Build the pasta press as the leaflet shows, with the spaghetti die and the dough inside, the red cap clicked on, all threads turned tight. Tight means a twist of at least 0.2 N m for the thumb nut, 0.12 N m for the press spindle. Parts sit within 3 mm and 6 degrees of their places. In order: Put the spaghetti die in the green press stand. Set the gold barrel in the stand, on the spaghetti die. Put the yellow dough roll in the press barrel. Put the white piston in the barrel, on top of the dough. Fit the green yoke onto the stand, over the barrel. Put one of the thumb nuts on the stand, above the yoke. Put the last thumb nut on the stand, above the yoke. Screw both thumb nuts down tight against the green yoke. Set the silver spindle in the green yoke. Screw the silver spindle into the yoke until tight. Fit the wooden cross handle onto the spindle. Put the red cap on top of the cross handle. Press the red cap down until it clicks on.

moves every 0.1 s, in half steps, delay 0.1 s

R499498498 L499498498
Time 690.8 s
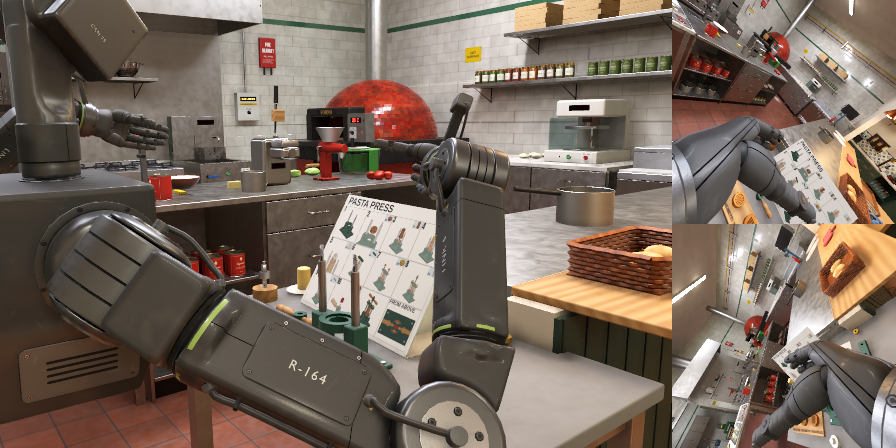C511 R525512464432483571565532569081t513490603i518589604m503590605r489590602l476588586e521568368 L414503543599517502505482402080t513510603i518411604m503411605r489410602l476412586e325546495

hold
Li501500500r500509501l500502501
Lm501500500r500536496l502520506
Li502500500m502500500r502553473l505545497
R498500496 Lr502543457l506551473
Lr502519463l503531461
Ll501509472
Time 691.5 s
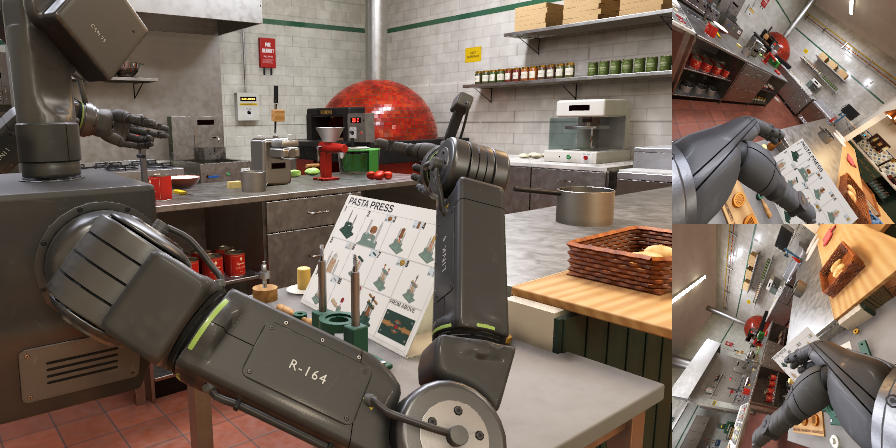C511 R525512464432483571565532569081t513490603i518589604m503590605r489590602l476588586e521568368 L414502543599517502505482402080t513510603i520411604m505411605r491467569l482466572e325546495

L498500496l500499487
Lr500499496l501499495
hold
Ri501500500r500491501l500498501 Lr500500498
Rm501500500r500464495l502480506 Lr500500499
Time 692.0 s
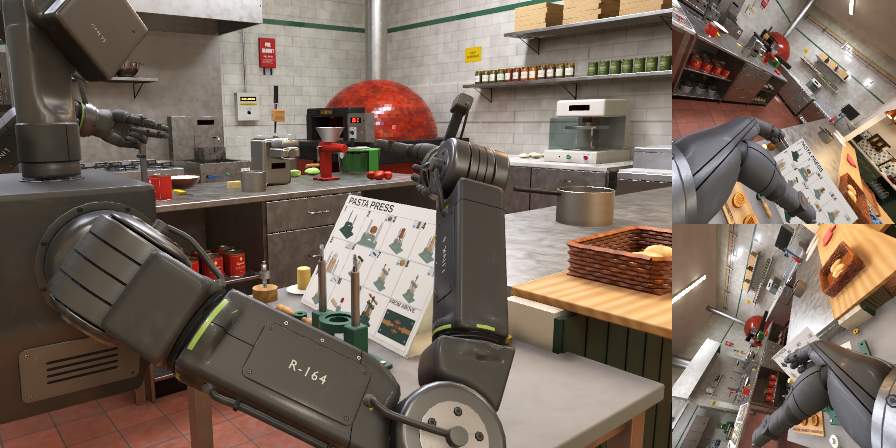C511 R525512464432483571565532569081t513490603i518589604m503590605r489590602l476588586e521569368 L414503543599517502506482402080t513511603i520411604m505411605r491466556l482467550e325546495

Ri502500500m502500500r502447472l505455497
Rr502458456l506449473
Rr502482464l503469461
Rl501491472
Rl500501487
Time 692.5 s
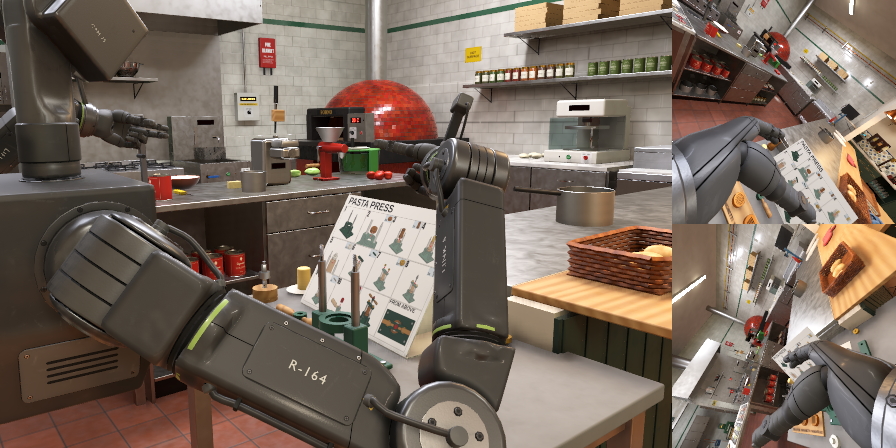C511 R525512464432483571565532569081t513490603i520589604m505590605r491533561l482532558e521569368 L414503543599517502505482402080t513511603i520411604m505411605r491467556l482467550e325546495

Rr500500496l501501495
L500498496
Rr500500498 L506494490498504496500
L517488480494510492500e497486499
L531482467489518486500e493476495
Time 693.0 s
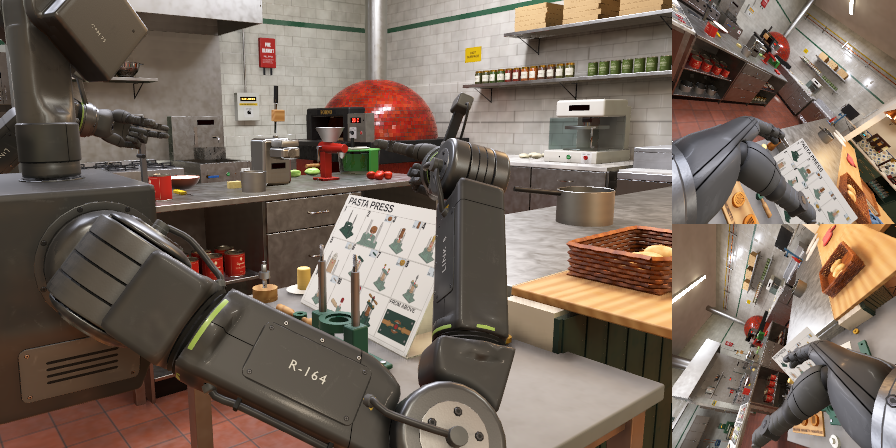C511 R525512464432483571565532569081t513489603i520589604m505590605r492533556l482533550e521568368 L414502542599516501504481402080t513511603i520411604m505411605r491467556l482467550e325545496

L545474451483526479500e492462493
L557464439475534472500e494452496
L567454427466540463500e496440497
Re501498497 L572444420454544456500e496430497
L574432419441544448500e501418497
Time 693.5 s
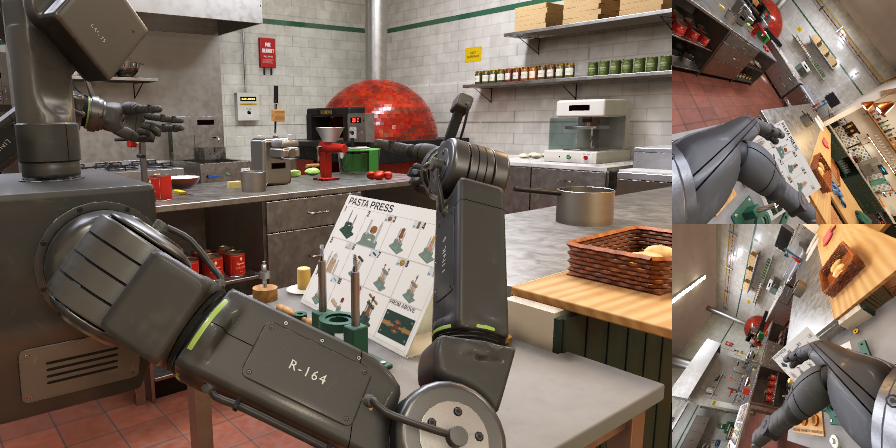C511 R525512464432483571565532569081t513489603i520589604m505590605r492533556l482533550e521568368 L425495531598497480481467407080t513511603i520411604m505411605r491467556l482467550e323535495

L574424428425542443500e506412504
L574420446410538439500e517404512
L573420471396530437500e526402521
L570428502384524436500e535412536
L568440529374518439500
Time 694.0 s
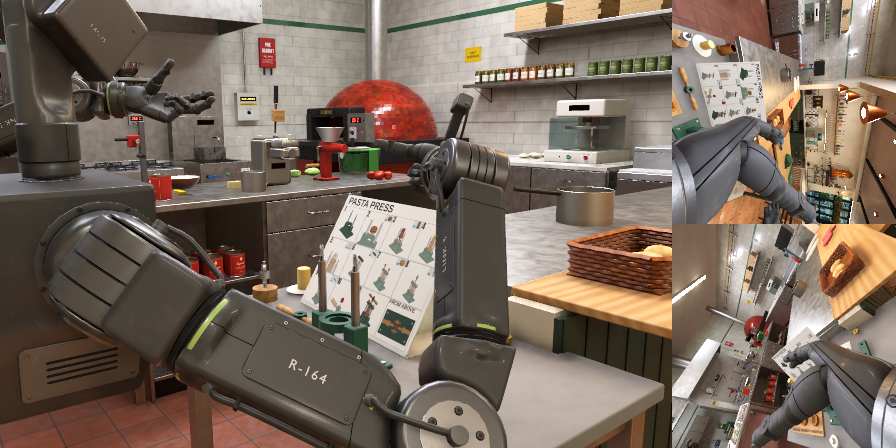C511 R525512463432483571565532569081t513489603i520589604m505590605r492533556l482533550e521568367 L440479519580447473442441445080t513511603i520411604m505411605r491467556l482467550e327516497

L566460557366516445500
L565486579358512451500e567486601
L565522593352508461500e572510607
L568564598347502474500e577528607
L570608593344500491500e578544600
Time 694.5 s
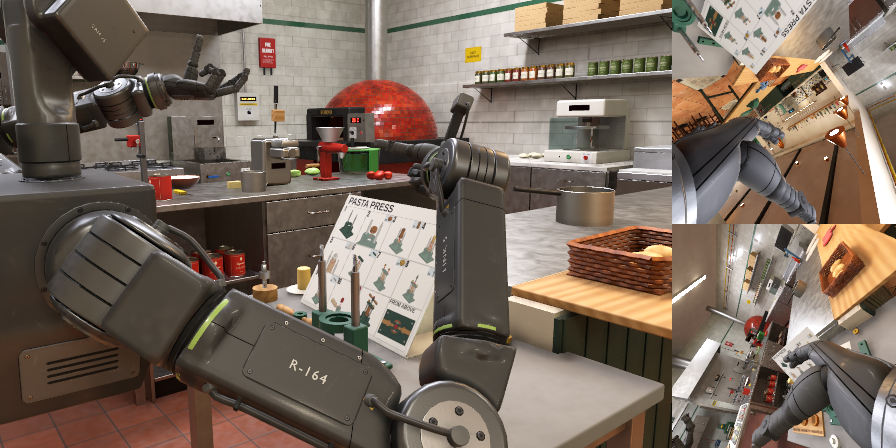C511 R525512464432483571565532569081t513489603i520589604m505590605r492533556l482533550e521568367 L452473534555423533417445510080t513511603i520411604m505411605r491467556l482467550e339512515

L566646577343498506500e574552588
L556672555345496520500e570558575
L539686530350494531500e559554558
L520684508357494541500e548548543
L500672487367496547500e538544533
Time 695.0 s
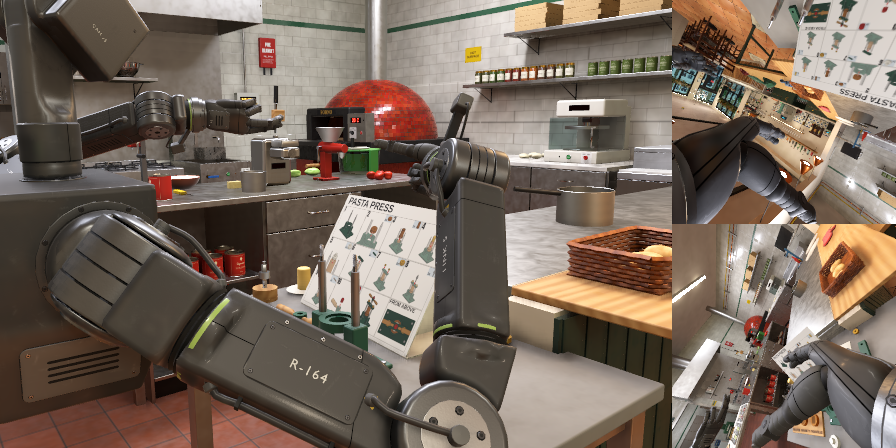C511 R525512464432483571565532569081t513489603i520589604m505590605r492533556l482533550e521568367 L464505550555495584418474552080t513511603i520411604m505411605r491467556l482467550e352522529

L482650471379498548500e529536524
L467626460390498549500e519530515
L455600458400496546500e512518510
L447574459413496545500e506508504
L444550467428494540500e500498500
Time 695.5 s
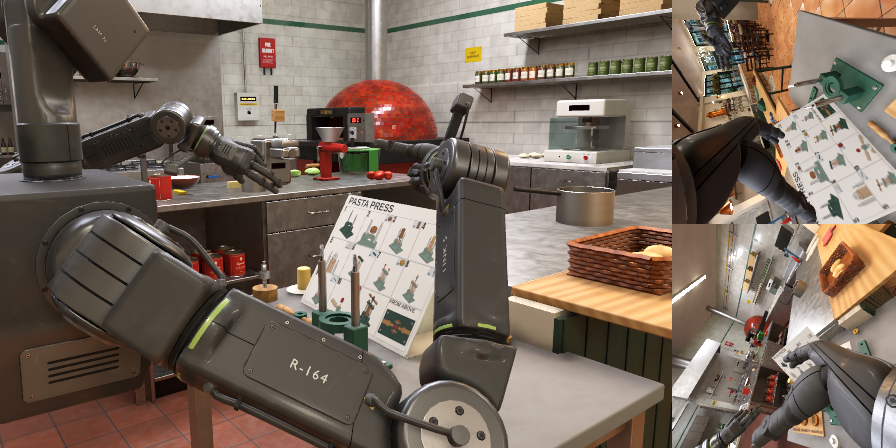C511 R525512464432483571565532569081t513489603i520589604m505590605r492533556l482533550e521568367 L460535544541571558421495562080t513511603i520411604m505411605r491467556l482467550e356527532

L446530475442494535500e499492498
L453516481456494528500e496492497
L464508486468496520500e496492497
L477504489e499496498
L488502493490498507500e500498500
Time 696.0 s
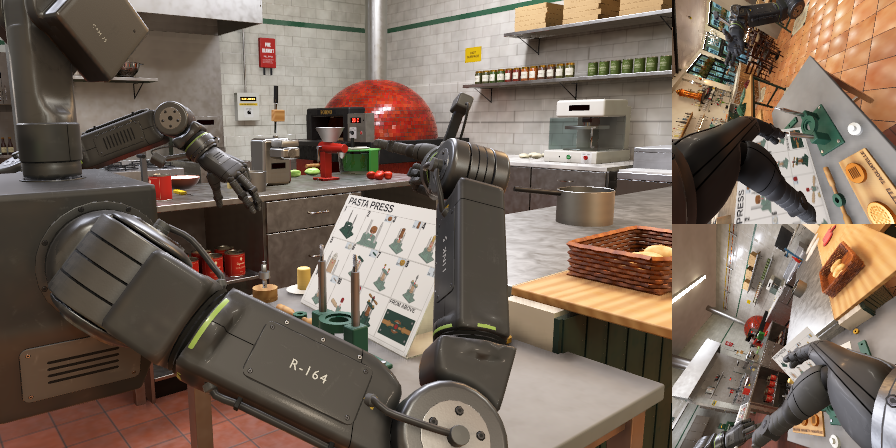C511 R525512464432483571565532569081t513489603i520589604m505590605r492533556l482533550e521568367 L450541539522593530420500560080t513511603i520411604m505411605r491467556l482467550e355525531

hold
hold
hold
hold
hold
hold
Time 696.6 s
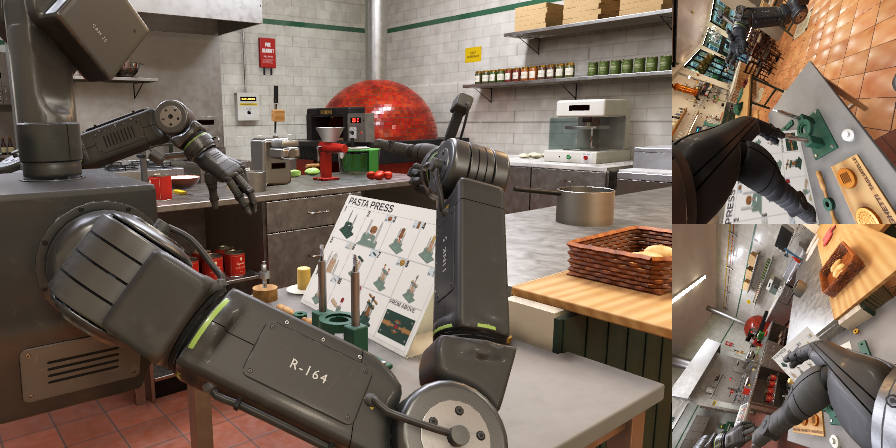C511 R525512464432483571565532569081t513489603i520589604m505590605r492533556l482533550e521568367 L450541539520594527419500559080t513511603i520411604m505411605r491467556l482467550e355525531

L496498495
hold
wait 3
R498498496
R497496495502498504500
R492490488505496506500
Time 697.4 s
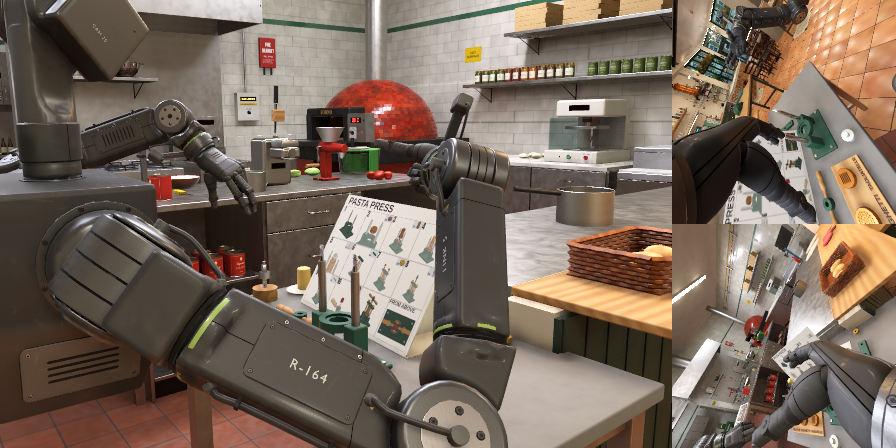C511 R525512463432482571564532570081t513489603i520589604m505590605r492533556l482533550e521568367 L449541538520594527419500559080t513511603i520411604m505411605r491467556l482467550e355524531

R489482481509492514500e497504490
R484474472513486522500e496502482
R481464460518482531500e495500471
R480454450522480540500e492500466
R482444440526476549500e490500456
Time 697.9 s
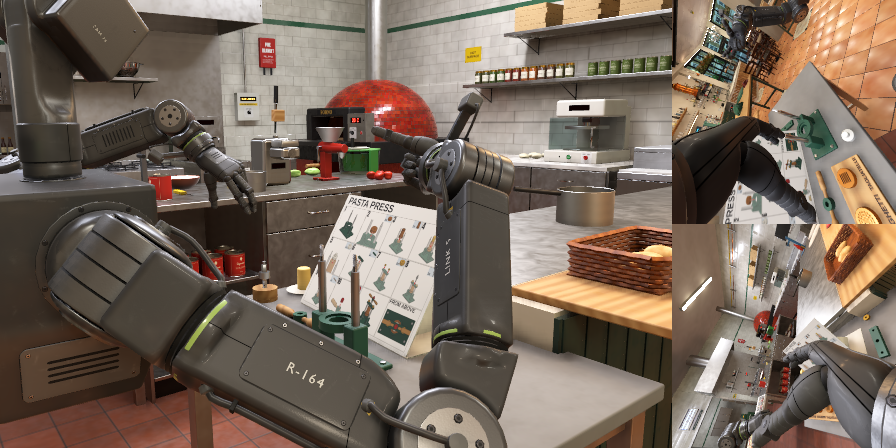C511 R522506458430465563552535578081t513489603i520589604m505590605r492533556l482533550e520568363 L449541538520594527419500559080t513511603i520411604m505411605r491467556l482467550e355524531

R488436430528474558500e489498454
R498430423531472567500e486498449
R510426415531472576500e483496446
R523426411530472585500e481492443
R539430412528472593500e479488439
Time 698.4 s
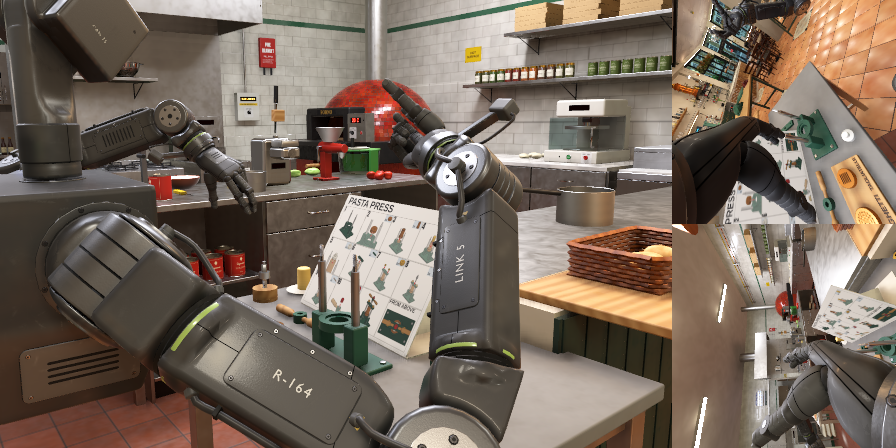C511 R521493444444429542524535591081t513489603i520589604m505590605r492533556l482533550e518568355 L449541538520594527419500559080t513511603i520411604m505411605r491467556l482467550e355524531

R555438416525472601500e478484437
R569450422519472608500e476480438
R581468434514474616500e476476438
R586490447507474619500e475472439
R587516464500476623500e475466439
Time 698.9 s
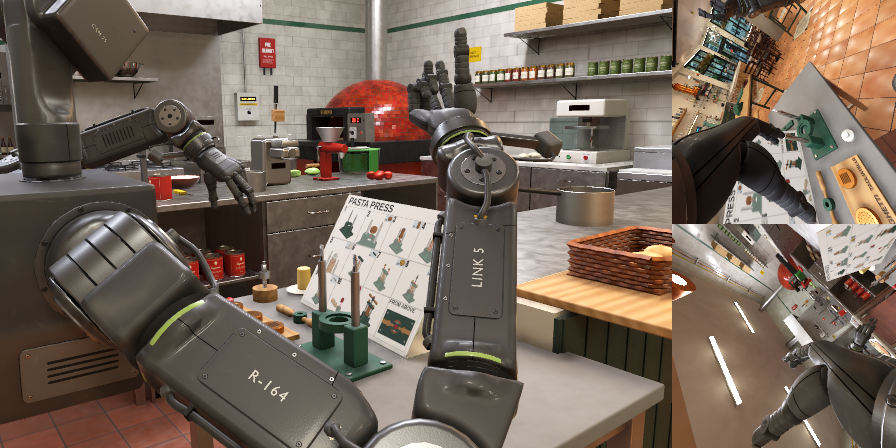C511 R538481427508403524481522596081t513489603i520589604m505590605r492533556l482533550e513563339 L449541538520594527419500559080t513511603i520411604m505411605r491467556l482467550e355524531

R580540481492476624500
R565564497484474626500
R545586509476474623500e475454450
R526604516470474621500e476450451
R511622519461476621500e479442457
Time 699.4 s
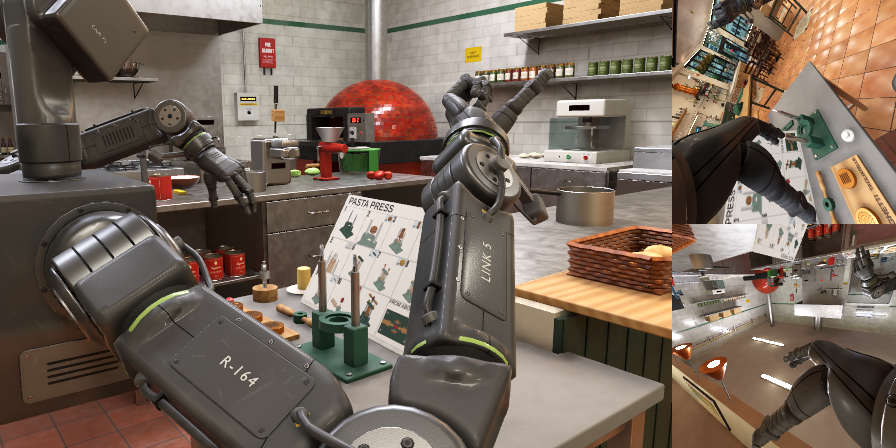C511 R553495426572444539454503589081t513489603i520589604m505590605r492533556l482533550e508554328 L449541538520594527419500559080t513511603i520411604m505411605r491467556l482467550e355524531

R505638511452482626500e479426457
R502648490443492630500e476404456
R497650462438504633500e475392459
R486638431434514630500
R472614411437520622500e466388472
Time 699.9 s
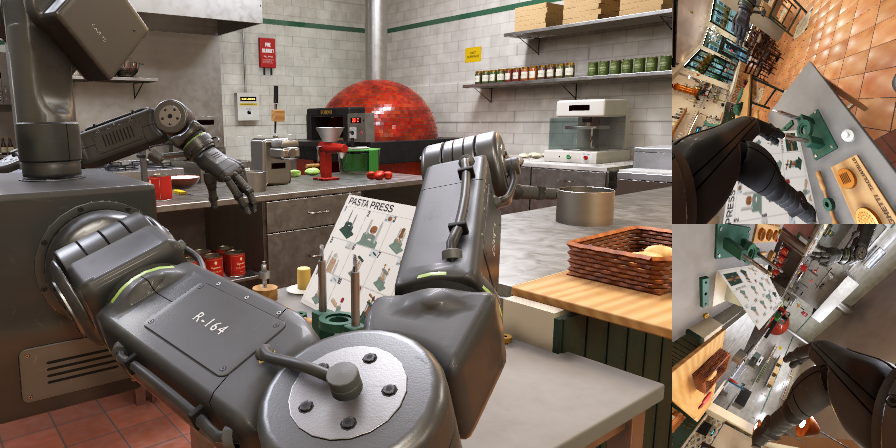C511 R555527424582534546453492588081t513489603i520589604m505590605r492533556l482533550e503536320 L449541538520594527419500559080t513511603i520411604m505411605r491467556l482467550e355524531

R458584405444524609500e464400477
R448556407453524596500e465414484
R447534414462524581500e465424488
R450518429469520564500e472440493
R459508444476516547500e478456495
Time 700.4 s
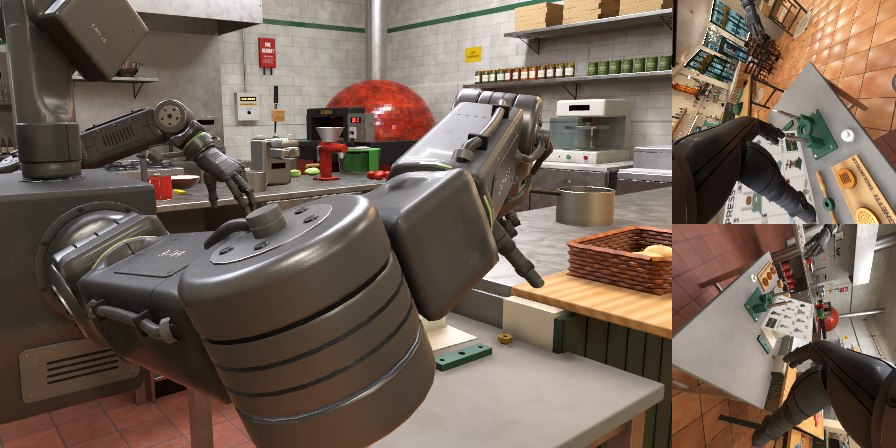C511 R545541406546588516472497596081t513489603i520589604m505590605r492533556l482533550e496519316 L449541538520594527419500559080t513511603i520411604m505411605r491467556l482467550e355525531

R471502463484510532500e486470498
hold
hold
R496500495
hold
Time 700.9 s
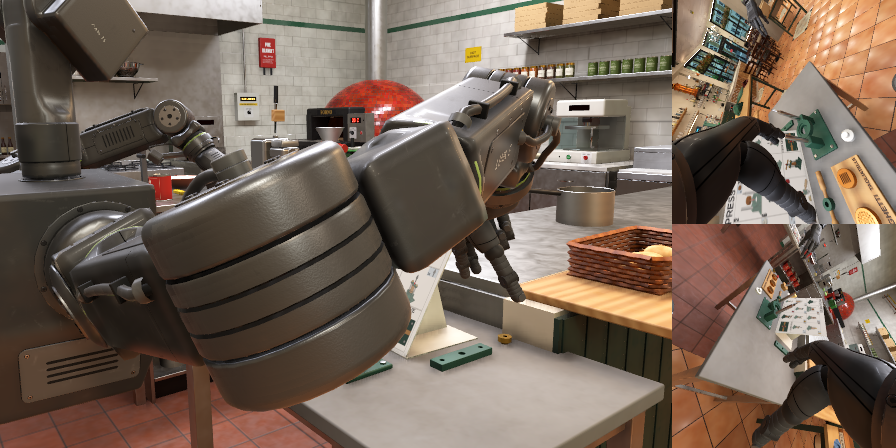C511 R541541401533594508476500597081t513489603i520589604m505590605r492533556l482533550e494516316 L449541538520594527419500559080t513511603i520411604m505411605r491467556l482467550e355525531

hold
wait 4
R496498497
hold
hold
hold
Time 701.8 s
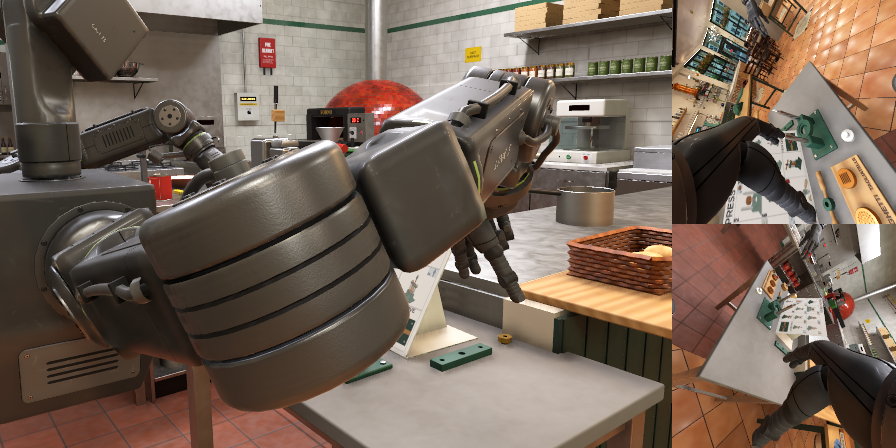C511 R541541401533594508476500597081t513489603i520589604m505590605r492533556l482533550e494516316 L449541538520594527419500559080t513511603i520411604m505411605r491467556l482467550e355525531

R493530499 L498534481500502500500t500498500i500504501m500502500e480474483
R487564500500498500500 L496570464498506501500t500493501i500510501m500507500e472462474
R481596498500496500500 L494602447496508502500t500491501i500507501m500512500
R479612497500494500500 L493618436496510502500t500492501i500505500m500510500
R477620498500492500500 L494628434495510503500t500494500i500504500m500505500
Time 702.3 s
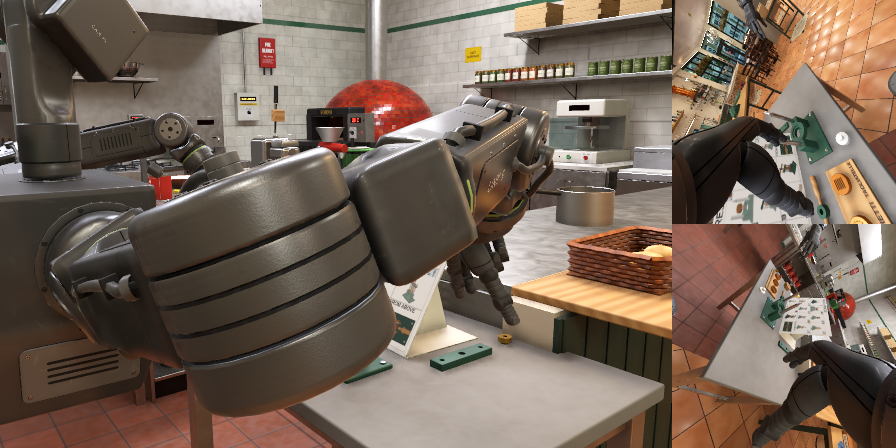C511 R539552401533594509475500597081t513489603i520589604m505590605r492533556l482533550e492516314 L449552533520594526421500562070t513503604i520420606m505420605r491467556l482467550e351519528

R475624499500492500500 L495632431495512503500t500498500i500502500m500501500
R475624499500492500500 L495632431495514503500t500490501i500504501m500505500r500500499l500500499
R475624499500492500500 L494630429495516504500t500499500i500501500m500501500r500499500l500501500
R475614499 L494630429494516505500t500492500i500503500m500503500r500500499l500500499
R479600499500494500500 L496630428494516505500t500503499i500500499m500499500r500500501l500500501
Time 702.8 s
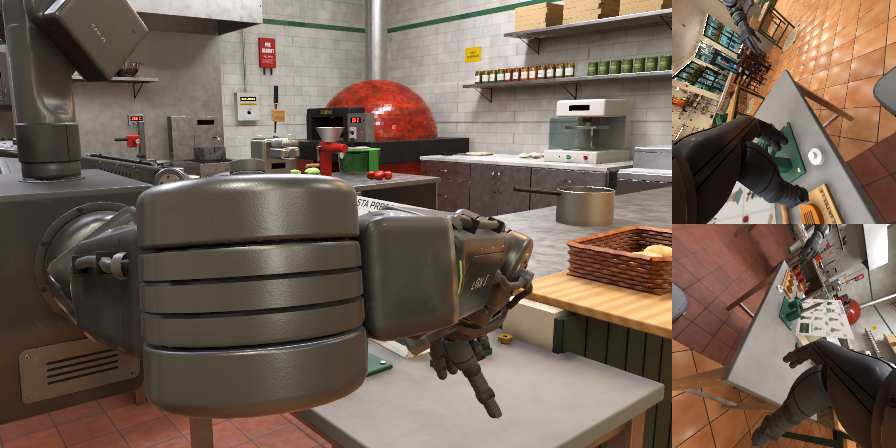C511 R535576401532594510470500595081t513489603i520589604m505590605r492533556l482533550e493519314 L449579519520596521427500568058t513495605i520424606m505425605r492466555l482467550e353523530

R484566499 L496632428494516505500m500499500
R488536499 L496632428494518505500t500504500
L495632431494516505500
L495630431494516505500r500500499
L495630431496514506500l500500499
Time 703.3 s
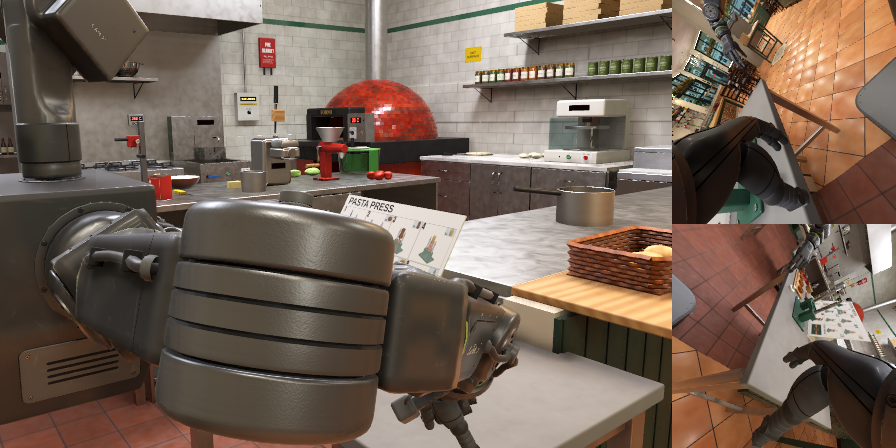C511 R533587401532594511468500595081t513489603i520589604m505590605r492533556l482533550e494521315 L448606506518597515435500576060t513497605i520424605m505424605r492466556l482467551e359542534

L497630430496514506500
R500498500 L497630430498512505500
L498628432497512504500
L497612439497510504500
L496592451
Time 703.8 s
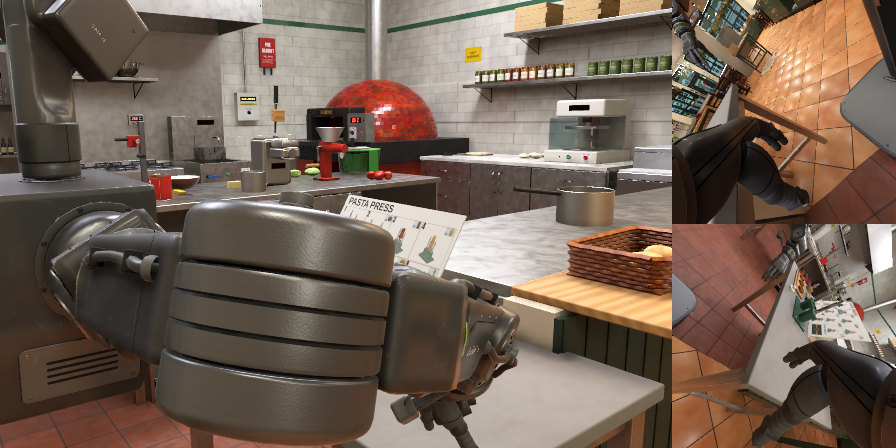C511 R533587402532594511468500595081t513489603i520589604m505590605r492533556l482533550e494521315 L448632492515598511442500582060t513497605i520424605m505424605r492466555l482467550e365565530

L497558466
L498530481500502500500
hold
hold
hold
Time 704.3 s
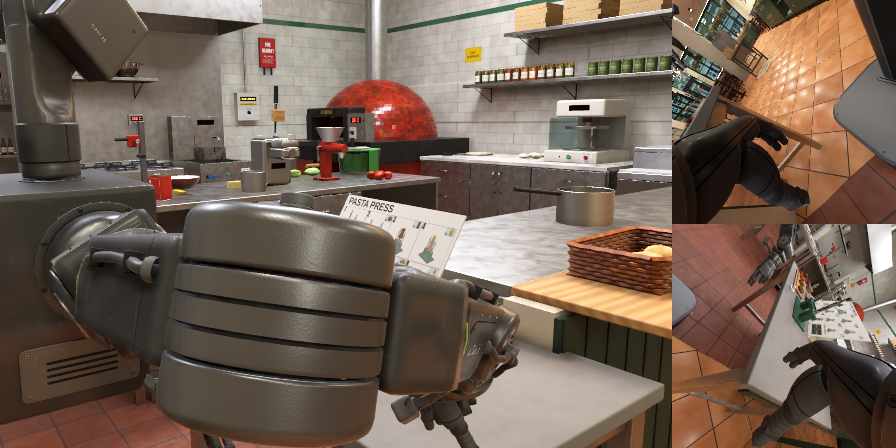C511 R533587401532594511468500595081t513489603i520589604m505590605r492533556l482533550e494521315 L448642487515598510444500583060t513497605i520424605m505424605r492466555l482467550e366570528

hold
hold
hold
L499500503
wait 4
R497492499e501488502 L498492501e500494500
R497482499e501478502 L497482499e500482500
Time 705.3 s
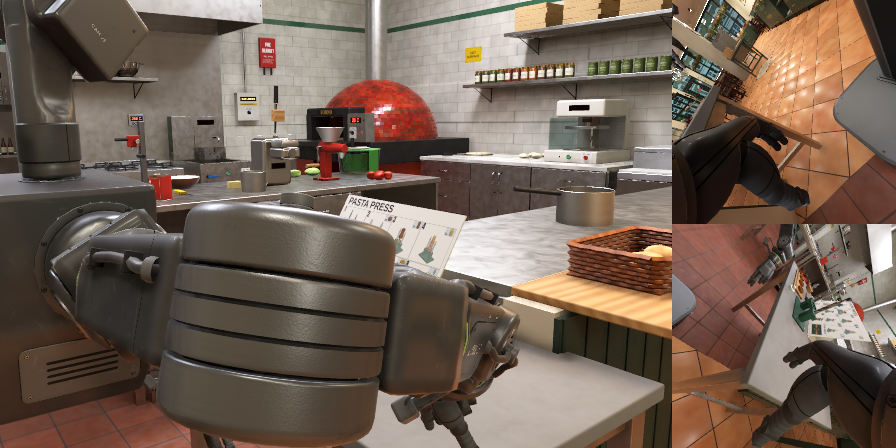C511 R533587402532594511468500595081t513489603i520589604m505590605r492533556l482533550e494520315 L448642487515598510444500583060t513497605i520424605m505424605r492466555l482467550e366570528

R497468499e501464502 L497468499e500468500
R499454498e500454500 L499454498e500456500
R499440498e500446500 L500440500e501446502
R499434498e497442499 L500434500e499440503
R497436499e500442500 L498436501e499440503
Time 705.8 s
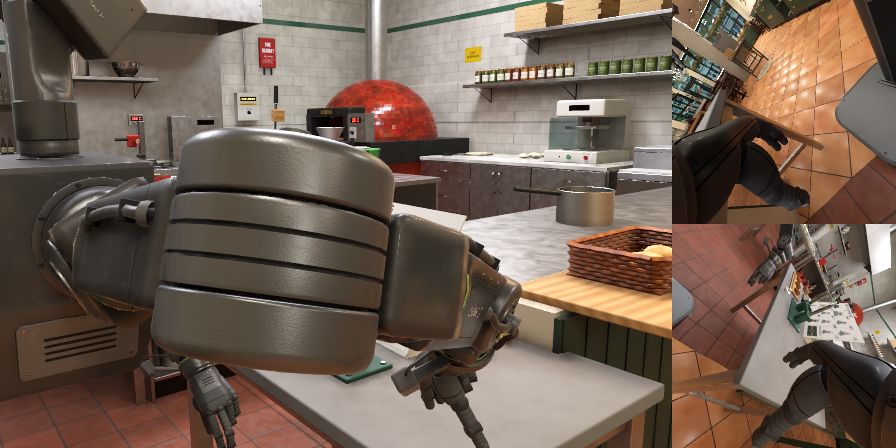C511 R533578401532594511468500595081t513489603i520589604m505590605r492533556l482533550e494511315 L448632487515598510445500583060t513497605i520424605m505424605r492466555l482467550e366562528

R497440499e500444500 L498440501e500442500
R498438501e500442500 L498438501e500442500
R498442501e500444500 L497442499e500444500
R497446499e500446500 L497446499e500446500
R497446499e500448500 L499446498e502448499
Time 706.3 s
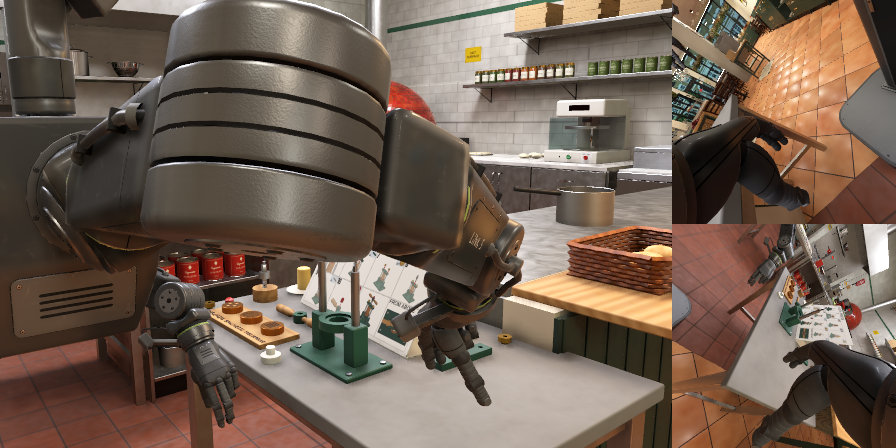C511 R533566401532594511468500595081t513489603i520589604m505590605r492533556l482533550e494500315 L448621487515598510444500583060t513497605i520424605m505424605r492466555l482467550e366550528

R497444499e500446500 L499444498e502446499
R497444499e500444500 L499444498e502444499
R497442499e501442502 L498442501e500442500
R497444499e503444501 L498444501e500444500
R500442500e500444500 L498444501e500444500
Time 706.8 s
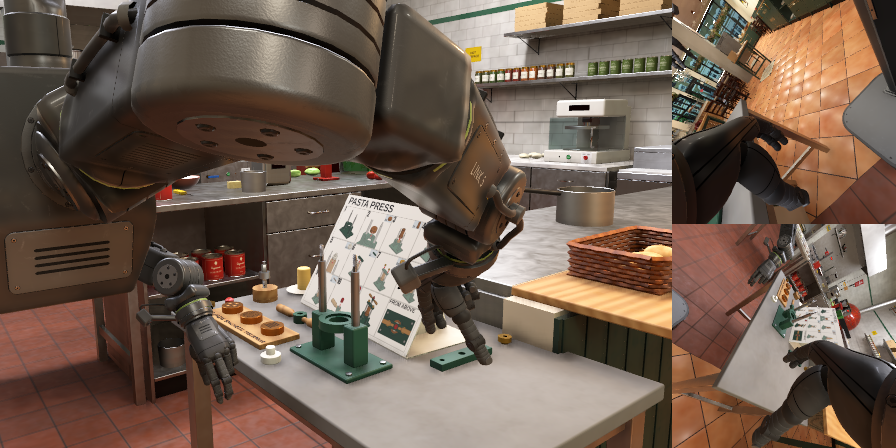C511 R533555401532594511468500595081t513489603i520589604m505590605r492533556l482533550e494489315 L448609487515598510444500583060t513497605i520424605m505424605r492466555l482467550e366539528

R500442500e500446500 L497444499e500446500
R497446499e500448500 L497448499e502448499
R497452499e503450501 L497452499e502450499
R497460499e505454502 L499460498e503454496
R497472499 L500472500
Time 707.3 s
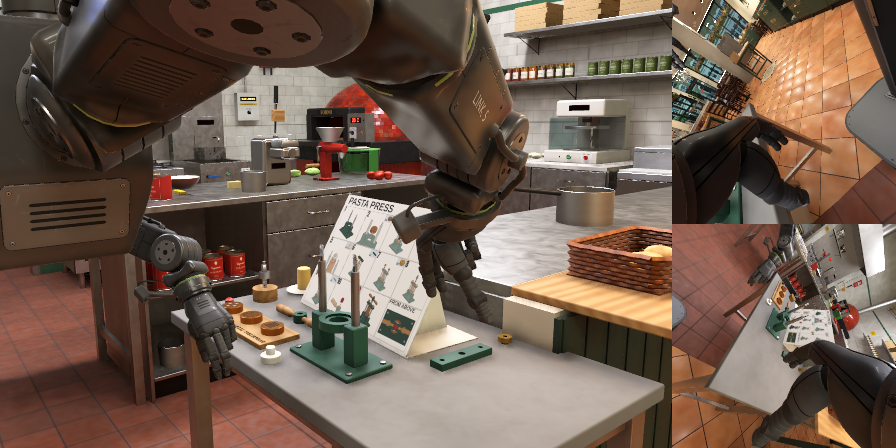C511 R533545401532594511468500595081t513489603i520589604m505590605r492533556l482533550e494478315 L448599487515598510444500583060t513497605i520424605m505424605r492466555l482467550e366528528

hold
R497494499
L497496499
hold
hold
hold
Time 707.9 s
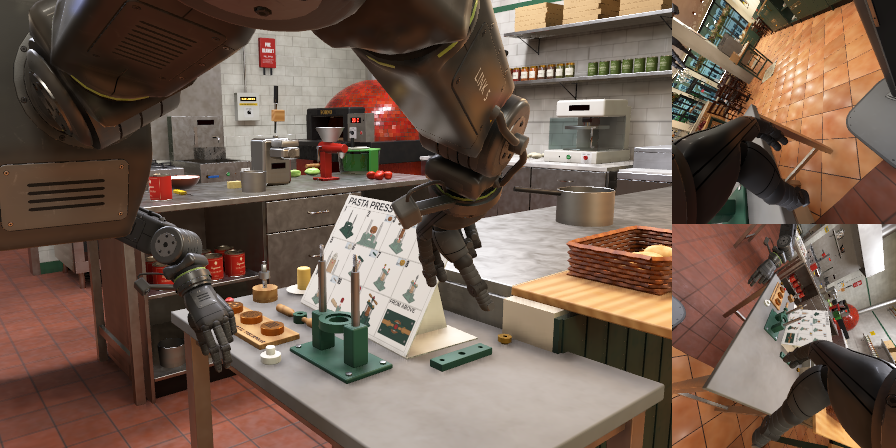C511 R533543401532594511468500595081t513489603i520589604m505590605r492533556l482533550e494476315 L448598487515598510444500583060t513497605i520424605m505424605r492466555l482467550e366526528

hold
B504505500
B510512501
B518521502
B524529503
B530537504
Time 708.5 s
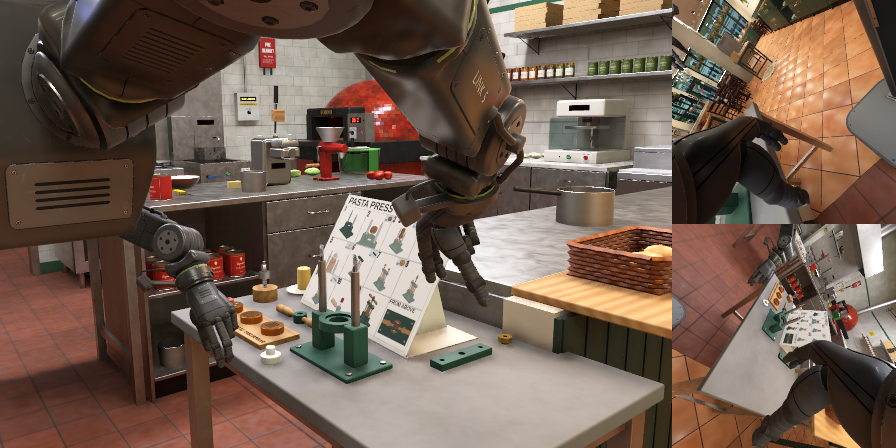C511 R533543409532594512467499595081t513489603i520589604m505590605r492533556l482533550e496476326 L448597495515598510444500583060t513497605i520424605m505424605r492466555l482467550e367526539

B535542505
B539546505
B540549505
B541550505
B541549505
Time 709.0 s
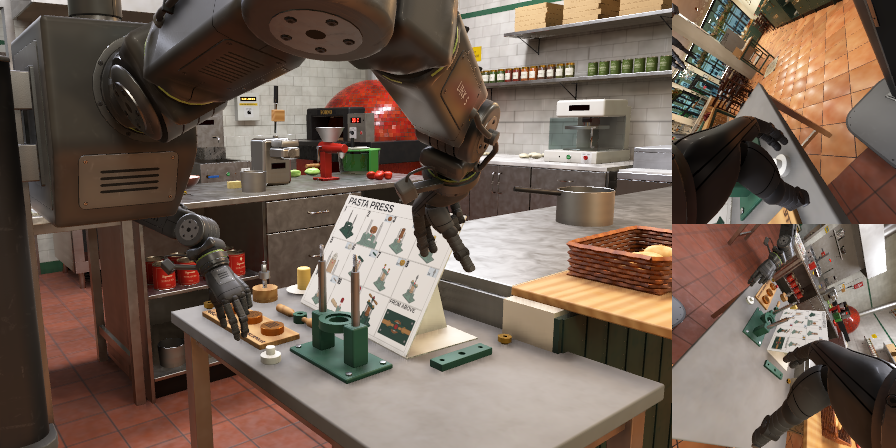C511 R537544444532594512466500594081t513489603i520589604m505590605r492533556l482533550e501476361 L450598528515598510443500582060t513497605i520424605m505424605r492466555l482467550e368526571

B539547504
B536544504
B532539504
B526532503
B520524502
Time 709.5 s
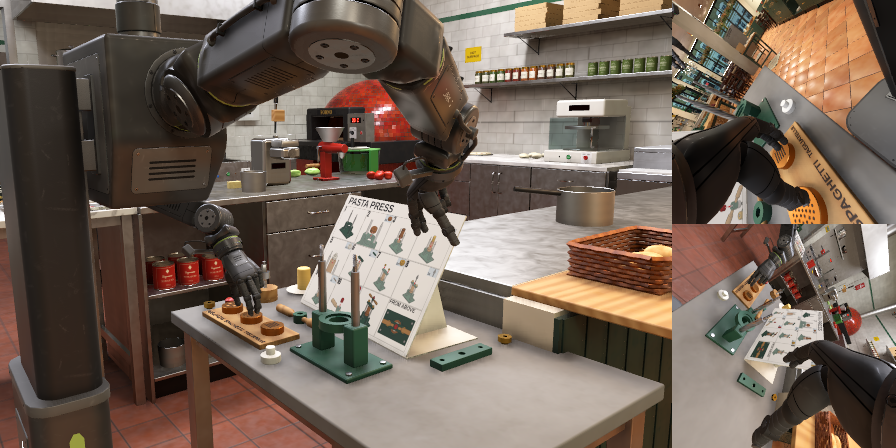C511 R539543478532594512464500593081t513489603i520589604m505590605r492533556l482533550e504476392 L451598561515598510441500581060t513497605i520424605m505424605r492466555l482467550e368526599

B513515502
B506507501
hold
hold
hold
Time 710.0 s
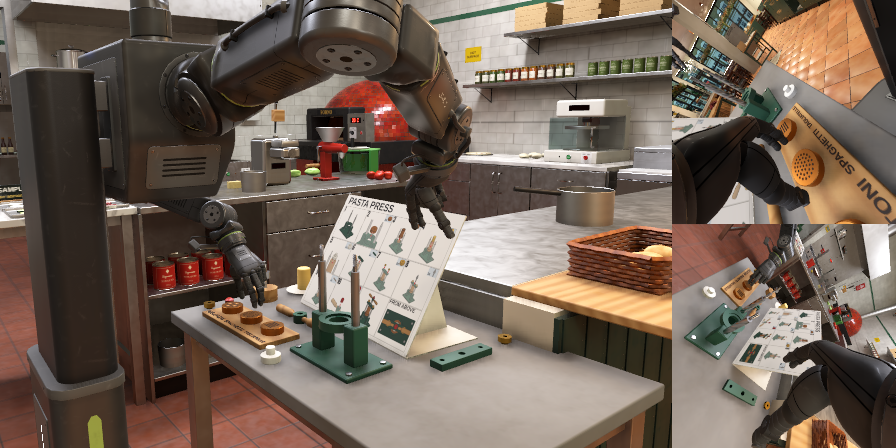C511 R540543486532594512464500593081t513489603i520589604m505590605r492533556l482533550e505476397 L451598568515598510441500581060t513497605i520424605m505424605r492466555l482467550e368526605

hold
hold
hold
hold
hold
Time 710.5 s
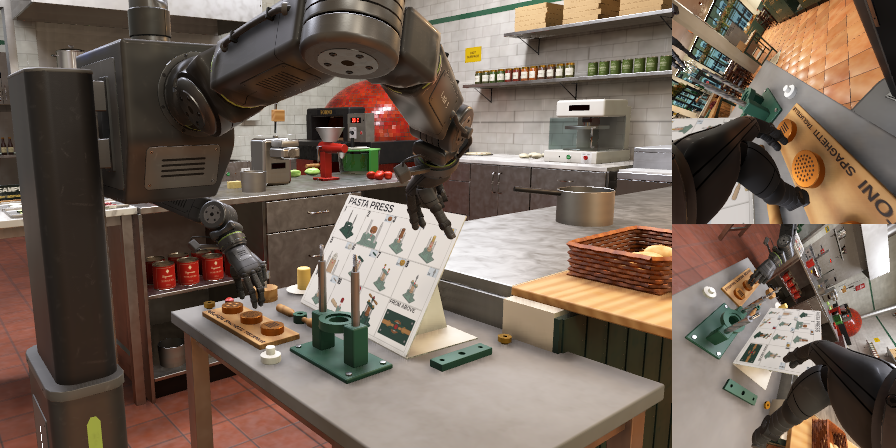C511 R540543486532594512464500593081t513489603i520589604m505590605r492533556l482533550e505476397 L451598568515598510441500581060t513497605i520424605m505424605r492466555l482467550e368526605

hold
hold
hold
L501524497
L503544496
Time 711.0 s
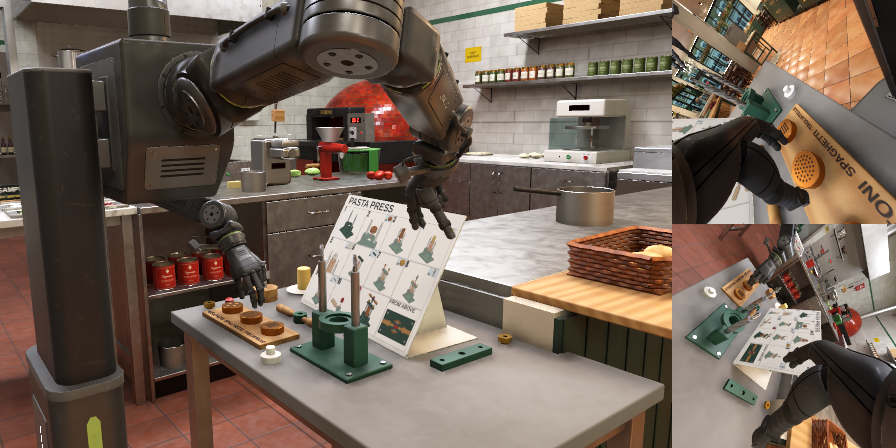C511 R540543485532594512464500593081t513489603i520589604m505590605r492533556l482533550e505476397 L451598568515598510441500581060t513497605i520424605m505424605r492466555l482467550e369527605

L503556496
L504550500
L503534501
L501518502501500502500
hold
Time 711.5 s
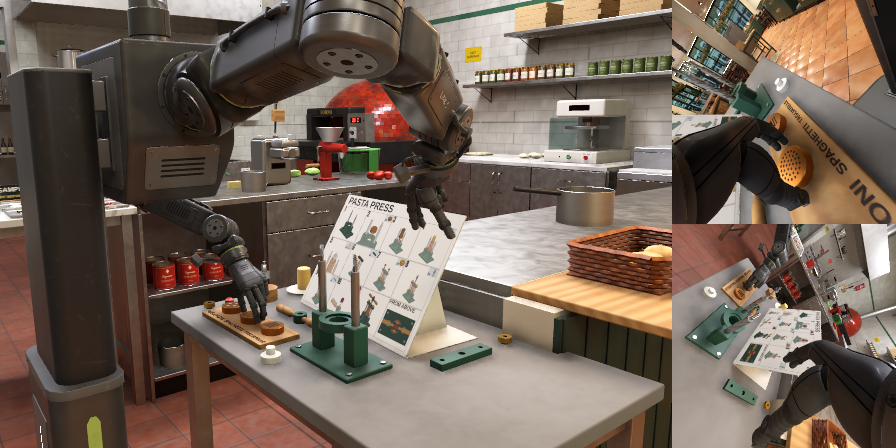C511 R540543485532594512464500593081t513489603i520589604m505590605r492533556l482533550e505476397 L452607567514598510441500581060t513497605i520424605m505424605r492466555l482467550e371532602

hold
hold
Lt500498500i500504500m500503500
Lt500496500i500506500m500505500
Lt500496500i500506500m500505500
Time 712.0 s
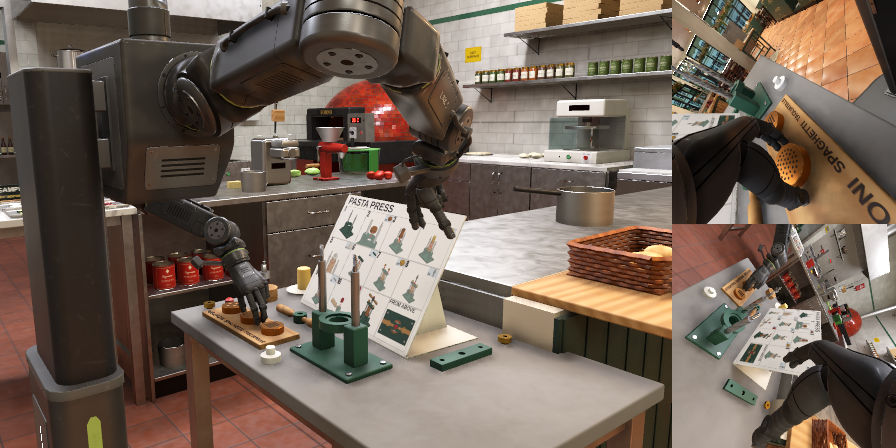C511 R540543485532594512464500593081t513489603i520589604m505590605r492533556l482533550e505476397 L453607567514598511441499581056t513496605i520428605m505427605r492466555l482467550e371532602

Lt500496500i500506500m500505500
Lt500496500i500505500m500505500
Lt500496500i500505500m500505500
Lt500496500i500500501m500505500
Lt500501500i500499500m500505500
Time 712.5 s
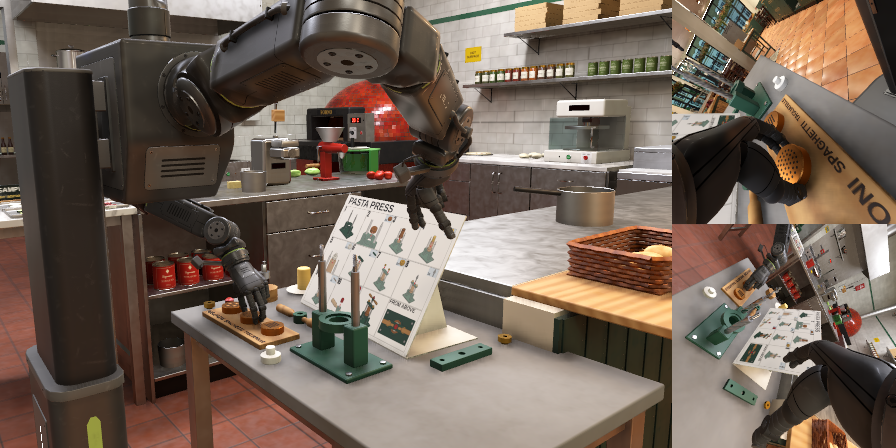C511 R540543485532594513464500593081t513489603i520589604m505590605r492533556l482533550e505476397 L453607567514598511441499581045t513492605i520433606m505434606r492466555l482467550e371532602

Lt500498500i500502500m500501500
Lt500492499i500505499m500503499r500500499
Lt501485498i499507499m500505498r500500497l501500498
Lt501484498i499507499m500507498
L499494498t501483498i499509499m500508498l501500498
L499486498r500500498l501500498
L504458498499496498500r500500498
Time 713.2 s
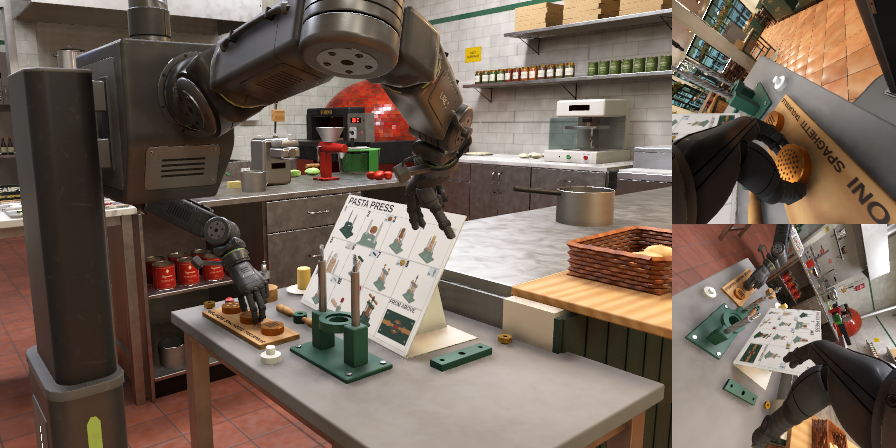C511 R540543485532594512464500593081t513489603i520589604m505590605r492533556l482533550e505476397 L452607567514598511441499581043t513490604i520434605m505435605r492467552l482467548e371532602

L511428499499490498500r500500498l500500498
L528398498500484500500
L544378494500480500500r500500498l500500498
L560370491500476500500
L571372485500472500500
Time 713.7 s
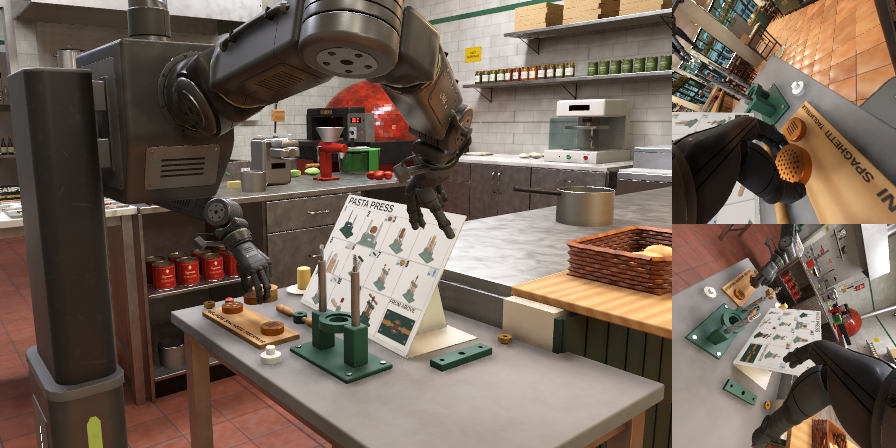C511 R540543485532594512464500593081t513489603i520589604m505590605r492533556l482533550e505476397 L457591567513598512434500575042t513490604i520434605m505436605r492467549l482467545e372529605

L581376478500468500500
L586380471500464500500
L589386463499462498500r500499499l500499499e617552494
L591390453499460498500e643532501
L591398440499458498500e667508505
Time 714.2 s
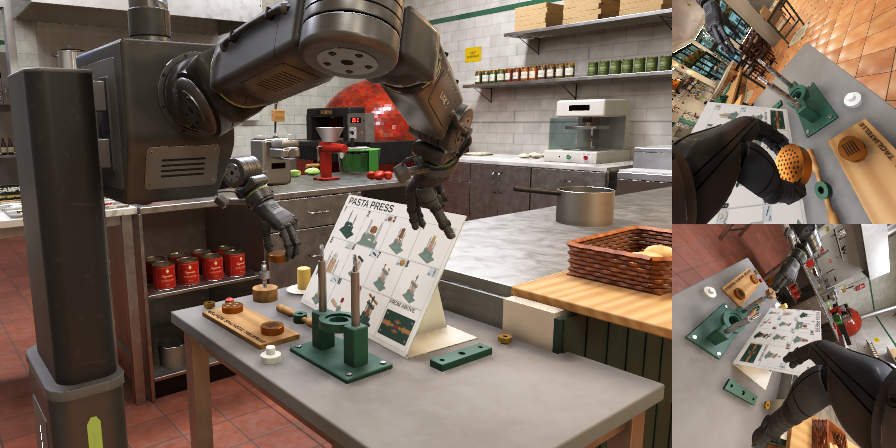C511 R540543485532594512464500593081t513489603i520589604m505590605r492533556l482533550e505476397 L472569563510599514421499561042t513490604i520434605m505436605r492467549l482467544e385536605

L592402428499458498500e690458521
L589414414500458500500t500484498r499499499l500499499e713392534
L583426402500460500500e722332527
L575446390502462499500e721304497
L565470382502464499500e706306453
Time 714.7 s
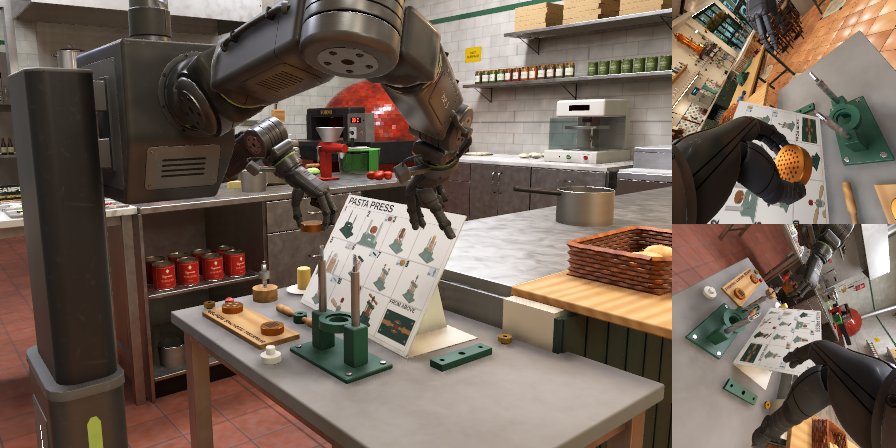C511 R540543485532594512464500593081t513489603i520589604m505590605r492533556l482533550e505476397 L492550546505599515406499534042t512490604i520434605m505436605r491465547l482465543e432518608

L550502378502466499500r500498500e682336413
L535534380502468499500e656372386
L521570401501472497500e620422381
L511600426499476498500e589464390
L503622456499484498500e554512420
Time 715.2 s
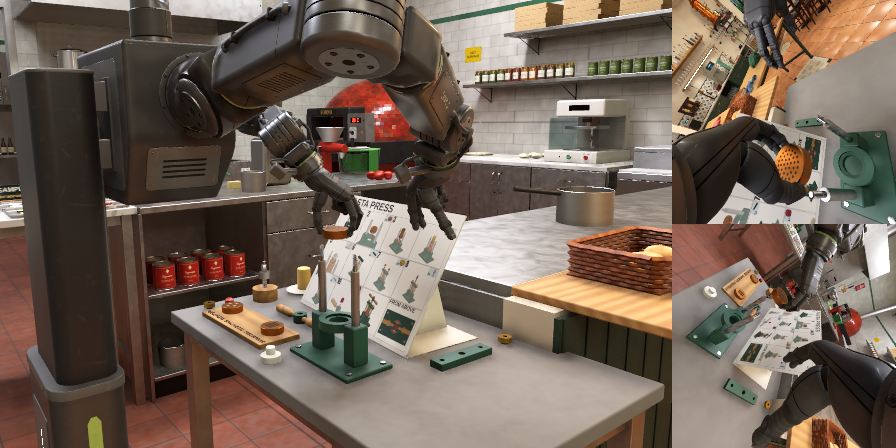C511 R540543485532594512464500593081t513489603i520589604m505590605r492533556l482533550e505476397 L501555522501598518401499513042t512490604i520434605m505436605r491463547l482465542e462495589

L499632480e527554447
L496628493e506580471
L495614498e489592487
L495592498
L493568499
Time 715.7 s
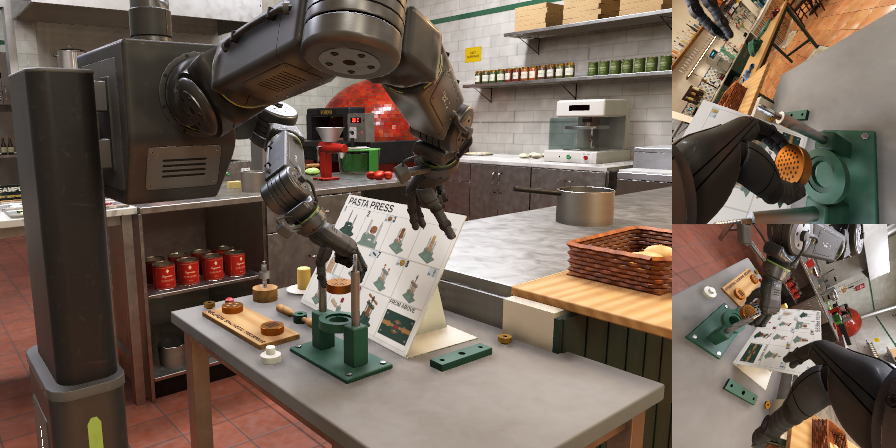C511 R540543485532594512464500593081t513489603i520589604m505590605r492533556l482533550e505476397 L502580519501598518400500507042t512490604i520434605m505436605r491463547l482465542e465508581

L496542500
L496520500
hold
hold
hold
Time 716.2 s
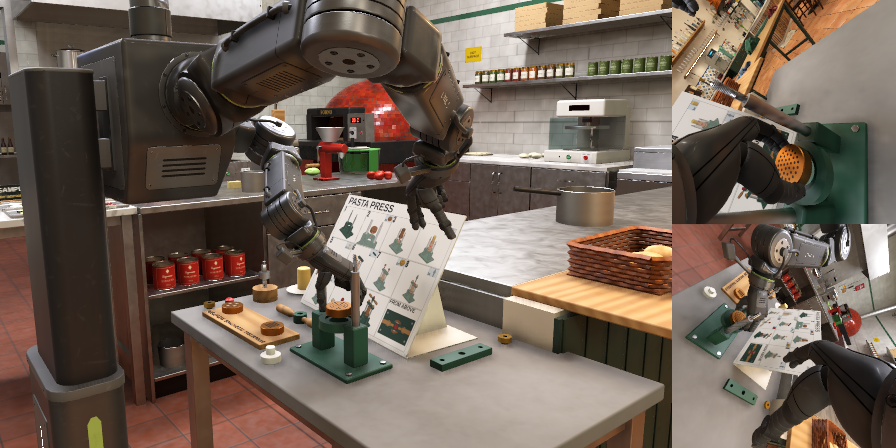C511 R540543485532594513464500593081t513489603i520589604m505590605r492533556l482533550e505476397 L502587519501598518400500507042t512490604i520434605m505436605r491463547l482465542e464512581

hold
hold
Lt502484498
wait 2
L495500503496500500500
L495502504491500500500
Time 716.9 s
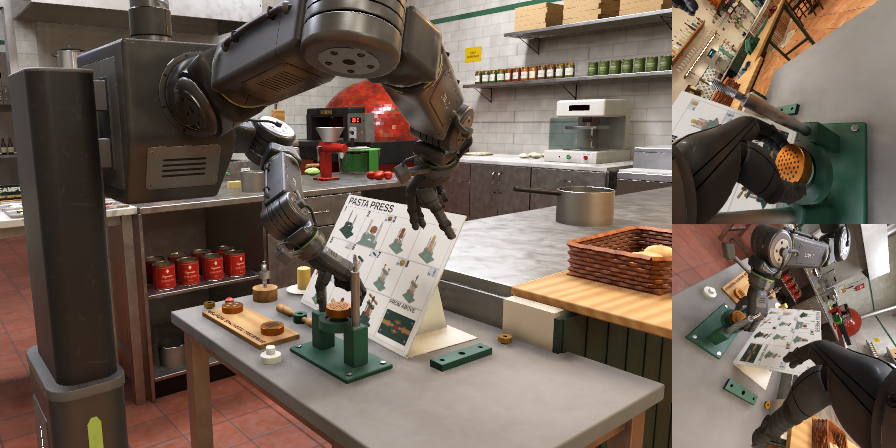C511 R540543485532594513464500593081t513489603i520589604m505590605r492533556l482533550e505476397 L502587519501598517400500507042t513490605i520434605m505436605r491463547l482465542e463512581

L495508504
L497510504
L496510502497500499500
L498508501
hold
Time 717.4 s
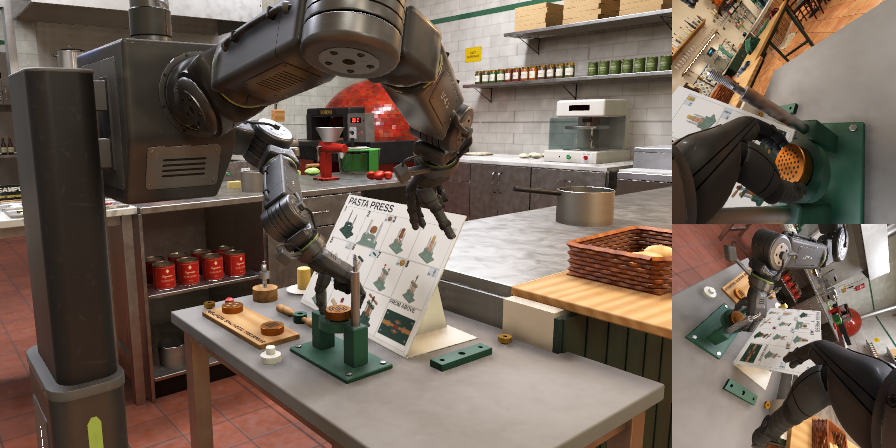C511 R540543485532594513464500593081t513489603i520589604m505590605r492533556l482533550e505476397 L501589519501599513400500507042t513490605i520434605m505436605r491463547l482465542e462514583

hold
hold
hold
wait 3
L498500501
Lt500483498
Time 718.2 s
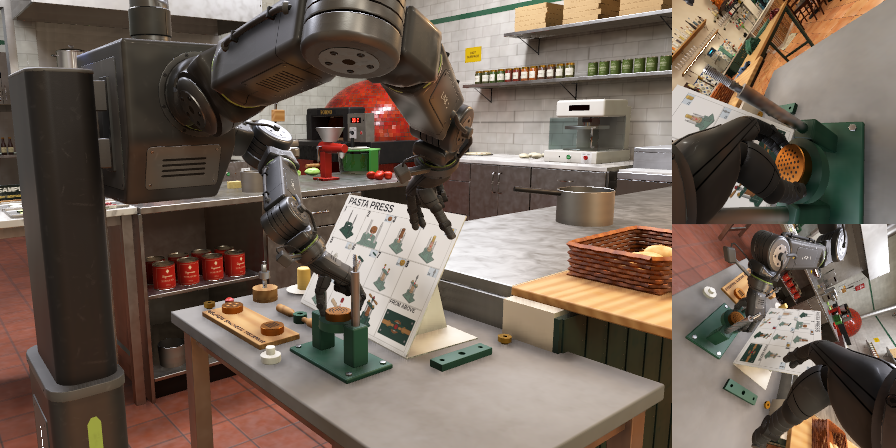C511 R540543485532594513464500593081t513489603i520589604m505590605r492533556l482533550e505476397 L502589519501599513400500507042t513490605i520435605m505436605r491463547l482465542e462514583

hold
hold
L496502502t500492499i500504499m500504499
Lt501500500i500499500m500501500
Lt501501500m500499500
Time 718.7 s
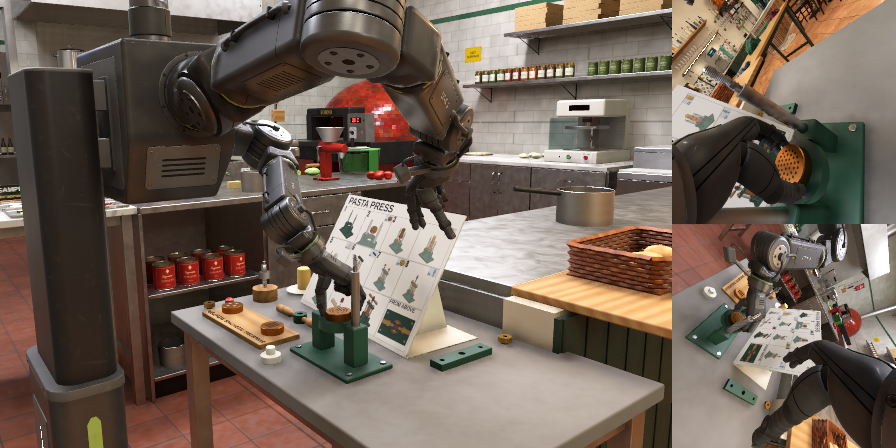C511 R540543485532594513464500593081t513489603i520589604m505590605r492533556l482533550e505476397 L502590519501599513400500507044t513492604i520434605m505436605r491463547l482465542e462514583

Lt500501500i500498500m500498500
L497500499t500501500i500497500m500497500
L497496499t500502500i500496500m500497500
L497476499t500507500i500489500m500490500r500502502l500501503
L498448501t500506500i500488500r500501503e508466507
L498418501t500503500i500494500r500502505l501502505e509448514
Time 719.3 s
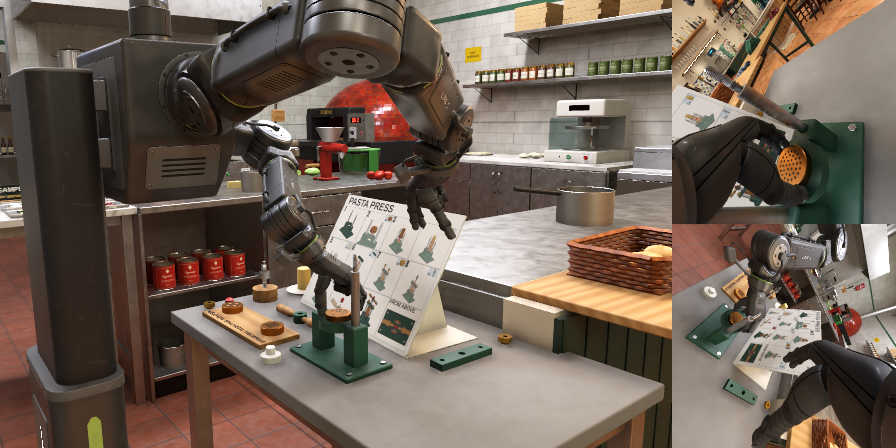C511 R540543485532594513464500593081t513489603i520589604m505590605r492533556l482533550e505476397 L502588519501599513400500507057t513497605i520426605m505427605r491465548l482466544e462513583

L496396502r500501503l500500503e508436516
L496382502i500501500l500500503e512410512
L499374503r500500502e517374503
L504368513i500501500e508354503
L510364526502500499500l501500501e490358516
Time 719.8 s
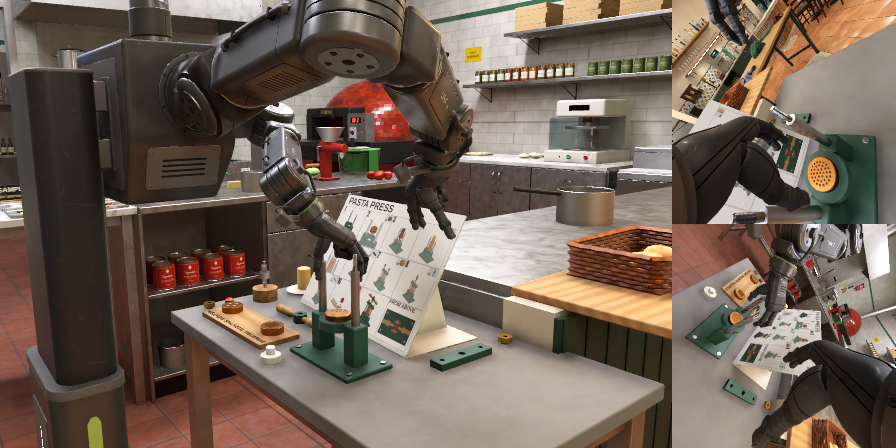C511 R540543485532594513464500593081t513489603i520589604m505590605r492533556l482533550e505476397 L502567520501599513400500507062t513498605i520423605m505424605r491466553l481466549e464493586

L517364543r500500502e467376534
L522368558503502496500e452398543
L525374574504502494500l500501501e439414552
L529382586505502491500e428424557
L529390597505502488500e420436559
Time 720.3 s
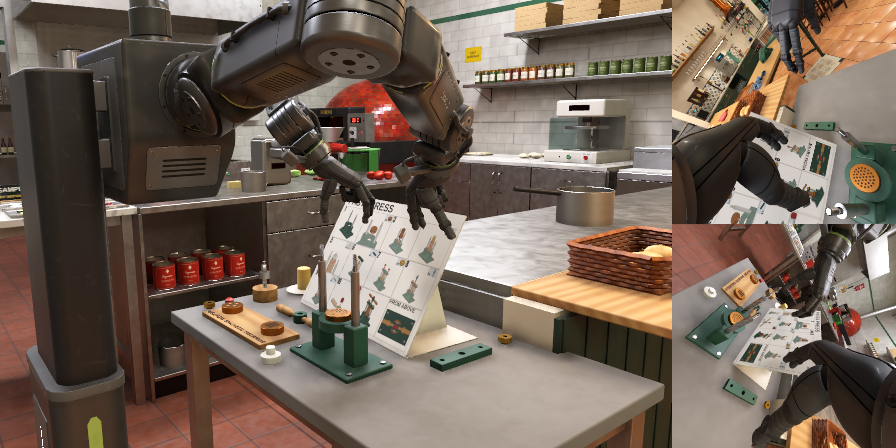C511 R540543485532594513464500593081t513489603i520589604m505590605r492533556l482533550e505476397 L506541530504599515400502508062t513498605i520423605m505424605r492466555l482467550e455472595

L527400605505502487500e414448557
L526410612506502486500e413466558
L522420623507502483500e409488560
L519434631509502482500
L517448639509500482500
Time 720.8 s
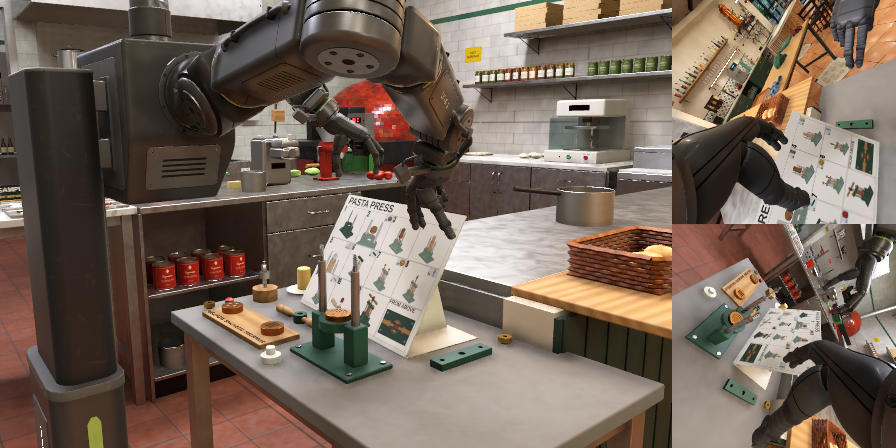C511 R540543485532594513464500593081t513489603i520589604m505590605r492533556l482533550e505476397 L512524549512598518401510510062t513498605i520423605m505424605r492466555l482467550e441466604

L512464643508500485500
L507480646507502488500
L501498648
L497514648505502496500e424526531
L491530647502502499500e434524523
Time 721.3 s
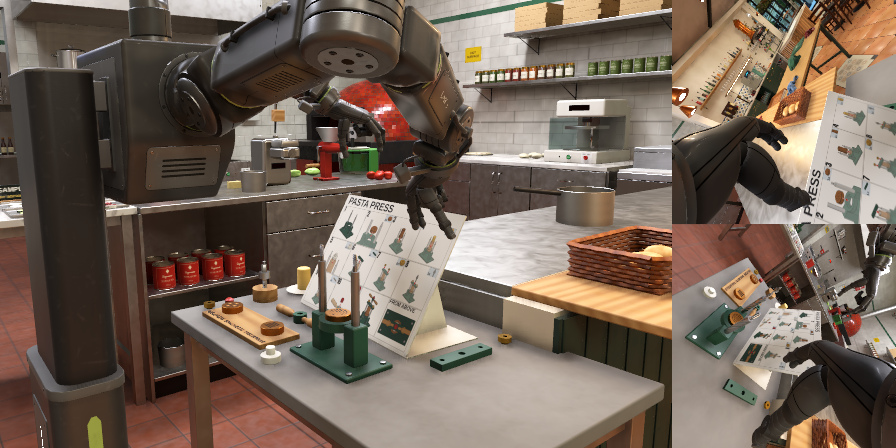C511 R540543485532594513464500593081t513489603i520589604m505590605r492533556l482533550e505476397 L516517580521595522403519512062t513498605i520423605m505424605r492466555l482467550e420470616

L489542641502502504500e447528519
L484554637499502507500e459530516
L482566631497502512500e470530512
L479578626496502515500e482530509
L476586621496500515500
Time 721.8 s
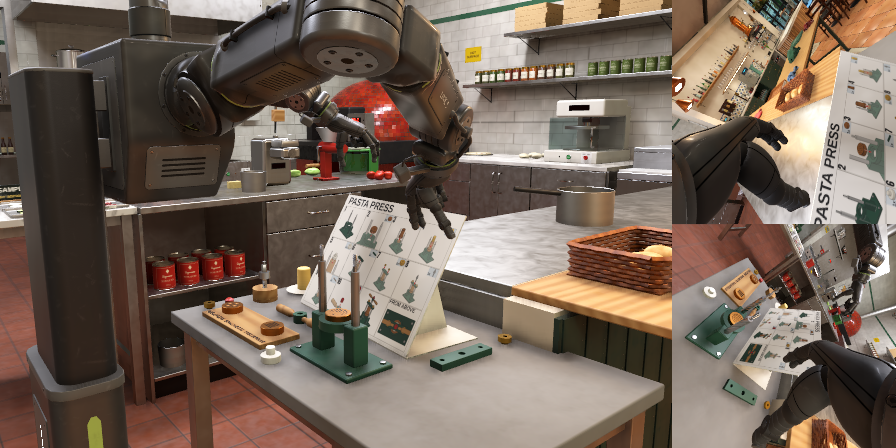C511 R540543485532594513464500593081t513489603i520589604m505590605r492533556l482533550e505476397 L514526605518596522402516513062t513498605i520423605m505424605r492466555l482467550e412475619

L475594612496500515500
L472600607496502515500
L470606599497502512500
L470610593496502511500
L469616586498502510500
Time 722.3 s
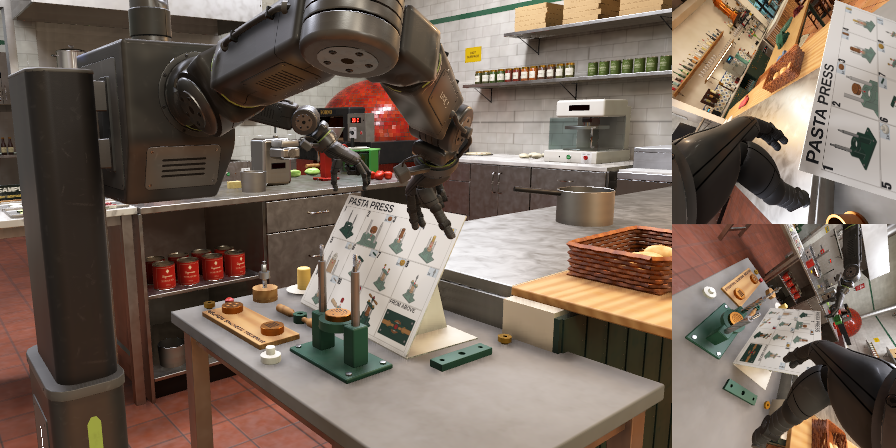C511 R540543485532594513464500593081t513489603i520589604m505590605r492533556l482533550e505476397 L509547630507598518401505514062t513498605i520423605m505424605r492466555l482467550e411486620

L471620581
L472626571501502506500e524574490
L474626561e530580488
L482612545e532570484
L486592531e525564483
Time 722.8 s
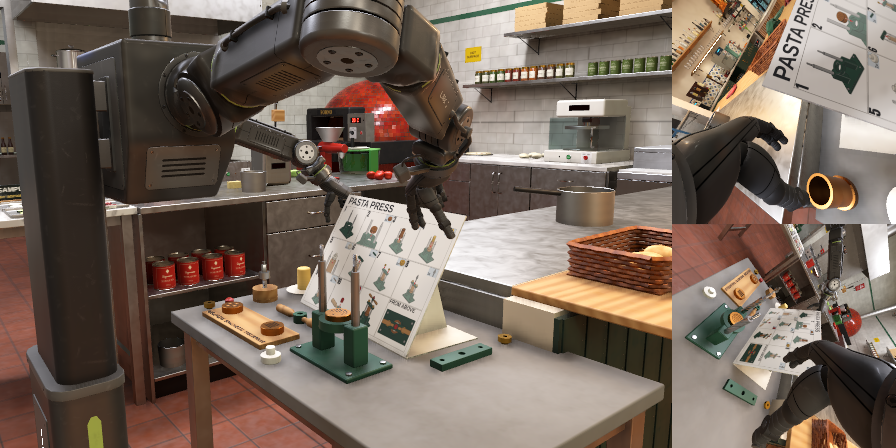C511 R540543485532594512464500593081t513489603i520589604m505590605r492533556l482533550e505476397 L504571645503599516401500515062t513498605i520423605m505424605r492466555l482467550e416501619

L493560517
hold
hold
hold
hold
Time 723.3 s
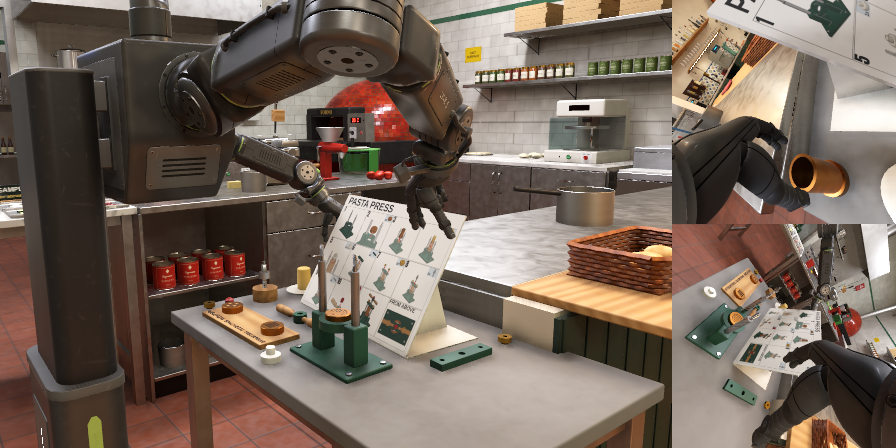C511 R540543485532594512464500593081t513489603i520589604m505590605r492533556l482533550e505476397 L503581648503599517401500516062t513498605i520423605m505424605r492466555l482467550e418507617

hold
hold
hold
L499496498
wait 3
L499526503
L499552507
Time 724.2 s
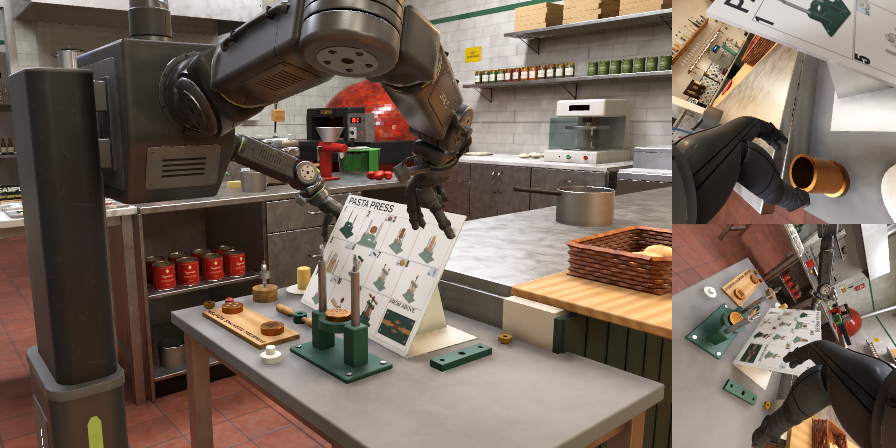C511 R540543485532594512464500593081t513489603i520589604m505590605r492533556l482533550e505476397 L503581648503599517401500515062t513498605i520423605m505424605r492466555l482467550e418507617

L500566509
L500560509
L498542505
hold
hold
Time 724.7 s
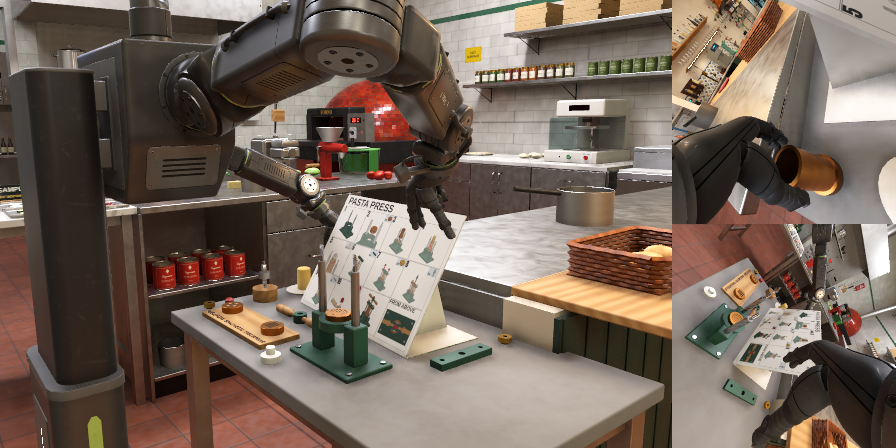C511 R540543485532594512464500593081t513489603i520589604m505590605r492533556l482533550e505476397 L503592650502599517401500516062t513498605i520423605m505424605r492466555l482467550e423516613

hold
hold
hold
Lt500495500i500506500m500505500
hold
Li500506500m500505500
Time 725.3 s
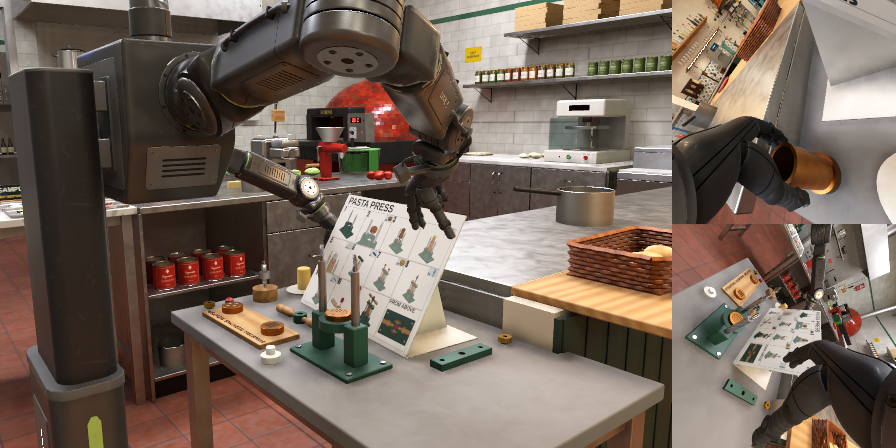C511 R540543485532594512464500593081t513489603i520589604m505590605r492533556l482533550e505476397 L503593650503599517401500515060t513497605i520425605m505425605r492466555l482467550e423516613

Lt500496500i500506500m500505500
Lt500496500i500506500m500505500
Lt500496500i500505500m500505500
Lt500496500i499500500m500502500
L497498499t500489499i499505500m500505499r500500499l500500499
Lt501477496i499511498m500510497r500500497l501500498
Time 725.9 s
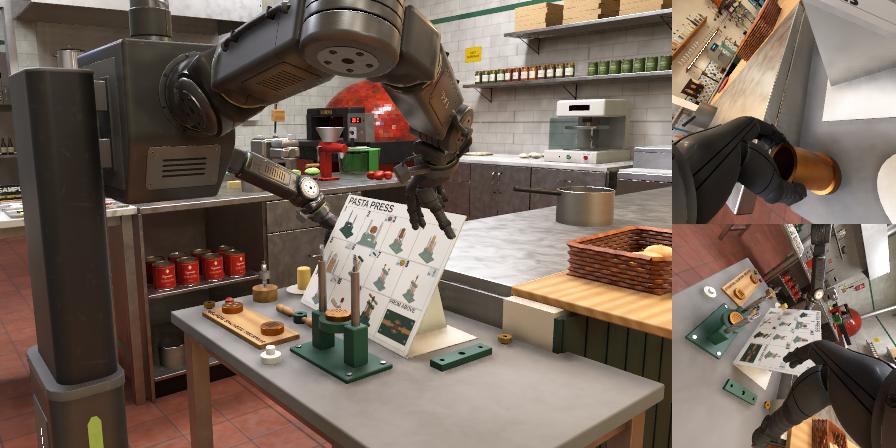C511 R540543485532594512464500593081t513489603i520589604m505590605r492533556l482533550e505476397 L503593650503599517401500515043t513489604i520434605m505433605r492466553l482467549e423516613

Lt502468492i499517497m500515496
Ll501499498
Lt502468491i498518496m500517495r500500498l501500498
Lr500500498
Lr500500498l500500498
hold
Lr500500498l500500498
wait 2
L497494499r500499498l500499499
L497484499
L496456497
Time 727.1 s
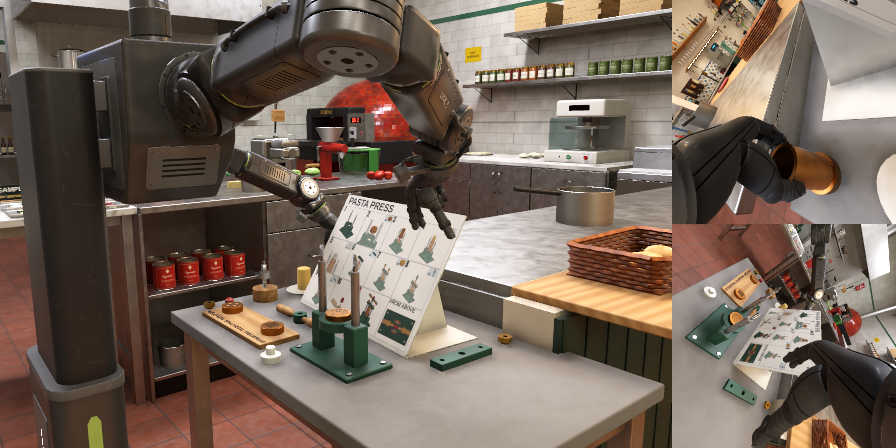C511 R540543485532594512464500593081t513489603i520589604m505590605r492533556l482533550e505476397 L503592650502599517401500515042t513489605i520434605m506434605r492466548l482467544e423516613

L496422495500502500500e474442524
L491386486
L486362476500504500500
L480354463500506500500
L477354453500508500500
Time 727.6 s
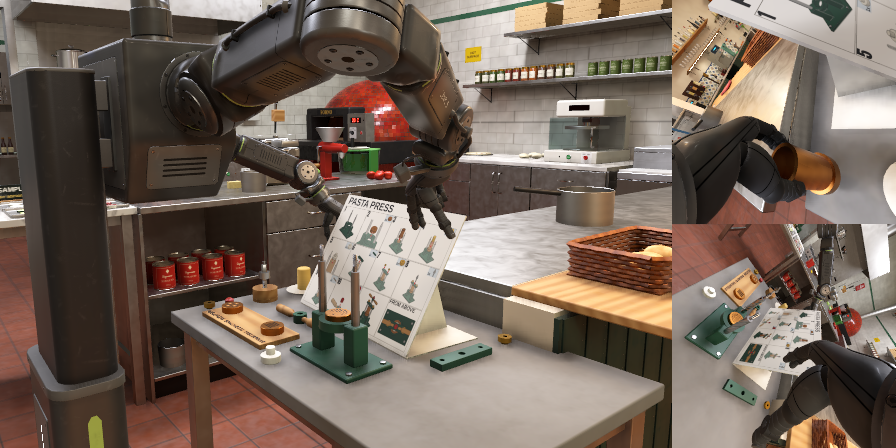C511 R540543486532594512464500593081t513489603i520589604m505590605r492533556l482533550e505476397 L502575648503598517401500517042t513489605i520434605m506434605r492465548l482466544e414501619

L474358442500510500500e439418516
L472362434500510500500e440428509
L468368425498512501500e444434505
L469372417498514501500e445442500
L467378409498516501500e450450498
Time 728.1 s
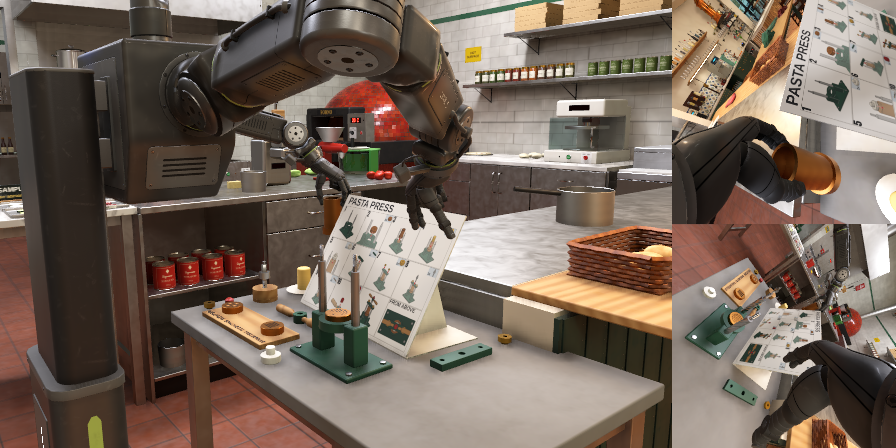C511 R540543486532594512464500593081t513489603i520589604m505590605r492533556l482533550e505476397 L497549636504598517403500523042t513489605i520434605m506434605r492465548l482466544e401487621

L470384401498516501500e454458496
L469392395500518500500e460466495
L472398387500522500500e471466494
L473406382500524500500e479468494
L475412376498528501500e488468495
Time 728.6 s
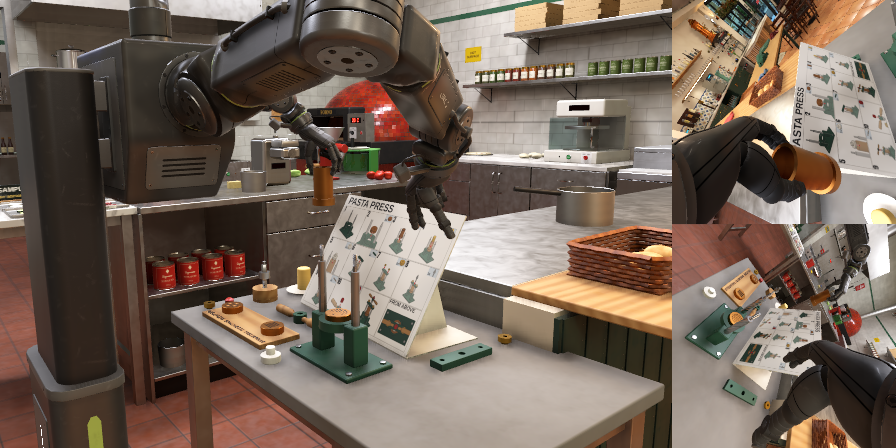C511 R540543486532594512464500593081t513489603i520589604m505590605r492533556l482533550e505476397 L492528617506598517406500535042t513489605i520434605m506434605r492465548l482466544e393479620

L479422370498530501500e502470495
L483430364498534501500e513470496
L485440360498536501500e527470496
L491450358498540501500e538466495
L494462356500544500500
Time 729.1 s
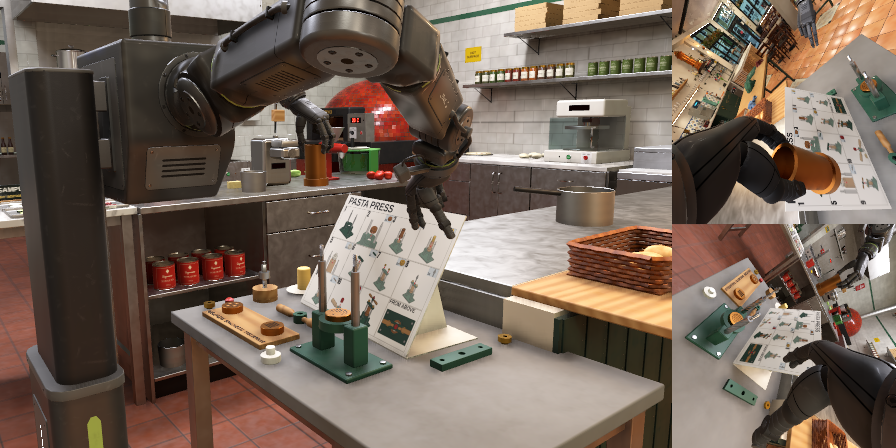C511 R540543486532594512464500593081t513489603i520589604m505590605r492533556l482533550e505476397 L489514591509598515416500554042t513489605i520434605m506434605r492465548l482466544e396473619

L498474354500548500500
L503486356498550501500
L507496359498550501500
L512506365497552499500e597488484
L514516369497552499500e603492479
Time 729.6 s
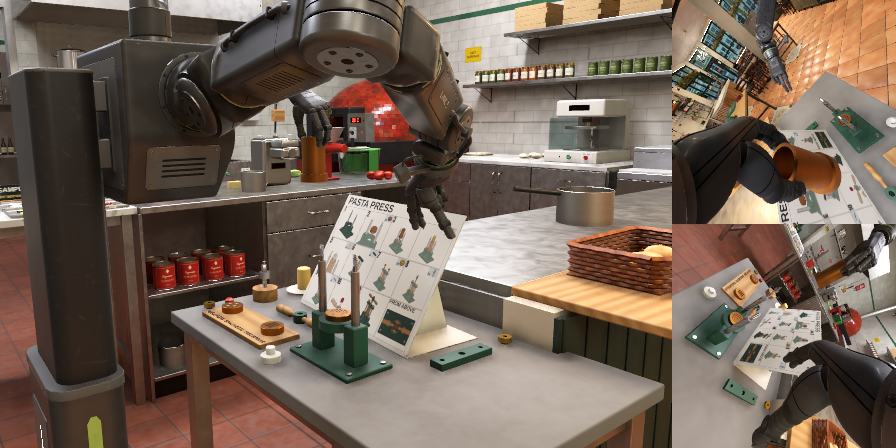C511 R540543485532594512464500593081t513489603i520589604m505590605r492533556l482533550e505476397 L490511563513598511437499578042t513489605i520434605m506434605r492465548l482466544e410469617

L518526373497552499500e609500473
L521536379497552499500e615510466
L524548381500552500500
L528560384499552498500
L531574389499550498500
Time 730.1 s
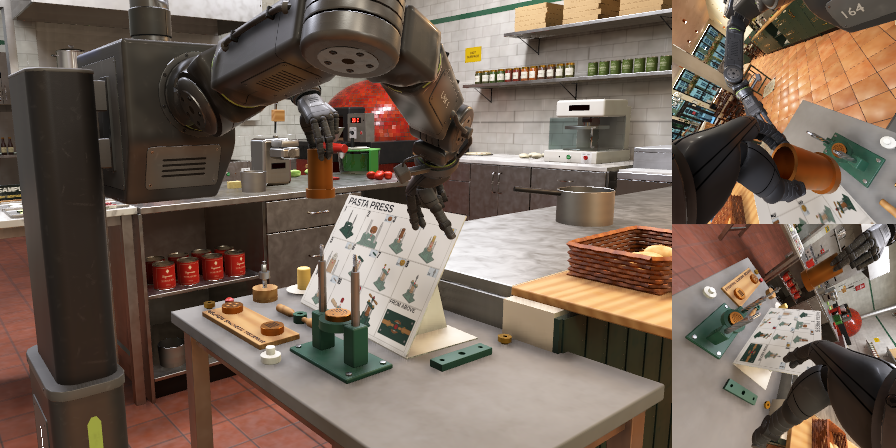C511 R540543485532594512464500593081t513489603i520589604m505590605r492533556l482533550e505476397 L494519539516599506468499595042t513489605i520434605m506434605r492465548l482466544e433470611

L532588397497550499500e613566445
L529602413497548499500e600580445
L524616430497544499500e582590449
L513628454499532498500e557590461
L506634475499520498500e535590472
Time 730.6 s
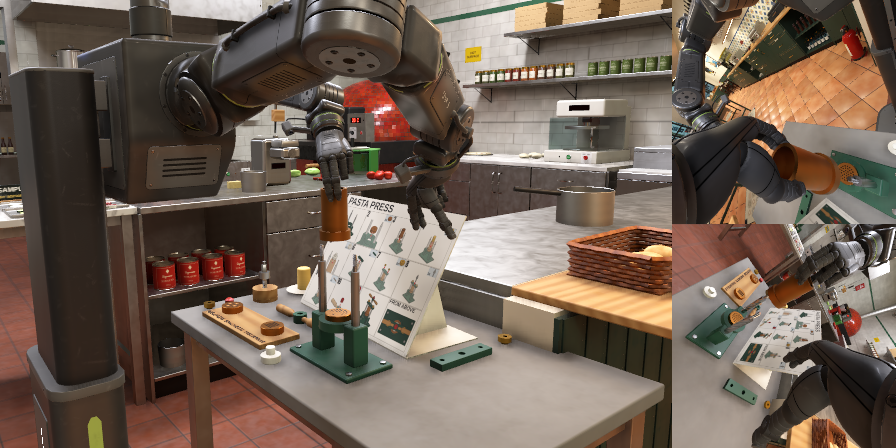C511 R540543485532594512464500593081t513489603i520589604m505590605r492533556l482533550e505476397 L501539521516599500500500600042t513489605i520434605m506434605r492465548l482466544e451485601

L499626489e521582479
L497612495e511568486
L496590495499502498500e507554488
L496568497t501468491i499517497m499516496r500499499l500499499e507540488
L496540500
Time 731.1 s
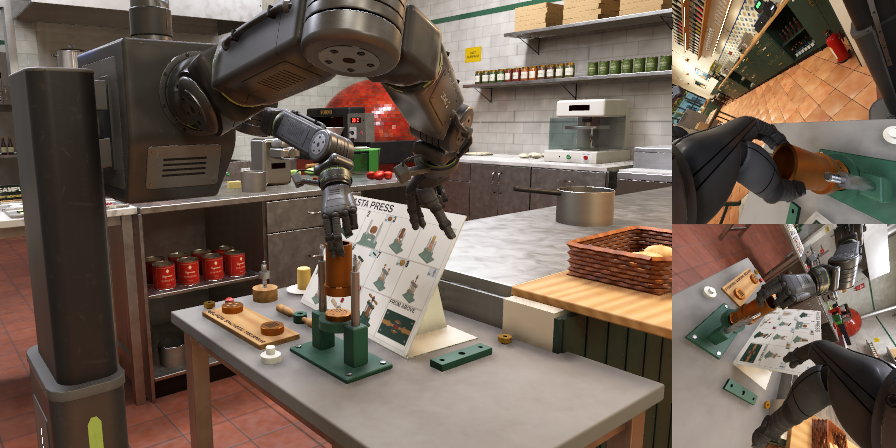C511 R540543485532594512464500593081t513489603i520589604m505590605r492533556l482533550e505476397 L501562519516599499506500600042t513489605i520434605m506434605r492465548l482466544e454499598

L496518500
hold
hold
hold
L496496500
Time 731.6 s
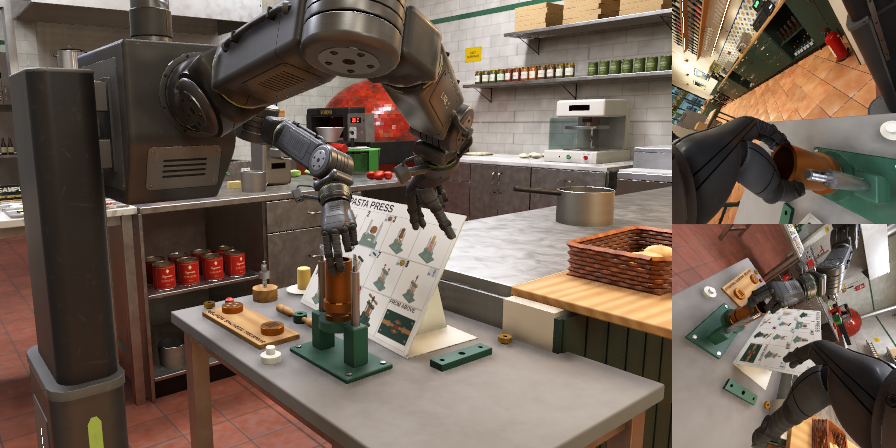C511 R540543485532594513464500593081t513489603i520589604m505590605r492533556l482533550e505476397 L501566519517599499506500600042t512489605i521434605m505433605r492464547l482465543e454500598

L495500498
L495504498
L495508498
L496510500
L496510500t503468491
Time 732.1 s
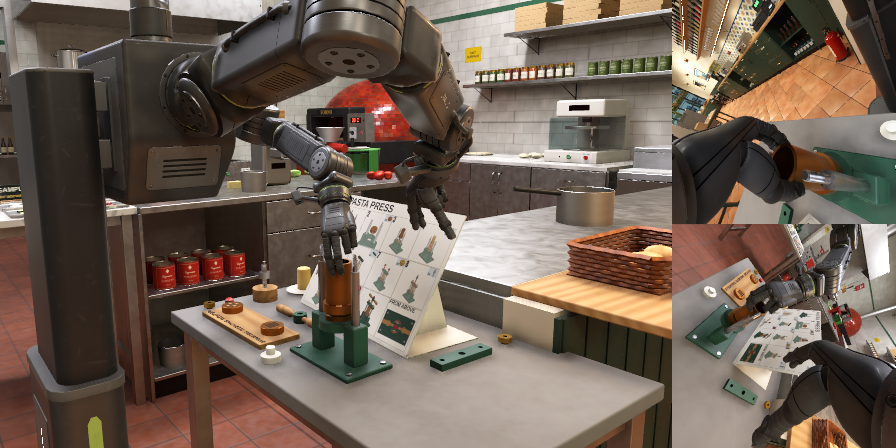C511 R540543485532594513464500593081t513489603i520589604m505590605r492533556l482533550e505476397 L501568519517599499506500600042t512489605i521434605m505433605r492464547l482465543e454501597

L496508500
hold
L496500500
hold
hold
hold
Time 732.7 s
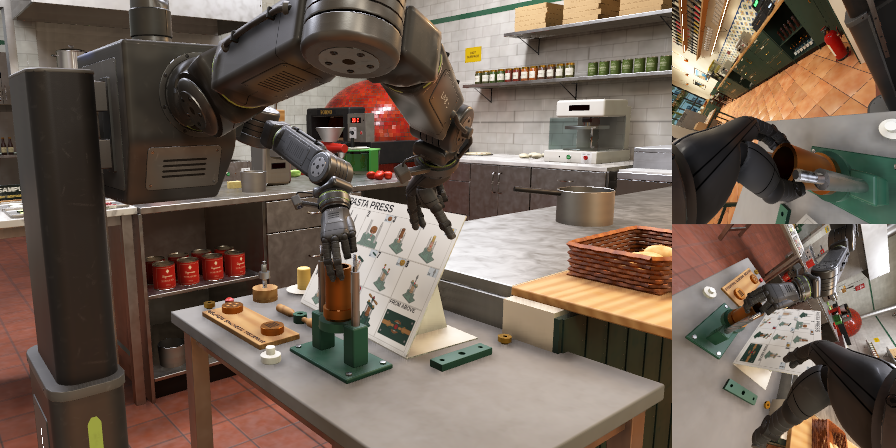C511 R540543485532594513464500593081t513489603i520589604m505590605r492533556l482533550e505476397 L501570519517599499506500600042t513489605i521434605m505434605r492464547l482465543e454502597

L497500499t502475495i498513498m500512497
Lt501491499i499504499m500504499
Lt500501500i500499500m500499500
Lt500501500
Lt500501500i500498500m500498500
L496500502500502500500t500501500i500497500m500497500
Lt500505499i500494500m500494500r500501501l500500501
L496494502499500498500t500509499i500490500m500490500r500502503l501502502
L497468499t500506500i499493500m500494500r500501505l500502504
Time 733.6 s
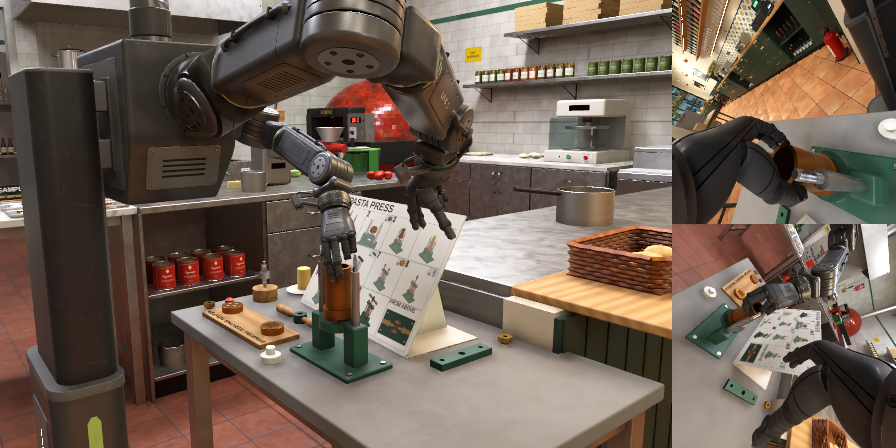C511 R540543485532594513464500593081t513489603i520589604m505590605r492533556l482533550e505476397 L501570519517599499507500600054t513495604i521428605m505428606r492465547l482465543e454503597

L497438504500498500500t500502501l500501503
L494410519500492500500r500500502e486436522
L490394538500484500500t500498500r500500502l500500501e469424537
L482402569502478499500l500500501
L476422596503474496500r500500502l500500501
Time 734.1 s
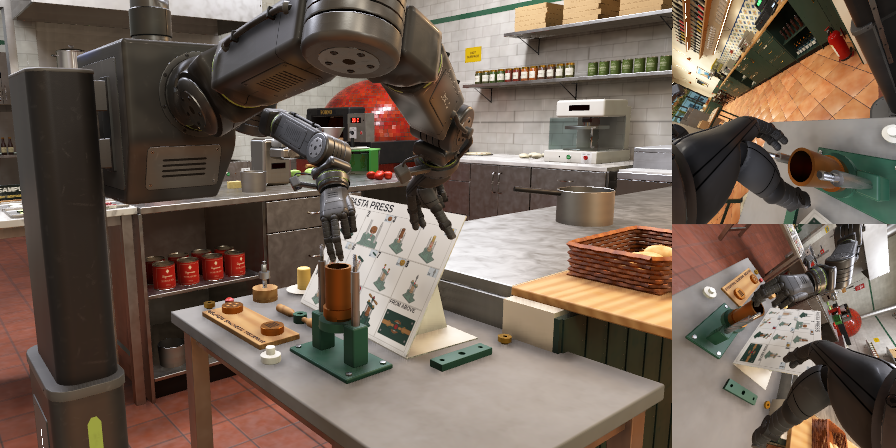C511 R540544485532594513464500593081t513489603i520589604m505590605r492533556l482533550e505476397 L501556522518598500502500600062t513498605i520423605m505423606r492466552l482467547e450491603

L471446619502470495500r500500503l501500503
L468468631503468492500
L468484636503466488500e377484562
L466496637502464486500e371494554
L466506637502462486500e370500543
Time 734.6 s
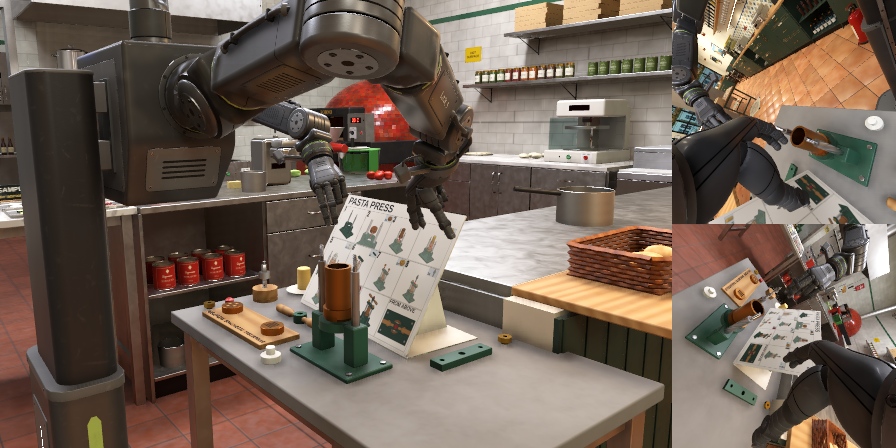C511 R540543485532594513464500593081t513489603i520589604m505590605r492533556l482533550e505476397 L496547546523597505481499598062t513498604i520423605m505423606r492466556l482467550e427486616

L466512637499460485500e370510534
L468518636498458487500
L468522636496456491500
L468528636494456496500
L470530635490456503500
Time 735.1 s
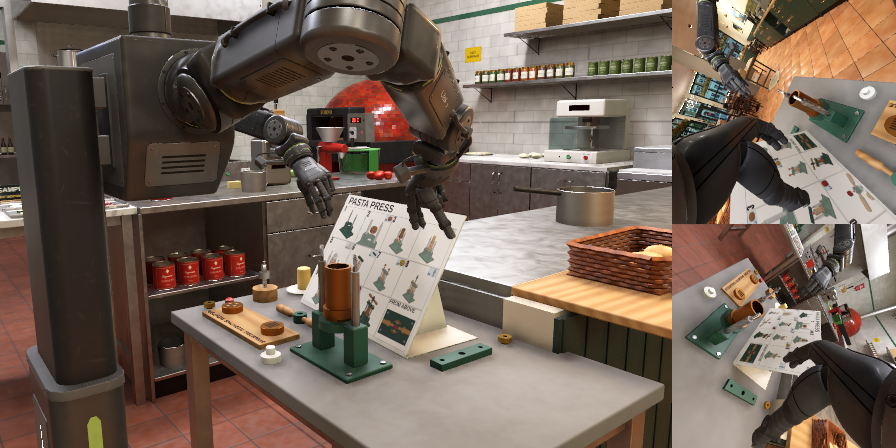C511 R540543485532594513464500593081t513489603i520589604m505590605r492533556l482533550e505475397 L490550573529595511454504589062t513498604i520423605m505423606r492466556l482467550e402489621

L472534634486456509500
L475536630485458514500
L476540629485458519500
L475546628484460521500
L475552626486462522500e500514500
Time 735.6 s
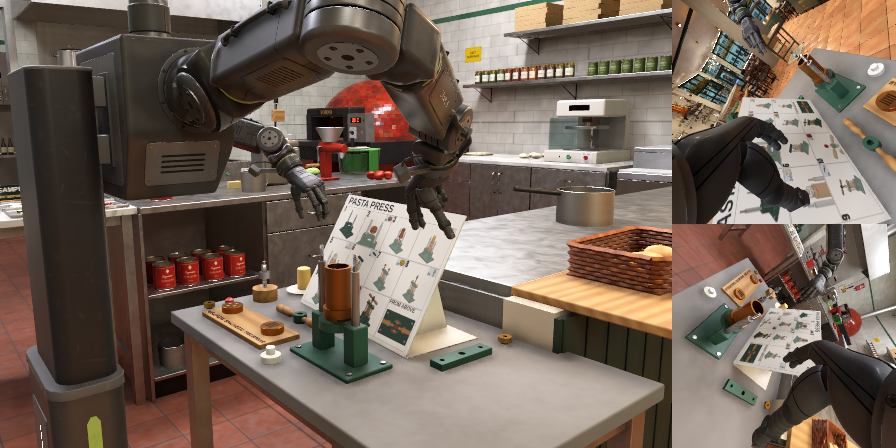C511 R540543485532594513464500593081t513489603i520589604m505590605r492533556l482533550e505475397 L485557600518598508430507571062t513498604i520423605m505423606r492466556l482467550e392494621

L476558623488464521500e512516501
L476568619489466519500e521522501
L477576613492468515500
L478590597493472512500
L483600579495474509500
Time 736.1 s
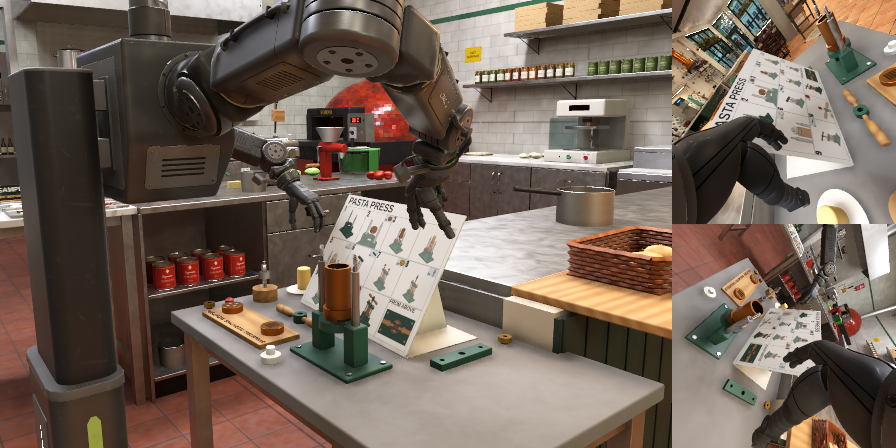C511 R540543486532594513464500593081t513489603i520589604m505590605r492533556l482533550e505476397 L480571624504600502414502551062t513498604i520423605m505423606r492466556l482467550e395499621

L488598553498478505500
L493584530499484503500
L495556512
hold
hold
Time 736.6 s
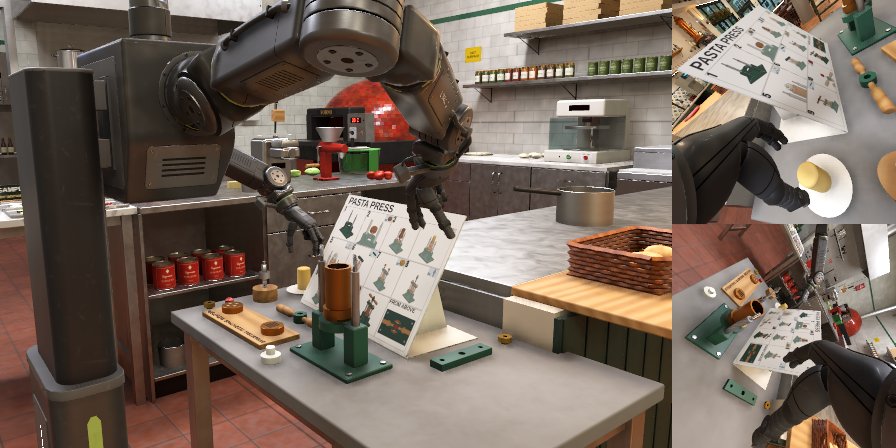C511 R540543486532594512464500593081t513489603i520589604m505590605r492533556l482533550e505476397 L478587633500600499409500541062t513498604i520423605m505423606r492466556l482467550e399507619

L499502498
hold
hold
hold
L499524498t500497500i500503500m500503500
L499548498t500495500i500505500m500505500e524524495
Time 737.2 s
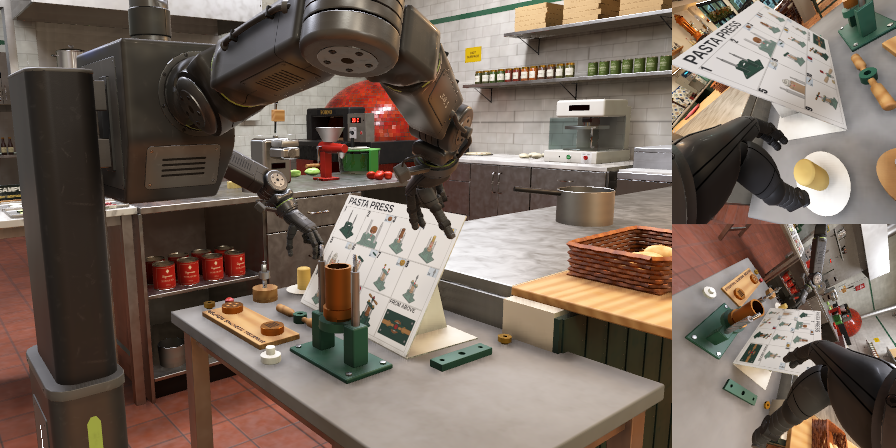C511 R540543485532594512464500593081t513489603i520589604m505590605r492533556l482533550e505476397 L478588633500600500409500541061t513497604i520424605m505424606r492466556l482467550e400507619

L499558498t500495500i500505500m500505500e527532491
L500552500t500495500i500505500m500505500
L499536498t500492500m500503499r500500499
Lt500499500m500502500r499500500
Lt500492500i500505500m500505500r500500499l500500499
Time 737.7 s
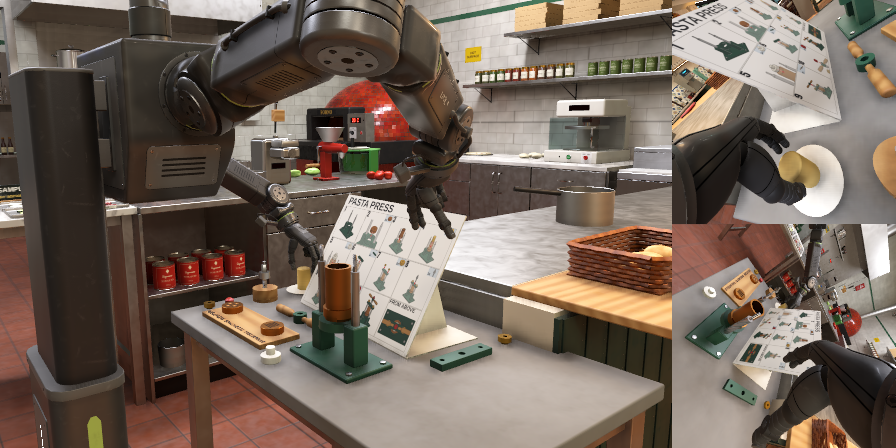C511 R540543486532594512464500593081t513489603i520589604m505590605r492533556l482533550e505476397 L479598633500600499409500541046t513489605i520430605m505431605r492466555l482467550e403512618

Lt500502500i500501500m500501500r500501500l500501500
Lt500502500i500499500m500499500r500500501l500501500
Lr500500501l500500501
Lt500497500i500503500m500503500
Lt500495500i500505500m500505500
Lt500495500i500505500m500505500
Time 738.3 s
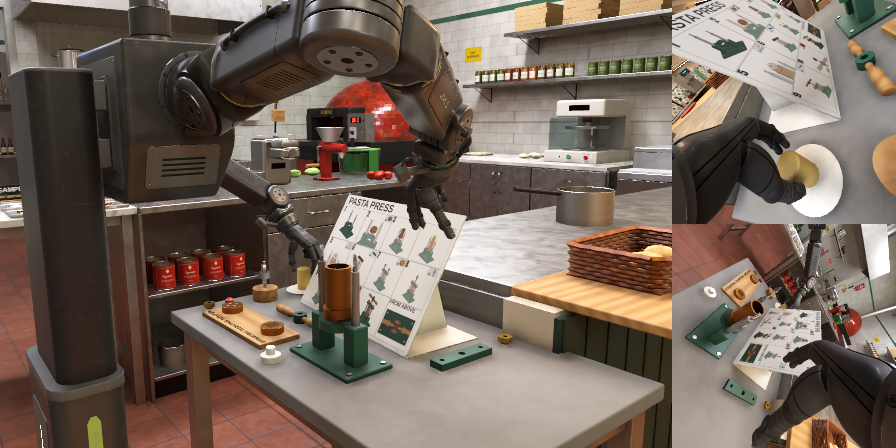C511 R540543485532594512464500593081t513489603i520589604m505590605r492533556l482533550e505476397 L479598633500600500409500541042t513488605i520433605m505433605r492466556l482467551e404513618

Lt500495500i500505500m500505500
Lt500496500i500505500m500505500
Lt500496500i500505500m500505500
Lt500501500i500505500m500505500
Lt500496499i500501499m500501499r500500499l500500499
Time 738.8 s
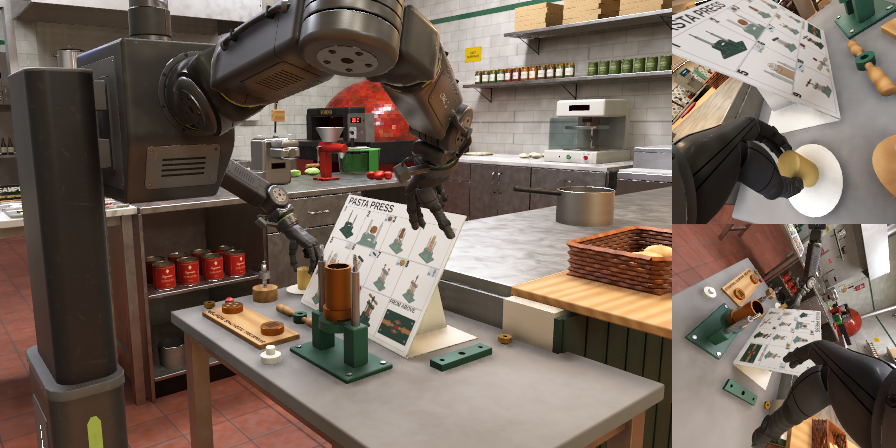C511 R540543485532594512464500593081t513489603i520589604m505590605r492533556l482533550e505476397 L479598633500600500409500541031t513485605i520441606m505441606r492466556l482467551e403513618

Lt500494499i500501499r500500498l500500498
Lt500492499i500501500m500501499r500500497
Lt500494499l501500498
Li499503500m500503500r500500498l501500498
hold
hold
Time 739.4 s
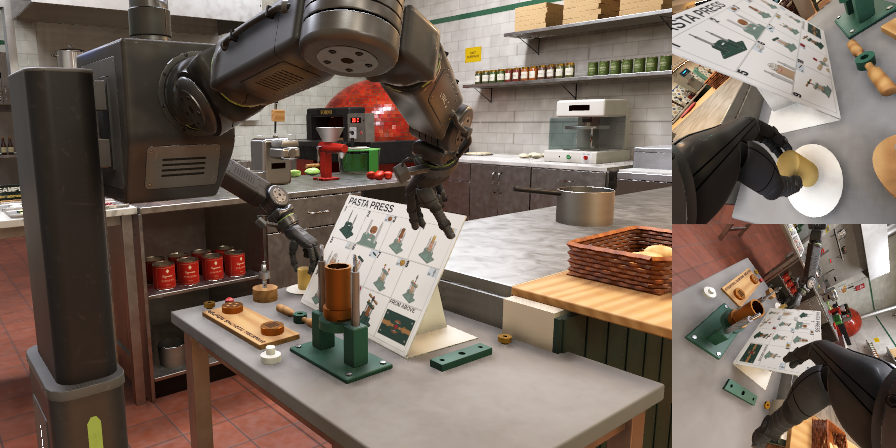C511 R540543485532594512464500593081t513489603i520589604m505590605r492533556l482533550e505476397 L479598633500600500409500541029t513482604i520440606m505440605r492466553l483467547e403513618

L499462494m500503499r500499499l500499499
L502424486500498500500
L505392464
L509382440500496500500e463420516
L512382416500496500500e470420512
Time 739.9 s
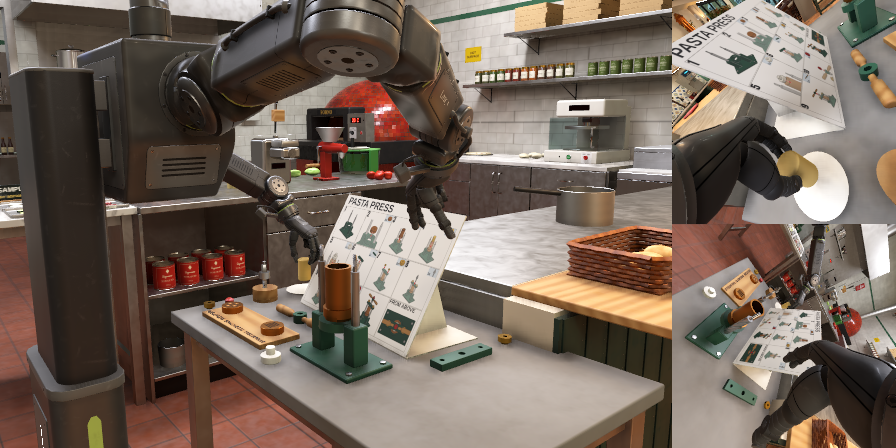C511 R540543486532594512464500593081t513489603i520589604m505590605r492533556l482533550e505476397 L479587630500600500408500540029t513482604i519441606m505441605r492466552l482466546e398504620

L516390401500496500500e475424508
L521400388498496501500e489432505
L522408380498494501500e500440504
L523416373e512444501
L523422369499494498500e522448500
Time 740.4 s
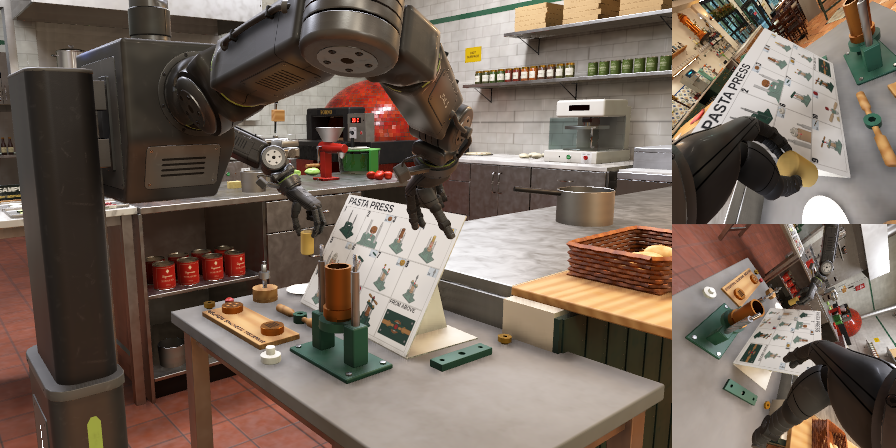C511 R540543485532594512464500593081t513489603i520589604m505590605r492533556l482533550e505476397 L483566610500600500407499537028t513482604i519441606m505441605r492465552l482466546e396490621

L524428366499494498500e533452499
L525430365497494499500
L525436363498494501500
L525440363498492501500
L526444361497492499500
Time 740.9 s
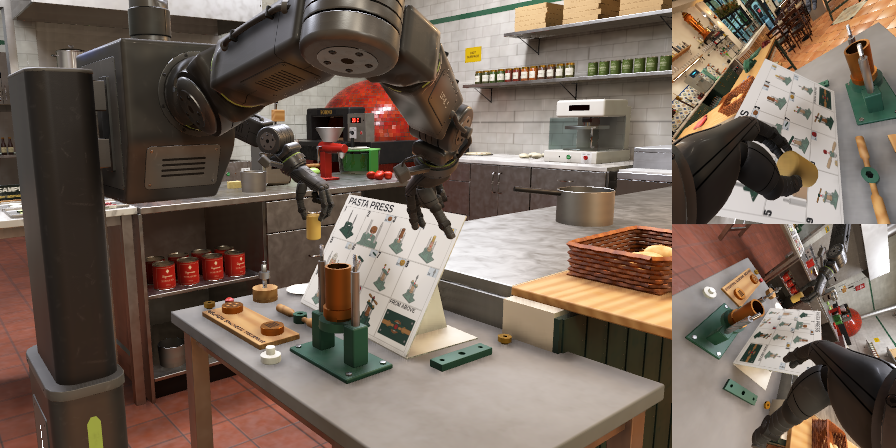C511 R540543485532594512464500593081t513489603i520589604m505590605r492533556l482533550e505476397 L489552583500600501406500533028t513482604i519441606m505441605r492465552l482466546e405482621

L525446359499492498500
L526452358499494498500e609478473
L526456356499494498500
L526462356497494499500
L527470354497494499500
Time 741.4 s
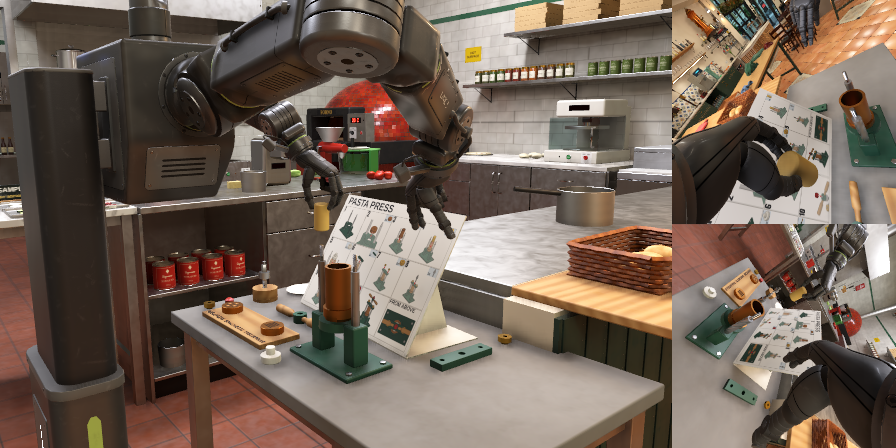C511 R540543485532594512464500593081t513489603i520589604m505590605r492533556l482533550e505476397 L494543555500600501404500529028t513482604i519441606m505441605r492465552l482466546e426478615

L527482354497494499500
L525496354e633504417
L523522364499496498500e624520413
L518548382499496498500e607540414
L512560419e574552437
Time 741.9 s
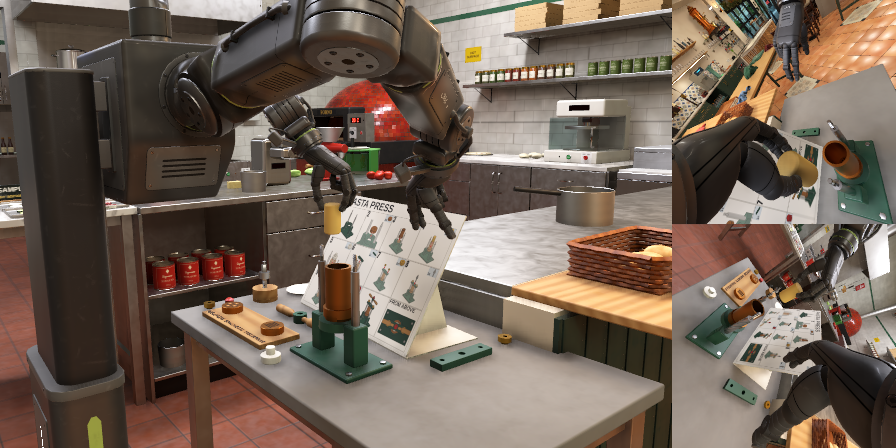C511 R540543485532594512464500593081t513489603i520589604m505590605r492533556l482533550e505476397 L500542527500600500403499525028t513482604i519441606m505441605r492465552l482466546e452480600

L506560453e545548460
L499540480
L496522493
hold
hold
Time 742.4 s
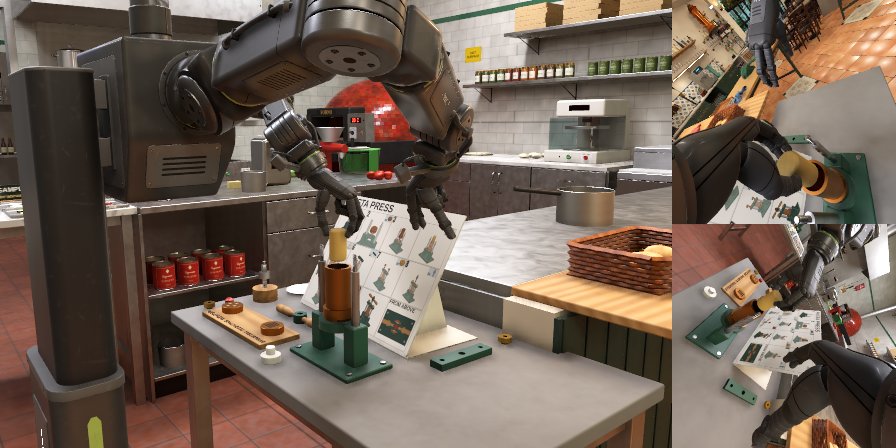C511 R540543485532594512464500593081t513489603i520589604m505590605r492533556l482533550e505475397 L501551519500600500403500524028t513482604i519441606m505441605r492465552l482466546e458486595

hold
hold
hold
hold
L495498504
hold
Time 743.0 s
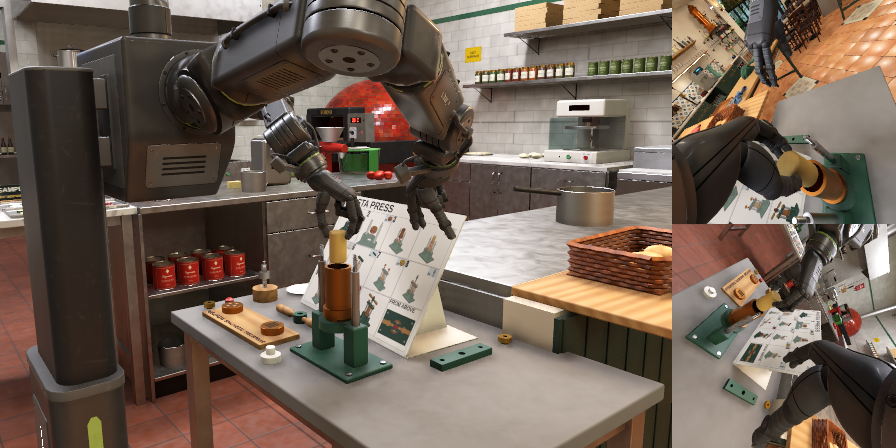C511 R540543485532594513464500593081t513489603i520589604m505590605r492533556l482533550e505475397 L501551518500600500403500524028t513482604i519441606m505441605r492465552l482466546e458486595

hold
L496500502
hold
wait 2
L496500500497498499500
L496504500496498497500
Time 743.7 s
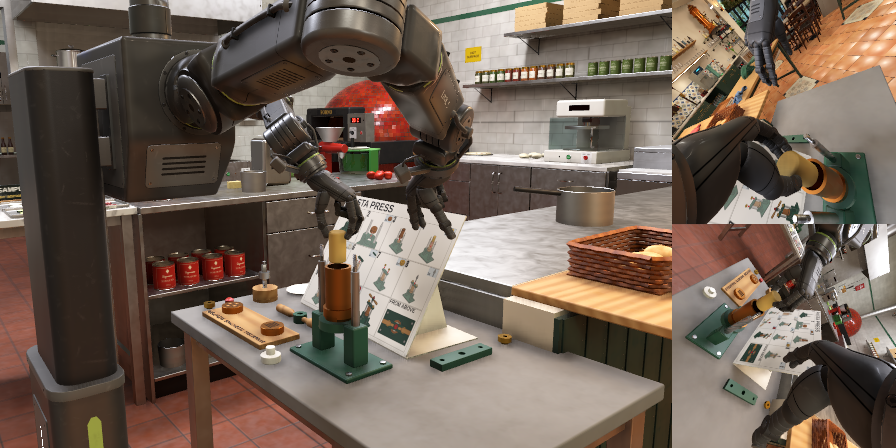C511 R540543485532594513464500593081t513489603i520589604m505590605r492533556l482533550e505475397 L501552519500600500403500524028t513482604i519441606m505441605r492465552l482466546e457487595

L496508502496500497500
L496512502
L498514501
L497516499
L497520499
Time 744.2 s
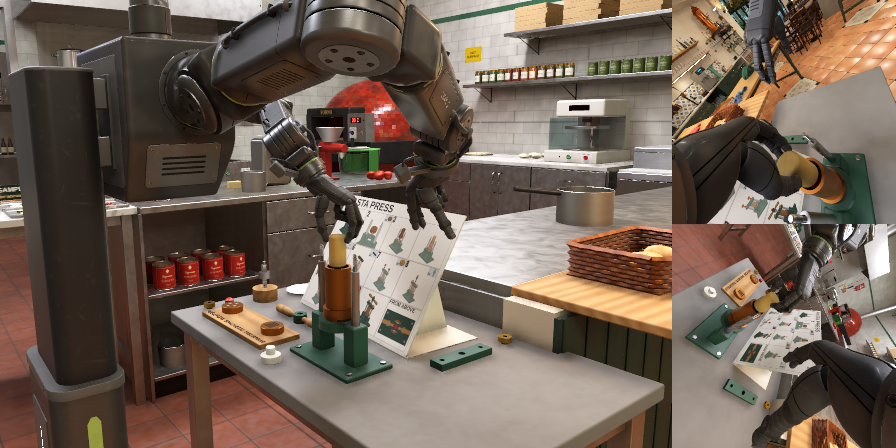C511 R540543485532594513464500593081t513489603i520589604m505590605r492533556l482533550e505475397 L501554519501600498403502524028t513482604i519441606m505441605r492465552l482466546e457489596

L496526500
L496532500
L496534500
L496532500
L498526501499500498500
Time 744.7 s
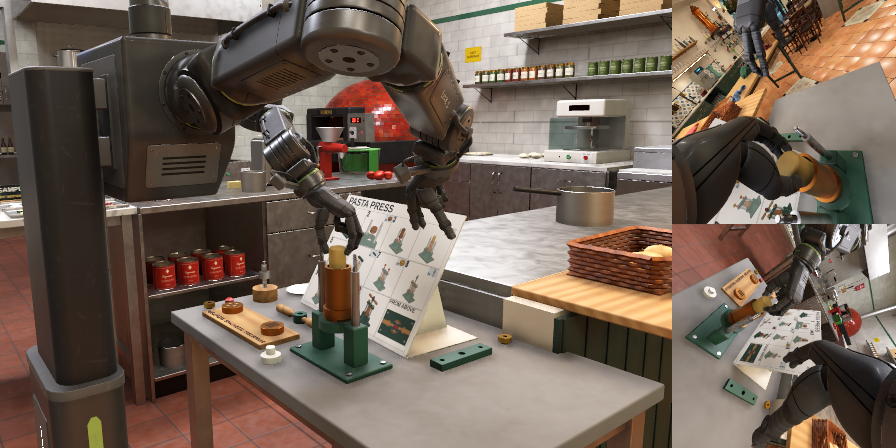C511 R540543485532594513464500593081t513489603i520589604m505590605r492533556l482533550e505475397 L501560519501600498403502524028t513482604i519441606m505441605r492465552l482466546e457494595

L498522501
L496520502498500496500
L496516500e500510500
L496510500
L496504500501500497500
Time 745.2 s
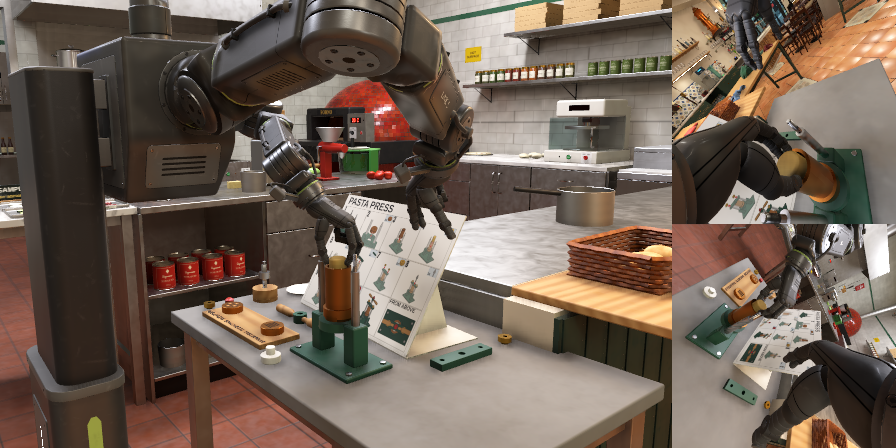C511 R540543485532594513464500593081t513489603i520589604m505590605r492533556l482533550e505476397 L501564519503600497403503524028t513482604i519441606m505441605r492465552l482466546e457497595

hold
hold
Li500503499r500500499
hold
hold
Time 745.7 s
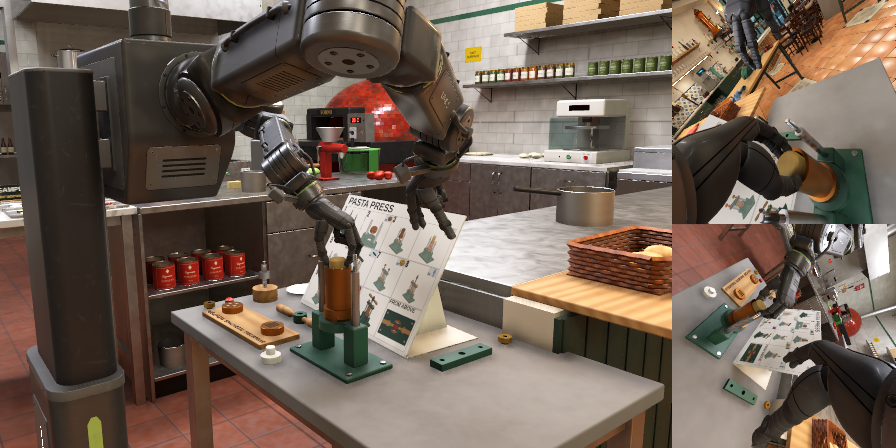C511 R540543485532594513464500593081t513489603i520589604m505590605r492533556l482533550e505476397 L501564519503600498403504524027t513481604i520441605m505441605r492466551l482466546e457497595

Lt500498500i500502500m500502500
L498500501t500499500i500500501m500501500
Lt500501500i500499500m500499500
Lt500501500i500498500m500498500
Lt500502500i500497500m500497500
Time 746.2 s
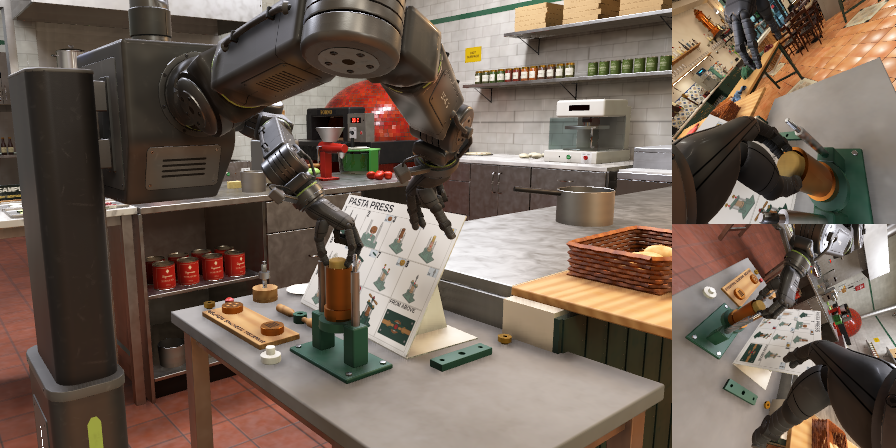C511 R540543485532594513464500593081t513489603i520589604m505590605r492533556l482533550e505476397 L501565519503600498403504524030t512482604i520440605m505440605r492466551l482466546e457498595

Lt500503500i500497500m500497500
Lt500509500i500492500m500491500r500500502l500500501
Lt500516500i500487500m500484500r500501502l500501502
Lt500513500i500488500m500482499r500501502l500501502
Lt500507500m500492499r500500502l500501502
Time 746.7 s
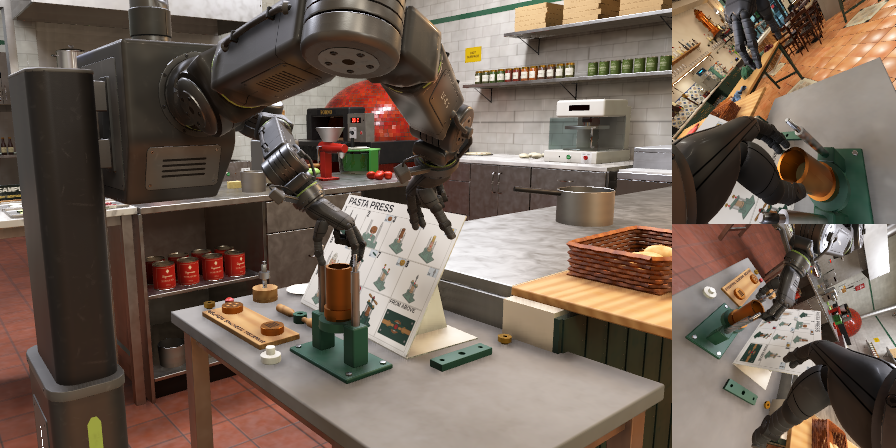C511 R540543485532594513464500593081t513489603i520589604m505590605r492533556l482533550e505476397 L501565519503600498403504524058t512496604i520427606m505424605r492466553l482467548e457498595

L496496500t500496500i500500499m500502500r500500503l500500502
L491476500502506499500t500489500i500508499m500511500
L482450500504514498500t500487500i500511500m500512500
L462452499505526493500t500489500i500512500m500512500
L437472498508536489500t500497500i500505500m500505500
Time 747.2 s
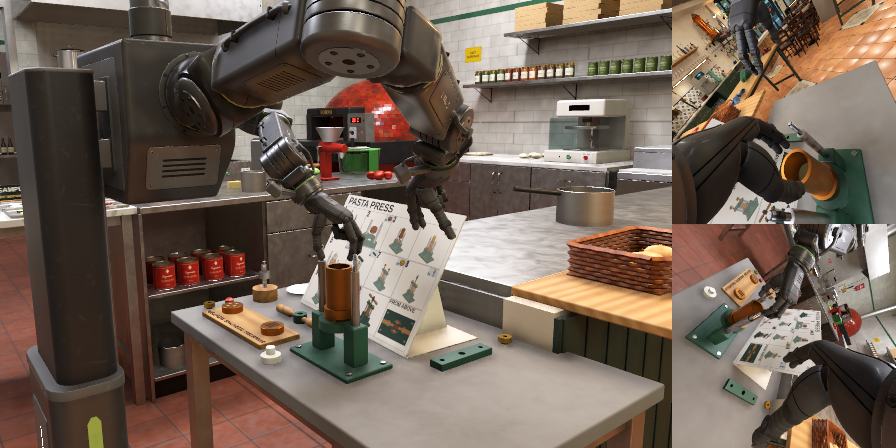C511 R540543485532594513464500593081t513489603i520589604m505590605r492533556l482533550e505476397 L499559519504600499405504530037t512485604i520436605m505434605r492466556l482467550e456493597

L424502499507540483500t500498500i500504500m500505500e474498524
L421522498507544479500t500501500i500501500m500501500e470518526
L426534498508544476500t500497500i500502500m500502500r500500498l500500499
L432538498510544475500m500502500r499500500l501500500
L437542498511544477500t500496500i500502500r499500500
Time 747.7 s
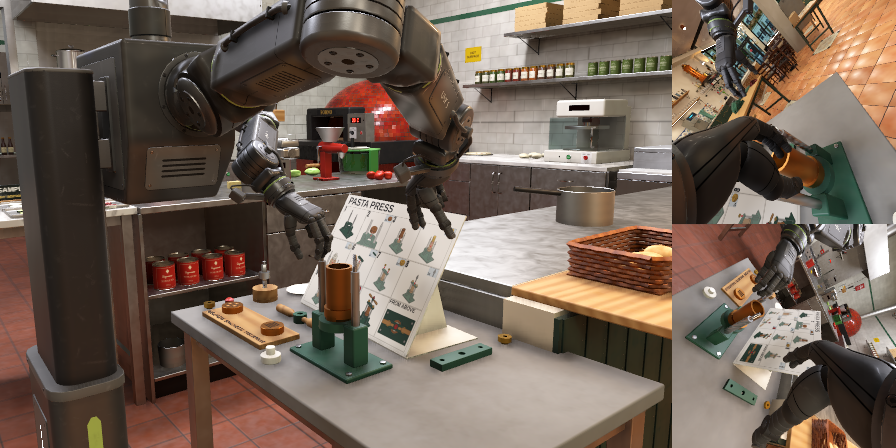C511 R540543485532594513464500593081t513489603i520589604m505590605r492533556l482533550e505476397 L486563519519598502419515557030t512482604i520440605m505439605r492466555l482467549e450497602

L441542498514544478500t500499500i500501500m500501500r500500501l500500501
L444546499514544482500
L445546500516546488500i500499500e493508504
L446550499517546494500e506496495
L448552499520548499500e518488487
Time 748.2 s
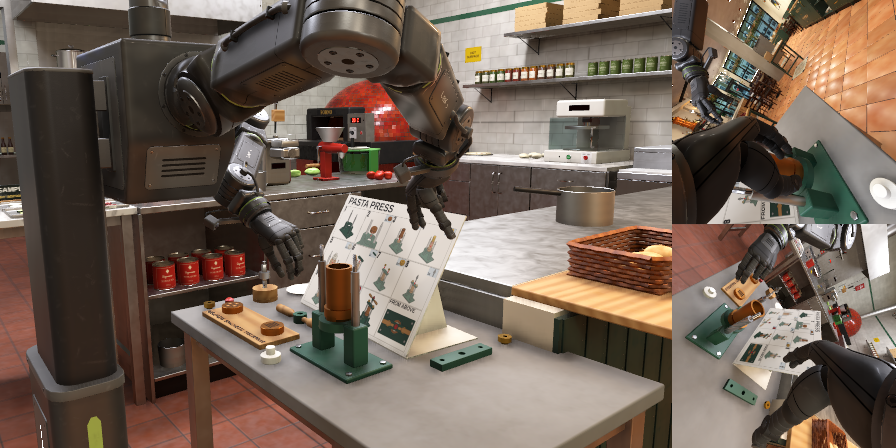C511 R540543485532594513464500593081t513489603i520589604m505590605r492533556l482533550e505476397 L475572518531595504442516580029t512481604i520440605m505440605r492466556l482467550e447501604

L451556500521548506500e515498486
L453562499520548508500e515506486
L453572500517548507500e507520492
L458582500514548506500e507532488
L470588501511544504500e506538486
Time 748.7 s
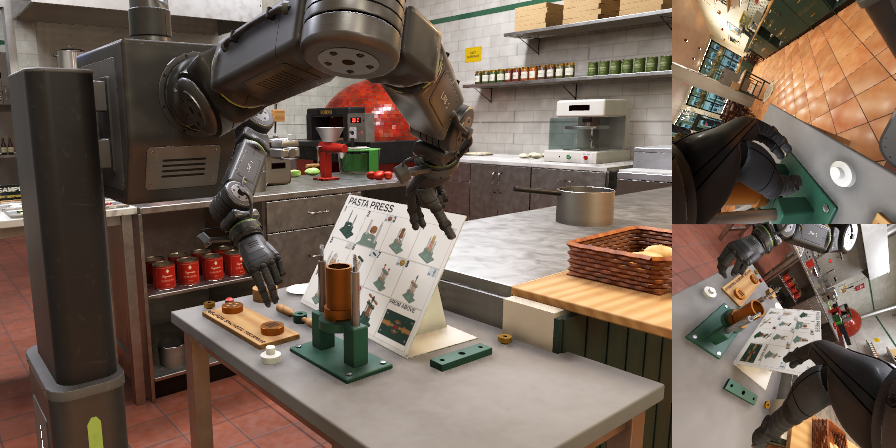C511 R540543485532594513464500593081t513489603i520589604m505590605r492533556l482533550e505476397 L466585518530595506472503596029t512481604i520440605m505440605r492466556l482467550e449504602

L486588503506538499500e511540477
L495568503504526498500e509530482
Le505518488
L498516501
hold
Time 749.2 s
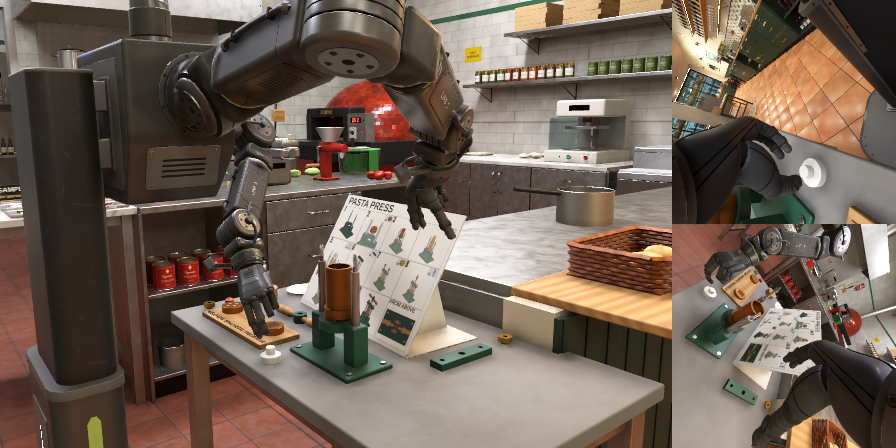C511 R540543485532594513464500593081t513489603i520589604m505590605r492533556l482533550e505476397 L465597518531595503489500599029t512481604i520440605m505440605r492466556l482467550e450509599

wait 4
L500500500
hold
hold
hold
L504522500
L512542501
L514552502
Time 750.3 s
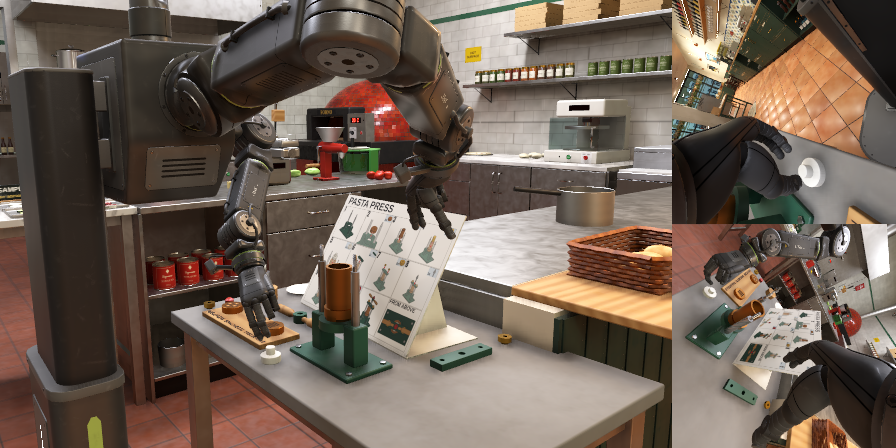C511 R540543485532594513464500593081t513489603i520589604m505590605r492533556l482533550e505476397 L466599518530595503489500599029t512481604i520440605m505440605r492466556l482467550e450511598

L514548502
L508532503
L503518501
hold
hold
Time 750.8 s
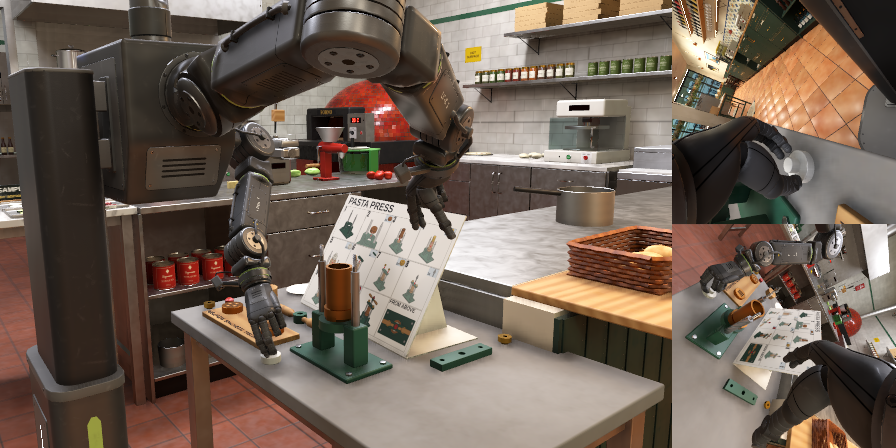C511 R540543485532594513464500593081t513489603i520589604m505590605r492533556l482533550e505476397 L468607519530595503489500599029t512481604i520440605m505440605r492466556l482467550e450516597

hold
hold
L498498501500502500500t500495500i500504500m500504500
hold
Lt500495500i500504500m500504500
Lt500496500i500505500m500504500
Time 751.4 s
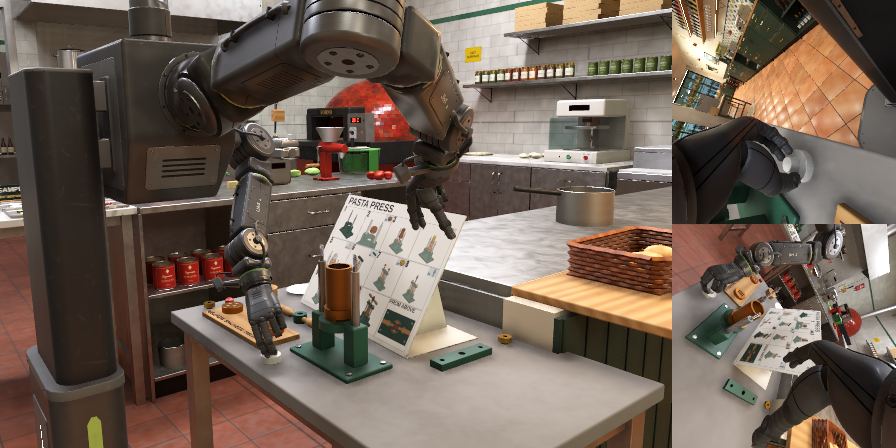C511 R540543485532594513464500593081t513489603i520589604m505590605r492533556l482533550e505476397 L468607519530595503490500599021t513477604i520443605m505443605r492466556l482467550e450516597

Lt500496500m500504500
Lt500501500i500499500m500504500
Lt500501500i500499500m500504501
Lm500504501
Lm500505500
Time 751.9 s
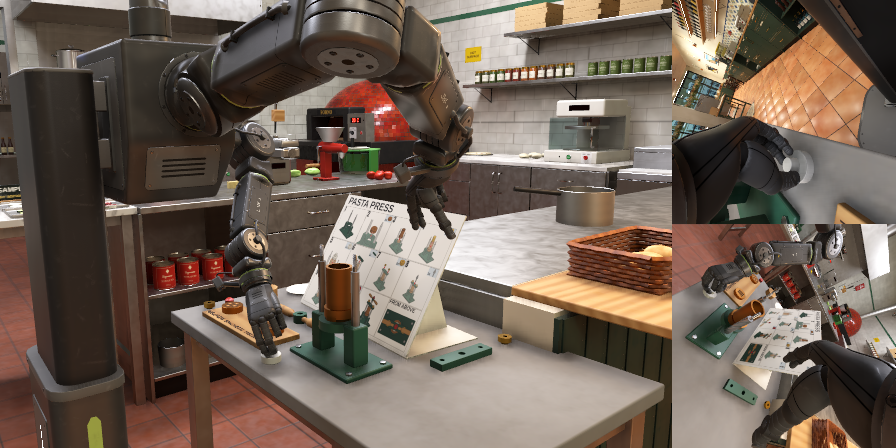C511 R540543485532594513464500593081t513489603i520589604m505590605r492533556l482533550e505476397 L468607519530595503490500599017t512477605i520444606m505449606r492466556l482467550e450516597

L497500499m500506500
Lt500497499i500502499m500502499
Lt501491498i500504499m500502498r500500499l500500499
L498496501t501488497i499505499m500503497r500500497l501500498
L497488499500498500500
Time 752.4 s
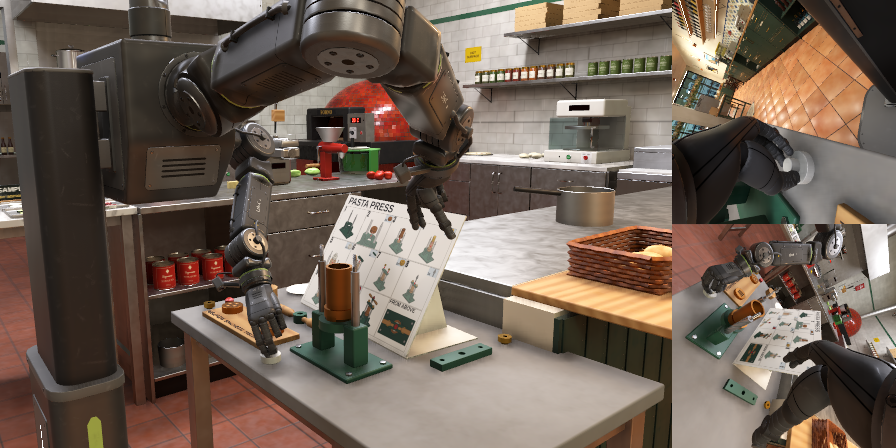C511 R540543485532594513464500593081t513489603i520589604m505590605r492533556l482533550e505476397 L468607519530595503490500599013t513474604i520446605m505451606r492466555l482467549e450516597

L500462496500496500500i499504499m499507497r500500497l501500498
L505432487500492500500l500500498e508464507
L516404470499486498500r500500498l500500498e515456504
L527386456500480500500r500500498l500500498e515464499
L537378444500476500500t499491497i500503499r500500498e517474494
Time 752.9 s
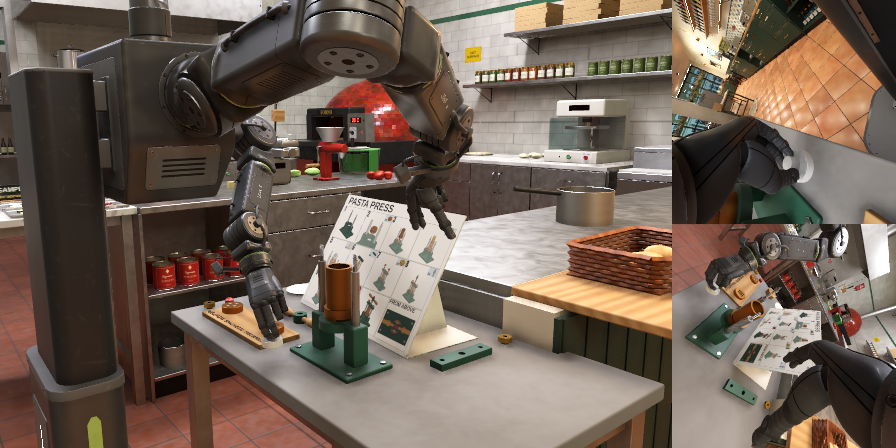C511 R540543485532594513464500593081t513489603i520589604m505590605r492533556l482533550e505476397 L471594515530595505483500598011t513473604i519448605m505452605r492467551l482467546e452510597

L546376444500474500500t499489497i500504499m500507497r500500498l500499498e513492489
L553376450500470500500t499488496m500508497r500499498e517492485
L560376459500468500500t500487496i499505499l500499498
L568376476499466498500m500509496
L575378494499466498500r499499499l500499499
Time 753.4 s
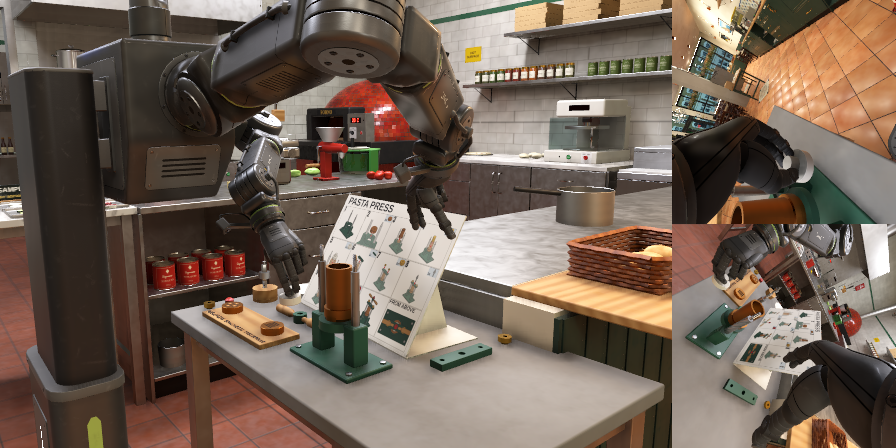C511 R540543485532594513464500593081t513489603i520589604m505590605r492533556l482533550e505476397 L482569506528595511463500593010t513473604i519448605m505452606r492466548l482466544e457505594

L581388520499468498500
L582402545499470498500
L574438564499474498500
L563476574500478500500t499487496r500499499
L541516560500484500500
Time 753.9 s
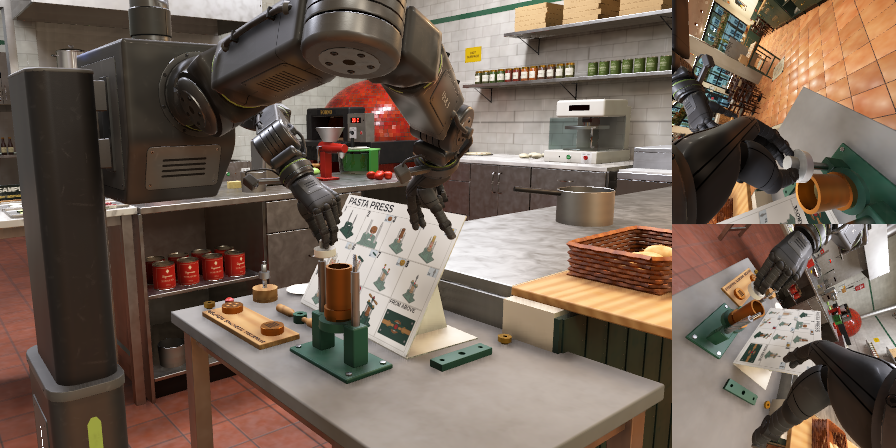C511 R540543485532594513464500593081t513489603i520589604m505590605r492533556l482533550e505476397 L498553514525595517445500584010t513473604i519448605m505452606r491465548l482465543e456493597

L523538538502490499500e489518510
L508538516
hold
hold
L496502502
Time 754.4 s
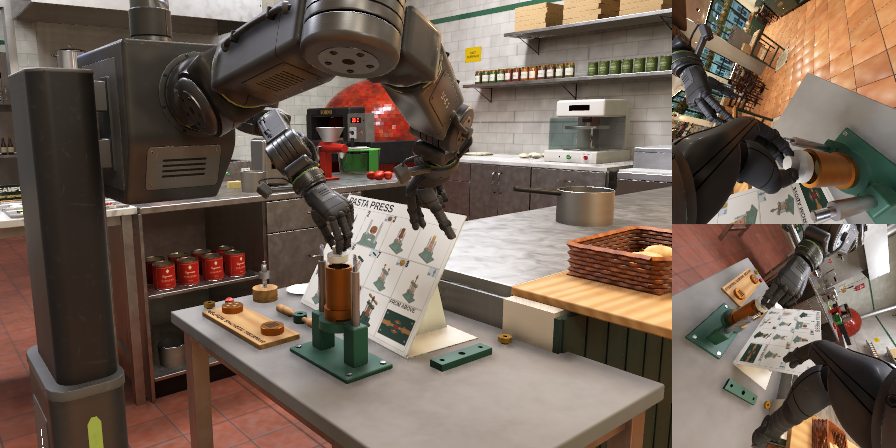C511 R540543485532594513464500593081t513489603i520589604m505590605r492533556l482533550e505476397 L501558518525595518442500581010t513473604i519448605m505452606r491464547l482465543e454495598

hold
hold
L500502504492500506500
L504504505486498513500
L504508505486498513500
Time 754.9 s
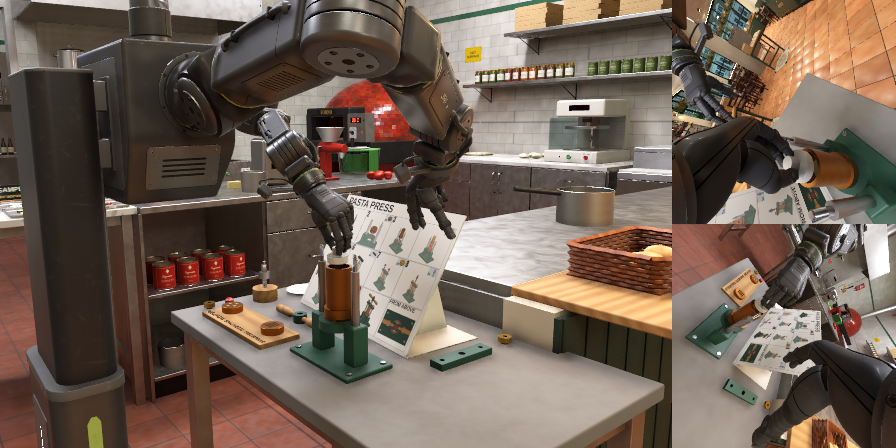C511 R540543485532594513464500593081t513489603i520589604m505590605r492533556l482533550e505476397 L501559519522596516441500581010t513473604i519448605m505452606r491464547l482465543e454495599

L502510504
L499512503
L496514502
L496516500
L496518500
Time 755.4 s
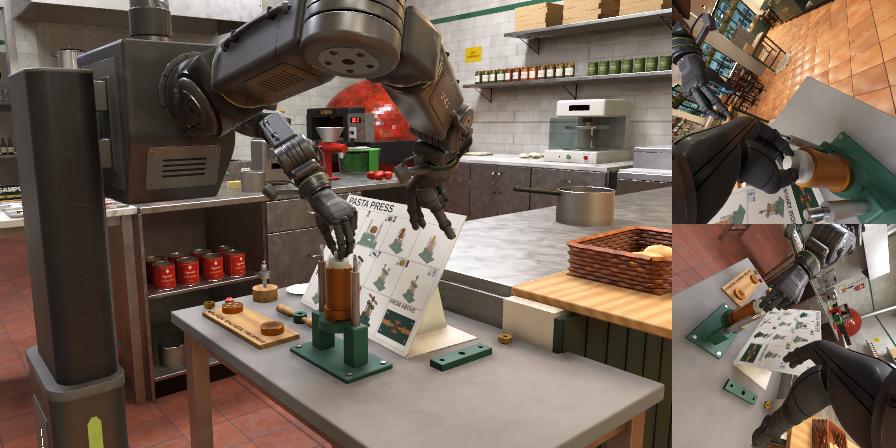C511 R540543485532594513464500593081t513489603i520589604m505590605r492533556l482533550e505476397 L502561519518598512441501581010t512473604i519448605m505452606r491464547l482465543e453497599

L497518499
L498514501
hold
hold
L496502500
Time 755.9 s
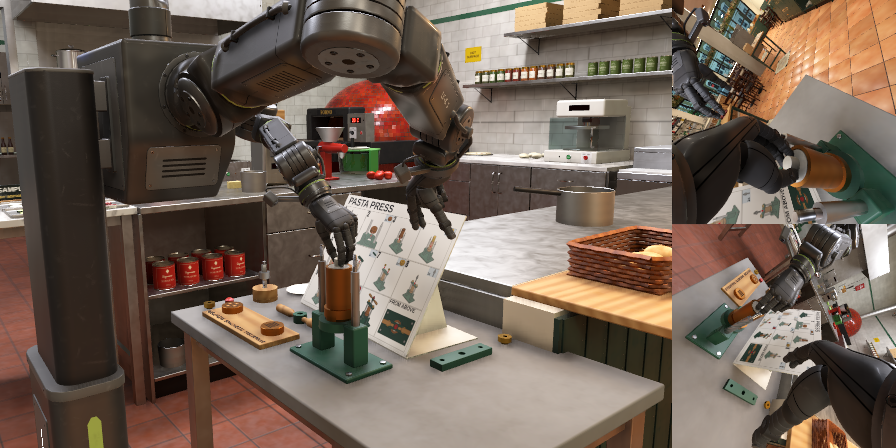C511 R540543485532594513464500593081t513489603i520589604m505590605r492533556l482533550e505476397 L502564519518598512441501581010t512473604i519448605m505452606r491464547l482465543e453499599

hold
hold
hold
Lt499491497m500506497
L498498501500502500500t500497499i500501499m500502499
Lt500501500i500499500m500499500
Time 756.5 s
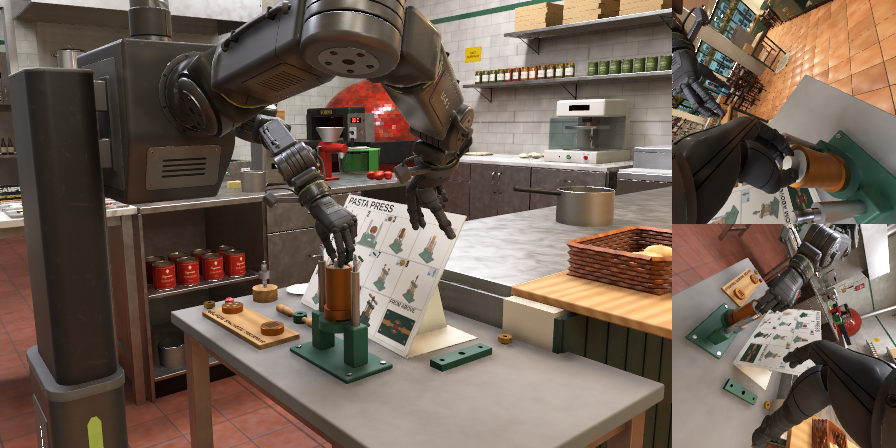C511 R540543485532594513464500593081t513489603i520589604m505590605r492533556l482533550e505476397 L502564519518598512441501581010t512473604i519448605m505452606r491464547l482465543e453499599

L498498501500500500500t500501500i500498500m500499500
Lt500501500i500498500m500498500
L496492500t500502500i500497500m500498500
L496464502t500505500i500494500m500493500r500501501l500500501
L495432509t500506500i500493500m500490499r500502503l500501503
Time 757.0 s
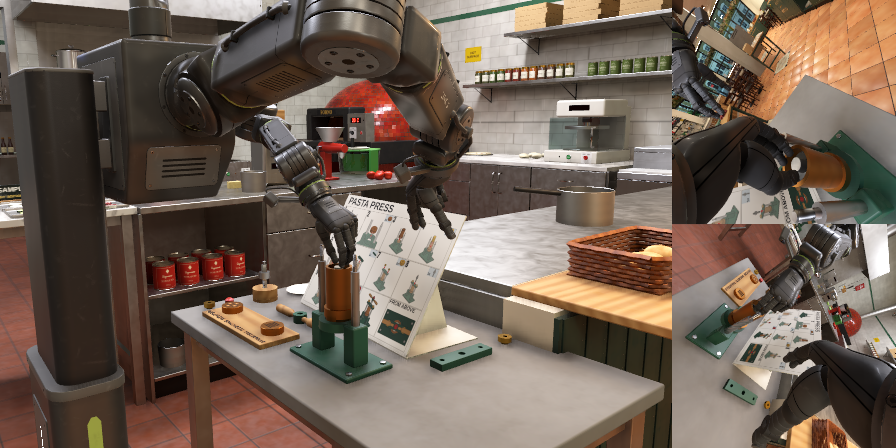C511 R540543485532594513464500593081t513489603i520589604m505590605r492533556l482533550e505476397 L502564519518598512441501581017t512476604i520445605m505449606r491464547l482465543e453498599

Re504502503 L496406533501496497500t500505500i500496500r500501505l500501502e478420524
L494396561501494497500l501502504
L490406594503492496500r500500502l500500503
L484424617503492496500r500500502
L475444630503492496500l500500501
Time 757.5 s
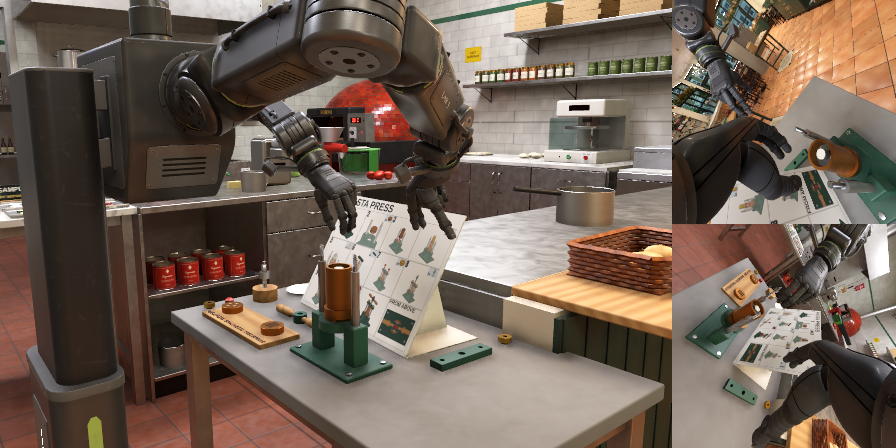C511 R540543485532594513464500593081t513489603i520589604m505590605r492533556l482533550e505476397 L501546529519597513439501579029t512482604i520440605m505439605r491466552l482466548e443483608

L466460637504492498500r500500502l500500501
L459474640504490498500r500500502
L450484640504488498500e364482544
L442490637505488496500l501500501e356494537
L434496634505488496500e351504528
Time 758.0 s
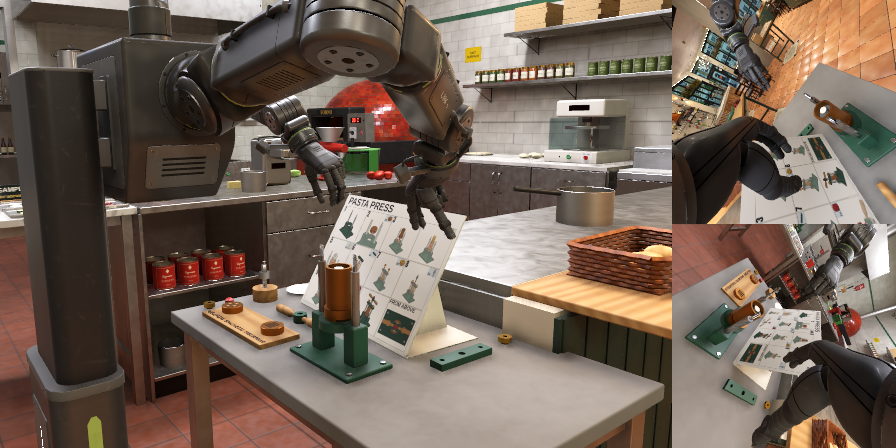C511 R540543485532594513464500593081t513489603i520589604m505590605r492533556l482533550e505476397 L495540557520596517434501575030t512482604i520440605m505439605r492466555l481466549e417478618

L426500632505488497500e350512517
L421504630505488497500l500501500e347520506
L414508624505488497500e348528494
L408510618505488497500
L401512613504490498500
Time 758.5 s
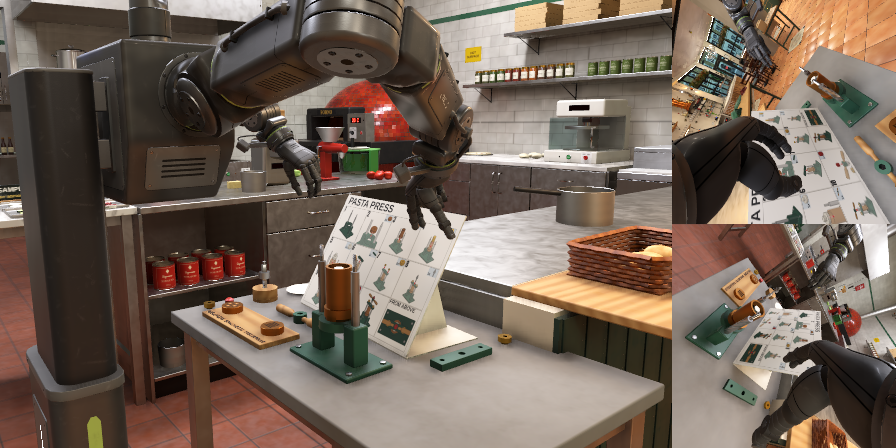C511 R540543485532594513464500593081t513489603i520589604m505590605r492533556l482533550e505476397 L480540583522595521428501569030t512482604i520440605m505439605r492466555l482467550e386482620

L395514609504490500500
L389516601504490500500
L384516595504492500500
L388516581504492500500
L399514567
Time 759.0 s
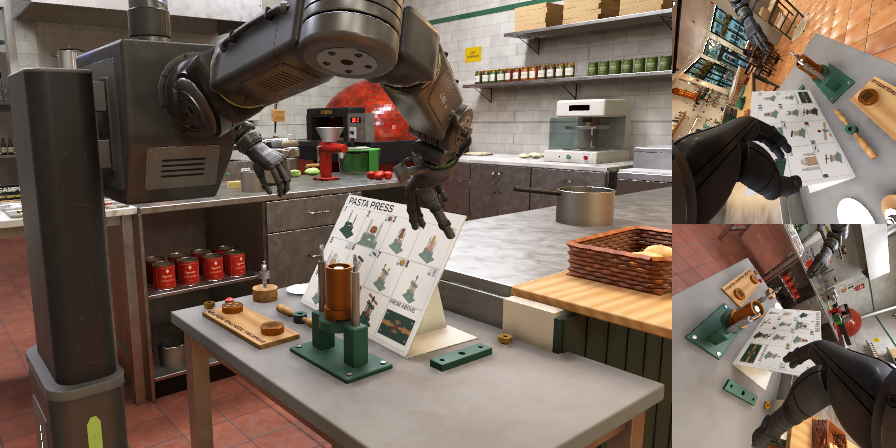C511 R540543486532594513464500593081t513489603i520589604m505590605r492533556l482533550e505476397 L460542603522594525424501565030t512482604i520440605m505439605r492466555l482467550e358492609

L428510544
L458506523
hold
hold
hold
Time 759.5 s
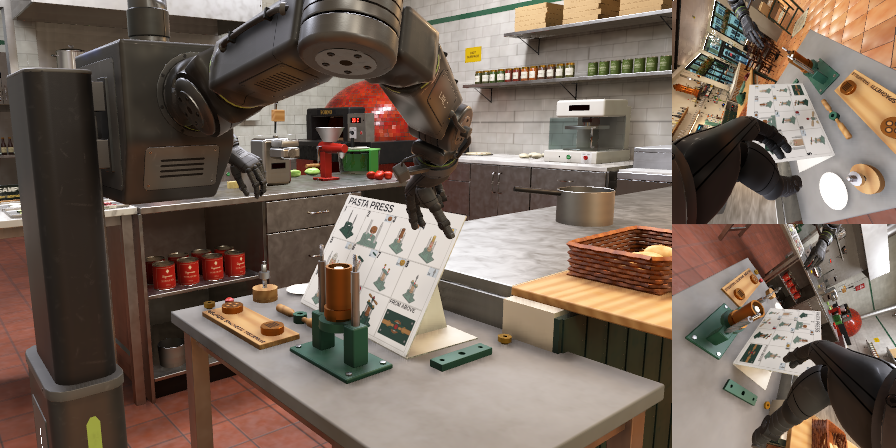C511 R540543485532594512464500593081t513489603i520589604m505590605r492533556l482533550e505476397 L449544611522594526422500563030t512482604i520440605m505439605r492466555l482467550e351495604

hold
B500499500
B501493500
B503482500
B506469500
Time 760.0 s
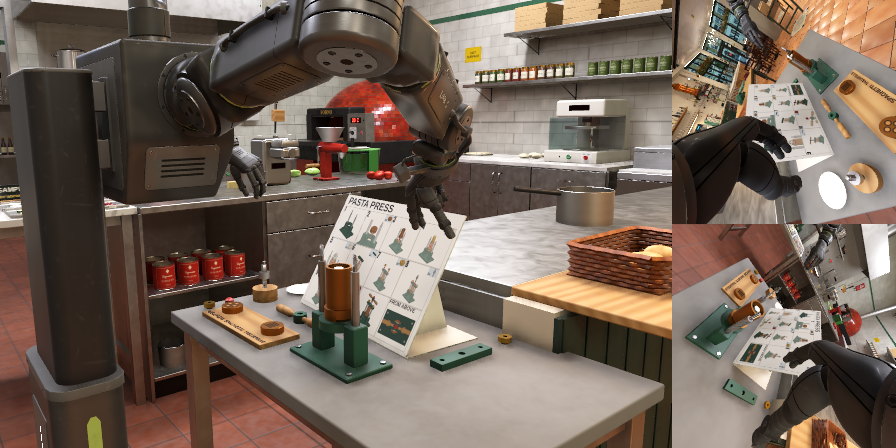C511 R540543485532594512464500593081t513489603i520589604m505590605r492533556l482533550e508476395 L450544610522594526422500563030t512482604i520440605m505439605r492466555l482467550e353495601

B508457500
B509449500
B510444500
B510443501
B510444501
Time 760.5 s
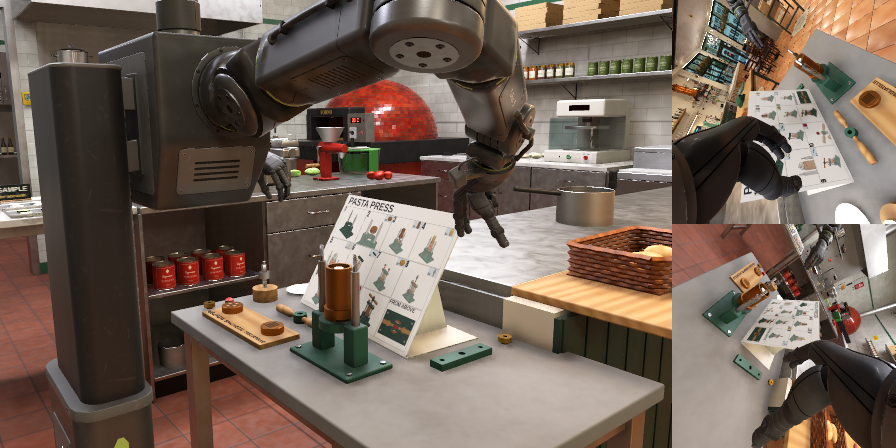C511 R561544465532594513464500593081t513489603i520589604m505590605r492533556l482533550e528476375 L470544591521594527422500563030t512482604i520440605m505439605r492466555l482467550e373495582

B509449500
B508457500
L495500503499500498500 B506467500
B504478500
L492502506
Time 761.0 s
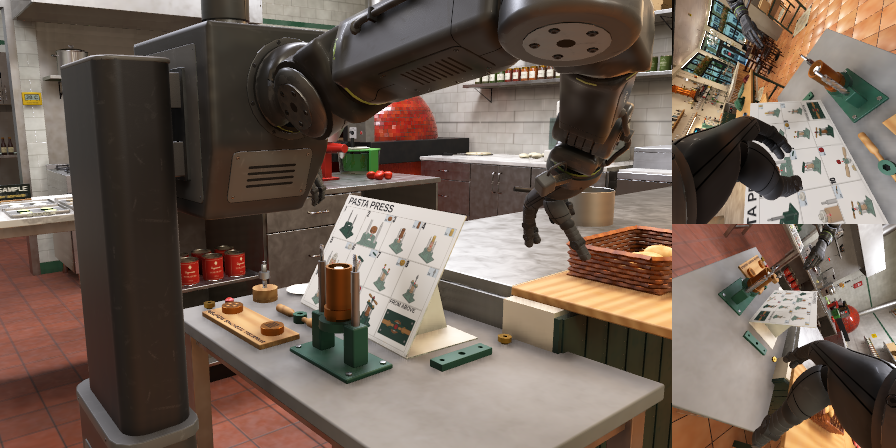C511 R579544448531594513464499593081t513489603i520589604m505590605r492533556l482533550e544476360 L488544573521594527422500563030t512482604i520440605m505439605r492466555l482467550e389495566

hold
hold
hold
hold
hold
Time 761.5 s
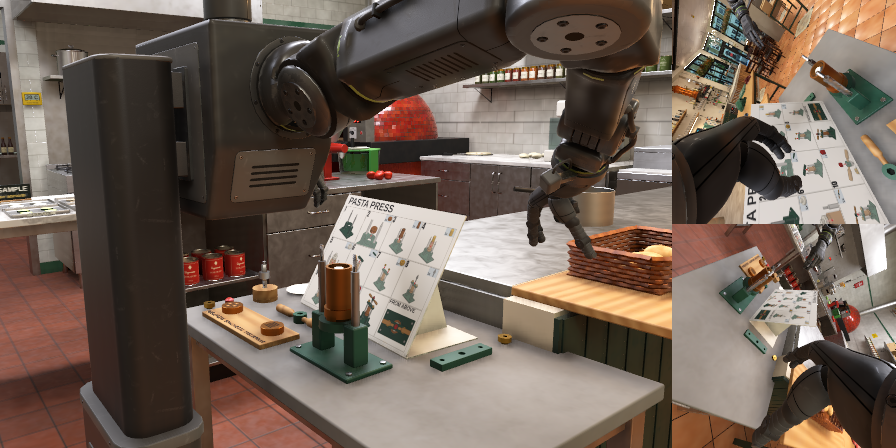C511 R578543449532594512464500593081t513489603i520589604m505590605r492533556l482533550e544476360 L487544574522594526422501563030t512482604i520440605m505439605r492466555l482467550e389495566

hold
hold
hold
hold
hold
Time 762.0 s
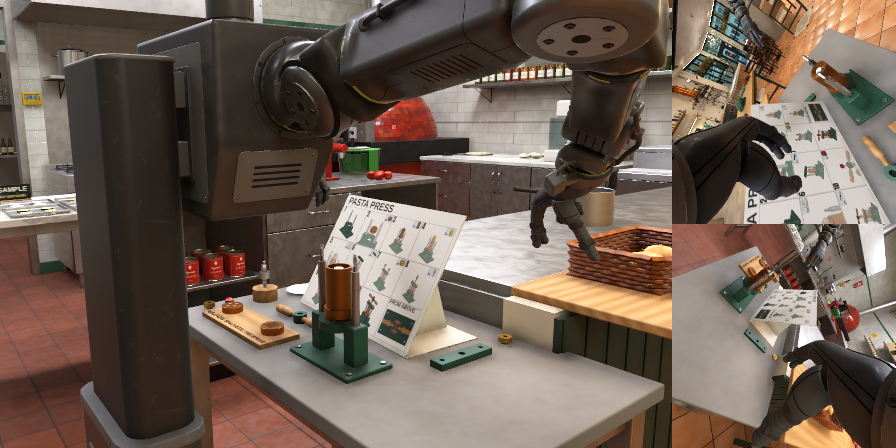C511 R578543449532594513464500593081t513489603i520589604m505590605r492533556l482533550e544476360 L487544574522594526422500563030t512482604i520440605m505439605r492466555l482467550e389495566

hold
R508510530500498500500t500503501i500495501m500497500
R515520564500496500500t500508501i500489501m500492500
R517530599501494502500t500512501i500486501m500488500
R514536616499494503500t500512500i500489500m500488500
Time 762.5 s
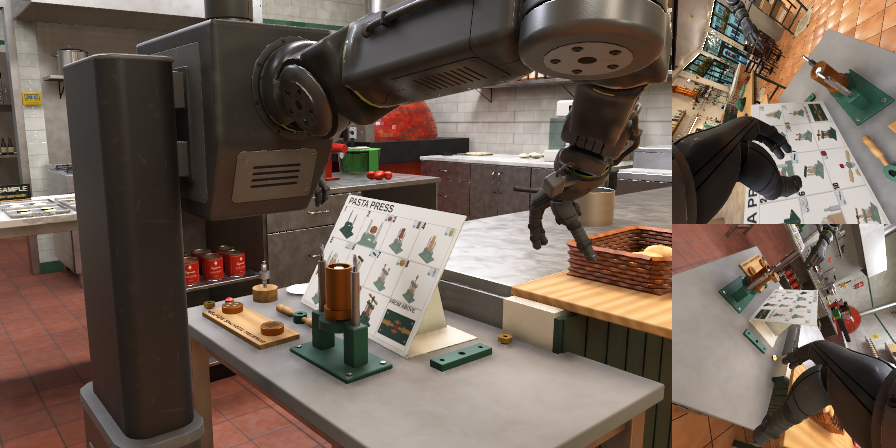C511 R580545454531594513462500592074t513495605i520580606m505584605r492533556l482533550e550489364 L487544574522594526422500563030t512482604i520440605m505439605r492466555l482467550e389495566

R502542623499494503500t500511500i500489500m500488500
R490544625498492501500t500506500i500497500m500490500
R472548625500490500500t500507500i500496500m500495500
R459550620500488500500t500504500i500499500m500499500r500500499
R447554615498488501500t501516498i499492499m500494499r500500498l500500498
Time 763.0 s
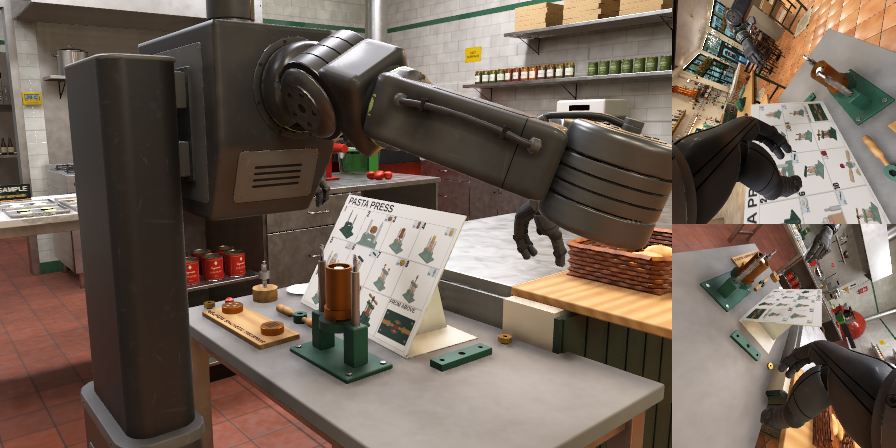C511 R579554478528595514457500590047t513509605i520569606m505569605r492533556l482533550e560520384 L488544574522594526422500563030t512482604i520440605m505439605r492466555l482467550e389495566

R439558608499488503500t500501500i500499500m500499500r500500499l500499500
R431564600499488503500t500512498i500493499m500492499r500501499l500500499
R425568592499488503500t499494500i501503500m500501500r500500501l500500501
R422574582499488503500r500500501
R421582576500488500500t500493501
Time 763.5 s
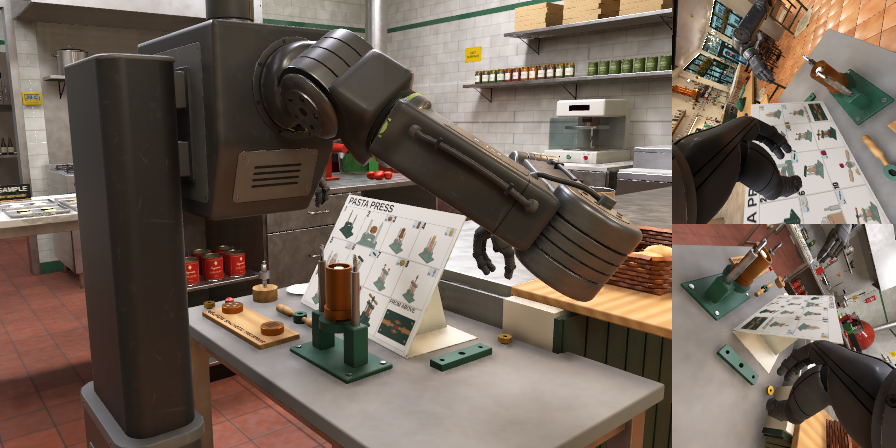C511 R567567500525596514450500586035t513517604i520565605m505565605r492534555l482533550e560535403 L487544574522594526422500563030t512482604i520440605m505439605r492466555l482467550e389495566

R430594565500490500500i500501500
R440604556501492502500
R466610543501492502500
R488612530
R503602521
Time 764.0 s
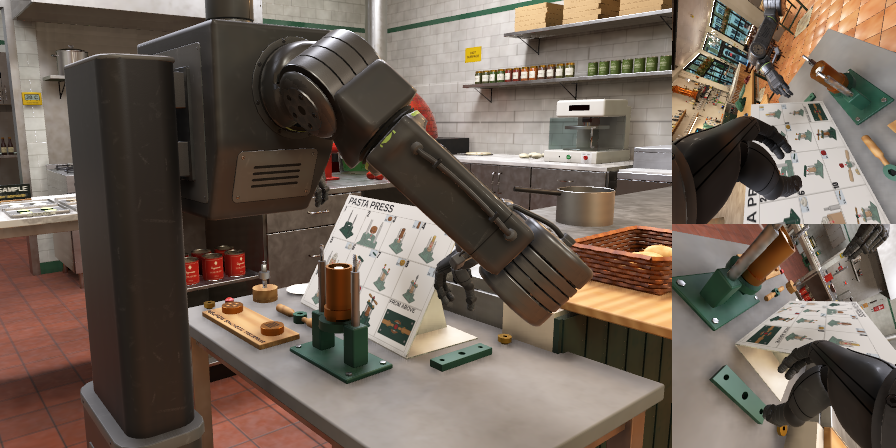C511 R556587512523596515444500583043t513512605i520567605m505567605r492533556l482533550e554545414 L487544574522594526422500563030t512482604i520440605m505439605r492466555l482467550e389495566

R512584512
R512556505
hold
hold
hold
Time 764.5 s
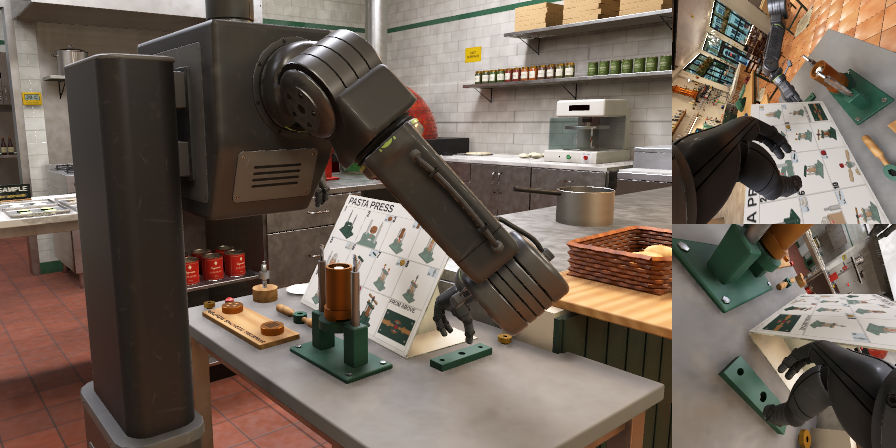C511 R557600515523596516443500582043t513512605i520567605m505567605r492533556l482533550e552547418 L487544574522594526422500563030t512482604i520440605m505439605r492466555l482467550e389495566

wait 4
R501498497
hold
hold
R520498468
R537500444
R546502431
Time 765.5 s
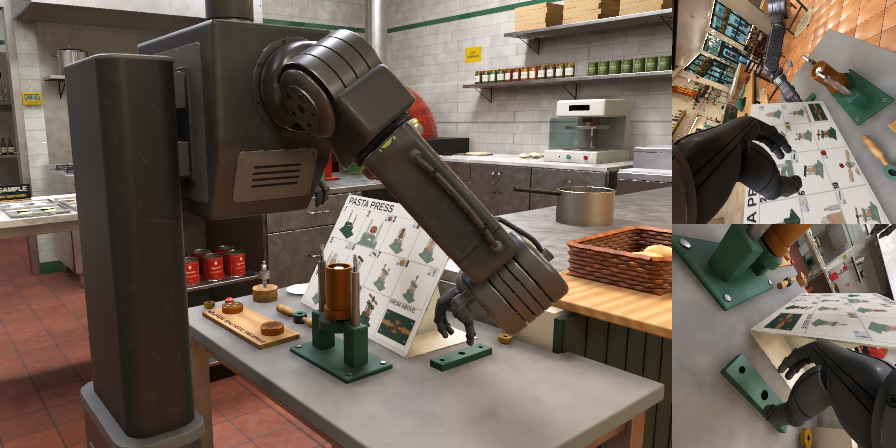C511 R559601513523596516443500582043t513512605i520567605m505567605r492533556l482533550e552546414 L487544574522594526422501563030t512482604i520440605m505439605r492466555l482467550e389495566

R541504442
R512508483
R485514528
R467524556
R466530563
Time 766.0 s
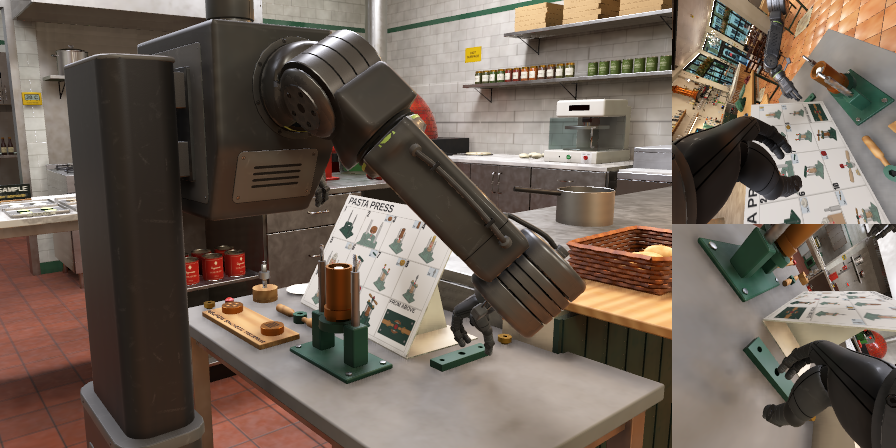C511 R563603508523596516443499582042t513512605i520567605m505567605r492533556l482533550e552546414 L487544574522594526422500563030t512482604i520440605m505439605r492466555l482467550e389495566

R477538549
R492540529
R499532512
R501518502500500500500
hold
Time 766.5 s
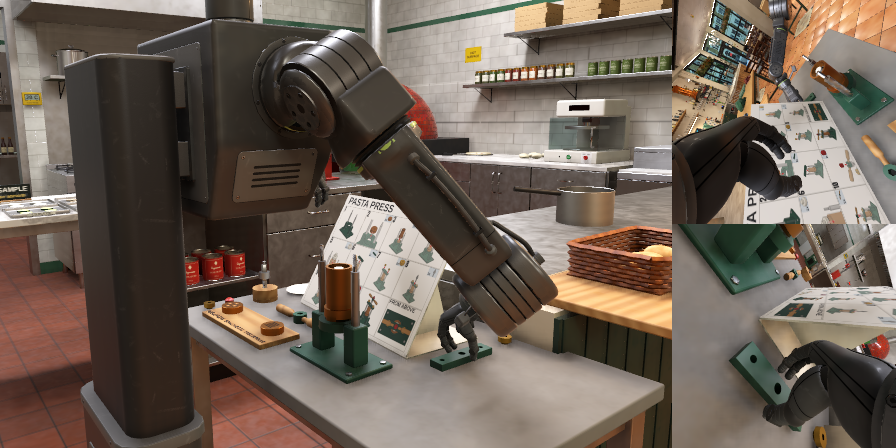C511 R560610516523596516443500582042t513512605i520567605m505567605r492533556l482533550e550549421 L487544574522594526422500563030t512482604i520440605m505439605r492466555l482467550e389495566

hold
hold
Rt500503500i500497500m500498500
Rt500506500i500495500m500496500
Ri500495500m500496500
Rt500505500i500495500m500496500
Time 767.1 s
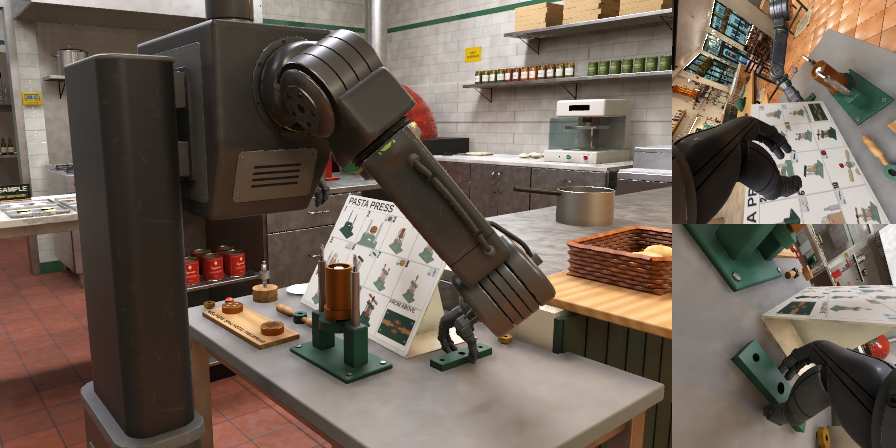C511 R560610516523596516443500582036t513515605i520564605m505564605r492533556l482533550e550549421 L487544574522594526422501563030t512482604i520440605m505439605r492466555l482467550e389495566

Rt500504500i500495500m500496500
Rt500504500i500498500m500496500
Rt500501500i500499500m500501500
Rt500509498i499495499m500497499r500500499l500500499
Rt501518495i499491498m500492498r500500497l500500498
Rt502523492i498488497m500489496l501500498
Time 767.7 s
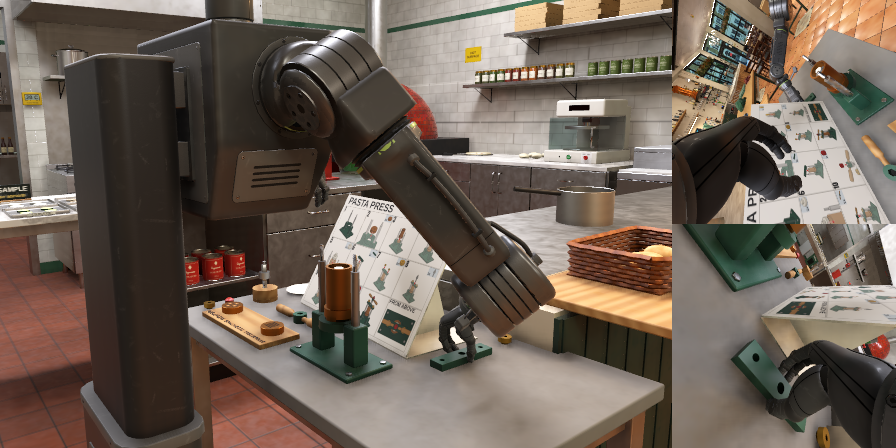C511 R560610516523596516443500582028t513520604i520560605m505561605r492533555l482533549e550549421 L487544574522594526422500563030t512482604i520440605m505439605r492466555l482467550e389495566

Rt502522493r500500497l501500498
Rt502523493i499486497m499488497l501500498
Rt502522493m499488497r500500498
Ri499487497r500500498l500500498
R501494497
R501488497t502523492m500489496r500500498l500500498
R499470498
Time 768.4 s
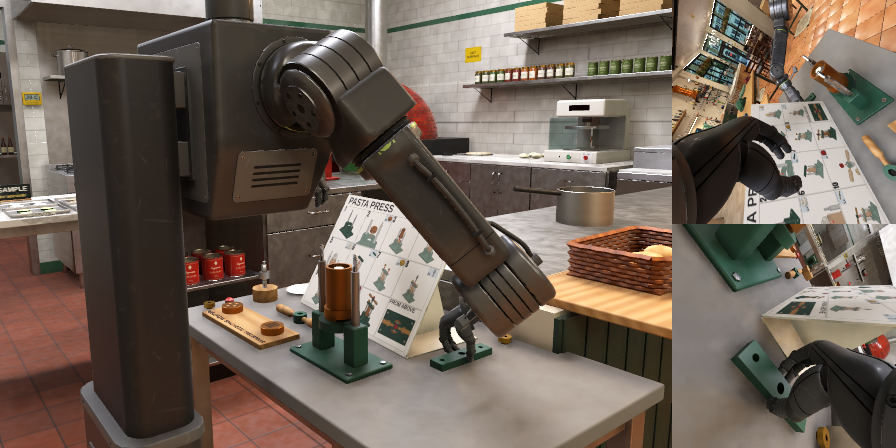C511 R560610516523596516443500582026t513520604i520560605m505560605r492533550l482533545e550549421 L487544574522594526422500563030t512482604i520440605m505439605r492466555l482467550e389495566

R499446498
R499418498r500501499l500501499
R499392498500498500500
R498376496500494500500
R494368492500488500500
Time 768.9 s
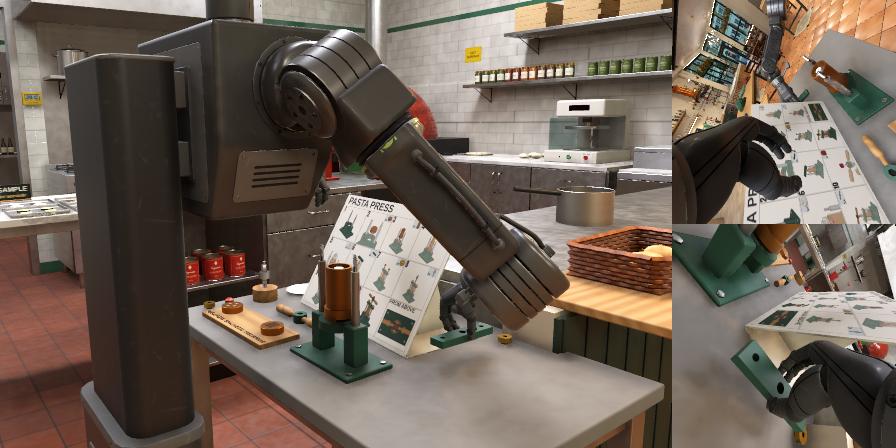C511 R560594516523596516443500582026t513521604i520560605m506560605r492534548l482534544e554545419 L487544574522594526422501563030t512482604i520440605m505439605r492466555l482467550e389495566

R485362483500476500500r500501499l500501499
R473360473500466500500
R465362466500456500500
R459366462500452500500e544442494
R454376460498448501500r499501499e546434498
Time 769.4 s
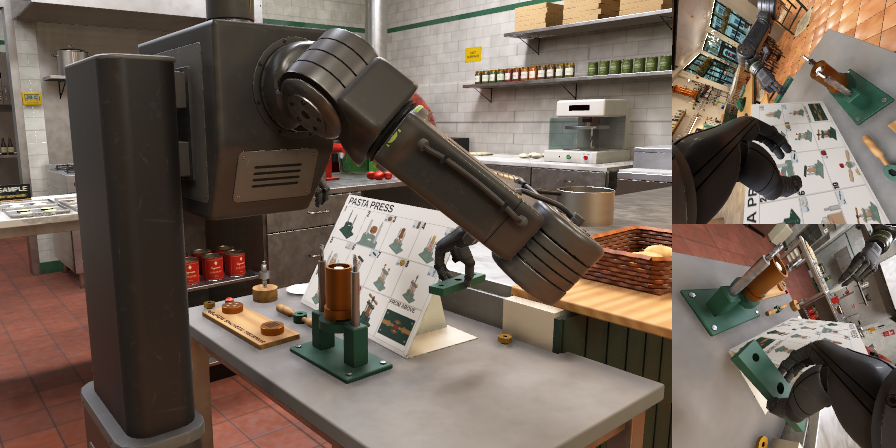C511 R555568512519596521426500567026t513521604i520560605m506560605r492535548l482535543e562536416 L487544574522594526422500563030t512482604i520440605m505439605r492466555l482467550e389495566

R450386462498448501500e550422502
R448398465498448501500e547416506
R448404470499448503500e546412511
R447412473499448503500e538416519
R444416476499448503500e535414525
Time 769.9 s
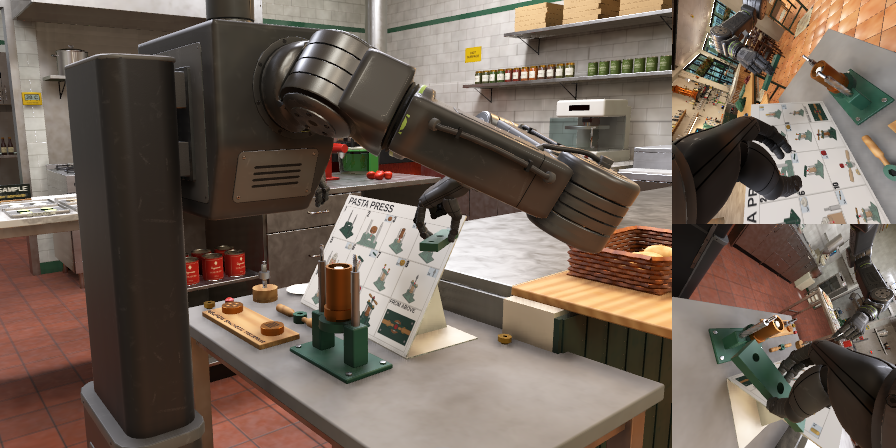C511 R545548506511596525407501538026t513521604i520560605m506560605r491536547l482535543e571520417 L487544574522594526422500563030t512482604i520440605m505439605r492466555l482467550e389495566

R440422478499448503500e530414530
R436426482501448502500e524418540
R431432487500448500500e519418548
R424438495500448500500e514422560
R417448503498448501500e507422574
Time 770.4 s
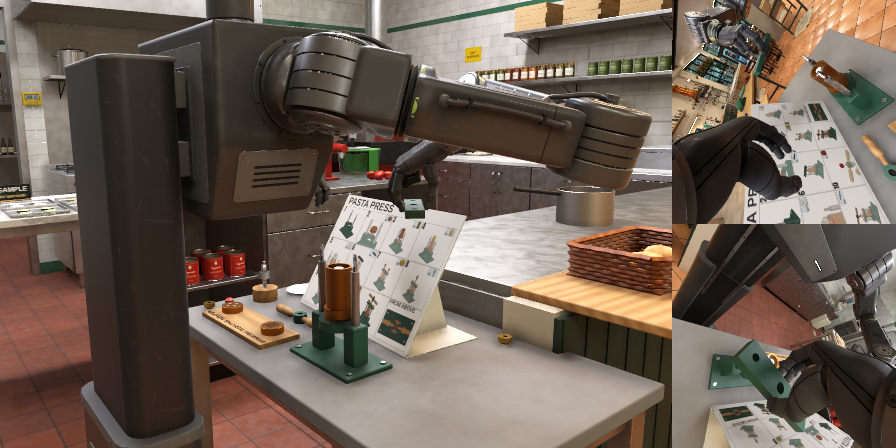C511 R532534504502596527400501503026t513521604i520560605m506560605r491536547l482535543e576504425 L487544574522594526422500563030t512482604i520440605m505439605r492466555l482467550e389496566

R410460513499448503500e498430588
R403480525499448503500e491434600
R402504537501448502500e479446612
R405534546500448500500e466468626
R413560554500450500500e454486629
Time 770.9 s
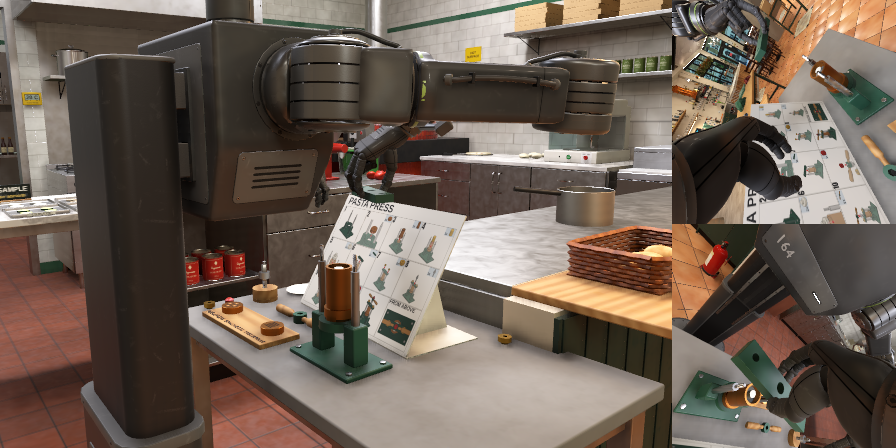C511 R515531508492596526404500471026t513521604i520560605m506560605r491536547l482535543e575494440 L487544574522594526422500563030t512482604i520440605m505439605r492466555l482467550e389496566

R426586554500452500500e451508615
R443602548503456501500e450532598
R464596531503466501500e457542572
R481582516503478501500e470544544
R493552504502488499500e484530521
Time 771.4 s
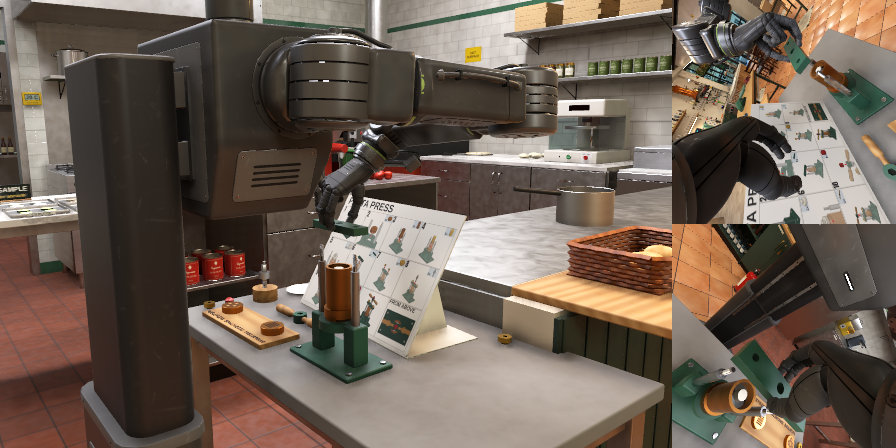C511 R502550519484596522418499443026t513521604i520560605m506560605r491536547l482535543e565497463 L487544574522594526422500563030t512482604i520440605m505439605r492466555l482467550e389495566

Re493518508
R498508496
hold
R498498496500500500500
Rt503523492m499488495
hold
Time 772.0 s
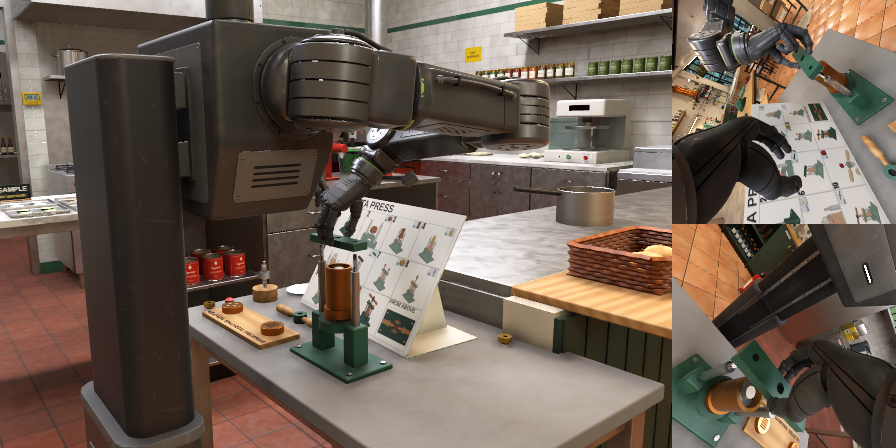C511 R501553519484596522419500441026t513521604i520560605m506560605r491536547l482535543e564500464 L487544574522594526422501563030t512482604i520440605m505439605r492466555l482467550e389496566

R501500497499500503500
R501502497500500504500
R501506497500500504500
R501510497
R499512498
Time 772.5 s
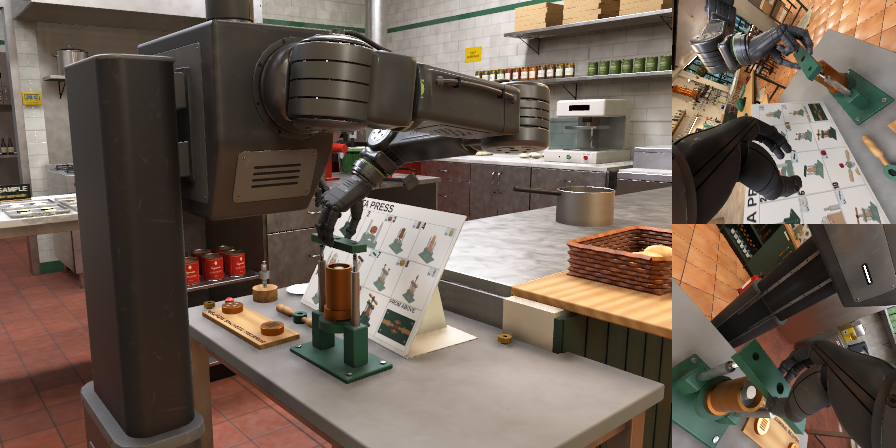C511 R502554519482596521419498441026t514520604i520560605m505559605r491536547l482535543e564501463 L487544574522594526422501563030t512482604i520440605m505439605r492466555l482467550e389496566

R498514496
R498518496e495508504
R500524496e495510504
R500526496500500500500t501523493m500490497e494514505
R501524497e496512502
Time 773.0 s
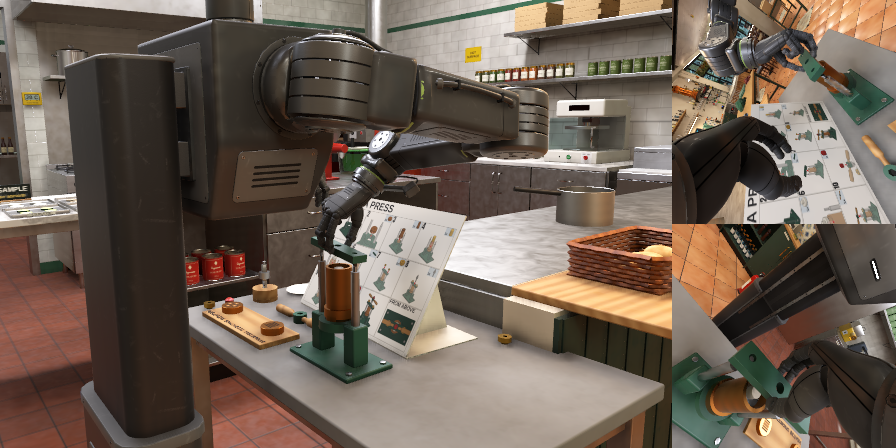C511 R502558519482596521419498441026t514520604i520559605m505559605r491536547l482535543e564503464 L487544574522594526422500563030t512482604i520440605m505439605r492466555l482467550e389495566

R501522497e496510502
R501518497
R500514496
R498508496
hold
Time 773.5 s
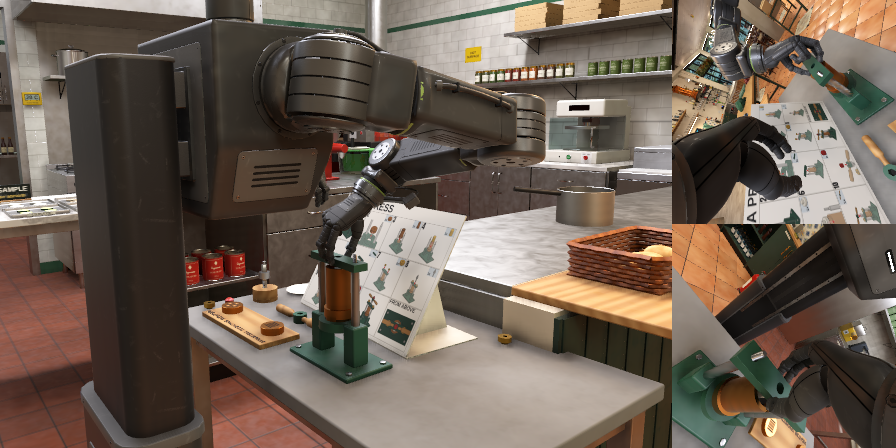C511 R502563519482596521419498441027t513520604i520559605m506560605r491536547l482535543e563505464 L487544574522594526422500563030t512482604i520440605m505439605r492466555l482467550e389495566

hold
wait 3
R501500497t500512497i499494498m500494498
Rt500499500i500499500m500499500
Ri500501500m500501500
Rt500499500i500502500m500502500
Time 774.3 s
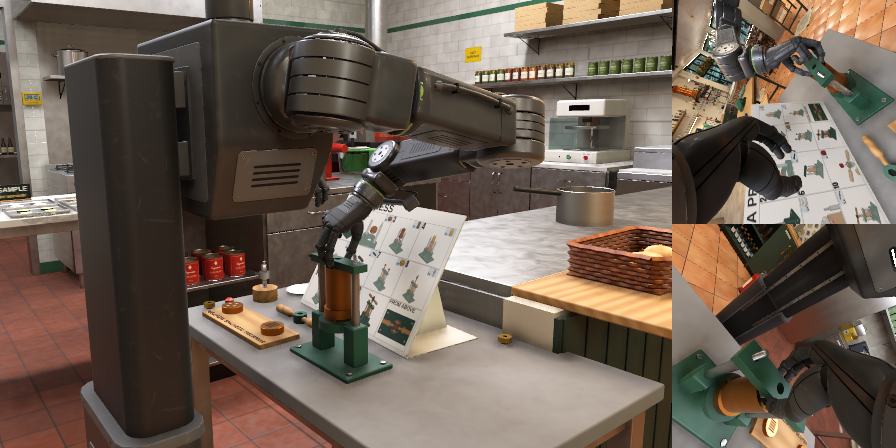C511 R502564519482596521419498441030t513518605i521561606m506561605r491536547l482535543e563506464 L487544574522594526422501563030t512482604i520440605m505439605r492466555l482467550e389495566

Rt500499500i500502500m500502500
Rt500498500i500503500m500502500
Rt500492500i500507500m500507500r500500502l500499503
R498494496t500493500i500505500m500506500r500499503
R500464496500504500500m500503500r500499506l501498505
R504428494500510500500i499500500l500500503
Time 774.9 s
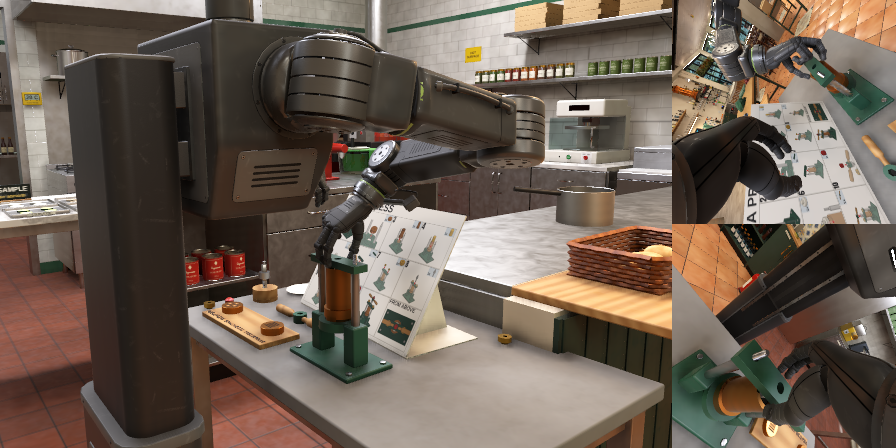C511 R502562519482596521419498441044t513511605i521568606m506568605r491535550l482534546e563505464 L487544574522594526422501563030t512482604i520440605m505439605r492466555l482467550e389495566

R514394489499520498500l500500502e527436473
R525374483498530496500r500500502l500500501e534424459
R541366480498538496500e539416443
R555368476501544497500l501500501e539418425
R567374474503546496500r500500501e534422419
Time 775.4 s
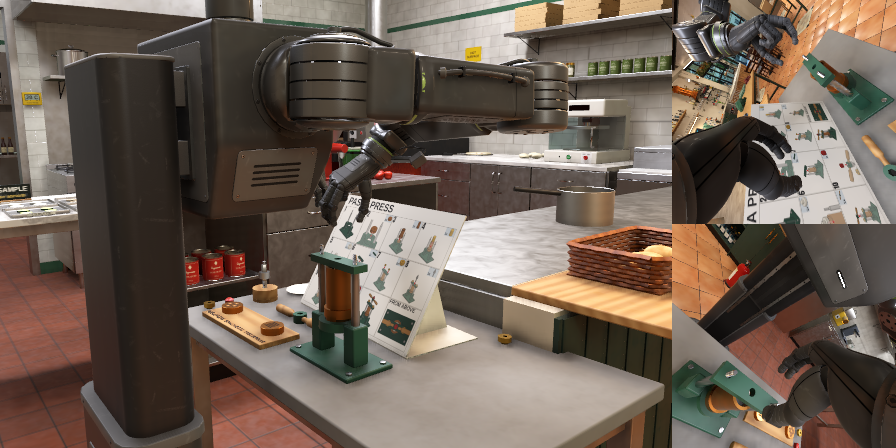C511 R508539516488596524409499459044t513511605i520567605m506568605r491534554l482533549e570491455 L487544574522594526422501563030t512482604i520440605m505439605r492466555l482467550e389495566

R577382476503548496500e531430409
R583394478505550497500l500500501e524440408
R589406481505550497500r500499501
R593424486508550498500l500499501
R598440490506550499500
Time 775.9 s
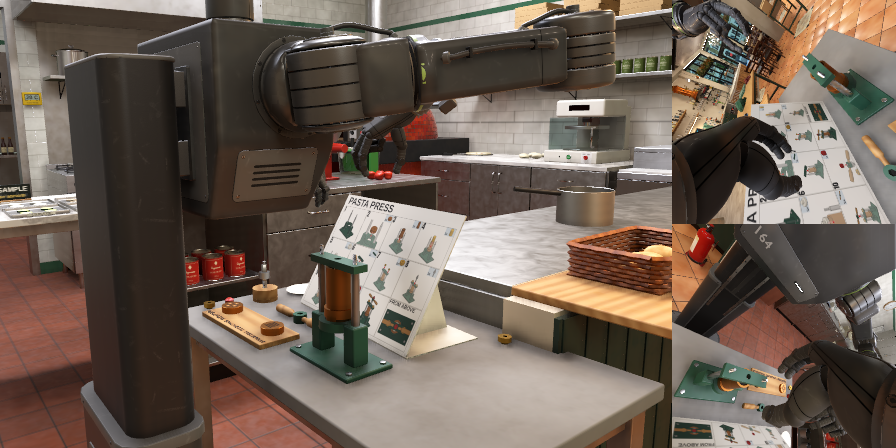C511 R525519513500596530400502492044t513511605i520567605m506568605r491534556l482533550e575479436 L487544574522594526422501563030t512482604i520440605m505439605r492466555l482467550e389495566

R600458496507550501500
R603476501507550501500e504490436
R601494506507550501500
R599512512506550504500
R593526517505552506500
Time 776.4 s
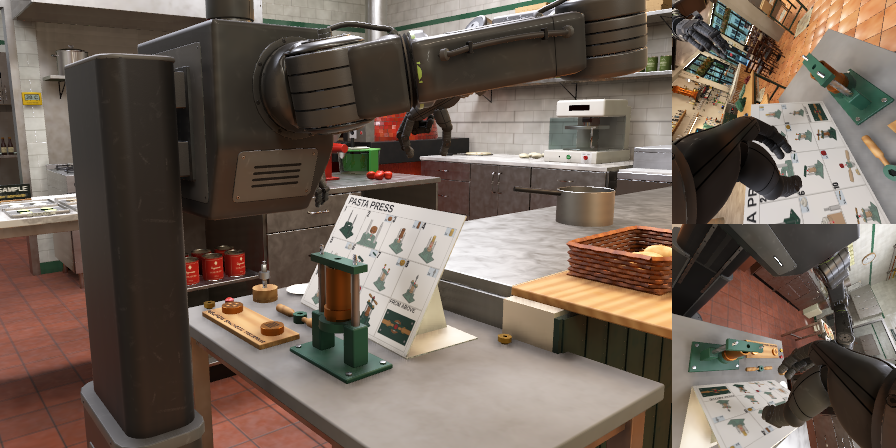C511 R545514514509594532403500526044t513511605i520567605m506568605r491533556l482533550e576478424 L487544574522594526422501563030t512482604i520440605m505439605r492466555l482467550e389495566

R586540521504550507500
R579552521502550508500
R572558525500550509500e502516495
R566566526498550510500
R561570526496550511500
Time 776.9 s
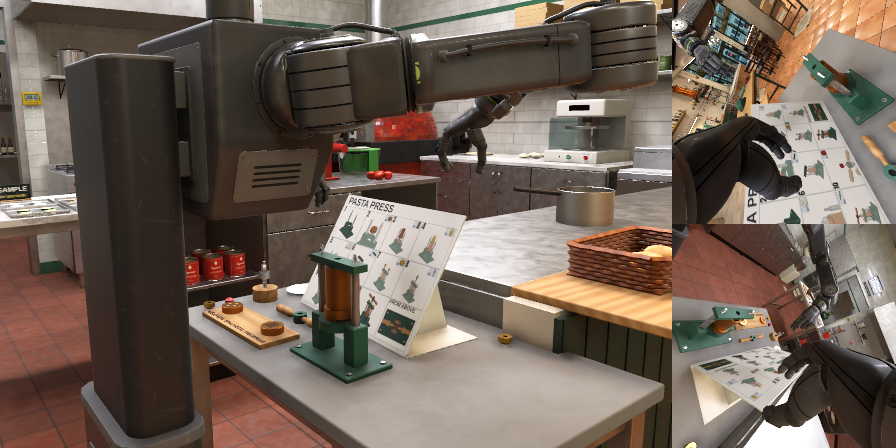C511 R561524519514595529418494558044t513511605i520567605m506568605r491533556l482533550e577482421 L487544574522594526422500563030t512482604i520440605m505439605r492466555l482467550e389496566

R555574526493548512500
R552578528494548514500
R548584530491548513500
R545586529491548513500e500522540
R544592530489548514500e498520546
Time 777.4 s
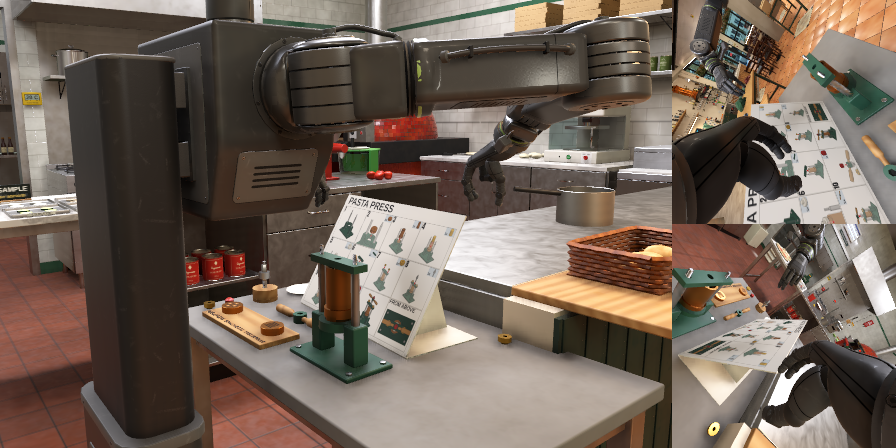C511 R572540525512598519443492581044t513511605i520567605m506568605r491533556l482533550e577487426 L487544574522594526422500563030t512482604i520440605m505439605r492466555l482467550e389496566

R541596529489548514500
R539602530488548512500
R537608531488548512500
R535616530487548511500
R533624531489548510500e481548571
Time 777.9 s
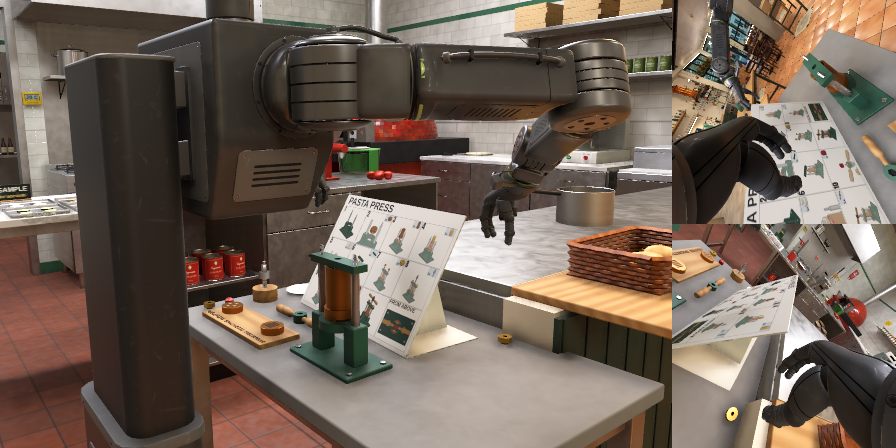C511 R581561531507600507473495596044t513511605i520567605m506568605r491533556l482533550e576493436 L487544574522594526422500563030t512482604i520440605m505439605r492466555l482467550e389495566

R528632531491548509500e475554577
R525638528493546508500e469566578
R520640523495544507500e462576572
R515636517498540505500e458582565
R508620512499532503500
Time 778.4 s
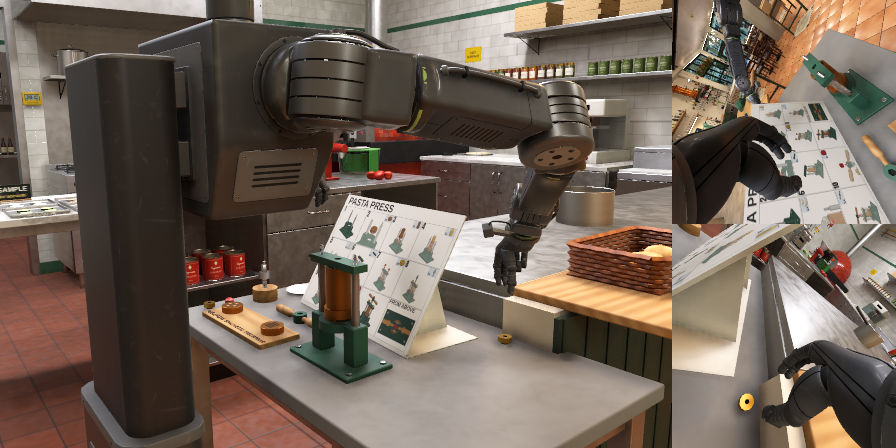C511 R586588536501600500504500600044t513511605i520567605m506568605r491533556l482533550e570506450 L487544574522594526422500563030t512482604i520440605m505439605r492466555l482467550e389495566

R503596505501524502500
R498562501500516500500
R497552495
Rm498504503
hold
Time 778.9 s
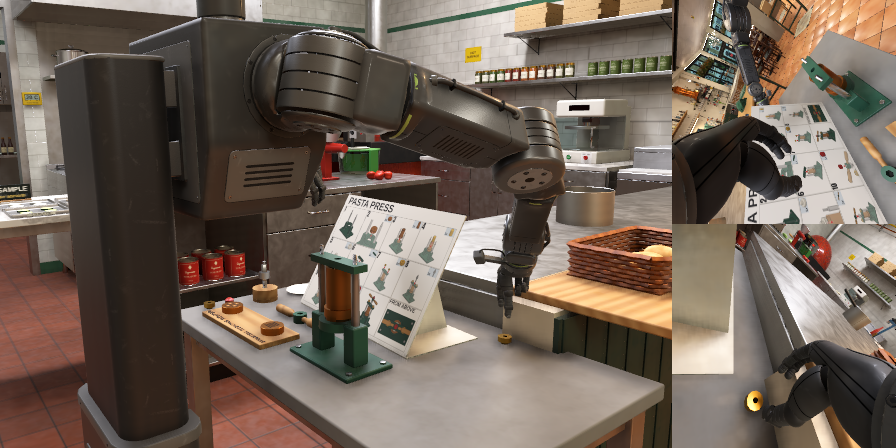C511 R586595537502600505516494599043t513511605i520567606m507565603r491533556l482533550e567512454 L486543572522594527422501563030t512482604i520440605m505439605r492466555l482467550e389495566

Rm498504504
R510508506498500501500i500501500
Rm497506505
Rm497507504
Rm497511504
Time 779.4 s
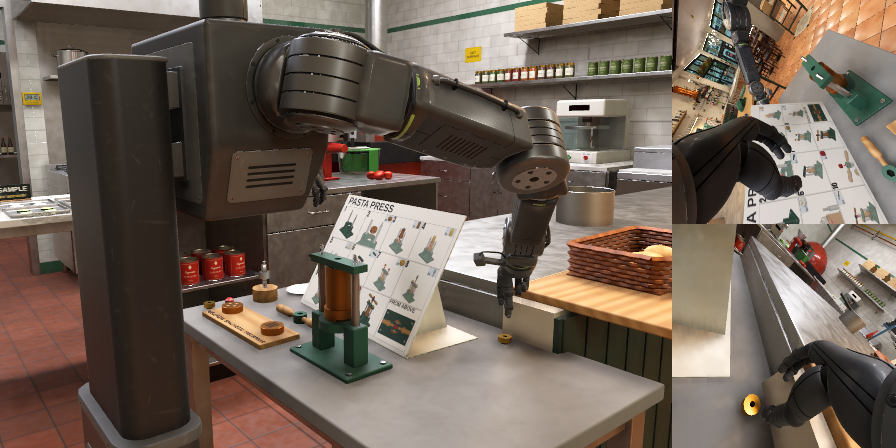C511 R587594539503600509515491599041t513511605i520568605m507560605r491533556l482533550e568511453 L487544574522594526422501563030t512482604i520440605m505439605r492466555l482467550e389495566

Rm497514503 L504500500
R505512497495502503500m496515503
R504510498m495515502
Rm495516501
R504508500m494516500
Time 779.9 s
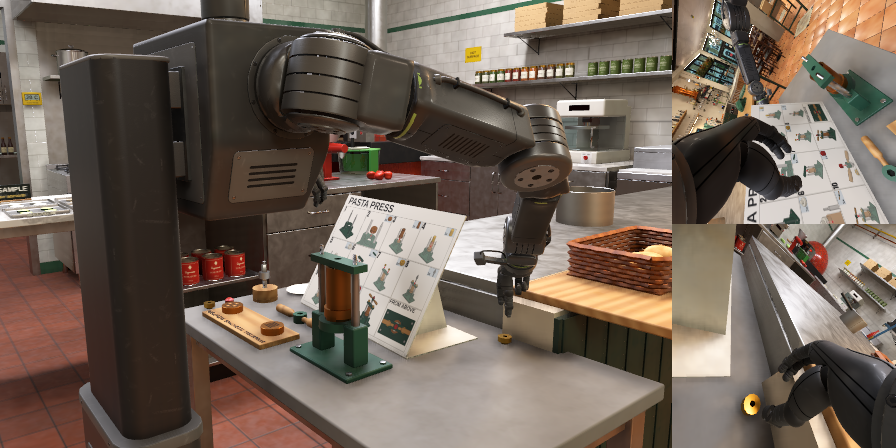C511 R586594538503600508515492599043t513511605i520568605m507563607r491533556l482533550e568511453 L487544573522594526422501563030t512482604i520440605m505439605r492466555l482467550e389495566

R502506499m494516500
R502504499m493516500
R502504499m493516500
R502502499
R502502499m494516500
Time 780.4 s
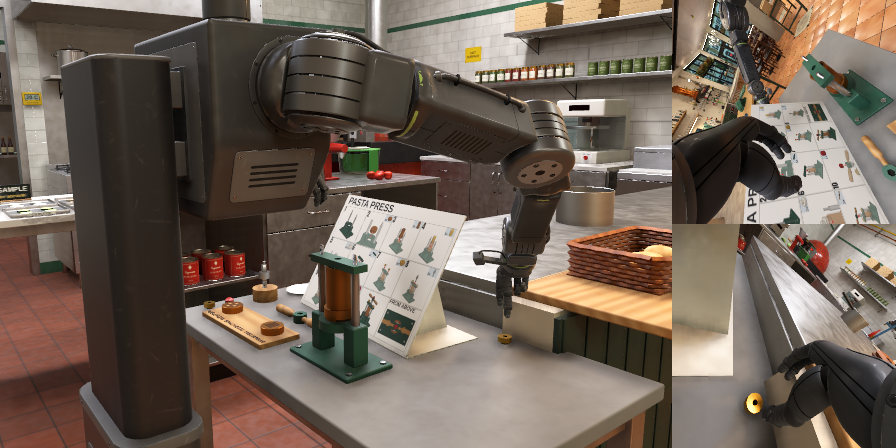C511 R586594537502600507515493599044t513511605i520568605m504567606r491533556l482533550e568509453 L487544574522594526422501563030t512482604i520440605m505439605r492466555l482467550e389495566

R502500499m495515499
R503492501t500501500m500504500
R504472500498500501500t500507499i500497499m501497499r500500499l501500499
R509460491496494497500t500516498i500493499m501492499r500500498l501500498
R516464470496482493500t501523495i499489498m500488497r500500497
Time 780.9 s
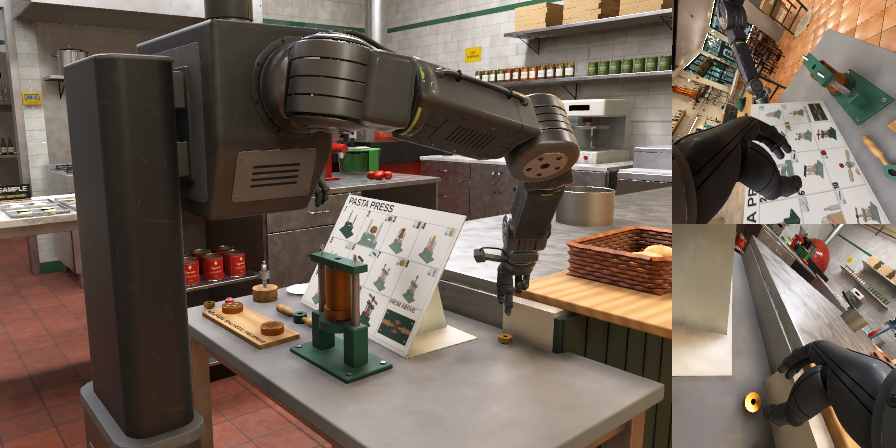C511 R587592537502600506514494599035t513518604i520565605m505565605r491533555l482533549e569506452 L488544574522594526422500563030t512482604i520440605m505439605r492466555l482467550e389495566

R522478449496472487500t500496501i500500501m500500501r500500501l500500501
R525494437496462482500l500500501
R521508438497458479500t499486502i501505501
R512522452498454479500m500502500
R497530470500454478500
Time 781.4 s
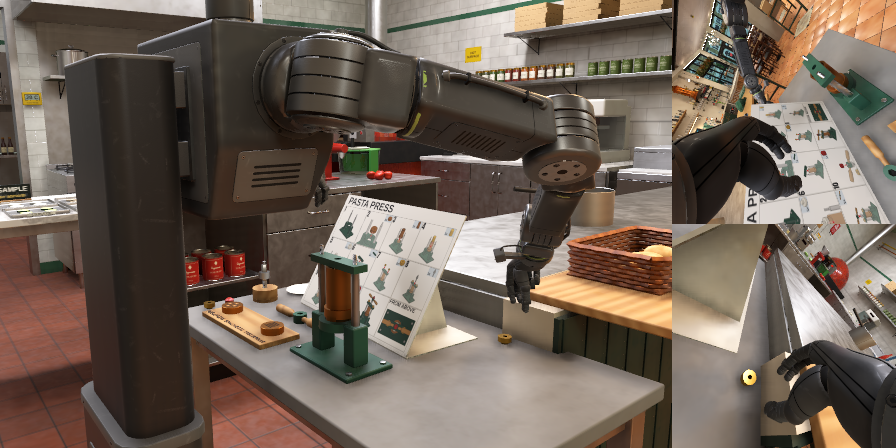C511 R591590527513599505490497599038t513514604i520565605m505565606r491533556l482533550e573509441 L487544574522594526422500563030t512482604i520440605m505439605r492466555l482467550e389495566

R479534494500454478500 L499500498
R466532517502454477500
R455530535503454479500
R456532542504458480500
R465536542505464482500
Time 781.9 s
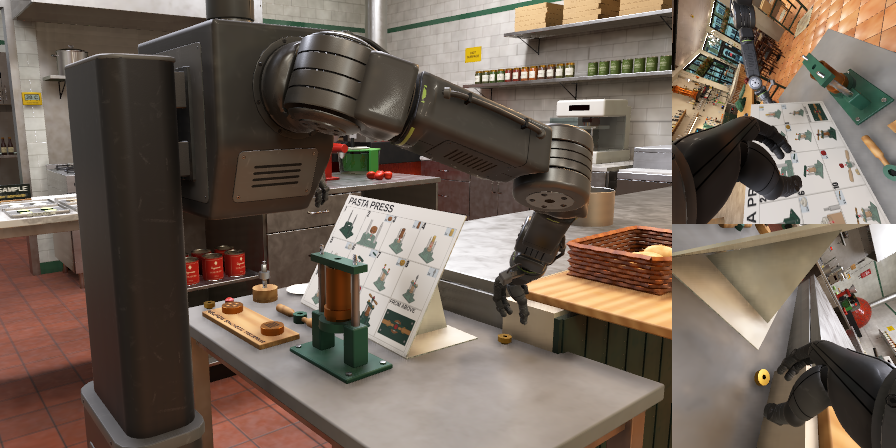C511 R586597531525596512459500591039t513513604i520565605m505565605r491533556l482533550e569518443 L487544574522594526422500563030t512482604i520440605m505439605r492466555l482467550e389495566

R476532532505474487500
R486522518
hold
R496502502
hold
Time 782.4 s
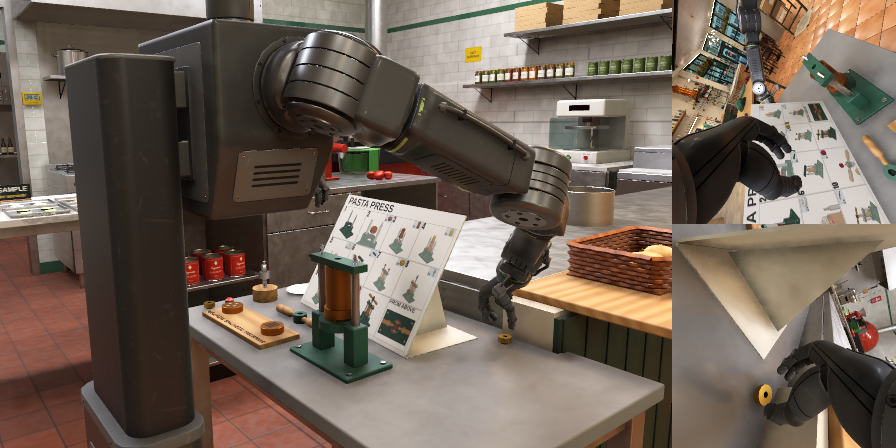C511 R583601535529594516449501586039t513513604i520565605m505565605r491533556l482533550e565523447 L487544574522594526422500563030t512482604i520440605m505439605r492466555l482467550e389495566

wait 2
R517498467
R535500440e516498455
R543502428e517500447
R537504440
R512508483
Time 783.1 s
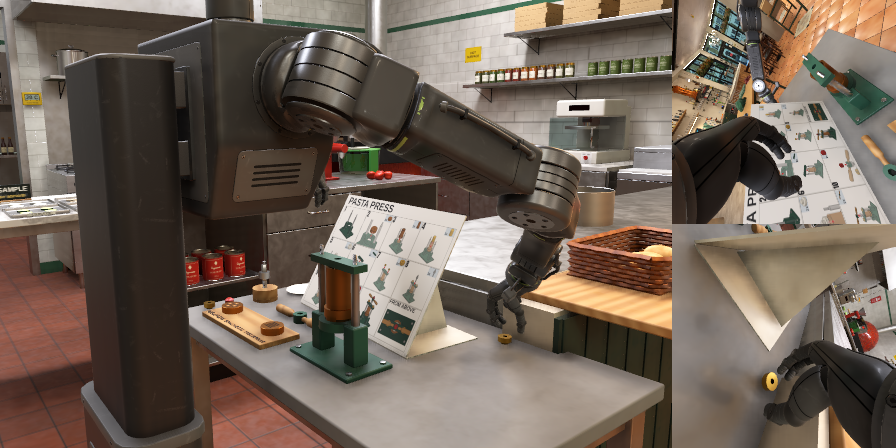C511 R588601528529594517449501586039t513513604i520565605m505565605r491533556l482533550e568523440 L487544574522594526422501563030t512482604i520440605m505439605r492466555l482467550e389495566

R487514528
R471522559
R470528566
R482536549
R494540529
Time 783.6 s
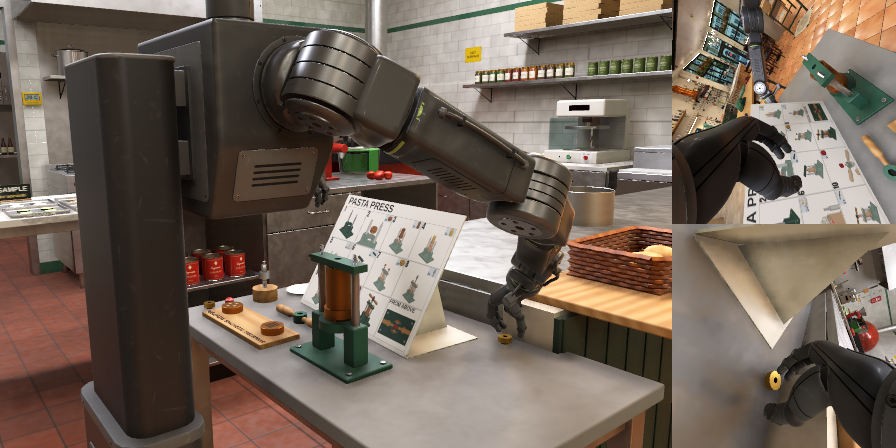C511 R586606534529594516449501586039t513513604i520565605m505565605r491533556l482533550e561528450 L487544574522594526422500563030t512482604i520440605m505439605r492466555l482467550e389495566

R501530511502500499500
R501518502
hold
hold
hold
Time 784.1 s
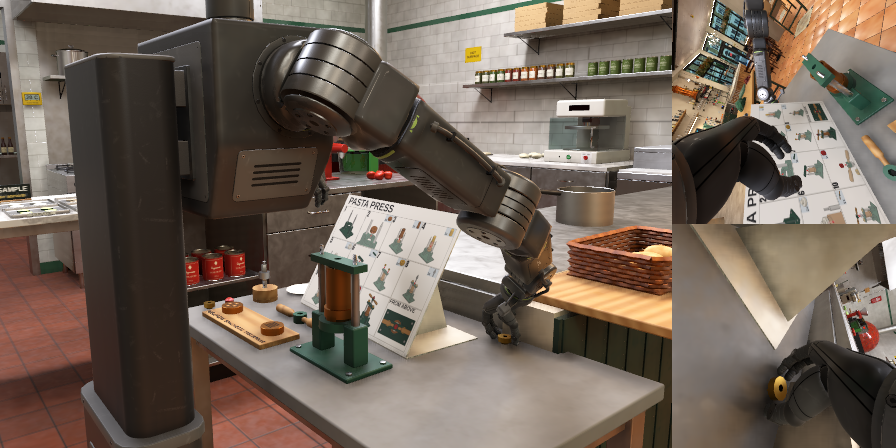C511 R586610537529594517449500586039t513513604i520565605m505565605r491533556l482533550e557531454 L487544574522594526422500563030t512482604i520440605m505439605r492466555l482467550e389495566

hold
Rt500504500i500497500m500497500
Rt500506500i500495500m500495500
Rm500495500
Rt500504500i500495500m500495500
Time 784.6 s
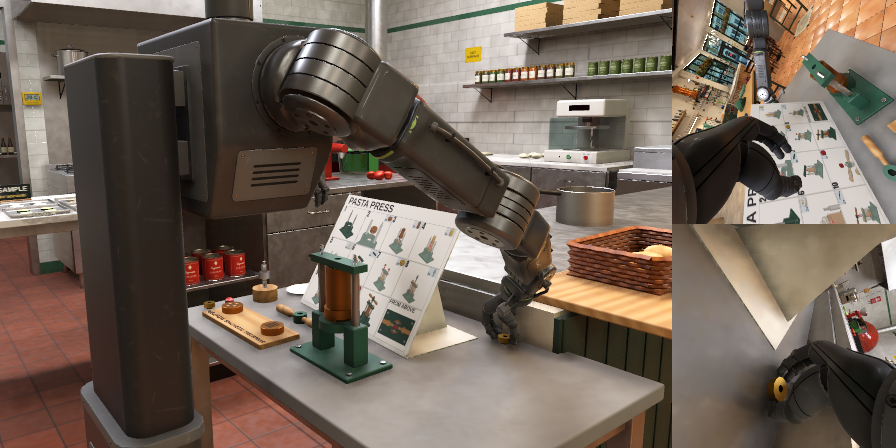C511 R586610537529594517449500586031t513518604i520562605m505561605r491533556l482533550e557531454 L487544574522594526422501563030t512482604i520440605m505439605r492466555l482467550e389495566

Rt500504500i500495500m500495500
Ri500495500m500495500
Rt500504500i500495500m500495500
Rt500499500i500494500m501500500
Ri500494500
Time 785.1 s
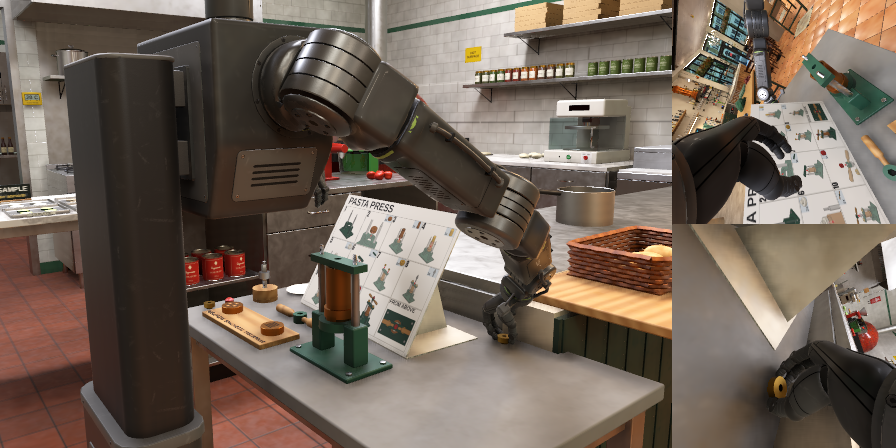C511 R586610537529594517449500586023t513521605i520558606m505556606r491533556l482533550e557531454 L487544574522594526422501563030t512482604i520440605m505439605r492466555l482467550e389495566

Ri500494500
Ri500493500
Rt500506499i500496499m499497499
R500498496t501514497i500494498m499494498r500500498l500501499
R500492496t502520495i499491497m499491497l501500498
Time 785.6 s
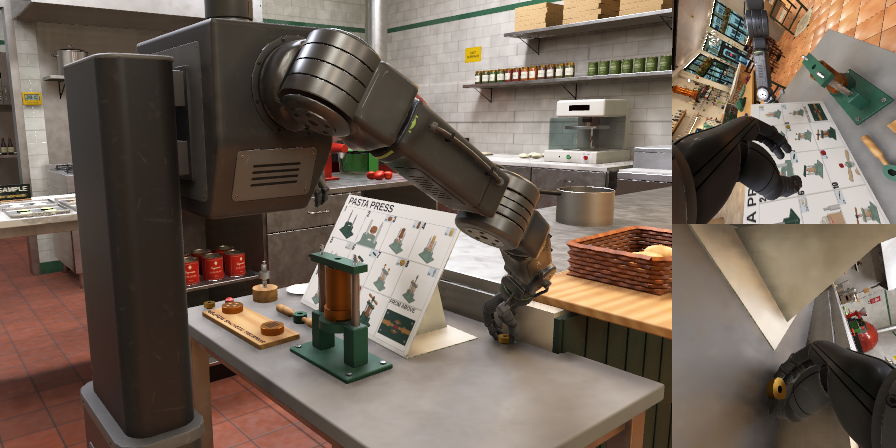C511 R586610537529594517449500586021t512521604i520555606m505555605r491533555l482533549e557531454 L487544574522594526422501563030t512482604i520440605m505439605r492466555l482467550e389495566

R500472496i499490496r500500497l501500498
R501448497t502515496l501500498
R500422496t502512497i499491498m500495499r500500498l500500498e551442468
R498400496m500496499r500500498l500500498e556424468
R497384495500496500500t502515496i498490497m500495498r500500498l500500498e555414467
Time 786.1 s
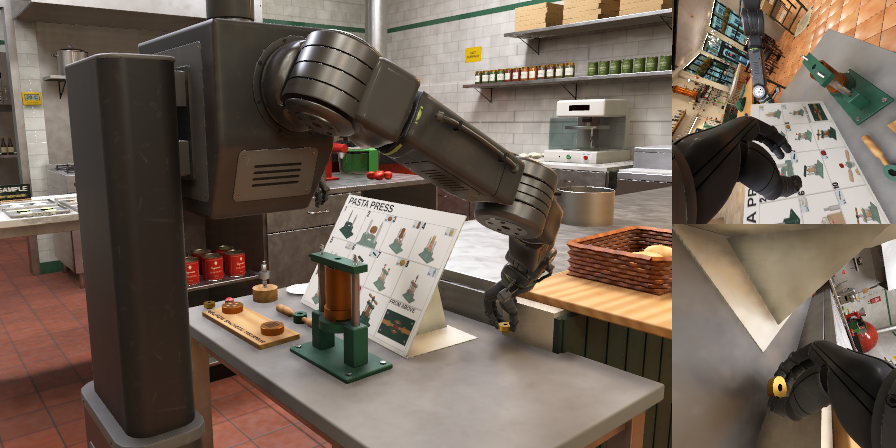C511 R586600537529594517449500586019t512522604i521555606m505553605r492533552l482533546e564523449 L487544574522594526422501563030t512482604i520440605m505439605r492466555l482467550e389495566

R493374490498492501500t502516495i498489496m500494497r500500498
R489366483498486501500t503518494m500493497r500500498l500501498
R484362472501482502500r500501498
R475364459501478502500i498489497e536418438
R466368448501476502500r500501499l500501499e531424436
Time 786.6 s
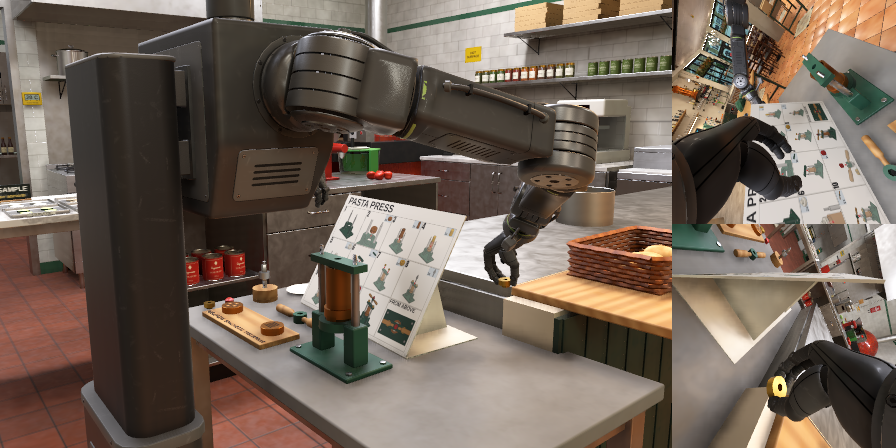C511 R584574534528594520442500581019t513522604i521555606m505553605r492534549l482534544e573507440 L487544574522594526422501563030t512482604i520440605m505439605r492466555l482467550e389495566

R451376437498474501500
R439386430498472501500
R426398425498468501500i498488496r500501499
R414410424499466503500
R402426423499464503500e503464434
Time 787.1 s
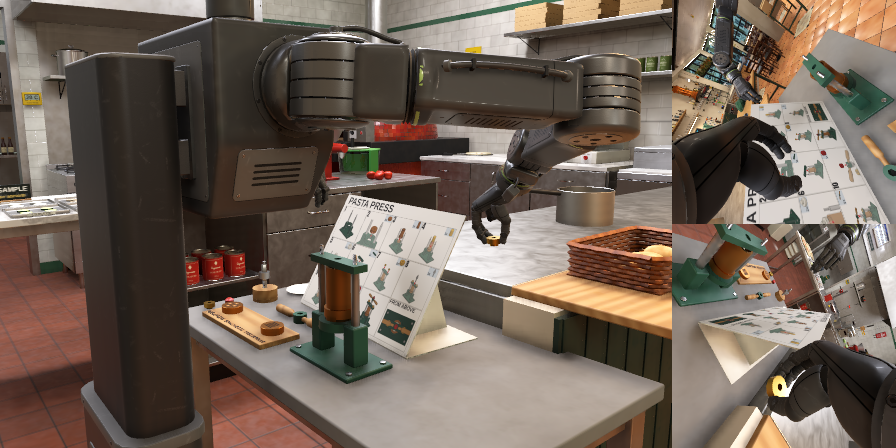C511 R572552521524594524427501568019t513522604i520555606m505553605r492535548l482535543e577494424 L487544574522594526422501563030t512482604i520440605m505439605r492466555l482467550e389495566

R393440426499462503500e501470442
R380456432501462502500e499478456
R372472438499464503500e499488470
R365486450499466503500e500494491
R363500460498466501500e503498510
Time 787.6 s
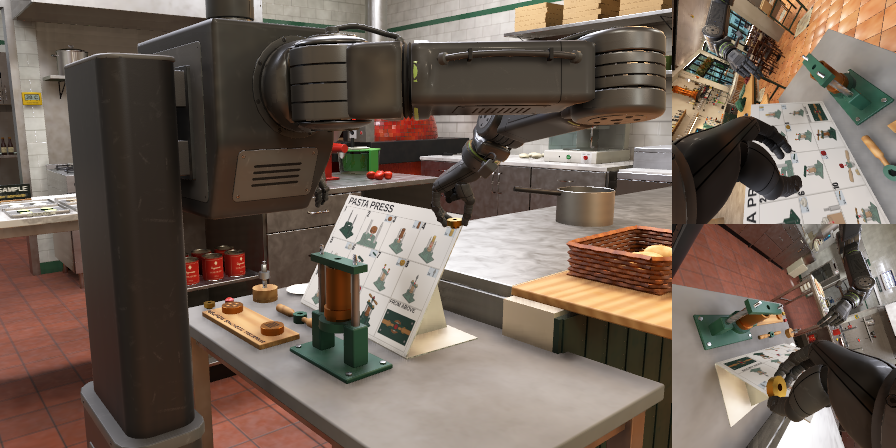C511 R549544509517594529413500549019t513522604i520555606m505553605r492535547l482535543e577490416 L487544574522594526422501563030t512482604i520440605m505439605r492466555l482467550e389495566

R360512473500468500500e503502534
R358522482501470502500e502504555
R360530495499474503500
R366536503499476503500
R383536510501480502500
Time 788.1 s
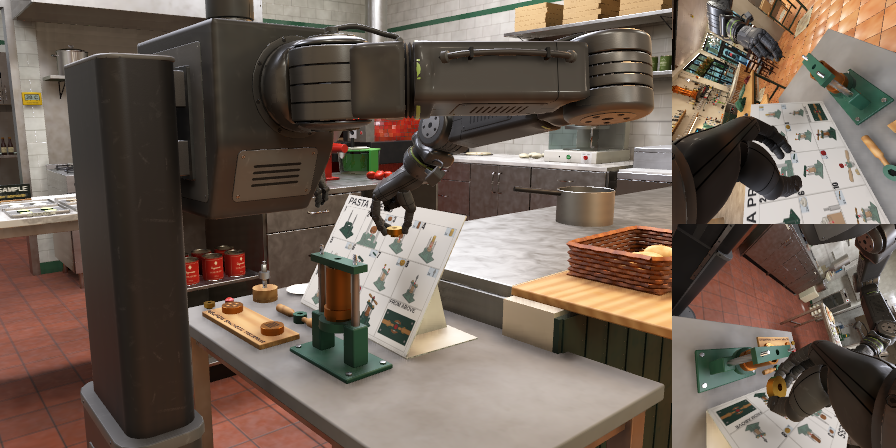C511 R521549507511594531405500531019t513522604i520555606m505553605r492535547l482535543e577490427 L487544574522594526422500563030t512482604i520440605m505439605r492466555l482467550e389495566

R408532512501484502500
R440522509
hold
Rt502515496i498489497m500495498r499501499
Rt502512497i498490497m500497499
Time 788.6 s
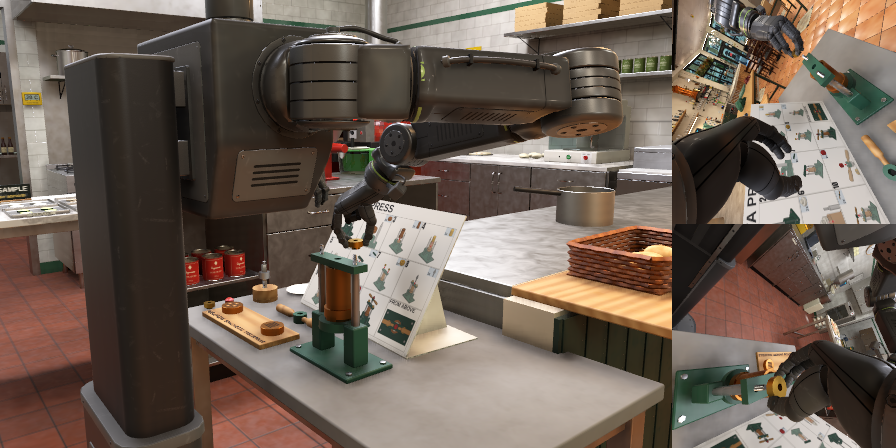C511 R509553509508594532403500525019t513522604i520555606m505553605r492535547l482535543e576494437 L487544574522594526422500563030t512482604i520440605m505439605r492466555l482467550e389495566

hold
hold
R500500500493500504500
R499504503487500506500
R501506502487500504500
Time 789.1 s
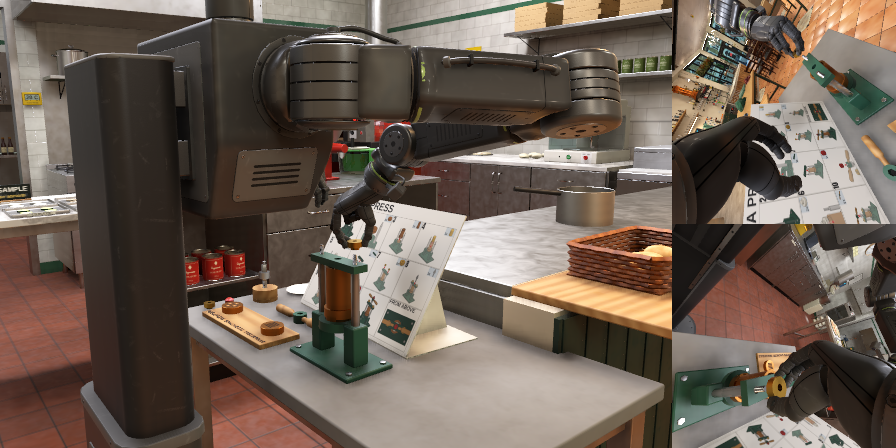C511 R509553509506595529403499525019t513522604i520555606m505553605r491536547l482535543e576494438 L487544574522594526422500563030t512482604i520440605m505439605r492466555l482467550e389495566

R500510500
R499512498
R498514496
R500516496
R500516496
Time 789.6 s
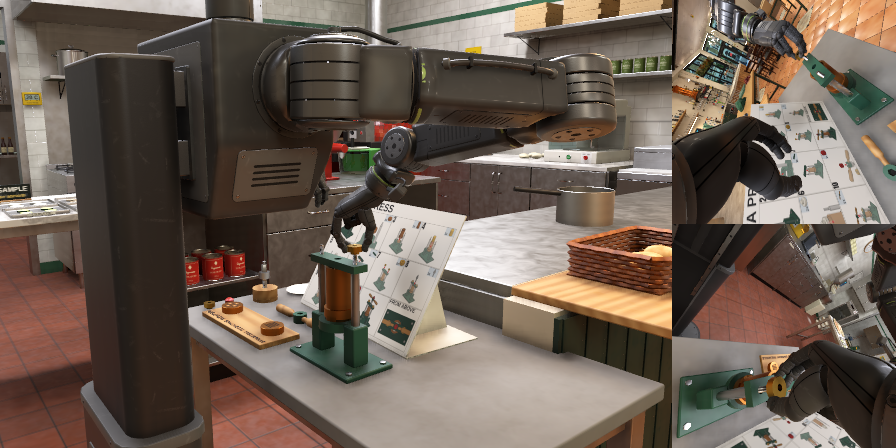C511 R509556509505597525403499525019t512522604i520555606m505553605r491536547l482535543e575495439 L487544574522594526422500563030t512482604i520440605m505439605r492466555l482467550e389495566

R500518496t502514496m500496498
R500518496t503516496m500494498
R499510498t502513497m500496499
hold
Rt501514496
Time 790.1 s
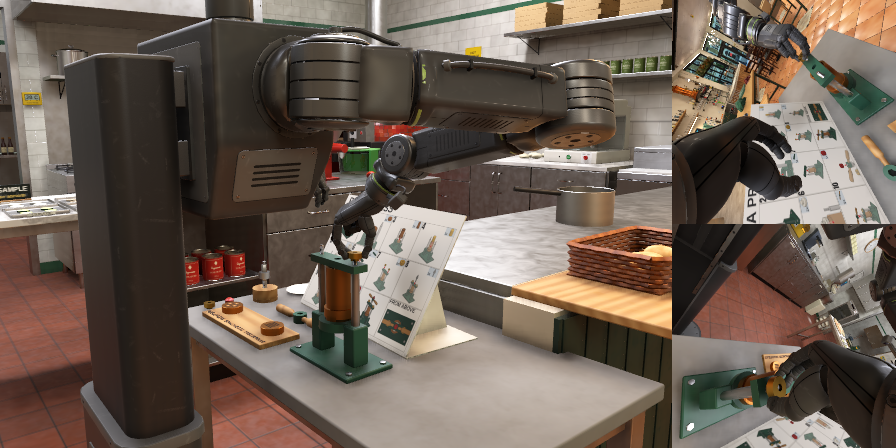C511 R509559509505597525403499525019t513522604i520555606m505552605r491536547l482535543e575497440 L487544574522594526422500563030t512482604i520440605m505439605r492466555l482467550e389495566

hold
Rt501516496i498489497
Rt501518495m500496498
Rt500514496i499491497 L496502502t500504500i500496500m500496500
Rt500505499i500497499m500499500 L479522517498494501500t500505500
Rt500499500i500501500m500501500 L462544536497488504500i500496500m500496500
Rt500498500m500501500 L447572550497480504500
R499500498t500498500i500502500m500502500 L441590558499474503500
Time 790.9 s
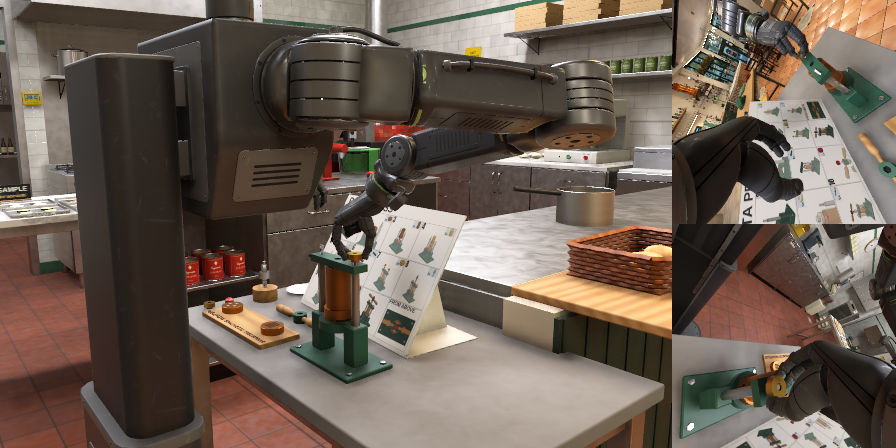C511 R509559509505597525403499525022t514520605i520556606m505553605r491536547l482535543e575497440 L484548577520594526420501560038t512486604i520435605m505435605r492466555l482467550e387496564

Rt500498500i500502500m500503500e501492502 L441606558501468502500
R501494497t500495500i500506500m500508500r500499501l500500501 L444612554498466501500
R502466495500502500500t500492500i500508500m500511500l500499503 L449612550491464504500e514488515
R505434493500506500500t499495500r500499505 L453610545481464507500e531480532
R519408480502512499500l501499504 L458606543474466510500e550482547
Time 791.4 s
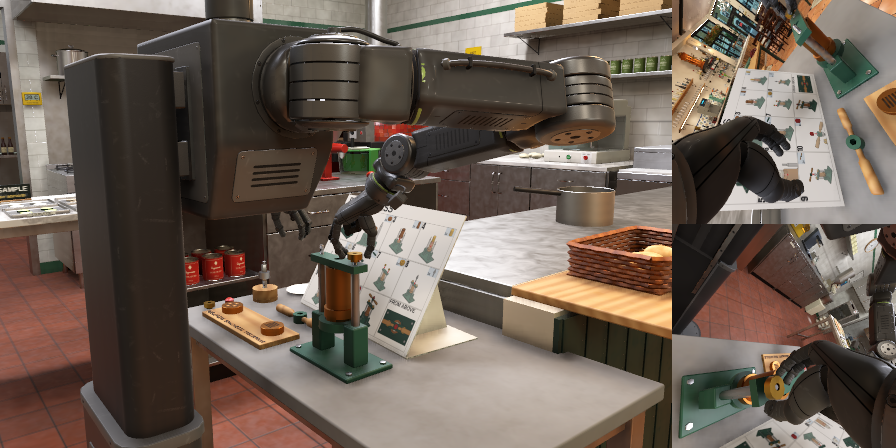C511 R509556509506597525403499525037t513514605i520564606m505563605r491535548l481534545e575493439 L473570589513596526409501541039t512487604i520435605m505435605r492466555l482467550e386495564

R536398465502520499500 L462604541469470513500
R560408444502526499500r500500502l500500502 L464608540468472511500
R579426428502532499500r500500502 L466610539469474510500
R592450415502536499500l500500501 L468600535478476509500e572530538
R598468410502540499500r500500502 L476584527485480505500e558540527
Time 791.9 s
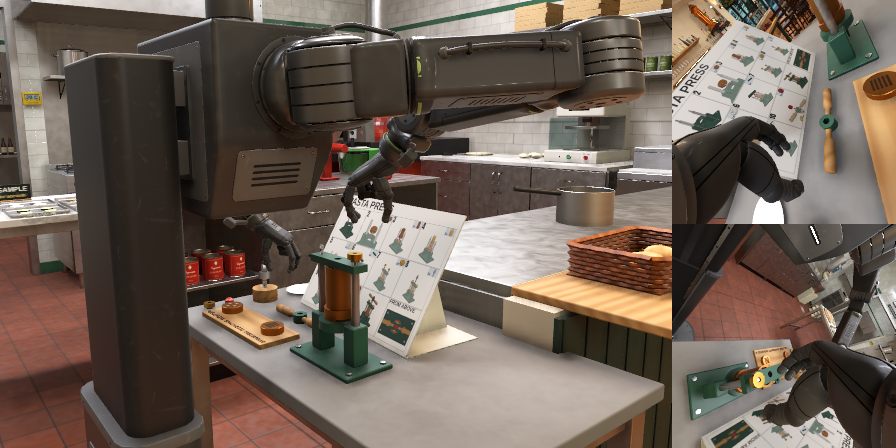C511 R519539501510596526408499540040t513513605i520566606m505566605r491534553l481534548e577484418 L465592597502600505403501522039t512487604i520435605m505435605r492466555l482467550e400496574

R601482406504544498500l501500501 L485556514
R603492405503546496500 L491530504
R603502405503546496500
R603508405500548496500r500499501l500499501
R605512404500548496500
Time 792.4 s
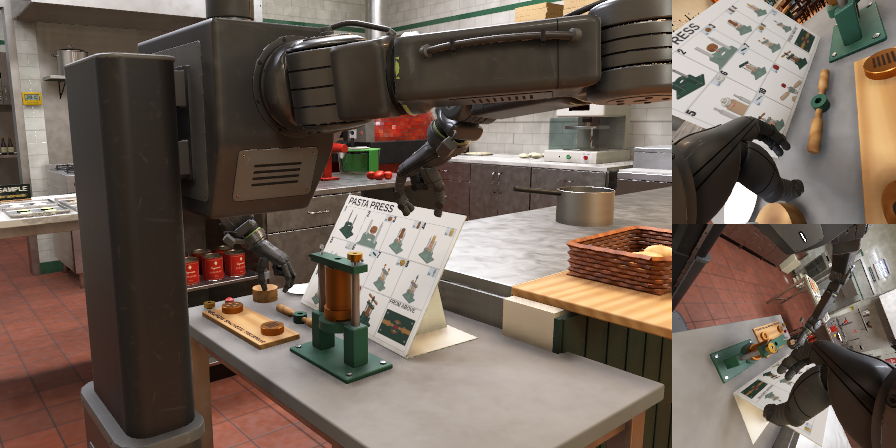C511 R540536483519595524424499565040t513513605i520566606m505566605r491534555l482533549e568487385 L462601599500600500401500515039t512487604i520435605m505435605r492466555l482467550e404500575

R605516404500546496500 L502498499500500500500
R605518404500544496500
R605520404500542496500
R607522405500538496500
R606524406500534496500
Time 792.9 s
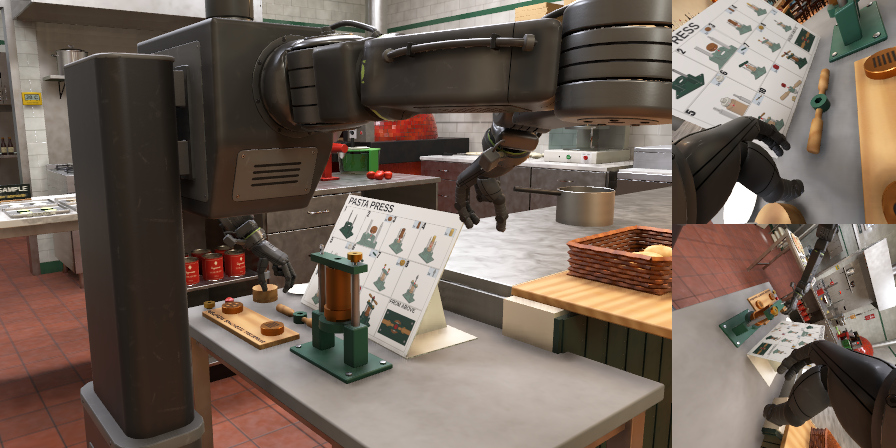C511 R561539465527595518447499585040t513513605i520566606m505566605r491534556l482532550e551491364 L463601599500600500401500515039t512487604i520435605m505435605r492466555l482467550e404500576

R597524412498530496500e441512456
R585520423499526498500e453512467
R558514445499518498500e471512481
hold
hold
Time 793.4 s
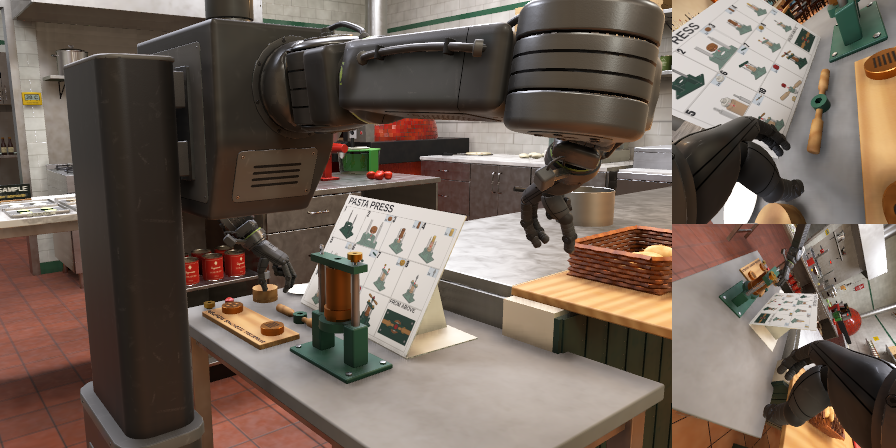C511 R578543450531594513463500593040t513513605i520566606m505566605r491534556l482532550e542493358 L463601599500600500401500515039t512487604i520435605m505435605r492466555l482467550e404500576

L497500499
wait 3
L499498498
hold
hold
R497500499
hold
hold
B497502500
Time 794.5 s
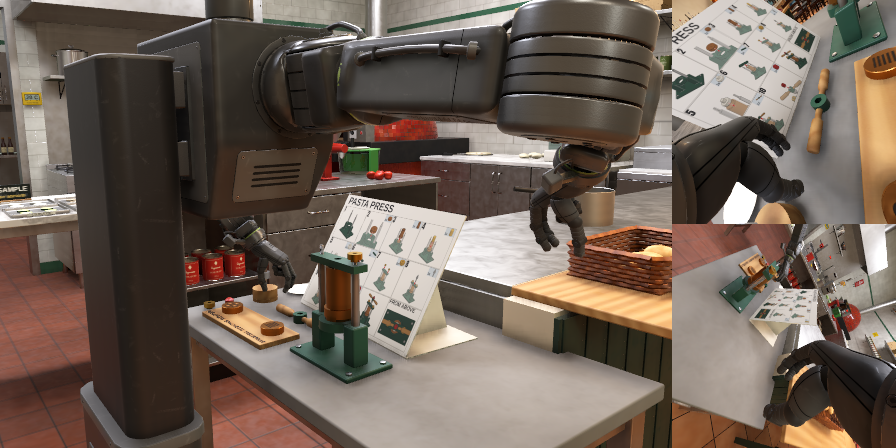C511 R578543449532594512464500593040t513513605i520566606m505566605r491534556l482532550e542493358 L463601599500600500401500515039t512487604i520435605m505435605r492466555l482467550e404500575

B488509500
B476518500
B465526499
B458532499
B455534499
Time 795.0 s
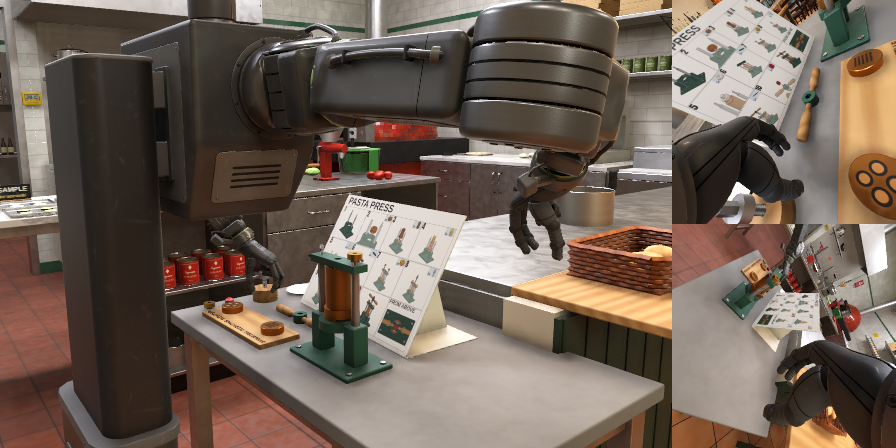C511 R564544449531594512464500593040t513513605i520566606m505566605r491534556l482532550e523493357 L449601599500600500401500516039t512487604i520435605m505435605r492466555l482467550e386500576

B457533500
B462529500
B471522500
B482513500
hold
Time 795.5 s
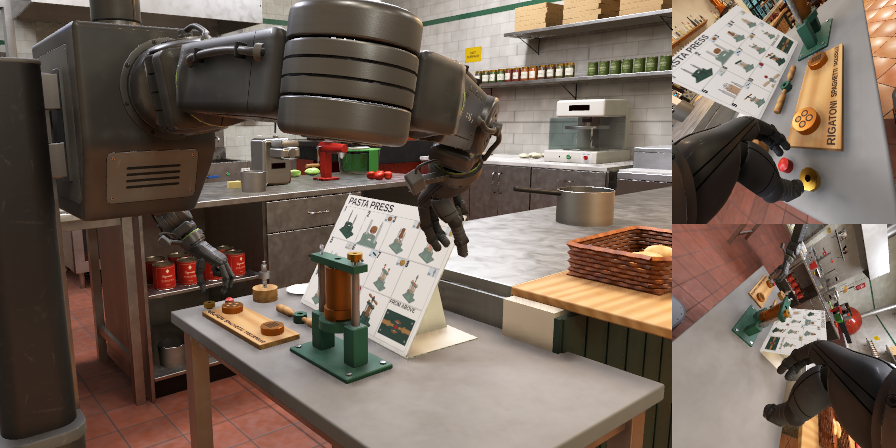C511 R537543450532594512465501593040t513513605i520566606m505566605r491534556l482532550e501493358 L422601600501600500401501516039t512487604i520435605m505435605r492466555l482467550e364500576

hold
hold
hold
hold
hold
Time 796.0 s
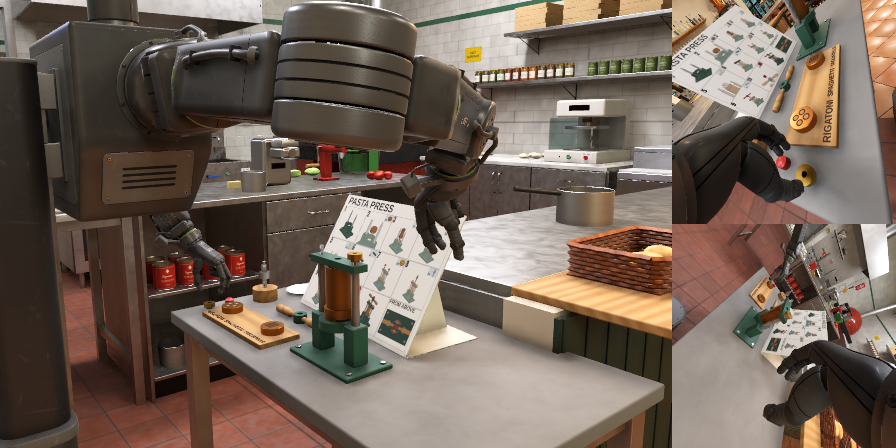C511 R538544450531594512464500593040t513513605i520566606m505566605r491534556l482532550e501493358 L423601600500600500401500516039t512487604i520435605m505435605r492466555l482467550e364500576

hold
hold
hold
L500520500
L497542499
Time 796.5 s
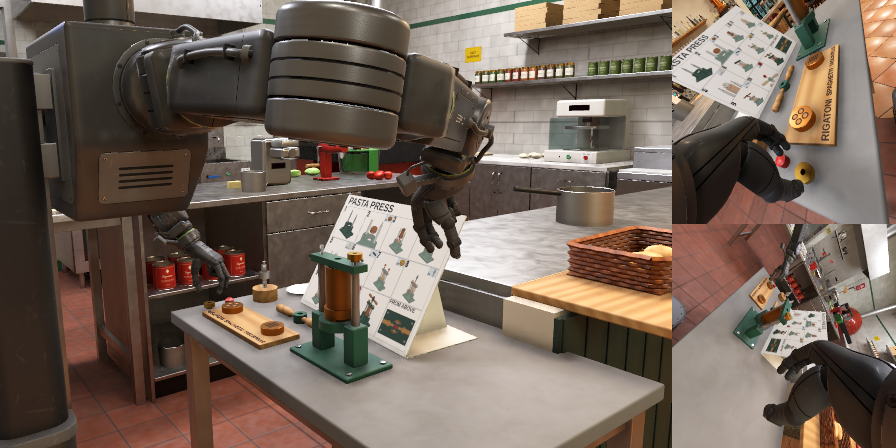C511 R538543450532594512464500593040t513513605i520566606m505566605r491534556l482532550e501493358 L422601600500600500401500516039t512487604i520435605m505435605r492466555l482467550e364501576

L496552500
L495550498500498500500
L497534499
hold
hold
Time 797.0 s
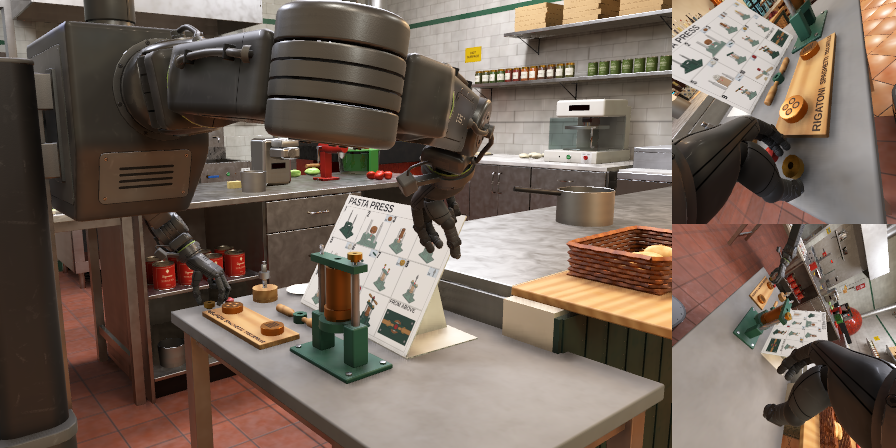C511 R538543450532594512464500593040t513513605i520566606m505566605r491534556l482532550e501493358 L422610600500600500401500515039t512487604i520435605m505435605r492466555l482467550e367507576

hold
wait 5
L501498497
hold
hold
hold
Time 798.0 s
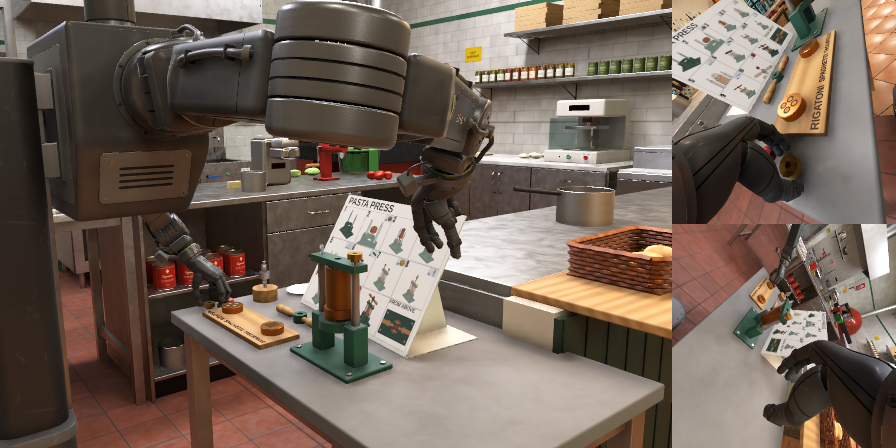C511 R538543450532594512464500593040t513513605i520566606m505566605r491534556l482532550e501493358 L422610600500600500401500515039t512487604i520435605m505435605r492466555l482467550e367507576

L497498499500502500500t500497500i500502500m500502500
Lt500495500i500504500m500505500
Lt500495500
L499500498500500500500t500496500i500504500m500505500e496506497
Lt500496500i500503500m500504500e493508495
Lt500496500i500503500m500504500
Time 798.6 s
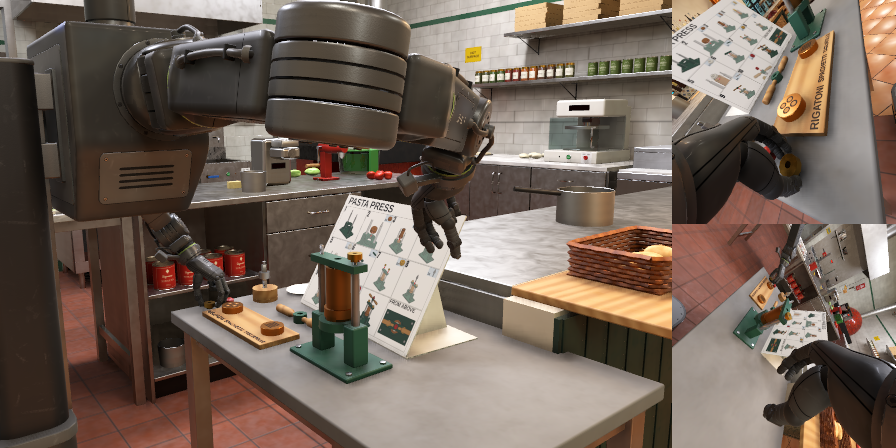C511 R538543450532594512464500593040t513513605i520566606m505566605r491534556l482532550e501493358 L422610600500600500401500516028t512481604i520440605m505441605r492466555l482467550e366508576

Lt500496500i500503500m500504500
Lt500496500i500503500m500504500
Lt500501500i500503500m500499500
Li500503501m500499500
Lt501495499i500501500m500503499
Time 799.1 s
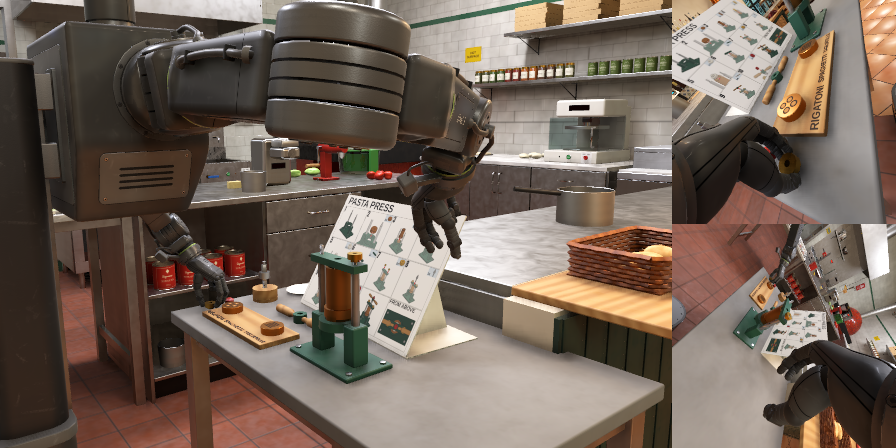C511 R538543449532594512464500593040t513513605i520566606m505566605r491534556l482532550e501493358 L422610600500600500401500516024t512480605i520444605m505443605r492466555l482467550e366508576

Lt501487497i500503499m500507498r500500498l500500499e493506495
L499494498t501488497m500506498l501500498
L499486498t501488497i499504498m500506498r500500498
L499460498i499505499m500507498r500500498l501499498
L502430495t501488497i499505499r500500498l501500498
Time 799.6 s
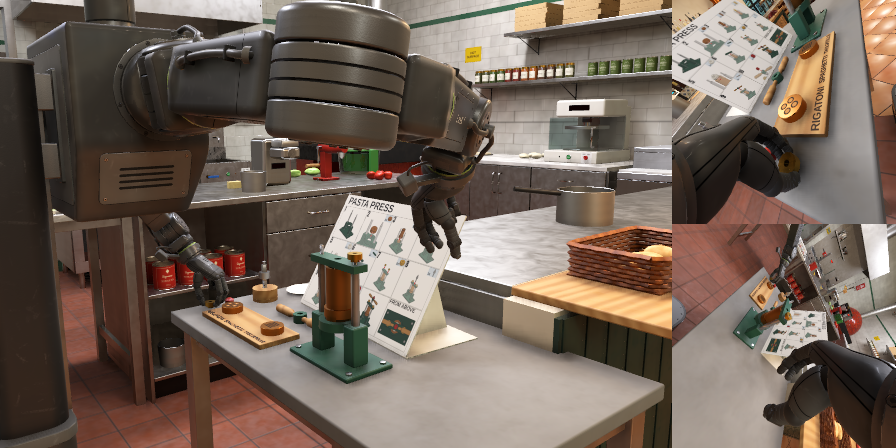C511 R538543450532594512464500593040t513513605i520566606m505566605r491534556l482532550e501493358 L422608600500600500401500515021t513477604i520444605m506444605r492466553l482467547e364508575

L512398488500502500500r500500498l500500498
L522374476500504500500m499507497r500500498l500500498
L533366464500506500500t501485496i499506498m499508497r500500498l500500498
L544364454500508500500t501484495i499507498m499509496r500500498
L555370444500508500500t501483495r500499498l500499498
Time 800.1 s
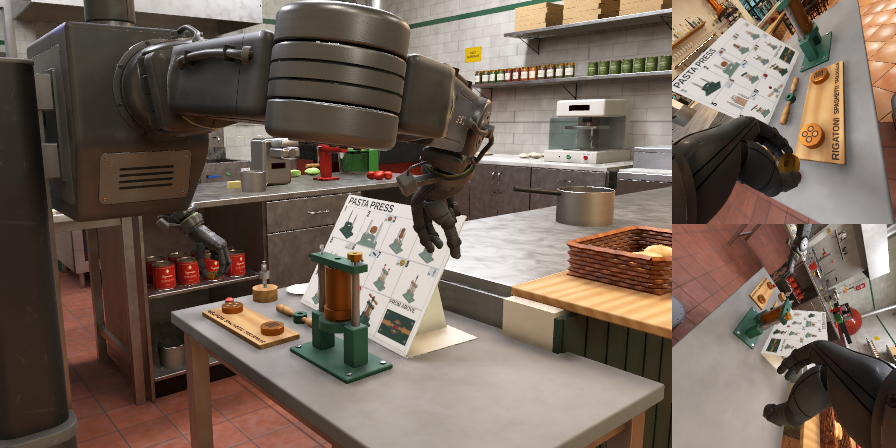C511 R537543449532594512464500593040t513513605i520566606m505566605r491534556l482532550e501493358 L427585595500600500402500518020t513477604i519444605m505444605r492466550l482467544e356494573

L563376438499508498500l500499499
L568384429499510498500r500499499
L572390425499510498500
L579398419500510500500
L583406415500510500500t500484495r500499499l500499499
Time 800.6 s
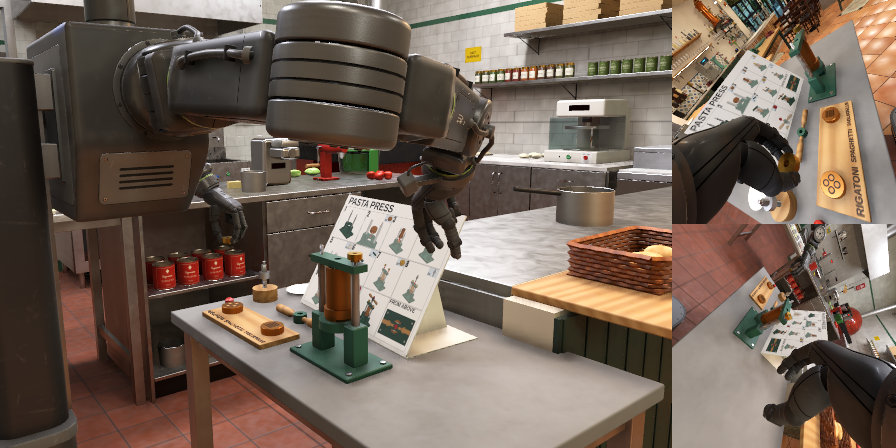C511 R538543450532594512464500593040t513513605i520566606m505566605r491534556l482532550e501493358 L441562582500600501403500525020t513477604i519444605m505444605r492465548l482466543e354489571

L589418408498510501500
L592426406497510499500
L597438402499510498500
L598448399499510498500
L601462397499510498500
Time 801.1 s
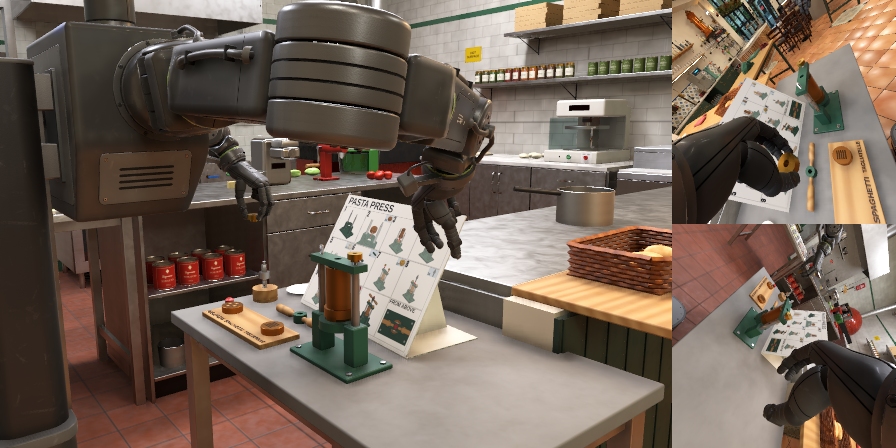C511 R538543449532594512464500593040t513513605i520566606m505566605r491534556l482532550e501493358 L460548563500600500405500532020t512477604i519445605m505444605r492464547l482465543e365497577

L604474394500510500500
L606488393500508500500
L606502393501508497500
L604518394499508498500
L599530398e641558487
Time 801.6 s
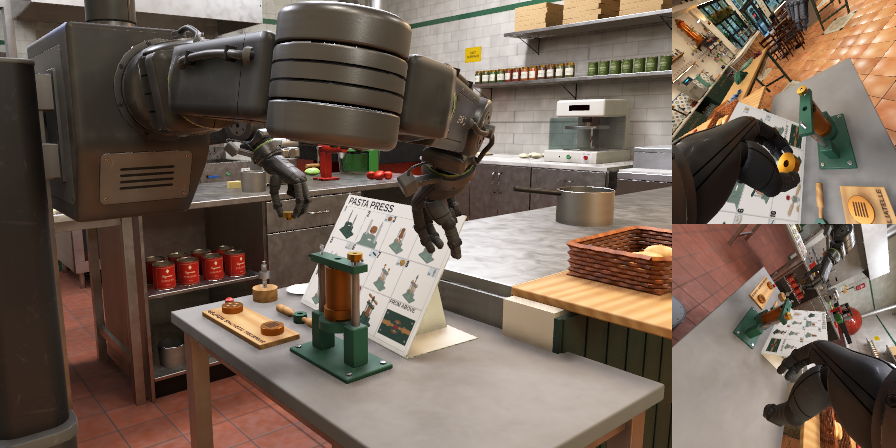C511 R538543449532594512464500593040t513513605i520566606m505566605r491534556l482532550e501493358 L481547542499600500407499538020t512477604i519445605m505444605r492464547l482465543e392511582

L583538410499506498500e619548480
L565538428
L540528454501504497500
hold
hold
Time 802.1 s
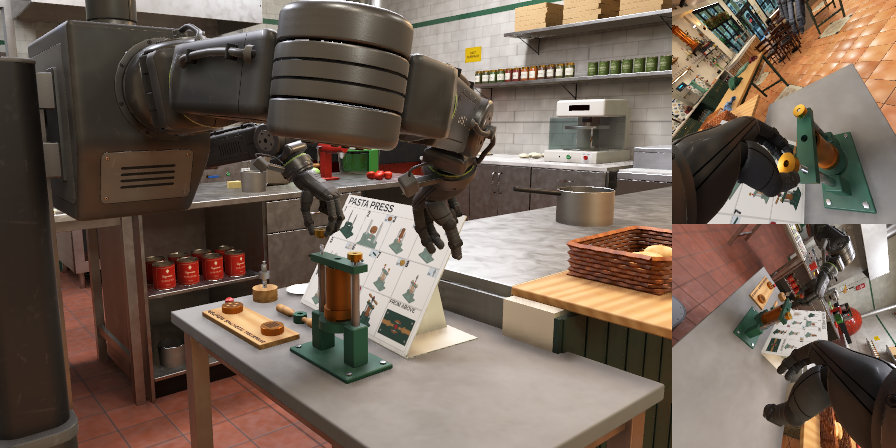C511 R538543449532594512464500593040t513513605i520566606m505566605r491534556l482532550e501493358 L494553529500600500408500540020t512477604i519445605m505444605r492464547l482465543e410518578

hold
hold
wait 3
L496500502
hold
hold
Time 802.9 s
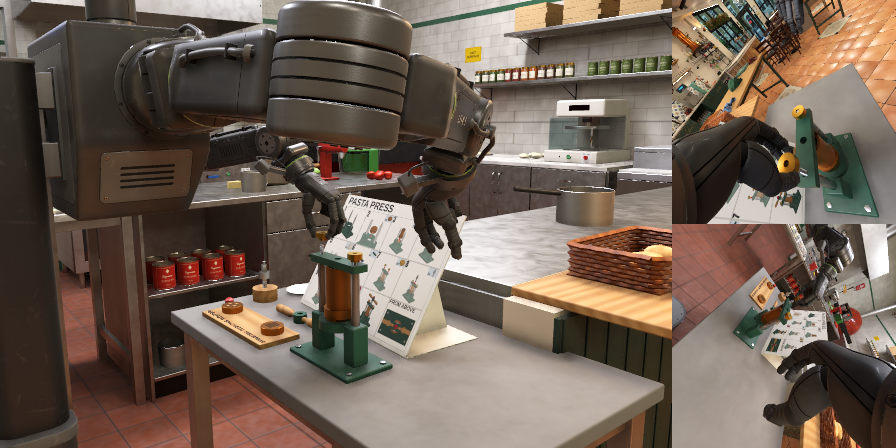C511 R538543449532594512464500593040t513513605i520566606m505566605r491534556l482532550e501493358 L494553529500600500409500541020t512477604i519445605m505444605r492464547l482465543e410519578

L496498500t499484495
hold
hold
hold
L496502500
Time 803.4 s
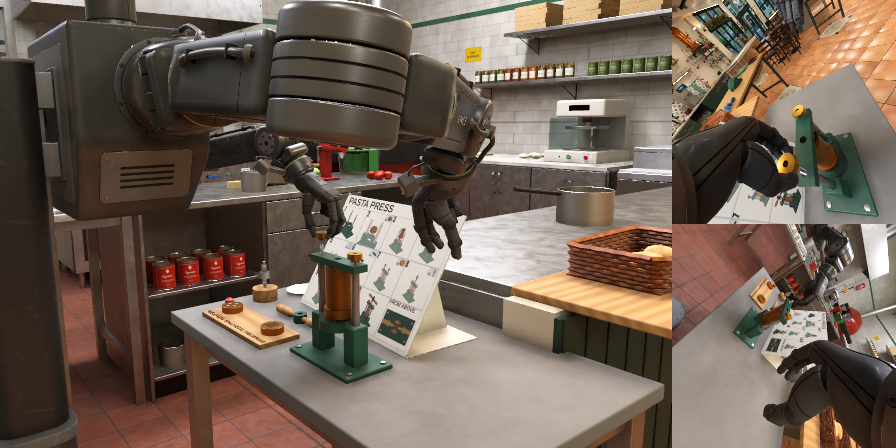C511 R538543449532594512464500593040t513513605i520566606m505566605r491534556l482532550e501493358 L494553529500600500409500541020t510477604i519445605m505444605r492464547l482465543e409519578

L495506498502500499500
L495510498t502484495m500510496
L495512498
L496512500
L496514500
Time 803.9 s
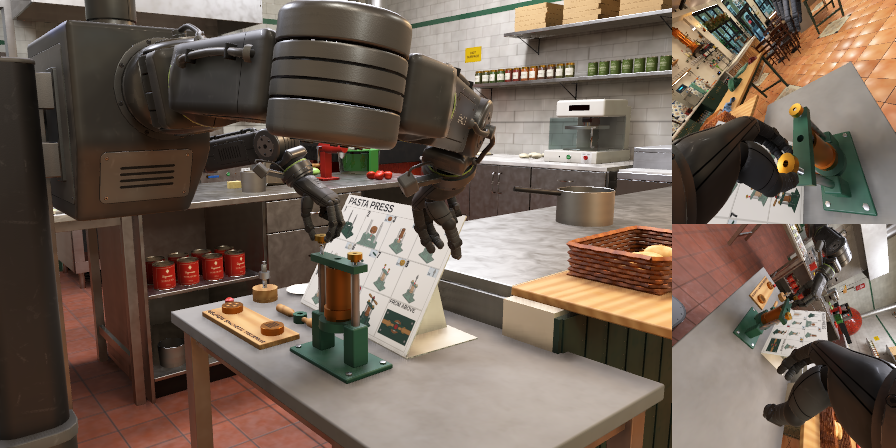C511 R538543449532594512464500593040t513513605i520566606m505566605r491534556l482532550e501493358 L493555529500600501409500541020t511477604i519445605m505444605r492464547l482465543e409520578

L496516500
L497518499
L497516499
L497512499
hold
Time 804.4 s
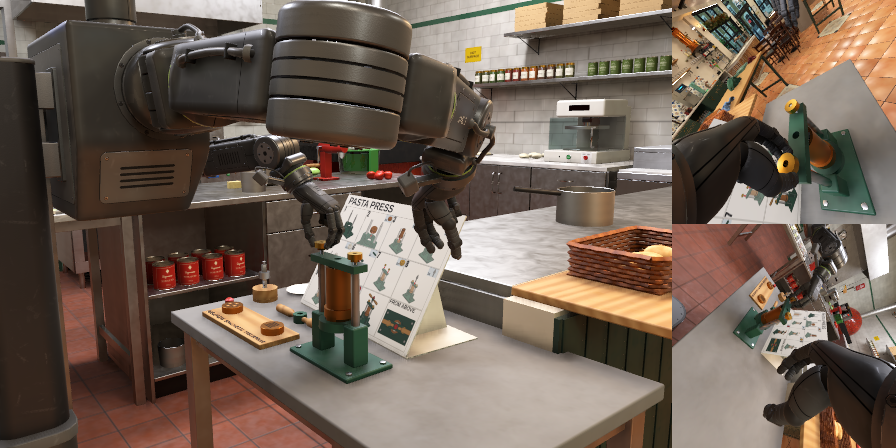C511 R538543449532594512464500593040t513513605i520566606m505566605r491534556l482532550e501493358 L493559529500600501409500541020t511477604i519445605m505444605r492464547l482465543e408521577

hold
L497500499t503484495
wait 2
R481492534499488503500 Lt501492498i500503499m500505498
R464484569500476504500 Lt499500500i500500501m500501500
R451480595500462504500 Lt500501500i500499500m500499500
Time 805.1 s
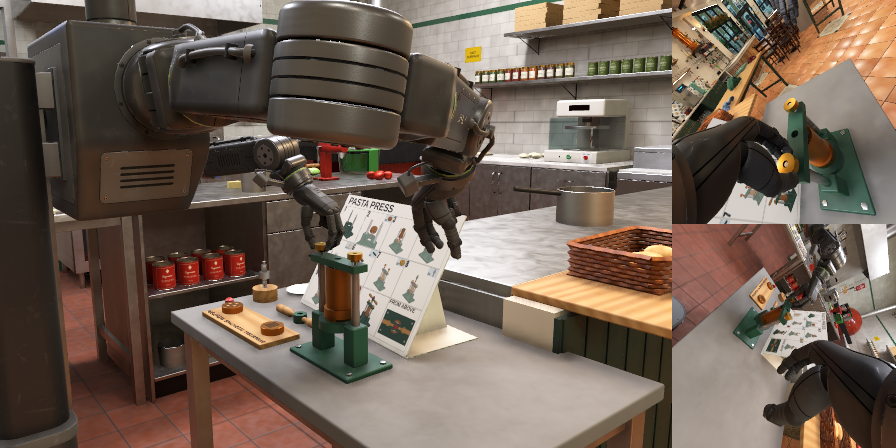C511 R537543452531594512462500592040t513513605i520566606m505566605r491534556l482532550e505492360 L493559529501600501409500541020t511477604i520445605m505443605r492464547l482465543e408521577

R445478607501456502500 Lt500501500i500498500m500498500
R445480607500452500500 Lt501501500i500497500m500498500
R447482601499450498500 L498496501t501502500i500497500m500497500
R450486593497450499500 L498478501500496500500t501508500i500493500m500493500r500500501l500501503
R454488589494450501500e571480610 L498460501500488500500t501507500i500493500r500502505
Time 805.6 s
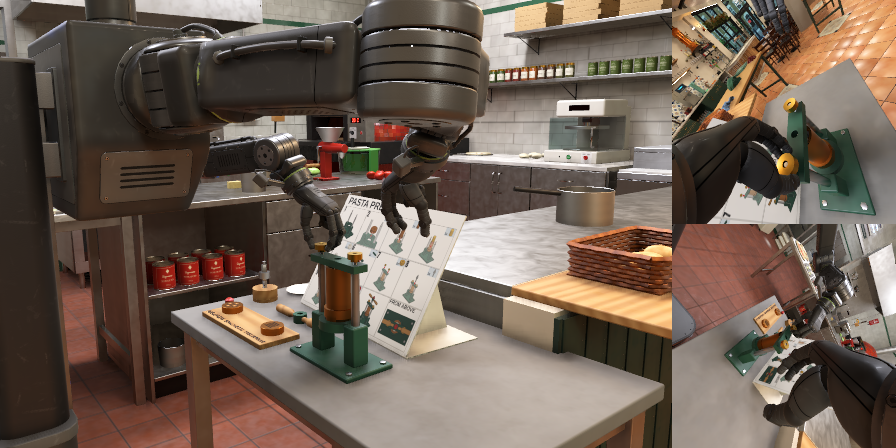C511 R527539472525595520435501576040t513513605i520566606m505566605r491534556l482532550e521489377 L493559529500600501409500540027t511480604i520441605m505440605r492464547l482465543e408521577

R456492584488452503500e566476617 L497456499500476500500l500502505
R460494582484452508500e560478629 L497464499500464500500t501502500r500501502l500501503
R462496581481454511500e552484635 L497476499500456500500r500500502l500500502
R462500581478456513500e544490641 L498482501500452500500l501500501e517498498
R461506584476458514500e534496648 L498486501500450500500m501500500l501500501e520486504
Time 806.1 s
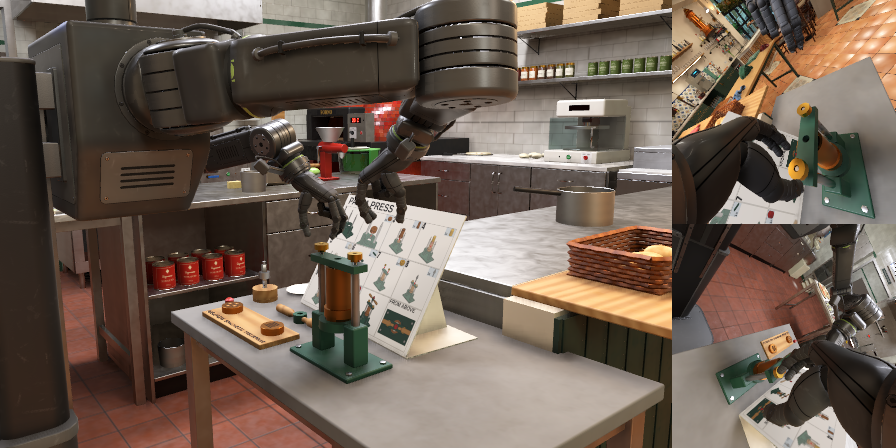C511 R519538489514598517414503551040t513513605i520566606m505566605r491534556l482532550e533485402 L493552529500600501402500521039t512487604i520435605m505435605r492466552l482467548e410520577

R457516585476460514500e522506654 L498488501499450498500r500500502l500500501e524478504
R457538585478458513500e512520657 L500490500499450498500l500500502e529476504
R459560580481460511500e499534649 L500494500499452498500r500500502e530478501
R469572560486468509500 L500506500500460500500e527484500
R479572535491476504500 L499518498500468500500
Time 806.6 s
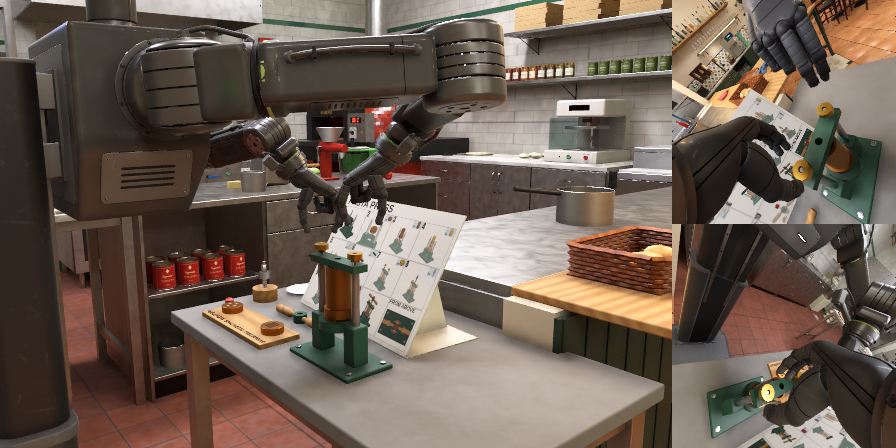C511 R511545506501600503403501524040t513513605i520566606m505566605r491534556l482532550e536488431 L493551529500600500401500488039t512487604i520435605m506435605r492466555l482467550e416516578

R488552512 L499518498500480500500
L498510496
hold
hold
hold
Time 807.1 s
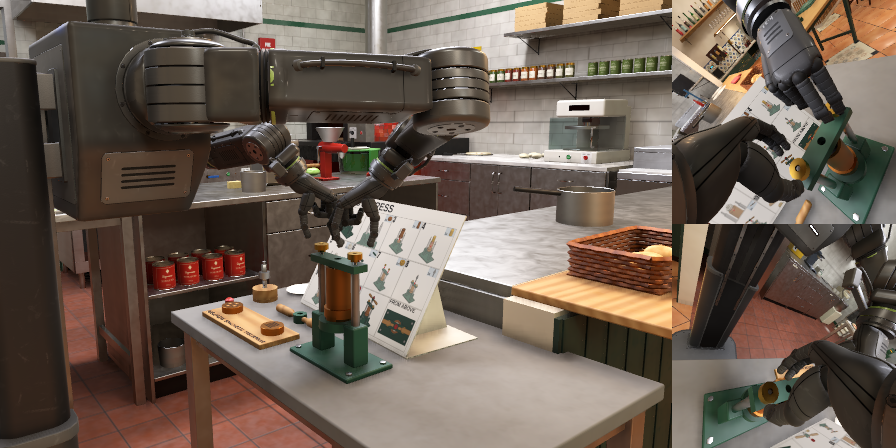C511 R509553508500600500401500516040t513513605i520566606m505566605r491534556l482532550e535492436 L493553529500600500403500476039t512487604i520435605m506435605r492466555l482467550e417517577

R500500500
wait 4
L498500496
hold
hold
hold
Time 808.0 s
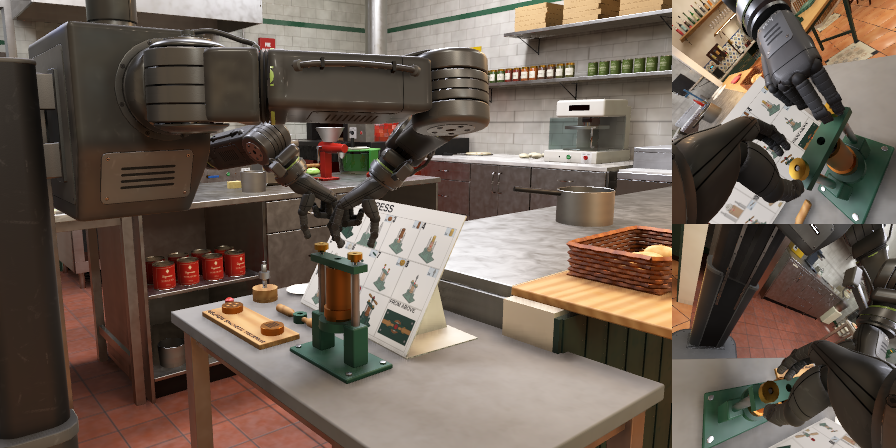C511 R509553509500600500401500516040t513513605i520566606m505566605r491534556l482532550e535492436 L493553529500600500403500476039t512487604i520435605m506435605r492466555l482467550e417517577

R498510496t500503500i500496499m500498500 L499510498t500497500i500502500m500503500e502490504
R496522497i500497499m500499500 L497522499i500501500m500501500e501492502
R496532497t501509499i499495499m500496499r500500498l501501499 L498530501t501491499i500504500m499504499r500500499l500500499e499494503
R497532499t500501500i500501500m500500501r501500500l501500500 L498532501t500499500i500501500m500501500r499500500l501500500e498496501
R497524499t500506499i500497500m500497500r500500499l500500499 L497524499t501494499i500504499m500504499r500500499l500500499
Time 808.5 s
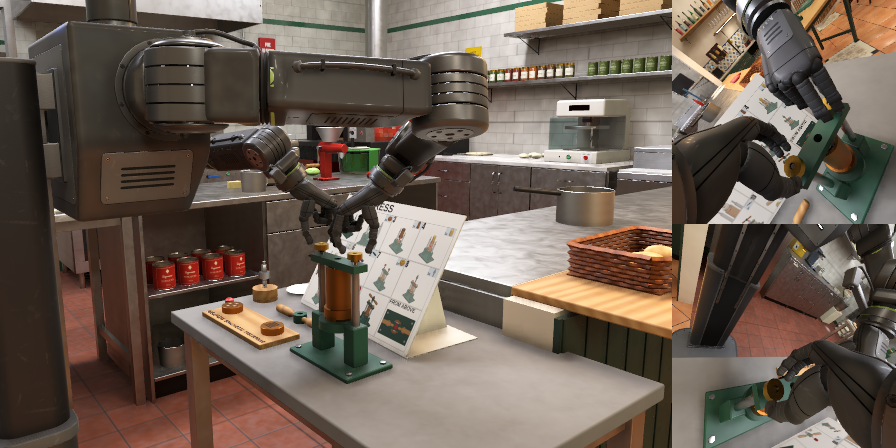C511 R509558508500600500401500516031t513518604i520561605m505563605r492534555l482533550e535494436 L493557529500600500403500476030t513481604i520438605m505438605r492466555l482467550e417516578

Rt499499500i500500501m500499500r500500501l500500501 Lt500502500i500501500m500500501r500500501l500500501
Rt500504499i500498500m500498499r500501500l500500499
Rt500497500i500501500m500500501r500500501l501500500 Lt500503501
Rm500500501 L499500498
Rt500497501l500500501 Ll500500499
Rt500502501i500498500m500497500 Lt500497500i500502500m500503500
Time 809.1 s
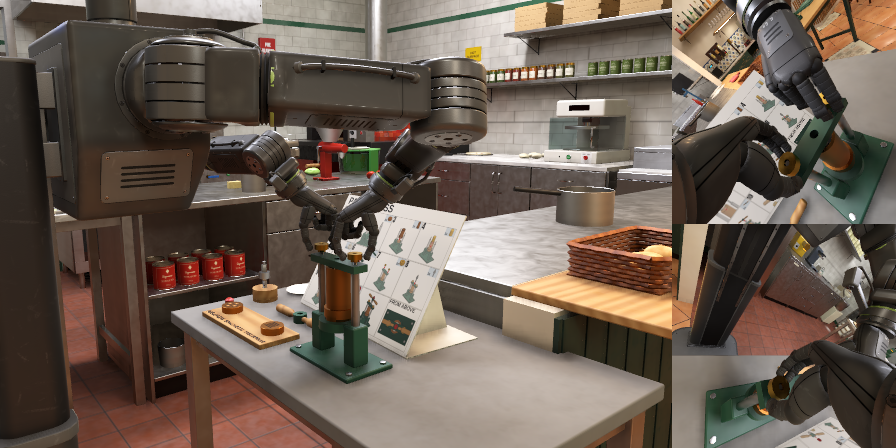C511 R509559509500600500401500516032t513517604i520561605m505562606r492534556l482533550e535495437 L493559529500600500403500476032t513483605i520439605m505438606r492466556l482467550e417516578

Rt500504500i500496500m500494499 Lt500494500i500504500m500506500
R497500499500502500500t500505500i500496500m500494500 L499498498500502500500i500504500e504486505
Rt500505500i500496500m500495500 Lt500495500i500504500m500506500e505480506
R499498498500504500500t500504500i500495500m500501500 L499498498500504500500t500501500i500504500m500506500
R499498498500504500500t500502499i500499500m500499499 Li500505500m500501499
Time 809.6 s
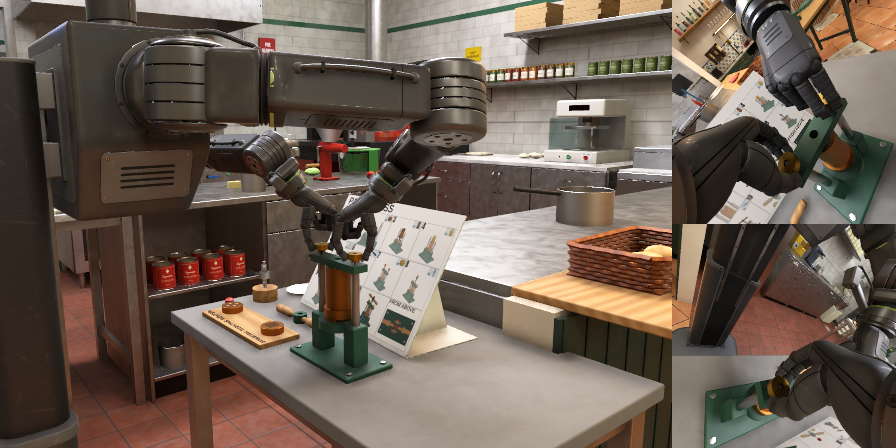C511 R509559509500600500401500517023t513521605i520557605m505557606r492533556l482533550e535495437 L493559529500600500403500477023t513480605i520444605m505444606r492466556l482467550e417514578

R499500498500512500500t500506498i499498499m500496498r500500499l500500499 L499500498500510500500t500494499i500501500m500503499r500500499
R498500496500546500500t501509498i499496499m500493498r500500497l501500498 L497500499500546500500t501487497i500502499m500504498r500500498l501500499
R498500496500586500500t500507499m500495499e509482440 L496500497500586500500t501483495i499504498m500507497r500500497l501500498
R498498496500616500500t501508498r500500497l501500498 L497500499498618501500
R499498498500628500500t502509498i500496499m500496499l501500498e505438437 L499498498497630499500t500486496i499506498r500500498l500500498e480462514
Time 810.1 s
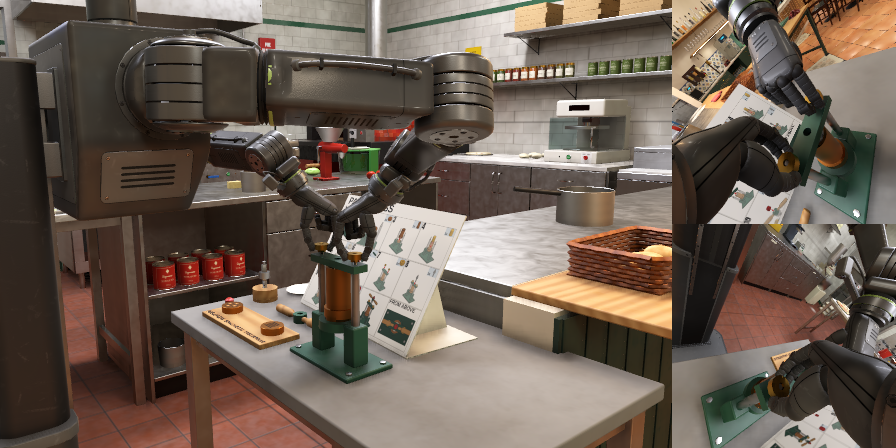C511 R509560509501600499415501552020t511523604i520557605m505555605r492533553l483533548e536493429 L493560529498600501401498515020t514477604i520444605m505444605r492466553l483467548e413509581

R498498496503624501500t503510497i499495498m500495498r500500498 L500496500496622497500t499488497m500509497r500500498l500500498e502464508
R496498497504612503500t503511497i499493498m500494498r500500498l500500498e498430477 L500496500496612495500r500500498
R491496495502604504500r500500498l500500498e499480476 L500496500496606497500t500488497i499506499r500500498l500500498
R491498495502610504500r500500498l500500498e502542468 L502496499496614497500
R493498499503624501500r500500498e506574479 L501496497497624499500r500500498l500499498e567510478
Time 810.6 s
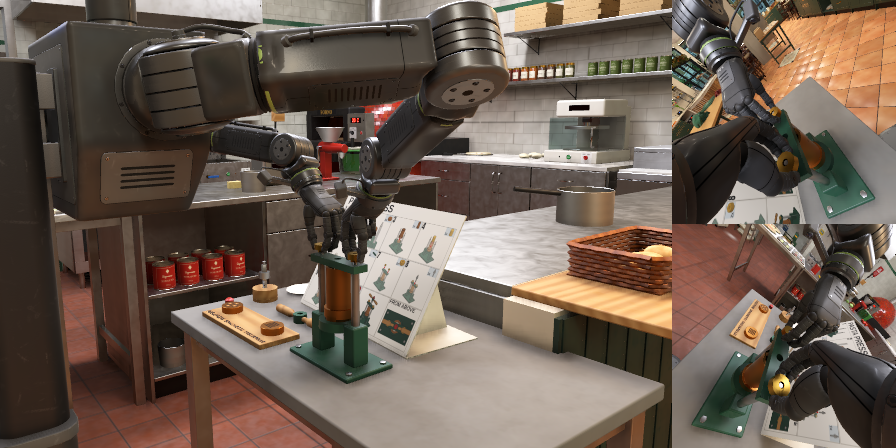C511 R509560508500600497476503597019t510525604i520557605m505556605r492533550l482533545e536485422 L493560530499600501442498581020t514477604i520443605m505444605r492466550l482467545e416504581

R496496502504636500500 L498496496497634499500e590502470
R498494501508632498500t507509498m500492497r500501499l500501499e499560534 L497496495497630499500e596486464
R499494503508596498500 L498496496497594499500m500508497r500499498l500499499
R496494502505556497500 L498496496497554499500
R496496502t505511497m500495498r500501499l500501499
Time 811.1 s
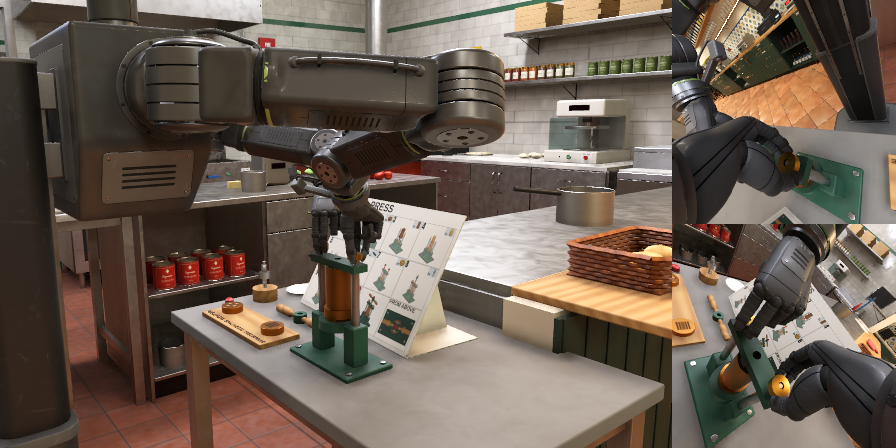C511 R509560508499600500548500588019t512523604i520556605m505554605r492534548l482534544e536495425 L494560529500600500511500599021t514478605i520444605m506445605r492466548l482465543e430504576

Lt498486496m499506498r499499499
hold
hold
R496496502500498500500t504509498i499496499m500497499r500501500 Lt499490498i500504499m500504499r500499500e506490499
R496496502500490500500t501503500i500499500m500499500r500501500 L496496497500492500500t500497500i500501500m500501500r501500500
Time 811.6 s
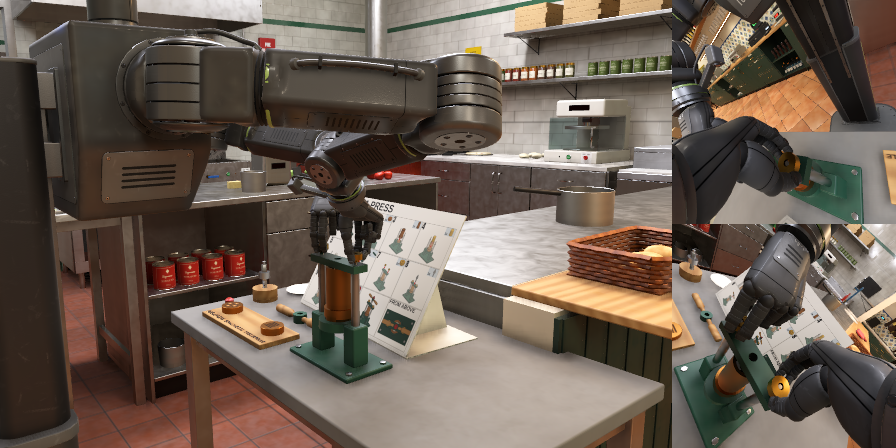C511 R509560508500600500551500586020t511523604i520556605m505554605r492535548l482535543e536496425 L494560529500600500515500599021t514478605i520444605m505445605r491465547l482465543e431503576

R496498500500454500500t500499500i500501500m500501500r500499500e501480479 L497498499500454500500t500501500i500499500m500499500e474484515
R496498500497414499500t500499500i500502500m500502500r500499500 L497498499501414502500t500501500i500498500m500498500r500501500
R495500498498390501500t501499500i500502500m500502500 L496498500500390500500t500501500i500498500m500498500
R496498497500382500500t500498500i500502500m500502500 L496498500500382500500t500502500i500498500m500498500e427474529
R500496500503386501500t500497500i500503500m500502500 L496498500499386498500t500504500i499496500m500496500
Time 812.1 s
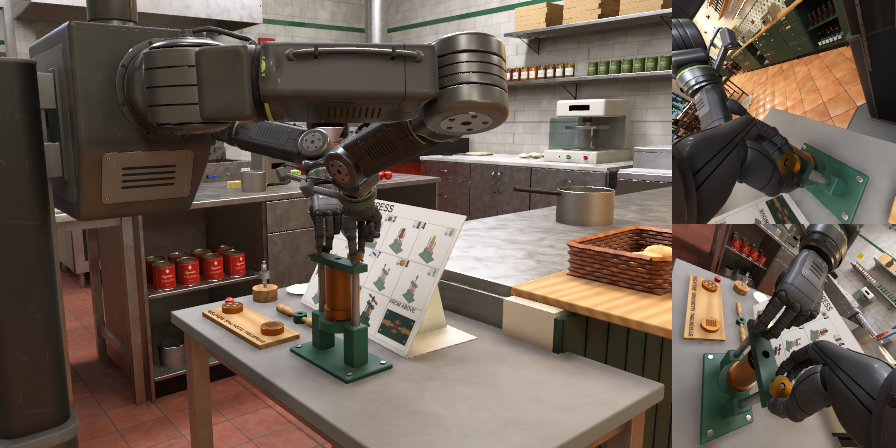C511 R508560508500600497501503600026t511520604i520559605m505559606r492534548l482535543e536488422 L494560530499600501464498593026t514481605i520441605m505442606r492465547l482465543e422499580

R504494503504396500500i500502500m500501499e499468512 L496496497499392498500i499496499m500496499e459460516
R507492505507404501500e501530506 L497498495498400496500i500498500e472462511
R504494503505398502500e504570507 L496498493497398499500t499501500r500500502l500501503e488476503
R497496499504384503500t501499500m500502500r500500503l500500502 L498498492497388499500t499500499r500501505e490514503
R495496498503372505500i500501500l500499503 L500496496498376496500r500501504l501502503
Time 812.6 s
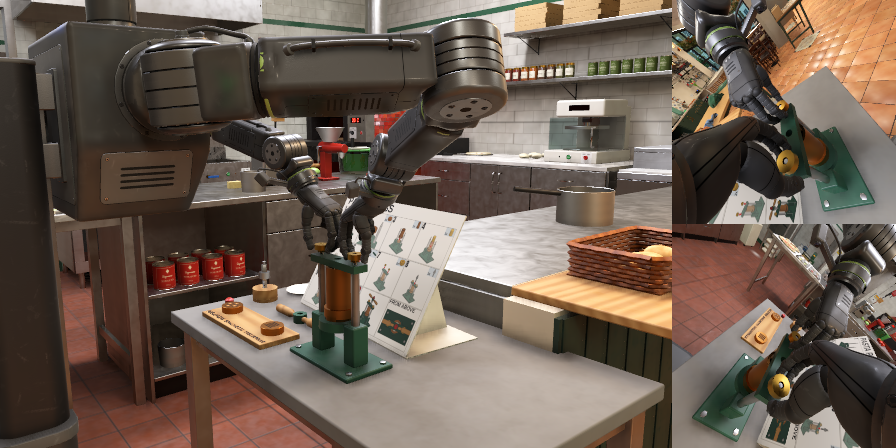C511 R510560508502600498441503581029t511518604i520561605m505560605r492534548l482535543e536487423 L493560530498600501414498552033t514484605i520438605m505438605r492466549l482466545e416494582

R494496501503364505500l500499502e491544582 L504496498499364494500l501501504
R494494501503382505500r500500502l500500501 L505492502501382493500r500500502
R494494501502422504500l500500501 L504492500501420493500l500500502
Rr499500502 Lr500500502l500500501
R496498497l500500501 L499496498r500500502l500500501
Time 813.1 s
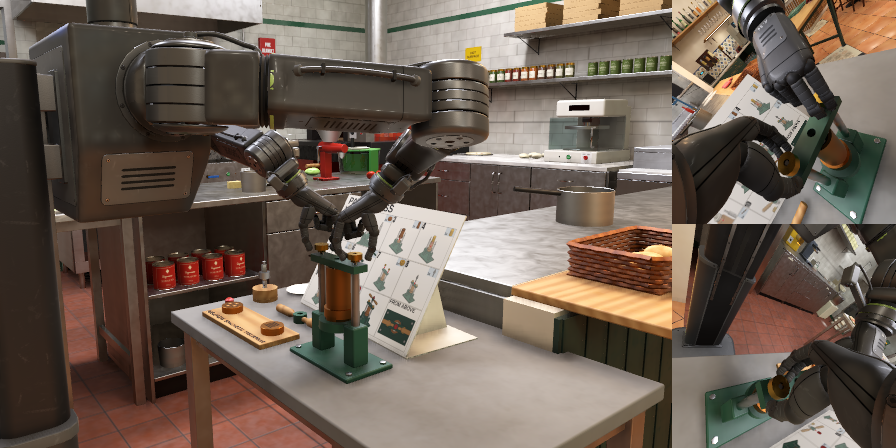C511 R509559509500600500402500517031t512517604i520562605m505561605r492534552l482534546e535496436 L493559529500600500402500479033t513484604i520438605m505438605r492466554l482467549e420503580

Rr500500502l500500501
Rr500500502l500500501 L497498499500498500500
Rl500500501
Rr500500502l500500501
Rl500500501 L499500498
Rt501502500i500498500m501498500l501499502 L499500498t499498500i500503500m500502500
Rt501505500i500495500m501496500 L499500498500502500500t499496500i500505500m500504500
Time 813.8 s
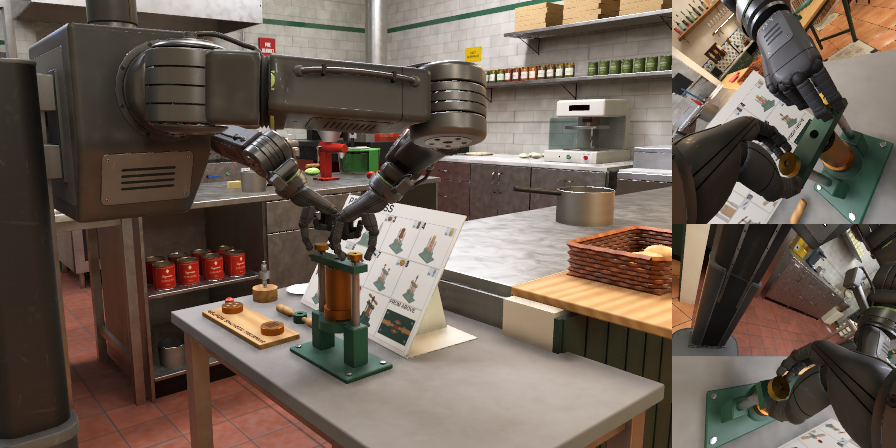C511 R509559509500600500401500515031t512517604i520562605m505561605r492534555l481534548e535496437 L493559529500600500403500477033t513483604i520438605m505438605r492466555l482467550e421503580

R497500499500502500500 Li500505500
Rt500504500i500495500m500496500 L499500498500504500500t500496500i500505500m500504500
R497500499500504500500t500501500i499500500m500496500 Li500505500m500504501
Rt500499500i500501500m500496500 L497500499500504500500t500497501i500500499m500504501
R499500498500512500500t500504499i500497499m500499499e501494497 L497500499500510500500t500499500i500502499m501500500
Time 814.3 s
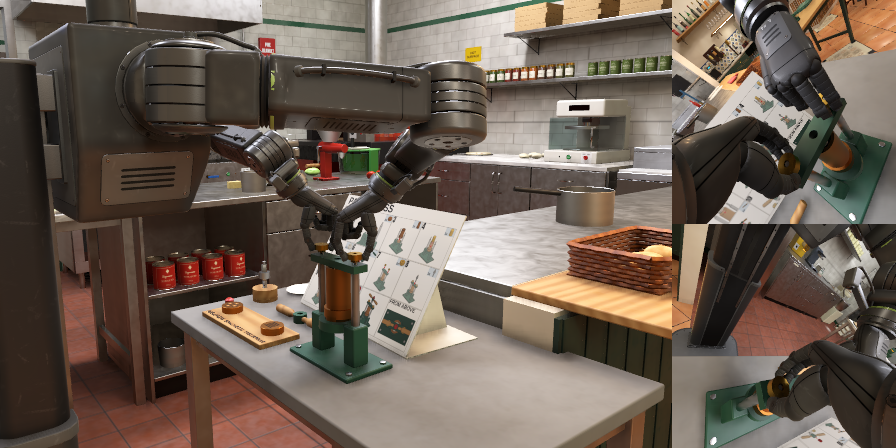C511 R509559509500600500401500517024t513521605i520558605m506557605r492534556l482533550e535496437 L494559529500600500402500479023t512479604i520444606m505443606r492466555l482467550e420503580

R499500498500546500500t501510498i500494499m499498499r500500497l500500498 L497500499500546500500t501494499i499505499m500502498r500500499l500500499
R499500498502586499500t500507498i500496499m499499499 L497500499500586500500t501492498i499507499m500504498r500500497l500500498
R498498496502614499500t501507498m500498499e510466424 L496500497500614500500t500491498m500504498l501500498
R498498496502626499500t502508498i499495499m500497499r500500498l501500498 L497498499497626499500t499490497i499507498m500505498r500500498l501500498
R496498497503622501500t503509498i499494499r500500498e500424460 L498498501496622497500t500490497m500506498r500500498l501500498
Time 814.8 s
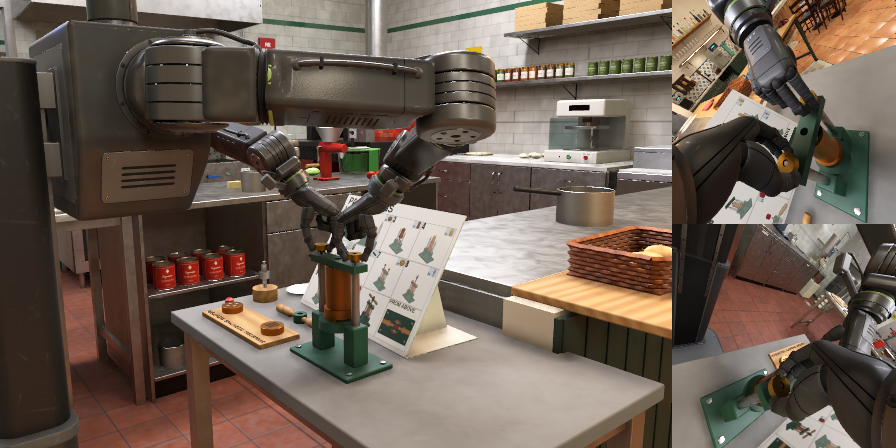C511 R509560508501600499419502558020t511523604i521557605m505556604r492534553l482533548e536491426 L493560529498600501403498524020t513477604i520445605m505443605r492467552l482467548e416496582

R496496497503614501500t503509498i498493498m500496499r500500498l501501498e498430477 L502496504496612495500r500500498
R492496497502606504500t503510498i498492498m500495499r500500498l500500498e499478476 L504496503497606495500m500508498r500500498l500500498
R490498498502612504500i498491498r500500498l500500498 L503496501498614496500m500507498r500500498l500500498
R493498499504624503500r500500498l500500498 L502496499497626499500t499491498i499508498r500499498
R496496502504636500500t506510498r500500498 L499496498496636500500
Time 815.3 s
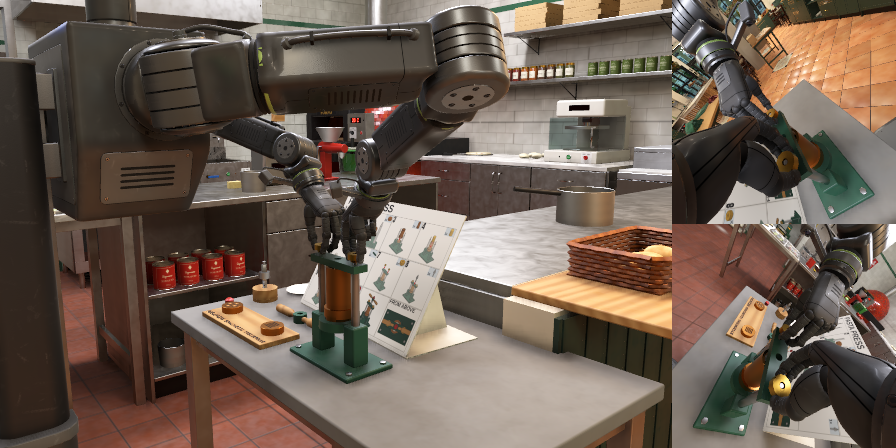C511 R509560508500600497484503599019t509525604i520557605m505556605r492534550l482533544e536488421 L493560530499600502448498586020t515476604i521444605m505444605r492467549l482467545e421495581

R499494503506634499500e498564532 L498494496493630499500t496492498l500499499e586528462
R499494503507598496500 L498494496493594499500
R499496503505556497500 L498494496496554500500t497491497i498508498r499499499l500499499
R496496502t506511497r500501499l500501500
R496496502 L499496498
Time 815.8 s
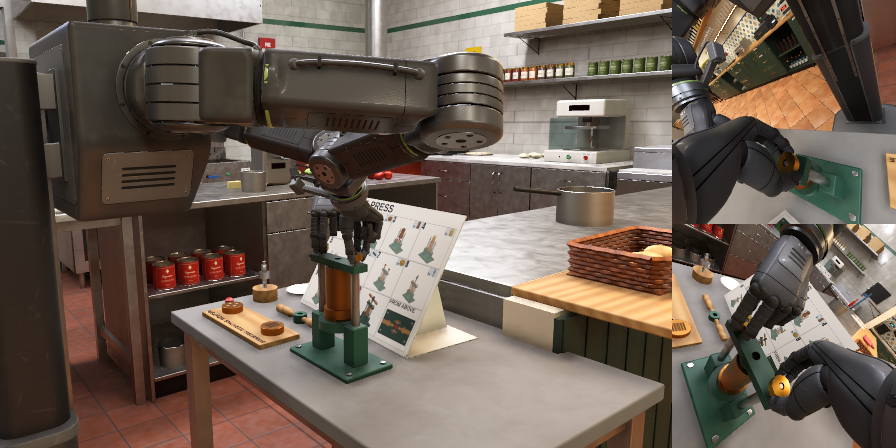C511 R509560508499600500549500587020t511523604i520556605m505555605r492534548l482533543e536496425 L493560529499600500513500599020t514477604i520445605m505444605r492465548l482466544e432498576

hold
Lt497489497i499506498m500505498r500499499l500499499
Rt504509498i499496499m500498499r500501500 Lt498492498i499504499m500503499
Rt501503500i500499500m500499500r500501500 Lt499498500i500501500m500501500r500500501l500501500
R496498502499488498500t500499500i500501500m500501500r500499500 L499496498499488498500t500501500i500499500m500499500r500501501l500501501
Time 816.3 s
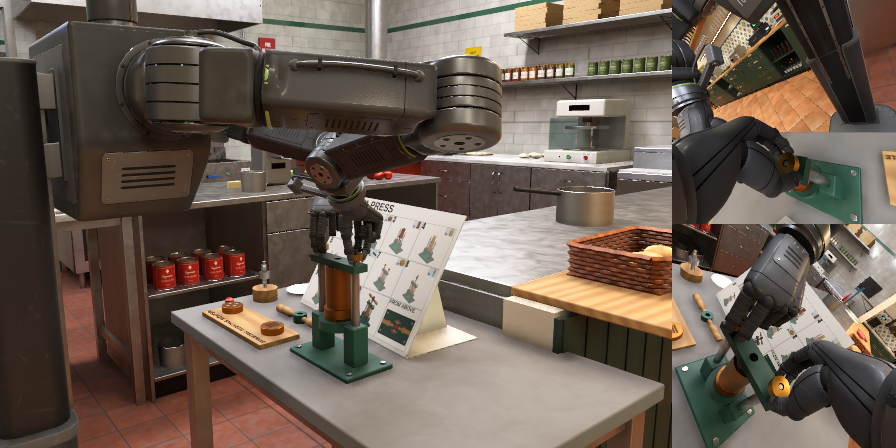C511 R509560508500600500551500586020t511523604i520556605m505555605r492535548l482534543e536496425 L493560529499600500515500599020t514478604i520445605m505444605r491464547l482465543e432498576

R497498499499450498500t500499500i500501500m500501500r500499500e502476477 L499496498502450499500t500501500i500499500m500499500
R497500499498412501500t501499500i500502500m500502500 L497498499502412499500t500502500i500498500m500498500
R496500497498388501500t501498500i500503500m500503500 L497498499500388500500t500502500i500498500m500497500
R496498497501382502500t501496500i500505500m500505500r500500501l500500501 L497498499499382498500t500503500i499497500m500497500e434464528
R502496499503388501500i500503500m500504500r500500503l500498502 L497498499499386498500t500502500
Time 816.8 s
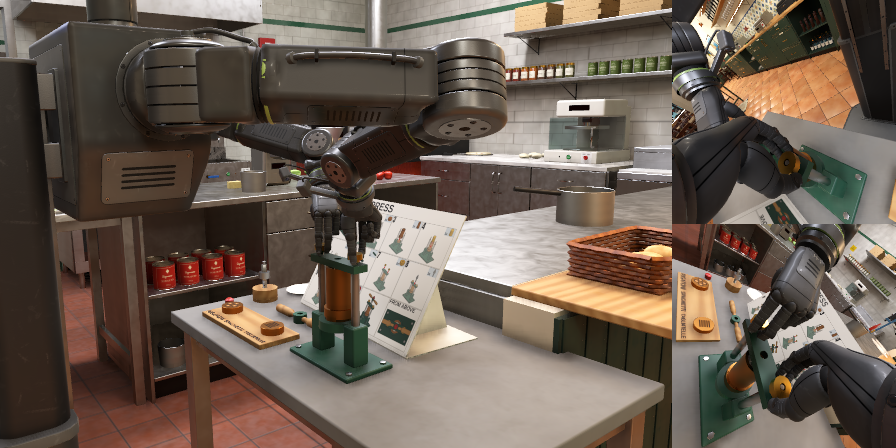C511 R508560508500600497507503600027t511520605i520559605m505559605r492534548l482534543e536488421 L494560530499600501470498595027t514481604i521442606m505441605r491465548l481466544e423495580

R506492504504398500500t501498500m500503500r500499503l500499504 L496496497499394498500t499501500i500497500r500500502l501500501
R507492505507404501500m500501500r499499505 L496496495496402497500t499501500m500499500r500500503l501502502e471478510
R503494505505398502500m500499500l500500502 L495496494496398497500
R498496501504386503500r500501503l500500501 L497498495497388499500r500500503l501501502
R496496500502374504500r500500502l500500501 L501496497498376496500
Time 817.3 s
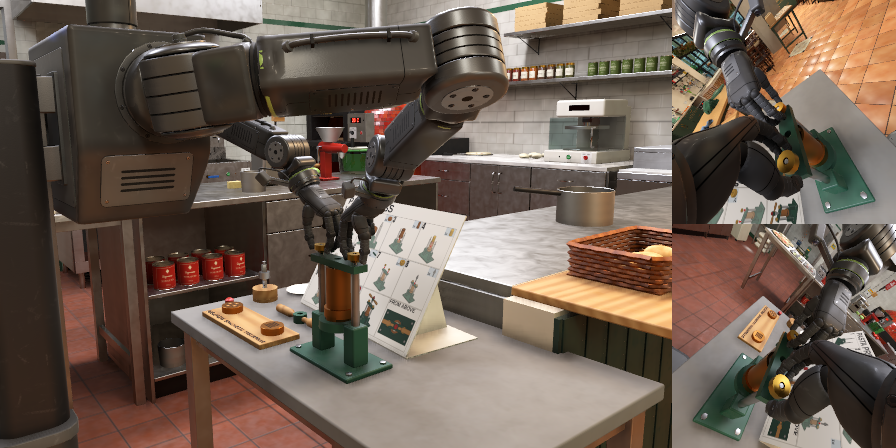C511 R510560508502600498440502580032t512517605i520562606m505562605r491533553l482533548e536488425 L493560529498600501414497551031t513482604i520438606m505439605r492465551l482468546e416492582

R494496501503366505500l500500501e491552578 L504496500500366496500l500500501
R494496501503384505500r500500501l500500501 L507492501501384493500r500500502l500500501
R494496501502424504500l501500501 L504492500501422493500r500501502l500500501
Rl501500501 Lr500500502l500500501
L499496498501484497500r500500501l500500501
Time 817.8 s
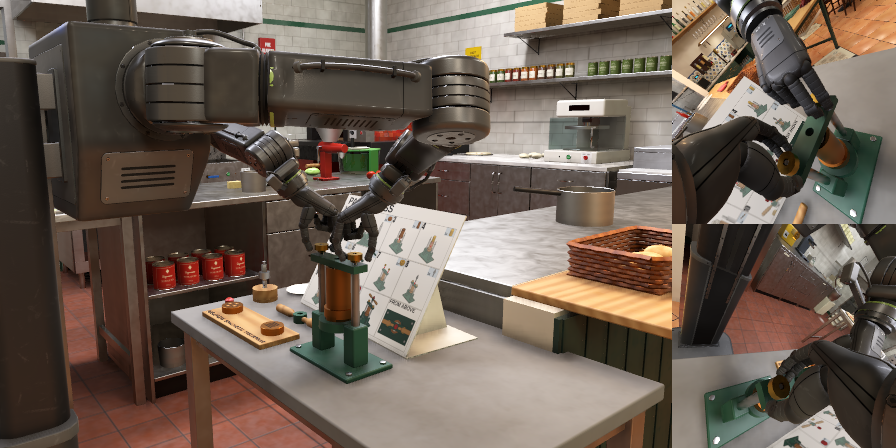C511 R509560509500600500402500519032t512517605i520562606m505561605r492534555l482533549e535495437 L493560529499600500402499481031t513483604i520438606m505438605r492466554l482468548e421500580

R498498496500494500500l500500501 Lr500500501l500500501
Ll500500501
hold
Ll500499501
R497500499500502500500t500506500i500494500m500495500 L499500498t499496500i500507499m500505500
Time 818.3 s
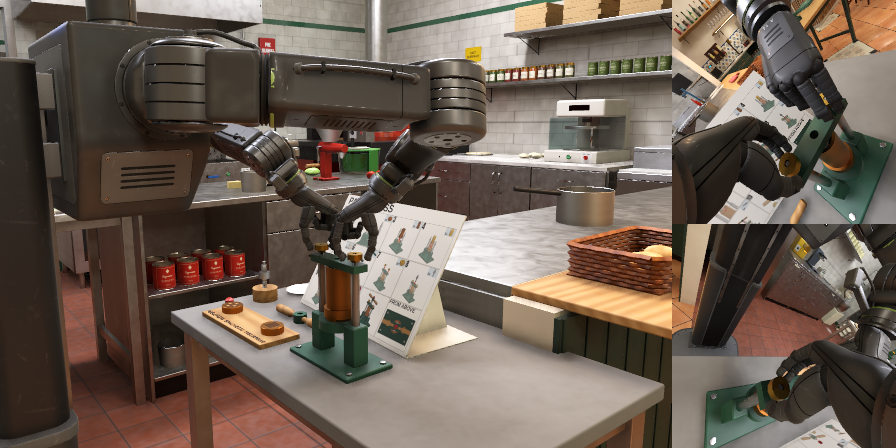C511 R509559508500600500401500515032t512517605i520562606m505561605r492534555l482533550e535496437 L493559529500600500403500477031t513483604i520438606m505438605r492466555l482468549e421501580

hold
R497500499502504499500t500505500i500494500m500495500 L499502498500502500500t500496500i499506500m500505500
Rt501500500i500498500m500495500 L497500499500504500500t500496500i499500500m500505500
R499498498500504500500m500495500 L497500499t500501500m500505500
R499500498500504500500t501506499i500496499m500498499 L497500499500504500500t500499499i500503499m500501499
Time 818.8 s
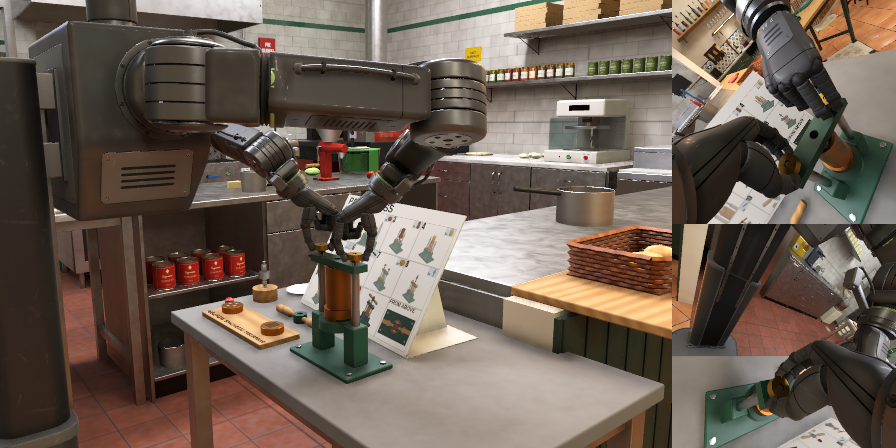C511 R509559509500600500401500517023t512520605i520557606m505556606r492534555l482533550e535496437 L494559529500600500402500478023t513479604i520443606m505444606r492466555l482467550e421501580

R499500498500526500500t501512497i499494498m500497498r500500498l500500498 L499500498500526500500t500494499i500506499m500503498r500500499l501500499
R499500498499566498500i499494498l501500498e508488452 L499500498500566500500t501488497i499508498m500505497r500500497l501500498
R498498496499604498500i499493498m500495498r500500497l501500498e510472433 L496500497501604502500t501490498i499506499m500505498
R498498496500626500500t501510497l501500498 L494500496498626501500t501490498i499506499l501500498
R499498498503628501500r500500498e504470449 L496498497497628499500t501489497i499508498m500505498r500500498l500500498e507422501
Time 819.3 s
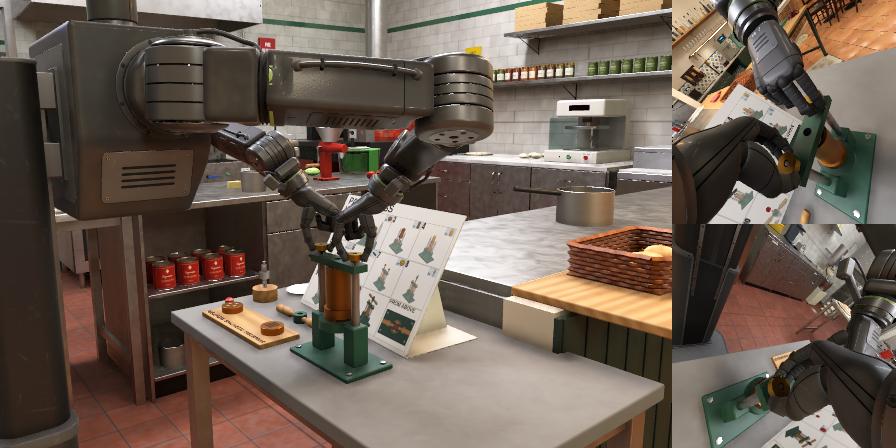C511 R509560509501600499410501544021t512522604i520556605m505556605r492534553l483533548e536494431 L494560529498600500400498507020t512478604i520444605m505445605r492466553l482467548e418497582

R499498498503618501500t502511497i498492498m500494498r500500498l500500498e499420470 L500498500496616497500t502490498m500508498r500500498
R496498495504606503500t502512497i498490498r500500498l500500498e498440481 L501498502497604495500t504491498i499510497r500500498l500500498
R491498495504606503500t502513497r500500498e499494480 L501498502497606495500r500500498
R489496496503616501500t502512497i498489497r500500498l500500498e502552472 L500498500496618497500m500507498r500500498l500499498e523526493
R494496501503630501500t504511498m500494498r500500498 L499498498496630500500
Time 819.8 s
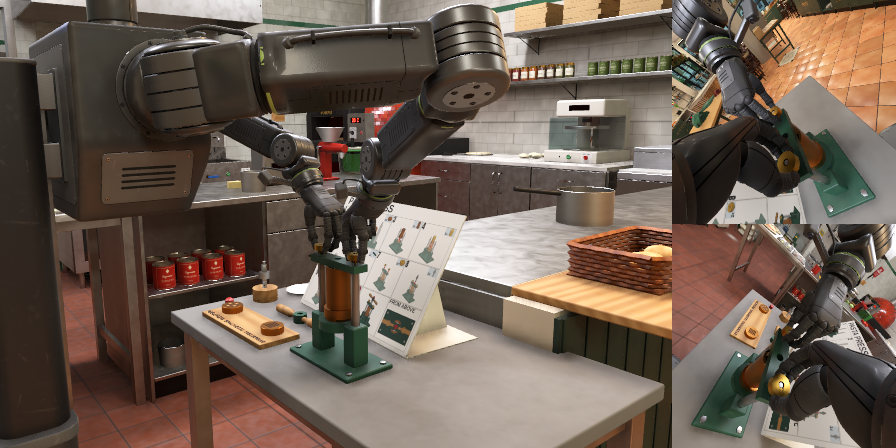C511 R509560508500600498476502597019t509525604i520557606m505556605r492533550l482533545e536486422 L494560530499600502441498581020t514476604i520443606m505445605r492466550l482467545e421491581

R496496502505640497500t507510498m500492497r500501498l500501499e500572522 L496496495496638500500
R499494503507618496500 L496496495496614500500t498491498i498511497m500506498r500499498l500499499
R499494503507576496500t508511497l500501499e499522534 L495496498496574500500
hold
Rm500495498r499501499l500501499
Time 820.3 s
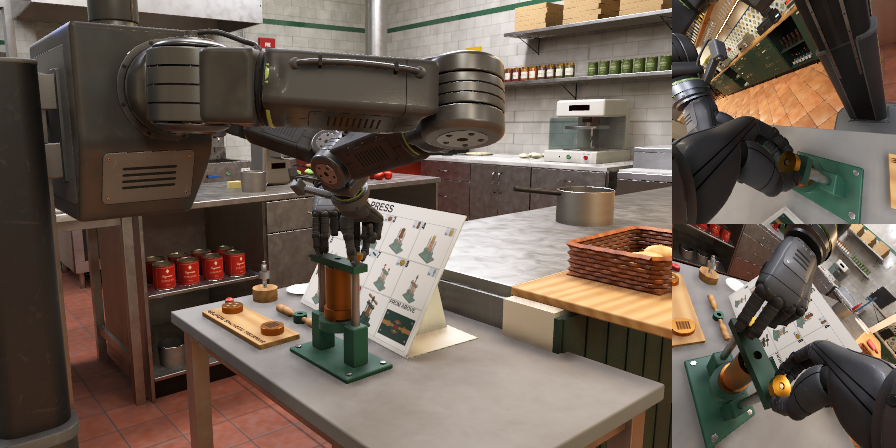C511 R509560508500600500548500588019t511523604i520556606m505554605r492534548l482534543e536495425 L494560529500600500511500599020t513477604i520444605m505445605r492465547l482465543e432496576

Lt501489497r499499499
hold
Ri499491498r500501500 Lt501490497i499509498m500505498
Rt503506499i499496499m500498499 Lt500495499i499504499m500502499
R496496502500498500500t500499500i500501500m500501500r500499500 L496498500500498500500t499500500i499500500m500499500r501501500
R496496502498472501500r500499500 L496498500500472500500t500501500i500499500
R496498500498430501500t500499500i500502500m500502500 L497498499500430500500t500502500i500498500m500499500e457484521
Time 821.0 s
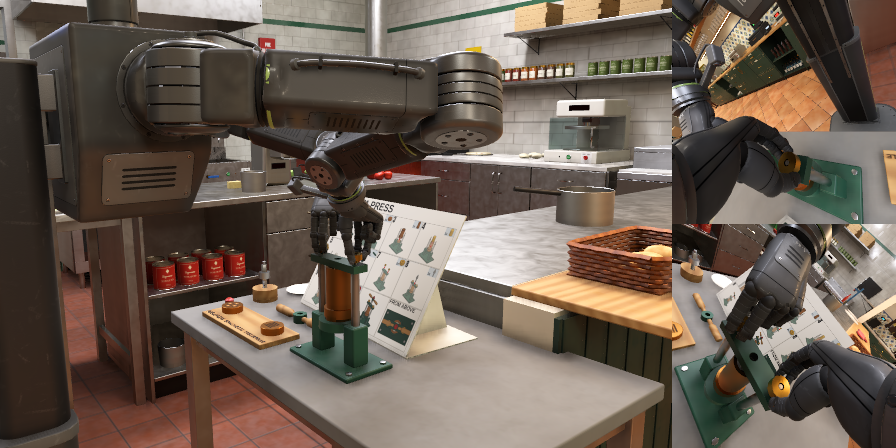C511 R509560508500600501550500587022t510521604i520557606m505555605r492535547l482535543e536495425 L494560529500600500513500599022t512478604i520443606m505444605r492465547l482465543e432496576

R495500498497398499500t501499500i500502500m500502500 L497498499500398500500t500502500i500498500m500498500
R496500497500382500500t500497500i500503500m500503500 L497498499500382500500t500503500i500497500m500497500
R499498498503382501500t501496500i500504500m500504500r500500503l500499501e498452496 L497498499499382498500t500503500i500497500m500496500e447446519
R504494503505392502500m500504500r500499503l500498504e497446517 L497498499498390496500
R504492505505402502500t502498500m501503500r500499506l500499503e501498511 L496496497498398496500m500499500e479446503
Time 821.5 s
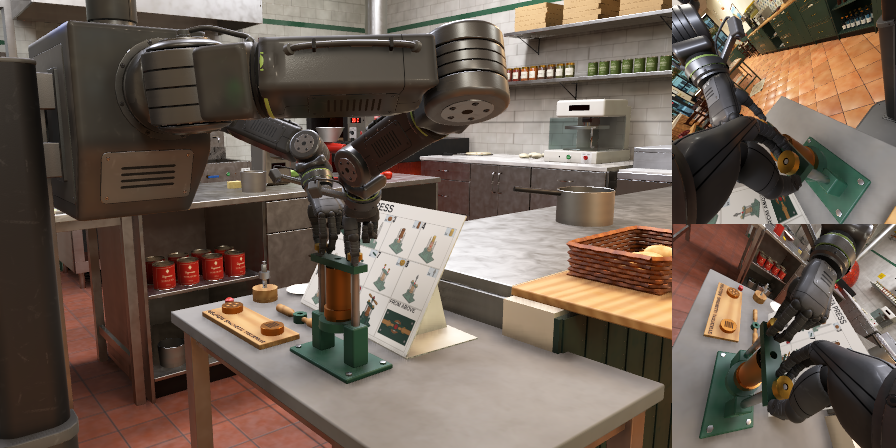C511 R508560508500600497483503598030t511518604i520561606m505561605r492534549l482534543e536485422 L494560530499600502447498585030t512482604i520439606m505440605r492465547l482465543e422487581

R504494505504402500500m501501500l501499505e502540513 L495496494497400499500m500499500r500501502l500500501e471494510
R501496502505388502500t501500500 L496496491497390499500r499500504l500500503
R496496500504372503500m500499500r500500502l501500503 L499496494498374496500r500501504l500501503
R493496499503362505500e492550580 L504494500499362494500l501503503
R492494502503370505500r500500501l500500501 L508492503500370491500r500500502l501502503e532558489
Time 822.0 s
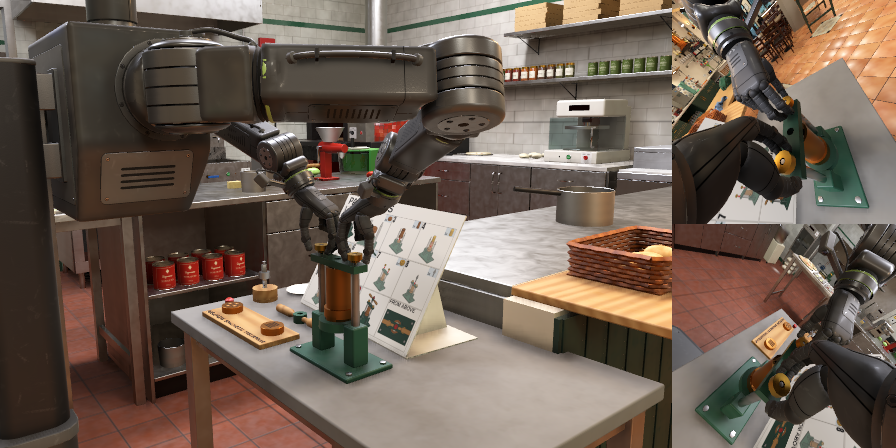C511 R510560508502600498420502561032t513517604i520562606m506562605r492533554l482533549e536494428 L492561529496600501404496527032t512483604i520438606m505438606r492466551l482466546e418492582

R494496501503408505500 L506492504500406491500r500500502e536532487
R496496500 L503494501e526518490
Lr500500502l500500501e512506497
Ll500500501
Ll500500501
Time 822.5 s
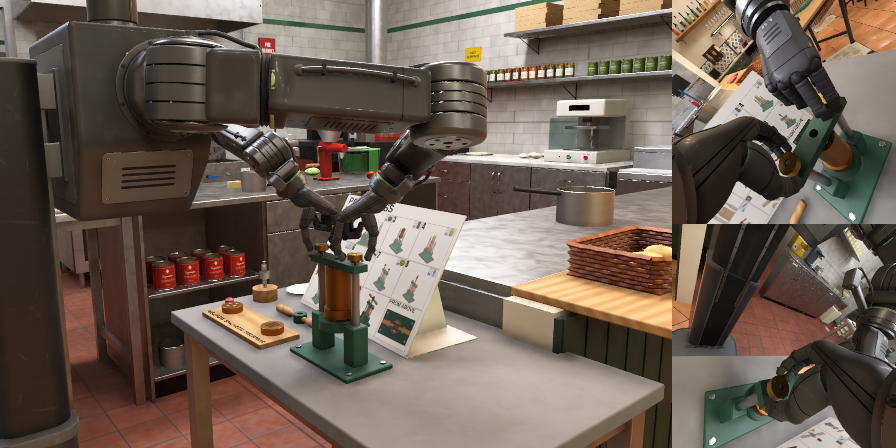C511 R509559509499600500401499516032t513517604i520562606m506562605r492533555l482533550e535496437 L493560529500600500403500477032t512483604i520438606m505438605r492467554l482467549e422497580

Lr500500501
Rt500504500i500494500m500496500 Lt500497500i500505500m500504500l500500501
R499500498t500505500i500493500m500495500 L499500498500502500500t500495500i500506500m500506500
R498500496499502498500t500505500i500493499m500495500 L499500498i500507500
Rt500504500i500493499m500495500 L499500498500504500500t500499500i500507499m500506499
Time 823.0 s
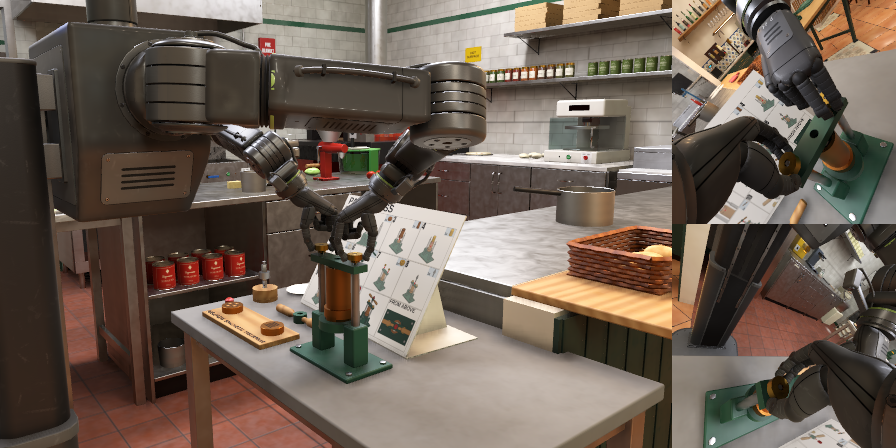C511 R509560509500600500401500515024t513520605i520557606m506557605r492533555l482533550e535496437 L493560529500600500403500477024t512480604i520444606m505443606r492467555l482467550e423497580

R499500498500504500500t500499500i500498500m500495500e500494500 Lt500501500i500502500m500506500
R499500498500504500500t500503499i499498499m500499499 L499500498500504500500t501498500i500503500m500501500
R499500498500516500500t501508498i499496499m500498499r500500499l500500499 L497500499500516500500t501492499i499505499m500501499l500500499
R499500498500554500500t501514497i499493498m499495498r500500497l500500498 L496500497501554502500t501487497i499507498m500504498r500500498l501500498
R499500498500592500500t502514497i499492498m499494498e509480436 L496500497501592502500t501489498m500504498e469460513
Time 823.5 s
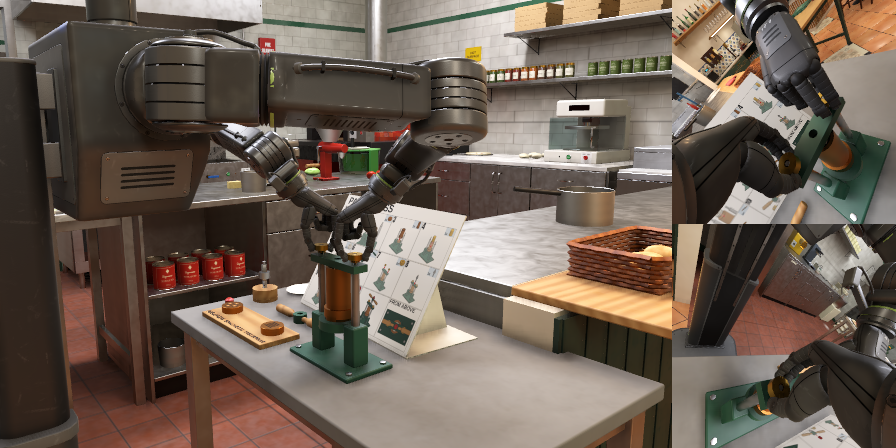C511 R509560509500600500403500525021t512522604i520555605m506556605r492534554l482533549e535495435 L494560530499600500401499488021t513479605i520445606m505445605r492467555l482467549e421496581

R499498498500614500500m499493498l501500498 L496500497500614500500r500500497l501500498
R499498498502620499500r500500498l501501498 L496500497497620499500t501490497i499508497m500505498l501500498
R499498498502616499500r500500498e499430462 L500498500496614497500t501489497i498510497m500507498r500500498l500500498
R498498496503608501500t501512497i498491498r500500498l500500498e496432482 L503496501498604496500m500509497r500500498l500500498e518478496
R494498496504602503500e498476479 L504496505498600496500r500500498l500500498
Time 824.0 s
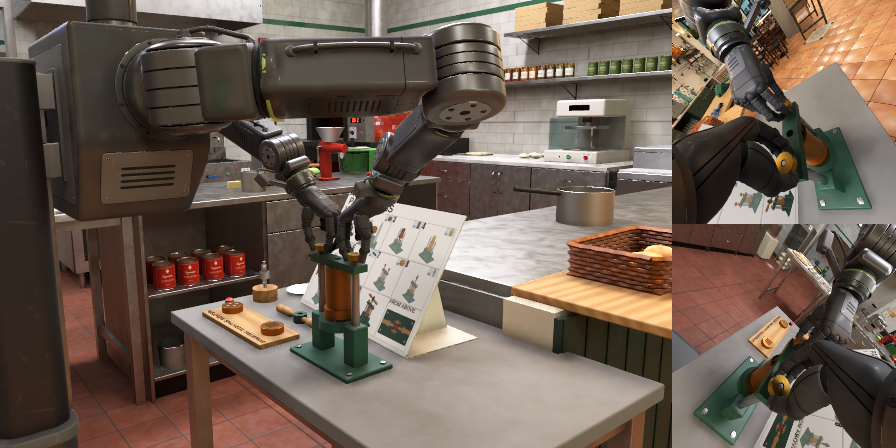C511 R509560508502600498449502586020t513523604i521556606m505556605r492534551l482534546e536485424 L493560529498600501420498561020t512477604i520445606m505443605r492467551l483467546e420485581

R492500497502608504500t500512497i498490497r500500498l500500498e503546465 L503496501496610497500r500500498
R496500500503622501500 L500496500496624500500r500499498l500499498
R501498502504634498500t503511497m501491496r500501498e499580503 L499496498495634498500
R504496503505636497500e499556534 L499496498493632499500t496490497e576534465
R504494503507602496500 L499496498495598498500
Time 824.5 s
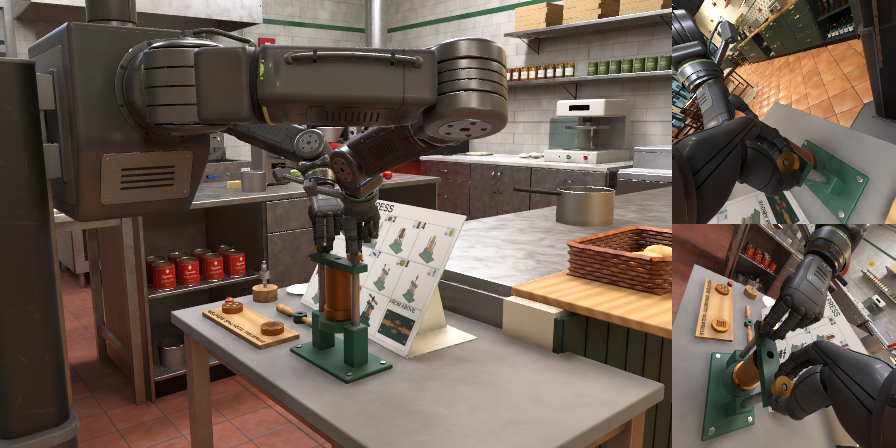C511 R508560508499600497527503596019t511524604i520555605m505558605r492534548l482534544e536494422 L493560530500600501489499599020t515477604i520444606m505444605r492466548l482466544e428494578

R503496501505560497500 L499496498496558500500r499499499l500499499
hold
Ri499493498m499492497r500501499l500501499
hold
hold
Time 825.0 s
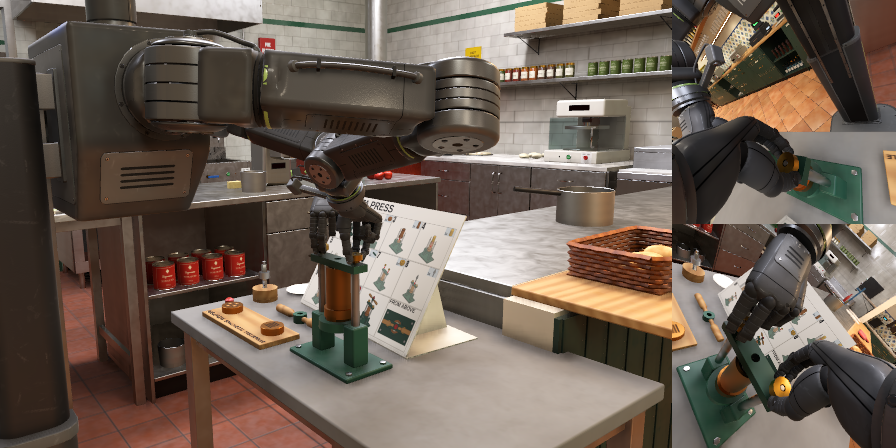C511 R509560509499600500551500586020t513523604i521554605m505556605r492535547l482534543e536497426 L493560529500600499514501599020t513477604i520445606m505444605r491465548l482465543e433495576

Rt501510498i499495499m500494498 Lt498492498i499507498m500505498r500499499
R499496498500492500500t500503499i499498499m500498499 L499496498503492501500t499497499i500502499m500502499r500499500
R499498498500456500500t500499500i500501500m500501500e502478477 L499496498503454501500t500501500i500499500m500499500r500501500
R499498498500414500500t500499500i500501500 L499496498502414499500t500501500i500499500m500499500r500501500
R498500496500386500500t500499500i500502500m500502500e501430475 L499498498500388500500t500502500i499498500m500498500e433468531
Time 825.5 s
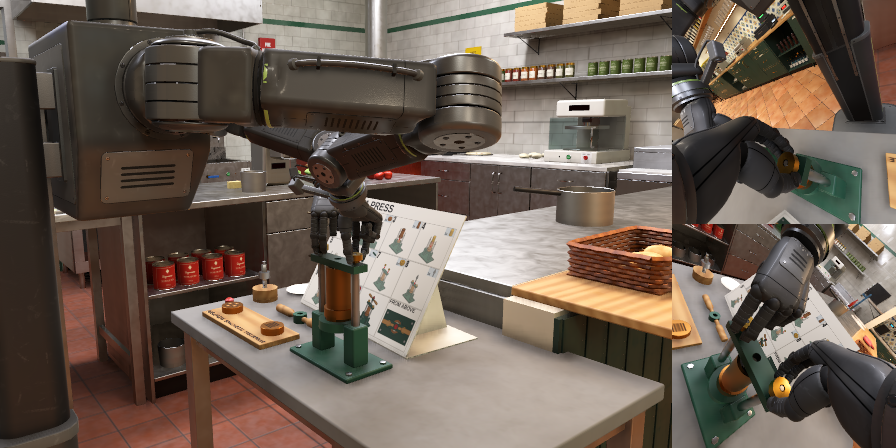C511 R509560508499600499534502594023t513521605i521555605m505557605r492535547l482535543e536494423 L494560530500600501495499600023t513479604i521443606m505442605r492465547l482465543e430494578

R498498496503378501500t499498500i500502500m500503500 L497498499499378498500t500502500i499498500m500498500
R500496500504384503500t499496500i500505500m500505500r500500501l500500501e496418520 L497498499497382499500t500504500i499495500m500496500r500500501l500500501
R504492503505394502500i499505500m500504500r500499503e498462514 L497496499497392499500i500495499m500497500r500500503l500501503
R505492506507404501500t500498500i499504500l500499504e502514513 L495496494496400497500r500499504e485456501
R504494505507398501500i499501500m501500500r500499506l500499503e505554515 L496496491497398499500i500499500r500501505l500501504e477516507
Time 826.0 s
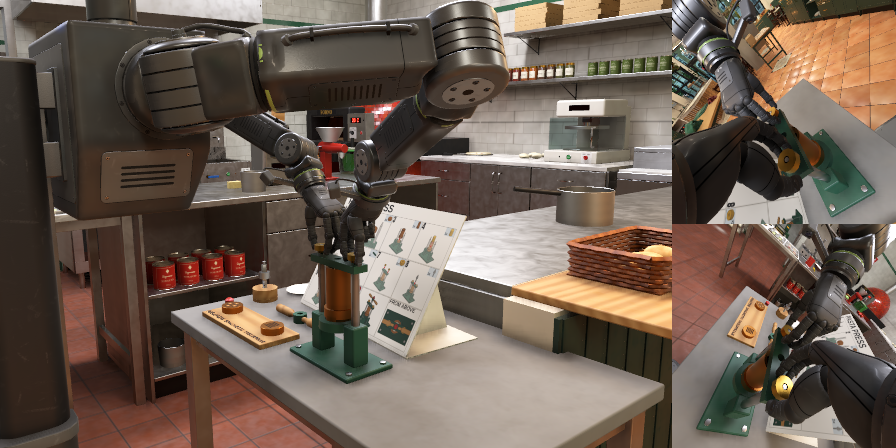C511 R509560508501600498458502591033t512517605i520562605m505563605r492534550l482534545e536484424 L493560530499600502426498567032t513482604i520437605m505438605r492465550l482466545e421482581

R498496501504384503500m500499500l501498503 L497496490497386499500t499501500i500501500r500500503
R494496501502370504500l501499503 L503496496500372496500r500500503l500500502
R492496502503362505500m500499500r500500502e490550580 L506494504501362493500r500500502l500500501e522574491
R494494501503386505500 L507492505500384491500l501500501e536544487
R495496498503428505500l500500501 L505492502500424491500r500500501l501500501
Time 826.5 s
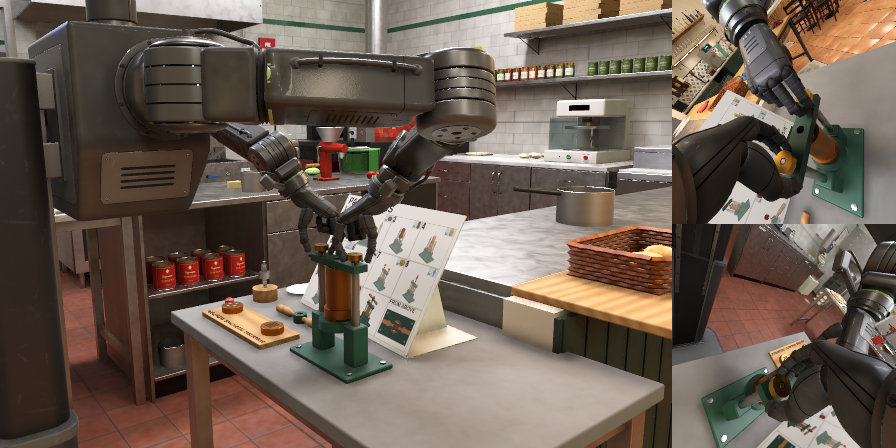C511 R509560509501600499405501531032t513517605i520562605m505562605r492534555l483533549e535494434 L493560529498600500400498493033t512483604i520438605m505438605r492466554l482467548e421494581

R496496497501464502500 L502494499r500500501
Ll500500501
hold
hold
Rt500501500i500499500m500499500 Lm500501500
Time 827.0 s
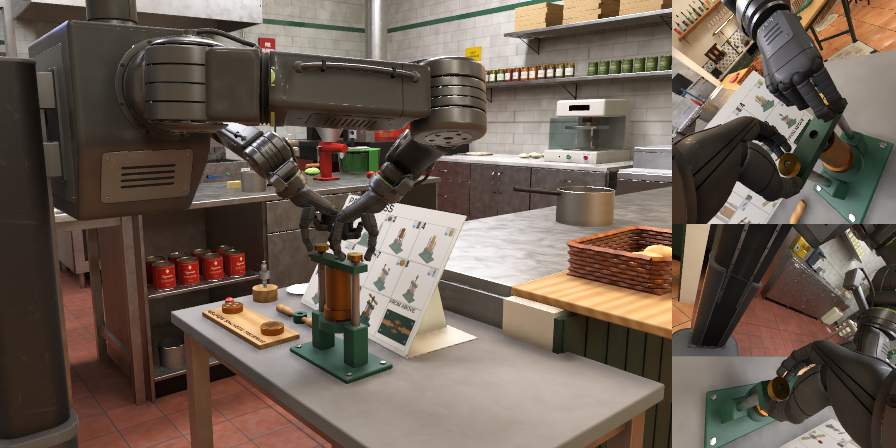C511 R509559508500600500401500515032t513517605i520562605m505562605r492534555l482533550e535495437 L494560529500600500403500477033t512483604i520438605m505438605r492466555l482467550e423495580

R499500498500502500500t500505500i500495500m500495500 Lt500496500i500505500m500505500
Ri500495500m500495500 L499500498500502500500m500505500
R499500498502504499500t500505500i500495500m500495500 Lt500496500i500505500m500505500
R497500499502504499500t500502500i500494500m500495500 L497500499500504500500t500497500i500505500m500505500
R497500499500504500500t500499500i500499500m500495500 Lt500501500i500505500m500505500
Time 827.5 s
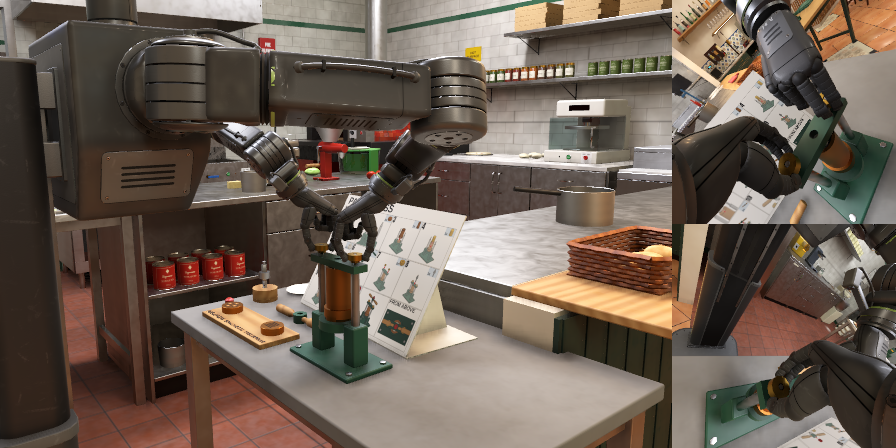C511 R509560509500600500401500517023t512521605i520556606m505556606r492534555l482533550e535495437 L494560529500600500403500478023t512480604i520444605m505444606r492466555l482467550e423495580

R497500499500512500500t501504499i500498499m500498499 L497500499500510500500t500499500i500501500m500502499
R499500498500546500500t501511497i499496498m500497498r500501498l500501499 L497500499501546502500t501493499i499503499m500503498r500500499l500500499
R499500498499584498500t501516496i499493498m500495497r500500497l500500498e509486440 L496500497501586502500t501488497i499505498m500505497r500500497l500500498e470462512
R498498496500608500500e510468429 L496500497500610500500t501488497i499506498m500506498l501500498
R498498496502618499500t502513497r500500498l501500498 L496498497497618499500t500489497i499507498l501499498
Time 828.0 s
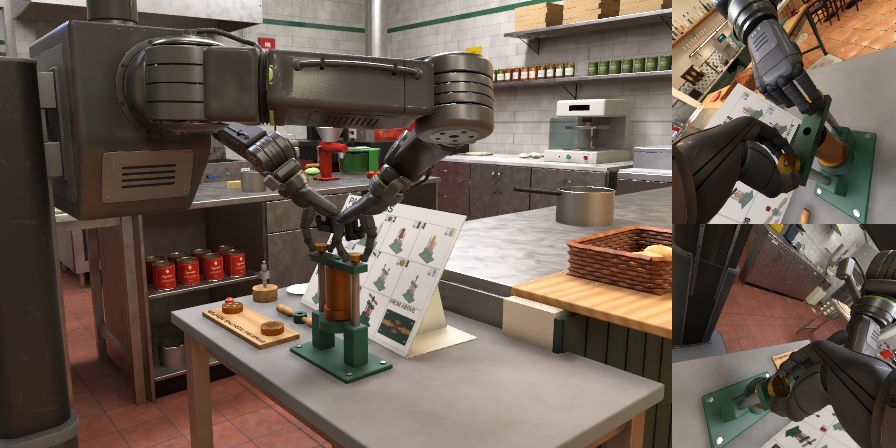C511 R509560509501600499414501551020t512523604i520556605m506555605r492534553l482533548e536493430 L493560529498600501401498514020t514477604i520444605m505444605r492466553l482467548e419490582

R496498497503612501500m499494498r500500498l501501498 L498498501496612497500t499491498m500508498r500500498l501499498
R496498497503604501500r500500498 L502496504498600496500m500509497r500500498l500500498e518466491
R495498498502596504500r499500498l500500498e498454483 L504496503497592495500m500510496r500500498l500500498e506528499
R492498497501598502500e501510475 L502496504498598496500
R493500499501610502500i499492498r500500498l500500498 L501496502497614499500m499508497r500500498l500500498
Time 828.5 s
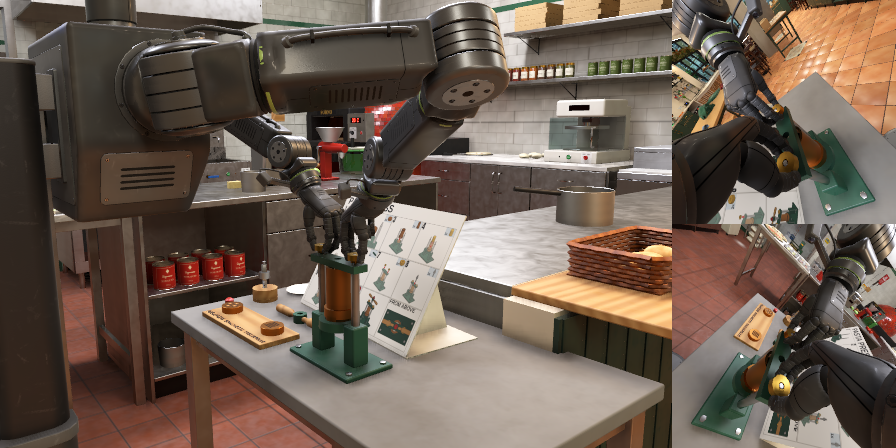C511 R509560508500600498469502595020t511523604i520556605m505556605r492534550l482533545e536483423 L493560530499600502434498575020t515477604i520444605m506444605r492466550l482466545e421486581

R496498502502626499500 L500496500496628500500
R499498503505638497500t506511497m500492497r500501498e500576518 L498496496493638499500e574550469
R501496502507620496500e498552537 L498496496493618499500t495492498r500499498l500499499
R499496503507580496500 L499494498495578498500
hold
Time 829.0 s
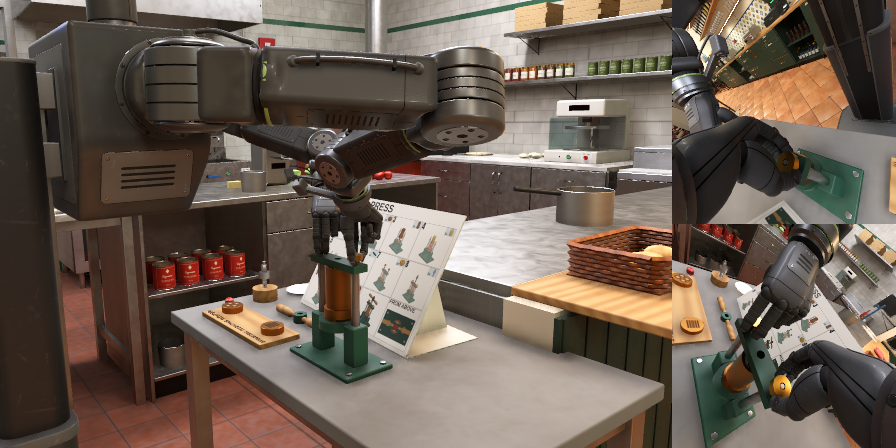C511 R509560508499600499545501589020t511523604i520556605m505555605r492534548l482534544e536495425 L494560530500600500508500600020t515477604i520444605m505444605r492465548l482465543e432495577

L497496499498516501500
hold
Rt505513497m500495498r500501499l500501499 L499496498t495491497r499499499
hold
hold
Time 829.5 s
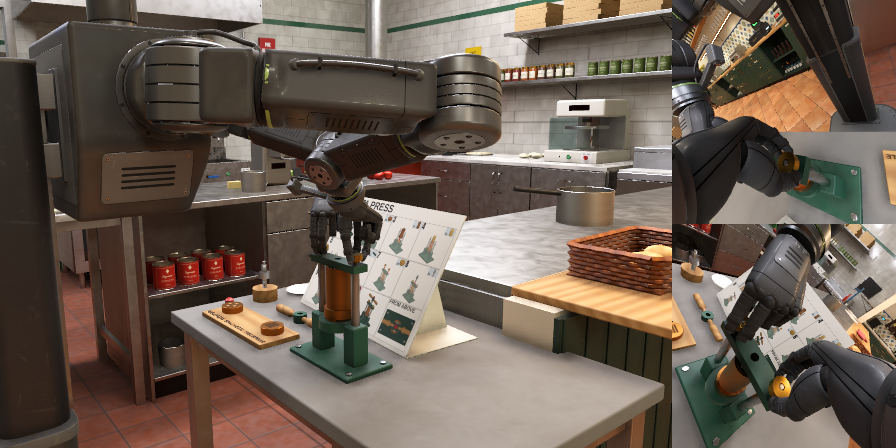C511 R509560508500600500551500586020t511522604i520555605m504555605r492535547l482534543e536496426 L493560529500600500515500599020t514477604i520445605m505444605r491464547l482465543e433495576

Rt503507498i499496499m500497499 Lt498495499i500503499m500504499
R498498501500492500500t500500499i501500500m501500500r500499500l500499501 L499496498500490500500t501500500i500499500m500500501r501500500
R498498501498456501500t500499500i500501500m500501500 L499496498502454499500t500501500m500499500e469492515
R497498499497414499500t500499500i500502500m500502500 L497498499502414499500t500501500i500498500m500498499e448478525
R496498497499388498500t500499500i500503500m500502500 L497498499500390500500t500502500i500498500m500498499
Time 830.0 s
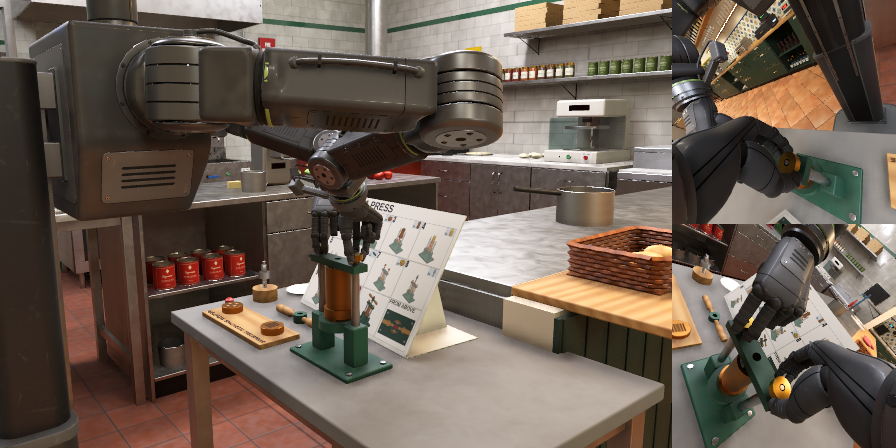C511 R509560508499600499534501594024t511520604i520557605m505557605r492534547l482534544e536493423 L494560529500600501495499600024t514479604i521442605m505442606r492464547l482465543e430494578

R498498496500380500500t500498500i500503500m500503500 L497498499499382498500t500503500i500498500m500497500
R500496500504388503500t500497500i500504500m500503500e498444505 L497498499499386498500i499497500m500497500e458438514
R506494504505398502500i500502500m500502499 L496498497499396498500
R505494506507406501500e502518513 L496496495496404497500m500498500r499501501l500500501e487450500
R504494505505402502500t501499500i500501500r500500502l501500501e505552515 L496496491496402500500e474508510
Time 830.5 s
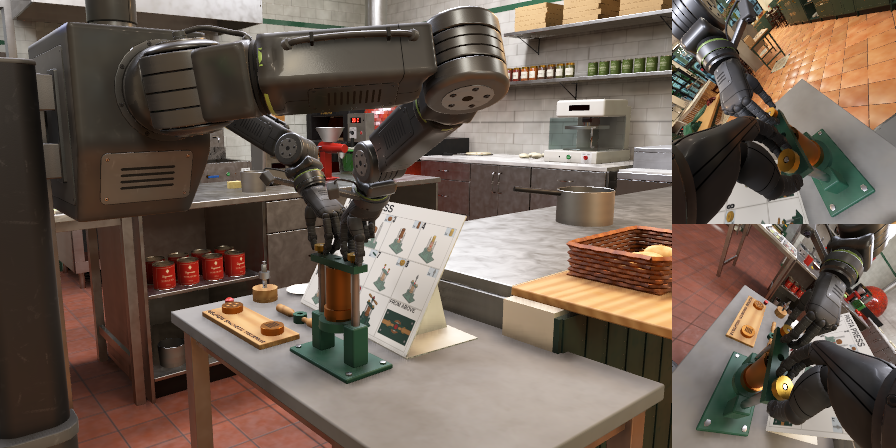C511 R509560508501600498460502591031t511518604i520561605m505561605r492534547l482534544e536485423 L494560530499600502427498569030t514482604i520438605m505439605r492465547l482465543e422482580

R498496501504388503500m500500501r500500504l500500503 L496496493497390499500t499501500r500502502l500500502
R494496501502374504500 L501496497498374496500r500501505l501502504
R491496500502364504500r500500502l500499504e491544582 L505494502501364493500
R493496499503380505500m501500500r500501503l501499503e488524586 L506492504500376491500l500501503e536552487
R496496500503418505500r500500503 L506492504500416491500r500500502e534524488
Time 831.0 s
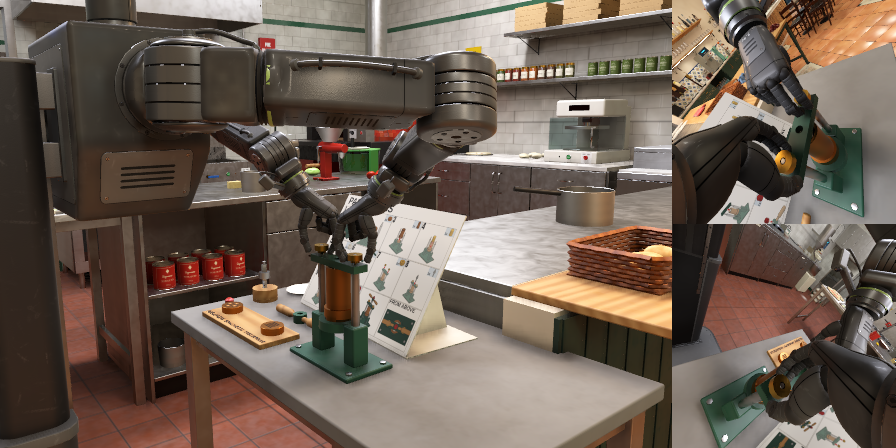C511 R509560508501600499406501534032t512517604i520562605m505561605r492534552l482533548e536495433 L493560529497600500400497496031t513482604i520438605m505438605r492466552l482467548e420494581

Rl500500501 Lr500500502l500500501e524508490
Rr500500502l500500501 L501496497501482497500m501500500l500500501
R496498497 Lr500500502l500500501
Rr500500501
Ll501500501
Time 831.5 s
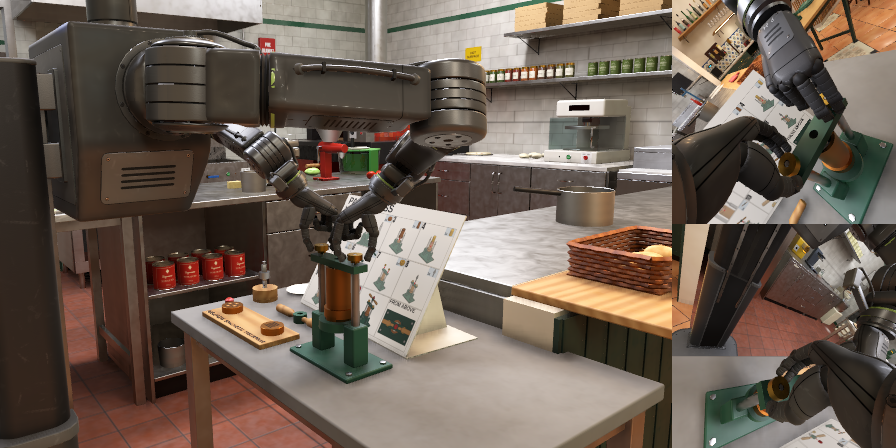C511 R509560509499600500401499515032t512517604i520562605m506561605r492534555l482532550e535496437 L494560529500600499403500476032t513482604i520438605m506438605r492466555l482467549e423495580

hold
Rt501504501i500494500m500495500 Lt499496500i500505500m500506500
L498500501500502500500
R499500498501502497500t501505500i500494500m500495500 Li500505500m500506500
R499500498501504497500t500506500i500494500m500495500 L497500499500504500500t500499501i500505500m500506500
Rt500501500i499499500m500497500 Lt500502500i500505500m500506500
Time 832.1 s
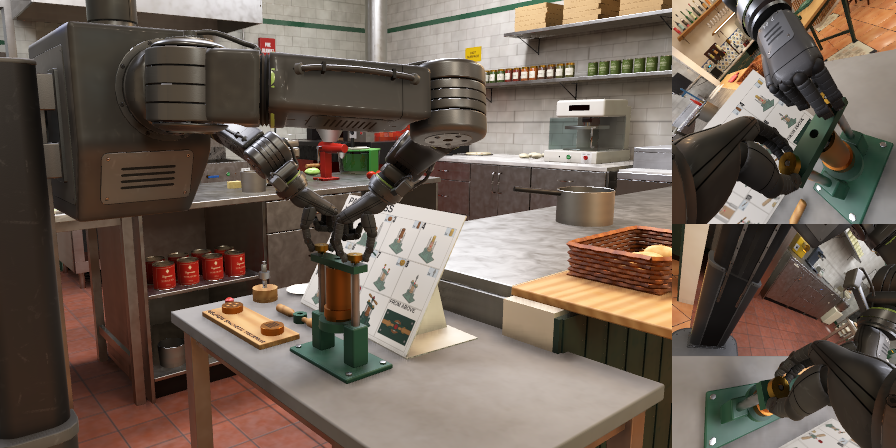C511 R509560509500600500401500516023t513521605i521556606m506556606r492534555l482532550e535495437 L494560530500600499403500477023t513480605i520444606m506445606r492466556l482467550e423495580

R499498498500504500500t500505499i499496499m500498499 L499500498500504500500t500498499i500502499m500502499
R499500498500522500500t501511497i499494498m499496498r500500498l500501498 L497500499500524500500t501492498i499504498m499504497r500500498l500500499
R499500498500562500500t501514496i499492498m499493497l501500498 L496500497501562502500t501487497i499506498m499506497l500500498
R498500496500596500500r499500498l501500498e510476433 L496500497501596502500t501487497r500500497e471450510
R496498497500614500500t502514496i498490497m500494498r499500498l501500498 L496500495500614500500t500488497i499507498l501500498
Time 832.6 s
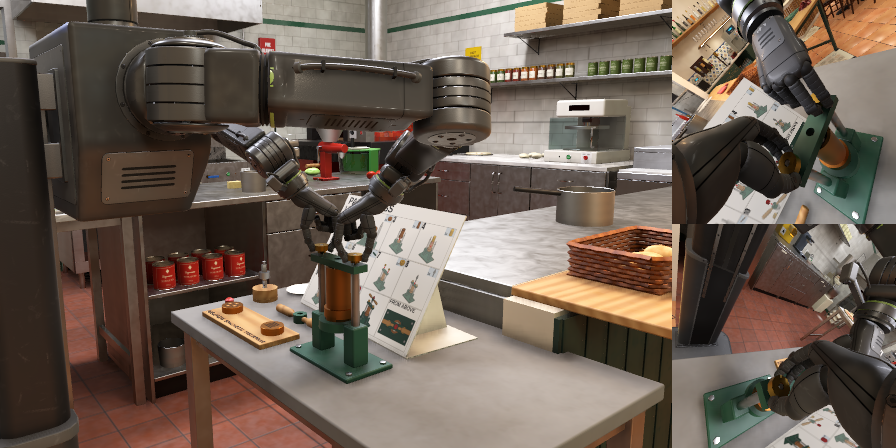C511 R509560509501600499409501542019t511523604i521556606m505554605r492534553l483533548e536494431 L494560530498600500400498504020t513478604i520444605m505446605r492466554l482467548e420492581

R496498497502618499500r500500498 L496498497497618499500i499508498m500506498r500500498l501500498
R496498497503610501500t504513496r500500498l500500498e499430465 L498498501498608496500t501490498i499509498r500500498e516438492
R496496497503600501500e497434484 L501496502498598496500t503491498m500509497r500500498l500500498e510496497
R494498496502594504500r500500498l500500498e499478480 L501498502498592496500
R492498497501602502500e502532472 L498498501496604497500m500508497r500500498l500500498
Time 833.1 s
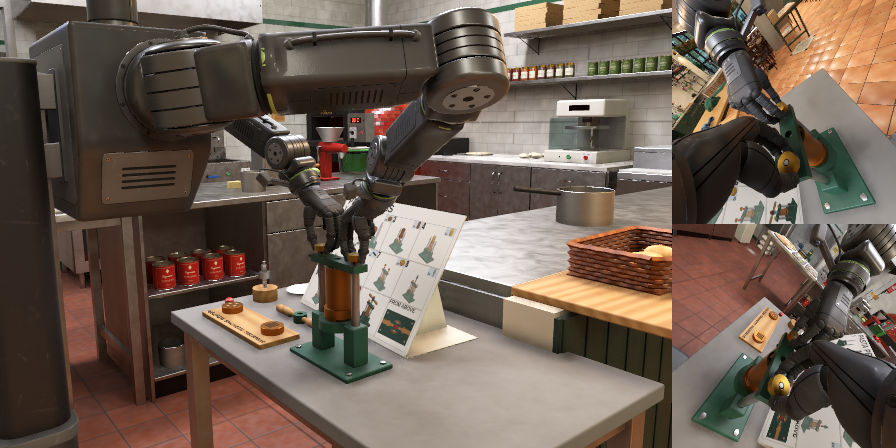C511 R509560508501600498461502592019t512524604i521556606m505555605r492534550l482533545e536483424 L494560530499600502429498570020t513477604i520444606m505446605r492467551l482467545e421484581

R493498499503618501500 L497498499496620500500
R496498500504632498500t505512497r500501498l500501499 L496498497496634500500
R498496501505636497500e499568530 L494496496496636500500t498491498i499511497m500506498r500499498l500499499e575546466
R499494503507606496500t507511497i498489497m500491497l500501499 L494496496493604499500
R499496503505564497500 L495496498496562500500
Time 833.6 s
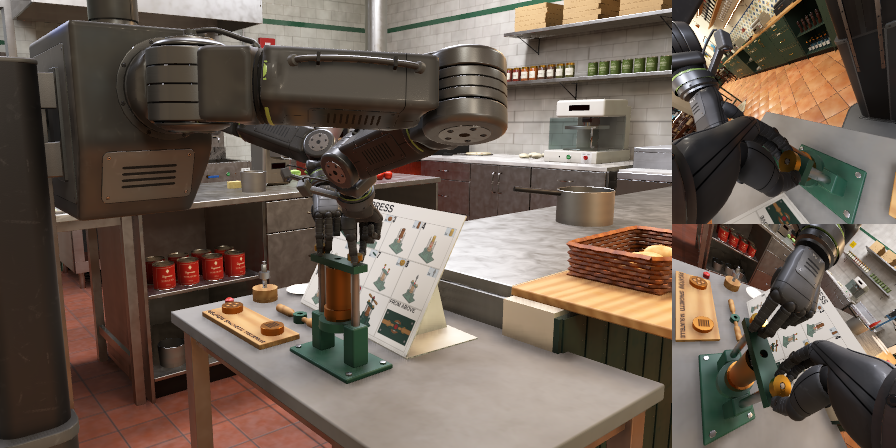C511 R509560508499600499540502592019t510524604i520556606m505555605r492535548l482534544e536495424 L494560529500600501503499600019t513477604i520444606m505446605r492466548l482466544e431495577

R496496502
Rt505514496m500495498r500501499l500501499
Lt500490497i498509497r499499499l500499499
hold
Rt504511497i499492498m500496498 Lt500492498i499507498m500505498r500499500
Rt501504499i500497499m500498499 Lt500497499i500503499m500502499r501500500
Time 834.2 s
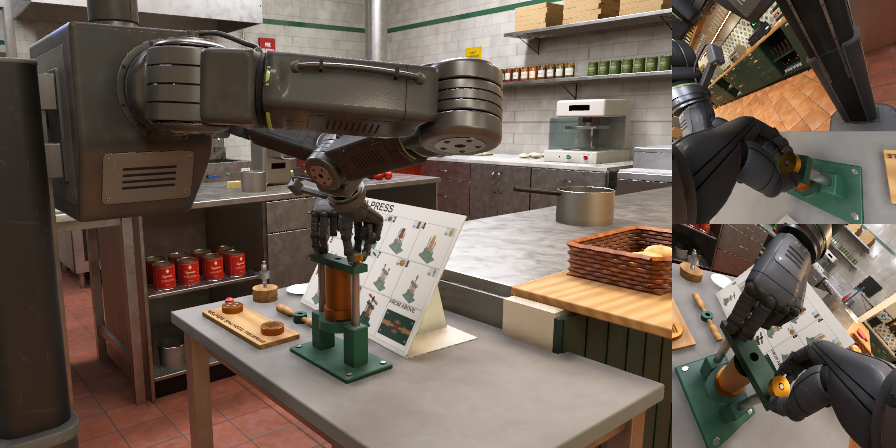C511 R509560508499600500552500586020t512523604i520556606m505554605r492536547l482535542e536497425 L494560529500600500515500599020t512477604i520444605m505446605r492465547l482465543e433496576

R496496502499492498500t500499500i500501500m500501500e501488502 L496498500500494500500t500501500i501500500m500499500l500501501
R496498500499458498500t500499500m500501500e504474480 L496498502500458500500t500501500i500499500m500499500r500501500e473492513
R496498500499418498500t501498500i500502500m500502500 L496498502500418500500t500502500i500498500m500498500
R495500498498390501500t501498500i500502500m500502500 L496498500500390500500t500502500i500498500m500498500e433468531
R496498497501380502500t500496500i500505500m500505500r500499501l500499501 L496498500499382498500t500505500i500496500m500495500r500500501
R500496500503386501500t500497500i500504500m501504500r500499504e497420512 L497498499499384498500t500503500m500494499r500501502l501501502e456436515
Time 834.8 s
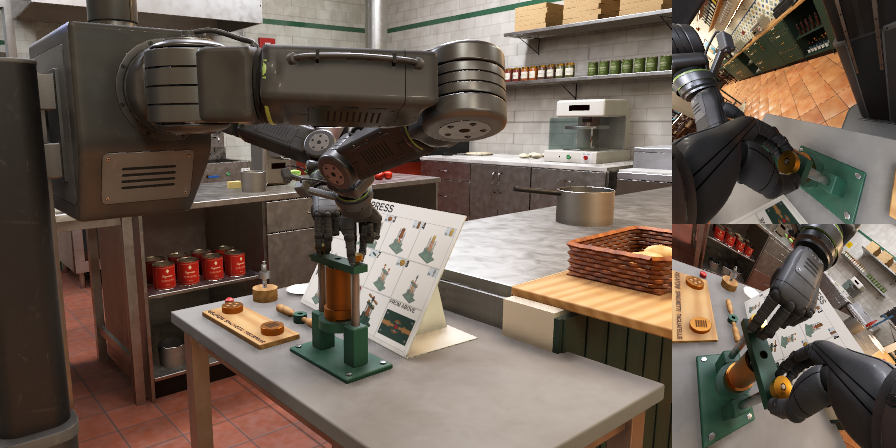C511 R508561508500600498511502599026t512520604i520559606m504559605r492536547l482535542e536488422 L494560530499600501473498596026t512480604i521441605m505442606r492466547l482466543e424491580

R506494504504398500500t501498500m501504499r500499503l500499503e498464514 L496498497499394498500i499498500m501495499r500500505l501501505
R507494505506406499500r500499506e501524506 L496496495496404497500m501498500r500500503e487448500
R504494505505402502500m500501500l501499505 L494496492497404499500m500501500r500500502l500500502e477504507
R498496501504388503500m500499501 L496496491497392499500r499499503l500500501
R494496501502374504500r500500502l501499503 L501496497498376496500m500501500l500500502
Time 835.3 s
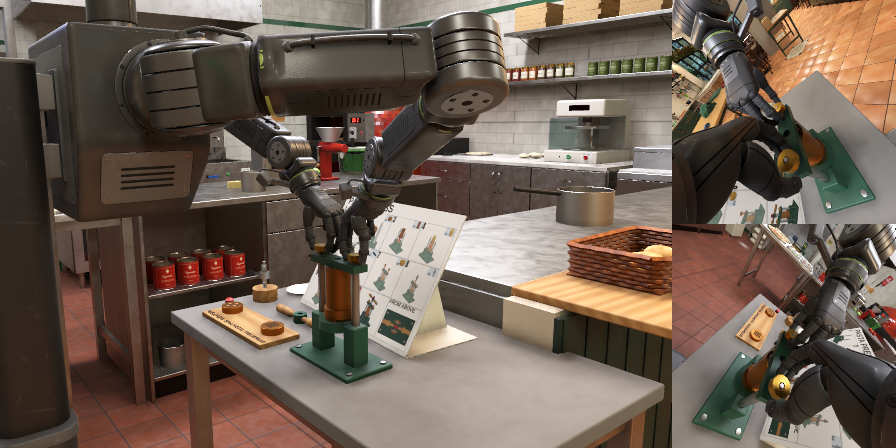C511 R510560508501600498450502586033t512517604i520562606m505563605r492534553l482533546e536487423 L493560530498600501420498561032t512483604i520438606m505437605r492466552l482467548e420483581

R491496500503364505500e491552578 L505494502501364493500
R494496501503376505500l500500501e488528586 L507492505500374491500r500500501e534552488
R496496500503414505500 L505492502500412491500
L504494500r500501501
L501496497501480497500
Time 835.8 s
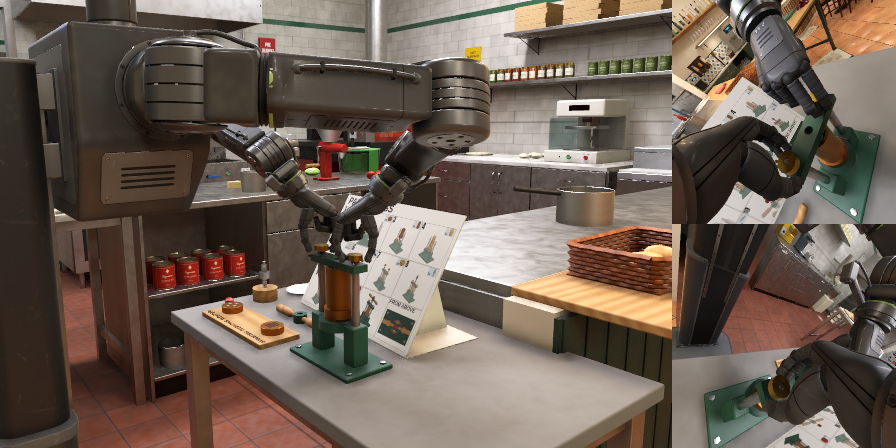C511 R509560509500600500402500520032t513517604i520562606m505562606r492534555l482533550e535496436 L493560530499600500402499482032t512483604i520438605m505438605r491466555l482467550e422495580

hold
R496498497
hold
Rt500504501i499494500m500495500 Lt501496500i500505500m500505500
Rm500494500
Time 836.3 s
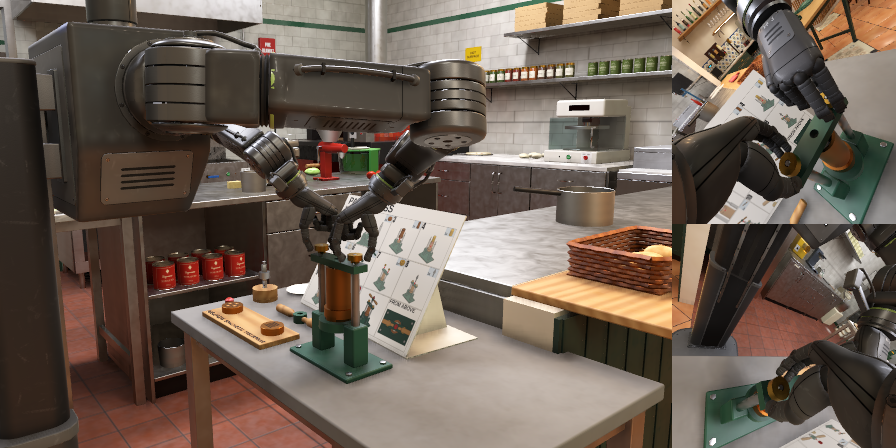C511 R509560509499600500401499515030t513518604i520561606m505561606r492534555l482533550e535496437 L494560530500600500403500477030t512482604i520439606m505439605r491466555l482467550e423496580

R499500498499502498500t500505500i500494500m500494500 L499500498500502500500t500496501i500506500m500505500
Rt500506500i500494500m500494500 L499500498500504500500t500502500i500506500m500505500
R499500498500504500500t500501500i500498500m500494500 Lt500502500i500506500m500505500
R499500498500504500500t500505499i499497499m500497499 L497500499500504500500i500501500m500505500
R499500498502520499500t501511497i499495498m500496497r500500498l500500499 L496500497500520500500t500495499i500503499m500501499
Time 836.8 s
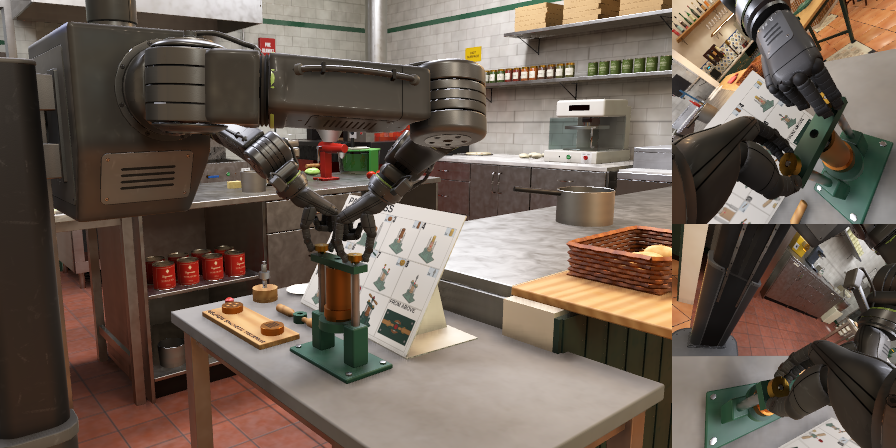C511 R509560509500600500401500517022t512520605i520556606m505555606r492534555l482533550e535496437 L494560530500600500402500479024t512482604i520445606m505446606r491466555l482467550e423495580

R499500498502558499500t501516495i499492497m500494496l500500498e508488456 L496500497500558500500t501489498i499506498m500503498r500500498l500500499
R499498498500594500500m499493497r500500497l501500498 L496500497501594502500t501485497i499508497m500506497l501500498
R497498499500614500500t501513496l501500498e508482447 L496500497500614500500i499509497r500500497e483432506
R497498499500618500500r500500498l501500498 L496500497497618499500l501500498
R499498498503612501500r500500498l500500498e499430462 L497498499496610497500t502490497m500507497r500500498l500500498e516432492
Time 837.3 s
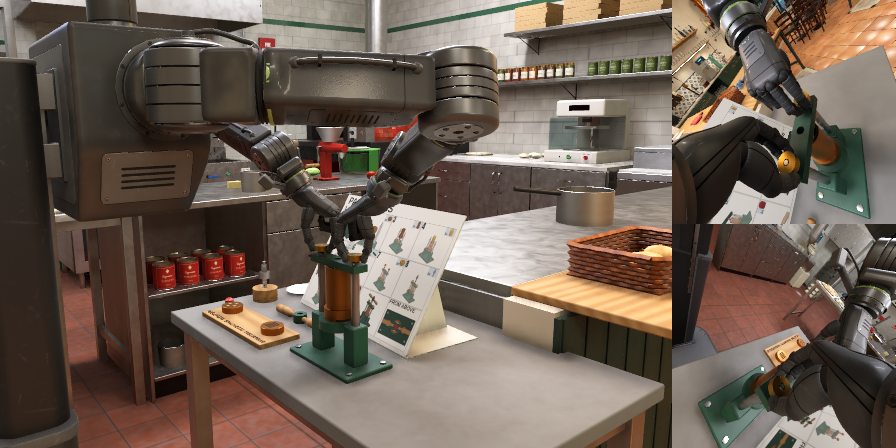C511 R509560509501600498426502567020t513522604i520555605m505555605r492534552l483533547e536492426 L493560529498600501407497536020t511477604i521445605m505445605r491466553l482467548e419486582

R498496496503604501500e498426483 L501496502498600496500r500500498l500500498e511490495
R494498496503596501500r499500498l500500498e498464483 L501498502498594496500t504490498m500509497r500500498l500500498e506544504
R492498497501604502500e501528475 L498498501496606497500
R495498498503618501500t501512497i498491498m501492497r500500498l500501498 L497498499496622500500t501490498i498510497r500500498l500499498
R498496501504634498500 L496496497496634500500
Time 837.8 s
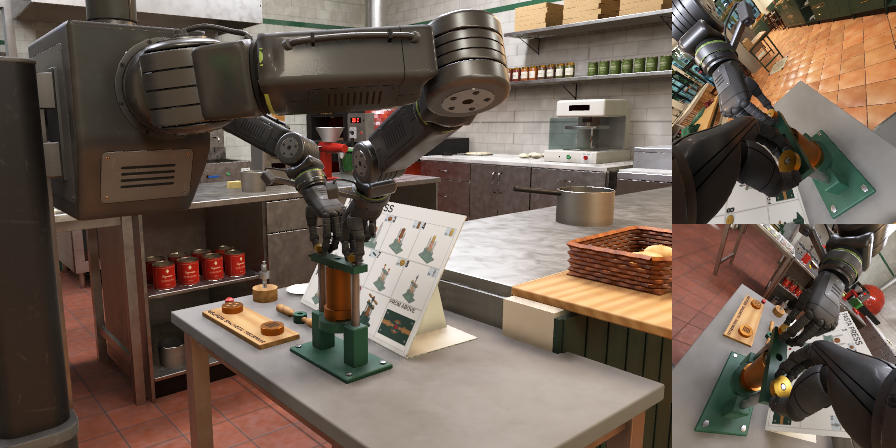C511 R508560508499600497489503599020t510524604i520555605m505557606r492534549l482533544e536488421 L494560530499600502453498588019t515476604i521443606m506446605r492467550l482467545e423490581

R501496502505638497500e497566530 L494496496494634501500t498491498i497512497m499507498r500499498e579540466
R501494502507606496500t504510498r500501499l500501499 L494496496494602501500
R501496502505564497500m499489496 L495496498496562500500
Lr500499499l500499499
hold
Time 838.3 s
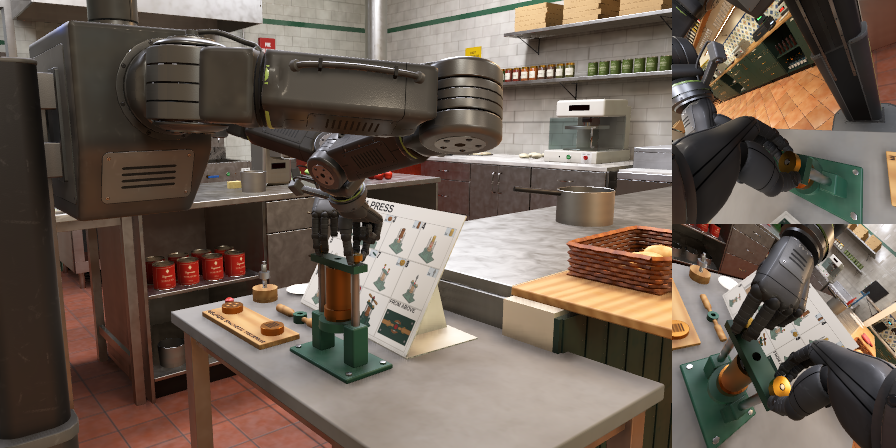C511 R509560508499600500550500587020t513522605i520555605m505555605r492534548l482534543e536497425 L494560529500600500513500599019t513477604i520444606m504446605r492466548l482466544e433496576

Rt502513496i499493498m500492497r499501499l500501500
hold
Rt501511498i499495499m500494498r500501500 Lt499492498i499509498m501504499r500499500
Rt500504499i499498499m500498499r501500500 Lt500497499i500503499m500502499
R497496499500494500500t500499500i499500500m500501500l500499500 L496498500501494502500t500501500i500499500m500499500r500501500
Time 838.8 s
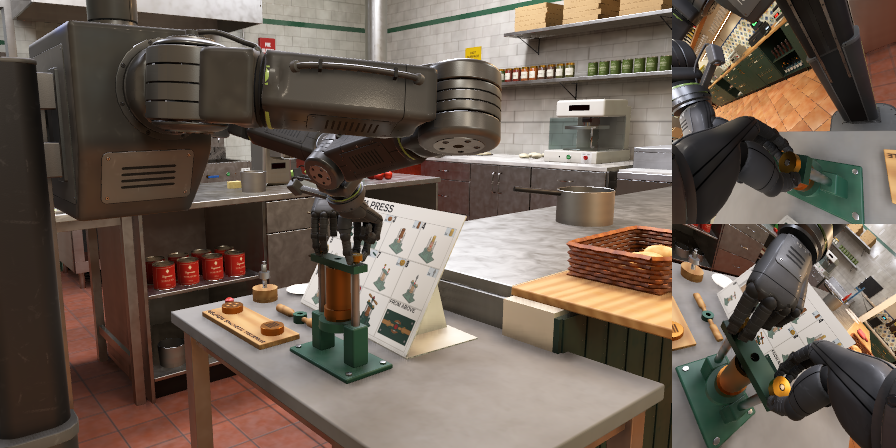C511 R509560508499600500551500586021t513522605i520555606m505556605r492535547l482535543e536497426 L494560529500600500515500599020t513478604i520444606m505446605r492464547l482465543e433496576

R497498499500458500500t500499500i500501500r500499500e501480479 L496498500501458502500t500501500i500499500r500501500
R497498499500418500500t500498500i500502500m500502500 L496498500501418502500t500502500i500498500m500498500
R496500497500388500500t500498500i500502500m500502500 L496498500500390500500t500502500i500498500m500498500e431468532
R496498497501378502500t500496500i500505500m500505500r500500501l501500501 L496498500500378500500t500505500i499495499m500495499r500500501l500500501
R500496500503382501500l500500502 L497498499499382498500t500503500i500496499m500495499r500501503l500501503
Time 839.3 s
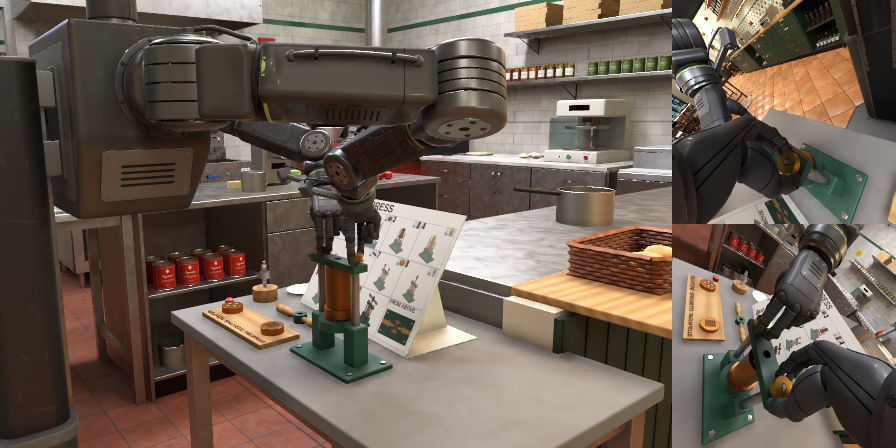C511 R508561508500600497501503600028t513519605i520559606m505560605r492534547l482534543e536489421 L494560530499600502465498594028t513481604i520440606m505441606r492465548l482465543e424491580

R504494503505394502500t499498500i500504500r500500504l500499503e498452519 L497498499498390496500m500496499l500501502
R507494505507404501500m501502500r500499503l500499505 L496496495496400497500m501498500r500500505l501501504e483454502
R504494505505398502500i500501500m500501500l500500503 L494496492496398497500i500501500m501500500r500500504l500500503e471508510
R498496501504384503500r500500504l500500502e504544513 L496496491497388499500i500501500r500500503e474556510
R494494501504372503500i500499500m500499500l500500501 L502496495498374496500r500500502l500500501
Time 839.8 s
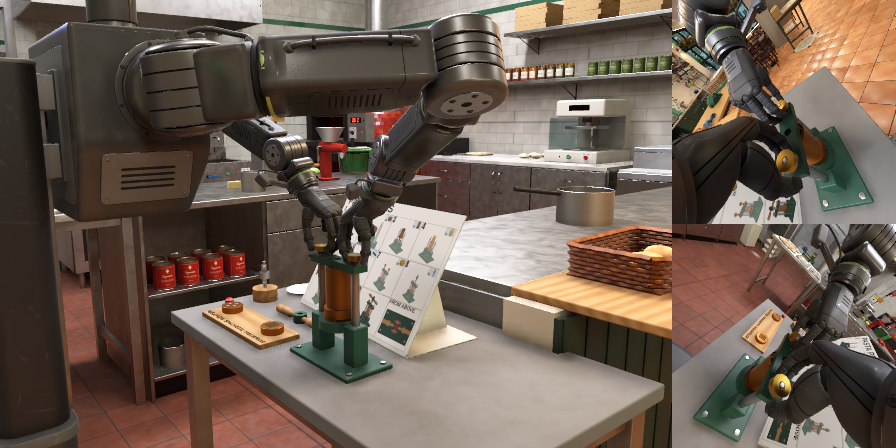C511 R510560508501600498435502576033t512516605i520562606m505563605r492534552l481534548e536488425 L492561529497600501411497546032t513483604i520438605m506438605r492466554l481466548e419487582

R492496502503364505500l501499502 L505494502501362493500r500500502l501501502e521572492
R493496504503382505500r500500502e489546577 L506492504500380491500e536548487
R496496500502422504500 L506492504501420493500e534524488
Le522510491
L501496497501484497500
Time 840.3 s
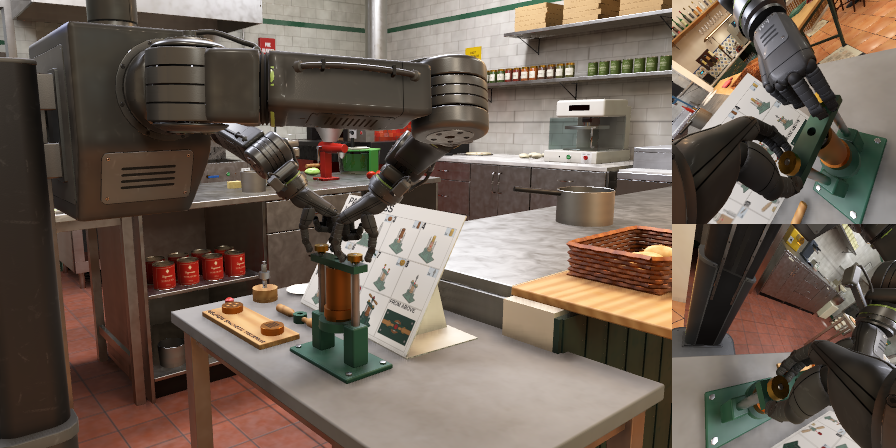C511 R509560509500600500402500517032t512516605i520561606m505562605r492534556l482533550e535495437 L494560530500600500402499479032t513483604i520439605m506438605r492466556l482467550e422496580

R496498497
R497498499500498500500
hold
hold
R499500498
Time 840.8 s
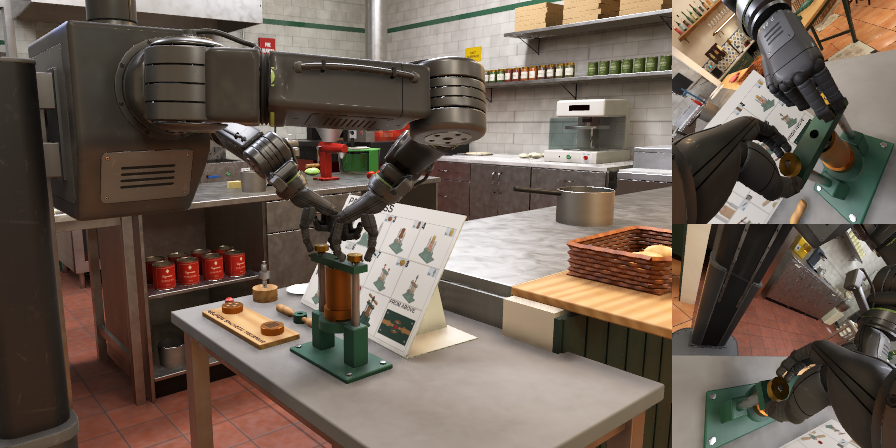C511 R509560509500600500401500515032t512516605i520561606m505562605r492534556l482533550e535495437 L494560530500600500403500477032t513483604i520439605m506438605r492466556l482467550e423496580

Rt500506500i500494500m500495500 Lt500495500i500504500m500504500
R498500496500502500500 L496500497
R498500496500504500500t500505500i500494500m500495500 L496500497500502500500i500504500m500504500
Rt500501500i500494500m500495500 L497500499500504500500t500501500i500504500m500504500
R497500499500504500500i500499500m500495500 Li500504500m500504500
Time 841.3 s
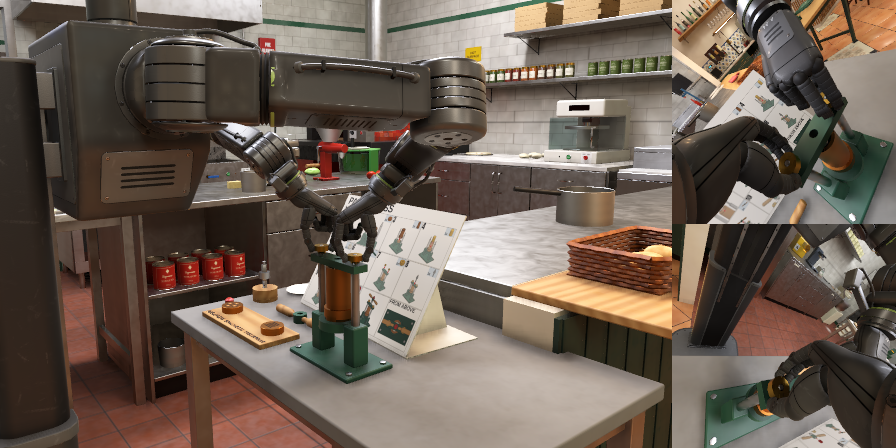C511 R509560508500600500401500516023t512521605i520556606m505556606r492534556l482533550e535495437 L493560529500600500403500478024t513480605i520443605m506443605r492466556l482467550e423496580

R497500499500504500500t501503499i500497499m500499499 L499500498500504500500i500499500m500504500
R499500498500526500500t501509498i499495498m500498498r500500499l500500499 L499500498501526502500t500497500i500501500m499500500
R499500498499566498500t502514497i499493498m500496498r500500497l500500498 L496500497501566502500t501492499i499504499m499502499r500500499l500500499e472468511
R499500498499600498500t502515496i499492498m500494498 L496500497501600502500t501490498i499505499m500503499r500500497l500500498
R499498498502616499500r500500497l501500498e509462431 L496498497500616500500t500493498i499504499
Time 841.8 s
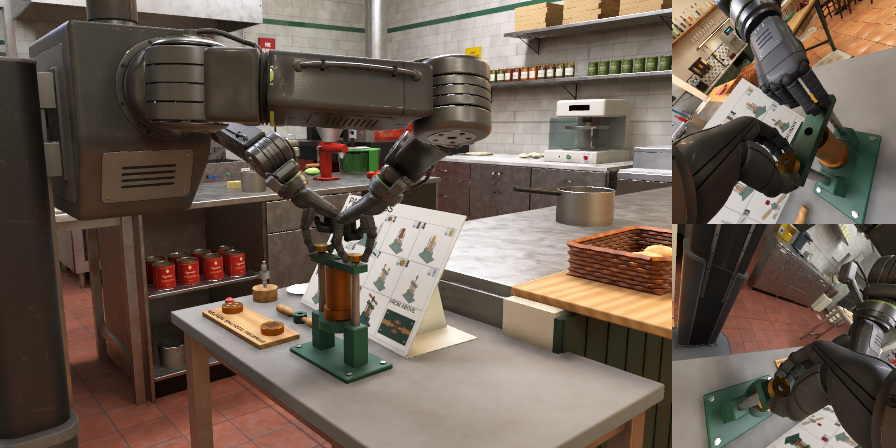C511 R509560509501600499410501543020t511522604i521555606m506555605r492534553l482533548e536494431 L493560529498600501400498506021t513478604i520444605m505444605r492466554l482467549e420493581

R499498498503616501500l501501498 L497498499497616499500i499505499m500504499r500500497l501500498
R498498496503610501500r499500498 L501496502496608497500t500494499i499506499m500506498l501500498e516444492
R496498497503602501500i498491497r499500498l500500498e497436484 L504496503497598495500t500494499i499507498m500508497r500500498e508502498
R492500497501598502500e500482478 L504496503497598495500t500492498m500509497r500500498l500500498
R492500497501608502500t502512497r500500498l500500498 L501496502496610497500i499507498r500500498
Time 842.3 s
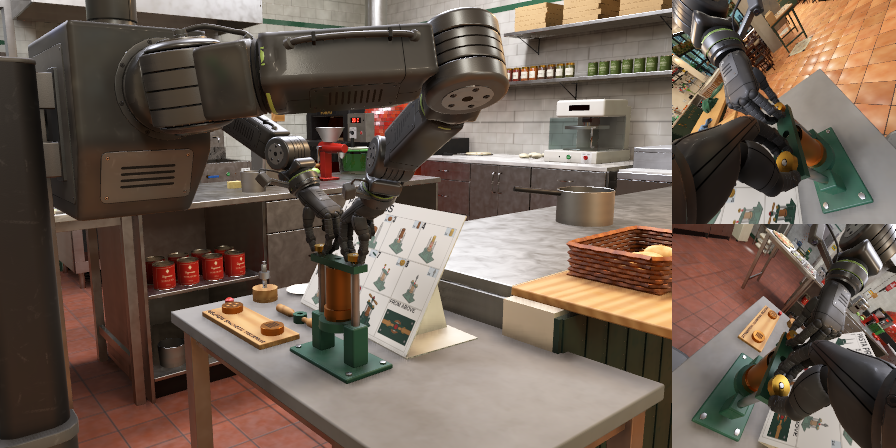C511 R509560508501600498463502593019t511523604i521555605m506555605r491534550l482533545e536483424 L493561530499600502430498572020t514477604i520444605m505443605r492467551l483467546e421486581

R495500498503622501500 L500496500495624498500r500500498l500500498
R498498501504634498500t507512497m499492497r500501498 L499494498493634499500t497492498i499508498r500499498
R499496503507632496500e498564532 L498494496493630499500t496492498i499509498l500499499e581536465
R499496503507598496500 L498494496495594498500
R498496501r500501499l500501499 L499494498496554500500
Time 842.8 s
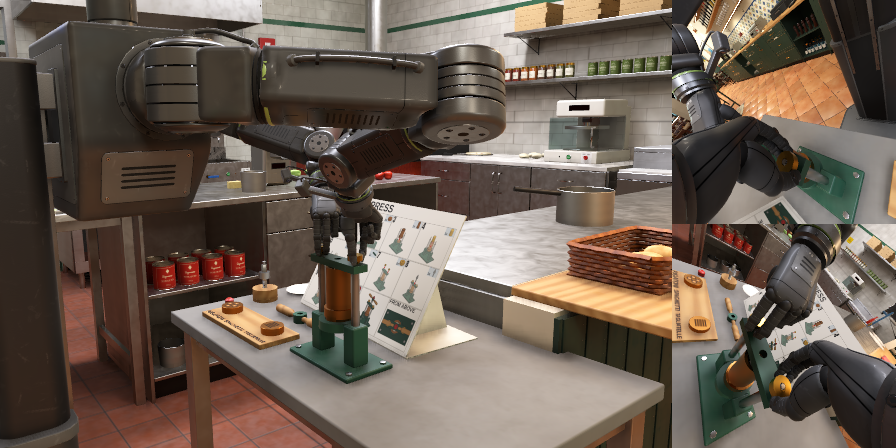C511 R509560508499600499542502591019t511523604i521555605m505555605r492534548l482534544e536495424 L493561530500600501504499600020t514477604i520444605m505444605r492466548l482466544e431495577

Lt497491497i499507498m500507497r499499499l500499499
Ri498491498m500495499r500501499
hold
hold
Rt503510498i499494498m500496498 Lt497493498i499504499m500505498r500499499
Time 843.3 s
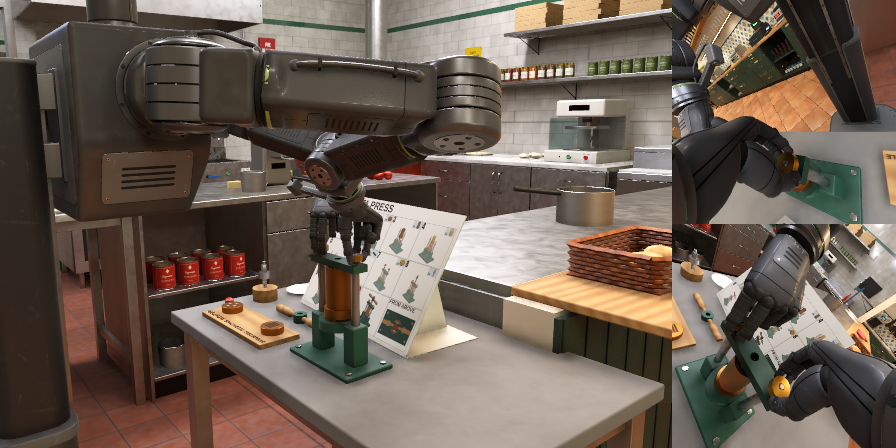C511 R509560508500600500551500586020t512522604i520555606m505555605r492535547l482535543e536496426 L493561530500600500514501599020t514477604i520445605m505444605r491465547l482465543e433496576

R497498499500492500500t501503499i500498499m500499499 L499496498502492499500t499498500i500501500m500501500r500499500
R497498499500454500500t500499500i500501500m500501500 L499496498502454499500t500501500i500499500m500499500r500501500
R497500499498414501500t500499500i500501500m500501500e502456468 L499496498502414499500t500501500i500499500m500499500r500501500e448480525
R495500498498386501500t500498500i500502500m500502500 L497496499500388500500t500502500i500498500m500498500
R496498497501378502500t500497500i500502500m500502500 L497498499499378498500t500502500i500498500m500498500
R500496500503386501500t500496500i500505500m500504500r500500501l500500501e499440507 L497498499499384498500t500503500i499497500m500497500e456438515
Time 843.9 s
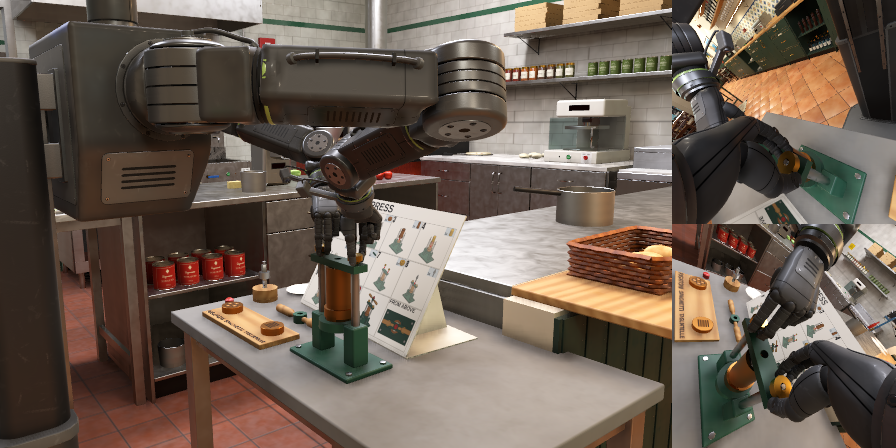C511 R509561508500600497508503600025t512520604i520558606m504558605r492535547l482535543e536488422 L494560530499600502471498596025t514479604i520441606m505441606r492465547l482465543e424491580

R504496503506398499500m501504500r500499503l500499503 L496496497496394497500t500502500
R504496505506404499500t501498500i500504499e499526507 L496496495496404497500e480458505
R502496504505400502500i500501500r500499506l501499504 L495496494497400499500e473518509
R498496501504386503500m500499500 L496498493497388499500
R494494501502372504500i500499500m500499500l500499503 L503496496498374496500
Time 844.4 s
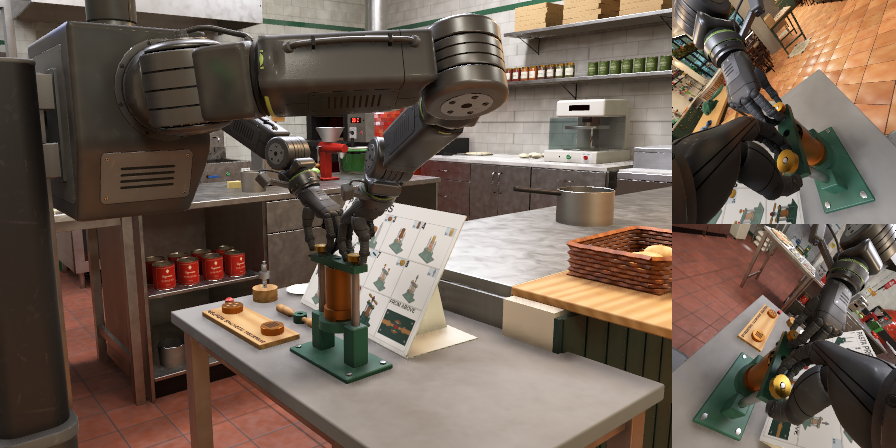C511 R510561508501600498441502581033t512517604i520563605m505563605r492534552l482533547e536490424 L493561529497600501415497552030t513481604i519439606m505439606r492465547l482465543e418487582

R494494501503362505500r500500502e489544583 L505496502501362493500i501500500e520572495
R494494501503382505500 L506494504501380493500
R494496501503422505500l500500501 L506494504501420493500e534526488
Li500499500r500500503l500501501
R496498497 Lt500501500r500501503l500502505
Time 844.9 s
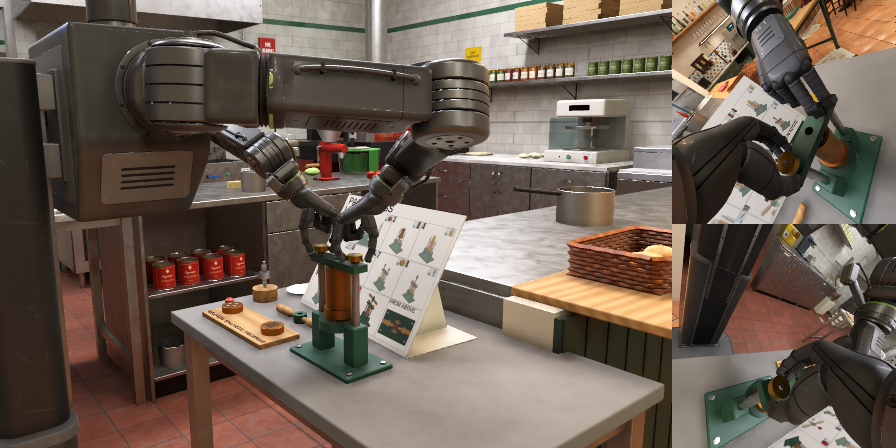C511 R509560509499600500402499519032t513517604i520562605m505562605r492534555l482532550e535496436 L494560530499600499402499481030t513482604i520439606m505439606r492465547l482465543e422497580

Lr500501506l500501504
hold
Lt499501501r500500503l500500501
Rt500505500i500495500m500495500 Lt499496501i500506500m500506500r500500503l501501503
R500500500499502498500 Lt499495500r500500502
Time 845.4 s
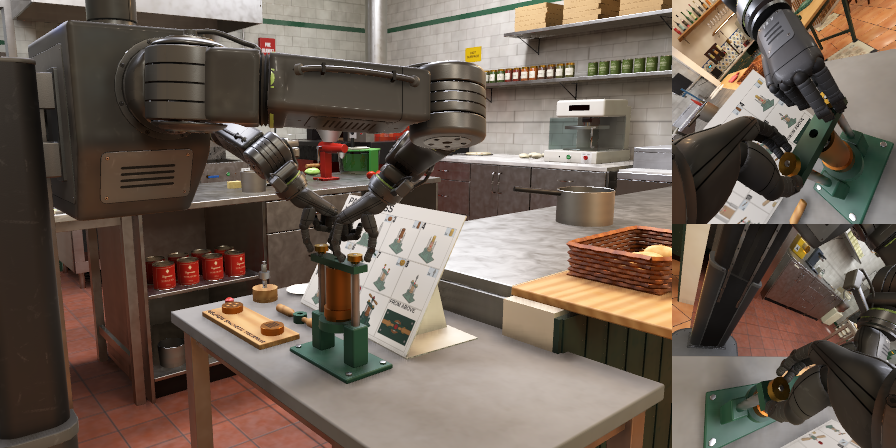C511 R509560508499600500401499515032t513517604i520562605m505562605r492534555l482533550e535496437 L494560530500600500403500477031t513483605i520439606m505439606r492466554l482467547e423497580

Ri500495500m500495500 L496500497500502500500t500494500i500507500m500506500
R497500499500504500500t500499500i500495500m500495500 L496500497500504500500t500499500i500507500m500506500
R496498497500504500500i500495500m500495500 Li500502500m500504500
Rt500501500i499500500m500499500 L497500499500504500500t501494498i499504498m500503498
R499498498502526499500t500506499i499498499m500498498e504492485 L496500497500526500500t501488497i498507498m500504498r500500498l500499498
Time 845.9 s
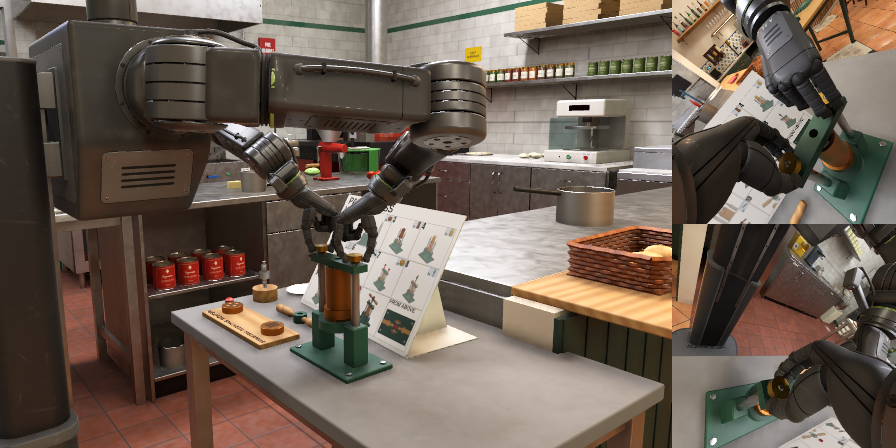C511 R509560509499600500401500517023t513519604i521555606m505555606r492534555l482533550e535496437 L494560530500600500402500478022t512480605i521444606m505446606r492466556l482468550e422497580

R499500498501566497500t501512498i499496499m500496498r500500498l501501498 L496500497500566500500t501485496i498509497m500506497l501500498
R499500498500600500500t501514497i499493498m500493497 L496500497501600502500r500500497l501500498
R498498496500618500500r500500497e509458431 L496500497498618501500l501500498e490424503
R499498498503620501500i499492498m500492498l500500498 L496498497497620499500m500507497r500500498l500500498e509412496
R499498498503614501500r500500498 L498498501496610497500t503489497i499510497r500500498l500500498e520438490
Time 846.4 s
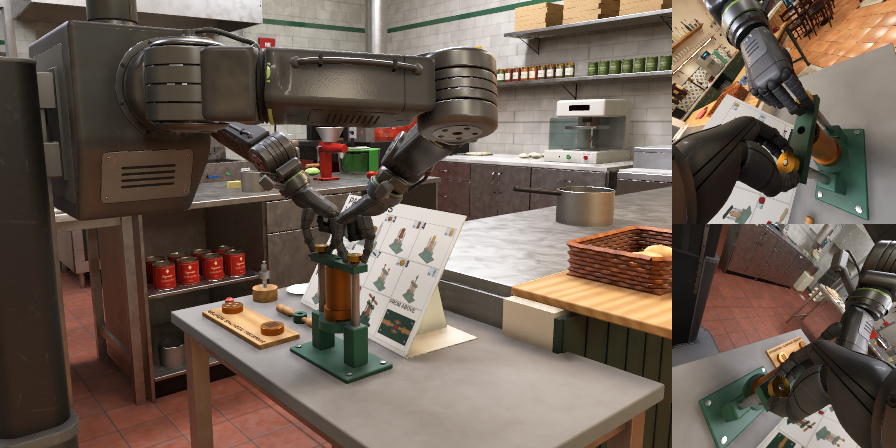C511 R509560509501600499423502564021t513522604i520555605m505555605r492534553l482533548e536490426 L493561529498600501405497531020t511476604i520443606m505444606r492467553l483467547e419487582

R498498496503604501500r500500498l500500498e498442481 L502498504498600496500
R493498495501602502500m499492497r500500498l500500498e500500473 L501498502498602496500m500510496r500500498l500500498
R494500496501612502500e503552470 L500496500496614497500
R496500500503626501500r500500498l500501498 L499498498496628500500i498512497m500508497r500500498l500499499
R501498502505638497500 L496496497496638500500
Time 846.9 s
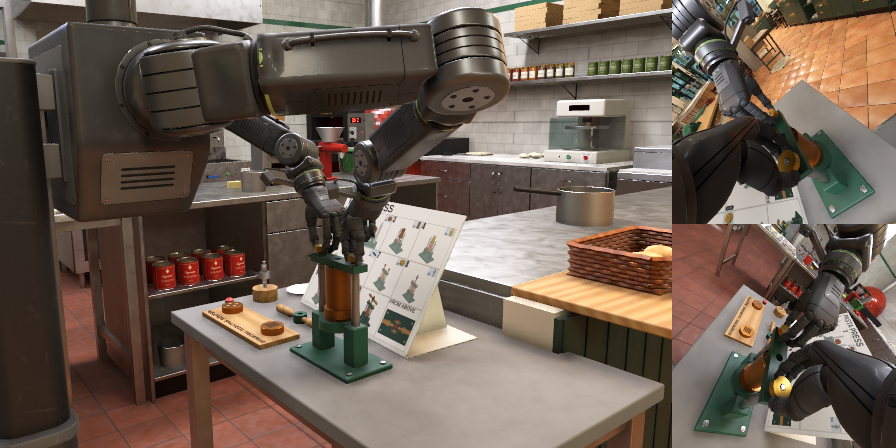C511 R508560508500600497487503599019t511524604i520555605m505557606r492534550l482533545e536489421 L494561530499600502451498587020t514476604i521442606m504445605r492467550l482467544e424490580

R503496501507628496500e497554535 L496496495495624498500e575542468
R503496501507590496500t504510498r500501499l500501499 L495496498496586500500t498490497r500499499l500499499
Rm500489496 L495496498496546500500
hold
Rt500512497m500492497r499501499
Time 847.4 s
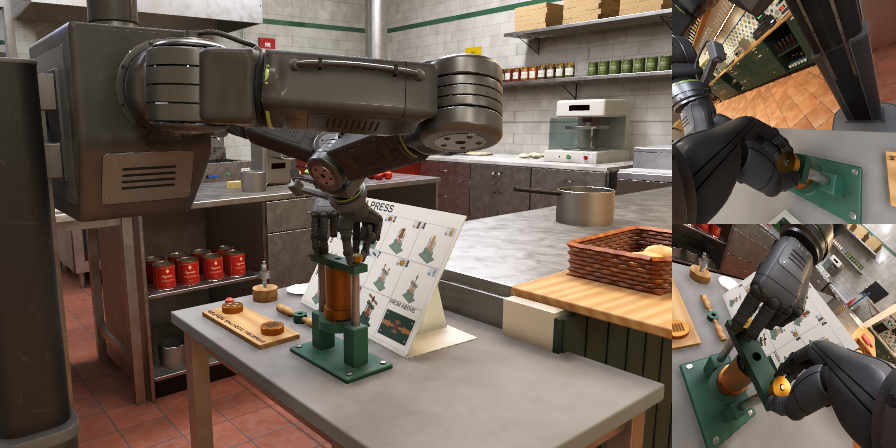C511 R509560508500600500550500587020t514522605i520554605m505555605r492535548l482535543e536496426 L494560529500600500513500599020t512477604i520444606m504445605r492466548l482466543e433495576

Lt501488497i498510497m501507498r499499499
hold
Rt500507498i499496499m500495498 Lt501493499i499506499m500504499
R497498499500498500500t500501500i500499500m500499500 Lt500499500i500501500m499501500r501501500
R497498499500482500500t500499500i500501500m500501500 L497498499501482502500t500501500i500499500m499499500r501501501
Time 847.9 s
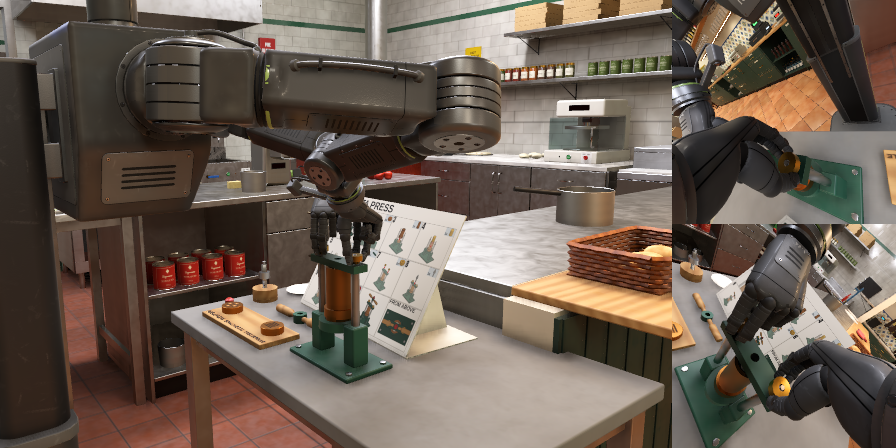C511 R509560509500600500551500586020t514522605i520554605m505555605r491535547l482535543e536496426 L494560529500600500514500599021t511478604i520444606m505445606r491465548l482465543e433495576

R497498499498442501500t500499500i500502500m500502500 L497498499501442502500i500499499m500499499
R496500497498404501500t500498500i500502500m500502500e505456464 L497498499502406499500t500502500i500498500m500498499e438480528
R496500497500382500500t500498500i500503500m500503500 L497498499502384499500t500503500i500497500m500497500
R496498497503378501500t500496500i500505500m500505500r501499502l500499502 L497498499499378498500t500504500i500496500m500496500
R500496500505388502500t499497500i499505500r500499503e499438512 L497498499499384498500e465428510
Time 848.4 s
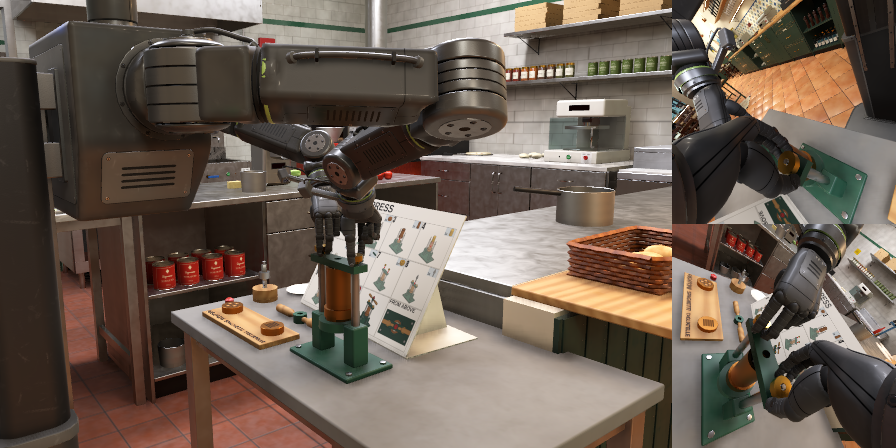C511 R508561508500600497503503600027t514519605i521558605m505559605r491535547l482535543e536488422 L494561530499600502466498594027t511481604i520440606m504441605r492466548l482465543e424491580

R504496505505398502500t499499500i499505500m501504500l501498504 L496496497496396497500t501501500r500500502l500501502e483432502
R507496505504402500500r500499505l500500503 L495496494496402497500e477474507
R503496505505392502500l500500503 L496498491497396499500t501500500l500501502e470534512
R496496502504380503500i500499500r500500503 L499496494499382498500r500500502l501501502
R494496501503368505500m500499500r500500502e494560565 L503496501500368496500
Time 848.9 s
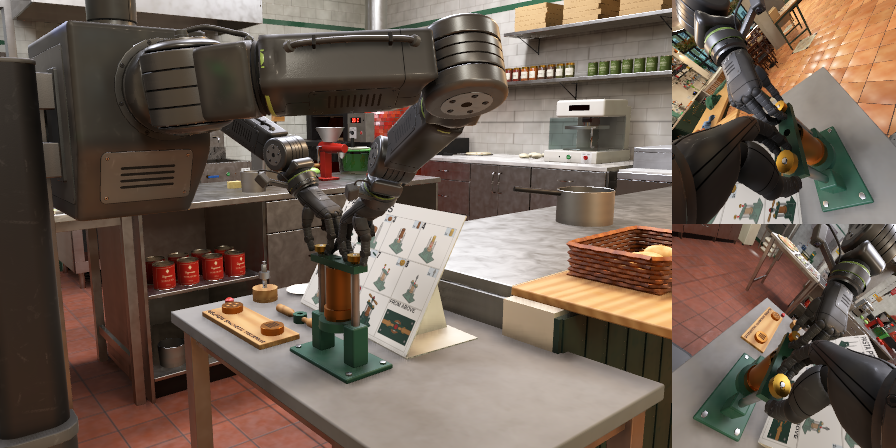C511 R510561508502600498436502577034t513517605i519563605m505563605r492533554l482534548e536490426 L492561529497600501412497547031t512482604i520439605m504439605r492466550l482467545e418488582

R493494499503366505500l500500501 L506494504501364493500m501500500e527564491
R494494501503398505500 L506494504500394491500m501500500r499500502l500500501
R496496500502438504500m500499500l501499501 L505494502501436493500e531518490
Rl501499501 Ll500500501
Lt500501500r500500502l500500501
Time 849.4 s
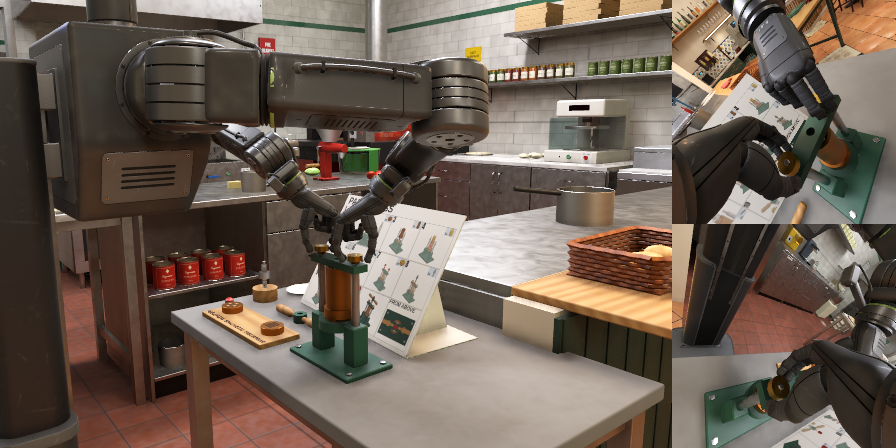C511 R509560509499600500402499518032t513517605i520562605m505562605r492533555l482533549e535496437 L494560530500600500402499479031t512482604i520438605m505438605r492466553l482467547e423496580

R496498497 Ll500500501
L497500499500498500500l500500501
Lr500500501l500500502
hold
Rt500503500i500498500m500498500 Lt501498500i500503500m500502500
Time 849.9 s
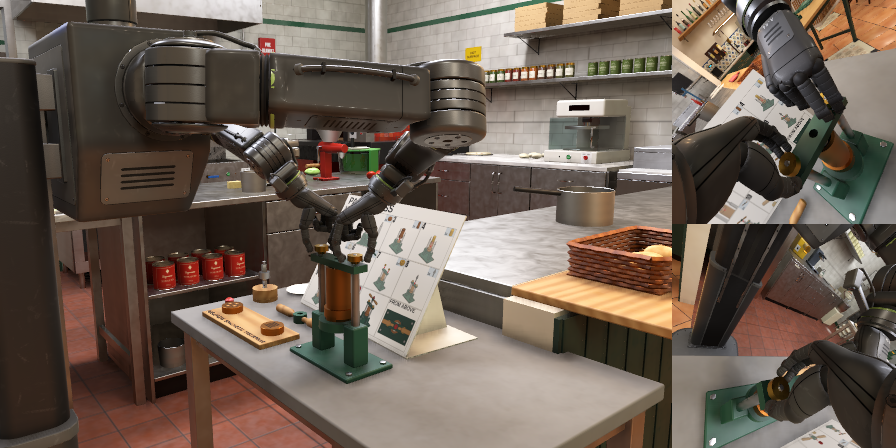C511 R509560509499600500401499515032t513517605i520562605m505562605r492533555l482533550e535496437 L493560530500600500403500476032t512483604i520438605m505438605r492466555l482467549e423496580

Rt500506500i500495500m500495500 L499500498500502500500t501495500i500505500m500505500
R499500498500502500500m500495500 Li500505500
R499500498500504500500t500505500i500495500m500495500 L499500498500504500500t500496500i500506500m500505500
Rt500500499i500495500m500495500 Lt500501500i500506500m500505500
R497500499500504500500i500495500m500495500 L497498499500504500500i500504500m500505500
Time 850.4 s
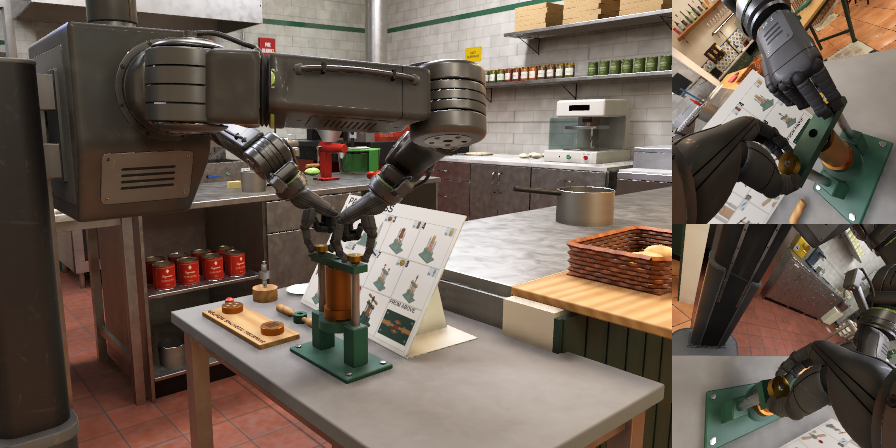C511 R509560509499600500401499516023t513521605i520557606m505556605r492533555l482533550e535496437 L494560530500600500403500478023t513480605i520444606m505444605r492466555l482467550e423496580

R499500498500508500500t500506498i500498499m500499499 L497500499500508500500t500497499i499502499m500501499
R499500498501542497500t501512497i500497498m500498498r500501498l500500499e506490471 L497500499500542500500t500491498i499504498m500503498r500500499l501500499
R499500498501582497500t501517496i499495498m500495497r500500497l500500498 L496500497501582502500t501486497i499507497m500505497r500500497l501500498
R498498496499608498500t502515497i499494499e510466429 L496500497500608500500t501486497i499508498m500506498e475436508
R496496497500618500500t502513497r500500498l501500498 L496498495497618499500t501488497l501500498
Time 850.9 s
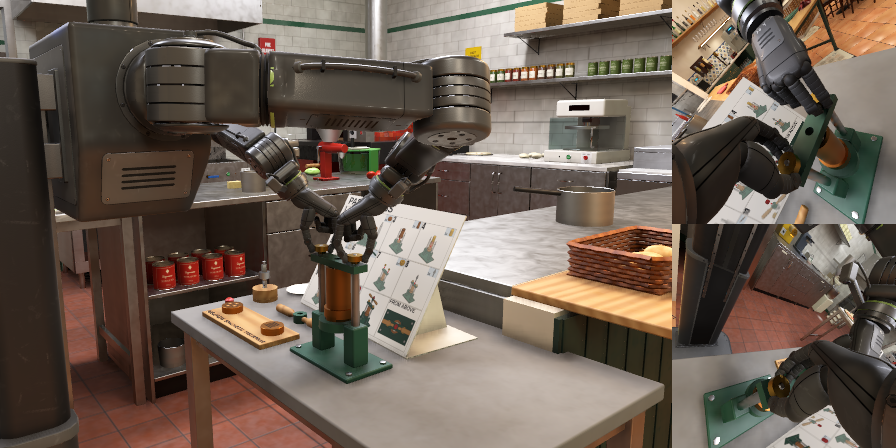C511 R509560509501600499409501542020t512523604i520556605m506555605r492534553l482533548e536493430 L493561530498600500400498504020t513478604i520445605m505446605r492466554l482467549e419492582

R496496497503614501500i499493498m499494498r500500498l501501498e501434457 L497498499497612499500i499509498r500500498l501500498e516420492
R496498497503606501500r500500498 L500496500498602496500t502490498m499508498r500500498e514468493
R494498496504598503500r500500498l500500498e497448486 L501496502498596496500i498510497m500509497r500500498l500500498e506528499
R492498497502600504500e501508475 L500496500498602496500
R493498499501614502500t502512497i498492498r500500498l500500498 L497498499496616497500m500507497r500500498l500500498
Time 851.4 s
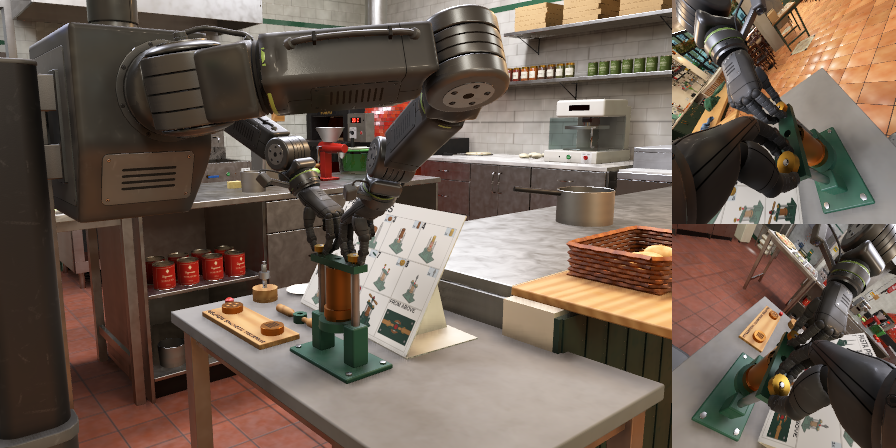C511 R509560508501600499462502592019t512524604i520557605m505555605r492534550l482534546e536483423 L494561530499600502429498570020t513477604i520444606m505445605r492467551l483467546e421487581

R496498500503628501500 L496498497496630500500
R499496503505640497500t507511497m500492497r500501498e499582516 L494496496494638501500e574548469
R499496503507622496500e497556539 L494496496494618501500t499491497m500506498r500499498l500499499
R499496503505582497500 L495496498494578501500
R497496504
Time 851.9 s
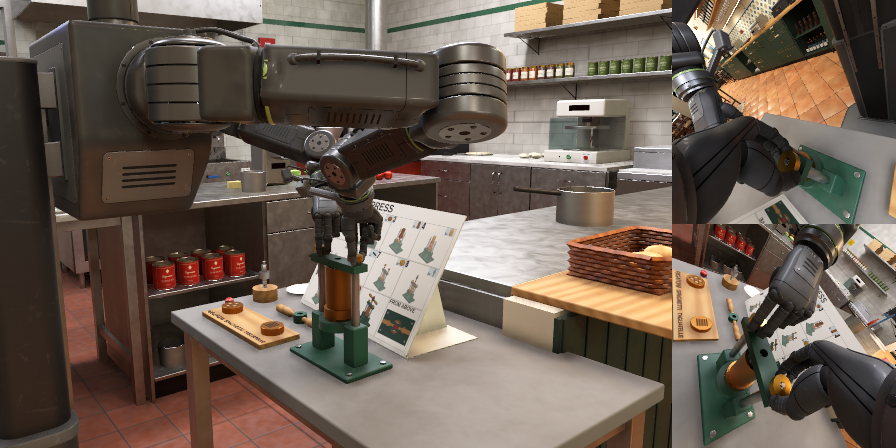C511 R509561508499600499541501591020t513524604i520557605m505555605r492534548l482534544e536495425 L494561529500600501503499600020t513477604i520444605m505446605r492466548l482467544e432496576

Lt499492498i499509498m500504499r499499499l500499499
Lt500490498m500505499
Rt502513496m501495498r499501499l500501499 Lt500489497i499509497m500505498r500499499
Lr500499500l500499500
Rt501507498i500496499m500497499 Lt500494499i499505499m500503499
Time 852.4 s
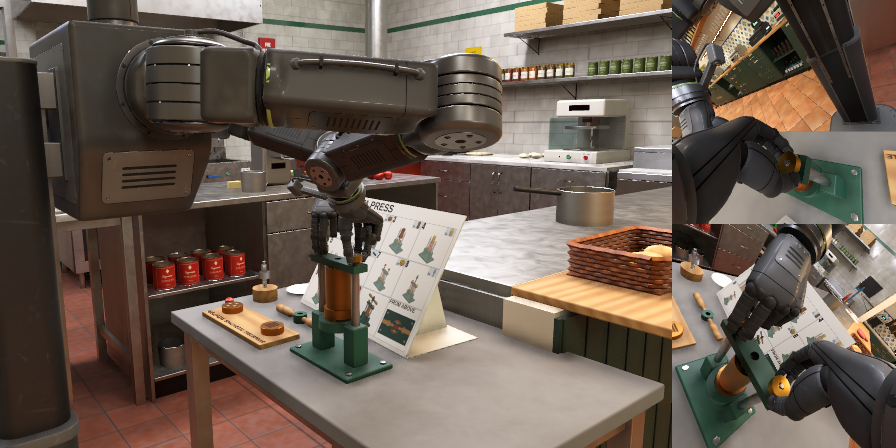C511 R509560508499600500552500586020t513523604i519556605m505555605r491535547l482535543e536496426 L494561529499600500514500599020t512478604i520445605m505446605r492465547l482465543e433496576

R496496502500498500500t501500500i500501500m499500500r501499501l500499501 Lt500501500i500500501m500500501r500501500l500501500
R496496502500474500500t500499500m499501500 L496496500502476499500i500499500m500499500r500501500l500501500
R496498500499434498500t501499500i500502500m500502500 L496498500502434499500t500502500i500499500m500498500e455486522
R497500499499400498500t501499500i500502500m500502500 L496498500502400499500t500502500i500498499m500498499
R496500497500384500500t501498500i500503500m500503500 L496498500499384498500t500503500i500497500m500498500e433460531
R497498499501382502500t500497500i500503500m500503500 L498498501499382498500t500503500i500495499m500495499r500500502l500500502
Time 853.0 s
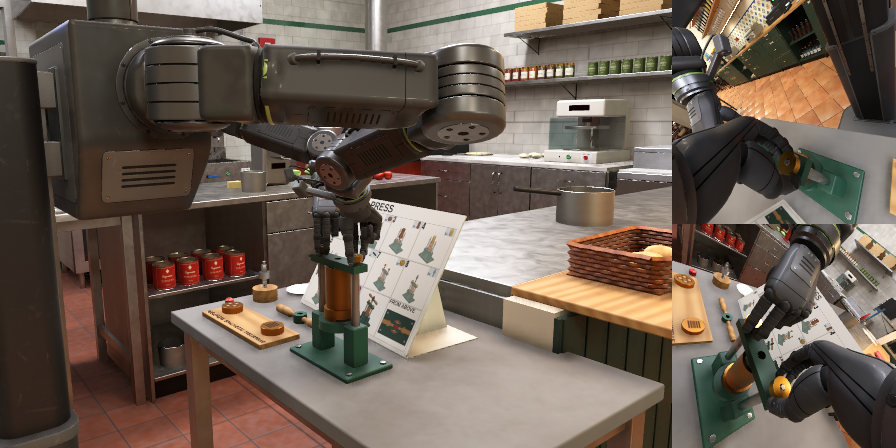C511 R509561508500600498518502598025t513520604i520559605m504558605r492534548l482534544e536490422 L494560530499600502480498598026t512480604i520442606m505442605r492466547l481466543e425493579

R503496501503394501500m500502499e495432527 L497498499496390497500m500495499r500501505l501501502
R507496505505404502500e500490513 L497498499496400497500r500501504l501501505e481438502
R507496505504410500500i500501500e502546504 L495496494496406497500i499500500m500499500e477476507
R501496502505396502500 L496496491497398499500i500501500r500500502
R496496500504378503500m500500501r500500501l500500501 L498496492499382498500
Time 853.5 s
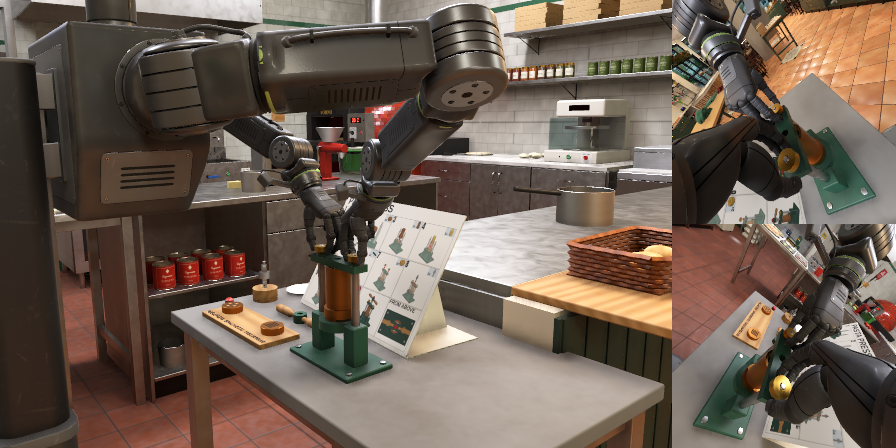C511 R510561508501600498449502586031t513518604i519561605m504560604r492534548l482534544e536488424 L493561530498600501420498560033t512483604i520438605m505437605r492467552l482467548e419485581

R493496499503366505500e494560565 L504496498500366496500r500500502l500500501
R492496502503364505500r500500502e488536590 L505494502501362493500m500501501r500500502l500500501
R494494501503396505500m501500500r499500503l501499503e489514577 L506494504500394491500i500499501l500500501
R496494500502438504500m501501500r499500503 L505494502501436493500r500500501l500500501
Rr500499503l500500503 Lr500500501
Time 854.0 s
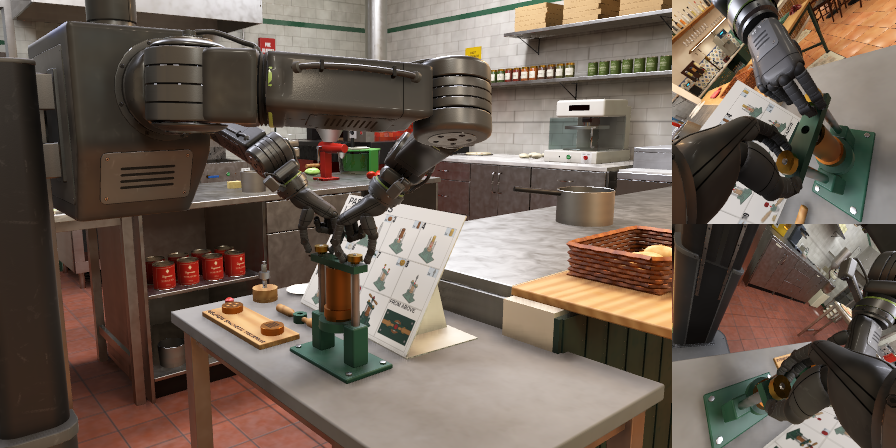C511 R509560509500600500403500522031t513518604i519562605m505561605r492534551l482533546e535495436 L493560530499600500401499484032t512483604i520438605m505438606r492467555l482467549e422496580

Rr500500502l500500502
Rr500500502
Rl500500502
Rt499502500i501499500m500498500r500500502 Lt501498500i500504499m500503499
R500500500t499504500i501496500m500495500 Lt501496500i500507499m500506499
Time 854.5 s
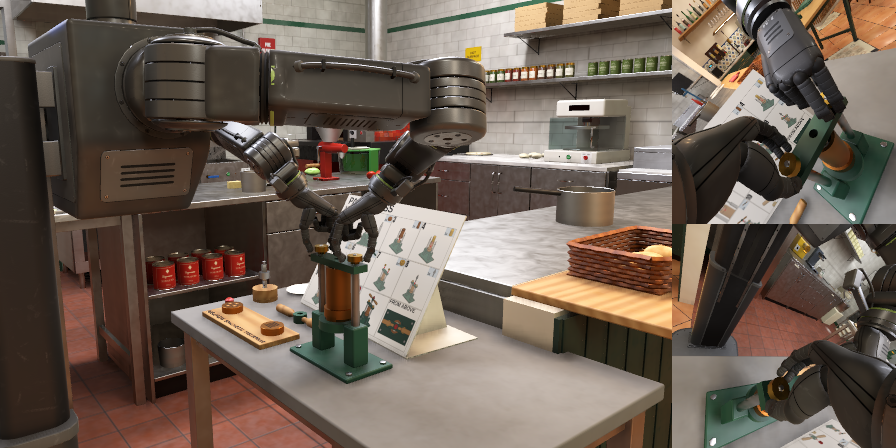C511 R509560508499600500401499515031t513518604i519562605m505561605r492533554l482533550e535495437 L494560529500600500403500476032t512483604i520438606m505439606r492467555l482467550e423497580

R499500498500502500500t500504500i500496500 L497500499500502500500t500496500i500506500m500505500
R497500499t500504500i500496500m500495500 L497500499500504500500t500496500i500504500m500504500
R497500499500504500500t500501500i500496500m500495500 Lt500501500i499500500m500504500
Rt500499500i500496500m501500500 L497500499500504500500m500503500
R499500498502508499500t500502500i499500500m500499500 L497500499500508500500t500495499i499503499m500502499
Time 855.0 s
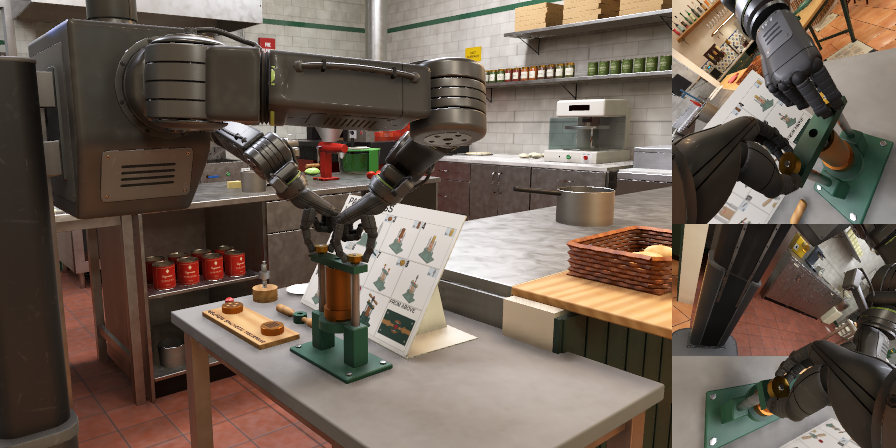C511 R509560509499600500401499517023t512520605i520556605m505556606r492533555l482533550e535495437 L494560530500600500402500478024t513481604i520443605m505445605r492467555l482467550e423497580

R499500498501542497500t501508498i499499499m500497498r500500499l501500499 L497500499500542500500t501490498i500506499m500504498r500500498l501500498
R499500498499582498500t501511498i499497499m499495498r500500497l501500498e510482442 L496500497500582500500t501490498e467460514
R499500498500610500500i500495499 L496500497498610501500r500500497
R498498496500620500500t502510498m500495499r500500497l501500498 L496500497498620501500t499491498i499506498m500505498l500500498
R496498497503618501500t503510498i499494499m500495499l500500498e501432457 L497498499497616499500i499507498m500507498r500500498e507442496
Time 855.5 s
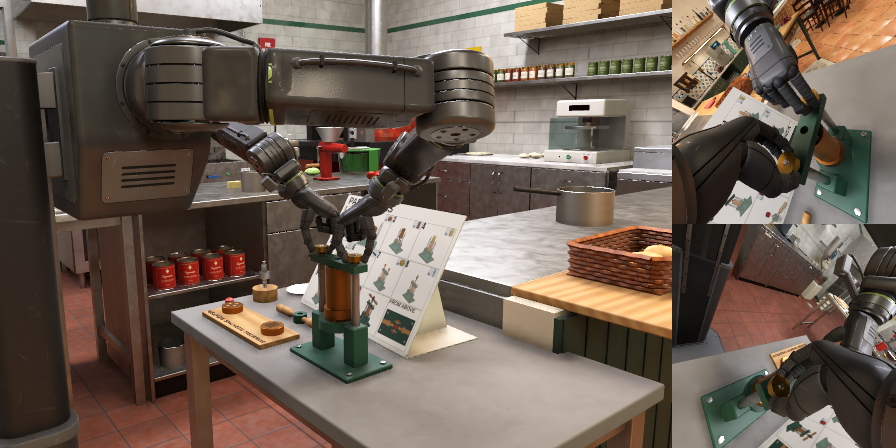C511 R509561509501600499417502556020t511523604i520557605m505555605r492533553l483533548e536491427 L493561529498600501402498521021t513477604i520444605m505444605r492467553l483467548e419489582

R496498497503608501500t504511497i499493498m500495498r500500498l500500498 L501496502498604496500t501491498i499508498m500509497r500500498l500500498e519458493
R494498496504600503500r500500498l500500498e497450488 L501496502497598495500r500500498
R489498496502602504500r500500498e502516468 L501496502496602495500r500500498l500499498
R490498498501614502500i498492498r500500498l500500498 L500496500496618497500i498508498r500500498
R494496501504630500500 L499496498496630500500t499491498m500508498r500499498l500499498
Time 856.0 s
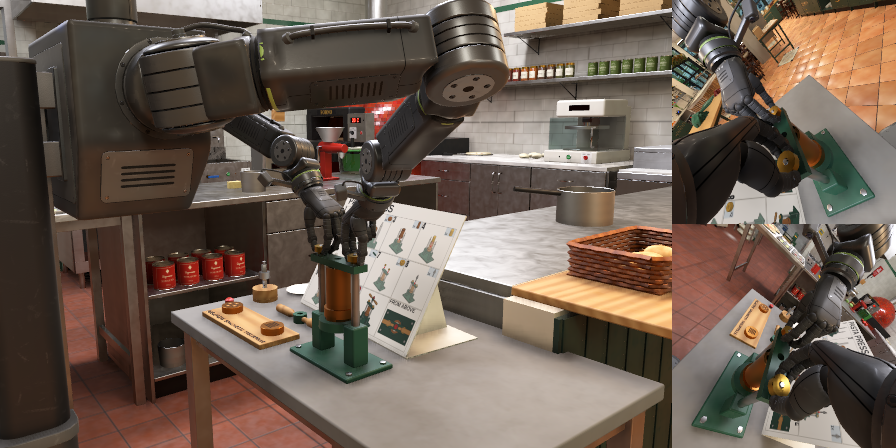C511 R509561508500600497476502597019t510524604i520557605m505556605r492533550l482533546e536486422 L494561530499600502441498581020t515477604i521444605m505444605r492467550l482466545e422489581

R496496502505640497500e498578519 L496496497496638500500e580548468
R499496503507618496500t507510498i499494499m500492498r500501499l500501499 L496496497493614499500
R499494503507576496500e497528535 L496496497496574500500t497491497i499509497m500507497r500499499l500499499
Ri499493498
hold
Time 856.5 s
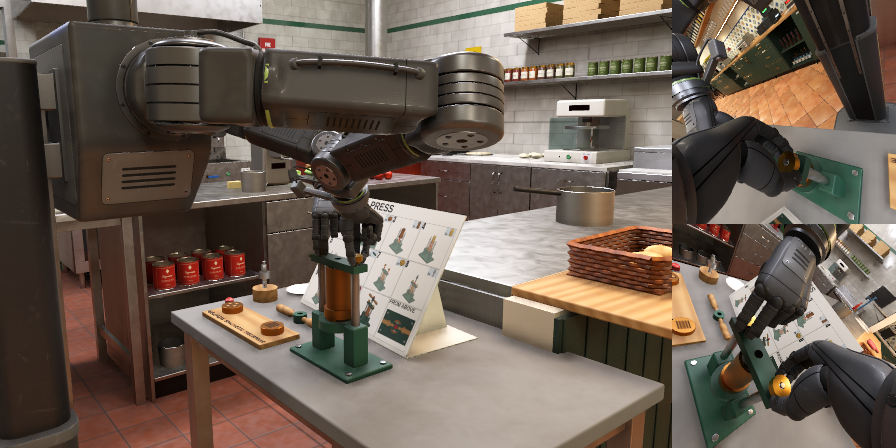C511 R509561508499600500548500588019t512523604i520556605m505554605r492534548l482534544e536496425 L494561529500600500511500599020t514478604i520445605m505445605r492466548l482465543e433495576

Rm500495498r499501499l500501499
Lt498489497i499507498m500505498r499499499
Li499506498r499499500
Rt502506498i499497499m500498499 Lt499495499i499503499m500503499
R496496502500498500500t500499500i500501500m500501500r501499501l500499501 L498496501500498500500t501500500i499500500m500501500r501501500
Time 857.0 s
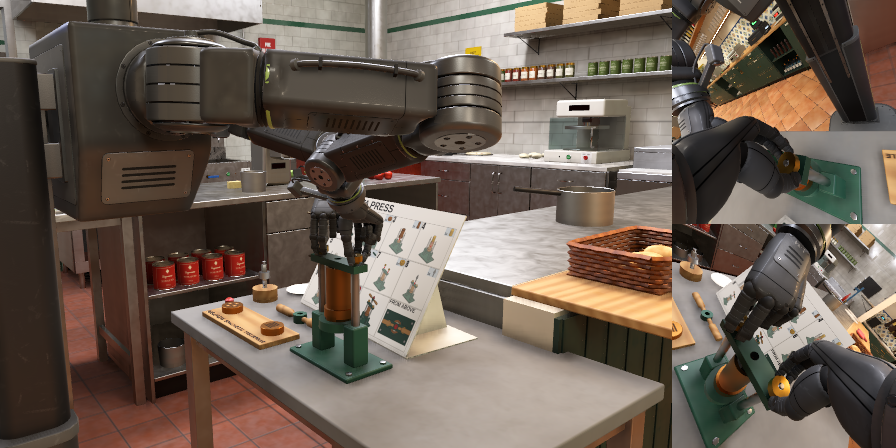C511 R509561508500600500551500586020t512523604i520556605m505554605r491535547l482535543e536496426 L494561529500600500515500599020t513478604i520445605m505445605r491465547l482465543e433495576

R496498502500470500500 L498496501500470500500t500501500i500499500m500499500r501501500
R496498500498428501500t501499500i500502500m500502500e503466470 L496498502500430500500t500502500i500499500m500499500e455484522
R496500500498396501500t501498500i500502500m500502500 L496498500500398500500t500502500i500498500m500498500
R496498497500382500500t500497500i500503500m500503500 L497498499499384498500t500503500i500498500m500498499
R497498499503384501500t500496500i500503500m500503500e500448496 L497498499499382498500t500502500i500498500e449446518
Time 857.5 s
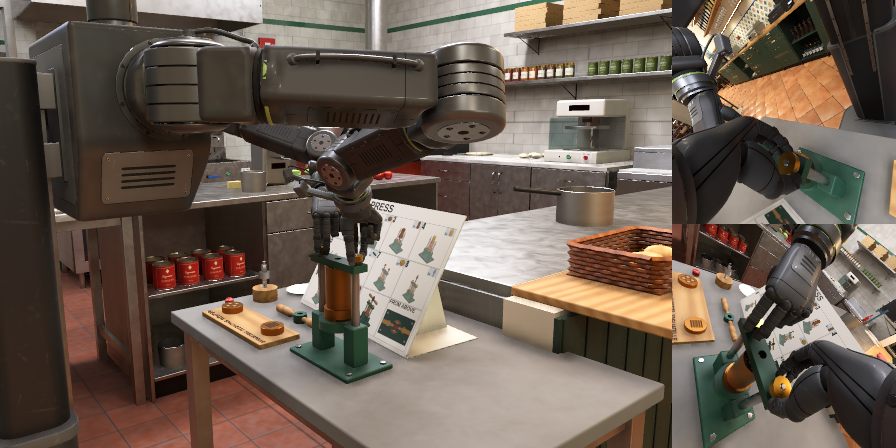C511 R509561508500600498515502599025t512520604i520559605m504558605r492534548l482534544e536489422 L494561530499600501478498598026t514481604i521441605m505442606r492465547l482465543e425492580

R503496501504396500500i500503500m500503500e496438520 L497498499498390496500t500501500
R504496505504404500500e500490518 L496496497496402497500e483438502
R504496505504408500500 L495498494496408497500e477482507
R500496504504396503500i500501500 L495498494497400499500e470538512
R496496500504382503500i501500500m500501500r500500501l501500501e499546521 L497498495499384498500e478572509
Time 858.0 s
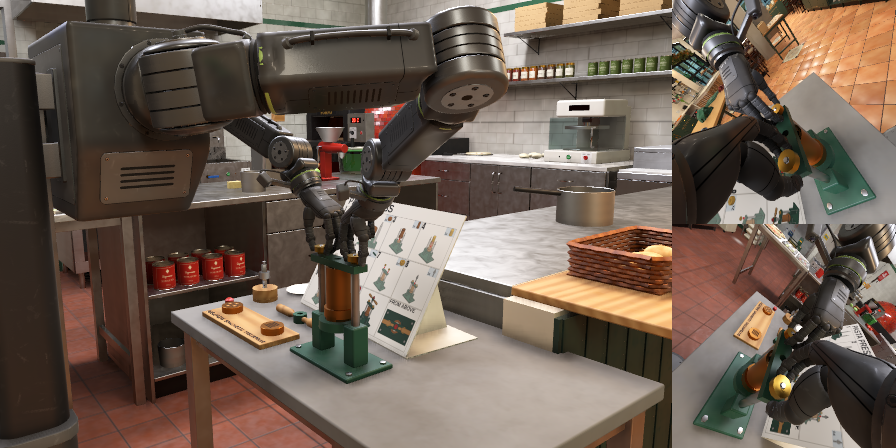C511 R510561508501600498448502585032t512517604i520562605m504561605r492534548l482534544e536488424 L493561530498600501419498559029t514482604i521440605m505440605r492465547l482465543e419485581

R494496501503370505500i500499500r499500503 L502496499500368496500i500501499
R492496502503366505500m501501500l501499502 L505496502501364493500e531566490
R492494502503396505500l500500501 L506494504501394493500m500502500
R496496500502438504500t501500500r500500502l500500502
Rl500500503 Li500500501
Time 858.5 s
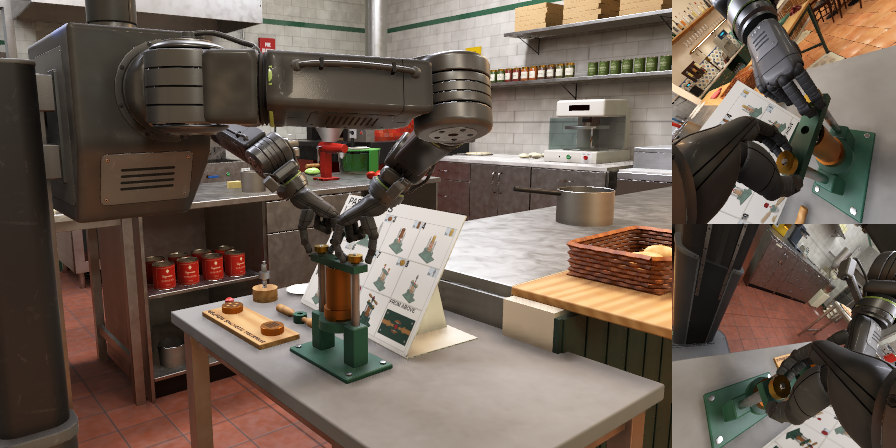C511 R509560509500600500403500522032t512516604i520561605m505562605r492534551l482533546e535495436 L493561529499600500401499484029t514482604i521441604m505441605r492465547l482465543e422496580

Rr500500502 Li500498501m500498500r500500502l500501503
R496498497i500501500r500500502 Lt499501500r500501505
Rl500500501 L497500499500498500500r499501504l501502505
Rr500500502l500500501 L500500500i499499500l500501503
Lr499499503l500500502
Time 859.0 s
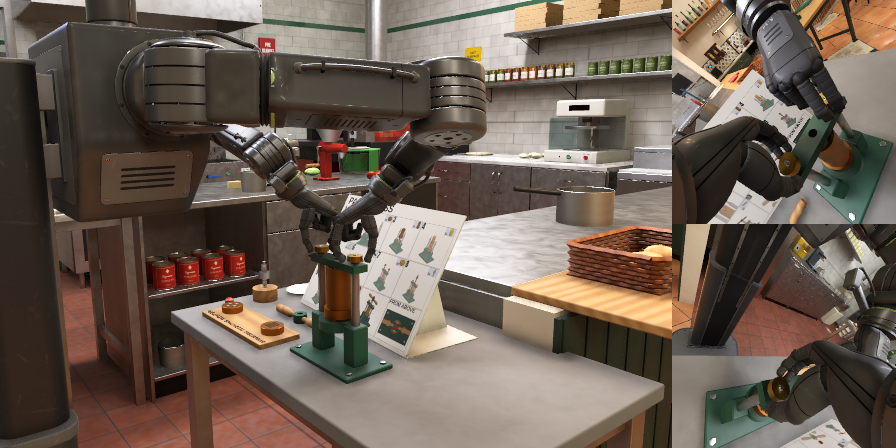C511 R509560509499600500401499515033t512516604i520562605m505562605r492534554l482533549e535495437 L493560529500600500403500477031t513483604i521439605m505439605r492467552l482466547e423497580

Rt500502500i500499500m500498500l500500501 Lt500498500i500502500m500501500r500500504l500501503
Rt500505500i500496500m500496500 Lt500496500i500505500m500504500
R499500498500502500500m500496500 L497500499500502500500
Rt500504500i500496500m500496500 L497500499500504500500t500497500i500505500m500504500
R499500498500504500500t500499500i500496500m500496500 Lt500497500i500505500m500504500
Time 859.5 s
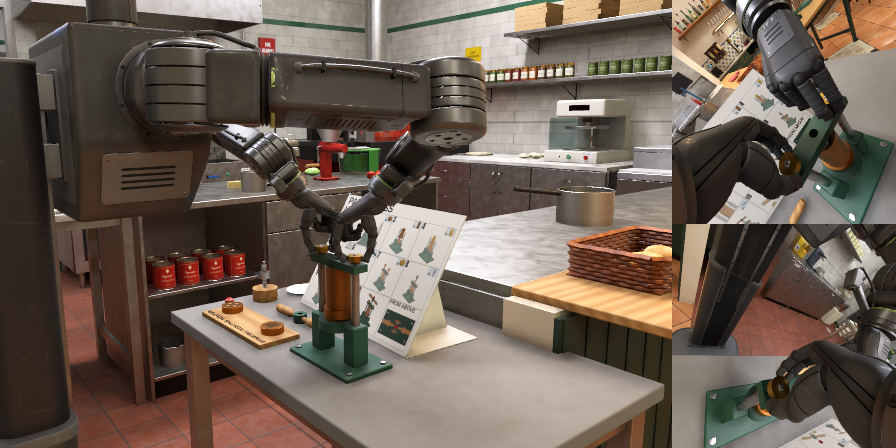C511 R509560509500600500401500516025t513520604i520558605m505558605r492534555l482533550e535495437 L494560530500600500403500477024t513480604i520443605m505442605r492467556l482468550e423497580

Rt500499500m500496500 L499500498500504500500t500502500i499500500m500504500
R499498498500508500500t500503500i500501500m500499500 L499500498500508500500m500504500
R499498498499542498500t501508499i500499500m500498499r500500499l501500499 L497500499500542500500t500497500i500503499m501500500e481478507
R499500498499582498500t501512497i499496499m500496498r500500497l501500498 L496500497500582500500t500492499i500506499m500502499r500499498l500499499
R498498496500608500500t501509498 L496500495500608500500t500489498i500507498m500503498r500500497l501500498
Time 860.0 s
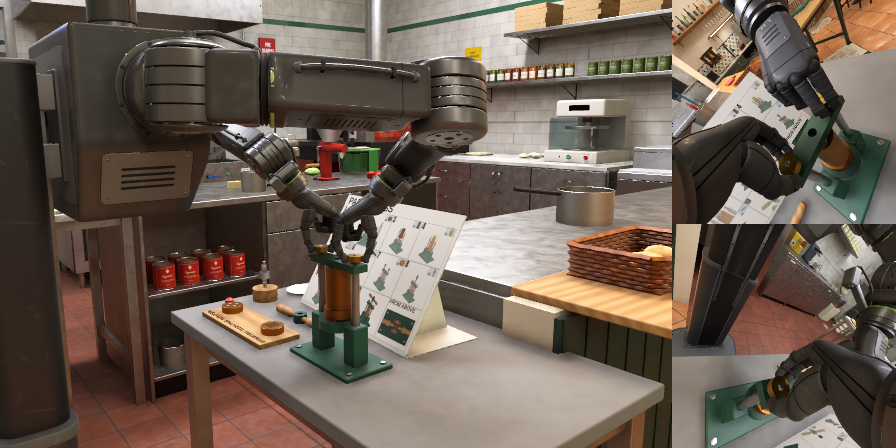C511 R509560509500600499404500528022t513522605i520558605m505556605r492534555l482533549e536494433 L494561530499600500401499490022t513480604i520444605m505445605r492467556l482468550e420494581

R496498495502618499500i499495499l500500498 L496498495498618501500t500490498i499508498m500505498l501500498
R496498497503614501500t503508498i499494499m500496499r500500498l500500498e501436457 L496498497497614499500t501490498i499509498m500506498r500500498l501500498e507444496
R496498497503606501500t503509497r500500498e497420484 L500496500498604496500t503490498i499510498m500508498r500500498l501500498e519460493
R494498496504598503500t503510497i499493498r500500498l500500498e497444488 L501496502497596495500i499509498m500508497r500500498e510516497
R489498496501600502500i499495498r500500498e501506475 L501498502498600496500t505490497i498510497r500500498l500500498
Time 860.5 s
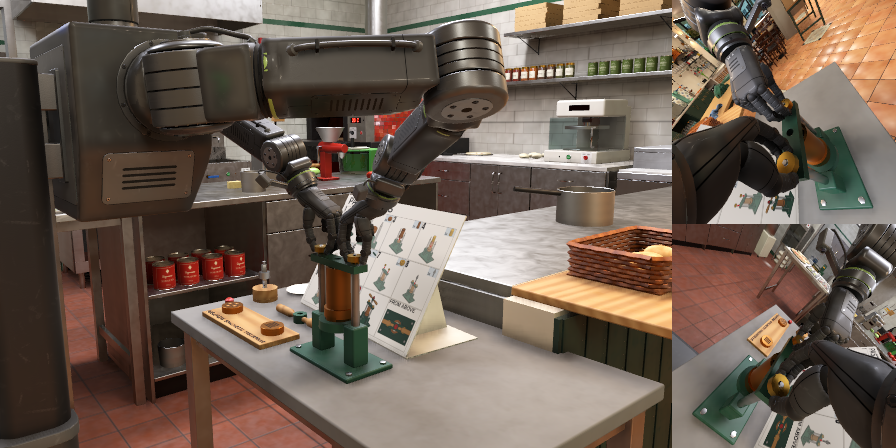C511 R510561509501600499450502587019t512524604i520557605m506555605r492534551l482533546e536483425 L493561529498600501421498561020t511477604i520444606m505444605r492466552l483467547e420485581

R490498498501614502500i499493498m499496498r500500498l500501498 L497498499497616499500t503490497r500500498l500500498
R494498501503628501500t504509498m500495498r500501498 L496498497496630500500
R498496501505640497500e499582516 L494498496494638501500t499491497i499510497m500506498r500499498l500499498e577546467
R499496503507622496500e497554539 L494496496494618501500
R497494504507580496500t506509498i499495499m500493498r500501499l500501499 L495496498496578500500i499511497
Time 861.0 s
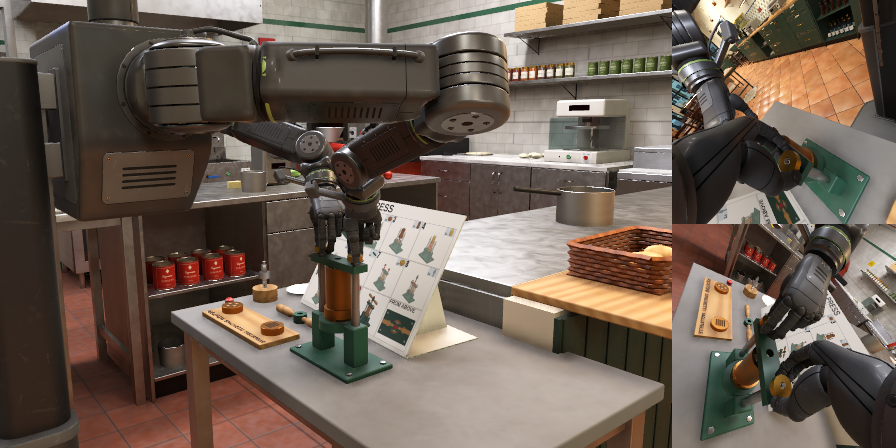C511 R509561508499600497528503596020t510524603i520557605m505556605r492534549l482534544e536494423 L494561530499600502490498599020t514477604i520443605m505445605r492466549l482467544e430495577

Ri499493498
R496496502502516499500 Lr500499499l500499499
hold
Ri499495499m499496498r499501499
hold
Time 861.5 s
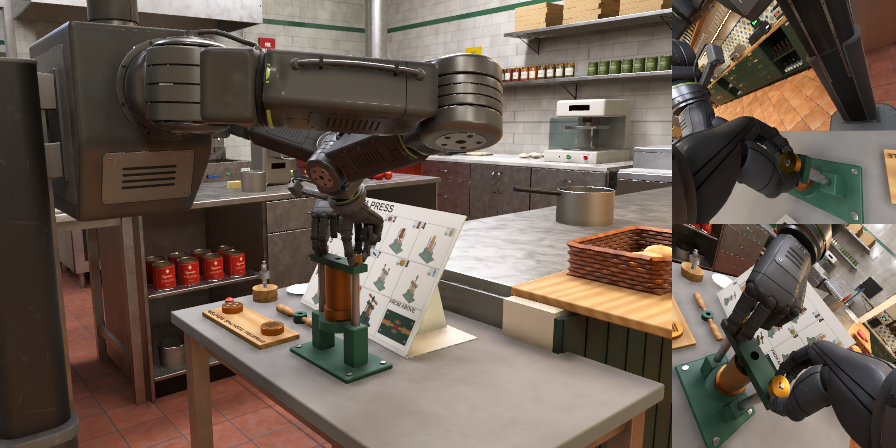C511 R509561508499600500551500586020t512523604i520556605m505555605r492535548l482535543e536496426 L494561529500600500514500599020t513478604i520444605m505446605r492465548l482465543e433496576

Rt502506499i499497500m500498500 Lt500494499i499505499m500502499
R496496502499498498500t499500500i500499500m501500500r501499501 Lt501500500i500500501m500501500
R496498502499474498500t500499500i500501500m501501500 L494496501500474500500t500501500i500499500m500499500
R496498502499434498500t500499500i500502500m500502500 L494498501500434500500t500502500i500499500m500499500
R496500500498400501500t501499500i500503500m500502500e505450469 L494498501500400500500t500502500i500498499m500498499e437474531
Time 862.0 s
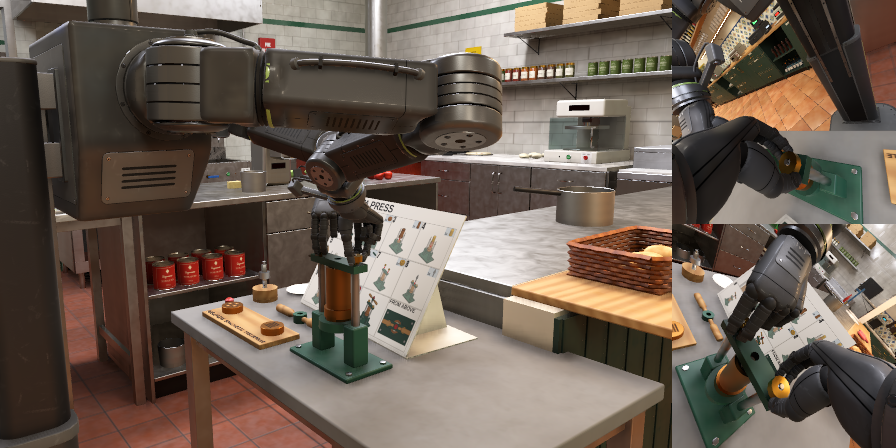C511 R509560508500600500545500589023t511521604i520557605m505556605r492535548l482535543e536494424 L494561529500600500508500600023t513479604i520442606m505444605r492465547l482465543e431495577

R495500498500384500500t500498500i500503500m500503500 L496498500500384500500t500503500i500497500m500498500
R496498497501382502500t500497500m500503500 L498498501499382498500t500502500i500497500m500498500
R503496501503392501500e496432520 L499498498499390498500
R506496504504404500500i501501500e500492513 L498498496496400497500m500500499e483440502
R507496505504410500500 L496498495496406497500e478476506
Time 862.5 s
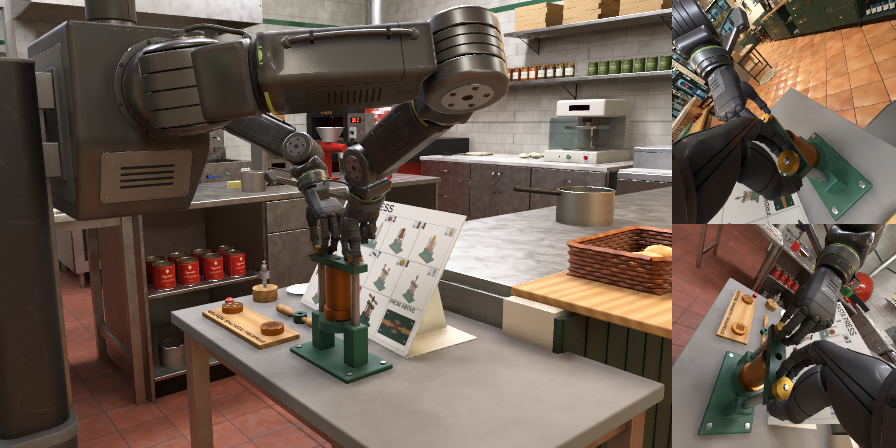C511 R508561508500600497471502596030t511518604i520560605m505560605r492535548l482535543e536483424 L494561530499600502437497578029t513482604i520439605m505441605r492465547l482465543e422485581

R502498504504398503500m501501500l500500501 L496498493497400499500e470532512
R497498499502384504500m500501500r500500502l500499503 L497498495499386498500i500499500
R493496499503370505500t501499500 L502498499500370496500
R493496499503364505500e489548583 L504496503501362493500i500498500m500501500e526570490
R494496501503392505500r499500502l500500501 L506496504501390493500m500502500
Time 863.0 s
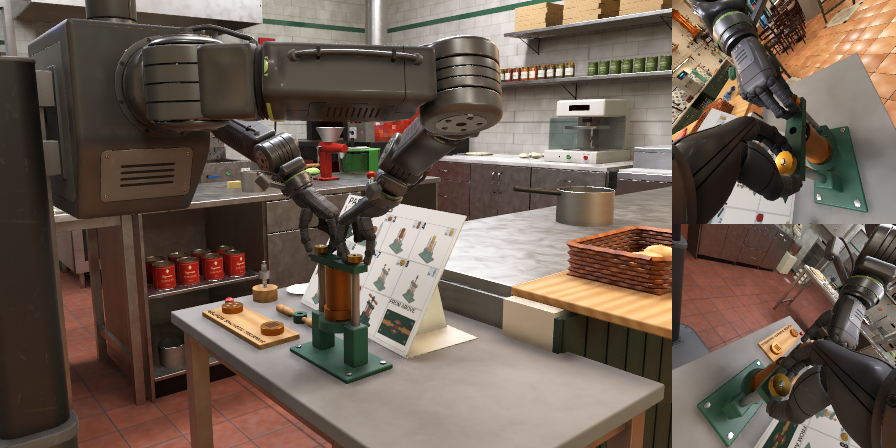C511 R509561508501600499414502551031t512517604i520561605m505561605r492535550l482534546e536494431 L493561529497600500401497516029t513482604i520440605m505439605r492465547l482465543e419494582

R496496500502434504500l500500501 L504496503501432493500i500498500m500503500e532518489
R496496500i499501500l500500501 Lm500499500r500500501l500500501
Rr500500502l500500501 Lt500501500r500500503l500501503
Rl500500501 Lm500497500r500501503
Rl500500501 L499498498r500501505l500501504
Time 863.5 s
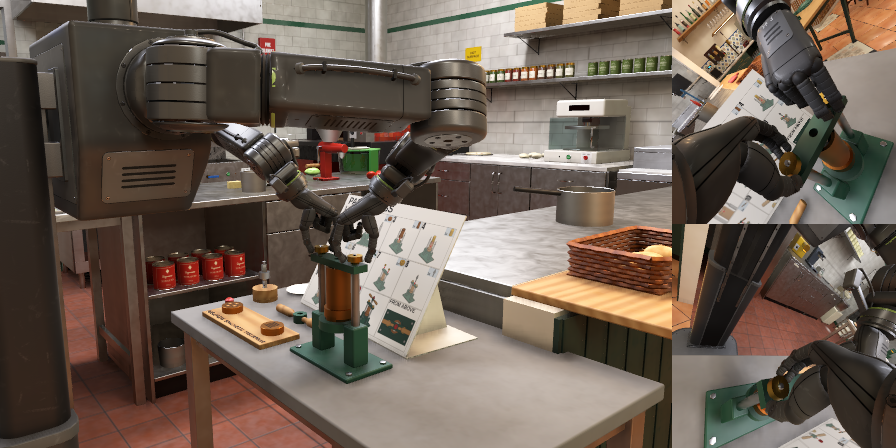C511 R509560509499600500401499515032t512517604i520561605m505561605r492535552l481534547e535496437 L493560530500600500403500477031t513482604i520438605m505440605r492465549l482466545e423497580

Rt500502500m500499500r500499503l501498503 Lt500499500i500501500m500501500r500501506l501501505
Rt500505500i500496500m500496500 Lt500496500i500504500m500504500
R499500498500502500500 L499500498500502500500
Rt500504500m500496500 L498500496500504500500t499500500i500504500m500504500
R498500496500504500500t500499500i500496500m500496500 Lt500502500i500504500m500504500
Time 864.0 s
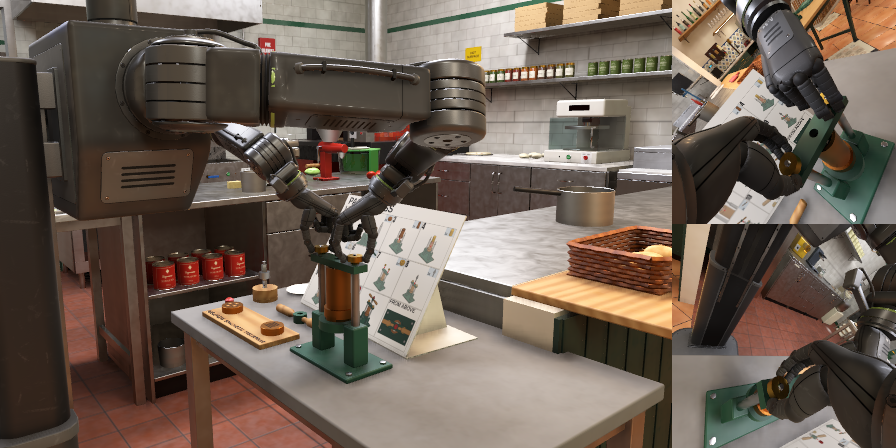C511 R509560509500600500401500515025t512520604i520558605m505558605r492534555l482532550e535496437 L494560530500600500403500477026t513481604i520441605m505442605r492466556l483467550e423497580

Rm500496500 L497500499500504500500i500504500m500504500
R499500498500508500500i500496500m500501500 L497500499500506500500i500504500m500504500
R499500498501538497500t501506499i500499500m500499499l500500499 L497500499500538500500i499500500m500499500
R499500498501578497500t501511498i500498499m500496498r500500498l500500498e510480442 L497500499501578502500t500495499i499502499m500502499r500500499l500500499
R499498498500606500500t501515497i499495499m500493498l501500498 L496500497499606503500t500489498i499504498m500504498r500500497l500500498
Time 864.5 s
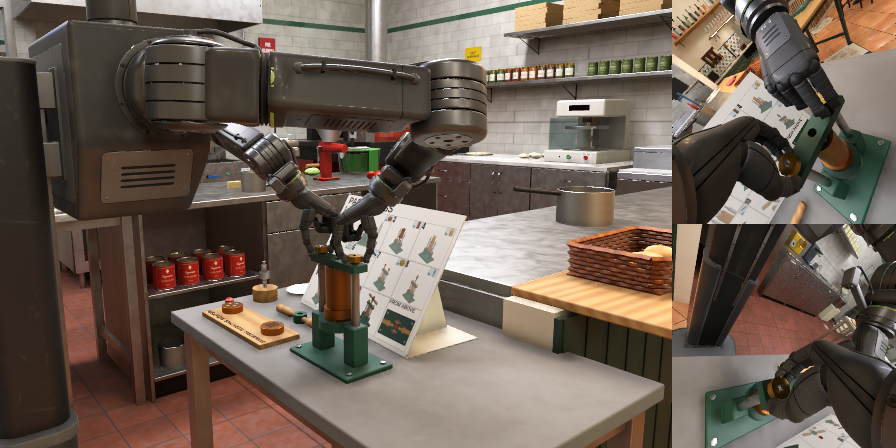C511 R509561509500600500404500527023t512521604i520557605m505556605r492534555l482532550e536495433 L494561530500600500401500489025t513482604i520444605m505445605r492466556l483467550e420495581

R499496498501616502500t502512497i499494498r500500497l501500498e507450437 L496498497498618501500t501487497i499507498m500506498e496418500
R498498496503616501500t503512497i499492498l501500498 L496498497497614499500t501490498r500500497l500500498e514418493
R496498497503608501500m500494498r500500498e497422479 L500496500498604496500m500507498l501500498e517460494
R496498495503600501500i499494499r500500498l500500498e497446486 L500496500497596495500t503492499r500500498e505518497
R491498495501600502500t503511497r500500498l500500498e501506475 L500496500498600496500r500500498l500500498
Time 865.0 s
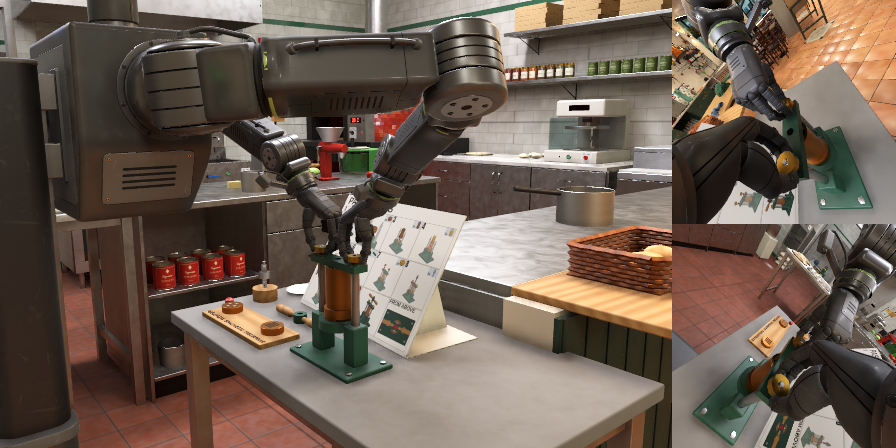C511 R510561509501600499449502586019t511524604i521557605m505555605r492533552l483532547e536482425 L493561530498600501420497560020t512477603i519443605m505445605r492466552l483467547e421485581

R492498497501612502500e503558470 L497496499496616497500t501492498r499500498l500500498e512542501
R496498500503626501500i498492498r500500498l500501498 L496496497496630500500
R498498501504638498500t507511498i498494499r500501498 L496498495494638501500t498494498r500500498l500499498
R499496503505624497500e498558537 L496496495494622501500r500499498
R499496503505584497500t507510497m499491497r500501499l500501499 L495496498494582501500i499510498
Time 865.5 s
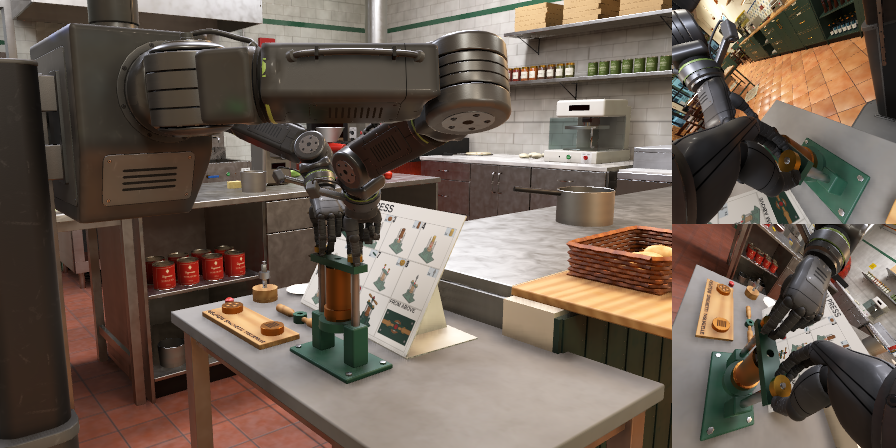C511 R509561508499600498526503597019t510525604i520557605m505556605r492534549l482533544e536494423 L494561530500600502488498599020t514477604i520443605m506445605r492466549l482466544e430494578

Rt506510497i499491497r500501499 Lt500492498i499508498r500499499l500499499
R496496502503518496500 L496496500r500499499
Rt503512497i499492498m500495498l500501499 L496496500500506500500
hold
Rr499501499
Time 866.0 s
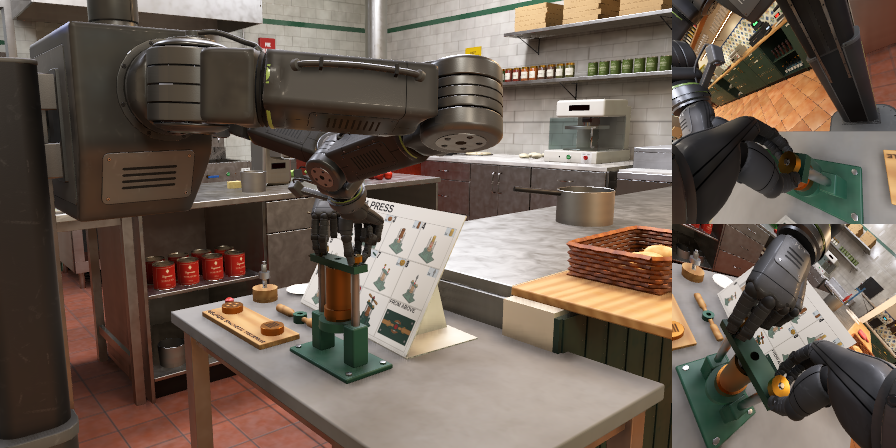C511 R509561508499600501551500586019t512523604i520556605m504554605r492535548l482535543e536496426 L494561529499600500515500599020t513478604i519444605m506446605r492465547l482465543e434495576

hold
Rt502507499i499496499m500497499 Lt500495499i500504499m500503499
R496498502t500501500i500499500m500499500r501499501 L496496500500498500500t500499500i500501500m500501500
R496498502497478499500t500499500i500501500m500501500 L496496500502478499500t500501500i500499500m500499500
R496498502497438499500t501499500i500502500m500502500e503470474 L496498500502438499500t500501500i500498500m500498500
R496500500497402499500t501498500i500502500m500502500 L496498502502404499500t500502500i500498500
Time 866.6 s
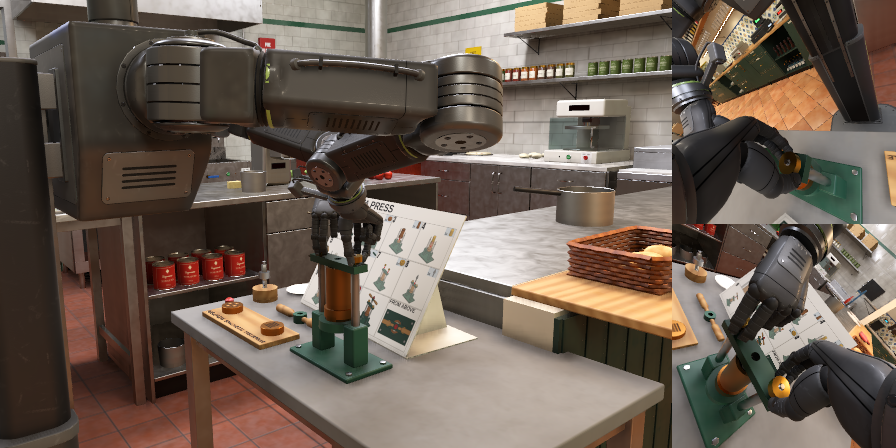C511 R509561508500600499541501591023t512521605i520558606m504556605r492535548l482535543e536495424 L494561529499600501503499600024t513479604i520442605m506444606r492465547l482465543e431495577

R496500497500384500500t500498500i500503500m500503500 L496498500499386498500t500503500i500497500m500498500
R496498497501382502500t500496500i500505500m500505500r500500502l500499501e496410511 L496498500499382498500m500497499e443452521
R503498501504392503500t500497500m501505500r499499503l500498505e495428522 L497498499499390498500t500501500
R507498505504404500500i501504500m501504500l500499503e500484518 L497498499496400497500e481436502
R507498505504410500500r500500505e502542508 L496498495496408497500e477474507
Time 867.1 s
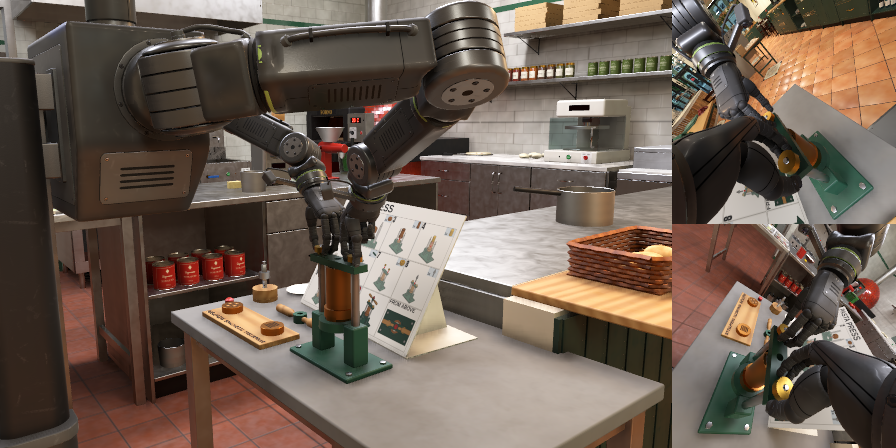C511 R509561508500600498467502594032t512517605i520562605m505562605r492534551l482533546e536482424 L493561530499600502434498575029t513482604i520440605m506440605r492465547l482465543e421485581

R502498504503398501500m501502500r500500504l501499503 L496498493497398499500i499499500m500501500
R497498499502380504500m501500500 L499498494497382499500
R495498498503366505500m500499500r500500502 L504498498500368496500i499498500
R493498499503362505500i500499500l500500501e489540588 L505496502501362493500
R494496501503392505500l500500501 L504496505501390493500
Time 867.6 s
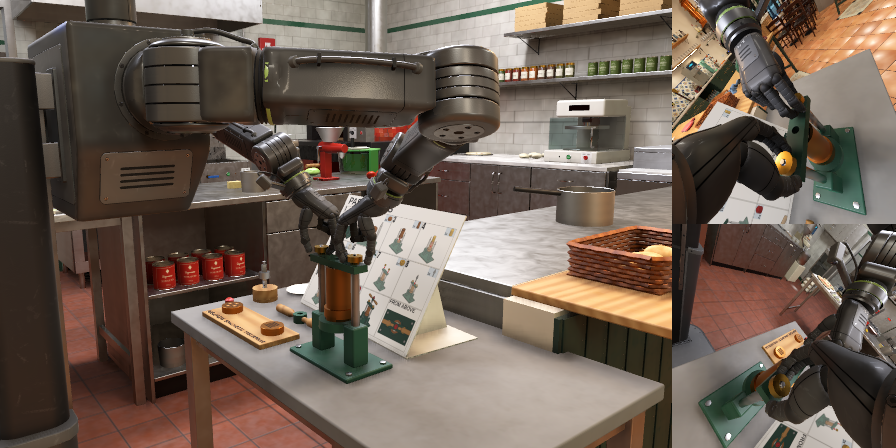C511 R510561508501600499410501543033t512517605i520564605m505562605r492534555l482532549e536495431 L493561529497600500400497507029t513482604i519440605m506439605r492465547l482465543e419494582

R494496501502434504500i499498500 L504496505501430493500i500498501e530530488
L501496502
Ri500499500 Lt500501500i501500500m500498500r500500501l500501503
hold
Lr500501505
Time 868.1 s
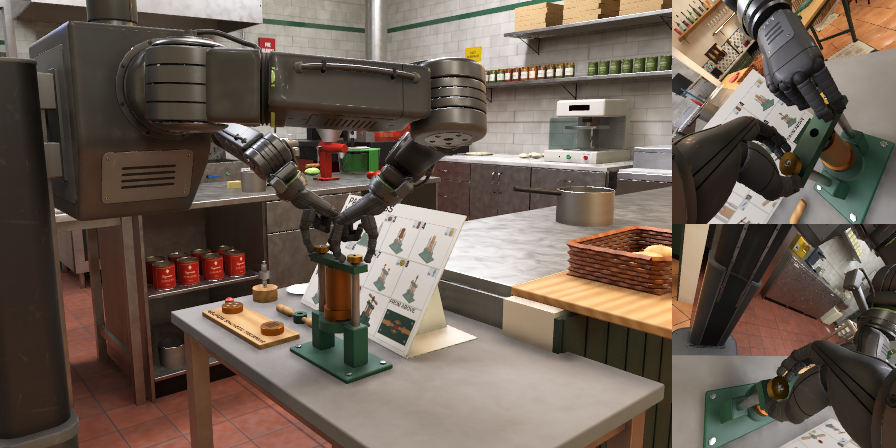C511 R509560508499600500401499515032t512517605i520562605m505562605r492534556l482532550e535495437 L493560530500600500403500476031t512482604i519438605m506439605r492465548l482466545e423497580

Rt500502500i500499500m500499500 Lt500499501i501502500m500501501r500501507l501501505
R500500500t500505500i500495500m500495500 L500500500500502500500t500496500i500505500m500504500
L499500498i500505500m500505500
R499500498499502498500t500505500i500495500m500495500 L499500498500504500500t500495500i500505500m500505500l500500501
R499500498500504500500t501500500i500495500m500495500 Lt500501500i500505500m500505500
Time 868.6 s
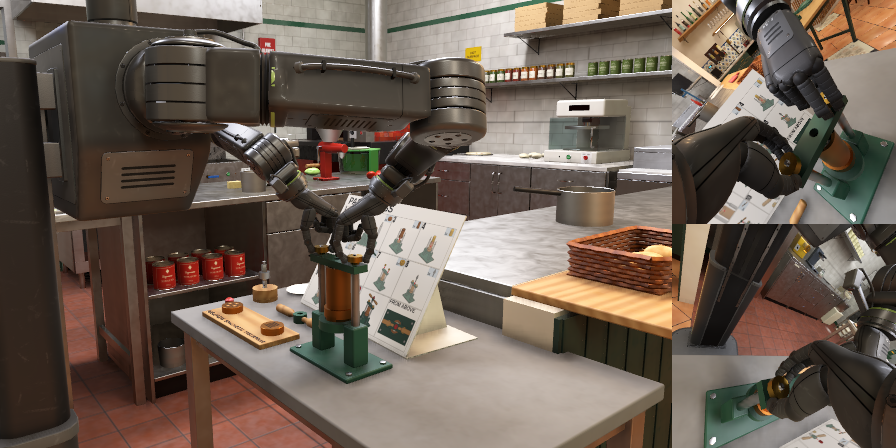C511 R509560509500600500401500515024t512521605i520557605m505557605r492534556l482532550e535495437 L494561530500600500403500477024t512480605i520443605m506444605r492466555l482467550e423497580

R499498498500504500500i500497500m500495500 L497500499500504500500t500501500i500505500m500505500
R499498498500508500500t500504499i500499500m500499500 L497500499500506500500t501494499i500502499m500502499
R499500498500538500500t500512497i499496498m500497498r500500498l500501499 L496500497500538500500t501486497i499504498m499504498r500500498l500500498
R499500498499578498500t501517495i498492497m500493496l500500498e509486445 L496500497501578502500t502481495i498508497m499508496
R499500498499606498500t502518495i498491497m499491496r500500497l501500498 L496500497499608503500t501482495i499509497r500500498l501500498
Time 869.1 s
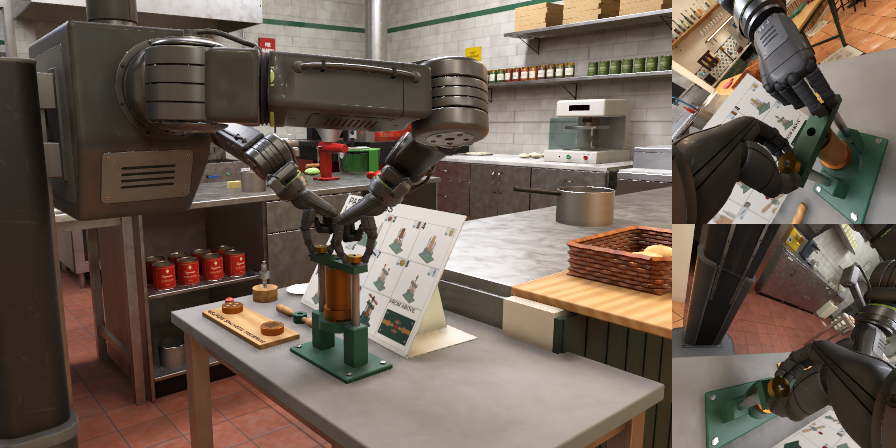C511 R509561509500600499406500533021t512522604i520556605m506556605r492534554l482533549e536495433 L493561529499600500400499495020t513478604i520445605m505446605r492466554l482467549e420495581

R499498498502620499500l501500498e506450435 L496500497498620501500i499510497r500500498l501499498e486454507
R499498498503618501500r500500498l501500498e503460456 L497498499497616499500i499511497m500509496r500500498e516416492
R499498498503610501500i499491498r500500498l500500498e496420482 L501498502496606497500t501485496m500511496r500500498l500500498e523444493
R496498497504600503500t501516495r500500498l500500498e497440488 L502498504497598495500r500500498l500500498
R494498496501600502500e500496478 L502498504498600496500
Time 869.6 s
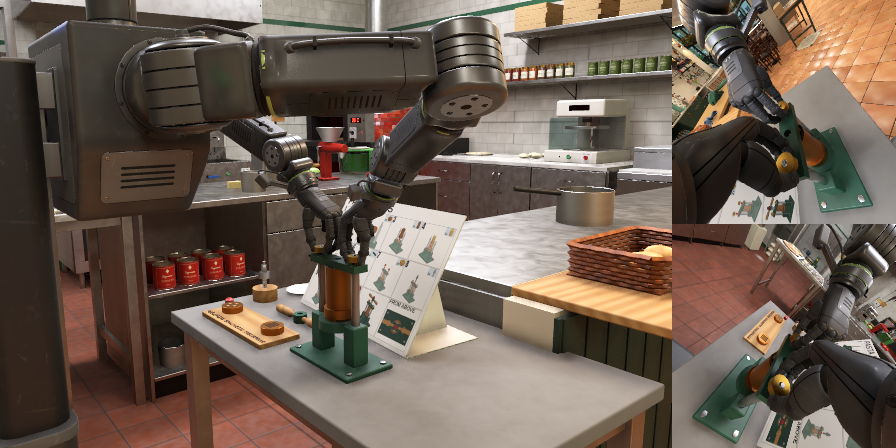C511 R509561508501600499456502590020t513524604i521557605m504556605r492534551l483533546e536483425 L493561529498600501425498566019t512477604i520445605m505444605r492466551l482467546e421485581

R493500499501612502500i498490497r500500498l500501498 L501498502496616497500r500500498l500500498
R496498502502628499500 L500498500496628500500
R501498502505638497500e499582516 L499498498496638500500t498486495i498510497r500499498l500499498e571554468
R504496503507620496500t506514496m501491497r500501498l500501499e497556535 L497498499496618500500
R501496502507580496500m501490497 L497496499496578500500
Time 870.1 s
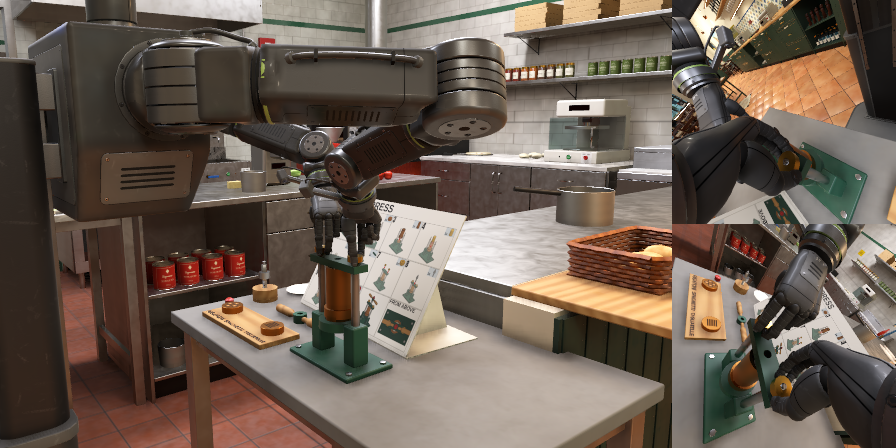C511 R509561508499600498535502594020t511524604i520555605m504557605r492534549l482534543e536494423 L494561530500600501497499600019t516477604i520444605m505445605r492465548l482466543e430495577

Lt496485496i498511497r499499499l500499499
hold
Rt502516495r499501499 Lt496485496m500508497
hold
L496498500
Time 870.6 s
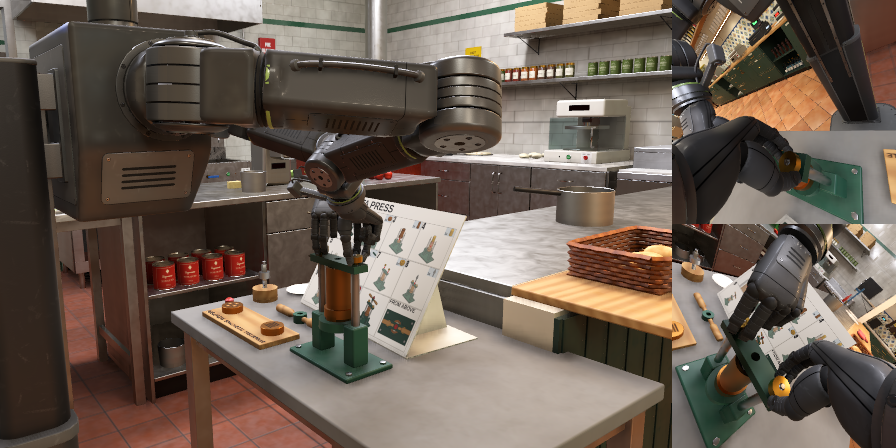C511 R509561508500600500551500586020t513523604i520555605m505556605r491535547l482535543e536496426 L494561529500600500514500599019t513477604i520444606m505446605r491464547l482465542e433496576

Rt501509498i499496499m500496499 Lt499492498i499506498m500504498
Rt501500500i500501500m500499500r501500500 Lt501500500i501500500m501500500
R498498501500476500500t500499500m500501500 L496498500500476500500t501501500i500499500m500499500
R497500499498434501500t500499500i500502500m500502500e502468472 L496498500500434500500t500502500i500499500m500498500e455488522
R496500497498400501500t500499500i500502500m500503500 L494500501500400500500t500502500i499498500m500498500
R496498497500382500500t500498500i500503500m500503500e499422489 L496498500500384500500t500503500i500497500m500498500e436462529
R499498498503382501500t500497500i500503500m500504500 L497498499500382500500t500504500i500495500m500495500r500500502l500501503
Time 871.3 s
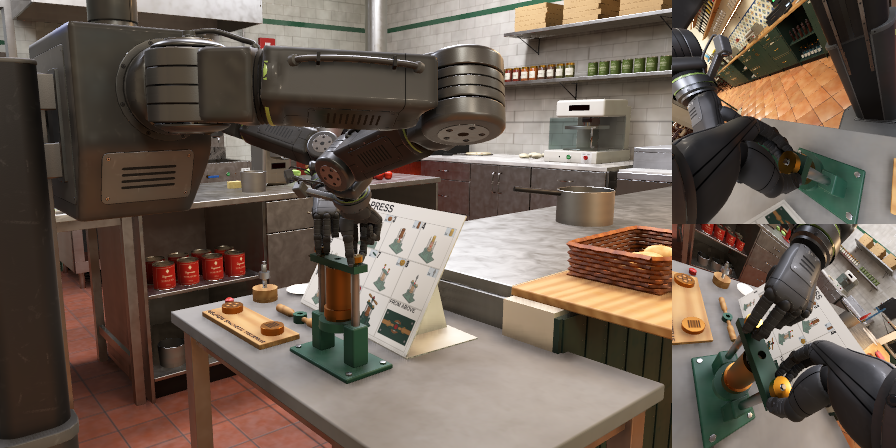C511 R509561508500600498518502598025t513520605i520558605m505558605r492535547l482535543e536489422 L494561530500600501480499598025t513480604i520441606m505442606r491464547l482465542e425493579

R503498501503394501500i500503500m500504500e494430525 L499498498499390498500m500495500r500501503e469430510
R507498505504406500500e500492513 L496498497496402497500m500495500r500502504l501502505e483436502
R507498505504412500500e503548501 L495498494496410497500t499500500r500501505l500500503e478474506
R502498504504402503500 L496500493497404499500i500498500r500500503l500500503
R497498499502386504500 L499500494497388499500m501500500r500499503
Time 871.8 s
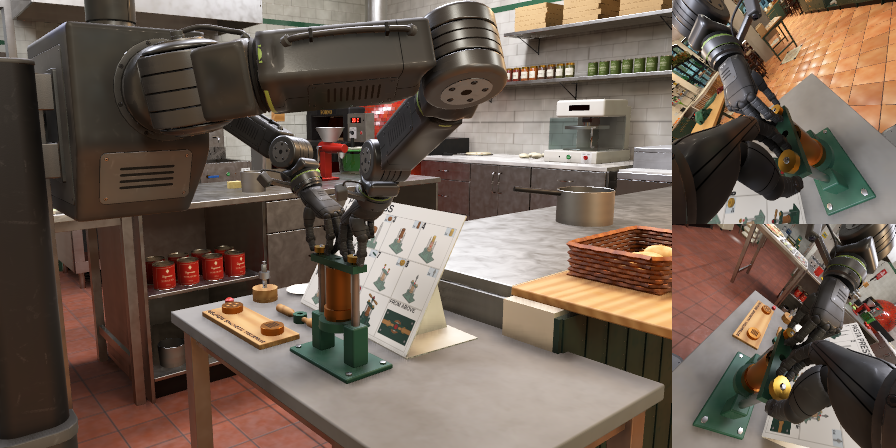C511 R509561508501600498450502587031t513517605i520561605m505562605r492535547l482535543e536487424 L493561530499600501421498561033t513483604i520438605m505436605r491466553l482466547e420485581

R495498498502372504500i501500500m501500500 L501498497499372498500r500500502
R493498499502364504500e489540588 L504498503500362496500m500501500
R494496501503390505500 L504498505501388493500m500501500l501500501
R496496500502430504500m500499501 L504496505501428493500m500501500e530530488
Ri499500501r499499501l500500501 L503496501m500501500
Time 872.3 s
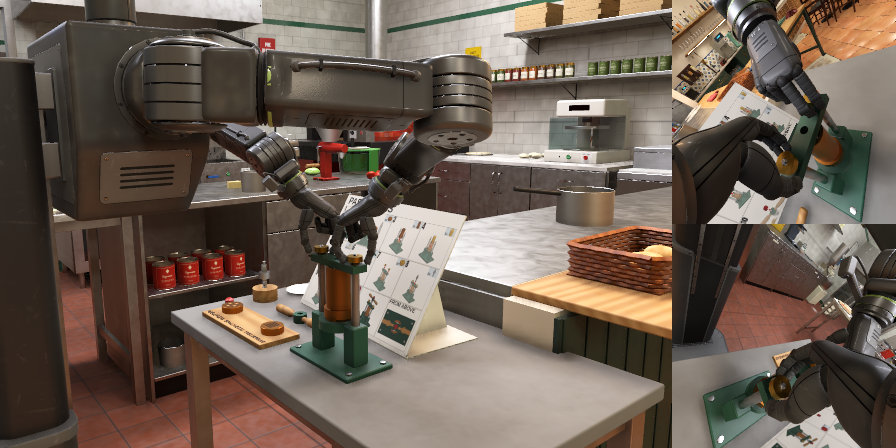C511 R509561509500600500403500524032t513517605i521561605m506562605r492535547l482535543e535496436 L493561529499600499401499486033t512483604i520437605m506437605r491466555l482466549e422497581

Rr499499503l500499503 Li500501500l500501501
Ri499500500m499500500r499501504 Li500502500
Rr500499505l500499504
Rt500501500i500498500m500498500r500499506l500499505 Lt500499500m500501500
Rt500505500i500496500m500495500 Lt500495500i500505500m500505500
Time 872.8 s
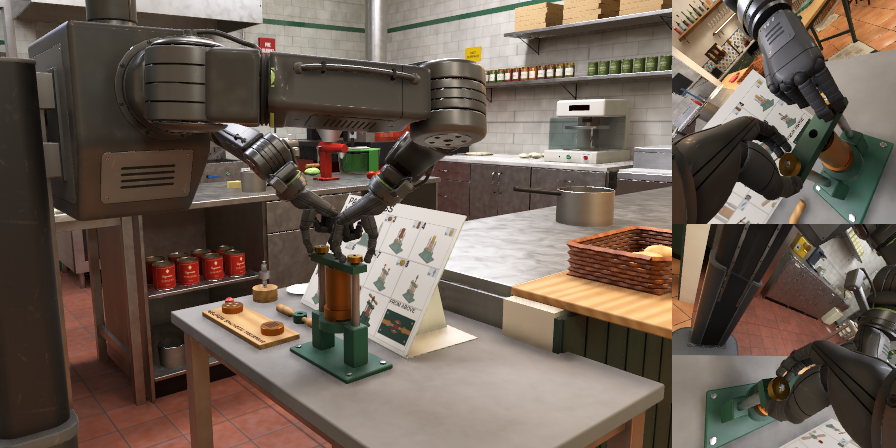C511 R509560508500600500401500515031t513517605i520561605m505561605r492534552l482533547e535496437 L494560529500600500403500477032t512483604i520438605m506438605r491466555l482467550e423497580

Ri500495500m500495500r500500502 L497500499i500505500
Rt500505500i500495500m500494500 L497500499500502500500t500495500i500505500m500505500
R497500499500502500500t499500500i500495500m500494500 Lt500501500i500505500m500505500
Rt500502500i500499500m500499500 Li500505500m500505500
Rt501509498i499497499m500497498r500500499l501500499 L499500498500502500500t500497500i500501500m499500500
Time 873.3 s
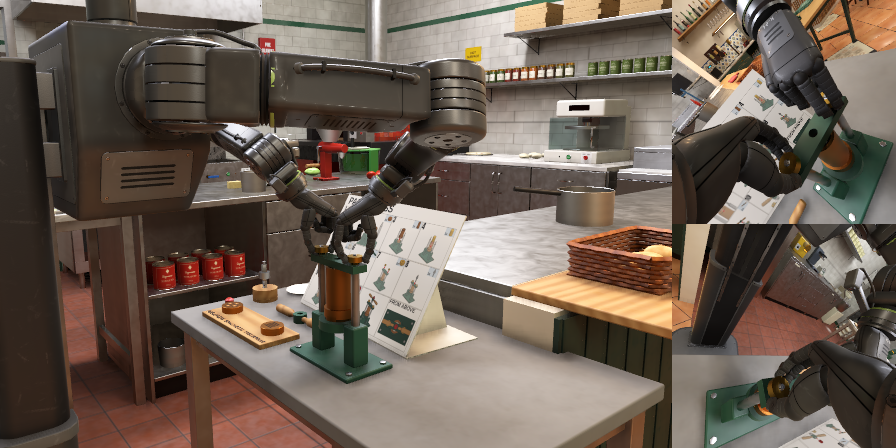C511 R509560509500600500401500516023t513520605i520555606m505555606r492534555l482533550e535496437 L494560530500600500403500477024t513480605i520444606m506444605r491466555l482467550e422497580

R499500498500502500500t502517495i499494498m500494497r500500497l501500498 Lt501489498i499504499m499503499r500500499l500500499
Rt502520494i499492497m499492496 Lt501482495i499507497m500506497r500500497l501500498
R497498499500502500500t502518494l501500498 L497500499500502500500t501481494i499509497m500508497
R497498499500502500500t503518495i498491498m500491497r500500498l501500498 Lt501481495i498510497m500509497l501499498
Rt502515496i499493498m500493498r500500498 L499498498500502500500r500500498l501500498
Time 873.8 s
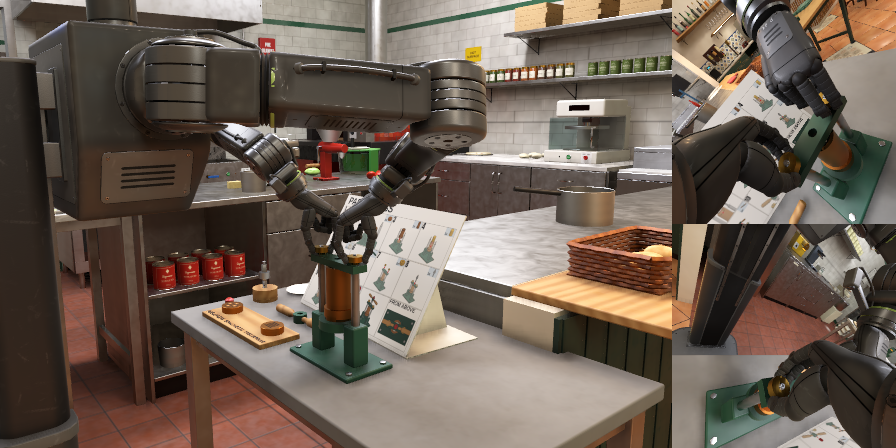C511 R509561509500600500401500517020t512522604i520555605m505554605r492533553l483533548e535496437 L493561530500600500402500479020t513478604i520445605m505445605r491466553l482467548e422497580

R497498499500504500500t502513497m500494498r500500498l500500498 L499498498500504500500r500500498
R499498498500528500500r500500498l500500498 L497498499500524500500t501481494r500500498l500500498
R499500498500562500500i499494499r500500498e508484456 L497500499500552500500
R498498496500592500500r500500498l500501498 L497500499500576500500t500481494r500500498l500500498
R498498496500610500500t502514496i498493498r500501498 L497500499500588500500
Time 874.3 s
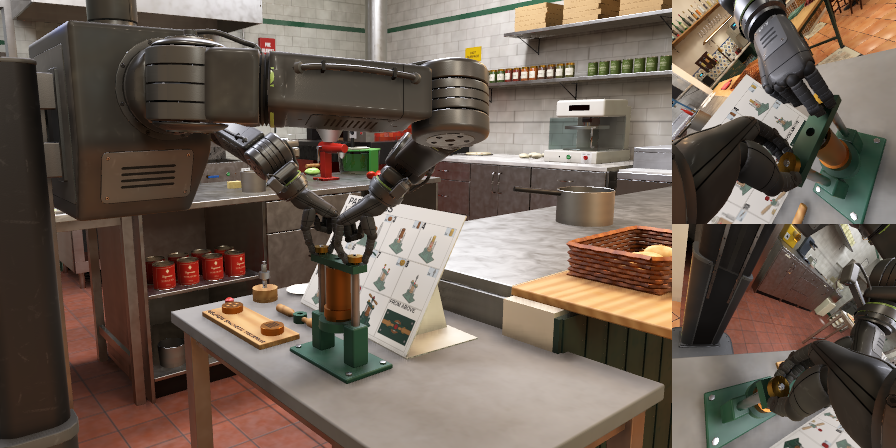C511 R509561509500600500407500536020t512522604i521555605m505554605r492533550l482533545e536494431 L493561530499600500400499495020t515478605i519445605m505446605r492466550l482467546e419494581

R499500498500612500500t502515496e504446449 L499498498499572498500e487468506
R499498498502608499500t503517495i498492497m500493497l500501499 L498498496499546498500t498483494i499512496m500507497r500499498l500499499e498466501
R498498496503602501500t502519494i499490497m500492497r500501499e495420494
R496498495503594501500e497460486 L497498495t497484495l500499499
R494498496502590504500e502522472
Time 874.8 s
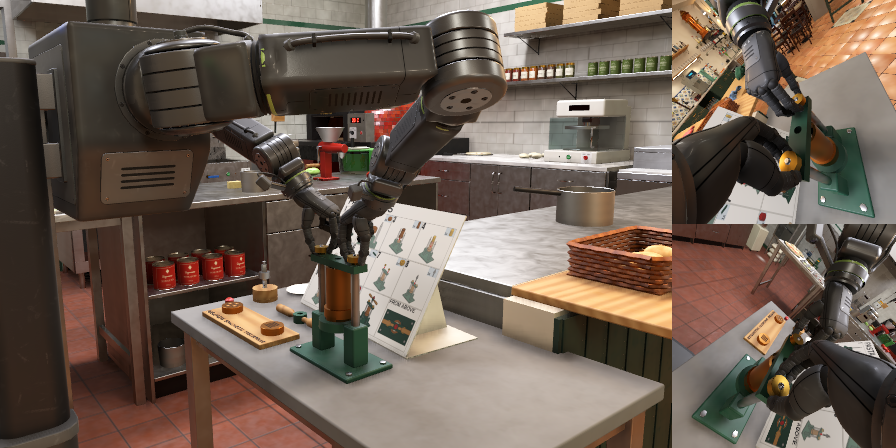C511 R509561509502600499455502589019t513523604i520555605m505554605r492535548l482535543e536481425 L494561530500600500405500532018t515476604i519444605m505447605r492465548l482466544e418489582

R495498498504572503500r499501499
R497498499504548500500 Lt496484495m500505498r500499499l500499499
Rt506518495i498492498
hold
R497498499500504500500
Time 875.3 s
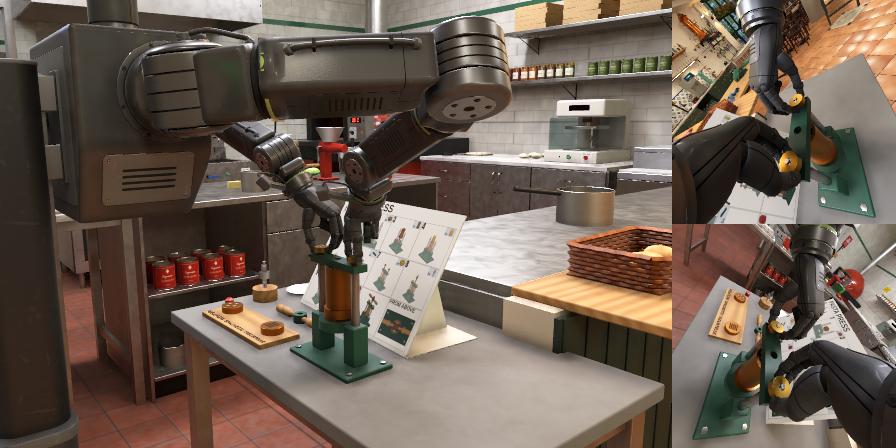C511 R509561508500600500491500600020t511522604i520555605m506555605r491536547l482535543e536487421 L494561530500600500405500533018t511477604i519444605m505447605r492465547l482465543e418488582

hold
Rr500501500 Lt500489497i500507498m500504498
Rt502509498i499496499m500496499 Lt500495499i500503499m500502499
R497498499500498500500t499500500i501500500m500501500r500499500 L496498497500498500500t501500500i499500500m500501500
R496498500498480501500t500499500i500501500r500499500 L496498497500480500500t501501500i499499500m500499500
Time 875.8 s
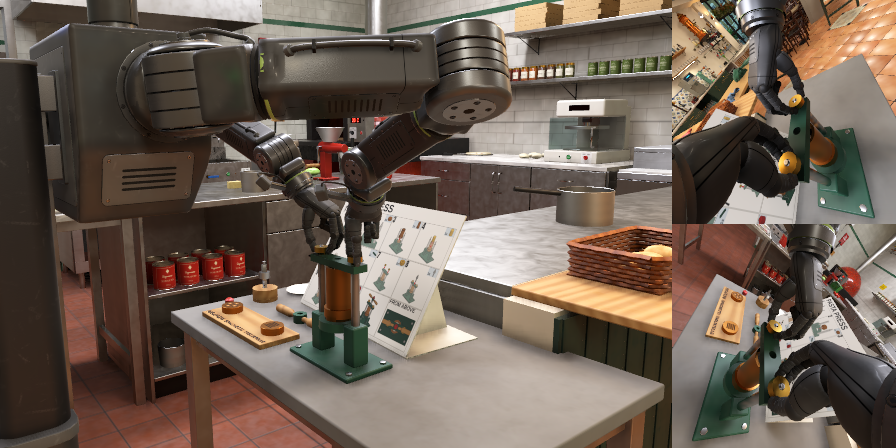C511 R509561508500600500492500600021t512522605i520555605m505555605r491536547l482535543e536488421 L494561530500600500405500533020t509478604i520444605m505446605r492464547l482465542e418488582

R496500497498452501500t500499500i500502500m500502500 L496500497500452500500t500501500i500498500m500499500
R499500498499430498500t501498500i500502500m500502500e498470528 L497496499500430500500t500502500i500498500m500498500
R501498502502412499500t500497500i500503500m500503500 L497482499501440497500t501503500i500497500m500497500
R501498502502402499500t501496500i500505500m500506500r500499502l500499502 L500464500501462497500t502504500i500495500m500495500r500501503l500501501
R498498501504390503500i500505500m500506500r500499505l500498504 L499464498t502503500m500495500l501502505
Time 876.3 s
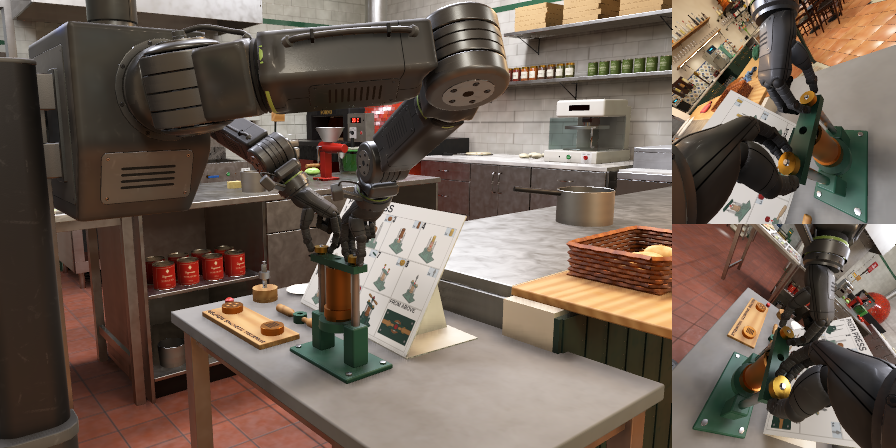C511 R509561508501600498456502590028t512518605i520559605m505558605r491535547l482535543e536485424 L493559529499600500400499502027t510481604i519440605m505442605r492465547l482465543e419493582

R496498500502382504500t501499500i500504500r500499504l501498504 Lt502501500i500499500m501497500r500501506l500501503
R493498499502378504500i500503500l500500502 Lr500501504l500501502
R493496499502380504500r500500502l500500501e489532583 Ll500501504
R494482501502408504500l500500501 Lr500500502
R496464500501444502500i500499500r500500502
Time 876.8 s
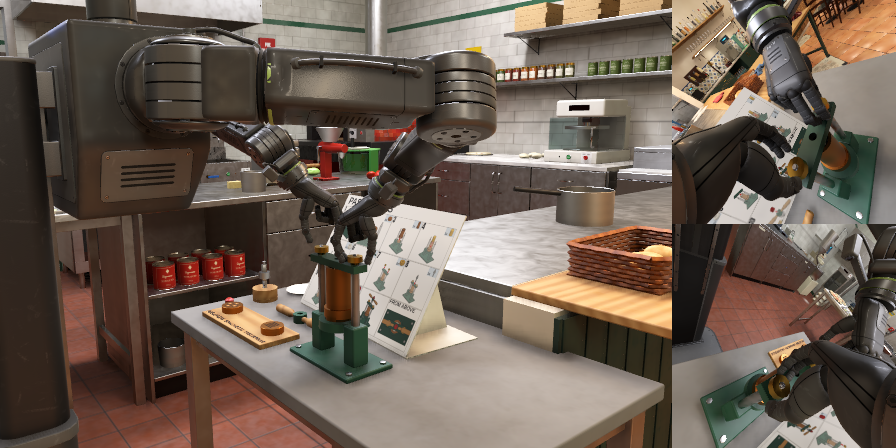C511 R509561508501600500405501532034t513517605i520564605m505563605r492534552l482533547e535495435 L494556530500600500400500497032t512483604i520438605m506438605r492466553l482467548e419492582

R497462499i500498500m500499500r500500502l501500501 Lr500500502
R498474496i500498500m500498500l501500501
Rr500500502l500500501
Ri500499500l500500501
Rl500500501
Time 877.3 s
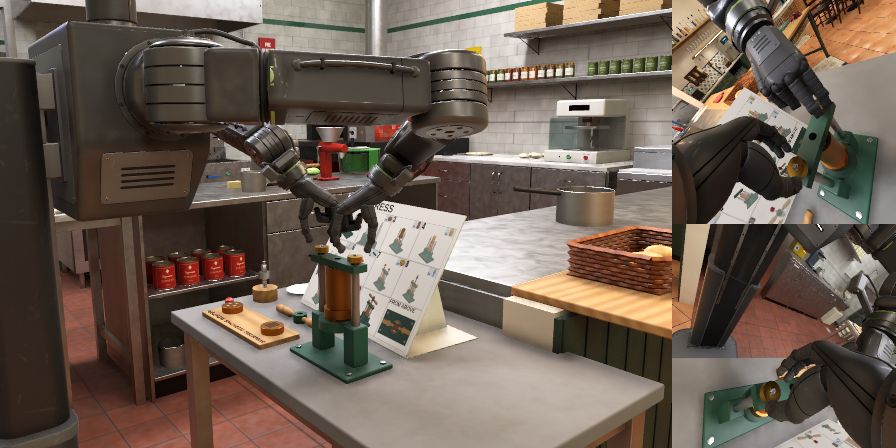C511 R509556509500600500401500515032t513517605i520562605m505562605r492534555l482533549e535493437 L493556529500600500400500497032t512483604i520439605m506438605r492466555l482467550e419492582

hold
hold
Rt500498500i500503501m500498499
Rt500491501i498511502m499487492
Rt500481501i496520501m499479478
Rt500477499i495522498m500479466
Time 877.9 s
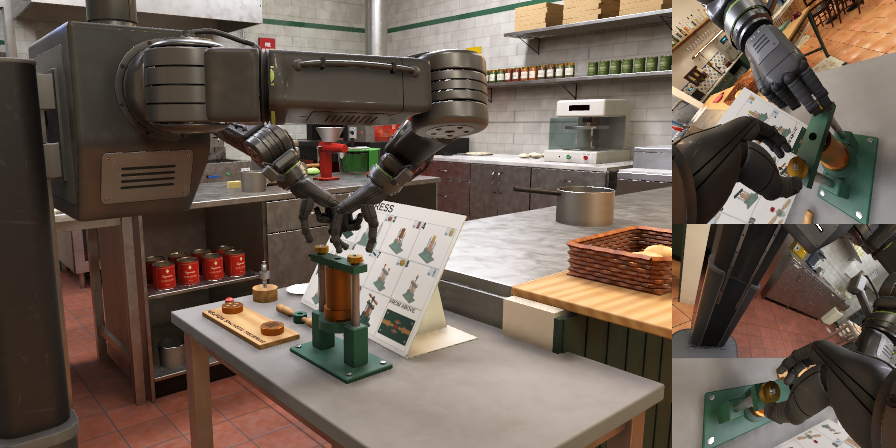C511 R509556509500600500401500515041t512507606i518574607m504548595r492534556l482533550e535493437 L493556530500600500400500497032t512483604i520439605m506438605r492466555l482467550e419492582

Rt500482497i495515496m501489469
Rm501497482
Rm501499493
Ri499503499m500500497
hold
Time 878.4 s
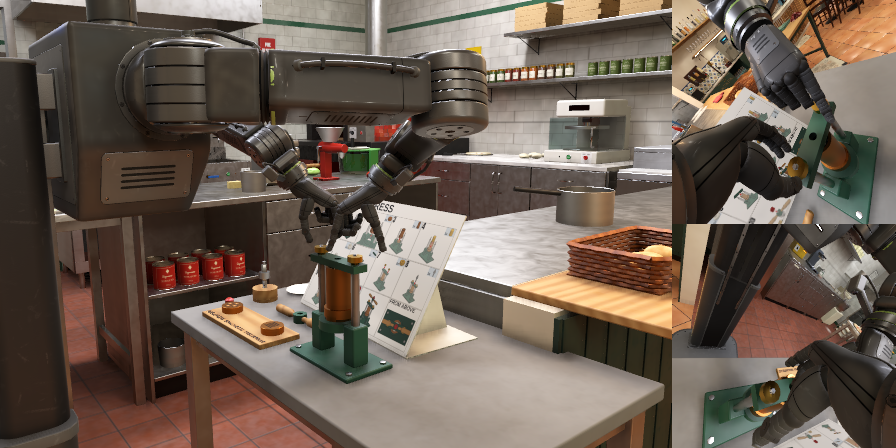C511 R509556509500600500401500515059t512490603i513586605m505536564r492534556l482533550e535493437 L493556530500600500400500497032t512483604i520439605m506438605r492466555l482467550e419492582

Lt500502501i500497501m499502499
Lt500509502i498489502m499513491
Lt500519500i496480500m499521478
Lt501523498i494478497m500522466
Lt501518497i495484497m501511469
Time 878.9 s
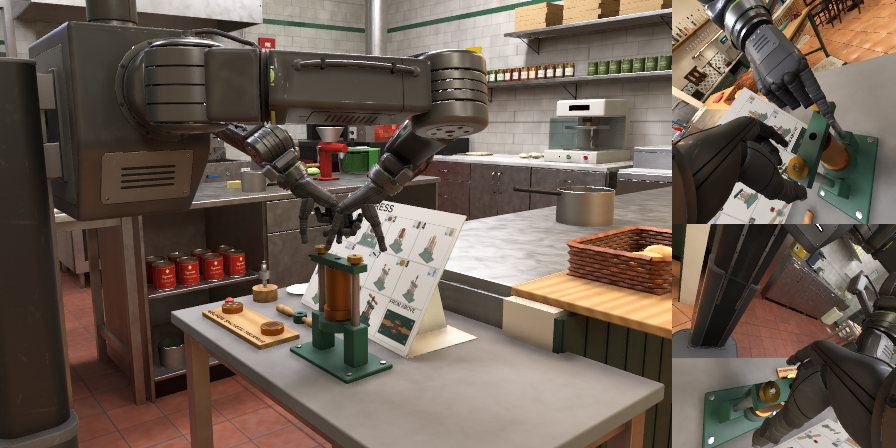C511 R509556509500600500401500515061t512489603i513589604m505537563r492534556l482533550e535493437 L493556530500600500400500497048t512500605i516419606m504460582r492466555l482467550e419492582

Lm501504484
Lm500502494
Lm500500496
Rt500506501i500498500 Lt500495501i500506501
R499500498t500512501i500493501 L499500498t500488502i500512502m500499498
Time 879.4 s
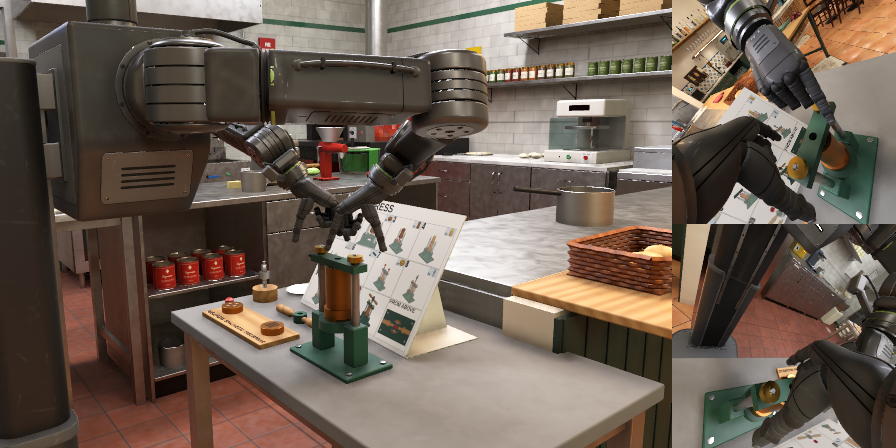C511 R509556509500600500401500515059t512491603i513588604m505537563r492534556l482533550e535493437 L493556530500600500400500497058t513509603i513413604m505464563r492466555l482467550e419492582

R499504498t500516501i500488501 L499502498t500484501i500516501
R499506498t500514501i500486501 L499506498t500487500i500513500
R499506498t500513500i500486500 L499506498t500489500i500511500
R497506499t500511500i500488500 L497508499t500493500i500510500
R496506497t500502500i500498500 L497506499t500493500i500505500
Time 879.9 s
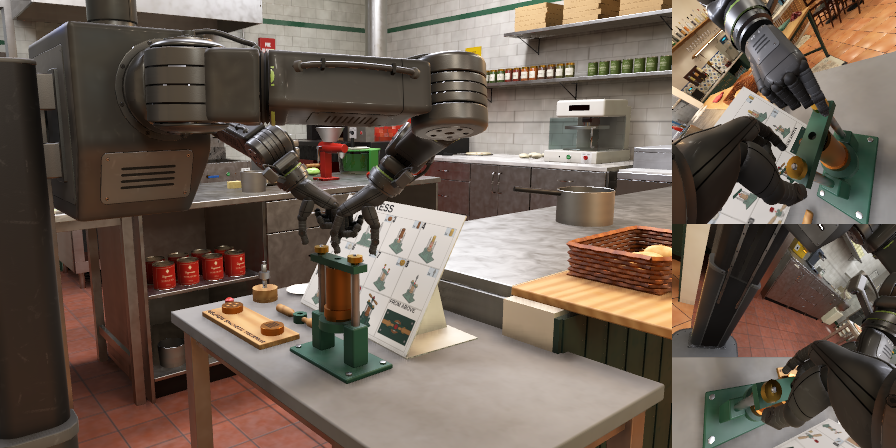C511 R509557509500600500401500515027t512512605i513568605m505537563r492534556l482533550e535494437 L494557530500600500400500497028t513490605i513434605m505463562r492466555l482467550e419492582

R496506497t500507499i500494500m500500498r500500499l500500499 L497506499t500496500i500504500
R498508496t501500500i500496500m500500499r500501500l500500501 L499506498t500497500
R499508498t500503500r500500501 L499506498t500499500i500503500
R499508498t500505499i500494499r500500499l501500500 L499508498t500493499i500508499m500500499r500500499l501500499
R497506499t499500500i500499500m500500501r500499500l501500500 L499508498t500499500i500501500m500500501r500500501l501500500
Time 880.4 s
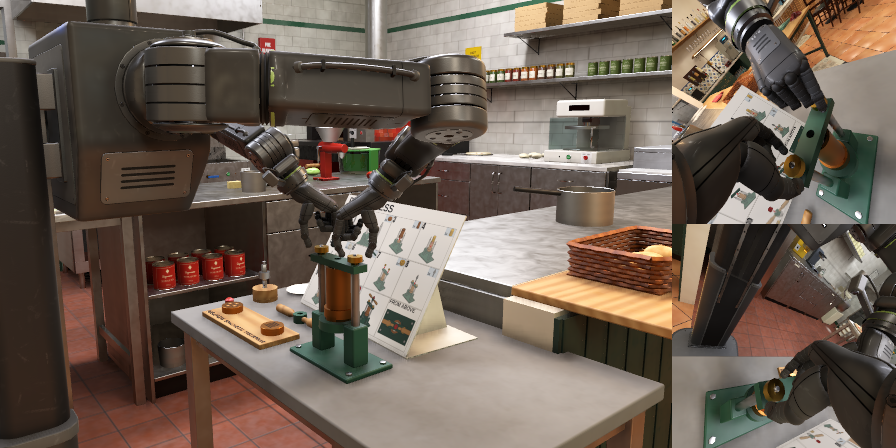C511 R509558509500600500401500515020t513517604i513562605m505537562r492534556l482533550e535495437 L494558530500600500400500497020t513484604i513440605m505463562r492466555l482467550e419493582

R497506499t500499500e499496507 Lt500499500i500498500m500500501
R499506498e499498507 L496506497
R499506498 L496506497t500501500
R499506498 L497508499
R499506498 L499508498
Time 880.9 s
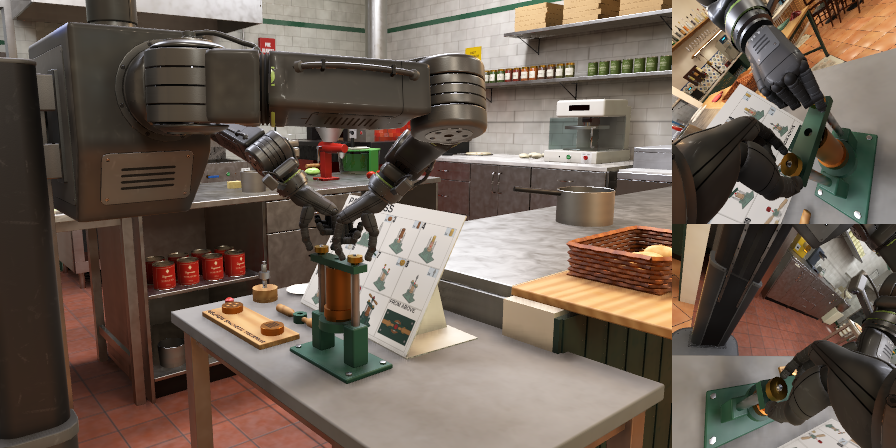C511 R509560509500600500401500515021t513516604i513562605m505537562r492533556l482533550e535494438 L493560530500600500400500497020t513483604i513438605m505463563r492466556l483467550e419495582

hold
hold
hold
hold
L497498499500470500500
L497498499500446500500e533516486
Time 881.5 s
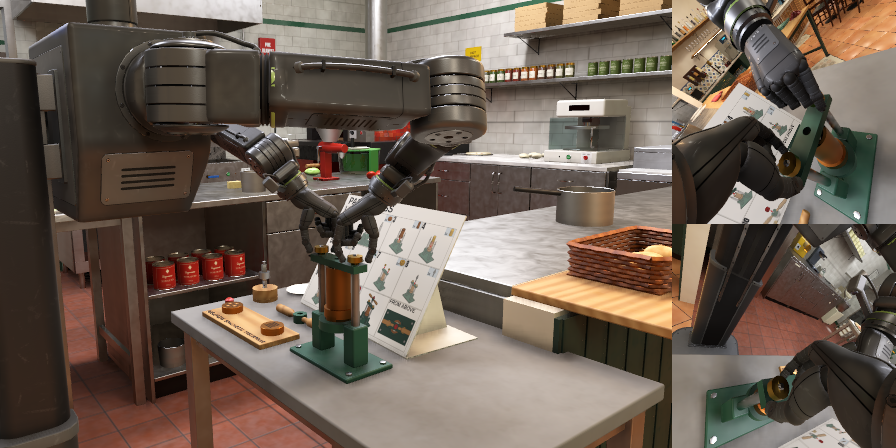C511 R509560509500600500401500515021t513516604i513562605m505537562r492533556l482533550e535495438 L494561530500600500400500497020t513484604i513438605m505463563r492466556l483467550e420496581

L499498498500448500500
hold
hold
R497500499
hold
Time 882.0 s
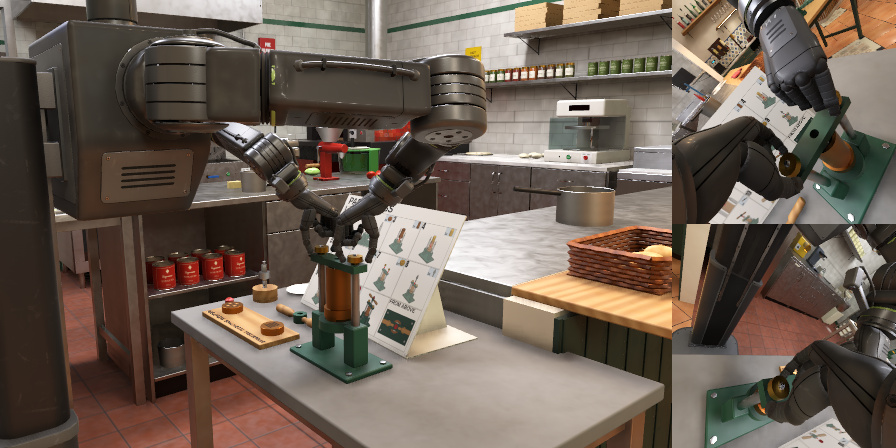C511 R509561509500600500401500515021t513516604i513562605m505537562r492533556l482533550e535494438 L494561530500600500404500472020t513484604i513438605m505463563r492466556l483467550e424497580

hold
Rt500502500i500498500 Lt500497500i500502500
R498498496t500505500i500495500 Lt500495500i500504500
Li500504500
Rt500504500i500495500 Lt500496500i500505500
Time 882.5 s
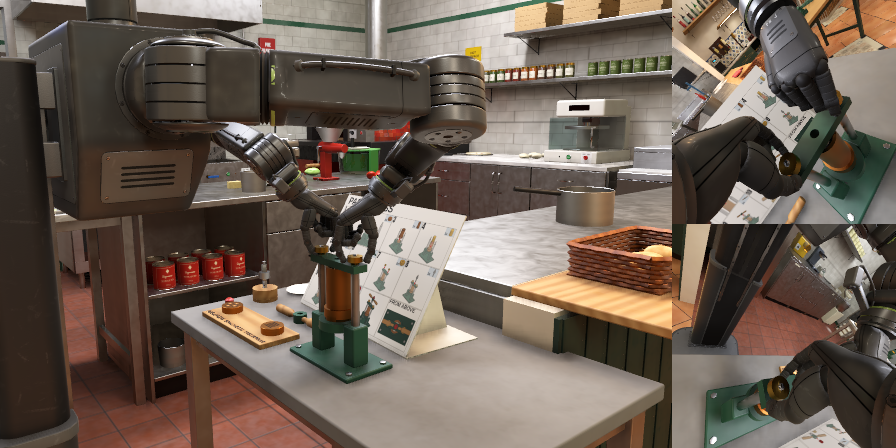C511 R509561509500600500401500515015t513520604i513558605m505537562r492533556l482533550e535495438 L494561530500600500404500472015t513480604i513441605m505463563r492466556l483467550e424497580

R497498499500502500500t500504500i500495500 L497498499500502500500t500501500i500505500
Rt500501500i500499500 Li500505500
Rt501513497i502487496m500500499r500501499l500500499 Lt501488497i501511497m500500499r500500499
Rt503525491i504475490m500500497r500500497l500500498 Lt502475492i503523491m500500497r500500497l500500498
R496500497500502500500t504533485i506468484 Lt502475491i503523490
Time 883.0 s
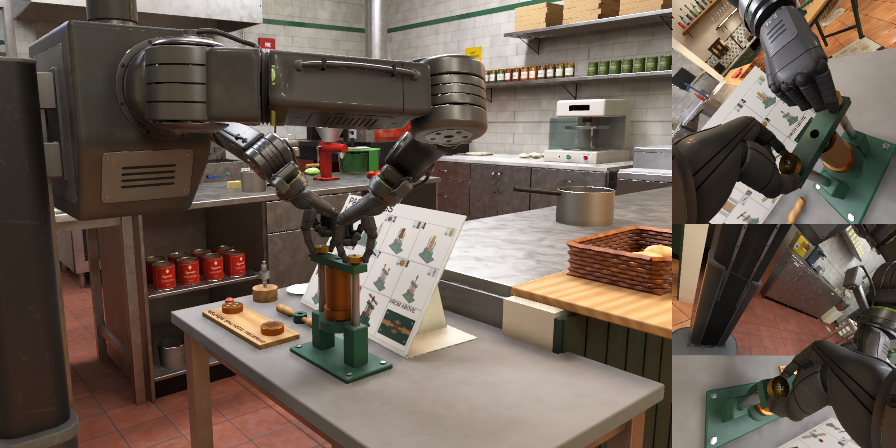C511 R509561509500600500401500516011t513522604i513556605m505537561r492534554l482533549e535495438 L494561530500600500404500473012t512478604i512445605m505463561r492466555l483467549e424497580

Ri505469484m500500497r500500498l501500498 L496500497502502499500t503475491i505524490m500500497r500500497l501500498
R496498497t503533485i506468484m500500497r500500498l501500498 Lt504472489i505527488m500500497l501500498
Rr500500498 L497498499500502500500t505469487i506529486r500500498
R496498497500502500500m500500497r500500498l500500498 Lt505468485i506531484m500500497r500500498l500500498
Lt505468486r500500498l500500498
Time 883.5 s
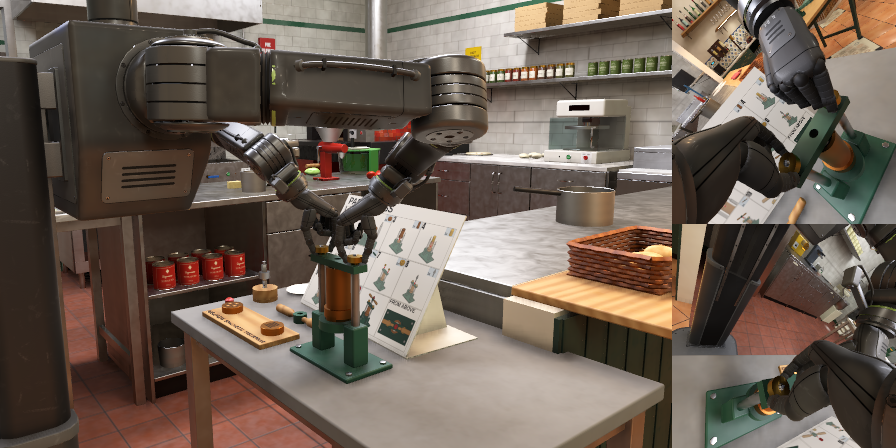C511 R509561509500600500401500517010t513523604i513555605m505537557r492533551l483533546e535495437 L494561530500600500403500474011t512477604i513445605m505463558r492467551l483467546e424497580

Rm500500498r500500498l500500498 Lm500500497r500500498l500500498
R497498499500506500500m500500498r500500498 L497498499500506500500
R497498499500526500500 L496498497500526500500m500500498r499499498l500499499
R497498499500552500500 L496498497500550500500
R498498496500572500500m500501499r500501499l500501499 L496498497500568500500
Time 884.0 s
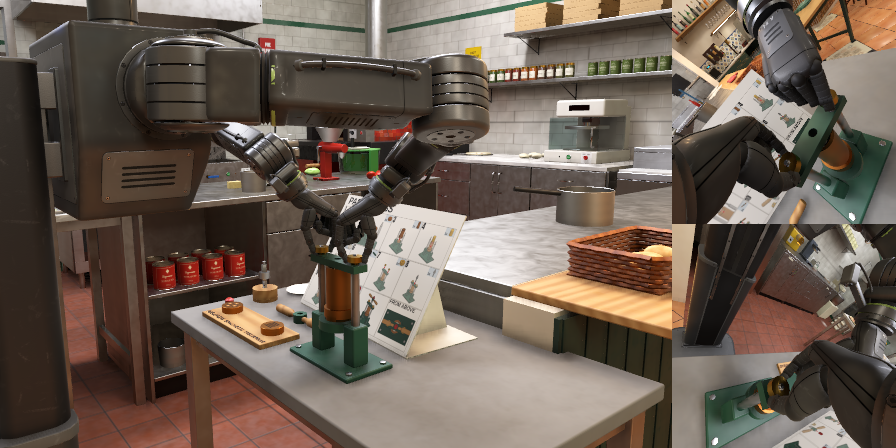C511 R509561509500600500404500529010t511523604i513555605m505537554r492533549l482533544e535494434 L494561530499600500401499485010t514477604i513445605m505463554r492466548l482467544e421496581

R497498499500582500500e508476447 L496498497499576498500m500499499r500499499l500499499e477462507
R497498499502584499500 L498500496499580498500
R500498500502586499500t510533485r499501499l500501499 L496500497499582498500t499470486r500499499
R500498500502586499500e499442476 L496500497498582501500
R500498500503582501500t513532485 L498498496498580501500t495472487r500499499l500499500e517448494
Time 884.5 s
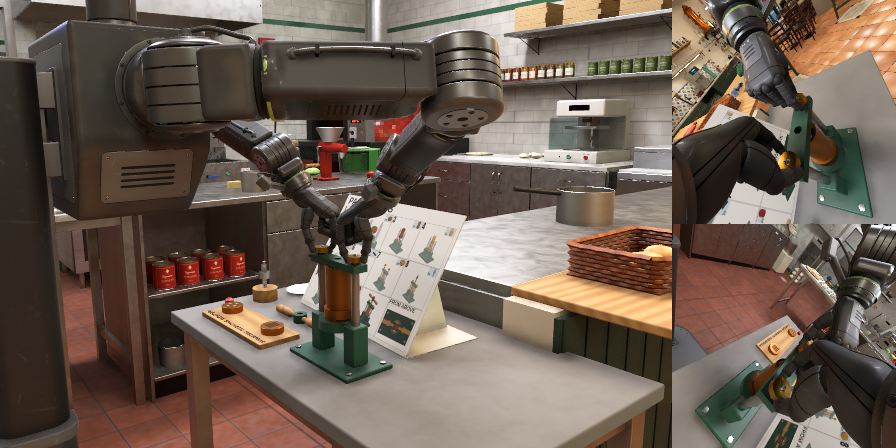C511 R509561508501600499435501576010t506524604i515554605m505538553r491535548l482534543e536487425 L493561530499600501408499538009t519474603i512443605m505462553r492465547l482466543e419487582

R499498498503560501500e497450499 L499498498499580498500e516480492
Rt513533484r500501499l500501500 L499498498499576498500
L498498496498558496500t494473487
hold
hold
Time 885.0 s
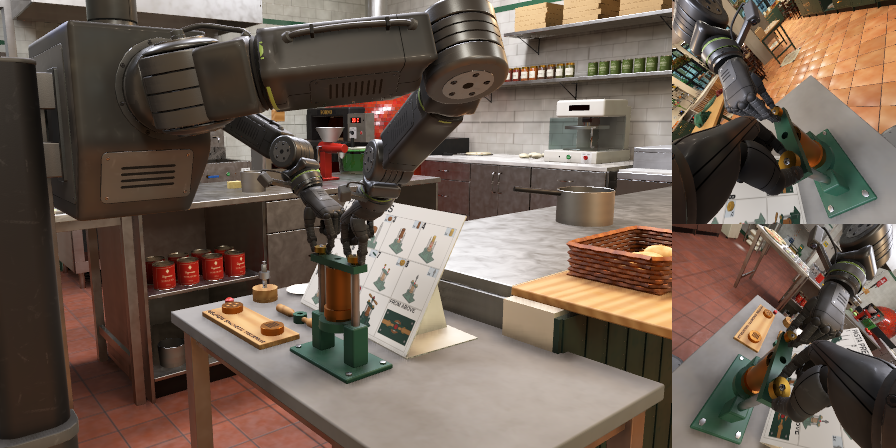C511 R509561508500600500457500590010t508523604i515554605m505538553r491535547l482535543e536481425 L494561530500600500433500574009t519475604i512444605m505462553r492464547l482465543e420486581

hold
Rt514533484r500501500
Lt492472487i506533483
R499498498500504500500 L496498497501504502500
R497498499500516500500e500500500 L496498497501516502500
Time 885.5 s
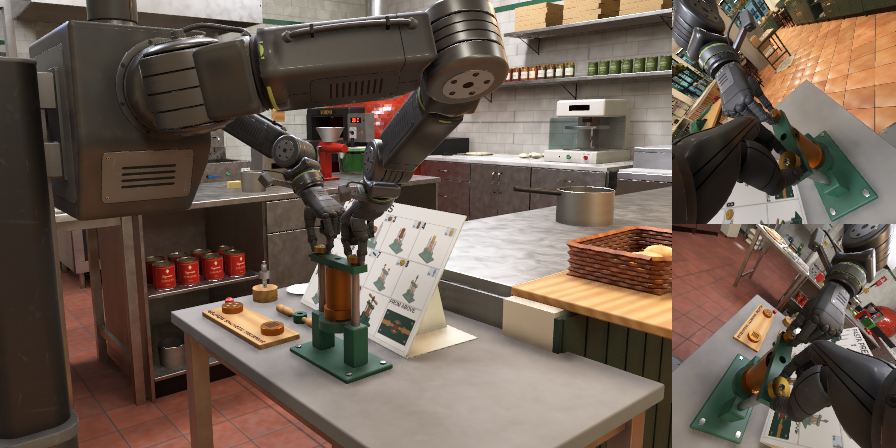C511 R509561509500600500457500590010t510523604i514554605m505538553r491536547l482535543e536481425 L494561530500600500434500575009t518475604i512443605m505462553r492464547l482465543e420486581

R496498497500528500500e500502496 L496498497500530500500
R496498497500528500500 L496498497500528500500t491472487
Rt513534483
L496498497500510500500
Lt490472487
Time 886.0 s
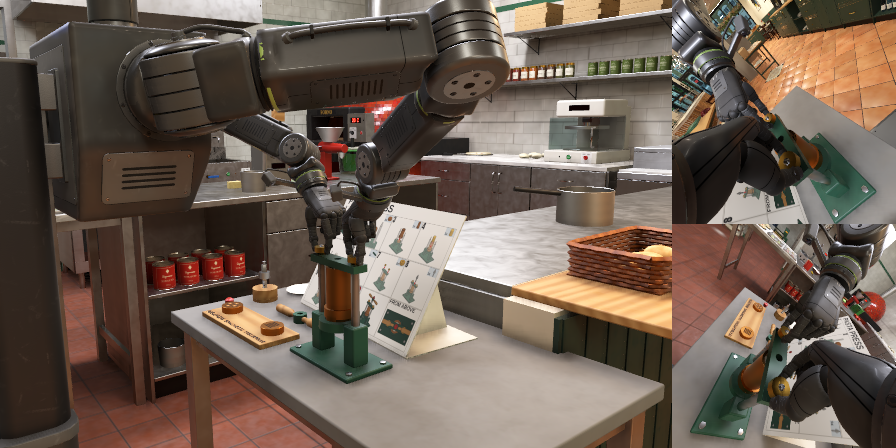C511 R509561509500600500470500595010t510523604i514555605m505538553r491536547l482535543e536481424 L494561530500600500445500583009t518475604i512443605m505462553r492464547l482465543e421489581

hold
Lt489472486i506534482
R496498497500504500500 L496498497500504500500
R496498497500516500500 L496498497500518500500
R496498497500528500500 L497498499500530500500t489472486
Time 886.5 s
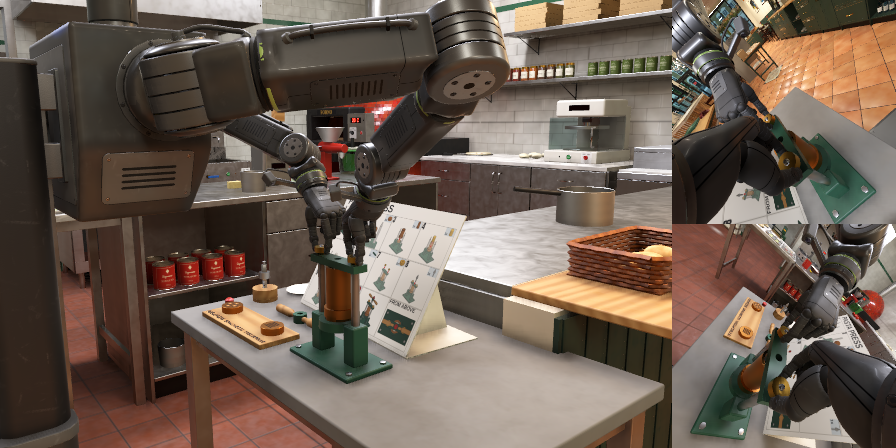C511 R509561508500600500472500596010t511523604i514555605m505538553r491536547l482535543e536481424 L494561530500600500447500585010t517475604i512443605m505462553r492464547l482465543e421490581

R497498499500528500500 L497498499500528500500
Rt514534483i505469485
L496498497500510500500
hold
hold
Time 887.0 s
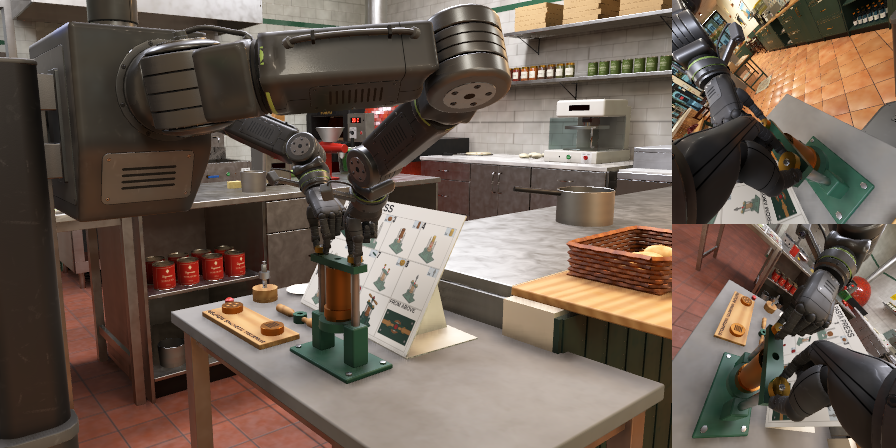C511 R509561508500600500483500599011t512523604i513555605m505538553r491536547l482535543e536484423 L494561530500600500457500590010t516476604i512443605m505462553r492464547l482465543e422492581

hold
hold
Ri506470486
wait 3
R497498499500518500500
R497498499500530500500
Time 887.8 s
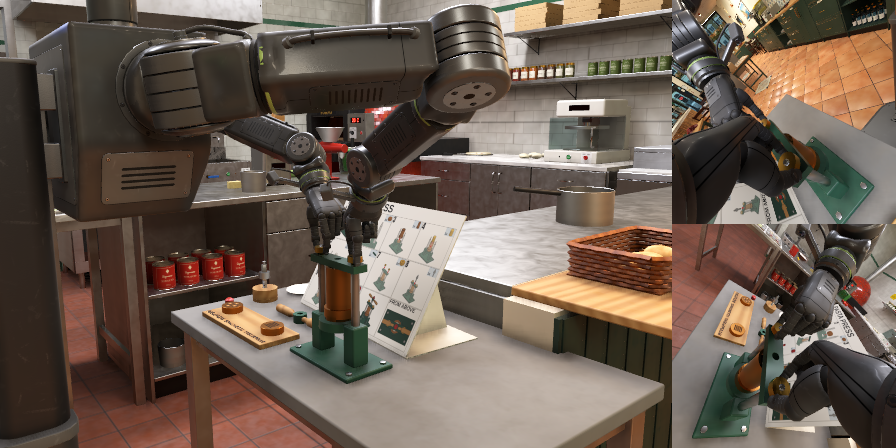C511 R509561508499600500485500599011t513523604i513555605m505538553r491536547l482535543e536484422 L494561530500600500457500590010t516476604i512443605m505462553r492464547l482465543e422492581

R498498501500530500500
hold
hold
hold
hold
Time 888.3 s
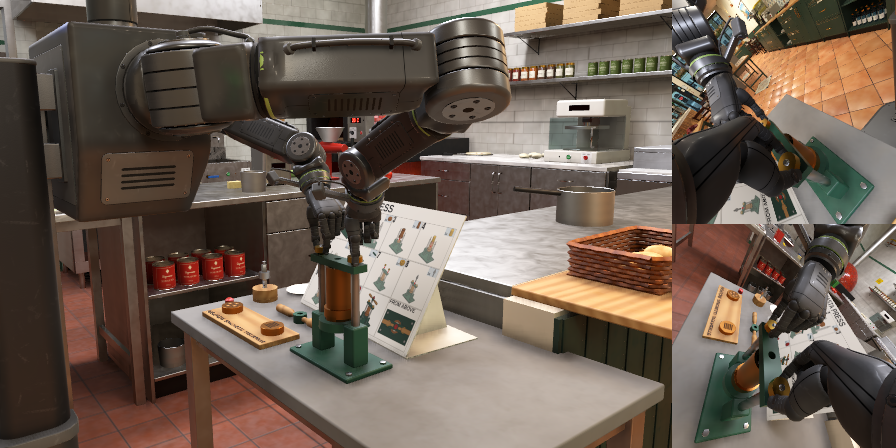C511 R509561509499600500497500600011t513523604i513555605m505538553r491536547l482535543e536487421 L494561529500600500457500590010t516476604i512444605m505462553r492464547l482465543e422492581

hold
R497498499499518498500
R497498499499530498500
R497498499502530499500
R497498499502520499500
hold
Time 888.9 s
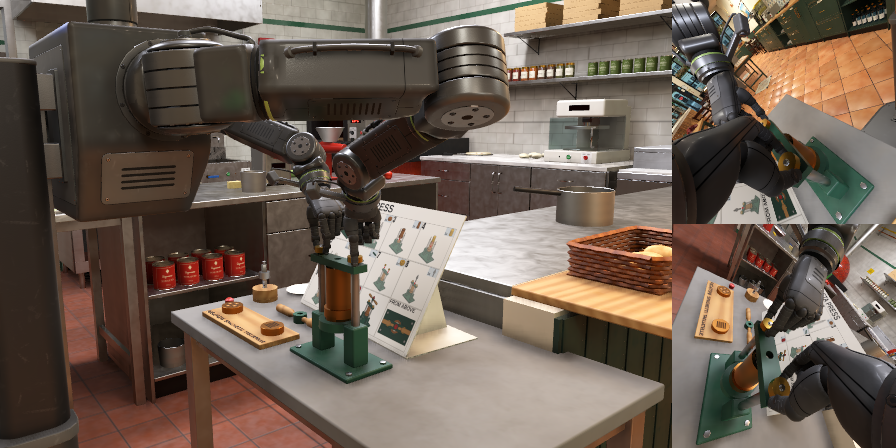C511 R509561508500600500509500600011t512523604i513555605m505538553r491536547l482535543e536490421 L494561530500600500457500590010t516476604i512444605m505462553r492464547l482465543e422492581

hold
R498498501
hold
Rt511527489i504476490 Lt494477491i505527488
R498498501500504500500t504510498i501491498 Lt496492498i502510498
Rt500499500i500501500 L496498500500504500500t500501500i500499500
Ri500502500 Lt499501500i500499500
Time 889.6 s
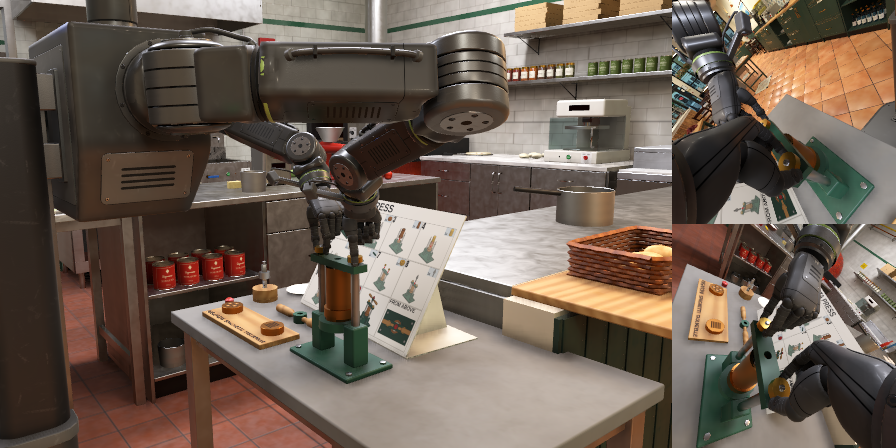C511 R509560509500600500512500599013t510521605i513555605m505538553r491536547l482535543e536491421 L494561530500600500457500590012t517477604i512442606m505462553r492464547l482465543e422492581

Rt502499500i500502500 Lt499502500i500499500
Rt502499500i500502500 L497498499t499502500i500499500
Rt502495500i500505500m500500501r500499501l500499501 Lt499507500i501496500m500500501r500501501l500501501
Rt502492500i500508500m500499504l500500502 Lt498508500i501493499m500501505r500503503l500500502
R496496497t501494500i499505500m500498506r500498505l500499503 L497496499t497506501i500495500m500502506r500501505l500501503
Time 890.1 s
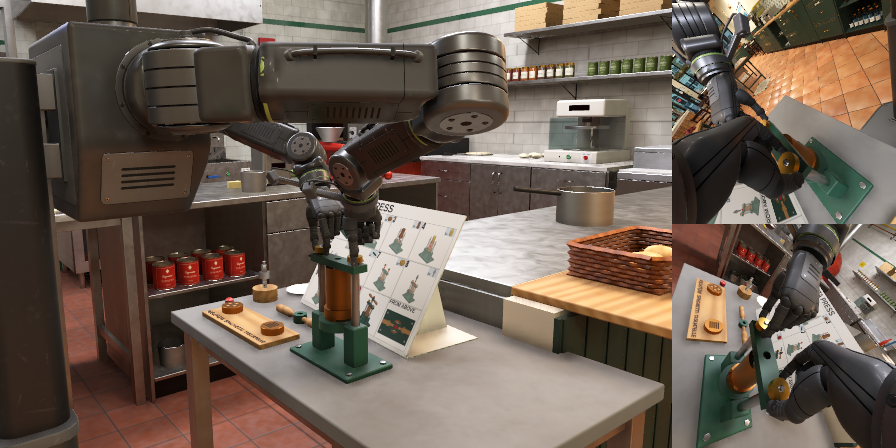C511 R509560509500600500512500599022t512515605i513562606m505537554r492535548l481535544e536491421 L493560530500600500458500591021t516483604i513436605m505463554r492466548l482465544e422492581

R496488497t501498500m500499506r500499503l501498505 L499488498i500499500m500501506r500501503l501503503
R498476496t500501500m500500505r500498503e500478500 L498476496t498501500m500500505r500500502l501502504e500498500
R499468498r500500504l500500502 L498468496r500499503
R499464498r500500504l500500501 L497464499r500499503l500500502
R497474499m500500501l500500501e499486498 L497474499e500478500
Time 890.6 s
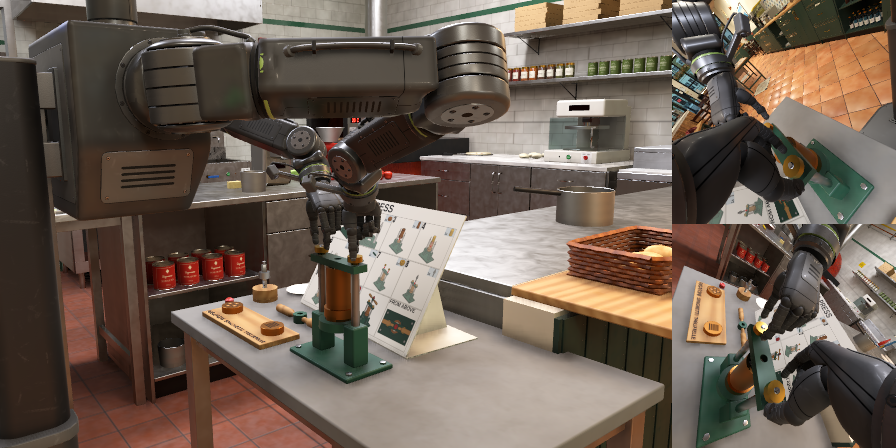C511 R509556509500600500512500599024t513514605i512564605m505536562r492534554l482533548e536487421 L493556529500600500458500591024t513486604i513435605m505464562r492466553l482467549e421491581

Re500486500 L497484499r500500502l500500501
Ll500500501
R499496498500498500500l501500501 Lr500501501
hold
hold
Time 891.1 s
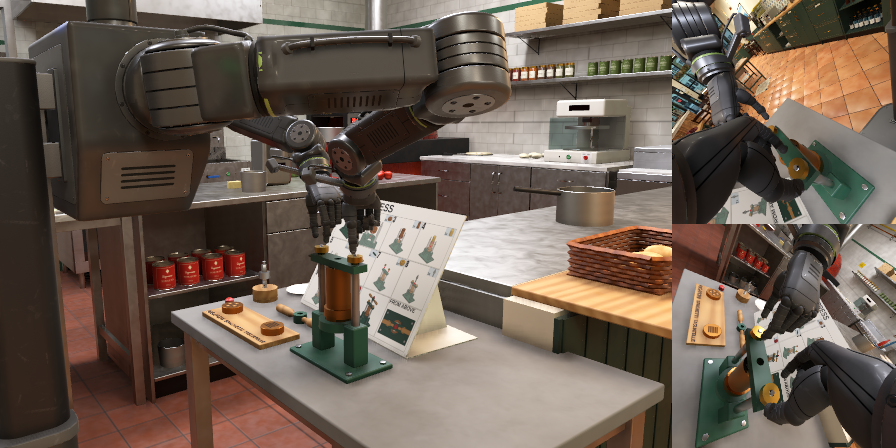C511 R509554509500600500512500599024t513514605i512564605m505536562r492534555l482533550e536486421 L493554530500600500458500591024t513486604i513435605m505464562r492466555l482467550e422488581

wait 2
Lt500502501i501496501m500500504
Lt500510501i502488501m499496519
Lt500518500i504484500m499476537
Lt500520498i505481498m500456536
Lt500515498i505487498m501454521
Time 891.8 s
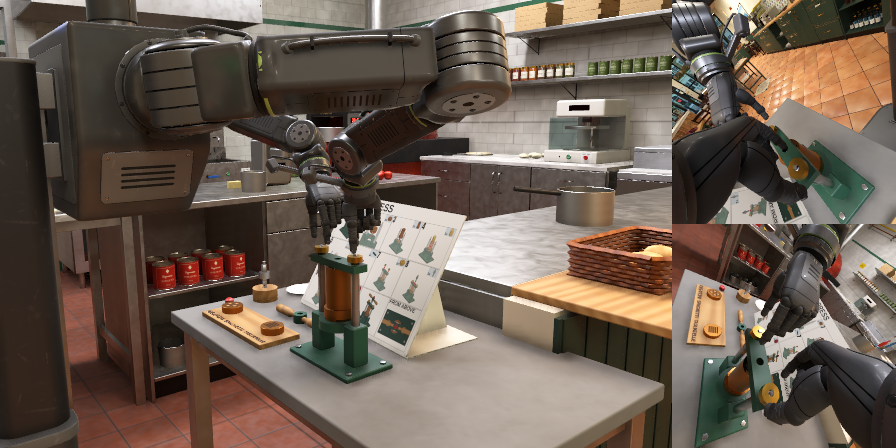C511 R509554509500600500512500599024t513514605i512564605m505536562r492534555l482533550e536485421 L493555530500600500458500591051t513499605i516421606m504451593r492467555l482467550e422488581

Lm501471505
Lm501486500
hold
R500496496 L497496504500498500500t500497501i500502501m500504500
R511480472500496496500 L485486528502494499500t500492501i500508501m500512500
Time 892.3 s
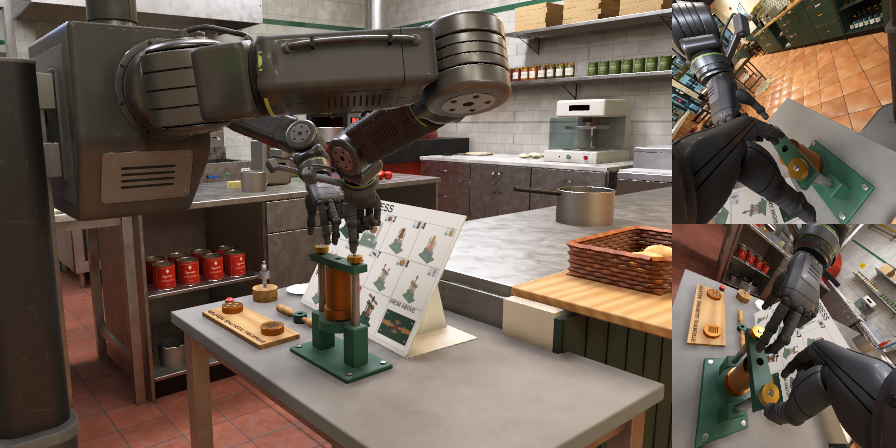C511 R509554509500600500512500599024t513514605i512564605m505536562r492534555l482533550e536485420 L493555530500600500458500591080t513511603i520411604m506411605r492467555l482467550e422488581

R523462447501490488500 L471472559503490496500t500489501i500512501m500512500
R534448419504484480500 L455464586505486493500t500488500i500512500m500512500
R539444403507478474500 L446460604508482489500t500489500i500510500m500512500
R542448395511476468500 L442464613513478485500t500488500i500511500m500505500e382488513
R544456394512474465500 L439470617515476481500t500493500i500504500m500505500e378494506
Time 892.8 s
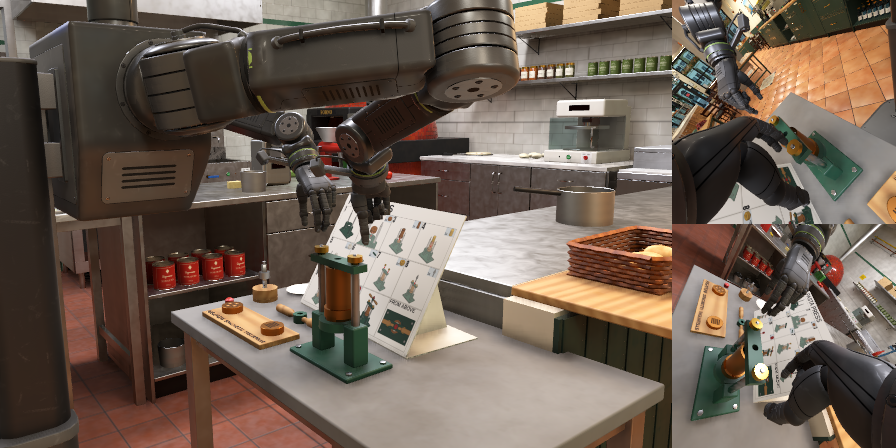C511 R515546496510599503503496600024t513514605i512564605m505536562r492534555l482533550e533481400 L487549544504600503451500587052t513494604i519428606m505431605r492467555l482467550e404486584

R547464390508474467500 L439478617519476475500t500495500i500504500m500503500e372498498
R549472387505472469500e420532354 L439484617520474472500t500496500e377506489
R554480382498470477500e410546366 L440492618517472472500t501485498i500508499m500508498r500500498l500499499
R557488379492468484500 L439500621513470476500t500497500i500502500m500502500r499500500l501500500
R558498378489470492500 L440508623506468484500t500503500m500499500r500500501l500500501
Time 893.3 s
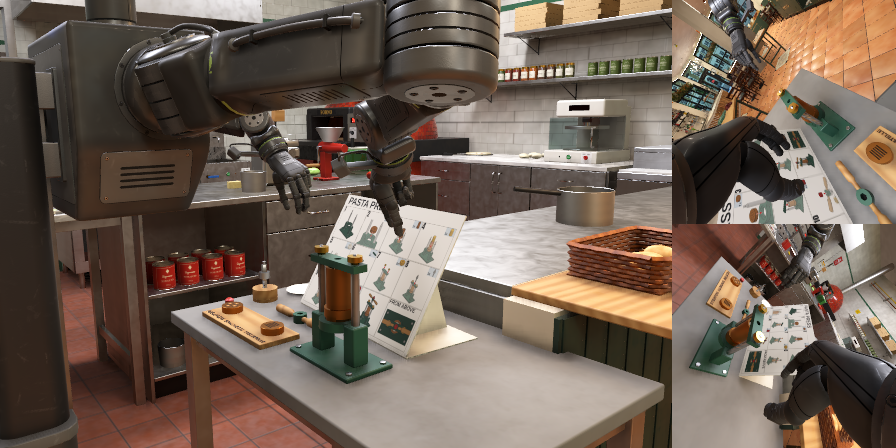C511 R526540474529595511483494598024t513514605i512564605m505536562r492534555l482533550e517487371 L476545568520597516436500577031t513481604i519437605m505437604r492466555l482467549e380488583

R558508378490472494500 L441514625498468492500r500500501l500500501
R554518387493476495500 L442524624488468503500
R547522401497480495500 L446532622481470511500
R531518431 L449542618476470519500
L451552613476472523500
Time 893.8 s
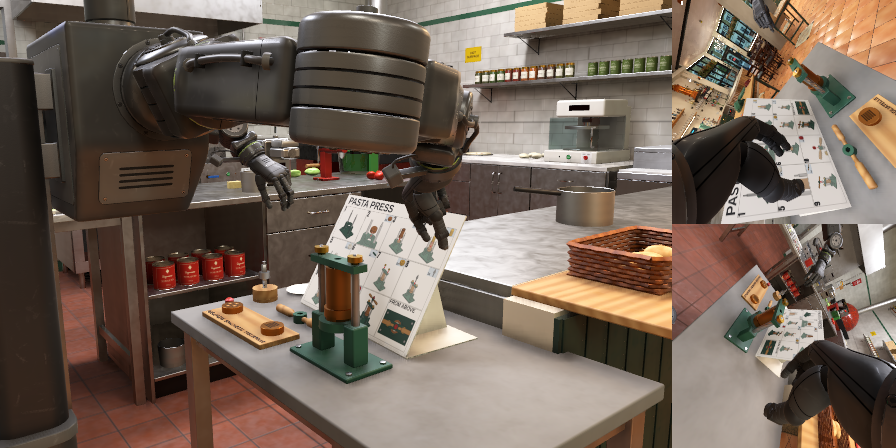C511 R537542452532594512466499594024t513514605i512564605m505536562r492534555l482533550e502496359 L465550593518597515421505561039t513487604i519435606m505435605r492467556l482467550e372491580

L454566607477474522500e548508517
L457580599481476520500
L463594585486478516500
L470604566490480512500
R498500496 L480602541495484507500
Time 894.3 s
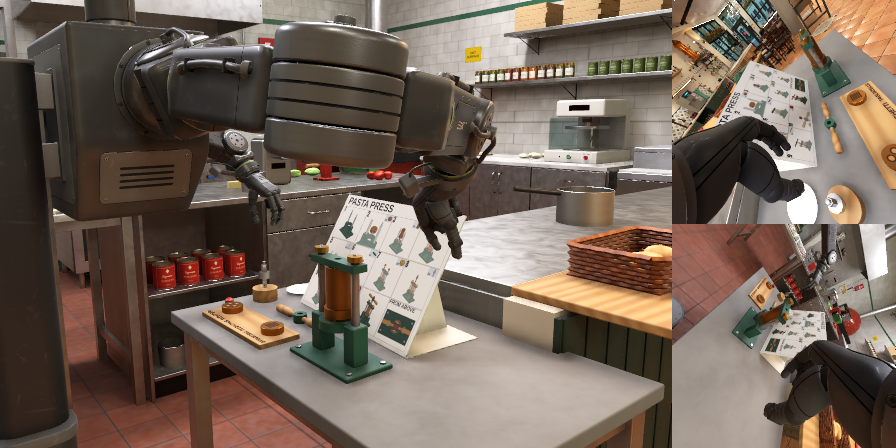C511 R538543450532594512464500593024t513514605i512564605m505536562r492534555l482533550e500496358 L456565613503600502411502546039t513487604i519435606m505435605r492467556l482467550e382495583

L488588521498488505500
L494560510
hold
hold
hold
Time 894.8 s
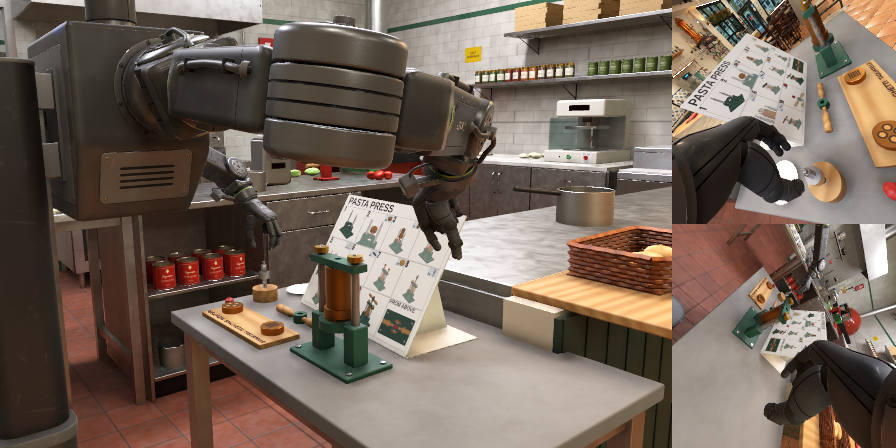C511 R538543449532594512464500593024t513514605i512564605m505536562r492534555l482533550e500496358 L454578617500600500408500540039t513487604i519435606m505435605r492467556l482467550e387500583

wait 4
R499500498 L501498497
hold
L501498497
hold
hold
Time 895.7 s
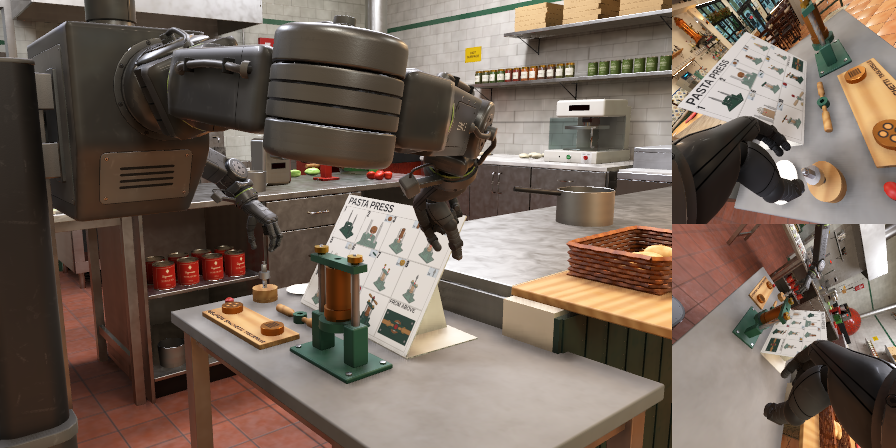C511 R538544449532594512465500593024t513514605i512564605m505536562r492534555l482533550e500496358 L454579617500600500408500540039t513487604i519435606m505435605r492467556l482467550e387500583

L499528498
L499556498
L499576498e530554494
L500580500e531564490
L499570498e525562488
R499498498 L496556497
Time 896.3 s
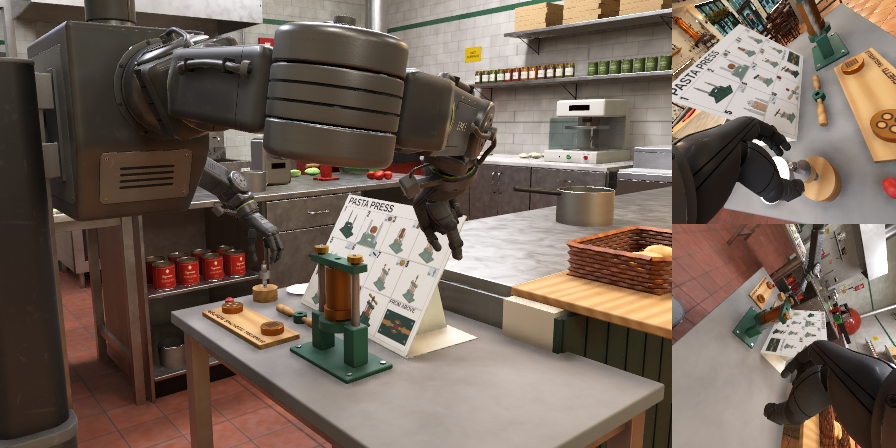C511 R538544449532594512465500593024t513514605i512564605m505536562r492534555l482533550e500496358 L454589617500600500409500540039t513487604i519435606m505435605r492467556l482467550e391507583

L496536497
hold
hold
hold
hold
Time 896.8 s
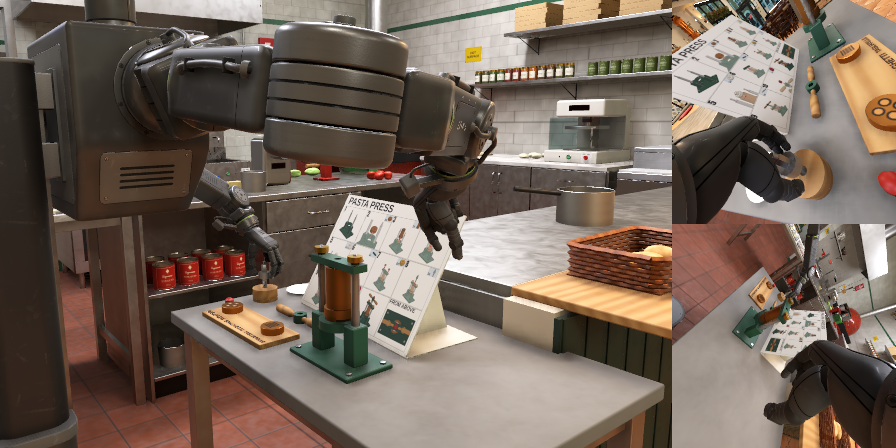C511 R538544449532594512465500593024t513514605i512564605m505536562r492534555l482533550e500496358 L454596617500600500408500540039t513487604i519435606m505435605r492467556l482467550e394513581

L499498498t500497500i500503499m500502500
Lt500495500i500506499m500504500
Lt500495500i500505500
Lt500496500i500504500m500504500
Lt500496500i500504500m500504500
Lt500496500i500504500m500504500
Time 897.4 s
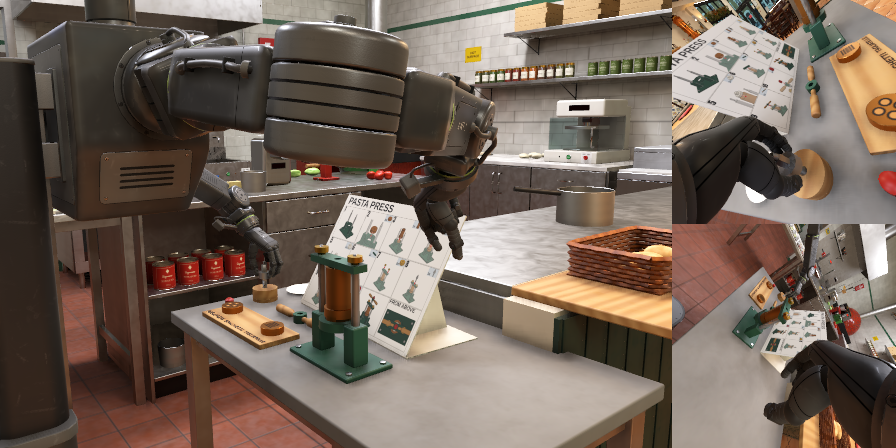C511 R538544449532594512465500593024t513514605i512564605m505536562r492534555l482533550e501496358 L454596617500600500408500540027t513481604i519442605m505440605r492467556l482467550e394513581

Li500502500m500504500
Lt500501500i500499500m500504500
Lt500497500i500501500m500501500
Lt500489498i500505499m500503499r500499498l500500499
Lt501485496i499507498m500504498r500500497l501500498
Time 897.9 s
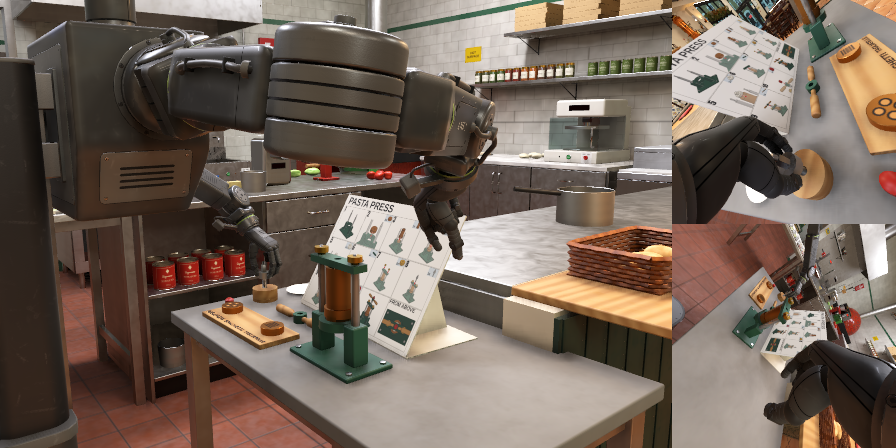C511 R538544449532594512465500593024t513514605i512564605m505536562r492534555l482533550e501496358 L454596617500600500408500540024t513480605i520443605m505443605r492466555l482467550e394513581

Lt501489497i499505498
L499494498t501488497i499506499m500505498r500500498l501500498
L499488498r500500498l501500498
L499476498r500500498
L499464498i499507498r500500498l500500498
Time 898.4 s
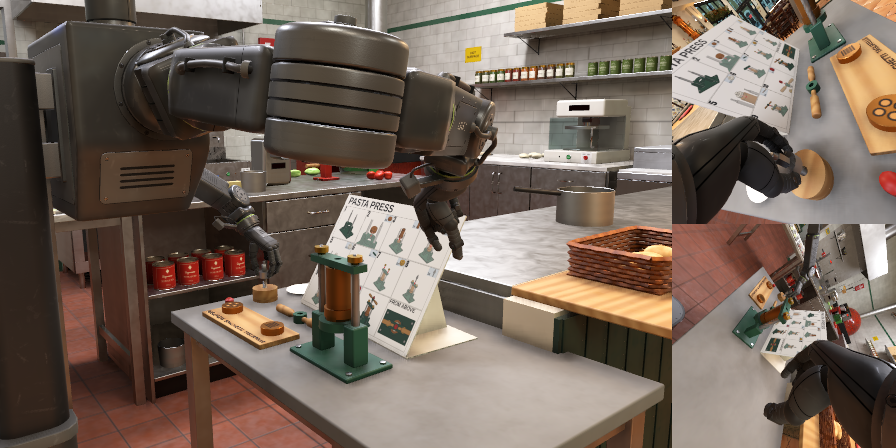C511 R538544449532594512464500593024t513514605i512564605m505536562r492534555l482533550e500496358 L454595617500600500408500540023t513478604i520443606m505443605r492466551l483467547e393512581

L499452498
L498442496t501487497r500500498l500500498
L501424493500498500500t501485496i499508498m500506498r500500498
L506406481499496498500t502484495m499507497r500499498l500499498
L516392463499494498500t502483495i499509497e447440501
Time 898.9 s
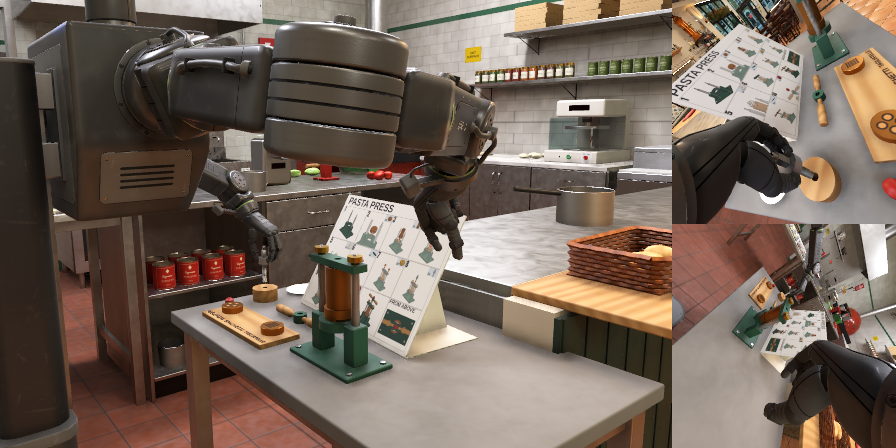C511 R538544449532594512465500593024t513514605i512564605m505536562r492534555l482533550e500496358 L454583616500600500408500539023t513478604i520443605m505443605r492466549l482467544e386505582

L526386443500492500500e445440498
L534388423500490500500m500507498r499499499l500499499e452446497
L541394411498490501500e462456496
R499500498 L546402402497490499500e471462496
L547412395497490499500
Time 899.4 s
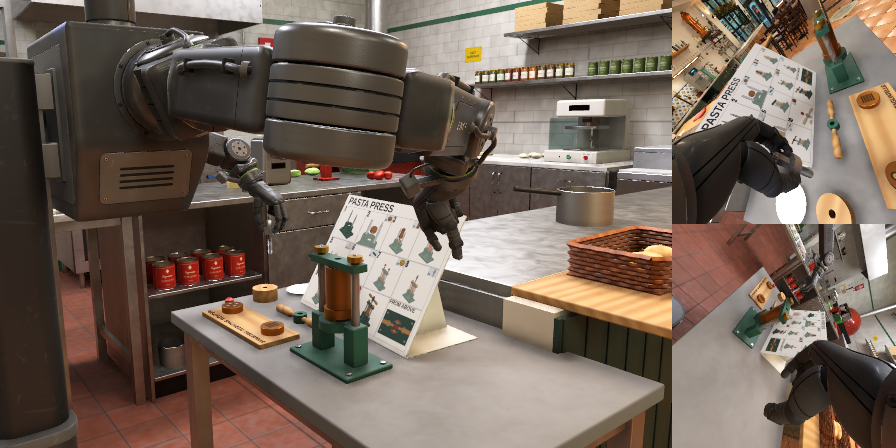C511 R538544449532594512465500593024t513514605i512564605m505536562r492534555l482533550e501496358 L461562602499600501406499534022t513478604i520443605m505443605r491465547l482465543e377495582

L550418389499488498500
L551424386500488500500
L555428384500486500500
L554432382499486498500
L556438382499486498500
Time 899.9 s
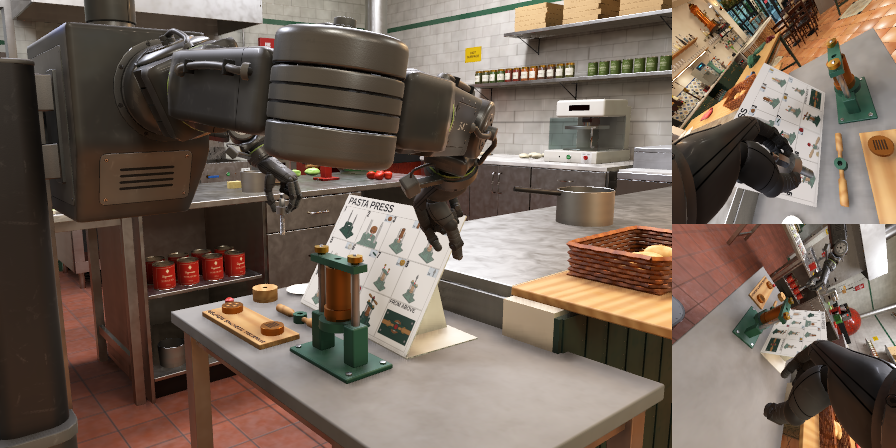C511 R538544449532594512465500593024t513514605i512564605m505536562r492534555l482533550e501496358 L472547580499600501403499525022t513478604i520443605m505443605r491465547l482465543e377491582

L557442379497486499500
L556444377497486499500
L558448376497486499500e583470511
L557454374499486498500
L559460374499486498500
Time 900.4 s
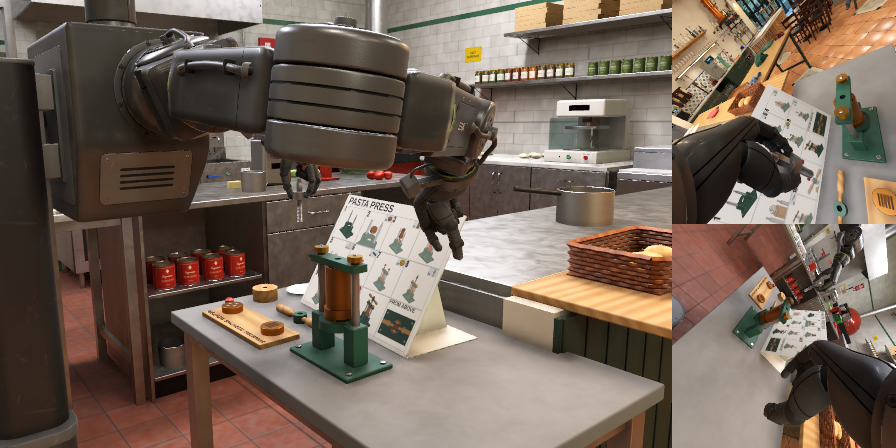C511 R538544449532594512465500593024t513514605i512564605m505536562r492534555l482533550e501496358 L484536556499600500401499516022t513478604i520443605m505443605r491465547l482465543e391486584

L558466372499486498500
L559474371499488498500
L559488371499488498500
L557506374500490500500e639492470
L549536390499490498500t501484495i499509498r500499500e626508465
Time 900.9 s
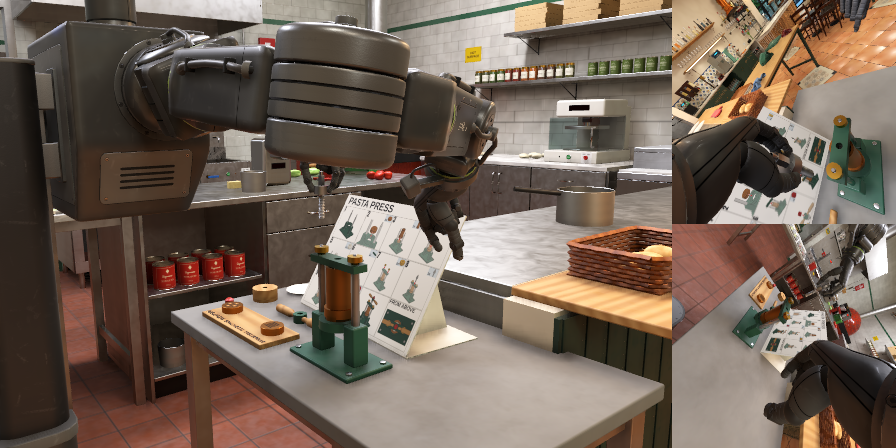C511 R538544449532594512465500593024t513514605i512564605m505536562r492534555l482533550e501496358 L496532531499600501400499508022t513478604i520443605m505443605r491465547l482465543e416482582

L539562412499492498500
L523572442
L510568471
L501548488
hold
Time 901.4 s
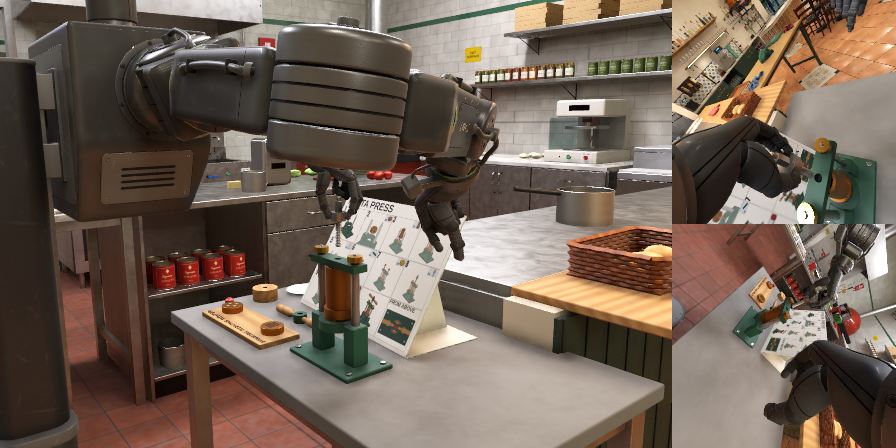C511 R539544449532594512465500593024t513514605i512564605m505536562r492534555l482533550e501496358 L502544519500600500400500504022t513478604i520443605m505443605r491464547l482465543e430489578

L497510499500498500500
hold
hold
hold
hold
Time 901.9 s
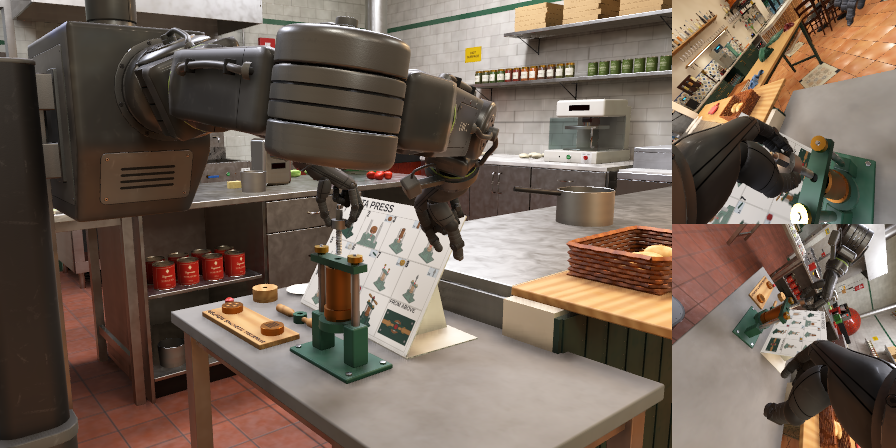C511 R539544449532594512465500593024t513514605i512564605m505536562r492534555l482533550e500496358 L502546519500600500400500503022t513478604i520443605m505443605r491464547l482465543e430490577

hold
L495498503
L493498504
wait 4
L496500500498502496500
L494504501
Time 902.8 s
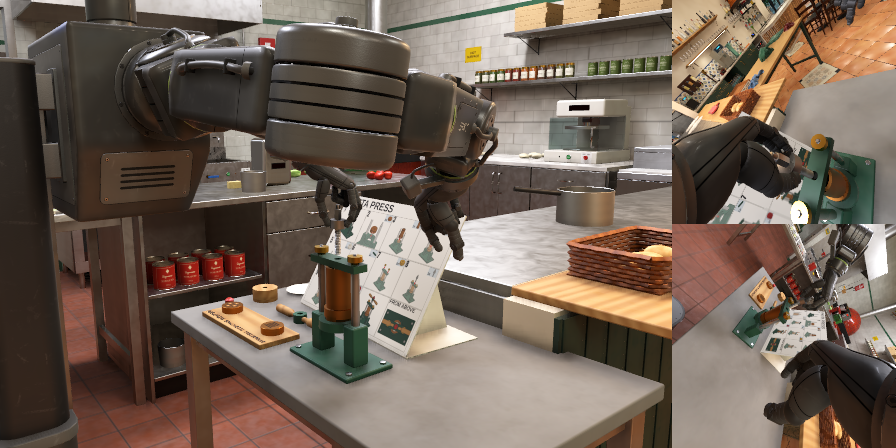C511 R539544449532594512465500593024t513514605i512564605m505536562r492534555l482533550e501496358 L501546519500600500400500503022t513478604i520443605m505443605r491464547l482465543e430490578

L494508501498502496500
L496512502
L496514502
L498514501
L497510499
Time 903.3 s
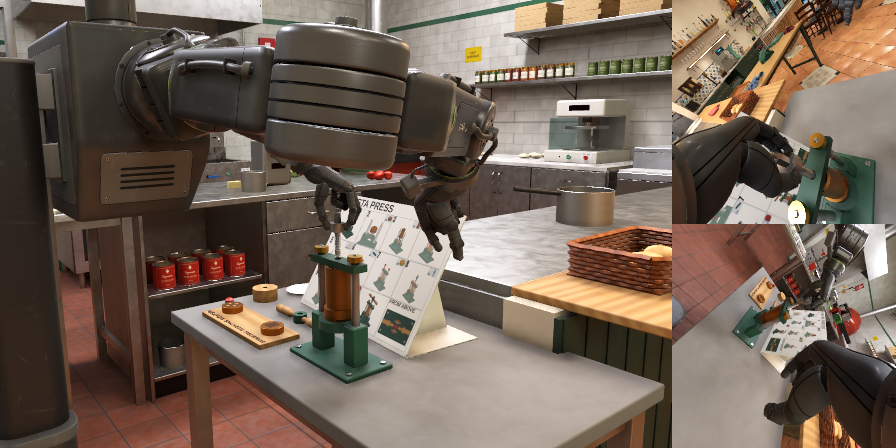C511 R538544449532594512464500593024t513514605i512564605m505536562r492534555l482533550e500496358 L501548519501600500400501505022t513478604i520443605m505443605r491464547l482465543e429492578

hold
hold
hold
hold
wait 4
L498500501500540500500t500484495i498510497m501507497e487482506
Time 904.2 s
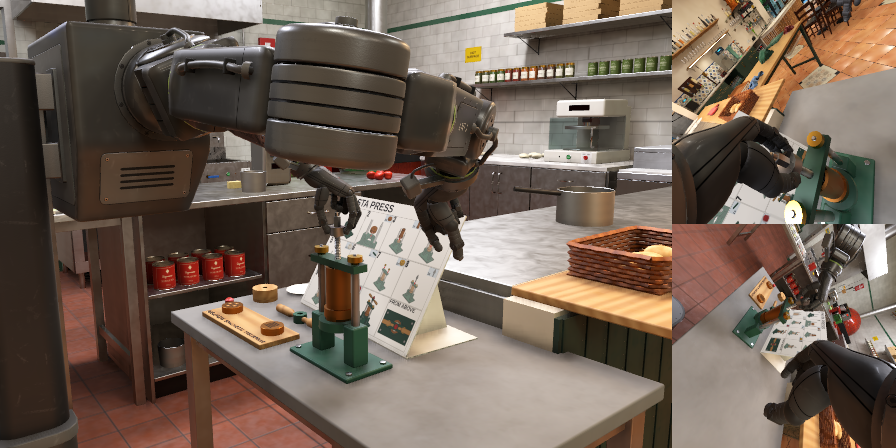C511 R538544449532594512465500593024t513514605i512564605m505536562r492534555l482533550e501496358 L501549519501600500400501505022t513478604i520443605m505443605r491464547l482465543e429492578

Re501506502 L497500499500578500500
L496500500500608500500
L496500502501618497500
L499498503500622496500
L499498503500622496500
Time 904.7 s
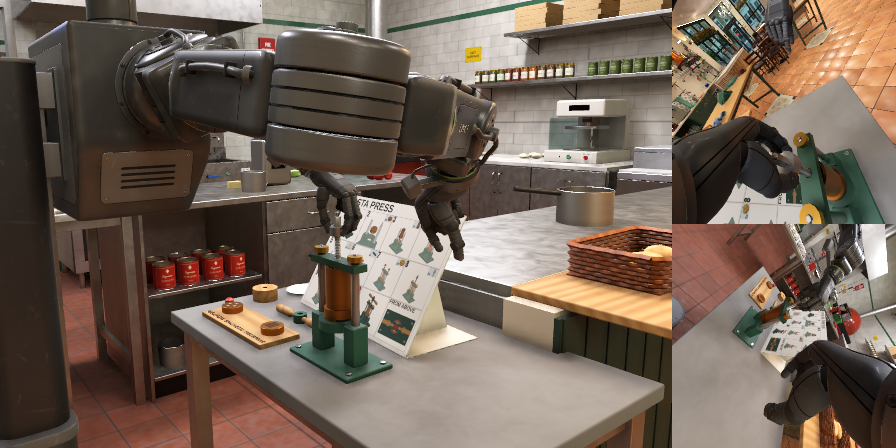C511 R539544449532594512465500594024t513514605i512564605m505536562r492534555l482533550e500497358 L501550519500600501424499564022t512478604i519443605m506442604r491464547l482465543e427486579

L498498501498624496500
L497498499496626497500
L497498499497628499500e568546462
L497498499497624499500e576524454
Re504496503 L497496499497590499500t501485496
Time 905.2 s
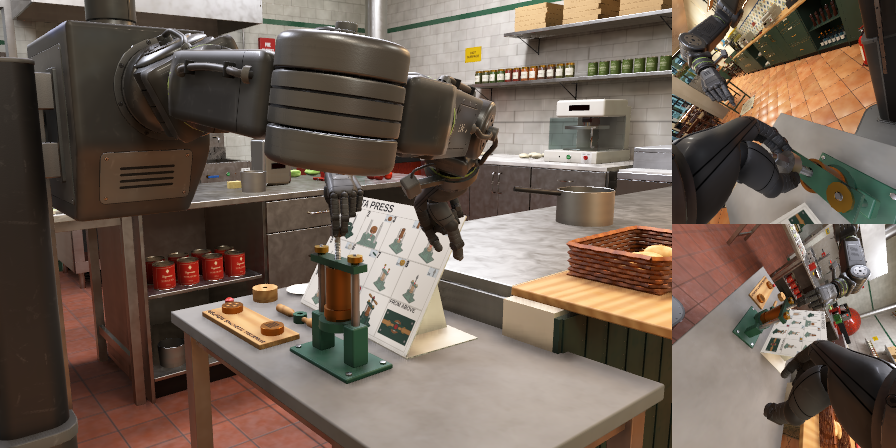C511 R539544449532594512465500593024t513514605i512564605m505536562r492534555l482533550e501497358 L501550519502600501497499600022t513477604i520442605m506442604r491464547l482465543e437495574

L496496497497552499500e540496476
L496496500498524501500
L496496500
hold
hold
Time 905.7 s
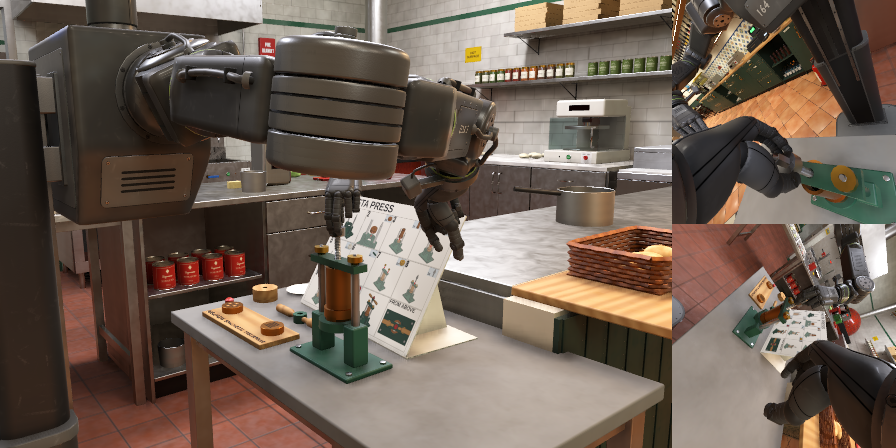C511 R539544449532594512464500593024t513514605i512564605m505536562r492534555l482533550e500498358 L501550519501600499520501598022t513478604i519443605m506443604r491464547l482465543e441494571

hold
L496498500500498500500t501488497i499507498m499506498
L496498500500490500500t500496499i500502499m500502499
L496498500500454500500t500501500i500499500m500499500
L496498502500414500500t500501500i500499500m501498500e446480535
L496498502497384499500t500501500i500498500m500498500
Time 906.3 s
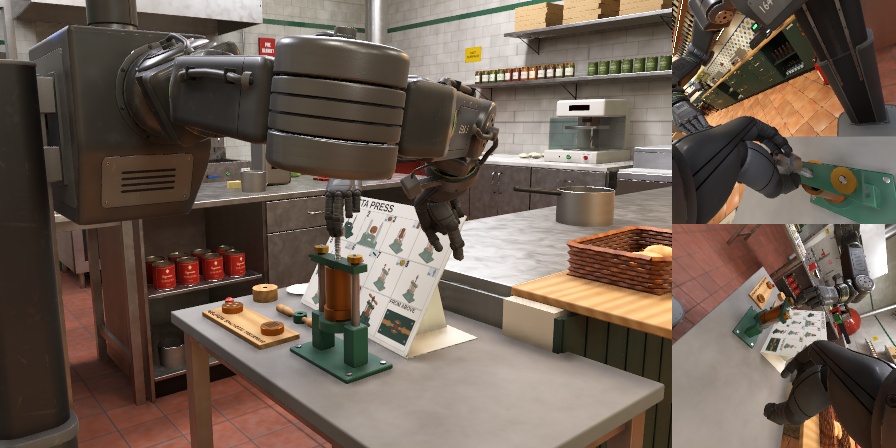C511 R539544449532594512464500593024t513514605i512564605m505536562r492534555l482533550e500498358 L501550519501600500508500600025t512480604i520442605m506442605r491464547l482465543e438493573

L496498502497370499500t501502500i500498500m500498500
L496498500495372498500i500498500m500498500e450426520
L496498497495380498500t500502500i499498500
L494496496495386498500e486438498
L493496495495388498500t500501500
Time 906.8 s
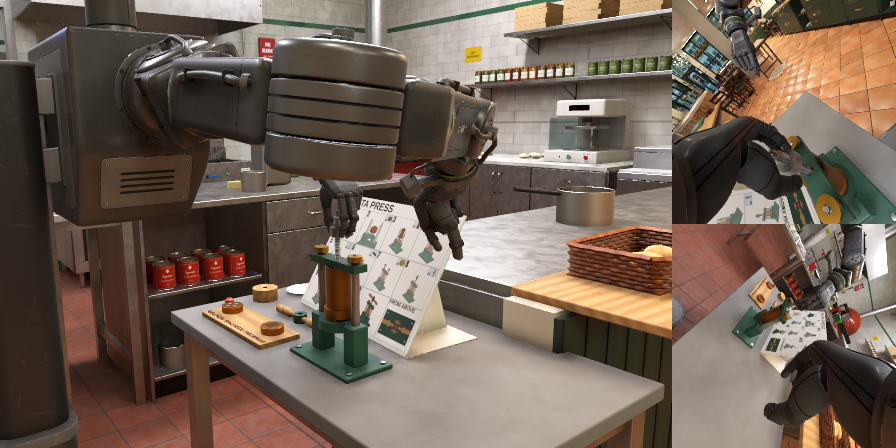C511 R538544449532594512465500593024t513514605i512564605m505536562r492534555l482533550e500498358 L501550520501600502430499572031t513482604i519438605m506439605r491464547l482465543e429480577

L496496495495384498500t500501500i500501500r500501503l500502502
L501494497496376495500t500501500r500501504l501502502
L503494501496374493500l501502502
L503492501496402493500i501500500m499501500l500500501
Lr500500501l500500501
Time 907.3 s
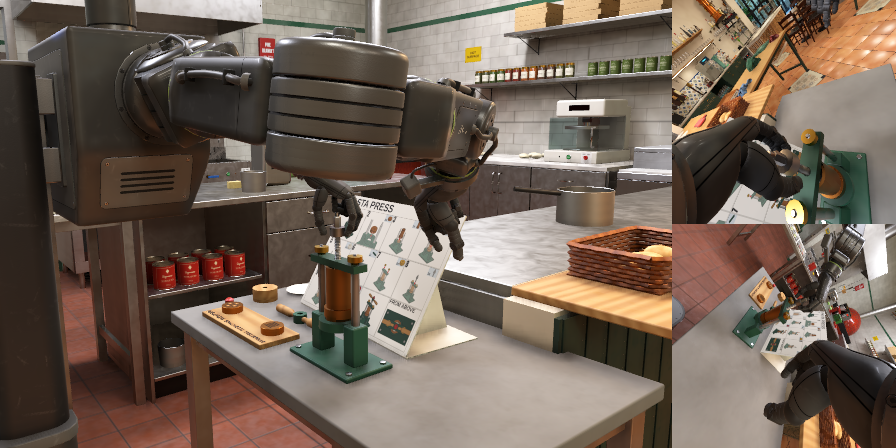C511 R538544449532594512464500593024t513514605i512564605m505536562r492534555l482533550e500498358 L501550519500600500400500500032t513483604i519439605m506438605r491465551l482467545e432486576

Lr500500502l500500501
Lm500499500l501501502
Lr500500502l500500501
Lr500500502l500500501
L498500501t500498500i500502500m500502500r500501503l500499503
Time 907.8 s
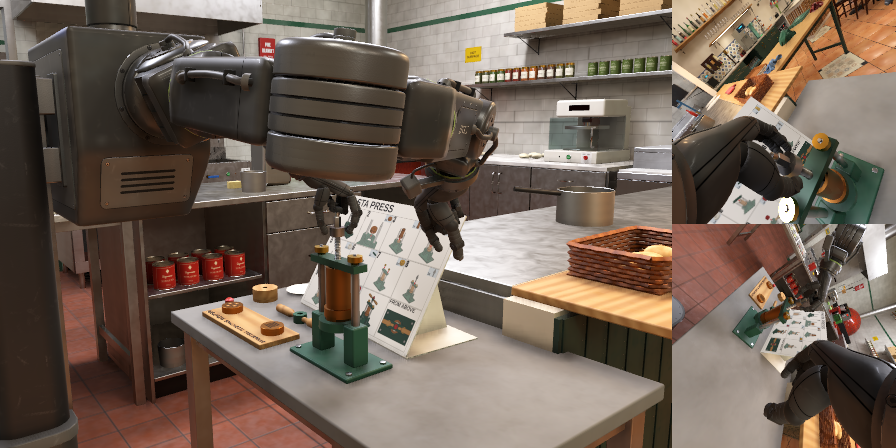C511 R538544449532594512464500593024t513514605i512564605m505536562r492534555l482533550e500498358 L501549519502600499402502483032t513483604i520438605m505438605r492465553l482468547e434487576

Lt500495500i500505500m500504500r500501502
L500502500500502500500
Lt500496500i500505500m500504500
L498500501500504500500t500501500i500505500m500504500
Li499500500m500504500
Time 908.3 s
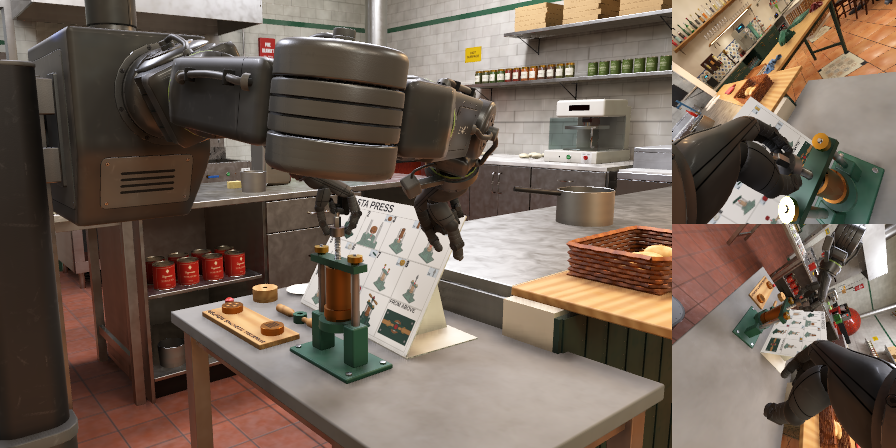C511 R538544449532594512465500593024t513514605i512564605m505536562r492534555l482533550e500498358 L501550519502600499401502483025t513481605i520443605m505442605r492466556l482467550e434487576

L498500501502512499500t500496500i499501500m500501500e496492502
L496500502502546499500t501489498i499504499m500501499r500500498l500500499
L496500500502584499500t501484496i500507498m500503498l501500498
L496500502502606499500t500487497i500505499r500500497e467456510
L496500502500612500500t500488497i499507498m500505498l501500498
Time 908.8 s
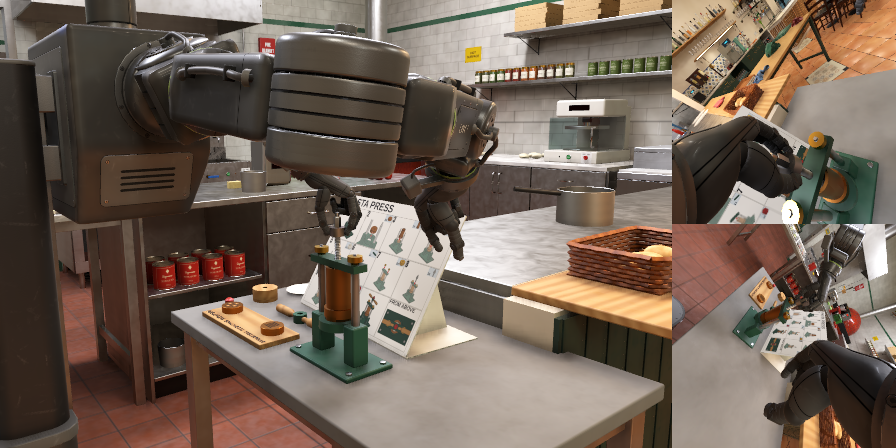C511 R538544449532594512464500593024t513514605i512564605m505536562r492534555l482533550e500497358 L501550519501600500401501512023t513479604i520444605m505443605r492466554l482467549e430483577

L499498503499608498500t500487497i499509498m500507498r500500498l500500498e499438489
L502498504500602496500r500500498l500500498
L502496504499600494500t501488497r500500498l500500498e509524500
L501496502498606496500r500500498
L498498501499620498500
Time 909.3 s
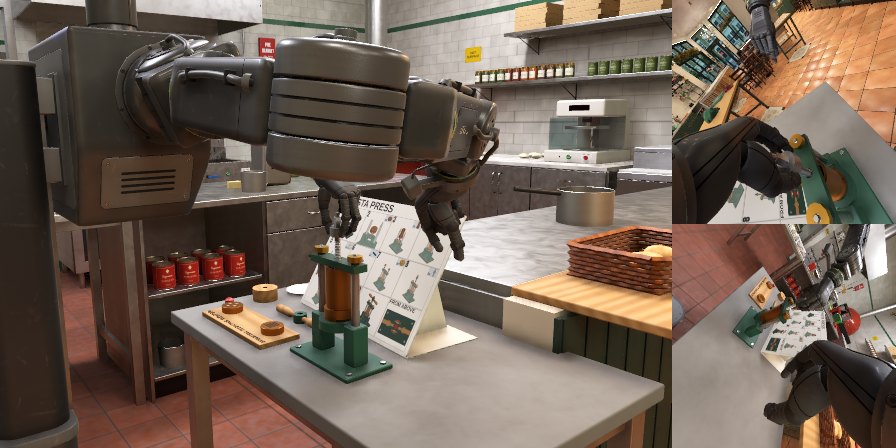C511 R538544449532594513465500593024t513514605i512564605m505536562r492534555l482533550e500498358 L501550519501600501434500575022t514478604i521444606m505443605r492466551l482467546e430481577

L498498501497632499500t499487496r500500498l500499498e554580478
L498498501497638499500
L497496499496614500500e567534460
L497496499496574500500
Lt498488497i498510497r500499499l500499499
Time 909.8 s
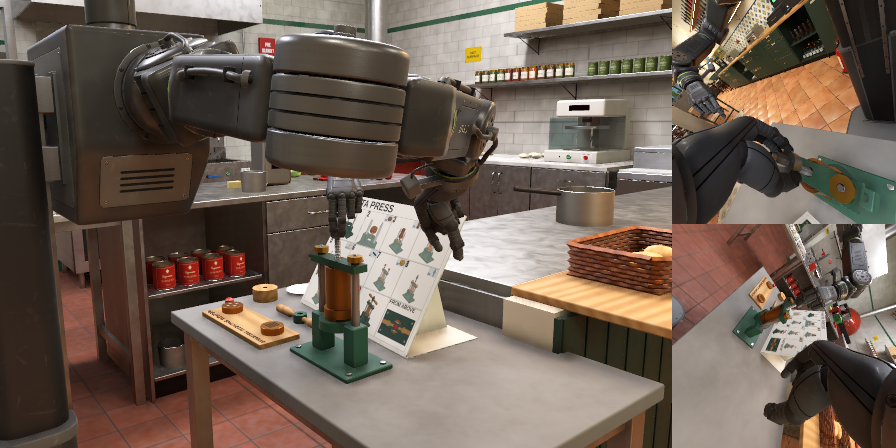C511 R539544449532594512464500593024t513514605i512564605m505536562r492534555l482533550e500498358 L501550519502600500510500600022t514478604i521443606m505443605r492467549l482466544e441492572

hold
hold
hold
Li498508498m500506498r500499500
Lt499494499i499504499m500503499
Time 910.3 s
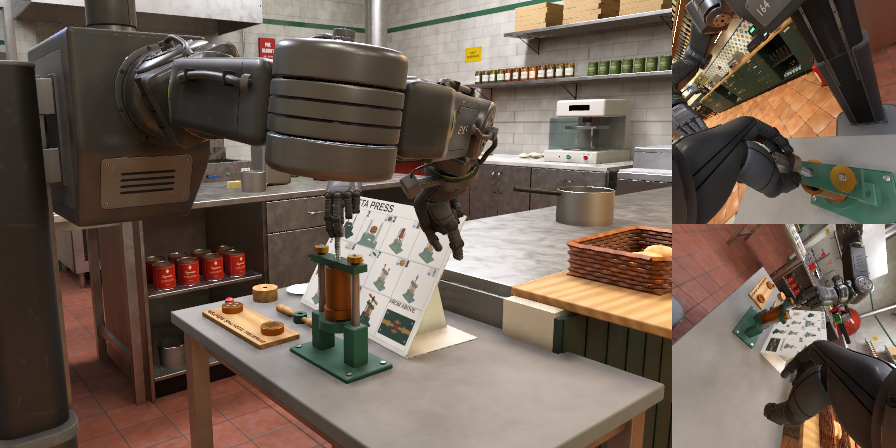C511 R538544449532594512465500593024t513514605i512564605m505536562r492534555l482533550e500498358 L501550519502600499520501598023t514478604i520443606m505443605r492465548l482465543e442492571

L498496501500492500500t500501500i501500500m500499500r500501500
L498498501500454500500i500499500r500501500
L498498501500414500500t500501500i500498500m500498500
L496498502498382501500t500502500i499498500m500498500e432458538
L494496501497370499500t500503500i500497500m500496500
L495496498496376500500m500498500
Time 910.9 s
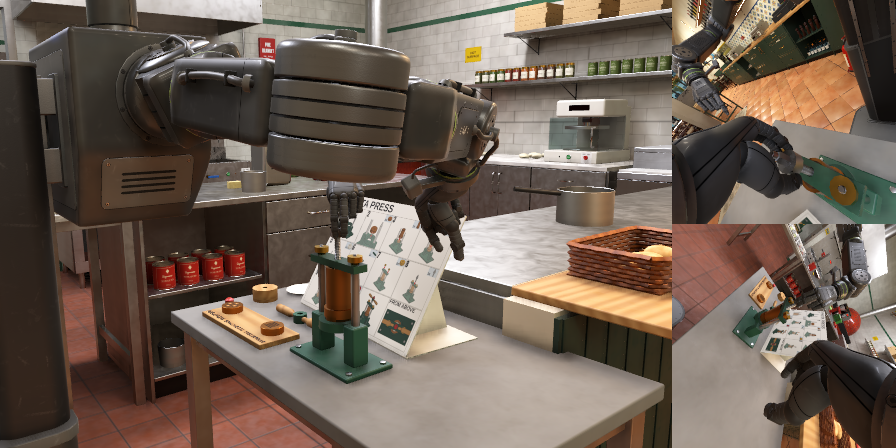C511 R539544449532594512464500593024t513514605i512564605m505536562r492534555l482533550e500499358 L502550520501600501475499597028t514481604i521440606m505440605r492466548l482465543e433487576

L495496498495388498500
L494496496493398499500i500498500r500500501l500500501e491426491
L493496495494400501500i499499499r500500503e490484503
L496496495495396498500t499501500m500499500r500501503l500502504e491536513
L499496498496386497500i499501500r500500505l500501503
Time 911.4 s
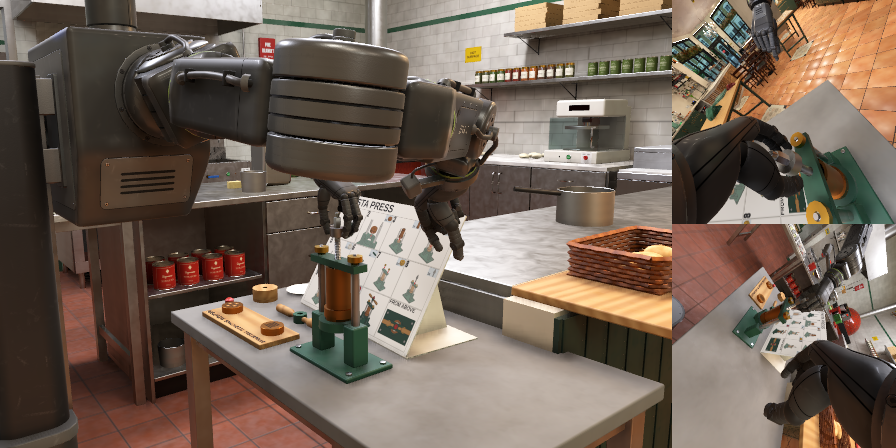C511 R539544449532594512465500593024t513514605i512564605m505536562r492534555l482533550e500498358 L501550519499600501415499553032t514483604i520437605m505439605r492466549l482465544e429477576

L504494503497372495500l501501504e529554495
L505492502496386493500r500500504l501501503
L504492500498422492500l501501503
hold
L498496501501484497500l500500501
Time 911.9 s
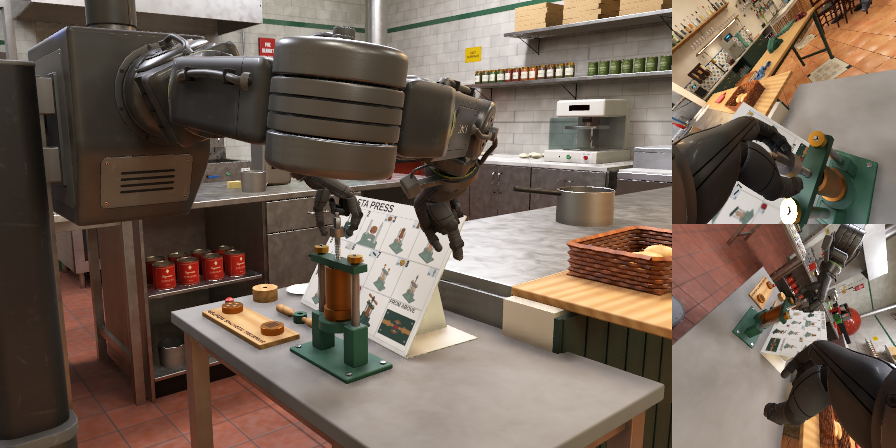C511 R539544449532594512464500593024t513514605i512564605m505536562r492534555l482533550e500498358 L501550519501600499401501486033t513484604i520438606m506438605r492467555l482467549e434484575

hold
hold
hold
L498502501t500495500i500506500m500504500
L498502501500502500500
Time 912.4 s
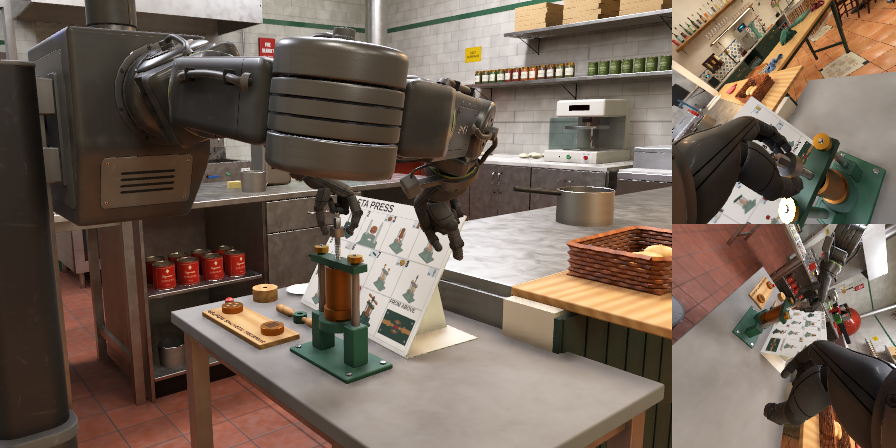C511 R538544449532594512464500593024t513514605i512564605m505536562r492534555l482533550e500498358 L501550519502600499402502482033t513484604i520438606m506438605r492467555l482467550e435485575

L496502502500504500500t500495500i500506500m500505500
L496500502500504500500t500501500i500506500m500505500
L496500502500504500500i500501500
L498500501500510500500t500499500i500503499m499500500
L496500500500546500500t500491498i500505498m500501499e478486509
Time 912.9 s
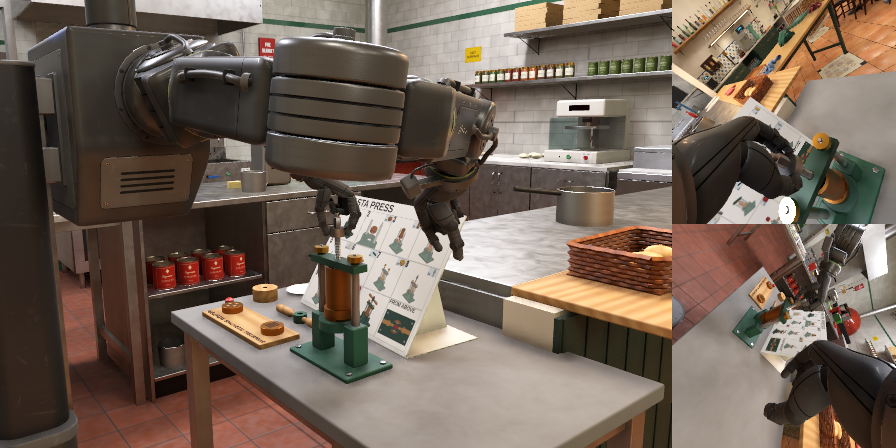C511 R539544449532594512465500593024t513514605i512564605m505536562r492534555l482533550e500498358 L502550519502600499401502484026t513482605i520444606m505444605r492467555l482467550e434485575

L496500500503584501500t501486497i499508498m500504498r500500498l500500498
L494500501502606499500t501483496i499509498m500506498
L496500500500610500500t501485496i498510497m500507498r500500497l501500498e485436496
L496498500499606498500t501487497i498511497l501500498e505426482
L499496503500598496500m500508497r500500498
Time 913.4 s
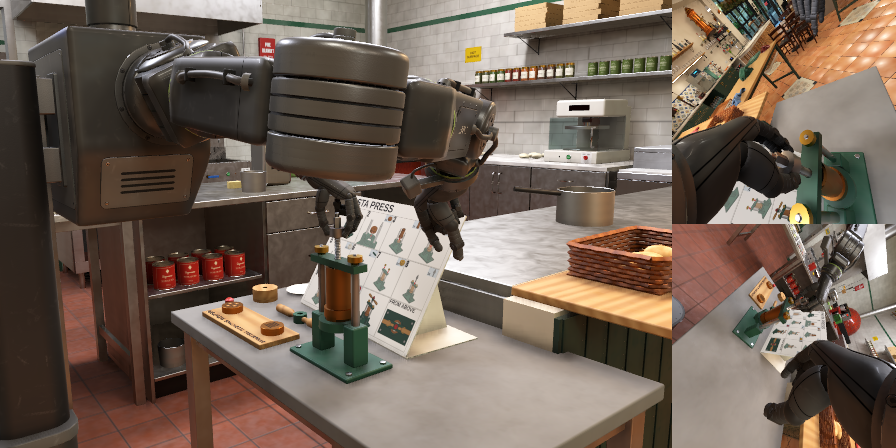C511 R539544449532594512465500593024t513514605i512564605m505536562r492534555l482533550e500498358 L501550519499600500409499541022t512478604i520444606m505443605r492467553l483467548e430475576

L502496504499592494500i499512497r500500498l500500498
L499496503499594494500e505570511
L499496503498608496500r500500498l500500498
L496498502497624499500
L496498502498636501500e566572470
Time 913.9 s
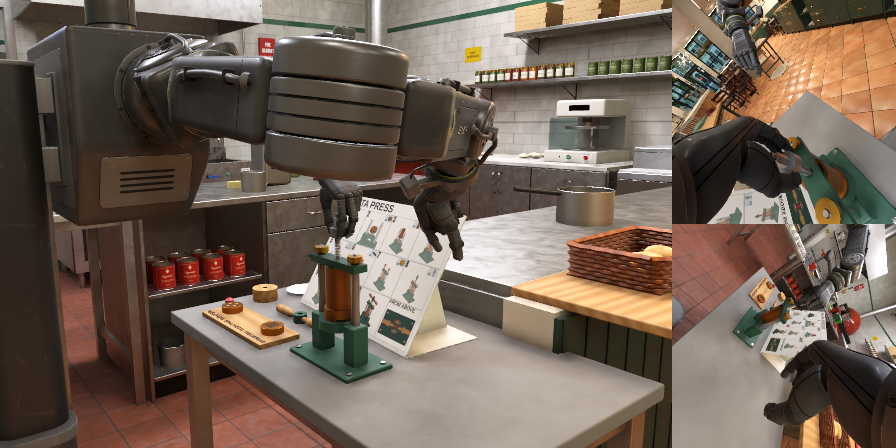C511 R538544449532594512465500593024t513514605i512564605m505536562r492534555l482533550e500498358 L501550519501600502455499589022t514479604i521444606m505444605r492467550l483467545e433485576

L496496500497628499500r499499498l500499499
L496496500496590500500
L496496502497550499500
hold
L496496502500508500500
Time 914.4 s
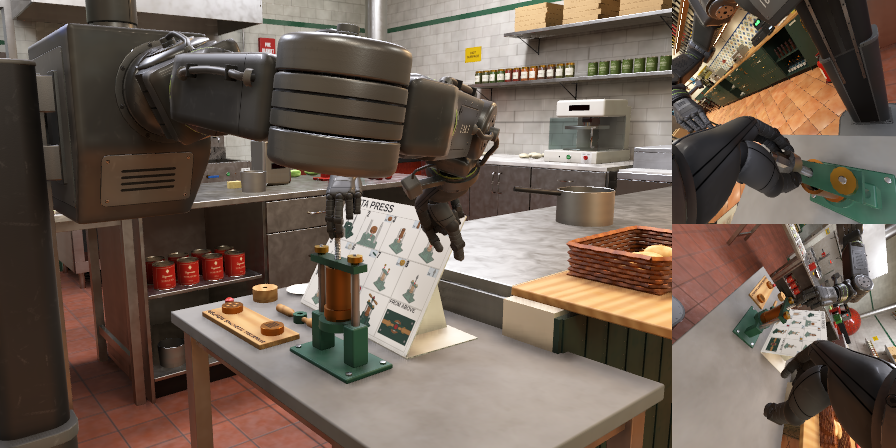C511 R539544449532594512464500593024t513514605i512564605m505536562r492534555l482533550e500497358 L501550519502600499518501598022t514479604i521444606m505444605r492466548l482466544e441492571

hold
hold
Lt500491498i498508498m500505499r500499500l500499500
L496496502500492500500t500498500i500502500m500501500r500499500l500499500
Re502498499 L496498502500454500500t500501500i500499500m500499500r500501500l500501500e473486518
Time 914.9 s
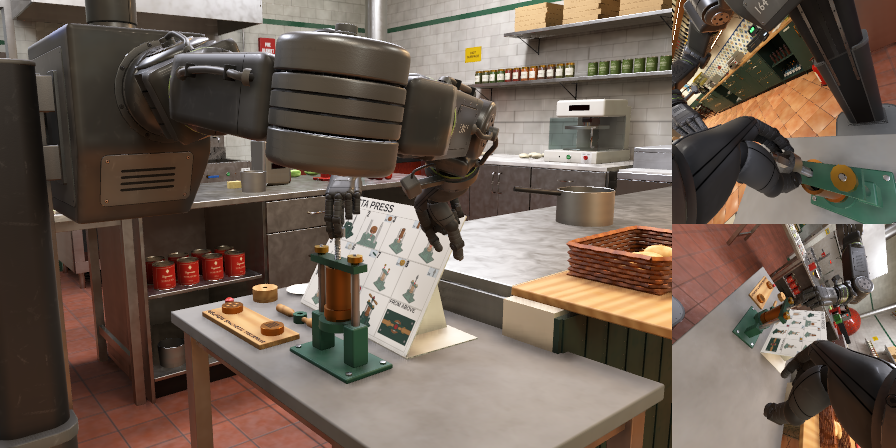C511 R539544449532594512465500593024t513514605i512564605m505536562r492534555l482533550e500497358 L501550519502600499519501598023t514479605i521443606m506443605r492465548l482465544e442492571

L496498502500414500500t500501500i500499500r500501500l500501500
L496498502498382501500t500502500i500498500m500498500e435452536
R496498500499498498500 L496496502497370499500t500503500i500498500m500498500
L496496500496382500500t500504500i499494499m500495500r500500501l501500501
L496496497495400498500t500502500r500501502l500500501e487392486
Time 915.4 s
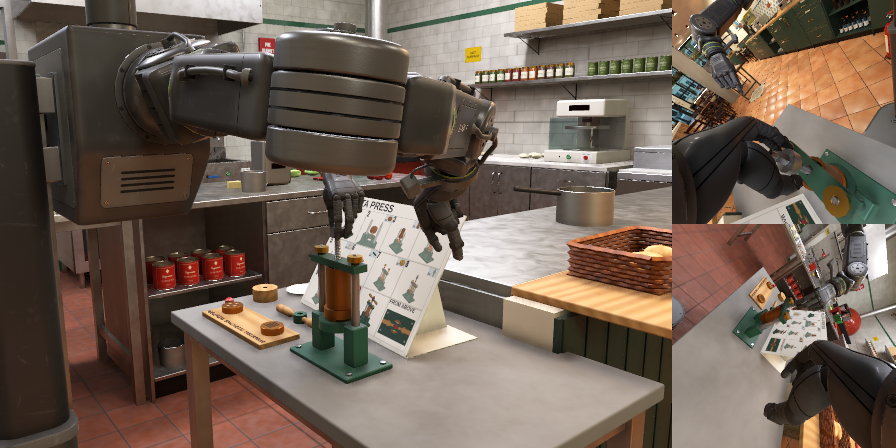C511 R538544449532594512464500593024t513514605i512564605m505536562r492534555l482533550e500497358 L502551520501600502451499587031t513483605i521438606m506439605r492466548l482466544e432482576

R500498500500500500500 L496496497495414498500i499498499m500498500r500499504l500501504e507384468
L494496496496422500500i499501500m500501500r500500504e508412471
L491496495494420501500t499500500e492490502
R496498500 L494496496496414500500r500500502l501500501e487546520
L498496501496402497500i500501500r500500502l501500501
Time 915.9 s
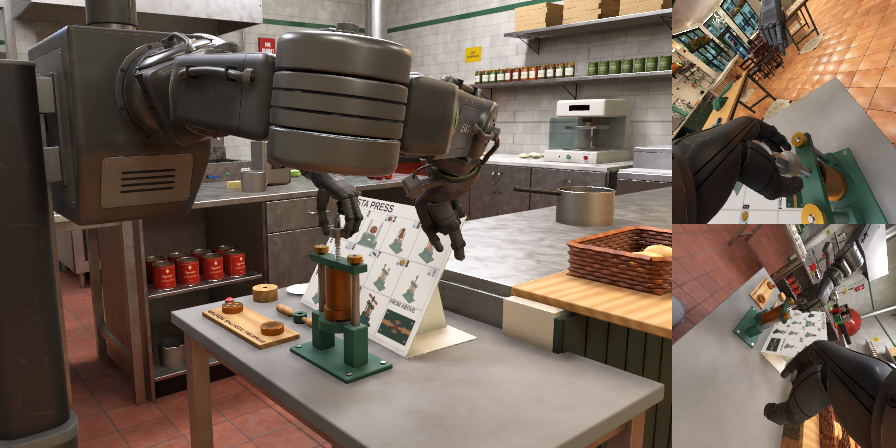C511 R539544449532594513464500593024t513514605i512564605m505536562r492534555l482533550e501497358 L501551519499600500411499547033t513484605i520437606m506438605r492467553l482467548e431471574

L504494503498386496500l501500501
L504494503499384494500l500500501
L504494500499414494500r500500501l500500501
Ll500500501
hold
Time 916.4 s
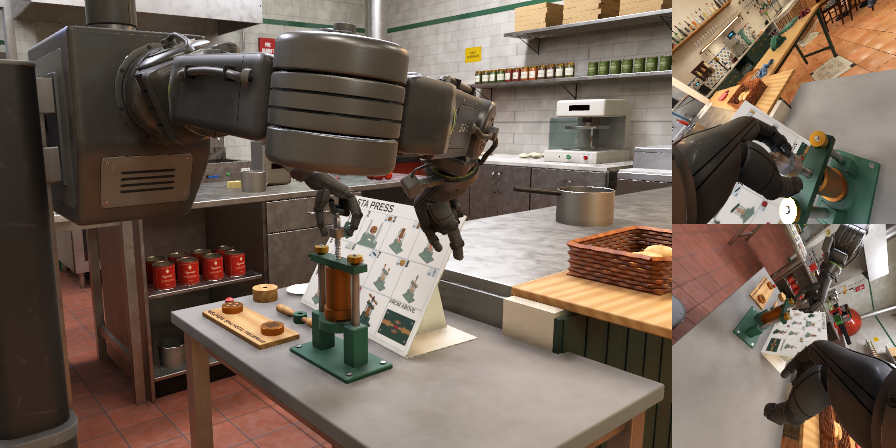C511 R539544449532594512464500593024t513514605i512564605m505536562r492534555l482533550e500497358 L501550519501600499401501485033t512483605i520438606m506438605r492467555l482468549e435482574

L496498502
hold
hold
Lt500496500i500505500m500504500
L497500499500502500500t500494500i500506500m500505500e500494500
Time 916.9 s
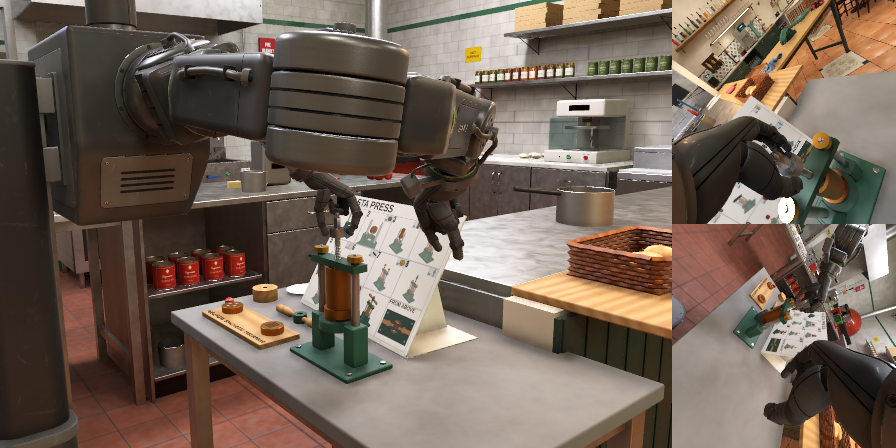C511 R538544449532594512464500593024t513514605i512564605m505536562r492534555l482533550e500497358 L501550519502600499402502482031t512483605i520439606m506439605r492467555l482468550e435482574

Li500506500m500505500e500494500
L496500502500504500500t501500500i500506500m500505500
L496500502500504500500t500501500i500502500m500503500
L496500502500512500500t501492499i499504499m500503499
L496500500500546500500t501485497i499506498m499504498r500500498l500499498
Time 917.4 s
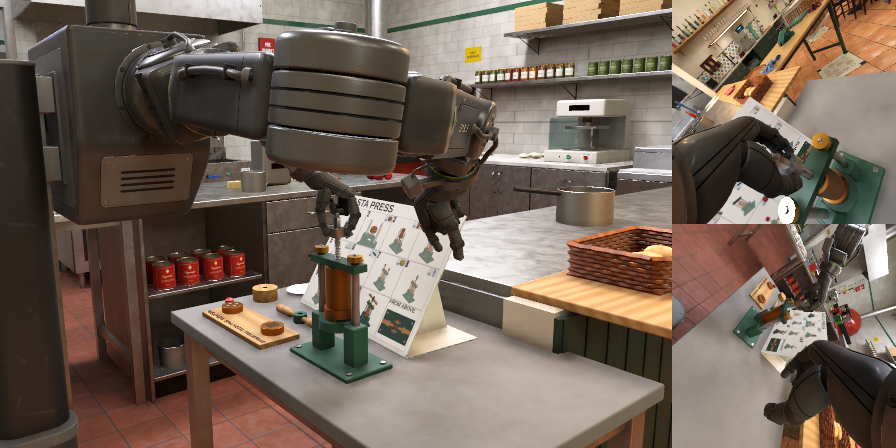C511 R539544449532594512464500593024t513514605i512564605m505536562r492534555l482533550e500497358 L501550519502600499401502485024t513481605i520444606m506444606r492467555l482468550e435481574

L496502500502584499500t501482495i499508497m499506497l501500498e466472512
R496498502 L496500500502602499500r500500497l501500498
L496500500502604499500t501484495i499510497m500508497l501500498
L496498502499598498500t501485496r500500498
L501498502498588496500r500500498l500500498e505476491
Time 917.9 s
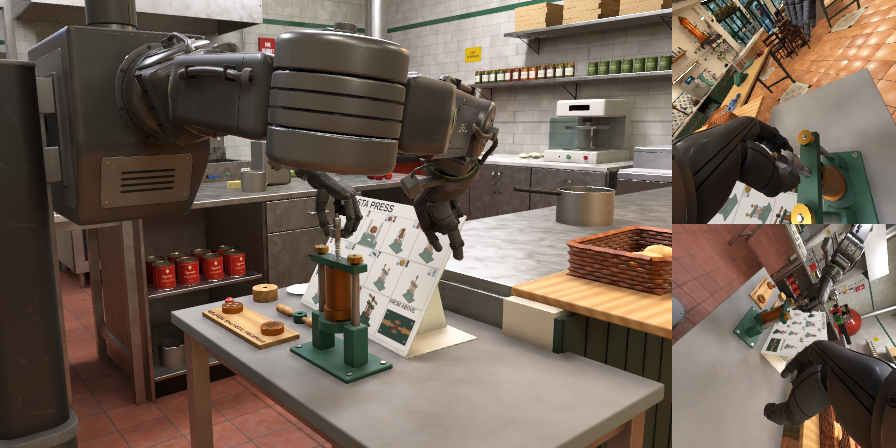C511 R539544449532594512464500593024t513514605i512564605m505536562r492534555l482533550e501497358 L501551519499600500411499546022t512477604i521443605m505443605r492467552l483467546e431472574

L502496504500582496500e494544514
L499496503500580496500r500500498l500500498
L498498501499590498500
L498498501497608499500
L498498501497626499500t499485495r500499498l500499499
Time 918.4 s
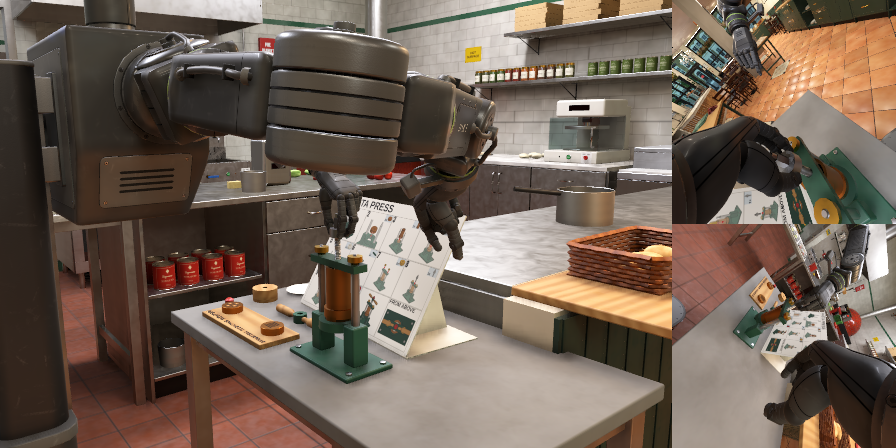C511 R538544449532594512464500593024t513514605i512564605m505536562r492534555l482533550e501497358 L501551519501600501452499588022t514478605i521443606m505444605r492467549l482467544e431484577

L496498502497636499500e569560464
Re500504500 L496496500497618499500
L496496500497578499500t497485496i498511497r499499499l500499499
hold
hold
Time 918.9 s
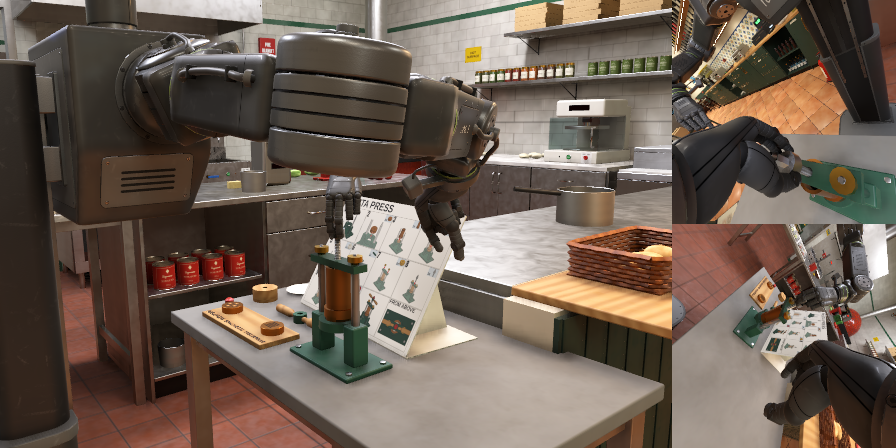C511 R539544449532594512464500593024t513514605i512564605m505536562r492534555l482533550e501497358 L501551519502600499518500598022t513478604i521443606m505443605r491465547l482465543e441492571

hold
Lr500499500
hold
Lt500492498i499505499m500504499
L498496501500498500500t500499500i499500500m500501500r500501500
L498498501500474500500t500501500i500499500m500499500e487490511
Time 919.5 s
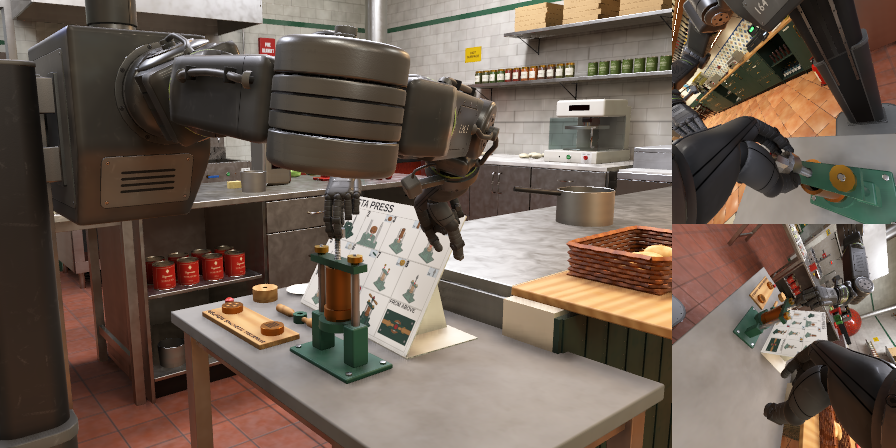C511 R539544449532594512464500593024t513514605i512564605m505536562r492534555l482533550e500498358 L501550519502600499520500598023t512479605i521443606m505443606r491465547l482465543e442492571

L498498501498434501500t500501500i500499500m500498500
L496498502498396501500t500502500i500498500m500498500e438464537
Re504500503 L496498502498374501500t500503500i500498500m500497500
L496498500497376499500t500504500i499496500m500497500r500500502l500501501e452418517
L496496497495394498500i499496499r500501505l500501504
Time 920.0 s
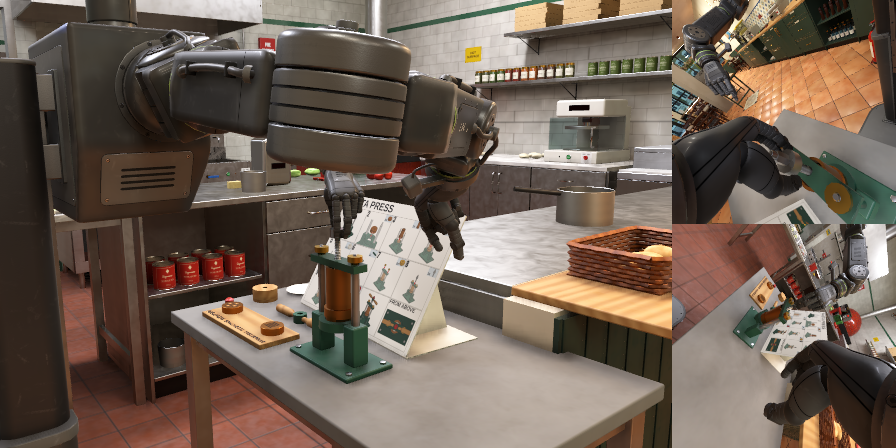C511 R538544449532594512464500593024t513514605i512564605m505536562r492534555l482533550e501497358 L501551520501600502458499591031t512482605i521439606m505439606r492466548l482466543e432484576

L496494497495412498500t500501500i499498500r500500504e498386477
L496496497495424498500r500500503e513386463
L493498499496428500500i500501500r500500502l501501503e511428472
L492498497496422500500e492508506
L495498498496414500500r500500502
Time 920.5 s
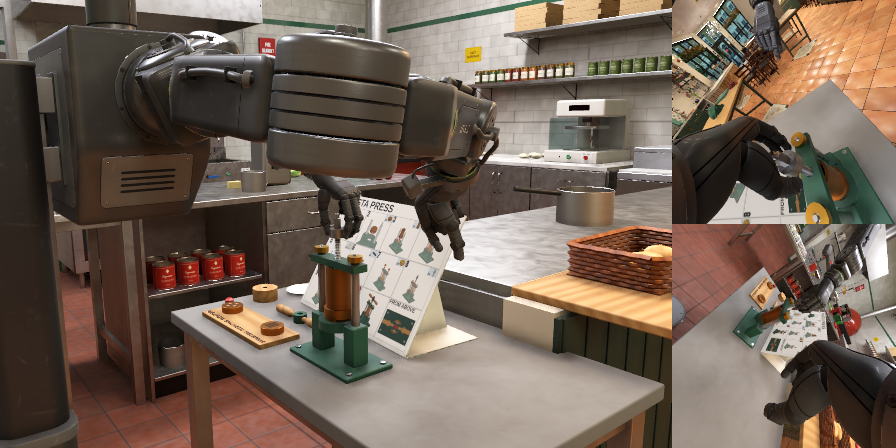C511 R539544449532594512464500593024t513514605i512564605m505536562r492534555l482533550e501497358 L501551519500600500416500554033t512484605i520438606m505438606r492466553l482467548e432468573

L499496503496400497500r500500502l500500501
L504494505498384496500l500500501
L505492502497390495500r500500501l500500501
L504492500499422494500
L502494499500458496500
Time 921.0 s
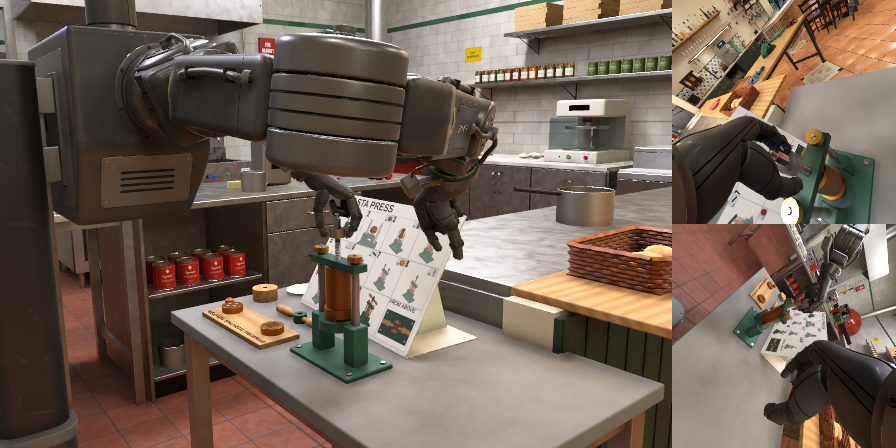C511 R539544449532594512464500593024t513514605i512564605m505536562r492534555l482533550e501498358 L501550519501600499401501490033t512484605i520438605m505438606r492466555l482467550e434480575

hold
hold
hold
L496500500
hold
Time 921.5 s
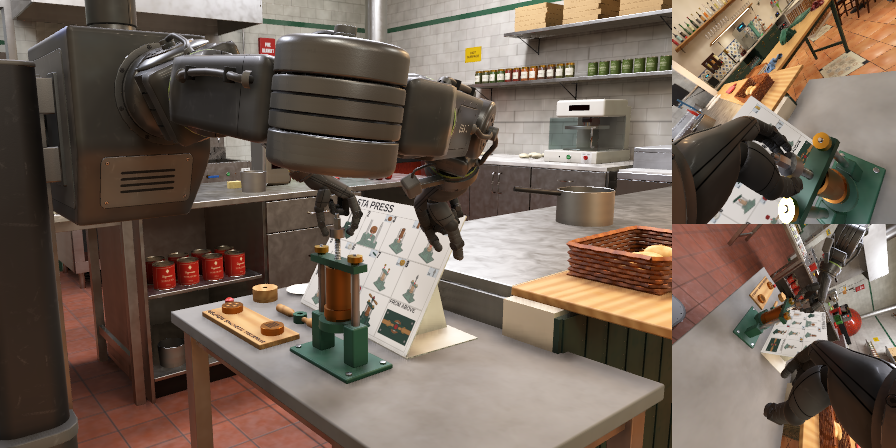C511 R539544449532594512464500593024t513514605i512564605m505536562r492534555l482533550e501498358 L501550519502600499402502482033t512484605i520438605m505438606r492466555l482467550e435481574

Lt500494500i500505500m500506500
L497500499500502500500
Lt500495500i500506500m500506500
L496500502500504500500t501500500i500506500m500506500
Li500506500m500501500
L496502502500504500500t501493498i499502499m500503498
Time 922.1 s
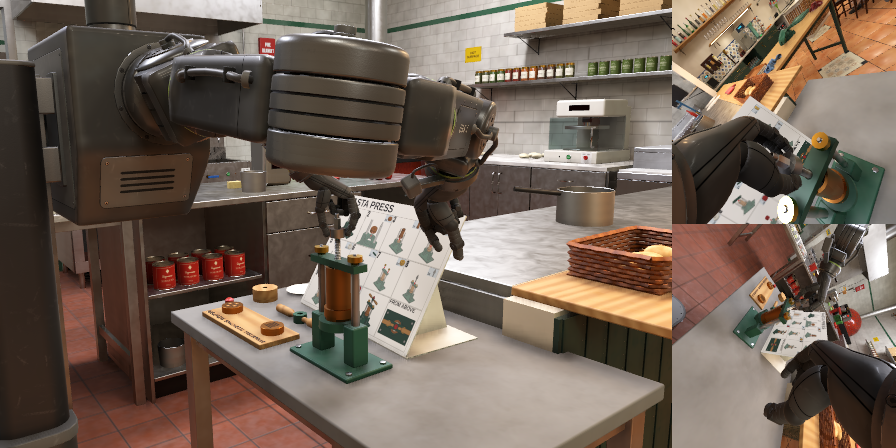C511 R539544449532594512464500593024t513514605i512564605m505536562r492534555l482533550e501498358 L501550519502600499401502483025t513481605i521444606m505444606r492466555l482467550e435481574

L496502500500522500500t500486497i499504498m500505497r500500498l500499498e489490505
L496502500500562500500t500484496i499505498m500506497l501500498
L496500500502592499500r500500497l501500498
L496500500502604499500i499507498m500507497l501500498e476446501
L496500500499600498500t501485496i499508498m500509497r500500498
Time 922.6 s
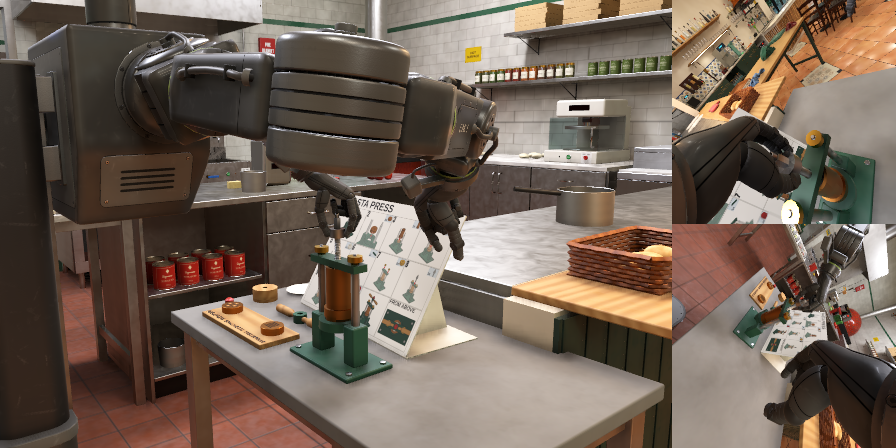C511 R538544449532594512464500593024t513514605i512564605m505536562r492534555l482533550e501497358 L501551519500600500401500517022t512478604i520443605m505443605r492466553l483467548e431477576

L498498501499592498500r500500498l500500498e510432475
L501496502500582496500r500500498l500500498e501492497
L501496502500578496500r500500498
L498498501500576496500
L498498501499590498500r500499498l500499498
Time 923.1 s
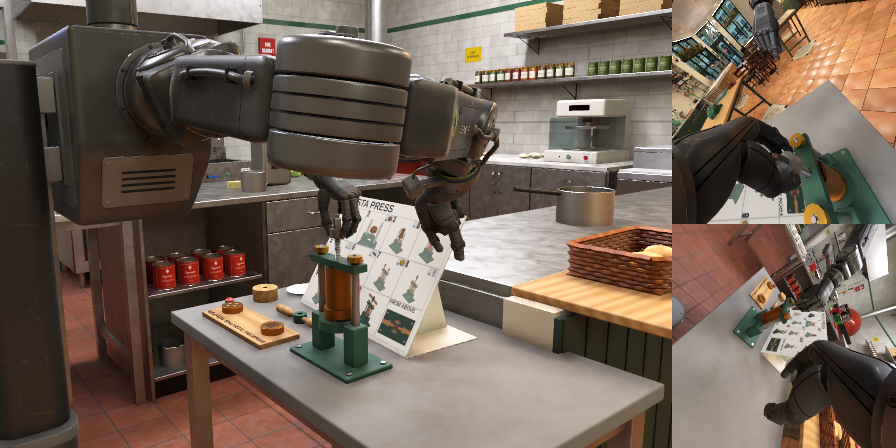C511 R538544449532594513464500593024t513514605i512564605m505536562r492534555l482533550e500497358 L501551519501600501428500570022t513479604i521444605m505444605r492467550l482467545e431476575

L498498501499608498500
L496498500499626498500
L496498500497636499500e569560464
L496498500497614499500m500508497r500499499l500499500
L496496500497574499500
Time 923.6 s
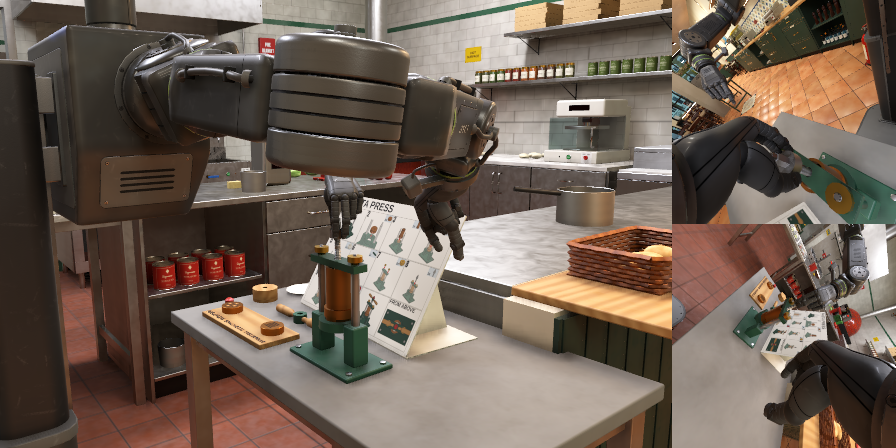C511 R539544449532594512464500593024t513514605i512564605m505536562r492534555l482533550e501497358 L501551519501600500497500600022t514478604i521443605m505444605r492466548l482466543e439491573

hold
hold
hold
hold
Lt499486497r499499500
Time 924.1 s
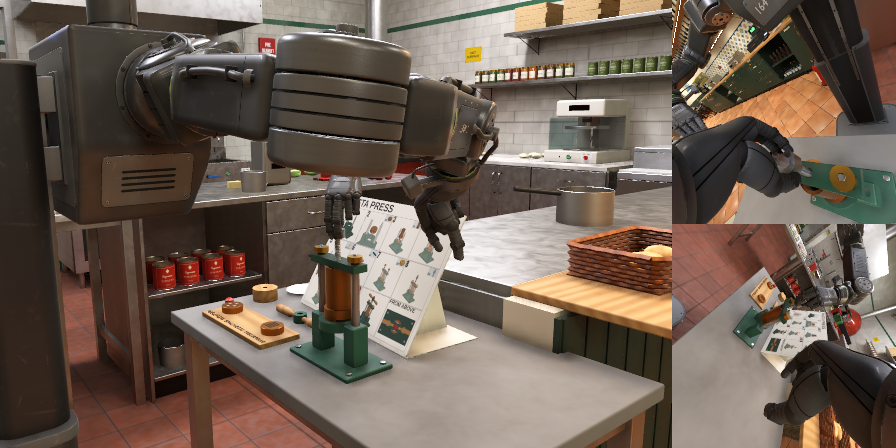C511 R539544449532594512464500593024t513514605i512564605m505536562r492534555l482533550e500497358 L501551519502600499520501598022t513478604i521443605m505444605r492465547l482465543e442492571

Lt499493499i499504499m500504499r500499500
L496498502500492500500t501500500i500499500m500499500r500501500
Re504500503 L496498502500456500500t500501500r500501500e475486517
L496498502500414500500t500501500i500498500m500498500
L496498502498382501500t500502500i500498500m500498500e435452536
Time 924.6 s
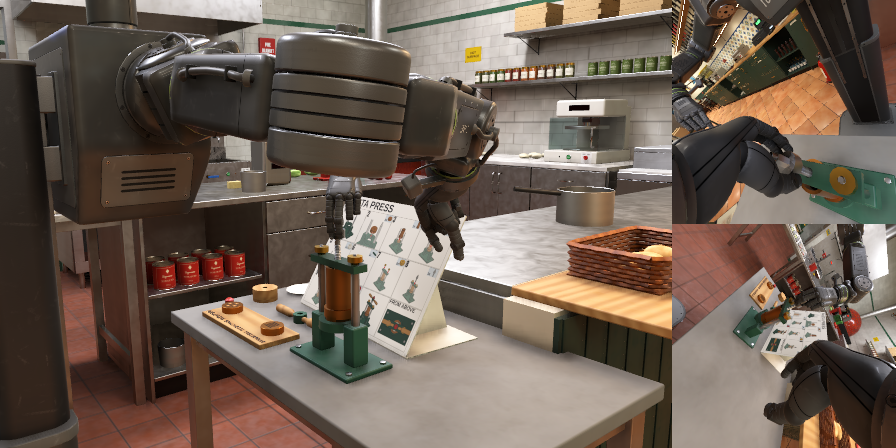C511 R539544449532594512464500593024t513514605i512564605m505536562r492534555l482533550e500497358 L501551519501600500501500600026t513480605i521441606m505442606r492465548l482465543e438490573

L496498502497372499500t500503500i500497500m500497500
L497496499495388498500i500497500m500497500
L496496497495414498500i500497500e484416494
L497496495495434498500i500499500r500500502l500500501e504404476
L496498497497442499500i499500500l500501503
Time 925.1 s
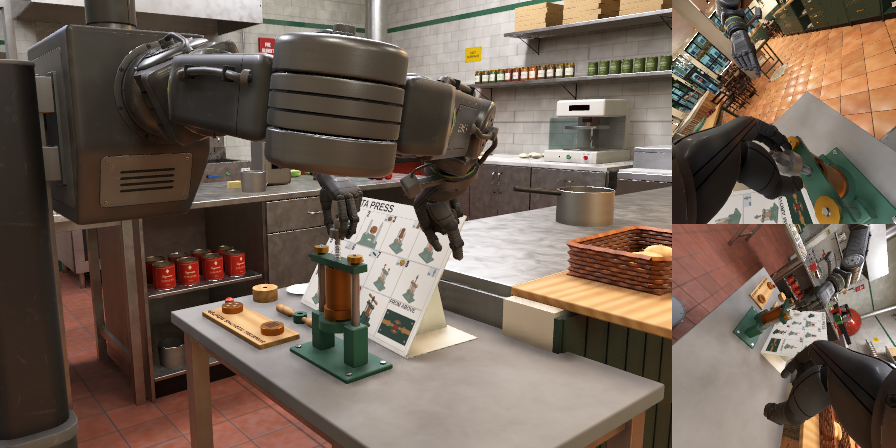C511 R538544449532594512464500593024t513514605i512564605m505536562r492534555l482533550e501497358 L501551519502600500435501576033t513483605i521437606m505438606r492465548l482465543e431475575

L496498502497446499500r500501505e528390444
L493498499498442501500r500501503l501502504e510448475
L492498497496434502500
L496498500497422499500r500500502l500500502
L500496504498408496500l500500502
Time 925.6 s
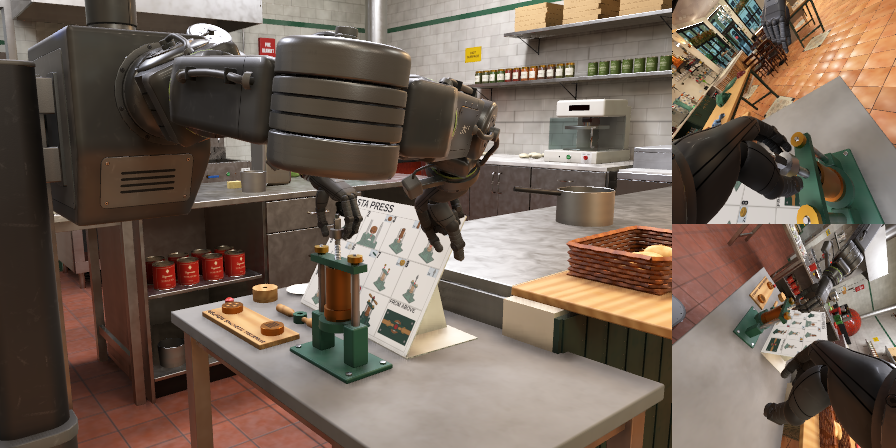C511 R539544449532594512464500593024t513514605i512564605m505536562r492534555l482533550e501498358 L500551518499600500410500544033t513483605i520437606m505438606r492466553l482467548e432468572

L503494505498390496500r500500502e513568514
L504494503498390496500r500500502
L504494500498420496500
L502494499500456496500
hold
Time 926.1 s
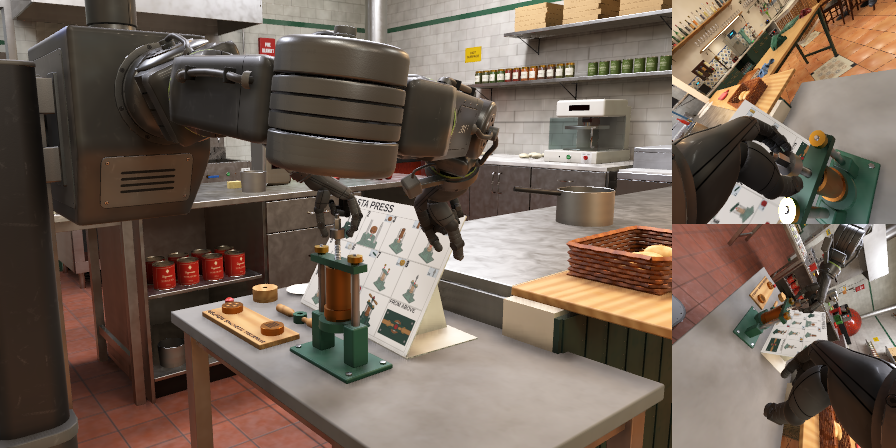C511 R539544449532594512464500593024t513514605i512564605m505536562r492534555l482533550e500498358 L501551519501600499401501485033t513483605i520437606m505438606r492466555l482467550e436478573

hold
hold
hold
L497500499e499508503
Le494532510
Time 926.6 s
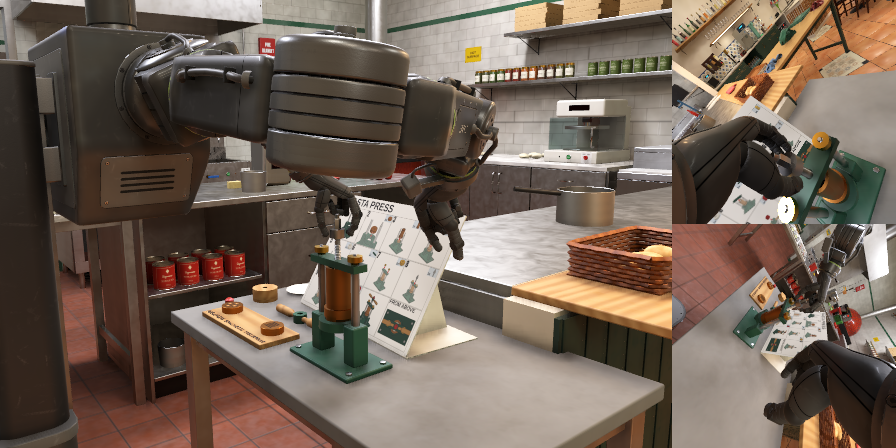C511 R539544449532594512464500593024t513514605i512564605m505536562r492534555l482533550e501498358 L501550519502600499402502482033t513483605i520437606m505438606r492466555l482467550e436478573

Le487560515
Le484574517
Le485566514
hold
hold
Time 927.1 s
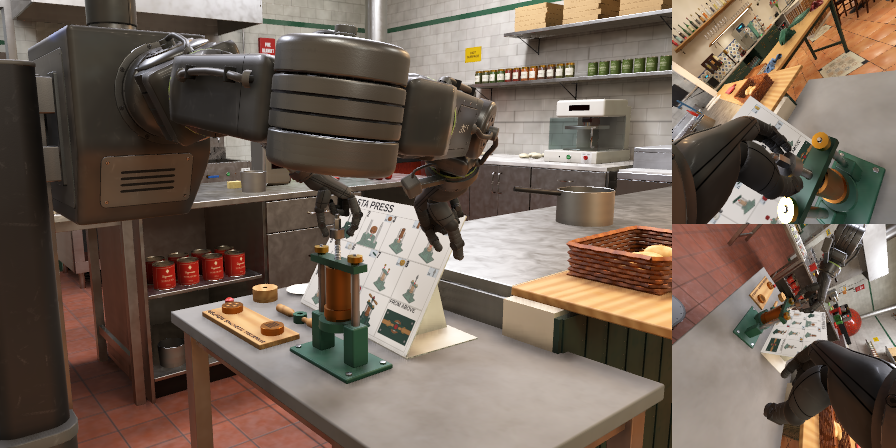C511 R539544449532594512464500593024t513514605i512564605m505536562r492534555l482533550e501497358 L501550519502600499402502483033t513483605i520437606m505438606r492466555l482467550e434489576

hold
hold
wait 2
L496500500t500494500i500506500m500506500
L496502500500502500500
Lt500494500i500506500m500507500
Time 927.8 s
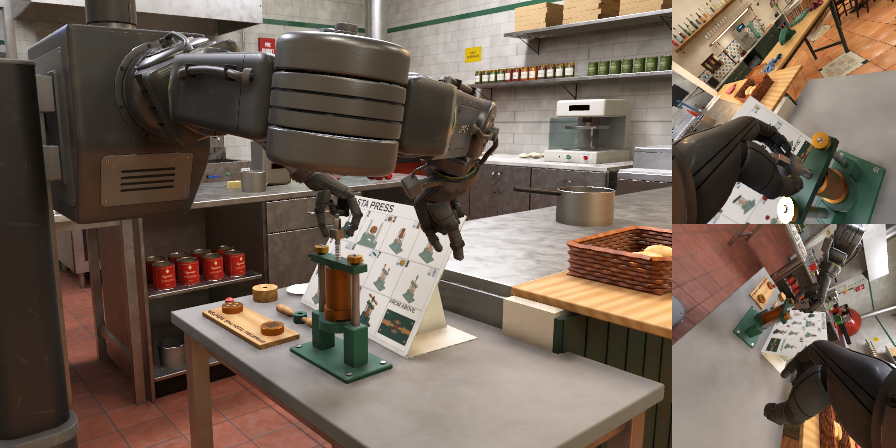C511 R539544449532594512464500593024t513514605i512564605m505536562r492534555l482533550e501497358 L501551519502600500402502483027t513481605i520441606m505441606r492466555l482467550e434490576

L498500501500504500500t500500499i500506499m500507499
Lt500495498i500503499m500503498
L497500499500512500500t501488497i499505498m500505497r500500498l500500499
L496500500500546500500t501482495i499506498m500506497l501500498
L496500500500584500500r500500497
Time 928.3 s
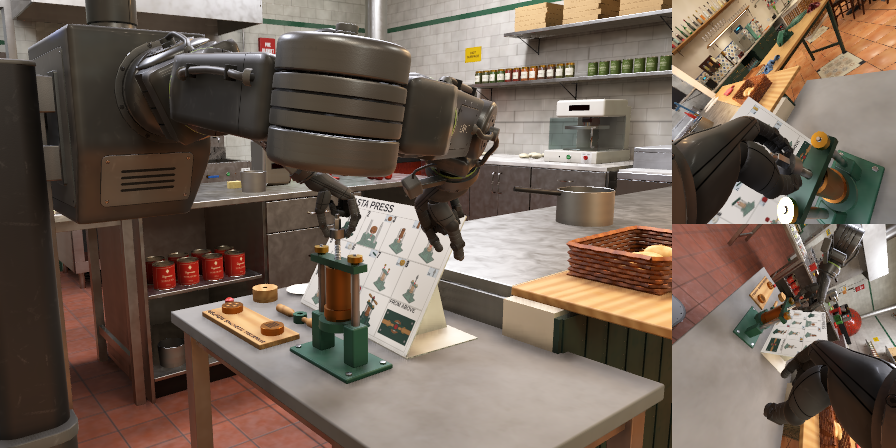C511 R539544449532594512464500593024t513514605i512564605m505536562r492534555l482533550e501497358 L501551519501600500401501487023t513480604i520444605m505444605r492466554l482467549e432490576

L496500500500610500500l501500498
L496498500501620497500t501485496i499508498m499508497r500500498l500500498
L496498502501620497500r500500498l500500498
L499498503500616496500e505504497
L501496502498618496500r500500498l500500498
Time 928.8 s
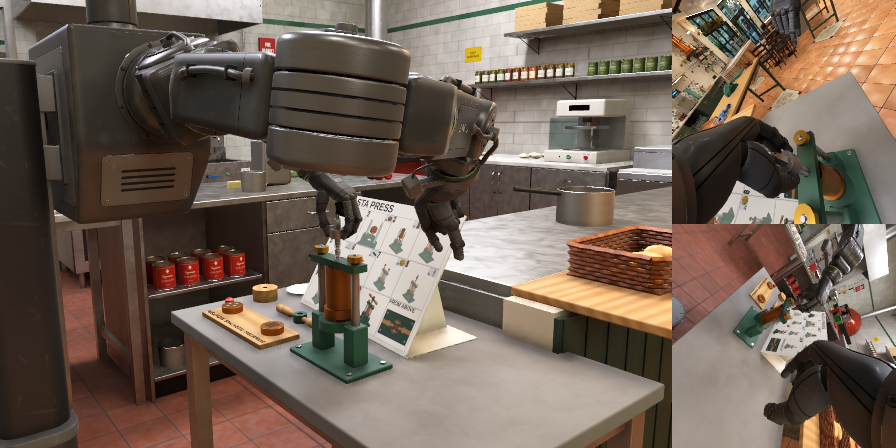C511 R539544449532594512464500593024t513514605i512564605m505536562r492534555l482533550e500497358 L501551519499600501419499558022t512477604i520443605m504443605r492466551l482467546e428484578

L498496501498626496500
L498496501496634497500r500499498l500499498
L497496499497640499500e572554460
L497496499496626500500
L496496497496586500500
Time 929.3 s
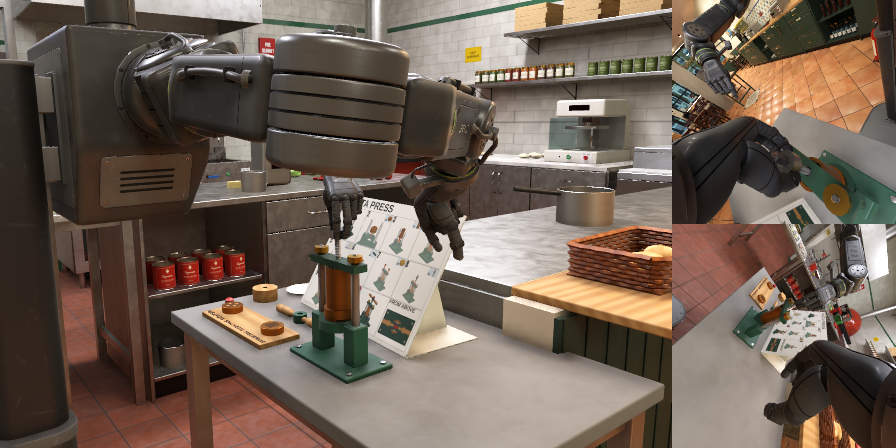C511 R539544449532594512464500593024t513514605i512564605m505536562r492534555l482533550e501497358 L501551519502600501492499600022t514477604i520442605m504443605r492466548l482466544e437495573

Lt499487497i498510498r499499499l500499499
L495496498498520501500
L496496500
hold
Lt499485496m501507498r500499499
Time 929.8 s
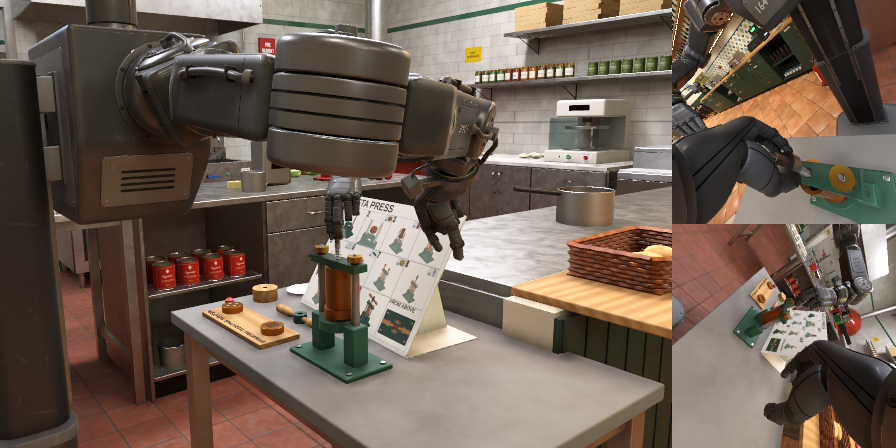C511 R538544449532594512464500593024t513514605i512564605m505536562r492534555l482533550e500497358 L501551519502600499520501598022t513478605i520443606m504444605r491465547l482465543e441497571

hold
hold
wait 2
L496496502
hold
hold
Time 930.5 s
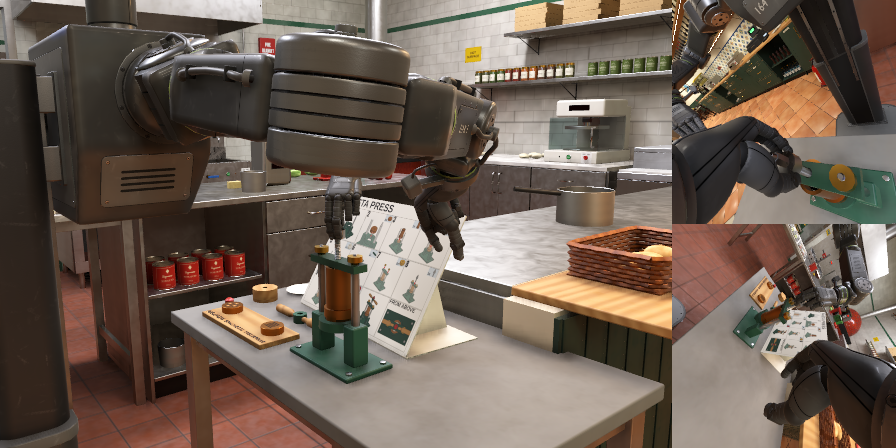C511 R539544449532594512464500593024t513514605i512564605m505536562r492534555l482533550e500497358 L501551519501600499520501598022t513478604i520443606m506443606r491464547l482465543e441497571

L496496500502498499500t500491498i500505499m500505499
L496496500502490499500t500499500i500501500m500501500
L496496502500454500500t500501500i500499500m500499500e469490519
Re504500503 L496498502500414500500t500501500i499498500m500499500
L496498502497382499500t500502500i499498500m500498500e432462542
L496500500497370499500t500503500i500498500m500498500
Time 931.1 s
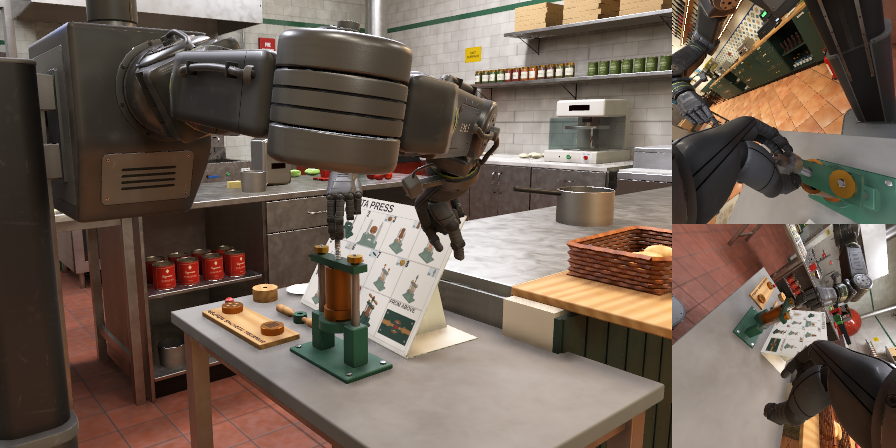C511 R539544449532594512464500593024t513514605i512564605m505536562r492534555l482533550e501497358 L501551519501600501492499600027t513480605i520441606m506441606r491464547l482465543e435494575

L496496500495370498500t500504500i500496499m500496499r500501502l500500501
L495496498495378498500r500501503l500501503
L494496496493382499500t500501500i500498499m500499499r500503504l501502505e478462506
L495496494493378499500i500501500r500501505l500501503
L497496495495370498500
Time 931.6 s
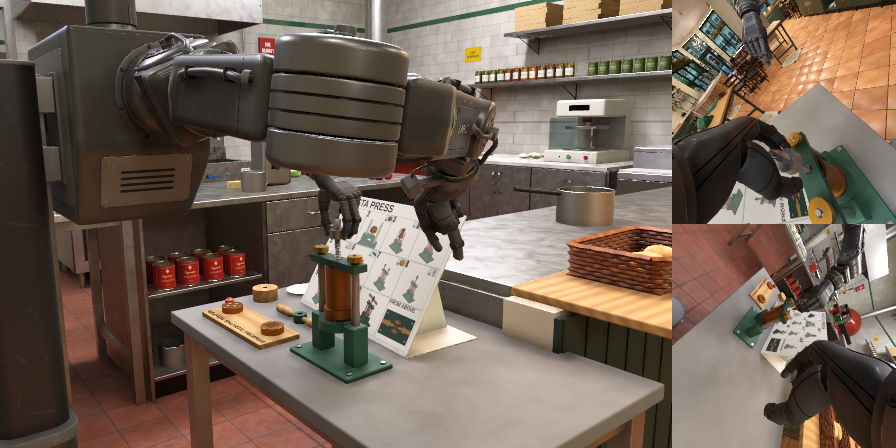C511 R539544449532594512464500593024t513514605i512564605m505536562r492534555l482533550e501498358 L501551520500600501419499559034t512484605i520436605m506437605r492466551l482467546e427484578

L502494499496362495500r500499503l500500501
L504492500496378493500r500500502e546530480
L505492502498416492500r500500502l501500501e537514484
L503494501l500500501
Ll500500501
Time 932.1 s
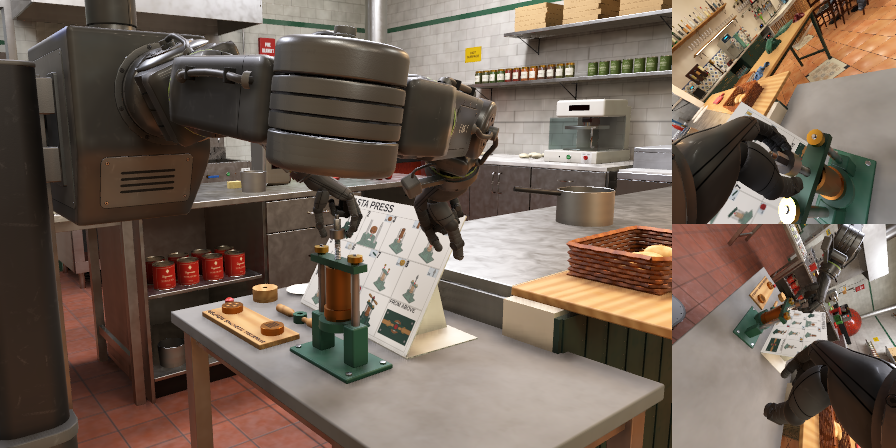C511 R539544449532594512464500593024t513514605i512564605m505536562r492534555l482533550e501498358 L501551519501600499401501487033t512484605i520438605m506438605r492466555l482467548e433489576

Ll500500501
Ll501500501
hold
Lt500494500i500505500m500505500l500500501
L497500499500502500500
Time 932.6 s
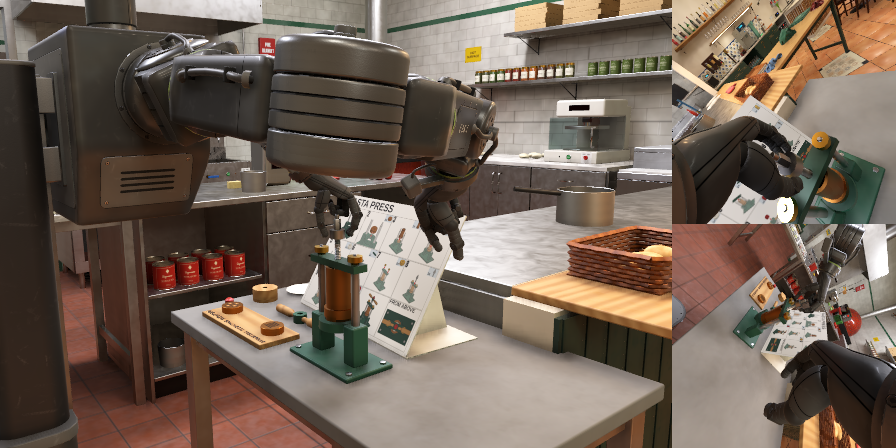C511 R538544449532594512464500593024t513514605i512564605m505536562r492534555l482533550e501498358 L501551519502600499402502482033t513483605i520438605m506438605r492466555l482467549e434489576

Lt500495500i500505500m500505500
L496500500500504500500t500500499i500505500m500505500
Lt500498499i500501500m500501500
L496500502500504500500t501492498i500502499m500502499r500500499
L496500500500522500500t501486497i499505498m499504498r500500497l501500498
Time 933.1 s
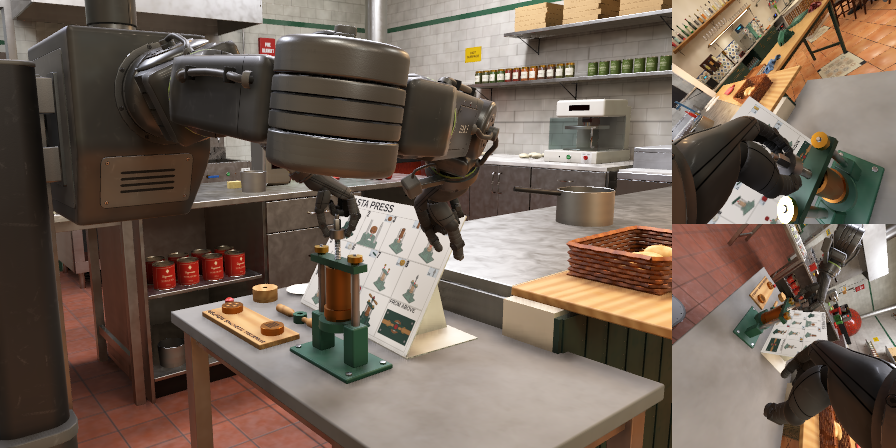C511 R539544449532594512464500593024t513514605i512564605m505536562r492534555l482533550e501498358 L501551519502600499401501484025t512481604i520443606m506443606r492466555l482467550e433489576

L496500500502562499500t502483496i499507498m499507497
L496500500502596499500e460466517
L496500502502614499500t501486496r500500498l501500498
L496500502499618498500i499508498r500500498
L499498503499612498500r500500498l500500498
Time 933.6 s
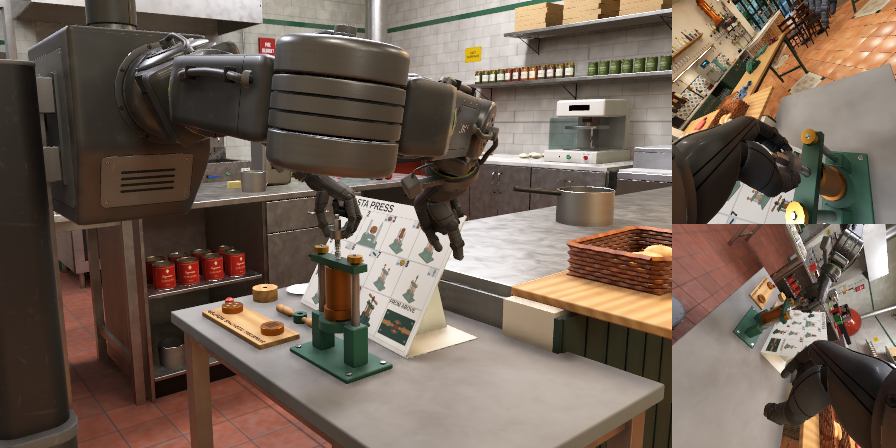C511 R539544449532594512464500593024t513514605i512564605m505536562r492534555l482533550e501497358 L501551519500600500406500534022t513477604i520442605m505442605r492466552l483467547e428482578

L501498502500608496500e506518499
L501498502500610496500t501488497i499509498r500500498l500500498
L498498501498622496500
L497498499497632499500
L497498499496640500500t498488497r500499498l500499499e572560460
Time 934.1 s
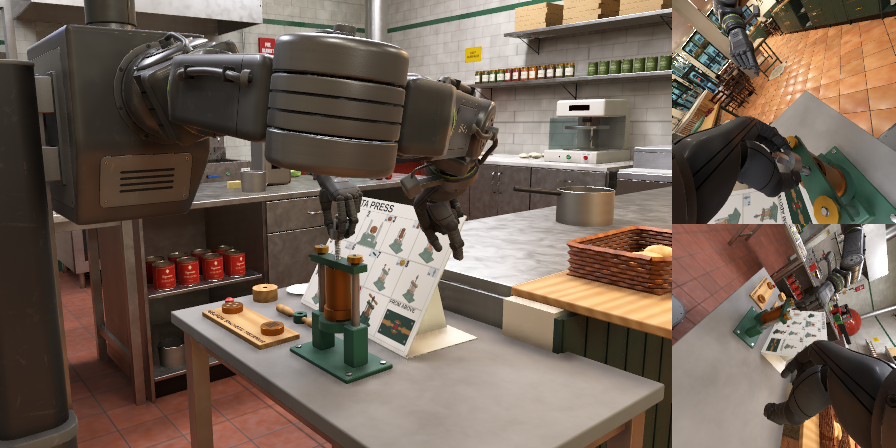C511 R538544449532594512464500593024t513514605i512564605m505536562r492534555l482533550e501497358 L501551519501600502457499590022t514477604i520442605m505443605r492466549l482467545e432490577

L497498499496622500500
L496496497496582500500
hold
L496496500500518500500t498487496r500499499l500499499
hold
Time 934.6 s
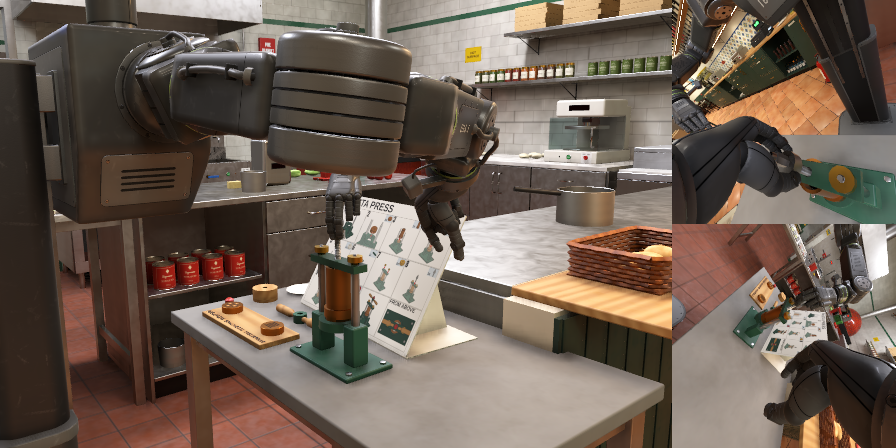C511 R539544449532594512464500593024t513514605i512564605m505536562r492534555l482533550e501497358 L501551519502600499518501598022t513478604i520442605m505443605r492465548l482466544e441495571

hold
hold
Lt499492498i500505499m500504499
L496498500500490500500t500499500i500501500m500501500
L496498500500454500500t500501500i500499500m500499500e469492519
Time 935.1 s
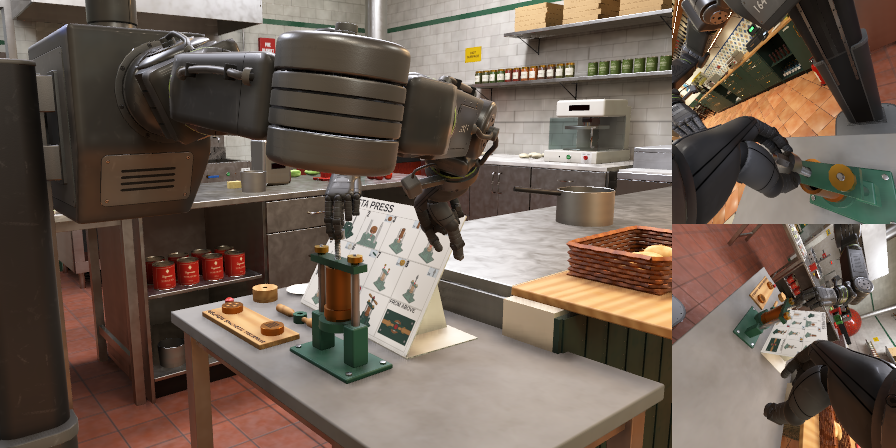C511 R539544449532594512464500593024t513514605i512564605m505536562r492534555l482533550e500497358 L501551519502600499519500598024t512479604i520442605m505442605r492465547l482465543e441495571

Re503504501 L496498502498414501500t500501500i500498500m500498500e445478533
L496500502498384501500t500502500i500498500m500498500
L496500502497370499500t500502500i500497500m500497500
L496496500495372498500t500503500i499497500e453420518
L496496497495380498500t500502500e470418508
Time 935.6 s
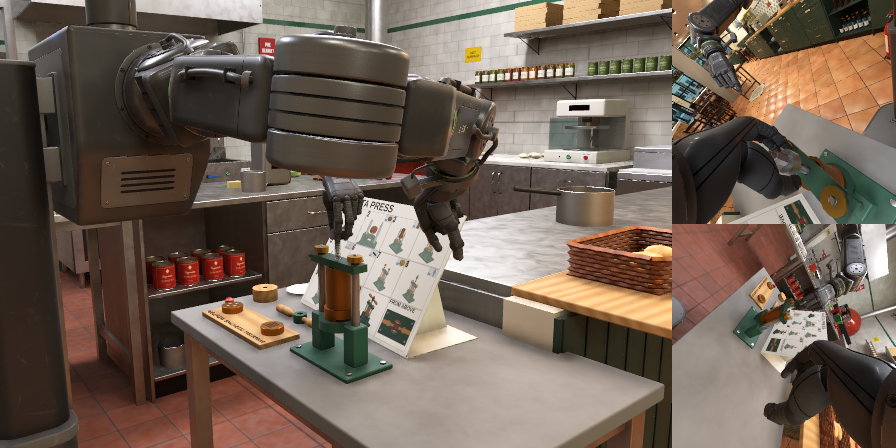C511 R538544449532594512464500593024t513514605i512564605m505536562r492534555l482533550e500498358 L501552520501600502449499586031t512482604i520438606m505439605r492465547l482465543e430487577

L494496496493386499500
L493496495493388499500i500501500r500502502l500501501
L496496495495384498500r500501505l500502504
L501494497496376495500t501501500r500501504l500501503
L504492500497372495500m501500500r500501503
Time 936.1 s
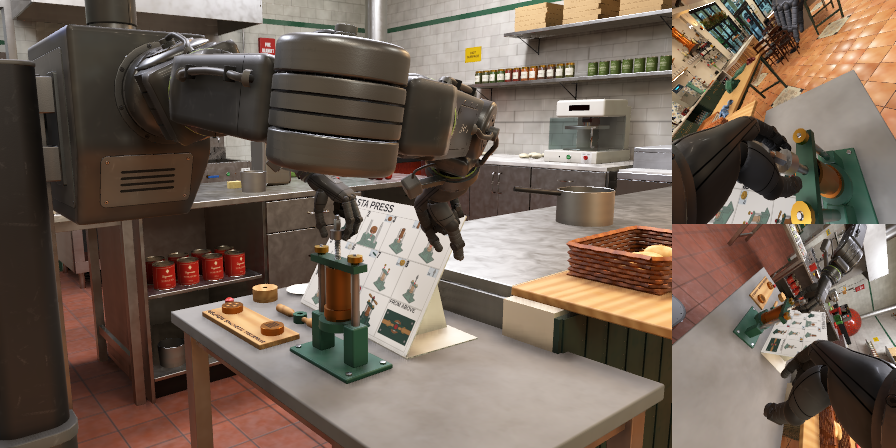C511 R539544449532594512464500593024t513514605i512564605m505536562r492534555l482533550e501497358 L500552519498600500403499525032t512483604i519438606m505438605r492466551l481467546e429483578

L504492500498402492500r500500502l501500501
Lr500500502
L500496500500474496500r500500503l501501502
L496498502r500500502l500501502
Ll500501502
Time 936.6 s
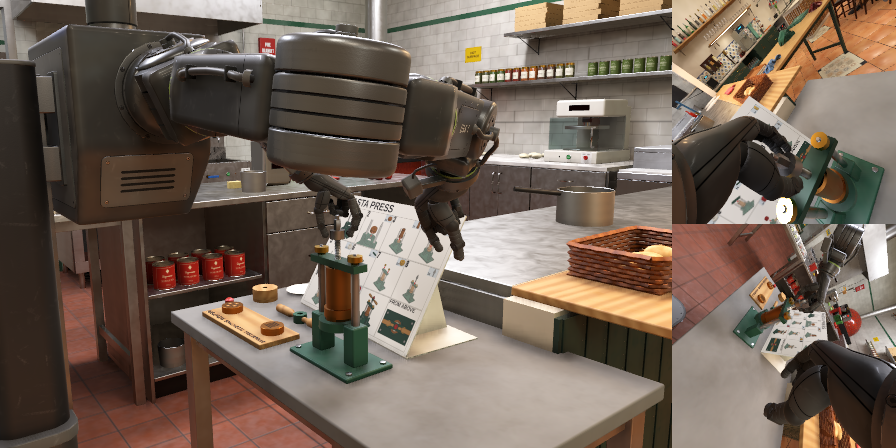C511 R539544449532594512464500593024t513514605i512564605m505536562r492534555l482533550e501497358 L501551519502600499402502482033t513483604i519438606m506438605r492467554l482467548e434488576

Lr500500501
Lt500497500i501504500m500503500l500500501
L498500501500502500500t500495500i501506500m500505500
L498502501i500506500m500505500
L498502501500504500500t500496500i500506500m500505500
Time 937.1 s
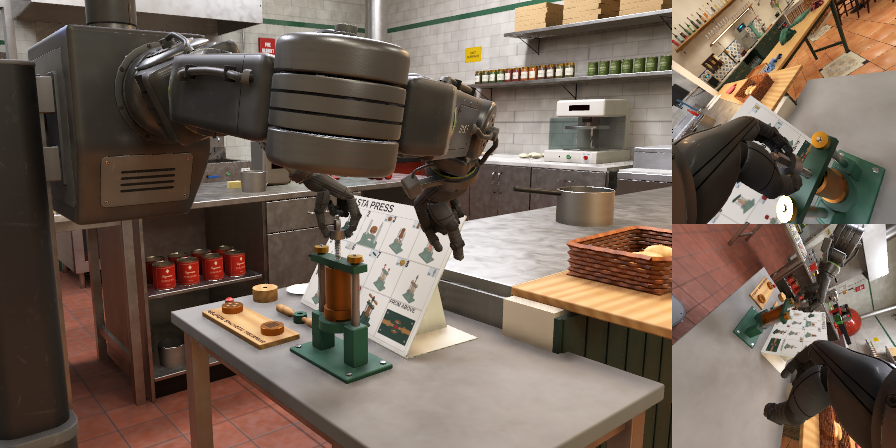C511 R539544449532594512464500593024t513514605i512564605m505536562r492534555l482533550e501497358 L501551519502600499402502483025t513481605i520443606m506442605r492467555l482468550e434488576

Lt500501500i500501500m500505500
L496500502500504500500t500496499i499503499m500501499
L496500500500510500500t500490497i499506498m499503498r500499498l500499499
L496500500500546500500t501484496i499508498m499505498r500500497l501500498e475482512
L496500500501584502500t501484496i499509498m500506498l501500498
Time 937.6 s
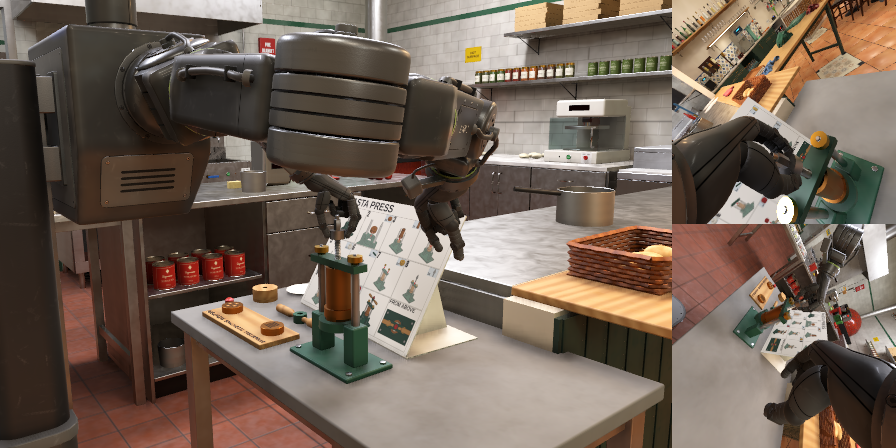C511 R539544449532594512464500593024t513514605i512564605m505536562r492534555l482533550e501497358 L501551519502600499400502491023t513479604i520444606m505444605r492466554l482467549e433488576

L494500501503608501500r500500498l501500498
L496500500502614499500t501486497i499510497m500507498r500500498l500500498
L496500502499612498500t501487497r500500498l500500498
L499498503498606496500r500500498l500500498e500500500
L499498503497604495500
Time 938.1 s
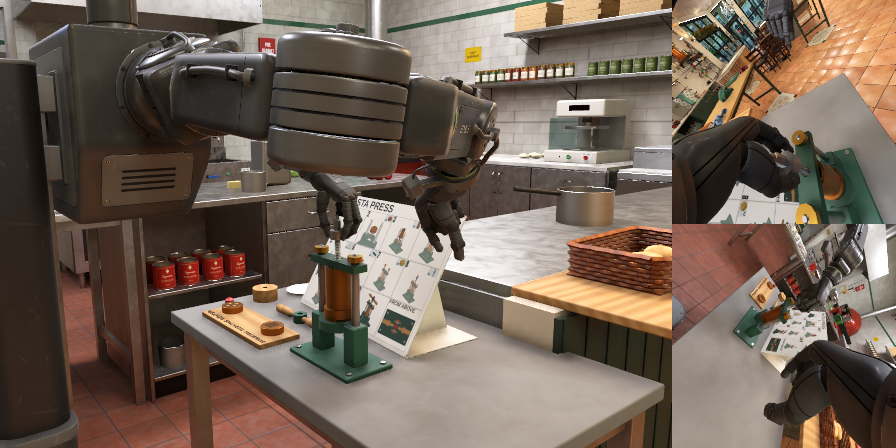C511 R539544449532594512464500593024t513514605i512564605m505536562r492534555l482533550e500497358 L501551519499600501421499561022t512478604i521444606m505443605r492467550l482467545e429480577

L499498503497612495500r499500498l500499498
L498498501498626496500
L498498501497636499500e563566469
L497498499497638499500i497511497r500499499l500499499e578540455
L496496500496608500500
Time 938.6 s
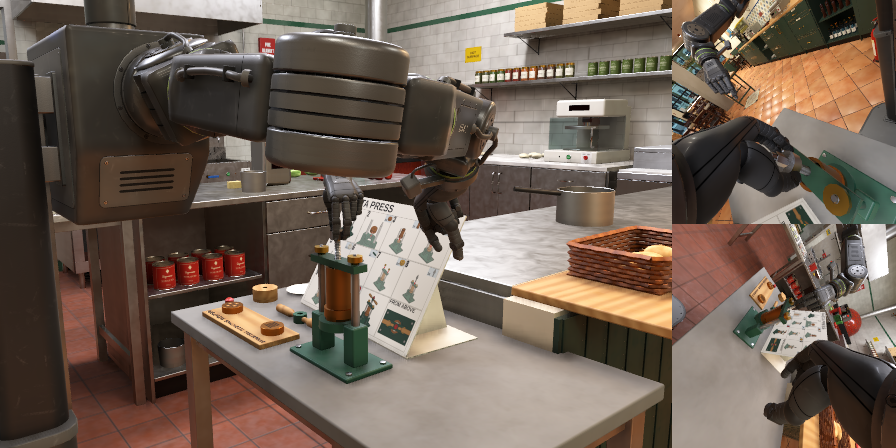C511 R539544449532594512464500593024t513514605i512564605m505536562r492534555l482533550e501498358 L501551519502600501492499600022t514478604i521443606m505443605r491466548l482466543e436492574

L496496500
hold
L496496500500512500500t499487496r500499499
hold
hold
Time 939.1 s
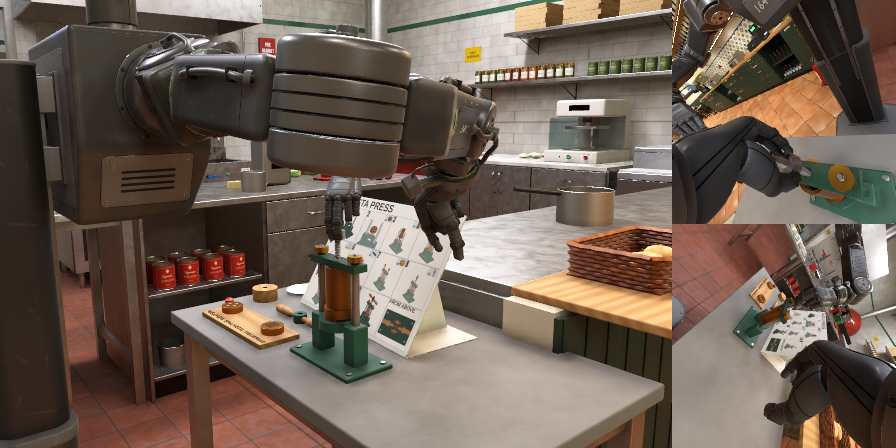C511 R539544449532594512464500593024t513514605i512564605m505536562r492534555l482533550e501497358 L501551519502600499520501598022t513478604i520443606m505443605r492465547l482465543e441494571

L496498502500498500500t499489497i499509498m500506498r500499500
L496498502500490500500t500495499i500504499m500502499
L496498502500454500500t500501500i500499500m500499500r500501500
L496498502500414500500m500499500r500501500e446480535
L496498502498384501500t500502500i499498500m500499500
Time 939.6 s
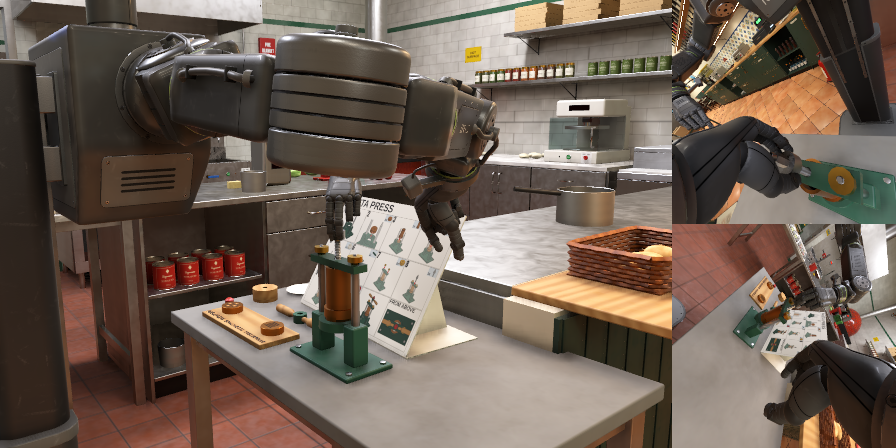C511 R539544449532594512464500593024t513514605i512564605m505536562r492534555l482533550e500497358 L501551519501600500500500600025t513480604i520442606m505442605r492465547l482465543e438493573

L496498502497370499500t501502500i499498500m500498500e439432530
L497498499495374498500t500504500i499497500m500496500
L496496497495386498500t500503500i500497499
L493496495493396499500m500498500e486442498
L491496495493396499500r500500502l500501502e482504509
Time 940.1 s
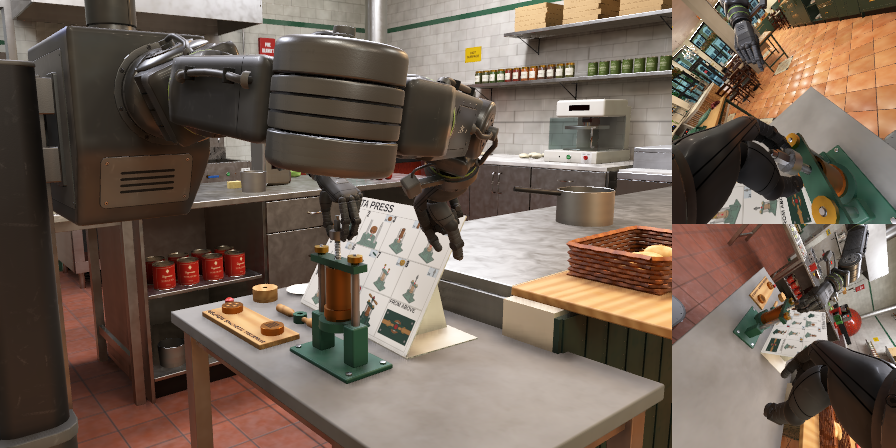C511 R539544449532594512464500593024t513514605i512564605m505536562r492534555l482533550e501498358 L501552520501600501427499568033t513483604i520437605m505437606r492465547l482465543e430478576

L494496496495386498500i500501500r500501505l500501504
L500496500496374497500i500501500r500501504
L505492502497368495500e540550485
L505492502498394492500m500501499r500500502l500500501e544524481
L504492500499434494500l500500501
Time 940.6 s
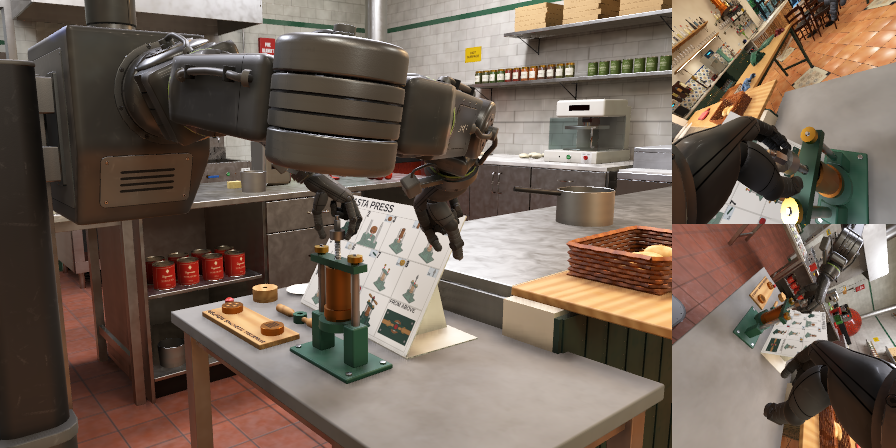C511 R538544449532594512464500593024t513514605i512564605m505536562r492534555l482533550e501497358 L501552519500600499400500496033t513483604i520437605m505437605r492466552l482466547e432486576

Lr500500502l500500501
L498498501r500500502l501501503
Lr500500502
Ll500500501
Lt500499500i500501500m500501500l500500501
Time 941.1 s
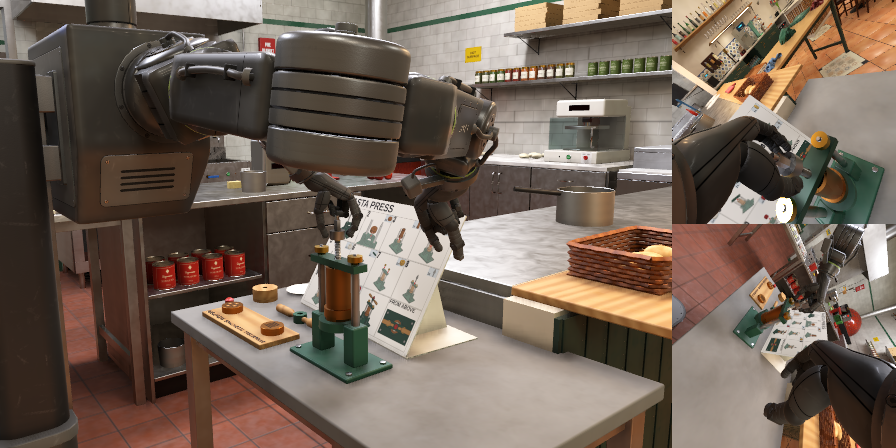C511 R538544449532594512464500593024t513514605i512564605m505536562r492534555l482533550e501497358 L501551519501600499402501482033t513483604i520437605m505438605r492466555l482467550e435486575

Lt500495500i500504500m500504500
L496502502500502500500i500504500
L496502502i500505500m501504500
L496502502500504500500t500501500i500504500m501504500
Li500505500m500504500
L498500501502506499500t500497500i500501500m499500500
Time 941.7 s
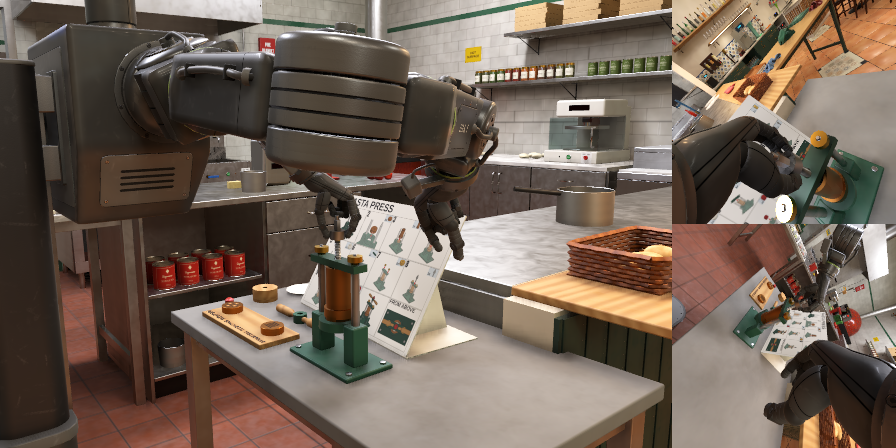C511 R539544449532594512464500593024t513514605i512564605m505536562r492534555l482533550e501497358 L501551519501600499401501484026t513481605i520443605m506443605r492466555l482467550e434486575

L496500500502538499500t500491498i499503499m500502499r500500499l500500499
L496500500502578499500t501485496i499505498m500504498r500500497l501500498
L496500500500604500500t501485496i499507498m500506498e462458514
L496498500499610498500i499509498m500507498l501500498e479438502
L496498500499606498500t500488497r500500498l500500498
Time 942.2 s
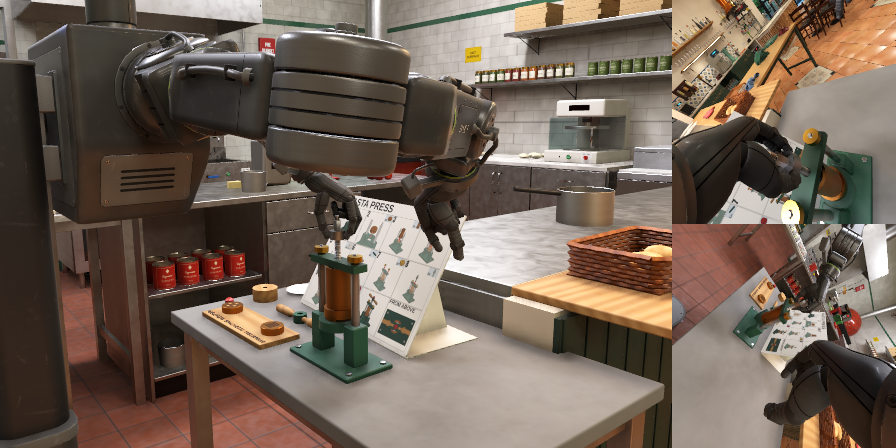C511 R538544449532594512464500593024t513514605i512564605m505536562r492534555l482533550e501497358 L501552519500600500403500524022t513478604i520442605m505443605r492466553l483467548e430481577

L499496503500600496500r500500498l500500498e505466491
L501496502500594496500r500500498l500500498e502528504
L499496503500596496500
L498496501498610496500r500500498l500500498
L498496501497624499500
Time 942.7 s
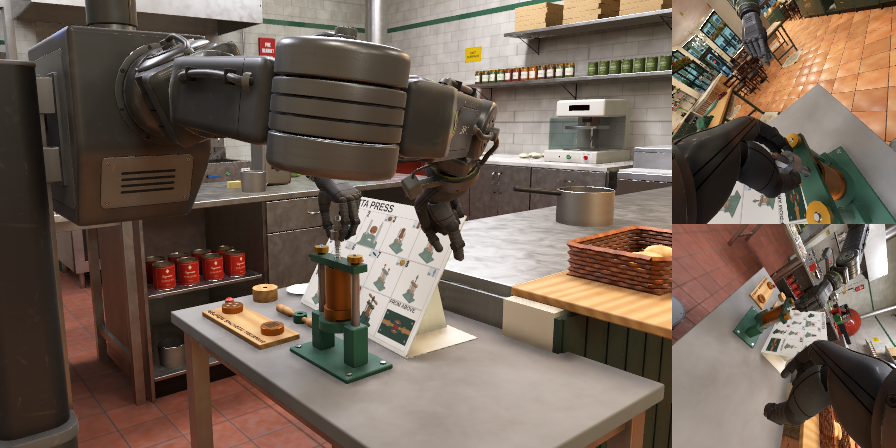C511 R538544449532594513464500593024t513514605i512564605m505536562r492534555l482533550e501498358 L501552519501600501440499580022t513478604i520443605m505443605r492467550l482467546e430485577

L498496501497634499500e563564469
L496496500497630499500r499499499l500499499e576534456
L496496500497596499500
hold
L496496500r500499499l500499499
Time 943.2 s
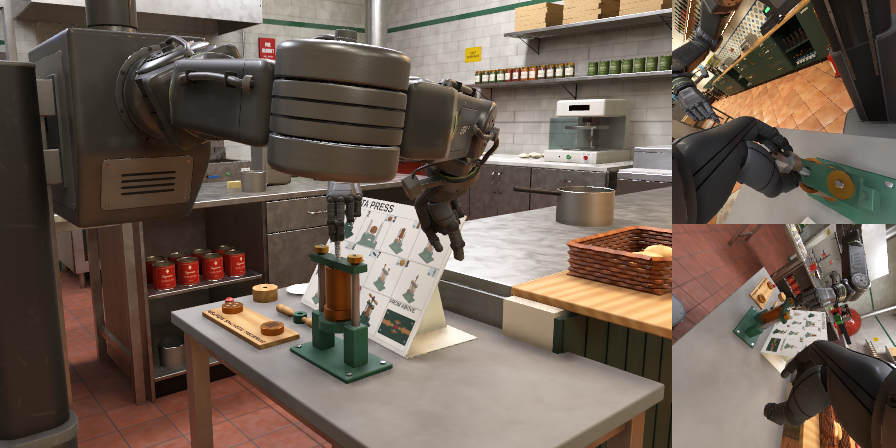C511 R539544449532594512464500593024t513514605i512564605m505536562r492534555l482533550e501498358 L501552519501600499514500599022t514478604i520443606m505443605r491466548l482466544e441493571

hold
hold
hold
Lt500491498i499506498m500505498r500499499
L496496502500492500500t500497500i500502500m500501500r500499500
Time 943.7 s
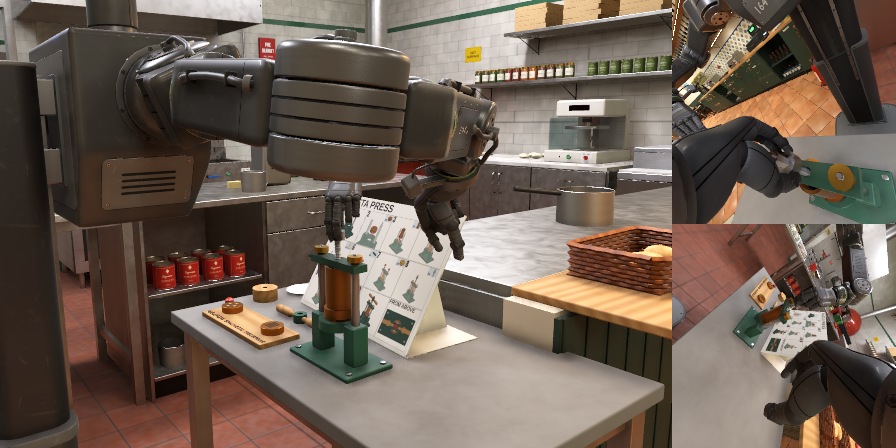C511 R539544449532594512464500593024t513514605i512564605m505536562r492534555l482533550e500498358 L501552519501600499520500598023t513478604i520443605m505443605r492465547l482465543e442493571

L496496502500454500500t500501500i500499500m500499500r500501500
L496498502500414500500t500501500i500498500m500498500r500501500e447476533
L496498502497382499500t500502500i500498500m500498500
L496498502497370499500t500502500i500498500m500498500
L497498499495378498500t500503500i500497500m500497500e458416514
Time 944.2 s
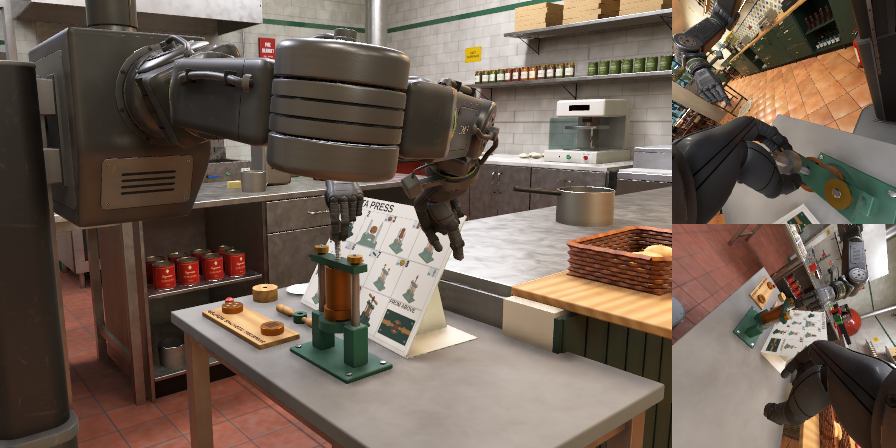C511 R538544449532594512464500593024t513514605i512564605m505536562r492534555l482533550e500498358 L501552520501600501475499597028t513480604i521440606m505440605r492465547l482465543e435490575

L496496497495392498500
L494496496495404498500m500499500e496414487
L491496495496406500500r500500503l500500502e489476501
L493496495496400500500r500501503l500501503e488534512
L497496499496388497500i499501500r500501506l501502503e499560512
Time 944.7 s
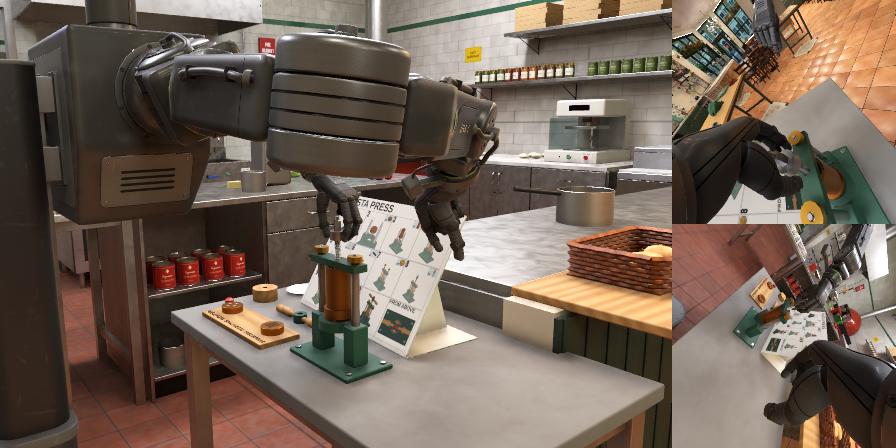C511 R539544449532594512464500593024t513514605i512564605m505536562r492534555l482533550e501497358 L500552519499600501413499550033t513483604i521437606m505438605r492466550l482466545e430477576

L504494503497374495500l501501504
L506492504496380493500
L505492502498414492500l500500502
Lr500500501l500500501
Ll500500501
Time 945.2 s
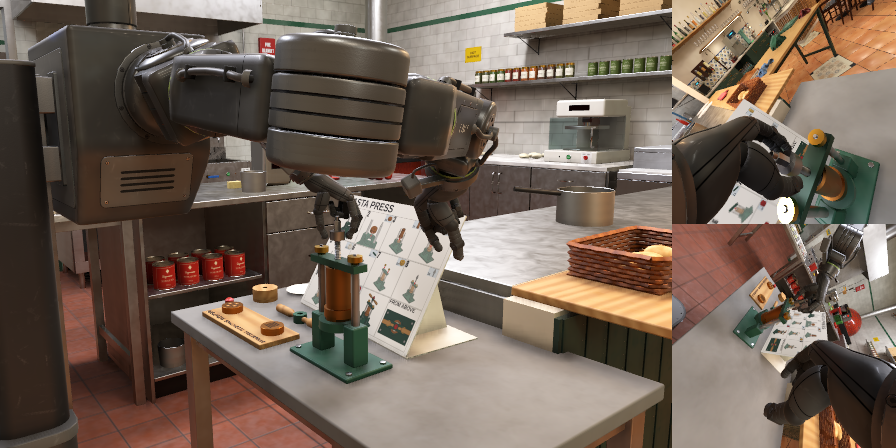C511 R539544449532594512464500593024t513514605i512564605m505536562r492534555l482533550e501497358 L501551519501600499401501485032t513483604i520438606m505438605r492467554l482467549e434486575

Lr500500501l500500501
hold
hold
L497500499t500496500i500506500m500505500
L497502499500502500500t500495500
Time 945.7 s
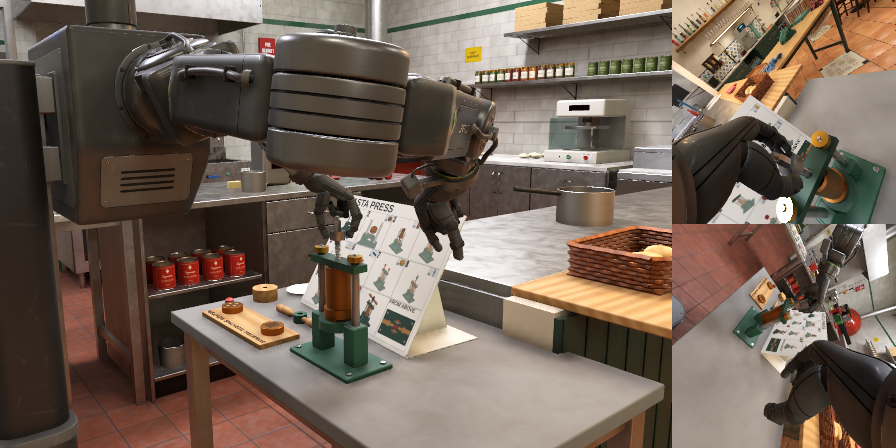C511 R539544449532594512464500593024t513514605i512564605m505536562r492534555l482533550e501497358 L501551519502600500402502482030t513482604i520439606m505439605r492467555l482467550e435486575

L497502499500504500500i500507500m500505500
Lt500501500i500507500m500506500
L496500500500504500500i500502499m500506500
L496500500500510500500t500495499i500504498m500502499
L494500501500542500500t501486497i499507498m500503498r500499499l500500499e479484508
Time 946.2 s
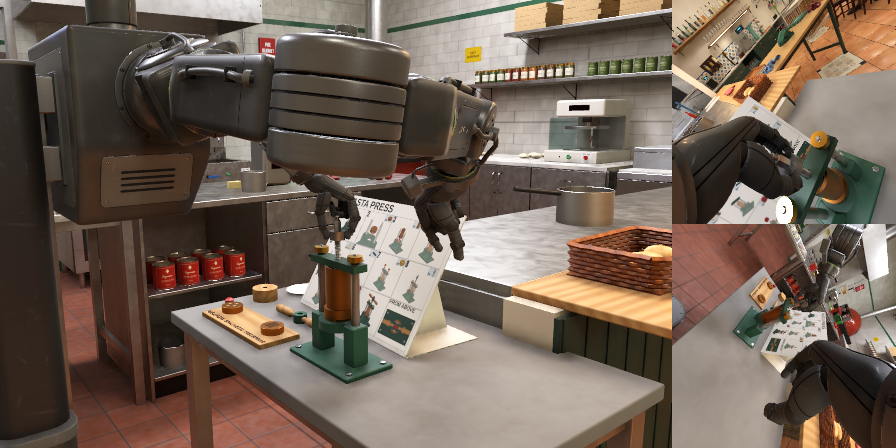C511 R539544449532594512464500593024t513514605i512564605m505536562r492534555l482533550e501497358 L502552519502600500401502485024t513482605i520444606m505445606r492467555l482467550e434486575

L493500499501578502500t501479494i499511497m500507496r500500497l501500498
L494500501501606502500t501482495
L494500501500616500500t501482495i498512496m500509496r500500498l501500498
L496498502499612498500i497513496m499511496r500500498l500500498
L499496503499602494500t503484495r500500498e499488498
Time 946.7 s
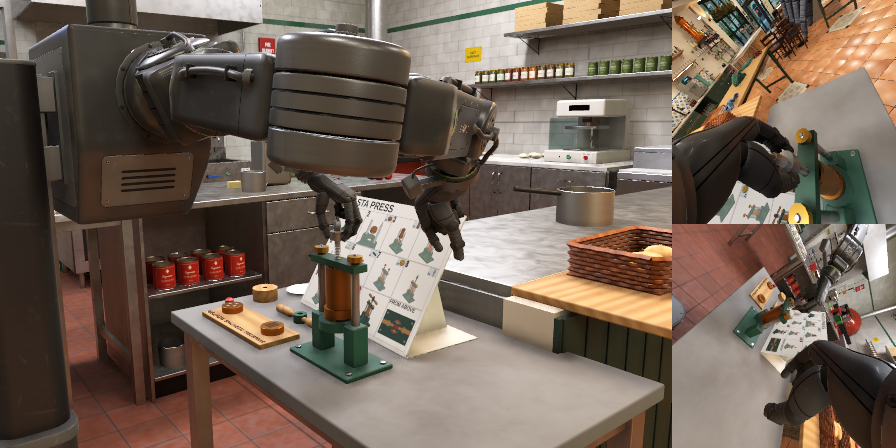C511 R539544449532594512464500593024t513514605i512564605m505536562r492534555l482533550e500497358 L501552519499600500412499548021t511477604i520443606m505442605r492466552l483467547e430477576

L502496504499598494500i498514496r500500498l500500498
L499498503500606496500
L498496501496602497500t501482495m501509497r500500498l500499498
L496496500495574498500
L496496500495542498500
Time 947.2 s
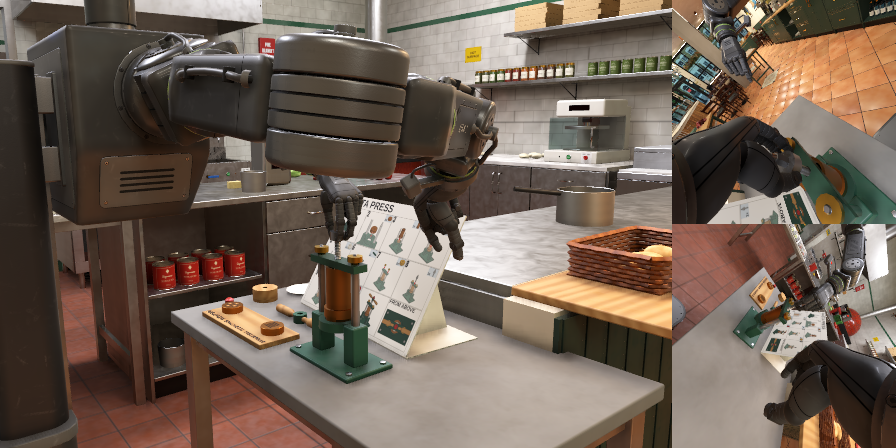C511 R538544449532594512464500593024t513514605i512564605m505536562r492534555l482533550e501497358 L501552519501600501456500590022t515478604i521444606m505444605r492466549l482466544e431485577

Lt499482495r500499499l500499499
hold
hold
hold
Lt500489497i499508498m500506498
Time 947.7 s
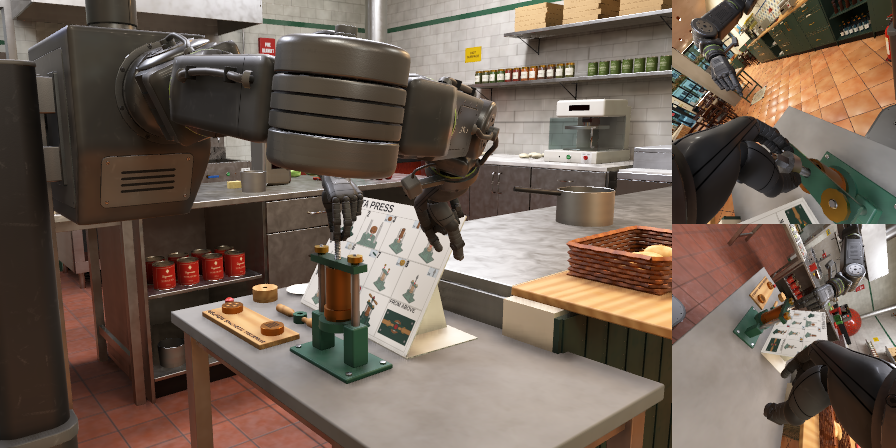C511 R539544449532594512464500593024t513514605i512564605m505536562r492534555l482533550e500497358 L501552519502600499467501594022t513478604i521444606m505444605r492466548l482465543e432490577

L496498502500492500500t500498500i500501500m500501500
L496498502500458500500t500501500i500499500m500499500e490466503
L496498502500422500500t500501500i500499500m500499500
L496498502498404501500t500502500i499498500m500498500
L496498500496404500500t501503500i499498500m500498500e495420489
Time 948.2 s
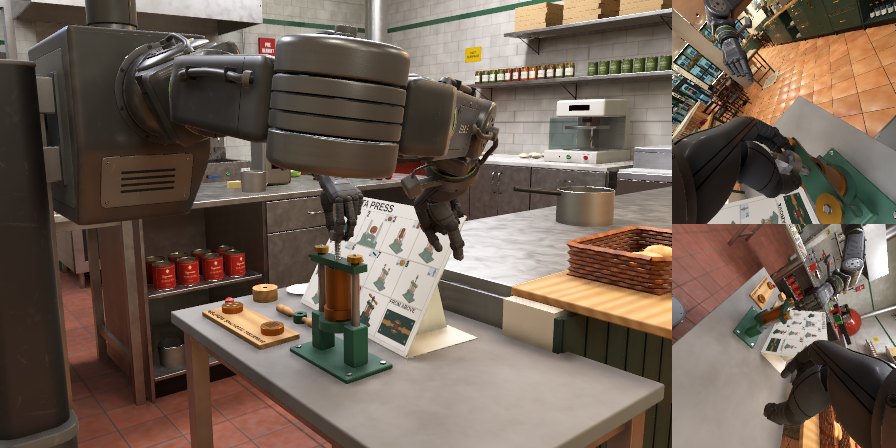C511 R538544449532594512464500593024t513514605i512564605m505536562r492534555l482533550e500498358 L501552520501600501439500579026t513480605i521441606m505441606r492466548l482465543e430481577

L494498496496406500500t500504500i499495499m500496499r500500502l500500501e493474499
L494498496496396500500i499496499r500502503l501502502
L499496498496384497500i499498499m500498500r500501505l500501504
L503494501497374495500r500500503l500501503
L505492502496382493500i500501500m500501500r500500502
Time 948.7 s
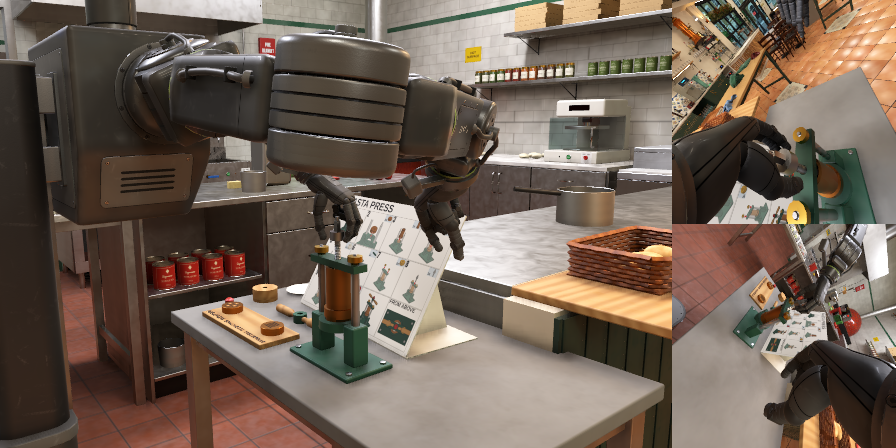C511 R539544449532594512464500593024t513514605i512564605m505536562r492534555l482533550e501497358 L500553519499600500402499519034t513484605i520437605m505437605r492467553l482467547e430483577

L504492500496416493500r499500503l500500503
hold
L498496501501480497500r500500501
L496498502r500499501
hold
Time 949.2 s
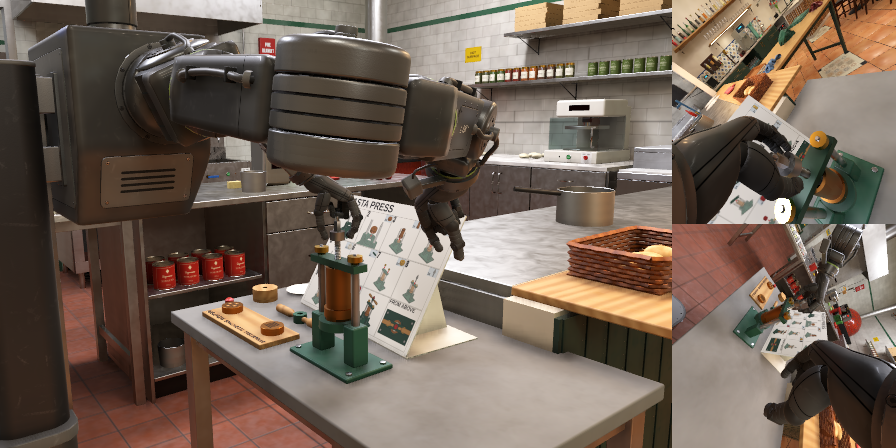C511 R539544449532594512464500593024t513514605i512564605m505536562r492534555l482533550e501497358 L501552519502600499402502482034t513484605i520438605m505438605r492467555l482467550e434488575

hold
Lt500496500i500504500m500504500
L498500501t500495500i500505500m500505500
L498500501500502500500t500495500i500505500m500505500
Lt500495500i500505500m500505500
Lt500501500i500505500m500505500
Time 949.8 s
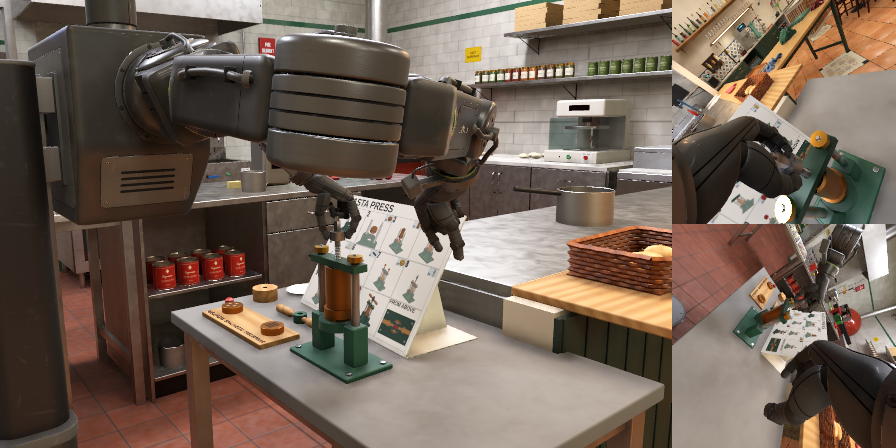C511 R539544449532594512464500593024t513514605i512564605m505536562r492534555l482533550e501497358 L501552519502600499402502483025t513481605i520442605m505443605r491466556l482467550e434488575

Lt500495499i500502499m500502499
L496500500500502500500t501485496i499505498m500505497r500500498l501500499
L496500500t502476492i498509497m499509496l501500498e500494500
Lt502475492i498511497m499510496r500500497e500494500
Li499512497m499511496l500500498
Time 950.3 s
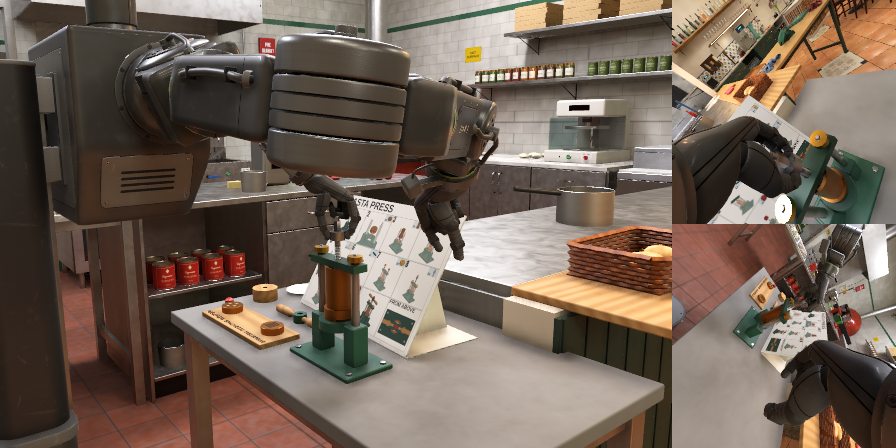C511 R539544449532594512464500593024t513514605i512564605m505536562r492534555l482533550e501498358 L501552519502600499401502484022t513478604i520443605m505444605r492466554l482467548e434487575

L498498501500502500500m500511496r500500498l500500498
Lr500500498
Lr500500498l500500498
hold
L497498499500502500500r500500498l500499498
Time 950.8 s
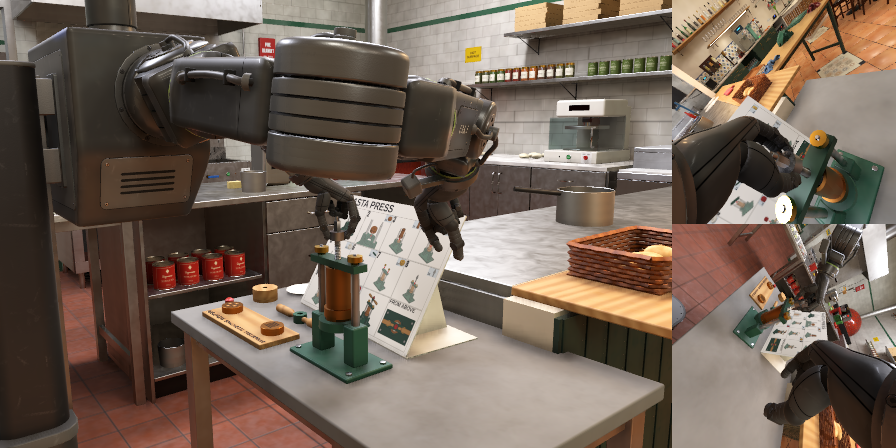C511 R539544449532594512464500593024t513514605i512564605m505536562r492534555l482533550e501498358 L501552519502600499401502484021t513478604i521444605m505445605r492466551l482466546e434487575

L497498499500506500500
L497498499500528500500r500499498l500499498
L497500499500554500500
L496498502502572499500e469472513
L496500502502582499500r500499499
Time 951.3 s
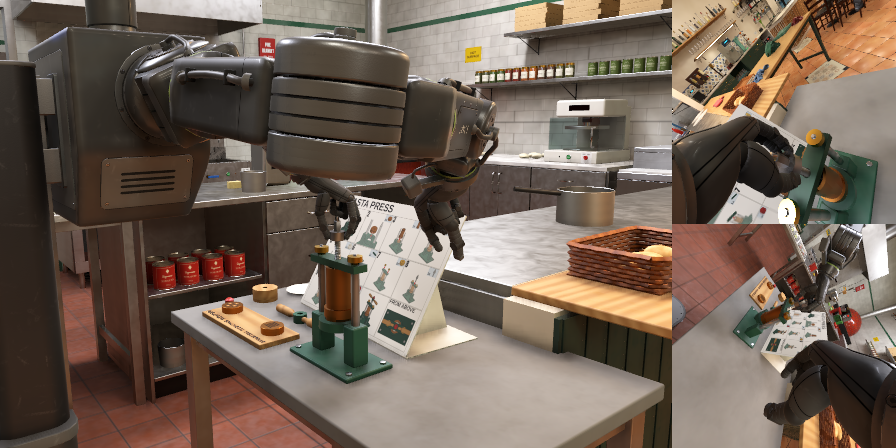C511 R539544449532594512464500593024t513514605i512564605m505536562r492534555l482533550e500498358 L501552519501600500400501507021t513478604i521444605m505444605r492465548l482465543e431485577

L496500500502586499500
L496500500500586500500
L496498502499586498500
L498498501499586498500
L498498501500586496500i498513496r500499499
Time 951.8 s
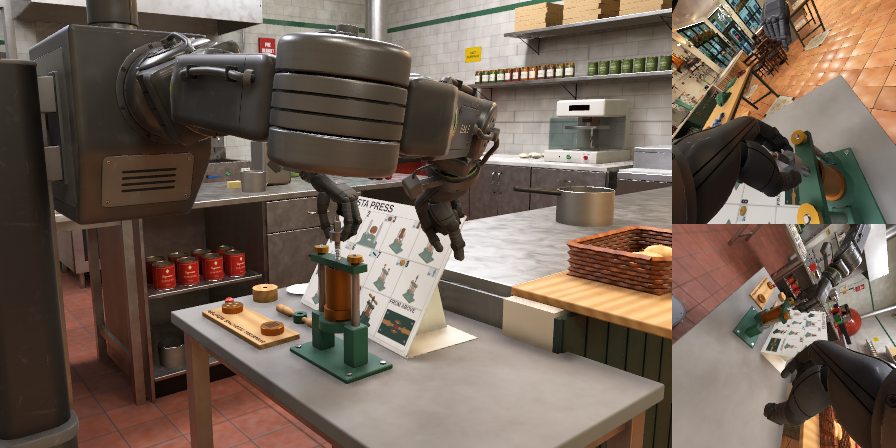C511 R539544449532594512464500593024t513514605i512564605m505536562r492534555l482533550e500497358 L501552519500600500421500562021t516477604i521443606m505444605r492465548l482465543e430477576

L497498499498582496500
L495498498496562497500t496478492
L495498498497538499500
Lt493478492
hold
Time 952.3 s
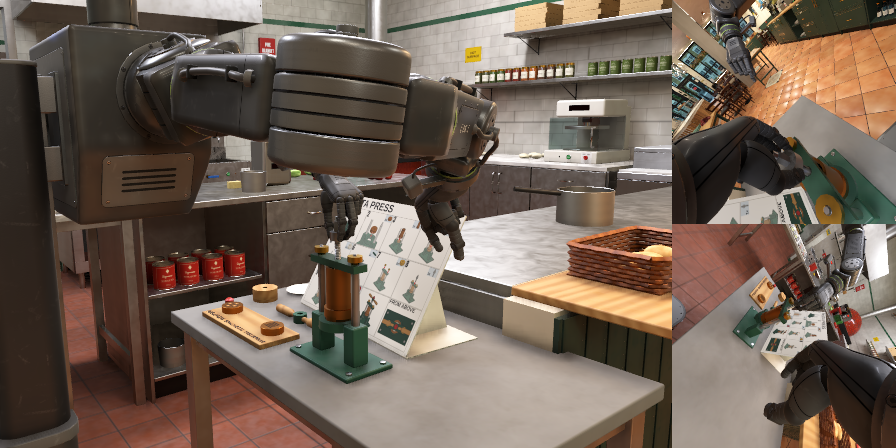C511 R539544449532594512464500593024t513514605i512564605m505536562r492534555l482533550e500497358 L502552519501600499449502586020t519477604i520443606m504445605r492464547l482465543e430485577

Lt491478492
hold
L495498498500504500500
L495498498502516499500
L495498498502530499500t490478491
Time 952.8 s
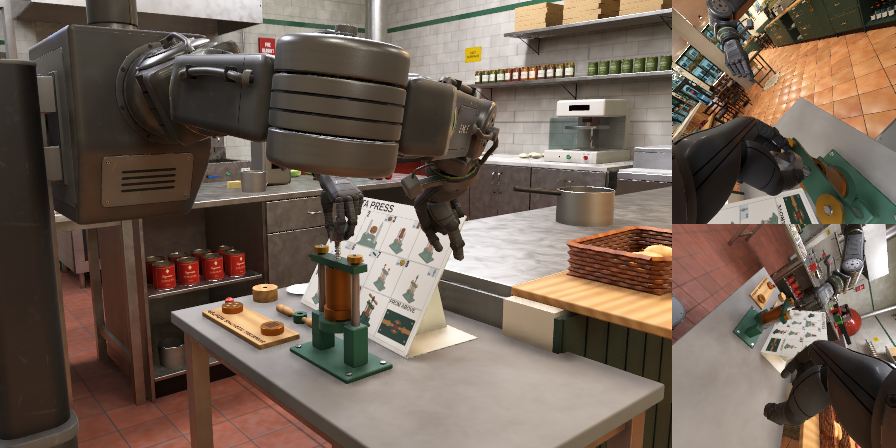C511 R539544449532594512464500593024t513514605i512564605m505536562r492534555l482533550e500497358 L501552519501600499452501588020t518477604i520443606m504445605r492464547l482465543e431486577

L495498498499528498500
hold
L496498500500510500500t488478492
hold
hold
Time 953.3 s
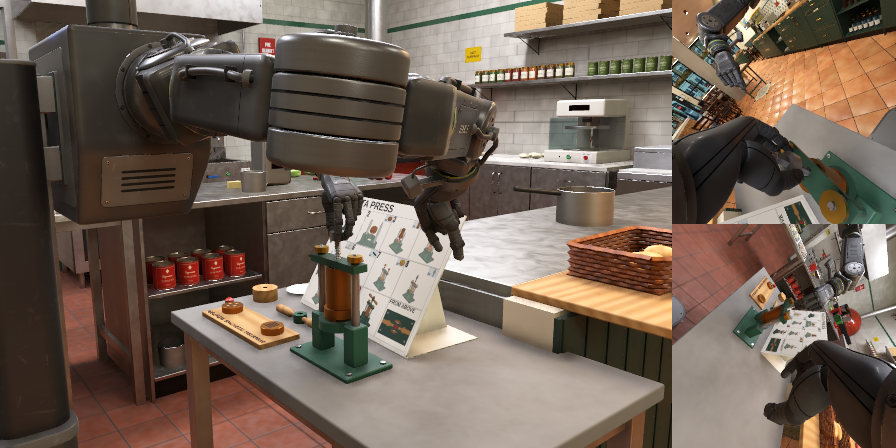C511 R539544449532594512464500593024t513514605i512564605m505536562r492534555l482533550e500497358 L501552519502600499462502593021t515478604i520443605m504445605r492464547l482465543e432489577

hold
Lt496484495i499510497m501507497
Lt498494498i499503499m501502499
Lt500501500i500499500m500499500
Lt500501500i500499500m500499500
Lt500502500i500499500m500498500
Lt500502500i500498500m500498500
Lt500505500i500495500m500495500r500501501l500500501
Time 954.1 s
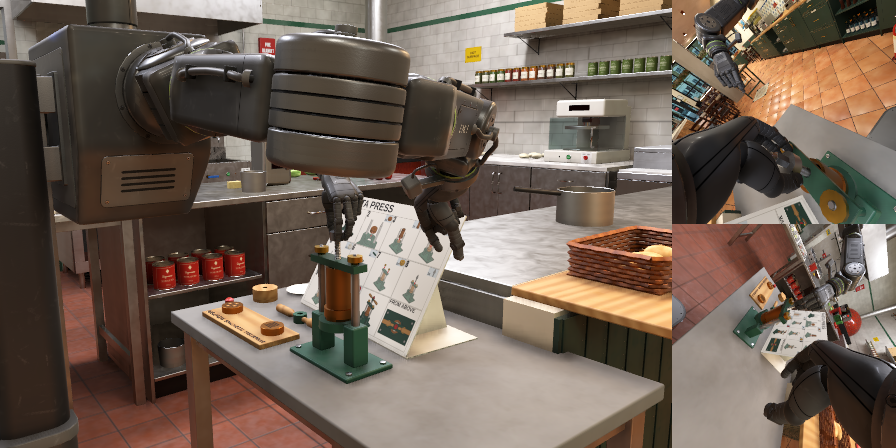C511 R539544449532594512464500593024t513514605i512564605m505536562r492534555l482533550e500497358 L501552519501600499463501593026t515480605i520441606m504443605r492464547l482465543e432489577

Lt499506500i500494500m501492500r500500503l501502502
Lt498505500m501494500r500501503l500502504
Lm501497500r500503504l500501503
Lt499501500r500501504
Lr500501504l501500501
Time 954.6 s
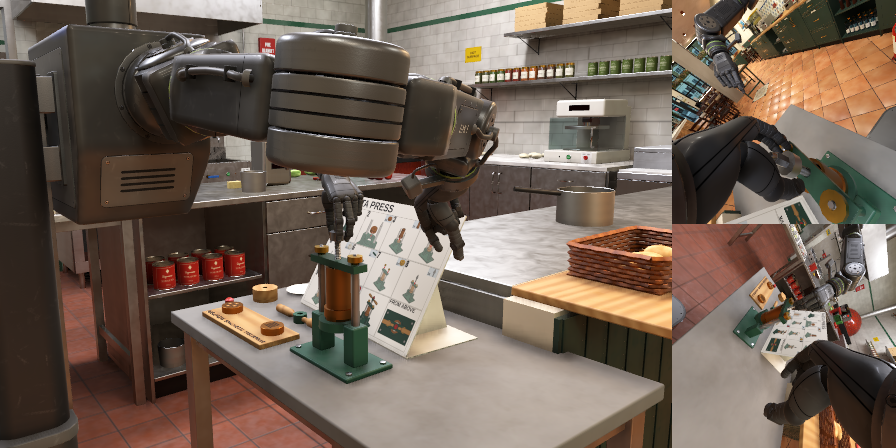C511 R539544449532594512464500593024t513514605i512564605m505536562r492534555l482533550e501497358 L501552519501600499463501593039t513487605i520435606m505435605r492466551l482467546e432489577

Lr500499503l500500501
Lr500500502l500500501
Ll500500501
Ll500500501
Ll500500502
L497500499
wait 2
L496468500t500502500i500498500m500498500e497478499
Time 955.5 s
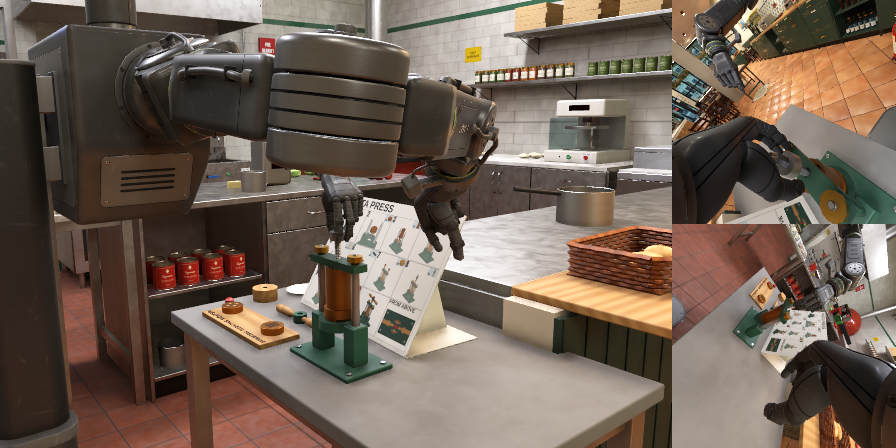C511 R539544449532594512464500593024t513514605i512564605m505536562r492534555l482533550e501497358 L501552519501600499463501593039t513487605i520435606m505435605r492466555l482467550e432489577

L495438503500496500500e490464503
L490412516500484500500e472444507
L481408534500470500500
L468436558500460496500
L460470577500456491500
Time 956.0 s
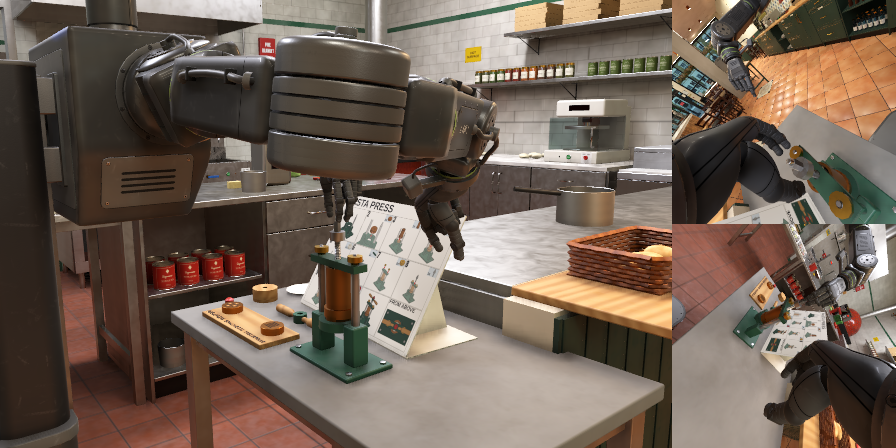C511 R539544449532594512464500593024t513514605i512564605m505536562r492534555l482533550e500498358 L500539522502600500454501589043t513489605i520433606m505433605r492466555l482467550e425479579

L457504585500454487500
L458524583501454484500
L460534573501456479500e410506517
L464538567500456478500e417510512
L466540559499458476500e418512509
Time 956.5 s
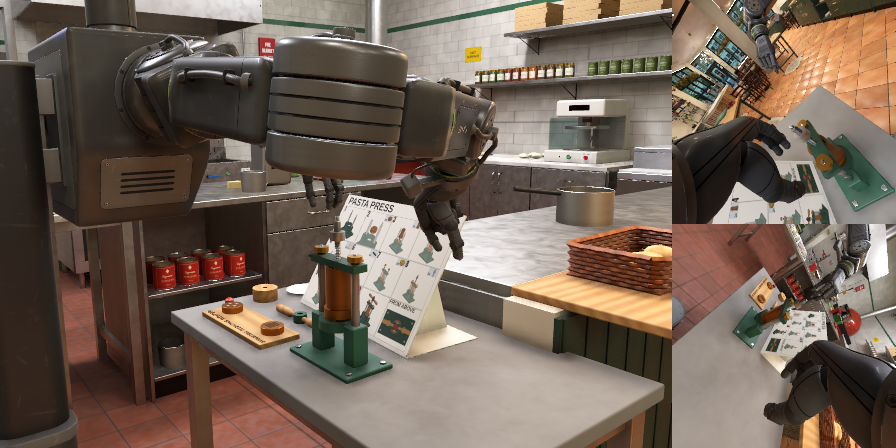C511 R538544449532594512464500593024t513514605i512564605m505536562r492534555l482533550e501497358 L493541538512599502429507570043t513489605i520433606m505433605r492466555l482467550e405480584

L467542556497458475500
L470544552492458475500
L469544551489458478500
L471546550487458482500
L471546550484458486500
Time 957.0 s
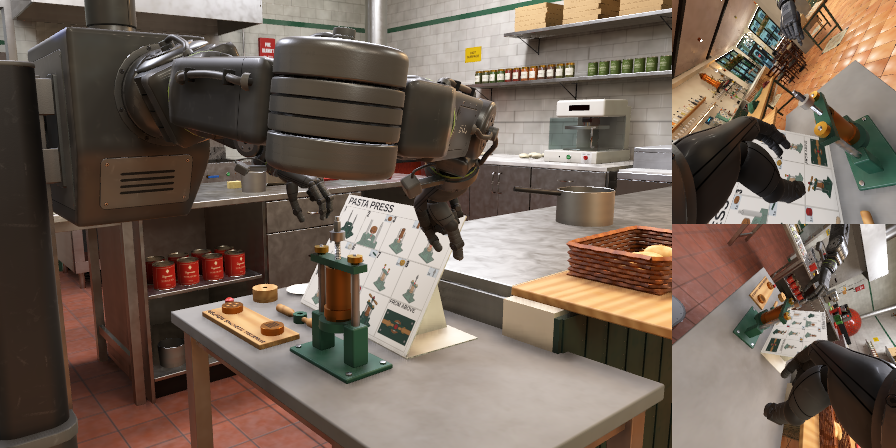C511 R538544449532594512464500593024t513514605i512564605m505536562r492534555l482533550e501498358 L488550549527596504414522546043t513489605i520433606m505433605r492466555l482467550e390488584

L474548551480456490500
L474548553478456495500
L475550550477458502500
L477550549475458508500
L480550545474460510500
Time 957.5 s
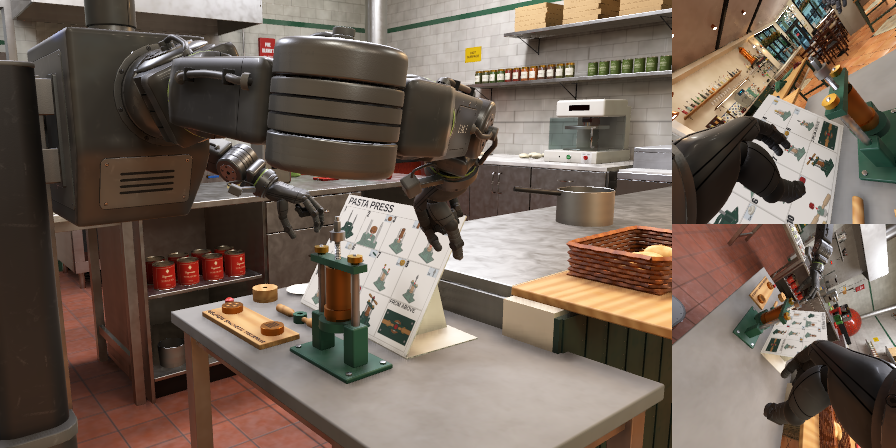C511 R538544449532594512464500593024t513514605i512564605m505536562r492534555l482533550e501498358 L483559559530595498406530516043t513489605i520433606m505433605r492466555l482467550e381498583

L482550545474460515500
L483550542475460517500
L483552542476460519500
L483556542477462518500
L483562542478460519500
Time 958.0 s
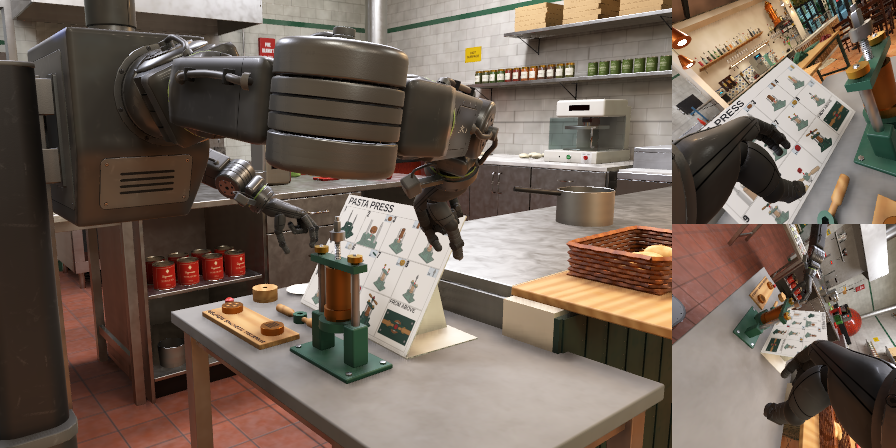C511 R538544449532594512464500593024t513514605i512564605m505536562r492534555l482533550e501498358 L480570568522597488403520484043t513489605i520433606m505433605r492466555l482467550e380502582

L484570541480460519500
L485580538480458519500e524528499
L487592533483456515500e530540497
L491602527486456511500
L496600515490460507500
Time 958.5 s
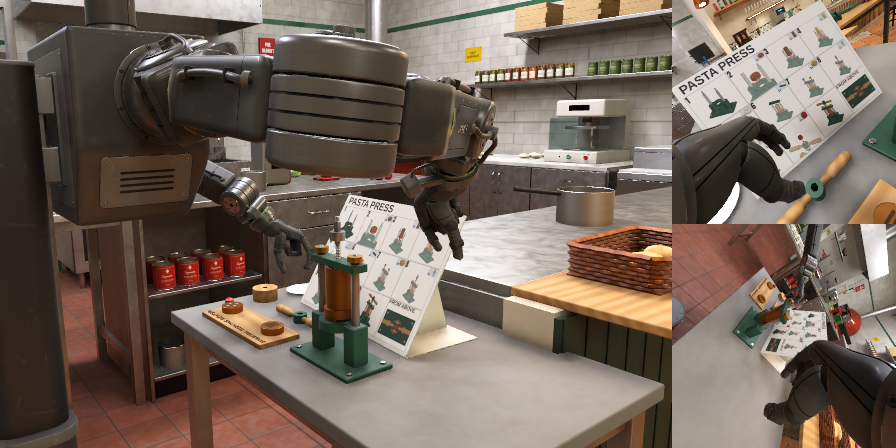C511 R538544449532594512464500593024t513514605i512564605m505536562r492534555l482533550e501497358 L477586575514597479410504456043t513489605i520433606m505433605r492466555l482467550e385509582

L501590502493468504500
L500562496
L500534496499488498500
hold
L499502498502498499500
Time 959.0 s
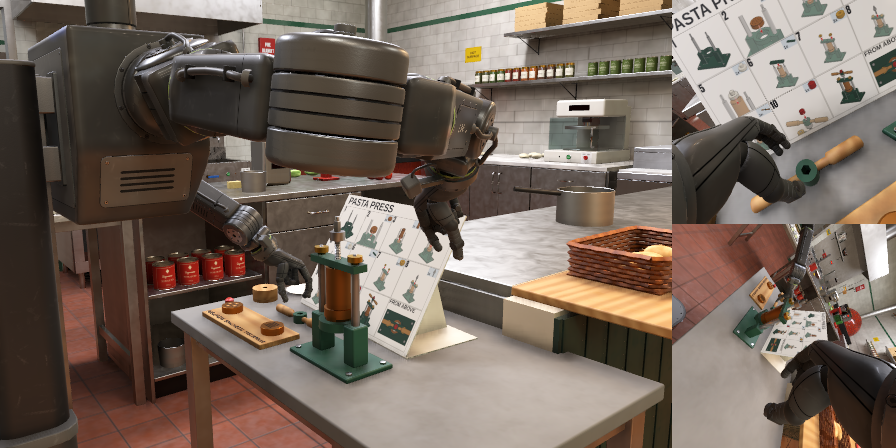C511 R538544449532594512464500593024t513514605i512564605m505536562r492534555l482533550e501497358 L477600576516596477419500441043t513489605i520433606m505433605r492466555l482467550e388517579

hold
hold
L504524494
L507546488
L508558485
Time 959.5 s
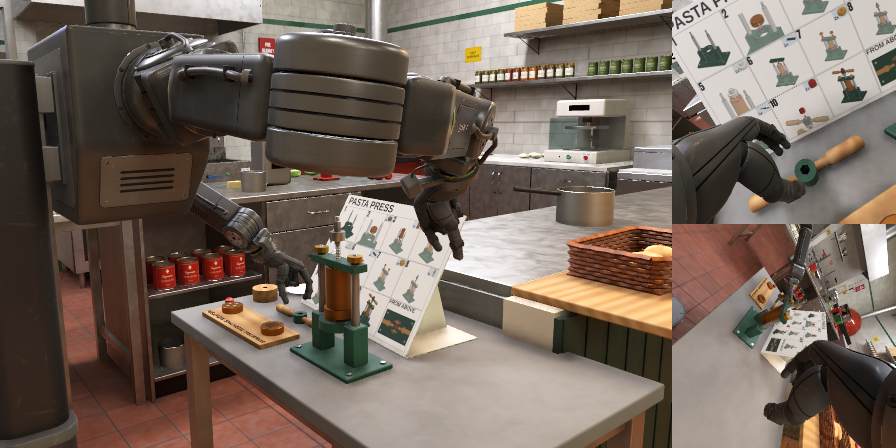C511 R538544449532594512464500593024t513514605i512564605m505536562r492534555l482533550e501497358 L477602576516596478420500441043t513489605i520433606m505433605r492466555l482467550e389520579

L507552488
L505536491
hold
hold
hold
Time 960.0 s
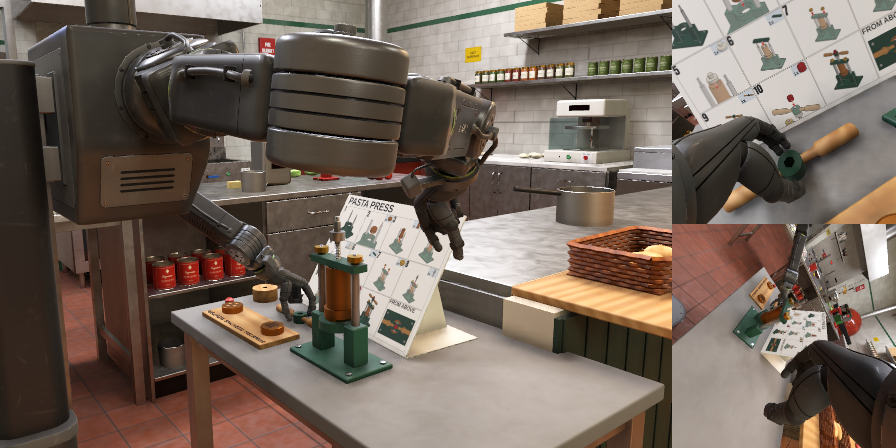C511 R538544449532594512464500593024t513514605i512564605m505536562r492534555l482533550e501497358 L479610574516596478420500441043t513489605i520433606m505433605r492466555l482467550e391525577

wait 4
L499498498
hold
hold
Lt500494500i500505500m500505500
L500498500500502500500
Li500506500m500505500
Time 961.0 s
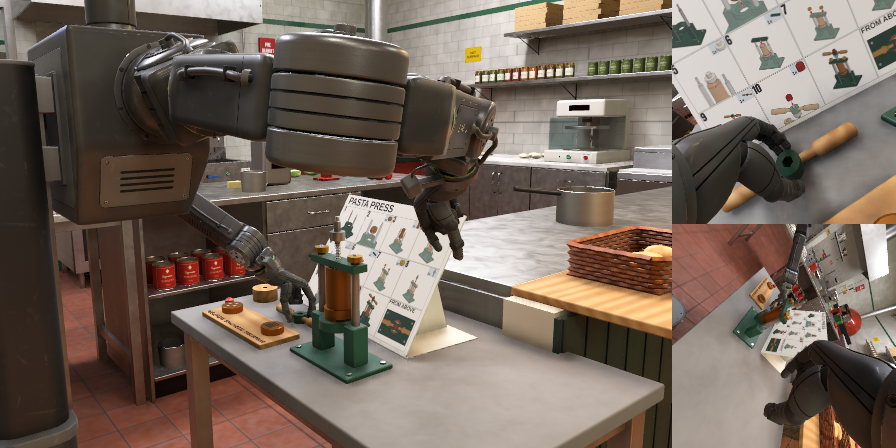C511 R538544449532594512464500593024t513514605i512564605m505536562r492534555l482533550e501497358 L479610574516596478419500441036t513485605i520436606m505437605r492466555l482467550e392525577

L499498498500500500500t500496500i500506500m500505500
L497500499t500496500i500506500m500505500
L497500499500500500500t500496500i500506500m500505500
Lt500498500m500505500
Li499502499m500501499
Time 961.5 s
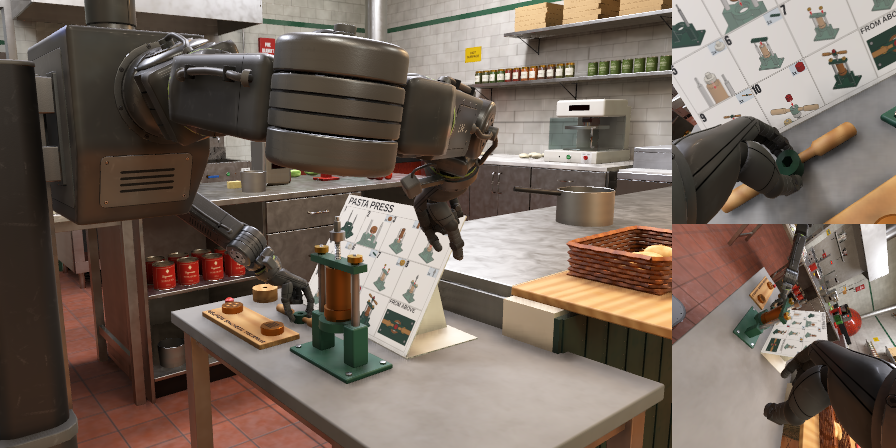C511 R538544449532594512464500593024t513514605i512564605m505536562r492534555l482533550e501497358 L479610574516596478419500441026t513482605i521443606m505443606r492466555l482467550e392525577

Lt500492499i499504499m500502499r500500499
Lt501486497i499506498m500504498r500500497l501500498
Lt501485496i499507498m500506498
Li499508498
L497494499t501486496i499509498m500507498r500500498l501500498
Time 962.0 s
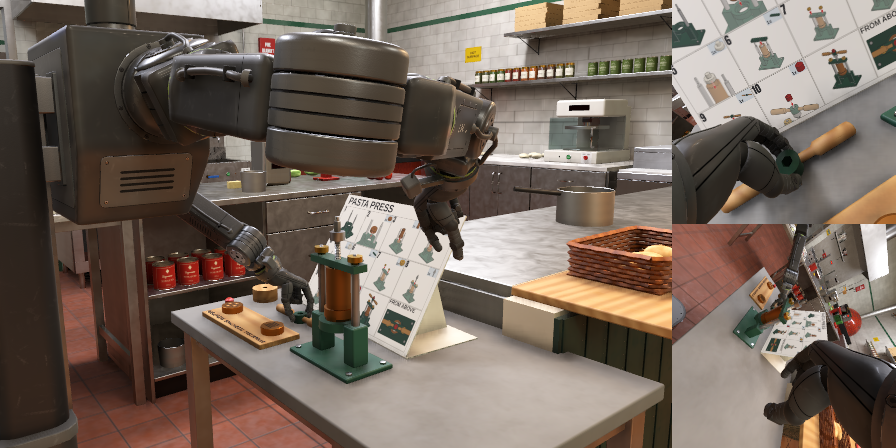C511 R538544449532594512464500593024t513514605i512564605m505536562r492534555l482533550e501497358 L479610574516596478419500441024t513480604i520444605m505443605r492466553l482467548e392525577

L499486498r500500498
L499460498r500500498l500500498
L502430495e486456518
L503396488r500500498l500500498e482442522
L506376479e479436521
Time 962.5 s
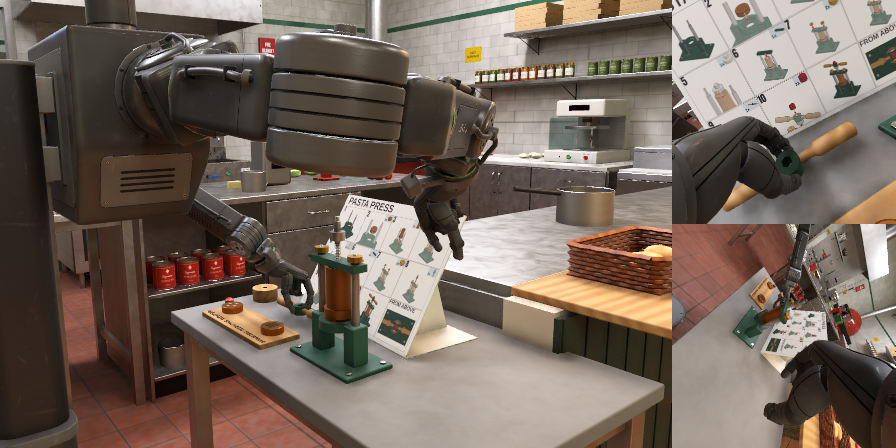C511 R538544449532594512464500593024t513514605i512564605m505536562r492534555l482533550e501497358 L479601573516596478419500441024t513480604i521444606m505443605r492466550l482467545e390520579

L508364471e480438519
L511362463r499499499l500499499e486440516
L514362455
L518364449
L519366444
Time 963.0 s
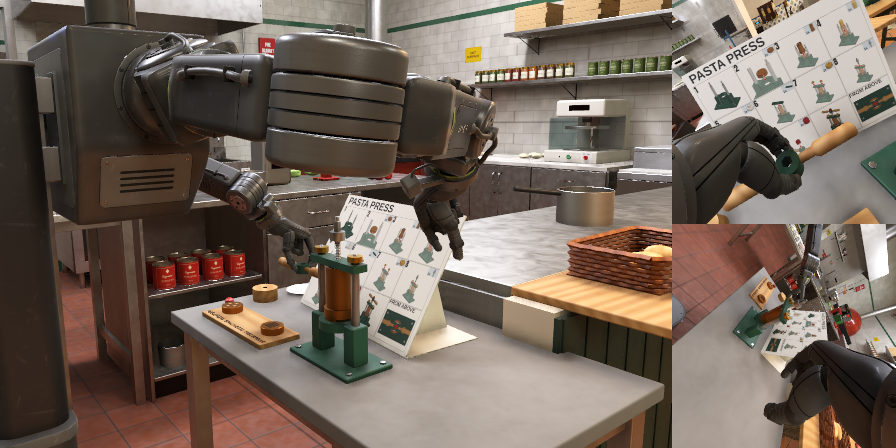C511 R538544449532594512464500593024t513514605i512564605m505536562r492534555l482533550e501497358 L482574566516596478420500441024t513480604i521444606m505443605r491466548l482466544e387508582

L523368438r500499499l500499499
L526372430
L528376424
L530384416e569468509
L534392410e585470505
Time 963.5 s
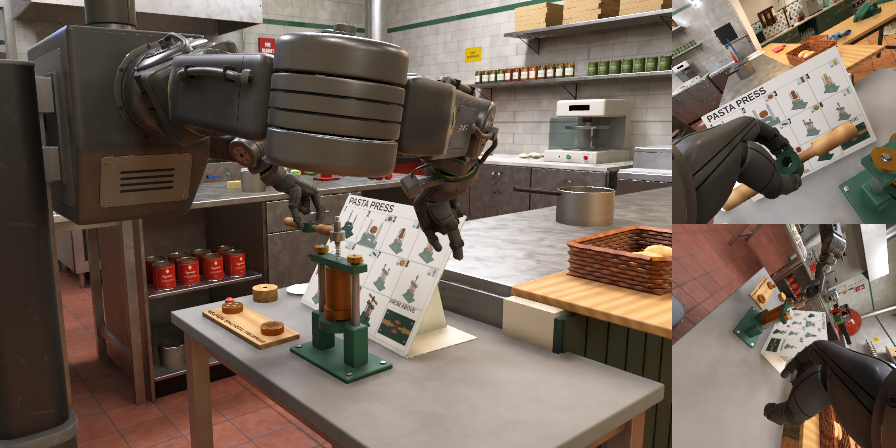C511 R538544449532594512464500593024t513514605i512564605m505536562r492534555l482533550e501497358 L488549553516596478419500441024t513480604i521444606m505443605r492465547l482465543e394502584

L538406399e605458500
L541420389e623442491
Re503494501 L546446380e635426481
L547472377e642418467
L540500391e628426457
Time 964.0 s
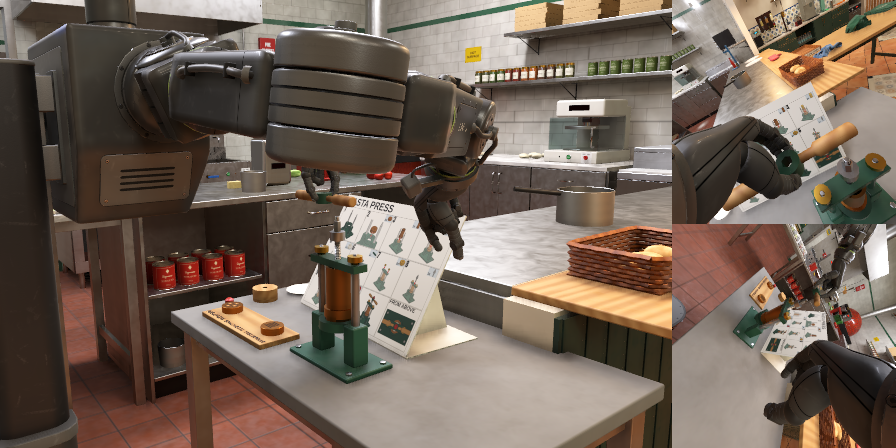C511 R539544449532594512464500593024t513514605i512564605m505536562r492534555l482533550e501497358 L497535531516596478419500441024t513480604i521444606m505443605r492465547l482465543e418491582

L531516414e601436460
L517518447e565460468
L505510473t503485497r500499499
hold
L497500499
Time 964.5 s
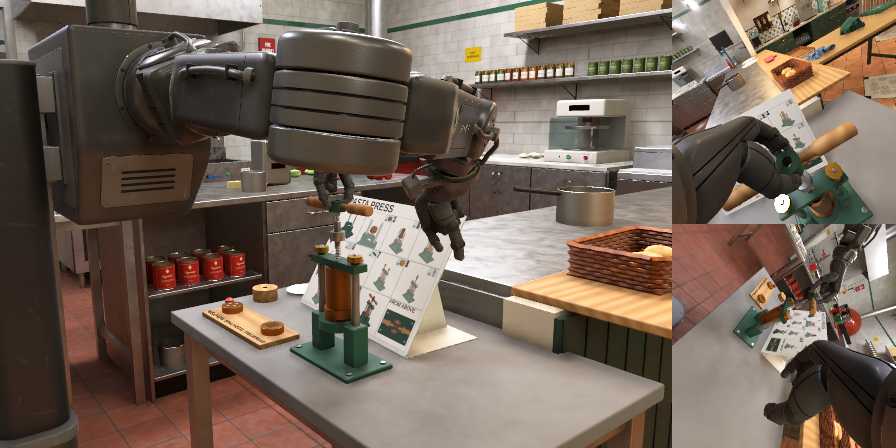C511 R539544449532594512464500593024t513514605i512564605m505536562r492534555l482533550e501497358 L501538519516596478419500441024t514480605i521444606m505444605r492464547l482465543e431483576

hold
hold
L497502499503500501500
L497504499504502500500e506484495
L497508499e508484494
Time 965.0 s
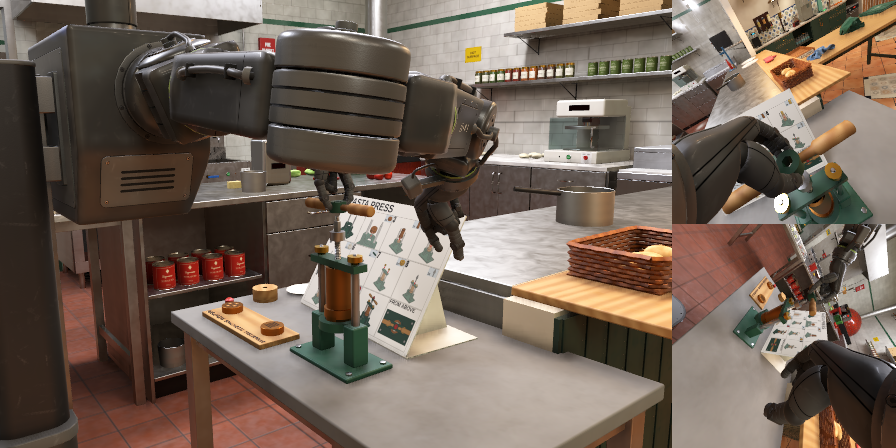C511 R539544449532594512464500593024t513514605i512564605m505536562r492534555l482533550e501497358 L501538519516596479419500441024t514480605i521444606m505444605r492464547l482465543e432482576

L496510500503502501500e509482491
L496512500t500485496e506486495
L496514502e505484496
L496522502e506488495
L496526502e508496494
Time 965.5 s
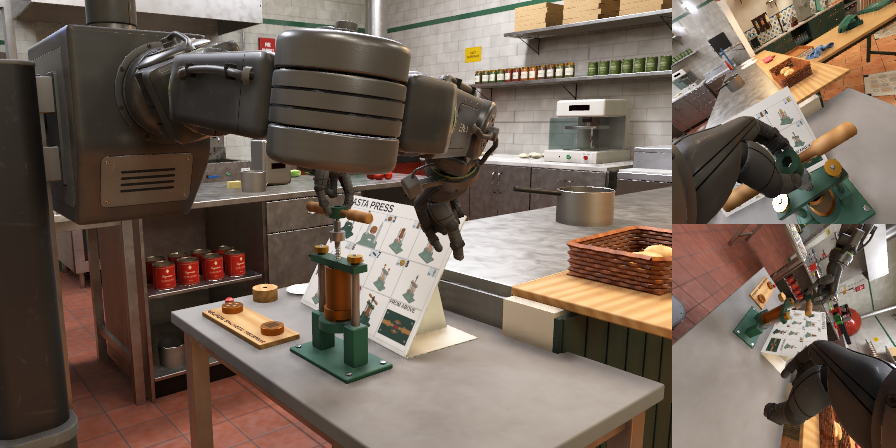C511 R539544449532594512464500593024t513514605i512564605m505536562r492534555l482533550e501497358 L501541519515597480419501442024t513480605i521444606m505443605r492464547l482465543e433480575

L496528502e509504496
Re501504502 L497524499e506508499
L497520499e506510499
L497516499
L496512502
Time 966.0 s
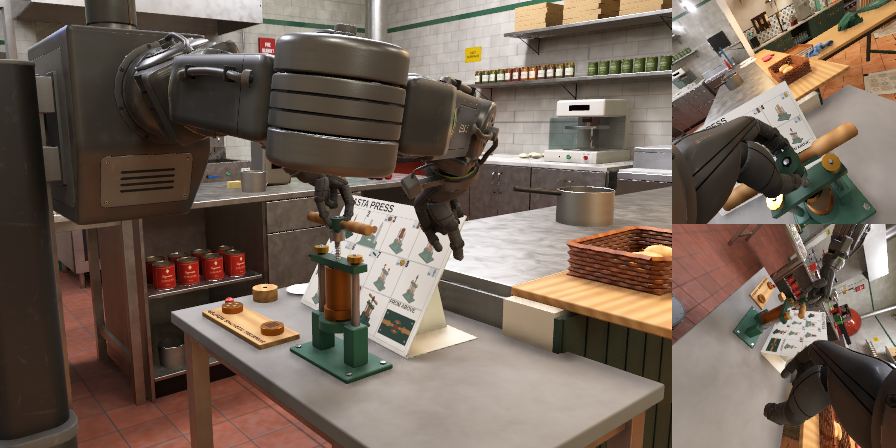C511 R539544449532594512464500593024t513514605i512564605m505536562r492534555l482533550e501497358 L501546519515597480419501442024t512480605i521444606m505443605r492464547l482465543e435480574

hold
hold
Lt503485497
hold
hold
Lt501492498i499504499m500503499
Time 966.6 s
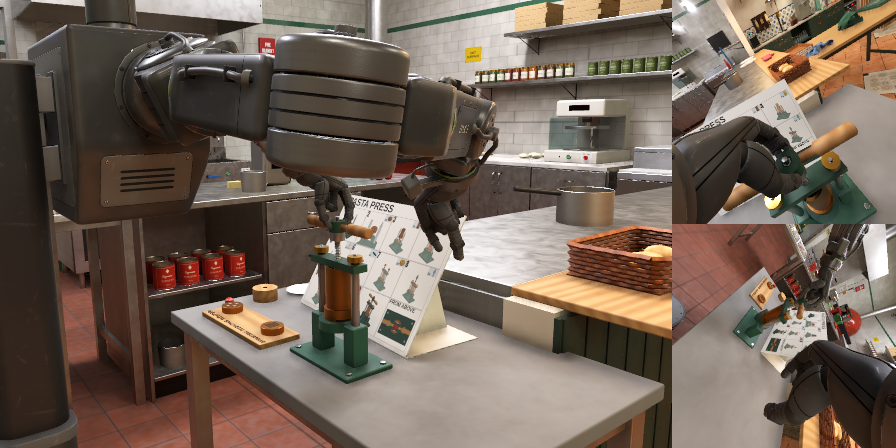C511 R539544449532594512464500593024t513514605i512564605m505536562r492534555l482533550e501497358 L501547519515597480419501442024t513480605i521444606m505444605r492464547l482465543e435481574

Lt499500500i500501500m500500501
Lt499501500i500499500m500499500
Lt499501500i500498500m500498500
L497500499t500502500i500498500m500497500
L497494499t500502500i500497500m500497500
L497468499t500507500i500491500m500492500r500501503l500501503
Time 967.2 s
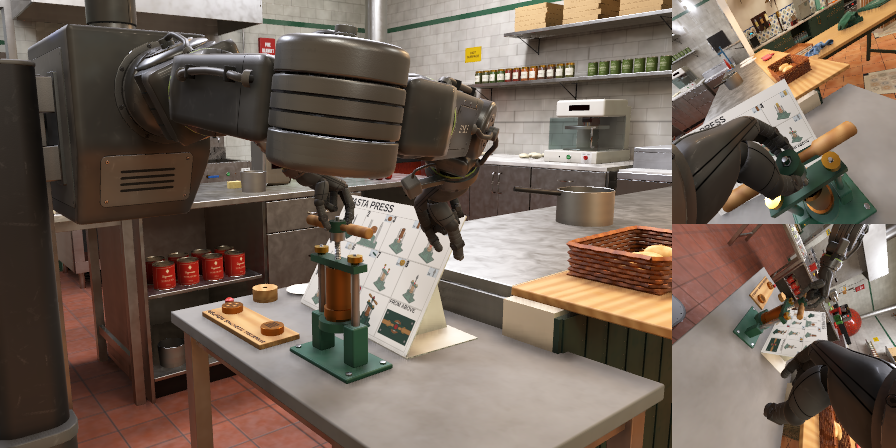C511 R539544449532594512464500593024t513514605i512564605m505536562r492534555l482533550e501497358 L501547519515597480419501442029t513483605i521441606m505441606r492464547l482465543e435481574

L497438504i499491499m500492499
L494414521504502500500r500502505l501502503e467442505
L490404543507504501500i499498500m500498500r500501503l501501504e445438511
L481426576512504501500e422452522
L470456603515504499500t500500499r500500502e402478532
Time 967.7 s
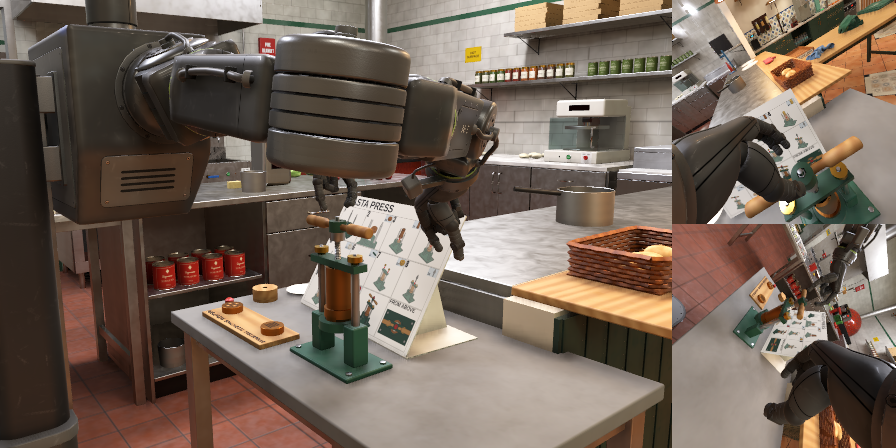C511 R539544449532594512464500593024t513514605i512564605m505536562r492534555l482533550e500498358 L501534523515597482418502443044t513489605i520432605m505432605r492466552l482467548e427472576

L459492620519504498500l500500502e394502534
L450518625522506496500r500500502
L441536620528506493500r500500502
L435548614531504490500
L430558608532504489500
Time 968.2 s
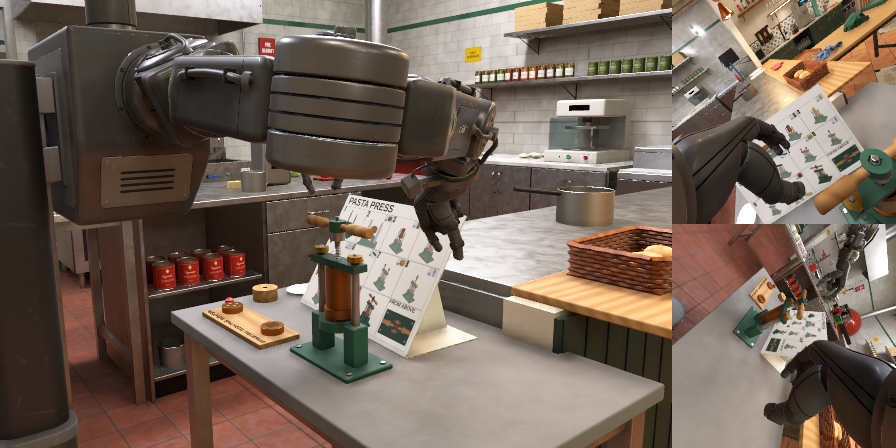C511 R538544449532594512464500593024t513514605i512564605m505536562r492534555l482533550e500498358 L493534547517598496416512447044t513489604i520432606m505432605r492466555l482467550e405476583

L426564603535504490500e389558510
L422568596534504492500e387564502
L418572591532504498500e392564493
L415576586527504505500e394560487
L414578584521502512500e403548478
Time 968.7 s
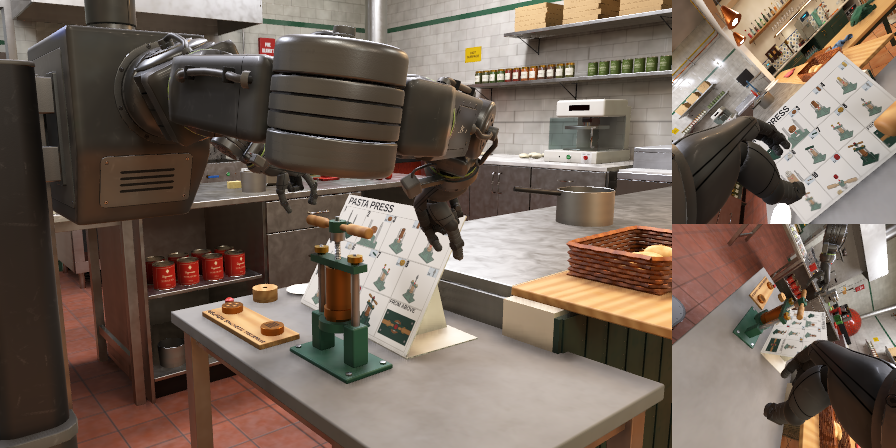C511 R538544449532594512464500593024t513514605i512564605m505536562r492534555l482533550e501497358 L478547568523596517416528454044t513489604i520432606m505432605r492466555l482467550e383489583

L412580581514502520500
L412580576510502524500
L411582572505504529500
L410584566501504530500
L408588563501504530500
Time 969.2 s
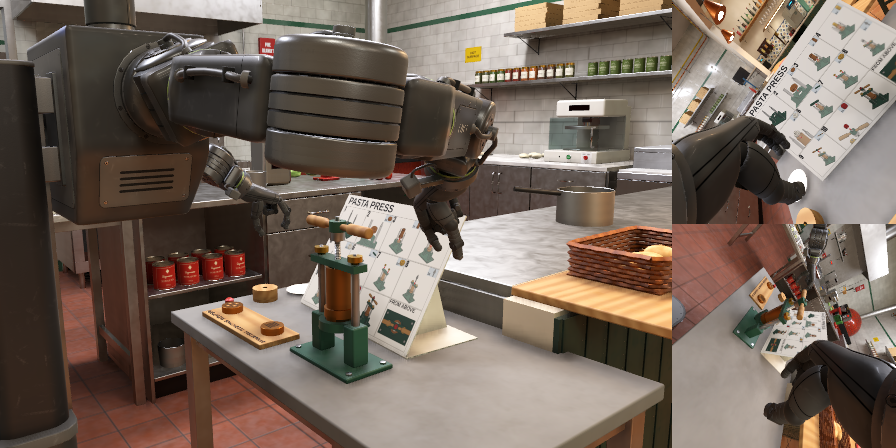C511 R538544449532594512464500593024t513514605i512564605m505536562r492534555l482533550e501498358 L461564584509597524411519458044t513489604i520432606m505433605r492466555l482467550e368494579

L408590558501504529500
L411594555501506524500
L414598551502506521500
L421604548503506516500e500522496
L430606543506504513500e510526502
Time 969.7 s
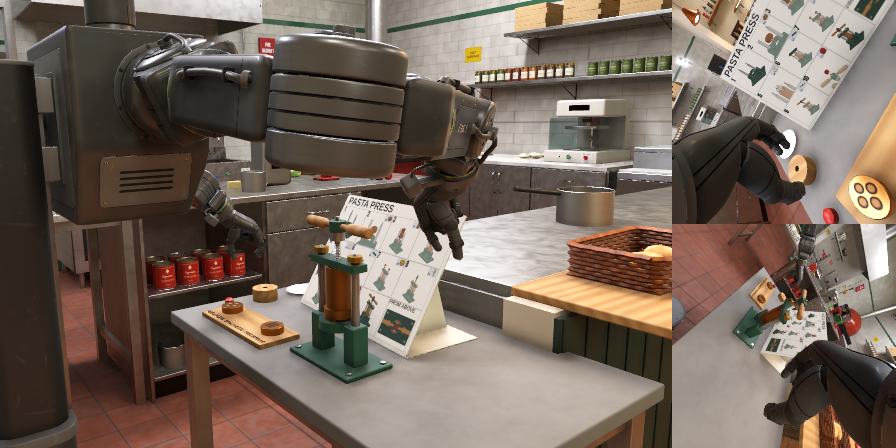C511 R538544449532594512464500593024t513514605i512564605m505536562r492534555l482533550e501498358 L443583596493597525408503462044t513489604i520432606m505433605r492466555l482467550e364497577

L448598534506504508500
L464582526505502506500
L480554514504502503500
hold
hold
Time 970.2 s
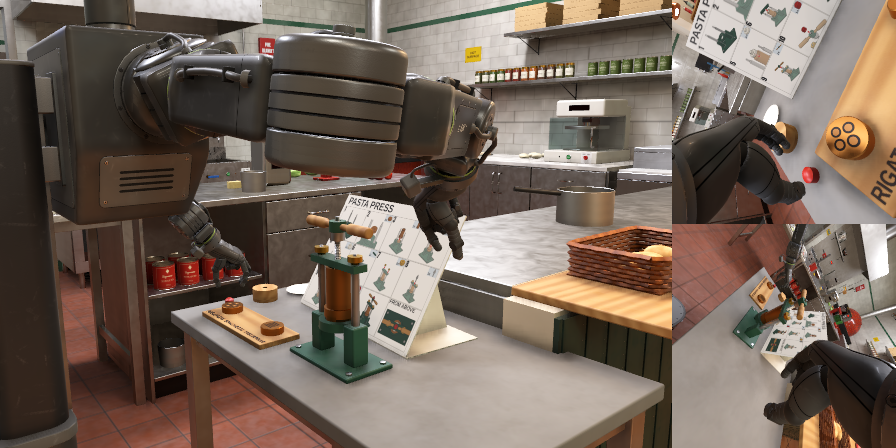C511 R538544450532594512464500593024t513514605i512564605m505536562r492534555l482533550e501498358 L435599602489595528407500464044t513489604i520432606m505433605r492466555l482467550e368502578

hold
hold
hold
L497524508t500497501i500503500m500503500
L494548514t500495501i500505500m500505500
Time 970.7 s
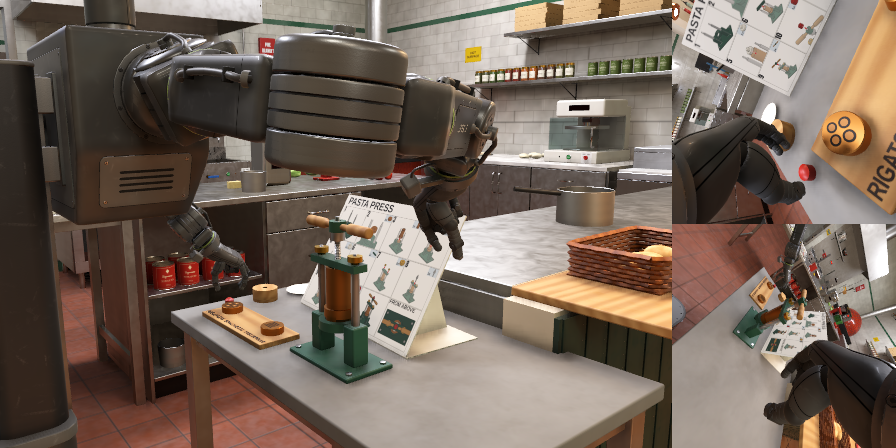C511 R538544449532594512464500593024t513514605i512564605m505536562r492534555l482533550e501498358 L434601602489595529407500464043t513489604i520433606m505433605r492466555l482467550e368502578

L493560517t500495500
L492554515m500502499
L494536510t500492499i500505499m500504499r500500499l500500498
Lt500499500i500501500m500501500r500500501l501500500
Lt500501500r500500501l500500501
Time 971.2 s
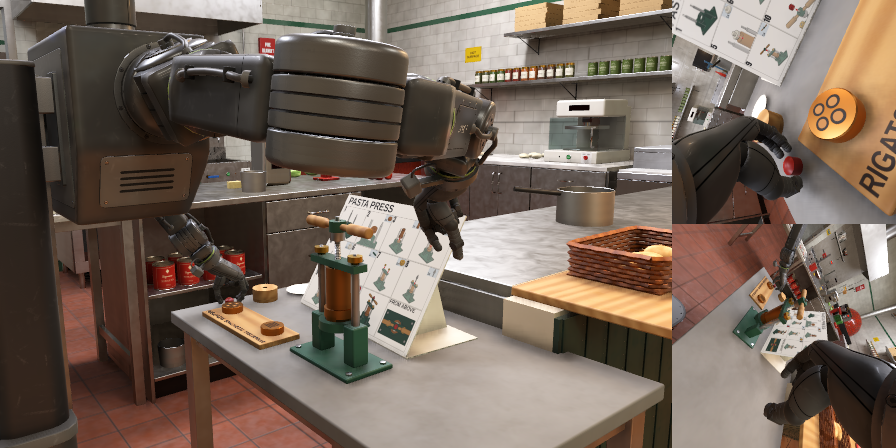C511 R538544450532594512464500593024t513514605i512564605m505536562r492534555l482533550e501498358 L433610605489595528407500464029t513481604i520440605m505439605r492466555l482467549e373507579

Ll500500501
hold
Li500498500m500499500
Lt500497500i500503500m500503500
Lt500495500i500505500m500505500
hold
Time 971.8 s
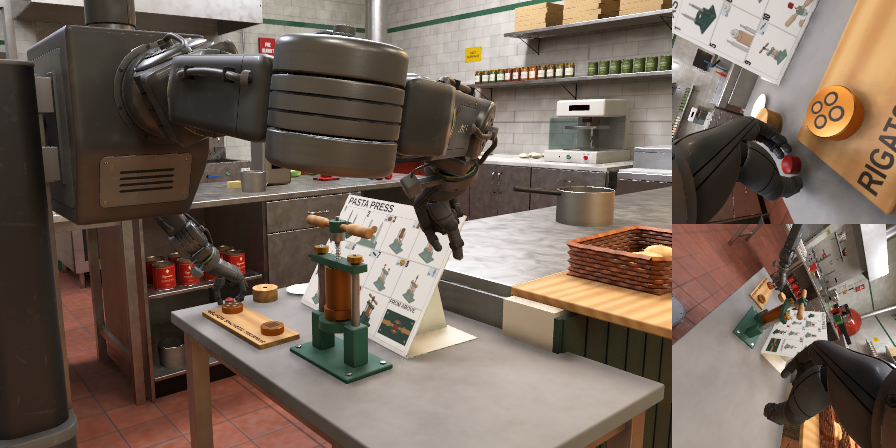C511 R538544449532594512464500593024t513514605i512564605m505536562r492534555l482533550e501498358 L433610605489595528407500464027t513481604i520441606m505441605r492466556l482467550e373507579

Lt500496500i500506500m500505500
Lt500496500i500506500m500505500
Li500506500m500505500
Lt500499500i500506500m500505500
Li500502500m500501500
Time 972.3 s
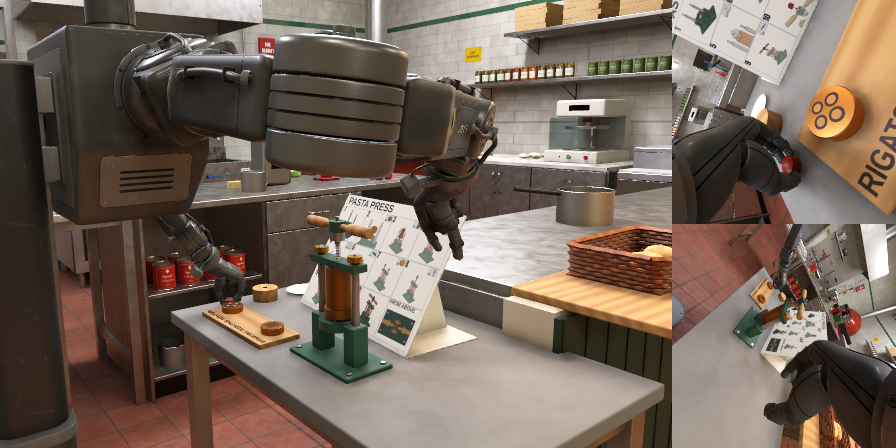C511 R538544449532594512464500593024t513514605i512564605m505536562r492534555l482533550e501498358 L433610605489595529407500464018t513478605i520447606m505447606r492466556l482467550e373507579

Lt500494499i500503499m500501499r500500499l500500499
Lt501488497i499505498m500503498r500500497l500500498
Lt501486496i499506497m500505497l501500498
Lt501488497m500505498r500500498l501500498
Lt501488497i499508498m500506498r500500498l501500498
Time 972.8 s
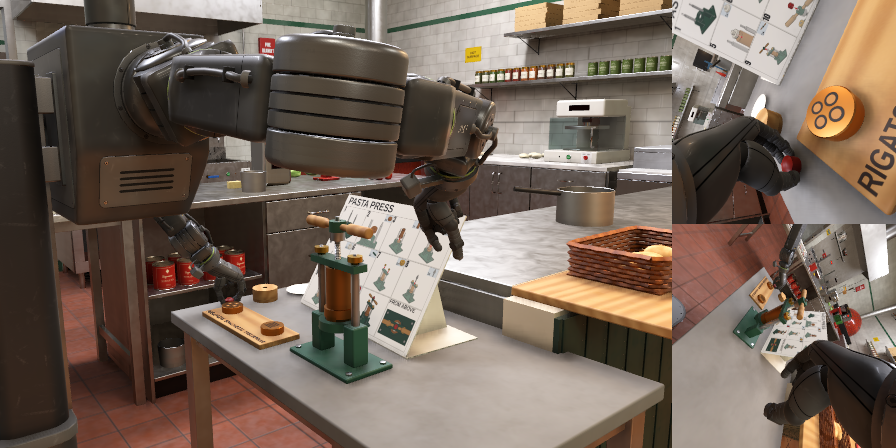C511 R538544449532594512464500593024t513514605i512564605m505536562r492534555l482533550e501498358 L433610605489595528407500464015t513476604i520448605m505448605r492466553l483467548e373507579

L500496500r500500498
L499488498r500500498l500500498
L499462498500502500500
L502434495500506500500t502491498i499505499m500503499r500500498l500500498
L510404484500514500500r500500498
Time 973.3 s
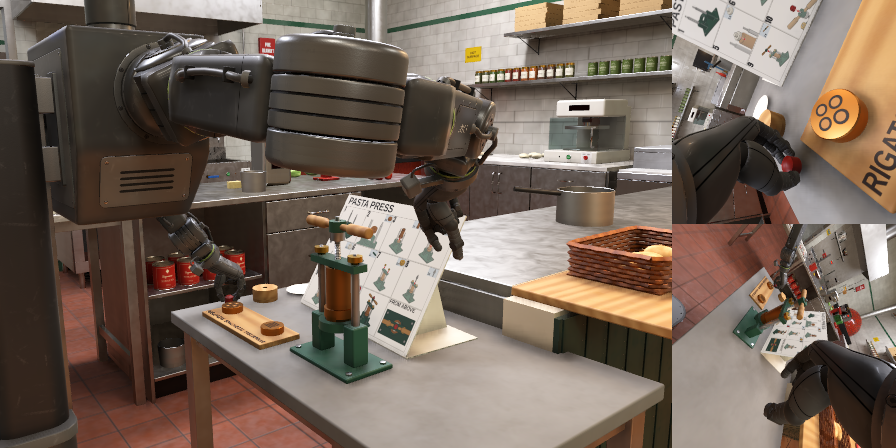C511 R538544450532594512464500593024t513514605i512564605m505536562r492534555l482533550e501498358 L433606605489595529406500465016t512476604i520448606m505448605r492466550l482467545e370505579

L520384468500520500500t502490498i499506498m500504499l500499498
L534378452500526500500t501489497r500499498
L544380439500528500500t501488497i499507498m500505498
L552386428500532500500t501487496l500499499
L558390423500534500500r499499499
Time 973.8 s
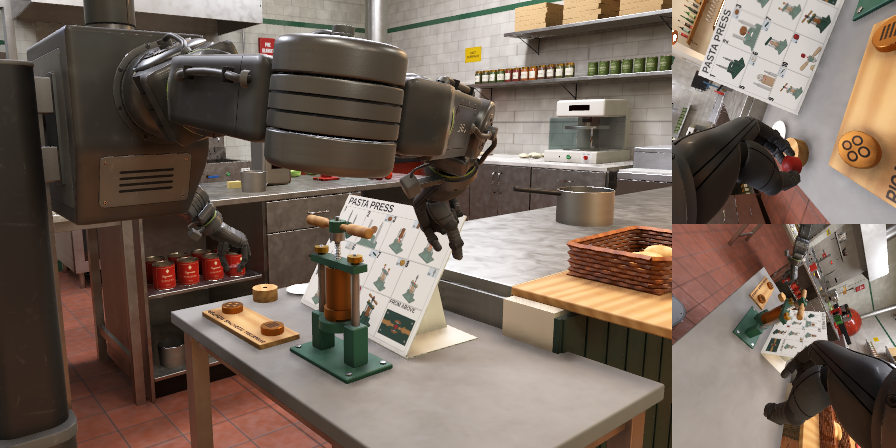C511 R538544449532594512464500593024t513514605i512564605m505536562r492534555l482533550e501498358 L440583596494595530402500480015t513476605i521448606m506448605r492465548l482466543e360497575

L562396417500538500500i498507497
L564400413500540500500
L565404410500544500500
L567408409500546500500
L568412407497546499500
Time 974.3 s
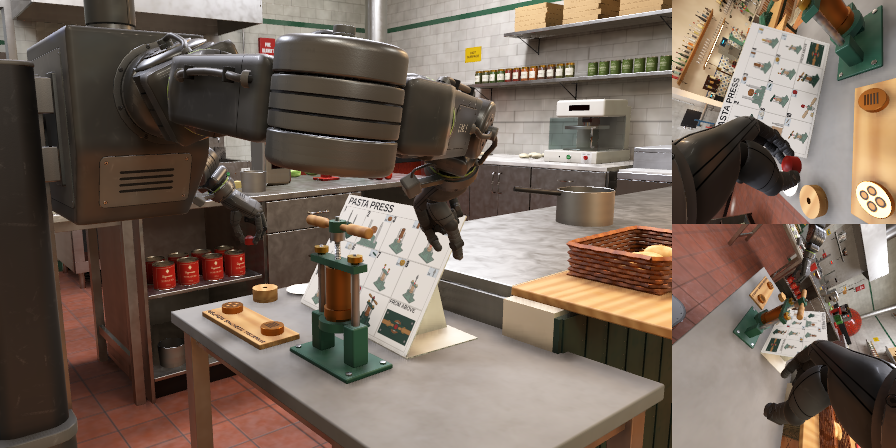C511 R538544449532594512464500593024t513514605i512564605m505536562r492534555l482533550e501498358 L453563580502595531400500507015t513476604i520448605m506448605r491465547l482465543e360495575

Re502500499 L570416406497548499500e553482527
L571418403497548499500
L573420402500548500500
L573424402500548500500
L573426400500546500500
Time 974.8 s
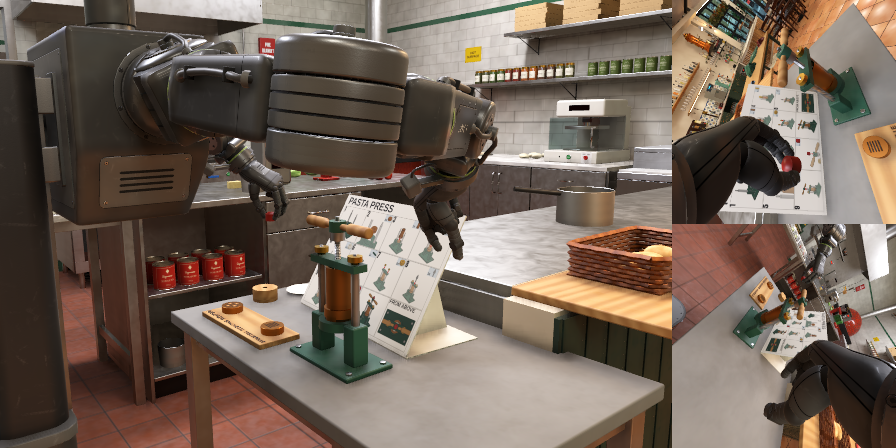C511 R538544449532594512464500593024t513514605i512564605m505536562r492534555l482533550e501498358 L469547561512595529408500539015t513476604i520448605m506448605r491465547l482465543e373490581

L575430399500544500500
L576432396500542500500e618454518
L578438395499540498500e624450508
L579442393499538498500e631450499
L581452392497536499500
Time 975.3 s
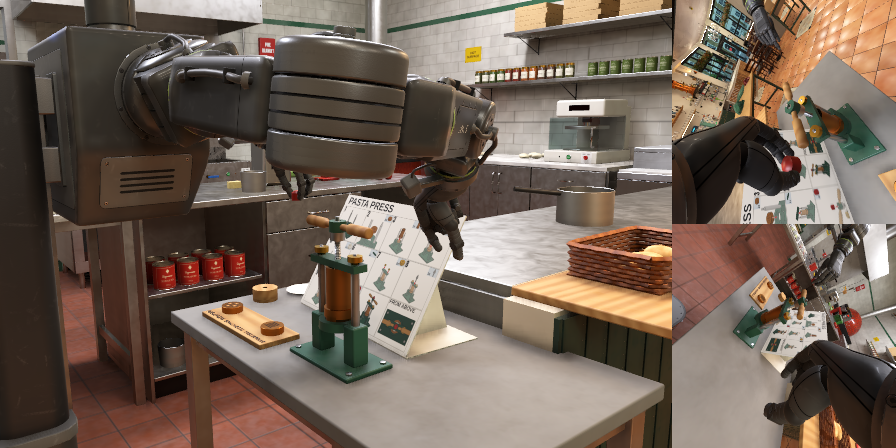C511 R538544449532594512464500593024t513514605i512564605m505536562r492534555l482533550e501498358 L485534540519595524423499564015t513476604i520448605m506448605r491465547l482465543e397481584

L581466392497534499500
L576496396499530498500
L567526409499526498500t503487497i499507498m499506498r500499500
L546546435499522498500
L526550463499516498500
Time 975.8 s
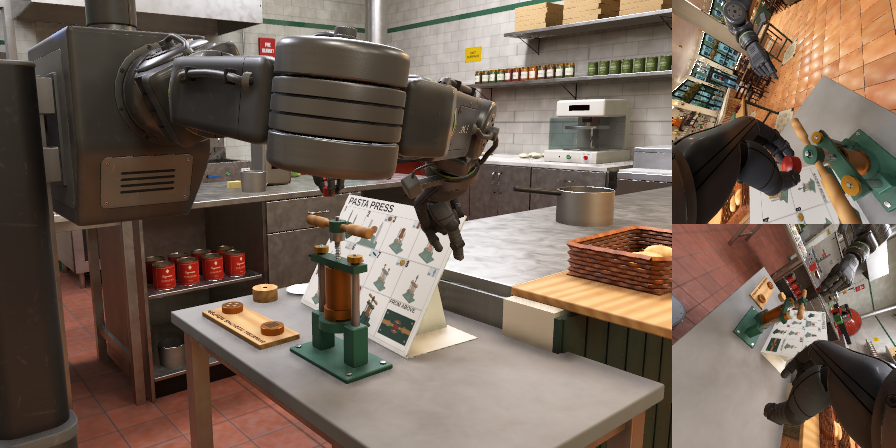C511 R539544449532594512464500593024t513514605i512564605m505536562r492534555l482533550e501498358 L500533521523595520438499578015t514476605i520448606m505448605r491464547l482465543e421479580

L508538485
Lt500489497i499507498m500504498
L497508499t500491498i499506499m500503499
hold
Li499506498
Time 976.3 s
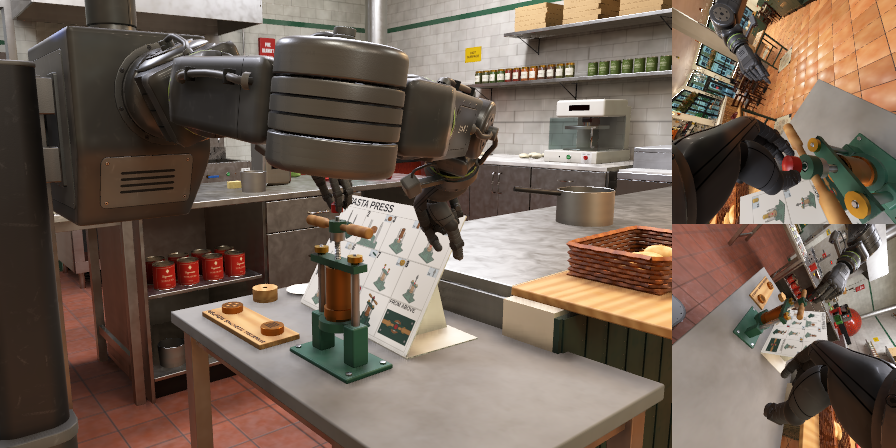C511 R538544449532594512464500593024t513514605i512564605m505536562r492534555l482533550e500498358 L501538519525595518441500581016t513476605i520448606m505448605r491464547l482465543e424482579

hold
hold
L498502501499500503500
L498504501498500505500
L500510500
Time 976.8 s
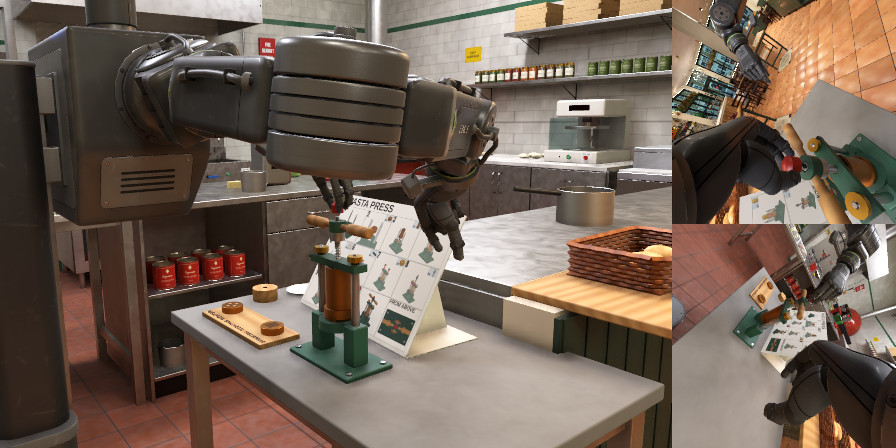C511 R539544449532594512464500593024t513514605i512564605m505536562r492534555l482533550e500498358 L501538519524595518441500581016t513477605i520448606m505448605r491464547l482465543e424482579

L497512499
L497514499
L496514500
L496512502
L496510502t501490497
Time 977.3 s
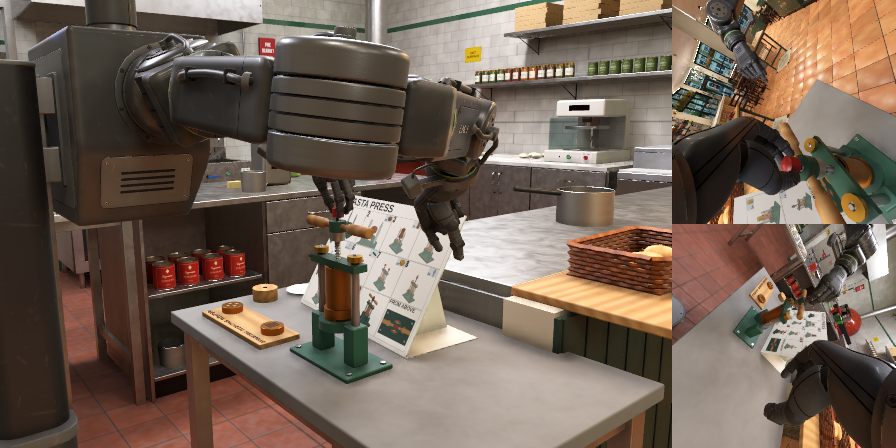C511 R538544449532594512464500593024t513514605i512564605m505536562r492534555l482533550e500498358 L501541518523596518441499581016t512476605i520448605m505448605r491464547l482465543e425483579

Lt502488497m500505498
L498502501t501490497i499504499m500503498
hold
Li499505499
hold
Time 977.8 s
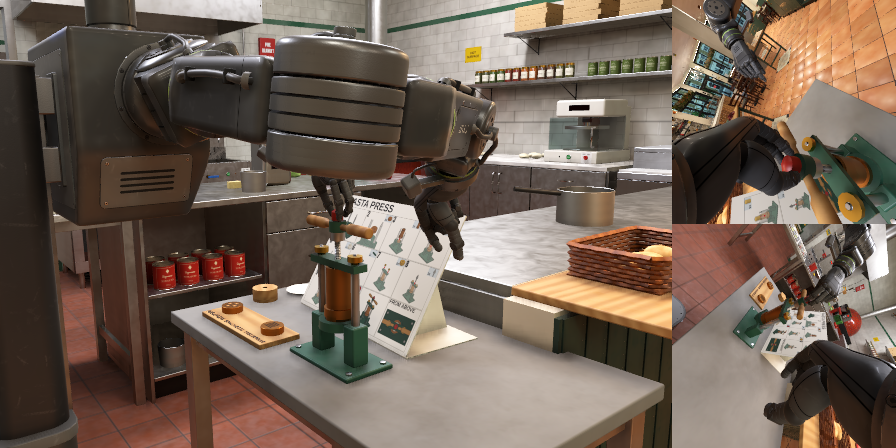C511 R538544449532594512464500593024t513514605i512564605m505536562r492534555l482533550e501498358 L501542519522596518441499581016t513476604i520448606m505448605r491464547l482465543e425484579

hold
Lt500495499i500503499m500502500
L498500501500502500500t500500501i500500499m500501500
Lt500501500i500499500m500499500e502494499
L497500499500500500500t500501499i500498500m500498499
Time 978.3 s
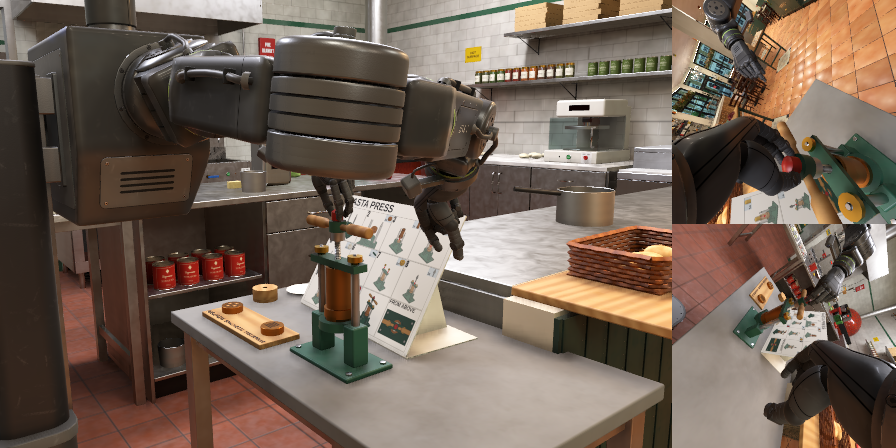C511 R539544449532594512464500593024t513514605i512564605m505536562r492534555l482533550e501498358 L501542519522596517441499581018t513478605i520447605m505448605r491464547l482465543e425484579

L497498499t500502499i500497500m500497500
L497494499t500503500i500497500m500497500
L497476499496498500500t500507500i500491500m500492500r500502502l500500502
L498458501492496502500t500504500r500503503l500501503
L497454504479492503500r500501505l500502505
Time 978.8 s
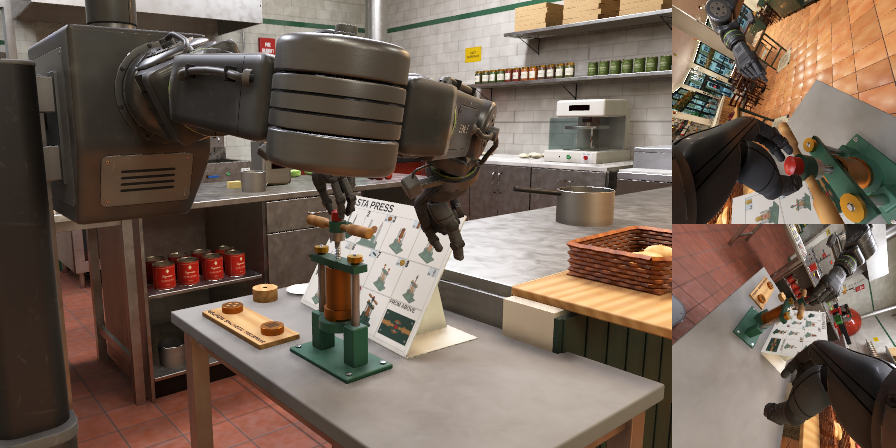C511 R539544449532594512464500593024t513514605i512564605m505536562r492534555l482533550e501497358 L502539518522596516440500580032t513484604i520439606m505440605r491466549l482466544e425482579

L498464505469486504500m500498501r500500504
L497474508462484505500r500500503l500500503
L497482508458482505500l501500501
L496484511457482503500r500500502l501500501
L496488511456482501500l501500501
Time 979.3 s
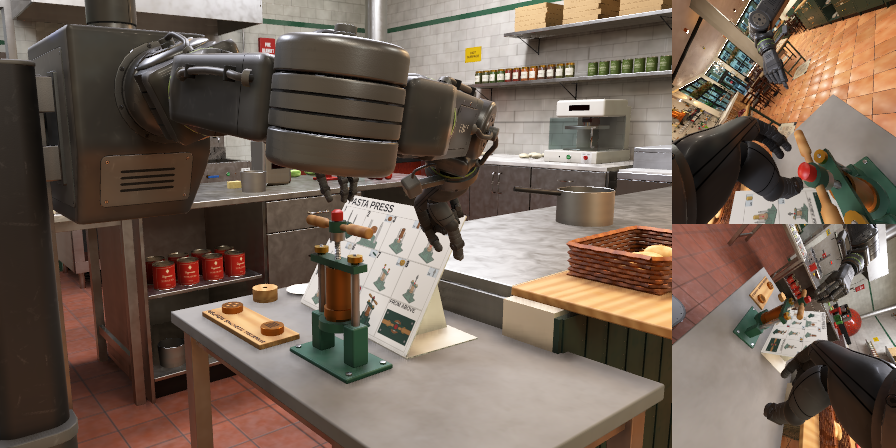C511 R539544449532594512464500593024t513514605i512564605m505536562r492534555l482533550e501497358 L502534519518598494432516572034t513484604i520437606m505438606r492466554l482467549e419485582

L496490511457482499500r500500502l500500501
L495496512460482500500l500500501
L495498509470488499500
hold
hold
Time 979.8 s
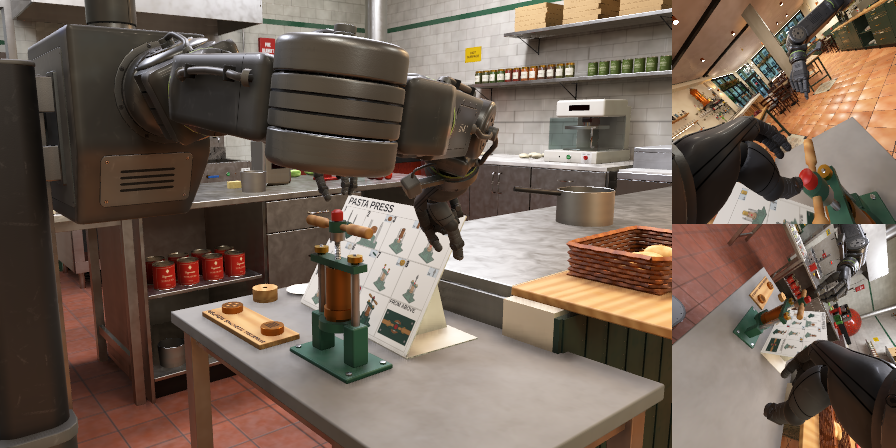C511 R538544449532594512464500593024t513514605i512564605m505536562r492534555l482533550e501497358 L501533520520594473426532559034t513484604i520437606m505438606r492466556l482467550e412492583

hold
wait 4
L495500498
hold
hold
hold
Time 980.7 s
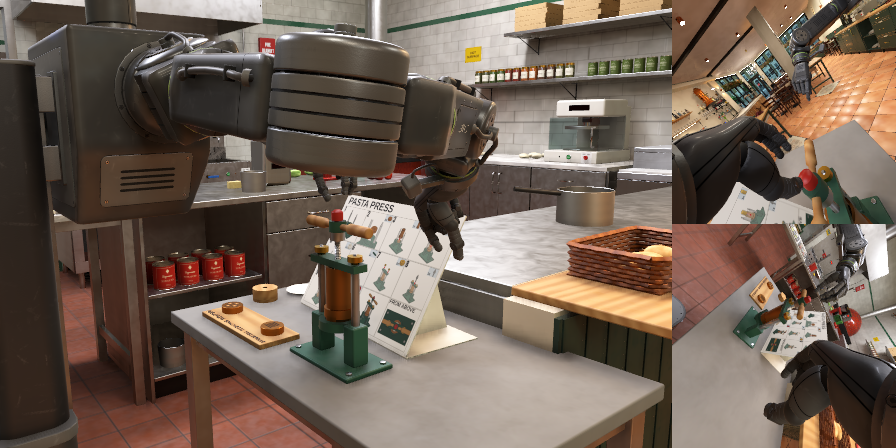C511 R539544449532594512464500593024t513514605i512564605m505536562r492534555l482533550e501497358 L501533520520594472425533558034t513484604i520437606m505438606r492466556l482467550e412492583

hold
Lt504498501i500497500m501499500
L497498499t524486498i501484499m501490502r500500504l500500501
Lt540469488i501466493m500471502r499492529l500500514
Lt539453473i502451479m499447489r495457545l493482534
Lt516447464i501464481m498449480r494420525l486446530
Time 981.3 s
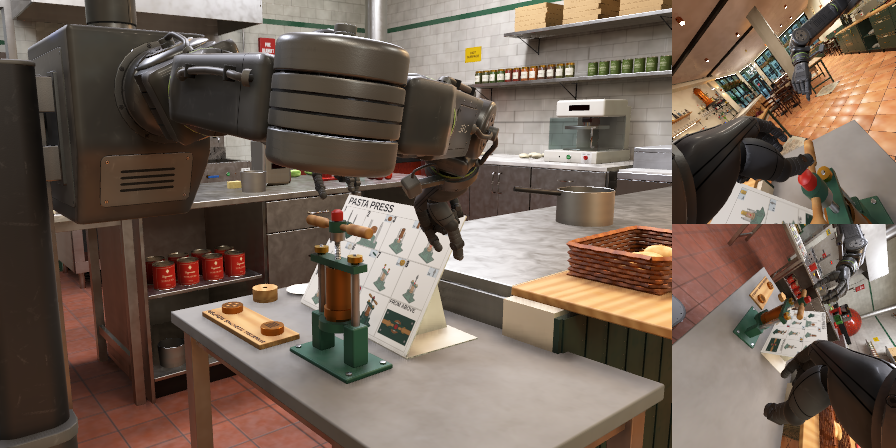C511 R539544449532594512464500593024t513514605i512564605m505536562r492534555l482533550e501497358 L501533520520594472426533558039t554456594i522402599m505406607r490457588l482466568e412492583

Lt495458468i500483488m498469482r495427499l484436509
Lt487476483i500492493l490450487
Lt492493496i499499499m500498499l497479487
Lt497505505i495517514m500514509r501504503l500495495
Lt494518510i492546524m500559513r502536514l502516509
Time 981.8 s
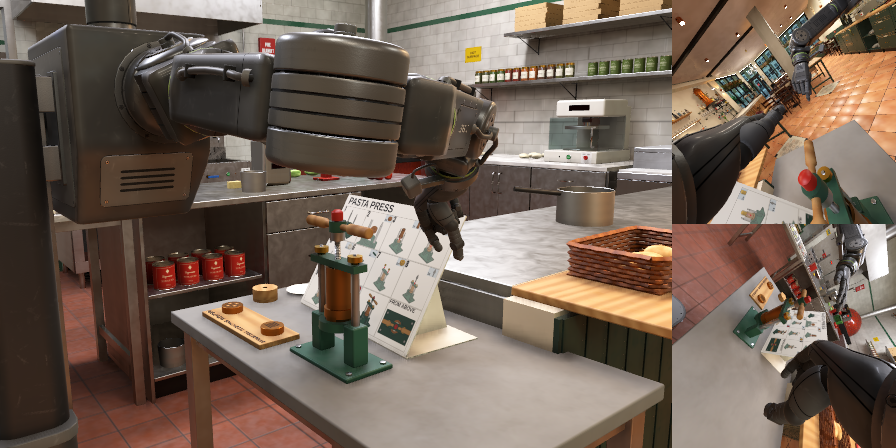C511 R539544449532594512464500593024t513514605i512564605m505536562r492534555l482533550e501497358 L501533520520594472426533558021t549416565i520387589m504379593r486386588l466399574e412492583

Lt486529510i494566517m501582485r505572497l509551509
Lt476536501i498557505m502565463r505570466l514564485
Lt477529495i500532497m502528462r503540456l511546466
Lt484519495i500511497l508517469
Lt492510498i499500500
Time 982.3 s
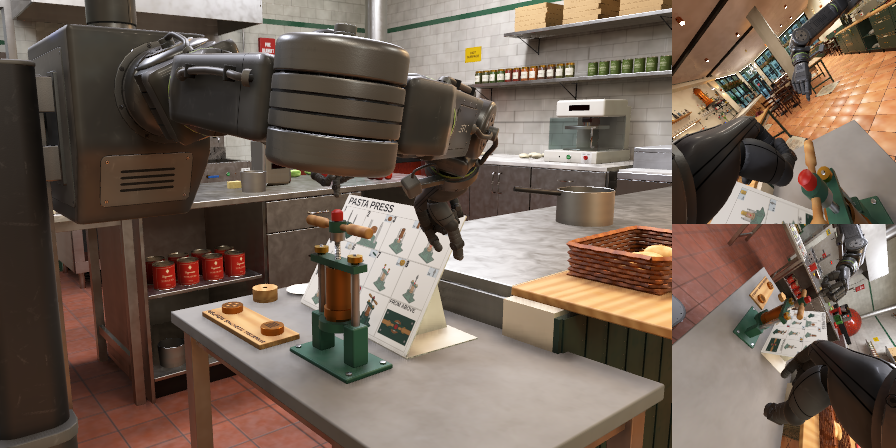C511 R539544449532594512464500593024t513514605i512564605m505536562r492534555l482533550e501497358 L501533520520594472426533558000t525457572i515465603m505463564r491466559l481468555e412492583

Lt495505497i499497500r500500497l501500496
L496508500t494504496l500500498
L496526500t496502498i500499500e503502501
L496538502t497501498i500500501e502512499
L496540502
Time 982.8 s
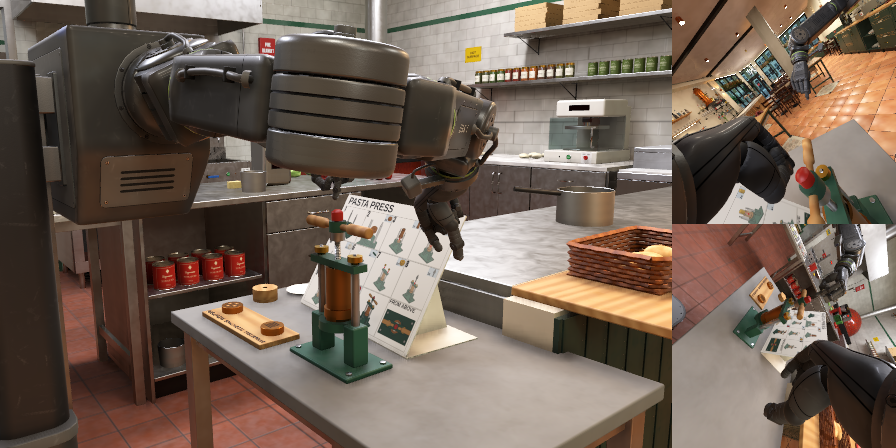C511 R538544449532594512464500593024t513514605i512564605m505536562r492534555l482533550e501498358 L501536520520594472426533558000t518463569i515460604m505463563r491466556l481468550e412493583

L498536501i500501500
L496534500i500499500
L496530500
Li500498501
hold
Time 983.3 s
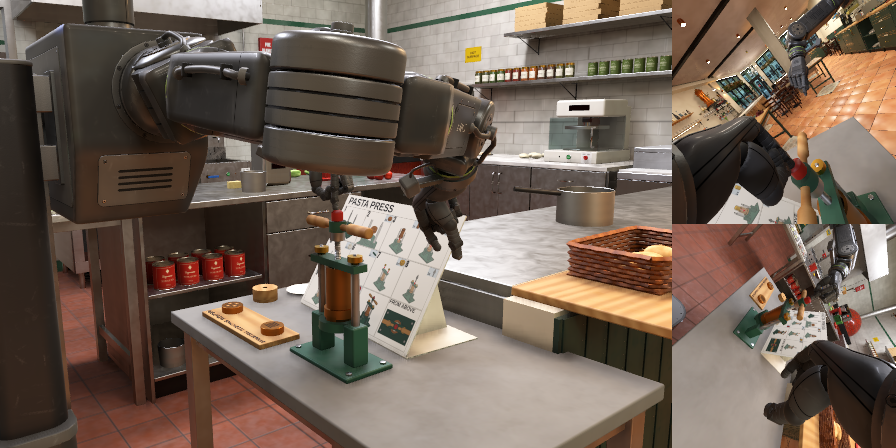C511 R538543449532594512464500593024t513514605i512564605m505536562r492534555l482533550e501497358 L501539520521594472426534558000t517463568i515460604m505463563r491466556l481468550e412495583

Li499498501
hold
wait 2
L501496497i499500500
L502464499i500501500
Re500500500 L496424502505500502500i500501500e494454501
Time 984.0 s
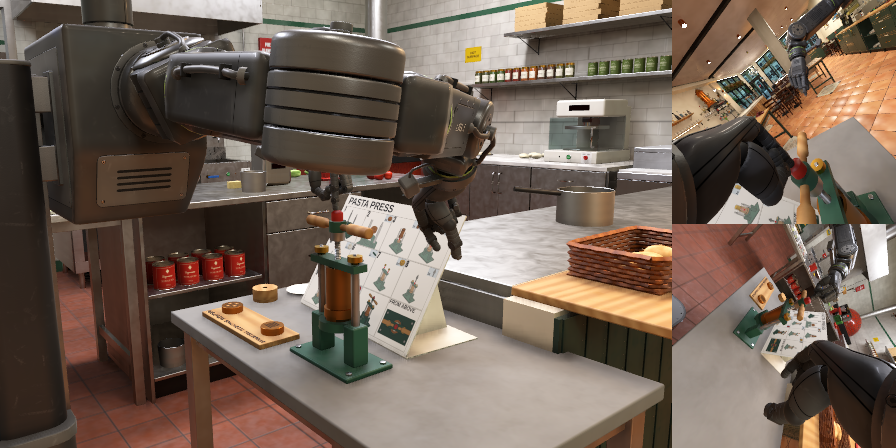C511 R538544449532594512464500593024t513514605i512564605m505536562r492534555l482533550e501497358 L500539520521594472426534558000t517463568i514459605m505463563r491466556l481468550e412495583

L484392512509498500500
L452398534516498497500
L424424559522498494500
L405464580527498491500
L396496593531496490500
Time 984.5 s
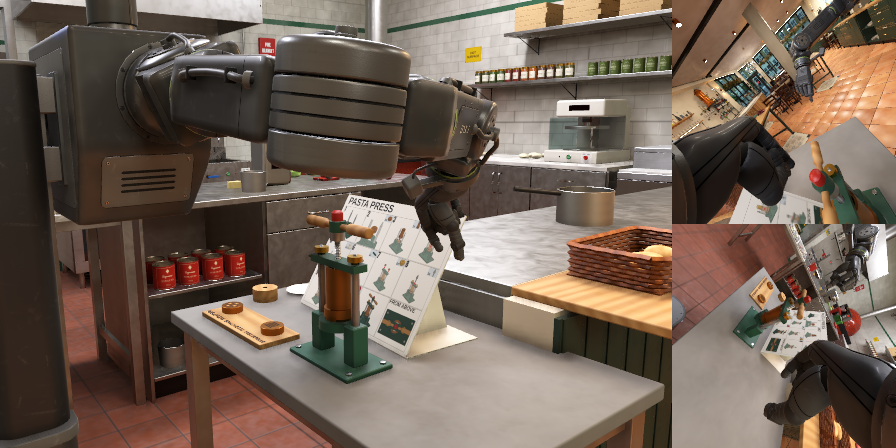C511 R538544449532594513464500593024t513514605i512564605m505536562r492534555l482533550e500497358 L494522527523596481426530560000t517463568i515460604m505463563r491466556l481468550e399486585

L393520596534496488500
L393534595537496489500
L394544594538496495500
L395550591534494501500
L396554593530494507500
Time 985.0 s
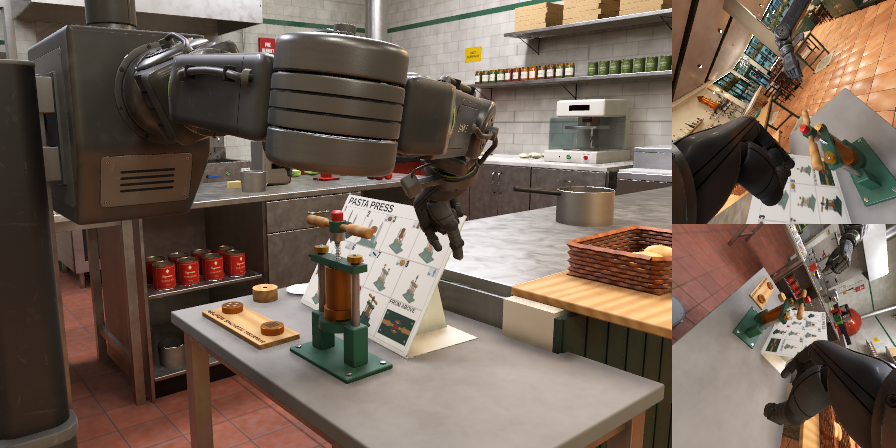C511 R538544449532594512464500593024t513514605i512564605m505536562r492534555l482533550e501497358 L474527546530595504425521563000t517463568i515460604m505463563r491466556l481468550e371490580

L399558594526494512500
L399560594522496514500
L401562593520498513500
Re498500501 L406558586518498509500e426512449
L416552574517498507500
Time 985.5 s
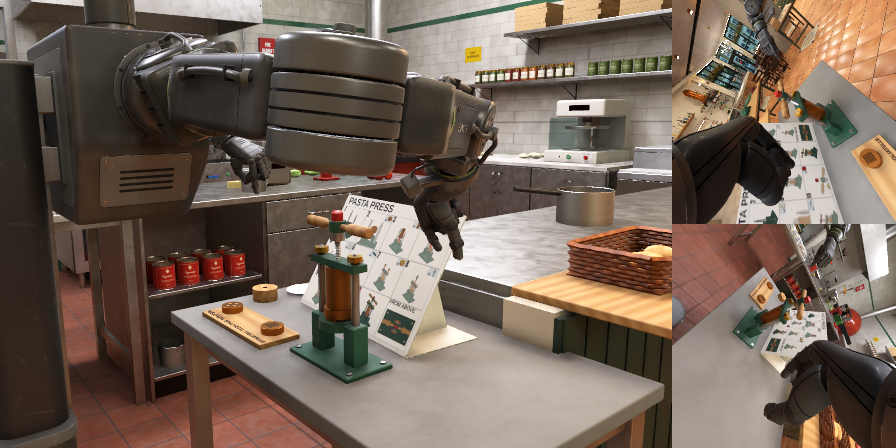C511 R538544449532594512464500593024t513514605i512564605m505536562r492534555l482533550e501497358 L455538566524595520423506563000t517463568i515460604m505463563r491466556l481468550e353492570

L442536550
hold
hold
hold
L497500499
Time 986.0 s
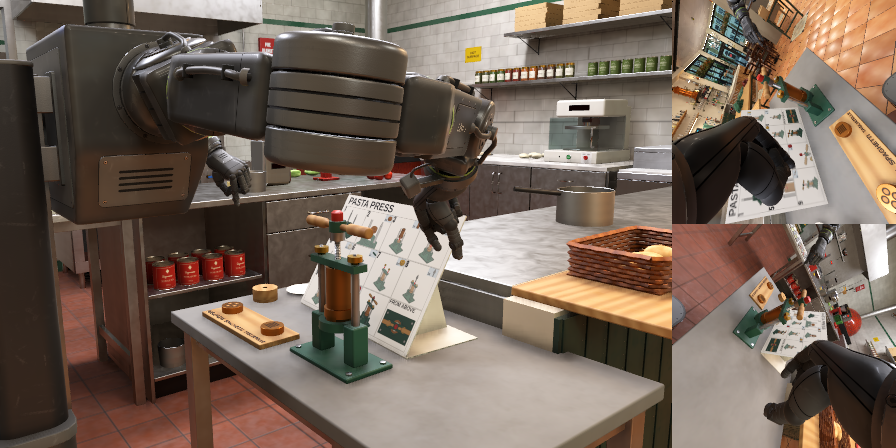C511 R538544449532594512464500593024t513514605i512564605m505536562r492534555l482533550e501497358 L446544574521594526422500563000t517463568i515460604m505463563r491466556l481468550e348493566

hold
hold
Lt500500506i499492502m500500503
Lt499506523i499480504m499497518
Lt497526535i500464503m499478536l501500500
Lt496545528i504463500m500456537
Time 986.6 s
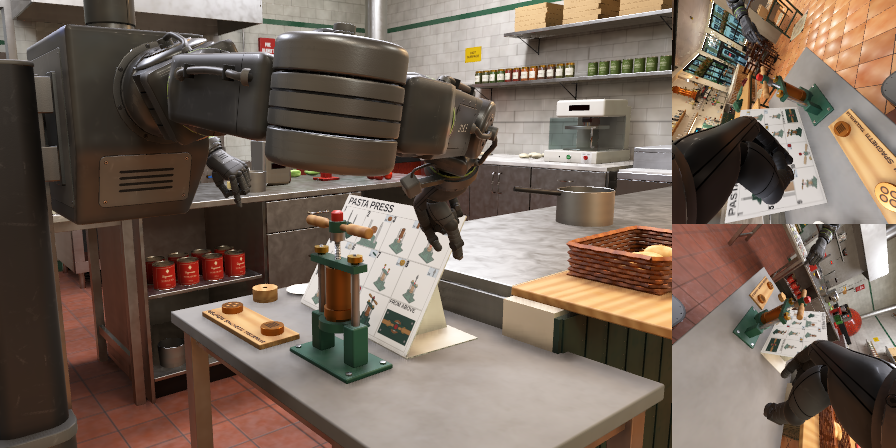C511 R538544449532594512464500593024t513514605i512564605m505536562r492534555l482533550e501497358 L446544574521594526422500563007t516469591i514441608m504459584r491466556l481468550e348493566

Lt497540513i506471497m501456522
Li504483496m501469506
Lt499509498i503491498m501485500
hold
hold
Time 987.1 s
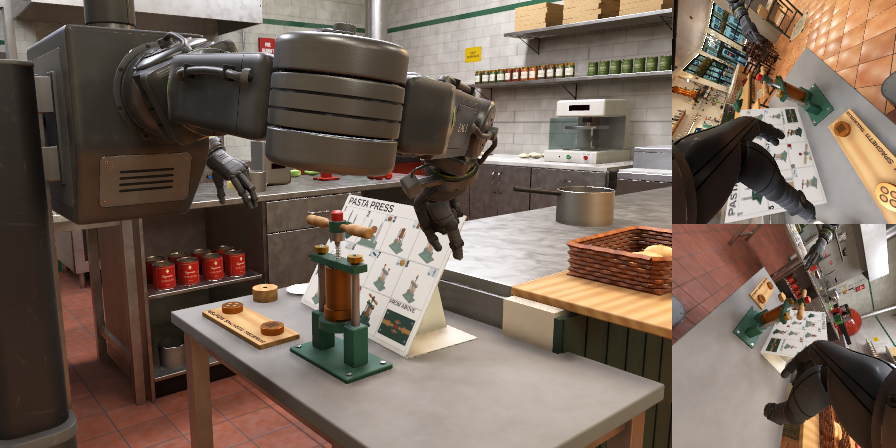C511 R538544449532594512464500593024t513514605i512564605m505536562r492534555l482533550e501497358 L446544574521594526422500563080t513510603i520411604m505411606r491466556l482468550e348493566

hold
hold
hold
hold
hold
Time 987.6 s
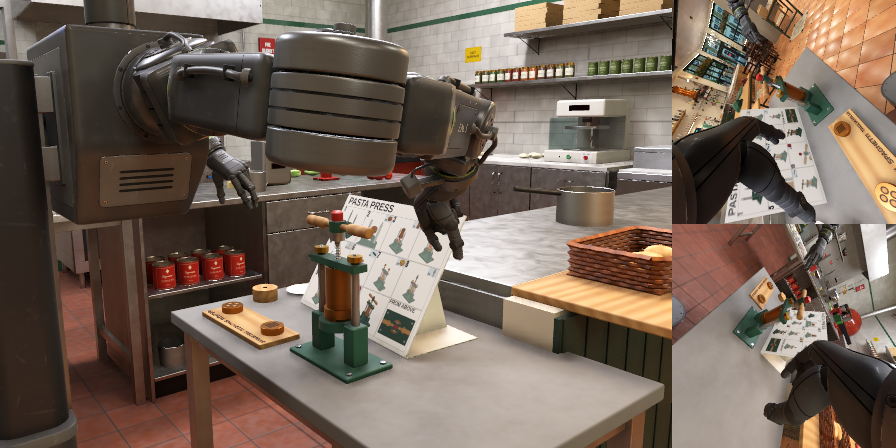C511 R538544449532594512464500593024t513514605i512564605m505536562r492534555l482533550e501497358 L446544574521594526422500563080t512510603i520412605m506411606r491466556l482468550e348493566

hold
hold
hold
hold
hold
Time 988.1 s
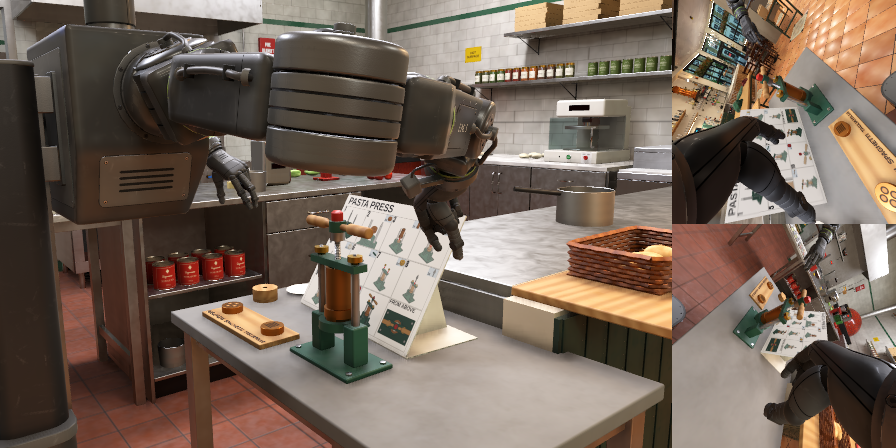C511 R538544449532594512464500593024t513514605i512564605m505536562r492534555l482533550e501497358 L446544574521594526422500563080t512510603i520412605m506411606r491466556l482468550e348493566

done
